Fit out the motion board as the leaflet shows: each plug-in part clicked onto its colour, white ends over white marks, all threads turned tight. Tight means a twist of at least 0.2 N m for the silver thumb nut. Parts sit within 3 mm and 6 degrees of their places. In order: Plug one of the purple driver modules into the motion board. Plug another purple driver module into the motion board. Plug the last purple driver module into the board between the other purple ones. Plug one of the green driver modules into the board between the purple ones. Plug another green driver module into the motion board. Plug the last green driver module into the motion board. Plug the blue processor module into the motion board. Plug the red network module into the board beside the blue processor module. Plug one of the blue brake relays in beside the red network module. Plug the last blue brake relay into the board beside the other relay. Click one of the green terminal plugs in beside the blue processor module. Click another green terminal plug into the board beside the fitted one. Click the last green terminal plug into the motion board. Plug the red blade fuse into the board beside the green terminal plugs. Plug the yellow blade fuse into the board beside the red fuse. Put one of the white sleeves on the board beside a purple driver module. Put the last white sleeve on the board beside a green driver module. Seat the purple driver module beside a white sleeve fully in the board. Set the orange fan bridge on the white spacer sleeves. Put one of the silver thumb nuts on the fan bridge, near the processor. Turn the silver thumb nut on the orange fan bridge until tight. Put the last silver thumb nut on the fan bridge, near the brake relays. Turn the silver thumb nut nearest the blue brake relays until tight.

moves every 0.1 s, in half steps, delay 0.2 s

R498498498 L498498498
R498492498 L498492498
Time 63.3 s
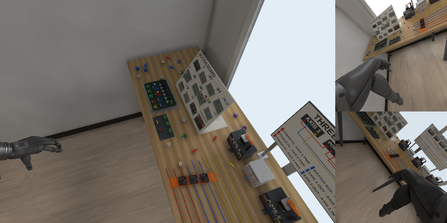C555 R446700244500600500576500565096t515488623i521606624m504606625r487607622l472604602e460682162 L380681320500600500424500434096t515512623i521394624m504394625r487393622l472396602e296672320

R498480496e496486498 L496480496e510500503
R498466496502500498500e493470493 L497466494502500498500e516492503
R496454496e489460493 L497456494e514482499
R496450496e488454495 L496448496e516472497
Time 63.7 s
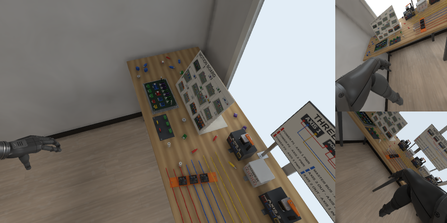C555 R446697244500600500576500565096t515488623i521606624m504606625r487607622l472604602e459681162 L380678320500600500425500434096t515512623i521394624m504394625r487393622l472396602e297672321

R498448498e488452495 L500448498e514468495
R500458498e490460495 L502458498e510472495
R502466498e490464495 L500464500e505474494
R500462498e490462495 L500460498e505470494
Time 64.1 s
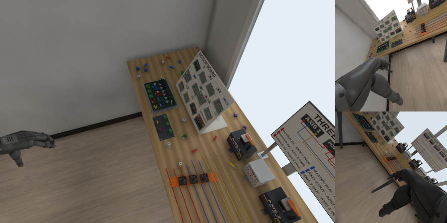C555 R445686243501600501576499565096t515488623i521606624m504606625r487607622l472604602e457671161 L380668319501600500424501434096t515512623i521394624m504394625r487393622l472396602e299667320

R498458498e490456495 L500458498e505466494
R498462498e492460495 L498462498e504470496
R498468498e492466497 L498468498e504476496
R500462500e492460497 L500462498e508468497
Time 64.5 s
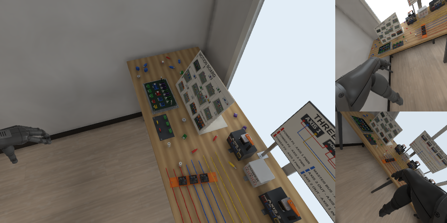C555 R445678244501600501576499565096t515488623i521606624m504606625r487607622l472604602e455662160 L380660319501600500424501434096t515512623i521394624m504394625r487393622l472396602e301660319

R500456500e492454495 L502456498e507464495
R500460498e492458495 L500460498e506470497
R500460498e494458497 L500458498e510470497
R500458498500500500500e494456497 L500456500e512468495
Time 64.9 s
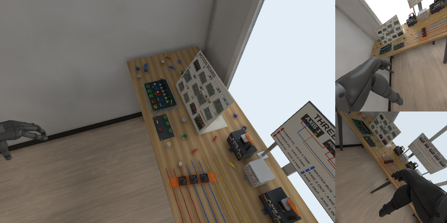C555 R445670244501600501576499565096t515488623i521606624m504606625r487607622l472604602e453653159 L380652319501600500424500435096t515512623i521394624m504394625r487393622l472396602e302653318

R500462498e494458497 L500462500500500502500e510472497
R500474498e496466496 L500476498e508482499
R500486498500500502500 L500488498e510500501
R500496498 L500496498
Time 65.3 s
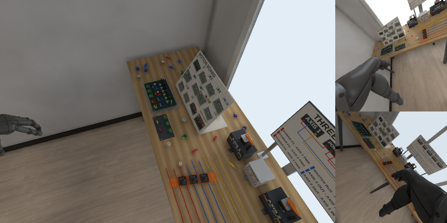C555 R446662244501600500576499565096t515488623i521606624m504606625r487607622l472604602e452644158 L380644320500600500425500434096t515512623i521394624m504394625r487393622l472396602e304647317

hold
hold
hold
hold
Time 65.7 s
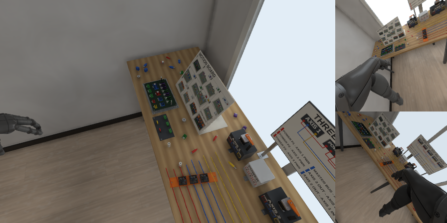C555 R446662244499600500576500565096t515488623i521606624m504606625r487607622l472604602e452642158 L381643320500600500424500434096t515512623i521394624m504394625r487393622l472396602e305647317

R498498498
R494500499502500502500
R490502503503500508500
R484504505505500514500
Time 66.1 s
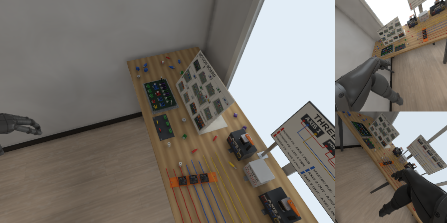C555 R446662244499600500576500565096t515488623i521606624m504606625r487607622l472604602e451642158 L380643320500600500424500434096t515512623i521394624m504394625r487393622l472396602e305647317

R477506506508500521500e501502492
R469508507512500527500e501504490
R463506509513500531500e503512488
R457506512515502537500e501514490
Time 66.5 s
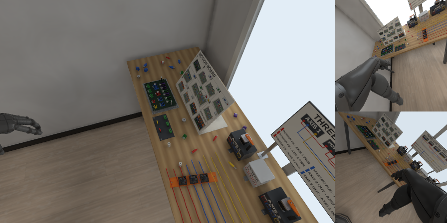C555 R441664246487599505575507566096t515488623i521606624m504606625r487607622l472604602e452643157 L380643320500600500425500434096t515512623i521394624m504394625r487393622l472396602e305647317

R451502512516504546500e501514484
R447498511515506552500e503516486
R445482513517508558500e501512488
R443476511516510566500e501516486
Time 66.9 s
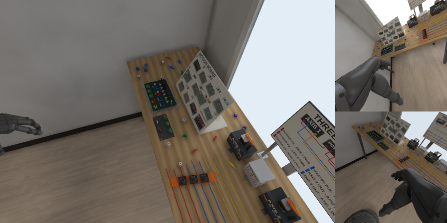C555 R430665249458589516572522566096t515488623i521606624m504606625r487607622l472604602e452646154 L380643320500600500425500434096t515512623i521394624m504394625r487393622l472396602e305647317

R445464511516514572500e502520480
R449454509515516578500e502526478
R457438508513518583500e500520478
R471428507510520589500e500522476
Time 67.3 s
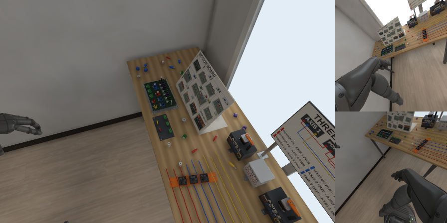C555 R417657253423556531560548564096t515488623i521606624m504606625r487607622l472604602e453649151 L380643320500600500425500434096t515512623i521394624m504394625r487393622l472396602e305647317

R489416507508524595500e500524474
R508416505503526603500e498528474
R532406503502526607500e497522470
R554412501500526610500e497520470
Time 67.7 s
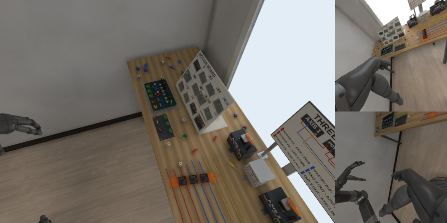C555 R412639256412494547527575560096t515488623i521606624m504606625r487607622l472604602e453654146 L380644320499600500425500434096t515512623i521394624m504394625r487393622l472396602e305647317

R581422497498526616500e497528470
R603434495495526620500e495524469
R623452491493526622500e493520467
R636478486491524622500e493520469
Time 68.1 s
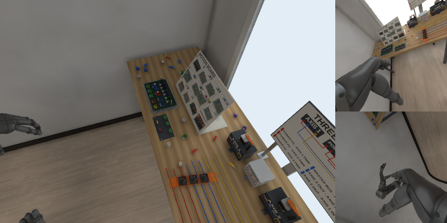C555 R427619257456435562473575560096t515488623i521606624m504606625r487607622l472604602e452659140 L380643320500600500425500434096t515512623i521394624m504394625r487393622l472396602e305647317

R644504481491524626500e493522471
R641526475493522626500e491518467
R621534473495516626500
R590528478500508629500
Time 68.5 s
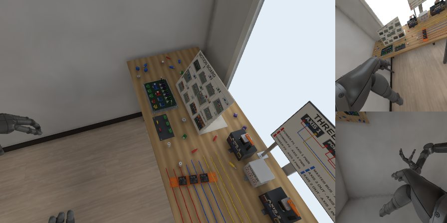C555 R460616254534434567431531565096t515488623i521606624m504606625r487607622l472604602e450663133 L380643320500600500425500434096t515512623i521394624m504394625r487393622l472396602e305647317

R553518487505500627500
R529516493506496629500
R523524492505502621500
R531538489497512604500
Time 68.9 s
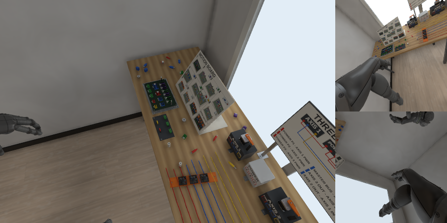C555 R480624250575492565437462568096t515488623i521606624m504606625r487607622l472604602e449663129 L381643320500600500425500434096t515512623i521394624m504394625r487393622l472396602e305647317

R542550480487522581500
R541554472482528567500
R531554467480528560500
R519552466479526556500
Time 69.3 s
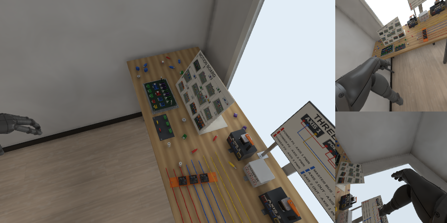C555 R488636246568548555486435574096t515488623i521606624m504606625r487607622l472604602e450662131 L380643320500600500425500434096t515512623i521394624m504394625r487393622l472396602e305647317

R509550463479524552500
R499546462480522548500
R493542461480520544500e503494512
R487536463480518542500e503496512
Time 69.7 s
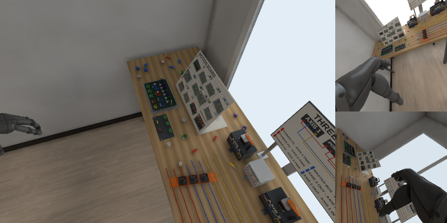C555 R491650238549580535526449582096t515488623i521606624m504606625r487607622l472604602e450659132 L380643320500600500425500434096t515512623i521394624m504394625r487393622l472396602e305647317

R483532462482518539500e501496506
R481524464483516533500e501494506
R481520466483514531500
R481516470484510527500
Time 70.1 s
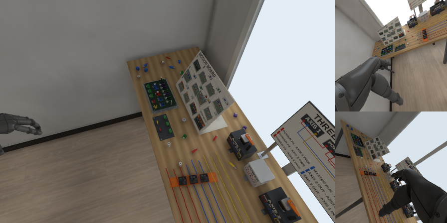C555 R487658229526595518550471582096t515488623i521606624m504606625r487607622l472604602e451658134 L381643320500600500425500434096t515512623i521394624m504394625r487393622l472396602e305647317

R480512474486508521500
R482508476488508519500
R486506481491508515500
R487504485491504511500
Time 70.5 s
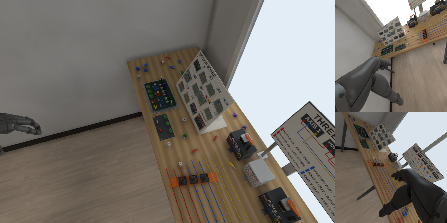C555 R483662223508600506560491580096t515488623i521606624m504606625r487607622l472604602e451657135 L380643320500600500425500434096t515512623i521394624m504394625r487393622l472396602e305647317

R491502489493502507500
R495500493
hold
hold
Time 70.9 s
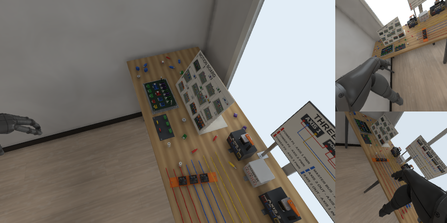C555 R481663220500600500563500578096t515488623i521606624m504606625r487607622l472604602e451656135 L380643320500600500425500434096t515512623i521394624m504394625r487393622l472396602e305647317

hold
hold
hold
R496494498
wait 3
B501501500
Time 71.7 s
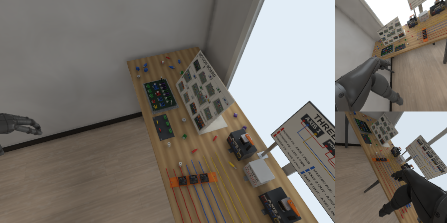C555 R480663219500600500563500578096t515488623i521606624m504606625r487607622l472604602e451656135 L380643320500600500425500434096t515512623i521394624m504394625r487393622l472396602e305647317

B504503499
B508506497
B512509496
B516512495
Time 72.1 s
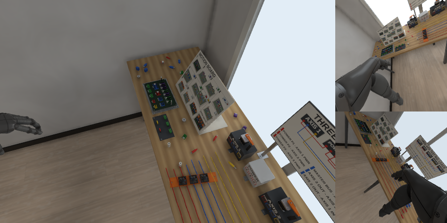C555 R481663220500600500563500578096t515488623i521606624m504606625r487607622l472604602e451656136 L381643320500600500424500435096t515512623i521394624m504394625r487393622l472396602e305647318

B521516494
B525519493
B529522491
B532524490
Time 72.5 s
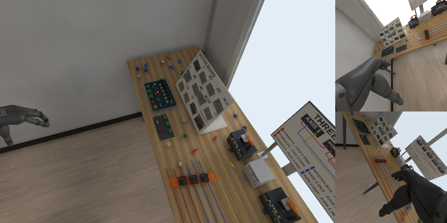C555 R483663227500600500564500577096t515488623i521606624m504606625r487607622l472604602e452656142 L385643329500600500423500436096t515512623i521394624m504394625r487393622l472396602e309647326

B536526489
B540529488
B542531487
B545534486
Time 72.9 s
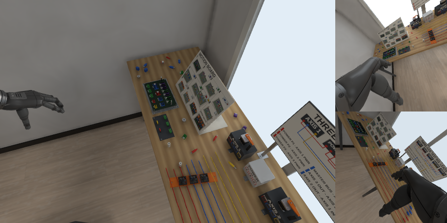C555 R488663240500600500566500575096t515488623i521606624m504606625r487607622l472604602e455656156 L393643345500600500421500438096t515512623i521394624m504394625r487393622l472396602e317647344

B548536486
B551538485
B552538484
R498498500 B555540483
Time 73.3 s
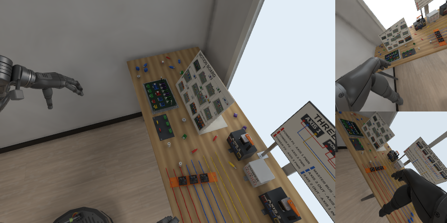C555 R496663258500600500570500572096t515488623i521606624m504606625r487607622l472604602e458656174 L406643367500600500419500442096t515512623i521394624m504394625r487393622l472396602e329647368

B557542483
B558543482
B559544482
B560544482
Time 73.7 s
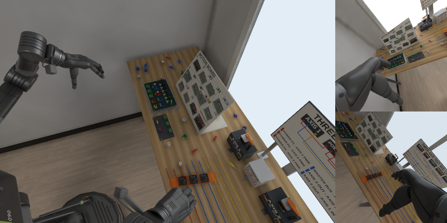C555 R506663279500600500573500568096t515488623i521606624m504606625r487607622l472604602e464656196 L421643392500600500416500446096t515512623i521394624m504394625r487393622l472396602e344647396

B560544482
B561544481
B561544482
B560544482
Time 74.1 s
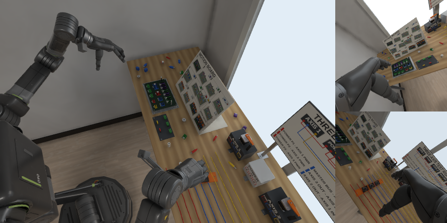C555 R518663300500600500577500564096t515488623i521606624m504606625r487607622l472604602e472656220 L440643418500600500413500451096t515512623i521394624m504394625r487393622l472396602e363647427

B558543482
B557542483
B555541484
B553540484
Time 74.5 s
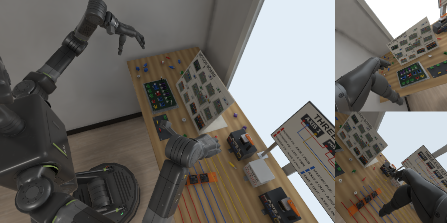C555 R531663322500600500580500560096t515488623i521606624m504606625r487607622l472604602e481656244 L460643444500600500410500456096t515512623i521394624m504394625r487393622l472396602e384647456

B552538483
B549536485
B548535486
B544533487
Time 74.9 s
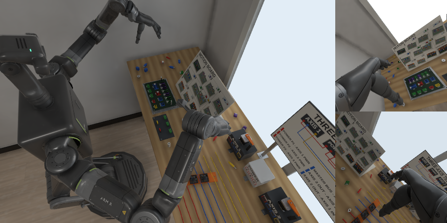C555 R544663340500600500583500556096t515488623i521606624m504606625r487607622l472604602e490656265 L479643465500600500408500460096t515512623i521394624m504394625r487393622l472396602e403647482

B542531487
B538528488
B535526489
B531523491
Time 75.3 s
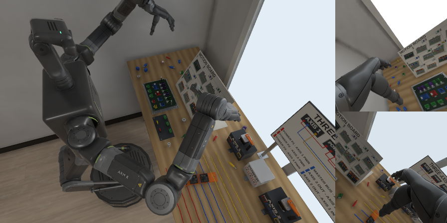C555 R555663354500600500585500552096t515488623i521606624m504606625r487607622l472604602e498656282 L495643482500600500407500464096t515512623i521394624m504394625r487393622l472396602e421647502

B527520492
B524518493
B520515494
B515511495
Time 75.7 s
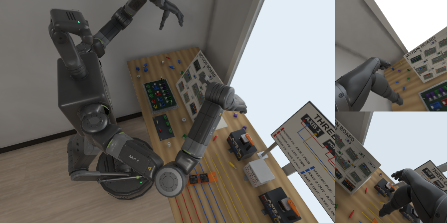C555 R563663364500600500587500550096t515488623i521606624m504606625r487607622l472604602e505656294 L507643493500600500406500466096t515512623i521394624m504394625r487393622l472396602e434647516

B511508496
B506505498
hold
hold
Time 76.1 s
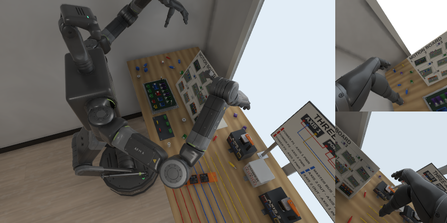C555 R567663368500600500587500549096t515488623i521606624m504606625r487607622l472604602e508656300 L512643499500600500405500468096t515512623i521394624m504394625r487393622l472396602e441647523

hold
hold
hold
hold
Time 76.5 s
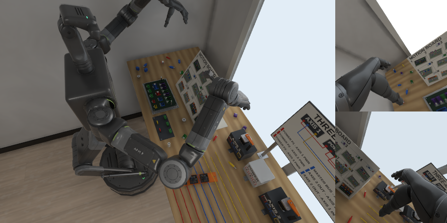C555 R567663368500600500587500549096t515488623i521606624m504606625r487607622l472604602e508656300 L512643498500600500405500468096t515512623i521394624m504394625r487393622l472396602e441647524

hold
hold
hold
hold
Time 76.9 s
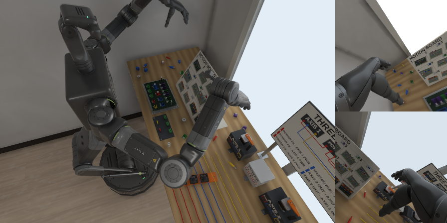C555 R567663368500600500587500549096t515488623i521606624m504606625r487607622l472604602e508656301 L513643498500600500405500468096t515512623i521394624m504394625r487393622l472396602e441647524

hold
Li499500500m500507500r500502500
Li497500500m500533494r500520501l501508504
Li495500500m501555473r501551487l503537506
Li495500500m502551457r502562458l507561486
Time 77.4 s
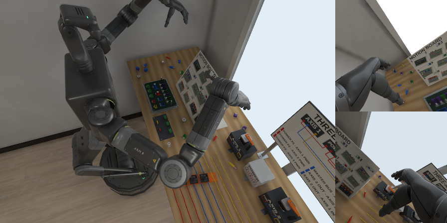C555 R567663368500600500587500549096t515488623i521606624m504606625r487607622l472604602e508656301 L512643498500600500405500468096t515512623i521394624m504398625r488395622l472396602e441647524

Lm502528461r502542447l506554460
Lr502516462l505527456
Lm500503492r501502486l501504474
Lm500501494r500500498l500500491
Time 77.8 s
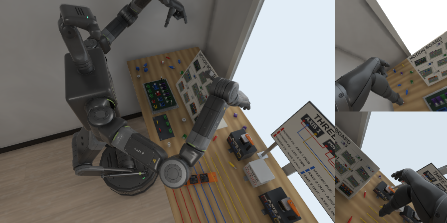C555 R567663368500600500587500549096t515488623i521606624m504606625r487607622l472604602e508656301 L512643498500600500405500468072t515512623i515395624m506456582r489460576l479461579e441647524

L498500500t500498501i500508502r500499496l500499494
L504510504t500493502i500513502m500499497e493502505
L509524511t500488501i500516501e483504511
L516544518500500498500t500487501i500512500e477512512
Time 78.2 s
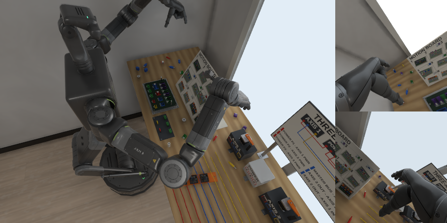C555 R567663368500600500587500549096t515488623i521606624m504606625r487607622l472604602e508656301 L513643498500600500405500468068t515511623i515399625m506457575r490460568l479461561e441647524

L522560524t500490500i500510500
L529576531500500498500i500505500
L535588535t500497498i500505500
L537590537500500498500t500492499i500504500
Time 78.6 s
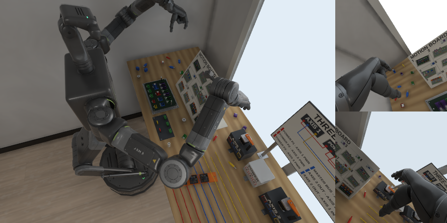C555 R567663368500600500587500549096t515488623i521606624m504606625r487607622l472604602e508656301 L517654503500600500405500468045t515496626i515415626m506456574r490460566l479461559e438650526

L537592537t500498500
L537590535500500496500t500484499i501518497m500500498r500500498l500500499
L537590535t500497500i500501500m501500500r499500500l500500501
L535590535t500496500m500500501r500500501l500500501
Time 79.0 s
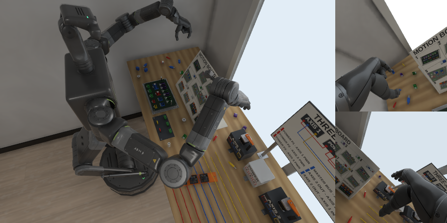C555 R567663368500600500587500549096t515488623i521606624m504606625r487607622l472604602e508656301 L526675511501600500405501468038t515492624i515420626m506456574r490460566l479461559e435659527

L537590535502498498500t500502500r500500501
L537590535
L537588533i500499500
L537590535
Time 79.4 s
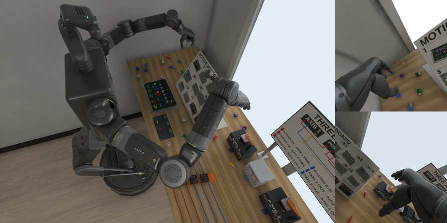C555 R567663368500600500587500549096t515488623i521606624m504606625r487607622l472604602e508656301 L534695519502600501406502467032t515486624i515421626m506456575r490460566l478461560e436668526

L537588535500500496500
L537588535
L537588535
L533580531502500496500
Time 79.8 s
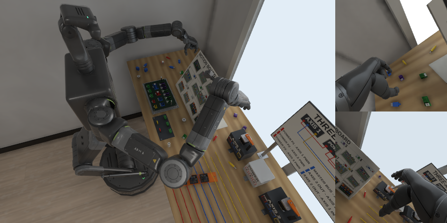C555 R567663368500600500587500549096t515488623i521606624m504606625r487607622l472604602e508656301 L543715527503600501406503467032t515486624i515421626m506456575r490460566l478461560e439675522

L528566525
L520548518
L515530511
L508512505500498496500
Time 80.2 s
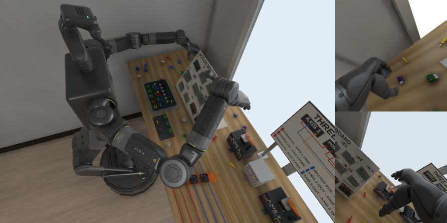C555 R567663368500600500587500549096t515488623i521606624m504606625r487607622l472604602e508656301 L550732533503600501406504467032t515486624i515421626m506456575r490460566l478461560e446682516

hold
hold
hold
L498498500
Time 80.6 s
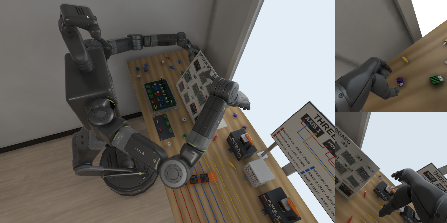C555 R567663368500600500587500549096t515488623i521606624m504606625r487607622l472604602e508656301 L551735534505600501406505466032t515486624i515421626m506456575r490460566l478461560e448683514

hold
L498496500
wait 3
L496512498t500495500i500505500
L494526495
L494534495t500495500i500505500
L496532496t500496500i500506500
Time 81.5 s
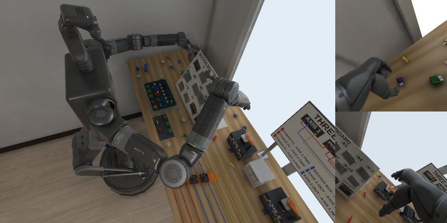C555 R567663368500600500587500549096t515488623i521606624m504606625r487607622l472604602e508656301 L551735534505600502406505466031t515485624i515421626m506456575r490460566l478461560e448684514

L498524498t500496500
L498518498i500506500
L498510500t500496500i500506500
L498504500i500506500
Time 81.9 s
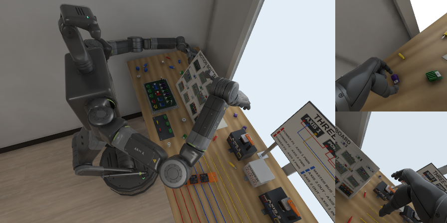C555 R567663368500600500587500549096t515488623i521606624m504606625r487607622l472604602e508656301 L551743533505600502406505466022t515479624i515428626m506456575r490460566l478461560e448687513

L498500500t500496500i500506500
Lt500496500i500506500
Lt500501500i500502499
Lt500495499i501507498m500500499r500500499l501500499
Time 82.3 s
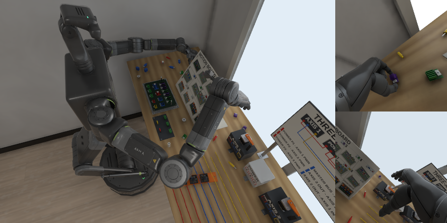C555 R567663368500600500587500549096t515488623i521606624m504606625r487607622l472604602e508656301 L551744534505600502406505466015t515476624i515435626m506456575r490460566l478461560e448687512

L498496500t501488497i502513496m500500497r500500497l501500497
L498488500t501483496i502515495
L496476498m500500497r500500497l501500497e499486510
L494458495t501484496i502515495m500500497r500500497l501500497
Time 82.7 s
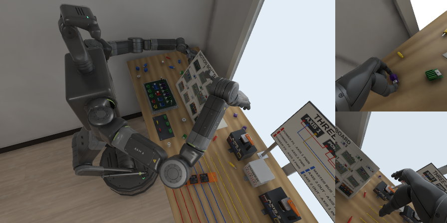C555 R567663368500600500587500549096t515488623i521606624m504606625r487607622l472604602e508656301 L551744533505600502406505466014t515476624i516437625m506456574r490460565l479461559e448687512

L487440491m500500497
L466432471m500500497r500500497l500500498
L444434451500500502500m500500497r500500497l500500498
L425450437
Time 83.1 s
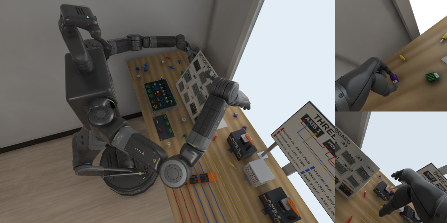C555 R567663368500600500587500549096t515488623i521606624m504606625r487607622l472604602e508656301 L550736532505600502406506466012t515474624i515438625m506456570r490460561l479461555e446684515

L418468430m500500497r500499498l500499498
L416482426
L416490426t502484496m500500497r500499498e440490523
L414494424
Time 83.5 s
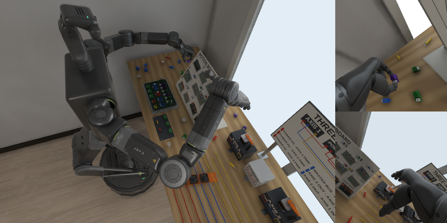C555 R567663368500600500587500549096t515488623i521606624m504606625r487607622l472604602e508656301 L535725520505600502406506466012t515474624i515438625m506456567r490460558l479460553e432682523

L414496424m500499498r499499499l500499499
L414502424500502502500
L416506426
L416510426r500498499
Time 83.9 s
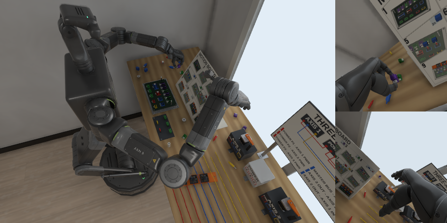C555 R567663368500600500587500549096t515488623i521606624m504606625r487607622l472604602e508656301 L517724504505600502406506466012t515474624i515438625m506455564r490459557l479459552e419681528

L416514426
L429524437
L444532451
L466534471
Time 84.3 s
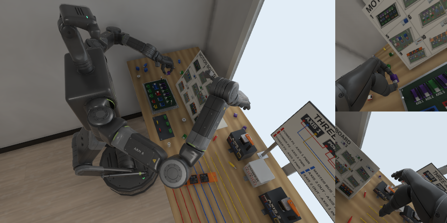C555 R567663368500600500587500549096t515488623i521606624m504606625r487607622l472604602e508656301 L500726488505600503406506467012t515474624i515438625m506455563r490457556l478459551e411682528

L483530486
L494518495e498500502
hold
hold
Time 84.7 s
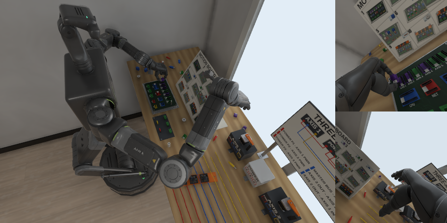C555 R567663368500600500587500549096t515488623i521606624m504606625r487607622l472604602e508656301 L491733481505600503406505467012t515474624i515438625m506455563r490457556l478459551e408685527

hold
L502508500498500500500
L506518503
L504518500
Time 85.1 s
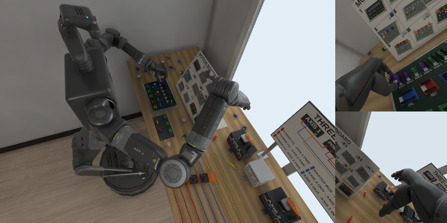C555 R567663368500600500587500549096t515488623i521606624m504606625r487607622l472604602e508656301 L491733481504600502406505467012t515474624i515438625m506455563r490457556l478459551e409684528

L500512500
L498508500
L498508500
L498508500
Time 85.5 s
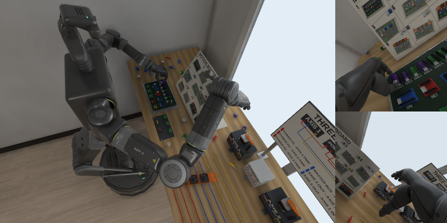C555 R567663368500600500587500549096t515488623i521606624m504606625r487607622l472604602e508656301 L492737481504600501406505467012t515474624i515438625m506455563r490457556l478459551e409686527

L498508500t501485496i502513496
Lt501488497i502510497
Lt501493499i501506499m500501501r500501501l500500501
Lm500501503r500501503l501501502
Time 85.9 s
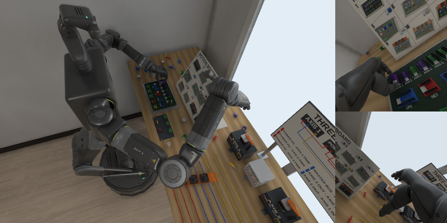C555 R567663368500600500587500549096t515488623i521606624m504606625r487607622l472604602e508656301 L492738482505600502406505467012t515474624i515438625m506455563r490457556l478459551e408686527

hold
Lt501492498i501508498m500500503r500501503l501501502
L498508500t501491498i501510497m500500503l500500502
L498510500t502490498
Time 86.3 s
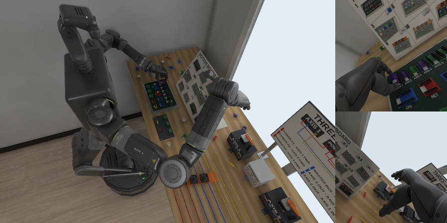C555 R567663368500600500587500549096t515488623i521606624m504606625r487607622l472604602e508656301 L492738482505600502406505467012t515474624i515437626m506456565r490458558l479459553e408686527

L498514500t502489497i502512496r500500501l500500501
L498516500t502488497i502513496
Lt502486497
L498512498t502485497i502514496
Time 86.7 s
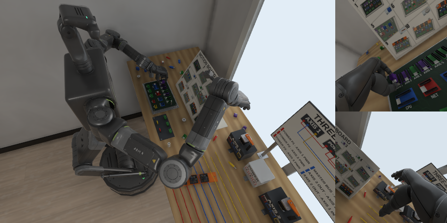C555 R567663368500600500587500549096t515488623i521606624m504606625r487607622l472604602e508656301 L492739482505600502406505467012t515474624i515437625m506456568r490459560l478460555e408686527

Lt503484496i503515495m500500499r500500499l500500499
Lt503483496i503516495
L498512500t503482495i503518494
L498516498498498502500t503481495m500500499
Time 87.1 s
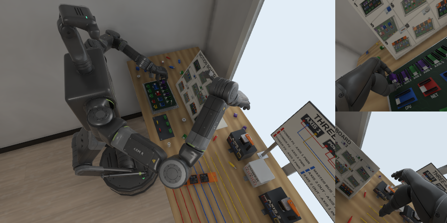C555 R567663368500600500587500549096t515488623i521606624m504606625r487607622l472604602e508656301 L492739482505600502406505467012t515473624i515437625m506456568r490459560l478460555e408687527

L498518498t503480494i503519493r500499499
L498514498t503478494i503520493m500500499l501499499
L498508500i504522491m500500499
L498502500t502477493i504523491r500500499
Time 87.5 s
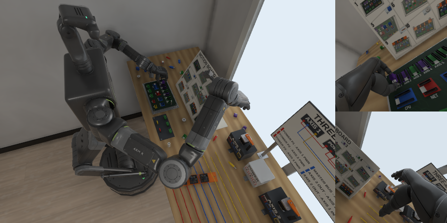C555 R567663368500600500587500549096t515488623i521606624m504606625r487607622l472604602e508656301 L492739482506600501406506466012t515473624i515438625m506456567r490459559l478460554e408687527

L498496500t503476492i505524490m500500499l500500499
Lt503475492i505525490
Lt503474491i502527488m500499499r499499499l500500499
hold
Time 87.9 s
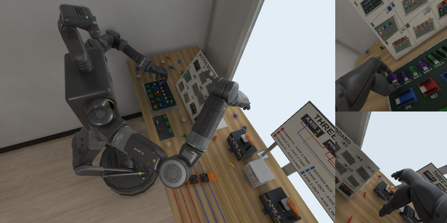C555 R567663368500600500587500549096t515488623i521606624m504606625r487607622l472604602e508656301 L492739482504600501406504466011t515473624i519438625m507456566r490458558l479459553e408687527

Lt504472489m500499498r500499499
L498498502t505471489i505527488r500500499l500500499
L498496502
L498494502t505471489i505528487r500500499l500499499
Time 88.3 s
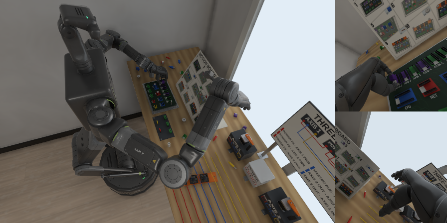C555 R567663368500600500587500549096t515488623i521606624m504606625r487607622l472604602e508656301 L492739481504600501406504466011t514473624i515439625m507455564r490457557l478459552e408687527

L500492500
hold
hold
L498494500
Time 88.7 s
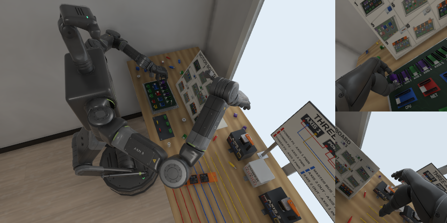C555 R567663368500600500587500549096t515488623i521606624m504606625r487607622l472604602e508656301 L492739481504600501406504466011t515473624i517439625m507455563r490457556l478458551e408687527

Ri499500500m500493500r500499500
Ri497500500m500467494r500480501l501492504
Ri495500500m501444473r501448487l503463506
Ri495500500m502449457r502437457l507439486
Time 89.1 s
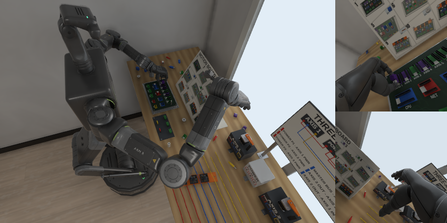C555 R567663368500600500587500549096t515488623i521606624m504605625r487607622l472604602e508656301 L492738481504600501406504466011t515473624i517439625m507455563r490457556l478458551e408687527

Rm502472461r502458447l506446460
Rm501492478r502486461l505473456 Lt505471489
Rm501497492r501499487l501496474
Rm500500494r500500498l500500491
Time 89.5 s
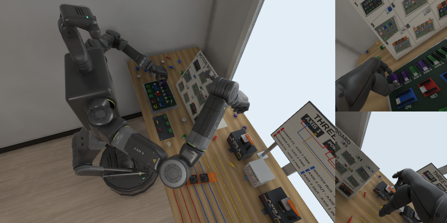C555 R567663368500600500587500549072t515488623i515605624m506545585r489541583l478543590e508656301 L492738481504600501406504466011t515473624i517439625m507455563r490457556l478458551e408687527

Rt500501501i500494502m500500496r500500497l500501494 Lt505475491i503525489
R500500500500496500500t500507502i500487502 L498496500t502489497i501511496
R502502500500490500500t500512501i500484501 L498498500t500501500i501500500
R508506501500484500500t500514501i500488500 L498498500i501499500
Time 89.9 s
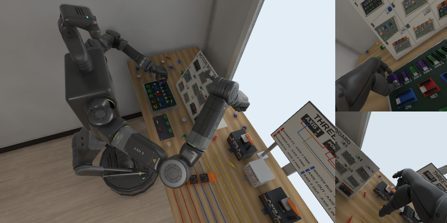C555 R567663368500600500587500549071t515488623i515604624m506544575r490540569l479539562e508656301 L492738481504600501406504466011t515473624i516439625m507455563r490457556l478458551e408687527

R516510503500478500500i500491499 Lt501501500i501498500
R526516504500472500500i500495500 L498492498t500501500i500498500
R534522505500468500500t500503498i500495500 L498484500t501504500i501495500m500500501
R537524507502466498500t500508499i500495500 L504470504500502500500t500508500i499489500m500501505r500502504l500500503
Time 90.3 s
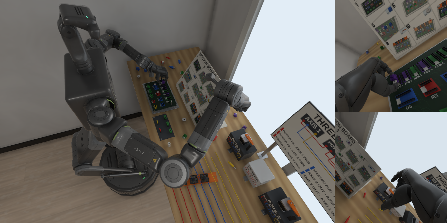C555 R569665368500600500581500558047t515503626i515587625m506543575r490540566l479539559e509657302 L492738482504600501406505466014t515475624i517437625m507455563r490457556l478458551e408686527

R539526508500466498500t500503500 L509454513500504500500t500508500i499489500m500502507r500501503l501502505
R539526508500466500500t500516500i501482498m500500498r500500498l500500499 L518436524500506502500t500505500i498492500m500502508r500502507l501503506
R535524507500468500500t500503500i500499500m500500499r500500499l500499500 L523422532500506502500m500500506l500501503
R530520505500470498500t500503500r499500500 L529414537500506502500r500501505l500500502
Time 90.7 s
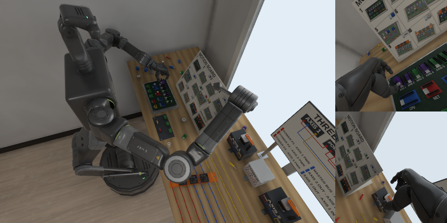C555 R578670370500600500564500577038t515509624i515580625m506543575r490540566l479539559e512659306 L493732483505600501406505467025t515482624i517427625m507456568r490459559l478459554e409684528

R522514502500474498500m500500501r500500501l500500501 L529412537500506502500r500500502l500500502
R512506501500480500500 L529414537500506500500m500500501r500500502e513462509
R504502500500486500500 L529412537500506500500
R500500500 L527412537500506502500
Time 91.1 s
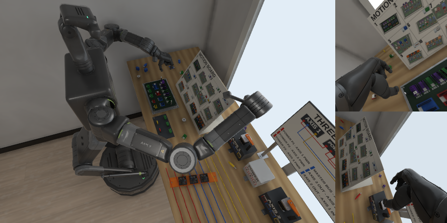C555 R585675371500600500545500589032t515514624i515579625m506543574r490540566l478539559e515660314 L499715490503600500404503472029t515484624i515424625m507456573r490460565l478460558e411676530

L527412535500506500500l501501501
L529414535500506500500
L529412537500506500500
L529412537500506500500
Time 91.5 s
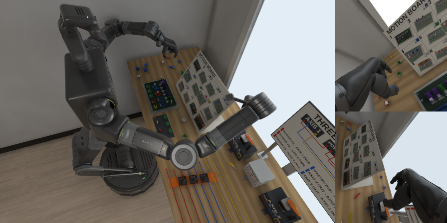C555 R586676371500600500540500592033t515514624i515579625m506543574r490540566l478539560e516659316 L506696498502600500403502476029t515484624i515424625m507456574r490460566l478461559e415670531

L529416537500506502500
L527422533500506502500
L522434526502504500500
L514448519502504500500
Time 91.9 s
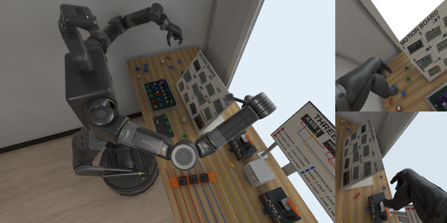C555 R586676371500600500540500592033t515514624i515579625m506543574r490540566l478539560e516659316 L513678506501600500402501481029t515484624i515424625m507456574r490460566l479461560e424664530

L509462515
L503480506500502500500
L500492502
hold
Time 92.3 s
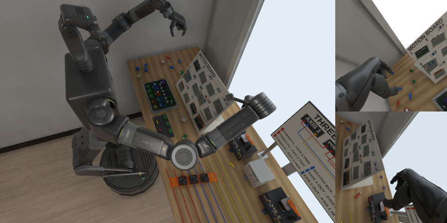C555 R586676371500600500540500592033t515514624i515579625m506543574r490540566l478539560e516659316 L517666511500600500401500484029t515484624i515424625m507456574r490460566l479461560e430660529

hold
hold
B506500503
B517501508
B530501514
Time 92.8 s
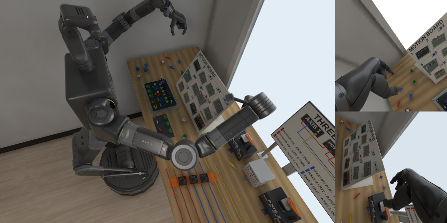C555 R586676371500600500540500592033t515514624i515579625m506543574r490540566l478539560e516659316 L517666511500600500401500484029t515484624i515424625m507456574r490460566l479461560e430660529

R510504505 B540501518
B547502521
B548502521
B544502520
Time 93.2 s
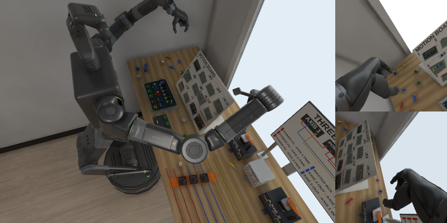C555 R596675381500600500536499593033t515514624i515579625m506543574r490540566l478539560e530659324 L522665519501600500402501481029t515484624i515424625m507456574r490460566l479461560e436660533

B535502516
B523501511
hold
hold
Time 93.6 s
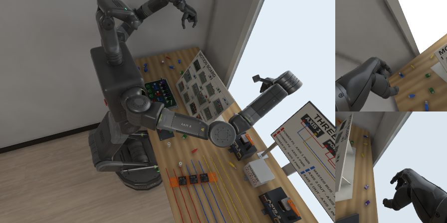C555 R616677400499600500531500595033t515514624i515579625m506543574r490540566l478539560e551659337 L535666532500600500403500475029t515484624i515424625m507456574r490460566l479461560e445660541

hold
hold
hold
hold
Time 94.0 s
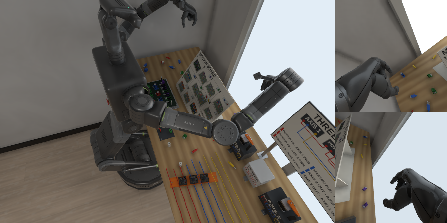C555 R616675401500600500530500595033t515514624i515579625m506543574r490540566l478539560e554659338 L533665533501600500403501474029t515484624i515424625m507456574r490460566l479461560e446660542

hold
hold
hold
hold
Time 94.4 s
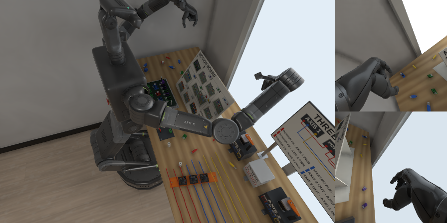C555 R618676402500600500530500595033t515514624i515579625m506543574r490540566l478539560e554659340 L535666534500600500403500474029t515484624i515424625m507456574r490460566l479461560e447660542

R502512504500502500500
R505528512500504502500
R506546519500508504500
R506560523500510504500
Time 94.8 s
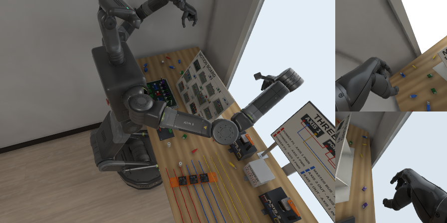C555 R617677402500600500531500595033t515514624i515579625m506543574r490540566l478539560e554660339 L534666533500600500403500474029t515484624i515424625m507456574r490460566l479461560e447660542

R506574527500510504500
R505584529499512506500
R505588531499512506500
R503588530499510506500
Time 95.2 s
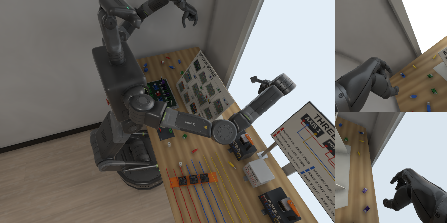C555 R619690407497600500537501593033t515514624i515579625m506543574r490540566l478539560e554665342 L535666534500600500403500474029t515484624i515424625m507456574r490460566l479461560e447660542

R499592528502508504500
R496590526502506504500e494536518
R488588521504502504500e491536511
R480586518
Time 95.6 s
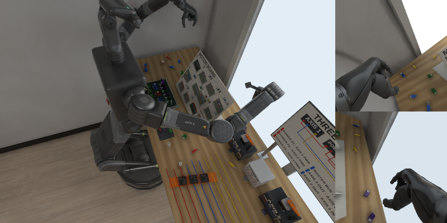C555 R620710414492600500544503590033t515514624i515579625m506543574r490540566l478539560e553674347 L535666534500600500403500474029t515484624i515424625m507456574r490460566l479461560e447660542

R473574510504494500500
R468560503506490501500
R470536495506490501500
R474520494504490500500
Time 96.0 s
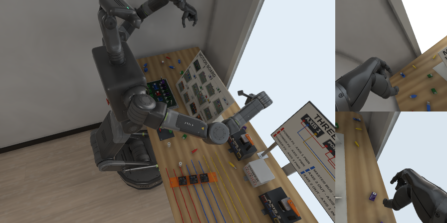C555 R616729418489599502543503590033t515514624i515579625m506543574r490540566l478539560e551682348 L535666534500600500403500474029t515484624i515424625m507456574r490460566l479461560e446660542

R484506497
hold
hold
hold
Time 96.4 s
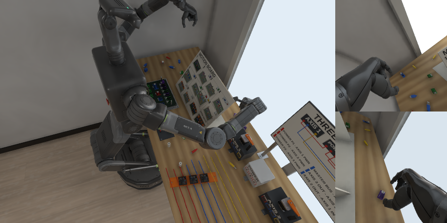C555 R611735417489599505537500593033t515514624i515579625m506543574r490540566l478539560e549687345 L534666534500600500403500474029t515484624i515424625m507456574r490460566l479461560e446660542

hold
R487512493500502500500t500504500i500497500
R479524488500504500500t500506500i500495500
R485530489t500506500
R494528495t500505500i500495500
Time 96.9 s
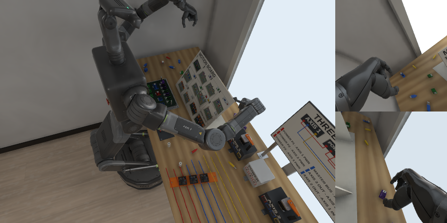C555 R610737417489599504538500593030t515515624i515578625m506543574r490540566l478539560e548687344 L535666534500600500403500474029t515484624i515424625m507456574r490460566l479461560e447660542

R498524500t500504500i500496500
R498518502t500504500i500496500
R498512500t500504500i500496500
R498506498t500504500i500496500
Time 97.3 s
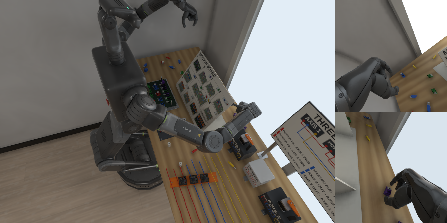C555 R609742416488599505539500592021t515522625i515572625m506543574r490540566l478539560e546690343 L535666534500600500403500474029t515484624i515424625m507456574r490460566l479461560e447660542

Rt500504500i500496500
Rt500505500i500496500
Rt500505500i500496500
Rt500505500i500495500
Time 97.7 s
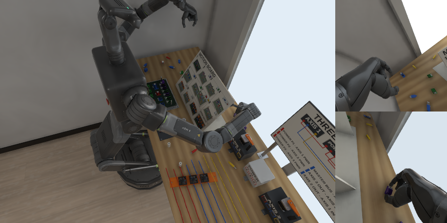C555 R609744416489599505538500592014t516526625i515568625m506543574r490540566l478539560e546691343 L535666534500600500403500474029t515484624i515424625m507456574r490460566l479461560e447660542

Rt500504499i500496499
Rt500509497i501491497m500500497r500500498l501500498
Rt500507498i501493498r500500497
Rt500508498i501492498m500500497l501500497
Rt500508498m500500497r500500497
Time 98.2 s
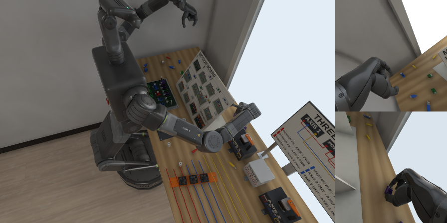C555 R609744416489599505538500592011t515529624i515565625m506544573r490540565l479539559e546691343 L535666534500600500403500474029t515484624i515424625m507456574r490460566l479461560e447660542

Rm500500497l500500498
Rr500501498l500501498
hold
hold
R502490498
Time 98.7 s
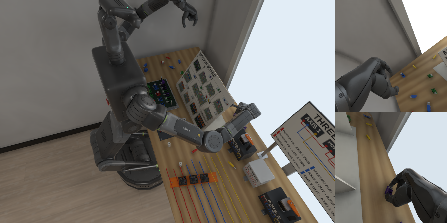C555 R609744416489599505538500592010t515529624i515565625m506544568r490541561l479540555e546691343 L535666534500600500403500474029t515484624i515424625m507456574r490460566l479461560e447660542

R504478500
R514462505
R521446510t501510498i501491498m500500498r499501498l500500499
R527422516500496498500t501511497i501489497
R526406522500492498500t501512497i501488497m500501498l500501498e529448537
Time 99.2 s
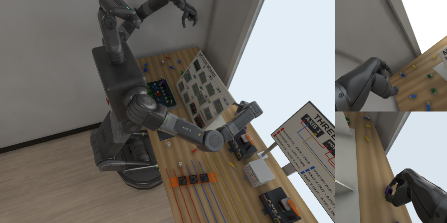C555 R610740416489599505539500592010t515529624i515565625m506544568r490541561l479540555e547689344 L535666534500600500403500474029t515484624i515424625m507456574r490460566l479461560e447660542

R518394526500490500500t501513496i502487496m500501498r500501498e527440537
R506394523500488500500t501515496i502486496m500501498l500501498
R494392524500486500500t502516495i503485495m500500498r500501498
R488392523500484500500
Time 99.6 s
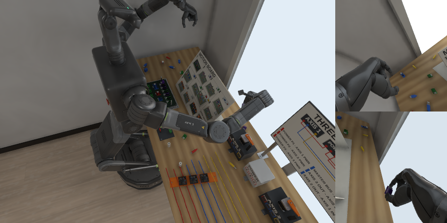C555 R616721421489599504534500594010t515529624i515565625m506544566r490542559l478541553e553679351 L535666534500600500403500474029t515484624i515424625m507456574r490460566l479461560e447660542

R478396524500482500500
R472398524500480500500
R466398525500476500500m500501499r500501499l500500499
R460402524498476500500
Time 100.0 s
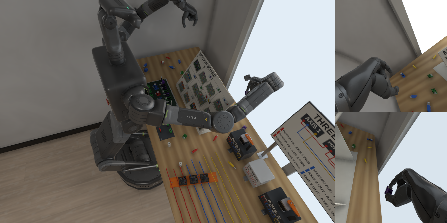C555 R614699426488599503523500597010t515530624i516565625m507544564r490543557l478541552e556669356 L535666534500600500403500474029t515484624i515424625m507456574r490460566l479461560e447660542

R451406526498474500500
R446410525500470500500e499448528
R439420527500468500500
R435434526500466502500
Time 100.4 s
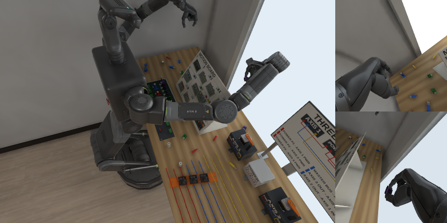C555 R605678432489599500505501600010t515530624i516565625m507545563r490543556l478541551e557658363 L535666534500600500403500474029t515484624i515424625m507456574r490460566l479461560e447660542

R438454524500466502500
R444476519500470500500
R459494512500476500500
R471504505500482502500
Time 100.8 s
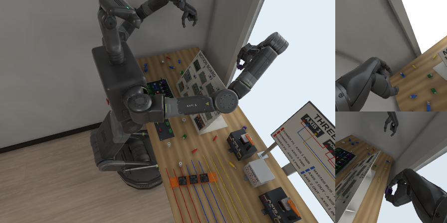C555 R592663438489599497480500598010t515530624i516565625m507545563r490543556l478541551e557650369 L534666534500600500403500474029t515484624i515424625m507456574r490460566l479461560e446660542

R484504501
hold
hold
hold
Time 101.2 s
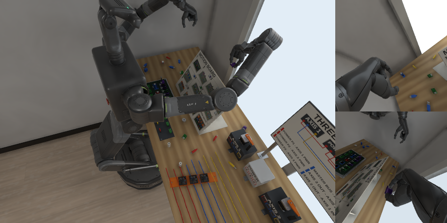C555 R586663440489599495467501594010t515530624i516565625m507545563r490543556l478541551e556651371 L535666534500600500403500474029t515484624i515424625m507456574r490460566l479461560e447660542

hold
B500500501
B498499508
B493496522
B489493537
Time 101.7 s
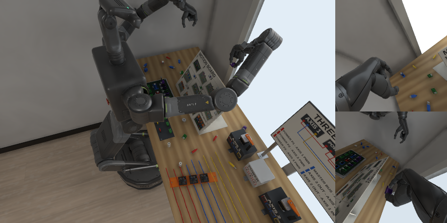C555 R586663441489599495467501594010t515530624i516565625m507545563r490543556l478541551e556651371 L534666534500600500403500474029t515484624i515424625m507456574r490460566l479461560e446660542

B485490550
B482488561
B480487567
B479487570
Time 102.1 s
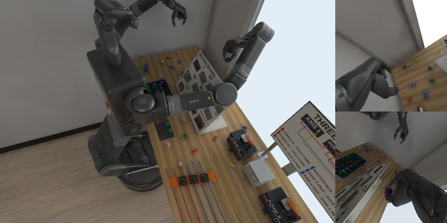C555 R578663452489599494455501590010t515530624i516565625m507545563r490543556l478541551e557652378 L515666538500600500407500462029t515484624i515424625m507456574r490460566l479461560e430660537

B479487570
B481487565
B483489556
B487492544
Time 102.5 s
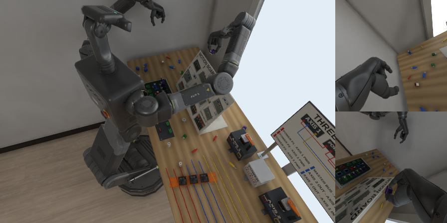C555 R560663469491599492438501578010t515530624i516565625m507545563r490543556l478541551e556651392 L481666540500600500417500444029t515484624i515424625m507456574r490460566l479461560e399660521

B491494532
B496497516
Rt503516496i501485496
hold
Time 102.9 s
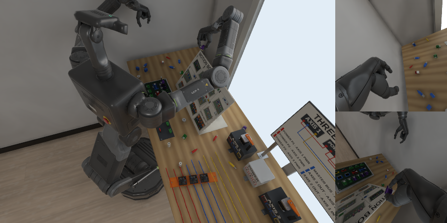C555 R549663476492599491429501570010t515530624i516565625m507545563r490543556l478541551e554651401 L462666538501600500425501434029t515484624i515424625m507456574r490460566l479461560e381660507

hold
hold
R499496492502500500500
R499496494
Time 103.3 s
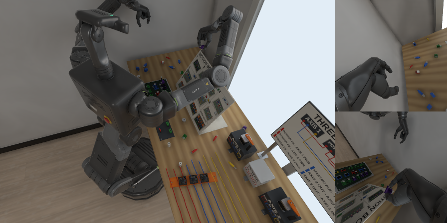C555 R550664477492599491429501570010t517530625i515565625m507545563r490543556l478541551e554651402 L463666538500600500425500434029t515484624i515424625m507456574r490460566l479461560e380660507

hold
Rt500515495
hold
hold
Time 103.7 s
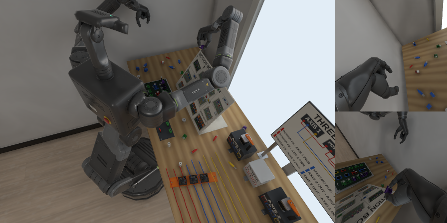C555 R549663477492599492429500570010t517530625i515565625m507545563r490543556l478541551e554652402 L462666538500600500425500434029t515484624i515424625m507456574r490460566l479461560e380660507

R494506495500496500500
R484516495500492500500
R472534494500486500500
R460550494502478500500
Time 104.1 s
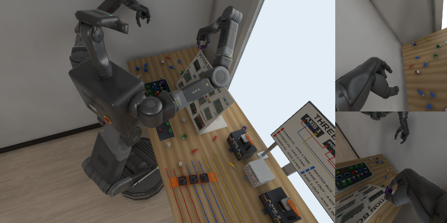C555 R549664477492599491427500569010t516530624i515565625m507545563r490543556l478541551e554652402 L462666538500600500425500434029t515484624i515424625m507456574r490460566l479461560e380660507

R448566493502472500500
R439576490500468500500
R435584488500466500500
R433586486500464502500
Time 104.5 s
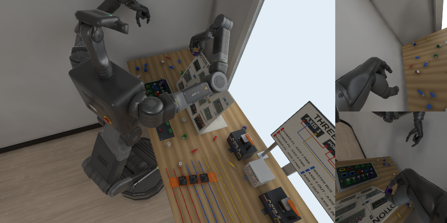C555 R539677476494599491417500555010t516530624i515565625m507545563r490543556l478541551e554660402 L462666538500600500425500434029t515484624i515424625m507456574r490460566l479461560e380660507

R433586484500466502500e486552503
R433586482500468500500
R436584478502468500500t500515496i503484495
R438584476502468502500
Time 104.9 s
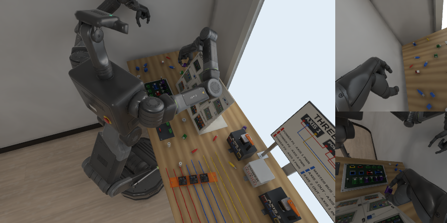C555 R525696474496599489405500532010t516530624i515565625m507545563r490543556l478541551e551673402 L462666538500600500425500434029t515484624i515424625m507456574r490460566l479461560e380660507

R438584472500470502500
R439584468500470500500
R441582463502468500500
R446576455502466500500
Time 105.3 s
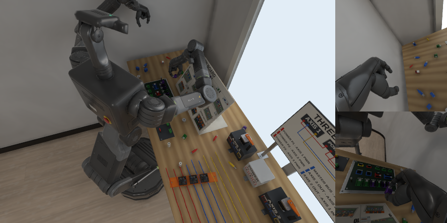C555 R511715469498599489400499509010t515530625i516565625m507545563r490543556l478541551e547684402 L462666538500600500425500434029t515484624i515424625m507456574r490460566l479461560e380660507

R460562454500466500500
R473544461500464500500e490514499
R486524473500466502500
R495510484500470502500e497490514
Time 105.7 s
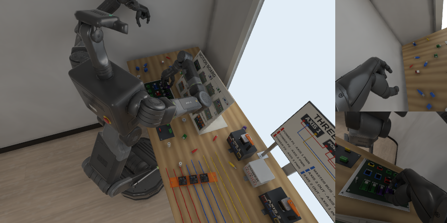C555 R501730460502599489401500483010t515530625i516565625m507545563r490543556l478541551e543694400 L462666538500600500425500434029t515484624i515424625m507456574r490460566l479461560e380660507

R499504492500478500500e501484516
R498502496500484500500e501482514
R500498496500492500500
hold
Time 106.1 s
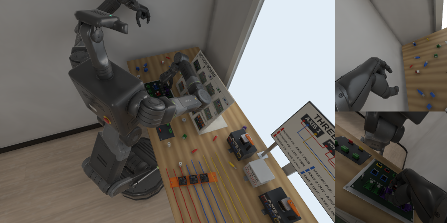C555 R499733458503599490407499464010t515530625i516565625m507545563r490543556l478541551e542693402 L462666538500600500425500434029t515484624i515424625m507456574r490460566l479461560e380660507

R500498498
R500498498500500500500
hold
R502504498498504500500
R504512500496510498500
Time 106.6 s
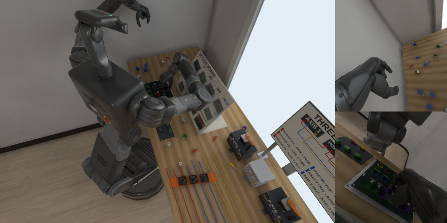C555 R499733457503599490408499461010t515530625i516565625m507545563r490543556l478541551e542691403 L462666538500600500425500434029t515484624i515424625m507456574r490460566l479461560e380660507

R502516500498510498500
R500514498500506498500
R500510496
R500506498
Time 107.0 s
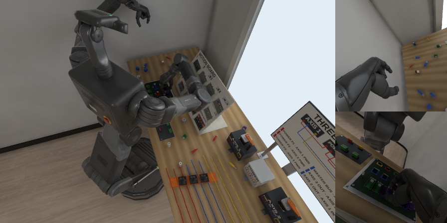C555 R500736458504599488406500467010t515530625i516565625m507545563r490543556l478541551e542692403 L462666538500600500425500434029t515484624i515424625m507456574r490460566l479461560e380660507

R500506498
R500506498
hold
hold
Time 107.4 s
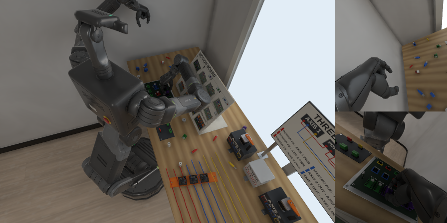C555 R500738458504599488406500467010t515530625i516565625m507545563r490543556l478541551e542693402 L462666538500600500425500434029t515484624i515424625m507456574r490460566l479461560e380660507

R500506498
R500508496t502524491i503477491l501500500
R500512496t503530488i505471488
R502514496t503530487
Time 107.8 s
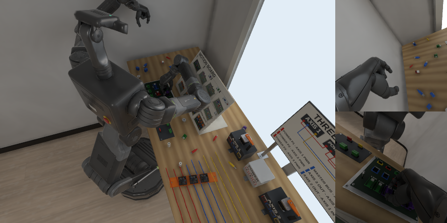C555 R500738458504599488406500467010t516530625i516565625m507545563r490543556l478541551e541693402 L462666538500600500425500434029t515484624i515424625m507456574r490460566l479461560e380660507

hold
hold
hold
R502516496
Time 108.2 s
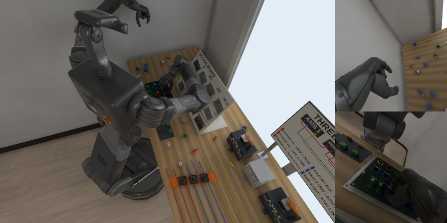C555 R500738458504599488406500467009t516531624i515564625m507545563r490543556l478542551e541693402 L462666538500600500425500434029t515484624i515424625m507456574r490460566l479461560e380660507

R502518496498500500500
R500510496
R500502496
R500496496
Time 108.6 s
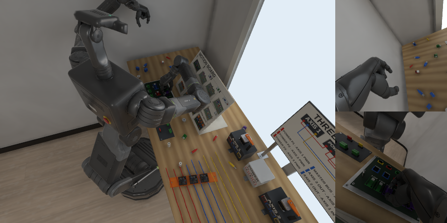C555 R500739458504599487406500467009t516531624i515564625m507545563r490543556l478542551e541694402 L462666538500600500425500434029t515484624i515424625m507456574r490460566l479461560e380660507

R502492496
R500490496
hold
R500492498
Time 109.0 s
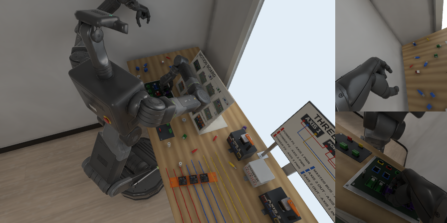C555 R500739458504599487406500467009t516531624i515565625m507545563r490543556l478542551e541694402 L462666538500600500425500434029t515484624i515424625m507456574r490460566l479461560e380660507

hold
Rt502523492i504477492
R500496498t500508498i501492498
Rt500499500i500501500
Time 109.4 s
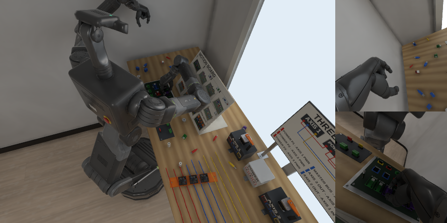C555 R500739458504599487406500467009t515531624i515565625m507545563r490543556l478542551e541694402 L462666538500600500425500434029t515484624i515424625m507456574r490460566l479461560e380660507

Rt500499500i500501500
Rt500499500i500502500
R500490498t500498500i500502500
R502480498t500493500i500505500m500500502r500499501l500499501
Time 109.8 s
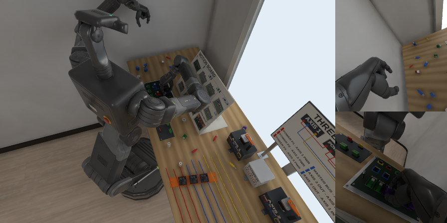C555 R500738458504599487406500467012t515529624i515567626m507545563r490543556l478542551e541693402 L462666538500600500425500434029t515484624i515424625m507456574r490460566l479461560e380660507

R506460501500504500500t500488500i500510500m500499505r500500503l501498503
R512442505500506500500t500487500i500511500m500498507r500499504l500498505
R525424512502514500500m500499508r500499503l500499503e520462504
R541412516502522500500r500498506l500500502e526454500
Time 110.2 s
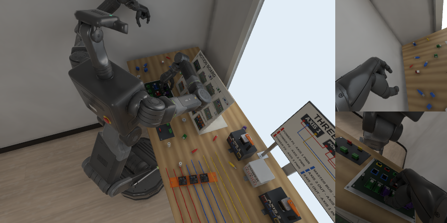C555 R501732458504599487405500469024t515520624i515575626m507545566r490543558l479540553e542692403 L462666538500600500425500434029t515484624i515424625m507456574r490460566l479461560e380660507

R551408513502528500500m500500504l501500502e529456493
R557406509502530500500r500498503e529458487
R560410501502532500500r500500502l500500502e532456479
R563412492500536500500r500500501l500500502
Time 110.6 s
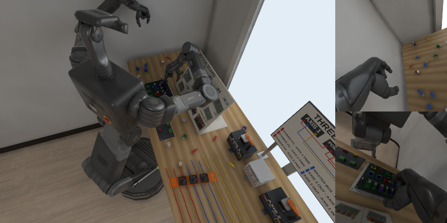C555 R510714462502599488401500485033t515514624i515580626m507544574r490541564l479539556e547683402 L462666538500600500425500434029t515484624i515424625m507456574r490460566l479461560e380660507

R568416484500538500500r500500501
R566422478502536498500l500500502
R567428470502536498500
R565434466502536500500
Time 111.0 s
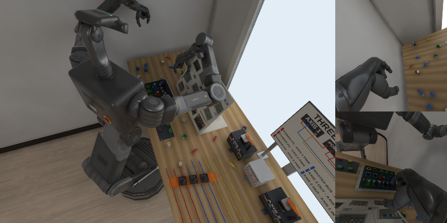C555 R524695460499599489401500512033t515513624i515580626m507543574r490540566l478539559e555674396 L462666538500600500425500434029t515484624i515424625m507456574r490460566l479461560e380660507

R568436460502538500500
R566442454500538498500l501500500
R565448450500536498500
R565454446502536498500e522474430
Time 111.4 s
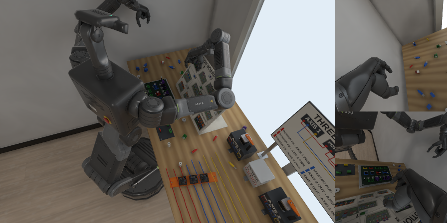C555 R538681453497600491408500539033t515513624i515580626m507543574r490540566l478539560e561668384 L462666538500600500425500434029t515484624i515424625m507456574r490460566l479461560e380660507

R566458442502536498500
R566464438500536498500
R564468435500536500500
R562474435500536500500
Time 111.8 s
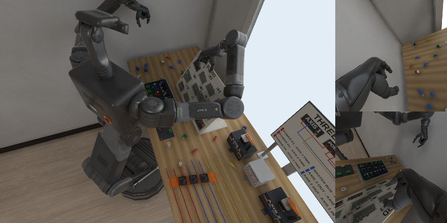C555 R552672441496600493422501563033t515513624i515580626m507543574r490540566l479539560e566663369 L462666538500600500425500434029t515484624i515424625m507456574r490460566l479461560e380660507

R562480433500538498500
R563484429500538498500
R563490427500536498500
R563496427500536498500
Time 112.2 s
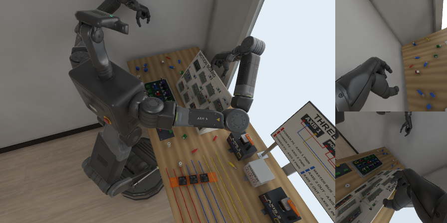C555 R566667427495600495443501582033t515513624i515580626m507543574r490540566l479539560e567661353 L463666538500600500425500434029t515484624i515424625m507456574r490460566l479461560e380660507

R559502427500536498500e483490420
R559508427500536496500e479486420
R559516429500536496500e473488419
R559524427498538498500
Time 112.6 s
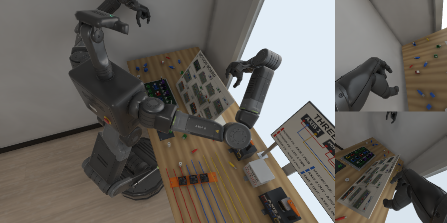C555 R580667411495600497467501595033t515513624i515580626m507543574r490540566l479539560e564659335 L463666538500600500425500434029t515484624i515424625m507456574r490460566l479461560e380660507

R557532429498538498500
R556542435500536498500
R556554439500538496500
R553564445498536496500
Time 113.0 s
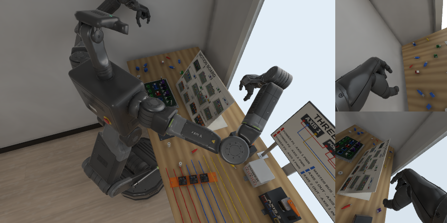C555 R593673396495600498495502600033t515513624i515580626m507543574r490540566l479539560e558657319 L463666538500600500425500434029t515484624i515424625m507456574r490460566l479461560e380660507

R550574452498536498500
R547582464500534498500
R542592478498532498500
R537596491498528498500
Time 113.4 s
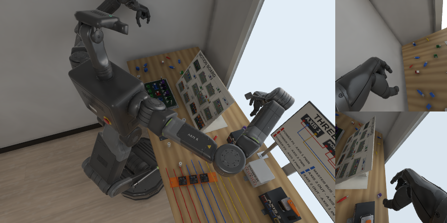C555 R605689384496600498522503597033t515513624i515580626m507543574r490540566l479539560e551652308 L463666538500600500425500434029t515484624i515424625m507456574r490460566l479461560e380660507

R530600503498526496500
R525600512498522496500
R520600524500520498500
R517596532500518498500
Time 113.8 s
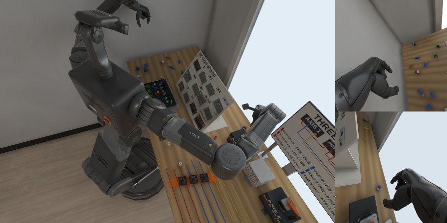C555 R613710382497600498542503591033t515513624i515580626m507543574r490540566l479539560e550653307 L463666538500600500425500434029t515484624i515424625m507456574r490460566l479461560e380660507

R511582531498514498500
R505562529498508498500
R502542522500506498500
R499524514
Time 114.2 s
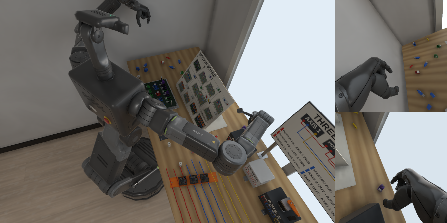C555 R617729388497600497552504585033t515513624i515580626m507543574r490540566l479539560e554660313 L463666538500600500425500434029t515484624i515424625m507456574r490460566l479461560e380660507

R499508506
hold
hold
hold
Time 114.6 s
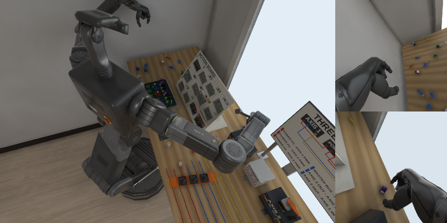C555 R617735391498600498554503584033t515513624i515580626m507543574r490540566l479539560e556663316 L463666538500600500425500434029t515484624i515424625m507456574r490460566l479461560e380660507

hold
hold
R496496502
hold
R498496500
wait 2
R498504504500510500500t500503500i500497500
R497512506500520500500t500505500i500495500
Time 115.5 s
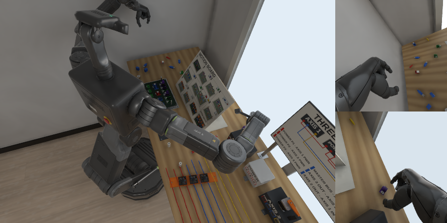C555 R617734391498600498554503584033t515513624i515580626m507543574r490540566l479539560e556663316 L463666538500600500425500434029t515484624i515424625m507456574r490460566l479461560e380660507

R497514508500522500500t500505500i500495500
R499514508498520500500t500504500i500494500
R498522504498514500500t500504500i500494500
R498526502t500504500i500494500
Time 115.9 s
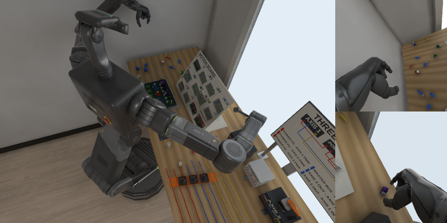C555 R617737392498600498563503577027t515517624i515576626m507543574r490540566l479539560e556664316 L463666538500600500425500434029t515484624i515424625m507456574r490460566l479461560e380660507

R498524500t500504500i500494500
R498518500t500504500i500494500
R498508500t499504500i500494500
R498504500t500504500i501493500
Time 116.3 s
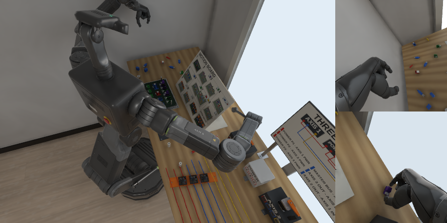C555 R617742392497600497568504573019t515522624i515569626m507543574r490540566l479539560e557666318 L463666538500600500425500434029t515484624i515424625m507456574r490460566l479461560e380660507

Rt500504500i501493500
Rt500502500i500496499
Rt501508498i501491497m500500498r500500499l500500499
Rt501515496i502486495m500500497r500500497l500500497
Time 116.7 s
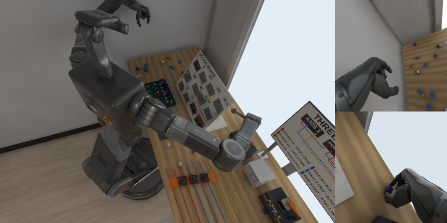C555 R617744392498600497568504573014t515525625i515563626m507543574r490540566l479539560e557667318 L463666538500600500425500434029t515484624i515424625m507456574r490460566l479461560e380660507

R498498498t502517495i503485494m500500497
R500490496t502517496i503484495m500500497r500500497l501500497
R503480492500498500500t501516496m500500497r500500497l501501498
R507462485500496500500m500500497l501501498
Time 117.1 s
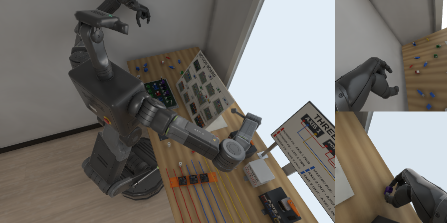C555 R617743392498600497568504573011t515526624i515561625m507544572r490540563l479539557e557667318 L463666538500600500425500434029t515484624i515424625m507456574r490460566l479461560e380660507

R510444477500494500500m500500497r500500497l500500498
R506420472500488500500
R498404474500480500500t502516496m500500497r500501497l500500498
R482398494500474500500
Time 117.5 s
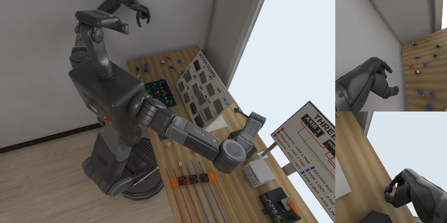C555 R619737389498600497566504575011t515527624i516562626m507544568r490540560l479540555e556664316 L463666538500600500425500434029t515484624i515424625m507456574r490460566l479461560e380660507

R466402519500474500500m500500497r500501498l500501498
R454408542500476500500
R451416554500480500500i502483494m500501498r499501499
R450422562500486502500
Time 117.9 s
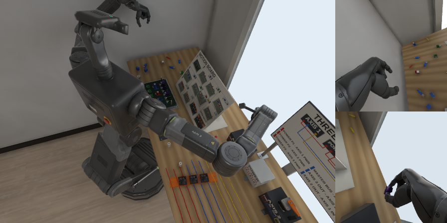C555 R616716388499600497552504585011t515527624i516562626m507544565r490541558l479540553e553657311 L463665537500600500425500434029t515484624i515424625m507456574r490460566l479461560e380660507

R452424562500490502500l500501499
R454422564500494500500r500501499e521506534
R454422562500496500500
R452420562
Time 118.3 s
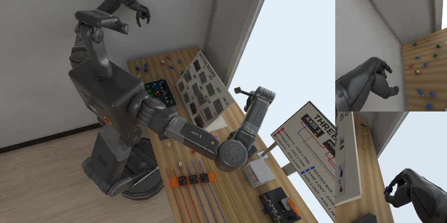C555 R605699400499600497542504591011t515527624i516562626m507545563r490542557l478541552e556658315 L463666538500600500425500434029t515484624i515424625m507456574r490460566l479461560e380660507

R450424562500502500500
R450424560500504500500
R451424558500504500500
R453428556500504500500
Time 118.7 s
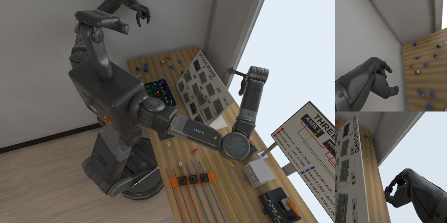C555 R595682414499600497541503591011t515527624i516562626m507545563r490542556l478542551e561659325 L463666538500600500425500434029t515484624i515424625m507456574r490460566l479461560e380660507

R455438548500504500500
R465452537500504500500
R474464526500504500500
R485480513
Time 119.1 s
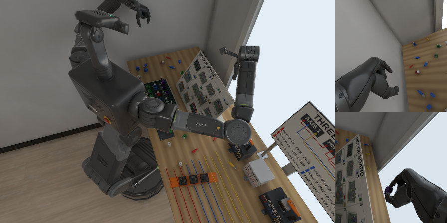C555 R586668426499600497544504590011t515527624i516562626m507545563r490542556l478542551e565658339 L463666538500600500425500434029t515484624i515424625m507456574r490460566l479461560e380660507

hold
hold
hold
hold
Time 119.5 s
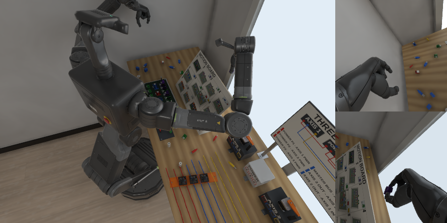C555 R582663430499600497546504589011t515527624i516562626m507545563r490542556l478542551e566656345 L463666538500600500425500434029t515484624i515424625m507456574r490460566l479461560e380660507

R498500498
R498500498
hold
hold
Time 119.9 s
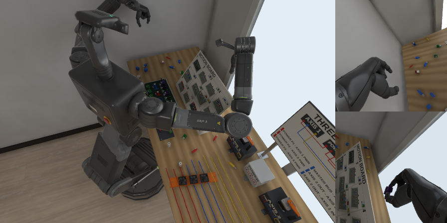C555 R583663430499600497545504589011t515527624i516562626m507545563r490542556l478542551e566657345 L463666538500600500425500434029t515484624i515424625m507456574r490460566l479461560e380660507

B497502500
Rt503516496r500501500 B487508499
B474517498
B463525498
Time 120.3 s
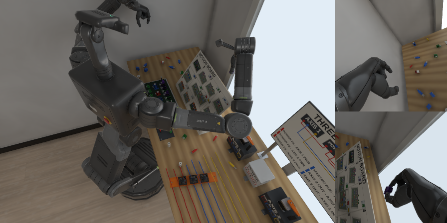C555 R582664430498600497545504589011t515527624i516562626m507545563r490542556l478542551e566657344 L462666538500600500425500434029t515484624i515424625m507456574r490460566l479461560e379660506

B456529498
B455530498
B457528498
B465523498
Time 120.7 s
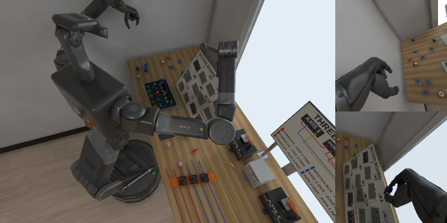C555 R562662422499600497546503589011t517527624i516562626m507545563r490543556l478542551e549656338 L442665531501600500424501435029t515484624i515424625m507456574r490460566l479461560e362660501

R512506503 B477515499
B491506499
hold
hold
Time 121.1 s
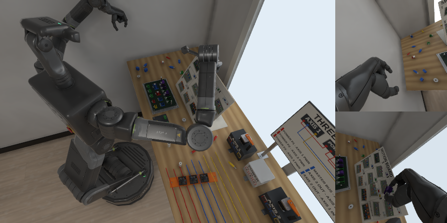C555 R547662417499600497546503589011t517527624i516562626m507545563r490543556l478542551e532657332 L428665526501600500424501435029t515484624i515424625m507456574r490460566l479461560e347660497

hold
Rt500515496
hold
hold
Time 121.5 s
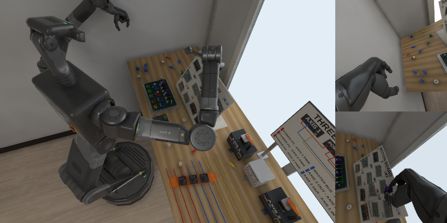C555 R550664417498600497547504588011t517527624i516562626m507545563r490543556l478542551e531657332 L431666527500600500424500435029t515484624i515424625m507456574r490460566l479461560e347660497

hold
hold
hold
R491508505500502500500
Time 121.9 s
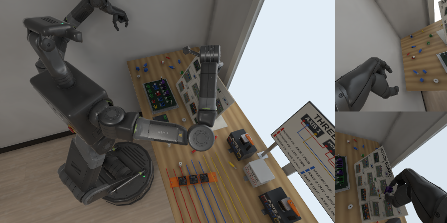C555 R548663417499600497547504588011t516527624i516562626m507545563r490543556l478542551e531657332 L429666527500600500424500435029t515484624i515424625m507456574r490460566l479461560e347660496

R481518514500504500500
R471532528500508500500
R463544537500512500500
R454558548500514500500
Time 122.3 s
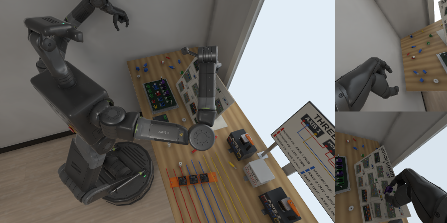C555 R546666419498600497549504587011t516527624i516562626m507545563r490543556l478542551e531657333 L430666527500600500424500435029t515484624i515424625m507456574r490460566l479461560e347660496

R447566555500516500500
R442570559500516500500
R443570557500518500500
R443572557502518500500
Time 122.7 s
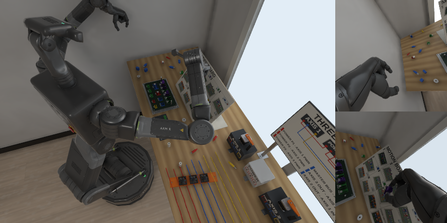C555 R536680431498600497558504581011t516527624i516562626m507545563r490543556l478542551e532662339 L430666527500600500424500435029t515484624i515424625m507456574r490460566l479461560e347660496

R443572557502518498500
R445570557500518498500
R445570557500520500500e481532573
R443572557500522500500e477532574
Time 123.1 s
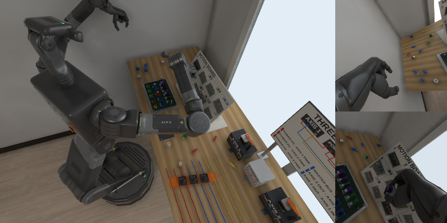C555 R524696444498600497568503573011t516527624i516562626m507545563r490543556l478542551e531670352 L430666527500600500424500435029t515484624i515424625m507456574r490460566l479461560e347660496

R445572555500522500500
R443572555500522500500
R443570555500522500500
R443570557502524500500
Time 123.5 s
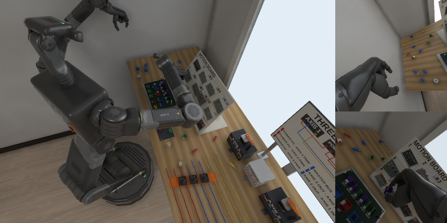C555 R512712457497600497579504561011t516527624i516562626m507545563r490543556l478542551e526677369 L430666527500600500424500435029t515484624i515424625m507456574r490460566l479461560e347660496

R445568553502528498500
R452560544500528498500
R461546533500524500500e453518552
R476526516502518500500
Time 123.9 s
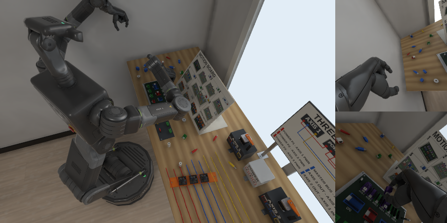C555 R500727469497600498590504544011t516527624i516562626m507545563r490543556l478542551e515687385 L429666527500600500424500435029t515484624i515424625m507456574r490460566l479461560e347660496

R490510503502514500500
hold
R500498498
hold
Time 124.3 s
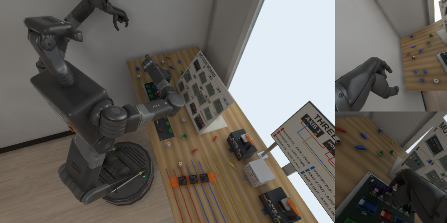C555 R496733473496600499594504533011t516527624i516562626m507545563r490543556l478542551e507690393 L429666527500600500424500435029t515484624i515424625m507456574r490460566l479461560e347660497

hold
R498508498500506498500
R498518496498512498500
R498518496498510500500
R500512496
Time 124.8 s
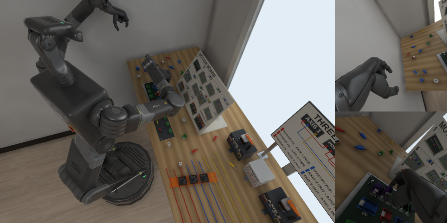C555 R496734473497600499595503531011t516527624i516562626m507545563r490543556l478542551e507690393 L430666527500600500424500435029t515484624i515424625m507456574r490460566l479461560e347660496

R500508496
R500508496
R500506498
R500506498
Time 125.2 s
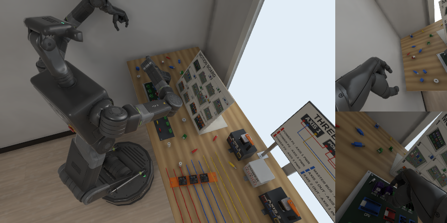C555 R496737473497600498596503527011t516527624i516562626m507545563r490543556l478542551e505692394 L429666527500600500424500435029t515484624i515424625m507456574r490460566l479461560e347660497

R500506498
hold
hold
R500508496t502519494i503480492
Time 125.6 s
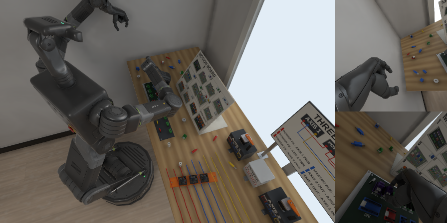C555 R496738473497600498596503527011t515527624i516561626m507545563r490543556l478542551e505692394 L429666527500600500424500435029t515484624i515424625m507456574r490460566l479461560e347660496

R501510494t503528490i505471487
R501514494t504530489i506470486
R501516494
R501514494500500500500
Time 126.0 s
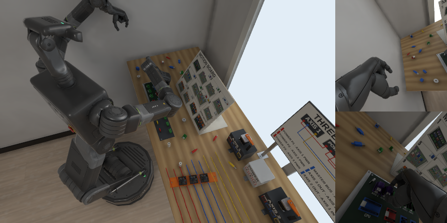C555 R496738473497600499596503527011t515527624i515561625m507545563r490543556l478542551e505692394 L429666527500600500424500435029t515484624i515424625m507456574r490460566l479461560e347660497

R501514494
hold
hold
R499518494
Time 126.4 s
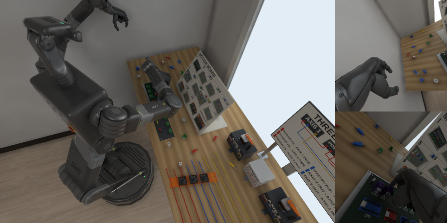C555 R496738473497600499596503527010t515527624i515561625m507545563r490543556l478542551e505693393 L429666527500600500424500435029t515484624i515424625m507456574r490460566l479461560e347660497

R499522492498500502500
R499516492
R499506492
R499500494
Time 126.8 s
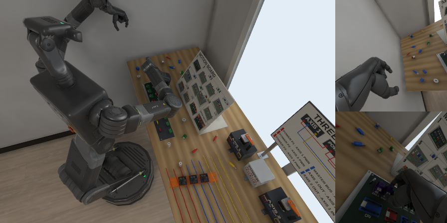C555 R496739473497600499596503527010t515527624i515561625m507545563r490543556l478542551e505693393 L429666527500600500424500435029t515484624i515424625m507456574r490460566l479461560e347660497

R499496494
R499494494498500500500
hold
hold
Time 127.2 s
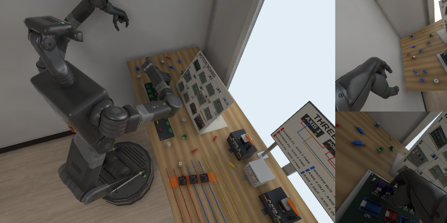C555 R496739473497600499596504527010t515527624i515561625m507545563r490543556l478542551e505693393 L430666527500600500424500435029t515484624i515424625m507456574r490460566l479461560e347660497

R499494494
R499492494
hold
hold
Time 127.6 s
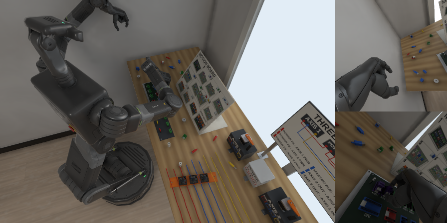C555 R496738473497600498596504527010t515528624i515561626m507545563r490543556l478542551e505693393 L430666527500600500424500435029t515484624i515424625m507456574r490460566l479461560e347660496

R499496494t501515496i503484495 L504510498t500505500i500494500
Rt500499500i500499500 L512524503
Ri500501500 L519542508502502498500t500505500
R500496496t500498500i499501499 L527556512
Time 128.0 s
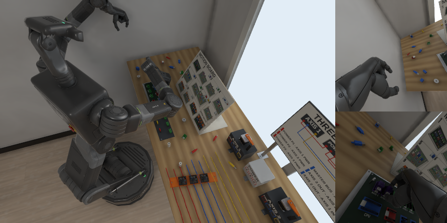C555 R496738472497600498596503527011t516528624i516561626m507545563r490543556l478542551e505693393 L430667527500600500424500435030t515484624i515422625m507456574r490460566l479461560e347660496

R500490496t500498500i499501499 L533570517
R502480496t500497500i500501500 L536576519502502498500
R509468491500494500500t500493500i500509500m500498503r500498503l500499503 L536580521
R518458484500486500500t500490500i500513500m500497505r500497504e530476481 L536582519
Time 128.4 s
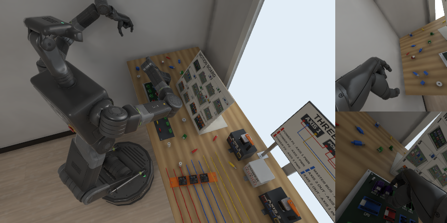C555 R495738472497600498596504527014t516526624i515565626m507545563r490543556l478542551e505692393 L435679530501600501423501436037t515489624i515418625m507456574r490460566l479461560e348666496

R537442469502478500500t500493500i500510499m499499509r500498507l501498506e548468462 L536580519502500498500
R552428457502474500500t500497500l500499503e559462445 L538582520
R557422451500474500500i500501500m500501505r500500504l500500503 L538580520502502498500
R557422451500476500500m500501503r500500502l500500502 L536578519
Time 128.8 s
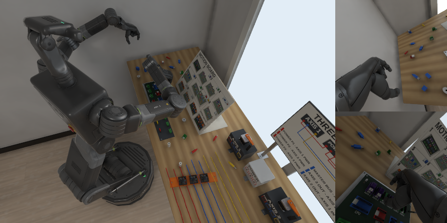C555 R500729469497600498593503536027t515517624i515576625m507542568r490540560l478540554e511688389 L443697536502600501423502437037t515489624i515418625m507456574r490460566l479461560e353673496

R556420453502478500500r500500502 L530570519502500498500
R556420453502480500500r500500502 L525560514502500498500
R557420451500480498500l501500501 L519542510
R557422451500480498500 L512528505504502498500
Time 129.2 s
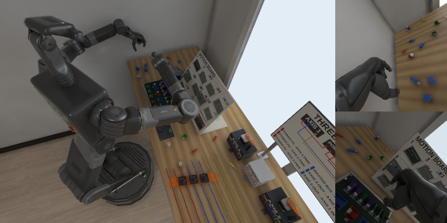C555 R512712459498600498585503552029t515516624i515577625m506544574r490540565l478540558e523680375 L451714540503600502422503437037t515489624i515418625m507456574r490460566l479461560e359680494

R556424453500480500500e526456438 L506510501
R556422453500480500500l500499501
R556420453500480500500
R556422453500478500500
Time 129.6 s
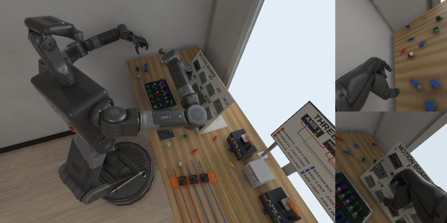C555 R524695449499600499576502565029t515517624i515577625m506544574r490540566l479540559e529671361 L454721542504600503421505438037t515489624i515418625m507456574r490460566l479461560e362683493

R556422453502478500500
R554422453502476500500
R548430458502476500500
R539444465502478500500
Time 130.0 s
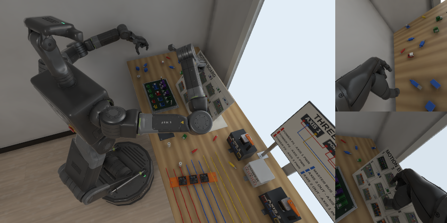C555 R537679439499600499565501576029t515517624i515577625m506544574r490540566l479539560e532663349 L454721542504600504422505438037t515489624i515418625m507456574r490460566l479461560e362683493

R526462476500484498500
R513476485500488498500 L498498500
R505488492
hold
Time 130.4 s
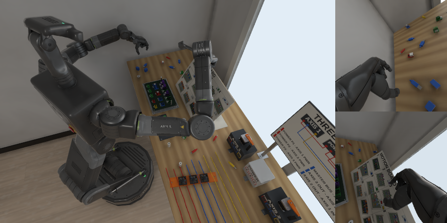C555 R546667431500600500552500585029t515517624i515577625m506544574r490540566l479539560e532659343 L454721542504600504422505438037t515489624i515418625m507456574r490460566l479461560e362683493

hold
R498498500
hold
B500501497
B501503487
B502506473
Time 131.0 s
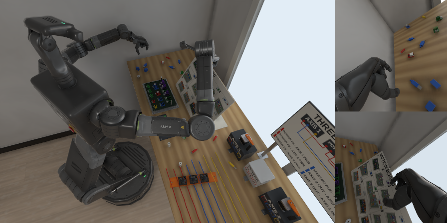C555 R547666431500600500550500587029t515517624i515577625m506544574r490540566l479539560e532659343 L455721542504600504422505438037t515489624i515418625m507456574r490460566l479461560e362683493

B503509459
B504511447
B506513437
B506514432
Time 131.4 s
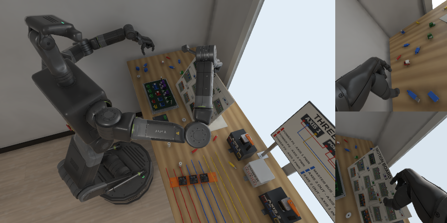C555 R549666419500600500558500582029t515517624i515577625m506544574r490540566l479539560e528659336 L468721539504600503416505446037t515489624i515418625m507456574r490460566l479461560e369683498

B506515428
B506515427
B506515430
B506514433
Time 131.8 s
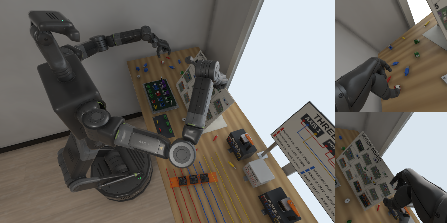C555 R552666395500600500574500568029t515517624i515577625m506544574r490540566l479539560e514659317 L498721529505600502407505465037t515489624i515418625m507456574r490460566l479461560e392683509

B505513441
B504510452
B503507466
B502504479
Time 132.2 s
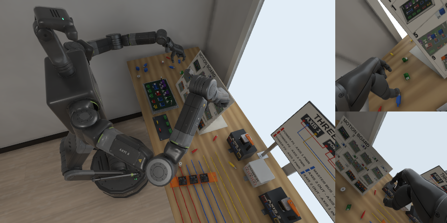C555 R550666372500600500585500552029t515517624i515577625m506544574r490540566l479539560e497659303 L522721514505600501402505483037t515489624i515418625m507456574r490460566l479461560e415683515

hold
hold
hold
hold
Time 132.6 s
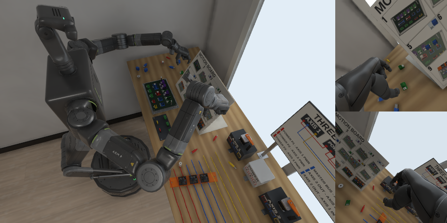C555 R548666366500600500588500548029t515517624i515577625m506544574r490540566l479539560e490659298 L528721509505600501401505488037t515489624i515418625m507456574r490460566l479461560e424683516

hold
L496520504t500495500i500504500
L493542507t500494500i500505500
L491558509t500494500
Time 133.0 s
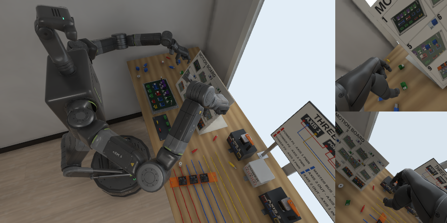C555 R548666366500600500588500548029t515517624i515577625m506544574r490540566l479539560e490659299 L528722509505600501401505488037t515489624i515418625m507456574r490460566l479461560e424683516

L491562509t500496500i500505500
L494560503t500497500i500505500
L496558502498500500500t500497500i500505500
L498542500t500496500i500505500
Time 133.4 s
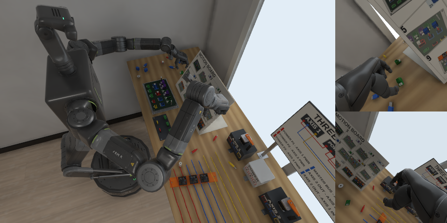C555 R548666366500600500588500548029t515517624i515577625m506544574r490540566l479539560e490659299 L526735511505600501401505488027t515483624i515424625m507456574r490460566l479461560e422688515

L498526500t500496500i500505500
L498512498t500496500i500505500
L498506500t500496500i500505500
Lt500496500i500505500
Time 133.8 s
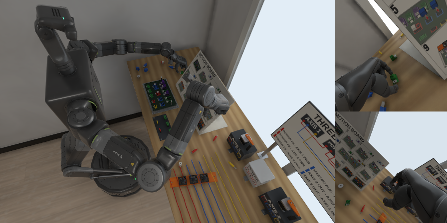C555 R548666366500600500588500548029t515517624i515577625m506544574r490540566l479539560e490659299 L526743511505600500401505488020t515478624i515430625m507456574r490460566l479461560e422691513

Lt500496500i500505500
Lt500496500i500505500
Lt500496500i500501500
L498496500t500495499i500506498
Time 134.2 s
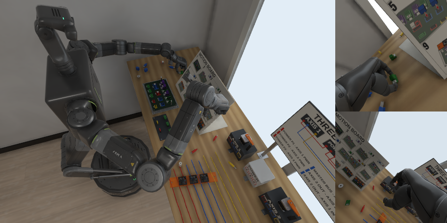C555 R548666366500600500588500548029t515517624i515577625m506544574r490540566l479539560e490659299 L526744511505600500401505488013t515474624i515436626m507456574r490460566l479461560e422692513

L498490500t500493498i501508497m500500498r500500498l500499498
L498478498t500492498i501510497m500500497r500500497l500500498
L491462493t501490498i502510498m500500497l500500497
L477450484500498500500t501489498i502510498m500500497r500500497l500500497
L457452462500494500500t501487497i502511497m500500497r500500497
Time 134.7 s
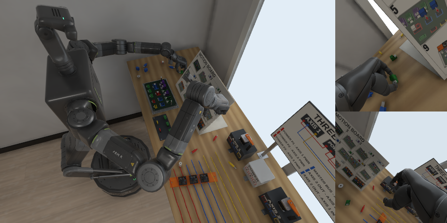C555 R548666366500600500588500548029t515517624i515577625m506544574r490540566l479539560e490659299 L526742511505600500401505488012t515474624i515437625m507456572r490460564l479461558e421691513

L439460442500490500500t501486497i501513496m500500497r500500497l501499498e456492524
L430472429500490500500t501485496i501515495m500500497r500500497l501499498
L431480421498490500500
L435488416498490502500t502483495i503517494m500500497r500499498l500499498
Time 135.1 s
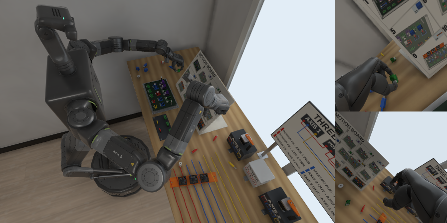C555 R548666366500600500588500548029t515517624i515577625m506544574r490540566l479539560e490659299 L518732503506600501401506484011t515473624i516438626m507456569r490460561l479461555e415689518

L440492412500490502500
L448498409500490502500m500500497r500499498l500499498
L454500406498488500500
L468504413498488500500
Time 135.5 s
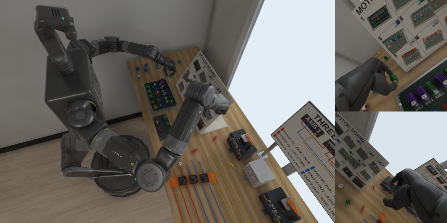C555 R548666366500600500588500548029t515517624i515577625m506544574r490540566l479539560e490659299 L504729486506600501403506477010t515472624i515438625m507456565r490459558l479459553e409691519

L485508426500488502500m500499499r499499499l500499499
L496516451500490502500
L504518474500494500500e520512482
L503512490500496500500r500498499
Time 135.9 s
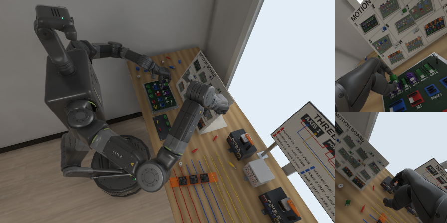C555 R548666366500600500588500548029t515517624i515577625m506544574r490540566l479539560e490659299 L497730468506600501406506468010t515472624i515438625m507456563r490459557l479458551e414699512

hold
hold
hold
L493508505500504500500
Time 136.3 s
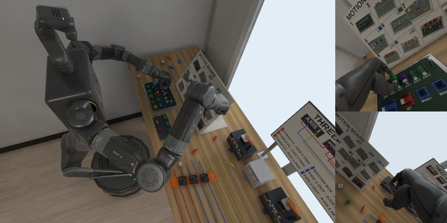C555 R548666366500600500588500548029t515517624i515577625m506544574r490540566l479539560e490659299 L498733464505600501407506464011t515472624i515438625m507455563r490457556l478458551e416700510

L491518509500508502500
L493518507
L496512504500502500500
L498508500
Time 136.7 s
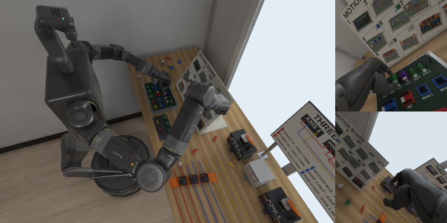C555 R548666366500600500588500548029t515517624i515577625m506544574r490540566l479539560e490659299 L497736466504600501406505468011t515472624i515438625m507455563r490457556l478458551e414700511

L498506500
L498506500
L496508500
hold
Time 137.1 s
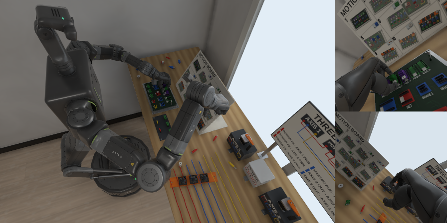C555 R548666366500600500588500548029t515517624i515577625m506544574r490540566l479539560e490659299 L497737466505600501405505468011t515472624i515438625m507455563r490457556l478458551e413701511

hold
L498508500502500500500t502480494i503520493
L498510502t503471489i505529487
L496514502t504469488i506530486
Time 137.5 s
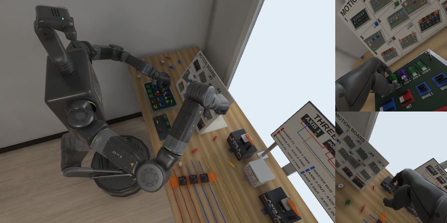C555 R548666366500600500588500548029t515517624i515577625m506544574r490540566l479539560e490659299 L497738466505600501405505468011t515472624i515438625m507455563r490457556l478458551e413701511

L496516502
L498516502
hold
hold
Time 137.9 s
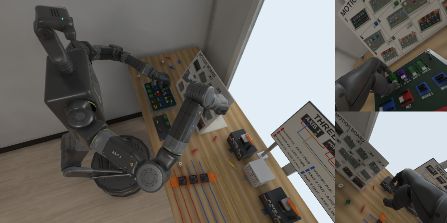C555 R548666366500600500588500548029t515517624i515577625m506544574r490540566l479539560e490659299 L497738466506600502405506468010t515472624i515438625m507455563r490457556l478458551e413701510

L498518502500502504500
L498520502
L498514502
L496504502
L498498502
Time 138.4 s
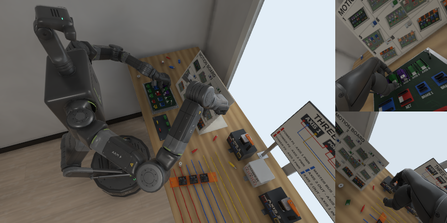C555 R548666366500600500588500548029t515517624i515577625m506544574r490540566l479539560e490659299 L497739466505600502405505469010t515472624i515438625m507455563r490457556l478458551e413702510

L498494502
hold
hold
R490510503500496498500t500497500i500503500 Lt502476492i504523491
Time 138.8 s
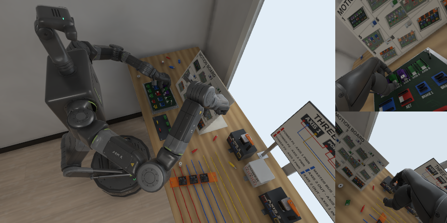C555 R549666366500600500588500548029t515517624i515577625m506544574r490540566l479539560e490659299 L497739466504600502405504469010t516472624i515438625m507455563r490457556l478458551e413701510

R486528505500490498500 Lt500492498i501508498
R481550508500486498500 Lt500501500i500499500
R475568514502484498500 Lt500501500i500499500
R469586515502482500500 L498490502t500502500i500499500
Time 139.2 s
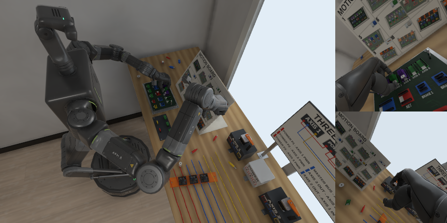C555 R547669366501600500586499551032t515515624i515579625m506544574r490540566l479539560e489660297 L497739466504600502405504469011t516472624i515438626m507455563r490457556l478458551e413701510

R464596517502482500500 L498480502t500502500i500499500
R464602519500482498500 L497464510t500505500i500494500m500500502r500501501l500501501
R464600519500484498500 L498450520498504502500t500509500i500489500m500499504r500501502
R464600517502484498500 L499432534498506502500i500489500m500501507r500502506l501502505
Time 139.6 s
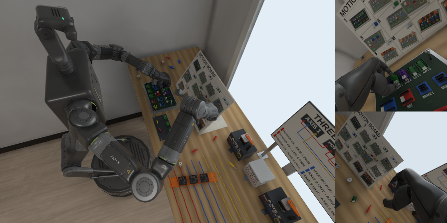C555 R542687370501600501579498562033t515514624i515580625m506544574r490540566l479539560e484668292 L497737466504600502405505469014t515474624i515435626m507455563r490457556l478458551e414701511

R464602517502482498500e476524482 L500420546500506502500m499500506r500501504l500501503e497450534
R464600517502482498500 L499414552500506502500m499501505r500502506l501502506e495446534
R464600519502482500500 L499410552m499501504r500501505e493448530
R469588515502484500500 L501412552500504500500m500501503l501501504
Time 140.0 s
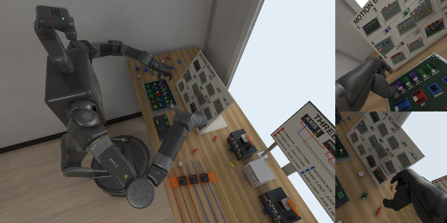C555 R534709373502600502570497571033t515514624i515580625m506544574r490540566l479539560e478674288 L497723473503600501404503472028t515483624i515424626m507456570r490459561l479460554e413693516

R475574514502484498500 L501414552500506500500
R481552508502486498500 L499414552500506502500m500500501r500500501l500500501
R488530505502490498500 L499414552500504502500
R494514503500494498500 L501412552500504500500
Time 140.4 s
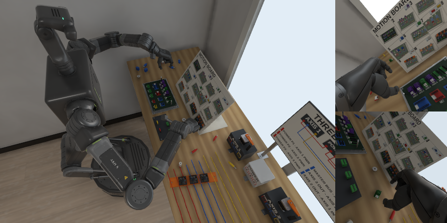C555 R528729377503600504560496580033t515514624i515580625m506544574r490540566l479539560e475680287 L498704484503600501403503476029t515483624i515423626m506456573r490460565l479461559e412683522

L499414550500504500500
R498498500500500500500 L499412552500504502500
L499414550500506502500
L500424542500506502500
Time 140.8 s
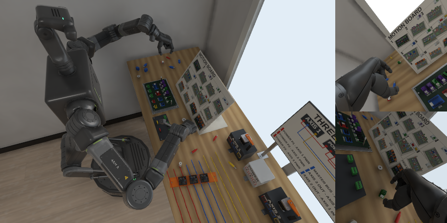C555 R526734378503600504556495583033t515514624i515580625m506544574r490540566l479539560e475682287 L498686495502600501402502479029t515484624i515423626m506457574r490460566l479461559e412674524

L501434536500504500500
L500452526500504500500
L498468518
L499484510500502500500
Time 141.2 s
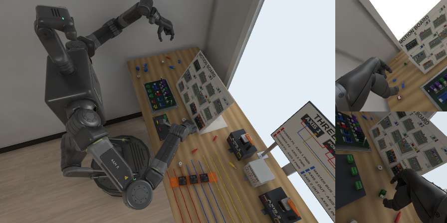C555 R526734378503600504556495582033t515514624i515580625m506544574r490540566l479539560e475682287 L499670505501600500401501483029t515484624i515423626m506457574r490460566l479461559e415666525

hold
L498498500
hold
R498500500t500504500i500497500
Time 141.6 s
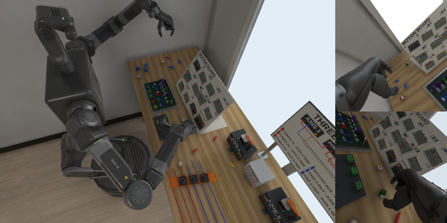C555 R526734378503600504556495582033t515514624i515580625m506544574r490540566l479539560e475682287 L499665507501600500401501485029t515484624i515423626m506457574r490460566l479461559e416664525

R498512498t500506500i500495500
R496526498500498500500i500495500
R496532496t500504500i500495500
R496532496500498500500t500504500i500495500
R498526498i500495500
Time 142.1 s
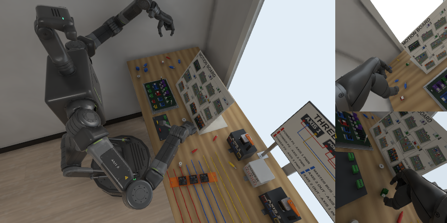C555 R526737378503600504556495583026t515519624i515575626m506544574r490540566l479539560e474683287 L499665507501600500401501485029t515484624i515423626m506457574r490460566l479461559e416664525

R498520500t500503500i500495500
R498512500t500504500i500495500
R498504500i500495500
Rt500504500i500494500
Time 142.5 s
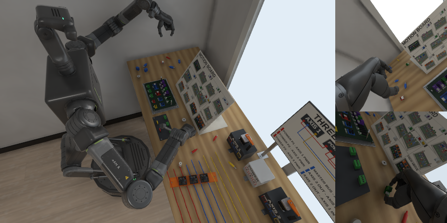C555 R526743377503600504555495583019t516523624i515569626m506544574r490540566l479539560e474685288 L499666507501600500401501485029t515484624i515423626m506457574r490460566l479461559e416664525

R498498500t499504500i500494500
Rt499504500i500494500
Rt500502500i500496499
Rt501508498i501491497m500500498r500500498l500501498
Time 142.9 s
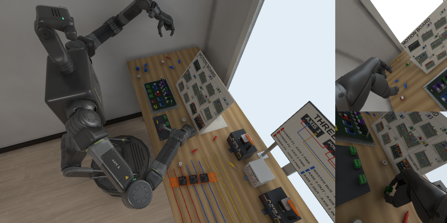C555 R526743377503600504555495583013t515526624i515564626m506544574r490540566l479539560e473685288 L499666507501600500401501485029t515484624i515423626m506457574r490460566l479461559e416664525

Rt501514496i502486495m500500497r500500497l501500497
Rt502516495i503485495m500500497l501501497
R498490500t502517495i503484495m500500497r500500497l501501497
R498478500m500500497r500500497
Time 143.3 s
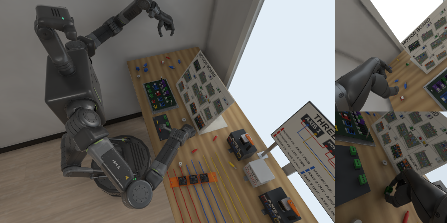C555 R526743377503600504555495583011t515527624i515562625m506544572r490540564l479539557e473685288 L499666508501600500401501485029t515484624i515423626m506457574r490460566l479461559e416664525

R496460502500502500500m500500497r500500497l500500498
R487446507500504500500m500500497r500500497l500500498
R470436523500512500500
R452434542500520500500m500500497r500501497l500501498
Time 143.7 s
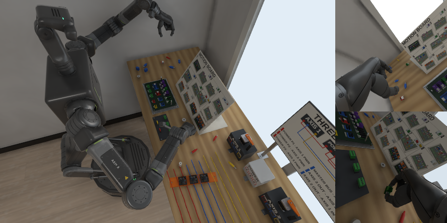C555 R526738378503600504556495583011t515528624i516562626m506544569r490540561l479540555e474684287 L499666507501600500401501485029t515484624i515423626m506457574r490460566l479461559e416664525

R442448563500524500500
R443464577500524500500m500500497l500501498
R448476586500522500500t502516496m500500497r499501498
R454486590500522500500
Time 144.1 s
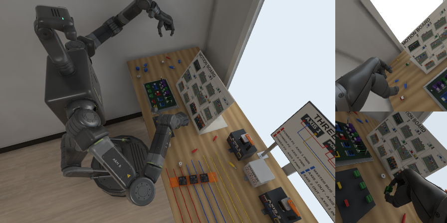C555 R515726388504600504567495574011t515528624i516562626m506544565r490541558l479541552e477685290 L499665507501600500401501485029t515484624i515423626m506457574r490460566l479461559e416664525

R459492595500522500500e540544614
R465494595498522500500m500501500r500502499e535536624
R473498596498522500500e527532627
R479504599500522500500e517526628
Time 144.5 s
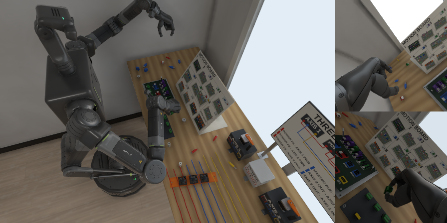C555 R506723408504600503579495561011t516528624i516562626m506544563r490542556l478541551e485695311 L499666508501600500401501485029t515484624i515423626m506457574r490460566l479461559e416664525

R487510599500522500500
R495512598500522498500
R503522581500522498500
R509530561500520500500
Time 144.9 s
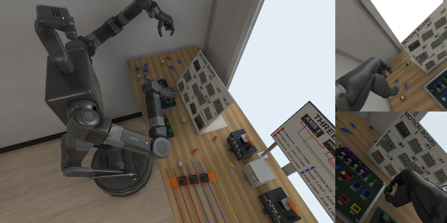C555 R503725430504600502588495547011t516528624i516562626m506545563r490543556l478541551e489701339 L499666508501600500401501485029t515484624i515423626m506457574r490460566l479461559e416664525

R509530533500514500500
R505526514
R500516502
hold
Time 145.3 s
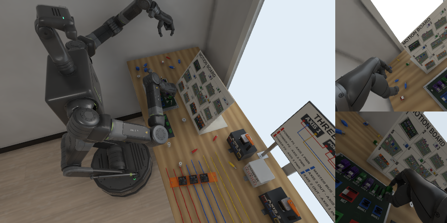C555 R505731442505600501593495535011t516528624i516562626m506545563r490543556l478541551e487703356 L499666508501600500401501485029t515484624i515423626m506457574r490460566l479461559e416664525

hold
hold
hold
R500498496
hold
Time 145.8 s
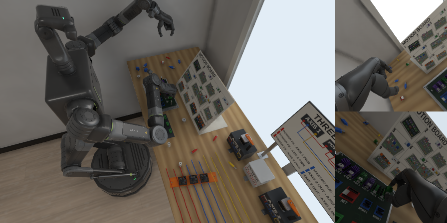C555 R505732443505600501593495536011t516528624i516562626m506545563r490543556l478541551e486704356 L499666508501600500401501485029t515484624i515423626m506457574r490460566l479461559e416664525

R500498496
hold
hold
R500508496502508498500t503516496
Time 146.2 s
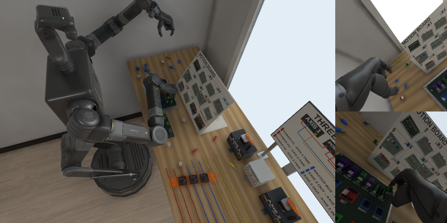C555 R505732442505600501593495536011t516528624i516562626m506545563r490543556l478541551e486704356 L499666508501600500401501485029t515484624i515423626m506457574r490460566l479461559e416664525

R501518494502514498500
R500518496502510500500
R498512498
R498508498
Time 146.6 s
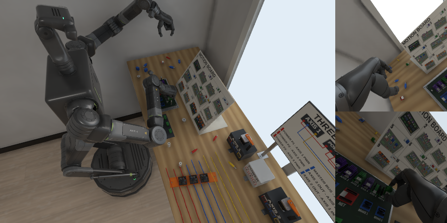C555 R505735442506600502595494530011t517528624i516562626m506545563r490543556l478541551e485706356 L499666508501600500401501485029t515484624i515423626m506457574r490460566l479461559e416664525

R498506498e502496498
R500506498
R500506498
hold
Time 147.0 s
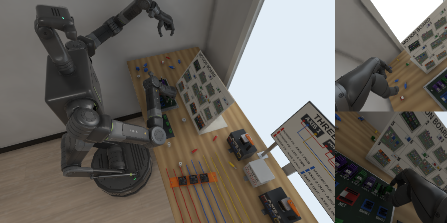C555 R505737442505600502595494530011t517528624i516562626m506545563r490543556l478541551e484706356 L499665508501600500401501485029t515484624i515423626m506457574r490460566l479461559e416664525

hold
R498506498t502524492i503476491r500500501
R498510496t503530488i505471486
R498512496t504531488
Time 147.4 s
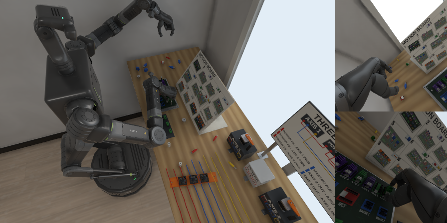C555 R505737442506600502595494529011t517528624i516562626m506545563r490543556l478541551e484706355 L499666508501600500401501485029t515484624i515423626m506457574r490460566l479461559e416664525

R498514496i506471486r500500499
R498514496
hold
hold
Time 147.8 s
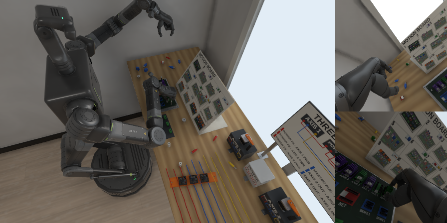C555 R505738442506600503595494530010t516528624i515562625m506545563r490543556l478541551e484706355 L498665508501600500401501485029t515484624i515423626m506457574r490460566l479461559e416664525

R498518496496500502500
R498520496
hold
hold
hold
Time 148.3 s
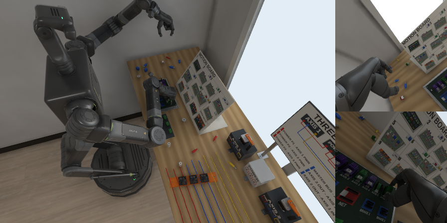C555 R505738442506600501595494530010t516528624i515562625m506545563r490543556l478541551e484706356 L498665508501600500401501485029t515484624i515423626m506457574r490460566l479461559e416664525

R500514496
R500514496500502502500
R501508494
R501502494
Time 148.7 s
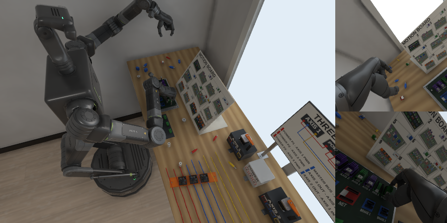C555 R505739442506600501595494530010t516528624i515562625m506545563r490543556l478541551e484706356 L498666508501600500401501485029t515484624i515423626m506457574r490460566l479461559e416664525

R500496496
R498492496
R498490496
hold
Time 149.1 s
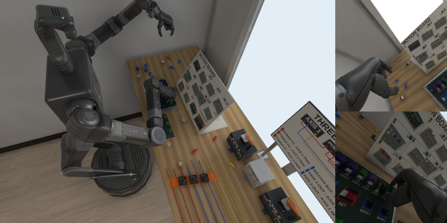C555 R505739442504600501595495529010t516528624i515562625m506545563r490543556l478541551e484706356 L499666508501600500401501485029t515484624i515423626m506457574r490460566l479461559e416664525

hold
hold
R498494496t501516495i502484495
R500496496t500499500i500499500
Ri500501500
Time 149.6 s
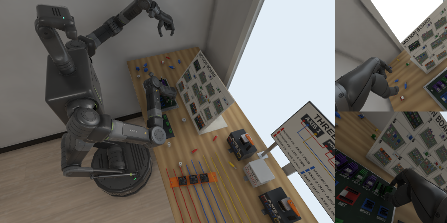C555 R505739442504600501595496529010t516528624i515562625m506545563r490543556l478541551e484706356 L499666508501600500401501485029t515484624i515423626m506457574r490460566l479461559e416664525

R500494496t500499500i500501500
R498488496t500499500i500502500
R500480496t500498500i500502500
R507466485500498500500t500493500i500509500m500498503r500498504l500500502
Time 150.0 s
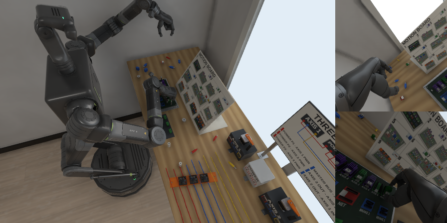C555 R505738442505600501596495529014t516526625i515564626m506545563r490543556l478541551e484706356 L499666508501600500401501485029t515484624i515423626m506457574r490460566l479461559e416664525

R515456467500496502500t499491500i500512500m500499503r500499503l500499503
R527444446500494502500m500498508r500498507l501498506
R536434431500494502500m500499507e532466439
R539432425500494502500m500500506r500500504l500500503
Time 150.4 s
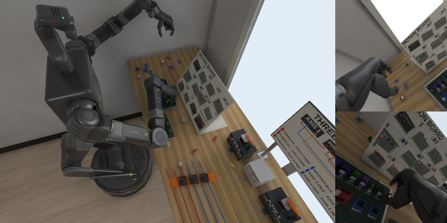C555 R508731437504600501595496531025t516519625i515574626m506544566r490542559l478541553e486704353 L499666508501600500401501485029t515484624i515423626m506457574r490460566l479461559e416664525

R541432423500494502500m500501504r500500502l500500502
R539432423500494500500r500500502l500500502
R539430423500494500500
R539432425498496502500
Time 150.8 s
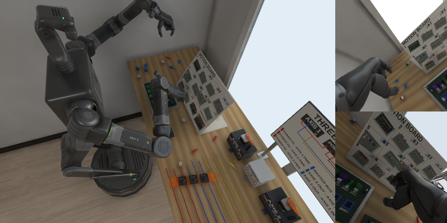C555 R517716421503600501594497535029t515516624i515577626m506543574r490541564l478540558e492697339 L499666508501600500401501485029t515484624i515423626m506457574r490460566l479461559e416664525

R541432425498496502500r500499501
R541430423500496500500
R541430423500496500500e503452440
R539432423500496502500
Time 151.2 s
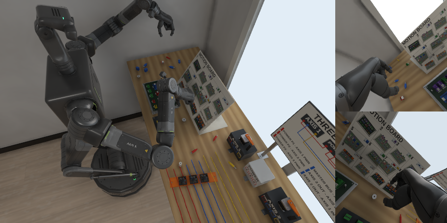C555 R526701405502600501592497539029t515516624i515577626m506544574r490540566l479539559e494689326 L499666508501600500401501485029t515484624i515423626m506457574r490460566l479461559e416664525

R539432423500496502500
R541432423500494500500
R541432425500494500500
R541430425500496500500
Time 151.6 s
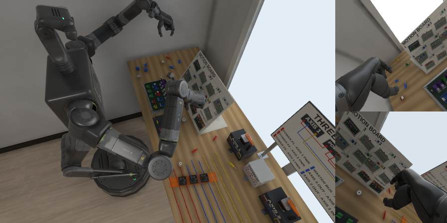C555 R534687389502600501591498542029t515516624i515577626m506544574r490540566l479539559e494680313 L499666508501600500401501485029t515484624i515423626m506457574r490460566l479461559e415664525

R539432427500496500500
R534438433500494502500
R527450444498494502500
R520462460
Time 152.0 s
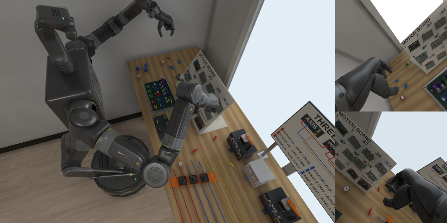C555 R543672373501600501589498545029t515516624i515577626m506544574r490540566l479539559e492672305 L499666508501600500401501485029t515484624i515423626m506457574r490460566l479461559e415664525

R512474473500498500500
R505486486500498500500
R501494494
hold
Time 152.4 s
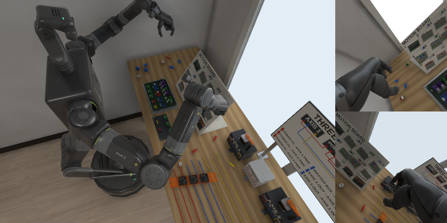C555 R547666365500600501588500548029t515516624i515577626m506544574r490540566l479539559e492667303 L499666507501600500401501485029t515484624i515423626m506457574r490460566l479461559e416664525

hold
hold
hold
R496498502
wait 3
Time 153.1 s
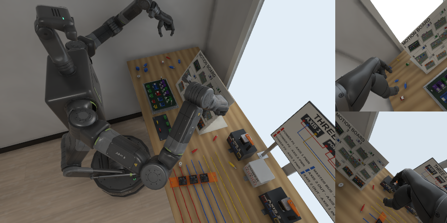C555 R547665365500600500588500548029t515516624i515577626m506544574r490540566l479539559e492667303 L499666507501600500401501485029t515484624i515423626m506457574r490460566l479461559e416664525

B503500500
B512500500
B524501500
B536502500
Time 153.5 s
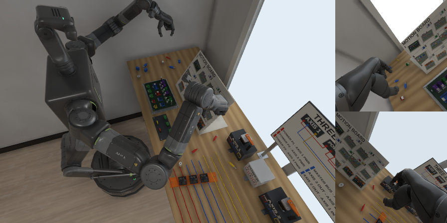C555 R547665365500600500588499548029t515516624i515577626m506544574r490540566l479539559e492667303 L499665508501600500401501485029t515484624i515423626m506457574r490460566l479461559e416664525

B545502500
B551501500
B554502500
B553502501
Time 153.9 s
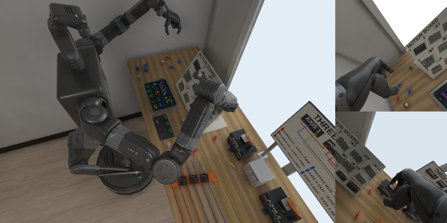C555 R560665370500600500588499548029t515516624i515577626m506544574r490540566l479539559e506667309 L512665513501600500401501485029t515484624i515423626m506457574r490460566l479461559e429664530

B548502501
B540501500
B530501500
B519501500
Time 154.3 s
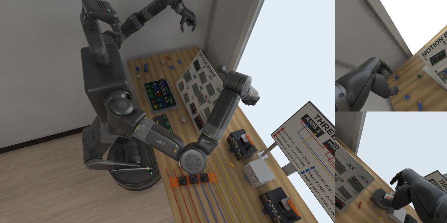C555 R583666379500600500588500548029t515516624i515577626m506544574r490540566l479539559e527667317 L534666521500600500401500484029t515484624i515423626m506457574r490460566l479461559e450664538

hold
hold
hold
hold
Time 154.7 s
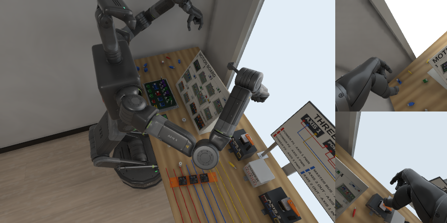C555 R591666382500600500588500548029t515516624i515577626m506544574r490540566l479539559e535667319 L542666524500600500401500484029t515484624i515423626m506457574r490460566l479461559e458664542

hold
hold
hold
hold
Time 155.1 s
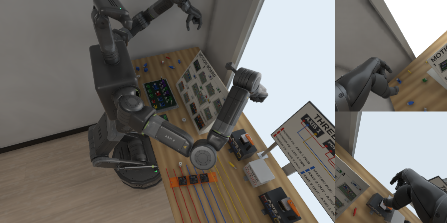C555 R590665381500600500588499548029t515516624i515577626m506544574r490540566l479539559e535667320 L541665524501600500401501484029t515484624i515423626m506457574r490460566l479461559e458664541

hold
hold
L500506498500510500500t500503500i500497500
L503520494500524500500
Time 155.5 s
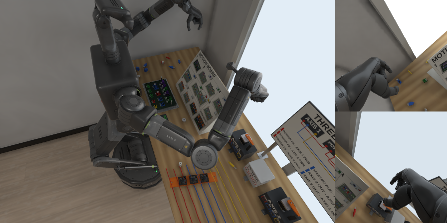C555 R590665381500600500588500548029t515516624i515577626m506544574r490540566l479539559e535667320 L542665524501600500401501484029t515484624i515423626m506457574r490460566l479461559e458664541

L503540488500538500500
L506560480500550500500
L508586475500560500500
L511608469500568500500
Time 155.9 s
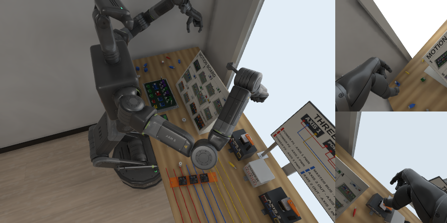C555 R590665382500600500588500548029t515516624i515577626m506544574r490540566l479539559e535667320 L542670523500600500400500501032t515486624i515420626m506456574r490460566l479461559e457667542

L511614467500568500500
L513614467500564498500
L513616465500564498500
L511616465500564500500
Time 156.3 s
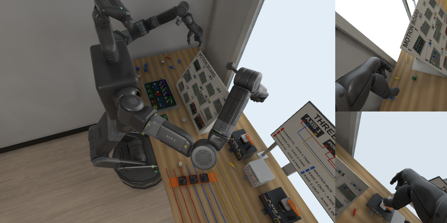C555 R590665382500600500588500548029t515516624i515577626m506544574r490540566l479539559e535667320 L545692517500600500412500547033t515486624i515420626m506456574r490460566l479461559e456677539

L511612467500566500500
L511604469500566498500
L508584475502560498500
L506564480502552500500
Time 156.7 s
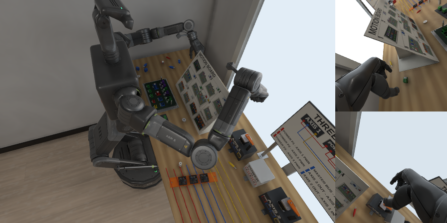C555 R590665382500600500588500548029t515516624i515577626m506544574r490540566l479539559e535667320 L548718509500600499444500583033t515486624i515420626m506456574r490460566l479461559e463687533

L503536490502538500500
L501518494500524500500
L498506498500512498500
hold
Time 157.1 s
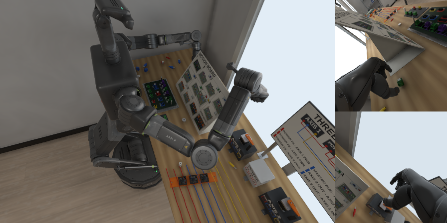C555 R590665381500600500588500548029t515516624i515577626m506544574r490540566l479539559e535667320 L549733505500600500479500598033t515486624i515420626m506456574r490460566l479461559e472690525

hold
hold
L498512502500494500500t500494500i500505500
L496528504500486500500
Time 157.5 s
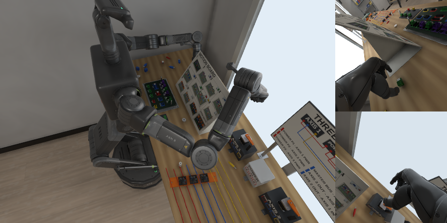C555 R590665381500600500588500548029t515516624i515577626m506544574r490540566l479539559e535667320 L549734505500600500484500599033t515486624i515420626m506456574r490460566l479461559e473690524

L493534505500484500500i500505500
L493530505500484500500t500496500i500506500
L496524504500490500500t500496500i500507500
L496518502i500507500
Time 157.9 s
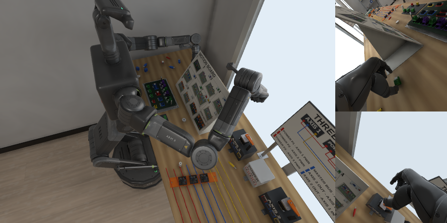C555 R590665381500600500588500548029t515516624i515577626m506544574r490540566l479539559e535667320 L549739505500600500477500597025t515481624i515425626m506457574r490460566l479461559e471693525

L498510500t500496500i500507500
L498506500t500496500i500507500
Lt499496500i500507500
Lt499495500i500507500
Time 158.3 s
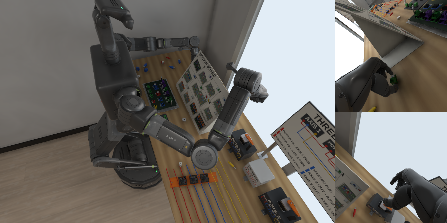C555 R590665381500600500588500548029t515516624i515577626m506544574r490540566l479539559e535667320 L549743506500600500472500596018t516477624i515432626m506457574r490460566l479461559e469695524

Lt500497499i500505498
Lt501492498i501509497m500500498r500500499l500500499
Lm500500497r500500497l500500498
Lt501488497i502510497l501500497
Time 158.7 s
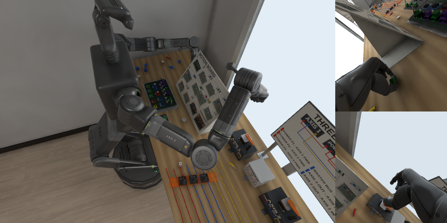C555 R590665381500600500588500548029t515516624i515577626m506544574r490540566l479539559e535667320 L549743506500600500472500596013t515475625i515437626m506457574r490460566l479461559e469695524

L498496500t501487497i502512497m500500497r500500497
L496490502t501486497i502513496m500500497r500500497l501499497
L492480503500502500500t501486497i502514496m500500497r500500497
L477468508500508500500t501484496i502515495m500500497r500500497l500500498e488484519
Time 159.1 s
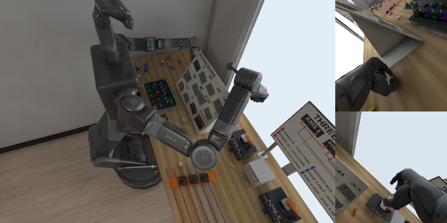C555 R590665381500600500588500548029t515516624i515577626m506544574r490540566l479539559e535667320 L549744506500600500472500596012t515474624i516438626m506456571r490460563l479461557e469695524

L461458515500516500500t501483496i502516495m500500497l500499498
L436450522500524500500t502482495i503517494m500500497r500499498
L418450523500530500500
L408452518500534500500m500500497r500499498l500499498
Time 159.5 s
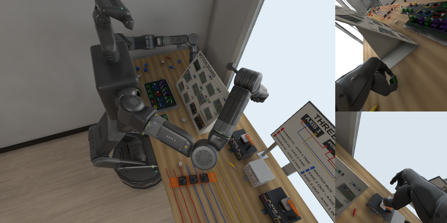C555 R590666381500600500588500548029t515516624i515577626m506544574r490540566l479539559e535667320 L544738508500600500478500598011t515474624i515439626m506456567r490460559l479460554e466692528

L405456509498538502500
L406462498498538502500
L409468488500536502500m500499499r499499499l500499499
L410474472500536502500
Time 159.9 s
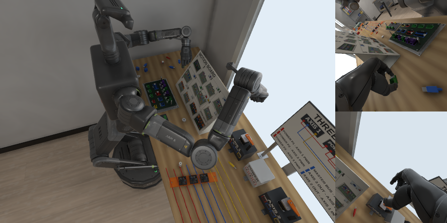C555 R590665382500600500588500548029t515516624i515577626m506544574r490540566l479539559e535667320 L526728512500600500503500600011t516473624i516439626m506456564r491459557l479459552e455689535

L413478458500536502500
L421484443500536502500e467492509
L428492427498536502500e480498504
L439498414498534502500
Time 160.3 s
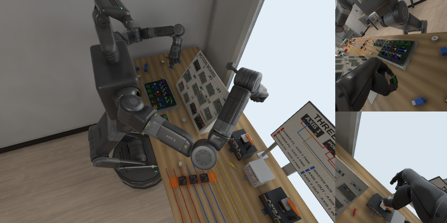C555 R590665382500600500588500548029t515516624i515577626m506544574r490540566l479539559e535667320 L507722507500600501529499596012t516473624i516439626m506455563r490458556l478458551e444686540

L448502407498530502500
L462502408498526502500
L472504415498522502500
L482504434500516500500e533512487
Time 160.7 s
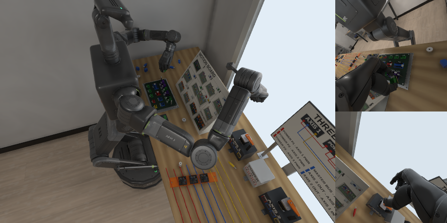C555 R590665381500600500588500548029t515516624i515577626m506544574r490540566l479539559e535667320 L493721490500600501552499585012t516473624i516439626m506455563r490458556l478458551e442688539

L488504453500512500500e526496496
L494502477e514494499
L497500492
hold
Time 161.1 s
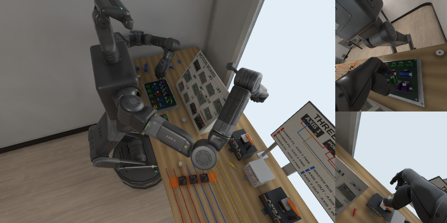C555 R590665381500600500588500548029t515516624i515577626m506544574r490540566l479539559e535667320 L489722475500600501563499578012t516473624i516439626m506455563r490458556l478458551e449690536

hold
L498498502 B500500499
B500500491
B499500477
B499500461
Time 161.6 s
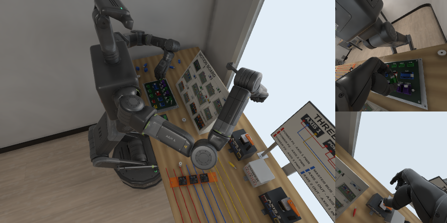C555 R590665381500600500588500548029t515516624i515577626m506544574r490540566l479539559e535667320 L489722474500600500564500577012t516473624i516439626m506455563r490458556l478458551e449690536

B498499447
B498499437
B497499432
B497500432
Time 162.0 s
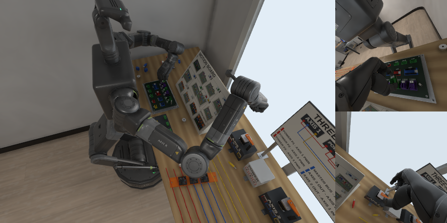C555 R586665366500600500592500539029t515516624i515577626m506544574r490540566l479539559e524667310 L495722469500600500571500570012t516473624i516439626m506455563r490458556l478458551e462690535

B498500435
B498500443
Lt503483495i502517494r500499499 B499499455
B499500470
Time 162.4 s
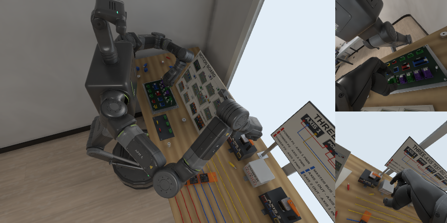C555 R572665337500600500598499519029t515516624i515577626m506544574r490540566l479539559e501667295 L504722456500600501584500554012t516473624i516439626m506455563r490458556l478458551e486690528

B499500486
hold
hold
hold
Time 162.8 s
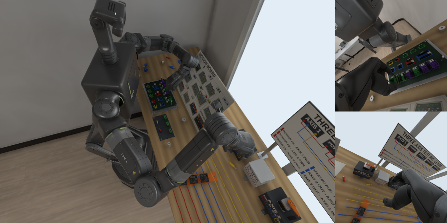C555 R564666324500600500600499509029t515516624i515577626m506544574r490540566l479539559e489667290 L508722450500600501589500545011t517473624i516439626m506455563r490457556l478458551e497690523

hold
hold
L496504500500504500500
L490510499500508500500
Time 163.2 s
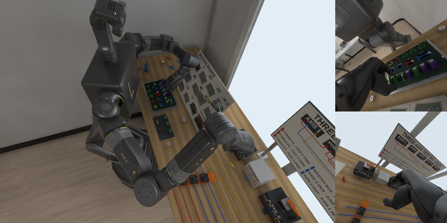C555 R564665325500600500600500509029t515516624i515577626m506544574r490540566l479539559e489667290 L508722450500600501589500546011t517473624i516439626m506455563r490457556l478458551e496690523

L486520499498512500500t500483495
L482528500498516500500
L478532500498518498500
L478530498498518498500
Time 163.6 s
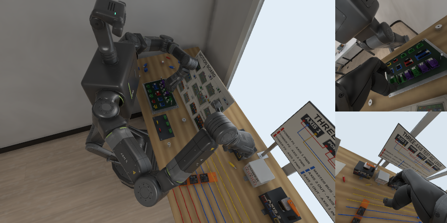C555 R564665325500600500600500509029t515516624i515577626m506544574r490540566l479539559e489667290 L506726450500600500592500539011t517473624i516439626m506455563r490457556l478458551e496692522

L482524498500514500500
L488516499500508500500
hold
L496500502500502500500
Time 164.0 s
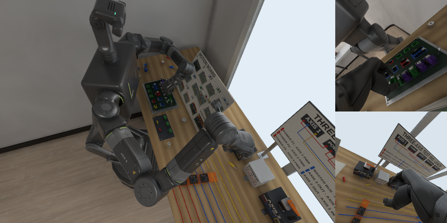C555 R564665325500600500600500509029t515516624i515577626m506544574r490540566l479539559e489667290 L502732449500600499596500528011t517473624i516439626m506455563r490457556l478458551e495695521

hold
hold
L498510502500494500500
L498518504500488500500
L498518504500490500500t499483496
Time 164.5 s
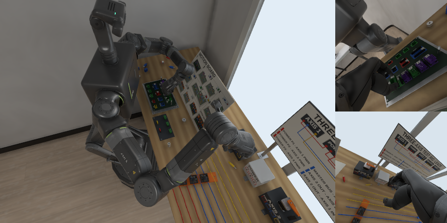C555 R564665325500600500600500509029t515516624i515577626m506544574r490540566l479539559e489667290 L501733449500600499596500527011t517473624i516439626m506455563r490457556l478458551e495695521

L500512502
L498510500
L498508500
L500506500
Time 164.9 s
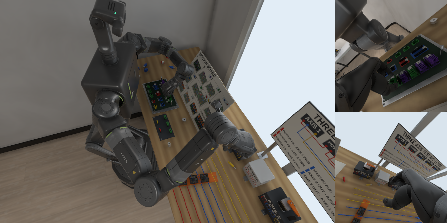C555 R564665325500600500600500509029t515516624i515577626m506544574r490540566l479539559e489667290 L501736450500600499594500533012t516474625i516439626m506455563r490457556l478458551e493696522

L500506500
L500506500
hold
hold
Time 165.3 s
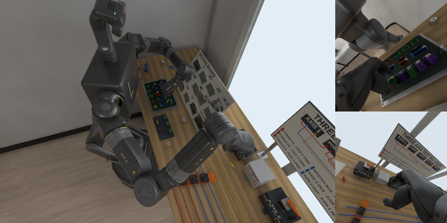C555 R564665325500600500600500509029t515516624i515577626m506544574r490540566l479539559e489667290 L501737450500600499594500533012t516474625i516439626m506455563r490457556l478458551e492696522

L500508500t502474491i504524490
L502512500t503468488i505530486
L502514500t503467487
L502518500t502468488i506531485
hold
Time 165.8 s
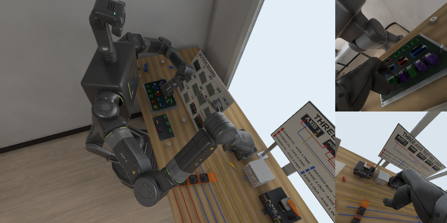C555 R564665325501600500600499509029t515516624i515577626m506544574r490540566l479539559e489667290 L501738450500600499594500533011t516473625i516439626m506455563r490457556l478458551e492696522

hold
L502520500t502471489i505528487
L502522500
Lt501474491i504525489r500500501l500501501
Lt501479494i504520493m500500501
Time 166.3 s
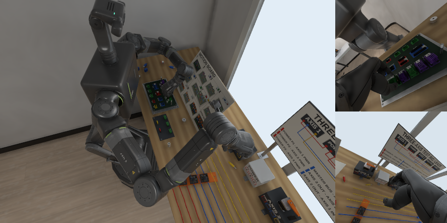C555 R563665324501600500600499509029t515516624i515577626m506544574r490540566l479539559e489667290 L501738450500600499595500533011t516473624i516440625m506455563r490457556l478458551e492696522

L504522500500500502500
Lt499482495i500517494m500501502r500501501l501500501
hold
Lt499481495i501519493m500501502r500501502l501501502
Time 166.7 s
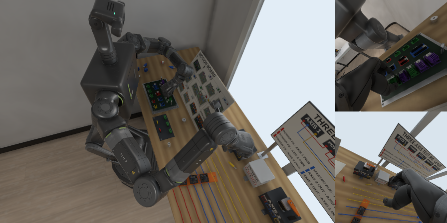C555 R563665324501600500600499509029t515516624i515577626m506544574r490540566l479539559e489667290 L501738449500600499594500533012t518474624i519439626m506455564r490457557l478459552e492696522

L498514500t499480495i503521493
L498514500500500500500t500480494i504522492r500500501
L498508502t500478494i504523491
L498502502
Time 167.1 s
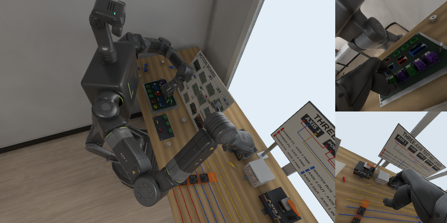C555 R564665325501600500600499509029t515516624i515577626m506544574r490540566l479539559e489667290 L502739450500600499595500533011t517474624i515438626m506456566r490459559l479460553e492697522

L498496500t500476493i504525490r500499499l500499499
L500492500t501475492m500499499
Lt501474492i502526489
Lt501473491i495526488r500500499
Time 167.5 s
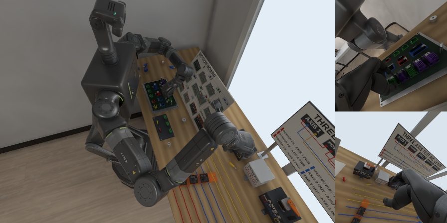C555 R564665324500600500600500509029t515516624i515577626m506544574r490540566l479539559e489667290 L501739450500600499594500533011t517473624i518439626m506456566r490458559l479460553e492697522

Lt502473490l500500499
Lt504472490i498525487m500500499
Lt505472489i501527486r500499499
L501496492t506471489i502528486m500500499
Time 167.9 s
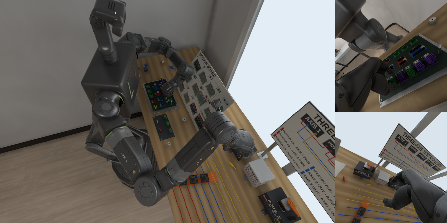C555 R564665325500600500600500509029t515516624i515577626m506544574r490540566l479539559e489667290 L501738451499600500595501533007t512471624i520443625m506455565r490458558l478459552e492696522

L501494490t506470488i503529485m500500499
hold
hold
L501496490t506474490i503525487
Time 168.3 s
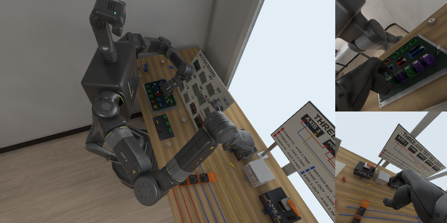C555 R564665325500600500600500509029t515516624i515577626m506544574r490540566l479539559e489667290 L501738451499600500595501532007t511471624i518442626m506455564r490457557l478459552e492696522

L501498488t505489497i501508496m500499503r500501502l501501502
Lt504507500i498487500m500503506r500502506l501502505
Lt503514500i498480500m500500508r500502508l500501504
Lt503515500i496477500m500500506l500501503
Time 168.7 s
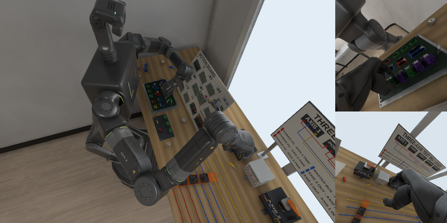C555 R564665325500600500600500509029t515516624i515577626m506544574r490540566l479539559e489667290 L501738451499600500595501532008t512472624i518442625m506455565r490458558l478460553e492696522

L500496496i497484500m500499505r500501503l500500502
L500490500t500503501i499496500r500500502
L500484502i500501500r500500501l500500502
L500476502i500503500
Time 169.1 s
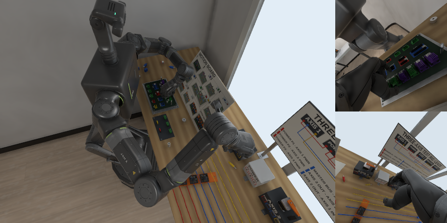C555 R564665324500600500600500509029t515516624i515577626m506544574r490540566l479539559e489667290 L501737450500600499595501533034t516486624i515419625m506456573r490460565l478461557e492696522

L500470500t500499500
L502466496500500498500i500501500l501500501
L505468492
L503480492
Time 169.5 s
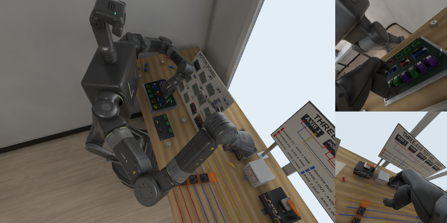C555 R564665325500600500600500509029t515516624i515577626m506544574r490540566l479539559e489667290 L502732450500600499594500533031t515485625i515422625m506456574r490459566l478461559e494695522

L500492496
hold
hold
L497512506t499497500i500503500
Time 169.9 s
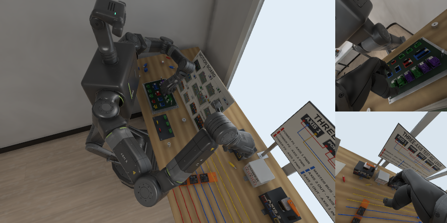C555 R564665324500600500600500509029t515516624i515577626m506544574r490540566l479539559e489667290 L503729448501600499595500533031t515485625i515422625m506456574r490459566l479461559e496694521

L497526508t499495500i500505500
L497532508t500495500
L497530508502500500500t500495500i500505500
L497524506t500495500i500504500
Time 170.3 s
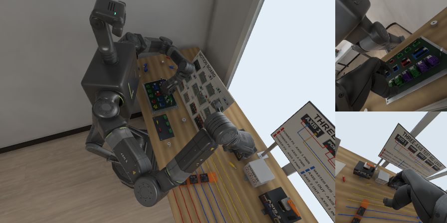C555 R564665325500600500600500509029t515516624i515577626m506544574r490540566l479539559e489667290 L502733449500600499595500533026t515482625i515425625m506456574r490459566l479461559e495695521

L500520502t500495500i500504500
L498512500t500495500i500504500
L498504500t500495500i500504500
Lt500495500i500504500
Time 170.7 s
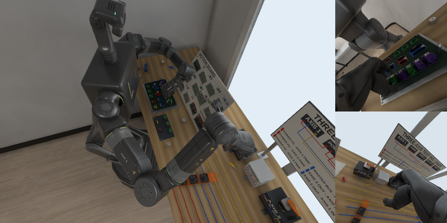C555 R564665325500600500600500509029t515516624i515577626m506544574r490540566l479539559e489667290 L502738450500600500595500533018t515476625i515429625m506456574r490459566l479461559e493696522

Lt500495500i500504500
Lt500495500i499500500
L500500500t500496499i500504499
Lt501489496i502511497m500500498r500500498l500500498
L498502500t502480492i504521493m500500497r500500497
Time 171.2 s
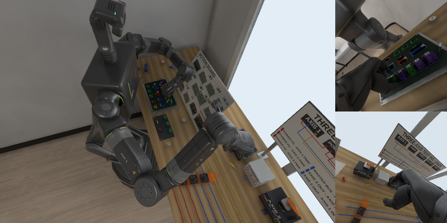C555 R564665325500600500600500509029t515516624i515577626m506544574r490540566l479539559e489667290 L502738450500600500595500533012t515471625i515432626m506456574r490459566l479461559e493697522

L498504502t503471488i505529488m500500497l500500497
L498506502m500500497r500500497
L498508502m500500497r500500497l501499498
L498510502m500500497l501499498
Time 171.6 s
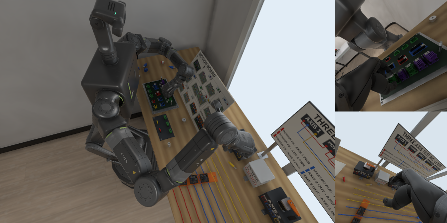C555 R564665324500600500600500509029t515516624i515577626m506544574r490540566l479539559e489667290 L502739450500600500595500533009t515469624i516435625m506456571r490459564l479461557e493697522

L498512502m500500497r500500497l500499498
L498512502
Lt504472488m500500497r499500497l500500498
hold
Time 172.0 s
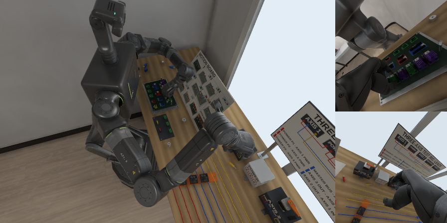C555 R564665324500600500600500509029t515516624i515577626m506544574r490540566l479539559e489667290 L502739450501600500595499533008t515469624i517435624m506456567r491459560l479460554e492697521

Lm500500497r500499498l500499498
hold
L498514504
L498518504m500499499r499499499l500499499
hold
L498518504
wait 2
L498510504502500502500
L497504506
L497496506
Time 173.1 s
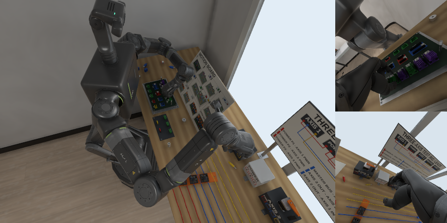C555 R564665324501600500600499509029t515516624i515577626m506544574r490540566l479539559e489667290 L502739450501600500595499533009t515469623i517436624m506455563r490458556l478458551e492697522

L496492504
L496492504
L498492504
hold
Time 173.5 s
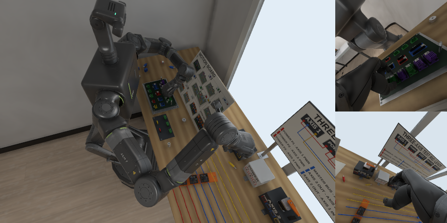C555 R564666324500600500600500509029t515516624i515577626m506544574r490540566l479539559e489667290 L502739450500600501594500533009t515469624i517436624m506455563r490458556l478458551e493697522

hold
L498496504t502485496i501514496
L498498504t499500500i500501500
Lt500501500i500499500
Lt500501500i500499500
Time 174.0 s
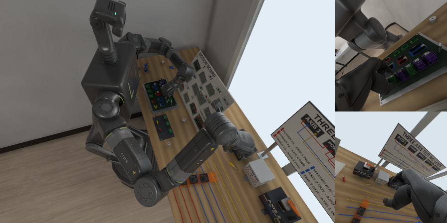C555 R564665324500600500600500509029t515516624i515577626m506544574r490540566l479539559e489667290 L502739450500600501594500533010t515470624i517435625m506455563r490458556l478458551e493697522

L498490502t501501500i501498500
L498480504t501502500i501498500
L501464510500498500500t501510500i500493500m500501504r500501504l501502502
L502450522500494500500t500509500i498493500m500501506l500501503
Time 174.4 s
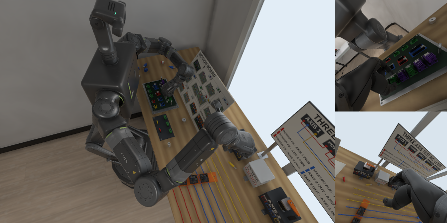C555 R564665325500600500600500509029t515516624i515577626m506544574r490540566l479539559e489667290 L502737450500600501595500533013t514472624i518433625m506455563r490458556l478458551e493696522

L509442551500484500500i498496500m500500506r501503504l501502505
L517442576500474500500t500502500i498499500m500500506r500501505l500501504
L522450588500468502500m500500505
L524458591500464502500m500501504r500499503l500500502
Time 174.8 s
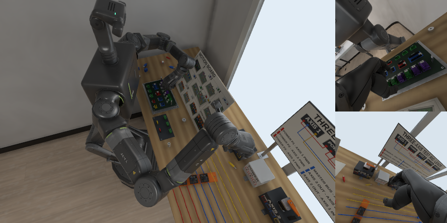C555 R564666324500600500600500509029t515516624i515577626m506544574r490540566l479539559e489667290 L504727458500600501591500540025t515481624i516426625m506456569r490460561l478460555e491690527

L525466583500464500500r500500502
L526472573500464500500m500500502r500500502l500500502
L528476569500462500500
L526480565500464500500
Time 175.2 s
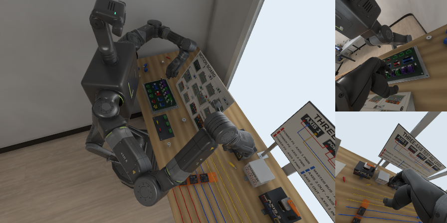C555 R564665325500600500600500509029t515516624i515577626m506544574r490540566l479539559e489667290 L510718477499600500578501563025t515481624i515426625m506457573r490460565l478460558e478676540

L526482563502464500500l501501501
L527484559502462500500i500499500
L527486555500462498500
L527488553500464498500
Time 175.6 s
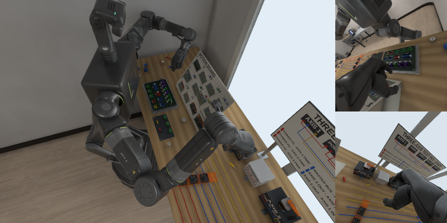C555 R564665325500600500600500509029t515516624i515577626m506544574r490540566l479539559e489667290 L516714491499600500557501582025t515481624i515426625m506456575r490460566l478461559e468665545

L526490550502464500500
L526492547500464500500
L526492547500462500500
L526494545502462500500
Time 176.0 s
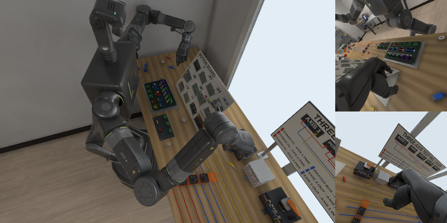C555 R564665325500600500600500509029t515516624i515577626m506544574r490540566l479539559e489667290 L522712502499600500532500595025t515481624i515425625m506456575r490460566l479461560e462657547

L526496541500464500500
L526496541500464498500
L527496539502464498500
L527498539502464500500
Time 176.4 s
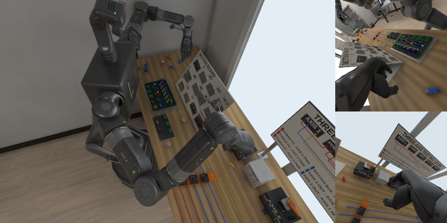C555 R564665325500600500600500509029t515516624i515577626m506544574r490540566l479539559e489667290 L528711512499600499504501600025t515481624i515425625m506456575r490460566l479461560e459653548

L525500534500464500500
L525500534500462498500
L527500535500462498500
L527500533500462500500
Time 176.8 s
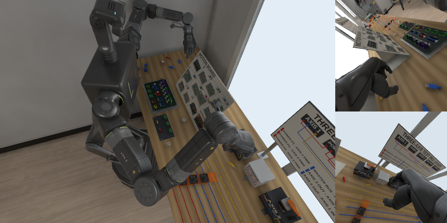C555 R564665325500600500600500509029t515516624i515577626m506544574r490540566l479539559e489667290 L534711520499600499477500597025t515481624i515425625m506456575r490460566l479461560e457650548

L525502530500464500500
L525504530502464500500
L526504528502464500500
L528504529502462498500
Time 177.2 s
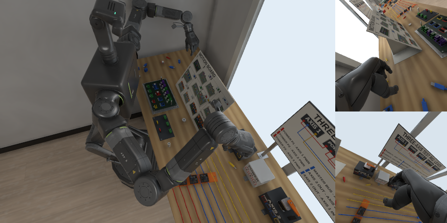C555 R564665325500600500600500509029t515516624i515577626m506544574r490540566l479539559e489667290 L540712527499600499451500587025t515481624i515425625m506456575r490460566l479461560e456648548

L526506528500462498500
L524506526500464498500
L524508526502464500500
L526508524502464500500
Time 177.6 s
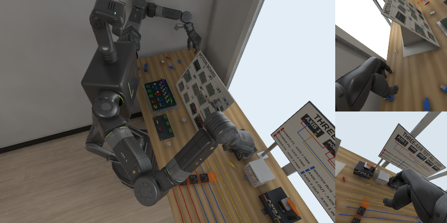C555 R564665325500600500600500509029t515516624i515577626m506544574r490540566l479539559e489667290 L546714534499600499428500570025t515481624i515425625m506456575r490460566l479461560e456648548

L526508524500462498500
L524508524500462498500
L522510522500464500500
L524512522500464500500
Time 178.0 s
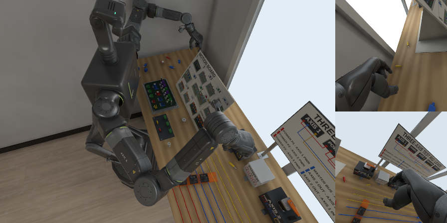C555 R564665325500600500600500509029t515516624i515577626m506544574r490540566l479539559e489667290 L551716540500600499412500547025t515481624i515425625m506456575r490460566l479461560e457649548

L524512522502464500500
L524514522502462500500
L524514520502462498500
L522516520500462498500
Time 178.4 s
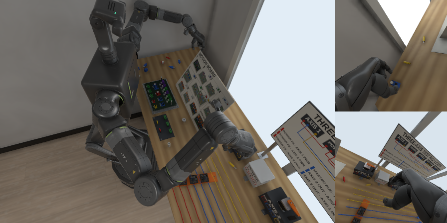C555 R564665325500600500600500509029t515516624i515577626m506544574r490540566l479539559e489667290 L557719545499600499402499521025t515481624i515425625m506456575r490460566l479461560e459652548

L520518520500464500500
L522518520502464500500
L522518520502462500500
L520520522500462500500
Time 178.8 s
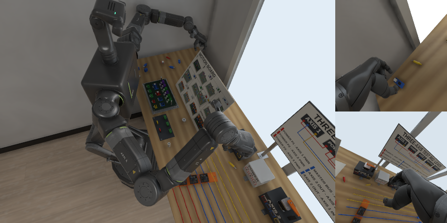C555 R564665325500600500600500509029t515516624i515577626m506544574r490540566l479539559e489667290 L562723550499600499400499494025t515481624i515425625m506456575r490460566l479461560e461657547

L518522520500462500500
L518524520502464498500e525528492
L516522518502468498500
L513518515502472500500
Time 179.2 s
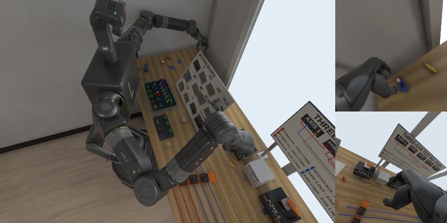C555 R564665325500600500600500509029t515516624i515577626m506544574r490540566l479539559e489667290 L567729555499600499406499466025t515481624i515425625m506456575r490460566l479461560e466665546

L507514509500480500500
L503510506500488500500
L502504502502494500500
hold
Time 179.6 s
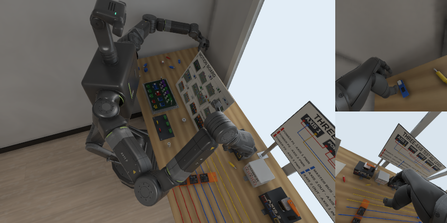C555 R564665325500600500600500509029t515516624i515577626m506544574r490540566l479539559e489667290 L569733558500600499414500449025t515481624i515425625m506456575r490460566l479461560e470670544

L498496498
hold
hold
hold
hold
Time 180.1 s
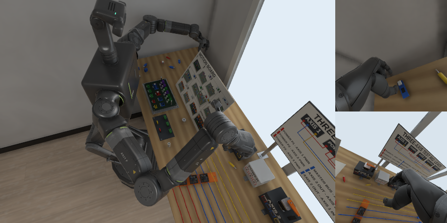C555 R564665325500600500600500509029t515516624i515577626m506544574r490540566l479539559e489667290 L569733558500600500415500448025t515481624i515425625m506456575r490460566l479461560e471671544

L498496498
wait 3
L496510496t500495500i500504500
L493524493498498500500
L491532493
L490528495500498498500t500497500i500504500
L492524495t500497500
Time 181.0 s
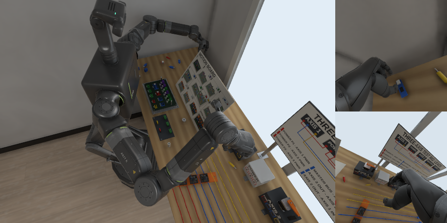C555 R564665325500600500600500509029t515516624i515577626m506544574r490540566l479539559e489667290 L569736558500600500415499447020t515478624i515428625m506456575r490460566l479461560e471671544

L496518496t500497500i500504500
L498510498t500497500i500504500
L498504498t500497500
Lt500496500i500504500
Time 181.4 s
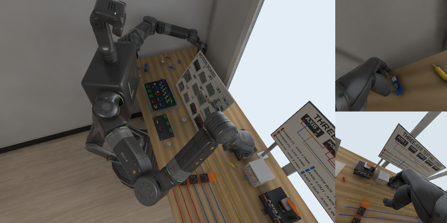C555 R564665325500600500600500509029t515516624i515577626m506544574r490540566l479539559e489667290 L568742557500600500415500447015t515474624i515432625m507456575r490460566l479461560e470673543

Li500504500
L500504500t500496500i500504500
Lt500495500i500504500
Li500504500
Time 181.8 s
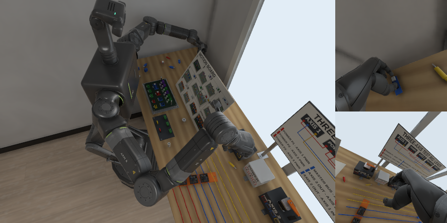C555 R564665325500600500600499509029t515516624i515577626m506544574r490540566l479539559e489667290 L568742557501600499415500447011t515472624i516436625m507456575r490460566l479461560e470673543

Lt500495500i500499500
L498504500t500494500i500499500
Lt500493500
Lt500492499
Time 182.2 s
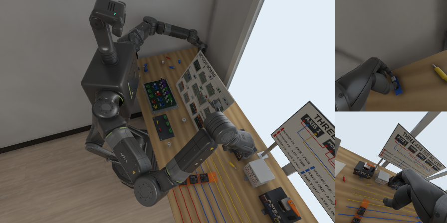C555 R564665325500600500600500509029t515516624i515577626m506544574r490540566l479539559e489667290 L568742557501600499415500447008t515470625i515438626m507456575r490460566l479461560e470673543

Lt500492499
Lt500492499
Lt500493499
Lt500493499
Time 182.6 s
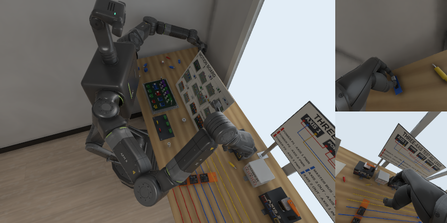C555 R564665325500600500600500509029t515516624i515577626m506544574r490540566l479539559e489667290 L568742557501600499415500447003t515465625i515437626m507456575r490460566l479461560e470673543

L500502500t501494498i501507498m500500499
L500490498t501489496i502514496m500500497r500500497l500500498
L498476496498500500500t502485494i503519494l501500497
L500454498t502484494i503517495m500500497r500500497
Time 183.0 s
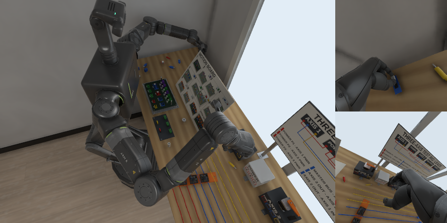C555 R564665325500600500600500509029t515516624i515577626m506544574r490540566l479539559e489667290 L568742557500600500415500447000t515462625i515437626m507456574r490460566l479461560e470673543

L500436496500502500500t502487495i502512496m500500497r500500497l501499497
L503418486502504500500t501491496i501507497m500500497r500500497
L504408474500504500500t500504502i499497502m500501504r500499504l500500503
L504420456500492500500t499501502i499499502
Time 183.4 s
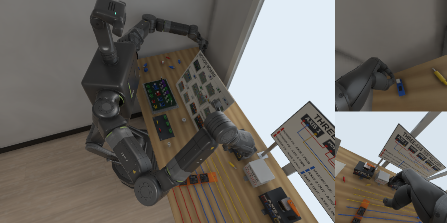C555 R564665325500600500600500509029t515516624i515577626m506544574r490540566l479539559e489667290 L568732556500600499415500447000t515456623i517445624m507456570r490460562l479461556e469670544

L501442442500478500500t500501501i500500501
L499466442500468502500t500499500i500505500r500500501
L497480447500464502500i501505500
L494492451500464500500i500505500
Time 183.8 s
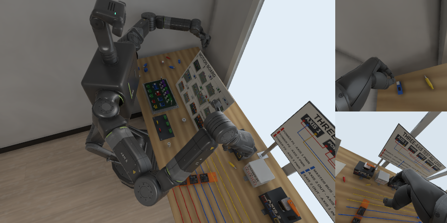C555 R564665325500600500600500509029t515516624i515577626m506544574r490540566l479539559e489667290 L569717547501600499420500439000t515457624i516444626m507457574r490460566l479461559e470667545

L494496455500466500500t501493498i501507497m500500499r500500499
L493498461500468500500i501507497m500500497r500500497l500500497
L493500465500472502500t501494498i501504498
L494500473500478502500t501497499i500501500m500500497
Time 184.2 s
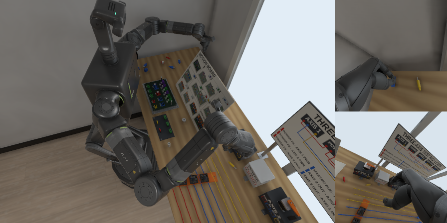C555 R564665325500600500600500509029t515516624i515577626m506544574r490540566l479539559e489667290 L568716537501600499439500421000t515459625i517448626m507457574r490460566l479461559e476672542

L496500482500484500500t500498499i500499500m500499500r500500501l500500501
Lt500497499i501500500m500500501
L498498496t501494498i501504499m500500501r500499500l500500501
Lt500495498i500502499m500500499
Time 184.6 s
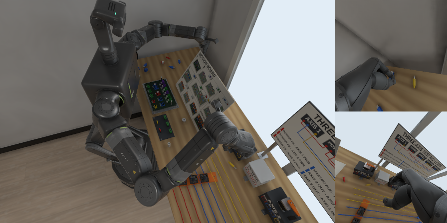C555 R564665325500600500600500509029t515516624i515577626m506544574r490540566l479539559e489667290 L567716532501600499452500412000t515460625i517449626m507456571r490460564l479461557e481676539

Lt501495498i500502499m500500499
Lt500494498l501500499
Lt500496499i500499500
Lm500500501r500501501l500500501
Lt501497499m500500502l500500501
Li500498500r500500502
Ll500500501
Li500499500
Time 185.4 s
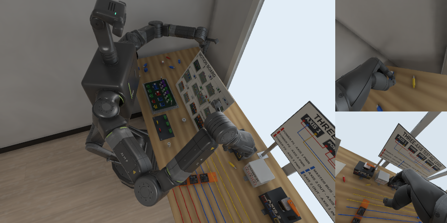C555 R564665325500600500600500509029t515516624i515577626m506544574r490540566l479539559e489667290 L567716532500600499452500412000t514461625i517450625m507457573r490460564l479461558e481676539

Lt500496499
hold
hold
hold
Li500498500
hold
hold
Lt500497499
hold
hold
hold
Lt500496499i500499500
hold
hold
Li500498500
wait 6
Lt501497499
L498498502t500498499i500497500
L495500508500504500500t500509501i498487503
L495504516500510500500t500526501i498469503m500500501
L492508525502518500500t501535499i498460500
L491512535502524500500i499470498
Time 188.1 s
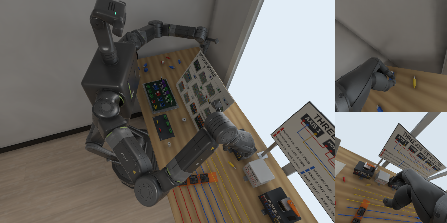C555 R564665325500600500600500509029t515516624i515577626m506544574r490540566l479539559e489667290 L567716532500600499451500413000t514462625i517448626m507457573r490459565l478461559e480676539

L488518541500530500500i499482497
L488524547500532500500i499491497
L489530551500534500500t500501500
L490536549500532500500i500500498
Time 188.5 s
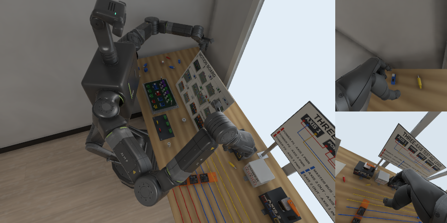C555 R564665325500600500600500509029t515516624i515577626m506544574r490540566l479539559e489667290 L565720539500600500437500423046t515496624i515413628m507457574r490459565l478461559e473671543

L492542547500528498500
L492544539500524498500t500499501
L496536526500516500500i500501500
L499524516500510500500
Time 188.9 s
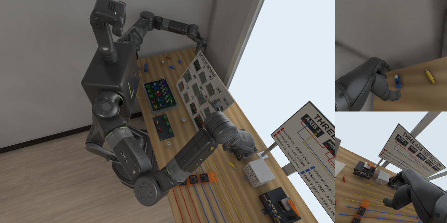C555 R564665325500600500600500509029t515516624i515577626m506544574r490540566l479539559e489667290 L564728550500600500420500440049t515497624i515410626m507457574r490459566l478461559e467666546

L497510506
L498500502
hold
hold
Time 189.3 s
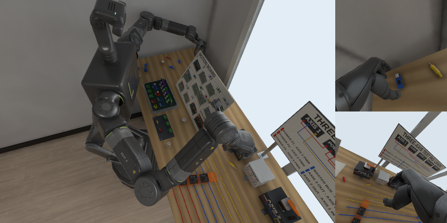C555 R564665325500600500600500509029t515516624i515577626m506544574r490540566l479539559e489667290 L563734555499600500415499447048t515496625i515410626m507457574r490459566l478461559e466666546

hold
L498512498500512498500t500499500i500501500
L498524498500522498500t500497500i500503500
L498532498502522500500
L498532498502518500500t500497500i500503500
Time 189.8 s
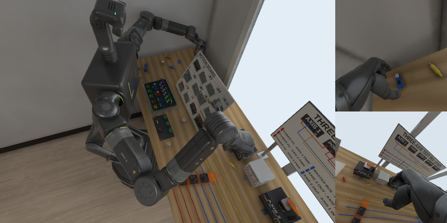C555 R564665325500600500600500509029t515516624i515577626m506544574r490540566l479539559e489667290 L563735555500600500413500450047t515496625i515411626m507457574r490459566l478461559e466666546

L498528498500512500500t500498500
L498520500t500500499i500500499
L498514498t500498500i500502500
L498506498t500491500i501509500m500500498r500500498l501500499
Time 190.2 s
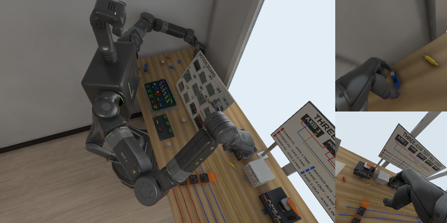C555 R564665325500600500600500509029t515516624i515577626m506544574r490540566l479539559e489667290 L563742555500600501408500462042t515493625i515414626m507457574r490459566l478461559e466668545

L500500498t499500500i500499500m499500500r500501501l500500501
Lt500502500i500497500m500500501
Ll500500501
hold
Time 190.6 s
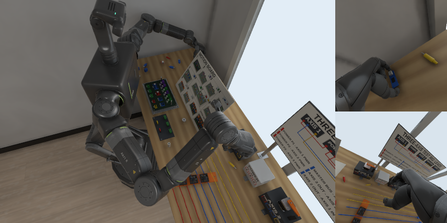C555 R564665325500600500600500509029t515516624i515577626m506544574r490540566l479539559e489667290 L563745555500600500407500462035t515488625i515419626m506457573r490460565l479461559e466670545

Lt500498500i500502500
Lt500495500i500504500
hold
Lt500496500i500504500
Lt500497500i500504500
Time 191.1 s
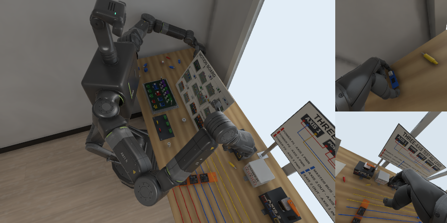C555 R564665325500600500600500509029t515516624i515577626m506544574r490540566l479539559e489667290 L563745555500600500407500462039t515490625i515416626m507457575r490460566l479461560e466670545

Lt500497500i500505500
Lt500497500i500505500
Lt500501500i500501500
Lt500494499i500506499m500500499r500499499l500500499
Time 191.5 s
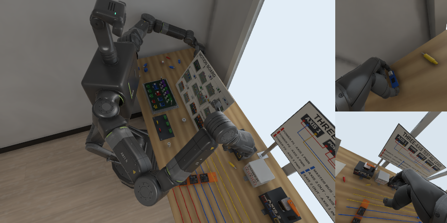C555 R564665325500600500600500509029t515516624i515577626m506544574r490540566l479539559e489667290 L563745555500600500407500462032t515486625i515421626m507457575r490460566l479461560e466670545

Lt501486498i501513498m500500497r500500497l501500497
Lt501482497i502517497
Lm500500497r500500497
Lt501481497i502518497m500500497r500500497l501500497
Lt501482497m500500497
Lm500500497r500500497
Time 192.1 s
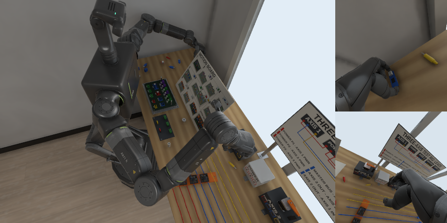C555 R564665325500600500600500509029t515516624i515577626m506544574r490540566l479539559e489667290 L563745555500600500407500462030t515484624i515423625m507457572r491460563l479461557e466670545

Lm500500497r500500497l500500498
L498494498
L498488498m500500497r499499497l500499498
L498482500
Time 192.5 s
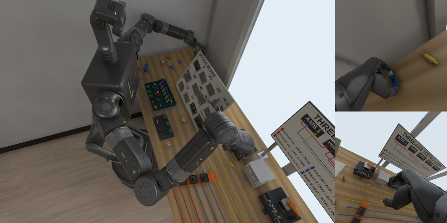C555 R564665325500600500600500509029t515516624i515577626m506544574r490540566l479539559e489667290 L563745555500600500407500462030t515484624i515423625m507456568r491460560l480461554e466670545

L498476500m500500497l500499499
L498470500
L498468498m500499498r500499499l500499499
L500478498
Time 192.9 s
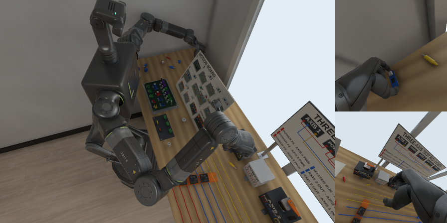C555 R564665325500600500600500509029t515516624i515577626m506544574r490540566l479539559e489667290 L563742555500600500407500462030t515484624i515423625m507456565r490460557l479460552e466668545

hold
Lm500499500r500498499
hold
L498494498
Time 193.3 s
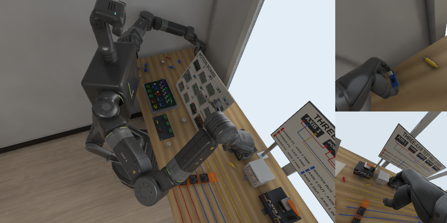C555 R564665325500600500600500509029t515516624i515577626m506544574r490540566l479539559e489667290 L563738555500600500407500462030t515484624i515423625m507455563r490458556l478459551e465666546

L498486498
L502472498
L509454493
L515438485500498500500
L525426472500488500500
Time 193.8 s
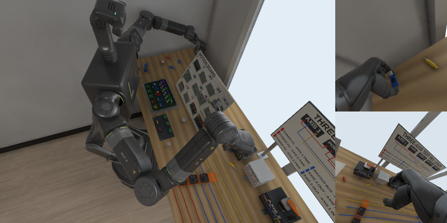C555 R564665325500600500600500509029t515516624i515577626m506544574r490540566l479539559e489667290 L563735555500600500407500462030t515484624i515423625m507455563r490457556l478459551e465665546

L528422458500478500500e523506494
L518440451500470500500
L508460453500466500500
L498478454500464500500
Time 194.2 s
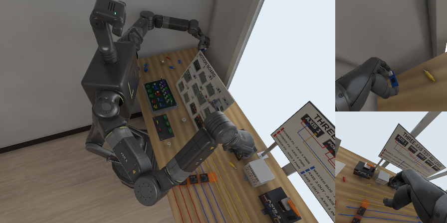C555 R564665325500600500600500509029t515516624i515577626m506544574r490540566l479539559e489667290 L568721549500600500411500454030t515484624i515423625m507455563r490457556l478459551e468665545

L490486459500464500500
L485492463500464500500
L483496462500464500500
L483498466500468500500
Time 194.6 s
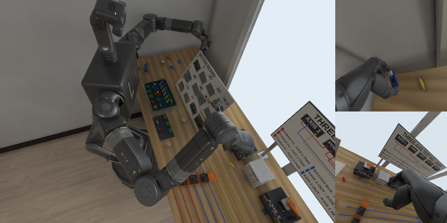C555 R564665325500600500600500509029t515516624i515577626m506544574r490540566l479539559e489667290 L569715540500600500426500433030t515484624i515423625m507455563r490457556l478459551e473669543

L484500472500474500500
L488500479500480502500
L491500485500488502500
L495500493500494500500
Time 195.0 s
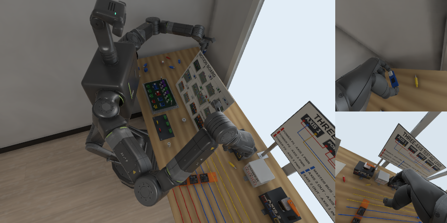C555 R564665325500600500600500509029t515516624i515577626m506544574r490540566l479539559e489667290 L565715533501600500445501417030t515484624i515423625m507455563r490457556l478459551e477672541

hold
hold
hold
B497498503
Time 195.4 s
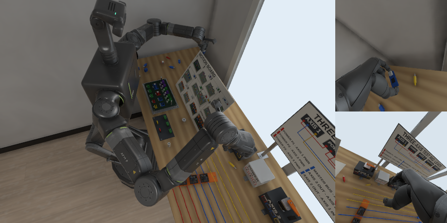C555 R564665325500600500600500509029t515516624i515577626m506544574r490540566l479539559e489667290 L564715531501600500450501414030t515484624i515423625m507455563r490457556l478459551e478674540

B489493514
B478485529
B467476543
B459470554
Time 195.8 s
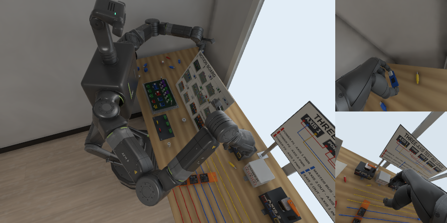C555 R564666327500600500599500512029t515516624i515577626m506544574r490540566l479539559e489667290 L559716534500600500452500412030t515484624i515423625m507455563r490457556l478459551e474674540

B454466561
B452464564
B452464564
B456467560
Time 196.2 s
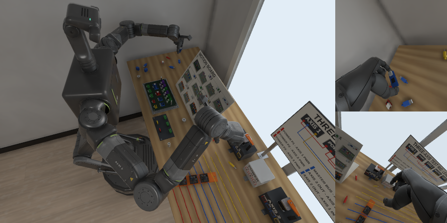C555 R556665335501600500596499528029t515516624i515577626m506544574r490540566l479539559e489667287 L516715538501600501467501406030t515484624i515423625m507455563r490457556l478459551e436673533

B463472551
B471479538
B482487524
B493495510
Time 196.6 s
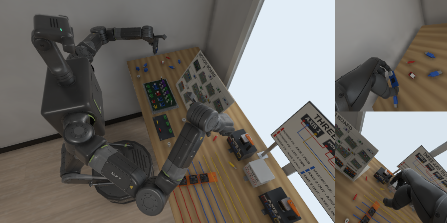C555 R548665343501600500590499544029t515516624i515577626m506544574r490540566l479539559e491667285 L475715536501600501483501401030t515484624i515423625m507455563r490457556l478459551e396674516

hold
L505504507
hold
L494494495500500500500
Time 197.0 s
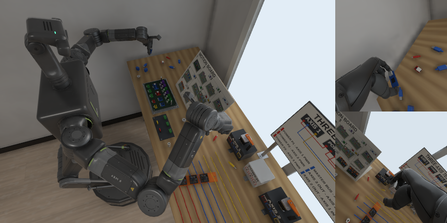C555 R548666345500600500588500547029t515516624i515577626m506544574r490540566l479539559e492667284 L470716536500600500486500401030t515484624i515423625m507455563r490457556l478459551e386674511

hold
hold
hold
hold
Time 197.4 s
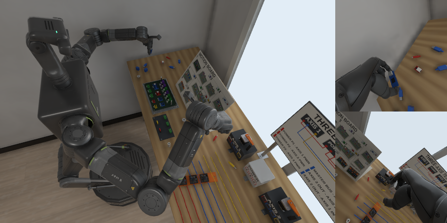C555 R547665344500600500589499547029t515516624i515577626m506544574r490540566l479539559e492667284 L469715536500600500486500401030t515484624i515423625m507455563r490457556l478459551e386674511

hold
L503498488
L510498477500498500500
L519502464500496500500
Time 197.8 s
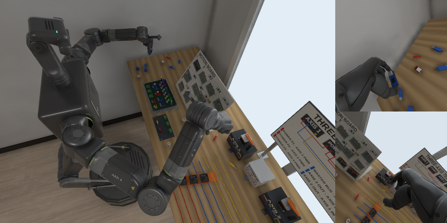C555 R548665345500600500588500547029t515516624i515577626m506544574r490540566l479539559e492667284 L469716536500600500486500401030t515484624i515423625m507455563r490457556l478459551e386674511

L527510450500494500500
L531522441500494500500
L534534435500494500500
L532546439500494500500
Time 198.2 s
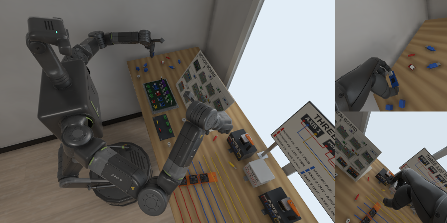C555 R548665345500600500588500547029t515516624i515577626m506544574r490540566l479539559e492667284 L474717527500600500490500401030t515484624i515423625m507455563r490457556l478459551e392678510

L527556444500494500500
L522564456
L515566469500498500500
L508556483500498500500e511520487
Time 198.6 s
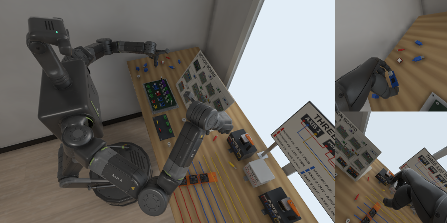C555 R548665345500600500588500547029t515516624i515577626m506544574r490540566l479539559e492667284 L481728514500600500494500400030t515484624i515423625m507455563r490457556l478459551e401687506

L503544490
L500532496
L498526498
L498518500
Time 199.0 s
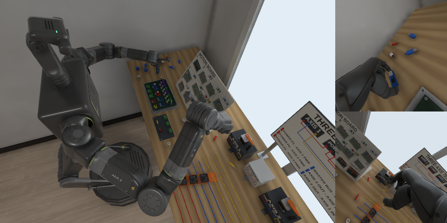C555 R548665345500600500588500547029t515516624i515577626m506544574r490540566l479539559e492667284 L483740511500600500495500400030t515484624i515423625m507455563r490457556l478459551e404692503

L498510500
L498506500
L498504500
hold
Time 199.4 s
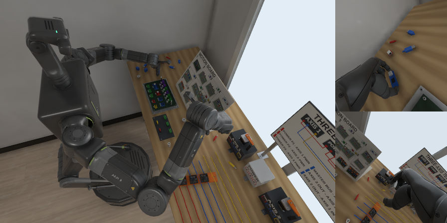C555 R548665345500600500589500547029t515516624i515577626m506544574r490540566l479539559e492667284 L483744511500600500495500400030t515484624i515423625m507455563r490457556l478459551e404694502

hold
hold
hold
hold
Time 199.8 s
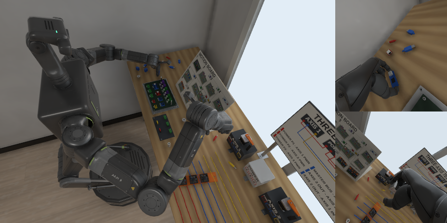C555 R548665345500600500588500547029t515516624i515577626m506544574r490540566l479539559e492667284 L483745511500600500495500400030t515484624i515423625m507455563r490457556l478459551e404694502

L496496502
hold
L498498500
hold
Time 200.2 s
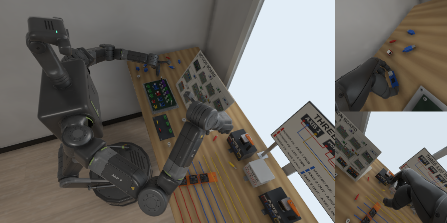C555 R548665345500600500588500547029t515516624i515577626m506544574r490540566l479539559e492667284 L483745511500600500495500400030t515484624i515423625m507455563r490457556l478459551e403694502

hold
Lt501486498i501514498
Lt500495500i500505500
Lt500501500i500499500
Lt500501500i500499500
Lt500502500i500498500
Lt500502500i500498500
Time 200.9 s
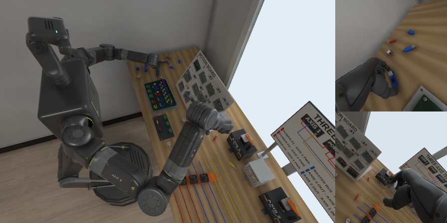C555 R548665345500600500588500547029t515516624i515577626m506544574r490540566l479539559e492667284 L483745511500600500495500400033t515486624i515421626m507455563r490457556l478459551e403694502

Lt500506500i500494500m500501502r500501501l500501501
Lt500506500i500494500m500501505r500503503l501502503
Lm500500506r500502506l500502505
Lm500500506r500501504
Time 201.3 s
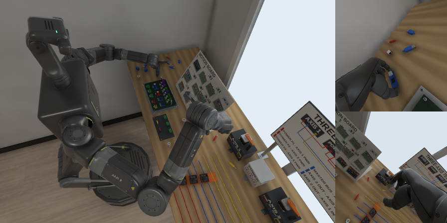C555 R548665345500600500588500547029t515516624i515577626m506544574r490540566l479539559e492667284 L483745511500600500495500400039t515490624i515417626m507455564r490458557l478459552e403694502

Lm500500506r500500503
Lm500501505r500500502l501500502
Lr500500502
L498494500r500500502l501500502
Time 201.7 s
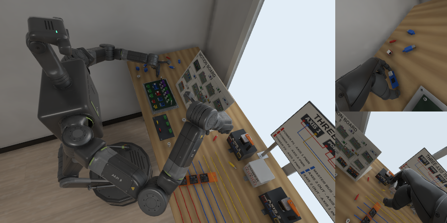C555 R548665345500600500588500547029t515516624i515577626m506544574r490540566l479539559e492667284 L483745511500600500495500400043t515493624i515414626m507456572r490460562l478461556e403694502

L498490500r500500502l500500502
L498484500r500500502
L498476498r500500502
L498468498
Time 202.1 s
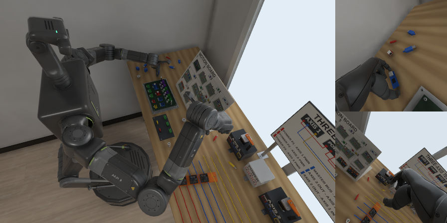C555 R548665345500600500588500547029t515516624i515577626m506544574r490540566l479539559e492667284 L483744511500600500495500400043t515493624i515414626m507456574r490460564l479461559e403694502

L498464498
L498476500
L498490500
hold
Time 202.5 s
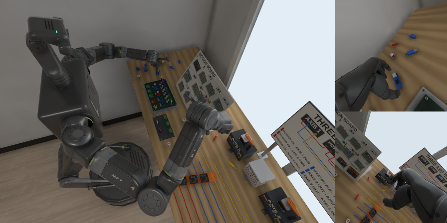C555 R548665345500600500588500547029t515516624i515577626m506544574r490540566l479539559e492667284 L483738511500600500495500400043t515493624i515414626m507456574r490460566l479461559e404692503

hold
L498486498500506500500t500495500i500504500
L498472496500514500500
L501466492502530500500i500504500
L501470488502548500500t500496500i500504500
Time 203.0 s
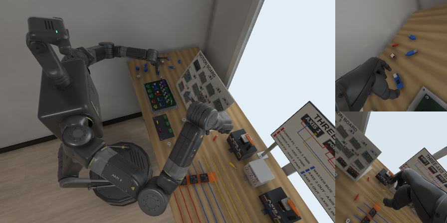C555 R548665345500600500588500547029t515516624i515577626m506544574r490540566l479539559e492667284 L483736511500600500492500400040t515491624i515416626m507456574r490460566l479461559e403691503

L502472482502562498500i500504500
L502476476502570498500t500497500i500504500e448458523
L503480472502574498500t501500500i500502500
L505482470500574498500t501495499i501507499m500500499r500500499
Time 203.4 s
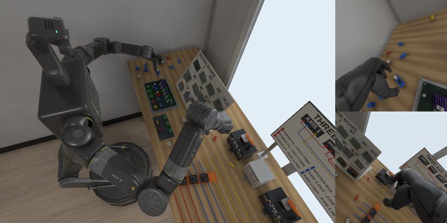C555 R548665345500600500588500547029t515516624i515577626m506544574r490540566l479539559e492667284 L483729508501600502455502411033t515486624i515421626m507456574r490460566l479461559e397686507

L505486466500574498500t500499500i500501500m500500501r499500500
L505488464500574498500t499496500i500503500m499500500
L505490466500572498500t499500500i499497500m500500501r500500501
L507492466498568498500i500498500
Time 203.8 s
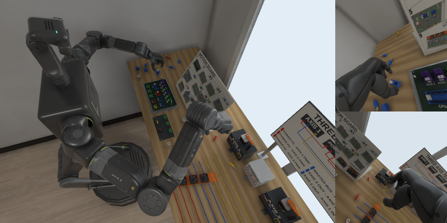C555 R548665345500600500588500547029t515516624i515577626m506544574r490540566l479539559e492667284 L485726501502600502415503448028t516484624i515425625m507456574r490460565l479461559e387678510

L507492468498564498500t500501500
L507492470498560498500
L505494472498556498500
L505494470500554498500
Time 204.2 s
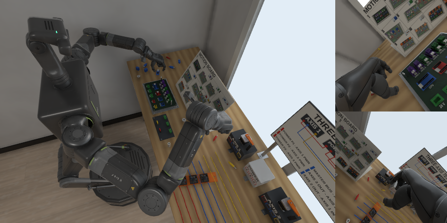C555 R548665345500600500588500547029t515516624i515577626m506544574r490540566l479539559e492667284 L486725494504600500400504495029t515483624i515423625m507456574r490460566l479461559e384673511

L506494472500552498500
L507494470498556498500
L507496470498560498500
L507494468500562498500
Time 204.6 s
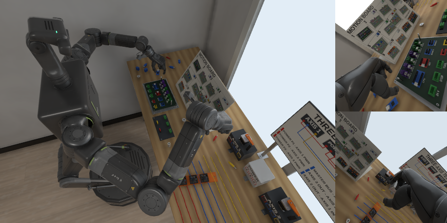C555 R548665345500600500588500547029t515516624i515577626m506544574r490540566l479539559e492667284 L487724488505600498406505535029t515484624i515423625m507456574r490460566l479461559e386674511

L505494464500568498500
L507494465500572498500
L507494465498574500500e572516484
L507492466498572500500
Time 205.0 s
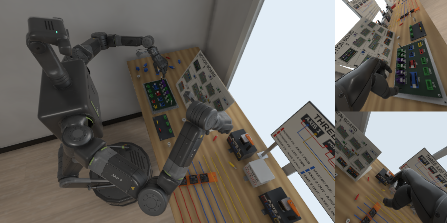C555 R548665345500600500588500547029t515516624i515577626m506544574r490540566l479539559e492667284 L489723481504600495434507574029t515484624i515423625m507456574r490460566l479461559e395679510

L507492466498574500500
L507494468500574500500
L505494470500574500500
L504494474498572500500
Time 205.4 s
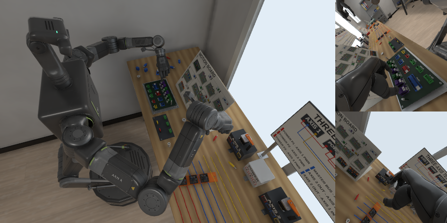C555 R548665345500600500589500547029t515516624i515577626m506544574r490540566l479539559e492667284 L491722474501600492482508598029t515484624i515423625m507456574r490460566l479461559e411682505

L504494480498564500500
L503494484500554500500e559480473
L501496490500538502500e542472484
L498496496500526502500e527474490
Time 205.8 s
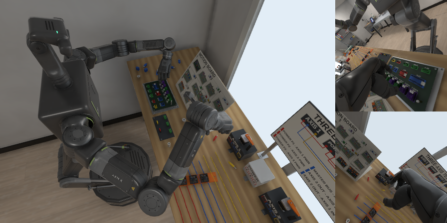C555 R548665344500600500589500547029t515516624i515577626m506544574r490540566l479539559e492667284 L492721469497600490532510594029t515484624i515423625m507456574r490460566l479461559e428682498

hold
L498498500500504500500
hold
hold
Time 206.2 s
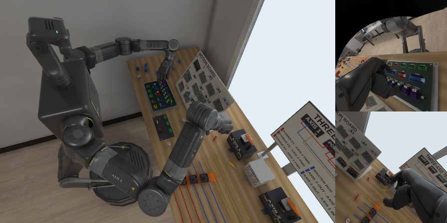C555 R548665344500600500588500547029t515516624i515577626m506544574r490540566l479539559e492667284 L492721468495599491547510588029t515484624i515423625m507456574r490460566l479461559e434678495

B501500501
B505499508
B515499522
B526498538
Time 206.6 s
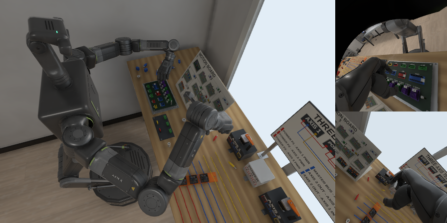C555 R548665345500600500588500547029t515516624i515577626m506544574r490540566l479539559e492667284 L492721468495599491547510588029t515484624i515423625m507456574r490460566l479461559e434678495

B535497551
B541497561
B546498567
B547498569
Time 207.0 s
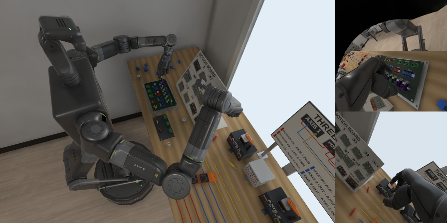C555 R563665366500600501582499558029t515516624i515577626m506544574r490540566l479539559e511667296 L491721482496599491536510593029t515484624i515423625m507456574r490460566l479461559e432678500

B546498568
B542498563
B537498555
B529498543
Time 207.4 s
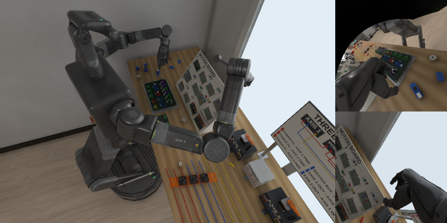C555 R582666407500600500568500573029t515516624i515577626m506544574r490540566l479539559e545667327 L488721505498599490516510598029t515484624i515423625m507456574r490460566l479461559e425678510

B519498529
L496496496 B508499512
hold
hold
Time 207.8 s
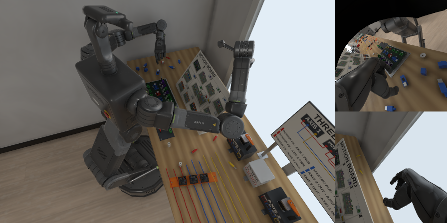C555 R588666430500600500559500581029t515516624i515577626m506544574r490540566l479539559e563667349 L484721517499599489504511599029t515484624i515423625m507456574r490460566l479461559e419678515

hold
hold
hold
hold
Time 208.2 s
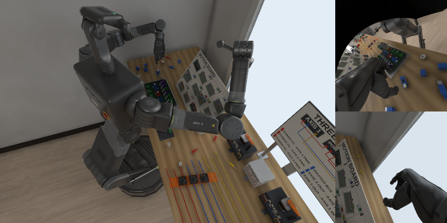C555 R587665429500600501559499580029t515516624i515577626m506544574r490540566l479539559e563667350 L483721516500599490504510599029t515484624i515423625m507456574r490460566l479461559e419678515

hold
hold
L496518498t500495500i500505500
R498498500 L498542498500502500500
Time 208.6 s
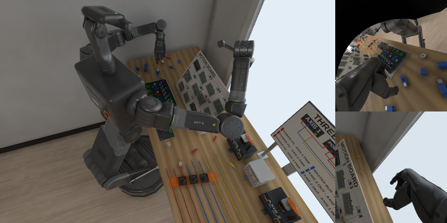C555 R587665429500600500559500580029t515516624i515577626m506544574r490540566l479539559e563667350 L483721516499599490504510599029t515484624i515423625m507456574r490460566l479461559e419678515

L498558498t500495500i500505500
L498560500500502500500t500496500i500505500
R498498500 L496558500500502500500t500496500i500505500
L496552498i500505500
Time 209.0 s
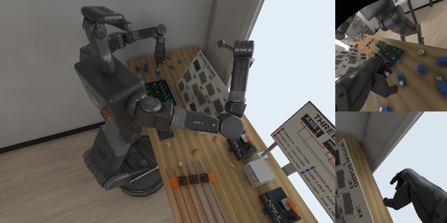C555 R587665429500600500559500580029t515516624i515577626m506544574r490540566l479539559e563667350 L483731516499599489505511599021t515479624i515428625m507456574r490460566l479461559e420681514

L496538498500502498500t500496500i500505500
L496526498t500496500i500505500
L498514500t500496500i500506500
L500506500t500496500i500506500
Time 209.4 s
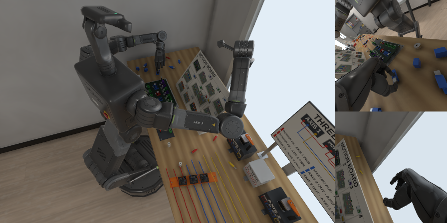C555 R587665429500600500559500580029t515516624i515577626m506544574r490540566l479539559e563667350 L483741516499599489507511599014t515475624i515434626m507456574r490460566l479461559e421685512

Lt500496500i501506500
Lt500496500i501506500
Lt500496500i501506500
Lt500501500i501507500
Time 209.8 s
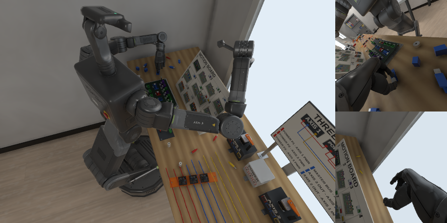C555 R587665429500600500559500580029t515516624i515577626m506544574r490540566l479539559e563667350 L483742516500599489507511599007t515470624i516440626m507456574r490460566l479461559e422686512

Lt500499500i501508499
Lt500493498i501509496m500500499r500500499
L496500500t501486496i502513494m500500497r500500497l500500498
L496492500t502481494i503516492l501500497
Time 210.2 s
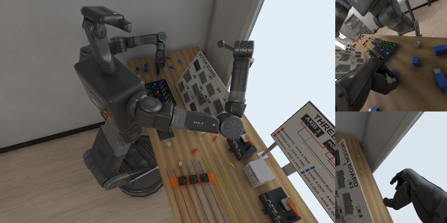C555 R587666429500600500559500580029t515516624i515577626m506544574r490540566l479539559e563667350 L483742516500599489507511599005t515471625i516444627m507456574r490460566l479461559e422686512

L496478498i503515494m500500497r500500497
L497462486500492500500t502483495m500500497r500500497l501499497
L497456468502484500500m500500497r500500497e465488513
L492464435502476502500m500500497r500500497l500500498
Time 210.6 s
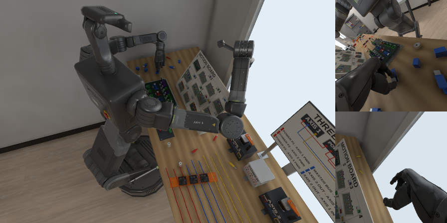C555 R587666430500600500559500580029t515516624i515577626m506544574r490540566l479539559e563667350 L483740515500599489506511599003t515468624i517445626m507456571r490460563l479461556e421686512

L489474405500470502500t502485495m500500497r500500497l500500498
L486486390498466500500
L488490390498466500500t503485495m500500497r500499497l500499498
L489494403498470500500
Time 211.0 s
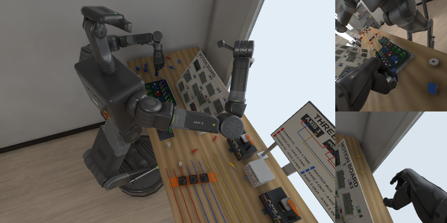C555 R587665429500600500559500580029t515516624i515577626m506544574r490540566l479539559e563667350 L481733500500600491487509599002t514468624i518444626m507456567r490460559l479460553e409686514

L491496423498474500500
L495498449498480500500m500499498r499499499l500499499e474498498
L497498472498486500500
L497498490
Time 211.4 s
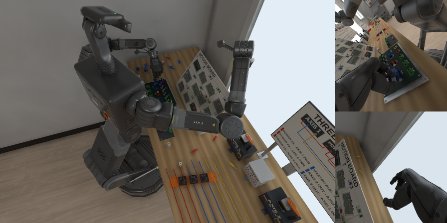C555 R587666429500600500559500580029t515516624i515577626m506544574r490540566l479539559e563667350 L479732481502600491467509594002t515467624i518444626m507456565r490459557l479459552e398688513

L496498496498498500500t503485495r500498499
hold
hold
hold
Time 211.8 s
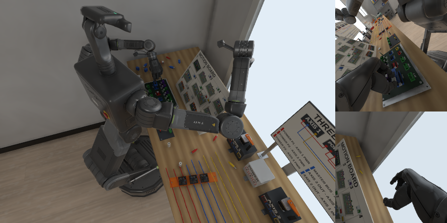C555 R587666430500600500559500580029t515516624i515577626m506544574r490540566l479539559e563667350 L479732479502599490462510592003t515467624i518444626m507455563r490458556l478459551e396687512

hold
L500500500
hold
L498500500
hold
Lt504485495
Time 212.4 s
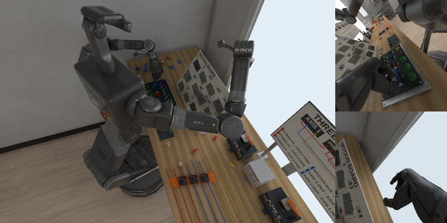C555 R587666429500600500559500580029t515516624i515577626m506544574r490540566l479539559e563667350 L479732479502599490463510592003t515467624i518444626m507455563r490457556l478459551e396688512

hold
L498502500502498502500
L498510500500496504500
L498514500
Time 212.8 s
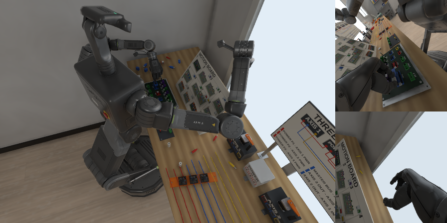C555 R587666429500600500559500580029t515516624i515577626m506544574r490540566l479539559e563667350 L479732479502599490462510592003t517467624i518444626m507455563r490457556l478459551e396688512

L496512500
L496510500500498500500
L498508500
L498506500
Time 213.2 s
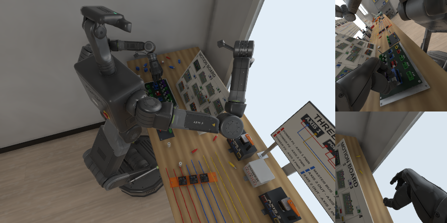C555 R587666429500600500559500580029t515516624i515577626m506544574r490540566l479539559e563667350 L479735479500599489461510591003t517467624i518444626m507455563r490457556l478459551e396688512

L498504500
L498504500
hold
hold
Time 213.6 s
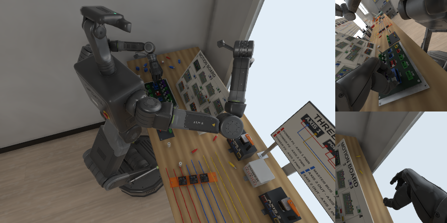C555 R587665429500600500559500580029t515516624i515577626m506544574r490540566l479539559e563667350 L479736479500599489460510591003t517468624i518444626m507455563r490457556l478459551e396689512

L498506502t503477491i503524489
L498510504500502500500t504471488i505529485
L497512506t504470487i505530484
L499516506
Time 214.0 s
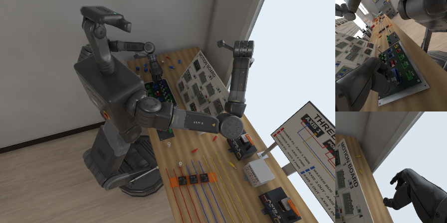C555 R587665429500600500559500580029t515516624i515577626m506544574r490540566l479539559e563667350 L479737479500599489460511591002t516467624i517444626m507455563r490457556l478459551e396689512

hold
hold
hold
L499516508504498502500
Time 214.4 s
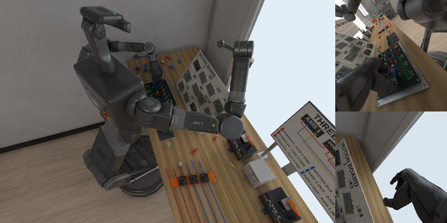C555 R587665429500600501559499580029t515516624i515577626m506544574r490540566l479539559e563667350 L479737479501599488461511591002t515467624i516445626m507455563r490457556l478459551e396690511

L499520510
L499514508
L499504508504498500500t503471488i506531484
L499498506
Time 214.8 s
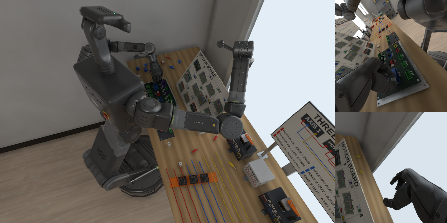C555 R587665429500600501559499580029t515516624i515577626m506544574r490540566l479539559e563667350 L479738479500599488461511591002t515466624i516444626m507455563r490457556l478459551e396690511

L502492504
L502492504
hold
hold
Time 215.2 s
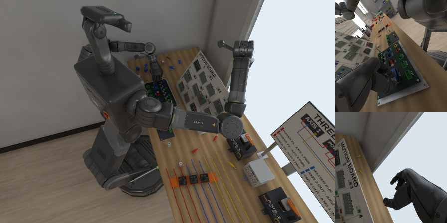C555 R587666429500600500559500580029t515516624i515577626m506544574r490540566l479539559e563667350 L479738479499599489460510591001t515466624i516444626m507455563r490457556l478459551e396690512

Lt502485495i503517493
L502496504t500499500i500499500
Lt500501500
Lt500501500i499499500
L500488502t499502499i499499499
L498478502500498500500t500503499i500499499
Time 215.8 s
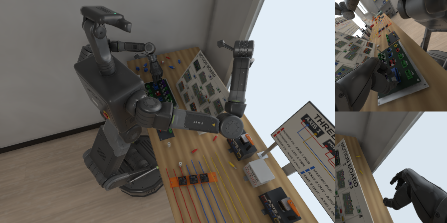C555 R587665429500600500559500580029t515516624i515577626m506544574r490540566l479539559e563667350 L479738480500599490460509591004t515467624i517441627m507455563r490457556l478459551e396689512

L494474503500486500500t500508500i499491499m500502503r500502504l500500502
L490474505500472498500t500513501i499486500m500503504r500501503l500501503
L485480515500452498500t500513501i499485500m500501507r500502507l501502506
L482486524500436498500t500508501m500500506
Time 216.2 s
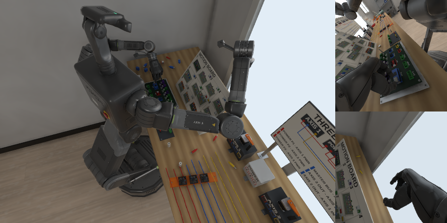C555 R587666430500600500559500580029t515516624i515577626m506544574r490540566l479539559e563667350 L479734480500599490456509589009t515471623i516438626m507456564r490457557l478459551e395688512

L483490533500428498500t500503500i500496500m499499506r500500504l500500503
L486492539500426498500r500500502l500500502
L490494541500432498500m500499503r500500502l500500502
L494494544500436498500
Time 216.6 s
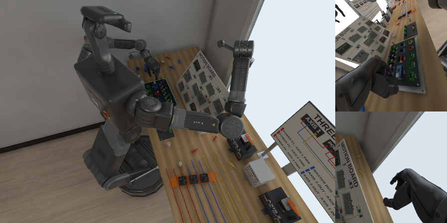C555 R587665429500600500559500580029t515516624i515577626m506544574r490540566l479539559e563667350 L476731486505600492422509562027t515483625i515424626m507457572r490459563l479460557e380682511

L498496540500442498500
L500496540500444498500r500501501e480484496
L500498540500446500500
L504496545500446500500
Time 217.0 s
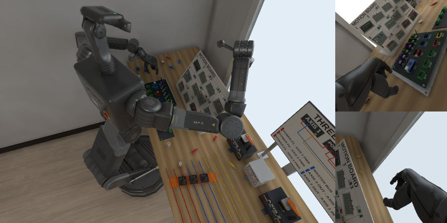C555 R587665429500600500559500580029t515516624i515577626m506544574r490540566l479539559e563667350 L475730495510599496402510519027t515482624i515424626m506456574r490459565l478461559e370677508

L506498549500442500500
L509498553502436500500
L515498556502432500500
L519498562502428500500
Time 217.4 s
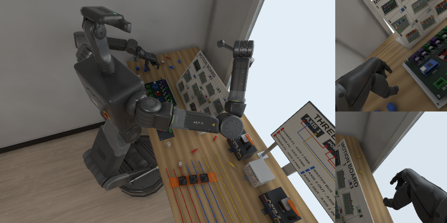C555 R587665429500600500559500580029t515516624i515577626m506544574r490540566l479539559e563667351 L476730505511599500403510478027t515482624i515424626m507456574r490460566l478460559e369678508

L520500564502426500500
L524500564500426500500
L529500561500426502500
L531500559502424502500e602544501
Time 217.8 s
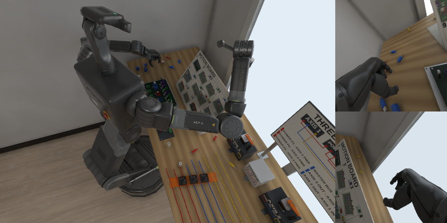C555 R587665429500600500559500580029t515516624i515577626m506544574r490540566l479539559e563667351 L480730519510599506427511432027t515482624i515424626m507456574r490460566l478460559e378687508

L531502555502426502500e609534498
L532502551502428502500e611526494
L528502541500436502500
L522502528500446502500
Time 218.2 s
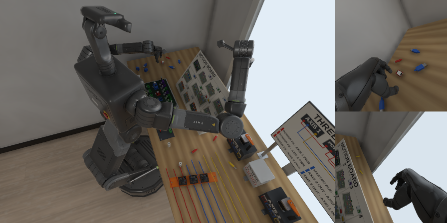C555 R587665430500600500559500580029t515516624i515577626m506544574r490540566l479539559e563667351 L486730532505599510473511404027t515482624i515424626m507456574r490460566l478460559e398696508

L514504517500460502500
L509504509500476502500
L502502504502488502500
hold
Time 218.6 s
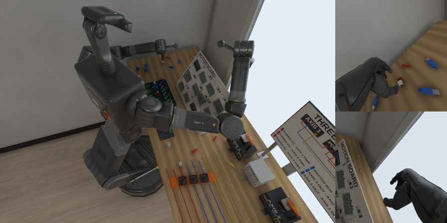C555 R587666429500600500559500580029t515516624i515577626m506544574r490540566l479539559e563667350 L491731539500599510514510401027t515482624i515424626m507456574r490460566l478460559e416700506

L498498500500500500500
hold
L498500498t500497500i500504500
L498514496500502500500t500495500i500506500
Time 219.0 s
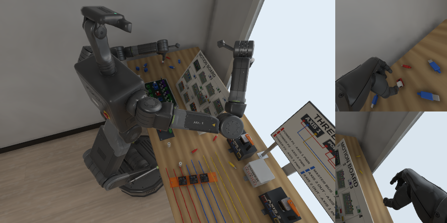C555 R587665429500600500559500580029t515516624i515577626m506544574r490540566l479539559e563667350 L491732540498599511519511402027t515482624i515424626m507456574r490460566l478460559e419700505

L497528494i500506500
L497534492498504500500t500496500i500506500
L497534492t500496500i500506500
L496528496t500496500i500506500
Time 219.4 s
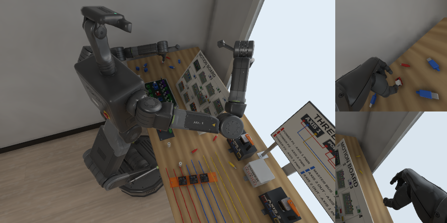C555 R587666429500600500559500580029t515516624i515577626m506544574r490540566l479539559e563667350 L491735539498599511518511402021t515478624i515429626m507456574r490460566l478460559e418701504

L496520498t500496500i500506500
L498510498t500496500i500507500
L500504498t500496500i501507500
Lt500496500i501507500
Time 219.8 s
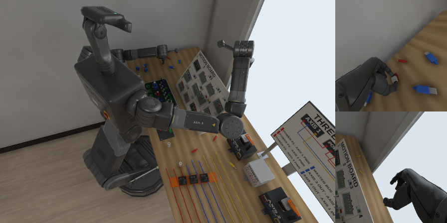C555 R587666429500600500559500580029t515516624i515577626m506544574r490540566l479539559e563667350 L491741538498599510516510402013t515474624i515436626m507456574r490460566l478460559e417703503

L498498500t500496500i501507500
Lt500497499i500505498
Lt501491498i502510496m500500498r500499498l501500499
Lt502485495i503515493m500500497r500500497l501500497
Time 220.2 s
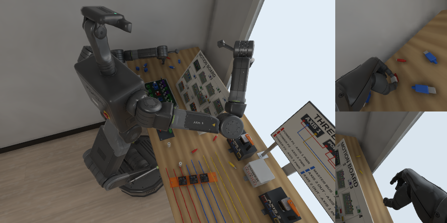C555 R587666429500600500559500580029t515516624i515577626m506544574r490540566l479539559e563667350 L491742538499599510516510402007t515471625i516442627m507456574r490460566l478460559e417704503

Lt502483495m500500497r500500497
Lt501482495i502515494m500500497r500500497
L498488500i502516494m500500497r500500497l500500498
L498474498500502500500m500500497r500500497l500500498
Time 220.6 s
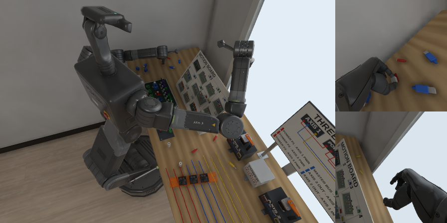C555 R587666429500600500559500580029t515516624i515577626m506544574r490540566l479539559e563667350 L491742538499599510516510402005t515470624i517444625m507456572r490460563l479460557e417704503

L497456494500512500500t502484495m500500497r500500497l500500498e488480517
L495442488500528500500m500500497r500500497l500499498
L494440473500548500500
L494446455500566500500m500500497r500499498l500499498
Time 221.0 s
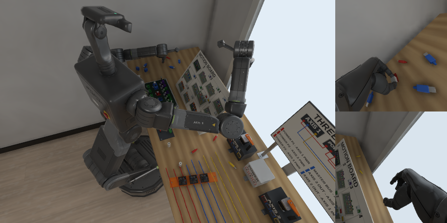C555 R587666429500600500559500580029t515516624i515577626m506544574r490540566l479539559e563667350 L491737537499599510513510401005t515470624i516443626m507456568r490460560l479460554e416702504

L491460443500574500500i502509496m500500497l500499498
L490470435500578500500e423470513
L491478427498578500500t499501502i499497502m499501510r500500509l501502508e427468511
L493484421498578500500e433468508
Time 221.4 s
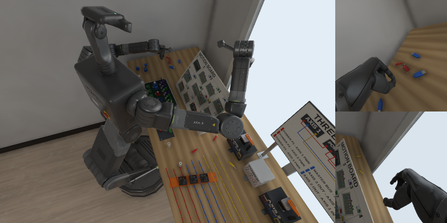C555 R587665429500600500559500580029t515516624i515577626m506544574r490540566l479539559e563667350 L490726529503599510469511406000t516462622i517452623m507456565r490459557l478459552e403697508

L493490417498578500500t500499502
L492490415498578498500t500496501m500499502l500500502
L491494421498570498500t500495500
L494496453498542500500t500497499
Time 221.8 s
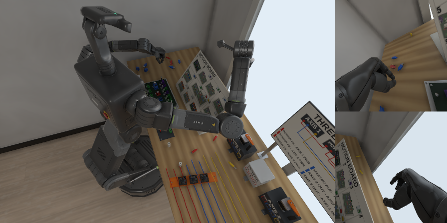C555 R587665429500600500559500580029t515516624i515577626m506544574r490540566l479539559e563667351 L489723512507599507422510438000t515463624i517449625m506457574r491460566l479461560e390690510

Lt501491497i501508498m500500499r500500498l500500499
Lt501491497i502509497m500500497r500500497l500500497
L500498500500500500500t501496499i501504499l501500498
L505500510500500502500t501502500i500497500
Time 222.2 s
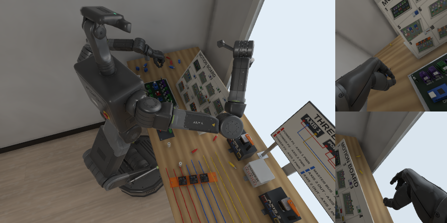C555 R587665429500600500559500580029t515516624i515577626m506544574r490540566l479539559e563667351 L488722502509600503406510466000t515460624i517448625m506456574r490459566l479461560e384687511

L514504525500498502500t500515501i498483502m500500501r500500501l500500501
L524510546498496504500t500524500i498475500m500500503r499500502l500500502
L532514563498496504500t500522500i499476500
L543516580500496504500l500500501
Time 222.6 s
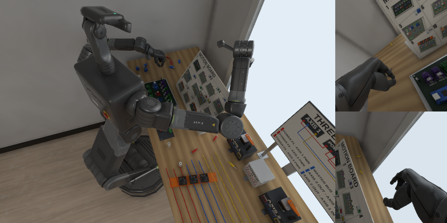C555 R587665429500600500559500580029t515516624i515577626m506544574r490540566l479539559e563667351 L490723505508600503406509466000t515463625i517445626m506456571r491459564l479461558e386687511

L546518589500496504500r500500501
L550518595
L548520593500496502500t500501500
L543518584500496504500
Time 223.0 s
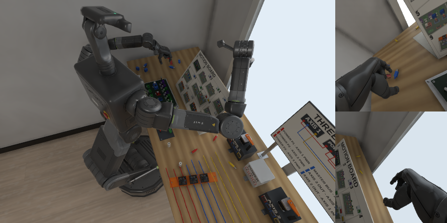C555 R587666430500600500559500580029t515516624i515577626m506544574r490540566l479539559e563667351 L498726521504600502407505463031t515485625i516421626m506456574r490460566l479461560e395688512

L538514570500496504500
L528508551500498502500
L517504534500498502500
L506502519500498502500
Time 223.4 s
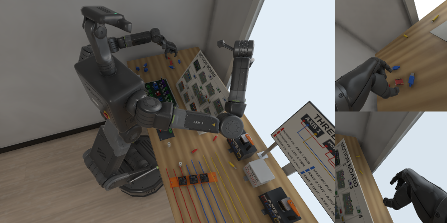C555 R587666430500600500559500580029t515516624i515577626m506544574r490540566l479539559e563667350 L508731539501600500408501461032t515486625i516421626m506456574r490460566l479461560e409689513

hold
hold
hold
L494500499492504497500t500495500i500505500
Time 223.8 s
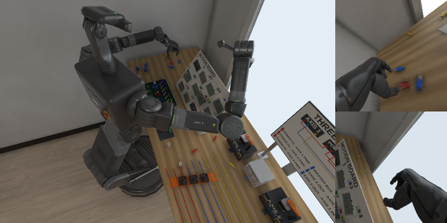C555 R587665429500600500559500580029t515516624i515577626m506544574r490540566l479539559e563667350 L511732544500600499408500460032t515486625i516421626m506456574r490460566l479461560e413688512

L492500501484510495500
L490502503482512494500t500495500i500506500
L490504501480512494500t500496499i500505499
L490504499481512492500t500491498i500510498m500500498r500500498l500500498
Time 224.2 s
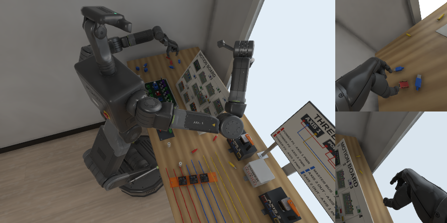C555 R587666429500600500559500580029t515516624i515577626m506544574r490540566l479539559e563667350 L510732544502600494407499463027t515482625i516424626m506456574r490460566l479461560e413688512

L490502501481512492500t500499500i500502500m501500500r500501500l501500500
L490502501480512494500i499498500m500500501r500500501l500500501
L490502501480510494500r500500501l500500501
L490502501482510494500
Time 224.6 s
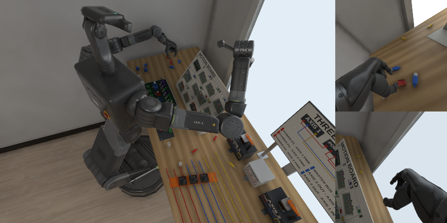C555 R587666429500600500559500580029t515516624i515577626m506544574r490540566l479539559e563667350 L508733544505598479404499472016t515476623i516432625m506457573r490460565l479461559e414689512

L490502501482510494500i500499500
L494500499488508495500
hold
L498498498
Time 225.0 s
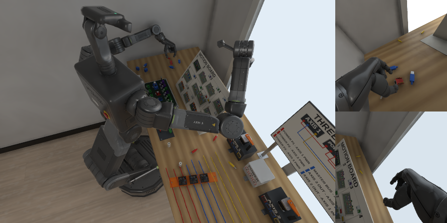C555 R587665430500600500559500580029t515516624i515577626m506544574r490540566l479539559e563667350 L507734543507594465402500480022t515479624i515428625m506456575r490460566l479461560e417690511

hold
L498502498
L498518498
L498534498500498502500
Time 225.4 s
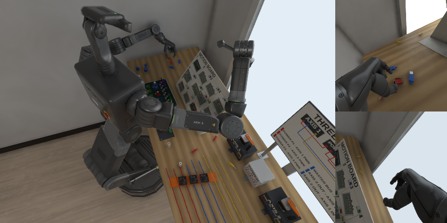C555 R587665429500600500559500580029t515516624i515577626m506544574r490540566l479539559e563667350 L506734543507593464402501481022t515479624i515428625m506456575r490460566l479461560e418690511

L498536496
L498532496
L498524496
L498516498
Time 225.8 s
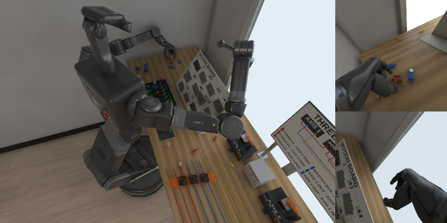C555 R587666429500600500559500580029t515516624i515577626m506544574r490540566l479539559e563667350 L506740543507593463402500481022t515479624i515428625m506456575r490460566l479461560e419692510

L498508498
L498504498
hold
hold
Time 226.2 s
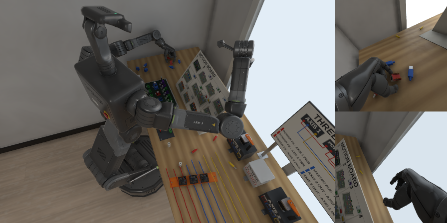C555 R587665429500600500559500580029t515516624i515577626m506544574r490540566l479539559e563667350 L506745543507593464402500481022t515479624i515428625m506456575r490460566l479461560e419693509

hold
Lt500495500i500504500
hold
Lt500495500i500504500
Lt500495500i500504500
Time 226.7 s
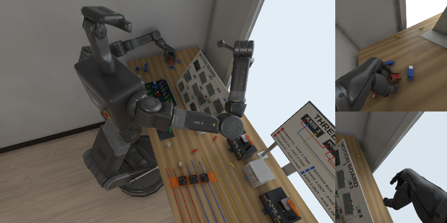C555 R587665429500600500559500580029t515516624i515577626m506544574r490540566l479539559e563667350 L506745542507593464402500480019t515477624i515429625m506456574r490460566l479461560e419693509

Lt500496500i500504500
Lt500496500i500504500
Lt500496500i500504500
Lt500496500i500504500
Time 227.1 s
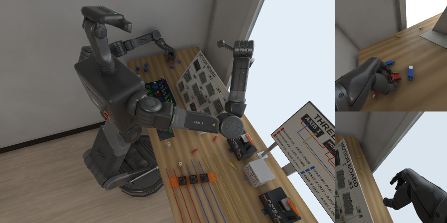C555 R587666429500600500559500580029t515516624i515577626m506544574r490540566l479539559e563667350 L506745542507593464402500480011t516471625i516434625m506457574r490460566l479461560e419693509

Lt499495500i500505500
Lt499495500i500505500
Lt499495500i500503500
L498498500t500494498i501506498m500500499
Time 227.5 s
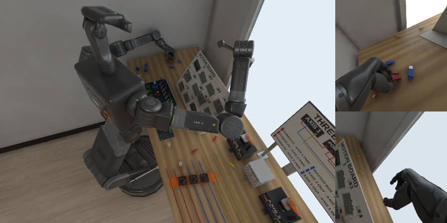C555 R587665429500600500559500580029t515516624i515577626m506544574r490540566l479539559e563667350 L506745542507593464402500480005t515467625i516438626m506456574r490460566l479461560e419693509

Lt501488496i502512496m500500497r500500497l501500497
hold
Lt501493498i501507498m500500497r500500497
Lm500500497r500500497l501500497
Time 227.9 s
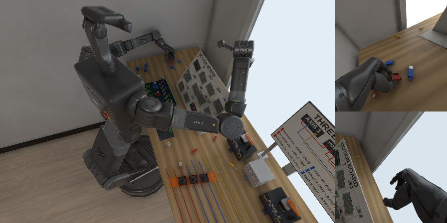C555 R587666429500600500559500580029t515516624i515577626m506544574r490540566l479539559e563667350 L506745543507593464402500480003t515466625i516439626m506456573r490460564l479461558e420693509

Lm500500497
Lm500500497r500500497
Lm500500497r500500497l500500498
L498496498
L498492498m500500497r500499498l500499498e495492506
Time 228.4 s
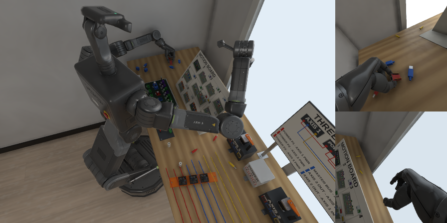C555 R587665429500600500559500580029t515516624i515577626m506544574r490540566l479539559e563667350 L506745542507593464402500480003t515466625i516439626m506456569r490460561l479461555e420693509

L498486496
L500478496
L501472492m500499498r500499499l500499499
L501466492
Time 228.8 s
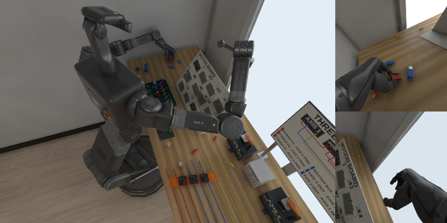C555 R587666429500600500559500580029t515516624i515577626m506544574r490540566l479539559e563667350 L506744542507593464402500480003t515466625i516439626m506456565r490460558l479460553e418692510

L501470492
L500482496r499499499l500499500
hold
L498498498
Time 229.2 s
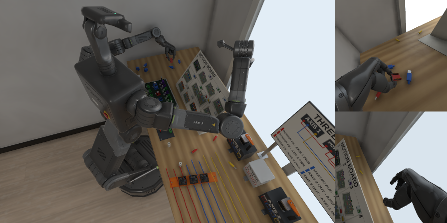C555 R587665429500600500559500580029t515516624i515577626m506544574r490540566l479539559e563667350 L507738541507593464402500480004t515466625i516439626m506455564r490459557l479459552e417691511

hold
hold
L496494498504500500500
L493488493510502499500
L489480489516506497500
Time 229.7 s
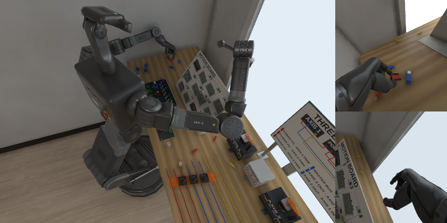C555 R587666430500600500559500580029t515516624i515577626m506544574r490540566l479539559e563667350 L507737541507593464402500480004t515466625i516439626m506455564r490458557l478458552e417691511

L485476487522508498500
L481472484528510499500
L480472482532512497500
L480476480534514497500t501492497i501508497r500499500
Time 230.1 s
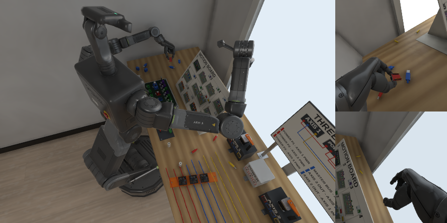C555 R587665430500600500559500580029t515516624i515577626m506544574r490540566l479539559e563667350 L505734539507596475401503484004t515466625i516439626m506455564r490458557l478458552e410690512

L480480478534514497500t501493498i501507498
L478484480534512497500
L478488480534512497500t501493498
L478492480536512497500
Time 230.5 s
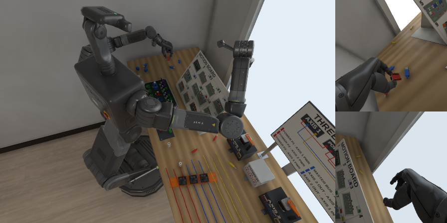C555 R587665429500600500559500580029t515516624i515577626m506544574r490540566l479539559e563667350 L501729536507600499400507495004t515466624i516439625m506455564r490457557l478458552e400689513

L478496480536514497500
L478500480534514497500
L478504480534512497500
L478508480534512497500
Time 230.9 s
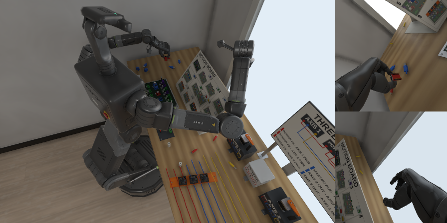C555 R587665429500600500559500580029t515516624i515577626m506544574r490540566l479539559e563667351 L496728533511596525401510507004t516466624i516439625m506455564r490457557l478458552e391688512

L478512480534512497500
L478516480534514497500
L478518482534514497500
L478520482534512497500
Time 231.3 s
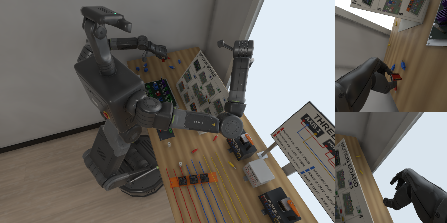C555 R587665430500600500559500580029t515516624i515577626m506544574r490540566l479539559e563667351 L492729530516586548402508518004t516466624i516439625m506455564r490457557l478458552e383688510

L478522482536512497500
L479522484534512497500
L481520486528510497500
L485516491522508498500
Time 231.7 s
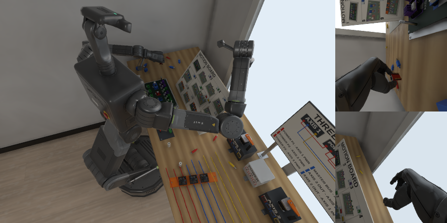C555 R587665430500600500559500580029t515516624i515577626m506544574r490540566l479539559e563667351 L488733527524570567405504530004t516466624i516439625m506455564r490457557l478458552e376691506

L489512491516506497500
L494514495510502499500
L498518498
L500516500
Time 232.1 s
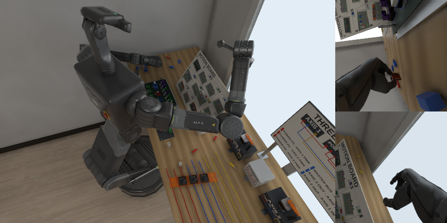C555 R587665429500600500559500580029t515516624i515577626m506544574r490540566l479539559e563667351 L485737525530557576407500536004t516466624i516439625m506455564r490457557l478458552e372694502

L498512500
L498508500
L500504500
L500502498
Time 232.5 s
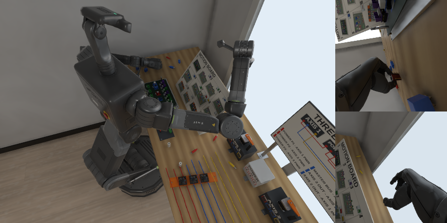C555 R587665429500600500559500580029t515516624i515577626m506544574r490540566l479539559e563667351 L485740525530556577407500536004t516466624i516439625m506455564r490457557l478458552e372697500

hold
Lt502492498i501508498
L498500500t502490497i501509497r500500499
Lt502489496i501511496l500500499
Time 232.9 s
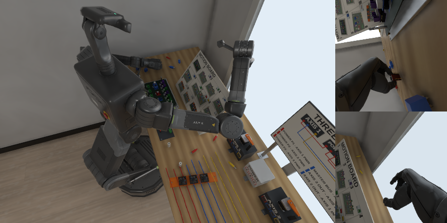C555 R587665429500600500559500580029t515516624i515577626m506544574r490540566l479539559e563667351 L485741525530556577407500536004t515466624i516439625m506455564r490457557l478458552e372697500

Lt502490497i501510497m500500499
Lt502493498i501507498
L498500496t502495499i501505499m500501500l501500500
L497500492i501506498m500500501r500500501l501500501
L495500488t502494498
L493500487t502493498m500500501
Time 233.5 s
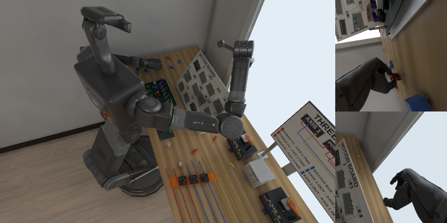C555 R587665429500600500559500580029t515516624i515577626m506544574r490540566l479539559e563667351 L484741525530556577407500536004t515466624i515439625m506455563r490457556l478458551e372697500

L495500490
L495502490
L495502490t501496499i500504499m500500501r500500501l500501501
L495502490t501497499m500500502r500501502l500501502
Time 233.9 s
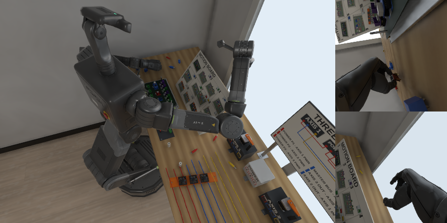C555 R587665429500600500559500580029t515516624i515577626m506544574r490540566l479539559e563667351 L484741523530556577407500536004t516466624i516439625m506455564r490458557l479458552e371698499

L497502492m500500503
L497502490r500501502
L495504490l501501501
L497504492
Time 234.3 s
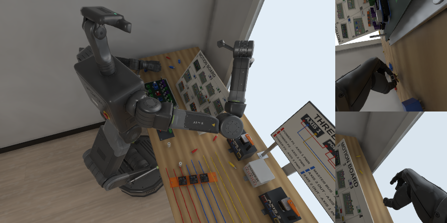C555 R587665429500600500559500580029t515516624i515577626m506544574r490540566l479539559e563667351 L483742520530556577407500536004t516467624i515439625m507456566r490458559l478459553e370698498

L498500496
hold
hold
hold
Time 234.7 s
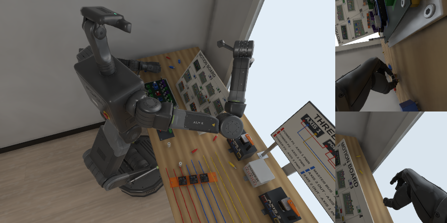C555 R587665429500600500559500580029t515516624i515577626m506544574r490540566l479539559e563667351 L482743519530556577407500536004t516467624i515439625m507456567r490459560l479460554e370699497

Lt500498500i500502500
L498498498t501500500i500501500
Lt500501500i500499500
L498496500t500502500i500498500
L500494500t500502500i500497500
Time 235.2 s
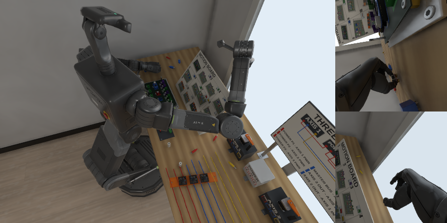C555 R587665429500600500559500580029t515516624i515577626m506544574r490540566l479539559e563667351 L482743519530556577407500536005t516467624i515438626m507456567r490459560l479460554e369699497

L500488500t500503500i500497500
L498482500t500509500i500492500m500500502r500500502l500500502
L498476500500498500500t499512500i499489500r500501504l500500503
L500468500498496498500m500500502r500501504
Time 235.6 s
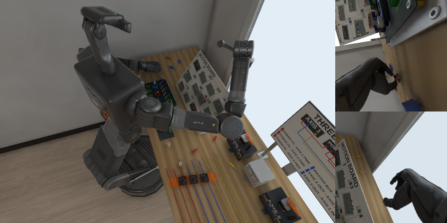C555 R587665429500600500559500580029t515516624i515577626m506544574r490540566l479539559e563667351 L482741519530556577407500536010t516470624i515435626m507456567r490459560l479460554e369698497

L500466500494492497500t499506500m500500502
L502472500487482493500i500498500m500501505r500500502l500500502e508500505
L502480500483474490500
L502486500481470488500
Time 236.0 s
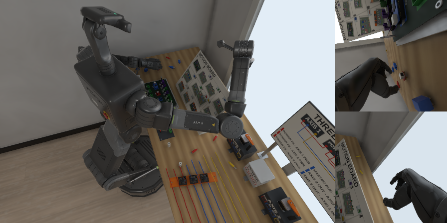C555 R587665429500600500559500580029t515516624i515577626m506544574r490540566l479539559e563667351 L482735519527558577405502531026t515481624i515425626m507456570r490460564l479460557e369696499

L502488500479470488500l500501501
L502488500481470488500
L502488500481470488500
L502488500481470488500
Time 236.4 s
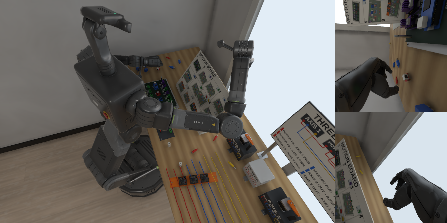C555 R587665429500600500559500580029t515516624i515577626m506544574r490540566l479539559e563667351 L482733519516568572401514509027t515482624i515424626m507457574r490460566l478461559e373701497

L500490502481470490500
L500490502481470490500l501500500
L502490502481472488500
L502492502481472488500
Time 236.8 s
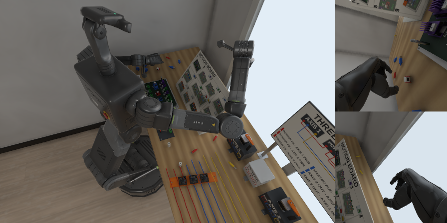C555 R587665429500600500559500580029t515516624i515577626m506544574r490540566l479539559e563667351 L482731519506577564404521484027t515482624i515424626m507457574r490460566l478461560e378707494

L500494502481470488500
L500494502481470488500
L500496502479470488500
L500498502479470490500
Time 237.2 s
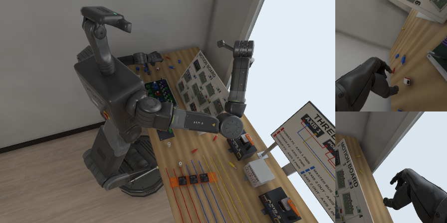C555 R587665429500600500559500580029t515516624i515577626m506544574r490540566l479539559e563667351 L482730519501585552412526460027t515482624i515424626m507457574r490460566l479461560e383713491

L500498504481470490500
L500498504481470488500
L498500504481470488500
L498500504481470488500e529512489
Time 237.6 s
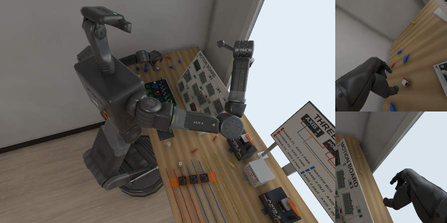C555 R587665429500600500559500580029t515516624i515577626m506544574r490540566l479539559e563667351 L482730519498592538426524438027t515482624i515424626m507457574r490460566l479461560e390718488

L498500504481470488500
L498502502481470488500
L498504502481472490500
L498502504483474490500
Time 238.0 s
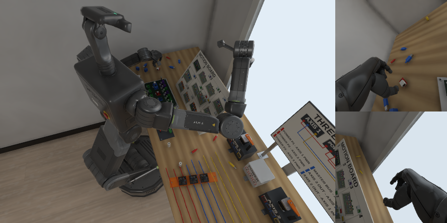C555 R587665429500600500559500580029t515516624i515577626m506544574r490540566l479539559e563667351 L482731519500597524444519419027t515482624i515424626m507457574r490460566l479461560e396721485

L498502502485478493500
L498502500490484495500
L498500502494490495500
hold
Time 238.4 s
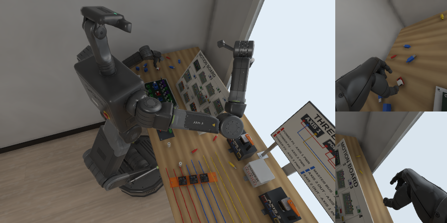C555 R587666429500600500559500580029t515516624i515577626m506544574r490540566l479539559e563667351 L482732519502599511461511409027t515482624i515424626m507457574r490460566l479461560e402724481

L498498500498498500500
hold
hold
L496514500t500497500i500504500
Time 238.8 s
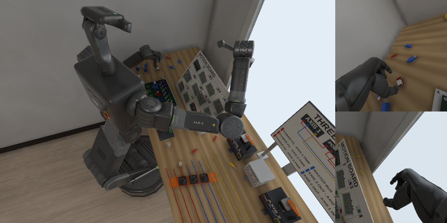C555 R587666429500600500559500580029t515516624i515577626m506544574r490540566l479539559e563667351 L483732519503600509464510407027t515482624i515424626m507457574r490460566l479461560e403725481

L496528498t500495500i500506500
L496536498t500495500i500506500
L496534498502500498500t500496500i500507500
L496528498t500496500i500507500
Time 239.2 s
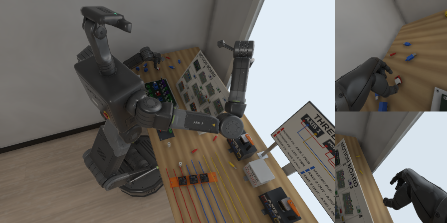C555 R587666429500600500559500580029t515516624i515577626m506544574r490540566l479539559e563667351 L482736519503600509464510407021t515479624i515428626m507457574r490460566l479461560e402725479

L496520500t500496500i500507500
L498510502t500496500i501507500
L498506500t500496500i501507500
Lt500495500i501507500
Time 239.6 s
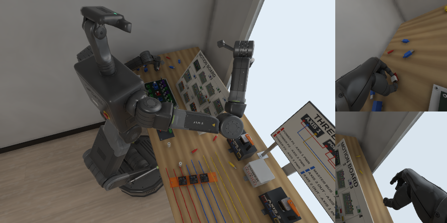C555 R587665429500600500559500580029t515516624i515577626m506544574r490540566l479539559e563667351 L482742519504599510464511407013t515474624i515436626m507457574r490460566l479461560e399727477

Lt500495500i501507500
Lt499500500
Lt500495498i501508497
Lt501488496i502513494m500500497r500500497l500500498
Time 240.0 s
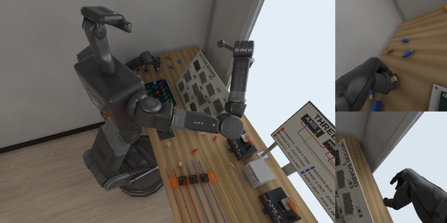C555 R587665429500600500559500580029t515516624i515577626m506544574r490540566l479539559e563667351 L482742519504599510464511407007t515471625i516442627m507457574r490460566l479461560e399727476

Lt502482495i503516493
L498496500m500500497r500500497l501500497
L498486500500502500500t502483495m500500497r500500497l501499497
L498472496500506500500m500500497r500500497
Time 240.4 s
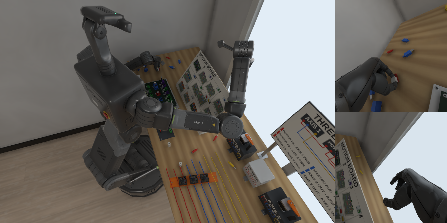C555 R587666429500600500559500580029t515516624i515577626m506544574r490540566l479539559e563667351 L482743519504599510464511407005t515471624i517444626m507456571r490460563l479461558e399727476

L499460488500514500500m500500497r500500497l500500498
L500456480500524500500m500500497r500500497l500500498e490486525
L498458474500532500500e482482526
L499464472500536500500t503484495m500500497r500499498l500499498
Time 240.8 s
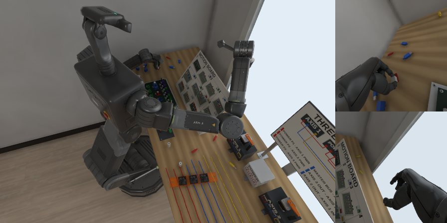C555 R587666429500600500559500580029t515516624i515577626m506544574r490540566l479539559e563667351 L482736517505599510457511410005t515470624i518443626m507456568r490460560l479461555e399726478

L499472470498536500500
L499478468498538500500
L499482468500538500500m500499498r499499499l500499499
L501484468500538498500
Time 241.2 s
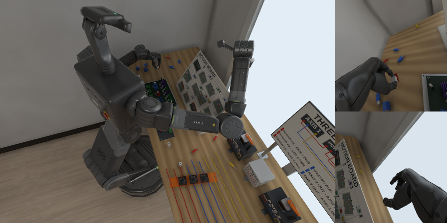C555 R587665429500600500559500580029t515516624i515577626m506544574r490540566l479539559e563667351 L482730511507599508435510425005t515470624i518443626m507456565r490459558l479460552e395722483

L501486468498538498500
L499486468498538500500t504485495r500499499l500499499
L499488468500538500500
L501488470500538500500
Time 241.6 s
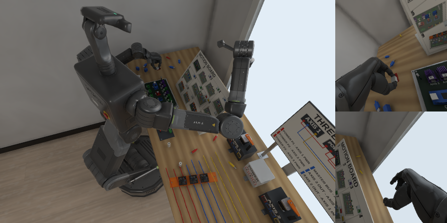C555 R587665429500600500559500580029t515516624i515577626m506544574r490540566l479539559e563667351 L483726503509599505416511446005t515470624i518443626m507455563r490459557l478459552e389719486

L501490468498538500500
L501492468498538500500
L501494470498538500500
L501494468498538500500
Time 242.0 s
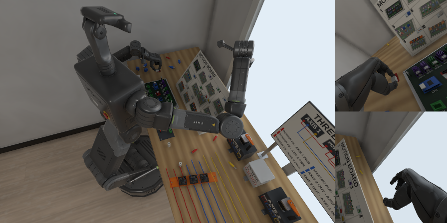C555 R587665429500600500559500580029t515516624i515577626m506544574r490540566l479539559e563667351 L483724496510599503404510472005t517470624i518443626m507455563r490458556l478458551e386716490

L499494468500538500500
L501492468500538498500
L501494468498538500500
L501496468498538500500
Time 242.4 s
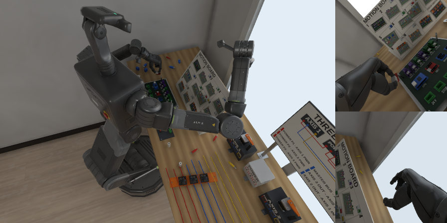C555 R587665429500600500559500580029t515516624i515577626m506544574r490540566l479539559e563667351 L483723489510599500401510501005t517470624i518443626m507455563r490458556l478458551e385712493

L501496468500538500500
L501496468500538500500
L501498468498538500500
L501500468498538500500
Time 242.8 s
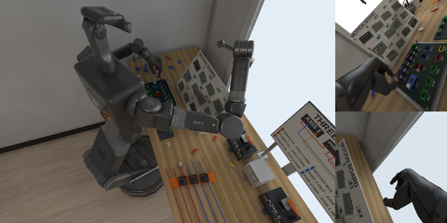C555 R587665429500600500559500580029t515516624i515577626m506544574r490540566l479539559e563667351 L484723482510599497405510529005t517470624i518443626m507455563r490458556l478458551e387710496

L499500468500538500500
L501500468500538500500
L501502468500538500500
L501502468500538500500
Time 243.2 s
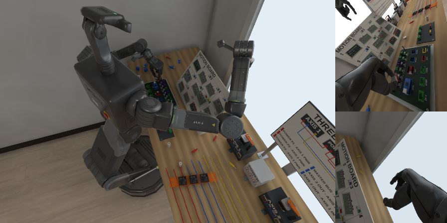C555 R587665429500600500559500580029t515516624i515577626m506544574r490540566l479539559e563667351 L484723475508599494417510555005t517470624i518443626m507455563r490458556l478458551e391709497

L501504468500538500500
L501506466498538500500
L501508466498538500500e539510493
L501512468500538500500
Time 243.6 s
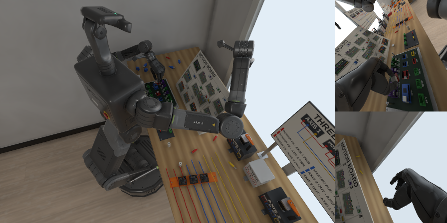C555 R587666429500600500559500580029t515516624i515577626m506544574r490540566l479539559e563667351 L485724468506599491436510576005t517470624i518443626m507455563r490458556l478458551e398710498

L501516472500534500500
L500520476500528500500
L499524484500518500500
L497524490500510500500
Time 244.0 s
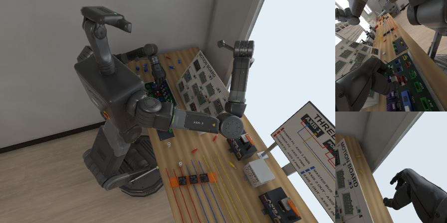C555 R587666429500600500559500580029t515516624i515577626m506544574r490540566l479539559e563667351 L485727462503599490458511590005t517470624i518443626m507455563r490458556l478458551e406711497

L496514496500506500500
L498504498500502500500
hold
Lt504484496r500499499
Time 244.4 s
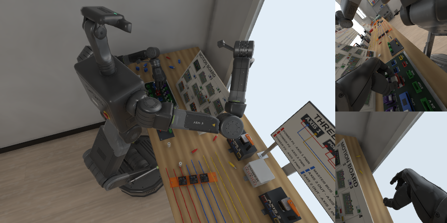C555 R587666429500600500559500580029t515516624i515577626m506544574r490540566l479539559e563667351 L485731460502599489466511593005t517470624i518443626m507455563r490458556l478458551e407713496

L498500502
L498508502500502498500
L498516502502504498500
L498518502
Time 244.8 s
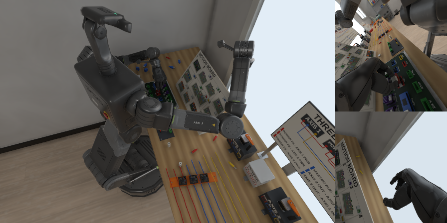C555 R587666429500600500559500580029t515516624i515577626m506544574r490540566l479539559e563667351 L485732460502599489465511593005t518470624i518443626m507455563r490457556l478458551e408713496

L500512500
L498508500
L498506500t501484495
L496506500
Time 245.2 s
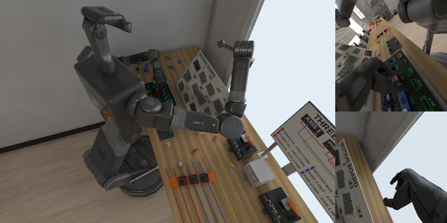C555 R587666429500600500559500580029t515516624i515577626m506544574r490540566l479539559e563667351 L486735460503599490467510594005t519470624i518443626m507455563r490457555l478458551e407713495

L496506500
L498506500
hold
hold
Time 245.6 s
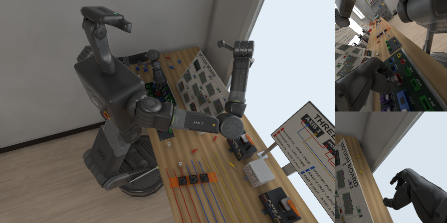C555 R587665429500600500559500580029t515516624i515577626m506544574r490540566l479539559e563667351 L485736460503599490467510594005t518470624i518443626m507455563r490457555l478458551e407714495

L496508500500500500500t502481494i502520492
L496510500t503472489i504529486r500500501
L496514500t503470487i502531483
L494516499i500531483
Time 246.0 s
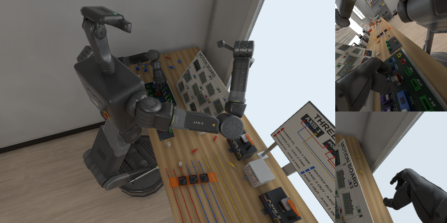C555 R587666429500600500559500580029t515516624i515577626m506544574r490540566l479539559e563667351 L486736460504599490467511594005t518470624i523444626m507455563r490457555l478458551e407714495

Li504529484
hold
hold
L502514504
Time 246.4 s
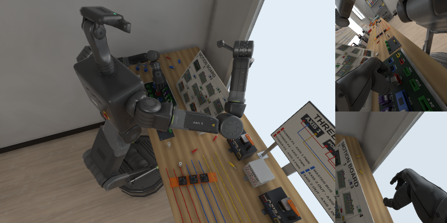C555 R587665429500600501559499580029t515516624i515577626m506544574r490540566l479539559e563667351 L485737460503599490467511594005t516470624i516444625m507455563r490457556l478458551e406714495

L504516504
L502510504
L502504504t503469488r500500499
L502498504
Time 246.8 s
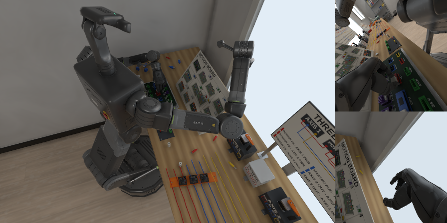C555 R587665429500600501559499580029t515516624i515577626m506544574r490540566l479539559e563667351 L485738460503599489467511594005t516470624i517445625m507455563r490457556l478458551e406714494

L502494504
L502492502
hold
hold
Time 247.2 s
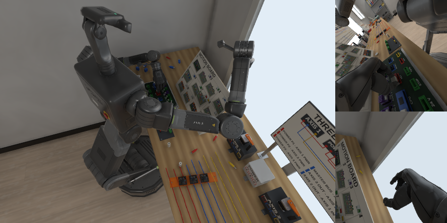C555 R587666429500600500559500580029t515516624i515577626m506544574r490540566l479539559e563667351 L485738460502599490467511594005t516470624i516445625m507455563r490457556l478458551e407714495

L502496502t501484495i503516494
Lt500499500i500501500
Lt500501500i500499500
L500496502t500502500i499499500
L500488502i500499499
L498480504t499502499i499498499
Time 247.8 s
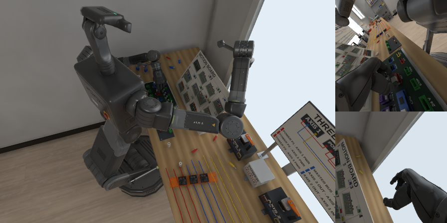C555 R587665429500600500559500580029t515516624i515577626m506544574r490540566l479539559e563667351 L486737460503599490467510594008t516472625i516442626m507455563r490457556l478458551e407714495

L491472513502494500500t499506500i499489499m500500503r500501504l500502503
L483468531502488500500t499511500i499483500m500500505l500501503
L469474559502480500500t499509500m500503506r500502507l501502506
L456484584502476500500t500504500m500501507l501501503
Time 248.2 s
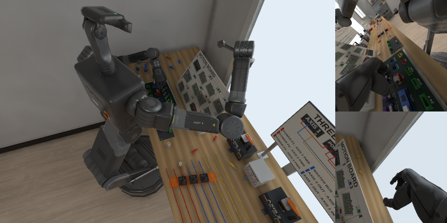C555 R588666429500600500559500580029t515516624i515577626m506544574r490540566l479539559e563667351 L485733463503600491464509593015t516476624i516436625m507456565r490458558l478459552e406713496

L451492596502476500500m500500506r500500504l500500503
L453494598502478500500t500499500r500500502l500500502
L453498596502480502500r500500502
L453498598502480502500
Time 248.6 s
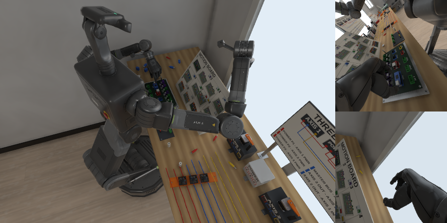C555 R587665429500600500559500580029t515516624i515577626m506544574r490540566l479539559e563667351 L476730481505600493449508586026t515482624i515425625m507457573r490459564l478460557e394707500

L453500596502480500500r500500502l500500501
L453500594502478500500m500500501
L458502585502478500500
L466504569502480502500
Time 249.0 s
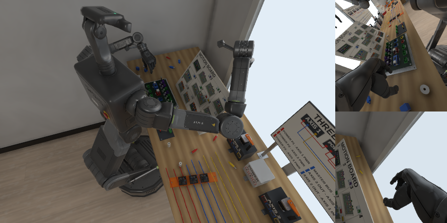C555 R587666429500600500559500580029t515516624i515577626m506544574r490540566l479539559e563667351 L467730502505600495436507577026t515482624i515425625m507456574r490459566l478460558e382700502

L478508546504484502500l501501501
L488508527504488502500
L493506511
hold
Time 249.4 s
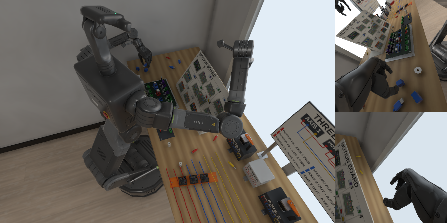C555 R587665430500600500559500580029t515516624i515577626m506544574r490540566l479539559e563667351 L460731516505600497426506567026t515482624i515425625m507456574r490459566l479461559e376696502

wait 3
L500498498
L502498496
hold
hold
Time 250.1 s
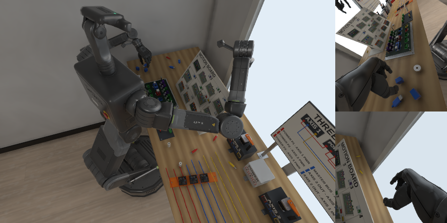C555 R587665430500600500559500580029t515516624i515577626m506544574r490540566l479539559e563667351 L460732517504600497425505566026t515482624i515425625m507456574r490459566l479461560e375696502

hold
L498512496t500496500i500504500
L498526496498498500500
L498534496t500496500i500504500
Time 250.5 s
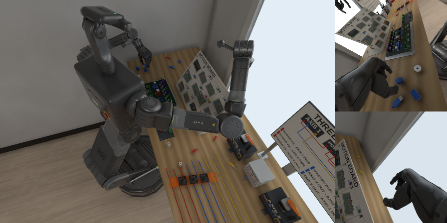C555 R587665430500600500559500580029t515516624i515577626m506544574r490540566l479539559e563667351 L460732516504600497425505566026t515481624i515425625m507456574r490459566l479461560e375696502

L498532496500498500500t500496500i500504500
L498526496i500504500
L498518498t500497500i500504500
L498510500t500497500i500504500
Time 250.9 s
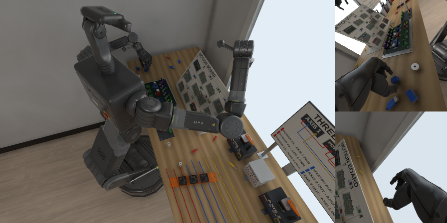C555 R587665430500600500559500580029t515516624i515577626m506544574r490540566l479539559e563667351 L460740516504600496425505565018t515476624i515430625m507456574r490459566l479461560e375699500

L498506500t500496500i500504500
Li500504500
Lt500496500i500504500
L500498498t499496500i500504500
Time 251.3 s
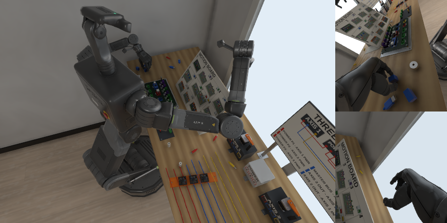C555 R587665430500600500559500580029t515516624i515577626m506544574r490540566l479539559e563667351 L460742516504600497424505565012t516473624i515435625m507456574r490459566l479461560e375699500

Li500505500
Lt499496500i500505500
Lt500496500i500505500
Lt501496499i501504499r500500499
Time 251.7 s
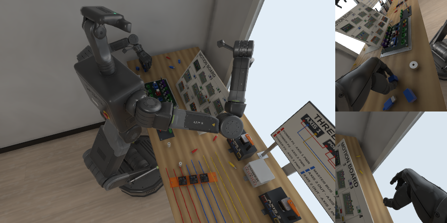C555 R587665430500600500559500580029t515516624i515577626m506544574r490540566l479539559e563667351 L460742516504600497424505565006t515469624i515440626m507456574r490459566l479461560e375700500

L498492500t502489497i502511496m500500497r500500497l500500498
L498484500t502483494i503517493
L500470498t502482494i503517493m500500497r500500497l501500497
L500458498t502481493i503518493m500500497r500500497l501499497
L498442500m500500497
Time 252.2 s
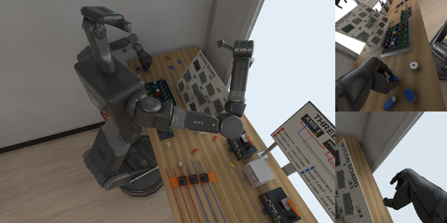C555 R587665430500600500559500580029t515516624i515577626m506544574r490540566l479539559e563667351 L460741516504600497424505565004t515468624i516442625m507456572r490459564l479461558e375699500

L498430500m500500497r500500497l500500498
L500432498m500500497r500500497l500500498
L500444498
L498460498m500500497r499499497l500499498
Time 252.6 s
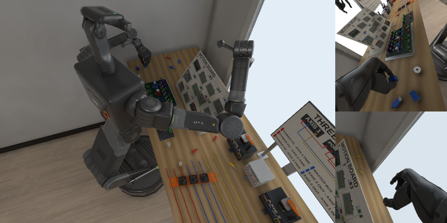C555 R587665430500600500559500580029t515516624i515577626m506544574r490540566l479539559e563667351 L460729516504600497424505565003t515467624i516442625m507456569r490459561l479460555e375695502

L498474500
L500484500t501482494m500500497l500499498
hold
Lm500499498r500499499l500499499
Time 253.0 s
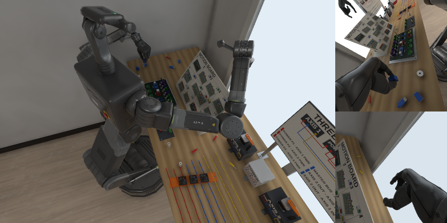C555 R587665430500600500559500580029t515516624i515577626m506544574r490540566l479539559e563667351 L460720516504600497425505565003t515467624i516442625m507456566r490459558l479460553e375692504

hold
hold
Lr500499499 B496497496
B488492490
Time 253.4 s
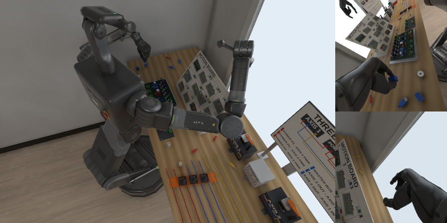C555 R587665430500600500559500580029t515516624i515577626m506544574r490540566l479539559e563667351 L460720516504600497424505565004t515467624i516442625m507455563r490458557l478459551e375692504

B479485483
B471480477
B463475471
B457471465
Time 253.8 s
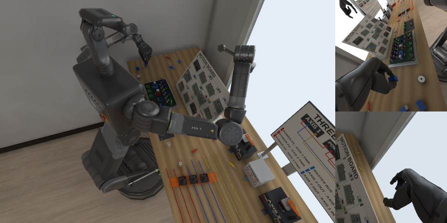C555 R587665418500600500562500578029t515516624i515577626m506544574r490540566l479539559e561667341 L463720508504600496427506568004t515467624i516442625m507455563r490457556l478458551e377692500

L498498498 B452468461
B448465458
B445463456
B443463454
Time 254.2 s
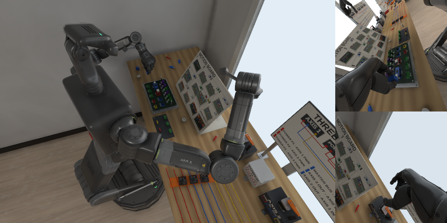C555 R583665378500600500570500571029t515516624i515577626m506544574r490540566l479539559e549667308 L469720482503600496435505576004t515467624i516442625m507455563r490457556l478458551e383692485

B443463454
B444463455
B449466459
B454469463
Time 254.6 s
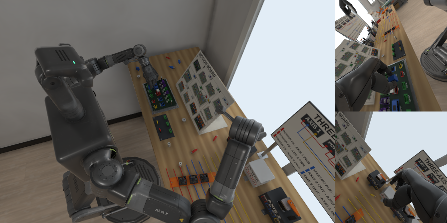C555 R572665330500600500580499561029t515516624i515577626m506544574r490540566l479539559e529667266 L474720448503600496446505584004t515467624i516442625m507455563r490457556l478458551e388692464

B459473467
B465476471
B473481478
B481487485
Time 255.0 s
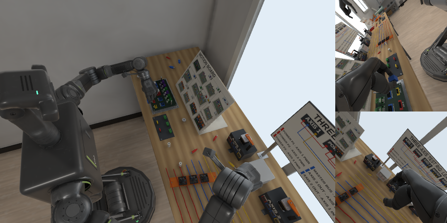C555 R558665293500600501586499551029t515516624i515577626m506544574r490540566l479539559e508667232 L473720421502600496455505589004t515467624i516442625m507455563r490457556l478458551e391692445

L504502504498500500500 B489493491
hold
hold
hold
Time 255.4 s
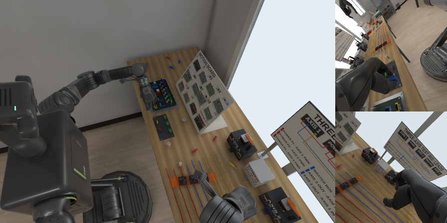C555 R551665279501600501588499548029t515516624i515577626m506544574r490540566l479539559e497667219 L472719411503600495459505591004t515467624i516442625m507455563r490457556l478458551e391692437

hold
hold
Lt503481494
hold
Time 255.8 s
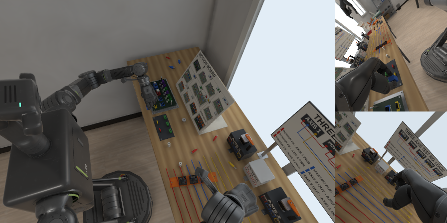C555 R552666281500600500588500548029t515516624i515577626m506544574r490540566l479539559e497667219 L473720412502600495459506591004t515467624i516442625m507455563r490457556l478458551e391692437

hold
hold
L500498502500494500500
L502500504500488500500
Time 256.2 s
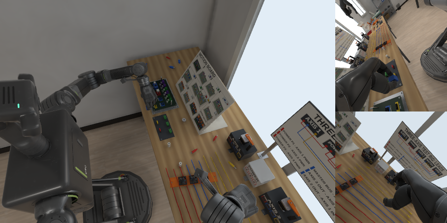C555 R552665280500600500588500548029t515516624i515577626m506544574r490540566l479539559e497667219 L473720412502600495459506591004t515467624i516442625m507455563r490457556l478458551e391692437

L505502512500476500500
L508504521500462500500
L517512538500448500500
L523516552500438498500
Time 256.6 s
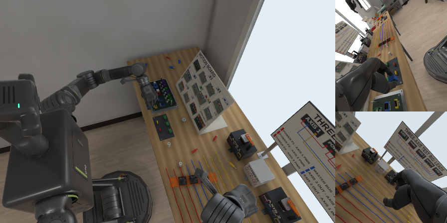C555 R552665280500600500588500548029t515516624i515577626m506544574r490540566l479539559e497667219 L474720414503600495447506585004t515467624i516442625m507455563r490457556l478458551e389692437

L529518561500434498500
L530520565502432500500
L532522567502432500500
L534520567502432500500
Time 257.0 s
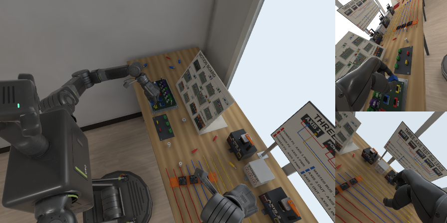C555 R552665280500600500588500548029t515516624i515577626m506544574r490540566l479539559e497667219 L480724425505600496415506552004t515467624i516442625m507455563r490457556l478458551e383691438

L532520565500432498500
L531518559500432498500
L524514546502440500500
L517508534502452500500
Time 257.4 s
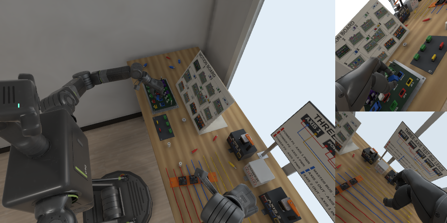C555 R552665280500600500588500548029t515516624i515577626m506544574r490540566l479539559e497667219 L487729440505600499400505504004t515467624i516442625m507455563r490457556l478458551e383693437

L508504521502464500500
L505502509502476500500
L502498502502488500500
hold
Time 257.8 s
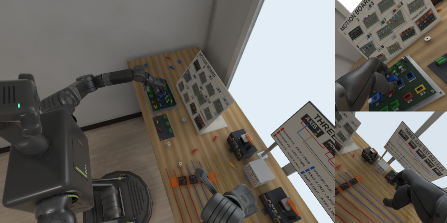C555 R552665280500600500588500548029t515516624i515577626m506544574r490540566l479539559e497667219 L490732447505600501404505472004t515467624i516442625m507455563r490457556l478458551e387697435

hold
hold
L494510497500494498500
L492520495500490498500
L494520497
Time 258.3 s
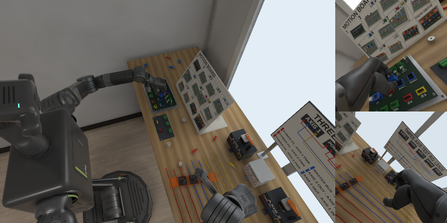C555 R552665280500600500588500548029t515516624i515577626m506544574r490540566l479539559e497667219 L490732447505600502405505469004t515467624i516442625m507455563r490457556l478458551e388698434

L496512500500498500500
L498508500
L498506498
L498508498
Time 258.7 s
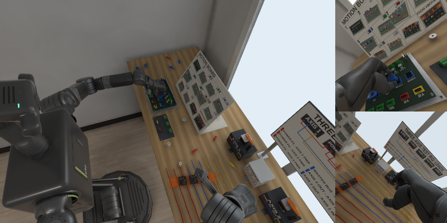C555 R552665280500600500588500548029t515516624i515577626m506544574r490540566l479539559e497667219 L489736447506600502407506464004t515467624i516442625m507455563r490457556l478458551e386699433

L500510500
hold
hold
hold
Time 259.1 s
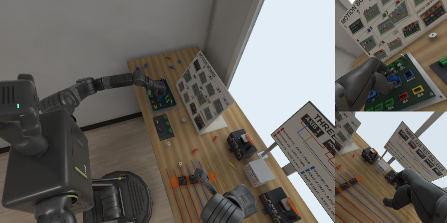C555 R552665280500600500588499548029t515516624i515577626m506544574r490540566l479539559e497667219 L490737447506600502407506464004t515467624i516442625m507455563r490457556l478458551e386700433

L500510500t502478492i504521491
L500512500498500502500t503472488i505527487
L500516500t503471488i505528487
L500518500
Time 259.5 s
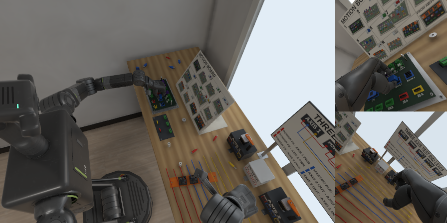C555 R552665280500600500588499548029t515516624i515577626m506544574r490540566l479539559e497667219 L490737447506600502407506464003t515467624i516442625m507455563r490457556l478458551e386700433

Li504528486
L498516500i505528486
hold
hold
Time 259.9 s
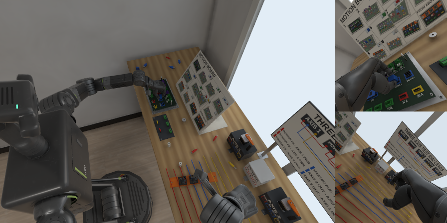C555 R552665280500600500588499548029t515516624i515577626m506544574r490540566l479539559e497667219 L490737447506600501407506464003t515466624i517442625m507455563r490457556l478458551e387700433

L498520500500500502500
L498522500
L498516500
L498506502
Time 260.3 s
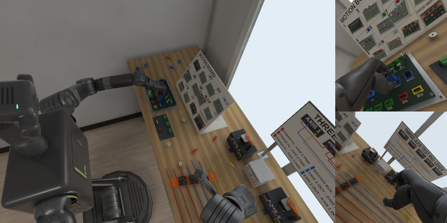C555 R552665280500600500588499548029t515516624i515577626m506544574r490540566l479539559e497667219 L490737447506600502407506464003t515466624i516442625m507455563r490457556l478458551e387700432

L500500502
L500496500
L498496500
hold
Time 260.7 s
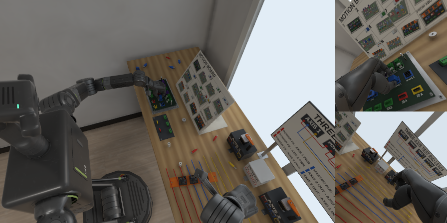C555 R552665280500600500588500548029t515516624i515577626m506544574r490540566l479539559e497667219 L490738447505600501407505464003t515467624i516442625m507455563r490457556l478458551e387700433

hold
L498494500
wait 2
L500496500t502485495i502515495
L500498500t500499500i500500501
L498498500t500501500i500499500
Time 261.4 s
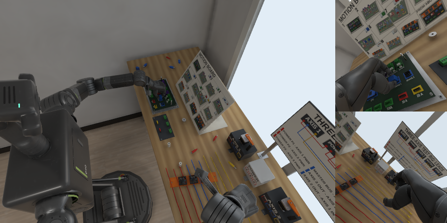C555 R552665280500600500588500548029t515516624i515577626m506544574r490540566l479539559e497667219 L490738447505600501407505464003t515467624i516442625m507455563r490457556l478458551e387700433

L498496500t500501500i500498500
L498490500t500501499i500498499
L498478502500498500500t500502499i500498499
L489462515500492500500t500508499i499492499m500502503r500500503l500501501
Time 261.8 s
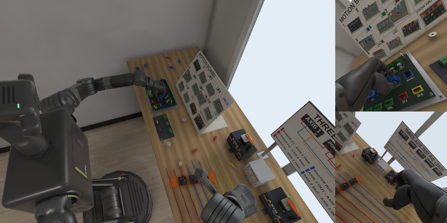C555 R552665280500600500588500548029t515516624i515577626m506544574r490540566l479539559e497667219 L490737447505600501407505464007t515469625i516440626m507455563r490457556l478458551e387700433

L477454534500486500500t500512500i499487500m500501504r500501504l501502505
L456460566500480500500i499488500m499501507r500502507l500501504
L439474593500474500500m499500506l500501503
L430486604500474500500m500500506r500499503l500500502
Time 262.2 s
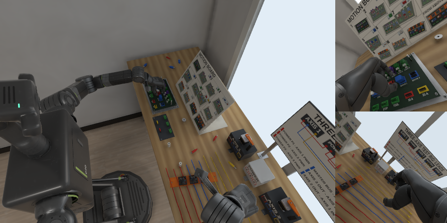C555 R552665280500600500588500548029t515516624i515577626m506544574r490540566l479539559e497667219 L487731451505600502409505459017t515476624i515432625m507456565r490458558l478460553e385697435

L430492606500476500500m500500504r500500502
L430494606502476500500r500500502l501500502
L430496608502476500500
L432498606500478500500m500500501l500500502
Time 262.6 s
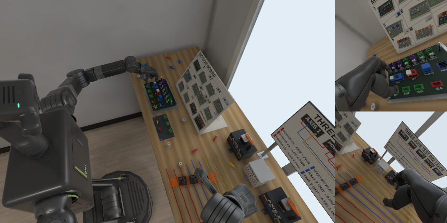C555 R552665280500600500588500548029t515516624i515577626m506544574r490540566l479539559e497667219 L474727472505600502418505443026t515482624i515425625m506457573r490458564l478460557e376689438

L432498606500478500500r500501501
L430500608502476502500
L433506602502476502500
L442510591502476500500l501501501
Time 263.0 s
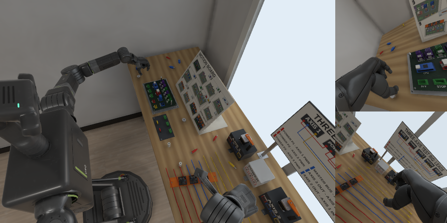C555 R552665280500600500588500548029t515516624i515577626m506544574r490540566l479539559e497667219 L459727496505600503429505429026t515482624i515425625m506457574r490459565l478460559e372684439

L453514572502478500500
L467518549502482500500
L484520527502488500500
L493512509502494502500
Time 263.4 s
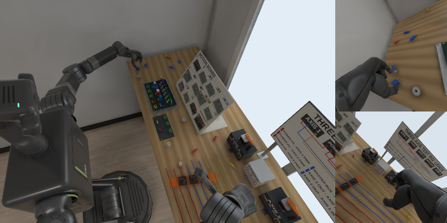C555 R552665280500600500588500548029t515516624i515577626m506544574r490540566l479539559e497667219 L446729516504600503443505418026t515482624i515425625m506457574r490460566l479461560e375683440

hold
hold
hold
hold
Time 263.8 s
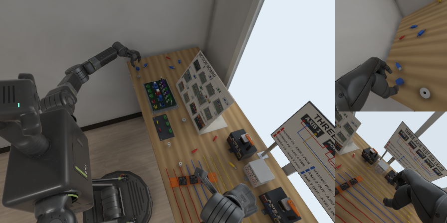C555 R552665280500600500588500548029t515516624i515577626m506544574r490540566l479539559e497667219 L444733520503600504447505415026t515482624i515425625m506457574r490460566l479461560e377685440

L500498498
L500506498t500496500i500504500
L502518496500498498500
L503528494t500496500i500504500
L501530494502498500500t500496500i500504500
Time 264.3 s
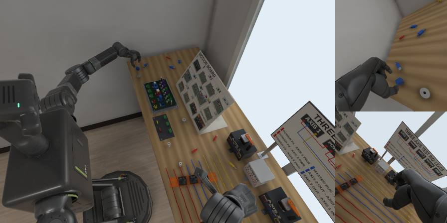C555 R552665280500600500588500548029t515516624i515577626m506544574r490540566l479539559e497667219 L444733520502600504447505415025t515481624i515426625m506457574r490460566l479461560e377685439

L500526496502498500500i500504500
L500522496500498500500t500497500i500504500
L500514498t500497500i500504500
L500506498t500497500i500504500
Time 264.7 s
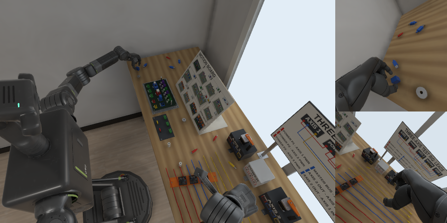C555 R552665280500600500588500548029t515516624i515577626m506544574r490540566l479539559e497667219 L444740520503600505449506414018t515476624i515431625m506457574r490460566l479461560e378688438

Lt500497500i500504500
Lt500496500i500504500
Li500504500
Lt500496500i501505500
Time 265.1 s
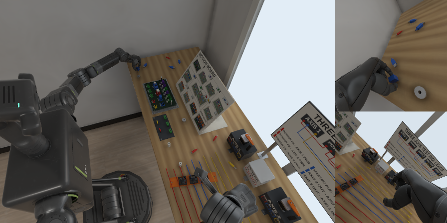C555 R552665280500600500588500548029t515516624i515577626m506544574r490540566l479539559e497667219 L444742520503600505449505414012t515473624i515435625m506457574r490460566l479461560e379689438

Lt500496500i501505500
Li501505500
Lt500499500i500501500
Lt501493498i501508497m500500499r500500499l500500499
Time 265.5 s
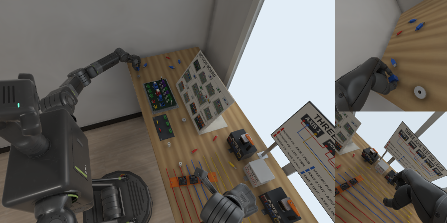C555 R552665280500600500588500548029t515516624i515577626m506544574r490540566l479539559e497667219 L444742520503600505449506414006t515469624i516440626m506457574r490460566l479461560e379689438

L500496498t501486495i502514494m500500497r500500497l500500497
L500488498t502482494i503517493l501500497
L500478498m500500497r500500497
L503458494500502500500i503516494m500500497r500500497l501499497
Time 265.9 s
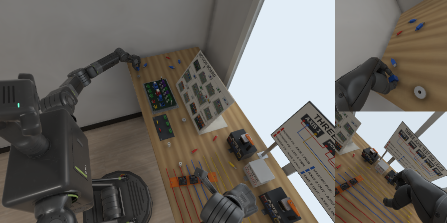C555 R552665280500600500588500548029t515516624i515577626m506544574r490540566l479539559e497667219 L444742520503600505449505414004t515468624i516442625m506456573r490460565l479461559e379689438

L507442485500506500500m500500497
L520434462500512500500t502482494m500500497r500500497l500500498
L532438439500518500500m500500497r500500497l500500498
L543452424500520500500
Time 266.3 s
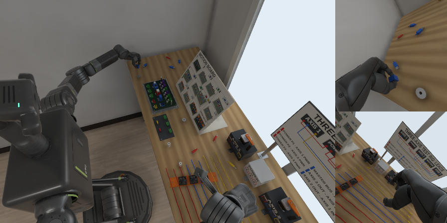C555 R552665280500600500588500548029t515516624i515577626m506544574r490540566l479539559e497667219 L445735518503600505447506415003t515467624i517442625m506456569r490460561l479460555e376686439

L550466414500520500500t502483494i501517493m500500497r500499498l500499498
L552478408498520500500
L552484408498518500500
L552488408498518500500m500499498r499499499l500499499
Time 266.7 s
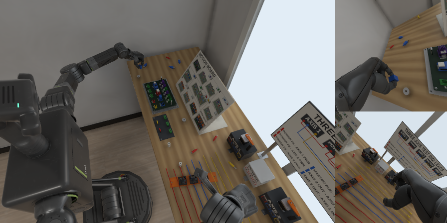C555 R552665280500600500588500548029t515516624i515577626m506544574r490540566l479539559e497667219 L454724503504600505436506423003t515467624i517442625m506456566r491460558l479460553e371683439

L552492408498518500500
L554494409498518500500
L554496409500516498500r500499499l500499499
L554496409500516498500
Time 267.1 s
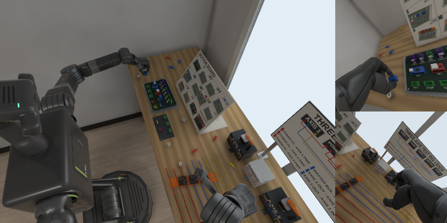C555 R552665280500600500588500548029t515516624i515577626m506544574r490540566l479539559e497667219 L465722483504600504426505433003t515467624i516442625m507455564r490459557l478459552e372684439

L552500408498518500500
L552502410498518500500
L552504410500518500500
L550508410500520500500
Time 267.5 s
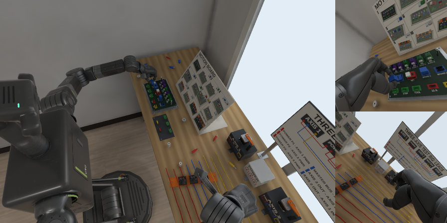C555 R552665280500600500588500548029t515516624i515577626m506544574r490540566l479539559e497667219 L477722464505600503418505442004t515467624i516442625m507455563r490458556l478458551e378689438

L550514412498520500500
L543522424498520498500
L534528439500518498500
L519530464500512500500
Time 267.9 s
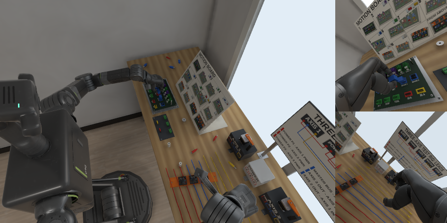C555 R552665280500600500588500548029t515516624i515577626m506544574r490540566l479539559e497667219 L488725445505600502411505454004t515467624i516442625m507455563r490458556l478458551e388696435

L507526485498506500500
L500514496
L498504498
hold
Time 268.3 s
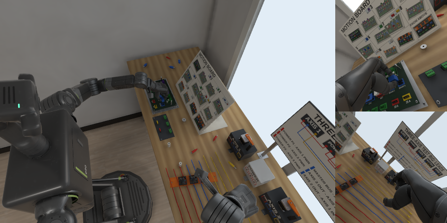C555 R552665280500600500588500548029t515516624i515577626m506544574r490540566l479539559e497667219 L493731436505600501407505463004t515467624i516442625m507455563r490458556l478458551e391701432

hold
L498508500502504500500
L498518500
L498518500
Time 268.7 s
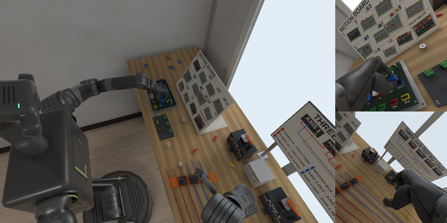C555 R552665280500600500588500548029t515516624i515577626m506544574r490540566l479539559e497667219 L493732435505600501407505464004t515467624i516442625m507455563r490458556l478458551e391701432

L498514500500502500500
L498510500
L498506500
L498506500
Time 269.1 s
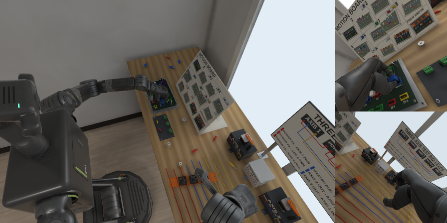C555 R552665280500600500588500548029t515516624i515577626m506544574r490540566l479539559e497667219 L493736436505600501406505466004t515467624i516442625m507455563r490458556l478458551e390702431

L500508500
hold
hold
L498508500500498502500t503479493i504520492r500499500
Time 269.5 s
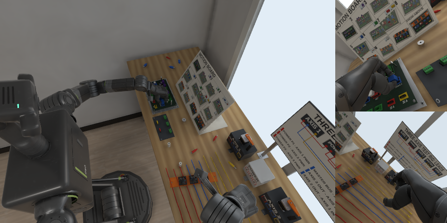C555 R552665280500600500588499548029t515516624i515577626m506544574r490540566l479539559e497667219 L493737436505600501406505466004t515467624i516442625m507455563r490458556l478458551e390702431

L498510500t504473489i505525488
L498512500i504526487
L498516498498500502500t503472488i502527486
Li504527487
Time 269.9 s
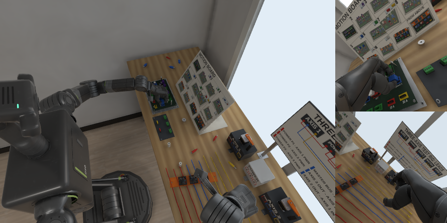C555 R552665280500600500588499548029t515516624i515577626m506544574r490540566l479539559e497667219 L493737436505600501406505465003t516467624i518442625m507455563r490457556l478458551e390703431

hold
hold
L498516502
L498520502
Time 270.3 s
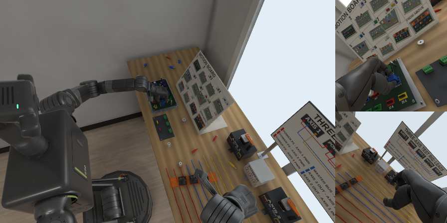C555 R552665280500600500588499548029t515516624i515577626m506544574r490540566l479539559e497667219 L493737435505600501406505465003t515466624i516442625m507455563r490457556l478458551e391703431

L498514502
L498504502
L498498502
L498492500
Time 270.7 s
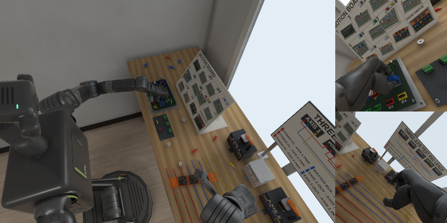C555 R552665280500600500588499548029t515516624i515577626m506544574r490540566l479539559e497667219 L493738436505600501406505465003t515466624i516442625m507455563r490457556l478458551e391703431

hold
hold
hold
L498496500t504479492i504521491
Lt501493498i501507498
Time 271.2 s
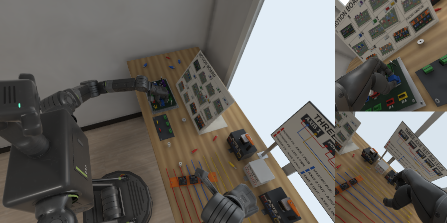C555 R552665280500600500588500548029t515516624i515577626m506544574r490540566l479539559e497667219 L493738436504600500406504465003t515466624i516442625m507455563r490457556l478458551e391703431

Lt500501500i500499500
Lt500501500i500499500
L498492502t500501500i500498500
L498484500t500502500i500498500
L498470500t500505500i500494500m500500502r500501501l500501501
L498458498t500511500i499489500m500501505r500502504
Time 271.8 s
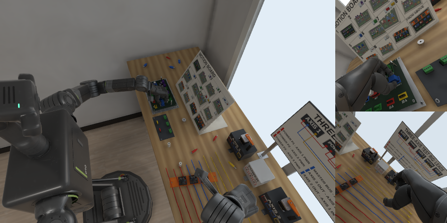C555 R552665280500600500588500548029t515516624i515577626m506544574r490540566l479539559e497667219 L493737436504600500406504465007t515469624i516439626m507455563r490457556l478458551e391703431

L498450498t500513500i499486500m500501504r500501503l501502505
L500448498m500501507r500501507l500501503
L500458500m500500506l501501506
L498470500m500500505
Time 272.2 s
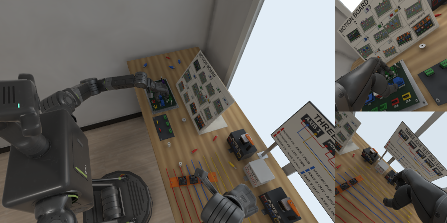C555 R552665280500600500588500548029t515516624i515577626m506544574r490540566l479539559e497667219 L493729436504600501406504465021t515478624i515429626m507456567r490459559l478459553e392700433

L498484500m500500503r500500502l501501504
Lr500500502
L498498498
hold
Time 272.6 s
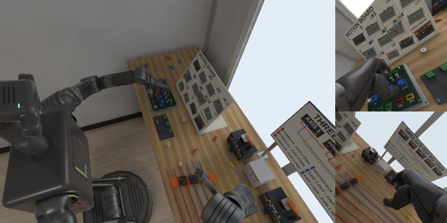C555 R552665280500600500588500548029t515516624i515577626m506544574r490540566l479539559e497667219 L493723436504600501406504465028t515484624i515424625m507457573r490460565l479461558e393698434

hold
Lt500503501i501495501m499500504
Lt500511502i503486502m499495523
Lt500521501i505480501m498471544
Lt500524498i506477497m499448543
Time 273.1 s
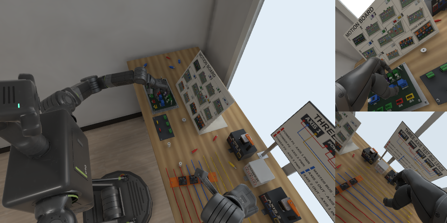C555 R552665280500600500588500548029t515516624i515577626m506544574r490540566l479539559e497667219 L493723436504600500406504465032t515486625i515420626m506457577r490460566l479461559e393698434

Li506485497m500445527
Lm503466507
Lm502483500
hold
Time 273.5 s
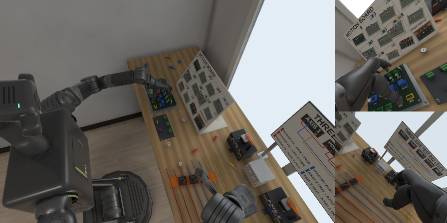C555 R552665280500600500588500548029t515516624i515577626m506544574r490540566l479539559e497667219 L493723436504600500406504465095t515510624i522397625m505404626r490460566l479461559e393698434

Lt500498501i500501500m500501500
L501500492t500490501i500506501m500509500
L502504480t500485501i500512501m500512500
L503508466500502500500i500514500m500512500
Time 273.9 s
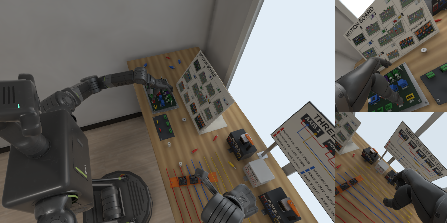C555 R552665280500600500588500548029t515516624i515577626m506544574r490540566l479539559e497667219 L493723436504600501406504465096t515511623i523396625m506396625r490460566l479461559e393698434

L506514452i500511500m500512500
L508520436502502500500i500511500m500512500
L509522426502502500500t500499498i500512500m500512500
L510522429500502500500t500493499i500512500m500512500
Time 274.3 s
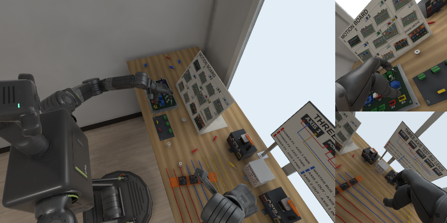C555 R552665280500600500588500548029t515516624i515577626m506544574r490540566l479539559e497667219 L494726427504600501406504466068t515495626i523411625m506412625r490460566l479461559e395701432

L510518437500502498500t500489500i500505500m500505500
L506512452500502498500t500488500i500505500m500504500
L503510466500502500500t500498500i500502500
L500504482t501490499i500508499m500508499r500500498l500500499
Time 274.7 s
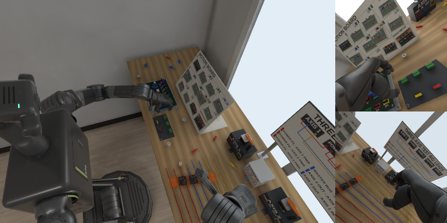C555 R552666280500600500588500548029t515516624i515577626m506544574r490540566l479539559e497667219 L497730413505600501406505467049t515488624i523423625m506424625r490460566l479461559e399707427

L499500492t500497500i500501500m500501500r500501500l500500501
Lt501493499i500503499m500503499r500500499l500499500
Lt500500501i500497500m500497500r500500501l500500501
Lt500501500
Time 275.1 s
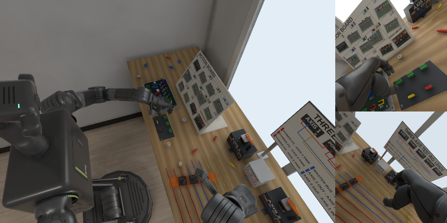C555 R552665280500600500588500548029t515516624i515577626m506544574r490540566l479539559e497667219 L497732409504600501405505468037t515480624i523428625m506428625r490460566l479461559e400709425

Lm500498501
L498498502
hold
L498498502
hold
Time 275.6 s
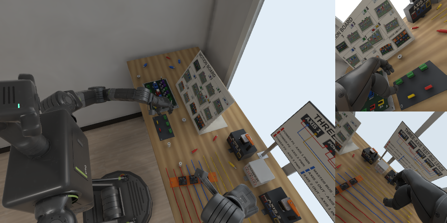C555 R552666280500600500588500548029t515516624i515577626m506544574r490540566l479539559e497667219 L497732410504600501405505468039t515481624i523426625m506426625r490460566l479461560e400709425

hold
L498500500t500499500m500501500
L498512500t500495500i500504500m500505500
L498526498502502498500m500505500
L496534498t500496500m500505500
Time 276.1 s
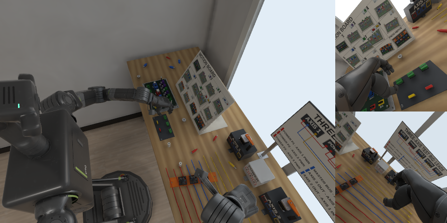C555 R552666280500600500588500548029t515516624i515577626m506544574r490540566l479539559e497667219 L497732410505600501405505468039t515480624i523426625m506427625r490460566l479461560e400709425

L496534498t500497500i500504500m500505499
L498526500t500497501m500505500
L498520500t500497500i500504500m500505500
L498510500t500496500i500504500m500504500
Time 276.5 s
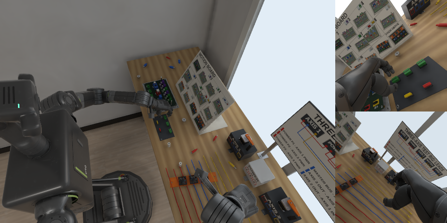C555 R552665280500600500588500548029t515516624i515577626m506544574r490540566l479539559e497667219 L497739410505600502405505469028t515475624i523431625m506434625r490460566l479461560e398711424

L498504500t500495500m500505500
L498500500i500504500m500505500
L498500500t500496500i500504500m500505500
Lt499495500i500504500m500501500
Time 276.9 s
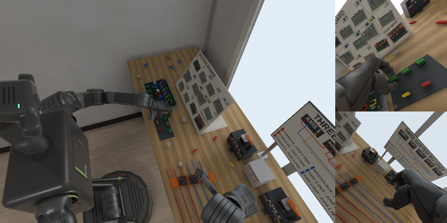C555 R552665280500600500588500548029t515516624i515577626m506544574r490540566l479539559e497667219 L497742410505600502405506469018t516470625i523436625m506439625r490460566l479461560e397711423

Lt499495500i500504501m500499500
Lt500495500i500504501
Lt500500499i500503500
L498498500t501493498i500504498m500506498r500500499l500500499
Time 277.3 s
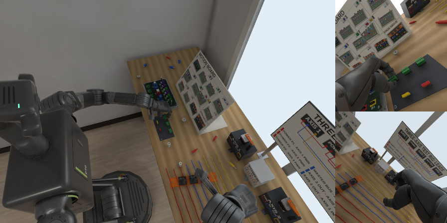C555 R552666280500600500588500548029t515516624i515577626m506544574r490540566l479539559e497667219 L497742409505600502405506469011t515466625i523440626m506440626r490460566l479461560e397712423

L498490500500502500500t501485494i499507496m500509496r500500497l501500497
L496480502t502479492i498509496m499511495
L485466509500500500500r500500497
L470460519t502481493i498509497r500500497l501500497
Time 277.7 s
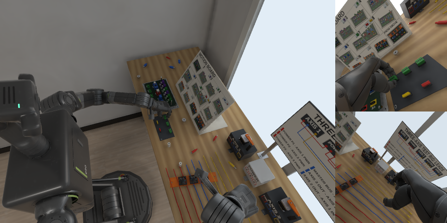C555 R552666280500600500588500548029t515516624i515577626m506544574r490540566l479539559e497667219 L497741410505600502405506470008t515464624i524441625m507441625r490460564l479461558e397711423

L448468543500500502500r500500497
L430484566r500500497
L426492582498500502500r500500497l500500498e412428544
L432494588
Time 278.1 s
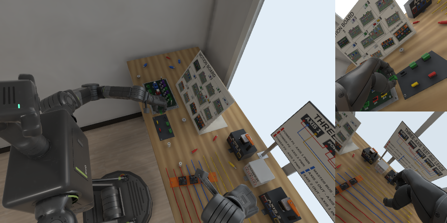C555 R552666280500600500588500548029t515516624i515577626m506544574r490540566l479539559e497667219 L489734417504600502405505469008t515464624i523441625m506441625r491460561l480461555e391706428

L441494593500500502500
L447496596500498502500r499499498l500499498
L455496600500498502500
L461496601500500502500
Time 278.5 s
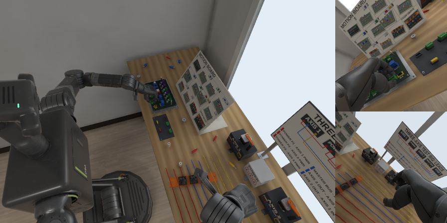C555 R552665280500600500588500548029t515516624i515577626m506544574r490540566l479539559e497667219 L475733436503600501405503469008t515464624i523441625m506441625r491460558l479461553e373690437

L469496604500500502500
L476496606t501482493r500498499l500499499
L487498595500500502500
L497498578
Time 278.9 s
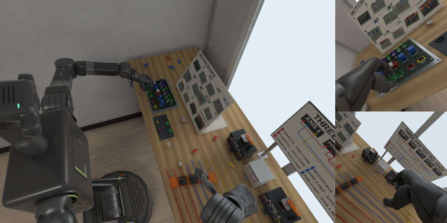C555 R552665280500600500588500548029t515516624i515577626m506544574r490540566l479539559e497667219 L467733459502600501405502469008t515464624i523441625m506441625r490459557l479460552e366674440

L503498556500498502500
L505498535500498502500
L505498514500500502500
hold
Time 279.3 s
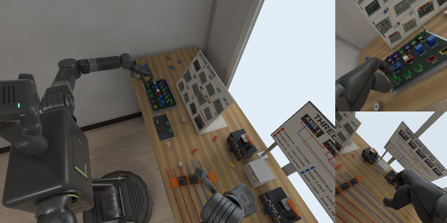C555 R552665280500600500588500548029t515516624i515577626m506544574r490540566l479539559e497667219 L467733474501600500405501468008t515464624i523441625m506441625r490458556l478459551e370676441

hold
hold
hold
hold
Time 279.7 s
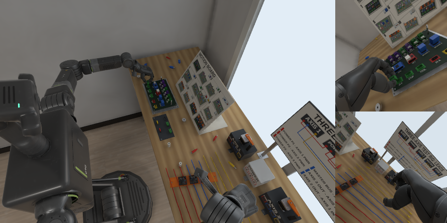C555 R552665280500600500588500548029t515516624i515577626m506544574r490540566l479539559e497667219 L467733475500600500405500468008t515464624i523441625m506441625r490458556l478459551e372678441

L500496498
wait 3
L500506496
L500516496502500500500
L500518496
L500512498
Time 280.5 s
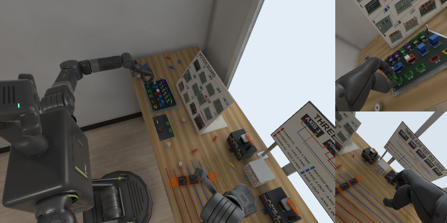C555 R552665280500600500588500548029t515516624i515577626m506544574r490540566l479539559e497667219 L467734475500600500405500468008t515464624i523441625m506441625r490458556l478459551e372678441

L500508500
L500508500
L498508498
L498506498
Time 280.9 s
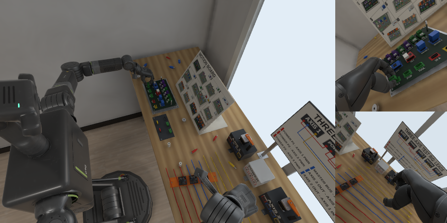C555 R552665280500600500588500548029t515516624i515577626m506544574r490540566l479539559e497667219 L467737475500600501405500468008t515464624i523441625m506441625r490458556l478459551e372680440

hold
hold
L500502500t501478491i499512495m500511495r500499500l500499500
L500504500500498500500t503471487i498516494m500515493
L500508500t503469486
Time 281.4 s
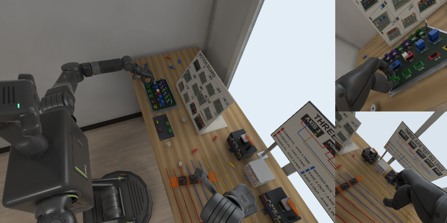C555 R552665280500600500588500548029t515516624i515577626m506544574r490540566l479539559e497667219 L467738475500600501405500468008t515464624i523441625m506442625r490458556l478459551e372681440

L498516498i497515494
L498522498t503468485
L498524498
L498518498
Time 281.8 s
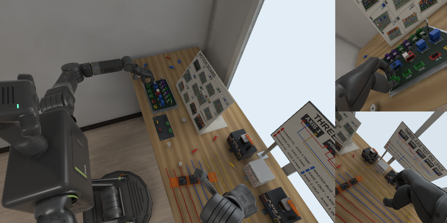C555 R552665280500600500588499548029t515516624i515577626m506544574r490540566l479539559e497667219 L467739475501600501405501467007t515464624i524443625m508442625r490457556l478458551e372681440

L498508500t504468484m497515492
L498502500
L500496500
L500494500
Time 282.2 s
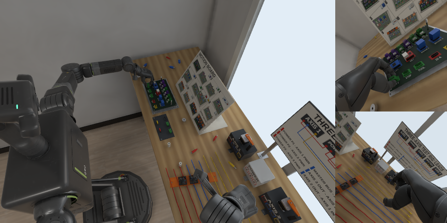C555 R552665280500600500588499548029t515516624i515577626m506544574r490540566l479539559e497667219 L467739475501600501405501467007t515464624i524443625m507442625r490457556l478458551e372681440

hold
L500494500500500500500
hold
hold
hold
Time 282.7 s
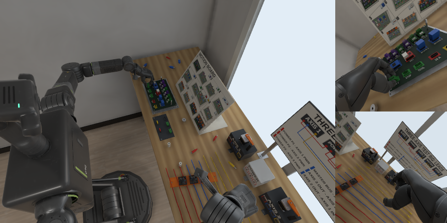C555 R552665280500600500588500548029t515516624i515577626m506544574r490540566l479539559e497667219 L467739475500600500405500468007t514464624i524442625m505442625r490457556l478458551e372681440

L498492500
hold
L500492500
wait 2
L500494500t502483494i498508497m500508496
L500496500t500501500i500501500m500501500
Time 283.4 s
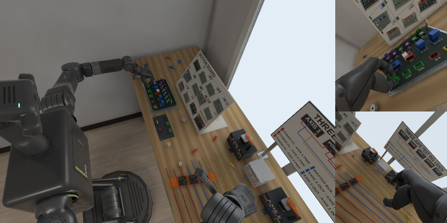C555 R552665280500600500588500548029t515516624i515577626m506544574r490540566l479539559e497667219 L467739475500600500405500468007t514464624i524442625m505442625r490457556l478458551e372681440

Li500499500m500499500
L498494500t500501500i500498500m500498500
L498488498t500501500i500498500m500498500
L500480496t500502500i500497500m500497500
L503466486t500509500i500492500m500492500r500502503l501502502
L511454469t500513500i500486500m500487500r500503504l500501503
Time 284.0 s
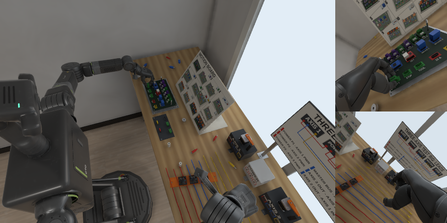C555 R552665280500600500588500548029t515516624i515577626m506544574r490540566l479539559e497667219 L467738475500600500405500468012t515467624i524440625m505439625r490457556l478458551e372680440

L523460440500500498500i500489500m501490500r500502506l501502506
L536472413m501494500r500500504l500500504
L543484401500500498500r500500503l500500502
L545488400r500500502l500500502
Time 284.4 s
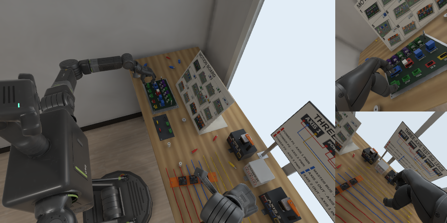C555 R552665280500600500588500548029t515516624i515577626m506544574r490540566l479539559e497667219 L470730469501600501405501468036t514478624i524428625m506428625r490460560l478460554e371677441

L543492399500500498500t501500500r500500502
L543494399r500500502
L543496397500502498500r500500502l500500501
L543498399
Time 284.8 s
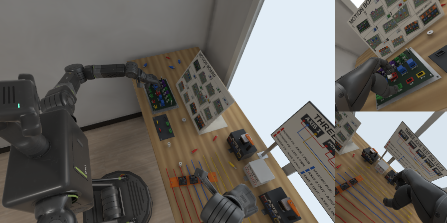C555 R552665280500600500588500548029t515516624i515577626m506544574r490540566l479539559e497667219 L479728448502600501405502467039t514481624i524426625m506426625r490460564l478460558e377684440

L543500399
L543500401500500498500l501501501
L543500399
L543502401500500498500
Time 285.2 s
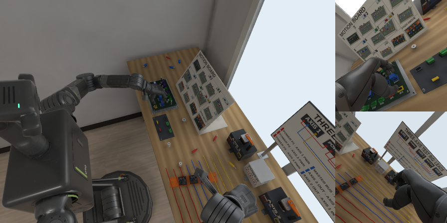C555 R552665280500600500588500548029t515516624i515577626m506544574r490540566l479539559e497667219 L489728426502600501405503468039t515480624i524426625m506426625r490460566l478460559e389696435

L538506411
L529510428500500498500
L519514449
L510516473500500498500
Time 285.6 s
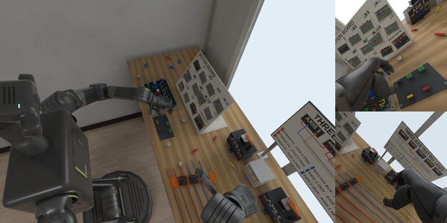C555 R552666280500600500588500548029t515516624i515577626m506544574r490540566l479539559e497667219 L498729405504600501405504468039t515480624i524426625m506426625r490460566l479461560e404706427

L503510488
hold
hold
hold
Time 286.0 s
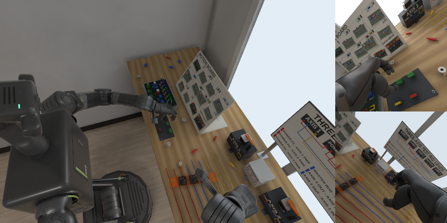C555 R552666280500600500588500548029t515516624i515577626m506544574r490540566l479539559e497667219 L501732398505600502405505468039t515480624i524426625m506426625r490460566l479461560e408710422

hold
hold
L496498502
hold
L498498502
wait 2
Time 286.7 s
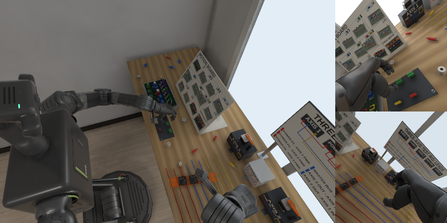C555 R552666280500600500588500548029t515516624i515577626m506544574r490540566l479539559e497667219 L501732398505600502405505468039t515480624i524426625m506426625r490460566l479461560e408710422

L498514500t500497500i500502500m500503500
L496528500500502500500t500495500i500505500m500505500
L496534498m500505500
L498532498t500496500i500505500m500505500
L498526498t500496500i500505500m500505500
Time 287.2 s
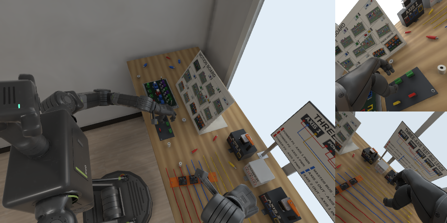C555 R552666280500600500588500548029t515516624i515577626m506544574r490540566l479539559e497667219 L501735398505600501405505468034t515478624i524428625m506429625r490460566l479461560e407711422

L498518500t500496500m500505500
L498510500t500496500i500505500m500505500
L498506500t500496500i500505500m500505500
Lt500496500i500505500m500505500
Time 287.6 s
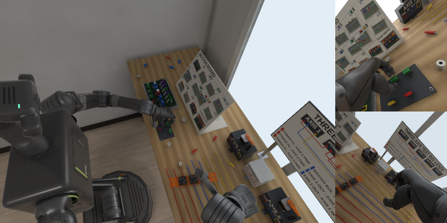C555 R552666280500600500588500548029t515516624i515577626m506544574r490540566l479539559e497667219 L501741398505600502405505469023t515473624i524434625m506435625r490460566l479461560e405713421

Lt500496500i500505500m500505500
Lt499496500i500505500m500505500
Lt499496500i500505500m500500499
Lt500499500i500501500m500501500
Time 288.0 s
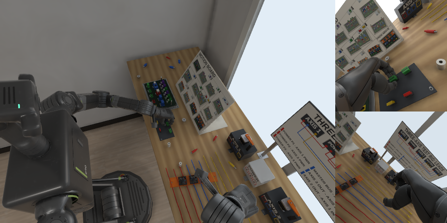C555 R552666280500600500588500548029t515516624i515577626m506544574r490540566l479539559e497667219 L501742398505600502405505469013t516468624i524440625m506440626r490460566l479461560e405713421

Lt501493498i499504499m500505498r500500499l500500499
L496498500t502486495i498508497m499509497r500500497l500500497
L496492500t502481493i498511496m499511495
L496482502r500500497l501500497
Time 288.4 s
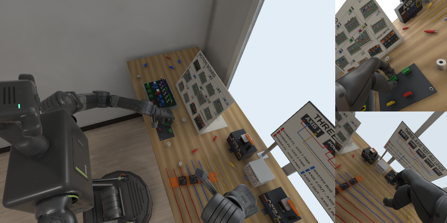C555 R552666280500600500588500548029t515516624i515577626m506544574r490540566l479539559e497667219 L501742398505600502405505469010t515467625i524441626m506441626r490460566l479461559e405713421

L488468505t502481493i498512495m499512494r500500497l501499498
L477458514m499511495l501499498
L457466536i497511496r500500497l500500498
L439482557500500502500l500500498
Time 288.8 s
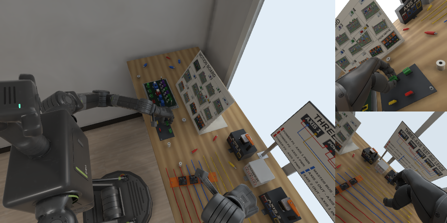C555 R552666280500600500588500548029t515516624i515577626m506544574r490540566l479539559e497667219 L500739398505600502405505469008t515465624i524443626m506443625r490460562l479461556e405712422

L431490572r500500497l500500498
L435494578498500502500
L443496579r499499498l500499498e422430541
L450496582500500502500
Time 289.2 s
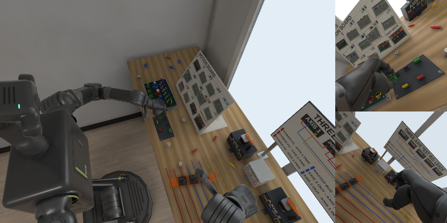C555 R552666280500600500588500548029t515516624i515577626m506544574r490540566l479539559e497667219 L489734409504600502405504468008t515466624i524443626m505443625r491460559l479460553e392704430

L454496586
L460496587500500502500r500499499l500499499
L464496591
L470498592
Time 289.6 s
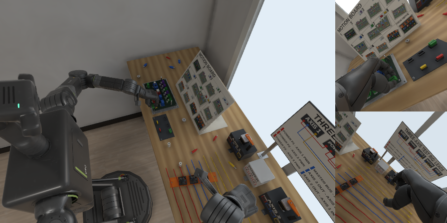C555 R552665280500600500588500548029t515516624i515577626m506544574r490540566l479539559e497667219 L477733427503600501405503469008t515466624i523443626m505443625r490459557l479459551e376689438

L475498594500500502500t501481493r500498499
L482498593
L492496584
L500496570500498502500
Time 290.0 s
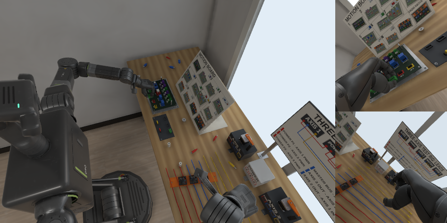C555 R552665280500600500588500548029t515516624i515577626m506544574r490540566l479539559e497667219 L471733447502600501405502469008t515466624i523443626m505443625r490458556l478458551e369673442

L504498549
L503498532500500502500
L503498514
hold
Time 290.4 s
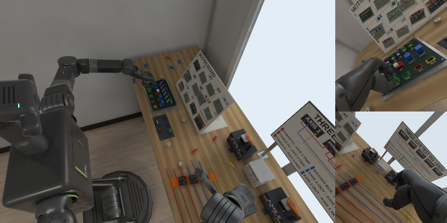C555 R552665280500600500588500548029t515516624i515577626m506544574r490540566l479539559e497667219 L470733463501600500405501468008t515466624i523443626m505443625r490457556l478458551e371673442

hold
hold
hold
hold
hold
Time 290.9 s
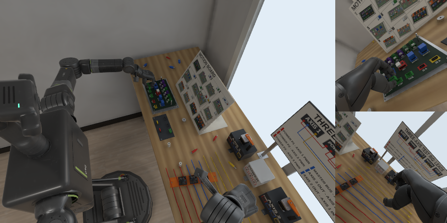C555 R552665280500600500588500548029t515516624i515577626m506544574r490540566l479539559e497667219 L471733465500600500405500468008t515466624i523443626m505443625r490457556l478458551e372675442

hold
L502506496
L502514496
L502516498
L500512500
L500510498
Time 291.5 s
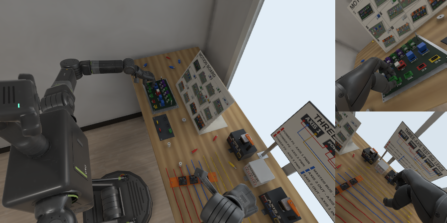C555 R552665280500600500588500548029t515516624i515577626m506544574r490540566l479539559e497667219 L471735464500600500405500468008t515466624i523443626m505443625r490457556l478458551e372676441

L498510498
L498508498
L500506498
L500504498
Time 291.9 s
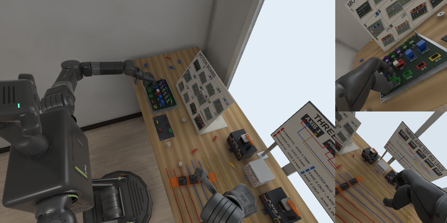C555 R552665280500600500588500548029t515516624i515577626m506544574r490540566l479539559e497667219 L471738465500600500405500468008t515466624i523443626m505443625r490457556l478458551e372678441

hold
hold
L500500500502498502500t502477491i498513495m500511495
L500504500t503469486i497517493m500515493
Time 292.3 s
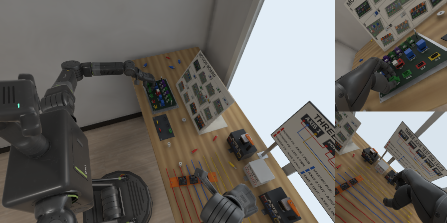C555 R552665280500600500588500548029t515516624i515577626m506544574r490540566l479539559e497667219 L471738464500600500405500468008t515466624i523443626m505443625r490457556l478458551e372679441

L500510500t503468485i497517492m500516492
L498516500t504467485
L498522500
L498524498
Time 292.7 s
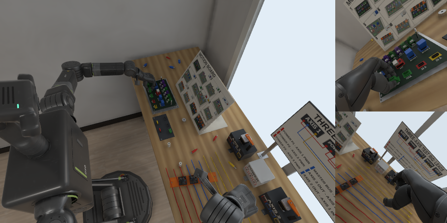C555 R552665280500600500588499548029t515516624i515577626m506544574r490540566l479539559e497667219 L471739465500600501405500467007t515466624i525444625m508444625r490457556l478458551e373679441

L498518498
L498510498
L498502498
L498496498
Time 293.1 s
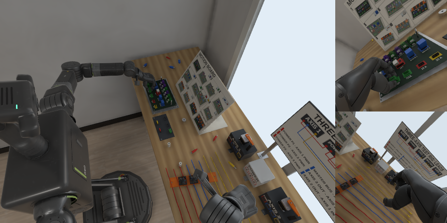C555 R552665280501600500588499548029t515516624i515577626m506544574r490540566l479539559e497667219 L471739465500600501406501467007t515466624i525445625m509444625r490457556l478458551e373680441

hold
hold
hold
L500494498
L500492498i495515493m496516491
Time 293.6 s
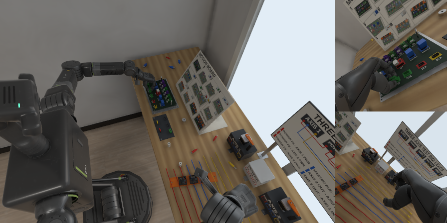C555 R552665280500600500588500548029t515516624i515577626m506544574r490540566l479539559e497667219 L471738465499600501405500467007t515466624i525444625m509444625r490457556l478458551e373679441

hold
hold
hold
hold
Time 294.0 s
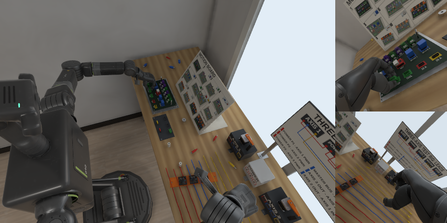C555 R552665280500600500588500548029t515516624i515577626m506544574r490540566l479539559e497667219 L471738465499600501405499467007t515466624i524444625m510444625r490457556l478458551e373678441

L500496498500502498500t503469486i497515494
L500496498498502498500t503472488i497513495m496514493
L500492498t502474489i497512495m496513493
L500486496t502476490i496511495
L498484496t502477491i497511496m497512494
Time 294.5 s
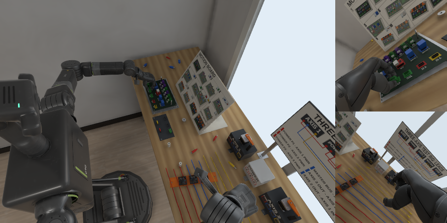C555 R552665280500600500588500548029t515516624i515577626m506544574r490540566l479539559e497667219 L471738465500600500405500468007t516466624i525444625m509444625r490457556l478458551e372678441

L498486498t502478492i497510496
Lm498511494
Lt501479492
Lm500511495
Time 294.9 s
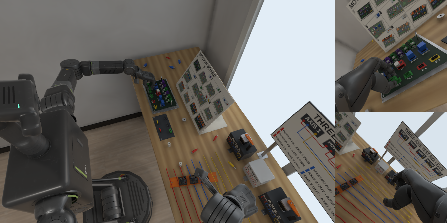C555 R552665280500600500588500548029t515516624i515577626m506544574r490540566l479539559e497667219 L471735464500600500405500468007t515466624i524443625m506443626r490457556l478458551e372677441

hold
Lt501480493
hold
L500500500502500500500
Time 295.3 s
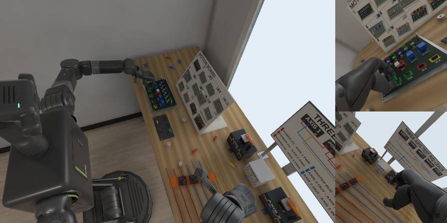C555 R552665280500600500588500548029t515516624i515577626m506544574r490540566l479539559e497667219 L471735465500600500405500468007t515466624i523443625m507443626r490457556l478458551e372676441

L500504500
L500508498
L498510498
L498510498
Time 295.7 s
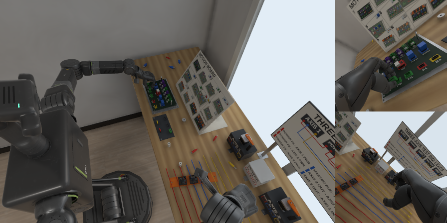C555 R552665280500600500588500548029t515516624i515577626m506544574r490540566l479539559e497667219 L471736465500600501405500468008t514466624i523444625m507443626r490457556l478458551e372677441

L500508498
L500506498t500480493m499510495
hold
hold
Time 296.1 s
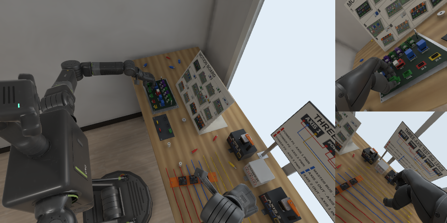C555 R552665280500600500588500548029t515516624i515577626m506544574r490540566l479539559e497667219 L471738465500600500405500468008t515466624i523444625m507444626r490457556l478458551e373678441

L498500500t500476491i498511496m498512494
L498504500500498502500t502469486i497515493m498516491
L500510500t502468485i497516493
L498516500t503467485m498517491
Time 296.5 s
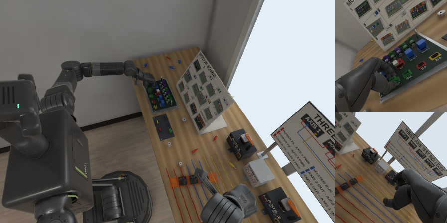C555 R552665280500600500588500548029t515516624i515577626m506544574r490540566l479539559e497667219 L471738465500600500405500468007t514466624i523444625m507443626r490457556l478458551e373679441

L498522500
L498528500
L498520498t505466484
L498508500
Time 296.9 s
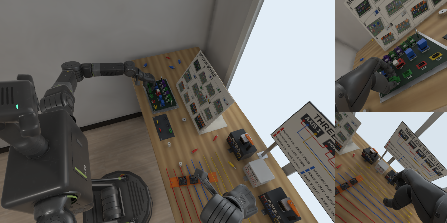C555 R552665280500600500588499548029t515516624i515577626m506544574r490540566l479539559e497667219 L471739465500600501406500467007t514466624i524445625m510445625r490457556l478458551e373680441

L498500500498502502500
L498494498
L498494498
hold
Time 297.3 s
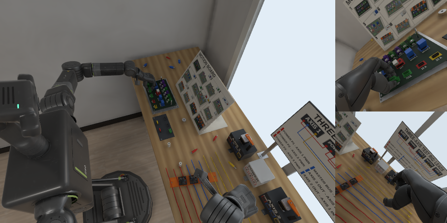C555 R552665280500600500588500548029t515516624i515577626m506544574r490540566l479539559e497667219 L471739465499600500405499468007t515466624i524445625m510444625r490457556l478458551e373679441

hold
hold
L500492498
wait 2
L498494498t501482494i498508497m497509496
L498496498t500499500i500500501m500501500
Lt500501500i500499500m500499500
L498494498t500501500i500499500m501499500
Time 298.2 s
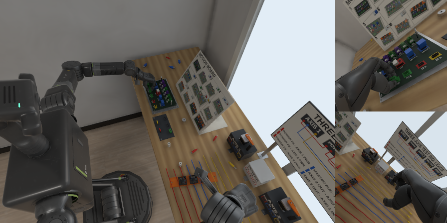C555 R552665280500600500588500548029t515516624i515577626m506544574r490540566l479539559e497667219 L471739465499600500405499468007t515466624i524444625m509444626r490457556l478458551e373679441

L498488498t500501499i500498499m500498499
L500478496t500502499i500498499m500498499
L505466484t500508500i499492500m499490499r500502504l500501503
L511456469500500498500t500512500i499487500m499486500
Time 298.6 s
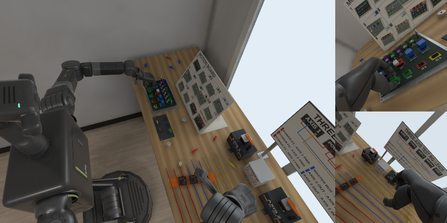C555 R552665280500600500588500548029t515516624i515577626m506544574r490540566l479539559e497667219 L471738465499600500405499468012t515468625i525442626m510441626r490457556l478458551e373678441

L523462440i499487500m498487500r500502507l501502506
L536474415500500498500m498493500l500501503
L543482399500500498500m498498500
L543488397r500500502l500500502
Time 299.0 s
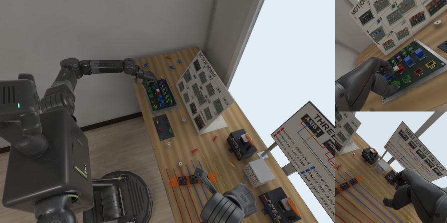C555 R552665280500600500588500548029t515516624i515577626m506544574r490540566l479539559e497667219 L474730458500600500405500468035t515479624i524430625m509428625r490459560l478460554e373676442

L543494397500500498500r500500502
L546494396r500500502
L543496399r500500502l501500502
L543498399500500498500
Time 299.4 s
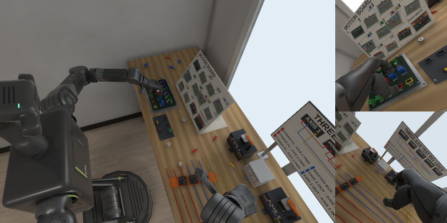C555 R552665280500600500588500548029t515516624i515577626m506544574r490540566l479539559e497667219 L483728436502600501405502468040t515481624i524426625m507426625r490459564l478461557e382688439

L543498399
L543500399
L541502397500500498500
L541504399
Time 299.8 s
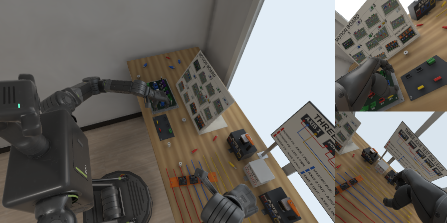C555 R552665280500600500588500548029t515516624i515577626m506544574r490540566l479539559e497667219 L493727414503600501405503468040t515481624i524426625m507426625r490459566l479461559e397700432

L536506411502502498500
L531508428502502498500
L521512450500500496500
L511514471
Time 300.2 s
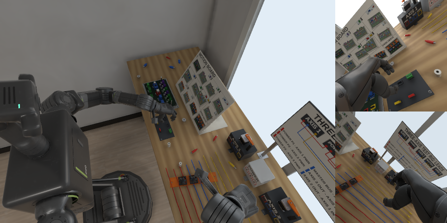C555 R552666280500600500588500548029t515516624i515577626m506544574r490540566l479539559e497667219 L502729393504600502405504468040t515481624i524426625m507426625r490459566l479461559e413709422

L501512488
hold
hold
hold
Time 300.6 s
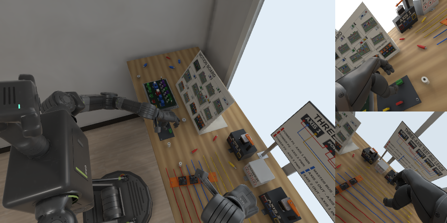C555 R552666280500600500588500548029t515516624i515577626m506544574r490540566l479539559e497667219 L505732386505600502405506468040t515481624i524426625m507426625r490459566l479461559e417712417

hold
hold
L496498502
hold
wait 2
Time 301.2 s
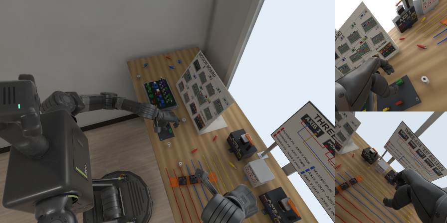C555 R552666280500600500588500548029t515516624i515577626m506544574r490540566l479539559e497667219 L505732386505600502405506468040t515481624i524426625m507426625r490459566l479461559e416712417

Le503484514
Le505464533
Le508450543
Le510446541
Le511446537
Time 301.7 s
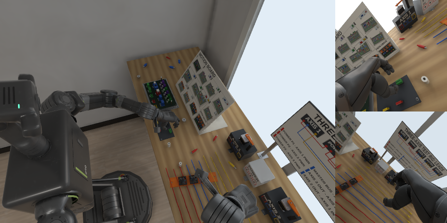C555 R552666280500600500588500548029t515516624i515577626m506544574r490540566l479539559e497667219 L505732386505600502405506468040t515481624i524426625m507426625r490459566l479461559e417709420

Le513446533
Le513446531
Le512452523
hold
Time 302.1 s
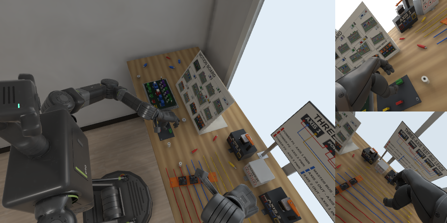C555 R552666280500600500588500548029t515516624i515577626m506544574r490540566l479539559e497667219 L505732386505600502405506468040t515481624i524426625m507426625r490459566l479461559e420697428

hold
hold
hold
L498514500t500496500i500504500m500505500
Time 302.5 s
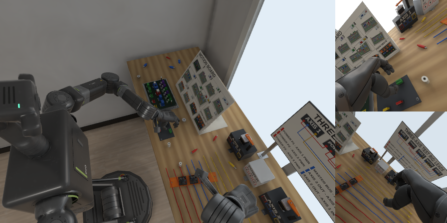C555 R552666280500600500588500548029t515516624i515577626m506544574r490540566l479539559e497667219 L505732386505600502405506468040t515481624i524426625m507426625r490459566l479461559e421691431

L496528500
L496534500t500496500i500504500m500505500
L498530500500502500500t500497500i500504500m500505500
L496526500t500497500i500504500m500505500
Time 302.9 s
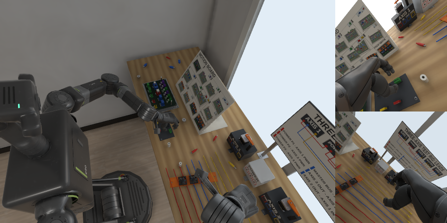C555 R552666280500600500588500548029t515516624i515577626m506544574r490540566l479539559e497667219 L505736386505600502405505468032t515478624i524430625m507430625r490459566l479461559e420692431

L496520500t500497500i500504500m500505500
L498510500t500497500i500504500m500505500
L498504500t500497500i500504500m500505500
Lt500496500i500504500m500505500
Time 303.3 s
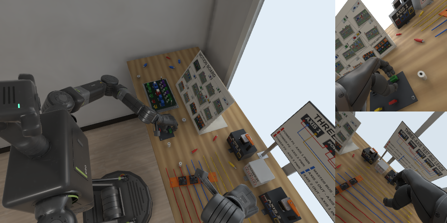C555 R552666280500600500588500548029t515516624i515577626m506544574r490540566l479539559e497667219 L505741386505600502405505469024t515474624i524434625m507436625r490459566l479461559e419695430

L498500500i500504500m500506500
Lt500496500i500504500m500500499
Lt499496500i500505500m500499499
Lt499496500i500505500
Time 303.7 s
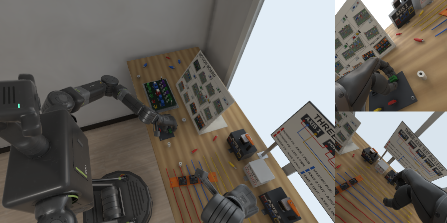C555 R552666280500600500588500548029t515516624i515577626m506544574r490540566l479539559e497667219 L505742386505600502405505469015t516471624i524439625m507441626r490459566l479461559e419695430

Lt500496500i500499500
L498498500t500496500i500499499
L498490500t500497499i499504499m499501500
L496480502t501491497i499509498m499505498r500500498l500500499e503486506
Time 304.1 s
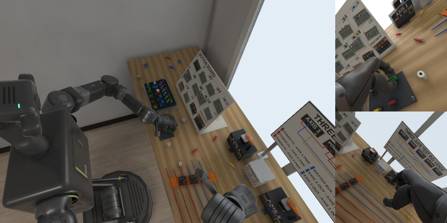C555 R552666280500600500588500548029t515516624i515577626m506544574r490540566l479539559e497667219 L505742386505600502405505469011t515467624i524440626m507440625r490459566l479461559e419695430

L489468507t502484494i498513496m499509496r500500497l500500497
L476462516t502482493m500509496
L454468538498500502500t503481493r500500497l501500497
L436480559r500500497l501499498
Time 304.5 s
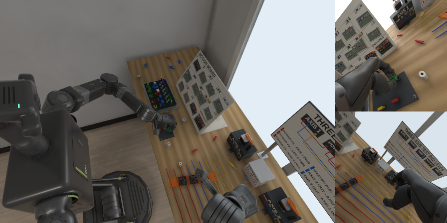C555 R552666280500600500588500548029t515516624i515577626m506544574r490540566l479539559e497667219 L503737387505600502405505469008t514465624i524443625m506441624r490459564l479461557e419693431

L431490572l501499498
L437494577500498502500r500500497l500500498
L442496581
L448496584500500502500r500500497l500500498
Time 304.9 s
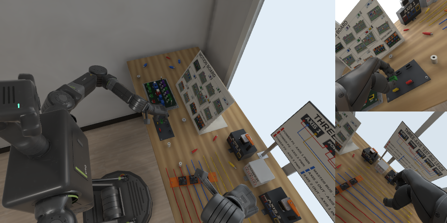C555 R552665280500600500588500548029t515516624i515577626m506544574r490540566l479539559e497667219 L491734400504600501405504468008t514465624i524443625m507441624r490459561l479460555e405686439

L452496588
L458498589498500502500
L464498591r499499498l500499499
L467498595500500502500
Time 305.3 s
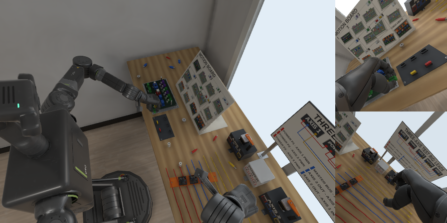C555 R552665280500600500588500548029t515516624i515577626m506544574r490540566l479539559e497667219 L480733418503600501405503468008t515465624i524443625m507441624r490460558l479460552e387674444

L473498596
L482496593
L490496583500498502500r500498499l500499499
L498498570
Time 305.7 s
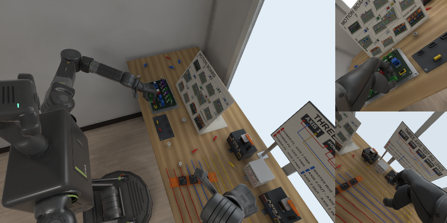C555 R552665280500600500588500548029t515516624i515577626m506544574r490540566l479539559e497667219 L474733439502600500405502468008t515465624i524443625m507441624r490459557l478459552e376664445

L503498551
L505498535500500502500
L503498516
hold
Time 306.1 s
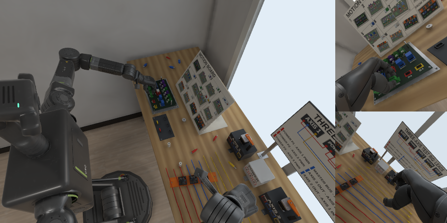C555 R552665280500600500588500548029t515516624i515577626m506544574r490540566l479539559e497667219 L474733453501600500405500468008t515465624i524443625m507441624r490457556l478458551e375662445

hold
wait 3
L500498496
hold
hold
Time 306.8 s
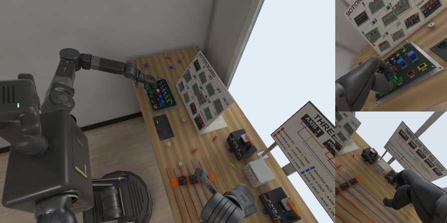C555 R552665280500600500588500548029t515516624i515577626m506544574r490540566l479539559e497667219 L474733454500600500405500468008t515465624i524443625m507441624r490457556l478458551e375663445

hold
L502506498
L504514498500502500500
L502514500
L500510500
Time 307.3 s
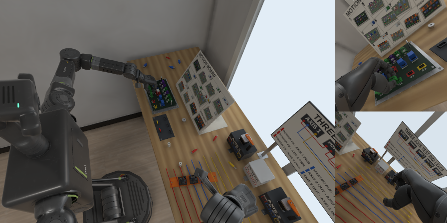C555 R552665280500600500588500548029t515516624i515577626m506544574r490540566l479539559e497667219 L474734454500600500405500468008t515465624i524443625m507441624r490457556l478458551e376663445

L498510498
L498510498
L498508500
L500506500
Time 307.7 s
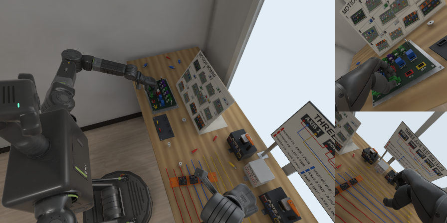C555 R552665280500600500588500548029t515516624i515577626m506544574r490540566l479539559e497667219 L475737454500600499405500468008t515465624i524443625m507441624r490457556l478458551e377665445

hold
L500500498
hold
hold
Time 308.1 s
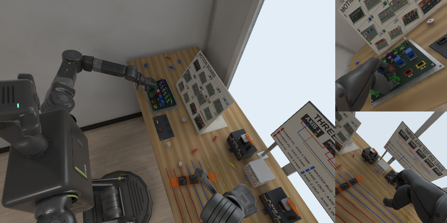C555 R552665280500600500588500548029t515516624i515577626m506544574r490540566l479539559e497667219 L475739454500600500405500468008t515465624i524443625m507442624r490457556l478458551e377665445

L500500498t504473489i496516494m499511495
L500504500502500500500t504470486i496518493m499513494
L500508500t504469485m499514493
L498516500
L498522500m498513494
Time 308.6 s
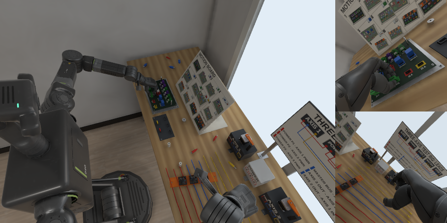C555 R552665280500600500588500548029t515516624i515577626m506544574r490540566l479539559e497667219 L475739454500600500405500468007t515465624i524444626m507443624r490457556l478458551e377665445

L498524500
L498516500
L498508500
L500500500
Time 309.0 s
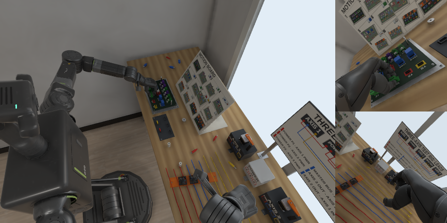C555 R551665280501600500588499548029t515516624i515577626m506544574r490540566l479539559e497667219 L475739454501600501405501468007t515465624i524444626m507443624r490457556l478458551e377666445

L498494500
L498494500500500500500
hold
hold
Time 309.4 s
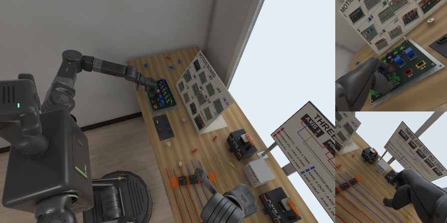C555 R552665280500600500588500548029t515516624i515577626m506544574r490540566l479539559e497667219 L475739454500600500405500468007t515465624i524444626m507443625r490457556l478458551e377665445

L500494498
L500492498
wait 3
L500494498t502483494i498509496m499507496
L500496500t500500499i500501500m500501500
Lt500501500i500499500m500499500
L498494498t500501500i500498500m500498500
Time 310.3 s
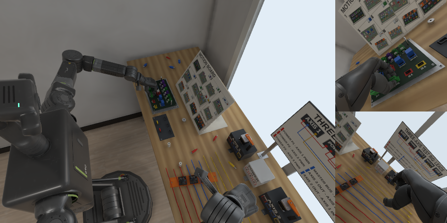C555 R552665280500600500588500548029t515516624i515577626m506544574r490540566l479539559e497667219 L475739454500600500405500468008t515466624i524444626m506443625r490457556l478458551e377665445

L498490498t500501500i500498500m500497500
L498482496t500501500i500497500m500497500
L501472484t500508500i500490500m500492500r500501504l500502503
L505466466t500509500i499489499m500491500l500501503
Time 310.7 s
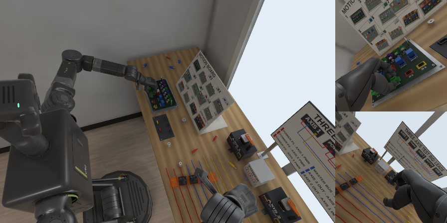C555 R552665280500600500588500548029t515516624i515577626m506544574r490540566l479539559e497667219 L475737454500600500405500468013t515469624i524441626m507440625r490457556l478458551e377665445

L514474439500500498500t500506500r500502507l501502506
L520484413l500501504e516504503
L521492401500500498500i500499500r500499503l500500503e526516502
L523492402r500500502l500500502e532526501
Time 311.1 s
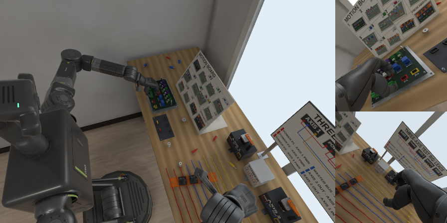C555 R552665280500600500588500548029t515516624i515577626m506544574r490540566l479539559e497667219 L477732444501600500405501468031t515476624i524430625m507431625r490459562l478460555e377664445

L521498401r500500502
L523496402500500498500
L523498404l501500501
L521498403r500501501
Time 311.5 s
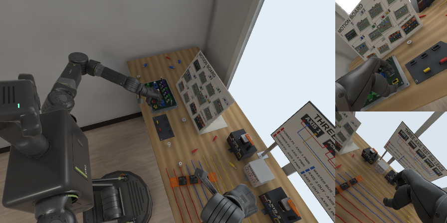C555 R552665280500600500588500548029t515516624i515577626m506544574r490540566l479539559e497667219 L482731423502600501405502468031t515476624i524430625m507430625r490459565l478460558e384669445

L521498403500500498500
L521498405l500501501
L518500415
L516500429502502498500
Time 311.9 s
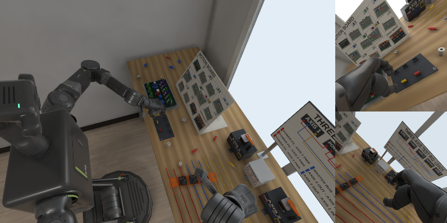C555 R552665280500600500588500548029t515516624i515577626m506544574r490540566l479539559e497667219 L486731402504600501405504468031t515476624i524430625m507430625r490460566l479460559e396679443

L511502449e542522482
L505502466500500498500
L501500484
L499500494
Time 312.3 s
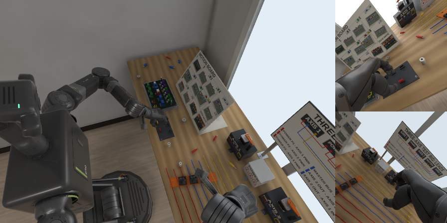C555 R552665280500600500588500548029t515516624i515577626m506544574r490540566l479539559e497667219 L490731389505600502405505468031t515476624i524430625m507430625r490460566l478461560e408688438

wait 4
L498498502
hold
hold
hold
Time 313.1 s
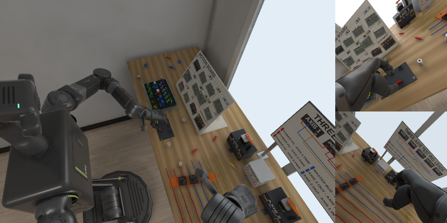C555 R552666280500600500588500548029t515516624i515577626m506544574r490540566l479539559e497667219 L490732387505600502405505468031t515476624i524430625m507430625r490460566l478461560e409688437

L496514502t500496500i500504500m500504500
L496528500500502500500
L496534500t500496500i500504500m500505500
L498530500500502500500t500497500i500504500m500504500
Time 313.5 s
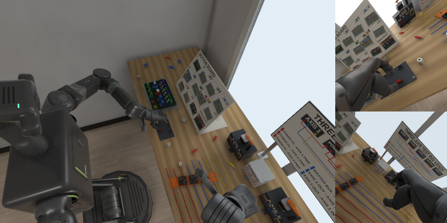C555 R552666280500600500588500548029t515516624i515577626m506544574r490540566l479539559e497667219 L490734388505600502405505468028t515475624i524432625m507432625r490460566l478461560e409689437

L498526500500502500500t500497500
L498520500i500501500
L498512498t501488497i499505499m499506498r500499498l501499498
L498504500t500499500i500501500m500501500r500499500l501500500
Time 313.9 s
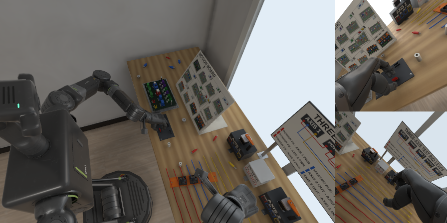C555 R552666280500600500588500548029t515516624i515577626m506544574r490540566l479539559e497667219 L490740388505600502405505470019t515471624i524436625m507437625r490460566l478461560e408691436

Lt500493498i500504499m500504499r500500499l500500499
Lt499505502i501498501m500497501r500500501l500500501
L498498500
Li500498501r500500501
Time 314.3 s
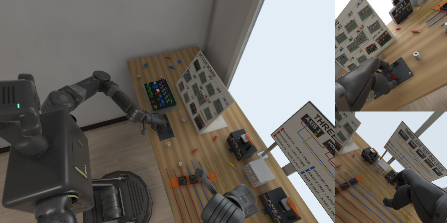C555 R552666280500600500588500548029t515516624i515577626m506544574r490540566l479539559e497667219 L490742388505600502405505470010t515465623i523439625m506440624r490460565l479461559e407692436

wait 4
L500498498
hold
hold
hold
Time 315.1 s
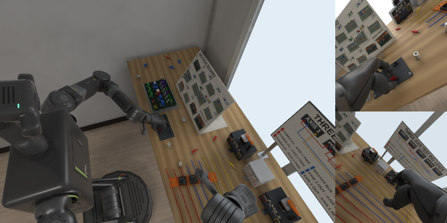C555 R552665280500600500588500548029t515516624i515577626m506544574r490540566l479539559e497667219 L490742387505600502405505470017t515469625i524437626m506437625r490460566l479461560e407692435

hold
hold
L498498502
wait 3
Lt500494500i500506500m500504501
hold
Lt500494500i500506500m500505500
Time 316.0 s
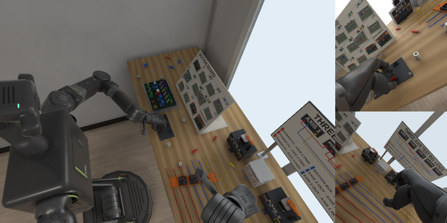C555 R552666280500600500588500548029t515516624i515577626m506544574r490540566l479539559e497667219 L490742388505600502405505470017t515469625i524437626m506437625r490460566l479461560e407692435

Lt500494500i500506500m500506500
Lt500495500i500506500m500506500
Lt500498500i500506500m500506500
Lt501494498i499504498m500502498
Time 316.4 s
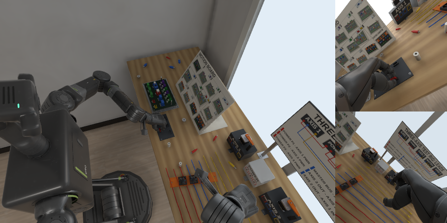C555 R552666280500600500588500548029t515516624i515577626m506544574r490540566l479539559e497667219 L490742388505600502405505470004t515463625i524444626m506443626r490460566l479461560e407692435

Lt501486495i498506497m500504497r500500498l500500498
Lt502479492i498508496m500506496r500500497
Li498509496m499507496l501500497
Lm499508496r500500497
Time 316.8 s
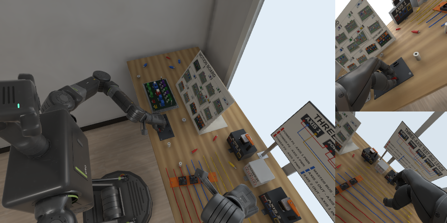C555 R552666280500600500588500548029t515516624i515577626m506544574r490540566l479539559e497667219 L490742388505600502405505470001t515462625i524446626m506445626r490460566l479461559e407692435

Lr500500497l501499498
Ll500500498
Lr500500497l500500498
hold
Lt501491497i498505498m500504498r500500499
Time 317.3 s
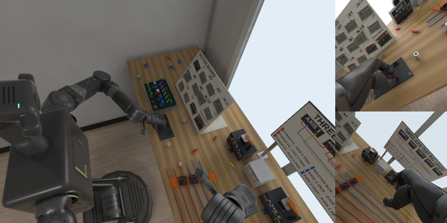C555 R552666280500600500588500548029t515516624i515577626m506544574r490540566l479539559e497667219 L490742388505600502405505470000t515460624i525446626m506445625r490460561l479460555e407692435

Lt500501500i500501500m500501500r500500501l500500501
Li500499500m500499500
Lt500501500i500498500m500498500
Lt500501500i500498500m500497500
Lt500502500i500497500m500497500
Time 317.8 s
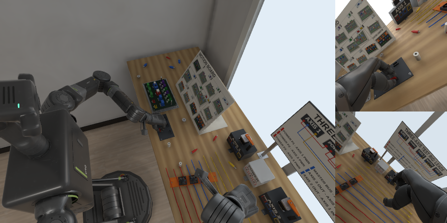C555 R552666280500600500588500548029t515516624i515577626m506544574r490540566l479539559e497667219 L490742387505600502405505470002t515462625i525445626m506445626r490460560l479460555e407692435

Lt500505500i500495500m500495500r500500502l500500502
Lm500497500r500500503l501501502
Lr500499503l501501503
Li499499500r500500502l500500502
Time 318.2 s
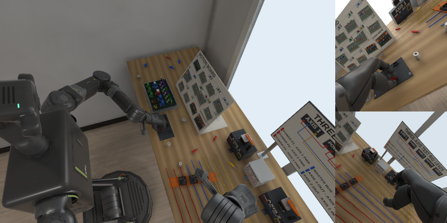C555 R552666280500600500588500548029t515516624i515577626m506544574r490540566l479539559e497667219 L490742387505600502405505470008t515464625i524442626m506441625r490460561l479460555e407692435

Lr500500502l500500502
hold
Lr500500502
hold
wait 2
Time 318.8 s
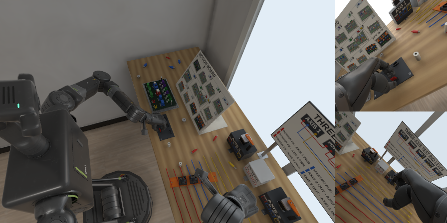C555 R552666280500600500588500548029t515516624i515577626m506544574r490540566l479539559e497667219 L490742388505600502405505470013t515467625i523439626m506439625r491460566l479461559e407692435

L500498498
hold
L498498500
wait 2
Lt500496500i500504500m500503500
Lt500494500i500506500m500505500
Lt500494500i500506500m500505500
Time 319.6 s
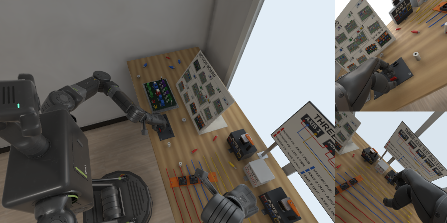C555 R552666280500600500588500548029t515516624i515577626m506544574r490540566l479539559e497667219 L490742387505600502405505470013t515467625i523439626m506439625r491460566l479461559e407692435

Lt500494500i500507500m500506500
Li500506500m500506500
Lt501495499i500503499m500502499
Lt501488495i499505497m500503497r499500498l500499499
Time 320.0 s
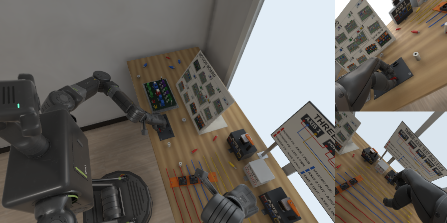C555 R552666280500600500588500548029t515516624i515577626m506544574r490540566l479539559e497667219 L490742387505600502405505470003t515462625i524445626m506444626r491460566l479461559e407692435

Lt502481492i498507496m499506496r500500497l501500497
Lt502479492i498508496m499507496
Lt502485495i499504498m499505497l501500499
Lt501496499i499503500m500502499r500500501l500500501
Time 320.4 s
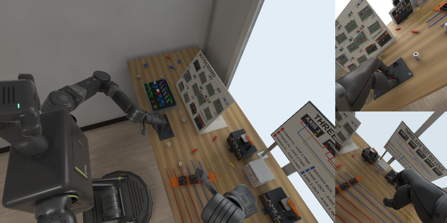C555 R552666280500600500588500548029t515516624i515577626m506544574r490540566l479539559e497667219 L490742387505600502405505470000t515461625i524446627m506445625r490460565l479461558e407692435

Lt500503501i500501501m501500500
Lt500504501i499500500m501499500l499500501
Lt500503500m500498500
Lt500503500i500497500m500497500l500500501
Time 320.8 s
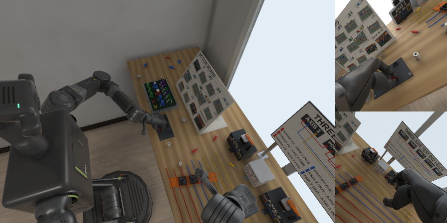C555 R552665280500600500588500548029t515516624i515577626m506544574r490540566l479539559e497667219 L490742387505600502405505470002t515461625i524445627m506444625r491460564l479461558e407692435

Lt500505499i501490501m500494500
Lt500508499i500488498m500492500r500500501
Lt500505499i500484499m500495500l500500501
Lt500501499i500494497m500498500
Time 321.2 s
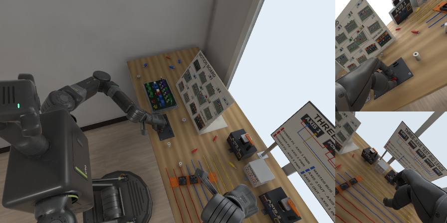C555 R552666280500600500588500548029t515516624i515577626m506544574r490540566l479539559e497667219 L490742387505600502405505470008t515467625i523446627m507441625r490460565l479461559e407692435

Lt500499500i501499499
hold
Lt500499500
hold
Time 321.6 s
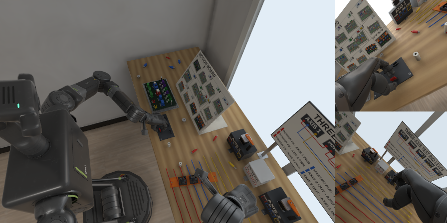C555 R552666280500600500588500548029t515516624i515577626m506544574r490540566l479539559e497667219 L490742387505600502405505470020t515471624i524435625m507436625r491460566l478461559e407692435

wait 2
Lt500496500i500504500m500505500
hold
Lm500505500
Lt500496500i500504500m500505500
Li500504500m500505500
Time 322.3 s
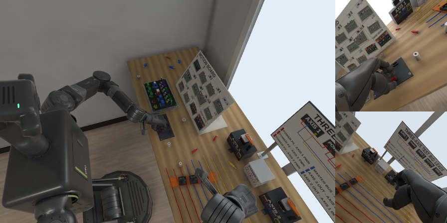C555 R552666280500600500588500548029t515516624i515577626m506544574r490540566l479539559e497667219 L490742387505600502405505470013t515467624i524439625m507440625r490460566l478461559e407692435

Lt500496500i500504500m500505500
Lt500496500i499504500m500505500
Lt500500501i500504500m500501500
Lt500501500i500505500
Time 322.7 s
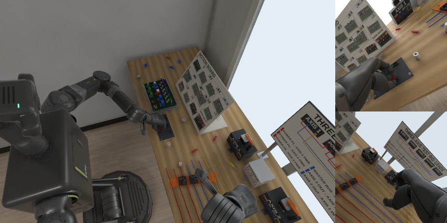C555 R552666280500600500588500548029t515516624i515577626m506544574r490540566l479539559e497667219 L490742387505600502405505470004t515464624i524443625m507445626r491460566l478461559e407692435

Lt501495498i500501499m499504498
Lt501487495i499502498m499507497r500500498l501500498
Lt502481493i498505497m499509496r500500497
Lt502482494i498507498l501499497
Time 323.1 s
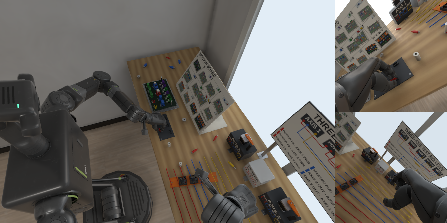C555 R552666280500600500588500548029t515516624i515577626m506544574r490540566l479539559e497667219 L490742387505600502405505470003t515464625i524447626m507446626r490460566l478461559e407692435

Li498507497m499509495r500500497
Lt501484494i498508497r500500497l501500498
Lm499510495l500500498
Lr499500497l500500498
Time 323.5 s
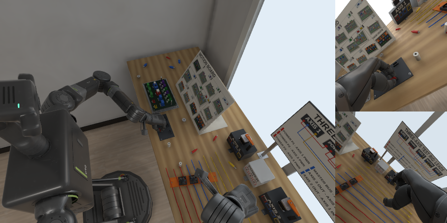C555 R552666280500600500588500548029t515516624i515577626m506544574r490540566l479539559e497667219 L490742387505600502405505470000t515461624i524445625m506447626r491460562l479460556e407692435

L498494500
L498486500r500499497l500499498
L498470504
L495454508
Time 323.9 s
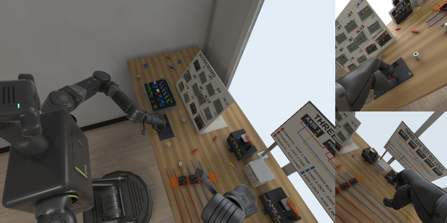C555 R552666280500600500588500548029t515516624i515577626m506544574r490540566l479539559e497667219 L490741387505600502405505470000t515461624i524446625m506447625r490460559l479460554e407692435

L491450529500500498500r499499499l500499498
L484460565e453448532
L478474590e433438534
L475484598m500508496r500499499e425442527
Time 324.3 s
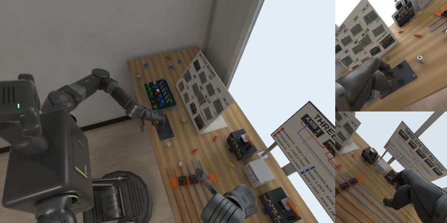C555 R552666280500600500588500548029t515516624i515577626m506544574r490540566l479539559e497667219 L489733390505600502405506470000t515461624i524446625m506448625r490459557l479459552e406688438

L475492600500498498500e426446519
L475496598
L477498600
L477500598
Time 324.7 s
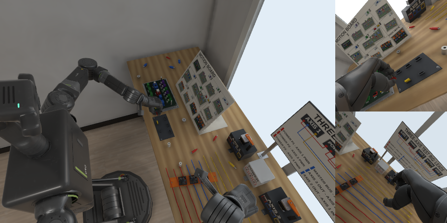C555 R552665280500600500588500548029t515516624i515577626m506544574r490540566l479539559e497667219 L485730411506600502405506469000t515461624i524446625m507447625r490458556l478458551e391676444

L478502592500498498500
L481506579
L484510561
L489514537
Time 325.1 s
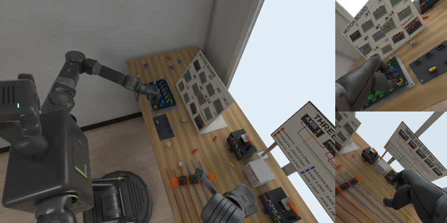C555 R552665280500600500588500548029t515516624i515577626m506544574r490540566l479539559e497667219 L480730432507600502405507469000t515461624i524446625m507447625r490458556l478458551e379666445

L494512518502500498500
hold
hold
hold
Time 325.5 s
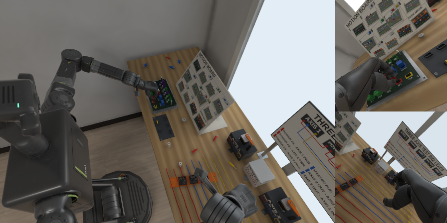C555 R552665280500600500588500548029t515516624i515577626m506544574r490540566l479539559e497667219 L478733441508600502405508468000t515461624i524446625m507447625r490458556l478458551e376664445

hold
hold
L502498496
Lt500485494r500499500
hold
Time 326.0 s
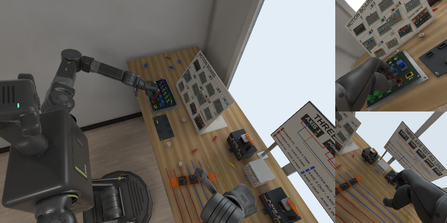C555 R552665280500600500588500548029t515516624i515577626m506544574r490540566l479539559e497667219 L478733442508600503405508468000t515461624i524446625m507447625r490458556l478458551e376664445

hold
L498508498498500502500
L498516498
L498516500
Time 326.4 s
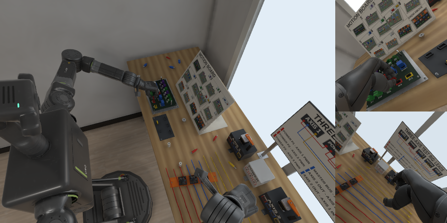C555 R552665280500600500588500548029t515516624i515577626m506544574r490540566l479539559e497667219 L478733441508600503405508468000t515461624i523446625m507447625r490457556l478458551e377665445

L500510500
hold
hold
hold
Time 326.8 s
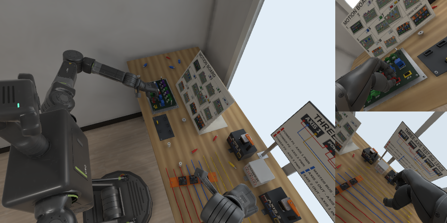C555 R552665280500600500588500548029t515516624i515577626m506544574r490540566l479539559e497667219 L478737441507600502405507468000t515461624i523446625m507447625r490457556l478458551e377666445

L498502498
L498504498502498500500
L500506498
L500504498
hold
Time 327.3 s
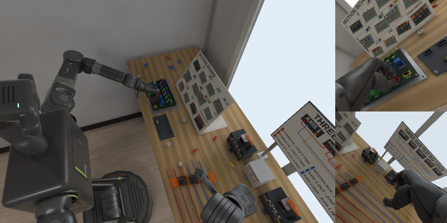C555 R552665280500600500588500548029t515516624i515577626m506544574r490540566l479539559e497667219 L478737441507600503406507468000t515461624i523446625m507447625r490457556l478458551e378666445

hold
L498502502
L498502504
L495502506
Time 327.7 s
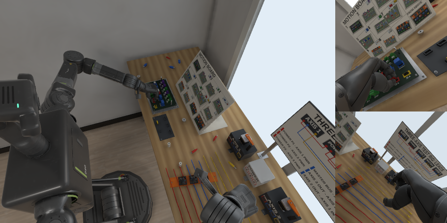C555 R552665280500600500588500548029t515516624i515577626m506544574r490540566l479539559e497667219 L478738441507600503406508468000t515461624i523446625m507447625r490457556l478458551e378667445

L495502508i499506497m499509495
hold
hold
hold
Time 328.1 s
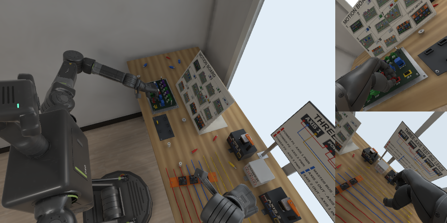C555 R552665280500600500588500548029t515516624i515577626m506544574r490540566l479539559e497667219 L478738442507600503406508468000t515461624i524446625m507448625r490457556l478458551e378666445

L498502502
L498502504
hold
hold
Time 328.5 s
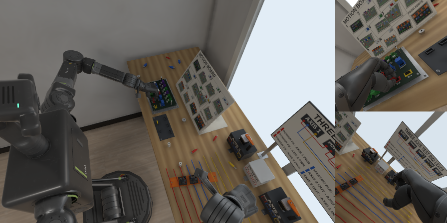C555 R552665280500600500588500548029t515516624i515577626m506544574r490540566l479539559e497667219 L478738443507600503406508468000t515461624i524446624m508448625r490457556l478458551e377666445

hold
L498500500
L498498500
L498496500
L498494500
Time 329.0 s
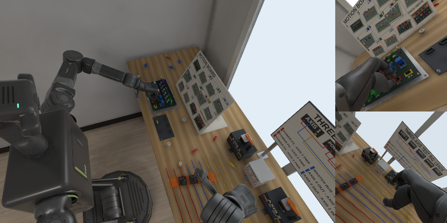C555 R552665280500600500588500548029t515516624i515577626m506544574r490540566l479539559e497667219 L478738443507600503406508468000t515461624i524446624m508448625r490457556l478458551e377666445

L500490500
L500486500
L500486498
L498490498
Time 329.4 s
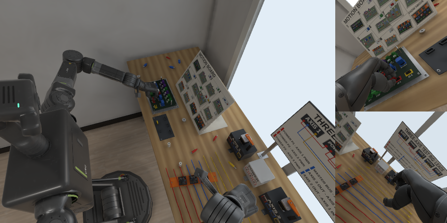C555 R552665280500600500588500548029t515516624i515577626m506544574r490540566l479539559e497667219 L478737443507600503406507468000t515461624i524446624m508448625r490457556l478458551e377666445

hold
hold
hold
L505500492
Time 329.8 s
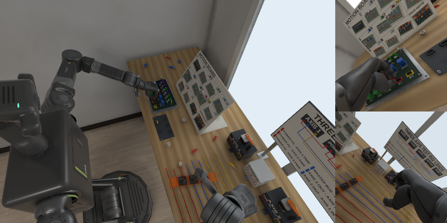C555 R552665280500600500588500548029t515516624i515577626m506544574r490540566l479539559e497667219 L478735443507600503406507468000t515461624i524446624m508448625r490457556l478458551e377665445

L507502487
L505504488
L500506496t502485495i499505499m498510495
hold
hold
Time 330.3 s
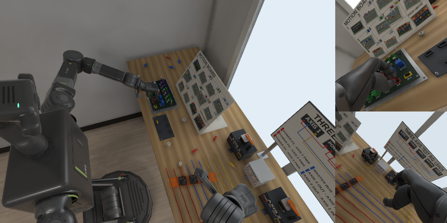C555 R552665280500600500588500548029t515516624i515577626m506544574r490540566l479539559e497667219 L479736441507600503406507468000t515461624i524446624m508448625r490457556l478458551e378666445

hold
L500500500
L500504500500502498500
L500506498
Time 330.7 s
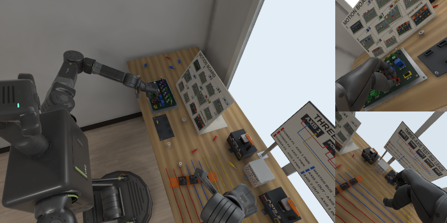C555 R552665280500600500588500548029t515516624i515577626m506544574r490540566l479539559e497667219 L479737441507600503406507468000t516461624i524446625m508448625r490457556l478458551e378666445

L500504498
hold
hold
L498502502
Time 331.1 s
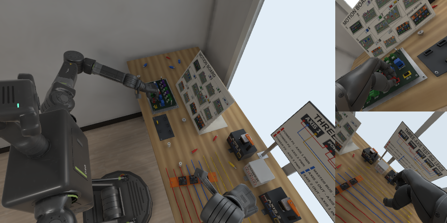C555 R552665280500600500588500548029t515516624i515577626m506544574r490540566l479539559e497667219 L479738441508600503405508468000t516461624i524446625m508448625r490457556l478458551e378667445

L498502504
L497502506
L497500508
Lt500485494i498506497
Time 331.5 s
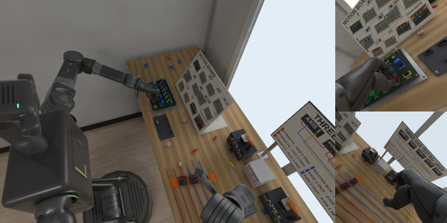C555 R552665280500600500588500548029t515516624i515577626m506544574r490540566l479539559e497667219 L479738442508600503405508469000t516461624i524446625m508448625r490457556l478458551e378667445

hold
hold
L500502500t500480492i498509497m497511494
L500502498t500478491m497512493
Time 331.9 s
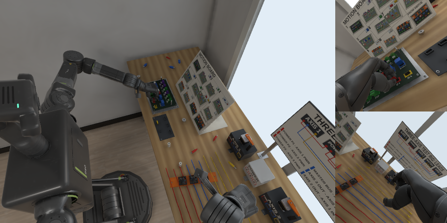C555 R552665280500600500588500548029t515516624i515577626m506544574r490540566l479539559e497667219 L478738442508600502405508469000t516461624i524446625m508448625r490457556l478458551e378666445

L500504496
L500506496i498510496m502511494
L500506496t501482492i497511495m503508496
L502506496t500485494i496514494m502504498
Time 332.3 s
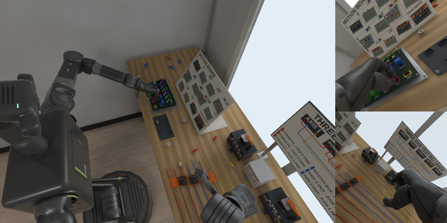C555 R552665280500600500588499548029t515516624i515577626m506544574r490540566l479539559e497667219 L478738442508600503406508468000t515457623i524444626m502452623r490457556l478458551e378667445

L502508496t500488495m500505497
L502510496
Li496515493
hold
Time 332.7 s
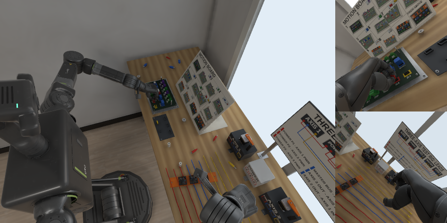C555 R552665280500600500588499548029t515516624i515577626m506544574r490540566l479539559e497667219 L478738442508600503406509468000t515455622i524444626m505454622r490457556l478458551e378667445

hold
L502504496t499490496i498512495m500504498
L500500496
L502494498t499492497i498511496m500503499
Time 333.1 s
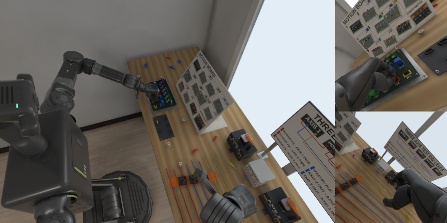C555 R552665280500600500588499548029t515516624i515577626m506544574r490540566l479539559e497667219 L478738442508600503406509468000t515455622i523443626m505454622r490457556l478458551e378667445

L502490498t498493498i497512496
L502488496t501488495m500502499
L500486496i498510497
L498488498m500503499
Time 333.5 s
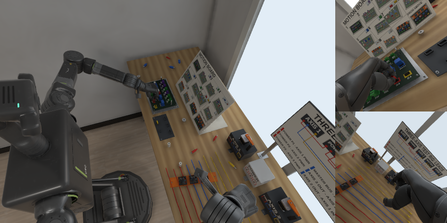C555 R552665280500600500588500548029t515516624i515577626m506544574r490540566l479539559e497667219 L479737442508600503405508468000t515456623i524445625m506455622r490457556l478458551e378667445

L498490500t501488495
hold
L500496498
hold
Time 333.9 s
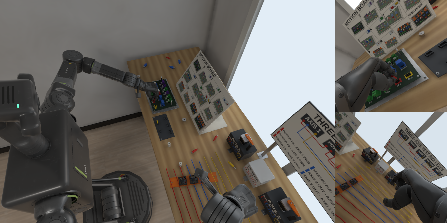C555 R552665280500600500588500548029t515516624i515577626m506544574r490540566l479539559e497667219 L479735442508600503405508468000t516455622i525445626m506454623r490457556l478458551e377666445

hold
R495502510500498498500 L500492498
R492508525502494496500 L498488498
R486516545503488492500 L498486500
R482524563503484490500 L498486498
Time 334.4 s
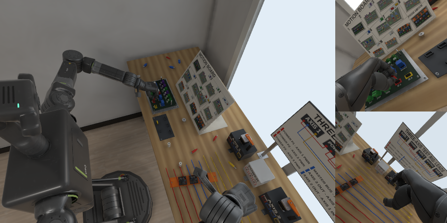C555 R551666282501600500587499549029t515516624i515577626m506544574r490540566l479539559e497667219 L479734441508600503405508468000t516455623i525445626m506454623r490457556l478458551e377666445

R479532578505482488500 L501478492500502500500
R476536588507480487500 L501472488500504500500
R473540594507478485500 L502470482500504502500
R474542592507476485500 L504470476500506502500
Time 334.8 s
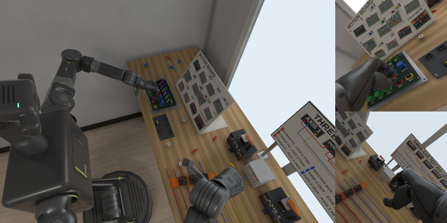C555 R548672297509600504580491559029t515516624i515577626m506544574r490540566l479539559e498672223 L479731441508600502405508469000t516455623i525445626m506454623r490457556l478458551e377664445

R474544590509478487500 L508470461500510502500
R474546590509478487500 L509470449500514502500
R476546586509478487500 L509474443498516502500
R476548586511476487500 L512478439498516504500
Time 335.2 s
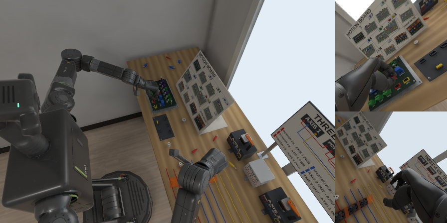C555 R543681318518598512567479571029t515516624i515577626m506544574r490540566l479539559e499681231 L480725434507600502403507475000t516455623i525445626m506454623r490457556l478458551e377664445

R476552588511476489500 L512482431500518504500
R478552584511478489500 L515484425500520504500e534512503
R476554584511478489500 L515488425500520504500
R477556582513478489500 L514492429500520504500
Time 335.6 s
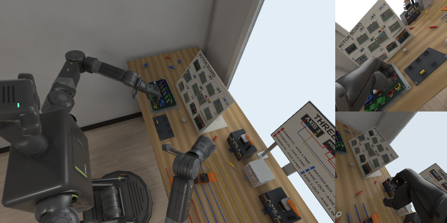C555 R538692338524595522552469580029t515516624i515577626m506544574r490540566l479539559e498690239 L482721420504600500401504488000t516455623i525445626m506454623r490457556l478458551e382666445

R479558582513480489500 L515494425500522504500
R479560582513480491500 L515494421500522502500
R479562580513478491500 L514496433500518502500
R481562577513480491500e486522539 L513498449500516502500
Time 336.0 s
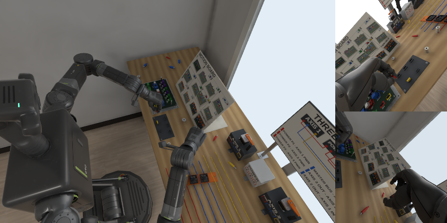C555 R534705357526590534536458584029t515516624i515577626m506544574r490540566l479539559e495699249 L486719405501600500400501504000t516455623i525445626m506454623r490457556l478458551e391670445

R481564573513480493500e488518541 L510498457500514502500
R482568571511482493500e488516543 L510498461500512500500
R485564559510486495500 L507498470500508500500
R488556545509488495500 L504496480500504500500
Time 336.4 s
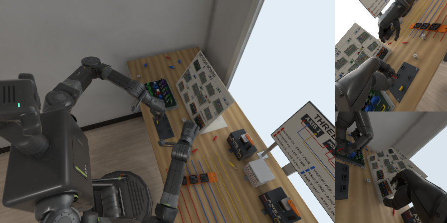C555 R530719375525586545520450584029t515516624i515577626m506544574r490540566l479539559e492704258 L488719394500600500401500515000t516455623i525445626m506454623r490457556l478458551e399674444

R494544526 L501496486500504500500
R495530512502498498500 L501498488
R498516504502498500500 L501498490500502500500
hold
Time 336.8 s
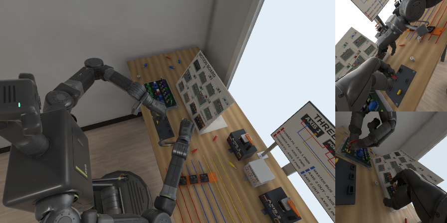C555 R527731385524583551512446583029t515516624i515577626m506544574r490540566l479539559e490706265 L489719390500600500402500519000t516455623i525445626m506454623r490457556l478458551e403676443

R500496498
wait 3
R498496496
hold
hold
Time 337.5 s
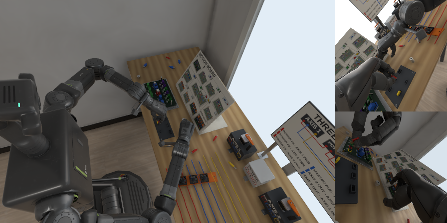C555 R527732385524582551512445583029t515516624i515577626m506544574r490540566l479539559e490706266 L489719390500600500402500520000t516455623i525445626m506454623r490457556l478458551e404676443

hold
L498498498500504498500
L498498498500510498500
L498498498502518498500
L500498498502524496500
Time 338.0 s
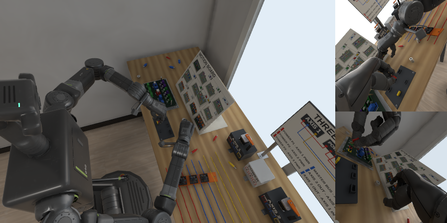C555 R527732385524583551512445583029t515516624i515577626m506544574r490540566l479539559e490706266 L489719389501600500402501522000t516455623i525445626m506454623r490457556l478458551e403676443

L500498498501530494500
L498500498501534494500
L498502498501536494500
L498502498499538494500
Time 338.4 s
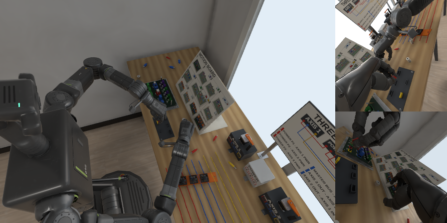C555 R527732385524583551512445583029t515516624i515577626m506544574r490540566l479539559e490706266 L490719390504600500409503541000t516455623i525445626m506454623r490457556l478458551e402675443

L498502498499538492500
L498502498499536492500
L498504498499536492500
L500504498497536492500
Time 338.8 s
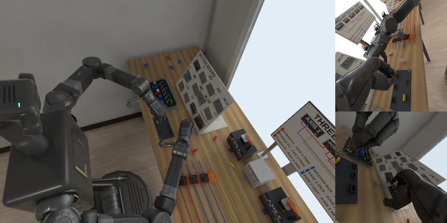C555 R527732385524583551512445583029t515516624i515577626m506544574r490540566l479539559e490706266 L490721389509600498424508564000t516455623i525445626m506454623r490457556l478458551e400675443

L500506498497536492500
L500508498497538492500
L500508498495538493500
L500508500495536493500
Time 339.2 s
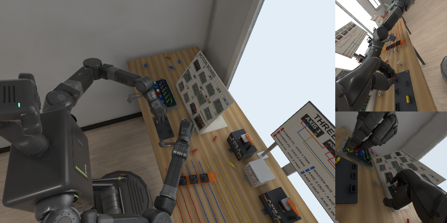C555 R527732385524583551512445583029t515516624i515577626m506544574r490540566l479539559e490706266 L490722389513599493444514582000t516455623i525445626m506454623r490457556l478458551e401676443

L498510498495536491500
L500510498495536491500e523512492
L500510498495536493500
L502510500492536495500
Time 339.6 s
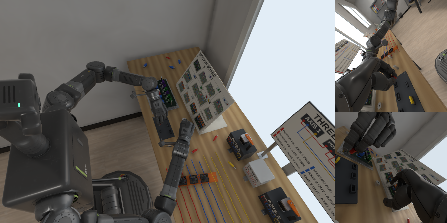C555 R527732385524583551512445583029t515516624i515577626m506544574r490540566l479539559e490706266 L490724389516597484470520593000t516455623i525445626m506454623r490457556l478458551e404680441

L502512498492536495500
L502514498492536495500
L500516498492536495500
L500518500492536495500
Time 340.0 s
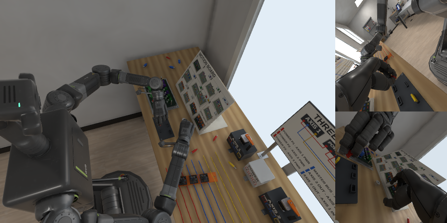C555 R527732385524583551512445583029t515516624i515577626m506544574r490540566l479539559e490706266 L491727389514596474497526596000t516455623i525445626m506454623r490457556l478458551e411684439

L502518500492536497500
L502520498492538497500
L502524498492538497500
L502524498492536499500
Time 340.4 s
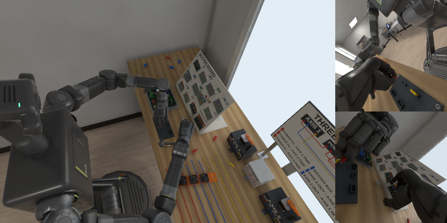C555 R527732385524583551512445583029t515516624i515577626m506544574r490540566l479539559e490706266 L491731389509593464524533591000t516455623i525445626m506454623r490457556l478458551e420688434

L502524498494532499500
L502522498496526500500
L500516498498520500500
L500510498498512500500
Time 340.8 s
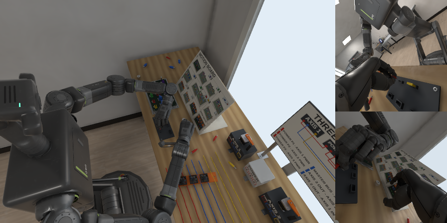C555 R527732385524583551512445583029t515516624i515577626m506544574r490540566l479539559e490706266 L491737389500591458546538580000t516455623i525445626m506455623r490457556l478458551e430690427

L498506498500506500500
hold
hold
hold
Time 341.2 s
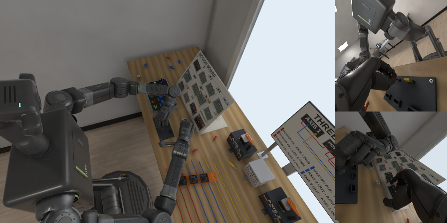C555 R527732385524583551512445583029t515516624i515577626m506544574r490540566l479539559e490706266 L491740389496590456553539576000t516455623i525445626m506455623r490457556l478458551e435691423

L500500496
L503502494
L501502494
L500502496
hold
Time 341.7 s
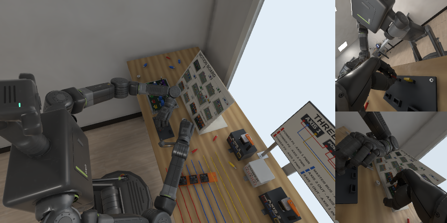C555 R527732385524583551512445583029t515516624i515577626m506544574r490540566l479539559e490706266 L492740389496590457553539576000t516455623i525445626m506455623r490457556l478458551e436691422

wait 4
L496498498
hold
hold
hold
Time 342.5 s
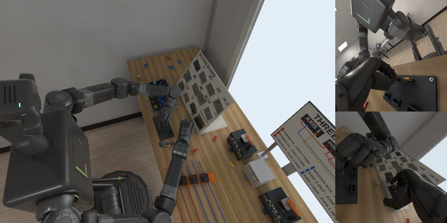C555 R527732385524583551512445583029t515516624i515577626m506544574r490540566l479539559e490706266 L492741388496590457553539576000t516455623i525445626m506455623r490457556l478458551e436691422

L498500496
L498502496
L498502498
hold
hold
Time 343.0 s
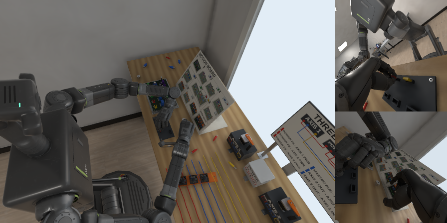C555 R527732385524583551512445583029t515516624i515577626m506544574r490540566l479539559e490706266 L491741388496590457553539576000t516455623i525445626m506455623r490457556l478458551e436692422

hold
L500500498
L500502498
L498502498e506494501
L498502498
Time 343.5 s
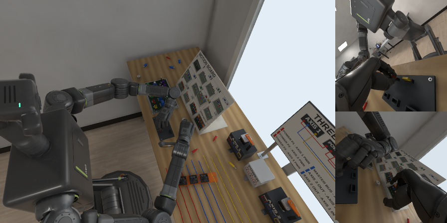C555 R527732385524583551512445583029t515516624i515577626m506544574r490540566l479539559e490706266 L492742388496590457553539576000t516455623i525445626m506455623r490457556l478458551e436692422

L498498498500500500500
L498498496
hold
hold
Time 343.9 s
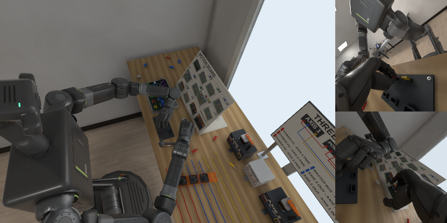C555 R527732385524583551512445583029t515516624i515577626m506544574r490540566l479539559e490706266 L491742388496590457553539576000t516455623i525445626m506455623r490457556l478458551e436691422

Lt498509501i500497500
Lt498508501
Lt498509501i499496500
Lt497504501i500496500
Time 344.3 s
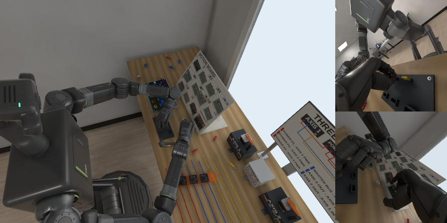C555 R527732385524583551512445583029t515516624i515577626m506544574r490540566l479539559e490706266 L492742388496590457553539576000t516457623i525444626m506455623r490457556l478458551e436691422

Li499496500
Li499496500
Li499496500
Li499496500
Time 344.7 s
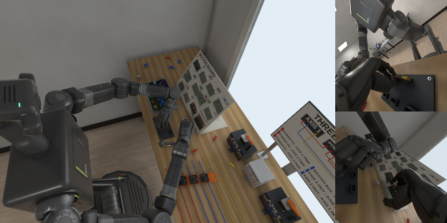C555 R527732385524583551512445583029t515516624i515577626m506544574r490540566l479539559e490706266 L492742388496590457553539576000t516463624i525439626m506458622r490457556l478458551e436691422

Li498497500
hold
Li498499500
hold
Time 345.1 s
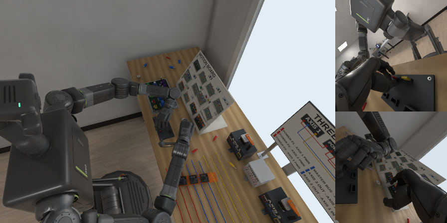C555 R527732385524583551512445583029t515516624i515577626m506544574r490540566l479539559e490706266 L492742388496590457553539576002t516463624i523435626m506458622r490457556l478458551e436691422

hold
L498492498
L498488498
L500482498
L498476498
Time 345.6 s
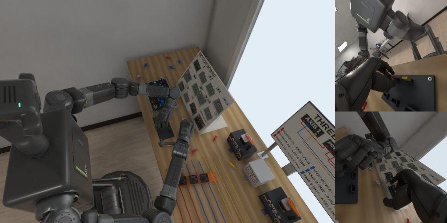C555 R527732385524583551512445583029t515516624i515577626m506544574r490540566l479539559e490706266 L491742388496590457553539576003t516463624i521434626m506458622r490457556l478458551e436691422

L498472498
L498472498
L498480498
hold
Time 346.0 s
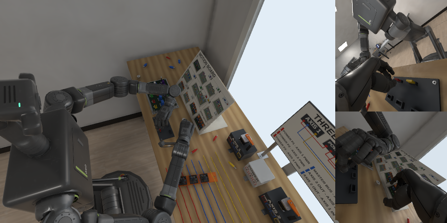C555 R527732385524583551512445583029t515516624i515577626m506544574r490540566l479539559e490706266 L491737388496590457553539576003t516463624i521434626m506458622r490457556l478458551e435690423

hold
hold
L498496496502490500500t499506501i503503500m501481504r500503510l501502509
L498492496506478501500t499510500i503499499m502475504
L496490498510462501500t499509500m500478503
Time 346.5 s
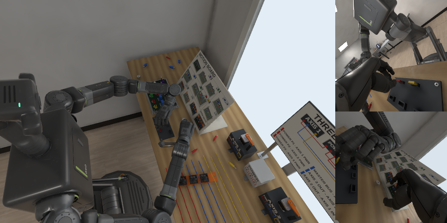C555 R527732385524583551512445583029t515516624i515577626m506544574r490540566l479539559e490706266 L491736388496590457553539576003t516463624i521434626m506458622r490457556l478458551e435689424

L494486497512450501500r500500502l500500502
L494486495514438503500i500499500e419488547
L495486493514430505500
L495486493511428507500
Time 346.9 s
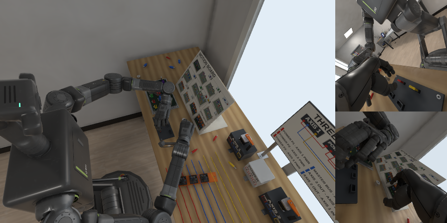C555 R527732385524582551512445583029t515516624i515577626m506544574r490540566l479539559e490706266 L491734388506593463531533589025t515473624i524433625m506433625r490460566l479460560e425689431

L497486494511428509500
L499488492509434509500
L499490492507440509500
L497494494505446509500
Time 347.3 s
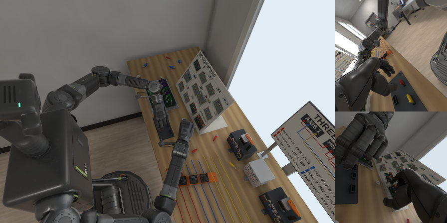C555 R527732385524582551512445583029t515516624i515577626m506544574r490540566l479539559e490706266 L491732388515597479480524595026t515473624i524433625m506432625r490460566l479461560e408685439

R500498498 L496494496505450509500
L498494496503454506500e485478509
L499494494501458506500
L498496496501460506500
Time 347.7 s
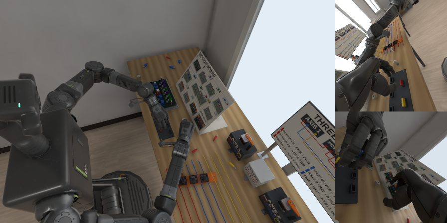C555 R527732385524583551512445583029t515516624i515577626m506544574r490540566l479539559e490706266 L491731388515598491441516579026t515473624i524433625m506432625r490460566l479461560e401680442

L498498496501460506500
L498498496499458506500
L499498494499456506500
L499500494499452506500
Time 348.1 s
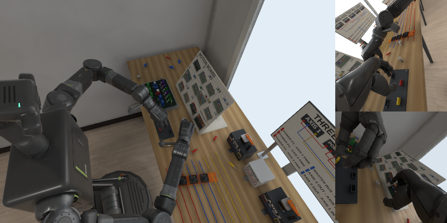C555 R527732385524583551512445583029t515516624i515577626m506544574r490540566l479539559e490706266 L491731388512599496419512558026t515473624i524433625m506432625r490460566l479461560e399678443

L498500496499446506500
L500502498499438506500
L500502496497436506500
L500502496498438504500
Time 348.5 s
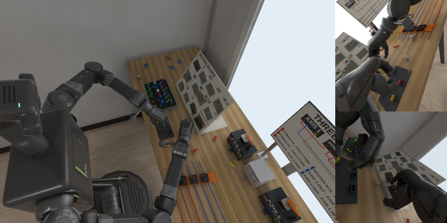C555 R527732385524583551512445583029t515516624i515577626m506544574r490540566l479539559e490706266 L490731387508600499404508525026t515473624i524433625m506432625r490460566l479461560e400682441

L500504498500446502500
L498504498500460502500
L498502496500472500500e521514488
L498500496502486500500
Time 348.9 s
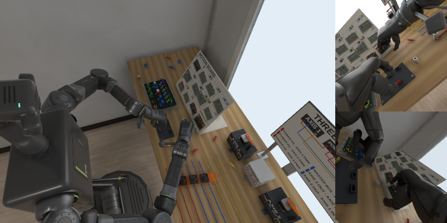C555 R527732385524583551512445583029t515516624i515577626m506544574r490540566l479539559e490706266 L490732387506600501402506481026t515473624i524433625m506432625r490460566l479461560e406691437

hold
hold
L498512500t500498500i500502500m500503500
L498524500500502500500i499500500m500501500
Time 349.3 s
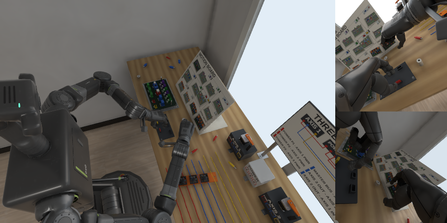C555 R527732385524583551512445583029t515516624i515577626m506544574r490540566l479539559e490706266 L490733387505600501405505468026t515473624i524433625m506432625r490460566l479461560e409693435

L496528500t501493499i499502500m500503499r500500499l500500499
L496528498t500498500i500503500m500503500r500499500l500501500
L498522498t500496499i500502500m500503499l500500499
L498516498t500501500m500501500r500500501l500500501
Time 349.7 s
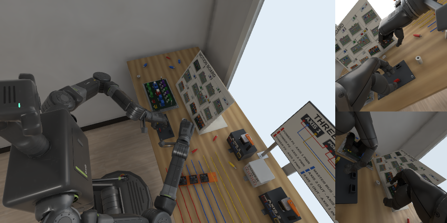C555 R527732385524583551512445583029t515516624i515577626m506544574r490540566l479539559e490706266 L490737387505600501405505469022t515471624i523434625m506434625r490460566l479461559e407694435

L498510498t500498500i500501500m500501500l501500500
Lt501492498i500504499m500504499r500500498l500500498
Lt500501500i501500500m501500500r500500499l501500500
L498498496t500503501i500500501r500500501l500500501
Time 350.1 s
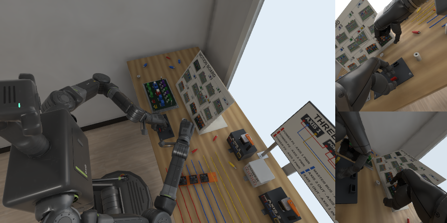C555 R527732385524583551512445583029t515516624i515577626m506544574r490540566l479539559e490706266 L490741388505600501405505469017t515469624i523436625m506437625r490460566l479461560e406695434

Lm500498501r500500501
hold
Lt500499501i500503500m500502501
Lt500495500i500507499m500505500
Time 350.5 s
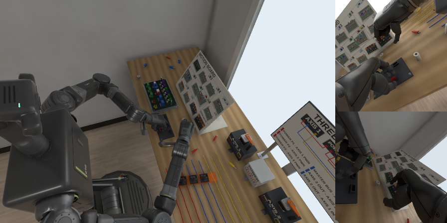C555 R527732385524583551512445583029t515516624i515577626m506544574r490540566l479539559e490706266 L490742387505600501405505469017t515469624i523437626m506437625r490460566l479461560e406696434

Lm500505500
Lt500494500i500506500m500506500
Lt500495500i500504500m500505500
Lt500496500i500505500m500505500
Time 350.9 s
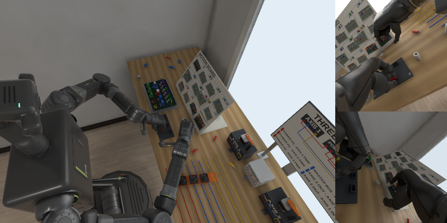C555 R527732385524583551512445583029t515516624i515577626m506544574r490540566l479539559e490706266 L490742387505600501405505469008t515465624i523443625m506442625r490460566l479461560e406696434

Lt500499500i500503500
Lt501490496i499505498m500504497r500500499l500500499
Lt502480492i498508496m499507495r500500497l500500497
Lt503474489i497511495m499510494l501500497
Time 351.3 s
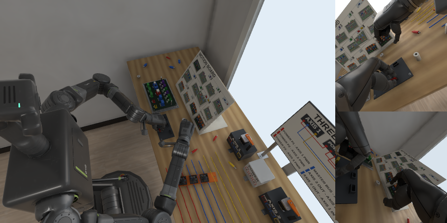C555 R527732385524583551512445583029t515516624i515577626m506544574r490540566l479539559e490706266 L490742387505600501405505469003t515464625i524446626m506446626r490460566l479461560e406696434

Lt502476490r500500497
Li497512495r500500497l501499497
L498494498t502478490
L498490498r500500497l500500498
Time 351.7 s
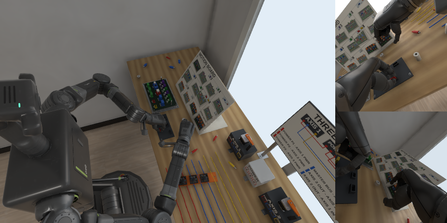C555 R527732385524583551512445583029t515516624i515577626m506544574r490540566l479539559e490706266 L490742387505600501405505469000t515460624i523446625m506446625r490460563l479461557e406696434

L500484498r500500497l500500498
L500476498
L500454502
L497434508502500500500r499499498l500499498
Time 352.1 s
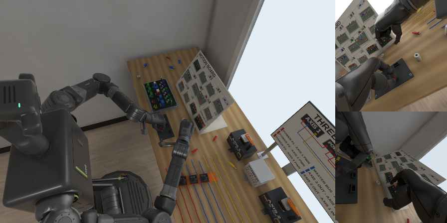C555 R527732385524582551512445583029t515516624i515577626m506544574r490540566l479539559e490706266 L490740387505600501405505469000t515460624i523446625m506446625r491460559l479460554e407695434

L497438516502500498500
L496458520502500496500
L497478512i497513494r500499499l500499499
hold
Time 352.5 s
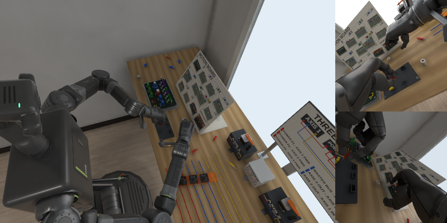C555 R527732385524583551512445583029t515516624i515577626m506544574r490540566l479539559e490706266 L490728390506600502405507469000t515460624i523446625m506446625r490459557l478459552e407691436

hold
Lr500498499
hold
hold
L495498512
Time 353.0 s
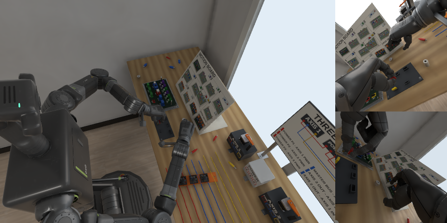C555 R527732385524583551512445583029t515516624i515577626m506544574r490540566l479539559e490706266 L490727391507600503405507469000t515460624i522446625m506446625r490457556l478458551e406689437

L492498527
L488498547500498500500e460468520
L484498563
L481496579
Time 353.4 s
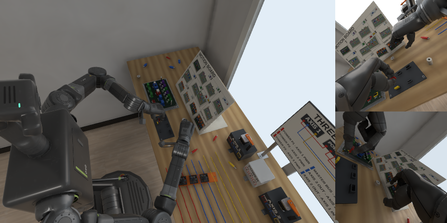C555 R527732385524582551512445583029t515516624i515577626m506544574r490540566l479539559e490706266 L489727396507600503405507469000t515460624i522446625m506446625r490457556l478458551e403688439

L476498586
L476498590
L478500590
L478504592
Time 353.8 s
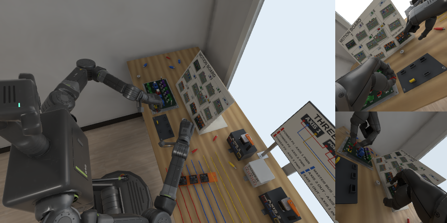C555 R527732385524583551512445583029t515516624i515577626m506544574r490540566l479539559e490706266 L485727414507600503405507469000t515460624i522446625m506446625r490457556l478458551e391678443

L478508586500498498500
L481514579
L484518561
L488522541
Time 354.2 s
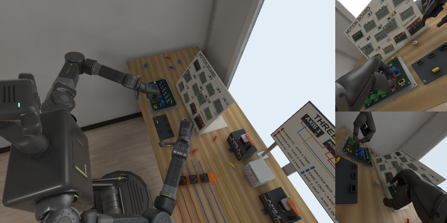C555 R527732385524583551512445583029t515516624i515577626m506544574r490540566l479539559e490706266 L480729433507600502406508468000t515460624i522446625m506446625r490457556l478458551e379668445

L492520521
L495512508
hold
hold
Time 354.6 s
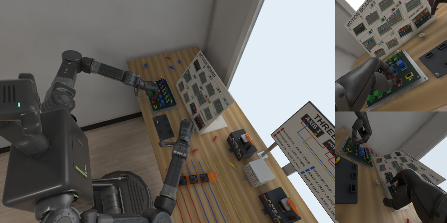C555 R527732385524583551512445583029t515516624i515577626m506544574r490540566l479539559e490706266 L478733442507600502406508468000t515460624i522446625m506446625r490457556l478458551e376666444

hold
hold
Lt502479491
L502496496
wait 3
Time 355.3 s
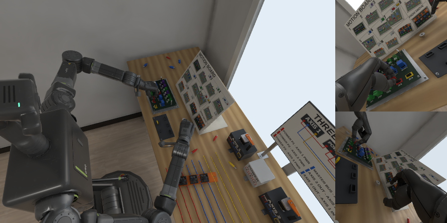C555 R527732385524583551512445583029t515516624i515577626m506544574r490540566l479539559e490706266 L478733442508600503406508468000t515460624i522446625m506446625r490457556l478458551e376666444

L498508498
L498516498500502500500
L500516498
L500510500
hold
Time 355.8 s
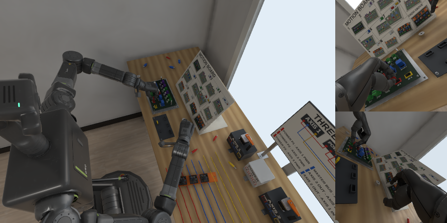C555 R527732385524582551512445583029t515516624i515577626m506544574r490540566l479539559e490706266 L478736442507600502406508468000t515460624i522446625m506446625r490457556l478458551e377667444

hold
hold
L498498496
L498500496
L498504498
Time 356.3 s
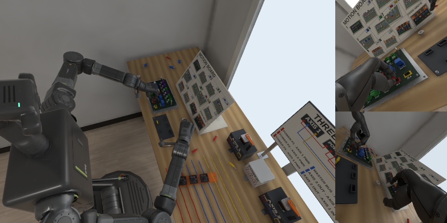C555 R527732385524582551512445583029t515516624i515577626m506544574r490540566l479539559e490706266 L478737442508600502405508468000t515460624i522446625m506446625r490457556l478458551e377668444

L500504498
hold
hold
L500506498
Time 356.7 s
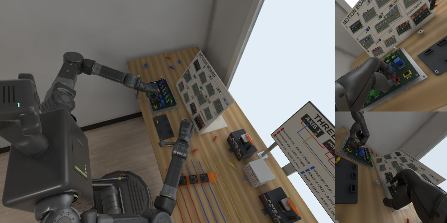C555 R527732385524582551512445583029t515516624i515577626m506544574r490540566l479539559e490706266 L478738442508600503405508468000t515460624i522446625m506446625r490457556l478458551e377668444

L498508498
hold
hold
L500510498
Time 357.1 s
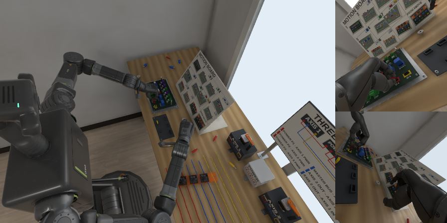C555 R527732385524582551512445583029t515516624i515577626m506544574r490540566l479539559e490706266 L478738442508600503405508469000t515460624i522446625m506446624r490457556l478458551e377668444

L498514498
hold
hold
hold
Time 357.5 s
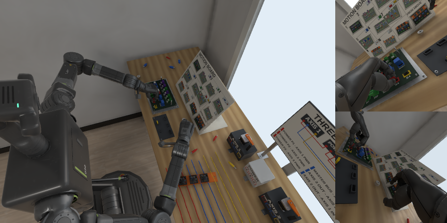C555 R527732385524582551512445583029t515516624i515577626m506544574r490540566l479539559e490706266 L478738441508600503405509469000t515460624i522446625m506446624r490457556l478458551e377669444

L498506500
L498500498
L500498498
L500496498
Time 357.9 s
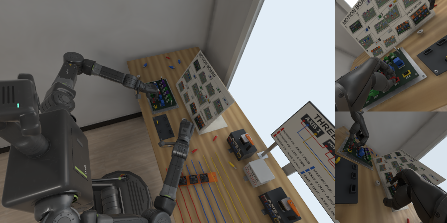C555 R527732385524582551512445583029t515516624i515577626m506544574r490540566l479539559e490706266 L478738441508600503405508469000t515460624i522446625m506446624r490457556l478458551e377668444

hold
L500496496
L500498496
hold
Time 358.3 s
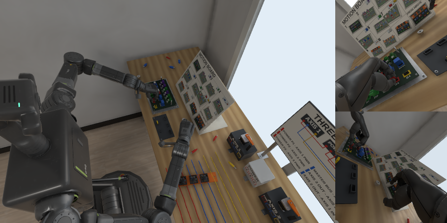C555 R527732385524583551512445583029t515516624i515577626m506544574r490540566l479539559e490706266 L478738441507600502405508468000t515460624i522446625m506446625r490457556l478458551e377668444

hold
L498502498
L500504498
L498508498
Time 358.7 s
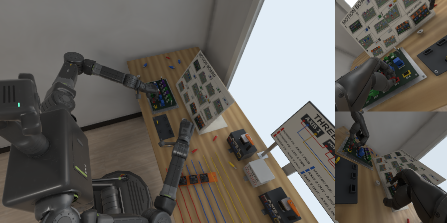C555 R527732385524582551512445583029t515516624i515577626m506544574r490540566l479539559e490706266 L478738441508600503405508468000t515460624i522446625m506446625r490457556l478458551e377669444

R500498498 L498510498
hold
hold
L498512498
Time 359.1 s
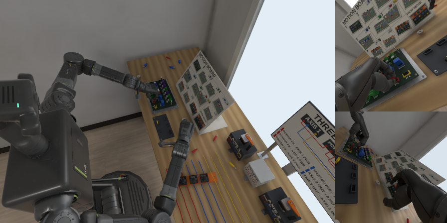C555 R527732385524582551512445583029t515516624i515577626m506544574r490540566l479539559e490706266 L478739441508600503405509469000t515460624i522446625m506446624r490457556l478458551e377669444

L498516498
L498518498
L498518498
hold
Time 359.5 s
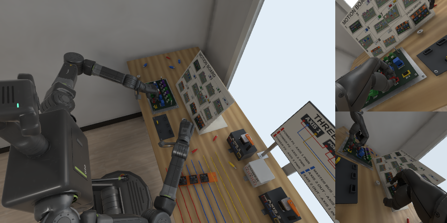C555 R527732385524582551512445583029t515516624i515577626m506544574r490540566l479539559e490706266 L479739441508600503405509469000t515460624i522447625m506446624r490457556l478458551e377669444

hold
L498516498
L498518498
L498520498
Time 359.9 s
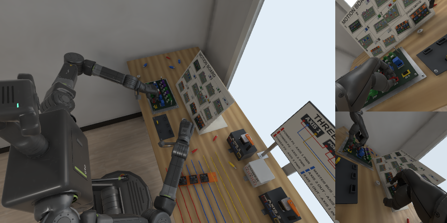C555 R527732385524582551512445583029t515516624i515577626m506544574r490540566l479539559e490706266 L479740441508600503405509469000t515460624i522447625m506446624r490457556l478458551e378669444

hold
Lt503478490i499511495m499510495
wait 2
L498512498
L498504498
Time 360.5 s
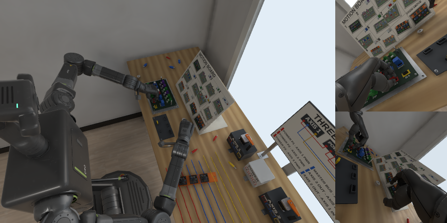C555 R527732385524582551512445583029t515516624i515577626m506544574r490540566l479539559e490706266 L479740441509600503406509469000t515460623i524447625m506446624r490457556l478458551e378669444

L500500498
L500498498
hold
hold
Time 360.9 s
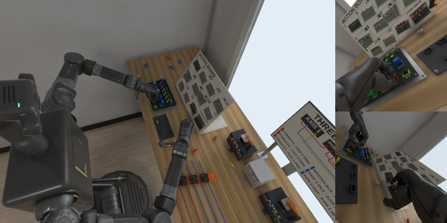C555 R527732385524583551512445583029t515516624i515577626m506544574r490540566l479539559e490706266 L478740441508600502405508468000t515460623i524447625m506446624r490457556l478458551e378669444

L500496496
L500492496
hold
hold
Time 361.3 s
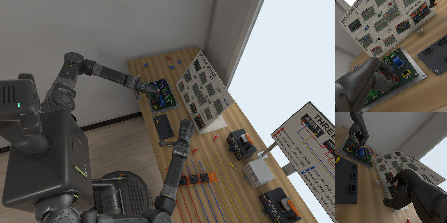C555 R527732385524582551512445583029t515516624i515577626m506544574r490540566l479539559e490706266 L478739441507600502405508468000t515460623i524447625m506446625r490457556l478458551e378669444

hold
L498496498t501488496i498506498m500506497
L498498498500500500500t501500500i500501500m500501500
Lt500501500i500499500m500499500
L500496498t500501500i500498500m500498500
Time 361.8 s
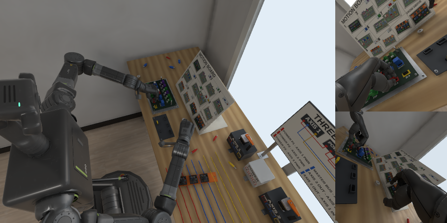C555 R527732385524582551512445583029t515516624i515577626m506544574r490540566l479539559e490706266 L478739441508600502405508468000t515461624i524446625m506446625r490457556l478458551e377669444

L498490498t500501499i500498499m500498499
L499482494t500502500i500497500m500497500
L502476476t500509500i500491500m500492500r500502504l500501503
L506478454500500502500t500512501i500489501m500489501
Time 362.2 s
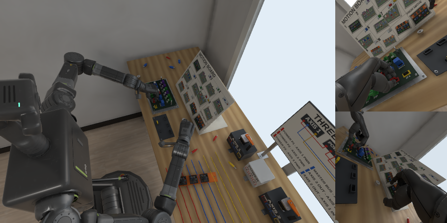C555 R527732385524583551512445583029t515516624i515577626m506544574r490540566l479539559e490706266 L478738441507600502405508468005t515463624i524444625m506443625r490457556l478458551e377669444

L513484425t500509500r500502507l501502506e524516500
L517490401i500495500m500495500r500500504
L520490389t500501500r500500504l500500503
L520492391500500502500r500500502l500500502
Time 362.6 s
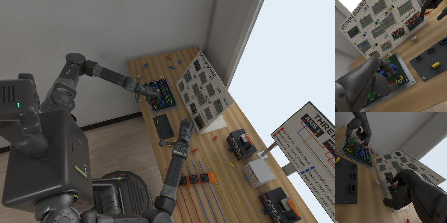C555 R527732385524582551512445583029t515516624i515577626m506544574r490540566l479539559e490706266 L480734429507600502405507468026t515474624i524433625m506433626r490459561l478460556e380670444

L517492405r500500502l500500502
L513492419r500500502
L509494441500500502500
L506496458r500501501
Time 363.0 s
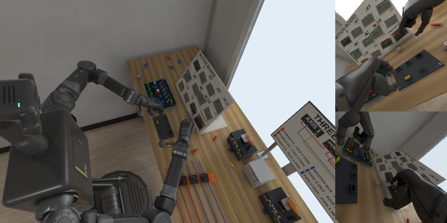C555 R527732385524583551512445583029t515516624i515577626m506544574r490540566l479539559e490706266 L484733408506600502405506468028t515474624i524432625m506432625r490459564l478460559e390680442

L502496478
hold
hold
hold
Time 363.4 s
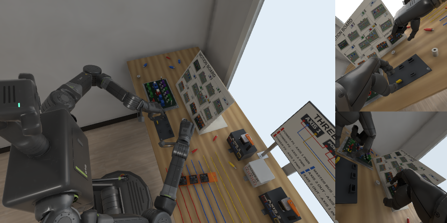C555 R527732385524583551512445583029t515516624i515577626m506544574r490540566l479539559e490706266 L486733401505600502405505468028t515474624i524432625m506432625r490460566l478460559e396686440

hold
L500512496t500497500i500502500m500502500
L500526496t500495500i500504500m500505500
L498532498500502500500
L498528498i500501500m500501500
L498522498t501490497i499504499m500504498r500500498l501500499e500500500
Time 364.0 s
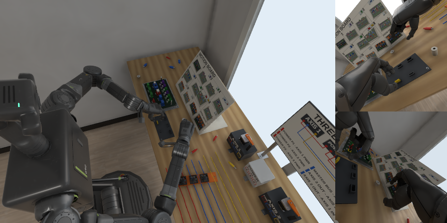C555 R527732385524582551512445583029t515516624i515577626m506544574r490540566l479539559e490706266 L486735400505600502405505468023t515472624i524434625m506434625r490460566l478460559e397687440

L498516498t500498500i500501500m500501500r499500500l501501501
L500508498t501493498i499504499m500504499r500500499l500500499
L498504498t501490497i499505499m500506499r500500497l500500497
L498500498t500504501i500499501m500499501r500500501l500500501
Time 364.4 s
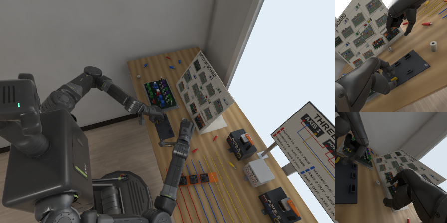C555 R527732385524583551512445583029t515516624i515577626m506544574r490540566l479539559e490706266 L486741401505600502405505469012t515465623i523437625m506438624r490460565l479461559e396688439

Lt499508502l500500502
Lt499511503m500495501r500500502l500500502
Lt500505501m500498500r500500501
Lt500498500i500503500m500503500
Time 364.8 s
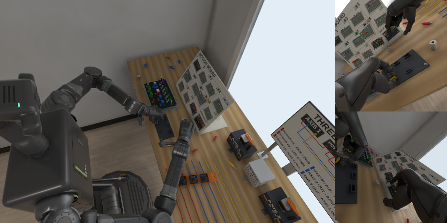C555 R527732385524583551512445583029t515516624i515577626m506544574r490540566l479539559e490706266 L486742401505600502405505469012t515466623i523438625m506438625r490460565l479461559e396688439

Lt500494500i500506500m500505500
hold
Lt500495500i500506500m500505500
Lt500495500i500506500m500505500
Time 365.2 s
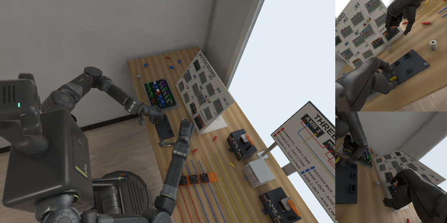C555 R527732385524583551512445583029t515516624i515577626m506544574r490540566l479539559e490706266 L486742401505600502405505469013t515467624i523439626m506439625r490460566l478461559e396688439

Lt500495500i500506500m500505500
Lt500497500i500505499m500505500
Lt500494498m500502499
Lt501484494i498507497m499506497r500500498l501500498
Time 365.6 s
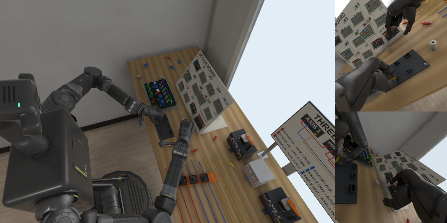C555 R527732385524583551512445583029t515516624i515577626m506544574r490540566l479539559e490706266 L486742400505600502405505469003t515463625i524446626m507445626r490460566l478461559e396688439

Lt503475489i497511495m499509494r500500497
Lt503475489i497513494m499511494l501500497
Li497514494m499512494r500500497
Lr500500497l501500498
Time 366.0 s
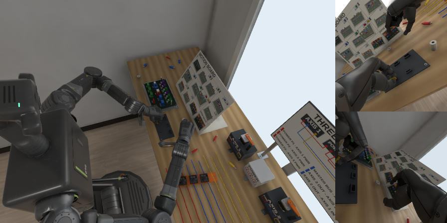C555 R527732385524583551512445583029t515516624i515577626m506544574r490540566l479539559e490706266 L486742401505600502405505469000t515460624i524447626m506446625r490460565l479461558e396688439

Lr500500497l500500498
Lr500500497l500500498
hold
Lr500499497l500499498
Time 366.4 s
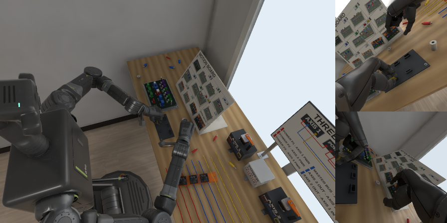C555 R527732385524583551512445583029t515516624i515577626m506544574r490540566l479539559e490706266 L486742401505600502405505469000t515460624i526448625m506446625r490460561l479461555e396688439

hold
hold
Lt502488496i497507498m500506497
Lt500501500i500501500m500501500r500501501l500501501
Li500499500m500499500
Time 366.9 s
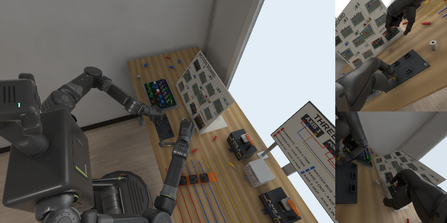C555 R527732385524583551512445583029t515516624i515577626m506544574r490540566l479539559e490706266 L486742400505600502405505469000t515460624i526447626m506446625r490460558l479460553e396688439

Lt500501500i500499499m500498500
Lt500501499i500498499m500497499
Lt500502500i500497500m500497500
Lt500508500i499490500m500493500r500500502l501500502
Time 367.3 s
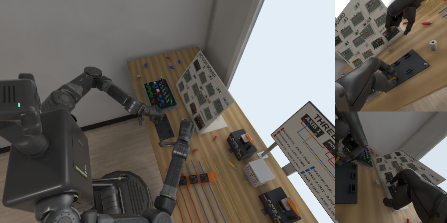C555 R527732385524583551512445583029t515516624i515577626m506544574r490540566l479539559e490706266 L486742401505600502405505469003t515463625i526446626m507444626r490461559l478461553e396688439

Lt500506500i499492500
Li498495500r500499504l500500502
Lr500499504l500500502
hold
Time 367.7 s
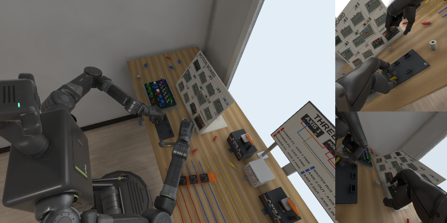C555 R527732385524583551512445583029t515516624i515577626m506544574r490540566l479539559e490706266 L486742400505600502405505469015t515468624i526438625m507438625r490461560l479461555e396688439

Lr500500502l500500502
Lr500500502l500500502
L498498500
Ll500500502
hold
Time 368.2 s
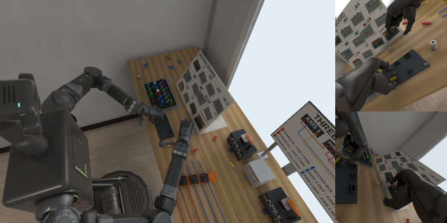C555 R527732385524583551512445583029t515516624i515577626m506544574r490540566l479539559e490706266 L486742401505600502405505469018t515469624i524437626m507437625r490460565l478461558e396688439

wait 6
Lt500496500i499506500m500505500
hold
Li500507499m500505500
Lt500497500i500507499m500505500
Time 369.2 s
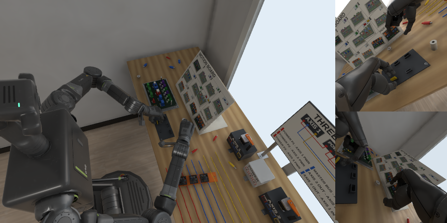C555 R527732385524583551512445583029t515516624i515577626m506544574r490540566l479539559e490706266 L486742401505600502405505469016t515469624i524438626m507437625r490460566l478461560e396688439

Lt500497500m500505500
Lt500497500i500504500m500505500
Lt500501500i499500500
Lt501492497i499504498m499503497r500500499l501500499
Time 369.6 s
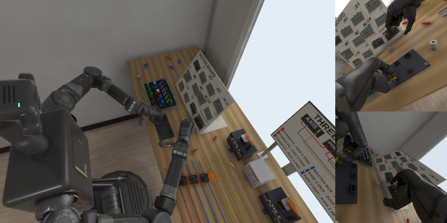C555 R527732385524583551512445583029t515516624i515577626m506544574r490540566l479539559e490706266 L486742401505600502405505469004t515465624i524446625m507444625r490460566l478461560e396688439

Lt502482493i498508496m499507495r500500497l501500497
Lt503476490i498511495m499509494
Lt502478491r500500497l501500497
Lt502480492r500500497l501500498
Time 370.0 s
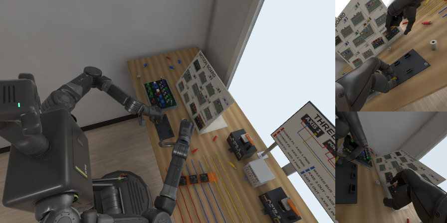C555 R527732385524583551512445583029t515516624i515577626m506544574r490540566l479539559e490706266 L486742401505600502405505469001t515463623i524447625m506447624r491460565l479461559e396688439

Li497511495l500500498
Lm499509496r499500497l500500498
Ll500500498
L498496496r500499497l500499498
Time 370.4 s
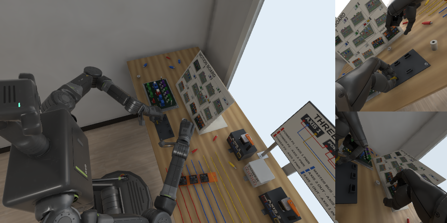C555 R527732385524583551512445583029t515516624i515577626m506544574r490540566l479539559e490706266 L486742401505600502405505469000t516461623i524447625m506447624r491460561l479461555e396688439

L498492496
L498486496
L498482498r499499499l500499498
L498472502500500500500
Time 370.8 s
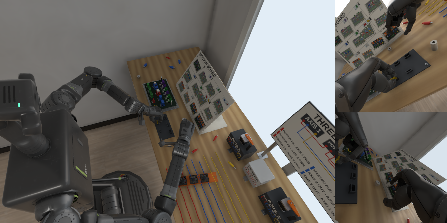C555 R527732385524583551512445583029t515516624i515577626m506544574r490540566l479539559e490706266 L486742401505600502405505469000t516461623i524447625m506447624r490459558l479460553e396688439

L499460508
L497454528r500499499l500499499
L493454554
L489464575500500498500
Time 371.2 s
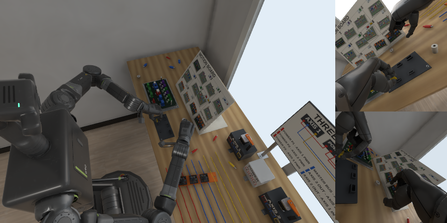C555 R527732385524583551512445583029t515516624i515577626m506544574r490540566l479539559e490706266 L485736402505600502405505469000t515461623i524448624m506447625r490459557l478459551e396686440

L488480589
L488496587500498498500
L489508575
L491518553502500498500
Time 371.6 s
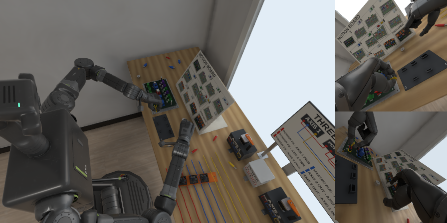C555 R527732385524582551512445583029t515516624i515577626m506544574r490540566l479539559e490706266 L484729417506600501405506469000t515461623i524448624m506447625r490458556l478458551e387675444

L493520534502500498500
L495516516
hold
hold
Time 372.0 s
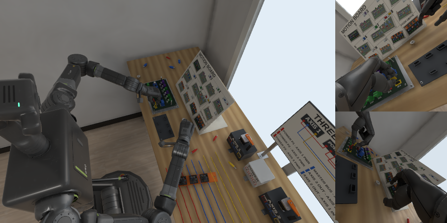C555 R527732385524583551512445583029t515516624i515577626m506544574r490540566l479539559e490706266 L482733430507600502405507469000t515461623i524448624m506447625r490458556l478458551e382671444

hold
L500506498
L500516500500500498500
L500516500
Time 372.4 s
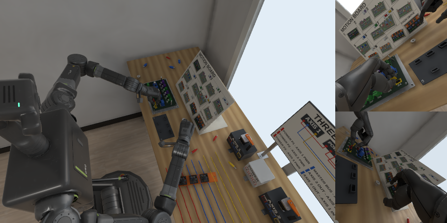C555 R527732385524582551512445583029t515516624i515577626m506544574r490540566l479539559e490706266 L482734431507600502405507468000t515461623i524448624m506447625r490458556l478458551e381671444

L500510498
hold
hold
hold
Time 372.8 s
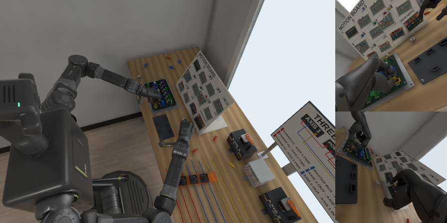C555 R527732385524583551512445583029t515516624i515577626m506544574r490540566l479539559e490706266 L482737431508600502405508468000t515461623i524448624m506447625r490458556l478458551e381673444

hold
L500498500
L500500500t501481492i496512495r500499500
hold
L498502498
L498504498
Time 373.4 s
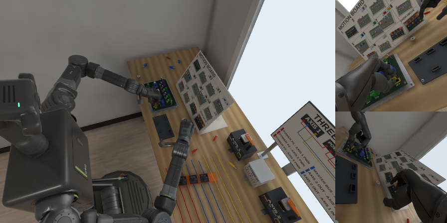C555 R527732385524583551512445583029t515516624i515577626m506544574r490540566l479539559e490706266 L482738431508600502405508468000t515461623i523448624m506447625r490457556l478458551e382673444

hold
hold
L500504498
L500508498
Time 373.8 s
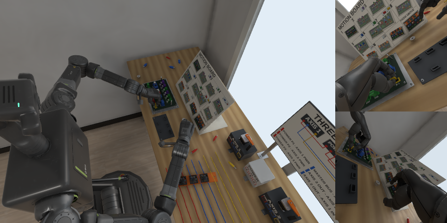C555 R527732385524582551512445583029t515516624i515577626m506544574r490540566l479539559e490706266 L482738431508600502405508468000t514461623i522448625m506447625r490457556l478458551e381673444

L498510498
L498512498
hold
hold
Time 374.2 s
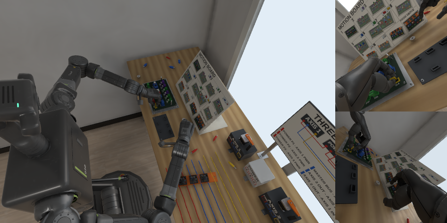C555 R527732385524582551512445583029t515516624i515577626m506544574r490540566l479539559e490706266 L482738431508600502406509468000t514461623i522448625m506447625r490457556l478458551e382673444

hold
L496512498
L496514498
hold
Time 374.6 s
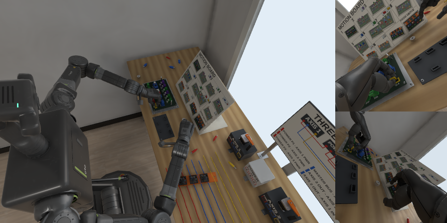C555 R527732385524582551512445583029t515516624i515577626m506544574r490540566l479539559e490706266 L482738431508600502406509468000t514461623i522448625m506447624r490457556l478458551e382673444

L496516498
hold
hold
hold
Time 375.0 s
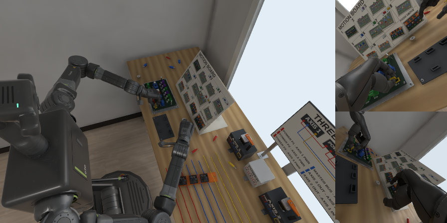C555 R527732385524582551512445583029t515516624i515577626m506544574r490540566l479539559e490706266 L482739431509600502406509468000t514461623i522448625m506447624r490457556l478458551e381673444

L498508498
L498502498
L498500496
L500498496
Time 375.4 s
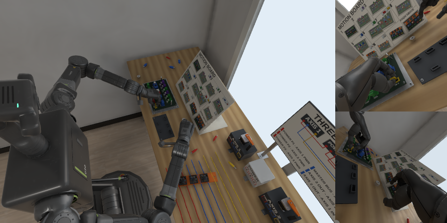C555 R527732385524582551512445583029t515516624i515577626m506544574r490540566l479539559e490706266 L482739431508600502406509468000t514461623i522448625m506447624r490457556l478458551e382673444

hold
hold
hold
L498502498
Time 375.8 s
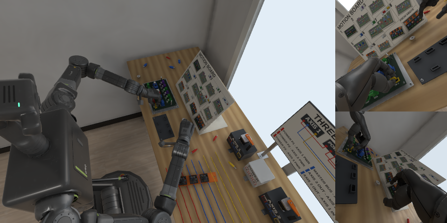C555 R527732385524583551512445583029t515516624i515577626m506544574r490540566l479539559e490706266 L482739431508600502406508468000t514461623i522448625m506447624r490457556l478458551e382673444

L498506498
L498508498
L498512498
hold
hold
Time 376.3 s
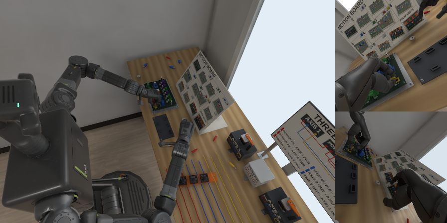C555 R527732385524582551512445583029t515516624i515577626m506544574r490540566l479539559e490706266 L482739431508600502406509468000t514461623i522448625m506447624r490457556l478458551e382674444

L498514498
L498516498
L498518498
L498518498
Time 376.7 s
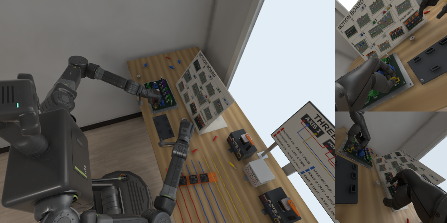C555 R527732385524582551512445583029t515516624i515577626m506544574r490540566l479539559e490706266 L482739431509600502406509468000t514461623i522448625m506447624r490457556l478458551e382674444

L498518498
hold
hold
L498516498
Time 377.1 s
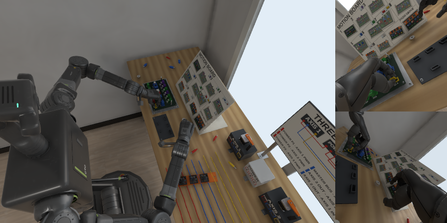C555 R527732385524582551512445583029t515516624i515577626m506544574r490540566l479539559e490706266 L482740431509600502406509468000t514461623i522448625m506447624r490457556l478458551e382674444

L498518498
L498520498
hold
L498520498t504480491i499510496
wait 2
L500512498
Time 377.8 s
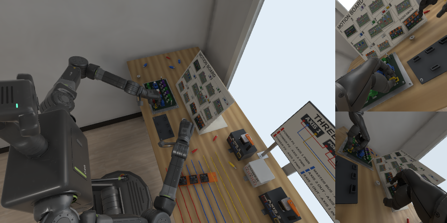C555 R527732385524582551512445583029t515516624i515577626m506544574r490540566l479539559e490706266 L482740431509600502406509468000t514461623i523448625m506447624r490457556l478458551e382674444

L500506496
L500500496
L500496496
hold
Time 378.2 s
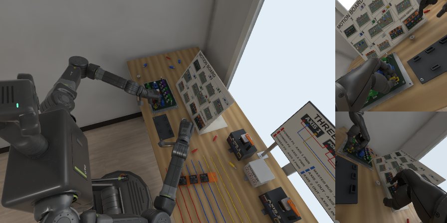C555 R527732385524582551512445583029t515516624i515577626m506544574r490540566l479539559e490706266 L482740431508600502406509468000t515461623i524448625m506447624r490457556l478458551e382674444

hold
L500494496
L500492496
hold
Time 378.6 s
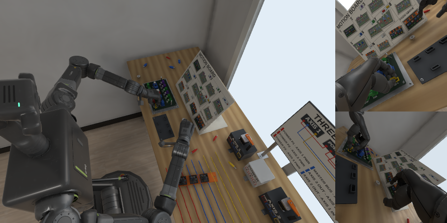C555 R527732385524583551512445583029t515516624i515577626m506544574r490540566l479539559e490706266 L482740431508600502405508468000t515461623i524448625m506447624r490457556l478458551e382674444

hold
R499492490498504502500 L500494498t502485494i497507497m500508496
R502486482494508503500 L500496498t501495498i499502499m500503499
R507476465490514505500 Lt500501500i500499500m500499500
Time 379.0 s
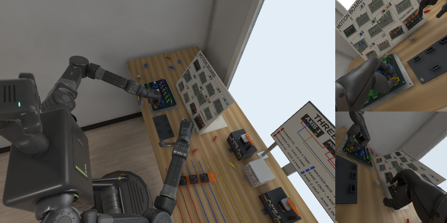C555 R527732385524583551512445583029t515516624i515577626m506544574r490540566l479539559e490706266 L482739431507600502405508468000t515461623i524448625m506447625r490457556l478458551e382674444

R513462445485520507500 Lt500501500i501499500
R517450425485522509500 L498488498t500501500i501498500m500498500
R518442415487522509500 L499482494t500501500i500497500m500497500
R520442409489520509500 L504478480500500502500t500505500i501492500m500492500r500501501l500501501
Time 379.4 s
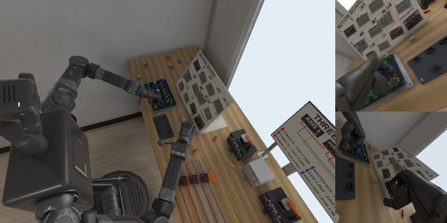C555 R529727377525587542522452585029t515516624i515577626m506544574r490540566l479539559e489708262 L483739431508600502405508468002t514464623i524447625m506446625r490457556l478458551e382674444

R520440407489520507500 L511480463t501513500i500486500m500487500r500502504
R520440409491520507500 L520486436500500504500t501517501i500482500m500483500r500501503l501502505e536524497
R520440411491518507500 L526490412i499486500r500501507l501501504e555540491
R520438409491518509500 L531492402500500502500t500506501r500501505l501501506e564548486
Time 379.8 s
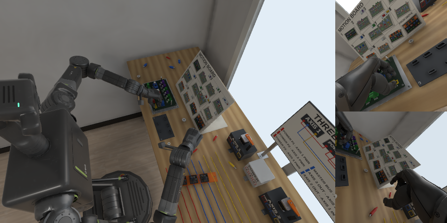C555 R533715358526592531539461584029t515516624i515577626m506544574r490540566l479539559e491705251 L484735427507600502405507468016t515469623i525439625m506438625r490458557l478459551e383674444

R520438407493518509500 L531492402500500502500m500497500r500501505e570550480
R520440409493516507500 L531492404500500502500l500501504e575548475
R520440409493516507500 L531492402500500502500r500500502l500500502
R520438409493516507500 L529494402500500502500l500500501
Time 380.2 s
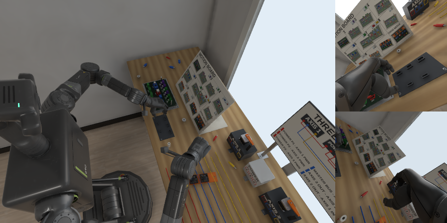C555 R538702338524594522553468579029t515516624i515577626m506544574r490540566l479539559e494698240 L490734408505600501405505468041t515482624i524425625m506425625r490460564l479460558e396684441

R520440407493518509500 L529492402500500502500
R520440409493518509500 L529492404500500502500
R522438410493518509500 L529494406500500502500e583528447
R522440410493518509500 L525494418500500502500
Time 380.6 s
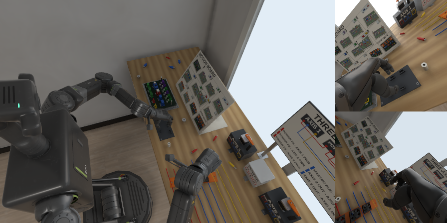C555 R542690318521597515564475573029t515516624i515577626m506544574r490540566l479539559e495689229 L496733387503600501405504468042t515482624i524425625m506425625r490460566l478461559e413694433

R520440409493520511500 L520494430500500502500
R520440409493522513500 L515496447498500504500
R520442415493524513500 L509496467
R516450431493522515500 L503496486
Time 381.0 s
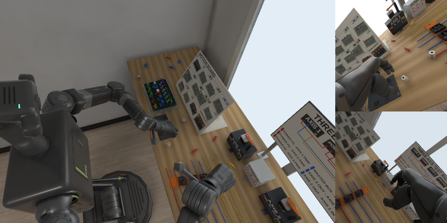C555 R547677298515599508575483564029t515516624i515577626m506544574r490540566l479539559e495680221 L502732368502600501405502468042t515482624i524425625m506425625r490460566l479461559e429700421

R511462449493520515500
R507476470495514514500 L498498504500500500500
R501488488495506510500
R498494498497502506500
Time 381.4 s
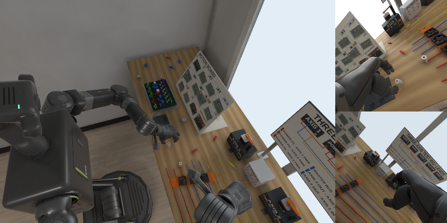C555 R551667282504600502586495551029t515516624i515577626m506544574r490540566l479539559e496671219 L504731364500600500405500468042t515482624i524425625m506425625r490460566l479461559e433700418

hold
hold
hold
hold
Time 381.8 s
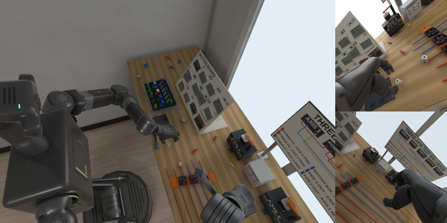C555 R551666280499600500588501548029t515516624i515577626m506544574r490540566l479539559e497669220 L504731364500600500405500468042t515482624i524425625m506425625r490460566l479461559e433700418

hold
R498498504 L496500504
hold
R498498504
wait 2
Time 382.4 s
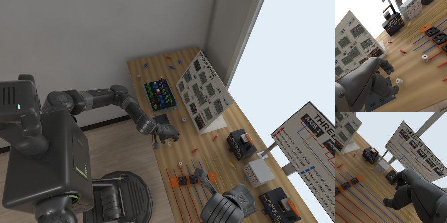C555 R551666280499600500588500548029t515516624i515577626m506544574r490540566l479539559e498669220 L503732364500600500405500468042t515482624i524425625m506425625r490460566l479461559e432700418

L498514502t500498500i500501500m500501500
L496528502t500495500i500504500m500504500
L496534502t500495500
L498532502t500495500i500504500m500504500
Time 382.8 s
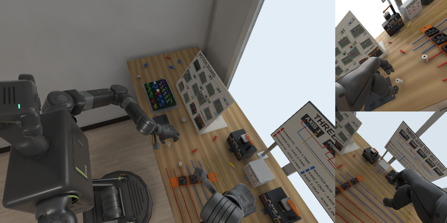C555 R551666281499600500588500548029t515516624i515577626m506544574r490540566l479539559e498669221 L503733364500600500405500468041t515481624i524425625m506425625r490460566l479461559e432701418

L498526502t500496500i500504500m500504500
L498518502t500496500i500504501m500504501
L496510500t500496500i500504501m500504501
L498504500t500495500i500505500m500505500
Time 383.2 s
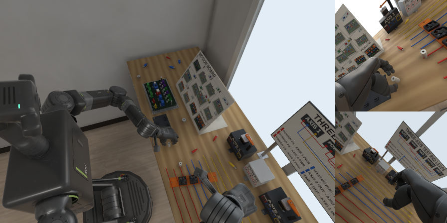C555 R551666281499600500588500548029t515516624i515577626m506544574r490540566l479539559e498669221 L503740365500600500405500468030t515475625i524430625m506430625r490460566l479461559e430704418

L498500500t500495500i500507500m500506500
Lt500496500i500507500m500506500
Lt500495500i500506500m500505500
L498498502t500495500i499507500m500506500
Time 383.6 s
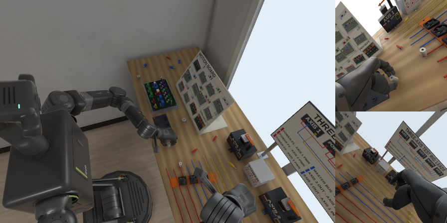C555 R551666281499600500588500548029t515516624i515577626m506544574r490540566l479539559e498669221 L503742364500600500405500468019t515470625i524436626m506436625r490460566l479461559e429704417

Lt499495500i499507500m500506500
Lt500500499i500502499m500506499
Lt500496499i500504499m500502499
L498488502t501490497i499505498m500502498r500500499l500500499e506490505
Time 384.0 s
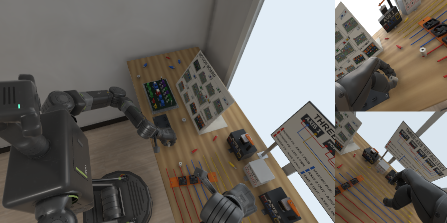C555 R551666281499600500588500548029t515516624i515577626m506544574r490540566l479539559e498669221 L503742365500600500405500468009t515466625i524443627m506442626r490460566l479461559e429704417

L498476504t501488496r500500497l501500497
L496460518t501489497m500503498
L492452539i499506498m499504498r500500497
L489452575t501492498r500500497l500500498
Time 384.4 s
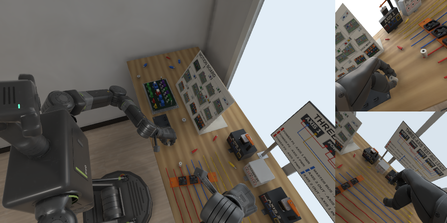C555 R551666281499600500588500548029t515516624i515577626m506544574r490540566l479539559e498669221 L503739365500600500405500468007t515465624i524444626m507443625r490460565l479461558e430703418

L487464605l500500498
L485474619t502491498r500500497l500500498
L485482623i498506498r500500497l501499498e426450560
L485488621
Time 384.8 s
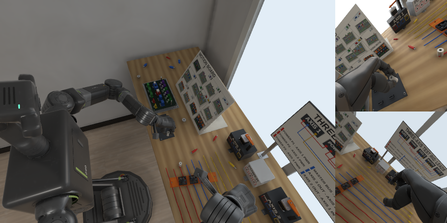C555 R551666281499600500588500548029t515516624i515577626m506544574r490540566l479539559e498669220 L502730379500600500405500468007t515465624i525444626m506443625r490460561l479461555e423696428

L485490623500500502500t502490497r500499498l500499498
L483490621i498507497m500504498r500499498
L483492623t502488496i498508497m500505498l500499498
L483494621r499499498l500499499
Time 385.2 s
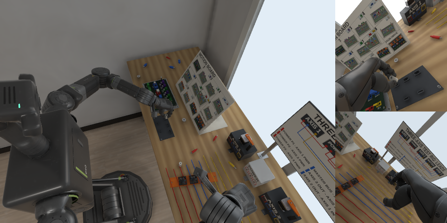C555 R551666281499600500588500548029t515516624i515577626m506544574r490540566l479539559e498669221 L499728406500600500405500468007t515465625i524444626m506443625r490460559l479460553e407686438

L485494619500500498500l500499499
L485492623r499499499
L485492621r500498499
L485492621e485476507
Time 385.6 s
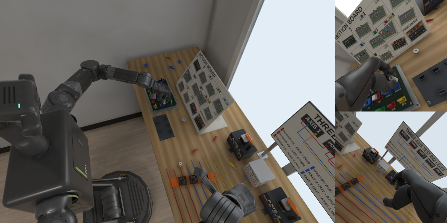C555 R551666281499600500588500548029t515516624i515577626m506544574r490540566l479539559e498669221 L496727433500600500405499468006t515465624i524444626m506443625r490458556l478458551e396678443

L485492623
L485492619
L486492615
L487492605
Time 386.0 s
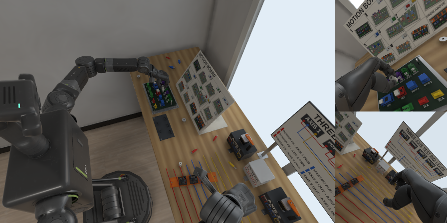C555 R551666281499600500588500548029t515516624i515577626m506544574r490540566l479539559e498669221 L493725460500600499405500468006t515465624i524444626m506443625r490457556l478458551e392674444

L488492587
L490492563
L494492542
L496496520
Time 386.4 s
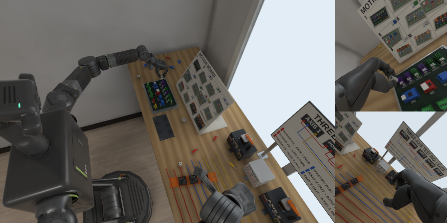C555 R551666281499600500588500548029t515516624i515577626m506544574r490540566l479539559e498669221 L491724483500600499405500468006t515465624i524444626m506443625r490457556l478458551e397674444

L498496504502500500500
L498496498
hold
hold
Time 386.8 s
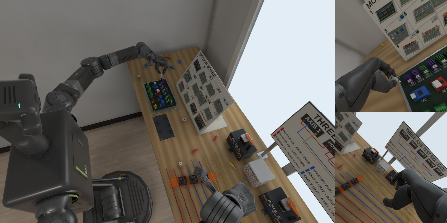C555 R551666281499600500588500548029t515516624i515577626m506544574r490540566l479539559e498669221 L490724489500600499405500468006t515465624i524444626m506443625r490457556l478458551e400675444

hold
hold
L500494496
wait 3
L495504493
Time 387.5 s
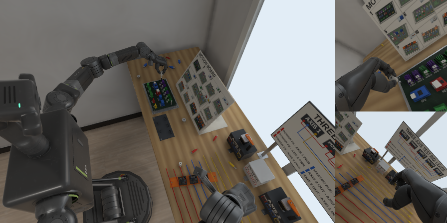C555 R551666281499600500588500548029t515516624i515577626m506544574r490540566l479539559e498669221 L490724488500600500405500468006t515465624i524444626m506443625r490457556l478458551e400674444

L493508491
L495508493
L498508496
L498508498
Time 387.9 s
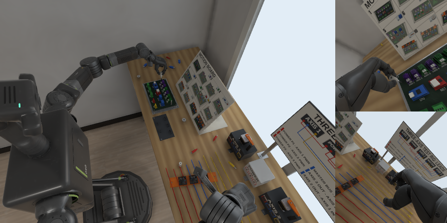C555 R551666281499600500588500548029t515516624i515577626m506544574r490540566l479539559e498669221 L489725488500600500405500468006t515465624i524444626m506443625r490457556l478458551e398675444

L498508498
hold
hold
hold
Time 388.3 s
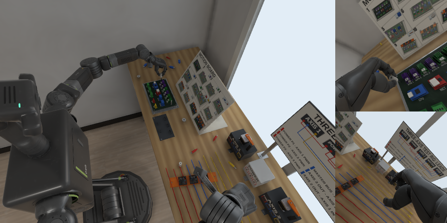C555 R551666281499600500588500548029t515516624i515577626m506544574r490540566l479539559e498669221 L489728487500600500405500468006t515465624i524444626m506443625r490457556l478458551e398676443

hold
L500512498
L500530498
L500538498t502488496i498509497
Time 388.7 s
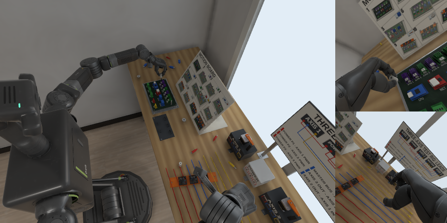C555 R551666281499600500588500548029t515516624i515577626m506544574r490540566l479539559e498669221 L489728487500600500405500468006t515465624i524444626m506443625r490457556l478458551e398676443

L498534500
L498524498502500500500
L498516498
hold
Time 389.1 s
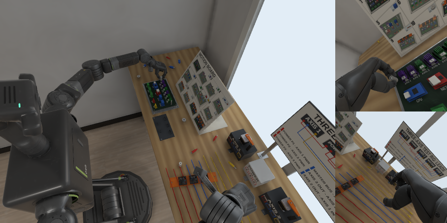C555 R551666281499600500588500548029t515516624i515577626m506544574r490540566l479539559e498669221 L490736488500600500405500468006t515465624i524444626m506443625r490457556l478458551e400679442

hold
hold
Lt501494498i499504498m500502499
L498498498t500501500i500501500m500501500
Li500499500m500499500
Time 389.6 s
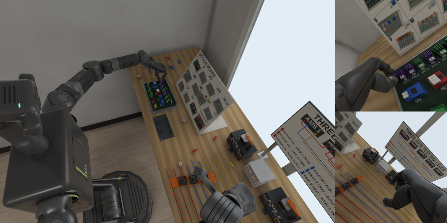C555 R551666281499600500588500548029t515516624i515577626m506544574r490540566l479539559e498669221 L489737488500600500405500468006t515465624i525444626m506443625r490457556l478458551e400680442

Lt500501500i500498500m500498500
Lt500501500i500497500m500497500
Lt500502500i500497500m500497500
Lt500507500i499490500m500492500r500502504l500502502
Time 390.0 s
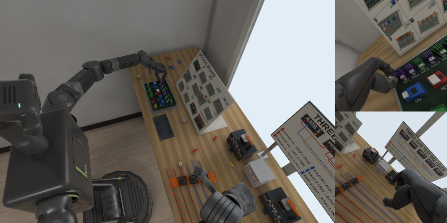C555 R551666281499600500588500548029t515516624i515577626m506544574r490540566l479539559e498669221 L489738488500600500405500468010t515467625i525442626m506442625r490457556l478458551e400680442

Lt500512500i499486499m500487500l501503503
Lt500513500i499486499m500486500r500502507l501502505
Lt500508500
Ll500500502
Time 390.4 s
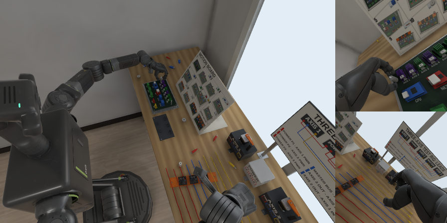C555 R551666281499600500588500548029t515516624i515577626m506544574r490540566l479539559e498669221 L489738488500600500405500468030t515476625i524431626m506431625r490459559l479461553e400680442

Lr500500502l500500502
Lr500500502
Lr500500502l500500502
Lr500500502l500500502
hold
L498490498
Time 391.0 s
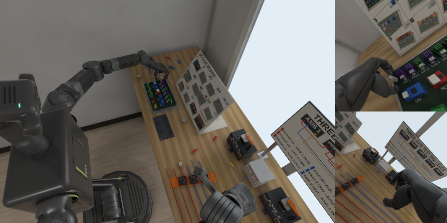C555 R551666281499600500588500548029t515516624i515577626m506544574r490540566l479539559e498669221 L489738488500600500405500468042t515481625i524425625m506424625r490459565l478461558e400680442

L498480498
L501464494500502500500
L501448486500504500500
L506446454500510500500e483474509
L516462411500518500500
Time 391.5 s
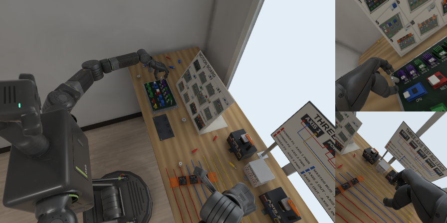C555 R551666281499600500588500548029t515516624i515577626m506544574r490540566l479539559e498669221 L490734487500600500405500469042t515481625i524425625m506424625r490459566l478461559e399678443

L523478382500522500500
L524490372498522500500
L524490372498520500500
L524494372498518500500
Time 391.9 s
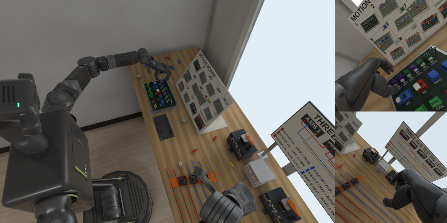C555 R551666281499600500588500548029t515516624i515577626m506544574r490540566l479539559e497669220 L493726471500600501402500480042t515481625i524425625m506424625r490459566l478461559e395675444

L523496374500516500500
L524496372500516500500e524512496
L521496373498516500500e531512495
L521496373498516500500
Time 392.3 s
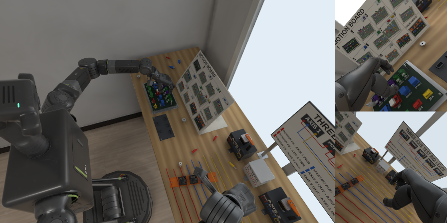C555 R551666281499600500588500548029t515516624i515577626m506544574r490540566l479539559e498669220 L498725443500600501400500494042t515481625i524425625m506424625r490459566l478461559e396677443

L523496374500516500500
L523498376500514500500
L523498374498514500500
L524498372498516500500
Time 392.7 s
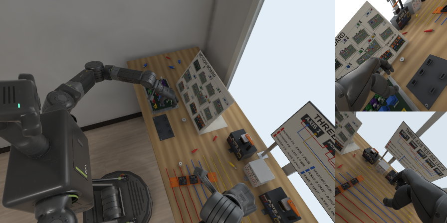C555 R551666281499600500588500548029t515516624i515577626m506544574r490540566l479539559e498669221 L503725416500600501400500505042t515481625i524425625m506424625r490459566l478461559e404681441

L524498372500516500500
L521498375500516500500
L521502375500516500500e574520454
L523502376500516498500
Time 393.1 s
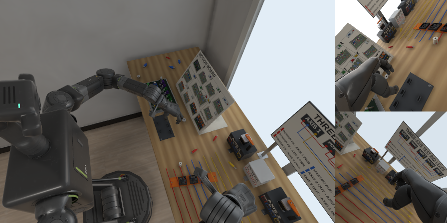C555 R551666281499600500588500548029t515516624i515577626m506544574r490540566l479539559e498669221 L508725389500600500401500516042t515481625i524425625m506424625r490459566l478461559e419688434

L523504376500518498500
L521506373498520500500
L520510385500520500500
L517512401500518498500
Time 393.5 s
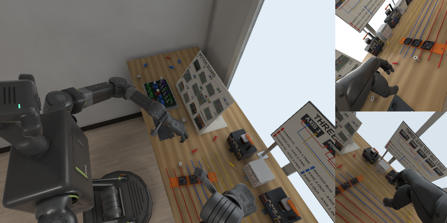C555 R551666281499600500588500548029t515516624i515577626m506544574r490540566l479539559e498669221 L514726361500600500404500529042t515481625i524425625m506424625r490459566l478461559e435692422

L511518425498516498500
L506522456498512500500
L502518480
L499506494
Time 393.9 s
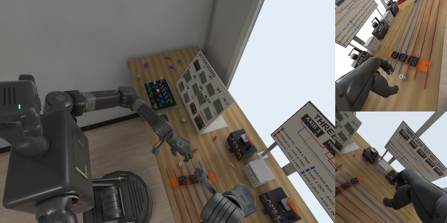C555 R551666280499600500588500548029t515516624i515577626m506544574r490540566l479539559e498669221 L518729339500600500409500542042t515481625i524425625m506424625r490459566l478461559e446696409

L498500500500502498500
hold
L498498502500500500500
L498504502t500494500i500504500m500505500
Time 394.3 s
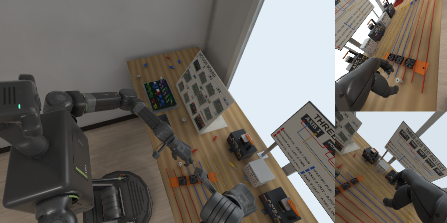C555 R551666281499600500588500548029t515516624i515577626m506544574r490540566l479539559e498669221 L518732336500600500410500545042t515481625i524425625m506424625r490459566l478461559e447697407

L498518502
L498532502t500494500i500504500m500505500
L498534502t500495500i500504500m500505500e494508499
L498530502t500495500i500504500m500505500
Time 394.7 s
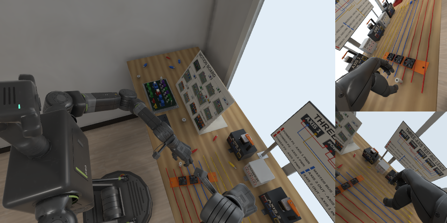C555 R551666281499600500588500548029t515516624i515577626m506544574r490540566l479539559e498669221 L518734336500600500411500545034t515477625i524428625m506428625r490459566l478461559e446698407

L498520502t500495500i500504500m500505500
L498516500t500495500i500504500m500505500
L498506500t500495500i500504500m500505500
L498502502t500495500i500504500m500505500
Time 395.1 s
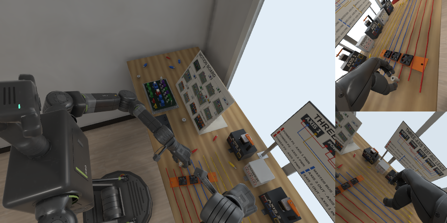C555 R551666281499600500588500548029t515516624i515577626m506544574r490540566l479539559e498669221 L518740337500600500410500545023t515471625i524432625m506434625r490459566l478461559e445699407

Lt500495500i500504500m500505500
Lt500495500i500504500m500505500
Lt500494500i500504500m500505500
Lt500499499m500500499
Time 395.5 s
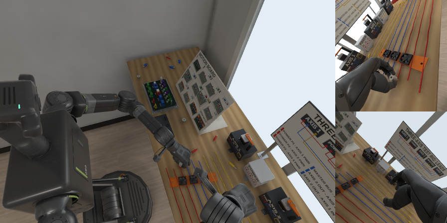C555 R551666281499600500588500548029t515516624i515577626m506544574r490540566l479539559e498669221 L518742337500600500410500545012t515466625i524437625m506440625r490459566l478461559e445700406

Lt500494498i500502500m500502499
Lt501490496i499503498m500504497r500500497l501500498
Lt501489496i499504498m500505498
Lt501492497m500504498r500500497l501499497
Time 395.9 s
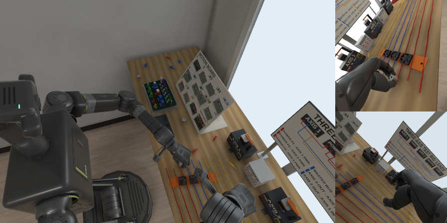C555 R551666281499600500588500548029t515516624i515577626m506544574r490540566l479539559e498669221 L518742337500600500410500545009t515464625i524439626m506441625r490459566l478461559e445700407

L496498504t501493498m500503499r500500497
Lr500500497l500500498
Lr500500497l500500498
hold
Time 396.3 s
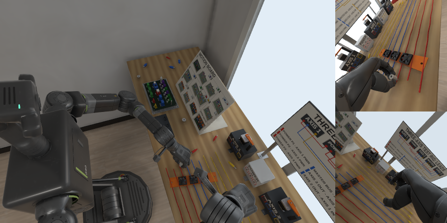C555 R551666281499600500588500548029t515516624i515577626m506544574r490540566l479539559e498669221 L518742337500600500410500545007t515463624i524438625m506442625r490459562l479460556e444700407

Lr500500497l500499498
hold
L498488502
L493480505500498500500r500499498l500499498
L481480528500488500500
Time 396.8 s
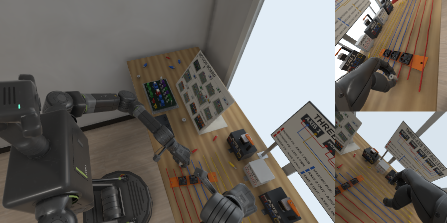C555 R551666281499600500588500548029t515516624i515577626m506544574r490540566l479539559e498669221 L518742337500600500410500545007t515463624i524438625m506442625r490459558l479460553e444700407

L467484555500478500500
L456484584500474500500r499498499
L454480606498472500500
L457480617500474500500t501491497i499506498m500504498
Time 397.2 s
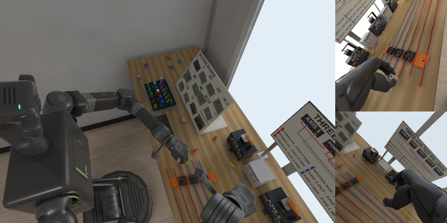C555 R551666280499600500588500548029t515516624i515577626m506544574r490540566l479539559e498669221 L515738343500600500407500537007t515463624i524438625m506442625r490459557l478459551e441700411

L465480619500474500500t501490497e430470566
L471480618500476500500m500505498
L477478622500478502500i499506498
L481480621500478502500
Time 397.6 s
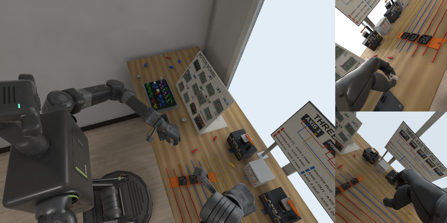C555 R551666281499600500588500548029t515516624i515577626m506544574r490540566l479539559e498669221 L506734367501600500402501517007t515463624i524439625m506443625r490457556l478458551e425696426

L487478623500478500500
L491480622500478500500
L497478624502476500500
L501480623502476500500
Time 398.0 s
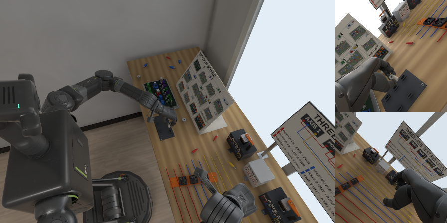C555 R551666281499600500588500548029t515516624i515577626m506544574r490540566l479539559e498669220 L503730393500600499400500501007t515463624i524439625m506443625r490457556l478458551e411689436

L505480619500476500500
L511482605500476500500e491476511
L514484588500478500500
L512488563502482500500
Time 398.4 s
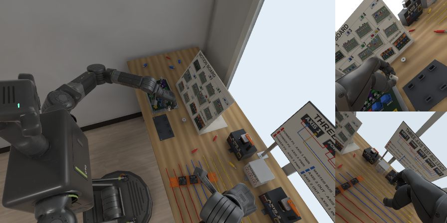C555 R551666281499600500588500548029t515516624i515577626m506544574r490540566l479539559e498669221 L503726420500600499401500483007t515463624i524439625m506443625r490457556l478458551e404683440

L508492541502486500500
L504494520
hold
hold
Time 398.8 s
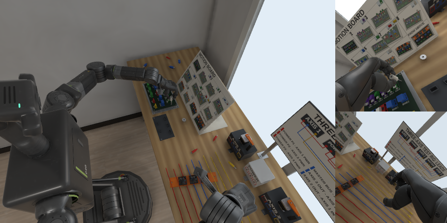C555 R551666281499600500588500548029t515516624i515577626m506544574r490540566l479539559e498669221 L506724435500600499405499469007t515463624i524439625m506443625r490457556l478458551e405680441

hold
L498498498500498498500
hold
L498500498
L498504496
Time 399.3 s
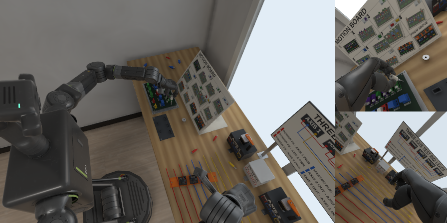C555 R551666281499600500588500548029t515516624i515577626m506544574r490540566l479539559e498669221 L506724436500600500405500468007t515463624i524439625m506443625r490457556l478458551e405680441

L498508496t502489497i498507498m500503499
L500508498
L500508500
L498510500
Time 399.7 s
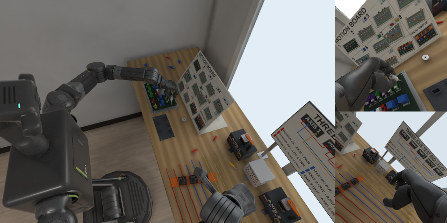C555 R551666281499600500588500548029t515516624i515577626m506544574r490540566l479539559e498669221 L506725435501600500405500468007t515463624i524439625m506443625r490457556l478458551e405681441

L496508498
L496506498
hold
hold
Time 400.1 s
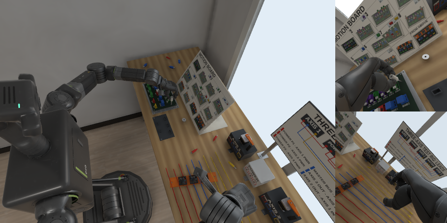C555 R551666281499600500588500548029t515516624i515577626m506544574r490540566l479539559e498669221 L506727435500600500405500468007t516462624i523438625m506443625r490457556l478458551e405682441

hold
hold
hold
L500496498
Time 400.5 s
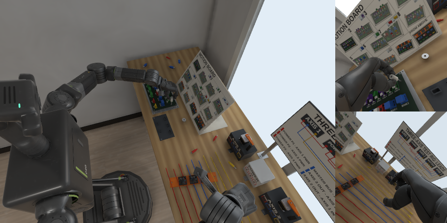C555 R551666281499600500588500548029t515516624i515577626m506544574r490540566l479539559e498669221 L506728435500600500405500468007t516462624i523438625m506443625r490457556l478458551e405682441

hold
L498496498
hold
hold
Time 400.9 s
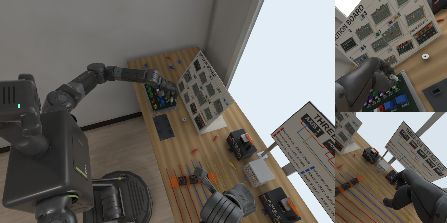C555 R551666281499600500588500548029t515516624i515577626m506544574r490540566l479539559e498669221 L507727435500600500405500468007t516462625i523438625m506443625r490457556l478458551e405682441

L498514500
L498530502
L498538500
L498536500502500498500
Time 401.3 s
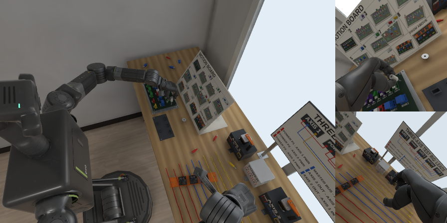C555 R551666281499600500588500548029t515516624i515577626m506544574r490540566l479539559e498669221 L506728435500600500405500468007t516462625i523438625m506443625r490457556l478458551e405682440

L500526498
L498516500
L498506500
hold
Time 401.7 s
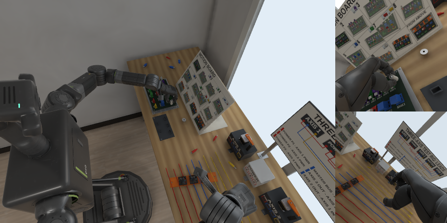C555 R551666281499600500588500548029t515516624i515577626m506544574r490540566l479539559e498669221 L506736435501600501405501468007t516463625i523439625m506443625r490457556l478458551e405685439

hold
Lt500492497i500505498m500502499
Lt500497499i500502499m500501499
Lt500501500i500499500m500499500
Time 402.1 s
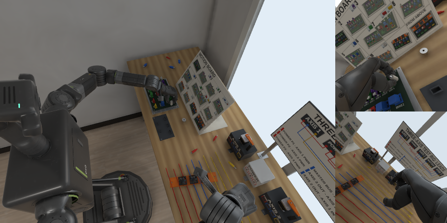C555 R551666281499600500588500548029t515516624i515577626m506544574r490540566l479539559e498669221 L506737435501600501405501468007t516463625i523439625m506443625r490457556l478458551e405685439

Lt500501500i499498500m500499500
Lt500502500i499498500m500498500
Lt500502500i500498500m500497500
Lt500507500i500495500m500493500r500501501l500501501
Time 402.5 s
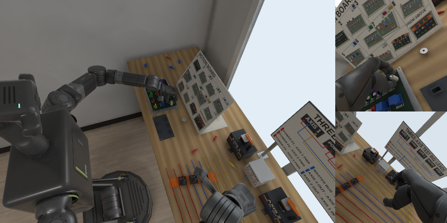C555 R551666281499600500588500548029t515516624i515577626m506544574r490540566l479539559e498669221 L506737435501600501405501468010t515465625i524437625m506442625r490457556l478458551e405685439

Lt500512499i500489500m500489500r500500503l500501504
Lt500516499i500485500m500485500r500501504l500501503
Lt500512500m500488500r500503504l501501506
Li500495500r500503504l501501504
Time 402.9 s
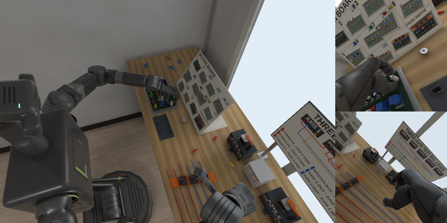C555 R551666281499600500588500548029t515516624i515577626m506544574r490540566l479539559e498669221 L506737435501600501405501468023t515471625i523432625m506435625r490458557l478459553e405685439

Li500501500r500502504l501501504
hold
Lr500500502
L498494498
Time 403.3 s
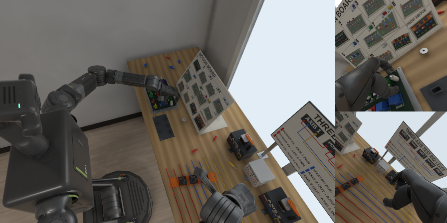C555 R551666281499600500588500548029t515516624i515577626m506544574r490540566l479539559e498669221 L506737435501600501405501468046t515483625i523421625m506423625r490461563l479461558e405685439

L498488498r500499501
L500478500r500499501
L500460500r500499501
L498446500
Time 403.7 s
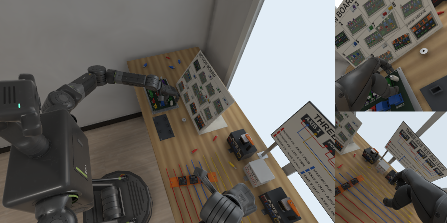C555 R551666281499600500588500548029t515516624i515577626m506544574r490540566l479539559e498669221 L506736435501600501405501468045t515483625i523423625m506423625r490461565l479461559e404685439

L498448500
L498462498
L498478498
hold
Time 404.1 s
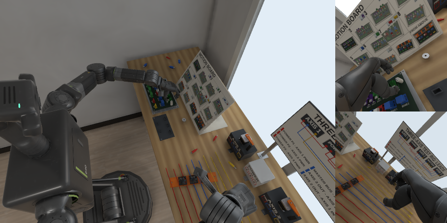C555 R551666281499600500588500548029t515516624i515577626m506544574r490540566l479539559e498669221 L506727436501600501405501468045t515483625i523423625m506423625r490460566l479461559e405682441

hold
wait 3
L498500498
hold
hold
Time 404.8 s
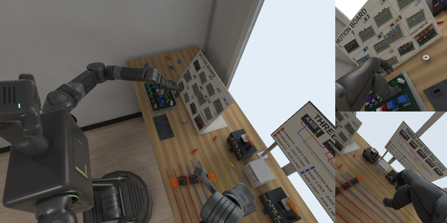C555 R551666281499600500588500548029t515516624i515577626m506544574r490540566l479539559e498669221 L506725435501600501405501468045t515483625i523423625m506423625r490460566l479461559e405681441

hold
Lt500501500i500499501m500501500
Lt500507501i499492502m499509497
Lt500517501i496482501m499525480
Lt500524499i495478499m500531460
Lt500522498i494481497m500521460
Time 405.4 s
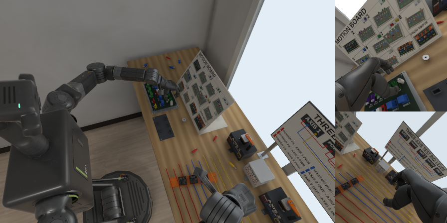C555 R551666281499600500588500548029t515516624i515577626m506544574r490540566l479539559e498669221 L506725435501600501405501468047t515485625i523420626m506425624r490460566l479461559e405681441

Li495489497m501509474
Lm501501488
Lm501501494
Lm500500496
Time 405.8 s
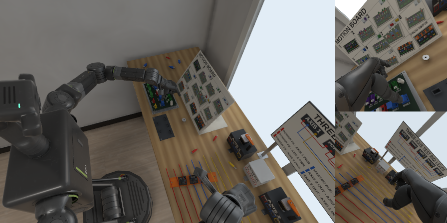C555 R551666281499600500588500548029t515516624i515577626m506544574r490540566l479539559e498669221 L506725435501600501405501468069t515510623i516396624m506456581r490460566l479461559e405681441

L498498504t500491501i500504501
L492498517t500485502i500509502
L487500537t500484501i500511501
L479502556500500498500t500486500i500513500
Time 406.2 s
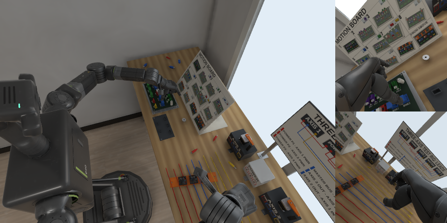C555 R551666281499600500588500548029t515516624i515577626m506544574r490540566l479539559e498669221 L506725436501600501405501468069t515510623i515395624m506457575r490460566l479461559e405681441

L473504572t500488500i500511500
L468506589500502498500t500494500i500512500
L467506597500502498500t500493500i500512500e473480508
L465506603i500505500e475482506
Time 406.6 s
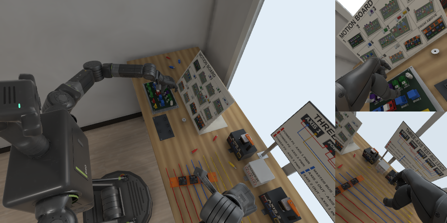C555 R551666281499600500588500548029t515516624i515577626m506544574r490540566l479539559e498669221 L503726447502600501405502468042t515491624i515411625m506457574r490460566l479461559e400679442

L467504597502500498500i500504500e488486505
L470504586502500498500t500502500i500501500e492494501
L476502570t500498500i500506500m500500499
L482502549500500498500t500499500i500501500m500499500
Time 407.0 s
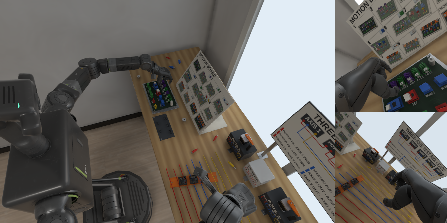C555 R551666281499600500588500548029t515516624i515577626m506544574r490540566l479539559e498669221 L496728469503600501405503469031t515485624i515421625m506457574r490460566l479461559e395676444

L487500529t500495500i500504500m500500499
L493498511502500498500t500499500i500499500m500500501
hold
hold
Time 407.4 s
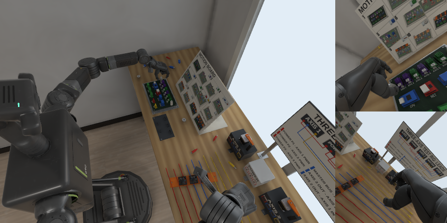C555 R551666281499600500588500548029t515516624i515577626m506544574r490540566l479539559e498669220 L492729481504600501405504469028t515483624i515424625m506456574r490460566l479461559e395676444

hold
hold
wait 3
L498508496
L498522496500498500500
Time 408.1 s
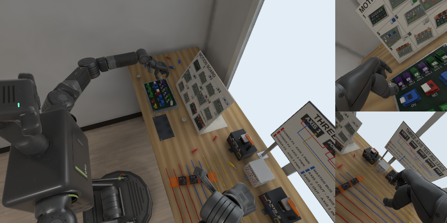C555 R551666281499600500588500548029t515516624i515577626m506544574r490540566l479539559e498669220 L492729481505600502405505469028t515483624i515424625m506457575r490460566l479461559e395676444

L498528496
L496528496
L498522496
L498516498
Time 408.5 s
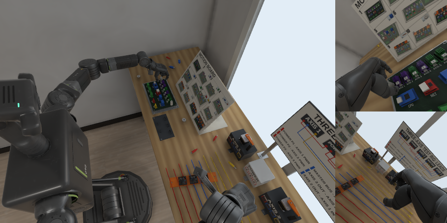C555 R551666281499600500588500548029t515516624i515577626m506544574r490540566l479539559e498669220 L492734481504600501405505468028t515483624i515424625m506457575r490460566l479461559e395677443

L498510498
L498504498
hold
hold
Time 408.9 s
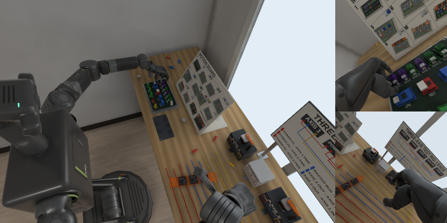C555 R551666281499600500588500548029t515516624i515577626m506544574r490540566l479539559e498669220 L492738481504600501405505468028t515483624i515424625m506457575r490460566l479461559e396679443

hold
Lt500495500i500505500
hold
Li500505500
Lt500496500i500505500
Lt500496500i500505500
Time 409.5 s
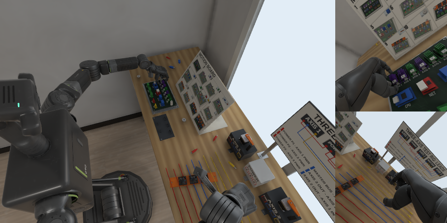C555 R551666281499600500588500548029t515516624i515577626m506544574r490540566l479539559e498669220 L492738481504600501405505468023t515480624i515427625m506457575r490460566l479461559e396679443

Lt500496500i500505500
Lt500496500i500505500
Lt500496500i500505500
Lt500496500i500506500
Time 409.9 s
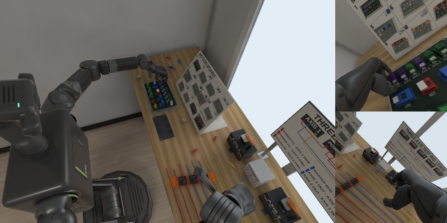C555 R551666281499600500588500548029t515516624i515577626m506544574r490540566l479539559e498669220 L492738481505600501405505468016t515475624i516432626m506457575r490460566l479461559e396679443

Lt500495500i499500500
Lt500497499i500505498m500500499
Lt500491497i501511496m500500497r500500498l500500498
Lt501486496i503517495r500500497
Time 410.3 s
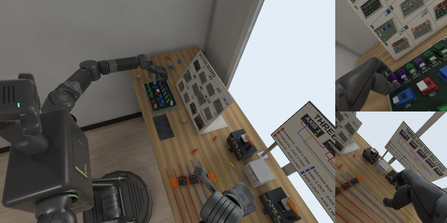C555 R551666281499600500588500548029t515516624i515577626m506544574r490540566l479539559e498669220 L492738481505600501405505468012t515472625i515435626m506457575r490460566l479461559e396679443

Lt501484495m500500497l501500497
Lm500500497r500500497
Lm500500497r500500497l501499498
Lt501485496i502515495m500500497l501499498
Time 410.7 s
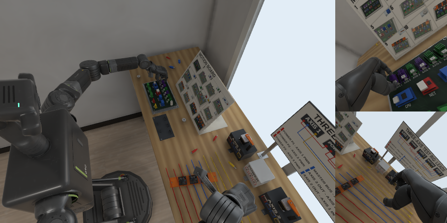C555 R551666281499600500588500548029t515516624i515577626m506544574r490540566l479539559e498669220 L492738481505600501405505468010t515472624i516437625m506456572r490460563l479461557e396679443

Lm500500497r500500497l500500498
Lm500500497l500500498
L500500498500496498500t502477492i504523491m500500497r500499497l500500498
L500504496498490498500t503471489i505528487m500500497l500499498
L501508494498488498500t503470488i504529487
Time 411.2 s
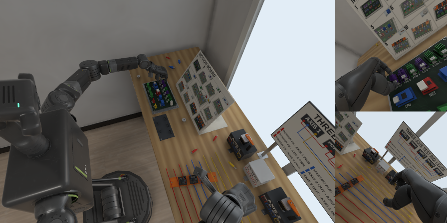C555 R551666281499600500588500548029t515516624i515577626m506544574r490540566l479539559e498669220 L492738481505600501405505468010t515471624i516437625m506456567r490460559l479460554e396679443

L501514494i503527488m500499498r500499499l500499499
L498518498t504475490i504525488l500499499
Lt504475490r499499499
hold
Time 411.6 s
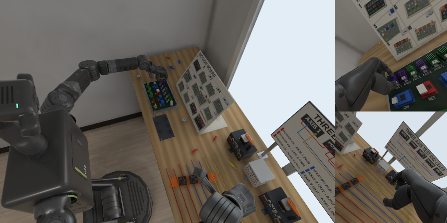C555 R551666281500600500588500548029t515516624i515577626m506544574r490540566l479539559e498669220 L492737480507600501408507462002t514466623i517441624m506456564r490459557l478459552e395679443

hold
L500512498t504479491i504523489r500499500
L500506498t503492497i501509496m500501504r500500502l501501503
L498502500500500502500t502508501i500492500m500503506r500501507l501502507
L498500500t502513502i499486501m500501506r500501505l500501505
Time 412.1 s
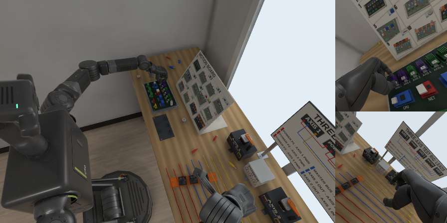C555 R551666281500600500588500548029t515516624i515577626m506544574r490540566l479539559e498669220 L492737480506600501408506462003t513466623i516441624m506455563r490458556l478458551e395679443

L498498498t502515502i499484502m500500504l500501503
Lt501515502i499490501m500500502r500500502l500500502
L498496498t501510501i500498500m500500505
Lt500501500r500500502
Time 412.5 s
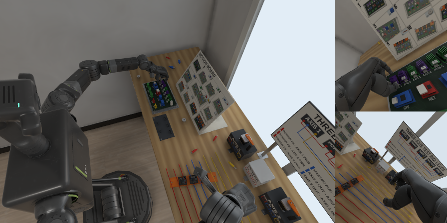C555 R551666281499600500588500548029t515516624i515577626m506544574r490540566l479539559e498669220 L492737480505600501408505462021t515478624i515427626m506457570r490459562l478460557e395679443

L500486498t500497500m500499503r500500502l501500501
L500480498
L498472498
L498472498r500501501
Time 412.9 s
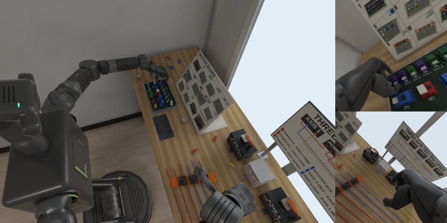C555 R551666281499600500588500548029t515516624i515577626m506544574r490540566l479539559e498669220 L492736480505600501408505462025t516481625i515426625m506457574r490459565l479460559e395679443

L498480498
L498492498
hold
hold
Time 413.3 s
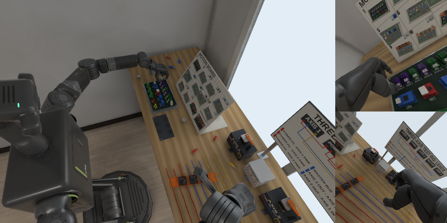C555 R551666281499600500588500548029t515516624i515577626m506544574r490540566l479539559e498669221 L492732480505600501408505462024t516480625i515426625m506456574r490460566l479460559e395677443

L492506499499502488500t500497500i500502500
L486516501498504476500t500492498i501507499m500500498r500500499l500500499
L486518501499504470500t500497499i500502500m499500500r501500500l500501500
L490516499501504472500t499501500m500500501r500500501
L494514497500504480500m500500501r500500501l500500501
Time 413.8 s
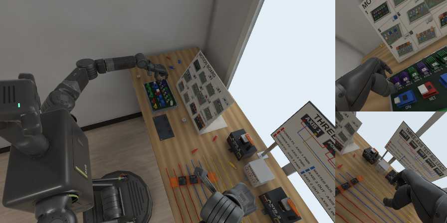C555 R551666281499600500588500548029t515516624i515577626m506544574r490540566l479539559e498669220 L491734480514599500408513463020t516477624i516429625m506456574r490460566l479460559e390677443

L498512498499502488500i499499500
L500508498
L500506498500500498500
L500502498
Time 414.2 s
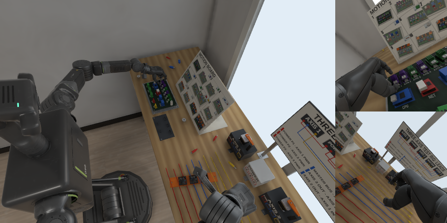C555 R551666281499600500588500548029t515516624i515577626m506544574r490540566l479539559e498669220 L491737481529596499410527465020t515478624i515429625m506457574r490460566l479461560e386679442

L498500498
hold
hold
Lt500497500i500502500
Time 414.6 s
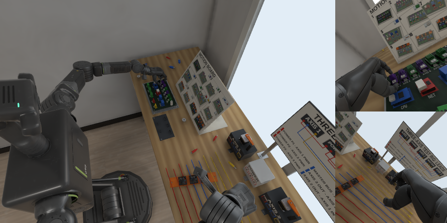C555 R551666281499600500588500548029t515516624i515577626m506544574r490540566l479539559e498669220 L491739481530595499410528465021t515478624i515428625m506457574r490460566l479461560e386680442

Lt500494500i500505500
hold
Lt500495500i500505500
Lt500496500i500505500
Lt500499500i500501500
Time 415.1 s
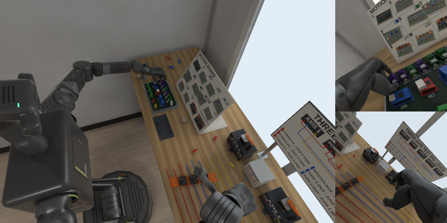C555 R551666281499600500588500548029t515516624i515577626m506544574r490540566l479539559e498669220 L491738481530595499410528465013t515473625i515432625m506457574r490460566l479461560e386680442

Lt500493498i501507498m500500499r500500498l500500499
Lt501487496i502513496m500500497r500500497l501500497
Lt502483495i503517495
Lt501488497i502512497m500500497r500500497l501499497
Lm500500497r500500497l500500498
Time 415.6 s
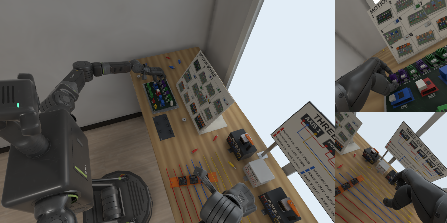C555 R551666281499600500588500548029t515516624i515577626m506544574r490540566l479539559e498669220 L491738481530595499410528465010t515471624i515435625m506456572r490460564l479461558e386680442

Lm500500497r500500497l500500498
Lm500500497r500500497l500500498
L500498498
L500496498m500500497r500499498l500499498
L500494498
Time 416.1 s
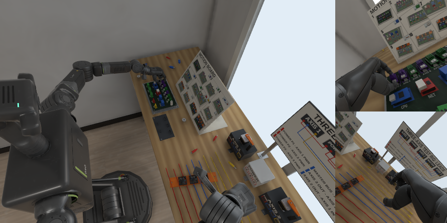C555 R551666281499600500588500548029t515516624i515577626m506544574r490540566l479539559e498669220 L491738481530595499410528465010t515471624i516435625m506456568r490460560l479460554e386680442

L500490498500500502500
L502488498501500506500t501487496i501512496m500499499r500499499l500499499
L502486498501500514500t502485496i502514496m500499499
L504484498502500520500t502484495i502515495m500499499r499499499
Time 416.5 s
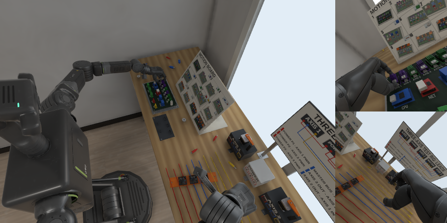C555 R551666281499600500588500548029t515516624i515577626m506544574r490540566l479539559e498669220 L491737481529596499410527465010t515471624i516435625m506456565r490459559l478459553e386680442

L506484499502502522500t502483495i502516495m500500499r499499499l500500499
L506488499502502522500
L504488498502500518500
L502490498503500514500m500499499r500499499
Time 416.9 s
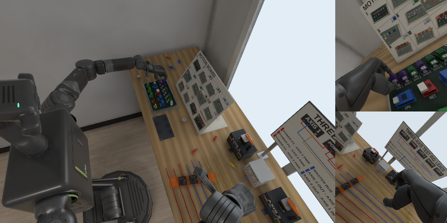C555 R551666281500600500588500548029t515516624i515577626m506544574r490540566l479539559e498669220 L492735481514599500407514466010t515470624i515435625m507455564r490458557l478459552e390678443

L500492498501500508500
hold
L498496498
hold
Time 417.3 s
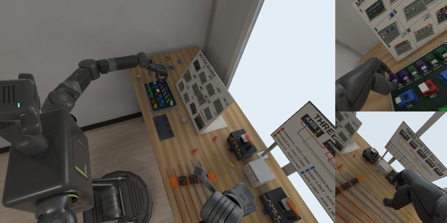C555 R551666281499600500588500548029t515516624i515577626m506544574r490540566l479539559e498669220 L492734481505600501406506466010t515470624i515435625m507455563r490457557l478459551e395678443

L498498498
L496504498505500494500
L494508497507502489500
L494508497
L498508498502500496500
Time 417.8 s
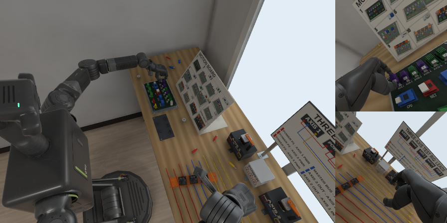C555 R551666281499600500588500548029t515516624i515577626m506544574r490540566l479539559e498669220 L492735481507600502406507466010t515470624i515435625m507455563r490457556l478459551e394678443

L500508496e502498502
L500506498
L498504498
L498504498
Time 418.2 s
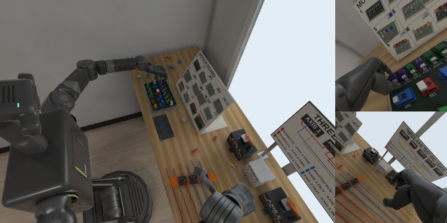C555 R551666281500600500588500548029t515516624i515577626m506544574r490540566l479539559e498669221 L491737481511599505406512467010t515470624i515435625m507455563r490457556l478459551e392678443

hold
hold
hold
L498504498t501476491i504524491
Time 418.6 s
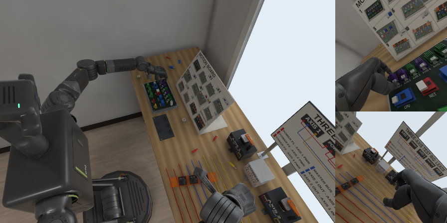C555 R551666281499600500588500548029t515516624i515577626m506544574r490540566l479539559e498669221 L492738481511599505406512467010t516470624i515435625m507455563r490457556l478459551e392678443

L498508498t502471488i505528488
L498512498i505529488
L498514498t503471488
hold
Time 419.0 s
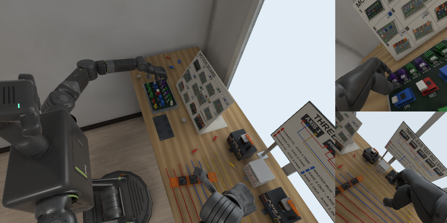C555 R551666281500600500588500548029t515516624i515577626m506544574r490540566l479539559e498669221 L491738481512599505406512467009t515469624i515435625m507455563r490457556l478459551e392678443

L498514496498500504500
hold
hold
L499516492500502504500
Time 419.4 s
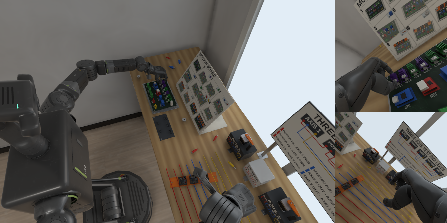C555 R551666281500600500588500548029t515516624i515577626m506544574r490540566l479539559e498669221 L491738481512599505407513466009t516469624i518435625m507455563r490457556l478459551e392679443

L501516488
L501518488
L501520490
hold
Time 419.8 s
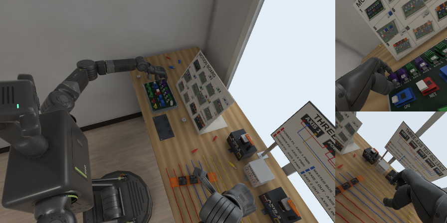C555 R551666281500600500588500548029t515516624i515577626m506544574r490540566l479539559e498669221 L491738481511599505407512466009t515469624i518435625m507455563r490457556l478459551e392679443

Lt505472489r500500499l500499500
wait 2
L501512488497504506500t504474490i502527489
L501504488t504476491i502525490
L501498488t504478492
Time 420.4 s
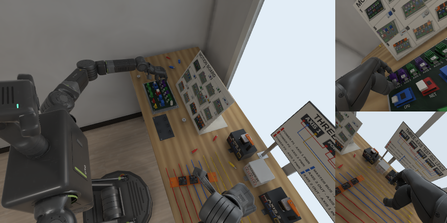C555 R551665281500600500588500548029t515516624i515577626m506544574r490540566l479539559e498669221 L491738481511599505407512467009t516469624i518435625m507455563r490457556l478458551e392679443

L501496488498502502500t503479493i500524491
L501494490i500523491
L501490492i501522492
L501486494t504479493
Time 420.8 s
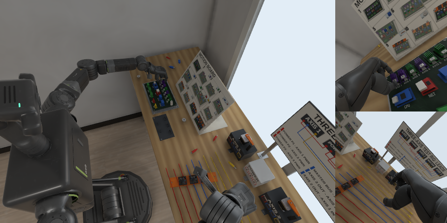C555 R551666281499600500588500548029t515516624i515577626m506544574r490540566l479539559e498669221 L492737480509599504406510467009t516469624i517435625m507455563r490457556l478458551e392678443

L500486496
hold
hold
Lt501480493i502521493
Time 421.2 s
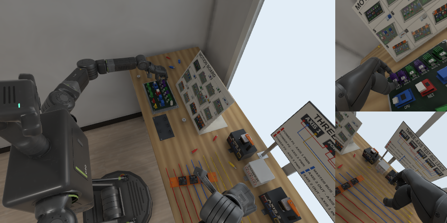C555 R551666281499600500588500548029t515516624i515577626m506544574r490540566l479539559e498669221 L492735479509600504406510468010t518470624i517435625m507455563r490457556l478458551e392678443

hold
hold
L496496502502506496500
L495498506507510495500
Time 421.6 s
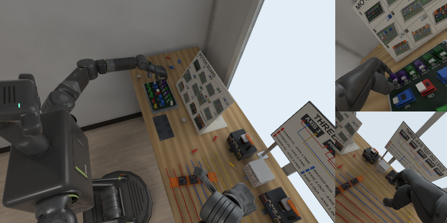C555 R551666281499600500588500548029t515516624i515577626m506544574r490540566l479539559e498669221 L492735479509600504406510468010t518470624i515435625m507455563r490457556l478458551e392678443

L493500507507510495500
L495502506505508494500t500480493
L496504504
L498504500
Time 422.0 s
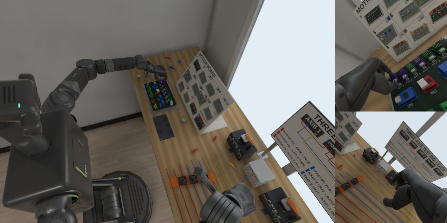C555 R551666281499600500588500548029t515516624i515577626m506544574r490540566l479539559e498669221 L491736481513599506404514474010t518470624i515435625m507455563r490457556l478458551e391678443

L498502498
L498502496
L498502498t499480493
L500502498
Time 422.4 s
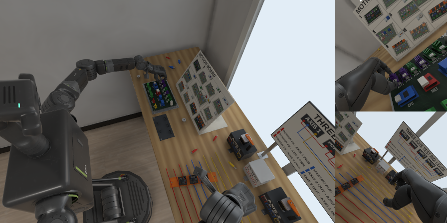C555 R551666281499600500588500548029t515516624i515577626m506544574r490540566l479539559e498669221 L491737481514599507404515475009t518470624i515435625m507455563r490457556l478458551e391678443

hold
L498498498
hold
hold
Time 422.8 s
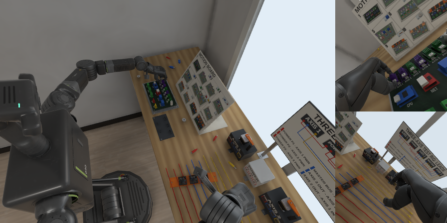C555 R551666281499600500588500548029t515516624i515577626m506544574r490540566l479539559e498669221 L491738481514599507404515475009t516469624i515435625m507455563r490457556l478458551e391679443

L498494498
L498490498
L500488498
L500490498
L500492498
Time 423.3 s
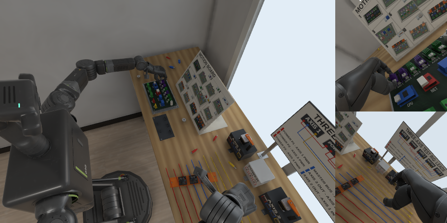C555 R551666281499600500588500548029t515516624i515577626m506544574r490540566l479539559e498669221 L491737481514599507404515475009t516469624i515435625m507455563r490457556l478458551e391678443

hold
hold
L498496498
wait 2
L498498496500496496500
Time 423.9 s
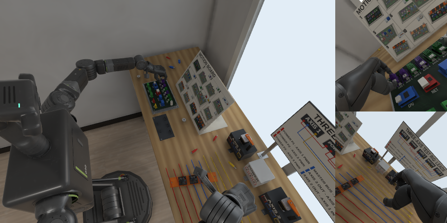C555 R551666281499600500588500548029t515516624i515577626m506544574r490540566l479539559e498669221 L491736481514599507404515475009t516469624i515435625m507455563r490457556l478458551e391678443

L500498496501494494500
L501500494501494494500
L499500494500494496500
L498500496
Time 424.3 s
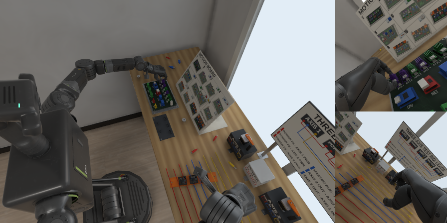C555 R551666281499600500588500548029t515516624i515577626m506544574r490540566l479539559e498669221 L492736481517598507406518473009t516469624i515435625m507455563r490457556l478458551e390678443

hold
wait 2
L498498498
L498500498
L498502498
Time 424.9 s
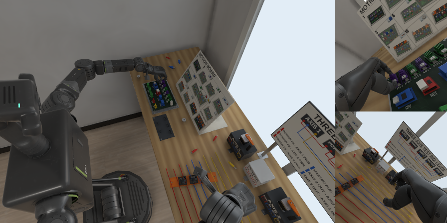C555 R551666281499600500588500548029t515516624i515577626m506544574r490540566l479539559e498669221 L491737481517598508406519471009t516469624i515435625m507455563r490457556l478458551e389678443

L498502498t500481494i504522492
L498504498
L500504498
L500504500
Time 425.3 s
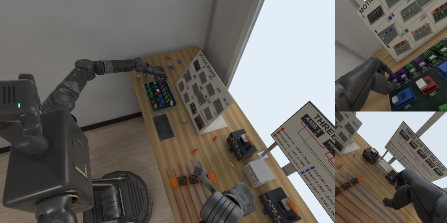C555 R551666281499600500588500548029t515516624i515577626m506544574r490540566l479539559e498669221 L491738481518598508406519471010t515470624i515435625m507455563r490457556l478458551e389678443

L498504498
L498504498
hold
hold
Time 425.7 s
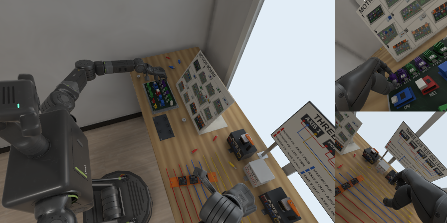C555 R551666281500600500588500548029t515516624i515577626m506544574r490540566l479539559e498669221 L492738481518598508406520471010t515470624i516436625m507455563r490457556l478458551e389679443

L498506498t503474491i504525490
L498508498t503473490i504526489
L498510498
L500512496i502527488
hold
L498512496500500502500
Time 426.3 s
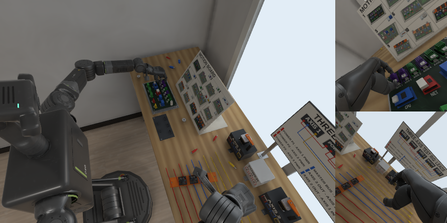C555 R551666281500600500588500548029t515516624i515577626m506544574r490540566l479539559e498669221 L491738481519598508407520470010t517470624i520436625m507455563r490457556l478458551e389679443

Li505525490
hold
hold
L498512498
L498514498
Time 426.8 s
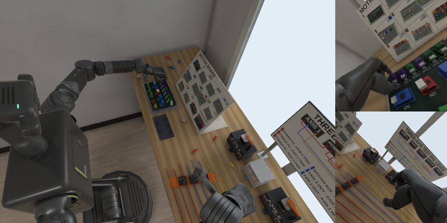C555 R551666281500600500588500548029t515516624i515577626m506544574r490540566l479539559e498669221 L492738481519598508407520470010t515471624i515437625m507455563r490457556l478458551e389679443

hold
L498516498
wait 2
L498510498
L498504498
L498498500t504472489
L498492498
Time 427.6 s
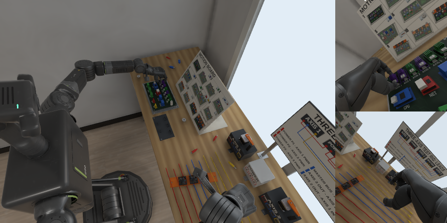C555 R551666281500600500588500548029t515516624i515577626m506544574r490540566l479539559e498669221 L492738481519598508407521470010t515470624i515437625m507455563r490457556l478458551e389679443

L498490498
L498490498
L498492498
hold
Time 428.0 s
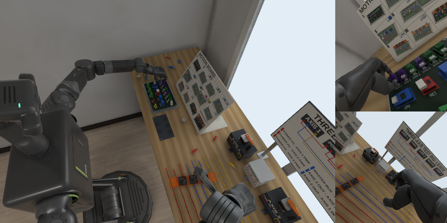C555 R551666281499600500588500548029t515516624i515577626m506544574r490540566l479539559e498669221 L491738481518598508407519470009t515470624i516436625m507455563r490457556l478458551e389678443

hold
hold
L502496500499502506500
L504496498501504510500
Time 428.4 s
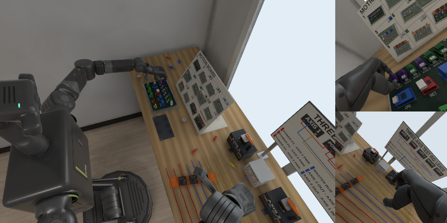C555 R551666281499600500588500548029t515516624i515577626m506544574r490540566l479539559e498669221 L491737481518598508407519470009t516470624i515436625m507455563r490457556l478458551e389678443

L502496496501504508500
L498498498
L498500500
L498502498
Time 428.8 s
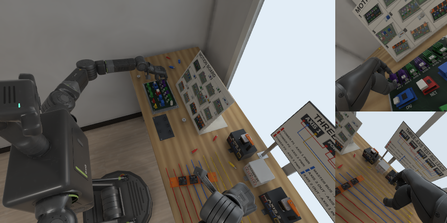C555 R551666281499600500588500548029t515516624i515577626m506544574r490540566l479539559e498669221 L492737481513599508405514472009t516470624i515436625m507455563r490457556l478458551e391678443

L498502498
hold
hold
hold
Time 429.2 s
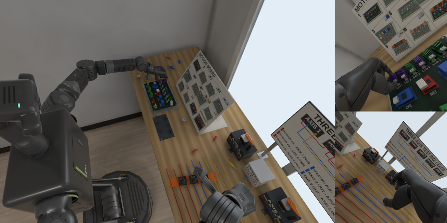C555 R551666281499600500588500548029t515516624i515577626m506544574r490540566l479539559e498669221 L492738481513599508405514472009t516470624i515436625m507455563r490457556l478458551e391679443

L498498498
L498500498
L500502498
L500504498
hold
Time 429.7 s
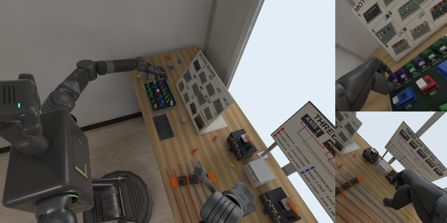C555 R551666281499600500588500548029t515516624i515577626m506544574r490540566l479539559e498669221 L492738481513599508405514472009t516470624i515436625m507455563r490457556l478458551e391679443

hold
L500504498
L498506498
L498508498
L500510498
hold
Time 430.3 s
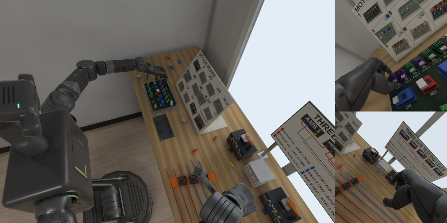C555 R551666281500600500588500548029t515516624i515577626m506544574r490540566l479539559e498669221 L492738481513599508405515472009t516470624i515436625m507455563r490457556l478458551e392679443

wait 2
L500512498
hold
L498514498
L500516498
hold
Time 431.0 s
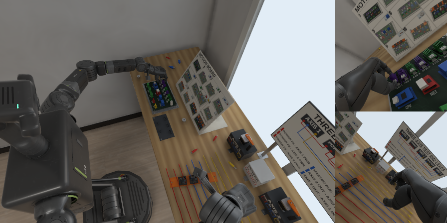C555 R551666281500600500588500548029t515516624i515577626m506544574r490540566l479539559e498669221 L492738481514599508405515472010t516470624i515436625m507455563r490457556l478458551e392679443

hold
L500510498
L498504498
L500500498
L500496498
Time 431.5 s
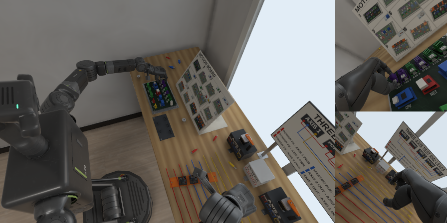C555 R551666281500600500588500548029t515516624i515577626m506544574r490540566l479539559e498669221 L492738481514599508405516472010t516470624i515437625m507455563r490457556l478458551e392679443

L498494496
L498492498
L500492500
L500494502
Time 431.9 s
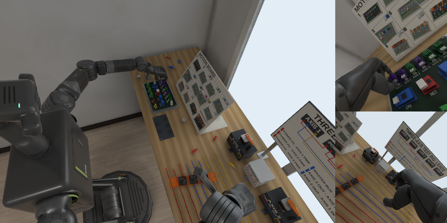C555 R551666281499600500588500548029t515516624i515577626m506544574r490540566l479539559e498669221 L492738481513599508405514472010t516470624i515436625m507455563r490457556l478458551e391679443

hold
hold
L498500498
L498504498
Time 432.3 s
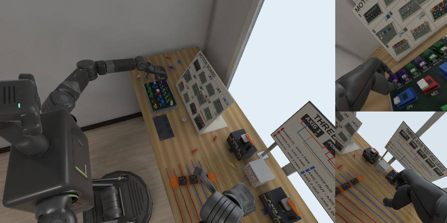C555 R551666281499600500588500548029t515516624i515577626m506544574r490540566l479539559e498669221 L492737481513599508405514472009t516470624i515436625m507455563r490457556l478458551e392679443

L498506498
L498504500
hold
hold
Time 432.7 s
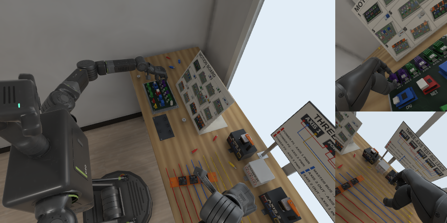C555 R551666281499600500588500548029t515516624i515577626m506544574r490540566l479539559e498669221 L492738481513599508405515472009t516470624i515436625m507455563r490457556l478458551e392679443

L500506500t501473489
L498508498
L498510498
L498512500
hold
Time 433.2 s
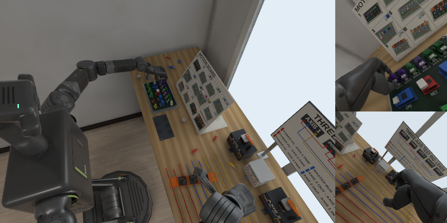C555 R551666281500600500588500548029t515516624i515577626m506544574r490540566l479539559e498669221 L492738481513599508405515472009t516470624i515436625m507455563r490457556l478458551e392679443

hold
L498514500
L498516500
hold
L498518500
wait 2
L498512500
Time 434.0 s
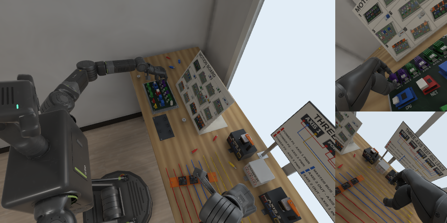C555 R551666280500600500588500548029t515516624i515577626m506544574r490540566l479539559e498669221 L492738481514599508405516472010t516470624i515437625m507455563r490457556l478458551e392680443

L498506500
L500500500
L498496498
L498492498
L498490500
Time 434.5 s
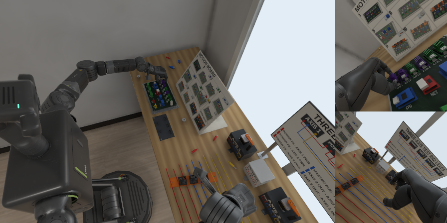C555 R551666281499600500588500548029t515516624i515577626m506544574r490540566l479539559e498669221 L492738481513599508405515472010t516470624i515437625m507455563r490457556l478458551e392679443

L498490500508500503500
L498494498512500505500
L500496496508500503500
hold
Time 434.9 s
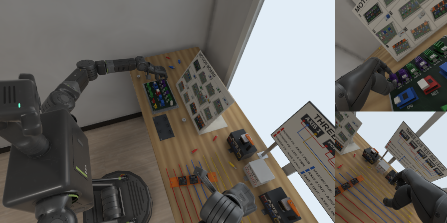C555 R551666281499600500588500548029t515516624i515577626m506544574r490540566l479539559e498669221 L492737481512599510405514472009t515470624i515436625m507455563r490457556l478458551e391679443

hold
L498498498
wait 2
L496498498494500497500e500492502
L496498498486500495500
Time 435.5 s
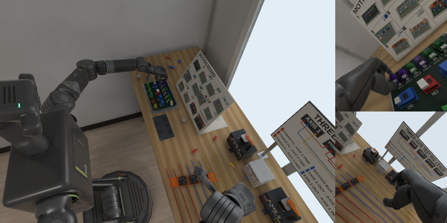C555 R551666281499600500588500548029t515516624i515577626m506544574r490540566l479539559e498669221 L492737481511599513405514473009t514470624i516436625m507455563r490457556l478458551e391679443

L496496500488500495500
L496498498492500497500
hold
L498500498498500500500t504473490
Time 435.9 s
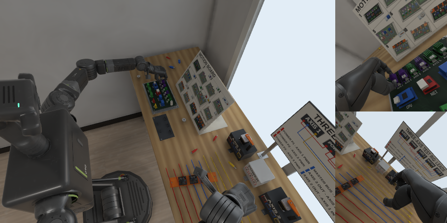C555 R551666281499600500588500548029t515516624i515577626m506544574r490540566l479539559e498669221 L492737481513599507405514472009t514470624i516436625m507455563r490457556l478458551e391678443

hold
hold
hold
L498500498
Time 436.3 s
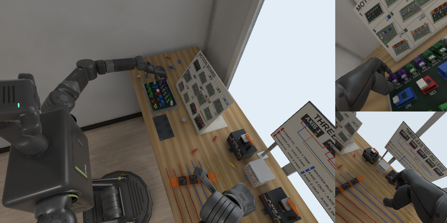C555 R551666281499600500588500548029t515516624i515577626m506544574r490540566l479539559e498669221 L491737481513599504405514472009t515470624i516436625m507455563r490457556l478458551e391678443

L498504498
L498506498
L498508498
L500512498
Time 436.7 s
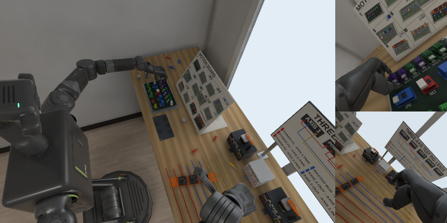C555 R551666281499600500588500548029t515516624i515577626m506544574r490540566l479539559e498669221 L491738481514599504405514472009t515470624i516436625m507455563r490457556l478458551e391678443

L500512498
L498512498
hold
hold
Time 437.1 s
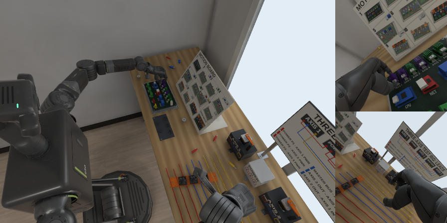C555 R551666281500600500588500548029t515516624i515577626m506544574r490540566l479539559e498669221 L491738481514599505405515471009t515470624i515436625m507455563r490457556l478458551e392679443

hold
L500514498
L500516498
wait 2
L500516498
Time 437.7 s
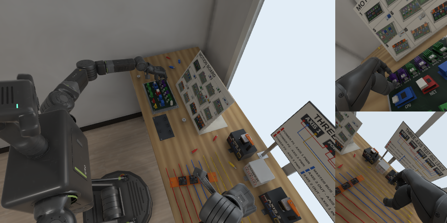C555 R551666281500600500588500548029t515516624i515577626m506544574r490540566l479539559e498669221 L491738481514599505405515471010t515470624i515436625m507455563r490457556l478458551e392679443

hold
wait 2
L498518498
L498520498
L500522498
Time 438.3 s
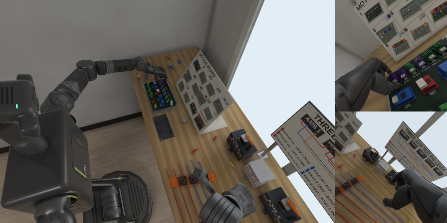C555 R551666280500600500588500548029t515516624i515577626m506544574r490540566l479539559e498669221 L491738481515599505405515471010t515470624i515436625m507455563r490457556l478458551e392679443

hold
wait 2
L500514498
L500506498
L500500498
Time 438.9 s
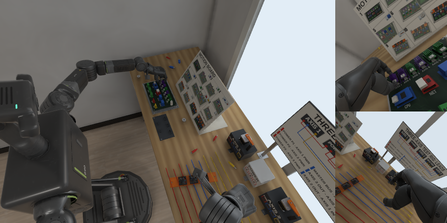C555 R551665280500600500588500548029t515516624i515577626m506544574r490540566l479539559e498669221 L491738481515599505405516471010t515470624i515437625m507455563r490457556l478458551e392679443

L500494498
L500490498497500506500
L502490500497500512500
L502492500497500516500
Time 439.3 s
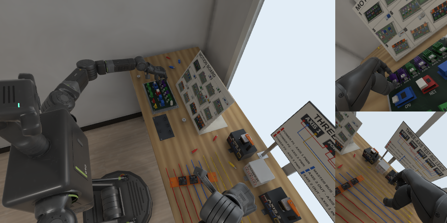C555 R551666281499600500588500548029t515516624i515577626m506544574r490540566l479539559e498669221 L491738481513599504405514472010t516470624i515436625m507455563r490457556l478458551e392678443

L502494498495500514500
L500496498497500508500
L500500498
hold
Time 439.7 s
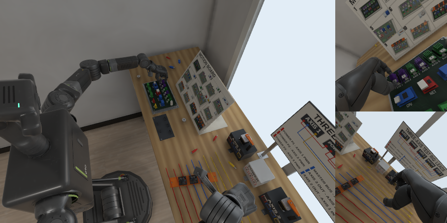C555 R551666281499600500588500548029t515516624i515577626m506544574r490540566l479539559e498669221 L492737481503600501404504471010t515470624i515436625m507455563r490457556l478458551e396678443

hold
hold
L498500498
L498504498
L498506498
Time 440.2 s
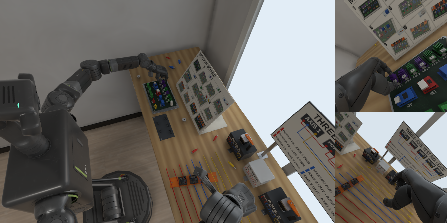C555 R551666281499600500588500548029t515516624i515577626m506544574r490540566l479539559e498669220 L492737481503600501404503471010t515470624i515436625m507455563r490457556l478458551e397679443

L498508498
L498512498
L498514498
L498514498
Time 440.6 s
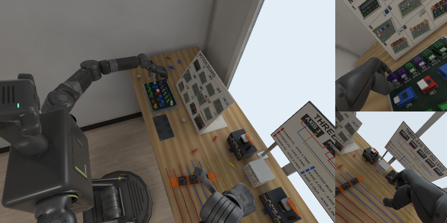C555 R551666281500600500588500548029t515516624i515577626m506544574r490540566l479539559e498669221 L492738481503600501404503471009t515470624i515436625m507455563r490457556l478458551e397679443

hold
hold
L498516498
L498518498
hold
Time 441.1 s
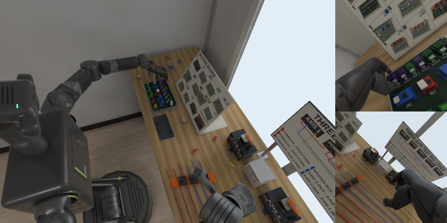C555 R551666281500600500588500548029t515516624i515577626m506544574r490540566l479539559e498669221 L492738481504600501404504471010t515470624i515436625m507455563r490457556l478458551e397679442

L498518498
L498518498
hold
hold
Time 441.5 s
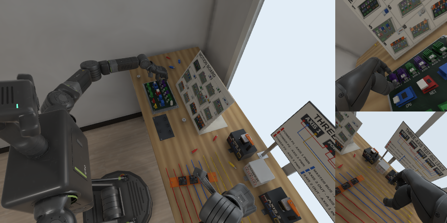C555 R551666281500600500588500548029t515516624i515577626m506544574r490540566l479539559e498669221 L492738481504600501404504471010t515470624i515436625m507455563r490457556l478458551e397679442

L498520498
L500522498
L500522498
L498520498
hold
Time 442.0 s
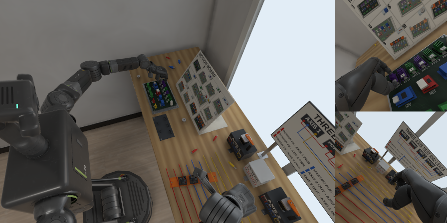C555 R551666281500600500588500548029t515516624i515577626m506544574r490540566l479539559e498669221 L492739481504600501404504471010t515470624i515437625m507455563r490457556l478458551e398680442

hold
L498512498
L498506498
L500498498
L498492498
L498490498
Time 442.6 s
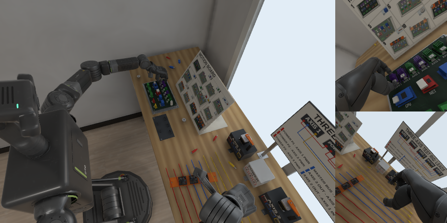C555 R551666281500600500588500548029t515516624i515577626m506544574r490540566l479539559e498669220 L492739481503600501404504471010t515470624i515436625m507455563r490457556l478458551e397680442

hold
hold
L498494498t502479493i503520493
L500496498t501493498i501507498
Lt500501500i500499500
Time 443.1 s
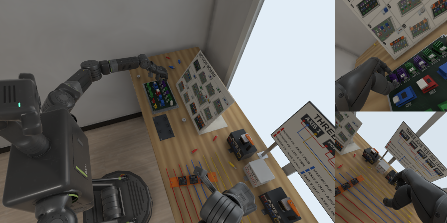C555 R551666281499600500588500548029t515516624i515577626m506544574r490540566l479539559e498669220 L492739481503600501404503471009t516470624i515436625m507455563r490457556l478458551e397679442

L498494498t500501500
L498490498t500501500i500498500
L498484498t500502500i500498500
L498470498t500506500i500495500m500501502r500501501l500501501
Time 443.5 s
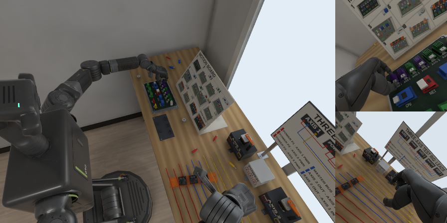C555 R551666281499600500588500548029t515516624i515577626m506544574r490540566l479539559e498669220 L492738481503600501404503471013t515472624i515434625m507455563r490457556l478458551e397679442

L498456498t500511500i500489500m500501505r500501502l501502504
L498448498i500492500m500500506r500502506l501501503
L498448498i500495500m500500506r500501504l501502505
L500458498m500500505r500503504l500500503
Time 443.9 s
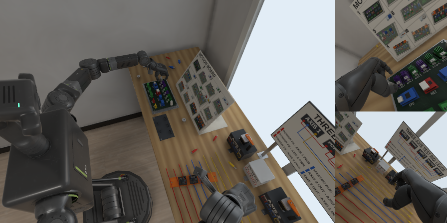C555 R551666281499600500588500548029t515516624i515577626m506544574r490540566l479539559e498669220 L492732481503600501404503471024t515480624i515426625m507456566r490458558l478459553e396677443

L498472498m500501505r500502503l500500503
L498484498r500501503l500500502
hold
hold
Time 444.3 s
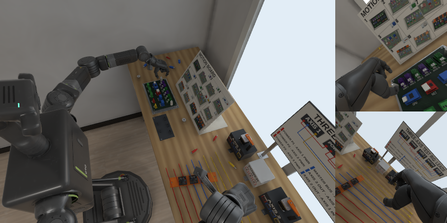C555 R551666281499600500588500548029t515516624i515577626m506544574r490540566l479539559e498669221 L492724481503600501404503471028t515483624i515424625m507456573r490461563l478460557e395674444

Lr500499501l501500501
Li500499500r500499501
Lt500503501i501495501m499500504
Lt499511502i503486502m499495523
Lt500521500i505479500m498472544r500500501
Lt500524498i506480499m498448544l500501500
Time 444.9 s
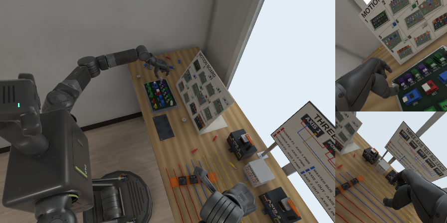C555 R551666281499600500588500548029t515516624i515577626m506544574r490540566l479539559e498669221 L492724481503600501404503471032t515485625i516420626m506457577r490460565l479460559e395674444

Lt500518497i506485497m500450526
Li504492498m503466507
Lt500503499i502496499m502482500
hold
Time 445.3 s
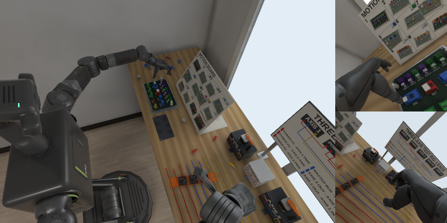C555 R551666281499600500588500548029t515516624i515577626m506544574r490540566l479539559e498669221 L492724481503600501404503471094t515511623i523397625m505406625r490460566l479461559e395674444

L498496496500502500500t500498501i500507501m501505500
L502496482500510500500t500492501i500512501m500512500
L505496466500520500500t500487501i500512500m500512500
L509496441500530500500t500487501i500505500m500505500
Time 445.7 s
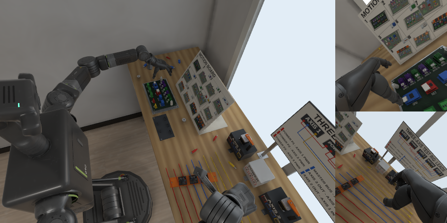C555 R551666281499600500588500548029t515516624i515577626m506544574r490540566l479539559e498669221 L492724480503600501404503473096t515511623i524399625m506399625r490460566l479461559e395674444

L516494415500536500500t500493501e500496502
L519494395500538500500t500498501i500503501m500504500r500499499
L521492381500540500500t500508498i500503500m500502500r500499500
L521494375500538500500t500502499m500502500
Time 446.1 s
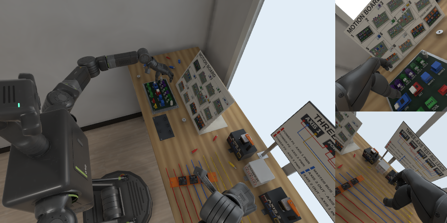C555 R551666281499600500588500548029t515516624i515577626m506544574r490540566l479539559e498669221 L495724466503600500400503496076t515498626i524407625m506407625r490460566l479461559e395674444

L523494376498536500500t500498498
L523496378498536500500t500497501i500503500m500504500
L523494378498536500500t501485501i500509500m500509499r500500497l500499498
L521494377500534500500t500497500i500499500m500499500r500501500l500500501
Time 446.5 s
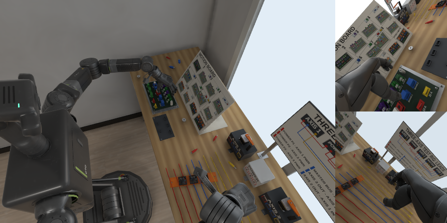C555 R551666281499600500588500548029t515516624i515577626m506544574r490540566l479539559e498669221 L500723439503600500403503524075t515500625i524410625m506409625r490459566l479461559e397676443

L521494375500534500500t500495499i500501500m500501500r500501500l501500500e547514488
L523494378498534500500t500505499i500495500m500495501r500500502l500500501
L523494380498536500500
L521494377500538500500i500497500m500497500
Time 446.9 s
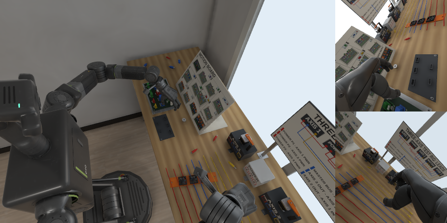C555 R551666281499600500588500548029t515516624i515577626m506544574r490540566l479539559e498669221 L505722413502600499412503548065t515493625i524413626m506413625r490460565l479461559e406680441

L521494381500540500500
L520496393498540500500
L516496413498536500500
L510496437500530498500
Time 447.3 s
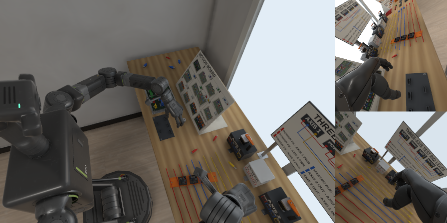C555 R551666281499600500588500548029t515516624i515577626m506544574r490540566l479539559e498669221 L510721387502600498430503571071t515496625i524410626m506410625r490460566l478461559e420684435

L505496462500522498500
L500498482
hold
L498498502
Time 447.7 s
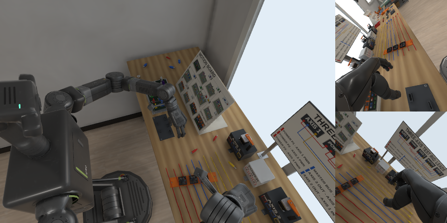C555 R551666281499600500588500548029t515516624i515577626m506544574r490540566l479539559e498669221 L512721375502600497446503584071t515496625i524410626m506410625r490460566l478461559e430686429

hold
hold
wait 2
L498500502
L498500502500502500500
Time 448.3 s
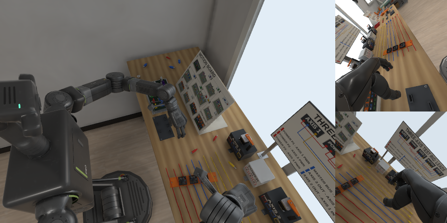C555 R551666281499600500588500548029t515516624i515577626m506544574r490540566l479539559e498669220 L512721375502600497446503584071t515496625i524410626m506410625r490460566l478461559e431686429

hold
L498496502500500500500
hold
L496498500 B500500496
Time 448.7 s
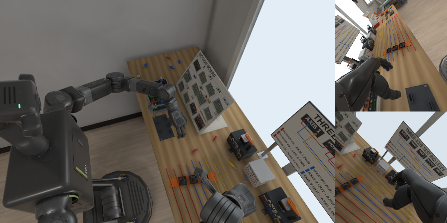C555 R551666281499600500588500548029t515516624i515577626m506544574r490540566l479539559e498669220 L512721375502600497446503584071t515496625i524410626m506410625r490460566l478461559e431687429

B501499485
L498498500 B502497470
B503496455
B503495443
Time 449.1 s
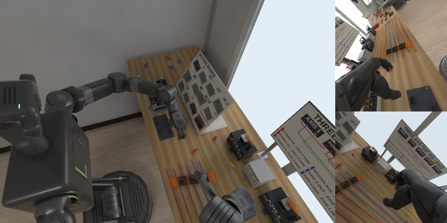C555 R550666276500600500589500546029t515516624i515577626m506544574r490540566l479539559e496669219 L514721372502600497449503586071t515496625i524410626m506410625r490460566l478461559e433687428

B504494435
B504494432
B504494432
B503495435
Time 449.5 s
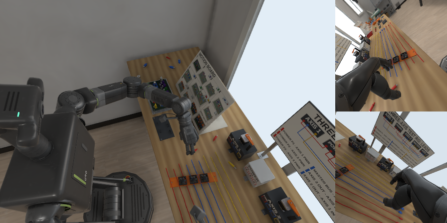C555 R544666249499600500596500529029t515516624i515577626m506544574r490540566l479539559e482669203 L525721349501600497465503593071t515496625i524410626m506410625r490460566l478461559e454687420

B503495442
B503496454
B502497468
B501499485
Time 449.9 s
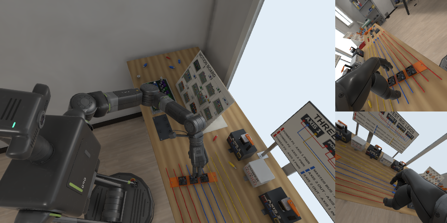C555 R532666223500600501599500511029t515516624i515577626m506544574r490540566l479539559e462669189 L532721325500600497483503598071t515496625i524410626m506410625r490460566l478461559e476686407

hold
hold
hold
hold
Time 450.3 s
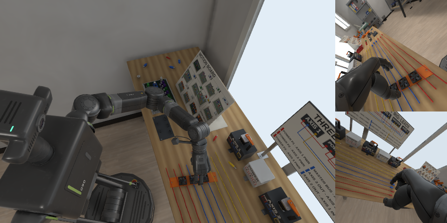C555 R529666217500600501600500507029t515516624i515577626m506544574r490540566l479539559e455669185 L534721319500600497487503599071t515496625i524410626m506410625r490460566l478461559e483686402

hold
L500520496t500499500i500503500m500504500
L503544494t500498500i500504500m500505500
L503562492i500504500m500505500
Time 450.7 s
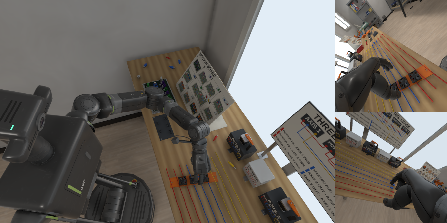C555 R529666217500600500600500507029t515516624i515577626m506544574r490540566l479539559e455669185 L534721319500600497487503599071t515496625i524410626m506410625r490460566l478461559e483686402

L503564492t500498500i500504500m500505500
L500564496t500498500i500504500m500505500
L498560500i500505500m500505500
L498544502t500497500i500505500m500505500
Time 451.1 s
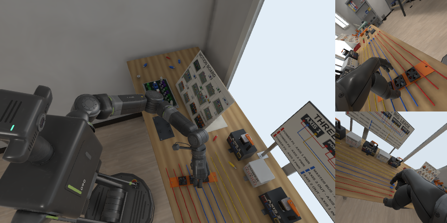C555 R530666217500600500600500507029t515516624i515577626m506544574r490540566l479539559e455669185 L535735317500600497487503599064t515494625i524415626m506416625r490460566l478461559e482692399

L498526502i500505500m500505500
L500512502i500505500m500505500
L500506500t500497500i500505500m500505500
Li500505500m500505500
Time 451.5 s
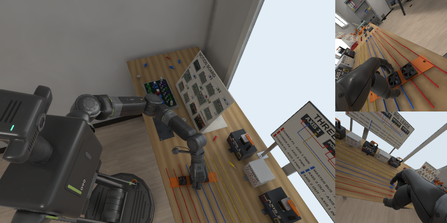C555 R529666217500600500600500507029t515516624i515577626m506544574r490540566l479539559e455669185 L534744317500600497487503599055t515492625i524421626m506422625r490460566l478461559e480696398

Lt500496500i500506500m500505500
Lt500496500i500505500m500505500
Lt500496500i500506500m500505500
Lt500495500i500506500m500505500
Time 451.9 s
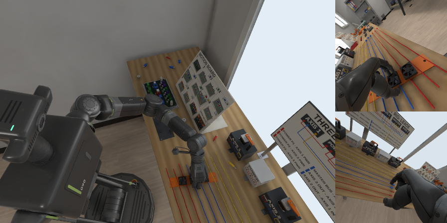C555 R529666217500600500600500507029t515516624i515577626m506544574r490540566l479539559e455669185 L535745317500600497487503599045t515488625i524428626m506428625r490460566l478461559e480696398

L498498502t500494500i500506500m500505500
Lt500497499i500502499m500501499
L498496502t500490498i499504498m500504498r500500498l501500499
L498492502t501481497i499508498m500508497r500500497l501500497
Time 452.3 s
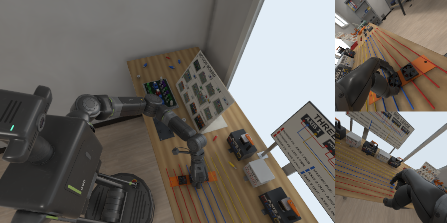C555 R529666217500600500600500507029t515516624i515577626m506544574r490540566l479539559e455669185 L535744317500600497487503599037t515485625i524433626m506433626r490460566l478461559e480696398

L498486502t501477495i499511497m500511496
L498480502t502478496r500500497
L498474502t502477495i498512497m499513495r500500497l501500498
L498466502i498512497m499514495l501499498
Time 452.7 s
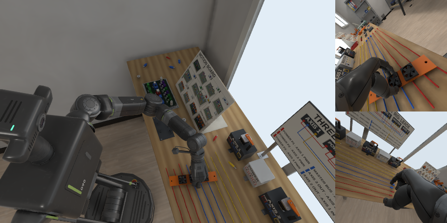C555 R530666217500600500600500507029t515516624i515577626m506544574r490540566l479539559e455669185 L535743317500600497487503599035t515483624i524434625m507432626r490460563l479461557e480696398

L498458502r500500497l500499498
L500456500500502500500
L498470500r500500497l500500498
hold
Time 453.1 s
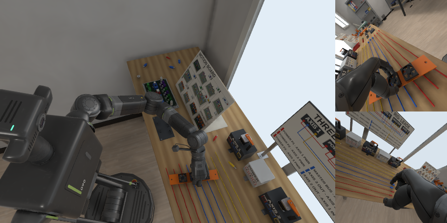C555 R529666217500600500600500507029t515516624i515577626m506544574r490540566l479539559e455669185 L534736317500600497487503599035t515483624i523434625m506433626r490460560l479460554e481693399

Lr500499498l500499498
hold
L500496502
L500488504500496500500t503477495r499499499l500499499
L497480506498492500500
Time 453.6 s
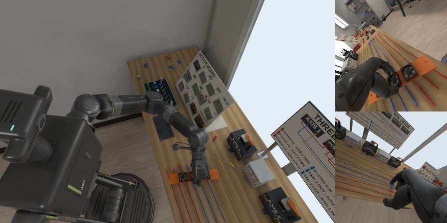C555 R530666217500600500600500507029t515516624i515577626m506544574r490540566l479539559e455669185 L534733317500600497487503599035t515483624i524434625m506433626r490459557l478459552e481692399

L496476518498480498500
L495474536500464500500r500499499e480482544
L494472566500446500500
L492474594500434500500
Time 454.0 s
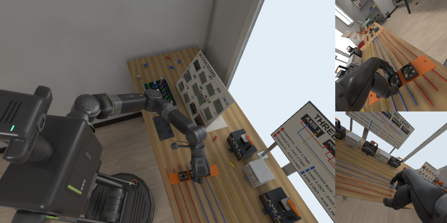C555 R530666217500600500600500507029t515516624i515577626m506544574r490540566l479539559e455669185 L534729320501600496476504597035t515483624i524434625m506433626r490458556l478458551e480691402

L490480616498426500500
L491482622498422500500
L491484622500422502500
L492486616500424502500
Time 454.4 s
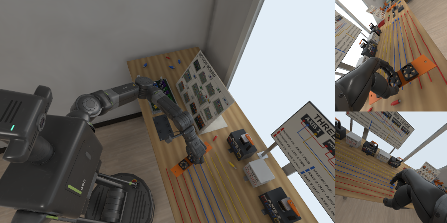C555 R529666217500600500600500507029t515516624i515577626m506544574r490540566l479539559e455669185 L533725341503600497432504573035t515483624i524434625m506433626r490458556l478458551e469686419

L493488596500430500500
R498498500 L494488568500442500500
L496492542500458502500
L498494522502472500500
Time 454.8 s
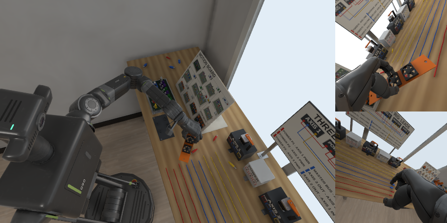C555 R529666217500600500600500507029t515516624i515577626m506544574r490540566l479539559e456669185 L532722364504600498404505528035t515483624i524434625m506433626r490458556l478458551e455680430

L497496508502486500500
hold
hold
hold
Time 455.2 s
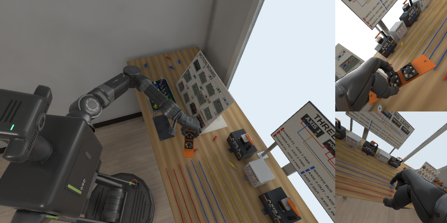C555 R530666217500600500600500507029t515516624i515577626m506544574r490540566l479539559e456669185 L532721368504600499401504510035t515483624i524434625m506433626r490458556l478458551e454679431

hold
hold
L498498498
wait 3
L498498500 B501503504
B502512515
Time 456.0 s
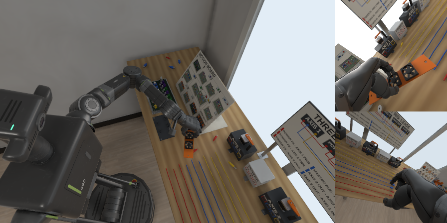C555 R529666217500600500600500507029t515516624i515577626m506544574r490540566l479539559e456669185 L532721368504600499401504510035t515483624i524434625m506433626r490458556l478458551e454679431

B504525530
B506537545
B508547558
B508553566
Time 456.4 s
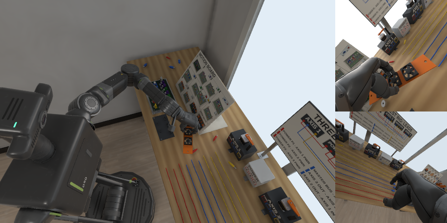C555 R534666226500600501599500511029t515516624i515577626m506544574r490540566l479539559e462669192 L530721377504600500400504506035t516483624i524434625m506433626r490458556l478458551e450679438

B508556569
B508555567
B507551562
B506544555
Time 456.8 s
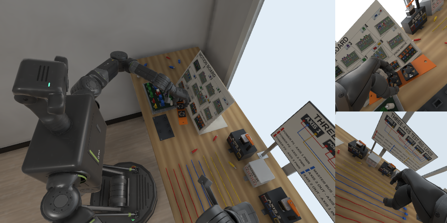C555 R553666276499600500595501530029t515516624i515577626m506544574r490540566l479539559e488669227 L520722423504600500401504487035t515483624i524434625m506433626r490458556l478458551e428679465

B505533542
B504522528
B502509512
hold
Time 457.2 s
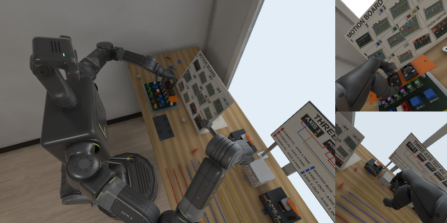C555 R559665319500600500589501545029t515516624i515577626m506544574r490540566l479539559e504669259 L502722458504600501405504471035t515483624i524434625m506433626r490458556l478458551e406679485

hold
hold
hold
hold
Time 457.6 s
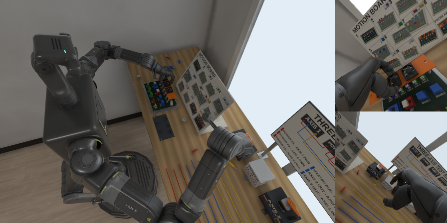C555 R560666322499600500588500547029t515516624i515577626m506544574r490540566l479539559e506669263 L501721461504600501405504469035t516483624i524434625m506433626r490458556l478458551e404679487

hold
hold
hold
L496514498
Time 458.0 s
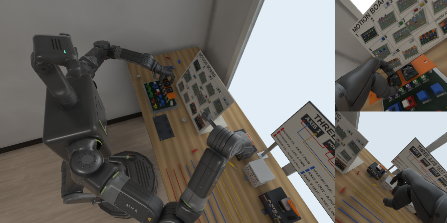C555 R560666324499600500588500547029t515516624i515577626m506544574r490540566l479539559e506669264 L500722462504600501405504469035t515483624i524434625m506433626r490458556l478458551e403679487

L494530499
L494528499t501477495i499511497r500499500
L498516500
hold
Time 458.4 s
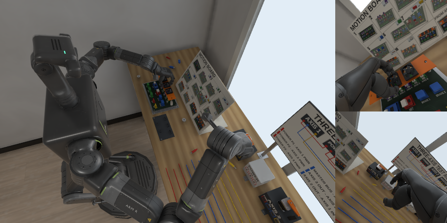C555 R560666323499600500588500547029t515516624i515577626m506544574r490540566l479539559e506669264 L500725462504600501405504469035t515483624i524434625m506433626r490458556l478458551e403680487

hold
L498496498502500500500
hold
hold
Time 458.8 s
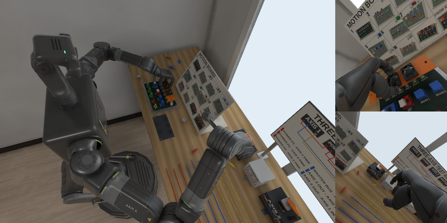C555 R560666323499600500588500547029t515516624i515577626m506544574r490540566l479539559e506669264 L500727462504600501405504469035t515483624i524434626m506433626r490457556l478458551e402681487

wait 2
L498500500498500500500
L498500502498498500500
L498500502
hold
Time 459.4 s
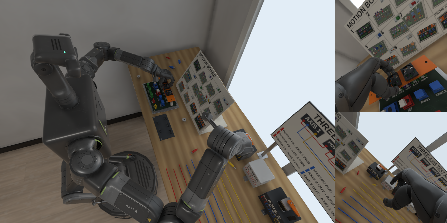C555 R560666323499600500588500547029t515516624i515577626m506544574r490540566l479539559e506669264 L500728462504600501405504469035t515483624i524434626m506433626r490457556l478458551e402681487

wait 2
L500500498
hold
L498502500t503477496m499514494
L498502500
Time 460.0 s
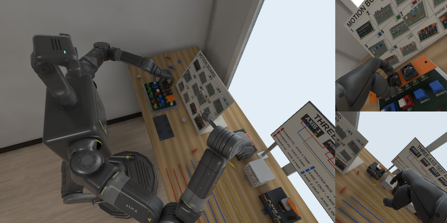C555 R560666323499600500588500547029t515516624i515577626m506544574r490540566l479539559e506669264 L500728462504600501405504468035t515483624i524434626m506433626r490457556l478458551e403681487

L498504500
L498504498
L498504498
L498504500
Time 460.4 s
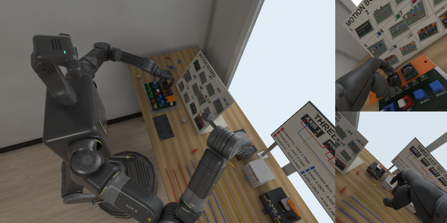C555 R560666323499600500588500547029t515516624i515577626m506544574r490540566l479539559e506669264 L500729462504600501405504468035t515484625i524434625m506433626r490457556l478458551e402681486

hold
L498498500500498500500
hold
hold
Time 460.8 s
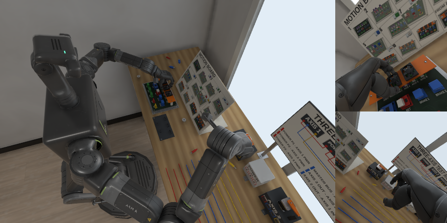C555 R560666323499600500588500547029t515516624i515577626m506544574r490540566l479539559e506669264 L500730462504600501405504468035t516484625i524434625m506433626r490457556l478458551e402682486

L500500498
L500502498
L498504500
L498504500
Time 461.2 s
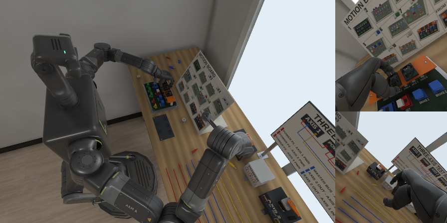C555 R560666323499600500588500547029t515516624i515577626m506544574r490540566l479539559e506669264 L500731462503600501406504467035t515484625i524434625m506433626r490457556l478458551e402682486

L498504500
hold
hold
hold
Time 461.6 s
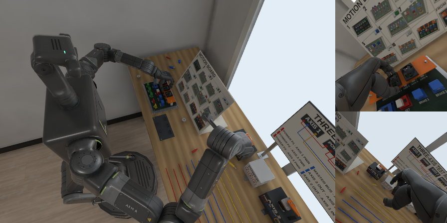C555 R560666323499600500588500547029t515516624i515577626m506544574r490540566l479539559e506669264 L500732462504600501406504467035t515484625i524434625m506433626r490457556l478458551e402683486

Lt501488498i499505498m500507497
Lt499500500i500501500m500501500
Lt500501500i500499500m500499500
L498496500t500501500i500498500m500498500
L498488500t500501500i500498500m500497500
L498478500t500502500i500497500m500497500
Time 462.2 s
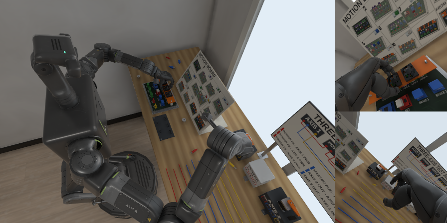C555 R560666323499600500588500547029t515516624i515577626m506544574r490540566l479539559e506669264 L500732462504600501406504467038t515486625i524433626m506432626r490457556l478458551e402683486

L491470505500494500500t500506500i500488500m500489500r500502503l501502502
L479464514500486500500i500487500m500488500r500503504l500501503
L455466532500476500500t500502500r500502506l501502506
L431476548500468500500t500497500l500501504
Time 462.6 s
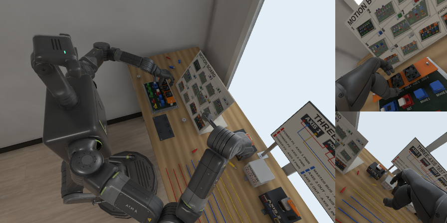C555 R560666323499600500588500547029t515516624i515577626m506544574r490540566l479539559e506669264 L499727463503600501407504464050t515490625i524425626m506425626r490458558l479459552e402681487

L419486557500466500500
L414492561500468500500r500500502l500500502
L414494563500470500500r500500502
L416498559500472502500r500500502l500500502
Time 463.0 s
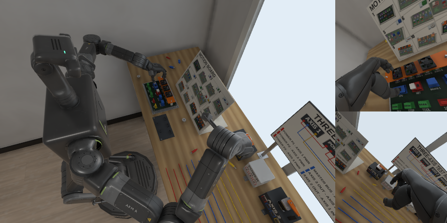C555 R560666323499600500588500547029t515516624i515577626m506544574r490540566l479539559e506669264 L484723474504600502417504444055t515488625i524419626m506418626r490459563l478460557e391671489

L414502561500470502500r500500502
L416506561500470500500
L416512561500468500500e462428478
L421520557500468502500l501501501
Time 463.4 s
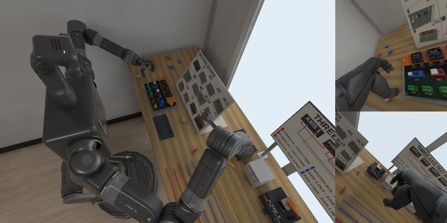C555 R560666323499600500588500547029t515516624i515577626m506544574r490540566l479539559e506669264 L466723488503600503432504427054t515488625i524419626m506418626r490460565l478460559e377650487

L436532546500470502500
L453540534500474502500
L474538518500484500500
L491530505500492500500
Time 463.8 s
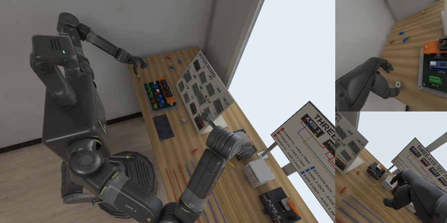C555 R560665323500600500588500547029t515516624i515577626m506544574r490540566l479539559e506669264 L450729499502600503450503413054t515488625i524419626m506418626r490460566l479461560e371638483

L498518500
hold
hold
hold
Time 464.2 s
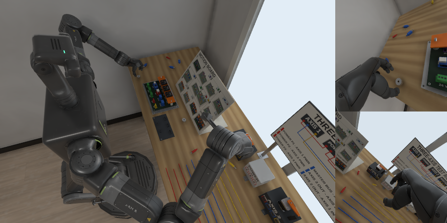C555 R560666323500600500588500547029t515516624i515577626m506544574r490540566l479539559e506669264 L448735501502600503456503410054t515488625i524419626m506418626r490460566l479461560e372641484

hold
hold
L502498500
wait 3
L500512498t500495500i500505500m501505500
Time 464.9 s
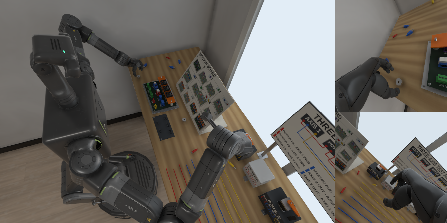C555 R560666323500600500588500547029t515516624i515577626m506544574r490540566l479539559e506669264 L448735501502600503456503410054t515488625i524419626m506418626r490460566l479461560e372641485

L500526498
L498532498502500502500i500505500m500506500
L498532498t500496500i500506500m500506500
L500526498t500496500i500506500m500506500
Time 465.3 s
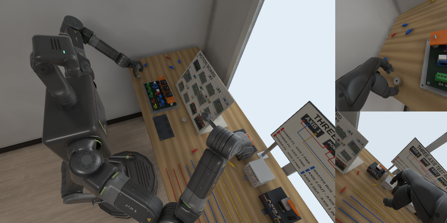C555 R560666323500600500588500547029t515516624i515577626m506544574r490540566l479539559e506669264 L448739501502600503456503410046t515484625i524423626m507423626r490460566l479461560e373643485

L500518498t500496500i500506500m500506500
L500510498t500495500i500506500m500506500
L500504498t500495500i500506500m500506500
L500500500t500494500i500506500m500506500
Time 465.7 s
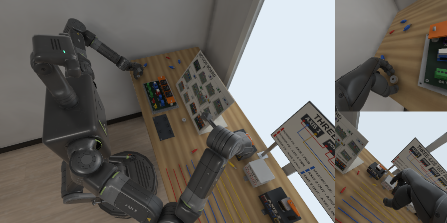C555 R560666323500600500588500547029t515516624i515577626m506544574r490540566l479539559e506669264 L448744500501600503456503410035t515480625i524430626m506430626r490460566l479461560e375648486

Lt500494500i500506500m500506500
Lt500494500i500506500m500506500
L500498498t500494500i500506500m500506500
Lt500499499i500501499m500504499
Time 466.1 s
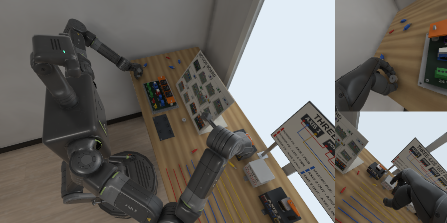C555 R560666323500600500588500547029t515516624i515577626m506544574r490540566l479539559e506669264 L448745501501600503456503410021t515473625i524437626m506437626r490460566l479461560e375648486

Lt500492498i499504499m500503498l500500499
L500498498t501485495i498507497m499506496r500500497l500500497
L500490498t502479494i498509497m499507496l501500497
L500476498r500500497
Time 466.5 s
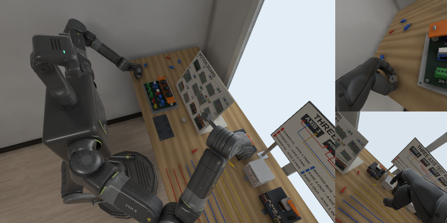C555 R560666323500600500588500547029t515516624i515577626m506544574r490540566l479539559e506669264 L448745500501600503456503410019t515473625i524439626m507440626r490460566l479461559e375648486

L502456498500498500500t502482495i498510497m500508497r500500497l501499497
L510440497500496500500
L533428491500492500500r500500497
L560424483500488500500r500500497l500500498
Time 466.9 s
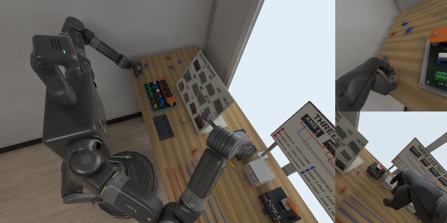C555 R560666323500600500588500547029t515516624i515577626m506544574r490540566l479539559e506669264 L448738500501600503456503410017t515471624i524439626m506440625r490460562l479461555e374645486

L585446475500486500500
L601466471500484500500r500499497l500500498
L605486471500484500500
L605494471500484500500
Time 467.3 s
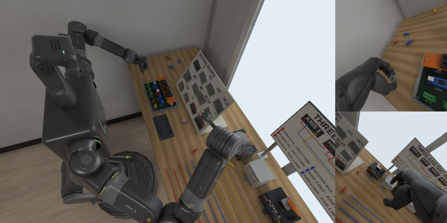C555 R560665323500600500588500547029t515516624i515577626m506544574r490540566l479539559e506669264 L463725496501600503465504406017t515471624i524439626m506440625r490460559l479460553e377651487

L593500472500486500500r499499499l500499499
L579504475500486498500e594564486
L550510482502488498500
L529514489502492500500r500498499l500499499
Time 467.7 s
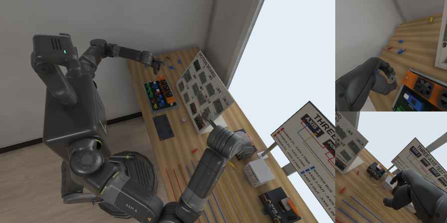C555 R560666323499600500588500547029t515516624i515577626m506544574r490540566l479539559e506669264 L484724490501600502476503403017t515471624i524439626m506440625r490459557l479460552e399677488

L510510495
hold
L498498500500500498500
hold
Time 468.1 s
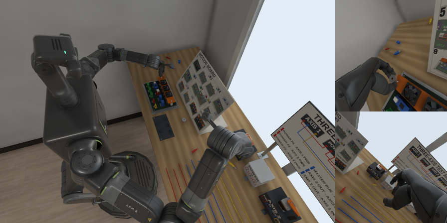C555 R560666323499600500588500547029t515516624i515577626m506544574r490540566l479539559e506669264 L490727488500600503481503402017t515471624i524439626m506440625r490457556l478458551e409683486

hold
L498502498
L496506496500502498500
L498508496
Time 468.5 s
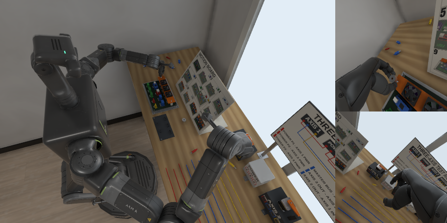C555 R560666323499600500588500547029t515516624i515577626m506544574r490540566l479539559e506669264 L490727488501600503481503402017t515471624i524439626m506440625r490457556l478458551e409683486

L498506498
L498508498
L498508498
L498506500
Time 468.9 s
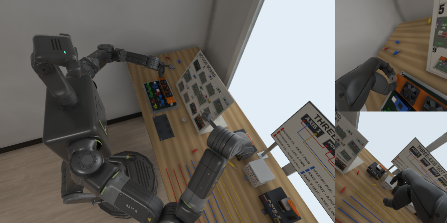C555 R560666323499600500588500547029t515516624i515577626m506544574r490540566l479539559e506669264 L490729488502600503480504402017t515471624i524439626m506440625r490457556l478458551e408683485

L498502500
hold
hold
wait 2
L498498500
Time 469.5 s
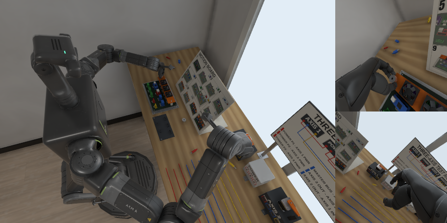C555 R560666323499600500588500547029t515516624i515577626m506544574r490540566l479539559e506669264 L490730488502600503480504402017t514471624i523439626m506440625r490457556l478458551e408684485

hold
hold
hold
L498498498500518500500
L500498498500542502500
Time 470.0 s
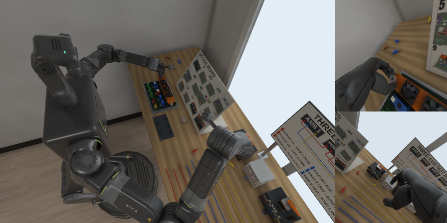C555 R560666323499600500588500547029t515516624i515577626m506544574r490540566l479539559e506669264 L489731488502600503480503402017t514471624i523439626m506440625r490457556l478458551e408684485

L498498498500574502500
L498498498500598500500
L496498498500600498500
L496498498500592498500
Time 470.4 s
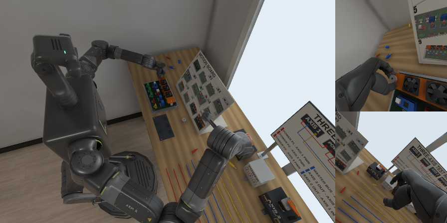C555 R560666323499600500588500547029t515516624i515577626m506544574r490540566l479539559e506669264 L490731488501600503443503418017t515471625i523439626m506440625r490457556l478458551e400679487

L496498496500582500500
L496498496500574500500
L496498498498566500500
L496498498498562500500
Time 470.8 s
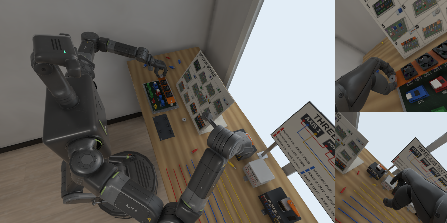C555 R560666323499600500588500547029t515516624i515577626m506544574r490540566l479539559e506669264 L490731488503600501404503471017t515470624i524438626m506439626r490457556l478458551e389667489

L496498498500562500500
L496498498500564500500e518508502
L496498498498566500500
L496498498498574500500
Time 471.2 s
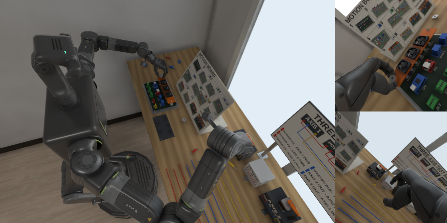C555 R560666323499600500588500547029t515516624i515577626m506544574r490540566l479539559e506669264 L490731488503600500402503517017t515470624i524438626m506439626r490457556l478458551e388666489

L496498500500590500500
L496500500500602500500
L496498500500610502500
L496498500502614502500e624520481
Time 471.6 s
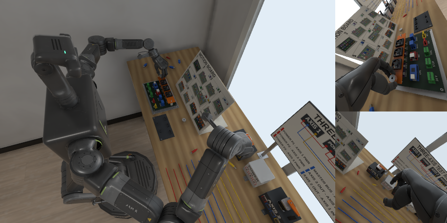C555 R560666323499600500588500547029t515516624i515577626m506544574r490540566l479539559e506669264 L490731488503600498429504570017t515470624i524438626m506439626r490457556l478458551e397673489

L496500500502616502500
L494498499502600502500
L494496499500556502500
L494498499500518502500
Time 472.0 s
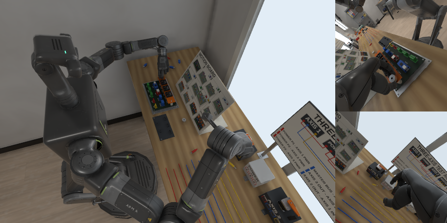C555 R560666323499600500588500547029t515516624i515577626m506544574r490540566l479539559e506669264 L490731488501600496504504600017t515470624i524438626m506439626r490457556l478458551e422678485

hold
hold
L496498500502496500500t502489497i499507497m500506497
R498498500 L498498500502490500500t501497500i500502500m500502500
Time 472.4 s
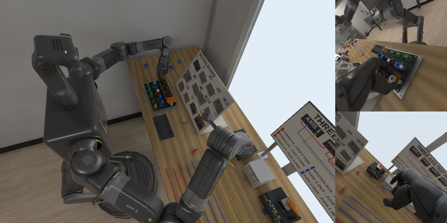C555 R560666323499600500588500547029t515516624i515577626m506544574r490540566l479539559e506669263 L489731488500600496520504598016t514470624i523439626m506439626r490457556l478458551e430678482

L496498500500470500500t500501500i500499500m500499500e473496512
L496498500500448500500t501501500i500498500m500499500
L498498500500424500500t501502500i500498500m500498500
L500498500500404498500t501502500i500497500m500499499
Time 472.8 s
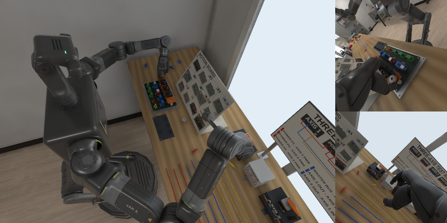C555 R560666323499600500588500547029t515516624i515577626m506544574r490540566l479539559e506669264 L489731488500600496506504600020t513472625i524438626m506437626r490457556l478458551e427677483

L500498500498394498500t501505500i499493500m500495499r500501502l500501501
L500496498498394498500t501503499i499494499r500504504l501502505e392464516
L500494496498400498500t501501500m500496499r500501505l500501504
L501494494498408498500i501500500m500499500r500501503l501502504
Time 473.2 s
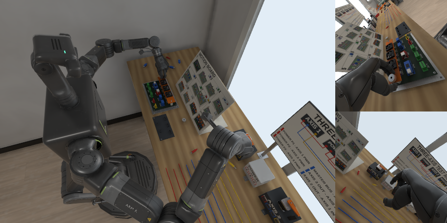C555 R560666323499600500588500547029t515516624i515577626m506544574r490540566l479539559e506669264 L489731488501600498441502581028t514475625i523432626m506432626r490457557l478459551e407676488

L501496494498416498500m500501500r500499504l500501504
L501494494498428496500l501501504
L501496494500436496500i500501500r500499503l500499503
L500496496500436498500r500500502l500500502
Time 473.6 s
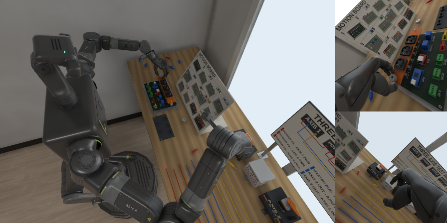C555 R560666323499600500588500547029t515516624i515577626m506544574r490540566l479539559e506669264 L489731488502600499404502528030t515475625i524430626m506431625r490459562l478461557e392668489

L498496496498438500500l500500501
L500496498500438500500r500501501
L500498498500434500500r500501501e506522499
L500498498500420498500
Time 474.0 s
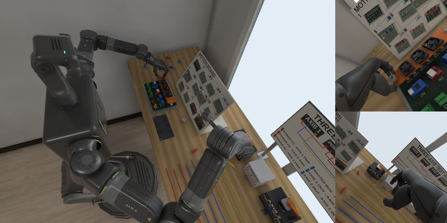C555 R560666323499600500588500547029t515516624i515577626m506544574r490540566l479539559e506669264 L489731488503600500402503482029t515475625i524431626m506431625r490459565l478461560e388665489

L500498500500404500500
L502496500500396500500
L502496500502402500500
L500498498502440500500
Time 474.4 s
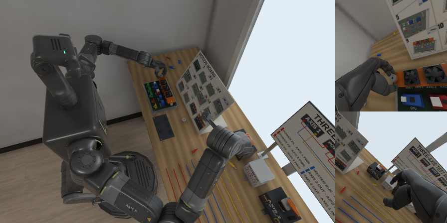C555 R560666323500600500588500547029t515516624i515577626m506544574r490540566l479539559e506669264 L489731488503600501432503427029t515475625i524431626m506431625r490460566l478461560e392672489

L498498498500478502500
L498498500500496502500
hold
L498498498t500496500i500504500m500503500
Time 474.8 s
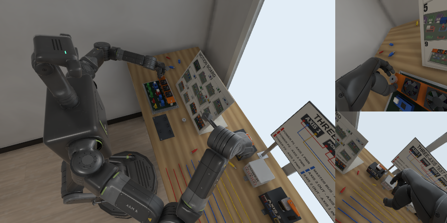C555 R560666323499600500588500547029t515516624i515577626m506544574r490540566l479539559e506669264 L489730488502600503463503407029t515475625i524431626m506431625r490460566l478461560e403681487

L498498498500504500500t500494500i500506500m500505500
L498500498500510500500t500494500i500506500m500505500
L498500498502526500500t500500499i500506500m500505500
L498498500500546500500i500506500m500505500
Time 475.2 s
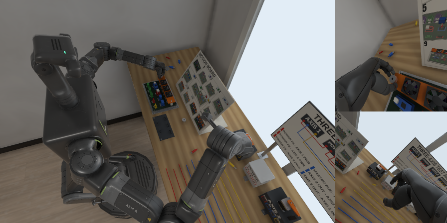C555 R560666323499600500588500547029t515516624i515577626m506544574r490540566l479539559e506669264 L489731488502600503461503408022t515473625i524435626m506435625r490460566l478461560e403681487

L498500500500574502500i500501500m500503500
L498500498500592500500t501488498i499505498m500502498l500500499
L496498498500590500500t502479495i498508497m500505497r500500497l501500497
L496496498498578500500t502473491i498513495m500509495
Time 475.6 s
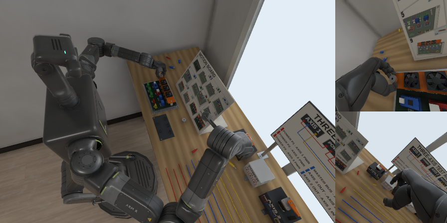C555 R560666323499600500588500547029t515516624i515577626m506544574r490540566l479539559e506669264 L490731488502600503426503433020t515473624i524438626m506439626r490460566l478461560e395675488

L500498498498574498500t502476492i497515495r500500497l501499497
L500498498498568498500i497516494m499511495r500500497l501499497
L500496498500564498500
L500496498500564498500r500500497l500500498
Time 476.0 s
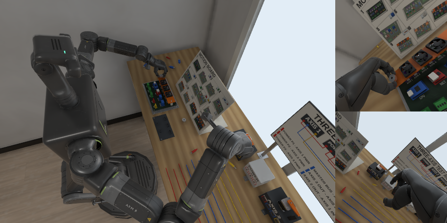C555 R560666323499600500588500547029t515516624i515577626m506544574r490540566l479539559e506669264 L489731488503600500401503484016t515469624i524438626m506438625r490460562l479461556e388667489

L498496500500568500500m500510496r500500497l500500498
L498496498500572500500
L500496498500578498500
L498498498500588498500r499499498l500499499e567538496
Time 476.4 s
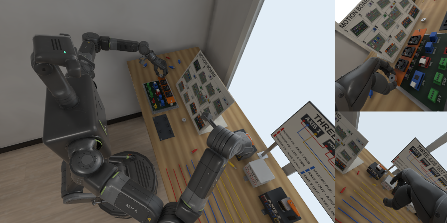C555 R560666323499600500588500547029t515516624i515577626m506544574r490540566l479539559e506669264 L489731488502600499405503533016t515469624i524438626m505439625r491460559l479460553e390668489

L498498498500598500500
L498498498502604500500
L498498496502606500500r500499499l500499499e612516482
L496498496502606500500
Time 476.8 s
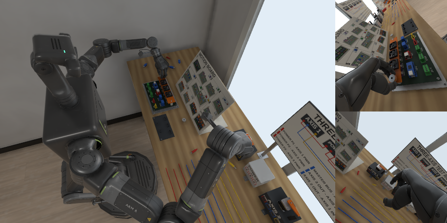C555 R560666323500600500588500547029t515516624i515577626m506544574r490540566l479539559e506669264 L490731488502600497446504584016t514469624i524438626m505439625r490459557l479459552e404676488

L496496498502600502500
L496496498502562502500r500498499
L496496498502522502500
hold
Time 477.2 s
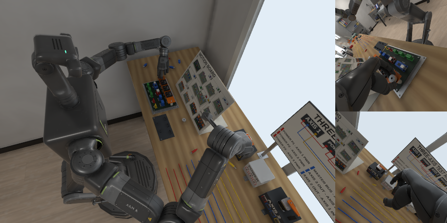C555 R560666324499600500588501547029t515516624i515577626m506544574r490540566l479539559e506669264 L490731488500600496516504599016t514470624i524438626m505439625r490458556l478458551e427678483

hold
L496496498502498502500t502482494i498510497m500507497
L496496498502490502500t501494498i499503499m500503499
L496498498500470500500t501500500i500499500m500499500
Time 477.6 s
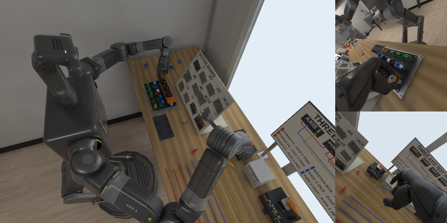C555 R560666323500600500588500547029t515516624i515577626m506544574r490540566l479539559e506669263 L490731488500600496520504598016t514470624i524439625m505439625r490457556l478458551e430678482

L496498498500448500500t501501500i500498500e446500517
L496498500502424500500t501501500i500498500m500498500
L496498500502406500500t501501500i500497500m500498500
L498498500500398498500t501504500i500495500m500495500r500501501l500501501
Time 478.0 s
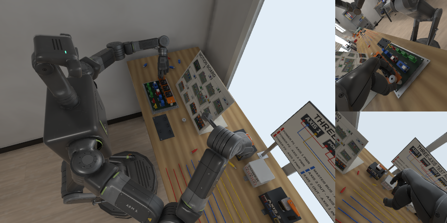C555 R560666323499600500588500547029t515516624i515577626m506544574r490540566l479539559e506669264 L490731487500600496492504600020t513473625i524437626m505438625r490457556l478458551e424678484

L498498500500396498500t501503500m500494500r500501502
L498498500498400498500t501502500m501496500r500502506l501502505
L498496498498408498500r500501504l501501504
L498498498500418498500t500499500r500501507l501502504
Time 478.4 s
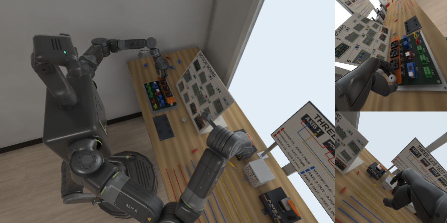C555 R560666323499600500588500547029t515516624i515577626m506544574r490540566l479539559e506669264 L489731488502600498427503568029t515476625i524432626m505432625r490458557l478459552e402675488

L500498498500428498500r500501505l500501504
L500496498500436498500
L498496496500438500500
L498498496500438500500r500500501
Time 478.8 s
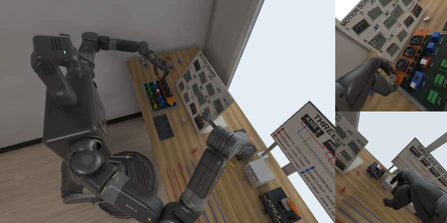C555 R560666323499600500588500547029t515516624i515577626m506544574r490540566l479539559e506669264 L489731488503600499401503516029t515475625i524432626m506431625r490460565l479462558e390668489

L500498498500438498500
L500498498500434498500
L500496498500420500500e522542496
L502498500500404500500
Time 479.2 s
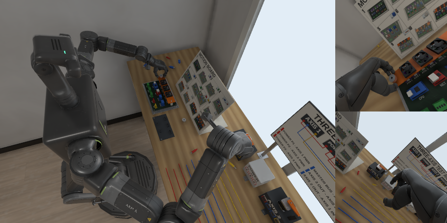C555 R560666323499600500588500547029t515516624i515577626m506544574r490540566l479539559e506669264 L489731488503600501404503471028t515475625i524432626m506431625r490460566l478461559e388666489

L500498502500396500500l500500501
L500496500502400500500
L500496498502438502500
hold
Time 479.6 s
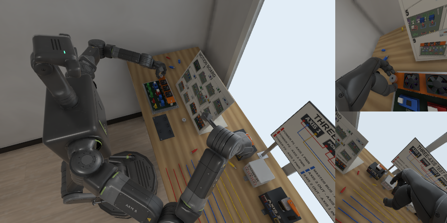C555 R560666323500600500588500547029t515516624i515577626m506544574r490540566l479539559e506669264 L489731488503600502446503416028t515475625i524432626m506431625r490460566l478461559e396677488

L498500500500496502500
hold
Lt500497500i500504500m500503500
L498498498500504500500t500494500i500506500m500505500
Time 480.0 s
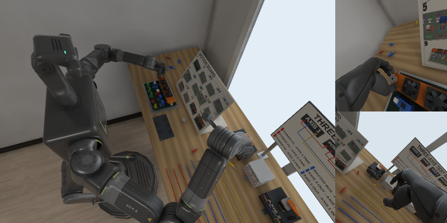C555 R560666323499600500588500547029t515516624i515577626m506544574r490540566l479539559e506669264 L489731488501600503463503407028t515475625i524432626m506431625r490460566l478461560e403684486

L498498498500508500500i500506500m500505500
L498498500500526500500t500499500i500506500m500505500
L498498500500548500500i500502500m500505500
L496498500500572498500m500505500
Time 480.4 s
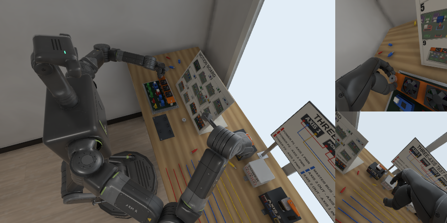C555 R560666323499600500588500547029t515516624i515577626m506544574r490540566l479539559e506669264 L490731488501600503458503409020t515472625i524437626m506436625r490460566l478461560e402683486

L496498500500592498500t500494498i499505498m500501499
L496498498500592500500t501484495i498510497m500504497r500500498l501499498
L498500496498580500500t502476492i497514495m499508495r500500497e471450505
L498498496498574500500t502476492i497517495m499510496l501499497
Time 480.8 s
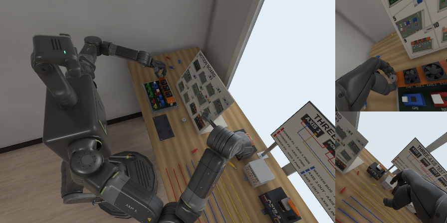C555 R560666323499600500588500547029t515516624i515577626m506544574r490540566l479539559e506669264 L489731488503600502416503446018t515471624i524437626m506439625r490460566l478461560e391673488

L498496496500568498500i497517494r500500497l501500497
L498498498500564498500r500500497
L498498498500564500500r500500497l500500498
L498498498500568500500t504478492r500500497l500500498
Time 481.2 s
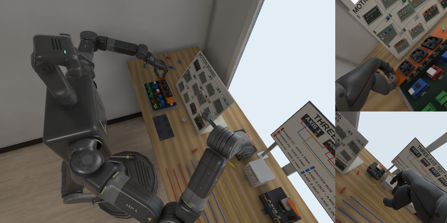C555 R560666324499600500588500547029t515516624i515577626m506544574r490540566l479539559e506669264 L489731488503600501400503495015t514469624i524437626m505440625r490460562l479460556e387666489

L498498498498574500500
L498498496498576500500r500499497l500499498
L496498496500586500500
L496498496500600500500t504481494i498515495m501507497l500499498
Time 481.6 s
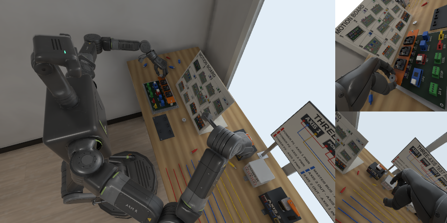C555 R560666323499600500588500547029t515516624i515577626m506544574r490540566l479539559e506669264 L490731488503600498411504545015t514469624i524437626m505440625r491460559l479460554e392670489

L496498496500606500500t504479493i498517494m501508496r499499498
L496498496502606500500t505478492m500509496l500499499e614514482
L494498495502606500500r499499499l500499499
L494498497502596502500r500498499
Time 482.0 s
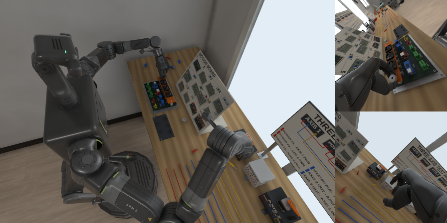C555 R560666324499600500588500547029t515516624i515577626m506544574r490540566l479539559e506669264 L490731488502600496464505593016t513470624i524438626m506440625r490459557l479459552e409679487

L494496497502562502500
L494496499
Lt506475492m500507497
hold
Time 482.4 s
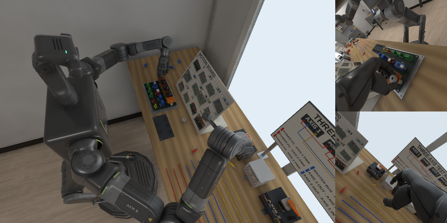C555 R561666323499600500588501547029t515516624i515577626m506544574r490540566l479539559e506669263 L490731487501600495520505598015t513471624i525439626m506441624r490457556l478458551e429679482

Lt505481494i498511496m500505497
L494498499502496502500t502494498i499504499m500502499
L494498499502490502500t500501500i500499500m500499500
L494498501502470500500t500501500i500498500m500499500
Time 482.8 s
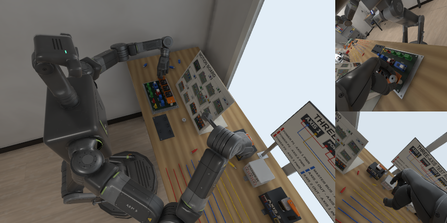C555 R560666323499600500588500547029t515516624i515577626m506544574r490540566l479539559e506669263 L490731487500600495520504598016t513471624i525439626m506441625r490457556l478458551e430679482

L494498501502448500500t501501500i500498500m500498500e446500517
L496498502502422500500t501501500i500497500m500498500
L498500502500404500500t501504500i500493500m500494500r500501501l500501501
L498498502500396500500t501504500m500493500r500501502
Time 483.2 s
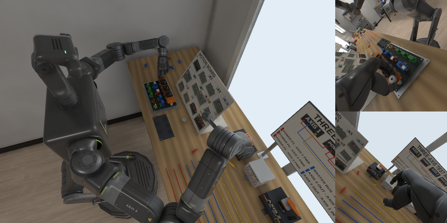C555 R560666323499600500588500547029t515516624i515577626m506544574r490540566l479539559e506669263 L489731487501600496492504600021t513474624i525437626m506438625r490457556l478458551e423679484

L498496500500394500500t502502500i499496500m501494500r500502506l501502505e390464518
L500496498500402498500t501499500m501498500r500501504l501501503
L500498498498406498500t501498500r500501507l500501503
L500496498500416498500i500501499m500501500r500501505l500501504
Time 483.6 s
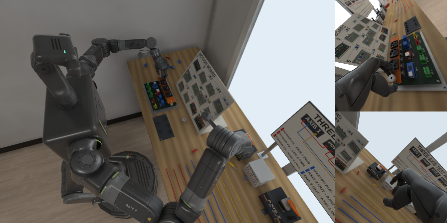C555 R560666324499600500588500547029t515516624i515577626m506544574r490540566l479539559e506669264 L489731488502600498427503569031t514477624i524431626m506430625r490459560l478460554e402676488

L498496498500428498500
L498496498500434498500r500500502l501500503
L500496498500436498500r500500501
L500496496500438498500
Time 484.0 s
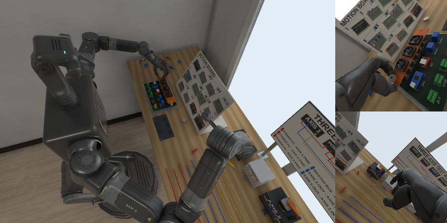C555 R560666323499600500588500547029t515516624i515577626m506544574r490540566l479539559e506669264 L489731488502600499401502516029t515475624i524432625m506431625r490460565l478461558e390668489

L500498496500438498500l500500501
L500496498500436498500e506524497
L500496500500420500500
L500498500500404500500
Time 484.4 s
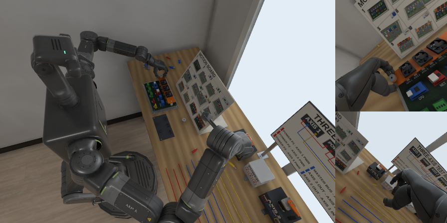C555 R560666323499600500588500547029t515516624i515577626m506544574r490540566l479539559e506669264 L489731488503600501405503470029t515475624i524432625m506431625r490460566l479461559e388666489

L502498500500398500500
L500498500500402500500
L500498498502438500500
L500498498502478502500
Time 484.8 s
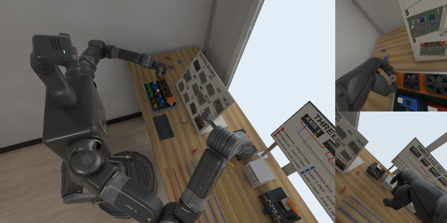C555 R560666323500600500588500547029t515516624i515577626m506544574r490540566l479539559e506669264 L489731488503600502446503416029t515475624i524432625m506431625r490460566l479461560e396678487

L498498500500496502500
hold
Lt500497500i500501500m500502500
L498498500500504502500t500495500i500503500m500505500
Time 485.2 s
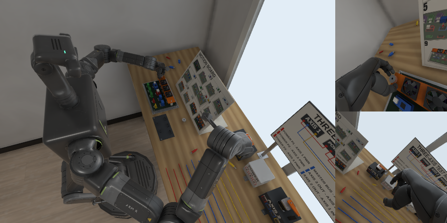C555 R560666323499600500588500547029t515516624i515577626m506544574r490540566l479539559e506669264 L489731488502600503463504407029t515475624i524432625m506431625r490460566l479461560e402684485

L498498500500510502500t500495500
L498496500500526500500t500498500i500503500m500505500
L498496500500546500500t500501500i500503501m500505500
L498498500500572500500i500503500m500505500
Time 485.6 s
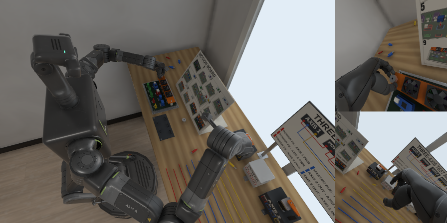C555 R560666323499600500588500547029t515516624i515577626m506544574r490540566l479539559e506669264 L489731488501600503457503410022t515472625i524434625m506436625r490460566l479461560e402684486

L498500500500592500500i500504500m500502500
L498498498498590498500t500499500i500506500m500499500
L498498496498582498500t501490498i499505499m500503499r500500499l500500499
L499500494498574498500t502481495i498509497m500508497r500500497l500500497
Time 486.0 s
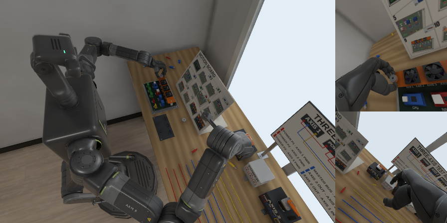C555 R560666323499600500588500547029t515516624i515577626m506544574r490540566l479539559e506669264 L489731488502600502416503446020t515473625i524436626m506440625r490460566l479461560e392674488

L498500496498568498500t502475491i497513494m499512494l501500497
L498498496500568500500t503477492i498513495r500500497
L498498496500566500500t503477492i498515495m499512495r500500497l501499497
L498498496498568500500
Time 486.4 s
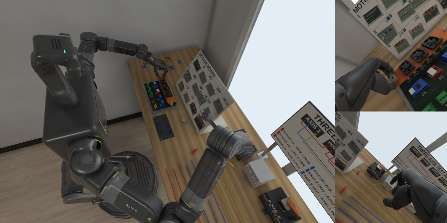C555 R560666324499600500588500547029t515516624i515577626m506544574r490540566l479539559e506669264 L489731488503600500400503496015t515469624i524437625m506441625r490460563l479461557e387667489

L498498496498572498500r500500497
L496498496500578498500r500500497l500500498e546534498
L496498496500590500500
L496498496500600500500r500499497l500500498
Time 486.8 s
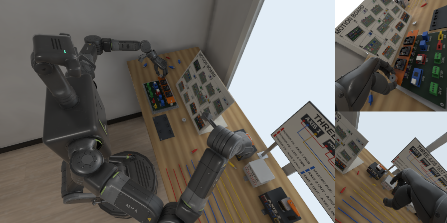C555 R560666323499600500588500547029t515516624i515577626m506544574r490540566l479539559e506669264 L490731488503600498412504547015t515469624i524437626m505441625r490460560l479460554e392672489

L494498495500604500500
L494498495502604502500e614508482
L494498497502604502500r499499499l500499499
L494498497502594502500
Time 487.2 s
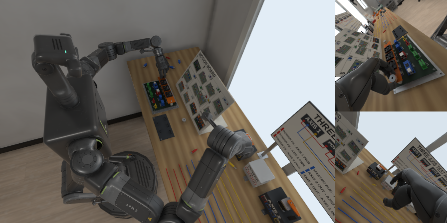C555 R560666324499600500588500547029t515516624i515577626m506544574r490540566l479539559e506669264 L490731488502600496466505594015t514469624i524437626m505441625r491459557l479460552e410680486

L492496497502558502500
L492496499i498513496r500498499l500499499
hold
hold
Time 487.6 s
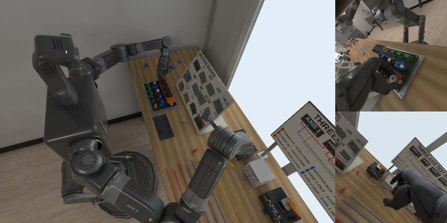C555 R561666323499600500588501547029t515516624i515577626m506544574r490540566l479539559e506669263 L490731487500600495520505598015t513470624i524438625m505442625r490458556l478459551e429679482

L492498501502496502500t503482495i498509497m500507497
L494498501502490502500t501495499i499502499m500502499r500501500
L494498501502470502500t500501500i500499500m500499500
L494498501502448502500t501501500i500498500m500499500
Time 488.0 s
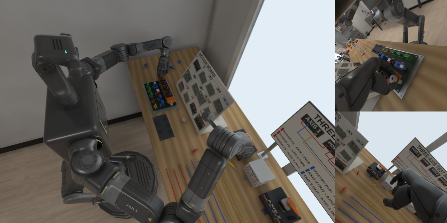C555 R560666323499600500588500547029t515516624i515577626m506544574r490540566l479539559e506669263 L490731487500600495519505598016t513470624i524438626m505441625r490457556l478458551e430679482

L494500501500424500500t501501500i500498500m500499500e420500523
L496500502500404500500t502501500i500497500m500499499
L496498502500394500500t502505500i500494500m500493499r500501502l500501501
L498498502500396500500t502504500i500496500m501493499r500503503l501502505
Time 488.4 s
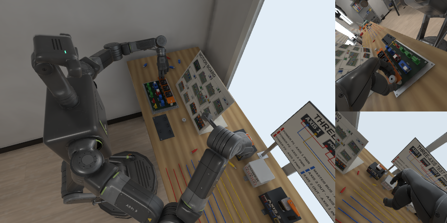C555 R560666323499600500588500547029t515516624i515577626m506544574r490540566l479539559e506669263 L489731487501600496475504597021t512473625i524436626m505438626r490458556l478458551e419680485

L500496500500398500500t501501500m501493499r500501506l500501504
L500496498500406500500t501499500m501498500r500501504l501502504
L500496498500414498500r500500503l500501504
L498496498500426498500r500500502l501501504
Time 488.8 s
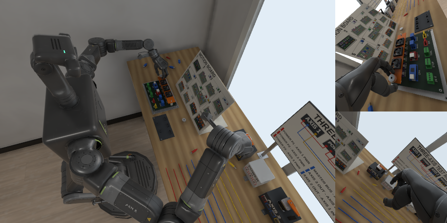C555 R560666324499600500588500547029t515516624i515577626m506544574r490540566l479539559e506669264 L489731488502600498416503554030t514476625i524432626m506430625r490460560l478460555e397675488

L498496498500434498500r500500502
L500498498500436498500r500500502
L500496496500436500500r500500502l500500501
L500496496500436500500r500500502
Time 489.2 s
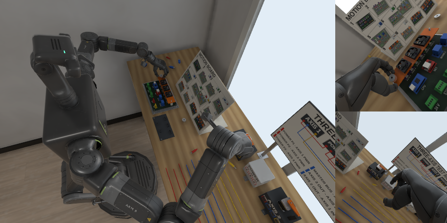C555 R560666323499600500588500547029t515516624i515577626m506544574r490540566l479539559e506669264 L489731488503600499400503502029t515475625i524432626m506431625r490460563l479461559e388667489

L500498498500428500500e510530497
L500498500500416500500
L500498502500404500500
L502496502502398500500
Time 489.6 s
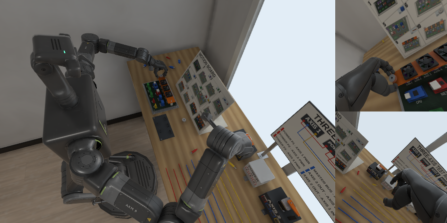C555 R560666323500600500588500547029t515516624i515577626m506544574r490540566l479539559e506669264 L489731488502600500412502453029t515475625i524432626m506431625r490460565l479461559e388669489

L500496500502408500500
L500496498502448500500
L500498498500482502500
hold
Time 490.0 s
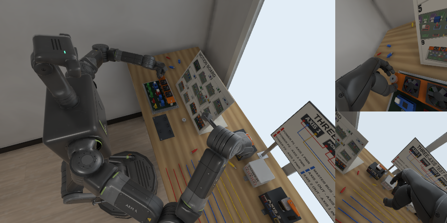C555 R560666323499600500588500547029t515516624i515577626m506544574r490540566l479539559e506669264 L489731488503600502460503408029t515475625i524432626m506431625r490460566l479461559e400683486

hold
hold
L498498498502504500500t500498500i500502500
L498500498502510500500t500494500i500506500m500504500
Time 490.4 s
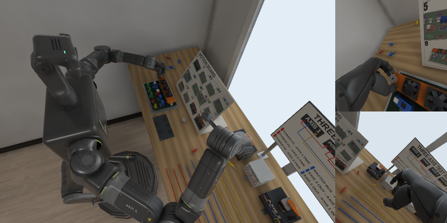C555 R560666323500600500588500547029t515516624i515577626m506544574r490540566l479539559e506669264 L489731488501600502463503407029t515475625i524432626m506431625r490460566l479461559e403685485

L498500498500526500500
L498498500500546500500t500495500i500506500m500504500
L498496500500574500500t500501500m500504501
L498498500500592500500i500501499m500504500
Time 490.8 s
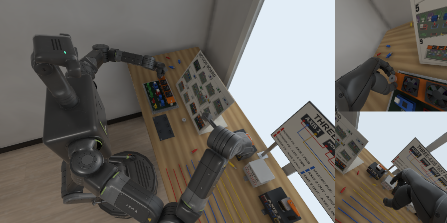C555 R560666323499600500588500547029t515516624i515577626m506544574r490540566l479539559e506669264 L489731488502600503450503414021t515472625i524436626m506434625r490460566l479461559e400684486

L498498500500592498500m500505500
L498498498498580498500t500498499i500503499m500501499
L498498498498574498500t501489497i499508498m500504498r500500499l500500499
L498498498500570498500t501480494i498512497m500508496r500500497l501500497
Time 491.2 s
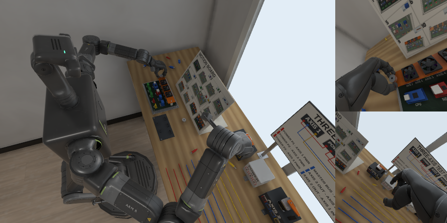C555 R560666323499600500588500547029t515516624i515577626m506544574r490540566l479539559e506669264 L489731488503600502408503460020t515473625i524436625m506438626r490460566l479461559e389672488

L498496498500568500500t502475491i497515495m500511495
L498496498500566500500t502477492m500511495r500500497
L500496500500568498500r500500497l501500497
L500496498500572498500
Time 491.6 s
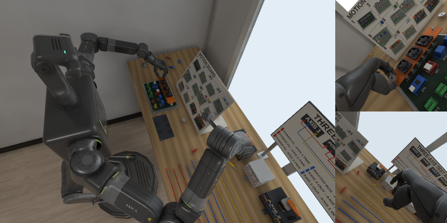C555 R560666323499600500588500547029t515516624i515577626m506544574r490540566l479539559e506669264 L489731488503600500401503510016t515469624i524437626m506438625r490460563l479461557e388668489

L498496498500578500500r500500497e551536497
L498496498500590500500t502480494i498513496m500510496r500500497l500500498
L498496498500600500500t502478492i498515495m500511495
L498496496502606500500t502480494i498513496m500510496r499499498l500499498
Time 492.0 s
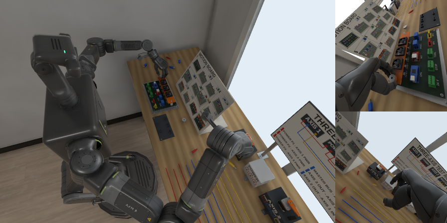C555 R560666323500600500588500547029t515516624i515577626m506544574r490540566l479539559e506669264 L490731488503600498421503561016t515469624i524437626m506438625r491460560l480461554e395675488

L496498496502604500500t503478492i497514495m499511495e612504484
L496496498502606500500t503477492l500499499
L496496498502592502500r500499499l500499499
L496496498502552502500
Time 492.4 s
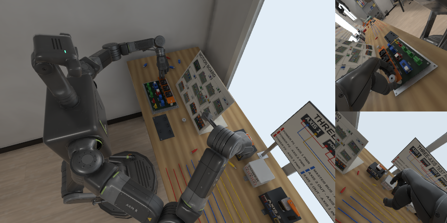C555 R560666324499600500588500547029t515516624i515577626m506544574r490540566l479539559e506669264 L490731488502600496487504599016t515470624i524439626m506439625r490460557l479460552e417681485

hold
Lm500509496r500498499l500499499
Lt502482495i499510497m500506498
Lt501488497i499507498m500504498r500499500
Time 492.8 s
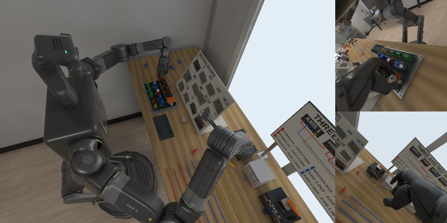C555 R560666323499600500588500547029t515516624i515577626m506544574r490540566l479539559e506669264 L490731488500600496520504598016t515470624i524439626m505440625r490459556l478459551e430680482

L496496500500496500500t500497499i500502499m500501499r500501501l500501501
L496496500500488500500t500501500i499499500m500500499
L496498500500468500500i499499500m500499500
L496498500500444500500t501501500i499498500m500499500
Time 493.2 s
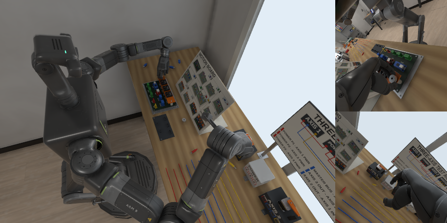C555 R560666323499600500588500547029t515516624i515577626m506544574r490540566l479539559e506669263 L490731488500600496518504598018t514471625i524438626m505438625r490458556l478459551e430680482

L496498500500420500500t501502500i500497500m500498500
L498498500500402500500t501504500i500494500m500495500r500501502l501500502e393492525
L498498500500396498500m501494500
L498496498500396498500t500501500i500497500m501496500r500501506l501501505
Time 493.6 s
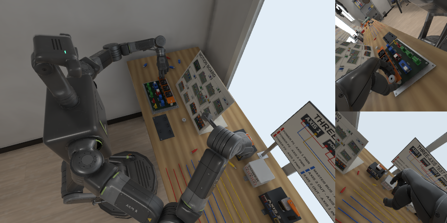C555 R560666323499600500588500547029t515516624i515577626m506544574r490540566l479539559e506669264 L489731488501600497472503596023t515474625i523435626m505436625r490459557l478459552e418681485

L500496498498404498500r500501504l500501503
L500496498498410498500
L500498498500418498500r500500502l500500502
L498498496500428498500r500500502
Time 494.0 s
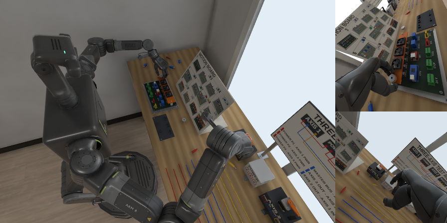C555 R560666323499600500588500547029t515516624i515577626m506544574r490540566l479539559e506669264 L489731488502600498414503551029t515476625i523431626m506431625r490460562l478460556e396675488

L498498496500434498500r500500502
L500496498500436498500r500500502l500500502
L500498498500436500500
L500498498500434500500e504522496
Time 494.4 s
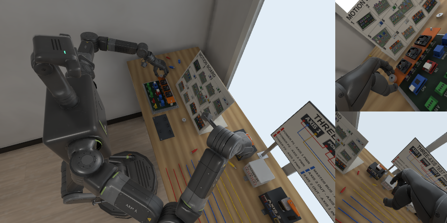C555 R560666323499600500588500547029t515516624i515577626m506544574r490540566l479539559e506669264 L489731488503600500400503500029t515475625i523431626m506431625r490460564l478460558e388667489

L500498498500426500500
L500498500500410500500
L502496500500400498500
L500496500500396498500
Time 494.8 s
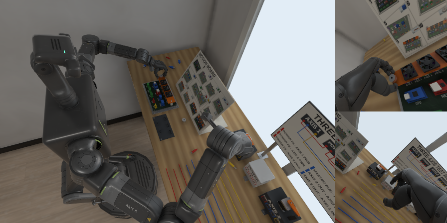C555 R560666323500600500588500547029t515516624i515577626m506544574r490540566l479539559e506669264 L489731488502600501413503450029t515475625i523431626m506431625r490460566l478461559e389671488

L500496500502416500500
L500498498502460502500
hold
hold
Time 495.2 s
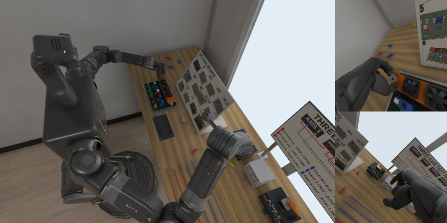C555 R560666323499600500588500547029t515516624i515577626m506544574r490540566l479539559e506669264 L490731488503600503461504408029t515475625i523431626m506431625r490460566l478461559e401685485

hold
hold
L498498500500502500500t500496500i500504500m500503500
L498498500500508502500t500494500i500506500m500505500
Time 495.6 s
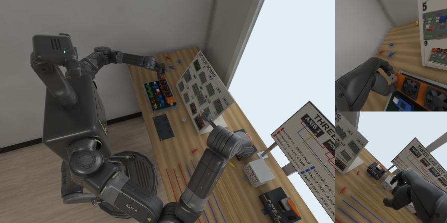C555 R560666323500600500588500547029t515516624i515577626m506544574r490540566l479539559e506669264 L489731488502600503462504407029t515475625i523431626m506431625r490460566l478461559e402687484

L498498500500526502500t500494500i500506500
L500498500498546500500t500499499i500507499m500505500
L498498500498572498500i500507499m500505500
L498498500500592498500i500501499m500505500
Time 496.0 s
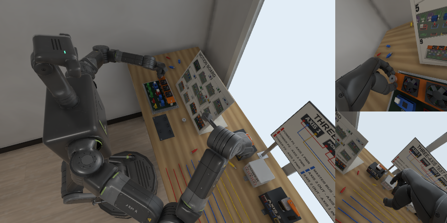C555 R560666323499600500588500547029t515516624i515577626m506544574r490540566l479539559e506669264 L490731488501600503450503414021t515472625i523436626m506436625r490460566l478461559e400685485

L496498498500592500500t500495499i500502499m500501499
L496498498500580500500t501485497i499507498m500504498r500499498l501500498
L498498498498574498500t501477493i498513496m499508496r500500497
L498498498498570498500t502477492i497515495m499510495l501500497
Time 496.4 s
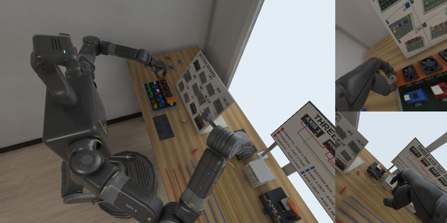C555 R560666324499600500588500547029t515516624i515577626m506544574r490540566l479539559e506669264 L489731488502600501409502459019t516472624i524437626m506438625r490460565l478461559e389673488

L498498500500566498500t502477492i497515495m499512495r500500497
L498498500500566498500m500511495r500500497l500500498
L500496500500572500500l500500498
L500496500500576500500r500500497l500499498
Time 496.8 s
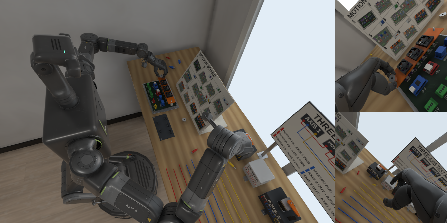C555 R560666323499600500588500547029t515516624i515577626m506544574r490540566l479539559e506669264 L489731488503600500400503509016t515469624i524438626m505439625r491460562l479460556e388669489

L498498500500580498500
L498498498500592498500r499499497l500499498e575542493
L498498498500602500500
L498498498502604500500
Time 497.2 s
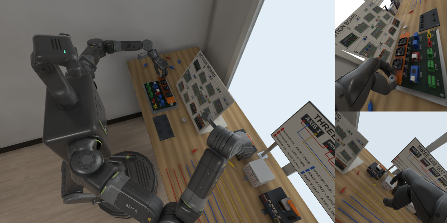C555 R560666323499600500588500547029t515516624i515577626m506544574r490540566l479539559e506669264 L490731488503600497422504563016t515469624i524438626m506439625r491460559l479460554e395676488

L496498498502606500500r500499499l500499498e616504482
L496498498502606500500
L496496498502588502500t503479493m500510496r500499499
L496496498502550502500t503483495i498512496m500508497r500499499
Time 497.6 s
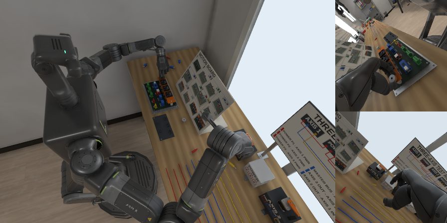C555 R560666324499600500588500547029t515516624i515577626m506544574r490540566l479539559e506669264 L490731488501600496488504599016t515470624i524438626m506439625r490459557l478459552e418682485

Lt503480494i498513496m500509497r500498499
Lt503479493i498513495m499509496
Lt503476492i498514495m499510496
L496498500500498500500t502485496i499508497m500506497
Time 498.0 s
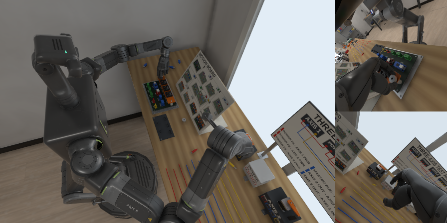C555 R560666323499600500588500547029t515516624i515577626m506544574r490540566l479539559e506669264 L490731487500600496520504598017t515471624i524439626m506439625r490457556l478458551e430680481

L496498500500496500500t501497500i500501500m501501500r500501500
L496498500500486500500t500501500i500499500m501499500
L496498500502464500500t501501500i499498500m500498500
L496498500500440500500t501502500i499498500m500498500
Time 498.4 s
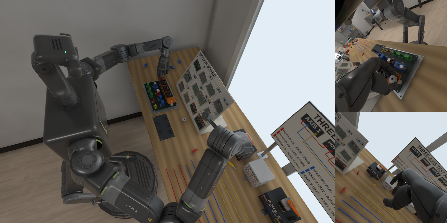C555 R560666323499600500588500547029t515516624i515577626m506544574r490540566l479539559e506669263 L490731487500600496518504598018t514472625i524439626m506439625r490457556l478458551e430680481

L498498502500418500500t501502500i500497500m500497500
L498498502500400500500t501504500i500494500m500494500r500501502l500501502e393492525
L498498500500396500500t500502499r500501503l500501503
L498496498498396498500r500501507l501502506
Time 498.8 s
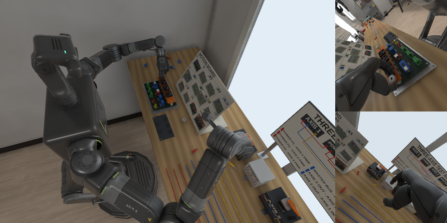C555 R560666323499600500588500547029t515516624i515577626m506544574r490540566l479539559e506669264 L489731488501600497470503595024t515474625i524436626m507435626r490458556l478458551e418682484

L500496498500400498500t500499500m500499500r500501506l500501504
L500496498500406498500l500500503
L500496496500418498500m500501500r500500502l500500502
L500496496500428498500r500500502
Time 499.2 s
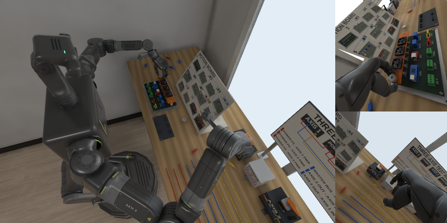C555 R560666323499600500588500547029t515516624i515577626m506544574r490540566l479539559e506669264 L489731488502600499413502549030t515476624i524431626m507431626r490460563l478460556e396675488

L498496496500434498500
L498496496500436498500r500500502l501500501
L500498496498436498500
L500498498500434498500e502524496
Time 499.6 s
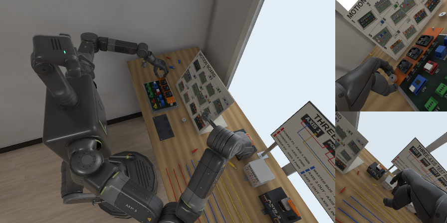C555 R560666323499600500588500547029t515516624i515577626m506544574r490540566l479539559e506669264 L489731488503600500400503498029t515475625i524431626m507432626r490460565l478460558e388668489

L500498500500422500500l500501501
L500498500500408500500
L502496500500398500500
L502496500500396500500
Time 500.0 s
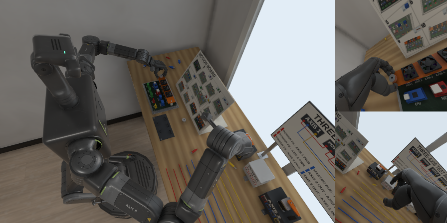C555 R560666323500600500588500547029t515516624i515577626m506544574r490540566l479539559e506669264 L489731488503600501416503446029t515475625i524431626m507432626r490460566l479461559e389672488

L500496498502426502500
L498498496502468502500
hold
hold
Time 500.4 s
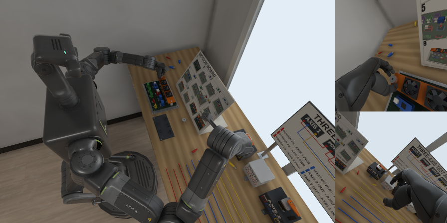C555 R560666323499600500588500547029t515516624i515577626m506544574r490540566l479539559e506669264 L490731488502600503462503408029t515475625i524431626m507432626r490460566l479461560e401687484

L498498500500502500500t500498500i500502500m500502500
L500498500500508500500t500494500i500506500m500506500
L500498500500526500500i500506500
L498498500500548500500t500499500i500506500m500506500
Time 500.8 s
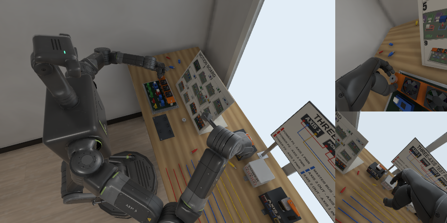C555 R560666323500600500588500547029t515516624i515577626m506544574r490540566l479539559e506669264 L489731488502600503461503408027t515474625i524432626m507433626r490460566l479461560e402688484

L498498500500574500500i500506500m500506500
L498500500500592500500m500506499
L496500498498592500500t500492498i500503499m500502499
L496500498498582500500t501482495i499507497m499505497r500500497l500499498
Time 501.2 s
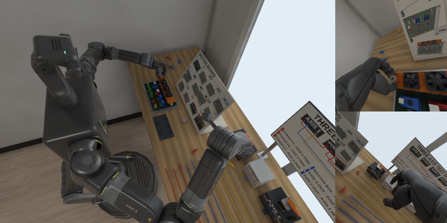C555 R560666323499600500588500547029t515516624i515577626m506544574r490540566l479539559e506669264 L490731488502600502427503432020t516473625i524438626m507440626r490460566l479461560e394681486

L496500496498576498500t502474492i498512495m499509495l501500497
L498498498500572498500t502475491i497514494m499511494l501500497
L498498500500568498500t502477492r500500497l501499497
L498498498500566500500i497515495m500511495l501500498
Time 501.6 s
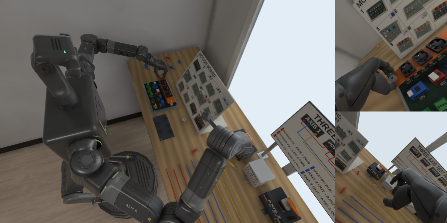C555 R560666323499600500588500547029t515516624i515577626m506544574r490540566l479539559e506669264 L489731488503600500401503485016t516470624i524438626m506439625r490460564l479461557e387670488

L498496498500570500500r500500497l500500498
L498496498498576500500r499500497l500500498
L498498498498582498500
L498498496500594498500r500499497l500499498e575544491
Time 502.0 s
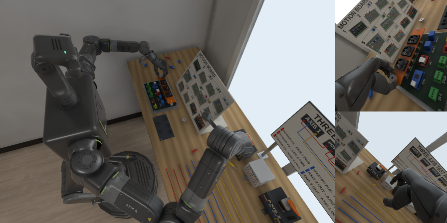C555 R560666323499600500588500547029t515516624i515577626m506544574r490540566l479539559e506669264 L490731488503600499406503535016t516469624i524437626m506440625r491460561l479461555e390672488

L496498496502600500500
L496498498502604500500
L496498498500606500500r499499499l500499499e616502482
L496498498502606502500
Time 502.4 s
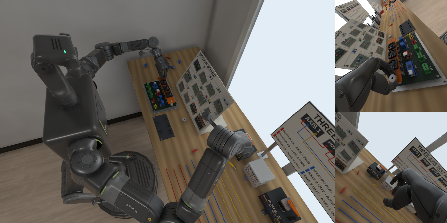C555 R560666324500600500588500547029t515516624i515577626m506544574r490540566l479539559e506669264 L490731488502600497451504587016t515470624i524438626m506439625r490459557l479460552e406681486

L496496498502590502500t502479493i498514495m500510496r499499499l500499499
L494496499500548502500t501484495i498511496m500508497r500499499
L494496499500514500500
Lt502481494i498511496m499509496r500499499
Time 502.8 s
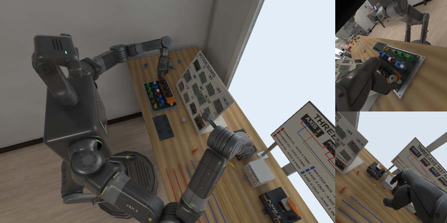C555 R560666323499600500588500547029t515516624i515577626m506544574r490540566l479539559e506669264 L490731487499600496518504598016t515470624i524438626m506439625r490458557l478458551e428681482

Lt504478493i498512496m499510495
Lt503487496i499507497m500506497
L496496500500496500500t501498500i500501500m501501500
L496496500500484500500t500501500i500499500m501499500
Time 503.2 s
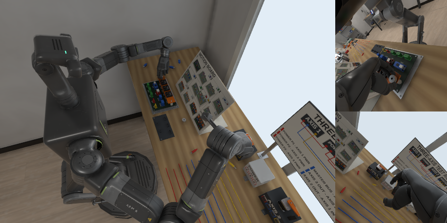C555 R560666323499600500588500547029t515516624i515577626m506544574r490540566l479539559e506669264 L490731488500600496520504598016t513470624i524439625m506439625r490457556l478458551e430681481

L496498500502464500500t500501500i500498500m500498500
L496498500502440500500t501502500i499498500m500498500
L496498500500416500500t501502500i500497500m500498500
L498498502498402500500t501505500i500495500m500494500r500501502l500501502e394492523
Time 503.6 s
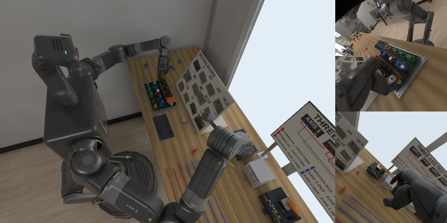C555 R560666323499600500588500547029t515516624i515577626m506544574r490540566l479539559e506669264 L489731487500600497502503600021t513473625i524437626m506437626r490457556l478458551e427681482

L500496502498394498500t501502500m500494499r500501504l500501503
L500496498500394498500l501503504
L500496496500400498500m500499500r500501506l501501505
L500494496498406498500m500501500r500500504l500500503
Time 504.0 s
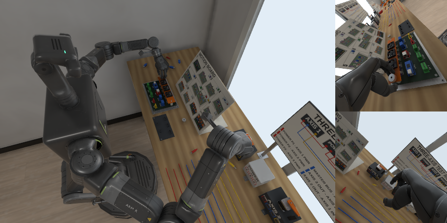C555 R560666324499600500588500547029t515516624i515577626m506544574r490540566l479539559e506669264 L489732488501600497436503577030t514476625i524432626m507431625r490458559l478459553e406680487

L498494496498418498500t500499500r500499503l500500503
L498494496500428498500r500500502
L500496496500434498500l501501502
L500496496500436498500
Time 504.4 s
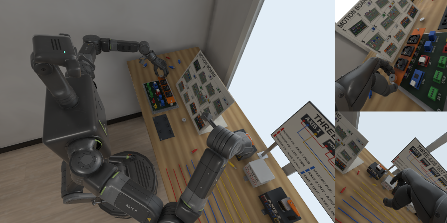C555 R560666323499600500588500547029t515516624i515577626m506544574r490540566l479539559e506669264 L489732488502600499402502522029t515475625i524432626m507431625r490458563l478460558e390671489

L500496496500436498500r500501501e494508497
L500496498500436498500e499532494
L500498498500422500500r500501501
L500498500500406500500
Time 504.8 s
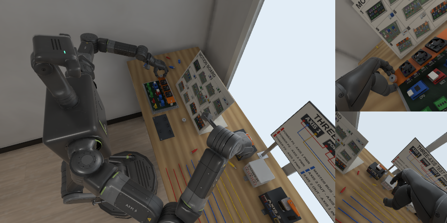C555 R560666323499600500588500547029t515516624i515577626m506544574r490540566l479539559e506669264 L489731488503600501403503474029t515475625i524432626m507431625r490459565l479461559e387669489

L502496500500398500500
L500498500500398500500
L500496498502428502500
L500498498502468502500
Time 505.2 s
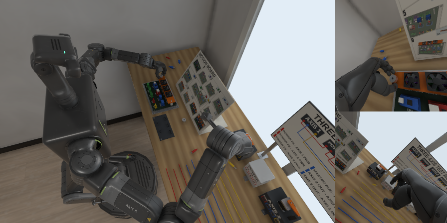C555 R560666323500600500588500547029t515516624i515577626m506544574r490540566l479539559e506669264 L489731488503600501442503418029t515475625i524432626m507431625r490460566l479461559e394682486

L498498498
hold
hold
hold
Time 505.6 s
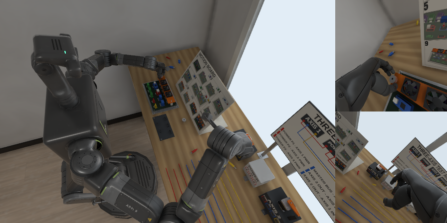C555 R560666323499600500588500547029t515516624i515577626m506544574r490540566l479539559e506669264 L489731488502600503463503407029t515475625i524432626m507431625r490460566l479461559e402690483

L500500500500504500500t500496500i500505500m500504500
L500500498500510500500t500494500i500506500m500505500
L498498498500528500500i500506500m500505500
L498498500500548500500t501500500i500506500m500505500
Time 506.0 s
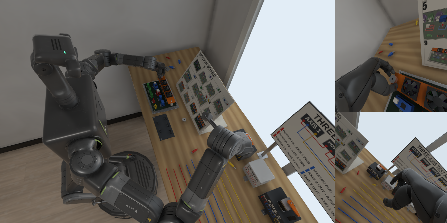C555 R560666323499600500588500547029t515516624i515577626m506544574r490540566l479539559e506669264 L489731488502600503461503408025t515474625i524434626m507433625r490460566l479461559e402690483

L498498502500572500500i500502500m500505500
L498498500500592500500t500501499m500505500
L498498498500592500500t500493498i499504498m500501499
L498498496498584498500t500484496i498510497m500504498r500499498l500499499
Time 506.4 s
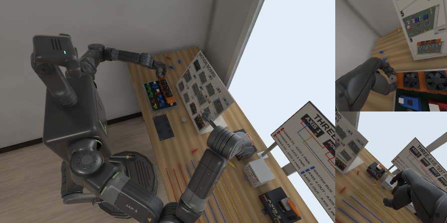C555 R560666323499600500588500547029t515516624i515577626m506544574r490540566l479539559e506669264 L490731488502600502427503432020t516474625i524438626m507439625r490460566l479461559e394683486

L498498496498578498500t502476493i498514496m499508496r500500497l501500497
L498498498498572498500t503476492i497516495m499511495
L500498498498568498500r500500497l501500497
L500498498500568500500r500500497
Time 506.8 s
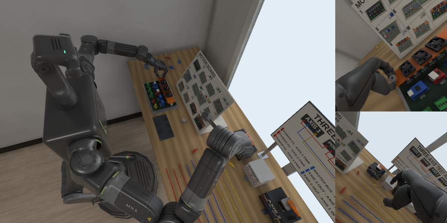C555 R560666324499600500588500547029t515516624i515577626m506544574r490540566l479539559e506669264 L489732488503600500401503487016t514469624i524437626m506439625r490460564l479461557e387671488

L498498498500572500500l500500498
L498496498500576498500i498517494r500500497l500500498
L498498496500584498500
L498498496500596500500t503481494i498515495m500508497r500499497l500499498e583540489
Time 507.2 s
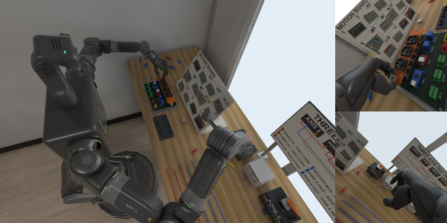C555 R560666323499600500588500547029t515516624i515577626m506544574r490540566l479539559e506669264 L490732488503600498408503538016t515469624i524437626m506440625r490460561l479461555e391675488

L496498498500602500500t503483495i497513495m500507497l500499498
L496498498502606500500t504481494i497514495e614512484
L496498498502606500500t504483495r499499499l500499499
L494498497502604500500t504484495i498513496m500506497
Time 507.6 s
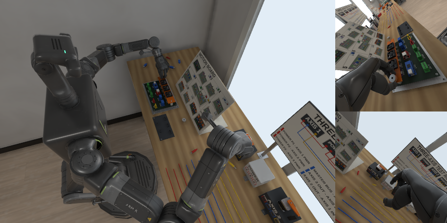C555 R560666323499600500588500547029t515516624i515577626m506544574r490540566l479539559e506669264 L490732488502600496455505589016t514470624i525438626m506440625r490459557l479460552e407683486

L494496497502580502500r500499499l500499499
L494496499500540502500r500499499l500499499
Lt504480494i497513495m500507497
Lt505478493i496514495m500508497r500499499
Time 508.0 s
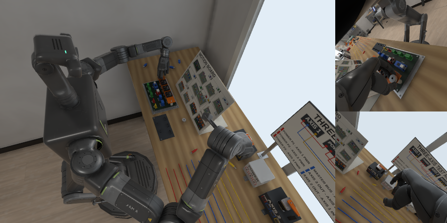C555 R561666323499600500588501547029t515516624i515577626m506544574r490540566l479539559e506669263 L490732487499600496519504598016t514470624i525439626m506440625r490458557l478459551e429682481

L494496499502500500500t505476491i496516494m500509496
hold
hold
L494498501500496500500t503487497i499508498m500504498
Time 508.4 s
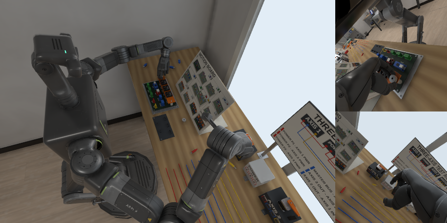C555 R560666323499600500588500547029t515516624i515577626m506544574r490540566l479539559e506669263 L490731487500600496521504598016t514470624i524439626m506440625r490457556l478458551e431682480

L494498501500488500500t500500501i499500500m499500500
L494498501500470500500t500501500i500499500m500499500
L496498502500448500500t500502500i500499500m500499500e448504517
L496498502500422500500t501502499i500498499m500498499
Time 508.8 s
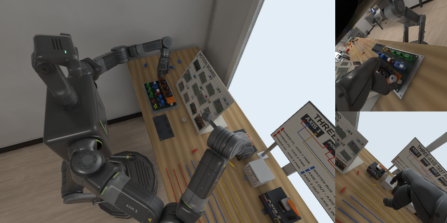C555 R560666323499600500588500547029t515516624i515577626m506544574r490540566l479539559e506669263 L490731487500600496515504599018t513472625i524438626m506439625r490457556l478458550e430682480

L496498500500404500500t501502500i500497500m500498500
L498496500500394500500t501503500i500493500m500494500r500501504l500501503
L500496500500394498500t501502500i500495500
L500496498498398498500t501501500m501496499r500502507l501502506e396454515
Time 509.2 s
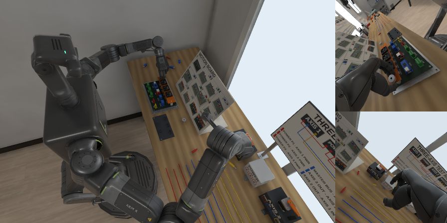C555 R560666323499600500588500547029t515516624i515577626m506544574r490540566l479539559e506669264 L489732488500600497458503591024t514474624i524435626m506435625r490457556l478458551e414683485

L500496496498402498500m500499500r500501504l500501503
L500496498500412498500
L500494496500424496500i500500499r500500502l500500502
L501496494500432496500
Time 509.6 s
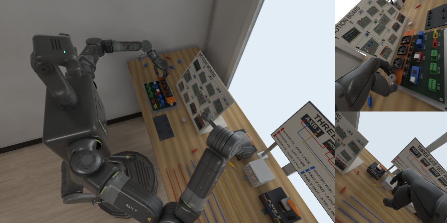C555 R560666323500600500588500547029t515516624i515577626m506544574r490540566l479539559e506669264 L489732488501600499408502538030t515476624i524431626m506431625r490459562l478460556e394675488

L501496494498434498500i500501500r500500502
L500496496498434500500r500500502l501500502e492510497
L500496498500432500500t500499500e499538492
L500498498500422500500e511560487
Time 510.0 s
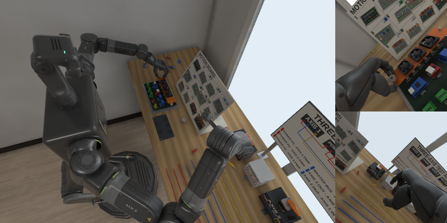C555 R560666323499600500588500547029t515516624i515577626m506544574r490540566l479539559e506669264 L489732488503600500401503489030t515476624i524431625m506431625r490459564l478460558e388669489

L500496500502408500500l500501501
L500496500502398500500
L500496500502396500500
L500498498502422500500
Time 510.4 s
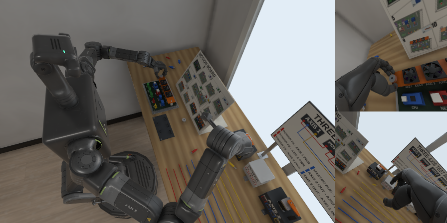C555 R560666323500600500588500547029t515516624i515577626m506544574r490540566l479539559e506669264 L489732488502600502426503433028t515475624i524432625m506431625r490459566l479461560e390680486

L500498498500464502500
L498498500500490502500
L496498500
hold
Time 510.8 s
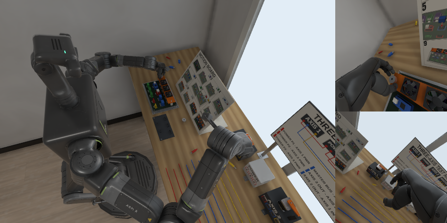C555 R560666323499600500588500547029t515516624i515577626m506544574r490540566l479539559e506669264 L490731488502600503462503407028t515475624i524432625m506431625r490459566l479461560e402693481

hold
hold
L500498498500504500500t500497500i500504500m500503500
L500498498500510500500t500495500i500505500m500505500
L498498500500526500500i500505500m500505500
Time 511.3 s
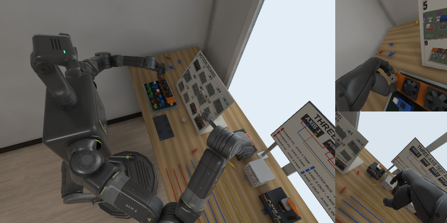C555 R560666323499600500588500547029t515516624i515577626m506544574r490540566l479539559e506669264 L489731488501600503463503407028t515475624i524432625m506431625r490459566l479461560e402693481

L498498500500548500500t500501500i500505500m500505500
L498498500500574500500t500501500i500505500m500505500
L496498500500592498500i500506500m500505500
L496498500498594498500t500493499i499503499m500501499
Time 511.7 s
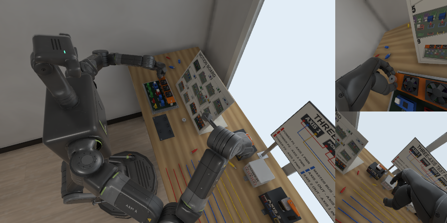C555 R560666323499600500588500547029t515516624i515577626m506544574r490540566l479539559e506669264 L490732488502600503445503417021t515473625i524437626m506436625r490459566l479461560e397689483

L498498496498586500500t501484496i498507497m500505497r500500498l501499498e472426518
L498498496500578500500t502476492i498512495m500508495r500500497l501500497e493440513
L498496498500572498500t503477492i498513495m500510495
L498496498498568498500t503477492i498515495m500511495r500500497l501500497
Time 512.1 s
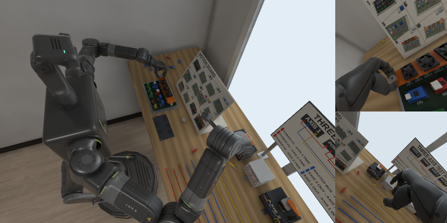C555 R560666324500600500588500547029t515516624i515577626m506544574r490540566l479539559e506669264 L490732488502600501405502469018t515471624i524438626m506439625r490459565l479461559e388674488

L498496498498568498500i497514495r500500497
L498496498500572498500l500500497
L498496498500578498500r500500497l500500498
L498496498500586500500
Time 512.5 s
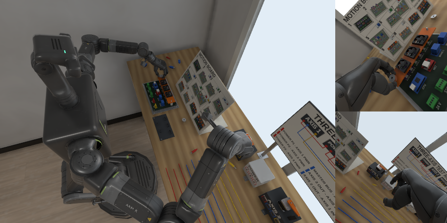C555 R560666324499600500588500547029t515516624i515577626m506544574r490540566l479539559e506669264 L490732488503600499402503519016t515469624i525438626m506439625r490460561l480461556e389671488

L498496498500596500500t502478492r500499497l500499498
L498496496500604498500
L496496496502606500500
L496496498502606500500r499499499l500499499e616498480
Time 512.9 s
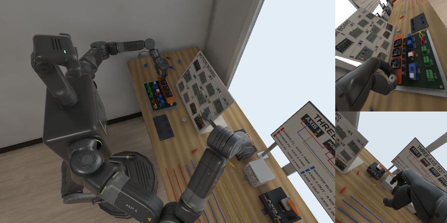C555 R560666323499600500588500547029t515516624i515577626m506544574r490540566l479539559e506669264 L490732488502600497433504574016t515469624i524438626m506439625r491460558l479461553e402681486

L496496498502604500500
L496496498502578502500
L496494498502536502500r500499499l500499499
hold
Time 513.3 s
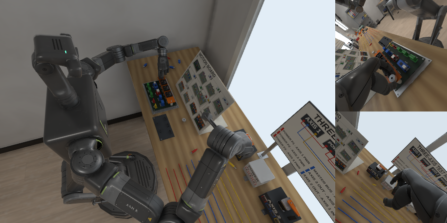C555 R560666323499600500588501547029t515516624i515577626m506544574r490540566l479539559e506669264 L490732488501600496504504600016t515470624i524438626m506439625r490458557l479459552e426683482

hold
Li498513496m499510496
L496496500500496500500t501489497i499506498m500505498
L496496500500490500500t501500500i500499500m501500500
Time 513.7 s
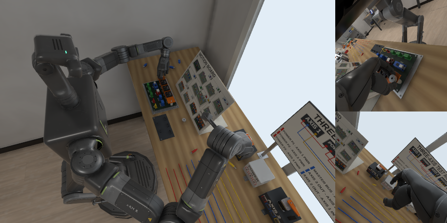C555 R560666323499600500588500547029t515516624i515577626m506544574r490540566l479539559e506669264 L490732487500600496520504598016t515470624i524439626m506439625r490458556l478458551e430682481

L496496500500472500500t500501500m500499500
L496496500500450500500t500501500i500498500m500499500
L496498500500422500500t501501500i500498500m500498500
L498498500500404500500t501503500i500497500m500497499e396500523
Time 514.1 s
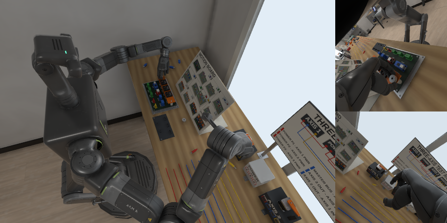C555 R560666323499600500588500547029t515516624i515577626m506544574r490540566l479539559e506669264 L490732487500600496511504599019t514472624i524437626m507438625r490458556l478458551e428682481

L498498500500396500500t501504500i500495500m500495500r500501502l500501501
L498496500500394498500t500502500m500495500r500502506l501502505
L498496498498398498500m500497501r500502506l500501504
L500496498498400498500m500499500r500501503l500501503
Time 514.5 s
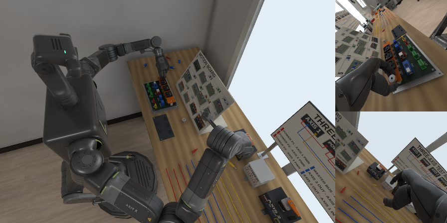C555 R560665323499600500588500547029t515516624i515577626m506544574r490540566l479539559e506669264 L489732488501600497449503586026t515475624i524434626m506434625r490458556l478458551e408682486

L500496496500412498500r500500502l501502503
L498496496500424498500i499500500r500500502l501502503
L500496496498432498500
L500498496498434498500r500500502
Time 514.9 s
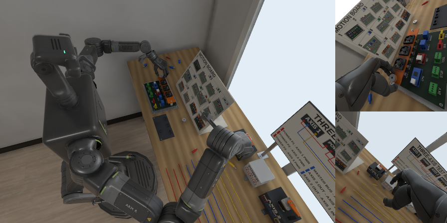C555 R560666323499600500588500547029t515516624i515577626m506544574r490540566l479539559e506669264 L489732488502600499405502532029t515475624i524431626m507431625r490460562l478461556e391674488

L500498496500434498500r500500502l500499501
L500496496500434498500r500500502e501534492
L500496498500424500500l500499501
L498500502500408500500l500500501
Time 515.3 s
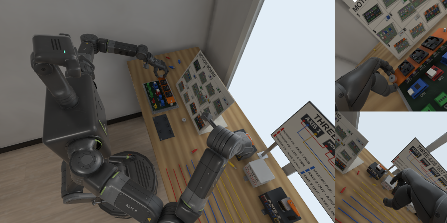C555 R560666323499600500588500547029t515516624i515577626m506544574r490540566l479539559e506669264 L489732488503600500402503482029t515475624i523431626m507431625r490460565l479462558e387670488

L502496502502398500500
L500496500500394500500
L502496498500420500500
L500498496502462502500
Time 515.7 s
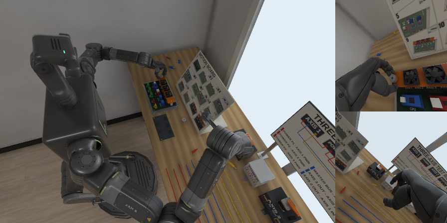C555 R560666323500600500588500547029t515516624i515577626m506544574r490540566l479539559e506669264 L489732488503600502432503427031t514477625i523431626m507431625r490460566l479461559e393684485

hold
hold
hold
hold
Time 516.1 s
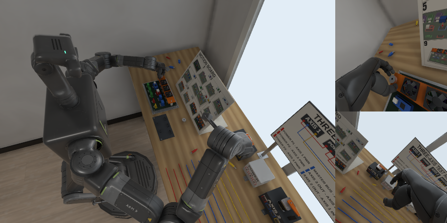C555 R560666323499600500588500547029t515516624i515577626m506544574r490540566l479539559e506669264 L490731488502600503463504407029t515476624i523431626m507431625r490460566l479461559e402693481

L500500500498504500500t500496500i500505500m500503500
L500500500498508500500t500495500i500506500m500505500
L498498500500526500500t500495500i500507499
L498498500500548500500t501500500i500507500m500505500
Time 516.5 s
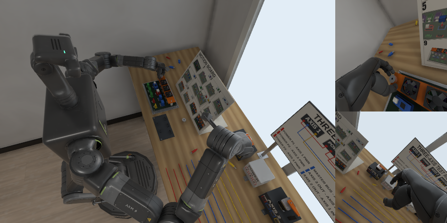C555 R560666323499600500588500547029t515516624i515577626m506544574r490540566l479539559e506669264 L490731488502600503461503408028t515475624i523432626m506432625r490460566l479461559e402693481

L496498500500572500500t500501500i500506500m500505500
L496498500500592500500i500500499m500505500
L496500498500596498500t500495499i500504498m500501499
L498500496498586498500t501485496i499509497m499504497r500500498l500499498e472430516
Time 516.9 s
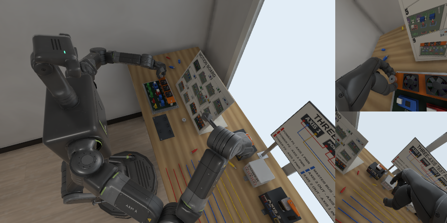C555 R560666323499600500588500547029t515516624i515577626m506544574r490540566l479539559e506669264 L490732488502600502433503425020t516474625i524439626m507438625r490460566l479461559e394686484

L498498496498580498500t502477493i498514496m499508496r500500497l501500497e489440513
L498498498500572498500t502476492i497516495m499511495l501499497
L498498498500568498500r500500497l501499497
L498498498500568500500t503480493m500509496r500500497
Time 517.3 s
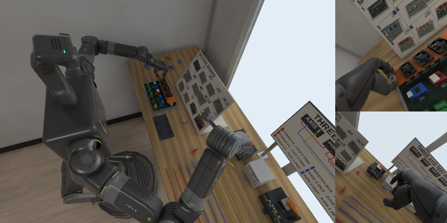C555 R560666323500600500588500547029t515516624i515577626m506544574r490540566l479539559e506669264 L490732488503600500402503482017t515470624i524438626m506439624r490460564l479461558e387671488

L498498498500572500500t503479493l500500498
L498498498498578498500t503478492i497517494r500500497l500500498
L498498498498586498500l500500498
L496498498500596498500r500499497l500499498
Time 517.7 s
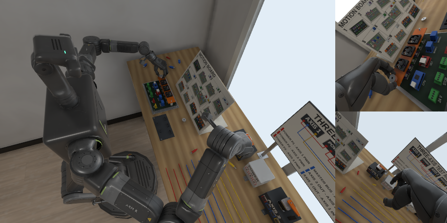C555 R560666323499600500588500547029t515516624i515577626m506544574r490540566l479539559e506669264 L490732488503600499405503533016t514470624i524438626m506440624r490460561l479460555e391674488

L496498496502602500500
L496498498502604500500t503486496i497514496m500506498l500499498e614512484
L496498498502606500500r499499499
L494498497502604500500t504484495i498514495l500499499
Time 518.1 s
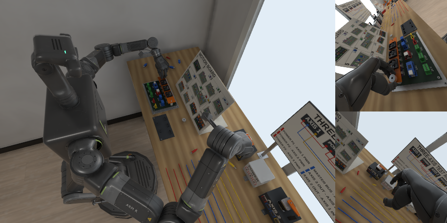C555 R560666323499600500588500547029t515516624i515577626m506544574r490540566l479539559e506669264 L490732488502600496448505585015t514470624i524438626m506440624r490459558l479459552e408683485

L494496499502578502500t503485495i498514495
L494496499502536502500t503484495r500499499
Lm500505498
L494496501t503481494i497514495r500499499
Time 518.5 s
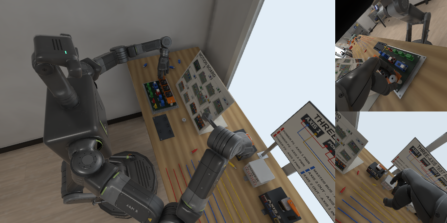C555 R561666323499600500588500547029t515516624i515577626m506544574r490540566l479539559e506669264 L490732487500600495516505599016t515471624i524439626m506441625r490458557l478458551e430682481

Lt503479494m500506497
L496498502500496500500t501490498i499507498m500503499
L496498502500494500500t500501500i501500500m500500499
L494498501500480500500i500499500m500499500
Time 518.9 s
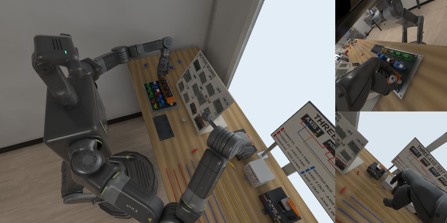C555 R560666323499600500588500547029t515516624i515577626m506544574r490540566l479539559e506669263 L490732487499600496521504598016t515471624i524439626m506441625r490457556l478458551e431682480

L494498501500458500500t500502500i500499500m500498500
L496498502500432500500t501502500i500498500m500498500
L496498500500410500500t501503500i500497500m500497500e402504523
L498498500500396500500i500493499m500494500r500501502l500501501
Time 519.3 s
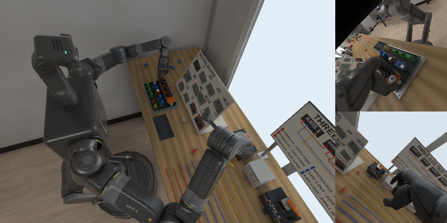C555 R560666323499600500588500547029t515516624i515577626m506544574r490540566l479539559e506669264 L490732487500600496505504600020t514473624i524437626m505438625r490457556l478458551e427683482

L500498500500394498500t500501500i499493499m501494500r500502506l501502505
L500496498500396498500i499494499m501495500r500501505l500502504
L500496498498400498500t500499500m501498500r500501503l501502506
L500496496498408498500i500499500r500500502
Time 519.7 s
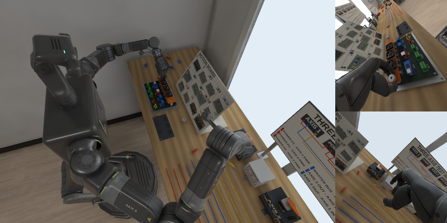C555 R560666323500600500588500547029t515516624i515577626m506544574r490540566l479539559e506669264 L489732488501600497440503580029t515476624i524432625m506432625r490459558l478459552e405682486

L500496496500420498500i500502500r500500502l501501504
L500496496500428498500m500501500r500500502l500500502
L500496496498432498500r500500502
L501496494498434498500i500499500m499500500r500501503
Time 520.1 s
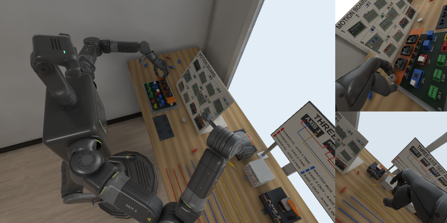C555 R560666323499600500588500547029t515516624i515577626m506544574r490540566l479539559e506669264 L489732488502600499403502524030t515475624i523429625m507430625r490459563l479461558e390673488

L501496494500434498500t501495499i500501500m500501500r500500502e496518496
L500496496500428500500t501490498i500503500m500503499r500500498l501499498e505552488
L500498500500414500500
L500498502500400500500t501503501i501500501m500500501r500500501l500500501
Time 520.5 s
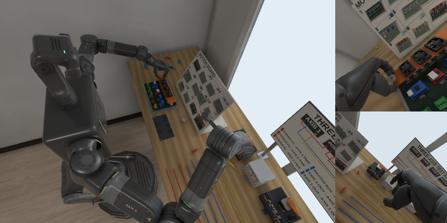C555 R560666323500600500588500547029t515516624i515577626m506544574r490540566l479539559e506669264 L489732488503600500403503475029t515475624i523430625m506431625r490460566l478461559e387672488

L502496500502396500500t501506501i501499500m500498501r500500502l500500501
L504496498502408500500t501506501
L502498498500446502500r500500501l500500501
L498498498500482502500t500500501
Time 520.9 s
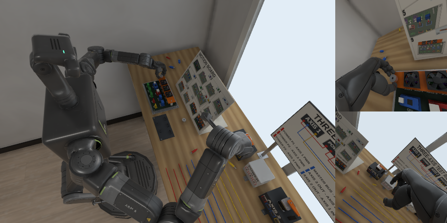C555 R560666323500600500588500547029t515516624i515577626m506544574r490540566l479539559e506669264 L489732488503600502441503419026t515474624i524432626m506432625r490460565l479461559e396688483

L496498498t500499500
hold
Lt500494499i500503500m500504500
L498498498500504502500t500494500i500504500m500505500
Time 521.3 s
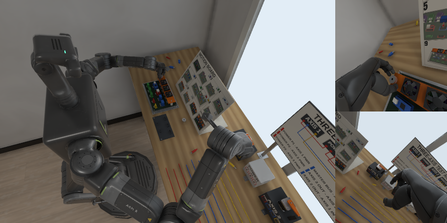C555 R560666323499600500588500547029t515516624i515577626m506544574r490540566l479539559e506669264 L490732488502600503463503407029t515476625i524432625m506431625r490460566l478461560e402694481

L498498498500512502500m500505500
L498498500500530500500t500501500i500504500m500505500
L496498500500552500500i500504500m500505500
L496500500500578500500i500504500m499500500
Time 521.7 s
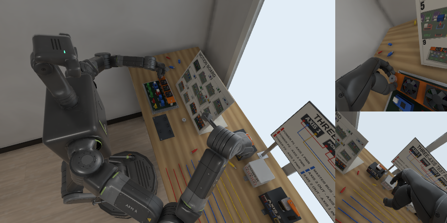C555 R560666323499600500588500547029t515516624i515577626m506544574r490540566l479539559e506669264 L490732488501600503459503409021t515472625i524435625m506436625r490460566l478461560e401693481

L498500498500594500500t500496499i499501500m500501499
L498498496498592498500t501485496i498506498m500506497r500500498l501500498
L498498498498584498500t502476492i498511496m500511495r500500497e474432516
L498498498498576498500t502473490i498515495m499514494l501500497
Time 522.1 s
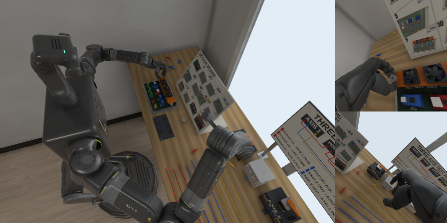C555 R560666323499600500588500547029t515516624i515577626m506544574r490540566l479539559e506669264 L489732488502600502419503442020t516472624i524437626m506438625r490460566l478461560e390682486

L498498498500572498500r500500497l501500497
L498496498500570498500t499477492i498513495m500511495r500500497
L498498498500572500500t498475490i497515494m500512495r500500497l500500498
L498498496500578500500r500500497l500500498
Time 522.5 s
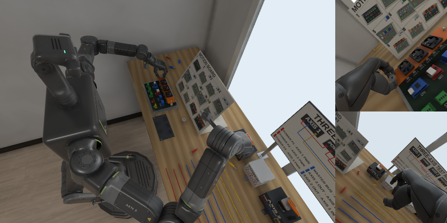C555 R560666324499600500588500547029t515516624i515577626m506544574r490540566l479539559e506669264 L489732488503600500400503496015t518469624i524437626m505440625r490460563l479461557e387672488

L499496494500584500500m500511495l500500498
L499498494498592500500t497475490i498517494r500499497l500499498
L497498494500600500500
L495496491500604500500
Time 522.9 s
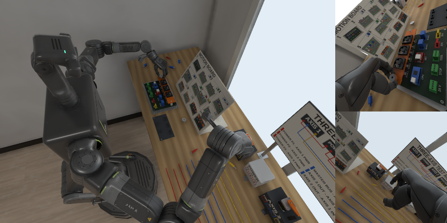C555 R560666324499600500588500547029t515516624i515577626m506544574r490540566l479539559e506669264 L490732488503600498414503550015t518468624i523435625m505441624r490460559l479460554e394679487

L493496491500608502500t496476491m500509496r499499498l500499498e616502484
L493498491502608502500e616488480
L491496493502602502500e604480477
L490496495502568502500t491475490m501508496r500498499l500499499e566484484
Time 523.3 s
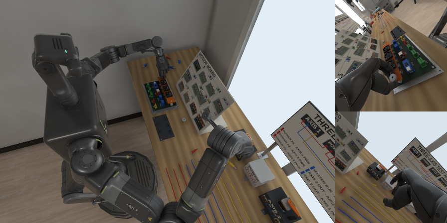C555 R560666324499600500588501547029t515516624i515577626m506544574r490540566l479539559e506669263 L490732488502600496471505596014t520468624i524436625m505442624r490459557l479459552e416685484

Lt489474489i498514495e529492495
hold
Lt490473489m501505497
Lt496479493i499511497m500504498
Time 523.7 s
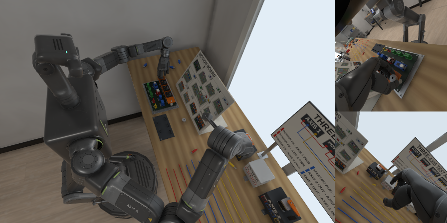C555 R561666323499600500588501547029t515516624i515577626m506544574r490540566l479539559e506669263 L490732487501600496519504598014t521470624i524437625m505444624r490457556l478458551e430682481

Lt498491498i499504499m500502499
L490496499502494502500t501500500i500499500m500499500
L490498499500476502500t501501500
L490498501500454502500t500501500i500498500m500498500
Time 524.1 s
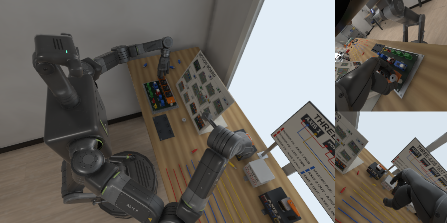C555 R560666323499600500588500547029t515516624i515577626m506544574r490540566l479539559e506669263 L490732487500600496519504598015t518470624i524437625m505444624r490457555l478458551e430682481

L490498501502432502500t500501499i500497500m500498500
L492500501502416502500t501503499i500495500m500495500r500501501l500501501
L494500501500410502500t499502499i500497500m501491500r500502504l500502503e400494519
L496498502500410500500t498501500m501491500l500501503
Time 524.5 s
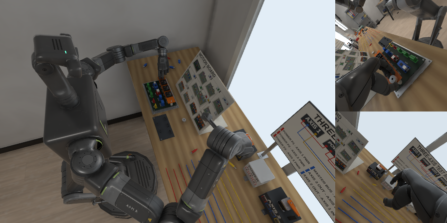C555 R560666323499600500588500547029t515516624i515577626m506544574r490540566l479539559e506669263 L490732487501600496488504599022t518474625i524435625m505440625r490457555l478458551e421683483

L498498502500410500500m502493500r500501506l501502505
L500498500500408500500t498499501m501499501l501501504
L500496500500414500500l500500503
L498496498500420498500r500500502l500500503
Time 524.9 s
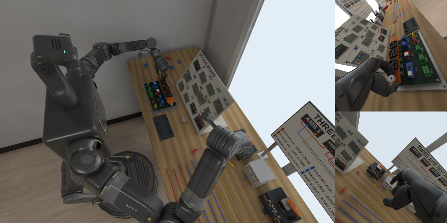C555 R560666324499600500588500547029t515516624i515577626m506544574r490540566l479539559e506669264 L489732488502600497429503571030t516476624i524432625m506430625r490459560l478460554e400680487

L498496496500442498500r500500502
L498496496500472498500r500500502
Lr500500502l501500501
hold
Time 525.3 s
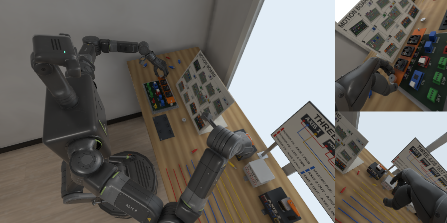C555 R560666323499600500588500547029t515516624i515577626m506544574r490540566l479539559e506669264 L489732488503600498403503523028t515475625i524432625m507431625r490459564l478461559e389672488

Lt500498500m500501500r500501501
L500498500500504500500t500494500i500505500m500505500
L502498500500506498500t500498500m500505500
L502498500502518498500i500505500m500506500
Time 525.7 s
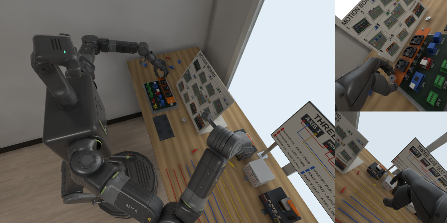C555 R560666323499600500588500547029t515516624i515577626m506544574r490540566l479539559e506669264 L489732488503600499402503520028t515474625i524432625m507432625r490460566l479461559e388671488

L502500500502538500500i500505500m500506500
L500500500500560500500t500493498i500502499m500502499
L498500498500578500500t500489497i499504499m499503498r500499498l500500499e557538495
L498498498500588500500t500489497i499504498m499503498r500500497l500500497
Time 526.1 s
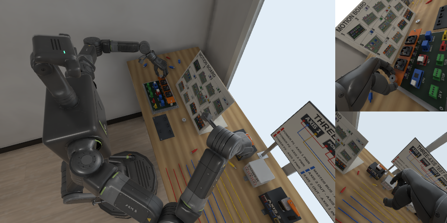C555 R560666323500600500588500547029t515516624i515577626m506544574r490540566l479539559e506669264 L490732488503600499408504540021t516473625i524437626m507438626r490460566l479461559e391674488

L498496498500590500500t500489497i499506498m500505498
L498496496502590500500t498489497i499508498m500505498r500500497
L498496496502592500500t496488497i499509498m501505498l500499498
L498496498502590500500t494487497m500506498r500499498
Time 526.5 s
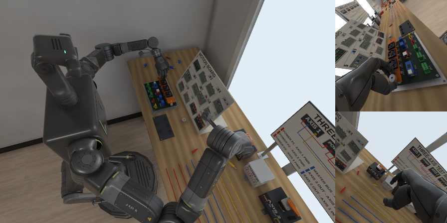C555 R560666324500600500588500547029t515516624i515577626m506544574r490540566l479539559e506669264 L490732488503600496450505587017t519469624i524436625m506438625r490460563l479461557e406682486

L498498498502590500500t494486496m500506498r500499498l500499498
L496496498502568502500t494484495i498509497
L496496498502532502500t492483494i498509497m501506497r500499498
hold
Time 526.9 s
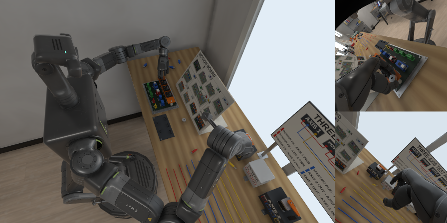C555 R560666323499600500588500547029t515516624i515577626m506544574r490540566l479539559e506669264 L490732488501600496513504599016t521469624i524438625m505439625r490459560l478459555e426683482

Lt490481493i499509497m501508496l500500499
Lt493482494
Lt495491498i500504499m500504499
L498496498500496500500t500501500i499500500m499500500l500500501
L498498500500480500500i500499500m500499500
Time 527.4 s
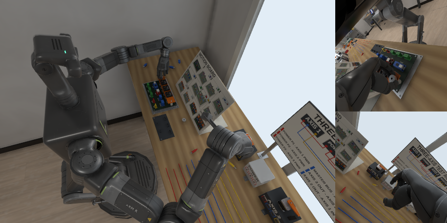C555 R560666323499600500588500547029t515516624i515577626m506544574r490540566l479539559e506669264 L489732488500600496520504598015t521469624i524438625m506439625r490458559l478459554e430682480

L498498500500460500500t499502500i500498500m500498500e461500515
L498498500500444500500t499502500i500498500m500498500
L498498500500432500500t499503500i500497500m500497500
L498498498500428498500t500503500i500496500m500496500
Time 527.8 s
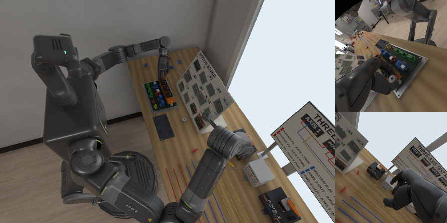C555 R560666323499600500588500547029t515516624i515577626m506544574r490540566l479539559e506669264 L490732488500600496499504600020t522471625i524436625m506436625r490458559l478459554e426683482

L498498498500428498500t499502500r500500501
L498496498498446498500t497501500r500500502l501501502
L498496498498476498500t495501500r500500503l501502503
Lr499499503
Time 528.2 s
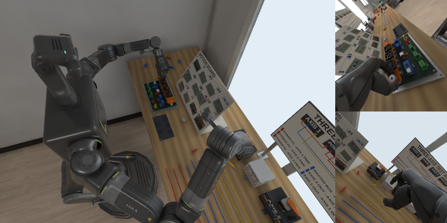C555 R560666323499600500588500547029t515516624i515577626m506544574r490540566l479539559e506669264 L490732488502600497450503587027t521474625i524432625m506432625r490458559l478459555e410683485

Lt497501500r500500502l500501502
Lm500499500r500500502l500500502
L498498500t499500500
Lt499496500i500504500m501503500r500502503
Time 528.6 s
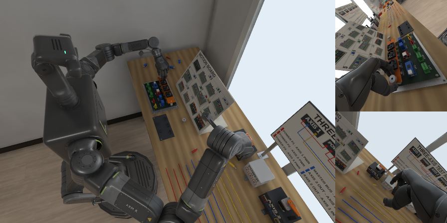C555 R560666323499600500588500547029t515516624i515577626m506544574r490540566l479539559e506669264 L490732488503600497445504584028t516475625i524432625m506432625r490458563l479461558e406683486

Lt499495500i500505500m500505500
Lt499495500i500505500m500505500r500501502
Lt500498500i500505500m500505500
Lt500500499i500501500m500505500
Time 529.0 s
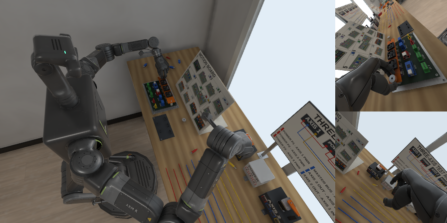C555 R560666323499600500588500547029t515516624i515577626m506544574r490540566l479539559e506669264 L490732488503600497446504584022t515472625i524435626m506435625r490460566l478461559e406683486

Lt500498500i500502500m500501500
Lt501483495i499508497m500506497r500500498l500500499
Lt503470489i498514495m499511494r500500497l501500497
Lt503472490
Lm499511495r500500497l501499497
Lm500511495r500500497l501499498
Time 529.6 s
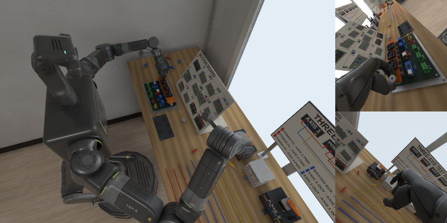C555 R560666323499600500588500547029t515516624i515577626m506544574r490540566l479539559e506669264 L490732488503600497446504584017t515470624i524438625m506438625r490460565l479461558e406683486

Ll500499498
Lr500500497l500500498
L498496498500504500500
L498496498500516500500r500499497l500499498
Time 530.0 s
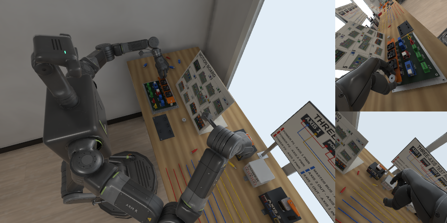C555 R560666323499600500588500547029t515516624i515577626m506544574r490540566l479539559e506669264 L490732488503600497446504584016t515469624i524438625m506438625r490460561l479460554e406683486

L498498498500530500500
L498498498500536500500
L498496496502538500500t502473489i497514495m500512495r499499498l500499499
L498496496502538500500t501470487i497516494m500513494
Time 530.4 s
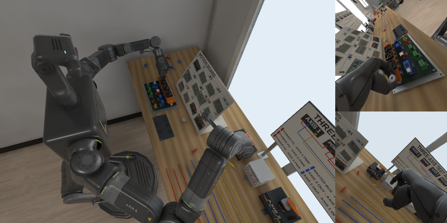C555 R560666323499600500588500547029t515516624i515577626m506544574r490540566l479539559e506669264 L490732488502600496459504591016t517469624i524438625m506439625r490459558l479459552e410683485

L496498498500534500500t500466485i497518493m500513494
L496496498500520500500t499465484i497519493r500498499l500500499
Lt497465484i497520492
hold
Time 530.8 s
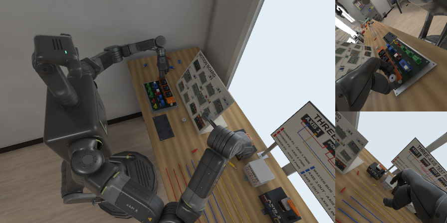C555 R560666323499600500588500547029t515516624i515577626m506544574r490540566l479539559e506669264 L490732488502600496483504598014t521469624i524437625m506441624r490458556l478458551e419684484

L494496497500502502500
hold
Lt495466484
Lt497475490i497514495m500509496
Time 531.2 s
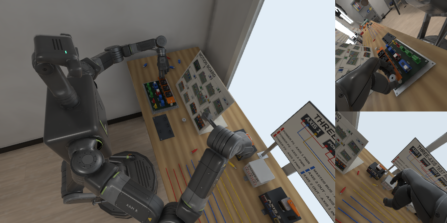C555 R560666323499600500588500547029t515516624i515577626m506544574r490540566l479539559e506669264 L490732488501600496484504599014t521468624i525437626m506441624r490457556l478458551e420684483

Lt498492498i499504499m500503499
Lt500501500i500499500m500499500
Lt500501500i501499500m500499500
Lt500501500i500498500m500498500
L496498498t500501500i500498500m500498500
Lt499505500i500494500m500494500r500501502l500501501
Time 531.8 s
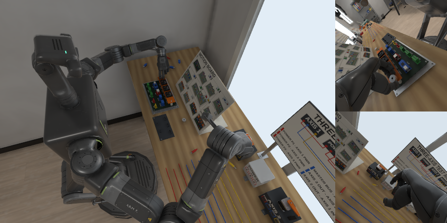C555 R560666323499600500588500547029t515516624i515577626m506544574r490540566l479539559e506669264 L490731488501600496484504599019t521471625i525436626m505439625r490457556l478458551e420684483

Lt496509500i500493500m501489500r500502504l500501504
Lt495507500m501490500r500504505l501502506
Lm501495500r500502506l500500504
Lt498500500i499499500r500500504l500500502
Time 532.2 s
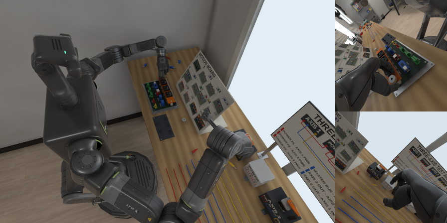C555 R560666323499600500588500547029t515516624i515577626m506544574r490540566l479539559e506669264 L489732488501600496484504599033t519477625i525429626m506430625r490458559l478459553e420684483

Lr500499503l500500502
Lm500499501r500500502
Lr500500502
Lr500500502l501500501
Lm500498501
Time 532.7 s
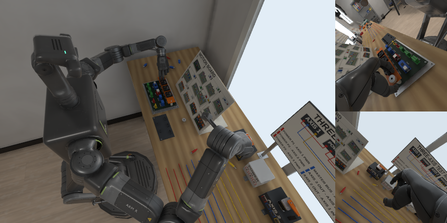C555 R560666323499600500588500547029t515516624i515577626m506544574r490540566l479539559e506669264 L489731488501600496484504599036t516479625i524428626m506428625r490460565l478460558e420684483

Ll500500501
Ll500501501
Lt499498500i500502500m500500501
L498498498500486498500t499496499i500503499m500501499
L498498498500462500500t500490498i500505499m500505499r500500498l501500499
L498498500500436500500t500499500i500501500m500501500r500501500l501500500e428494514
L498498500500414500500r500500501
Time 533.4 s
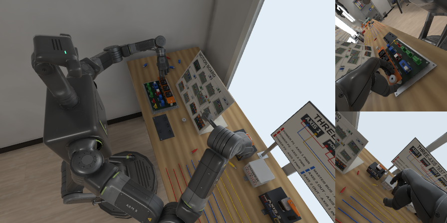C555 R560666323499600500588500547029t515516624i515577626m506544574r490540566l479539559e506669264 L490731487501600496477504597031t515476624i523430625m506429625r490460566l478461559e419684484

L496496500500404500500r500500501l500500501
L498496500500400498500e404452513
L500496498500406498500
L500496496500420498500
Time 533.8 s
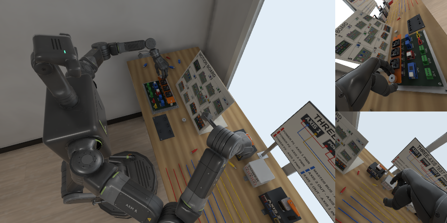C555 R560666323499600500588500547029t515516624i515577626m506544574r490540566l479539559e506669264 L489732488502600498423503564030t515476625i523431626m506431625r490460566l479461559e401681487

L500498498500430498500
L498498498498434498500
L498498496498434498500
L500498496500434500500e496512498
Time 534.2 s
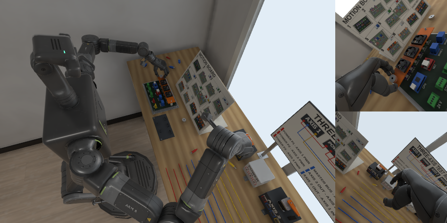C555 R560666323499600500588500547029t515516624i515577626m506544574r490540566l479539559e506669264 L490732488503600500401503510030t515476625i523431626m506431625r490460566l479461560e389671488

L500496498500448500500
L500496502500474498500e500518496
L500496502
hold
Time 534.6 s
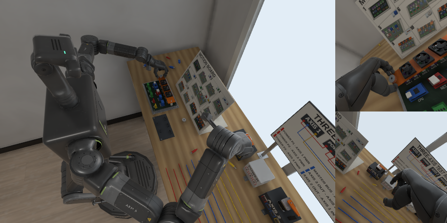C555 R560666323499600500588500547029t515516624i515577626m506544574r490540566l479539559e506669264 L490731488504600501405504470030t515476625i523431626m506431626r490460566l479461560e387671488

hold
Lt500494500i500505500m500505500
hold
Lt500494500i500506500m500506500
Lt500500499i500506500m500506500
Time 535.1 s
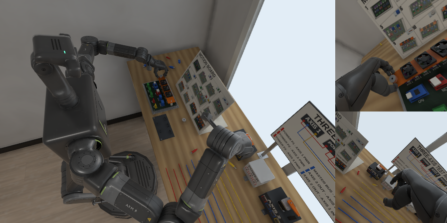C555 R560666323500600500588500547029t515516624i515577626m506544574r490540566l479539559e506669264 L490732488504600501405504469029t515475625i524431626m506431626r490460566l479461560e387672488

Li500506500m500506500
Lt500498499i500502499m500501499
Lt502481495i499508497m500507496r500500498l500500499
Lt504465487i497515494m499513493r500500497l500500497
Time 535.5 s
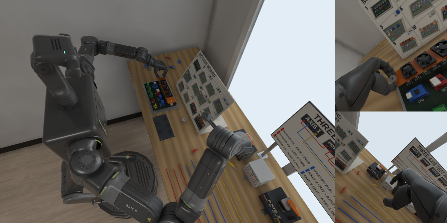C555 R560666323500600500588500547029t515516624i515577626m506544574r490540566l479539559e506669264 L490731488504600501405504469020t515473624i524438626m506438626r490460566l479461560e387672488

Lt506456478i496521491m499519490r500500497l501500497
Lr500500497
Li497522491m498520490r500500497l501499498
Lt504458478r500500497l501500498
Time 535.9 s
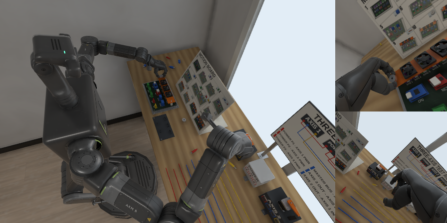C555 R560666323500600500588500547029t515516624i515577626m506544574r490540566l479539559e506669264 L489732488504600501405504469016t516469624i523438625m507439625r490460564l479461557e387672488

Lr500500497l500500498
Lr500500497l500500498
hold
L500498496500510500500r500499498l500499498
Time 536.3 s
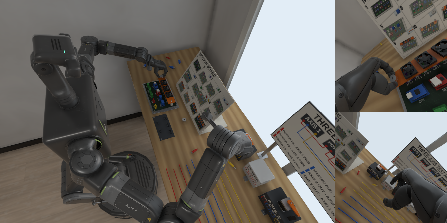C555 R560666323500600500588500547029t515516624i515577626m506544574r490540566l479539559e506669264 L489732488504600501405504469016t516470624i522438625m509439625r490460560l479461555e387672488

L500498496500530500500
L500498496500542500500
L500498496500546500500t502458478r499499499l500499499
L501498494500548500500
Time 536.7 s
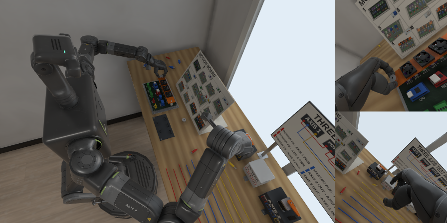C555 R560666324500600500588500547029t515516624i515577626m506544574r490540566l479539559e506669264 L490732488504600501403504478016t518470624i522438625m509439625r490459558l479460552e387672488

L499498492500548498500
L499496490500538498500t499458478i498524490m497516492r500499499l500499499
L499496490500522500500
Lt495459478m497514492r500499499
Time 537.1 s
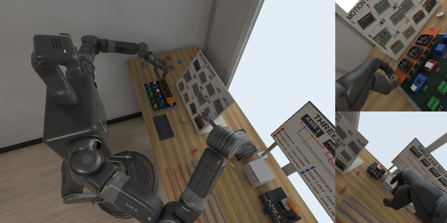C555 R560666324499600500588500547029t515516624i515577626m506544574r490540566l479539559e506669264 L490732489504600500401504511014t521469624i522437626m508443624r490459557l478459552e388672488

hold
Lt493459478i499524489m497513492
L499496490498512500500
L499496492500530500500t494459479i499526489m500512494r500499500
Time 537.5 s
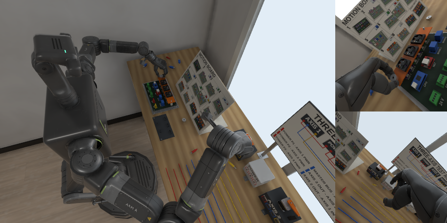C555 R560666324499600500588500547029t515516624i515577626m506544574r490540566l479539559e506669264 L490732489504600500402504520014t522469624i521437626m507444624r490458556l478458551e389673488

L500496496500542500500t495460479i498524490
L501496494500548500500
L499496492500550500500t492461479i495524490m500512493
L499496490500550500500i492520492
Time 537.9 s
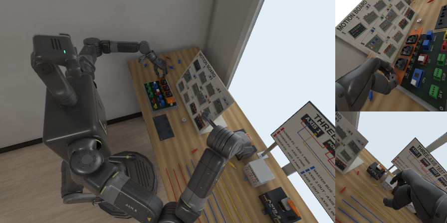C555 R560666324500600500588500547029t515516624i515577626m506544574r490540566l479539559e506669264 L490732489503600499407504537012t521468624i525437626m505444624r490457556l478458551e391676488

L499496490500540500500
Lt491462480i495523490m502514493
L501496494500508500500
hold
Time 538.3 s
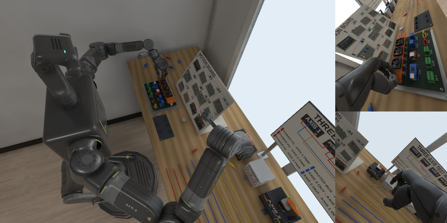C555 R560666324500600500588500547029t515516624i515577626m506544574r490540566l479539559e506669264 L489732488503600498423504564012t521467623i525437626m503442624r490457556l478458551e398681487

hold
L497496492500522500500t488461479i493521491m499514493
L497496492500542500500
L497496492500550500500
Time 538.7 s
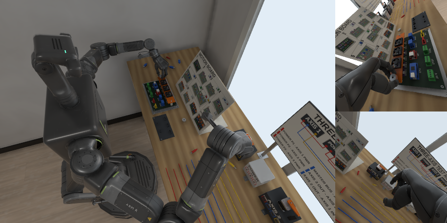C555 R560666324499600500588500547029t515516624i515577626m506544574r490540566l479539559e506669264 L490732489503600498425504566012t523467624i527438626m506442624r490457556l478458551e399681486

L499496494500550500500i496525489
L497498492500550502500
L491496491500546504500t515470484i494526490m500515491
L488494505502528502500t515480490i491517494
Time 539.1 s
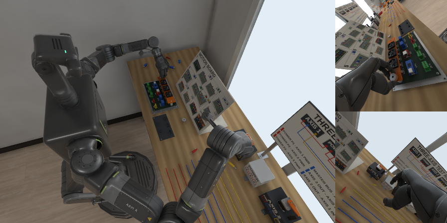C555 R560666324499600500588501547029t515516624i515577626m506544574r490540566l479539559e506669264 L491732489504600497449504586000t504457619i526437626m505447623r490457556l478458551e408684485

Lm499519491
L493500511t515479488i493516493m500521489
Li494518491m500522488
Lt514482490i495518491m499522488
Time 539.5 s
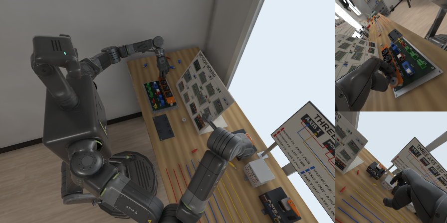C555 R560666322500600500588500547029t515516624i515577626m506544574r490540566l479539559e506669263 L490731486502600496469504595000t504446616i525447624m505443625r490457556l478458551e415685484

L495502508502500500500t513488495i497515493m499518491
L498500504t512493499i495511496m499516493
L498500502500500500500t511496500i495507497m500514494
L498500500t511498501i496507498m501513495
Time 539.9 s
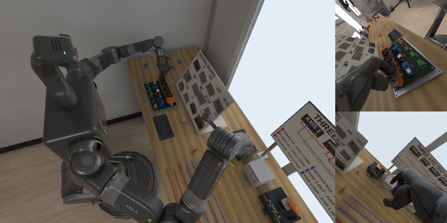C555 R560666323499600500588500547029t515516624i515577626m506544574r490540566l479539559e506669264 L490731486502600496469504595000t506446616i527448624m505442626r490457556l478458551e415685484

L498498500t511499501
L498496502t511500502i498507498m500511495
L498490504
L496484504t509499501
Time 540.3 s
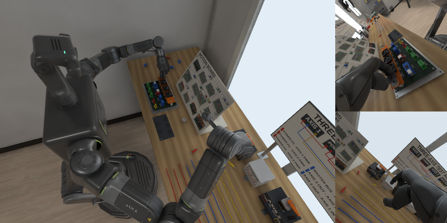C555 R560666323499600500588500547029t515516624i515577626m506544574r490540566l479539559e506669264 L491730485502600496469505595000t506448618i523448625m506443627r490457556l478458551e415685484

L494474503
L496470502t506501501i499504498m498510495
L498478500
Lt507499501i500501500m498511495
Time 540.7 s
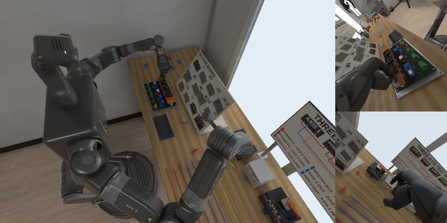C555 R560666323499600500588500547029t515516624i515577626m506544574r490540566l479539559e506669264 L491727486502600496469504595000t509449620i522453624m508443627r490457556l478458551e415684484

Li500501500
Lt506499500
L498498496m500509495
L503492486t504507502i501493502m500501497r500501502l500501501
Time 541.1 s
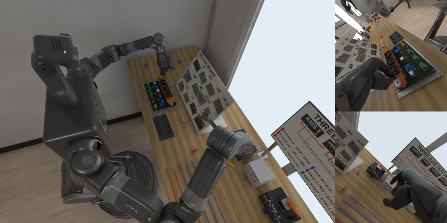C555 R560666323499600500588500547029t515516624i515577626m506544574r490540566l479539559e506669264 L491725486502600496469504595000t511451621i523453624m506444627r490457556l478458551e415684484

L512488473t504523504i502479503m501486499r500503504l501502505e506496501
L522486452500502500500t504534503i502470502m500480499r500502508l501503506
L528490432t502529502i500480500m500478499r500501505l501502507
L534494417i499485499m500487499l500501504
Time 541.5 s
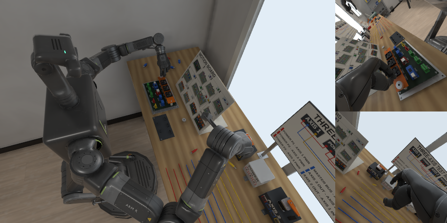C555 R560666323499600500588500547029t515516624i515577626m506544574r490540566l479539559e506669264 L492724483502600496469504595000t513457622i524446625m506442626r490458558l478459552e416683484

L538494407r500500502
L541496403500498500500r500500502l500500501
L541498403r500500502
L541498401r500500502
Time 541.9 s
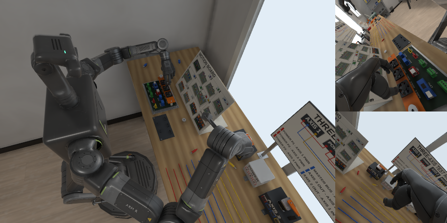C555 R560666323499600500588500547029t515516624i515577626m506544574r490540566l479539559e506669264 L500723466501600496470504595050t515486624i524421625m506420625r490459563l478461559e420686482

L541498403e546512476
L543500401e551510472
L541502403
L541504405
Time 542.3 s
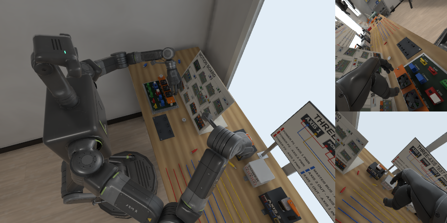C555 R560666323499600500588500547029t515516624i515577626m506544574r490540566l479539559e506669264 L509723445501600496469504595051t515486624i524420625m507420625r490460566l478461559e429690477

L541506403
L541512403
L538518407
L531528424
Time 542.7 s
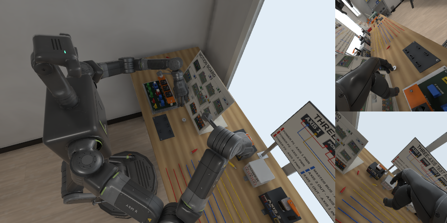C555 R560666323499600500588500547029t515516624i515577626m506544574r490540566l479539559e506669264 L518724424501600496469504595051t515486624i524420625m507420625r490459566l478461559e441693469

L523536442
L513536469
L503530488
L498516498
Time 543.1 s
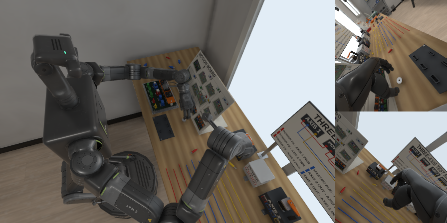C555 R560666323499600500588500547029t515516624i515577626m506544574r490540566l479539559e506669264 L526730407501600496469504595051t515486624i524420625m507420625r490459566l478461559e450697459

hold
hold
hold
hold
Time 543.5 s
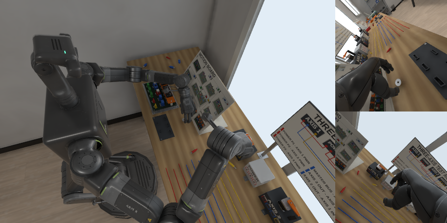C555 R560666323499600500588500547029t515516624i515577626m506544574r490540566l479539559e506669264 L526735405501600496469504595051t515486624i524420625m507420625r490459566l478461559e450699457

hold
L496498504
hold
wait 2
L500512502502498500500t500495500i500505500m500505500
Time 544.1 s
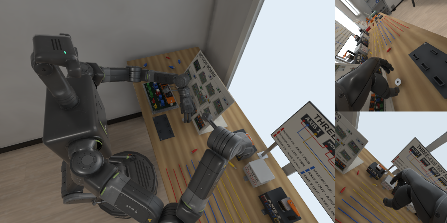C555 R560666323499600500588500547029t515516624i515577626m506544574r490540566l479539559e506669264 L526735405501600496469504595051t515486624i524420625m507420625r490459566l478461559e450699458

L500526502
L498534502t500495500i500505500m500505500
L498530504t500496500i500505500m500505500
L498524502t500496500i500505500m500505500
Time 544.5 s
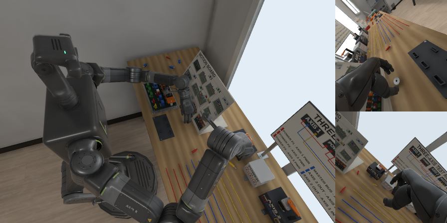C555 R560666323499600500588500547029t515516624i515577626m506544574r490540566l479539559e506669264 L527739406501600497468503595043t515482624i524424625m507425625r490459566l478461559e450699457

L498518502t500496500i500505500m500505500
L498512502t500496500i500505500m500505500
Lt500496500i500505500m500505500
L498500500t499496500i500505500m500505500
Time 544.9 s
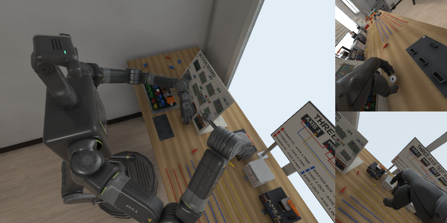C555 R560666323499600500588500547029t515516624i515577626m506544574r490540566l479539559e506669264 L527744406501600497468503595033t516478624i524430625m506430625r490459566l478461559e449702456

Lt499496500i500505500m500505500
Lt500496500i500505500m500505500
Lt500495500i500505500m500505500
Lt501500500i500506500m499500500
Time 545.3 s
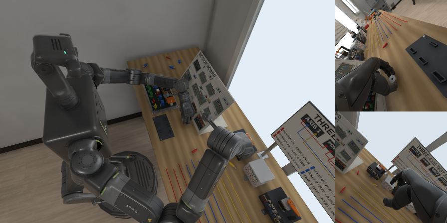C555 R560666323499600500588500547029t515516624i515577626m506544574r490540566l479539559e506669264 L527745406501600497468503595022t515473624i524436625m506437625r490459566l478461559e449702456

Lt500496499i500502499m500502499
Lt501488497i499504498m500504498r500500498l501499498
L498490502t501485496i499504498m500506498r500500497
L498476502500498500500t501489497m500504498l501500497
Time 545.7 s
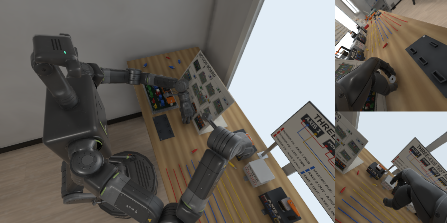C555 R560666323499600500588500547029t515516624i515577626m506544574r490540566l479539559e506669264 L527744406501600497468503595020t515473625i524439626m506438625r490459566l478461559e449702456

L496456504500492500500t501489497i499506498m500506498r500500497l500500498
L493444505500482500500r500500497l500500498
L491440511500464500500r500500497l500500498e481484534
L486444519498450500500t502489497r500500497l501499498
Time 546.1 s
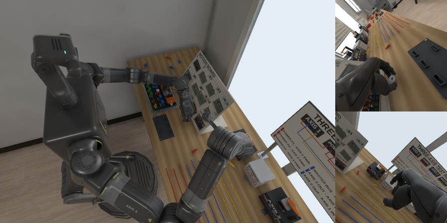C555 R560666323499600500588500547029t515516624i515577626m506544574r490540566l479539559e506669264 L526738406501600497464503593018t515471624i524438625m507438625r490460562l479460556e449701457

L482454526498442500500t502488497l500499498
L479466528500438500500t502486496i499507498m499507497r500499497l500499498
L475476532500438500500t502484496l500500498
L473482534498436500500t502484495i498508497m499508496r500499498l500499498
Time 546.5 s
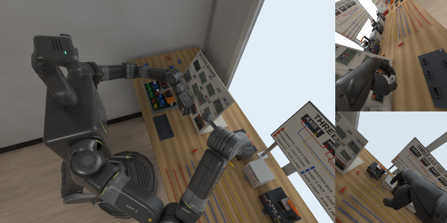C555 R560666323499600500588500547029t515516624i515577626m506544574r490540566l479539559e506669264 L524727411502600498432503573018t515471624i524439625m507439625r490460559l479459554e442698465

L473486538498432500500r499499498
L472490540500432502500
L470494541500430502500
L470496541500428500500
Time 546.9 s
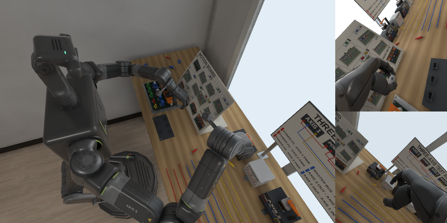C555 R560666323499600500588500547029t515516624i515577626m506544574r490540566l479539559e506669264 L518724418503600499405503532017t515471624i523439625m506439625r490458557l478458551e433699470

L472498542500428500500
L472500540500428502500
L473504536500428502500
L475504532502430502500
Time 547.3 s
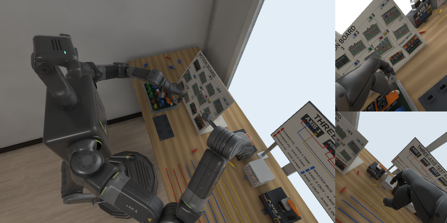C555 R560666323499600500588500547029t515516624i515577626m506544574r490540566l479539559e506669264 L513724428504600500402504480017t515471624i523439625m506439624r490458556l478458551e428702470

L480506524502436502500
L486508517502448502500
L491512511502462502500
L493512505500476502500
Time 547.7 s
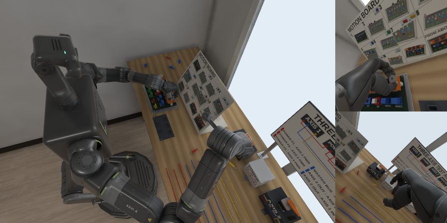C555 R560666323499600500588500547029t515516624i515577626m506544574r490540566l479539559e506669264 L508725434503600502424503436017t515471624i523439625m506439624r490458556l478458551e431707465

hold
L496500500502498500500
L498498502502500500500i499508498m500506498r500499499
hold
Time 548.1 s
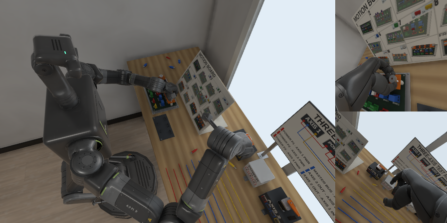C555 R560666323499600500588500547029t515516624i515577626m506544574r490540566l479539559e506669264 L507727435502600502434503425017t515471624i523439625m506439624r490458556l478458551e433709461

L498500500
L498504500
L498508500t501487497i499507498
L498508500t500490497i499506498m500505498
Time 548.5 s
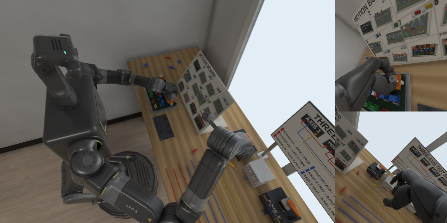C555 R560666323499600500588500547029t515516624i515577626m506544574r490540566l479539559e506669264 L507727435502600503434503425017t515470624i524438625m506439625r490457556l478458551e433709461

L498508500
L498508500
L498506500
L498506502t502488497
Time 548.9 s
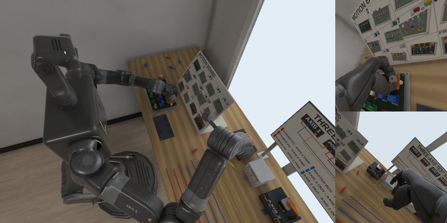C555 R560666323499600500588500547029t515516624i515577626m506544574r490540566l479539559e506669264 L508729435502600503434503425017t514471624i524439625m506439625r490457556l478458551e432710461

L498504502498500498500
hold
Lt502487497m500505498
Lt502486496i499506498
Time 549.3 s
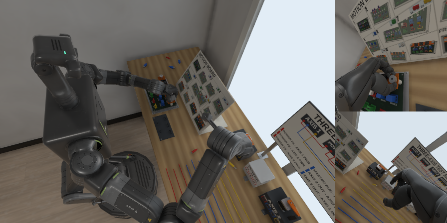C555 R560666323499600500588500547029t515516624i515577626m506544574r490540566l479539559e506669264 L507731435502600502434503425017t514472624i524439625m506439625r490457556l478458551e431711461

hold
L500498500500504500500t503484496i499507498m500506497
L500500500502520500500t503483495m500507497
L498500500502542500500
L498500500500574500500e447462557
L498500500500600500500
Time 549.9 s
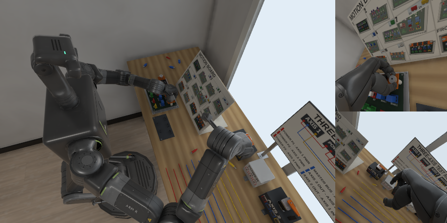C555 R560666323499600500588500547029t515516624i515577626m506544574r490540566l479539559e506669264 L507731435502600502430503429017t514472624i524440625m506439624r490457556l478458551e430710462

L498500500500608500500
L498500500498608500500
L498500498498602500500e475422550
L498500498498592500500e500410546
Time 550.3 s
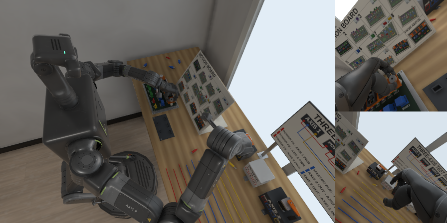C555 R560666323499600500588500547029t515516624i515577626m506544574r490540566l479539559e506669264 L507731435503600502401503487017t515471624i524439625m506439624r490457556l478458551e418700475

L498500500498584500500e516432528
L498500502498582500500
L498500500498582500500
L498500500500592500500
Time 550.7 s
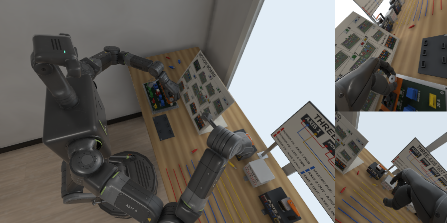C555 R560666323499600500588500547029t515516624i515577626m506544574r490540566l479539559e506669264 L507731435502600499416502554017t515471624i524439625m506439624r490457556l478458551e417684484

L498500500500604500500
L498500500500612502500
L498500500500616502500t500485496i498509497
L496500500502614500500
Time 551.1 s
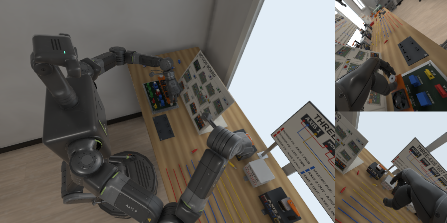C555 R560666323500600500588500547029t515516624i515577626m506544574r490540566l479539559e506669264 L507731435501600497468503595017t516471624i524438625m506439625r490457556l478458551e428685480

L496500500502614500500e595478444
L496500502502588502500
L498498502502544502500e536482477
hold
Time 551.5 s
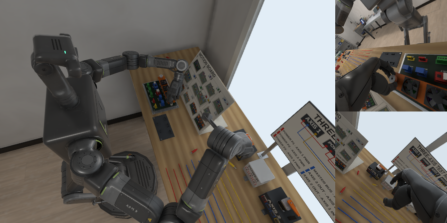C555 R560666323499600500588500547029t515516624i515577626m506544574r490540566l479539559e506669264 L507731435499600497551503586017t516471624i524439625m506439625r490457556l478458551e449683469

hold
hold
hold
L498500502500498500500t500488497i499506498m500505498
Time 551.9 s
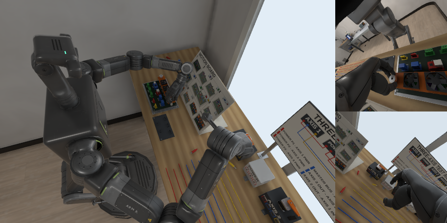C555 R560666323499600500588500547029t515516624i515577626m506544574r490540566l479539559e506669264 L507731435498600497566504575017t515471624i524439625m506439625r490457556l478458551e453680466

L498498500500490500500t500496499i500502499m500502499
L498498500500472500500t500501500i500499500m500499500
L498498502500450500500t500501500i500499500m500499500
L498498502500424498500t501502500i500498500m500498500
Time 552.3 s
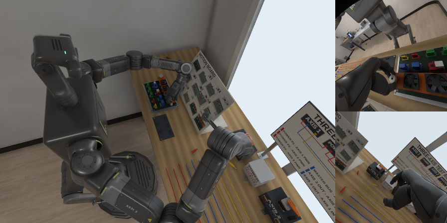C555 R560666323499600500588500547029t515516624i515577626m506544574r490540566l479539559e506669264 L507731435498600497562504579018t515472624i524438625m506438625r490457556l478458551e453681467

L498498500500406498500t501502500i500498500m500498500e419510549
L498498500500398498500t501504500i499496500m500497500
L498498500498398498500t500502500m500497500r500500501
L498498500498398498500i500497500m500497500r500503503l500500503
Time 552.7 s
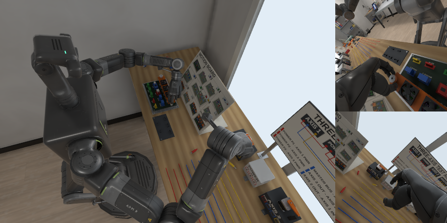C555 R560666323499600500588500547029t515516624i515577626m506544574r490540566l479539559e506669264 L507731435499600498507502600023t515474624i524436625m506436625r490457556l478458551e441683475

L498496500498400498500m500498500r500502506l500501503
L498496500498408498500r500501504l501502506e440482525
L498498498498416498500m500499500r500500503l500501503
L498498498500420498500r500500502l500500503e469506505
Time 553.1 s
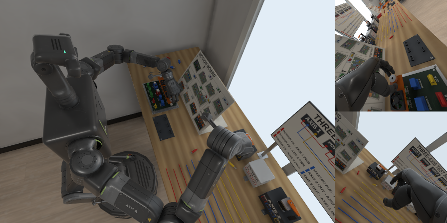C555 R560666323499600500588500547029t515516624i515577626m506544574r490540566l479539559e506669264 L507731435502600498438503578028t515476624i524432625m506432625r490460560l478459554e423683483

L496500498500418500500r500500502l500500502
L498498498500416500500r500500502
L500496498500410500500r500500502
L500498498500402500500r500500502l501500501
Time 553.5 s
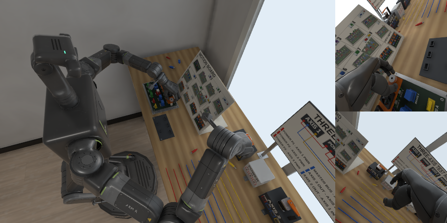C555 R560666323499600500588500547029t515516624i515577626m506544574r490540566l479539559e506669264 L507731435503600500404503528029t515476624i524432625m506432625r490460563l478460558e416683484

L500498500500396498500r500500502
L498498500502398498500l500501501
L496498500502430500500l500501501
L498498500502472502500
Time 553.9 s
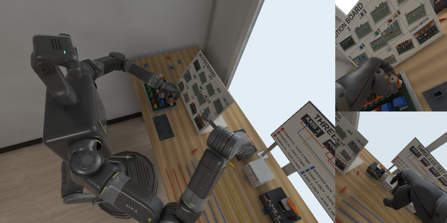C555 R560666323499600500588500547029t515516624i515577626m506544574r490540566l479539559e506669264 L508731435504600501410504457029t515476624i524432625m506432625r490460565l479460559e423692478

hold
hold
hold
L498500500500500500500
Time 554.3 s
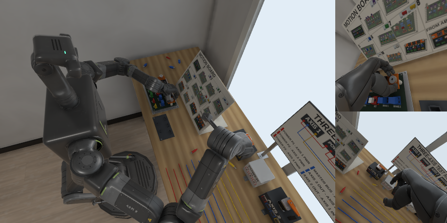C555 R560666323499600500588500547029t515516624i515577626m506544574r490540566l479539559e506669264 L508730435503600502421504439029t515476624i524432625m506432625r490460566l478461560e429698473

Lt500496500i500504500m500504500
L496498498500502500500i500505500
L496498498500512500500t500496500i500505500m500505500
L498498500500532500500t500501500i500505500m500505500
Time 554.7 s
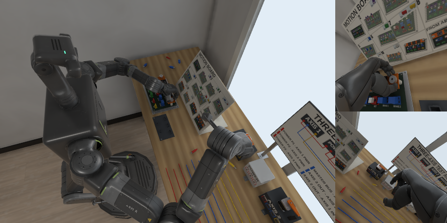C555 R560666323499600500588500547029t515516624i515577626m506544574r490540566l479539559e506669264 L508731435503600502421504439025t515474624i524434625m506433625r490460566l478461560e429698473

L498498502500556500500t500502500i500505500m500505500e459466536
L496498502498580500500i500505500m500499500
L496500500498596500500t500497500i499501500m500501500
L496500498498600500500t501487497i498506498m500505498r500500499l500500498e461440537
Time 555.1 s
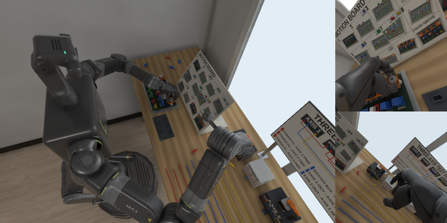C555 R560666323499600500588500547029t515516624i515577626m506544574r490540566l479539559e506669264 L508731435503600502406503466021t515474624i524439626m506439625r490460566l479461560e425694477

L496498498500596500500t502479494i498510496m500510496r500500497l501500497e485426533
L496496500498586500500t502477492i498513495m499511495e502428524
L498496500498576500500m499511495r500500497l501499497e513450511
L498496500498574500500t501478493i498513495m499512495r500500497
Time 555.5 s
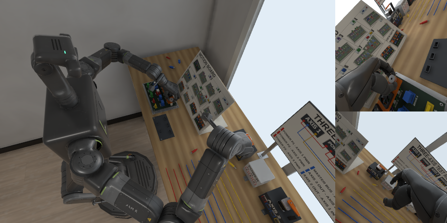C555 R560666323499600500588500547029t515516624i515577626m506544574r490540566l479539559e506669264 L507731435502600500407502536017t516471624i524439626m506439625r490460564l479461558e417681485

L498496500498578498500l501500498
L498496500498580498500r500500497l500500498
L498496500500590500500
L498496500500598500500r500499497l500500498
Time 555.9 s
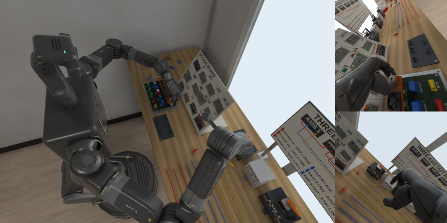C555 R560666323499600500588500547029t515516624i515577626m506544574r490540566l479539559e506669264 L507731435502600498441503580016t516470624i525440625m505440625r490460561l479460555e422675485

L498496500500604500500t500481494i497512496m501510496l500499498e590504460
L498496500500604500500t500478492i497513495m500511495r500499498
L498496500500604500500r500499498
L498496500502604500500l500499499
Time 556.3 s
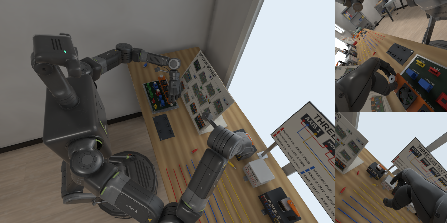C555 R560666323499600500588500547029t515516624i515577626m506544574r490540566l479539559e506669264 L507731435500600496509504600016t516471624i524440626m506439625r490459558l479460552e437678479

L498496500502574500500r500499499
L498496498502534500500
hold
hold
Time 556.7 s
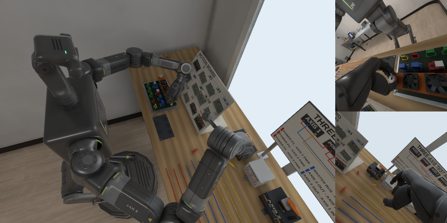C555 R560666323499600500588500547029t515516624i515577626m506544574r490540566l479539559e506669264 L507731435498600497565504576016t516471624i524440625m505440625r490458556l478459551e453677468

L498496500500496500500t500479493i498512496m500510495r499499500e502492502
L498496500500490500500t500491497i499505498m500505498
L498496500500472500500t500501500i500499500m500499500r500501500
L498496500500450500500r501501500
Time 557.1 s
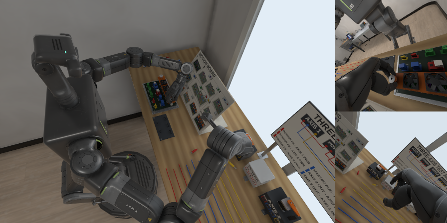C555 R560666323499600500588500547029t515516624i515577626m506544574r490540566l479539559e506669263 L507731435497600497565504576016t516471624i524440625m505440625r490458556l478459551e454676468

L498496500500424500500t500501500i500498500m500498500
L498498500500406500500t501501500i500498500m500498500e419504551
L498500502500398500500t501503500i500496500m500496500
L496500502500396500500t500504500i499494500m500494500r499500503l500500503
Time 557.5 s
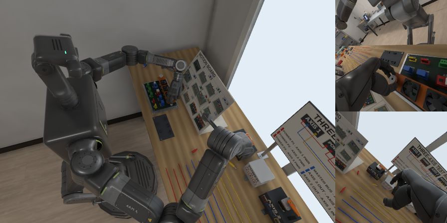C555 R560666323499600500588500547029t515516624i515577626m506544574r490540566l479539559e506669264 L507731435499600497526504597021t515474624i525438626m505438625r491458556l478459551e446678474

L496498500500400498500t500502500m501495500r499501504l500501503
L498498500500404498500t500499500r500501507l501503504
L498500500500412498500t500498500l501502505e448478521
L498498500500420498500r500500504l500500503
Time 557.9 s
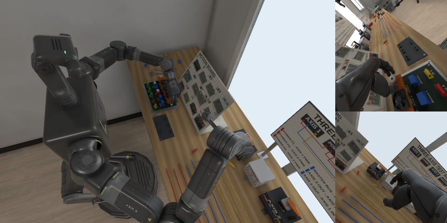C555 R560666323499600500588500547029t515516624i515577626m506544574r490540566l479539559e506669264 L507731435501600498453503588030t515477624i524432625m506432625r490459560l478459554e428677483

L498498498498426498500l500500503e467510505
L496500498498422500500r500500502e474544494
L496498498500418500500
L500496500502412500500l500500501e510546483
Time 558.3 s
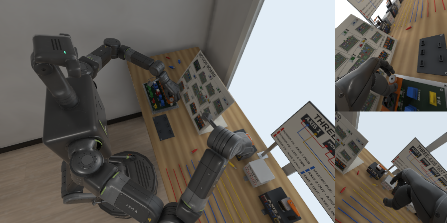C555 R560666323499600500588500547029t515516624i515577626m506544574r490540566l479539559e506669264 L507731435502600498412503547028t516475624i524432626m506431625r490459564l478461558e418675486

L500498500502404500500
L500500500500396500500
L500498500500394498500
L498498500502418500500
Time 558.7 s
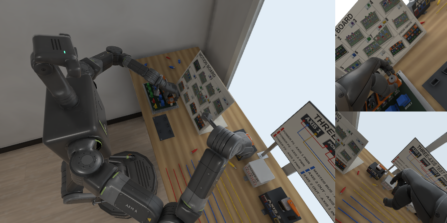C555 R560666323499600500588500547029t515516624i515577626m506544574r490540566l479539559e506669264 L507731435503600500402503481028t516475624i524432626m506431625r490459566l478461559e420685483

L496498498504460502500
hold
hold
L498500502
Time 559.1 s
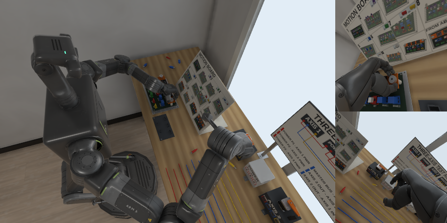C555 R560666323499600500588500547029t515516624i515577626m506544574r490540566l479539559e506669264 L508731435503600502422504438028t516475624i524432626m506431625r490459566l478461559e430694474

L498500502500502500500t499495500i500505500m500505500
L498500502500506500500
L498498502500518500500i500506500m500505500e487484515
L498498502500536500500t500501500i500506500m500505500
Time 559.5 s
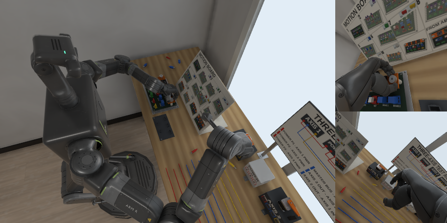C555 R560666323499600500588500547029t515516624i515577626m506544574r490540566l479539559e506669264 L507731435503600502421504439024t515473624i524434626m506434625r490459566l478461559e430694474

L498498504500560500500i500506500m500505500
L496500502498586500500i500501500m500503500
L496498500498598500500t501489497i499504498m500502498r500500499l501500499
L496498498498598500500t501480494i498509496m500506496r500500497l501500497e467432535
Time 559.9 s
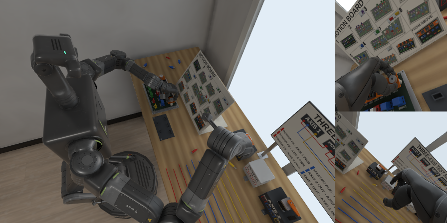C555 R560666323499600500588500547029t515516624i515577626m506544574r490540566l479539559e506669264 L508731435502600502405503469020t515474625i524439626m506439626r490459566l478461559e425690479

L496498498498590500500t502475492i498514495m499510495e491418529
L496496500498582498500r500500497l501500497e502432518
L498496500498574498500t503478493r499500497l501500498
L498496500498574500500i497514495l500500498
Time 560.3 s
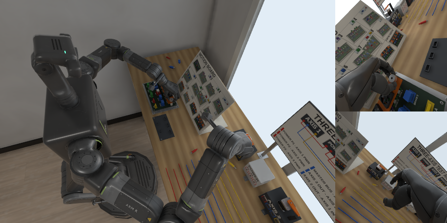C555 R560666323499600500588500547029t515516624i515577626m506544574r490540566l479539559e506669264 L507731435502600499407502537016t515470624i524438626m506439624r491460563l479461557e418676486

L498496500498576500500r500500497l500500498
L498496500500580498500
L498496500500588500500r500499497l500499498
L496498500500598500500e577510469
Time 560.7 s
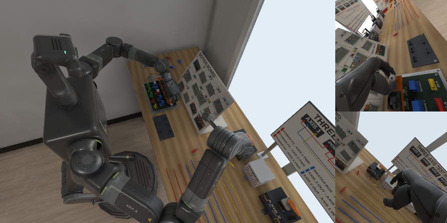C555 R560666323499600500588500547029t515516624i515577626m506544574r490540566l479539559e506669264 L507731435501600497441503581016t515470624i524438626m505440625r490460560l479461554e422673486

L496498500500606500500
L496496500500606500500r500499498l500499499
L496496500500604500500
L496498500500604500500e586488441
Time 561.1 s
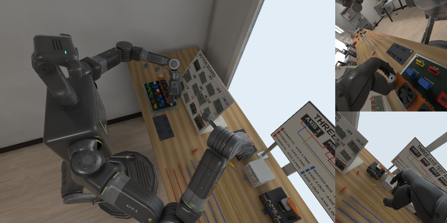C555 R560666323499600500588500547029t515516624i515577626m506544574r490540566l479539559e506669264 L507731435499600497510503599016t515470624i524438626m505439625r490459558l479460552e437676479

L496496500502574500500r499499499l500499499
L496496502502532502500
hold
L496496502500500500500
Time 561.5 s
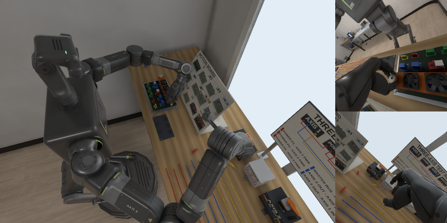C555 R561666323499600500588500547029t515516624i515577626m506544574r490540566l479539559e506669264 L507731435498600497566504575016t515470624i524438626m505440625r490458556l478459551e453674469

Lt502480493i498512496m500509496
L496496502500498500500t501491497i499506498m500504498
L496496502500494500500t500501500i500499500m500499500
L496496502502476500500
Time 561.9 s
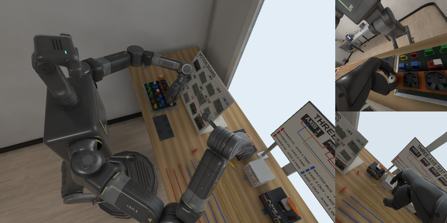C555 R560666323499600500588500547029t515516624i515577626m506544574r490540566l479539559e506669263 L507731435497600497567504574016t514470624i524438626m505440625r489457556l478458551e454674468

L496498502502456500500t501501500i500498500m500498500
L496498502500432498500t501501500i500498500m500498500
L498498502498410498500t501503500i500496500m500497500e423504551
L498498502498398500500t501504500i500495500m500495500r500500503l501502502
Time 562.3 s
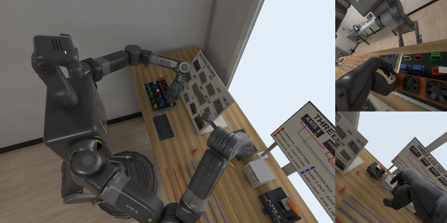C555 R560666323499600500588500547029t515516624i515577626m506544574r490540566l479539559e506669263 L507731435498600498548503588021t514473624i524437626m505437625r489457556l478458551e451675471

L498498500500394500500t500502500m501496500r500501504l500501503
L498498500500398498500r500502507l501502506
L498498500498404498500t500499500r500501504l500500504e423482533
L498498500498408498500r500500504
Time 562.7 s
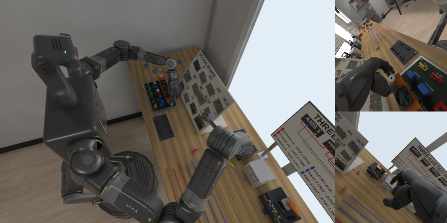C555 R560666323499600500588500547029t515516624i515577626m506544574r490540566l479539559e506669264 L507731435500600498475502597029t515476624i524432626m505432625r490458559l478460553e434675481

L500496498500418498500r500500502l500500502
L498496496500424498500r500500502e469500507
L498498496500424498500r500500502e474528500
L498498498500422498500l501500501e481556490
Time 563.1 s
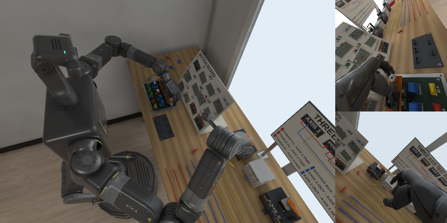C555 R560666323499600500588500547029t515516624i515577626m506544574r490540566l479539559e506669264 L507731435501600499422502562029t515475624i524431626m506432625r490459564l478460557e421672487

L498498500500418500500r500501501e494570479
L500496500500410500500
L500496500500400498500l500501501
L500498500502394498500
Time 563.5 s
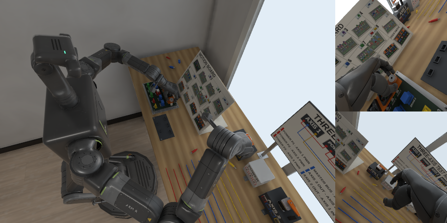C555 R560666323499600500588500547029t515516624i515577626m506544574r490540566l479539559e506669264 L507731435502600499400502508028t515475624i524431626m506432625r490460566l479460559e417682485

L500498500502404500500e572542454
L498498498502444500500
L498498500502480502500
hold
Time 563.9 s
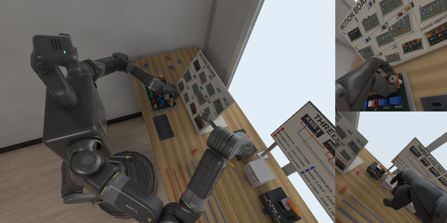C555 R560666323499600500588500547029t515516624i515577626m506544574r490540566l479539559e506669264 L507731435503600501419504441028t515475624i524431626m506432625r490460566l478461560e428692477

hold
hold
hold
L498500498
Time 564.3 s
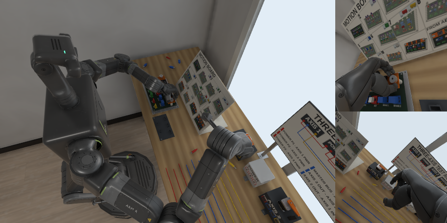C555 R560666323499600500588500547029t515516624i515577626m506544574r490540566l479539559e506669264 L507731436502600502421503439028t515475624i524431626m506432625r490460566l478461560e430693475

L498500498
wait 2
L498498500500502498500t500497500i500504500m500503500
L498496500500508498500t500495500i500506500m500505500
L496496500500526498500i500506500
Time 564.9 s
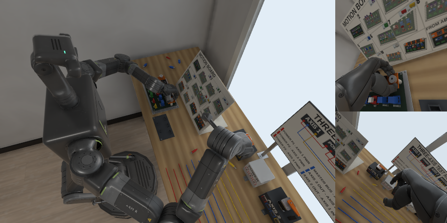C555 R560666323499600500588500547029t515516624i515577626m506544574r490540566l479539559e506669264 L507731435502600502421503439028t515475624i524431626m506432625r490460566l478461560e431693475

L498496500500546500500t500501500i500506500m500505500
L498498500500574500500i500506500m500505500
L498498500500594500500t500499500i500502500m501500500e442446543
L496498500500598500500t501489498i499505498m500503498r500500499l501499499e454438538
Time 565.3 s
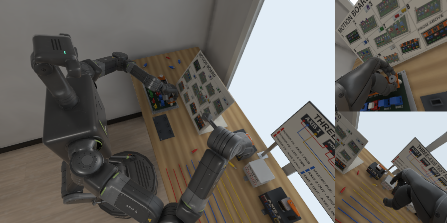C555 R560666323499600500588500547029t515516624i515577626m506544574r490540566l479539559e506669264 L507731435503600502411504455020t515473624i524437626m506437625r490460566l478461560e426691478

L494498497498594500500t501480494i498509496m500507496r500500497l501500497e475426532
L496498500498586500500t502476492i498513495m499511495l501499497e494428524
L498496500498574500500r500500497e507448513
L498496500498570498500r500500497l501499498
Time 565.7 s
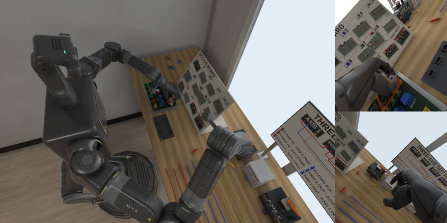C555 R560666323499600500588500547029t515516624i515577626m506544574r490540566l479539559e506669264 L507731435503600500403503523017t515471624i524439626m506438625r490460565l479461558e418678486

L498496500498572498500l500500498
L500496500500576500500r500500497l500500498
L500496500500580500500
L498496500500590500500i497513495r500499497l500499498
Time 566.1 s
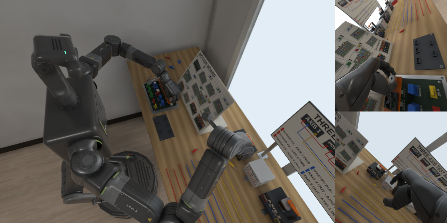C555 R560666323499600500588500547029t515516624i515577626m506544574r490540566l479539559e506669264 L507731435503600498428503570016t515470624i525439625m505439625r490460561l479460555e421671487

L498498498500598500500e581510465
L498496498500604500500
L498496498500604498500r500499498l500499498
L498496498502604500500
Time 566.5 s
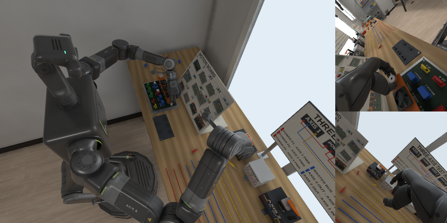C555 R560666323499600500588500547029t515516624i515577626m506544574r490540566l479539559e506669264 L507731435500600497486504599016t516470624i525440625m505439625r490459558l478459553e434675481

L498496498502600500500e581488443
L498496498502564500500r500498499
hold
L496496500502504500500
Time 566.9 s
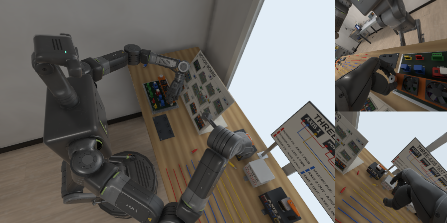C555 R560666323499600500588500547029t515516624i515577626m506544574r490540566l479539559e506669264 L507731435499600496558504581016t516470624i525440625m505439624r490459556l478458551e452674470

hold
Lt500483495i498509497m500507497
L498496500502496500500t500494498i499503499m500502499
L498496500502490500500t500501500i500499500m500499500
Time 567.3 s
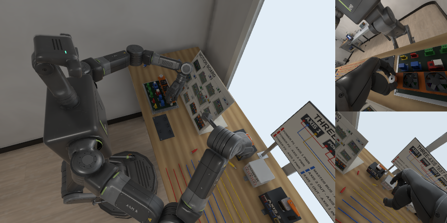C555 R560666323499600500588500547029t515516624i515577626m506544574r490540566l479539559e506669263 L507731435498600497566504575016t516471624i525440625m505439624r490457556l478458551e454674469

L498496500500472500500t500501500i500499500m500499500
L498498500500450500500t500501500i500498500m500498500
L498500502500424500500t500501500i500498500m500497500
L498500502500406498500t500504500i500494500m500495500r500501501l500501501e421500551
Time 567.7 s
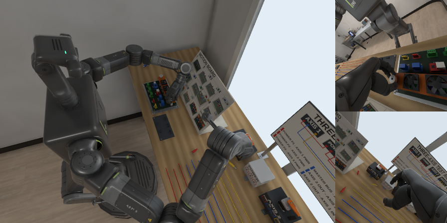C555 R560666323499600500588500547029t515516624i515577626m506544574r490540566l479539559e506669263 L507731435498600497558504581020t516473624i525438626m505438625r490457556l478458551e452674470

L496498502500398498500m500495500r500501502
L496496500498396498500t499502500i499496500r500502506l501502505
L498498500498400498500t499499500m501498501r500501504l501501503
L498498500498406498500l501501505e435480528
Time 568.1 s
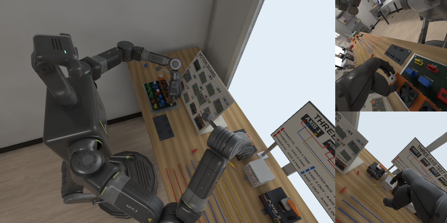C555 R560666323499600500588500547029t515516624i515577626m506544574r490540566l479539559e506669263 L507731435500600497498503600028t516476624i525433625m505433625r490458557l478459552e437674480

L498500500498414500500r500502503l500501504
L498498500498422498500r500502503
L498498498500428498500r500501503e469504507
L496498496500428500500r500500502l501500501e478532498
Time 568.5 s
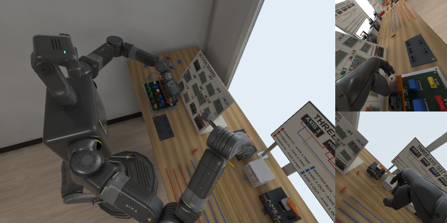C555 R560666323499600500588500547029t515516624i515577626m506544574r490540566l479539559e506669264 L507731435502600498434503575029t515475624i524432626m506431626r490459561l479461557e422671486

L498498498498426500500e485556489
L500498500500420498500r500499501e496568482
L500498502500410500500r500499501
L500496500500400500500
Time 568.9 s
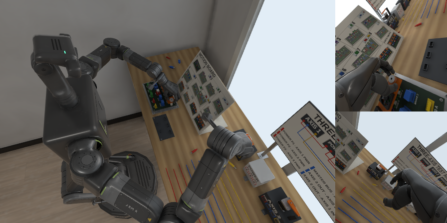C555 R560666323499600500588500547029t515516624i515577626m506544574r490540566l479539559e506669264 L507731435503600499405503530029t515475624i524432626m506431626r490461565l479461559e417677486

L500496500500396500500
L498498500502404500500e570544454
L498500500502442500500
hold
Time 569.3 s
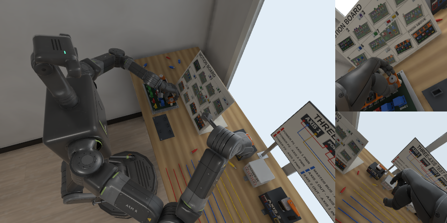C555 R560666323499600500588500547029t515516624i515577626m506544574r490540566l479539559e506669264 L507731435504600500408504460029t515475624i524432626m506431626r490460566l479461559e425689479

hold
hold
L498498500
Lt500499500i500501500m500501500
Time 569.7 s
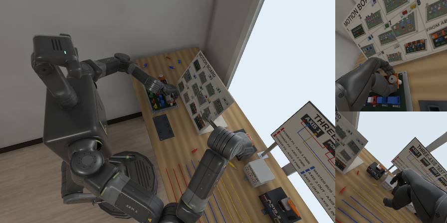C555 R560666323499600500588500547029t515516624i515577626m506544574r490540566l479539559e506669264 L507731435504600502421504438029t515475624i524432626m506431626r490460566l479461559e430692475

L498498500500502502500t500495500i500505500m500506500
L498498500502504502500t500495500
L498496502502518500500t500495500i500506500m500506500
L498498502500538500500t500501500i500506500m500506500
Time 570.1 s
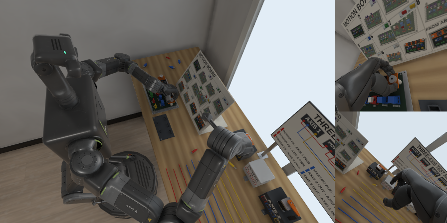C555 R560666323499600500588500547029t515516624i515577626m506544574r490540566l479539559e506669264 L507731435503600502421503439026t515474624i524433626m506433626r490460566l479461559e431692475

L498498500500564500500t500501500i500506500m500501500
L498498500500588500500t500497499i500501499m500502499e442452541
L496498498498596502500t500486496i499504498m500505497r500500499l500499499
L496500498498596502500t501477493i498508496m499509495r500500497l500500498e467432533
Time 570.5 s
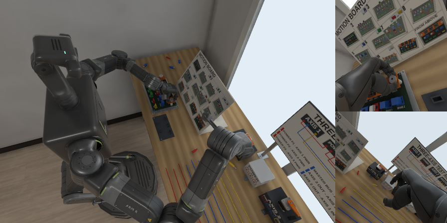C555 R560666323499600500588500547029t515516624i515577626m506544574r490540566l479539559e506669264 L508731435503600502407503463020t515474625i524439626m506439626r490460566l479461559e425689480

L496498498498592500500t502474491i498513495m499512494l501500497e488424527
L498496500498582498500i498512496r500500497l501500497e503436516
L498496500498572500500t502476492m500512495r500500497
L498496500498570500500l500500498
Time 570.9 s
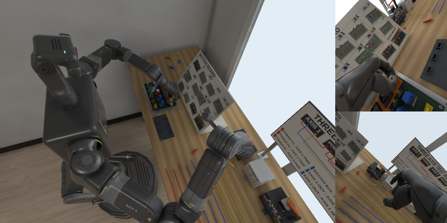C555 R560666323500600500588500547029t515516624i515577626m506544574r490540566l479539559e506669264 L507731435502600501405502531016t515470624i524439625m506439625r490460563l479461557e419675486

L500498500498574500500t501477492i498513496r500500497l500500498
L498496500498576500500
L498498500498584500500r499499497l500499498
L498498498500596500500e575514469
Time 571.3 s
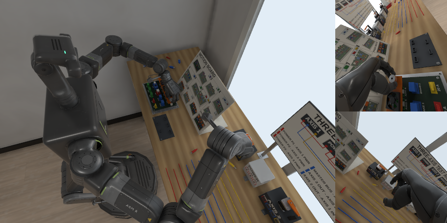C555 R560666323499600500588500547029t515516624i515577626m506544574r490540566l479539559e506669264 L507731435501600498435502576016t516470624i524439625m506439625r491460560l479461555e423671486

L498498498500602500500
L498498500500606500500r500499499l500499499
L498498500500606500500e593496444
L498498498502604500500
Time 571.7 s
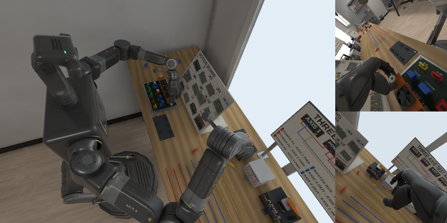C555 R560666323499600500588500547029t515516624i515577626m506544574r490540566l479539559e506669264 L507731435500600497498503600016t516470624i525439626m506439625r490459558l479460553e437675480

L498496498502578502500r500499499l500499499
L496496500502536502500
hold
hold
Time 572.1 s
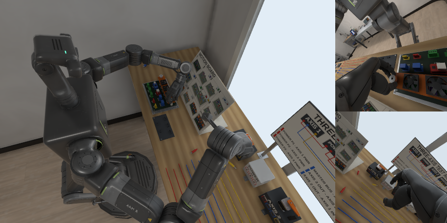C555 R560666323499600500588500547029t515516624i515577626m506544574r490540566l479539559e506669264 L507731435497600497563504578016t516470624i525439626m506439625r490458557l478459552e453674469

L498498500502498500500t501483495i498508497m500508497r500499500
L498498500500490500500t500495499i499502499m500502499r500499500
L498498500500470498500t500501500i500499500m500499500r500501500
L498498500500450498500t500501500i500499500m500499500r500501500e463500531
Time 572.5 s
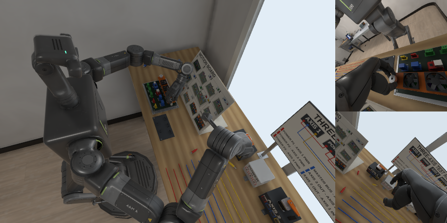C555 R560666323499600500588500547029t515516624i515577626m506544574r490540566l479539559e506669263 L507731435497600497566504575016t516470624i525440625m506439625r490458556l478458551e454674468

L498498500500426500500t501501500i500498500m500498500
L498498502500406500500t501501500i500497500m500498500
L496498502500396500500t501504500i500493500m500494500r500500502l500501501e411498552
L496498502500396498500i500494500r500500504l500502504
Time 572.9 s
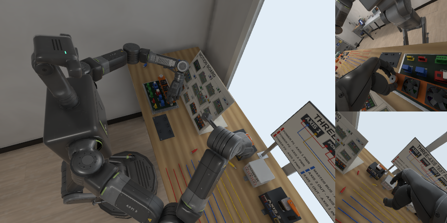C555 R560666323499600500588500547029t515516624i515577626m506544574r490540566l479539559e506669264 L507731435498600497535503594021t515473625i525437626m507437626r490458556l478458551e447674474

L498498500500400498500t500501500i499497500r500501503l500501503
L498498500500408498500r500501506l501501505
L498498500500416498500
L498498500500422498500t499499500r500501504l500500503
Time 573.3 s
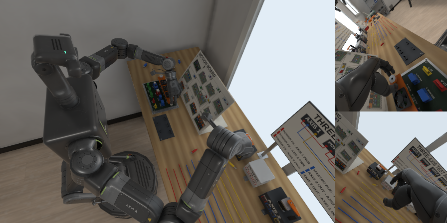C555 R560666323499600500588500547029t515516624i515577626m506544574r490540566l479539559e506669264 L507731435500600498461502592030t516477625i524431626m507432626r490459560l478460554e429673484

L498498498500428498500r500500502l500500502
L498498498498428498500r500500502e476526500
L498498498498426498500l501501502e483558488
L498498500500420500500e496568482
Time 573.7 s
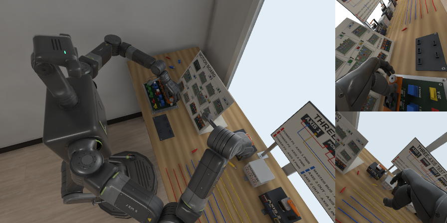C555 R560666323499600500588500547029t515516624i515577626m506544574r490540566l479539559e506669264 L507731435502600499416502555029t515475625i524432626m507431626r490460564l478460558e420670487

L500498500502410500500
L500498502502400500500
L500498500502396498500
L500498500502404500500e572542454
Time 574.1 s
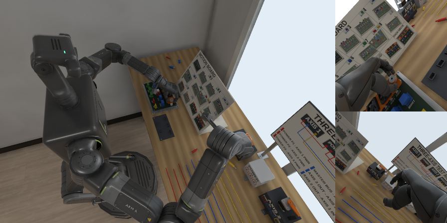C555 R560666323499600500588500547029t515516624i515577626m506544574r490540566l479539559e506669264 L507731435502600500400502498028t515475625i524432626m507431626r490460566l479461560e419683484

L498498500502444500500
L498498500502480500500
hold
hold
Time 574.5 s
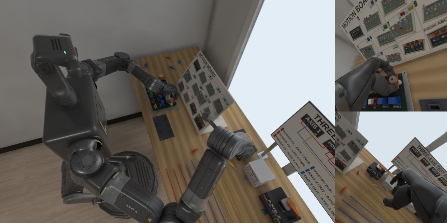C555 R560666323499600500588500547029t515516624i515577626m506544574r490540566l479539559e506669264 L508731435503600502420504440028t515475625i524432626m507431626r490460566l479461560e431691476

hold
Lt500498500i500501500m500501500
L498498502500504500500t500494500i500506500m500506500
L498498502500510500500t500494500
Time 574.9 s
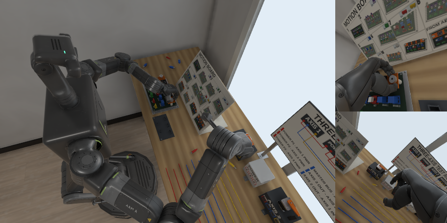C555 R560666323499600500588500547029t515516624i515577626m506544574r490540566l479539559e506669264 L507731435503600502422504438028t515475625i524432626m507431626r490460566l479461560e431691476

L496498502500528500500t500499500i500506500m500506500
L498498502500548500500i500506499m500506499
L498500502500574502500t500500499i500506499m500501499
L498500500500594502500t501487497i499504499m500503498r500500499l500500499e444448539
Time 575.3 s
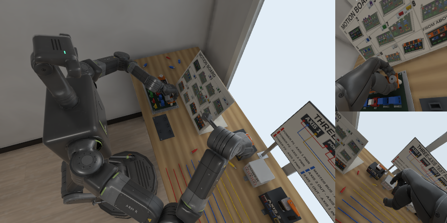C555 R560666323499600500588500547029t515516624i515577626m506544574r490540566l479539559e506669264 L507731435503600502416504446020t515473625i524437626m507437626r490460566l479461560e429690477

L496498498498598500500t501478494i498507498m499506497r500500497l500500497e455440536
L494498497498594500500t502472491i498511496m499510496e475428530
L496498500498586500500m499511496r500500497l501500497e496430520
L498498502498578500500i498513495m500512495r500500497l501499497e507448511
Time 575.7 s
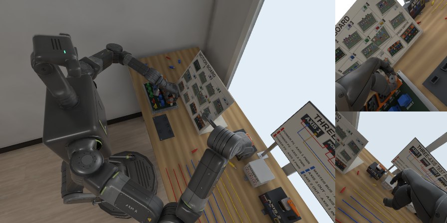C555 R560666323499600500588500547029t515516624i515577626m506544574r490540566l479539559e506669264 L507731435502600501400502505017t516471625i524439626m506439625r490460565l479461559e419680485

L500498500498572500500t502476491
L500498500498570500500r500500497l500500498
L498498500498574500500r499500497l500500498
L498498500498580500500
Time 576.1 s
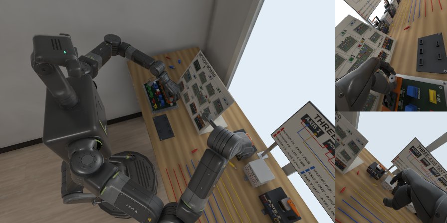C555 R560666323499600500588500547029t515516624i515577626m506544574r490540566l479539559e506669264 L507731435501600499420502560016t516470625i524439626m506439625r491460561l479460555e421670487

L498498500498590500500
L498498500500600500500r500499498l500499498e579510465
L498498500500604500500
L498498500500606500500
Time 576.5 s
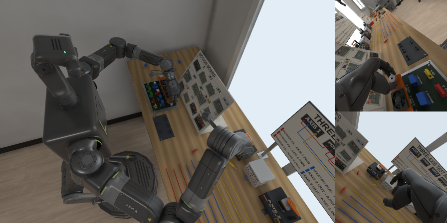C555 R560666323499600500588500547029t515516624i515577626m506544574r490540566l479539559e506669264 L507731435500600497468503595016t516469624i524439626m506439625r490460558l479460553e430673483

L498498500500604500500
L496498500500596500500r500498499l500499500e579490445
L496496500502560500500
L496496500502524500500
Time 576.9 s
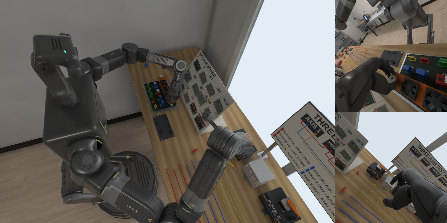C555 R560666323499600500588500547029t515516624i515577626m506544574r490540566l479539559e506669264 L507731435498600496544504590016t516470624i524439625m506439625r490459557l478459551e449674473

hold
hold
L498498500502496500500t501481494i498510497m500508497
L498498500502490500500t500493498i499503499m500503499
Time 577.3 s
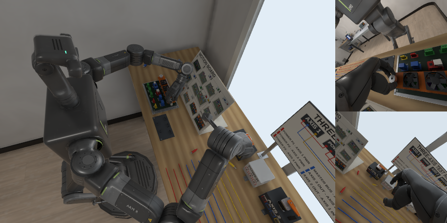C555 R560666323499600500588500547029t515516624i515577626m506544574r490540566l479539559e506669263 L507731435498600497567504574016t515470625i524439625m506439625r490457556l478458551e454673468

L496498500500472500500t500501500i500499500m500499500
L496498500500450500500t500501500i500499500m500499500
L498498502500424500500t501501500i500498500m500498500
L498498502500404498500t501501500i500497500m500498500e421500553
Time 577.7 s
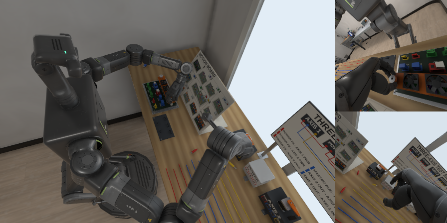C555 R560666323499600500588500547029t515516624i515577626m506544574r490540566l479539559e506669263 L507731435497600498559503581018t515472625i524439625m506438625r490457556l478458551e453673470

L498498502500398498500t501504500i500494500m500494500r500501501l500501501
L498498502498396498500t500503500r500503503l500500503
L498498500498402498500t500502500r500502506l500501504e422486537
L498498500500404498500r500501504l501503504
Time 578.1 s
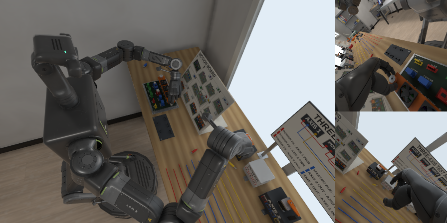C555 R560666323499600500588500547029t515516624i515577626m506544574r490540566l479539559e506669263 L507731435499600498498502600024t515474625i524435626m506435625r490458556l478459551e437674480

L498496498500414498500t500499500r500500503l501502504
L498496498498422498500r500500502l501501504
L498498498498428498500r500500502e471500507
L498498498500428500500r500500502e480530498
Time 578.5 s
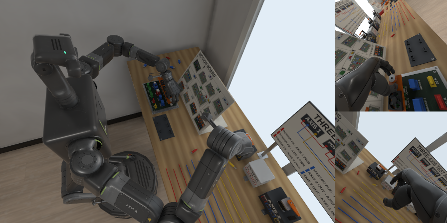C555 R560666323499600500588500547029t515516624i515577626m506544574r490540566l479539559e506669264 L507731435501600498434502575030t515476625i524431626m506431626r490460561l479461556e423670486

L498498498500424500500i499500500r500500502l500500501e483556490
L498498500500422498500r500500502e496566482
L498498500502410498500r500500502
L500498500502400500500
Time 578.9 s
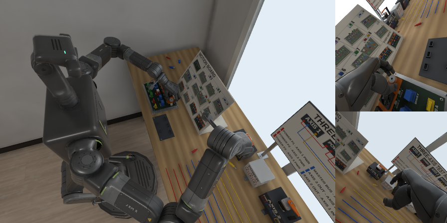C555 R560666323499600500588500547029t515516624i515577626m506544574r490540566l479539559e506669264 L507731435502600499405502530029t515475625i524431626m506431626r490460564l479461559e418675486

L502496500502396500500
L500498500502404500500e570542456
L498498500502440500500
hold
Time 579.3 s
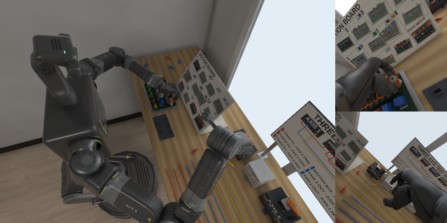C555 R560666323499600500588500547029t515516624i515577626m506544574r490540566l479539559e506669264 L507731435503600501408503461029t515475625i523431626m506431626r490460566l479461559e425687480

hold
hold
L498498500500500500500
Lt500498500i500501500m500501500
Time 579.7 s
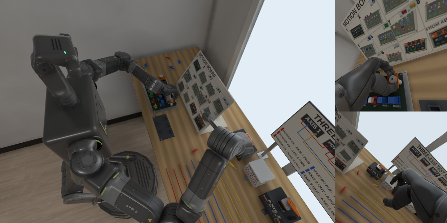C555 R560666323499600500588500547029t515516624i515577626m506544574r490540566l479539559e506669264 L507731435502600502421503439029t515475625i523431626m506431626r490460566l479461559e431690476

L498498500500502500500t500494500i500506500m500506500
L496500500500504500500t500494500
L496498500500518498500t500499500i500506500m500506500
L498498500500538498500t500500499i500506499m500506499
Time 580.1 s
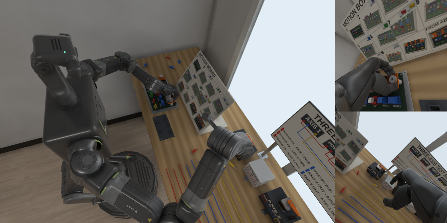C555 R560666323499600500588500547029t515516624i515577626m506544574r490540566l479539559e506669264 L507731435502600502421503439024t515473625i523434626m506434626r490460566l479461559e431690476

L498500502500562500500i500506499m500501499e455464534
L498500500500586500500t500491498i500503499m500502499
L496498498500598500500t501482495i499505498m500505498r500500498l500499498
L496498498500598500500t502474492i498510497m499510496r500500497l501500497e465434531
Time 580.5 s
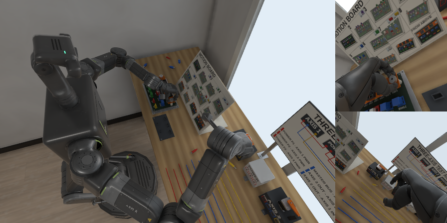C555 R560666323499600500588500547029t515516624i515577626m506544574r490540566l479539559e506669264 L508731435503600502405503470020t516473625i524439626m506438625r490460566l479461559e426686480

L498498500498590500500t502474491i498512496m499512495l501500497e492424523
L498496500498578500500r500500497l501500498e505436514
L500496500498568500500t502476492r500500497l500500498
L500498500498566500500l500500498
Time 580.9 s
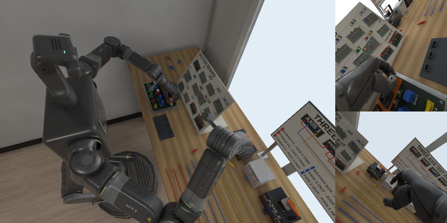C555 R560666323500600500588500547029t515516624i515577626m506544574r490540566l479539559e506669264 L507731435503600500408503539016t516470624i524439626m506439625r490460563l479461557e419673487

L500498500500570500500t501476491r500500497l500500498
L498496500500574500500
L498498500500580500500r500499497l500499498
L498498498500592500500
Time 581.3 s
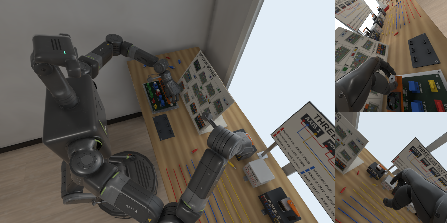C555 R560666323499600500588500547029t515516624i515577626m506544574r490540566l479539559e506669264 L507731435502600498438503579016t516470624i524439626m506439625r491460560l479461554e423669487

L498498498500604500500e584510461
L498498498500606500500i498513495r499499499l500499498
L498498498502606500500
L498498498502604502500e590494440
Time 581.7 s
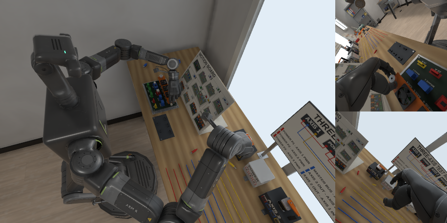C555 R560666323499600500588500547029t515516624i515577626m506544574r490540566l479539559e506669264 L507731435501600497504503600016t516469624i524439626m506439625r491459558l479460552e436673481

L498496498502584502500t500476491r500499499l500499500
L498496498502546502500
hold
L496496500
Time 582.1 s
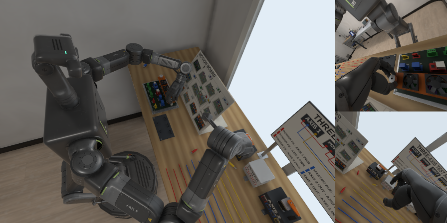C555 R560666323499600500588500547029t515516624i515577626m506544574r490540566l479539559e506669264 L507731435498600497564504577016t516470624i525439625m506439625r490458557l478458551e453672470

hold
Lt500486496i498507498m500506498
L498496498500496500500t500499500i500501500m500501500
L498496498500484500500t501501500i500499500m500499500
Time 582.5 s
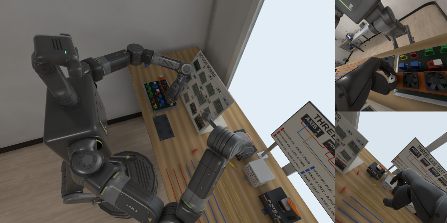C555 R560666323499600500588500547029t515516624i515577626m506544574r490540566l479539559e506669264 L507731435498600497566504575016t516470624i524439625m506439625r490458556l478458551e454672469

L498498500500464500500t500501500i500498500m500498500
L496498500500440500500t500501500i500498500
L496498502500416498500t500501500i500497500m500497500e429500550
L496500502500402498500t501503500i500495500m500495500r500501502l500501501
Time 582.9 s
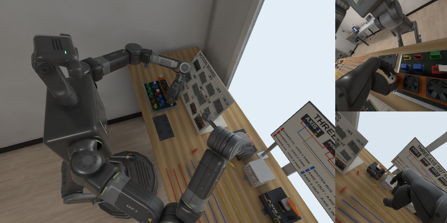C555 R560666323499600500588500547029t515516624i515577626m506544574r490540566l479539559e506669264 L507731435498600497550504586021t515473625i525437626m506437625r490458556l478458551e452673471

L496500502500396500500t500503499m500495500r500502506l501502505
L498498502498398500500t500501500i499497500l500501503e418490541
L498496500498404498500l501501505
L498498500500412498500r500500502l500501504
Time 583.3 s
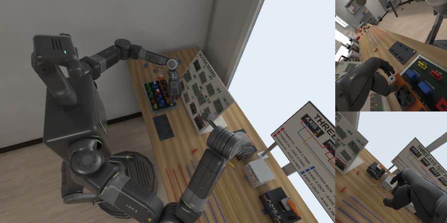C555 R560666323499600500588500547029t515516624i515577626m506544574r490540566l479539559e506669263 L507731435500600498481502598029t516476624i524432626m506432626r490460560l478460554e436673481

L498498500500420498500t499499500r500500502
L498498500498428498500m501500500r500500502
L498498498498430498500r500500502l501500501e473506506
L498498496500430500500r500500502e480534498
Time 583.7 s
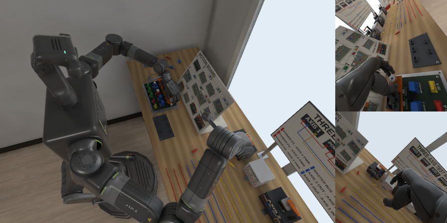C555 R560666323499600500588500547029t515516624i515577626m506544574r490540566l479539559e506669264 L507731435502600498427503568029t515475625i524432626m506431626r490460564l478461558e423669487

L498498498500426500500e487556491
L498498500500420500500e497564484
L498498502500410498500
L500498502500400498500
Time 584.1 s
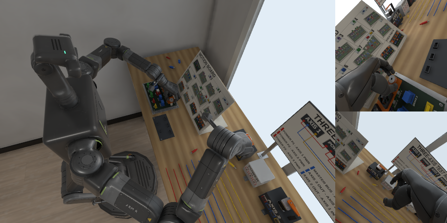C555 R560666323499600500588500547029t515516624i515577626m506544574r490540566l479539559e506669264 L507731435503600499402503521028t515475625i524432626m507432626r490460566l479461559e418675486

L502498500500394500500
L500498500502408500500e574538456
L498498498502446500500
hold
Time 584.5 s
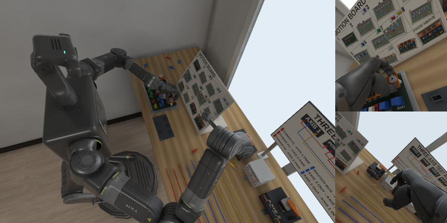C555 R560666323499600500588500547029t515516624i515577626m506544574r490540566l479539559e506669264 L507731435504600500413503451028t515475625i524432626m507432626r490460566l479461559e426687480

hold
hold
hold
L498498502502504502500t500498500i500502500m500502500
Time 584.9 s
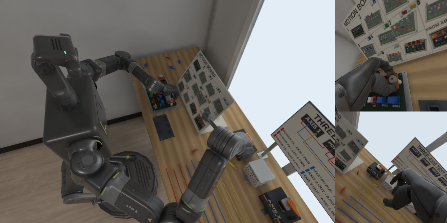C555 R560666323499600500588500547029t515516624i515577626m506544574r490540566l479539559e506669264 L507731435504600502421504438028t515475625i524432626m507432626r490460566l479461559e431689477

L500498502502510502500t500494500i500506500m500506500
L498498502500526502500t500494500
L498498502500546500500t500499500i500506500m500506500
L498498502500572500500i500506500m500506500
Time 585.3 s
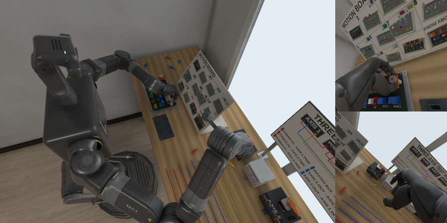C555 R560666323499600500588500547029t515516624i515577626m506544574r490540566l479539559e506669264 L508731435502600502418503443023t515473625i524435626m507435626r490460566l479461559e431689477

L498500502500594500500t500500499i500506499m500501499e442450537
L496500500498600500500t500492498i500503499m500502499e453440534
L494500497498594502500t501482495i499506497m499506497r500499498l500500498e475430528
L496498500498584500500t502475492i498510496m499511496r500500497e496432518
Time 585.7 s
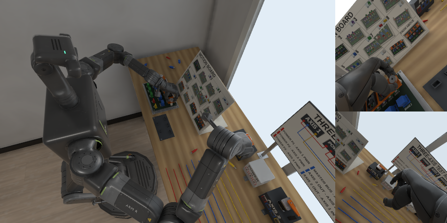C555 R560666323499600500588500547029t515516624i515577626m506544574r490540566l479539559e506669264 L508731435502600501400502496019t515474625i524439626m507439625r490460566l479461559e422682483

L498496500498574500500t503474491i497513495m499513494l500500497e507450509
L498496502498570500500r500500497
L498498502498568500500t502476492r500500497l501499498
L498498500498572500500m500511495r500500497l501499498
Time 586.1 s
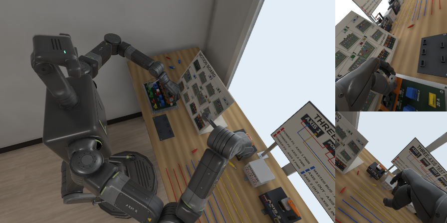C555 R560666323499600500588500547029t515516624i515577626m506544574r490540566l479539559e506669264 L507732435501600499416502554016t516470624i524439625m506439625r490460563l479461557e420669487

L498496500498574500500r500500497l501499498
L498498500500586500500
L498498500500598500500t501476491r500499497l500500498e573512468
L498498500500604500500t500478493i498512496m499510496l500500498
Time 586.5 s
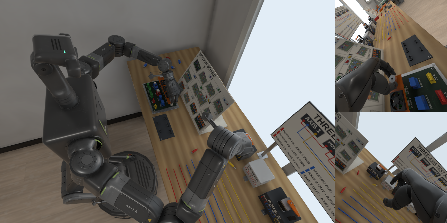C555 R560666323499600500588500547029t515516624i515577626m506544574r490540566l479539559e506669264 L507732435501600497456503590016t516470624i524439625m506439625r490460559l479460554e426670485

L498498500500604500500t500481494i498511496m499509496
L498496500500604500500t500478493i498512496m499510496r499499499l500499499e589498444
L498498500500602500500t501476491i498514495m500512495
L498496500502570500500r499499499l500499499
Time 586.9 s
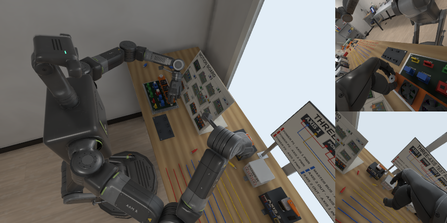C555 R560666323499600500588500547029t515516624i515577626m506544574r490540566l479539559e506669264 L507731435499600497531504595016t516470624i523439625m506439625r490459557l479459552e443673477

L498496500502528502500r500499499
Lt501478492i498512496m500511495r500498499
Lt500483495i498510497m500508496
hold
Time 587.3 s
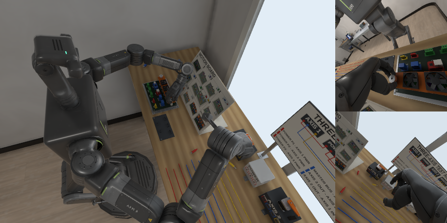C555 R560666323499600500588500547029t515516624i515577626m506544574r490540566l479539559e506669264 L507731435497600497566504575016t515470624i524439625m506439625r490458556l478458551e455672468

hold
hold
L496496502500500498500
hold
hold
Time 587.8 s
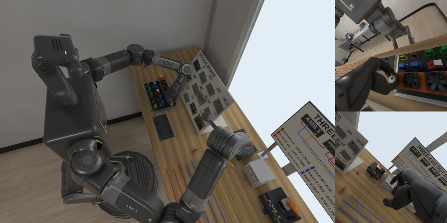C555 R560666323499600500588500547029t515516624i515577626m506544574r490540566l479539559e506669264 L507731435496600498566504575017t515471624i524439626m507439625r490457556l478458551e455672468

L498496502500498500500t502485495i498508497m499507497
L498496502500490500500t501494499i499503499m500503499
L498496500500472500500t500501500i500499500m501500500
L498496500500450500500m500499500e467498527
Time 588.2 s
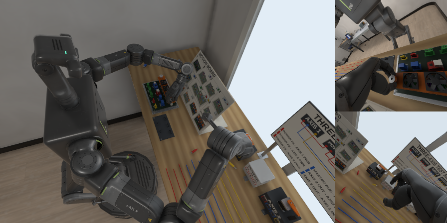C555 R560666323499600500588500547029t515516624i515577626m506544574r490540566l479539559e506669264 L507731435497600498566504575017t514471624i524440626m506439625r490457556l478458551e454672469

L498496502500424500500t500502500i500498500m500499500
L498498502500406498500t501502500i500498500m500498500
L498498502500396498500t501504500i500496500m500496500e413496552
L498498502500398498500t501503500i500494500m500494499r500501502l500501501
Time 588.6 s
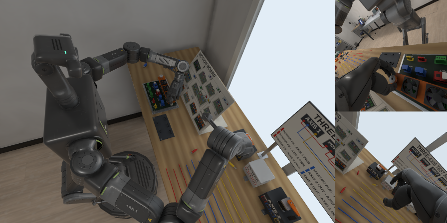C555 R560666323499600500588500547029t515516624i515577626m506544574r490540566l479539559e506669264 L507731435498600498535503594021t513473625i524437626m507436626r490457556l478458551e447672474

L498498500500402498500t501501500m499496500r500502506l501502505
L496498498498410498500i500498500m500498500r500502504l500502504
L498498498498418498500r500502506l501502504
L498500500500424498500t500499500r500501505l501502503e463480515
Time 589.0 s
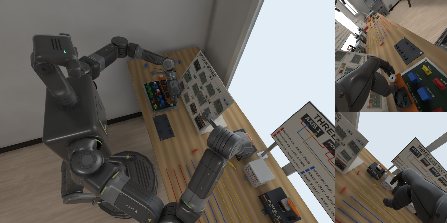C555 R560666323499600500588500547029t515516624i515577626m506544574r490540566l479539559e506669264 L507731435500600498462502592030t515476625i524432626m507431625r490458558l478459553e429671484

L498498498500430498500
L498496496500430500500l500500502e478520502
L496498496500428500500r500500501e482550494
L498500500500424498500r500500501e489566487
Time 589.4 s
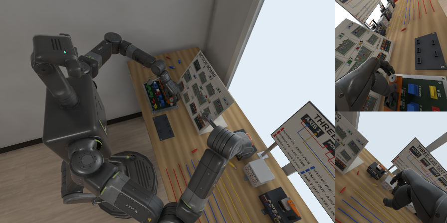C555 R560666323499600500588500547029t515516624i515577626m506544574r490540566l479539559e506669264 L507731435502600499418502557029t515475625i524431626m507431626r490460565l479462558e421667487

L500498502500414498500l500499501
L500496502502402500500
L500498500502398500500
L500498500502398500500
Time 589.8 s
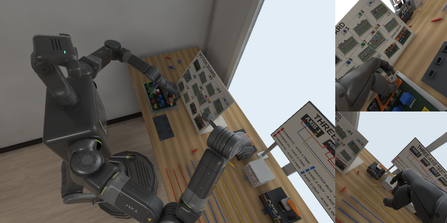C555 R560666323499600500588500547029t515516624i515577626m506544574r490540566l479539559e506669264 L507731435503600500400503503029t515475625i524431626m507431626r490460566l479461559e419679485

L498498500502428500500
L498498500502470500500
hold
hold
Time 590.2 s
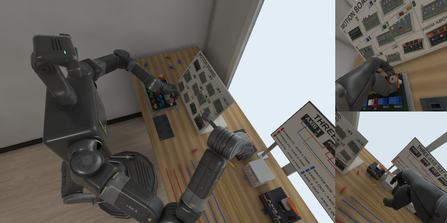C555 R560666323499600500588500547029t515516624i515577626m506544574r490540566l479539559e506669264 L507731435503600502420503440029t515475625i524431626m507431626r490460566l479461559e431688477

hold
hold
L498500498
L498500498
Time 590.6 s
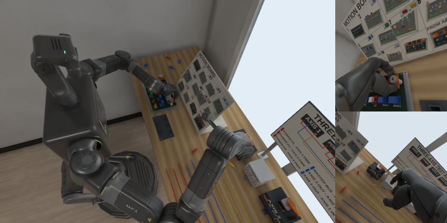C555 R560666323499600500588500547029t515516624i515577626m506544574r490540566l479539559e506669264 L507731436502600502421503438029t515475625i524431626m507431626r490460566l479461559e432689477

hold
hold
L498500500500504500500t500494500i500506500m499506500
L498500500500510498500
L498498500500526498500t500494500i500507500m500506500
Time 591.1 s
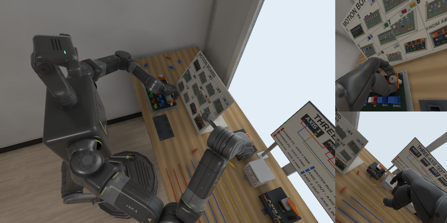C555 R560666323499600500588500547029t515516624i515577626m506544574r490540566l479539559e506669264 L507731435502600502421503438029t515475625i524431626m507431626r490460566l479461559e432689476

L498498502500546500500t500500499i500507499m500506499
L498498502500572500500i500507499m500506499
L496500502498594500500t500493498i499503499m500502499
L496498500498596500500t501482496i498506498m500504498r500500498l500500498e451444534
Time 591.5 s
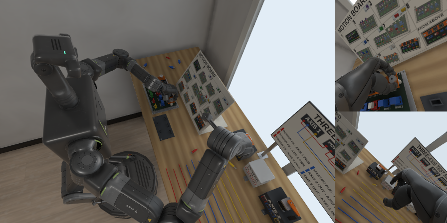C555 R560666323499600500588500547029t515516624i515577626m506544574r490540566l479539559e506669264 L507731435503600502411504455019t515472625i524439626m506437626r490460566l479461559e428687479

L494498497498590500500t502474492i497510496m500508496r500500497l501500497e480430526
L496498500498584500500t502473491i497513495m499511495e496428520
L498498500498574500500t502475491r500500497l501499497e511444509
L500498502500568500500i498514495r500500497
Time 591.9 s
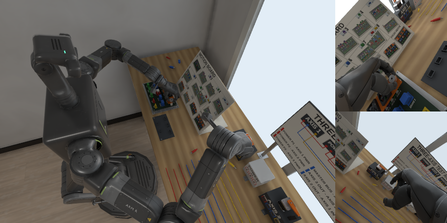C555 R560666323499600500588500547029t515516624i515577626m506544574r490540566l479539559e506669264 L507732435503600500402502521016t515470624i524439626m506438625r490460564l479461558e419675486

L500498502500568498500l500500498
L500498502500572498500r500500497l500500498
L500498500498576500500
L500498500500584500500r500499497l500499498
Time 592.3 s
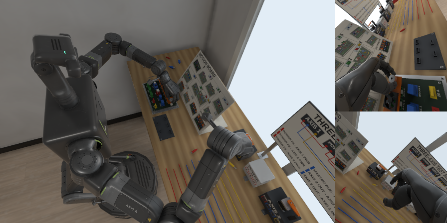C555 R560666323499600500588500547029t515516624i515577626m506544574r490540566l479539559e506669264 L507732435502600498427503568015t515470624i524439626m505439625r490460561l479460555e422668487

L498498500500594500500
L498498498500604500500e586508460
L498498498500608502500r500499498l500499499
L498498498502606502500
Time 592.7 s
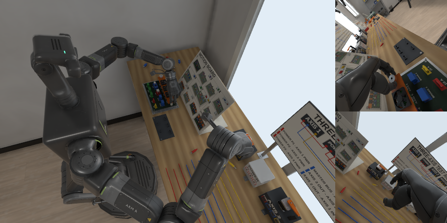C555 R560666323500600500588500547029t515516624i515577626m506544574r490540566l479539559e506669264 L507732435501600497479503598015t515469624i525439626m505439625r490459558l479459552e432672483

L498498498502602500500
L496496498502574500500t501476491r499498499
L496496498502534502500
hold
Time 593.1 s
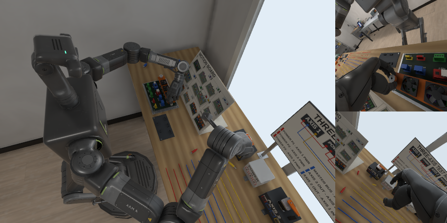C555 R560666323499600500588500547029t515516624i515577626m506544574r490540566l479539559e506669264 L507732435499600497554503584015t515469624i525439626m505439625r490458556l478458551e451673471

hold
L496498500500498500500t500484495i498509497m500507497
L496498500500492500500t500496499i500502499m500502499
L498498500500472500500t500501500i500499500m500499500e485496515
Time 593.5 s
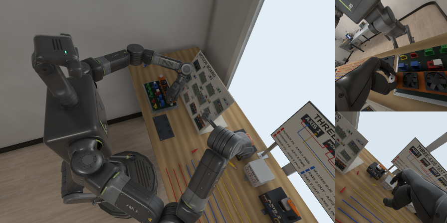C555 R560666323499600500588500547029t515516624i515577626m506544574r490540566l479539559e506669264 L507732435498600497566504575015t515470624i524440626m505439625r490457556l478458551e454672469

L498498500500448500500t501501500i500498500m500498500
L498498500500424500500t501501500i500498500m500498500
L496498500500406500500t501502500i500497500m500498500
L496498502500398500500t501504500i500493500m500495500r500501502l500500502e411496552
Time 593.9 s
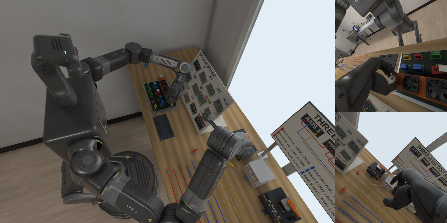C555 R560666323499600500588500547029t515516624i515577626m506544574r490540566l479539559e506669263 L507731435498600497549503587020t515472625i525438626m505437625r490457556l478458551e450672472

L498498502500398498500i499494500r501504504l500501504
L498498500498404498500t500502500i499497500m501497500r500501505l500501503
L498498500498410498500t500499500r500501503l501502505e433480528
L498498500500418498500m501499500r500499504
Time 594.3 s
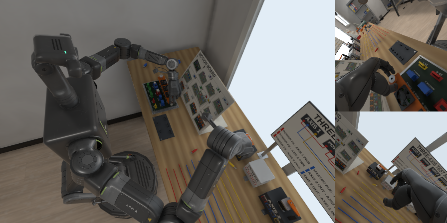C555 R560666323499600500588500547029t515516624i515577626m506544574r490540566l479539559e506669264 L507732435500600498479502598029t515476625i525432626m505433625r490458558l478459553e433672482

L498498500500426498500l500500502
L498498498500432500500r500499503l500500502
L496498498498432500500r500500502e476522502
L498498498498430500500e480552494
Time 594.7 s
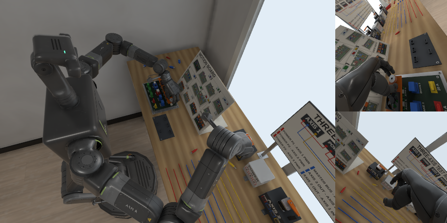C555 R560666323499600500588500547029t515516624i515577626m506544574r490540566l479539559e506669264 L507732435502600498426503567029t515475625i524431626m506432625r490459563l478461558e422668487

L498498500500426500500r500501501e489566487
L500498500502416498500r500501501
L500498502502404498500
L500498500500396498500
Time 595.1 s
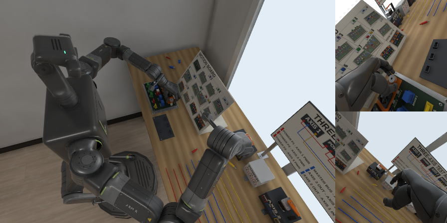C555 R560666323499600500588500547029t515516624i515577626m506544574r490540566l479539559e506669264 L507732435502600499402502522029t515475625i524431626m506431625r490459565l478461559e418676486

L500498500500396500500
L500496500502426500500
L498498500504466500500
L498500500502492502500
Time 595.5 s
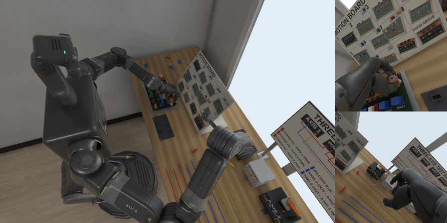C555 R560666323499600500588500547029t515516624i515577626m506544574r490540566l479539559e506669264 L507731435504600500413503451029t515475625i524431626m506431625r490460566l478461559e428687479

L496500500
hold
L498498500t500498500i500502500m500501500
L500498500500502500500t500494500i500506500m500505500
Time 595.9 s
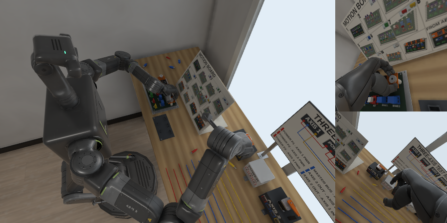C555 R560666323499600500588500547029t515516624i515577626m506544574r490540566l479539559e506669264 L507731435503600502421504438029t515475625i524431626m506431625r490460566l478461559e432690476

L498498500500506500500i500506500
L498498500500522500500t500499500i500506500m500505500
L498498502500540500500i500506500m500505500
L498498502500564500500i500507499m500505500
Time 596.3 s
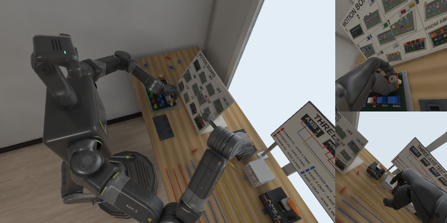C555 R560666323499600500588500547029t515516624i515577626m506544574r490540566l479539559e506669264 L507731435503600502420503440022t515472625i524436626m506435625r490460566l478461559e431689477

L496498500500588500500t500496499i500503499m500501500
L496498500500598500500t500486497i499505498m500503498r500500499l501500499e449446536
L494498499498594500500t501478493i498509496m499507496r500500497l501500497e469432529
L496498500498586500500t502474491i497513495m499511495e492426521
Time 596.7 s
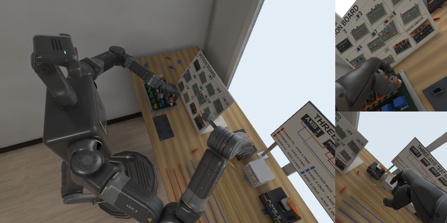C555 R560666323499600500588500547029t515516624i515577626m506544574r490540566l479539559e506669264 L508731435503600501402503482019t516473625i525440626m506439626r490460566l478461559e422684483

L498498500498576498500t502476492i497514495r500500497e505438512
L500496502498570498500t502477492i497515495m500512495r500500497l501500498
L500496502500568500500l501499498
L500498500500570500500m500511495r500500497l500499498
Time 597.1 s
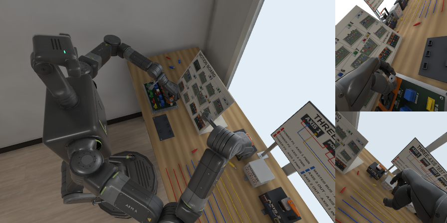C555 R560666323499600500588500547029t515516624i515577626m506544574r490540566l479539559e506669264 L507732435503600499410503544016t516470624i524439626m505439625r490460563l479461556e419670487

L498498500498572500500
L498498500498580500500t501476491r500499497l500500498
L498498500500592500500
L498498500500602500500l500499498e582508463
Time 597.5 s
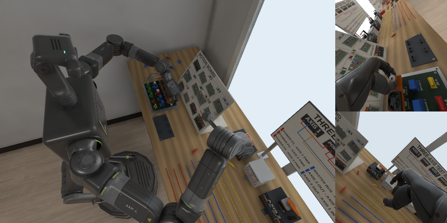C555 R560666323499600500588500547029t515516624i515577626m506544574r490540566l479539559e506669264 L507732435502600498445503583016t516470624i525440626m506439625r490460559l479460554e425670486

L498498500500606502500
L498498500502604502500r499499499l500499499
L498498500502606500500
L496496500502586500500e571488450
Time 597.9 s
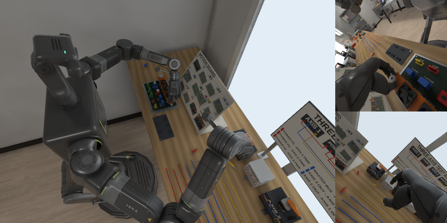C555 R560666323499600500588500547029t515516624i515577626m506544574r490540566l479539559e506669264 L507732435500600496513504599015t517470624i525439626m506439625r490459557l478459552e441673478

L496496500502544502500t498477492m500510496r500499499
L496496500502514502500
L496496502t495476491m500508496r500499499
hold
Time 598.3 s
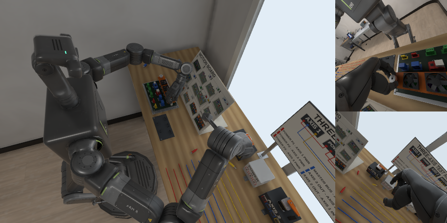C555 R560666323499600500588500547029t515516624i515577626m506544574r490540566l479539559e506669264 L507732435498600497565504576015t519470624i525439626m506440624r490458556l478458551e454672469

Lt497486496i498509497m500505498
L496498500500496500500t501499500i500501500m500501500
L498498500500484500500t501501500i500499500m500499500
L498498502500464500500t501501500i500498500
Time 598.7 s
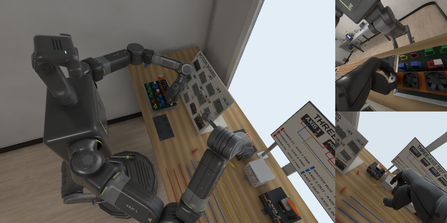C555 R560666323499600500588500547029t515516624i515577626m506544574r490540566l479539559e506669264 L507732435498600497566504575016t518470624i525439626m506440625r490457556l478458551e455672469

L496498502500440500500t500501500i500498500m500498500
L496498502500418498500t500502500i500497500m500498500
L498498502500402498500t499505500i500493500m500494500r500501502l500501502e417498553
L498498500498396500500t498504499i499494499m500493499r500502506l500501503
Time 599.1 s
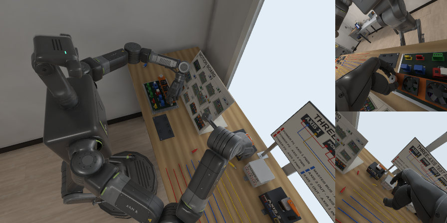C555 R560666323499600500588500547029t515516624i515577626m506544574r490540566l479539559e506669264 L507732435498600497544503590021t519473625i525437626m506438625r490457556l478458551e449673473

L498498500498400498500t497501500i499497500m501495500r500500505l501503504
L498498500498408498500i499500499m501498500r500501503l501501505
L498498498500412498500t498498500m500500501r500500502e442476525
L498498498500420498500m500501500r500500502l500500503
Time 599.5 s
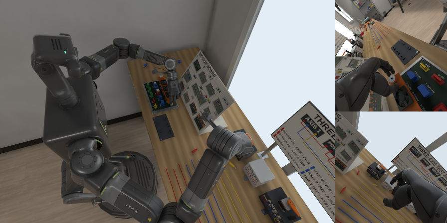C555 R560666323499600500588500547029t515516624i515577626m506544574r490540566l479539559e506669264 L507732435500600498472502596031t517477624i524431626m506431625r490459561l478460554e431672483

L498498498498428498500r500500502
L498498498498432500500r500500502l500500502e473510506
L498498496500430500500r500500502e478534500
L498498498500426498500r500500502e485556491
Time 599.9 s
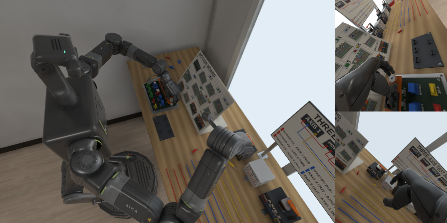C555 R560666323499600500588500547029t515516624i515577626m506544574r490540566l479539559e506669264 L507732435502600499422503563029t515475624i523432625m506431625r490459563l479461558e421668487

L498498500500422498500e495564484
L498498502500410500500r500501501
L500498500500400500500
L502496500502396498500
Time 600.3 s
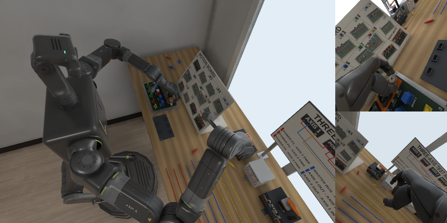C555 R560666323499600500588500547029t515516624i515577626m506544574r490540566l479539559e506669264 L507732435503600500401503514028t515475624i523432625m506431625r490459565l478461560e418678486

L500498500502408500500
L498498498502446500500
hold
hold
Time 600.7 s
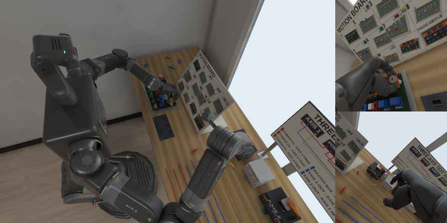C555 R560666323499600500588500547029t515516624i515577626m506544574r490540566l479539559e506669264 L507731435503600501417504445028t515475624i523432625m506431625r490460566l478461560e429689478

hold
hold
L498500500500502502500t500499500m500501500
L498500500500508502500t500495500i500504500m500505500
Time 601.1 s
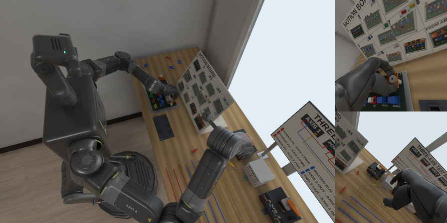C555 R560666323499600500588500547029t515516624i515577626m506544574r490540566l479539559e506669264 L507731435503600502421504439028t515475624i523432625m506431625r490460566l478461560e431690476

L498498502500526500500
L498498502498546500500t500495500m500505500
L498498502498572500500t500501500i500504500m500505500
L498498502500592500500m500502500e442450539
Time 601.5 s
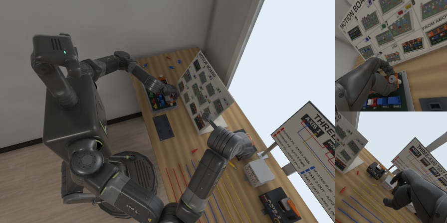C555 R560666323499600500588500547029t515516624i515577626m506544574r490540566l479539559e506669264 L507732435502600502416503446023t515472625i523434625m506435625r490460566l478461560e430689478

L496500502500598500500i500504501m500499500e455438536
L496500500498596500500i500504500e475428530
L498498500498584498500t500491498i500503499m500505499e494432520
L498498504498574498500t501481494i499507496m499511496r500500497l500500498e505448510
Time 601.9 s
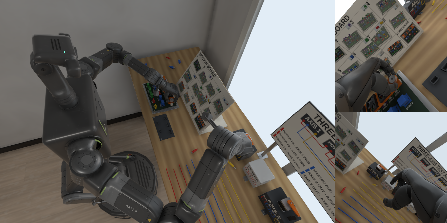C555 R560666323499600500588500547029t515516624i515577626m506544574r490540566l479539559e506669264 L507732435502600501400502505021t516473625i524437626m506437626r490460566l478461560e420679485

L498498504498568500500t502472490i498511495m499514494l501500497
L500498504498568500500t501472490i498512496m499514494r500500497
L500496502498572500500t498474490i498513495r500500497l501499497
L498496500498578498500i498515495r500500497
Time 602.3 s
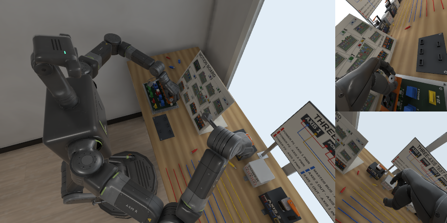C555 R560666323499600500588500547029t515516624i515577626m506544574r490540566l479539559e506669264 L507732435502600499419502559016t519469624i524438625m506439625r490460564l479461558e421669487

L498496498500586500500t493476490r500500497l500500498
L498496498500596500500t491477491r500500497l500500498
L498496498500604500500e588508458
L498496498500606500500t489477491m501512494r500499498l500499498
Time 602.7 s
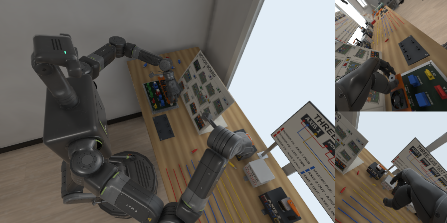C555 R560666323499600500588500547029t515516624i515577626m506544574r490540566l479539559e506669264 L507732435501600497464503593013t523467623i525438625m504440625r490460560l479460555e429672484

L500496500500606500500t488478491i497511496r500499498l500499498
L500496500500604500500t486479491e588490440
L504496500500570498500t485480491i498508497m500514493r499499499l500499498
L508494499502530498500t494479491i498508497m500515494
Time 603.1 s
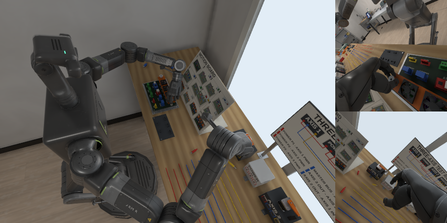C555 R560666323500600500588500547029t515516624i515577626m506544574r490540566l479539559e506669264 L506732435498600496539504592008t525464623i524443624m505440625r490459558l478459552e447674474

L508494497
Li499508497r500498499
Lt495488494m500515493r500499499
Lt494496498i500505498m500510495r500500501l500501501
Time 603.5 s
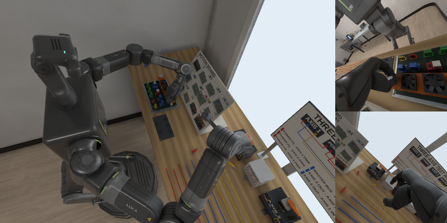C555 R560666323500600500588500547029t515516624i515577626m506544574r490540566l479539559e506669264 L506732435497600496566505575000t526454620i522445624m505440625r490459557l478458551e454673469

Lt492510503i500495500m500500498r500501504l501503503
Lt490522506i501487502m500491500r500502509l501502507
Lt489526506i501486502m501490500l501501507
Lt487529506i500490501m501490500l500500505
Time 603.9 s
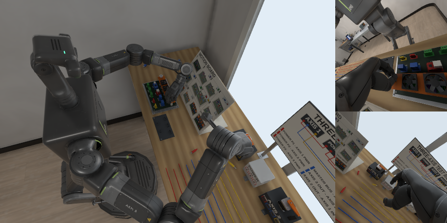C555 R560666323500600500588500547029t515516624i515577626m506544574r490540566l479539559e506669264 L506732435496600497567505575000t528452618i523444624m506440625r490458558l478459552e454672468

Lt485531505m500496500r500500502
Lt483533504m500499500l500500501
Lt481533503r500500501
Lt493505500m500501500
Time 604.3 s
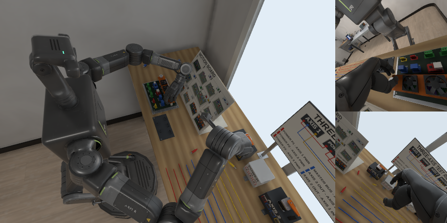C555 R559665323500600500588500547029t515516624i515577626m506544574r490540566l479539559e506669264 L505731435496600497566504575016t527461621i524430625m507429625r490460565l478461559e454672469

L496498500500500500500t502490500
Lt505486500
hold
hold
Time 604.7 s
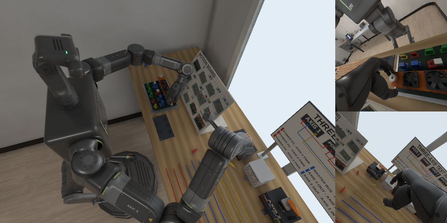C555 R561666323499600500588501547029t515516624i515577626m506544574r490540566l479539559e506669264 L508732435497600497566504575041t510486624i523430625m506430625r490460566l478461559e455672468

Lt501498500
hold
hold
hold
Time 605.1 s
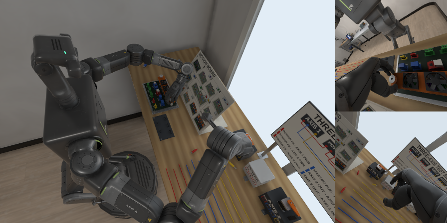C555 R560666323499600500588500547029t515516624i515577626m506544574r490540566l479539559e506669264 L507732435497600497566504575032t514477624i523430625m506430625r490460566l478461559e455672468

hold
hold
L498498500500476500500
L498498500500450500500
L498500502500430500500
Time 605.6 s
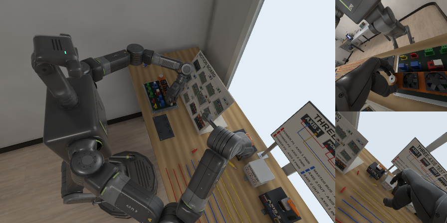C555 R560666323499600500588500547029t515516624i515577626m506544574r490540566l479539559e506669264 L507732435497600497566504575031t515476624i523430625m506430625r490460566l478461559e455672468

L498498502500416498500e431500548
L496498502500410498500
L496498502498410500500
L498498500498410500500
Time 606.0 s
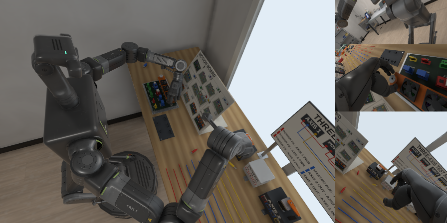C555 R560666323499600500588500547029t515516624i515577626m506544574r490540566l479539559e506669264 L507732435499600497523503597031t515476624i523430625m506430625r490460566l478461559e444673476

L500498500500410498500e431482532
L498498500500416498500
L498498500500424498500
L498498498500444498500
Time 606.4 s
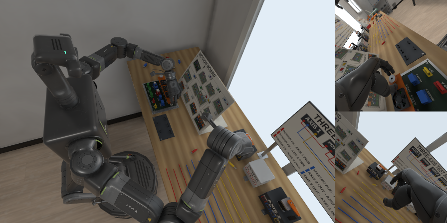C555 R560666323499600500588500547029t515516624i515577626m506544574r490540566l479539559e506669264 L507732435500600497457503590031t515476624i523430625m506430625r490460566l478461559e428671485

L498498498498472500500
hold
hold
hold
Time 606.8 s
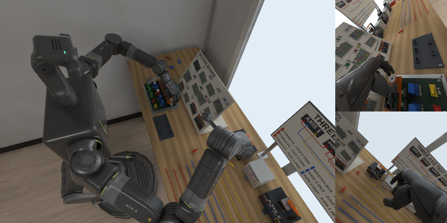C555 R560666323499600500588500547029t515516624i515577626m506544574r490540566l479539559e506669264 L507732435502600498425503566031t515476624i523430625m506430625r490460566l478461559e422669487

Lt500496500i500504500m500504500
hold
Lt500496500i500504500m500504500
Lt500496500i500504500m500504500
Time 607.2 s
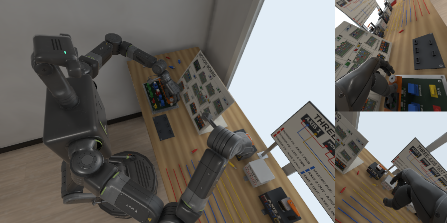C555 R560666323499600500588500547029t515516624i515577626m506544574r490540566l479539559e506669264 L507732435502600497425503566028t515475624i523432625m506432625r490460566l478461559e421669487

Li500504500m500504500
L498498498t500501500i500504500m500504500
Li500499500m500505500
Lt501485496i499506498m500506498r500500499l501500499
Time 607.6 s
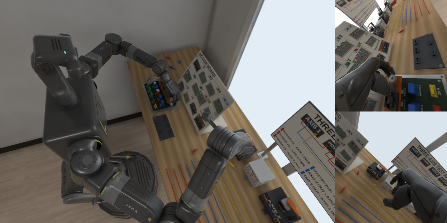C555 R560666323499600500588500547029t515516624i515577626m506544574r490540566l479539559e506669264 L507732435502600497425503566021t515472624i524436625m506437625r490460566l478461559e421669487

Lt504468488i498513495m499512494r500500497l501500497
Lt504466487i498515495m499512493
Lt504472489i498513496m499511494r500500497
Lt505468486i498516494m500513493r500500497l500500498
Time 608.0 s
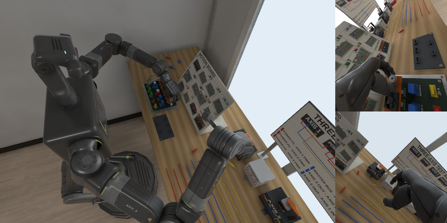C555 R560666323499600500588500547029t515516624i515577626m506544574r490540566l479539559e506669264 L507732435502600497425503566016t514470624i523438625m506439625r490460564l479461557e422669487

Lt505465484i497518493m500516493l501500498
Lt506462481i497520492m500517491r500500497l500499498
Lr500500497l500499498
L498498496500510498500l500500498
L496498496500530498500r500499497l500499498
L496498496500544500500
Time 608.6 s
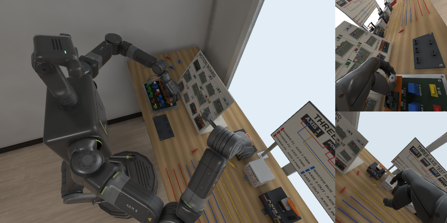C555 R560666323499600500588500547029t515516624i515577626m506544574r490540566l479539559e506669264 L507732435502600497425503566015t515469624i525438625m508439625r490460560l479460554e421669487

L496498496500546500500
L496498496500548500500r500499499l500499499
L496498496500548500500e535504487
L494496495500538502500
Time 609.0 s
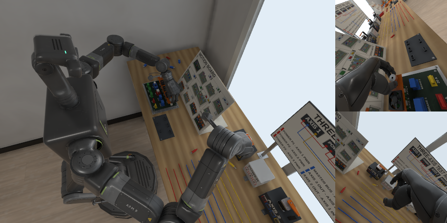C555 R560666323499600500588500547029t515516624i515577626m506544574r490540566l479539559e506669264 L508732435502600497445503583015t519469624i525438625m508439624r490459557l478459552e425670486

L492496495500520502500t497462481i495521491m498514493r499499499
hold
hold
Lt494462481r500499500
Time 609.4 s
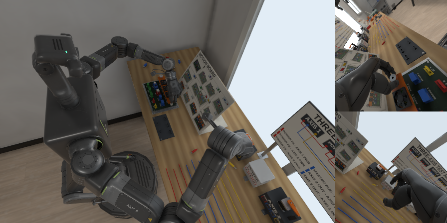C555 R561666323499600500588501547029t515516624i515577626m506544574r490540566l479539559e506669263 L508732435501600497467503594014t523469624i524437625m507442623r490458556l478458551e430671484

L494498495500510500500
L494498495500522500500
L494498495500532500500t493463481
L492498497500534500500
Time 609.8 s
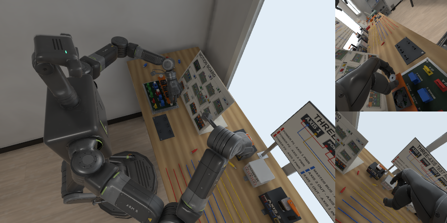C555 R560666323499600500588500547029t515516624i515577626m506544574r490540566l479539559e506669263 L508732435501600497469503595014t522468624i522437625m506442624r490457556l478458551e431671484

L492498497500528500500t492463481m499512494
L492498497498516502500
Lt491463481
hold
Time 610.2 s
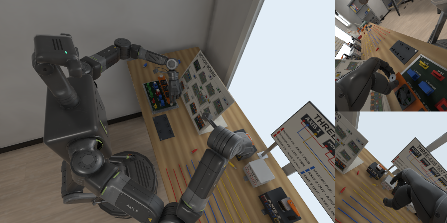C555 R560666323499600500588500547029t515516624i515577626m506544574r490540566l479539559e506669263 L508732435501600497489503599014t522468624i522437625m506442624r490457556l478458551e435672481

Lt490463481
Lt496481493i500512496m501506497
Lt501500500i500501500m500501500
Lt500501500i500499500m500499500
Lt499501500i499498500m500498500
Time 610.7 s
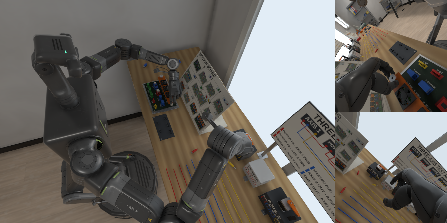C555 R560666323499600500588500547029t515516624i515577626m506544574r490540566l479539559e506669263 L508732435500600496491504600014t522468624i523436625m504442624r490457556l478458551e436673481

Lt499501500i500498500m500497500
L496498500t499501500i500497500m500497500
Lt496508500i500492500m501489500r500502503l501502502
Lt494509500i501493500m501487501r500503504l500501503
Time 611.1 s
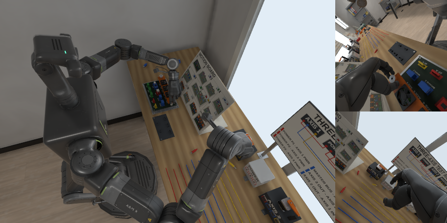C555 R560666323499600500588500547029t515516624i515577626m506544574r490540566l479539559e506669263 L507732435500600496492504600020t523472624i522434625m504439624r490457556l478458551e436673481

Lt494506500i501496500m502491501r500502506l501502506
Ll500500504
Ll500500502
Lr500500502l500500502
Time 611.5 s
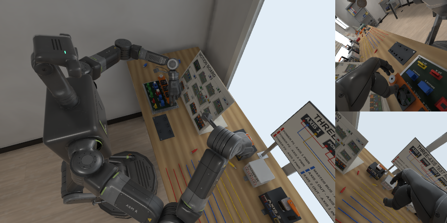C555 R560666323499600500588500547029t515516624i515577626m506544574r490540566l479539559e506669264 L507732435500600496492504600037t517479624i523427625m505427625r490460561l479460556e436673481

Lr500500502
Lt499499500r500500502
Li501500500r500500502l500500501
L498490500t499507500i501494500m500494500
L498474500t499514500i500488500m500488500
L500452504500490500500t500512500l501501501
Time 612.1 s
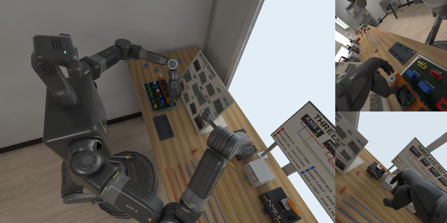C555 R560666323499600500588500547029t515516624i515577626m506544574r490540566l479539559e506669264 L507732435500600496492504600037t515479624i524427625m506427625r490460565l478460559e436673481

L501436512502474500500t500507500i500494500m500494500
L504418522502460500500t500501500e468456521
L505402531502454500500e466450521
L507390535502452500500e464448519
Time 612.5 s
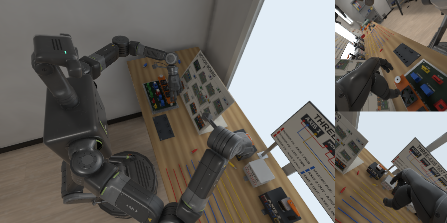C555 R560666323499600500588500547029t515516624i515577626m506544574r490540566l479539559e506669264 L508721437500600497479503598060t515491624i524416625m506416625r490460566l479461560e433669483

L507390533500456502500
L507388533500458502500
L507390535502456500500
L507396531502456500500
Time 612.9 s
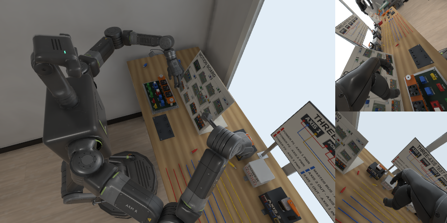C555 R560666323499600500588500547029t515516624i515577626m506544574r490540566l479539559e506669264 L510698444500600497447502585060t515491624i524416625m506416625r490460566l479461560e426658487

L506408527502458502500
Re500500500 L504432520502464502500e494466499
L501456512502474500500
L499476506502484500500
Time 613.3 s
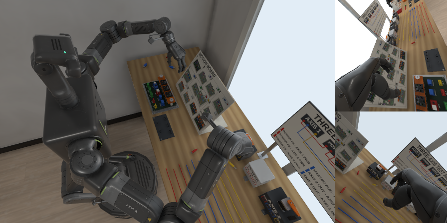C555 R560666323499600500588500547029t515516624i515577626m506544574r490540566l479539559e506669264 L512677451500600499423501564060t515491624i524416625m506416625r490460566l479461560e423650488

hold
hold
hold
L498498498
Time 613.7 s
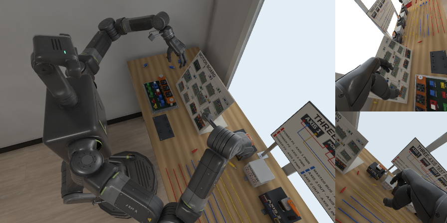C555 R560666323499600500588500547029t515516624i515577626m506544574r490540566l479539559e506669264 L512673452499600500417500556060t515491624i524416625m506416625r490460566l479461560e422647488

hold
hold
hold
hold
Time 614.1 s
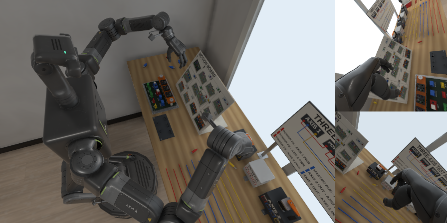C555 R560666323499600500588500547029t515516624i515577626m506544574r490540566l479539559e506669264 L512673452499600500417500556060t515491624i524416625m506416625r490460566l479461560e422647488

hold
hold
hold
hold
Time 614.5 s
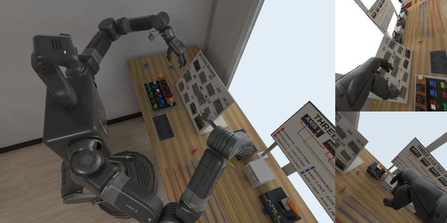C555 R560666323499600500588500547029t515516624i515577626m506544574r490540566l479539559e506669264 L512673452500600500417500556060t515491624i524416625m506416625r490460566l479461560e422647488

done
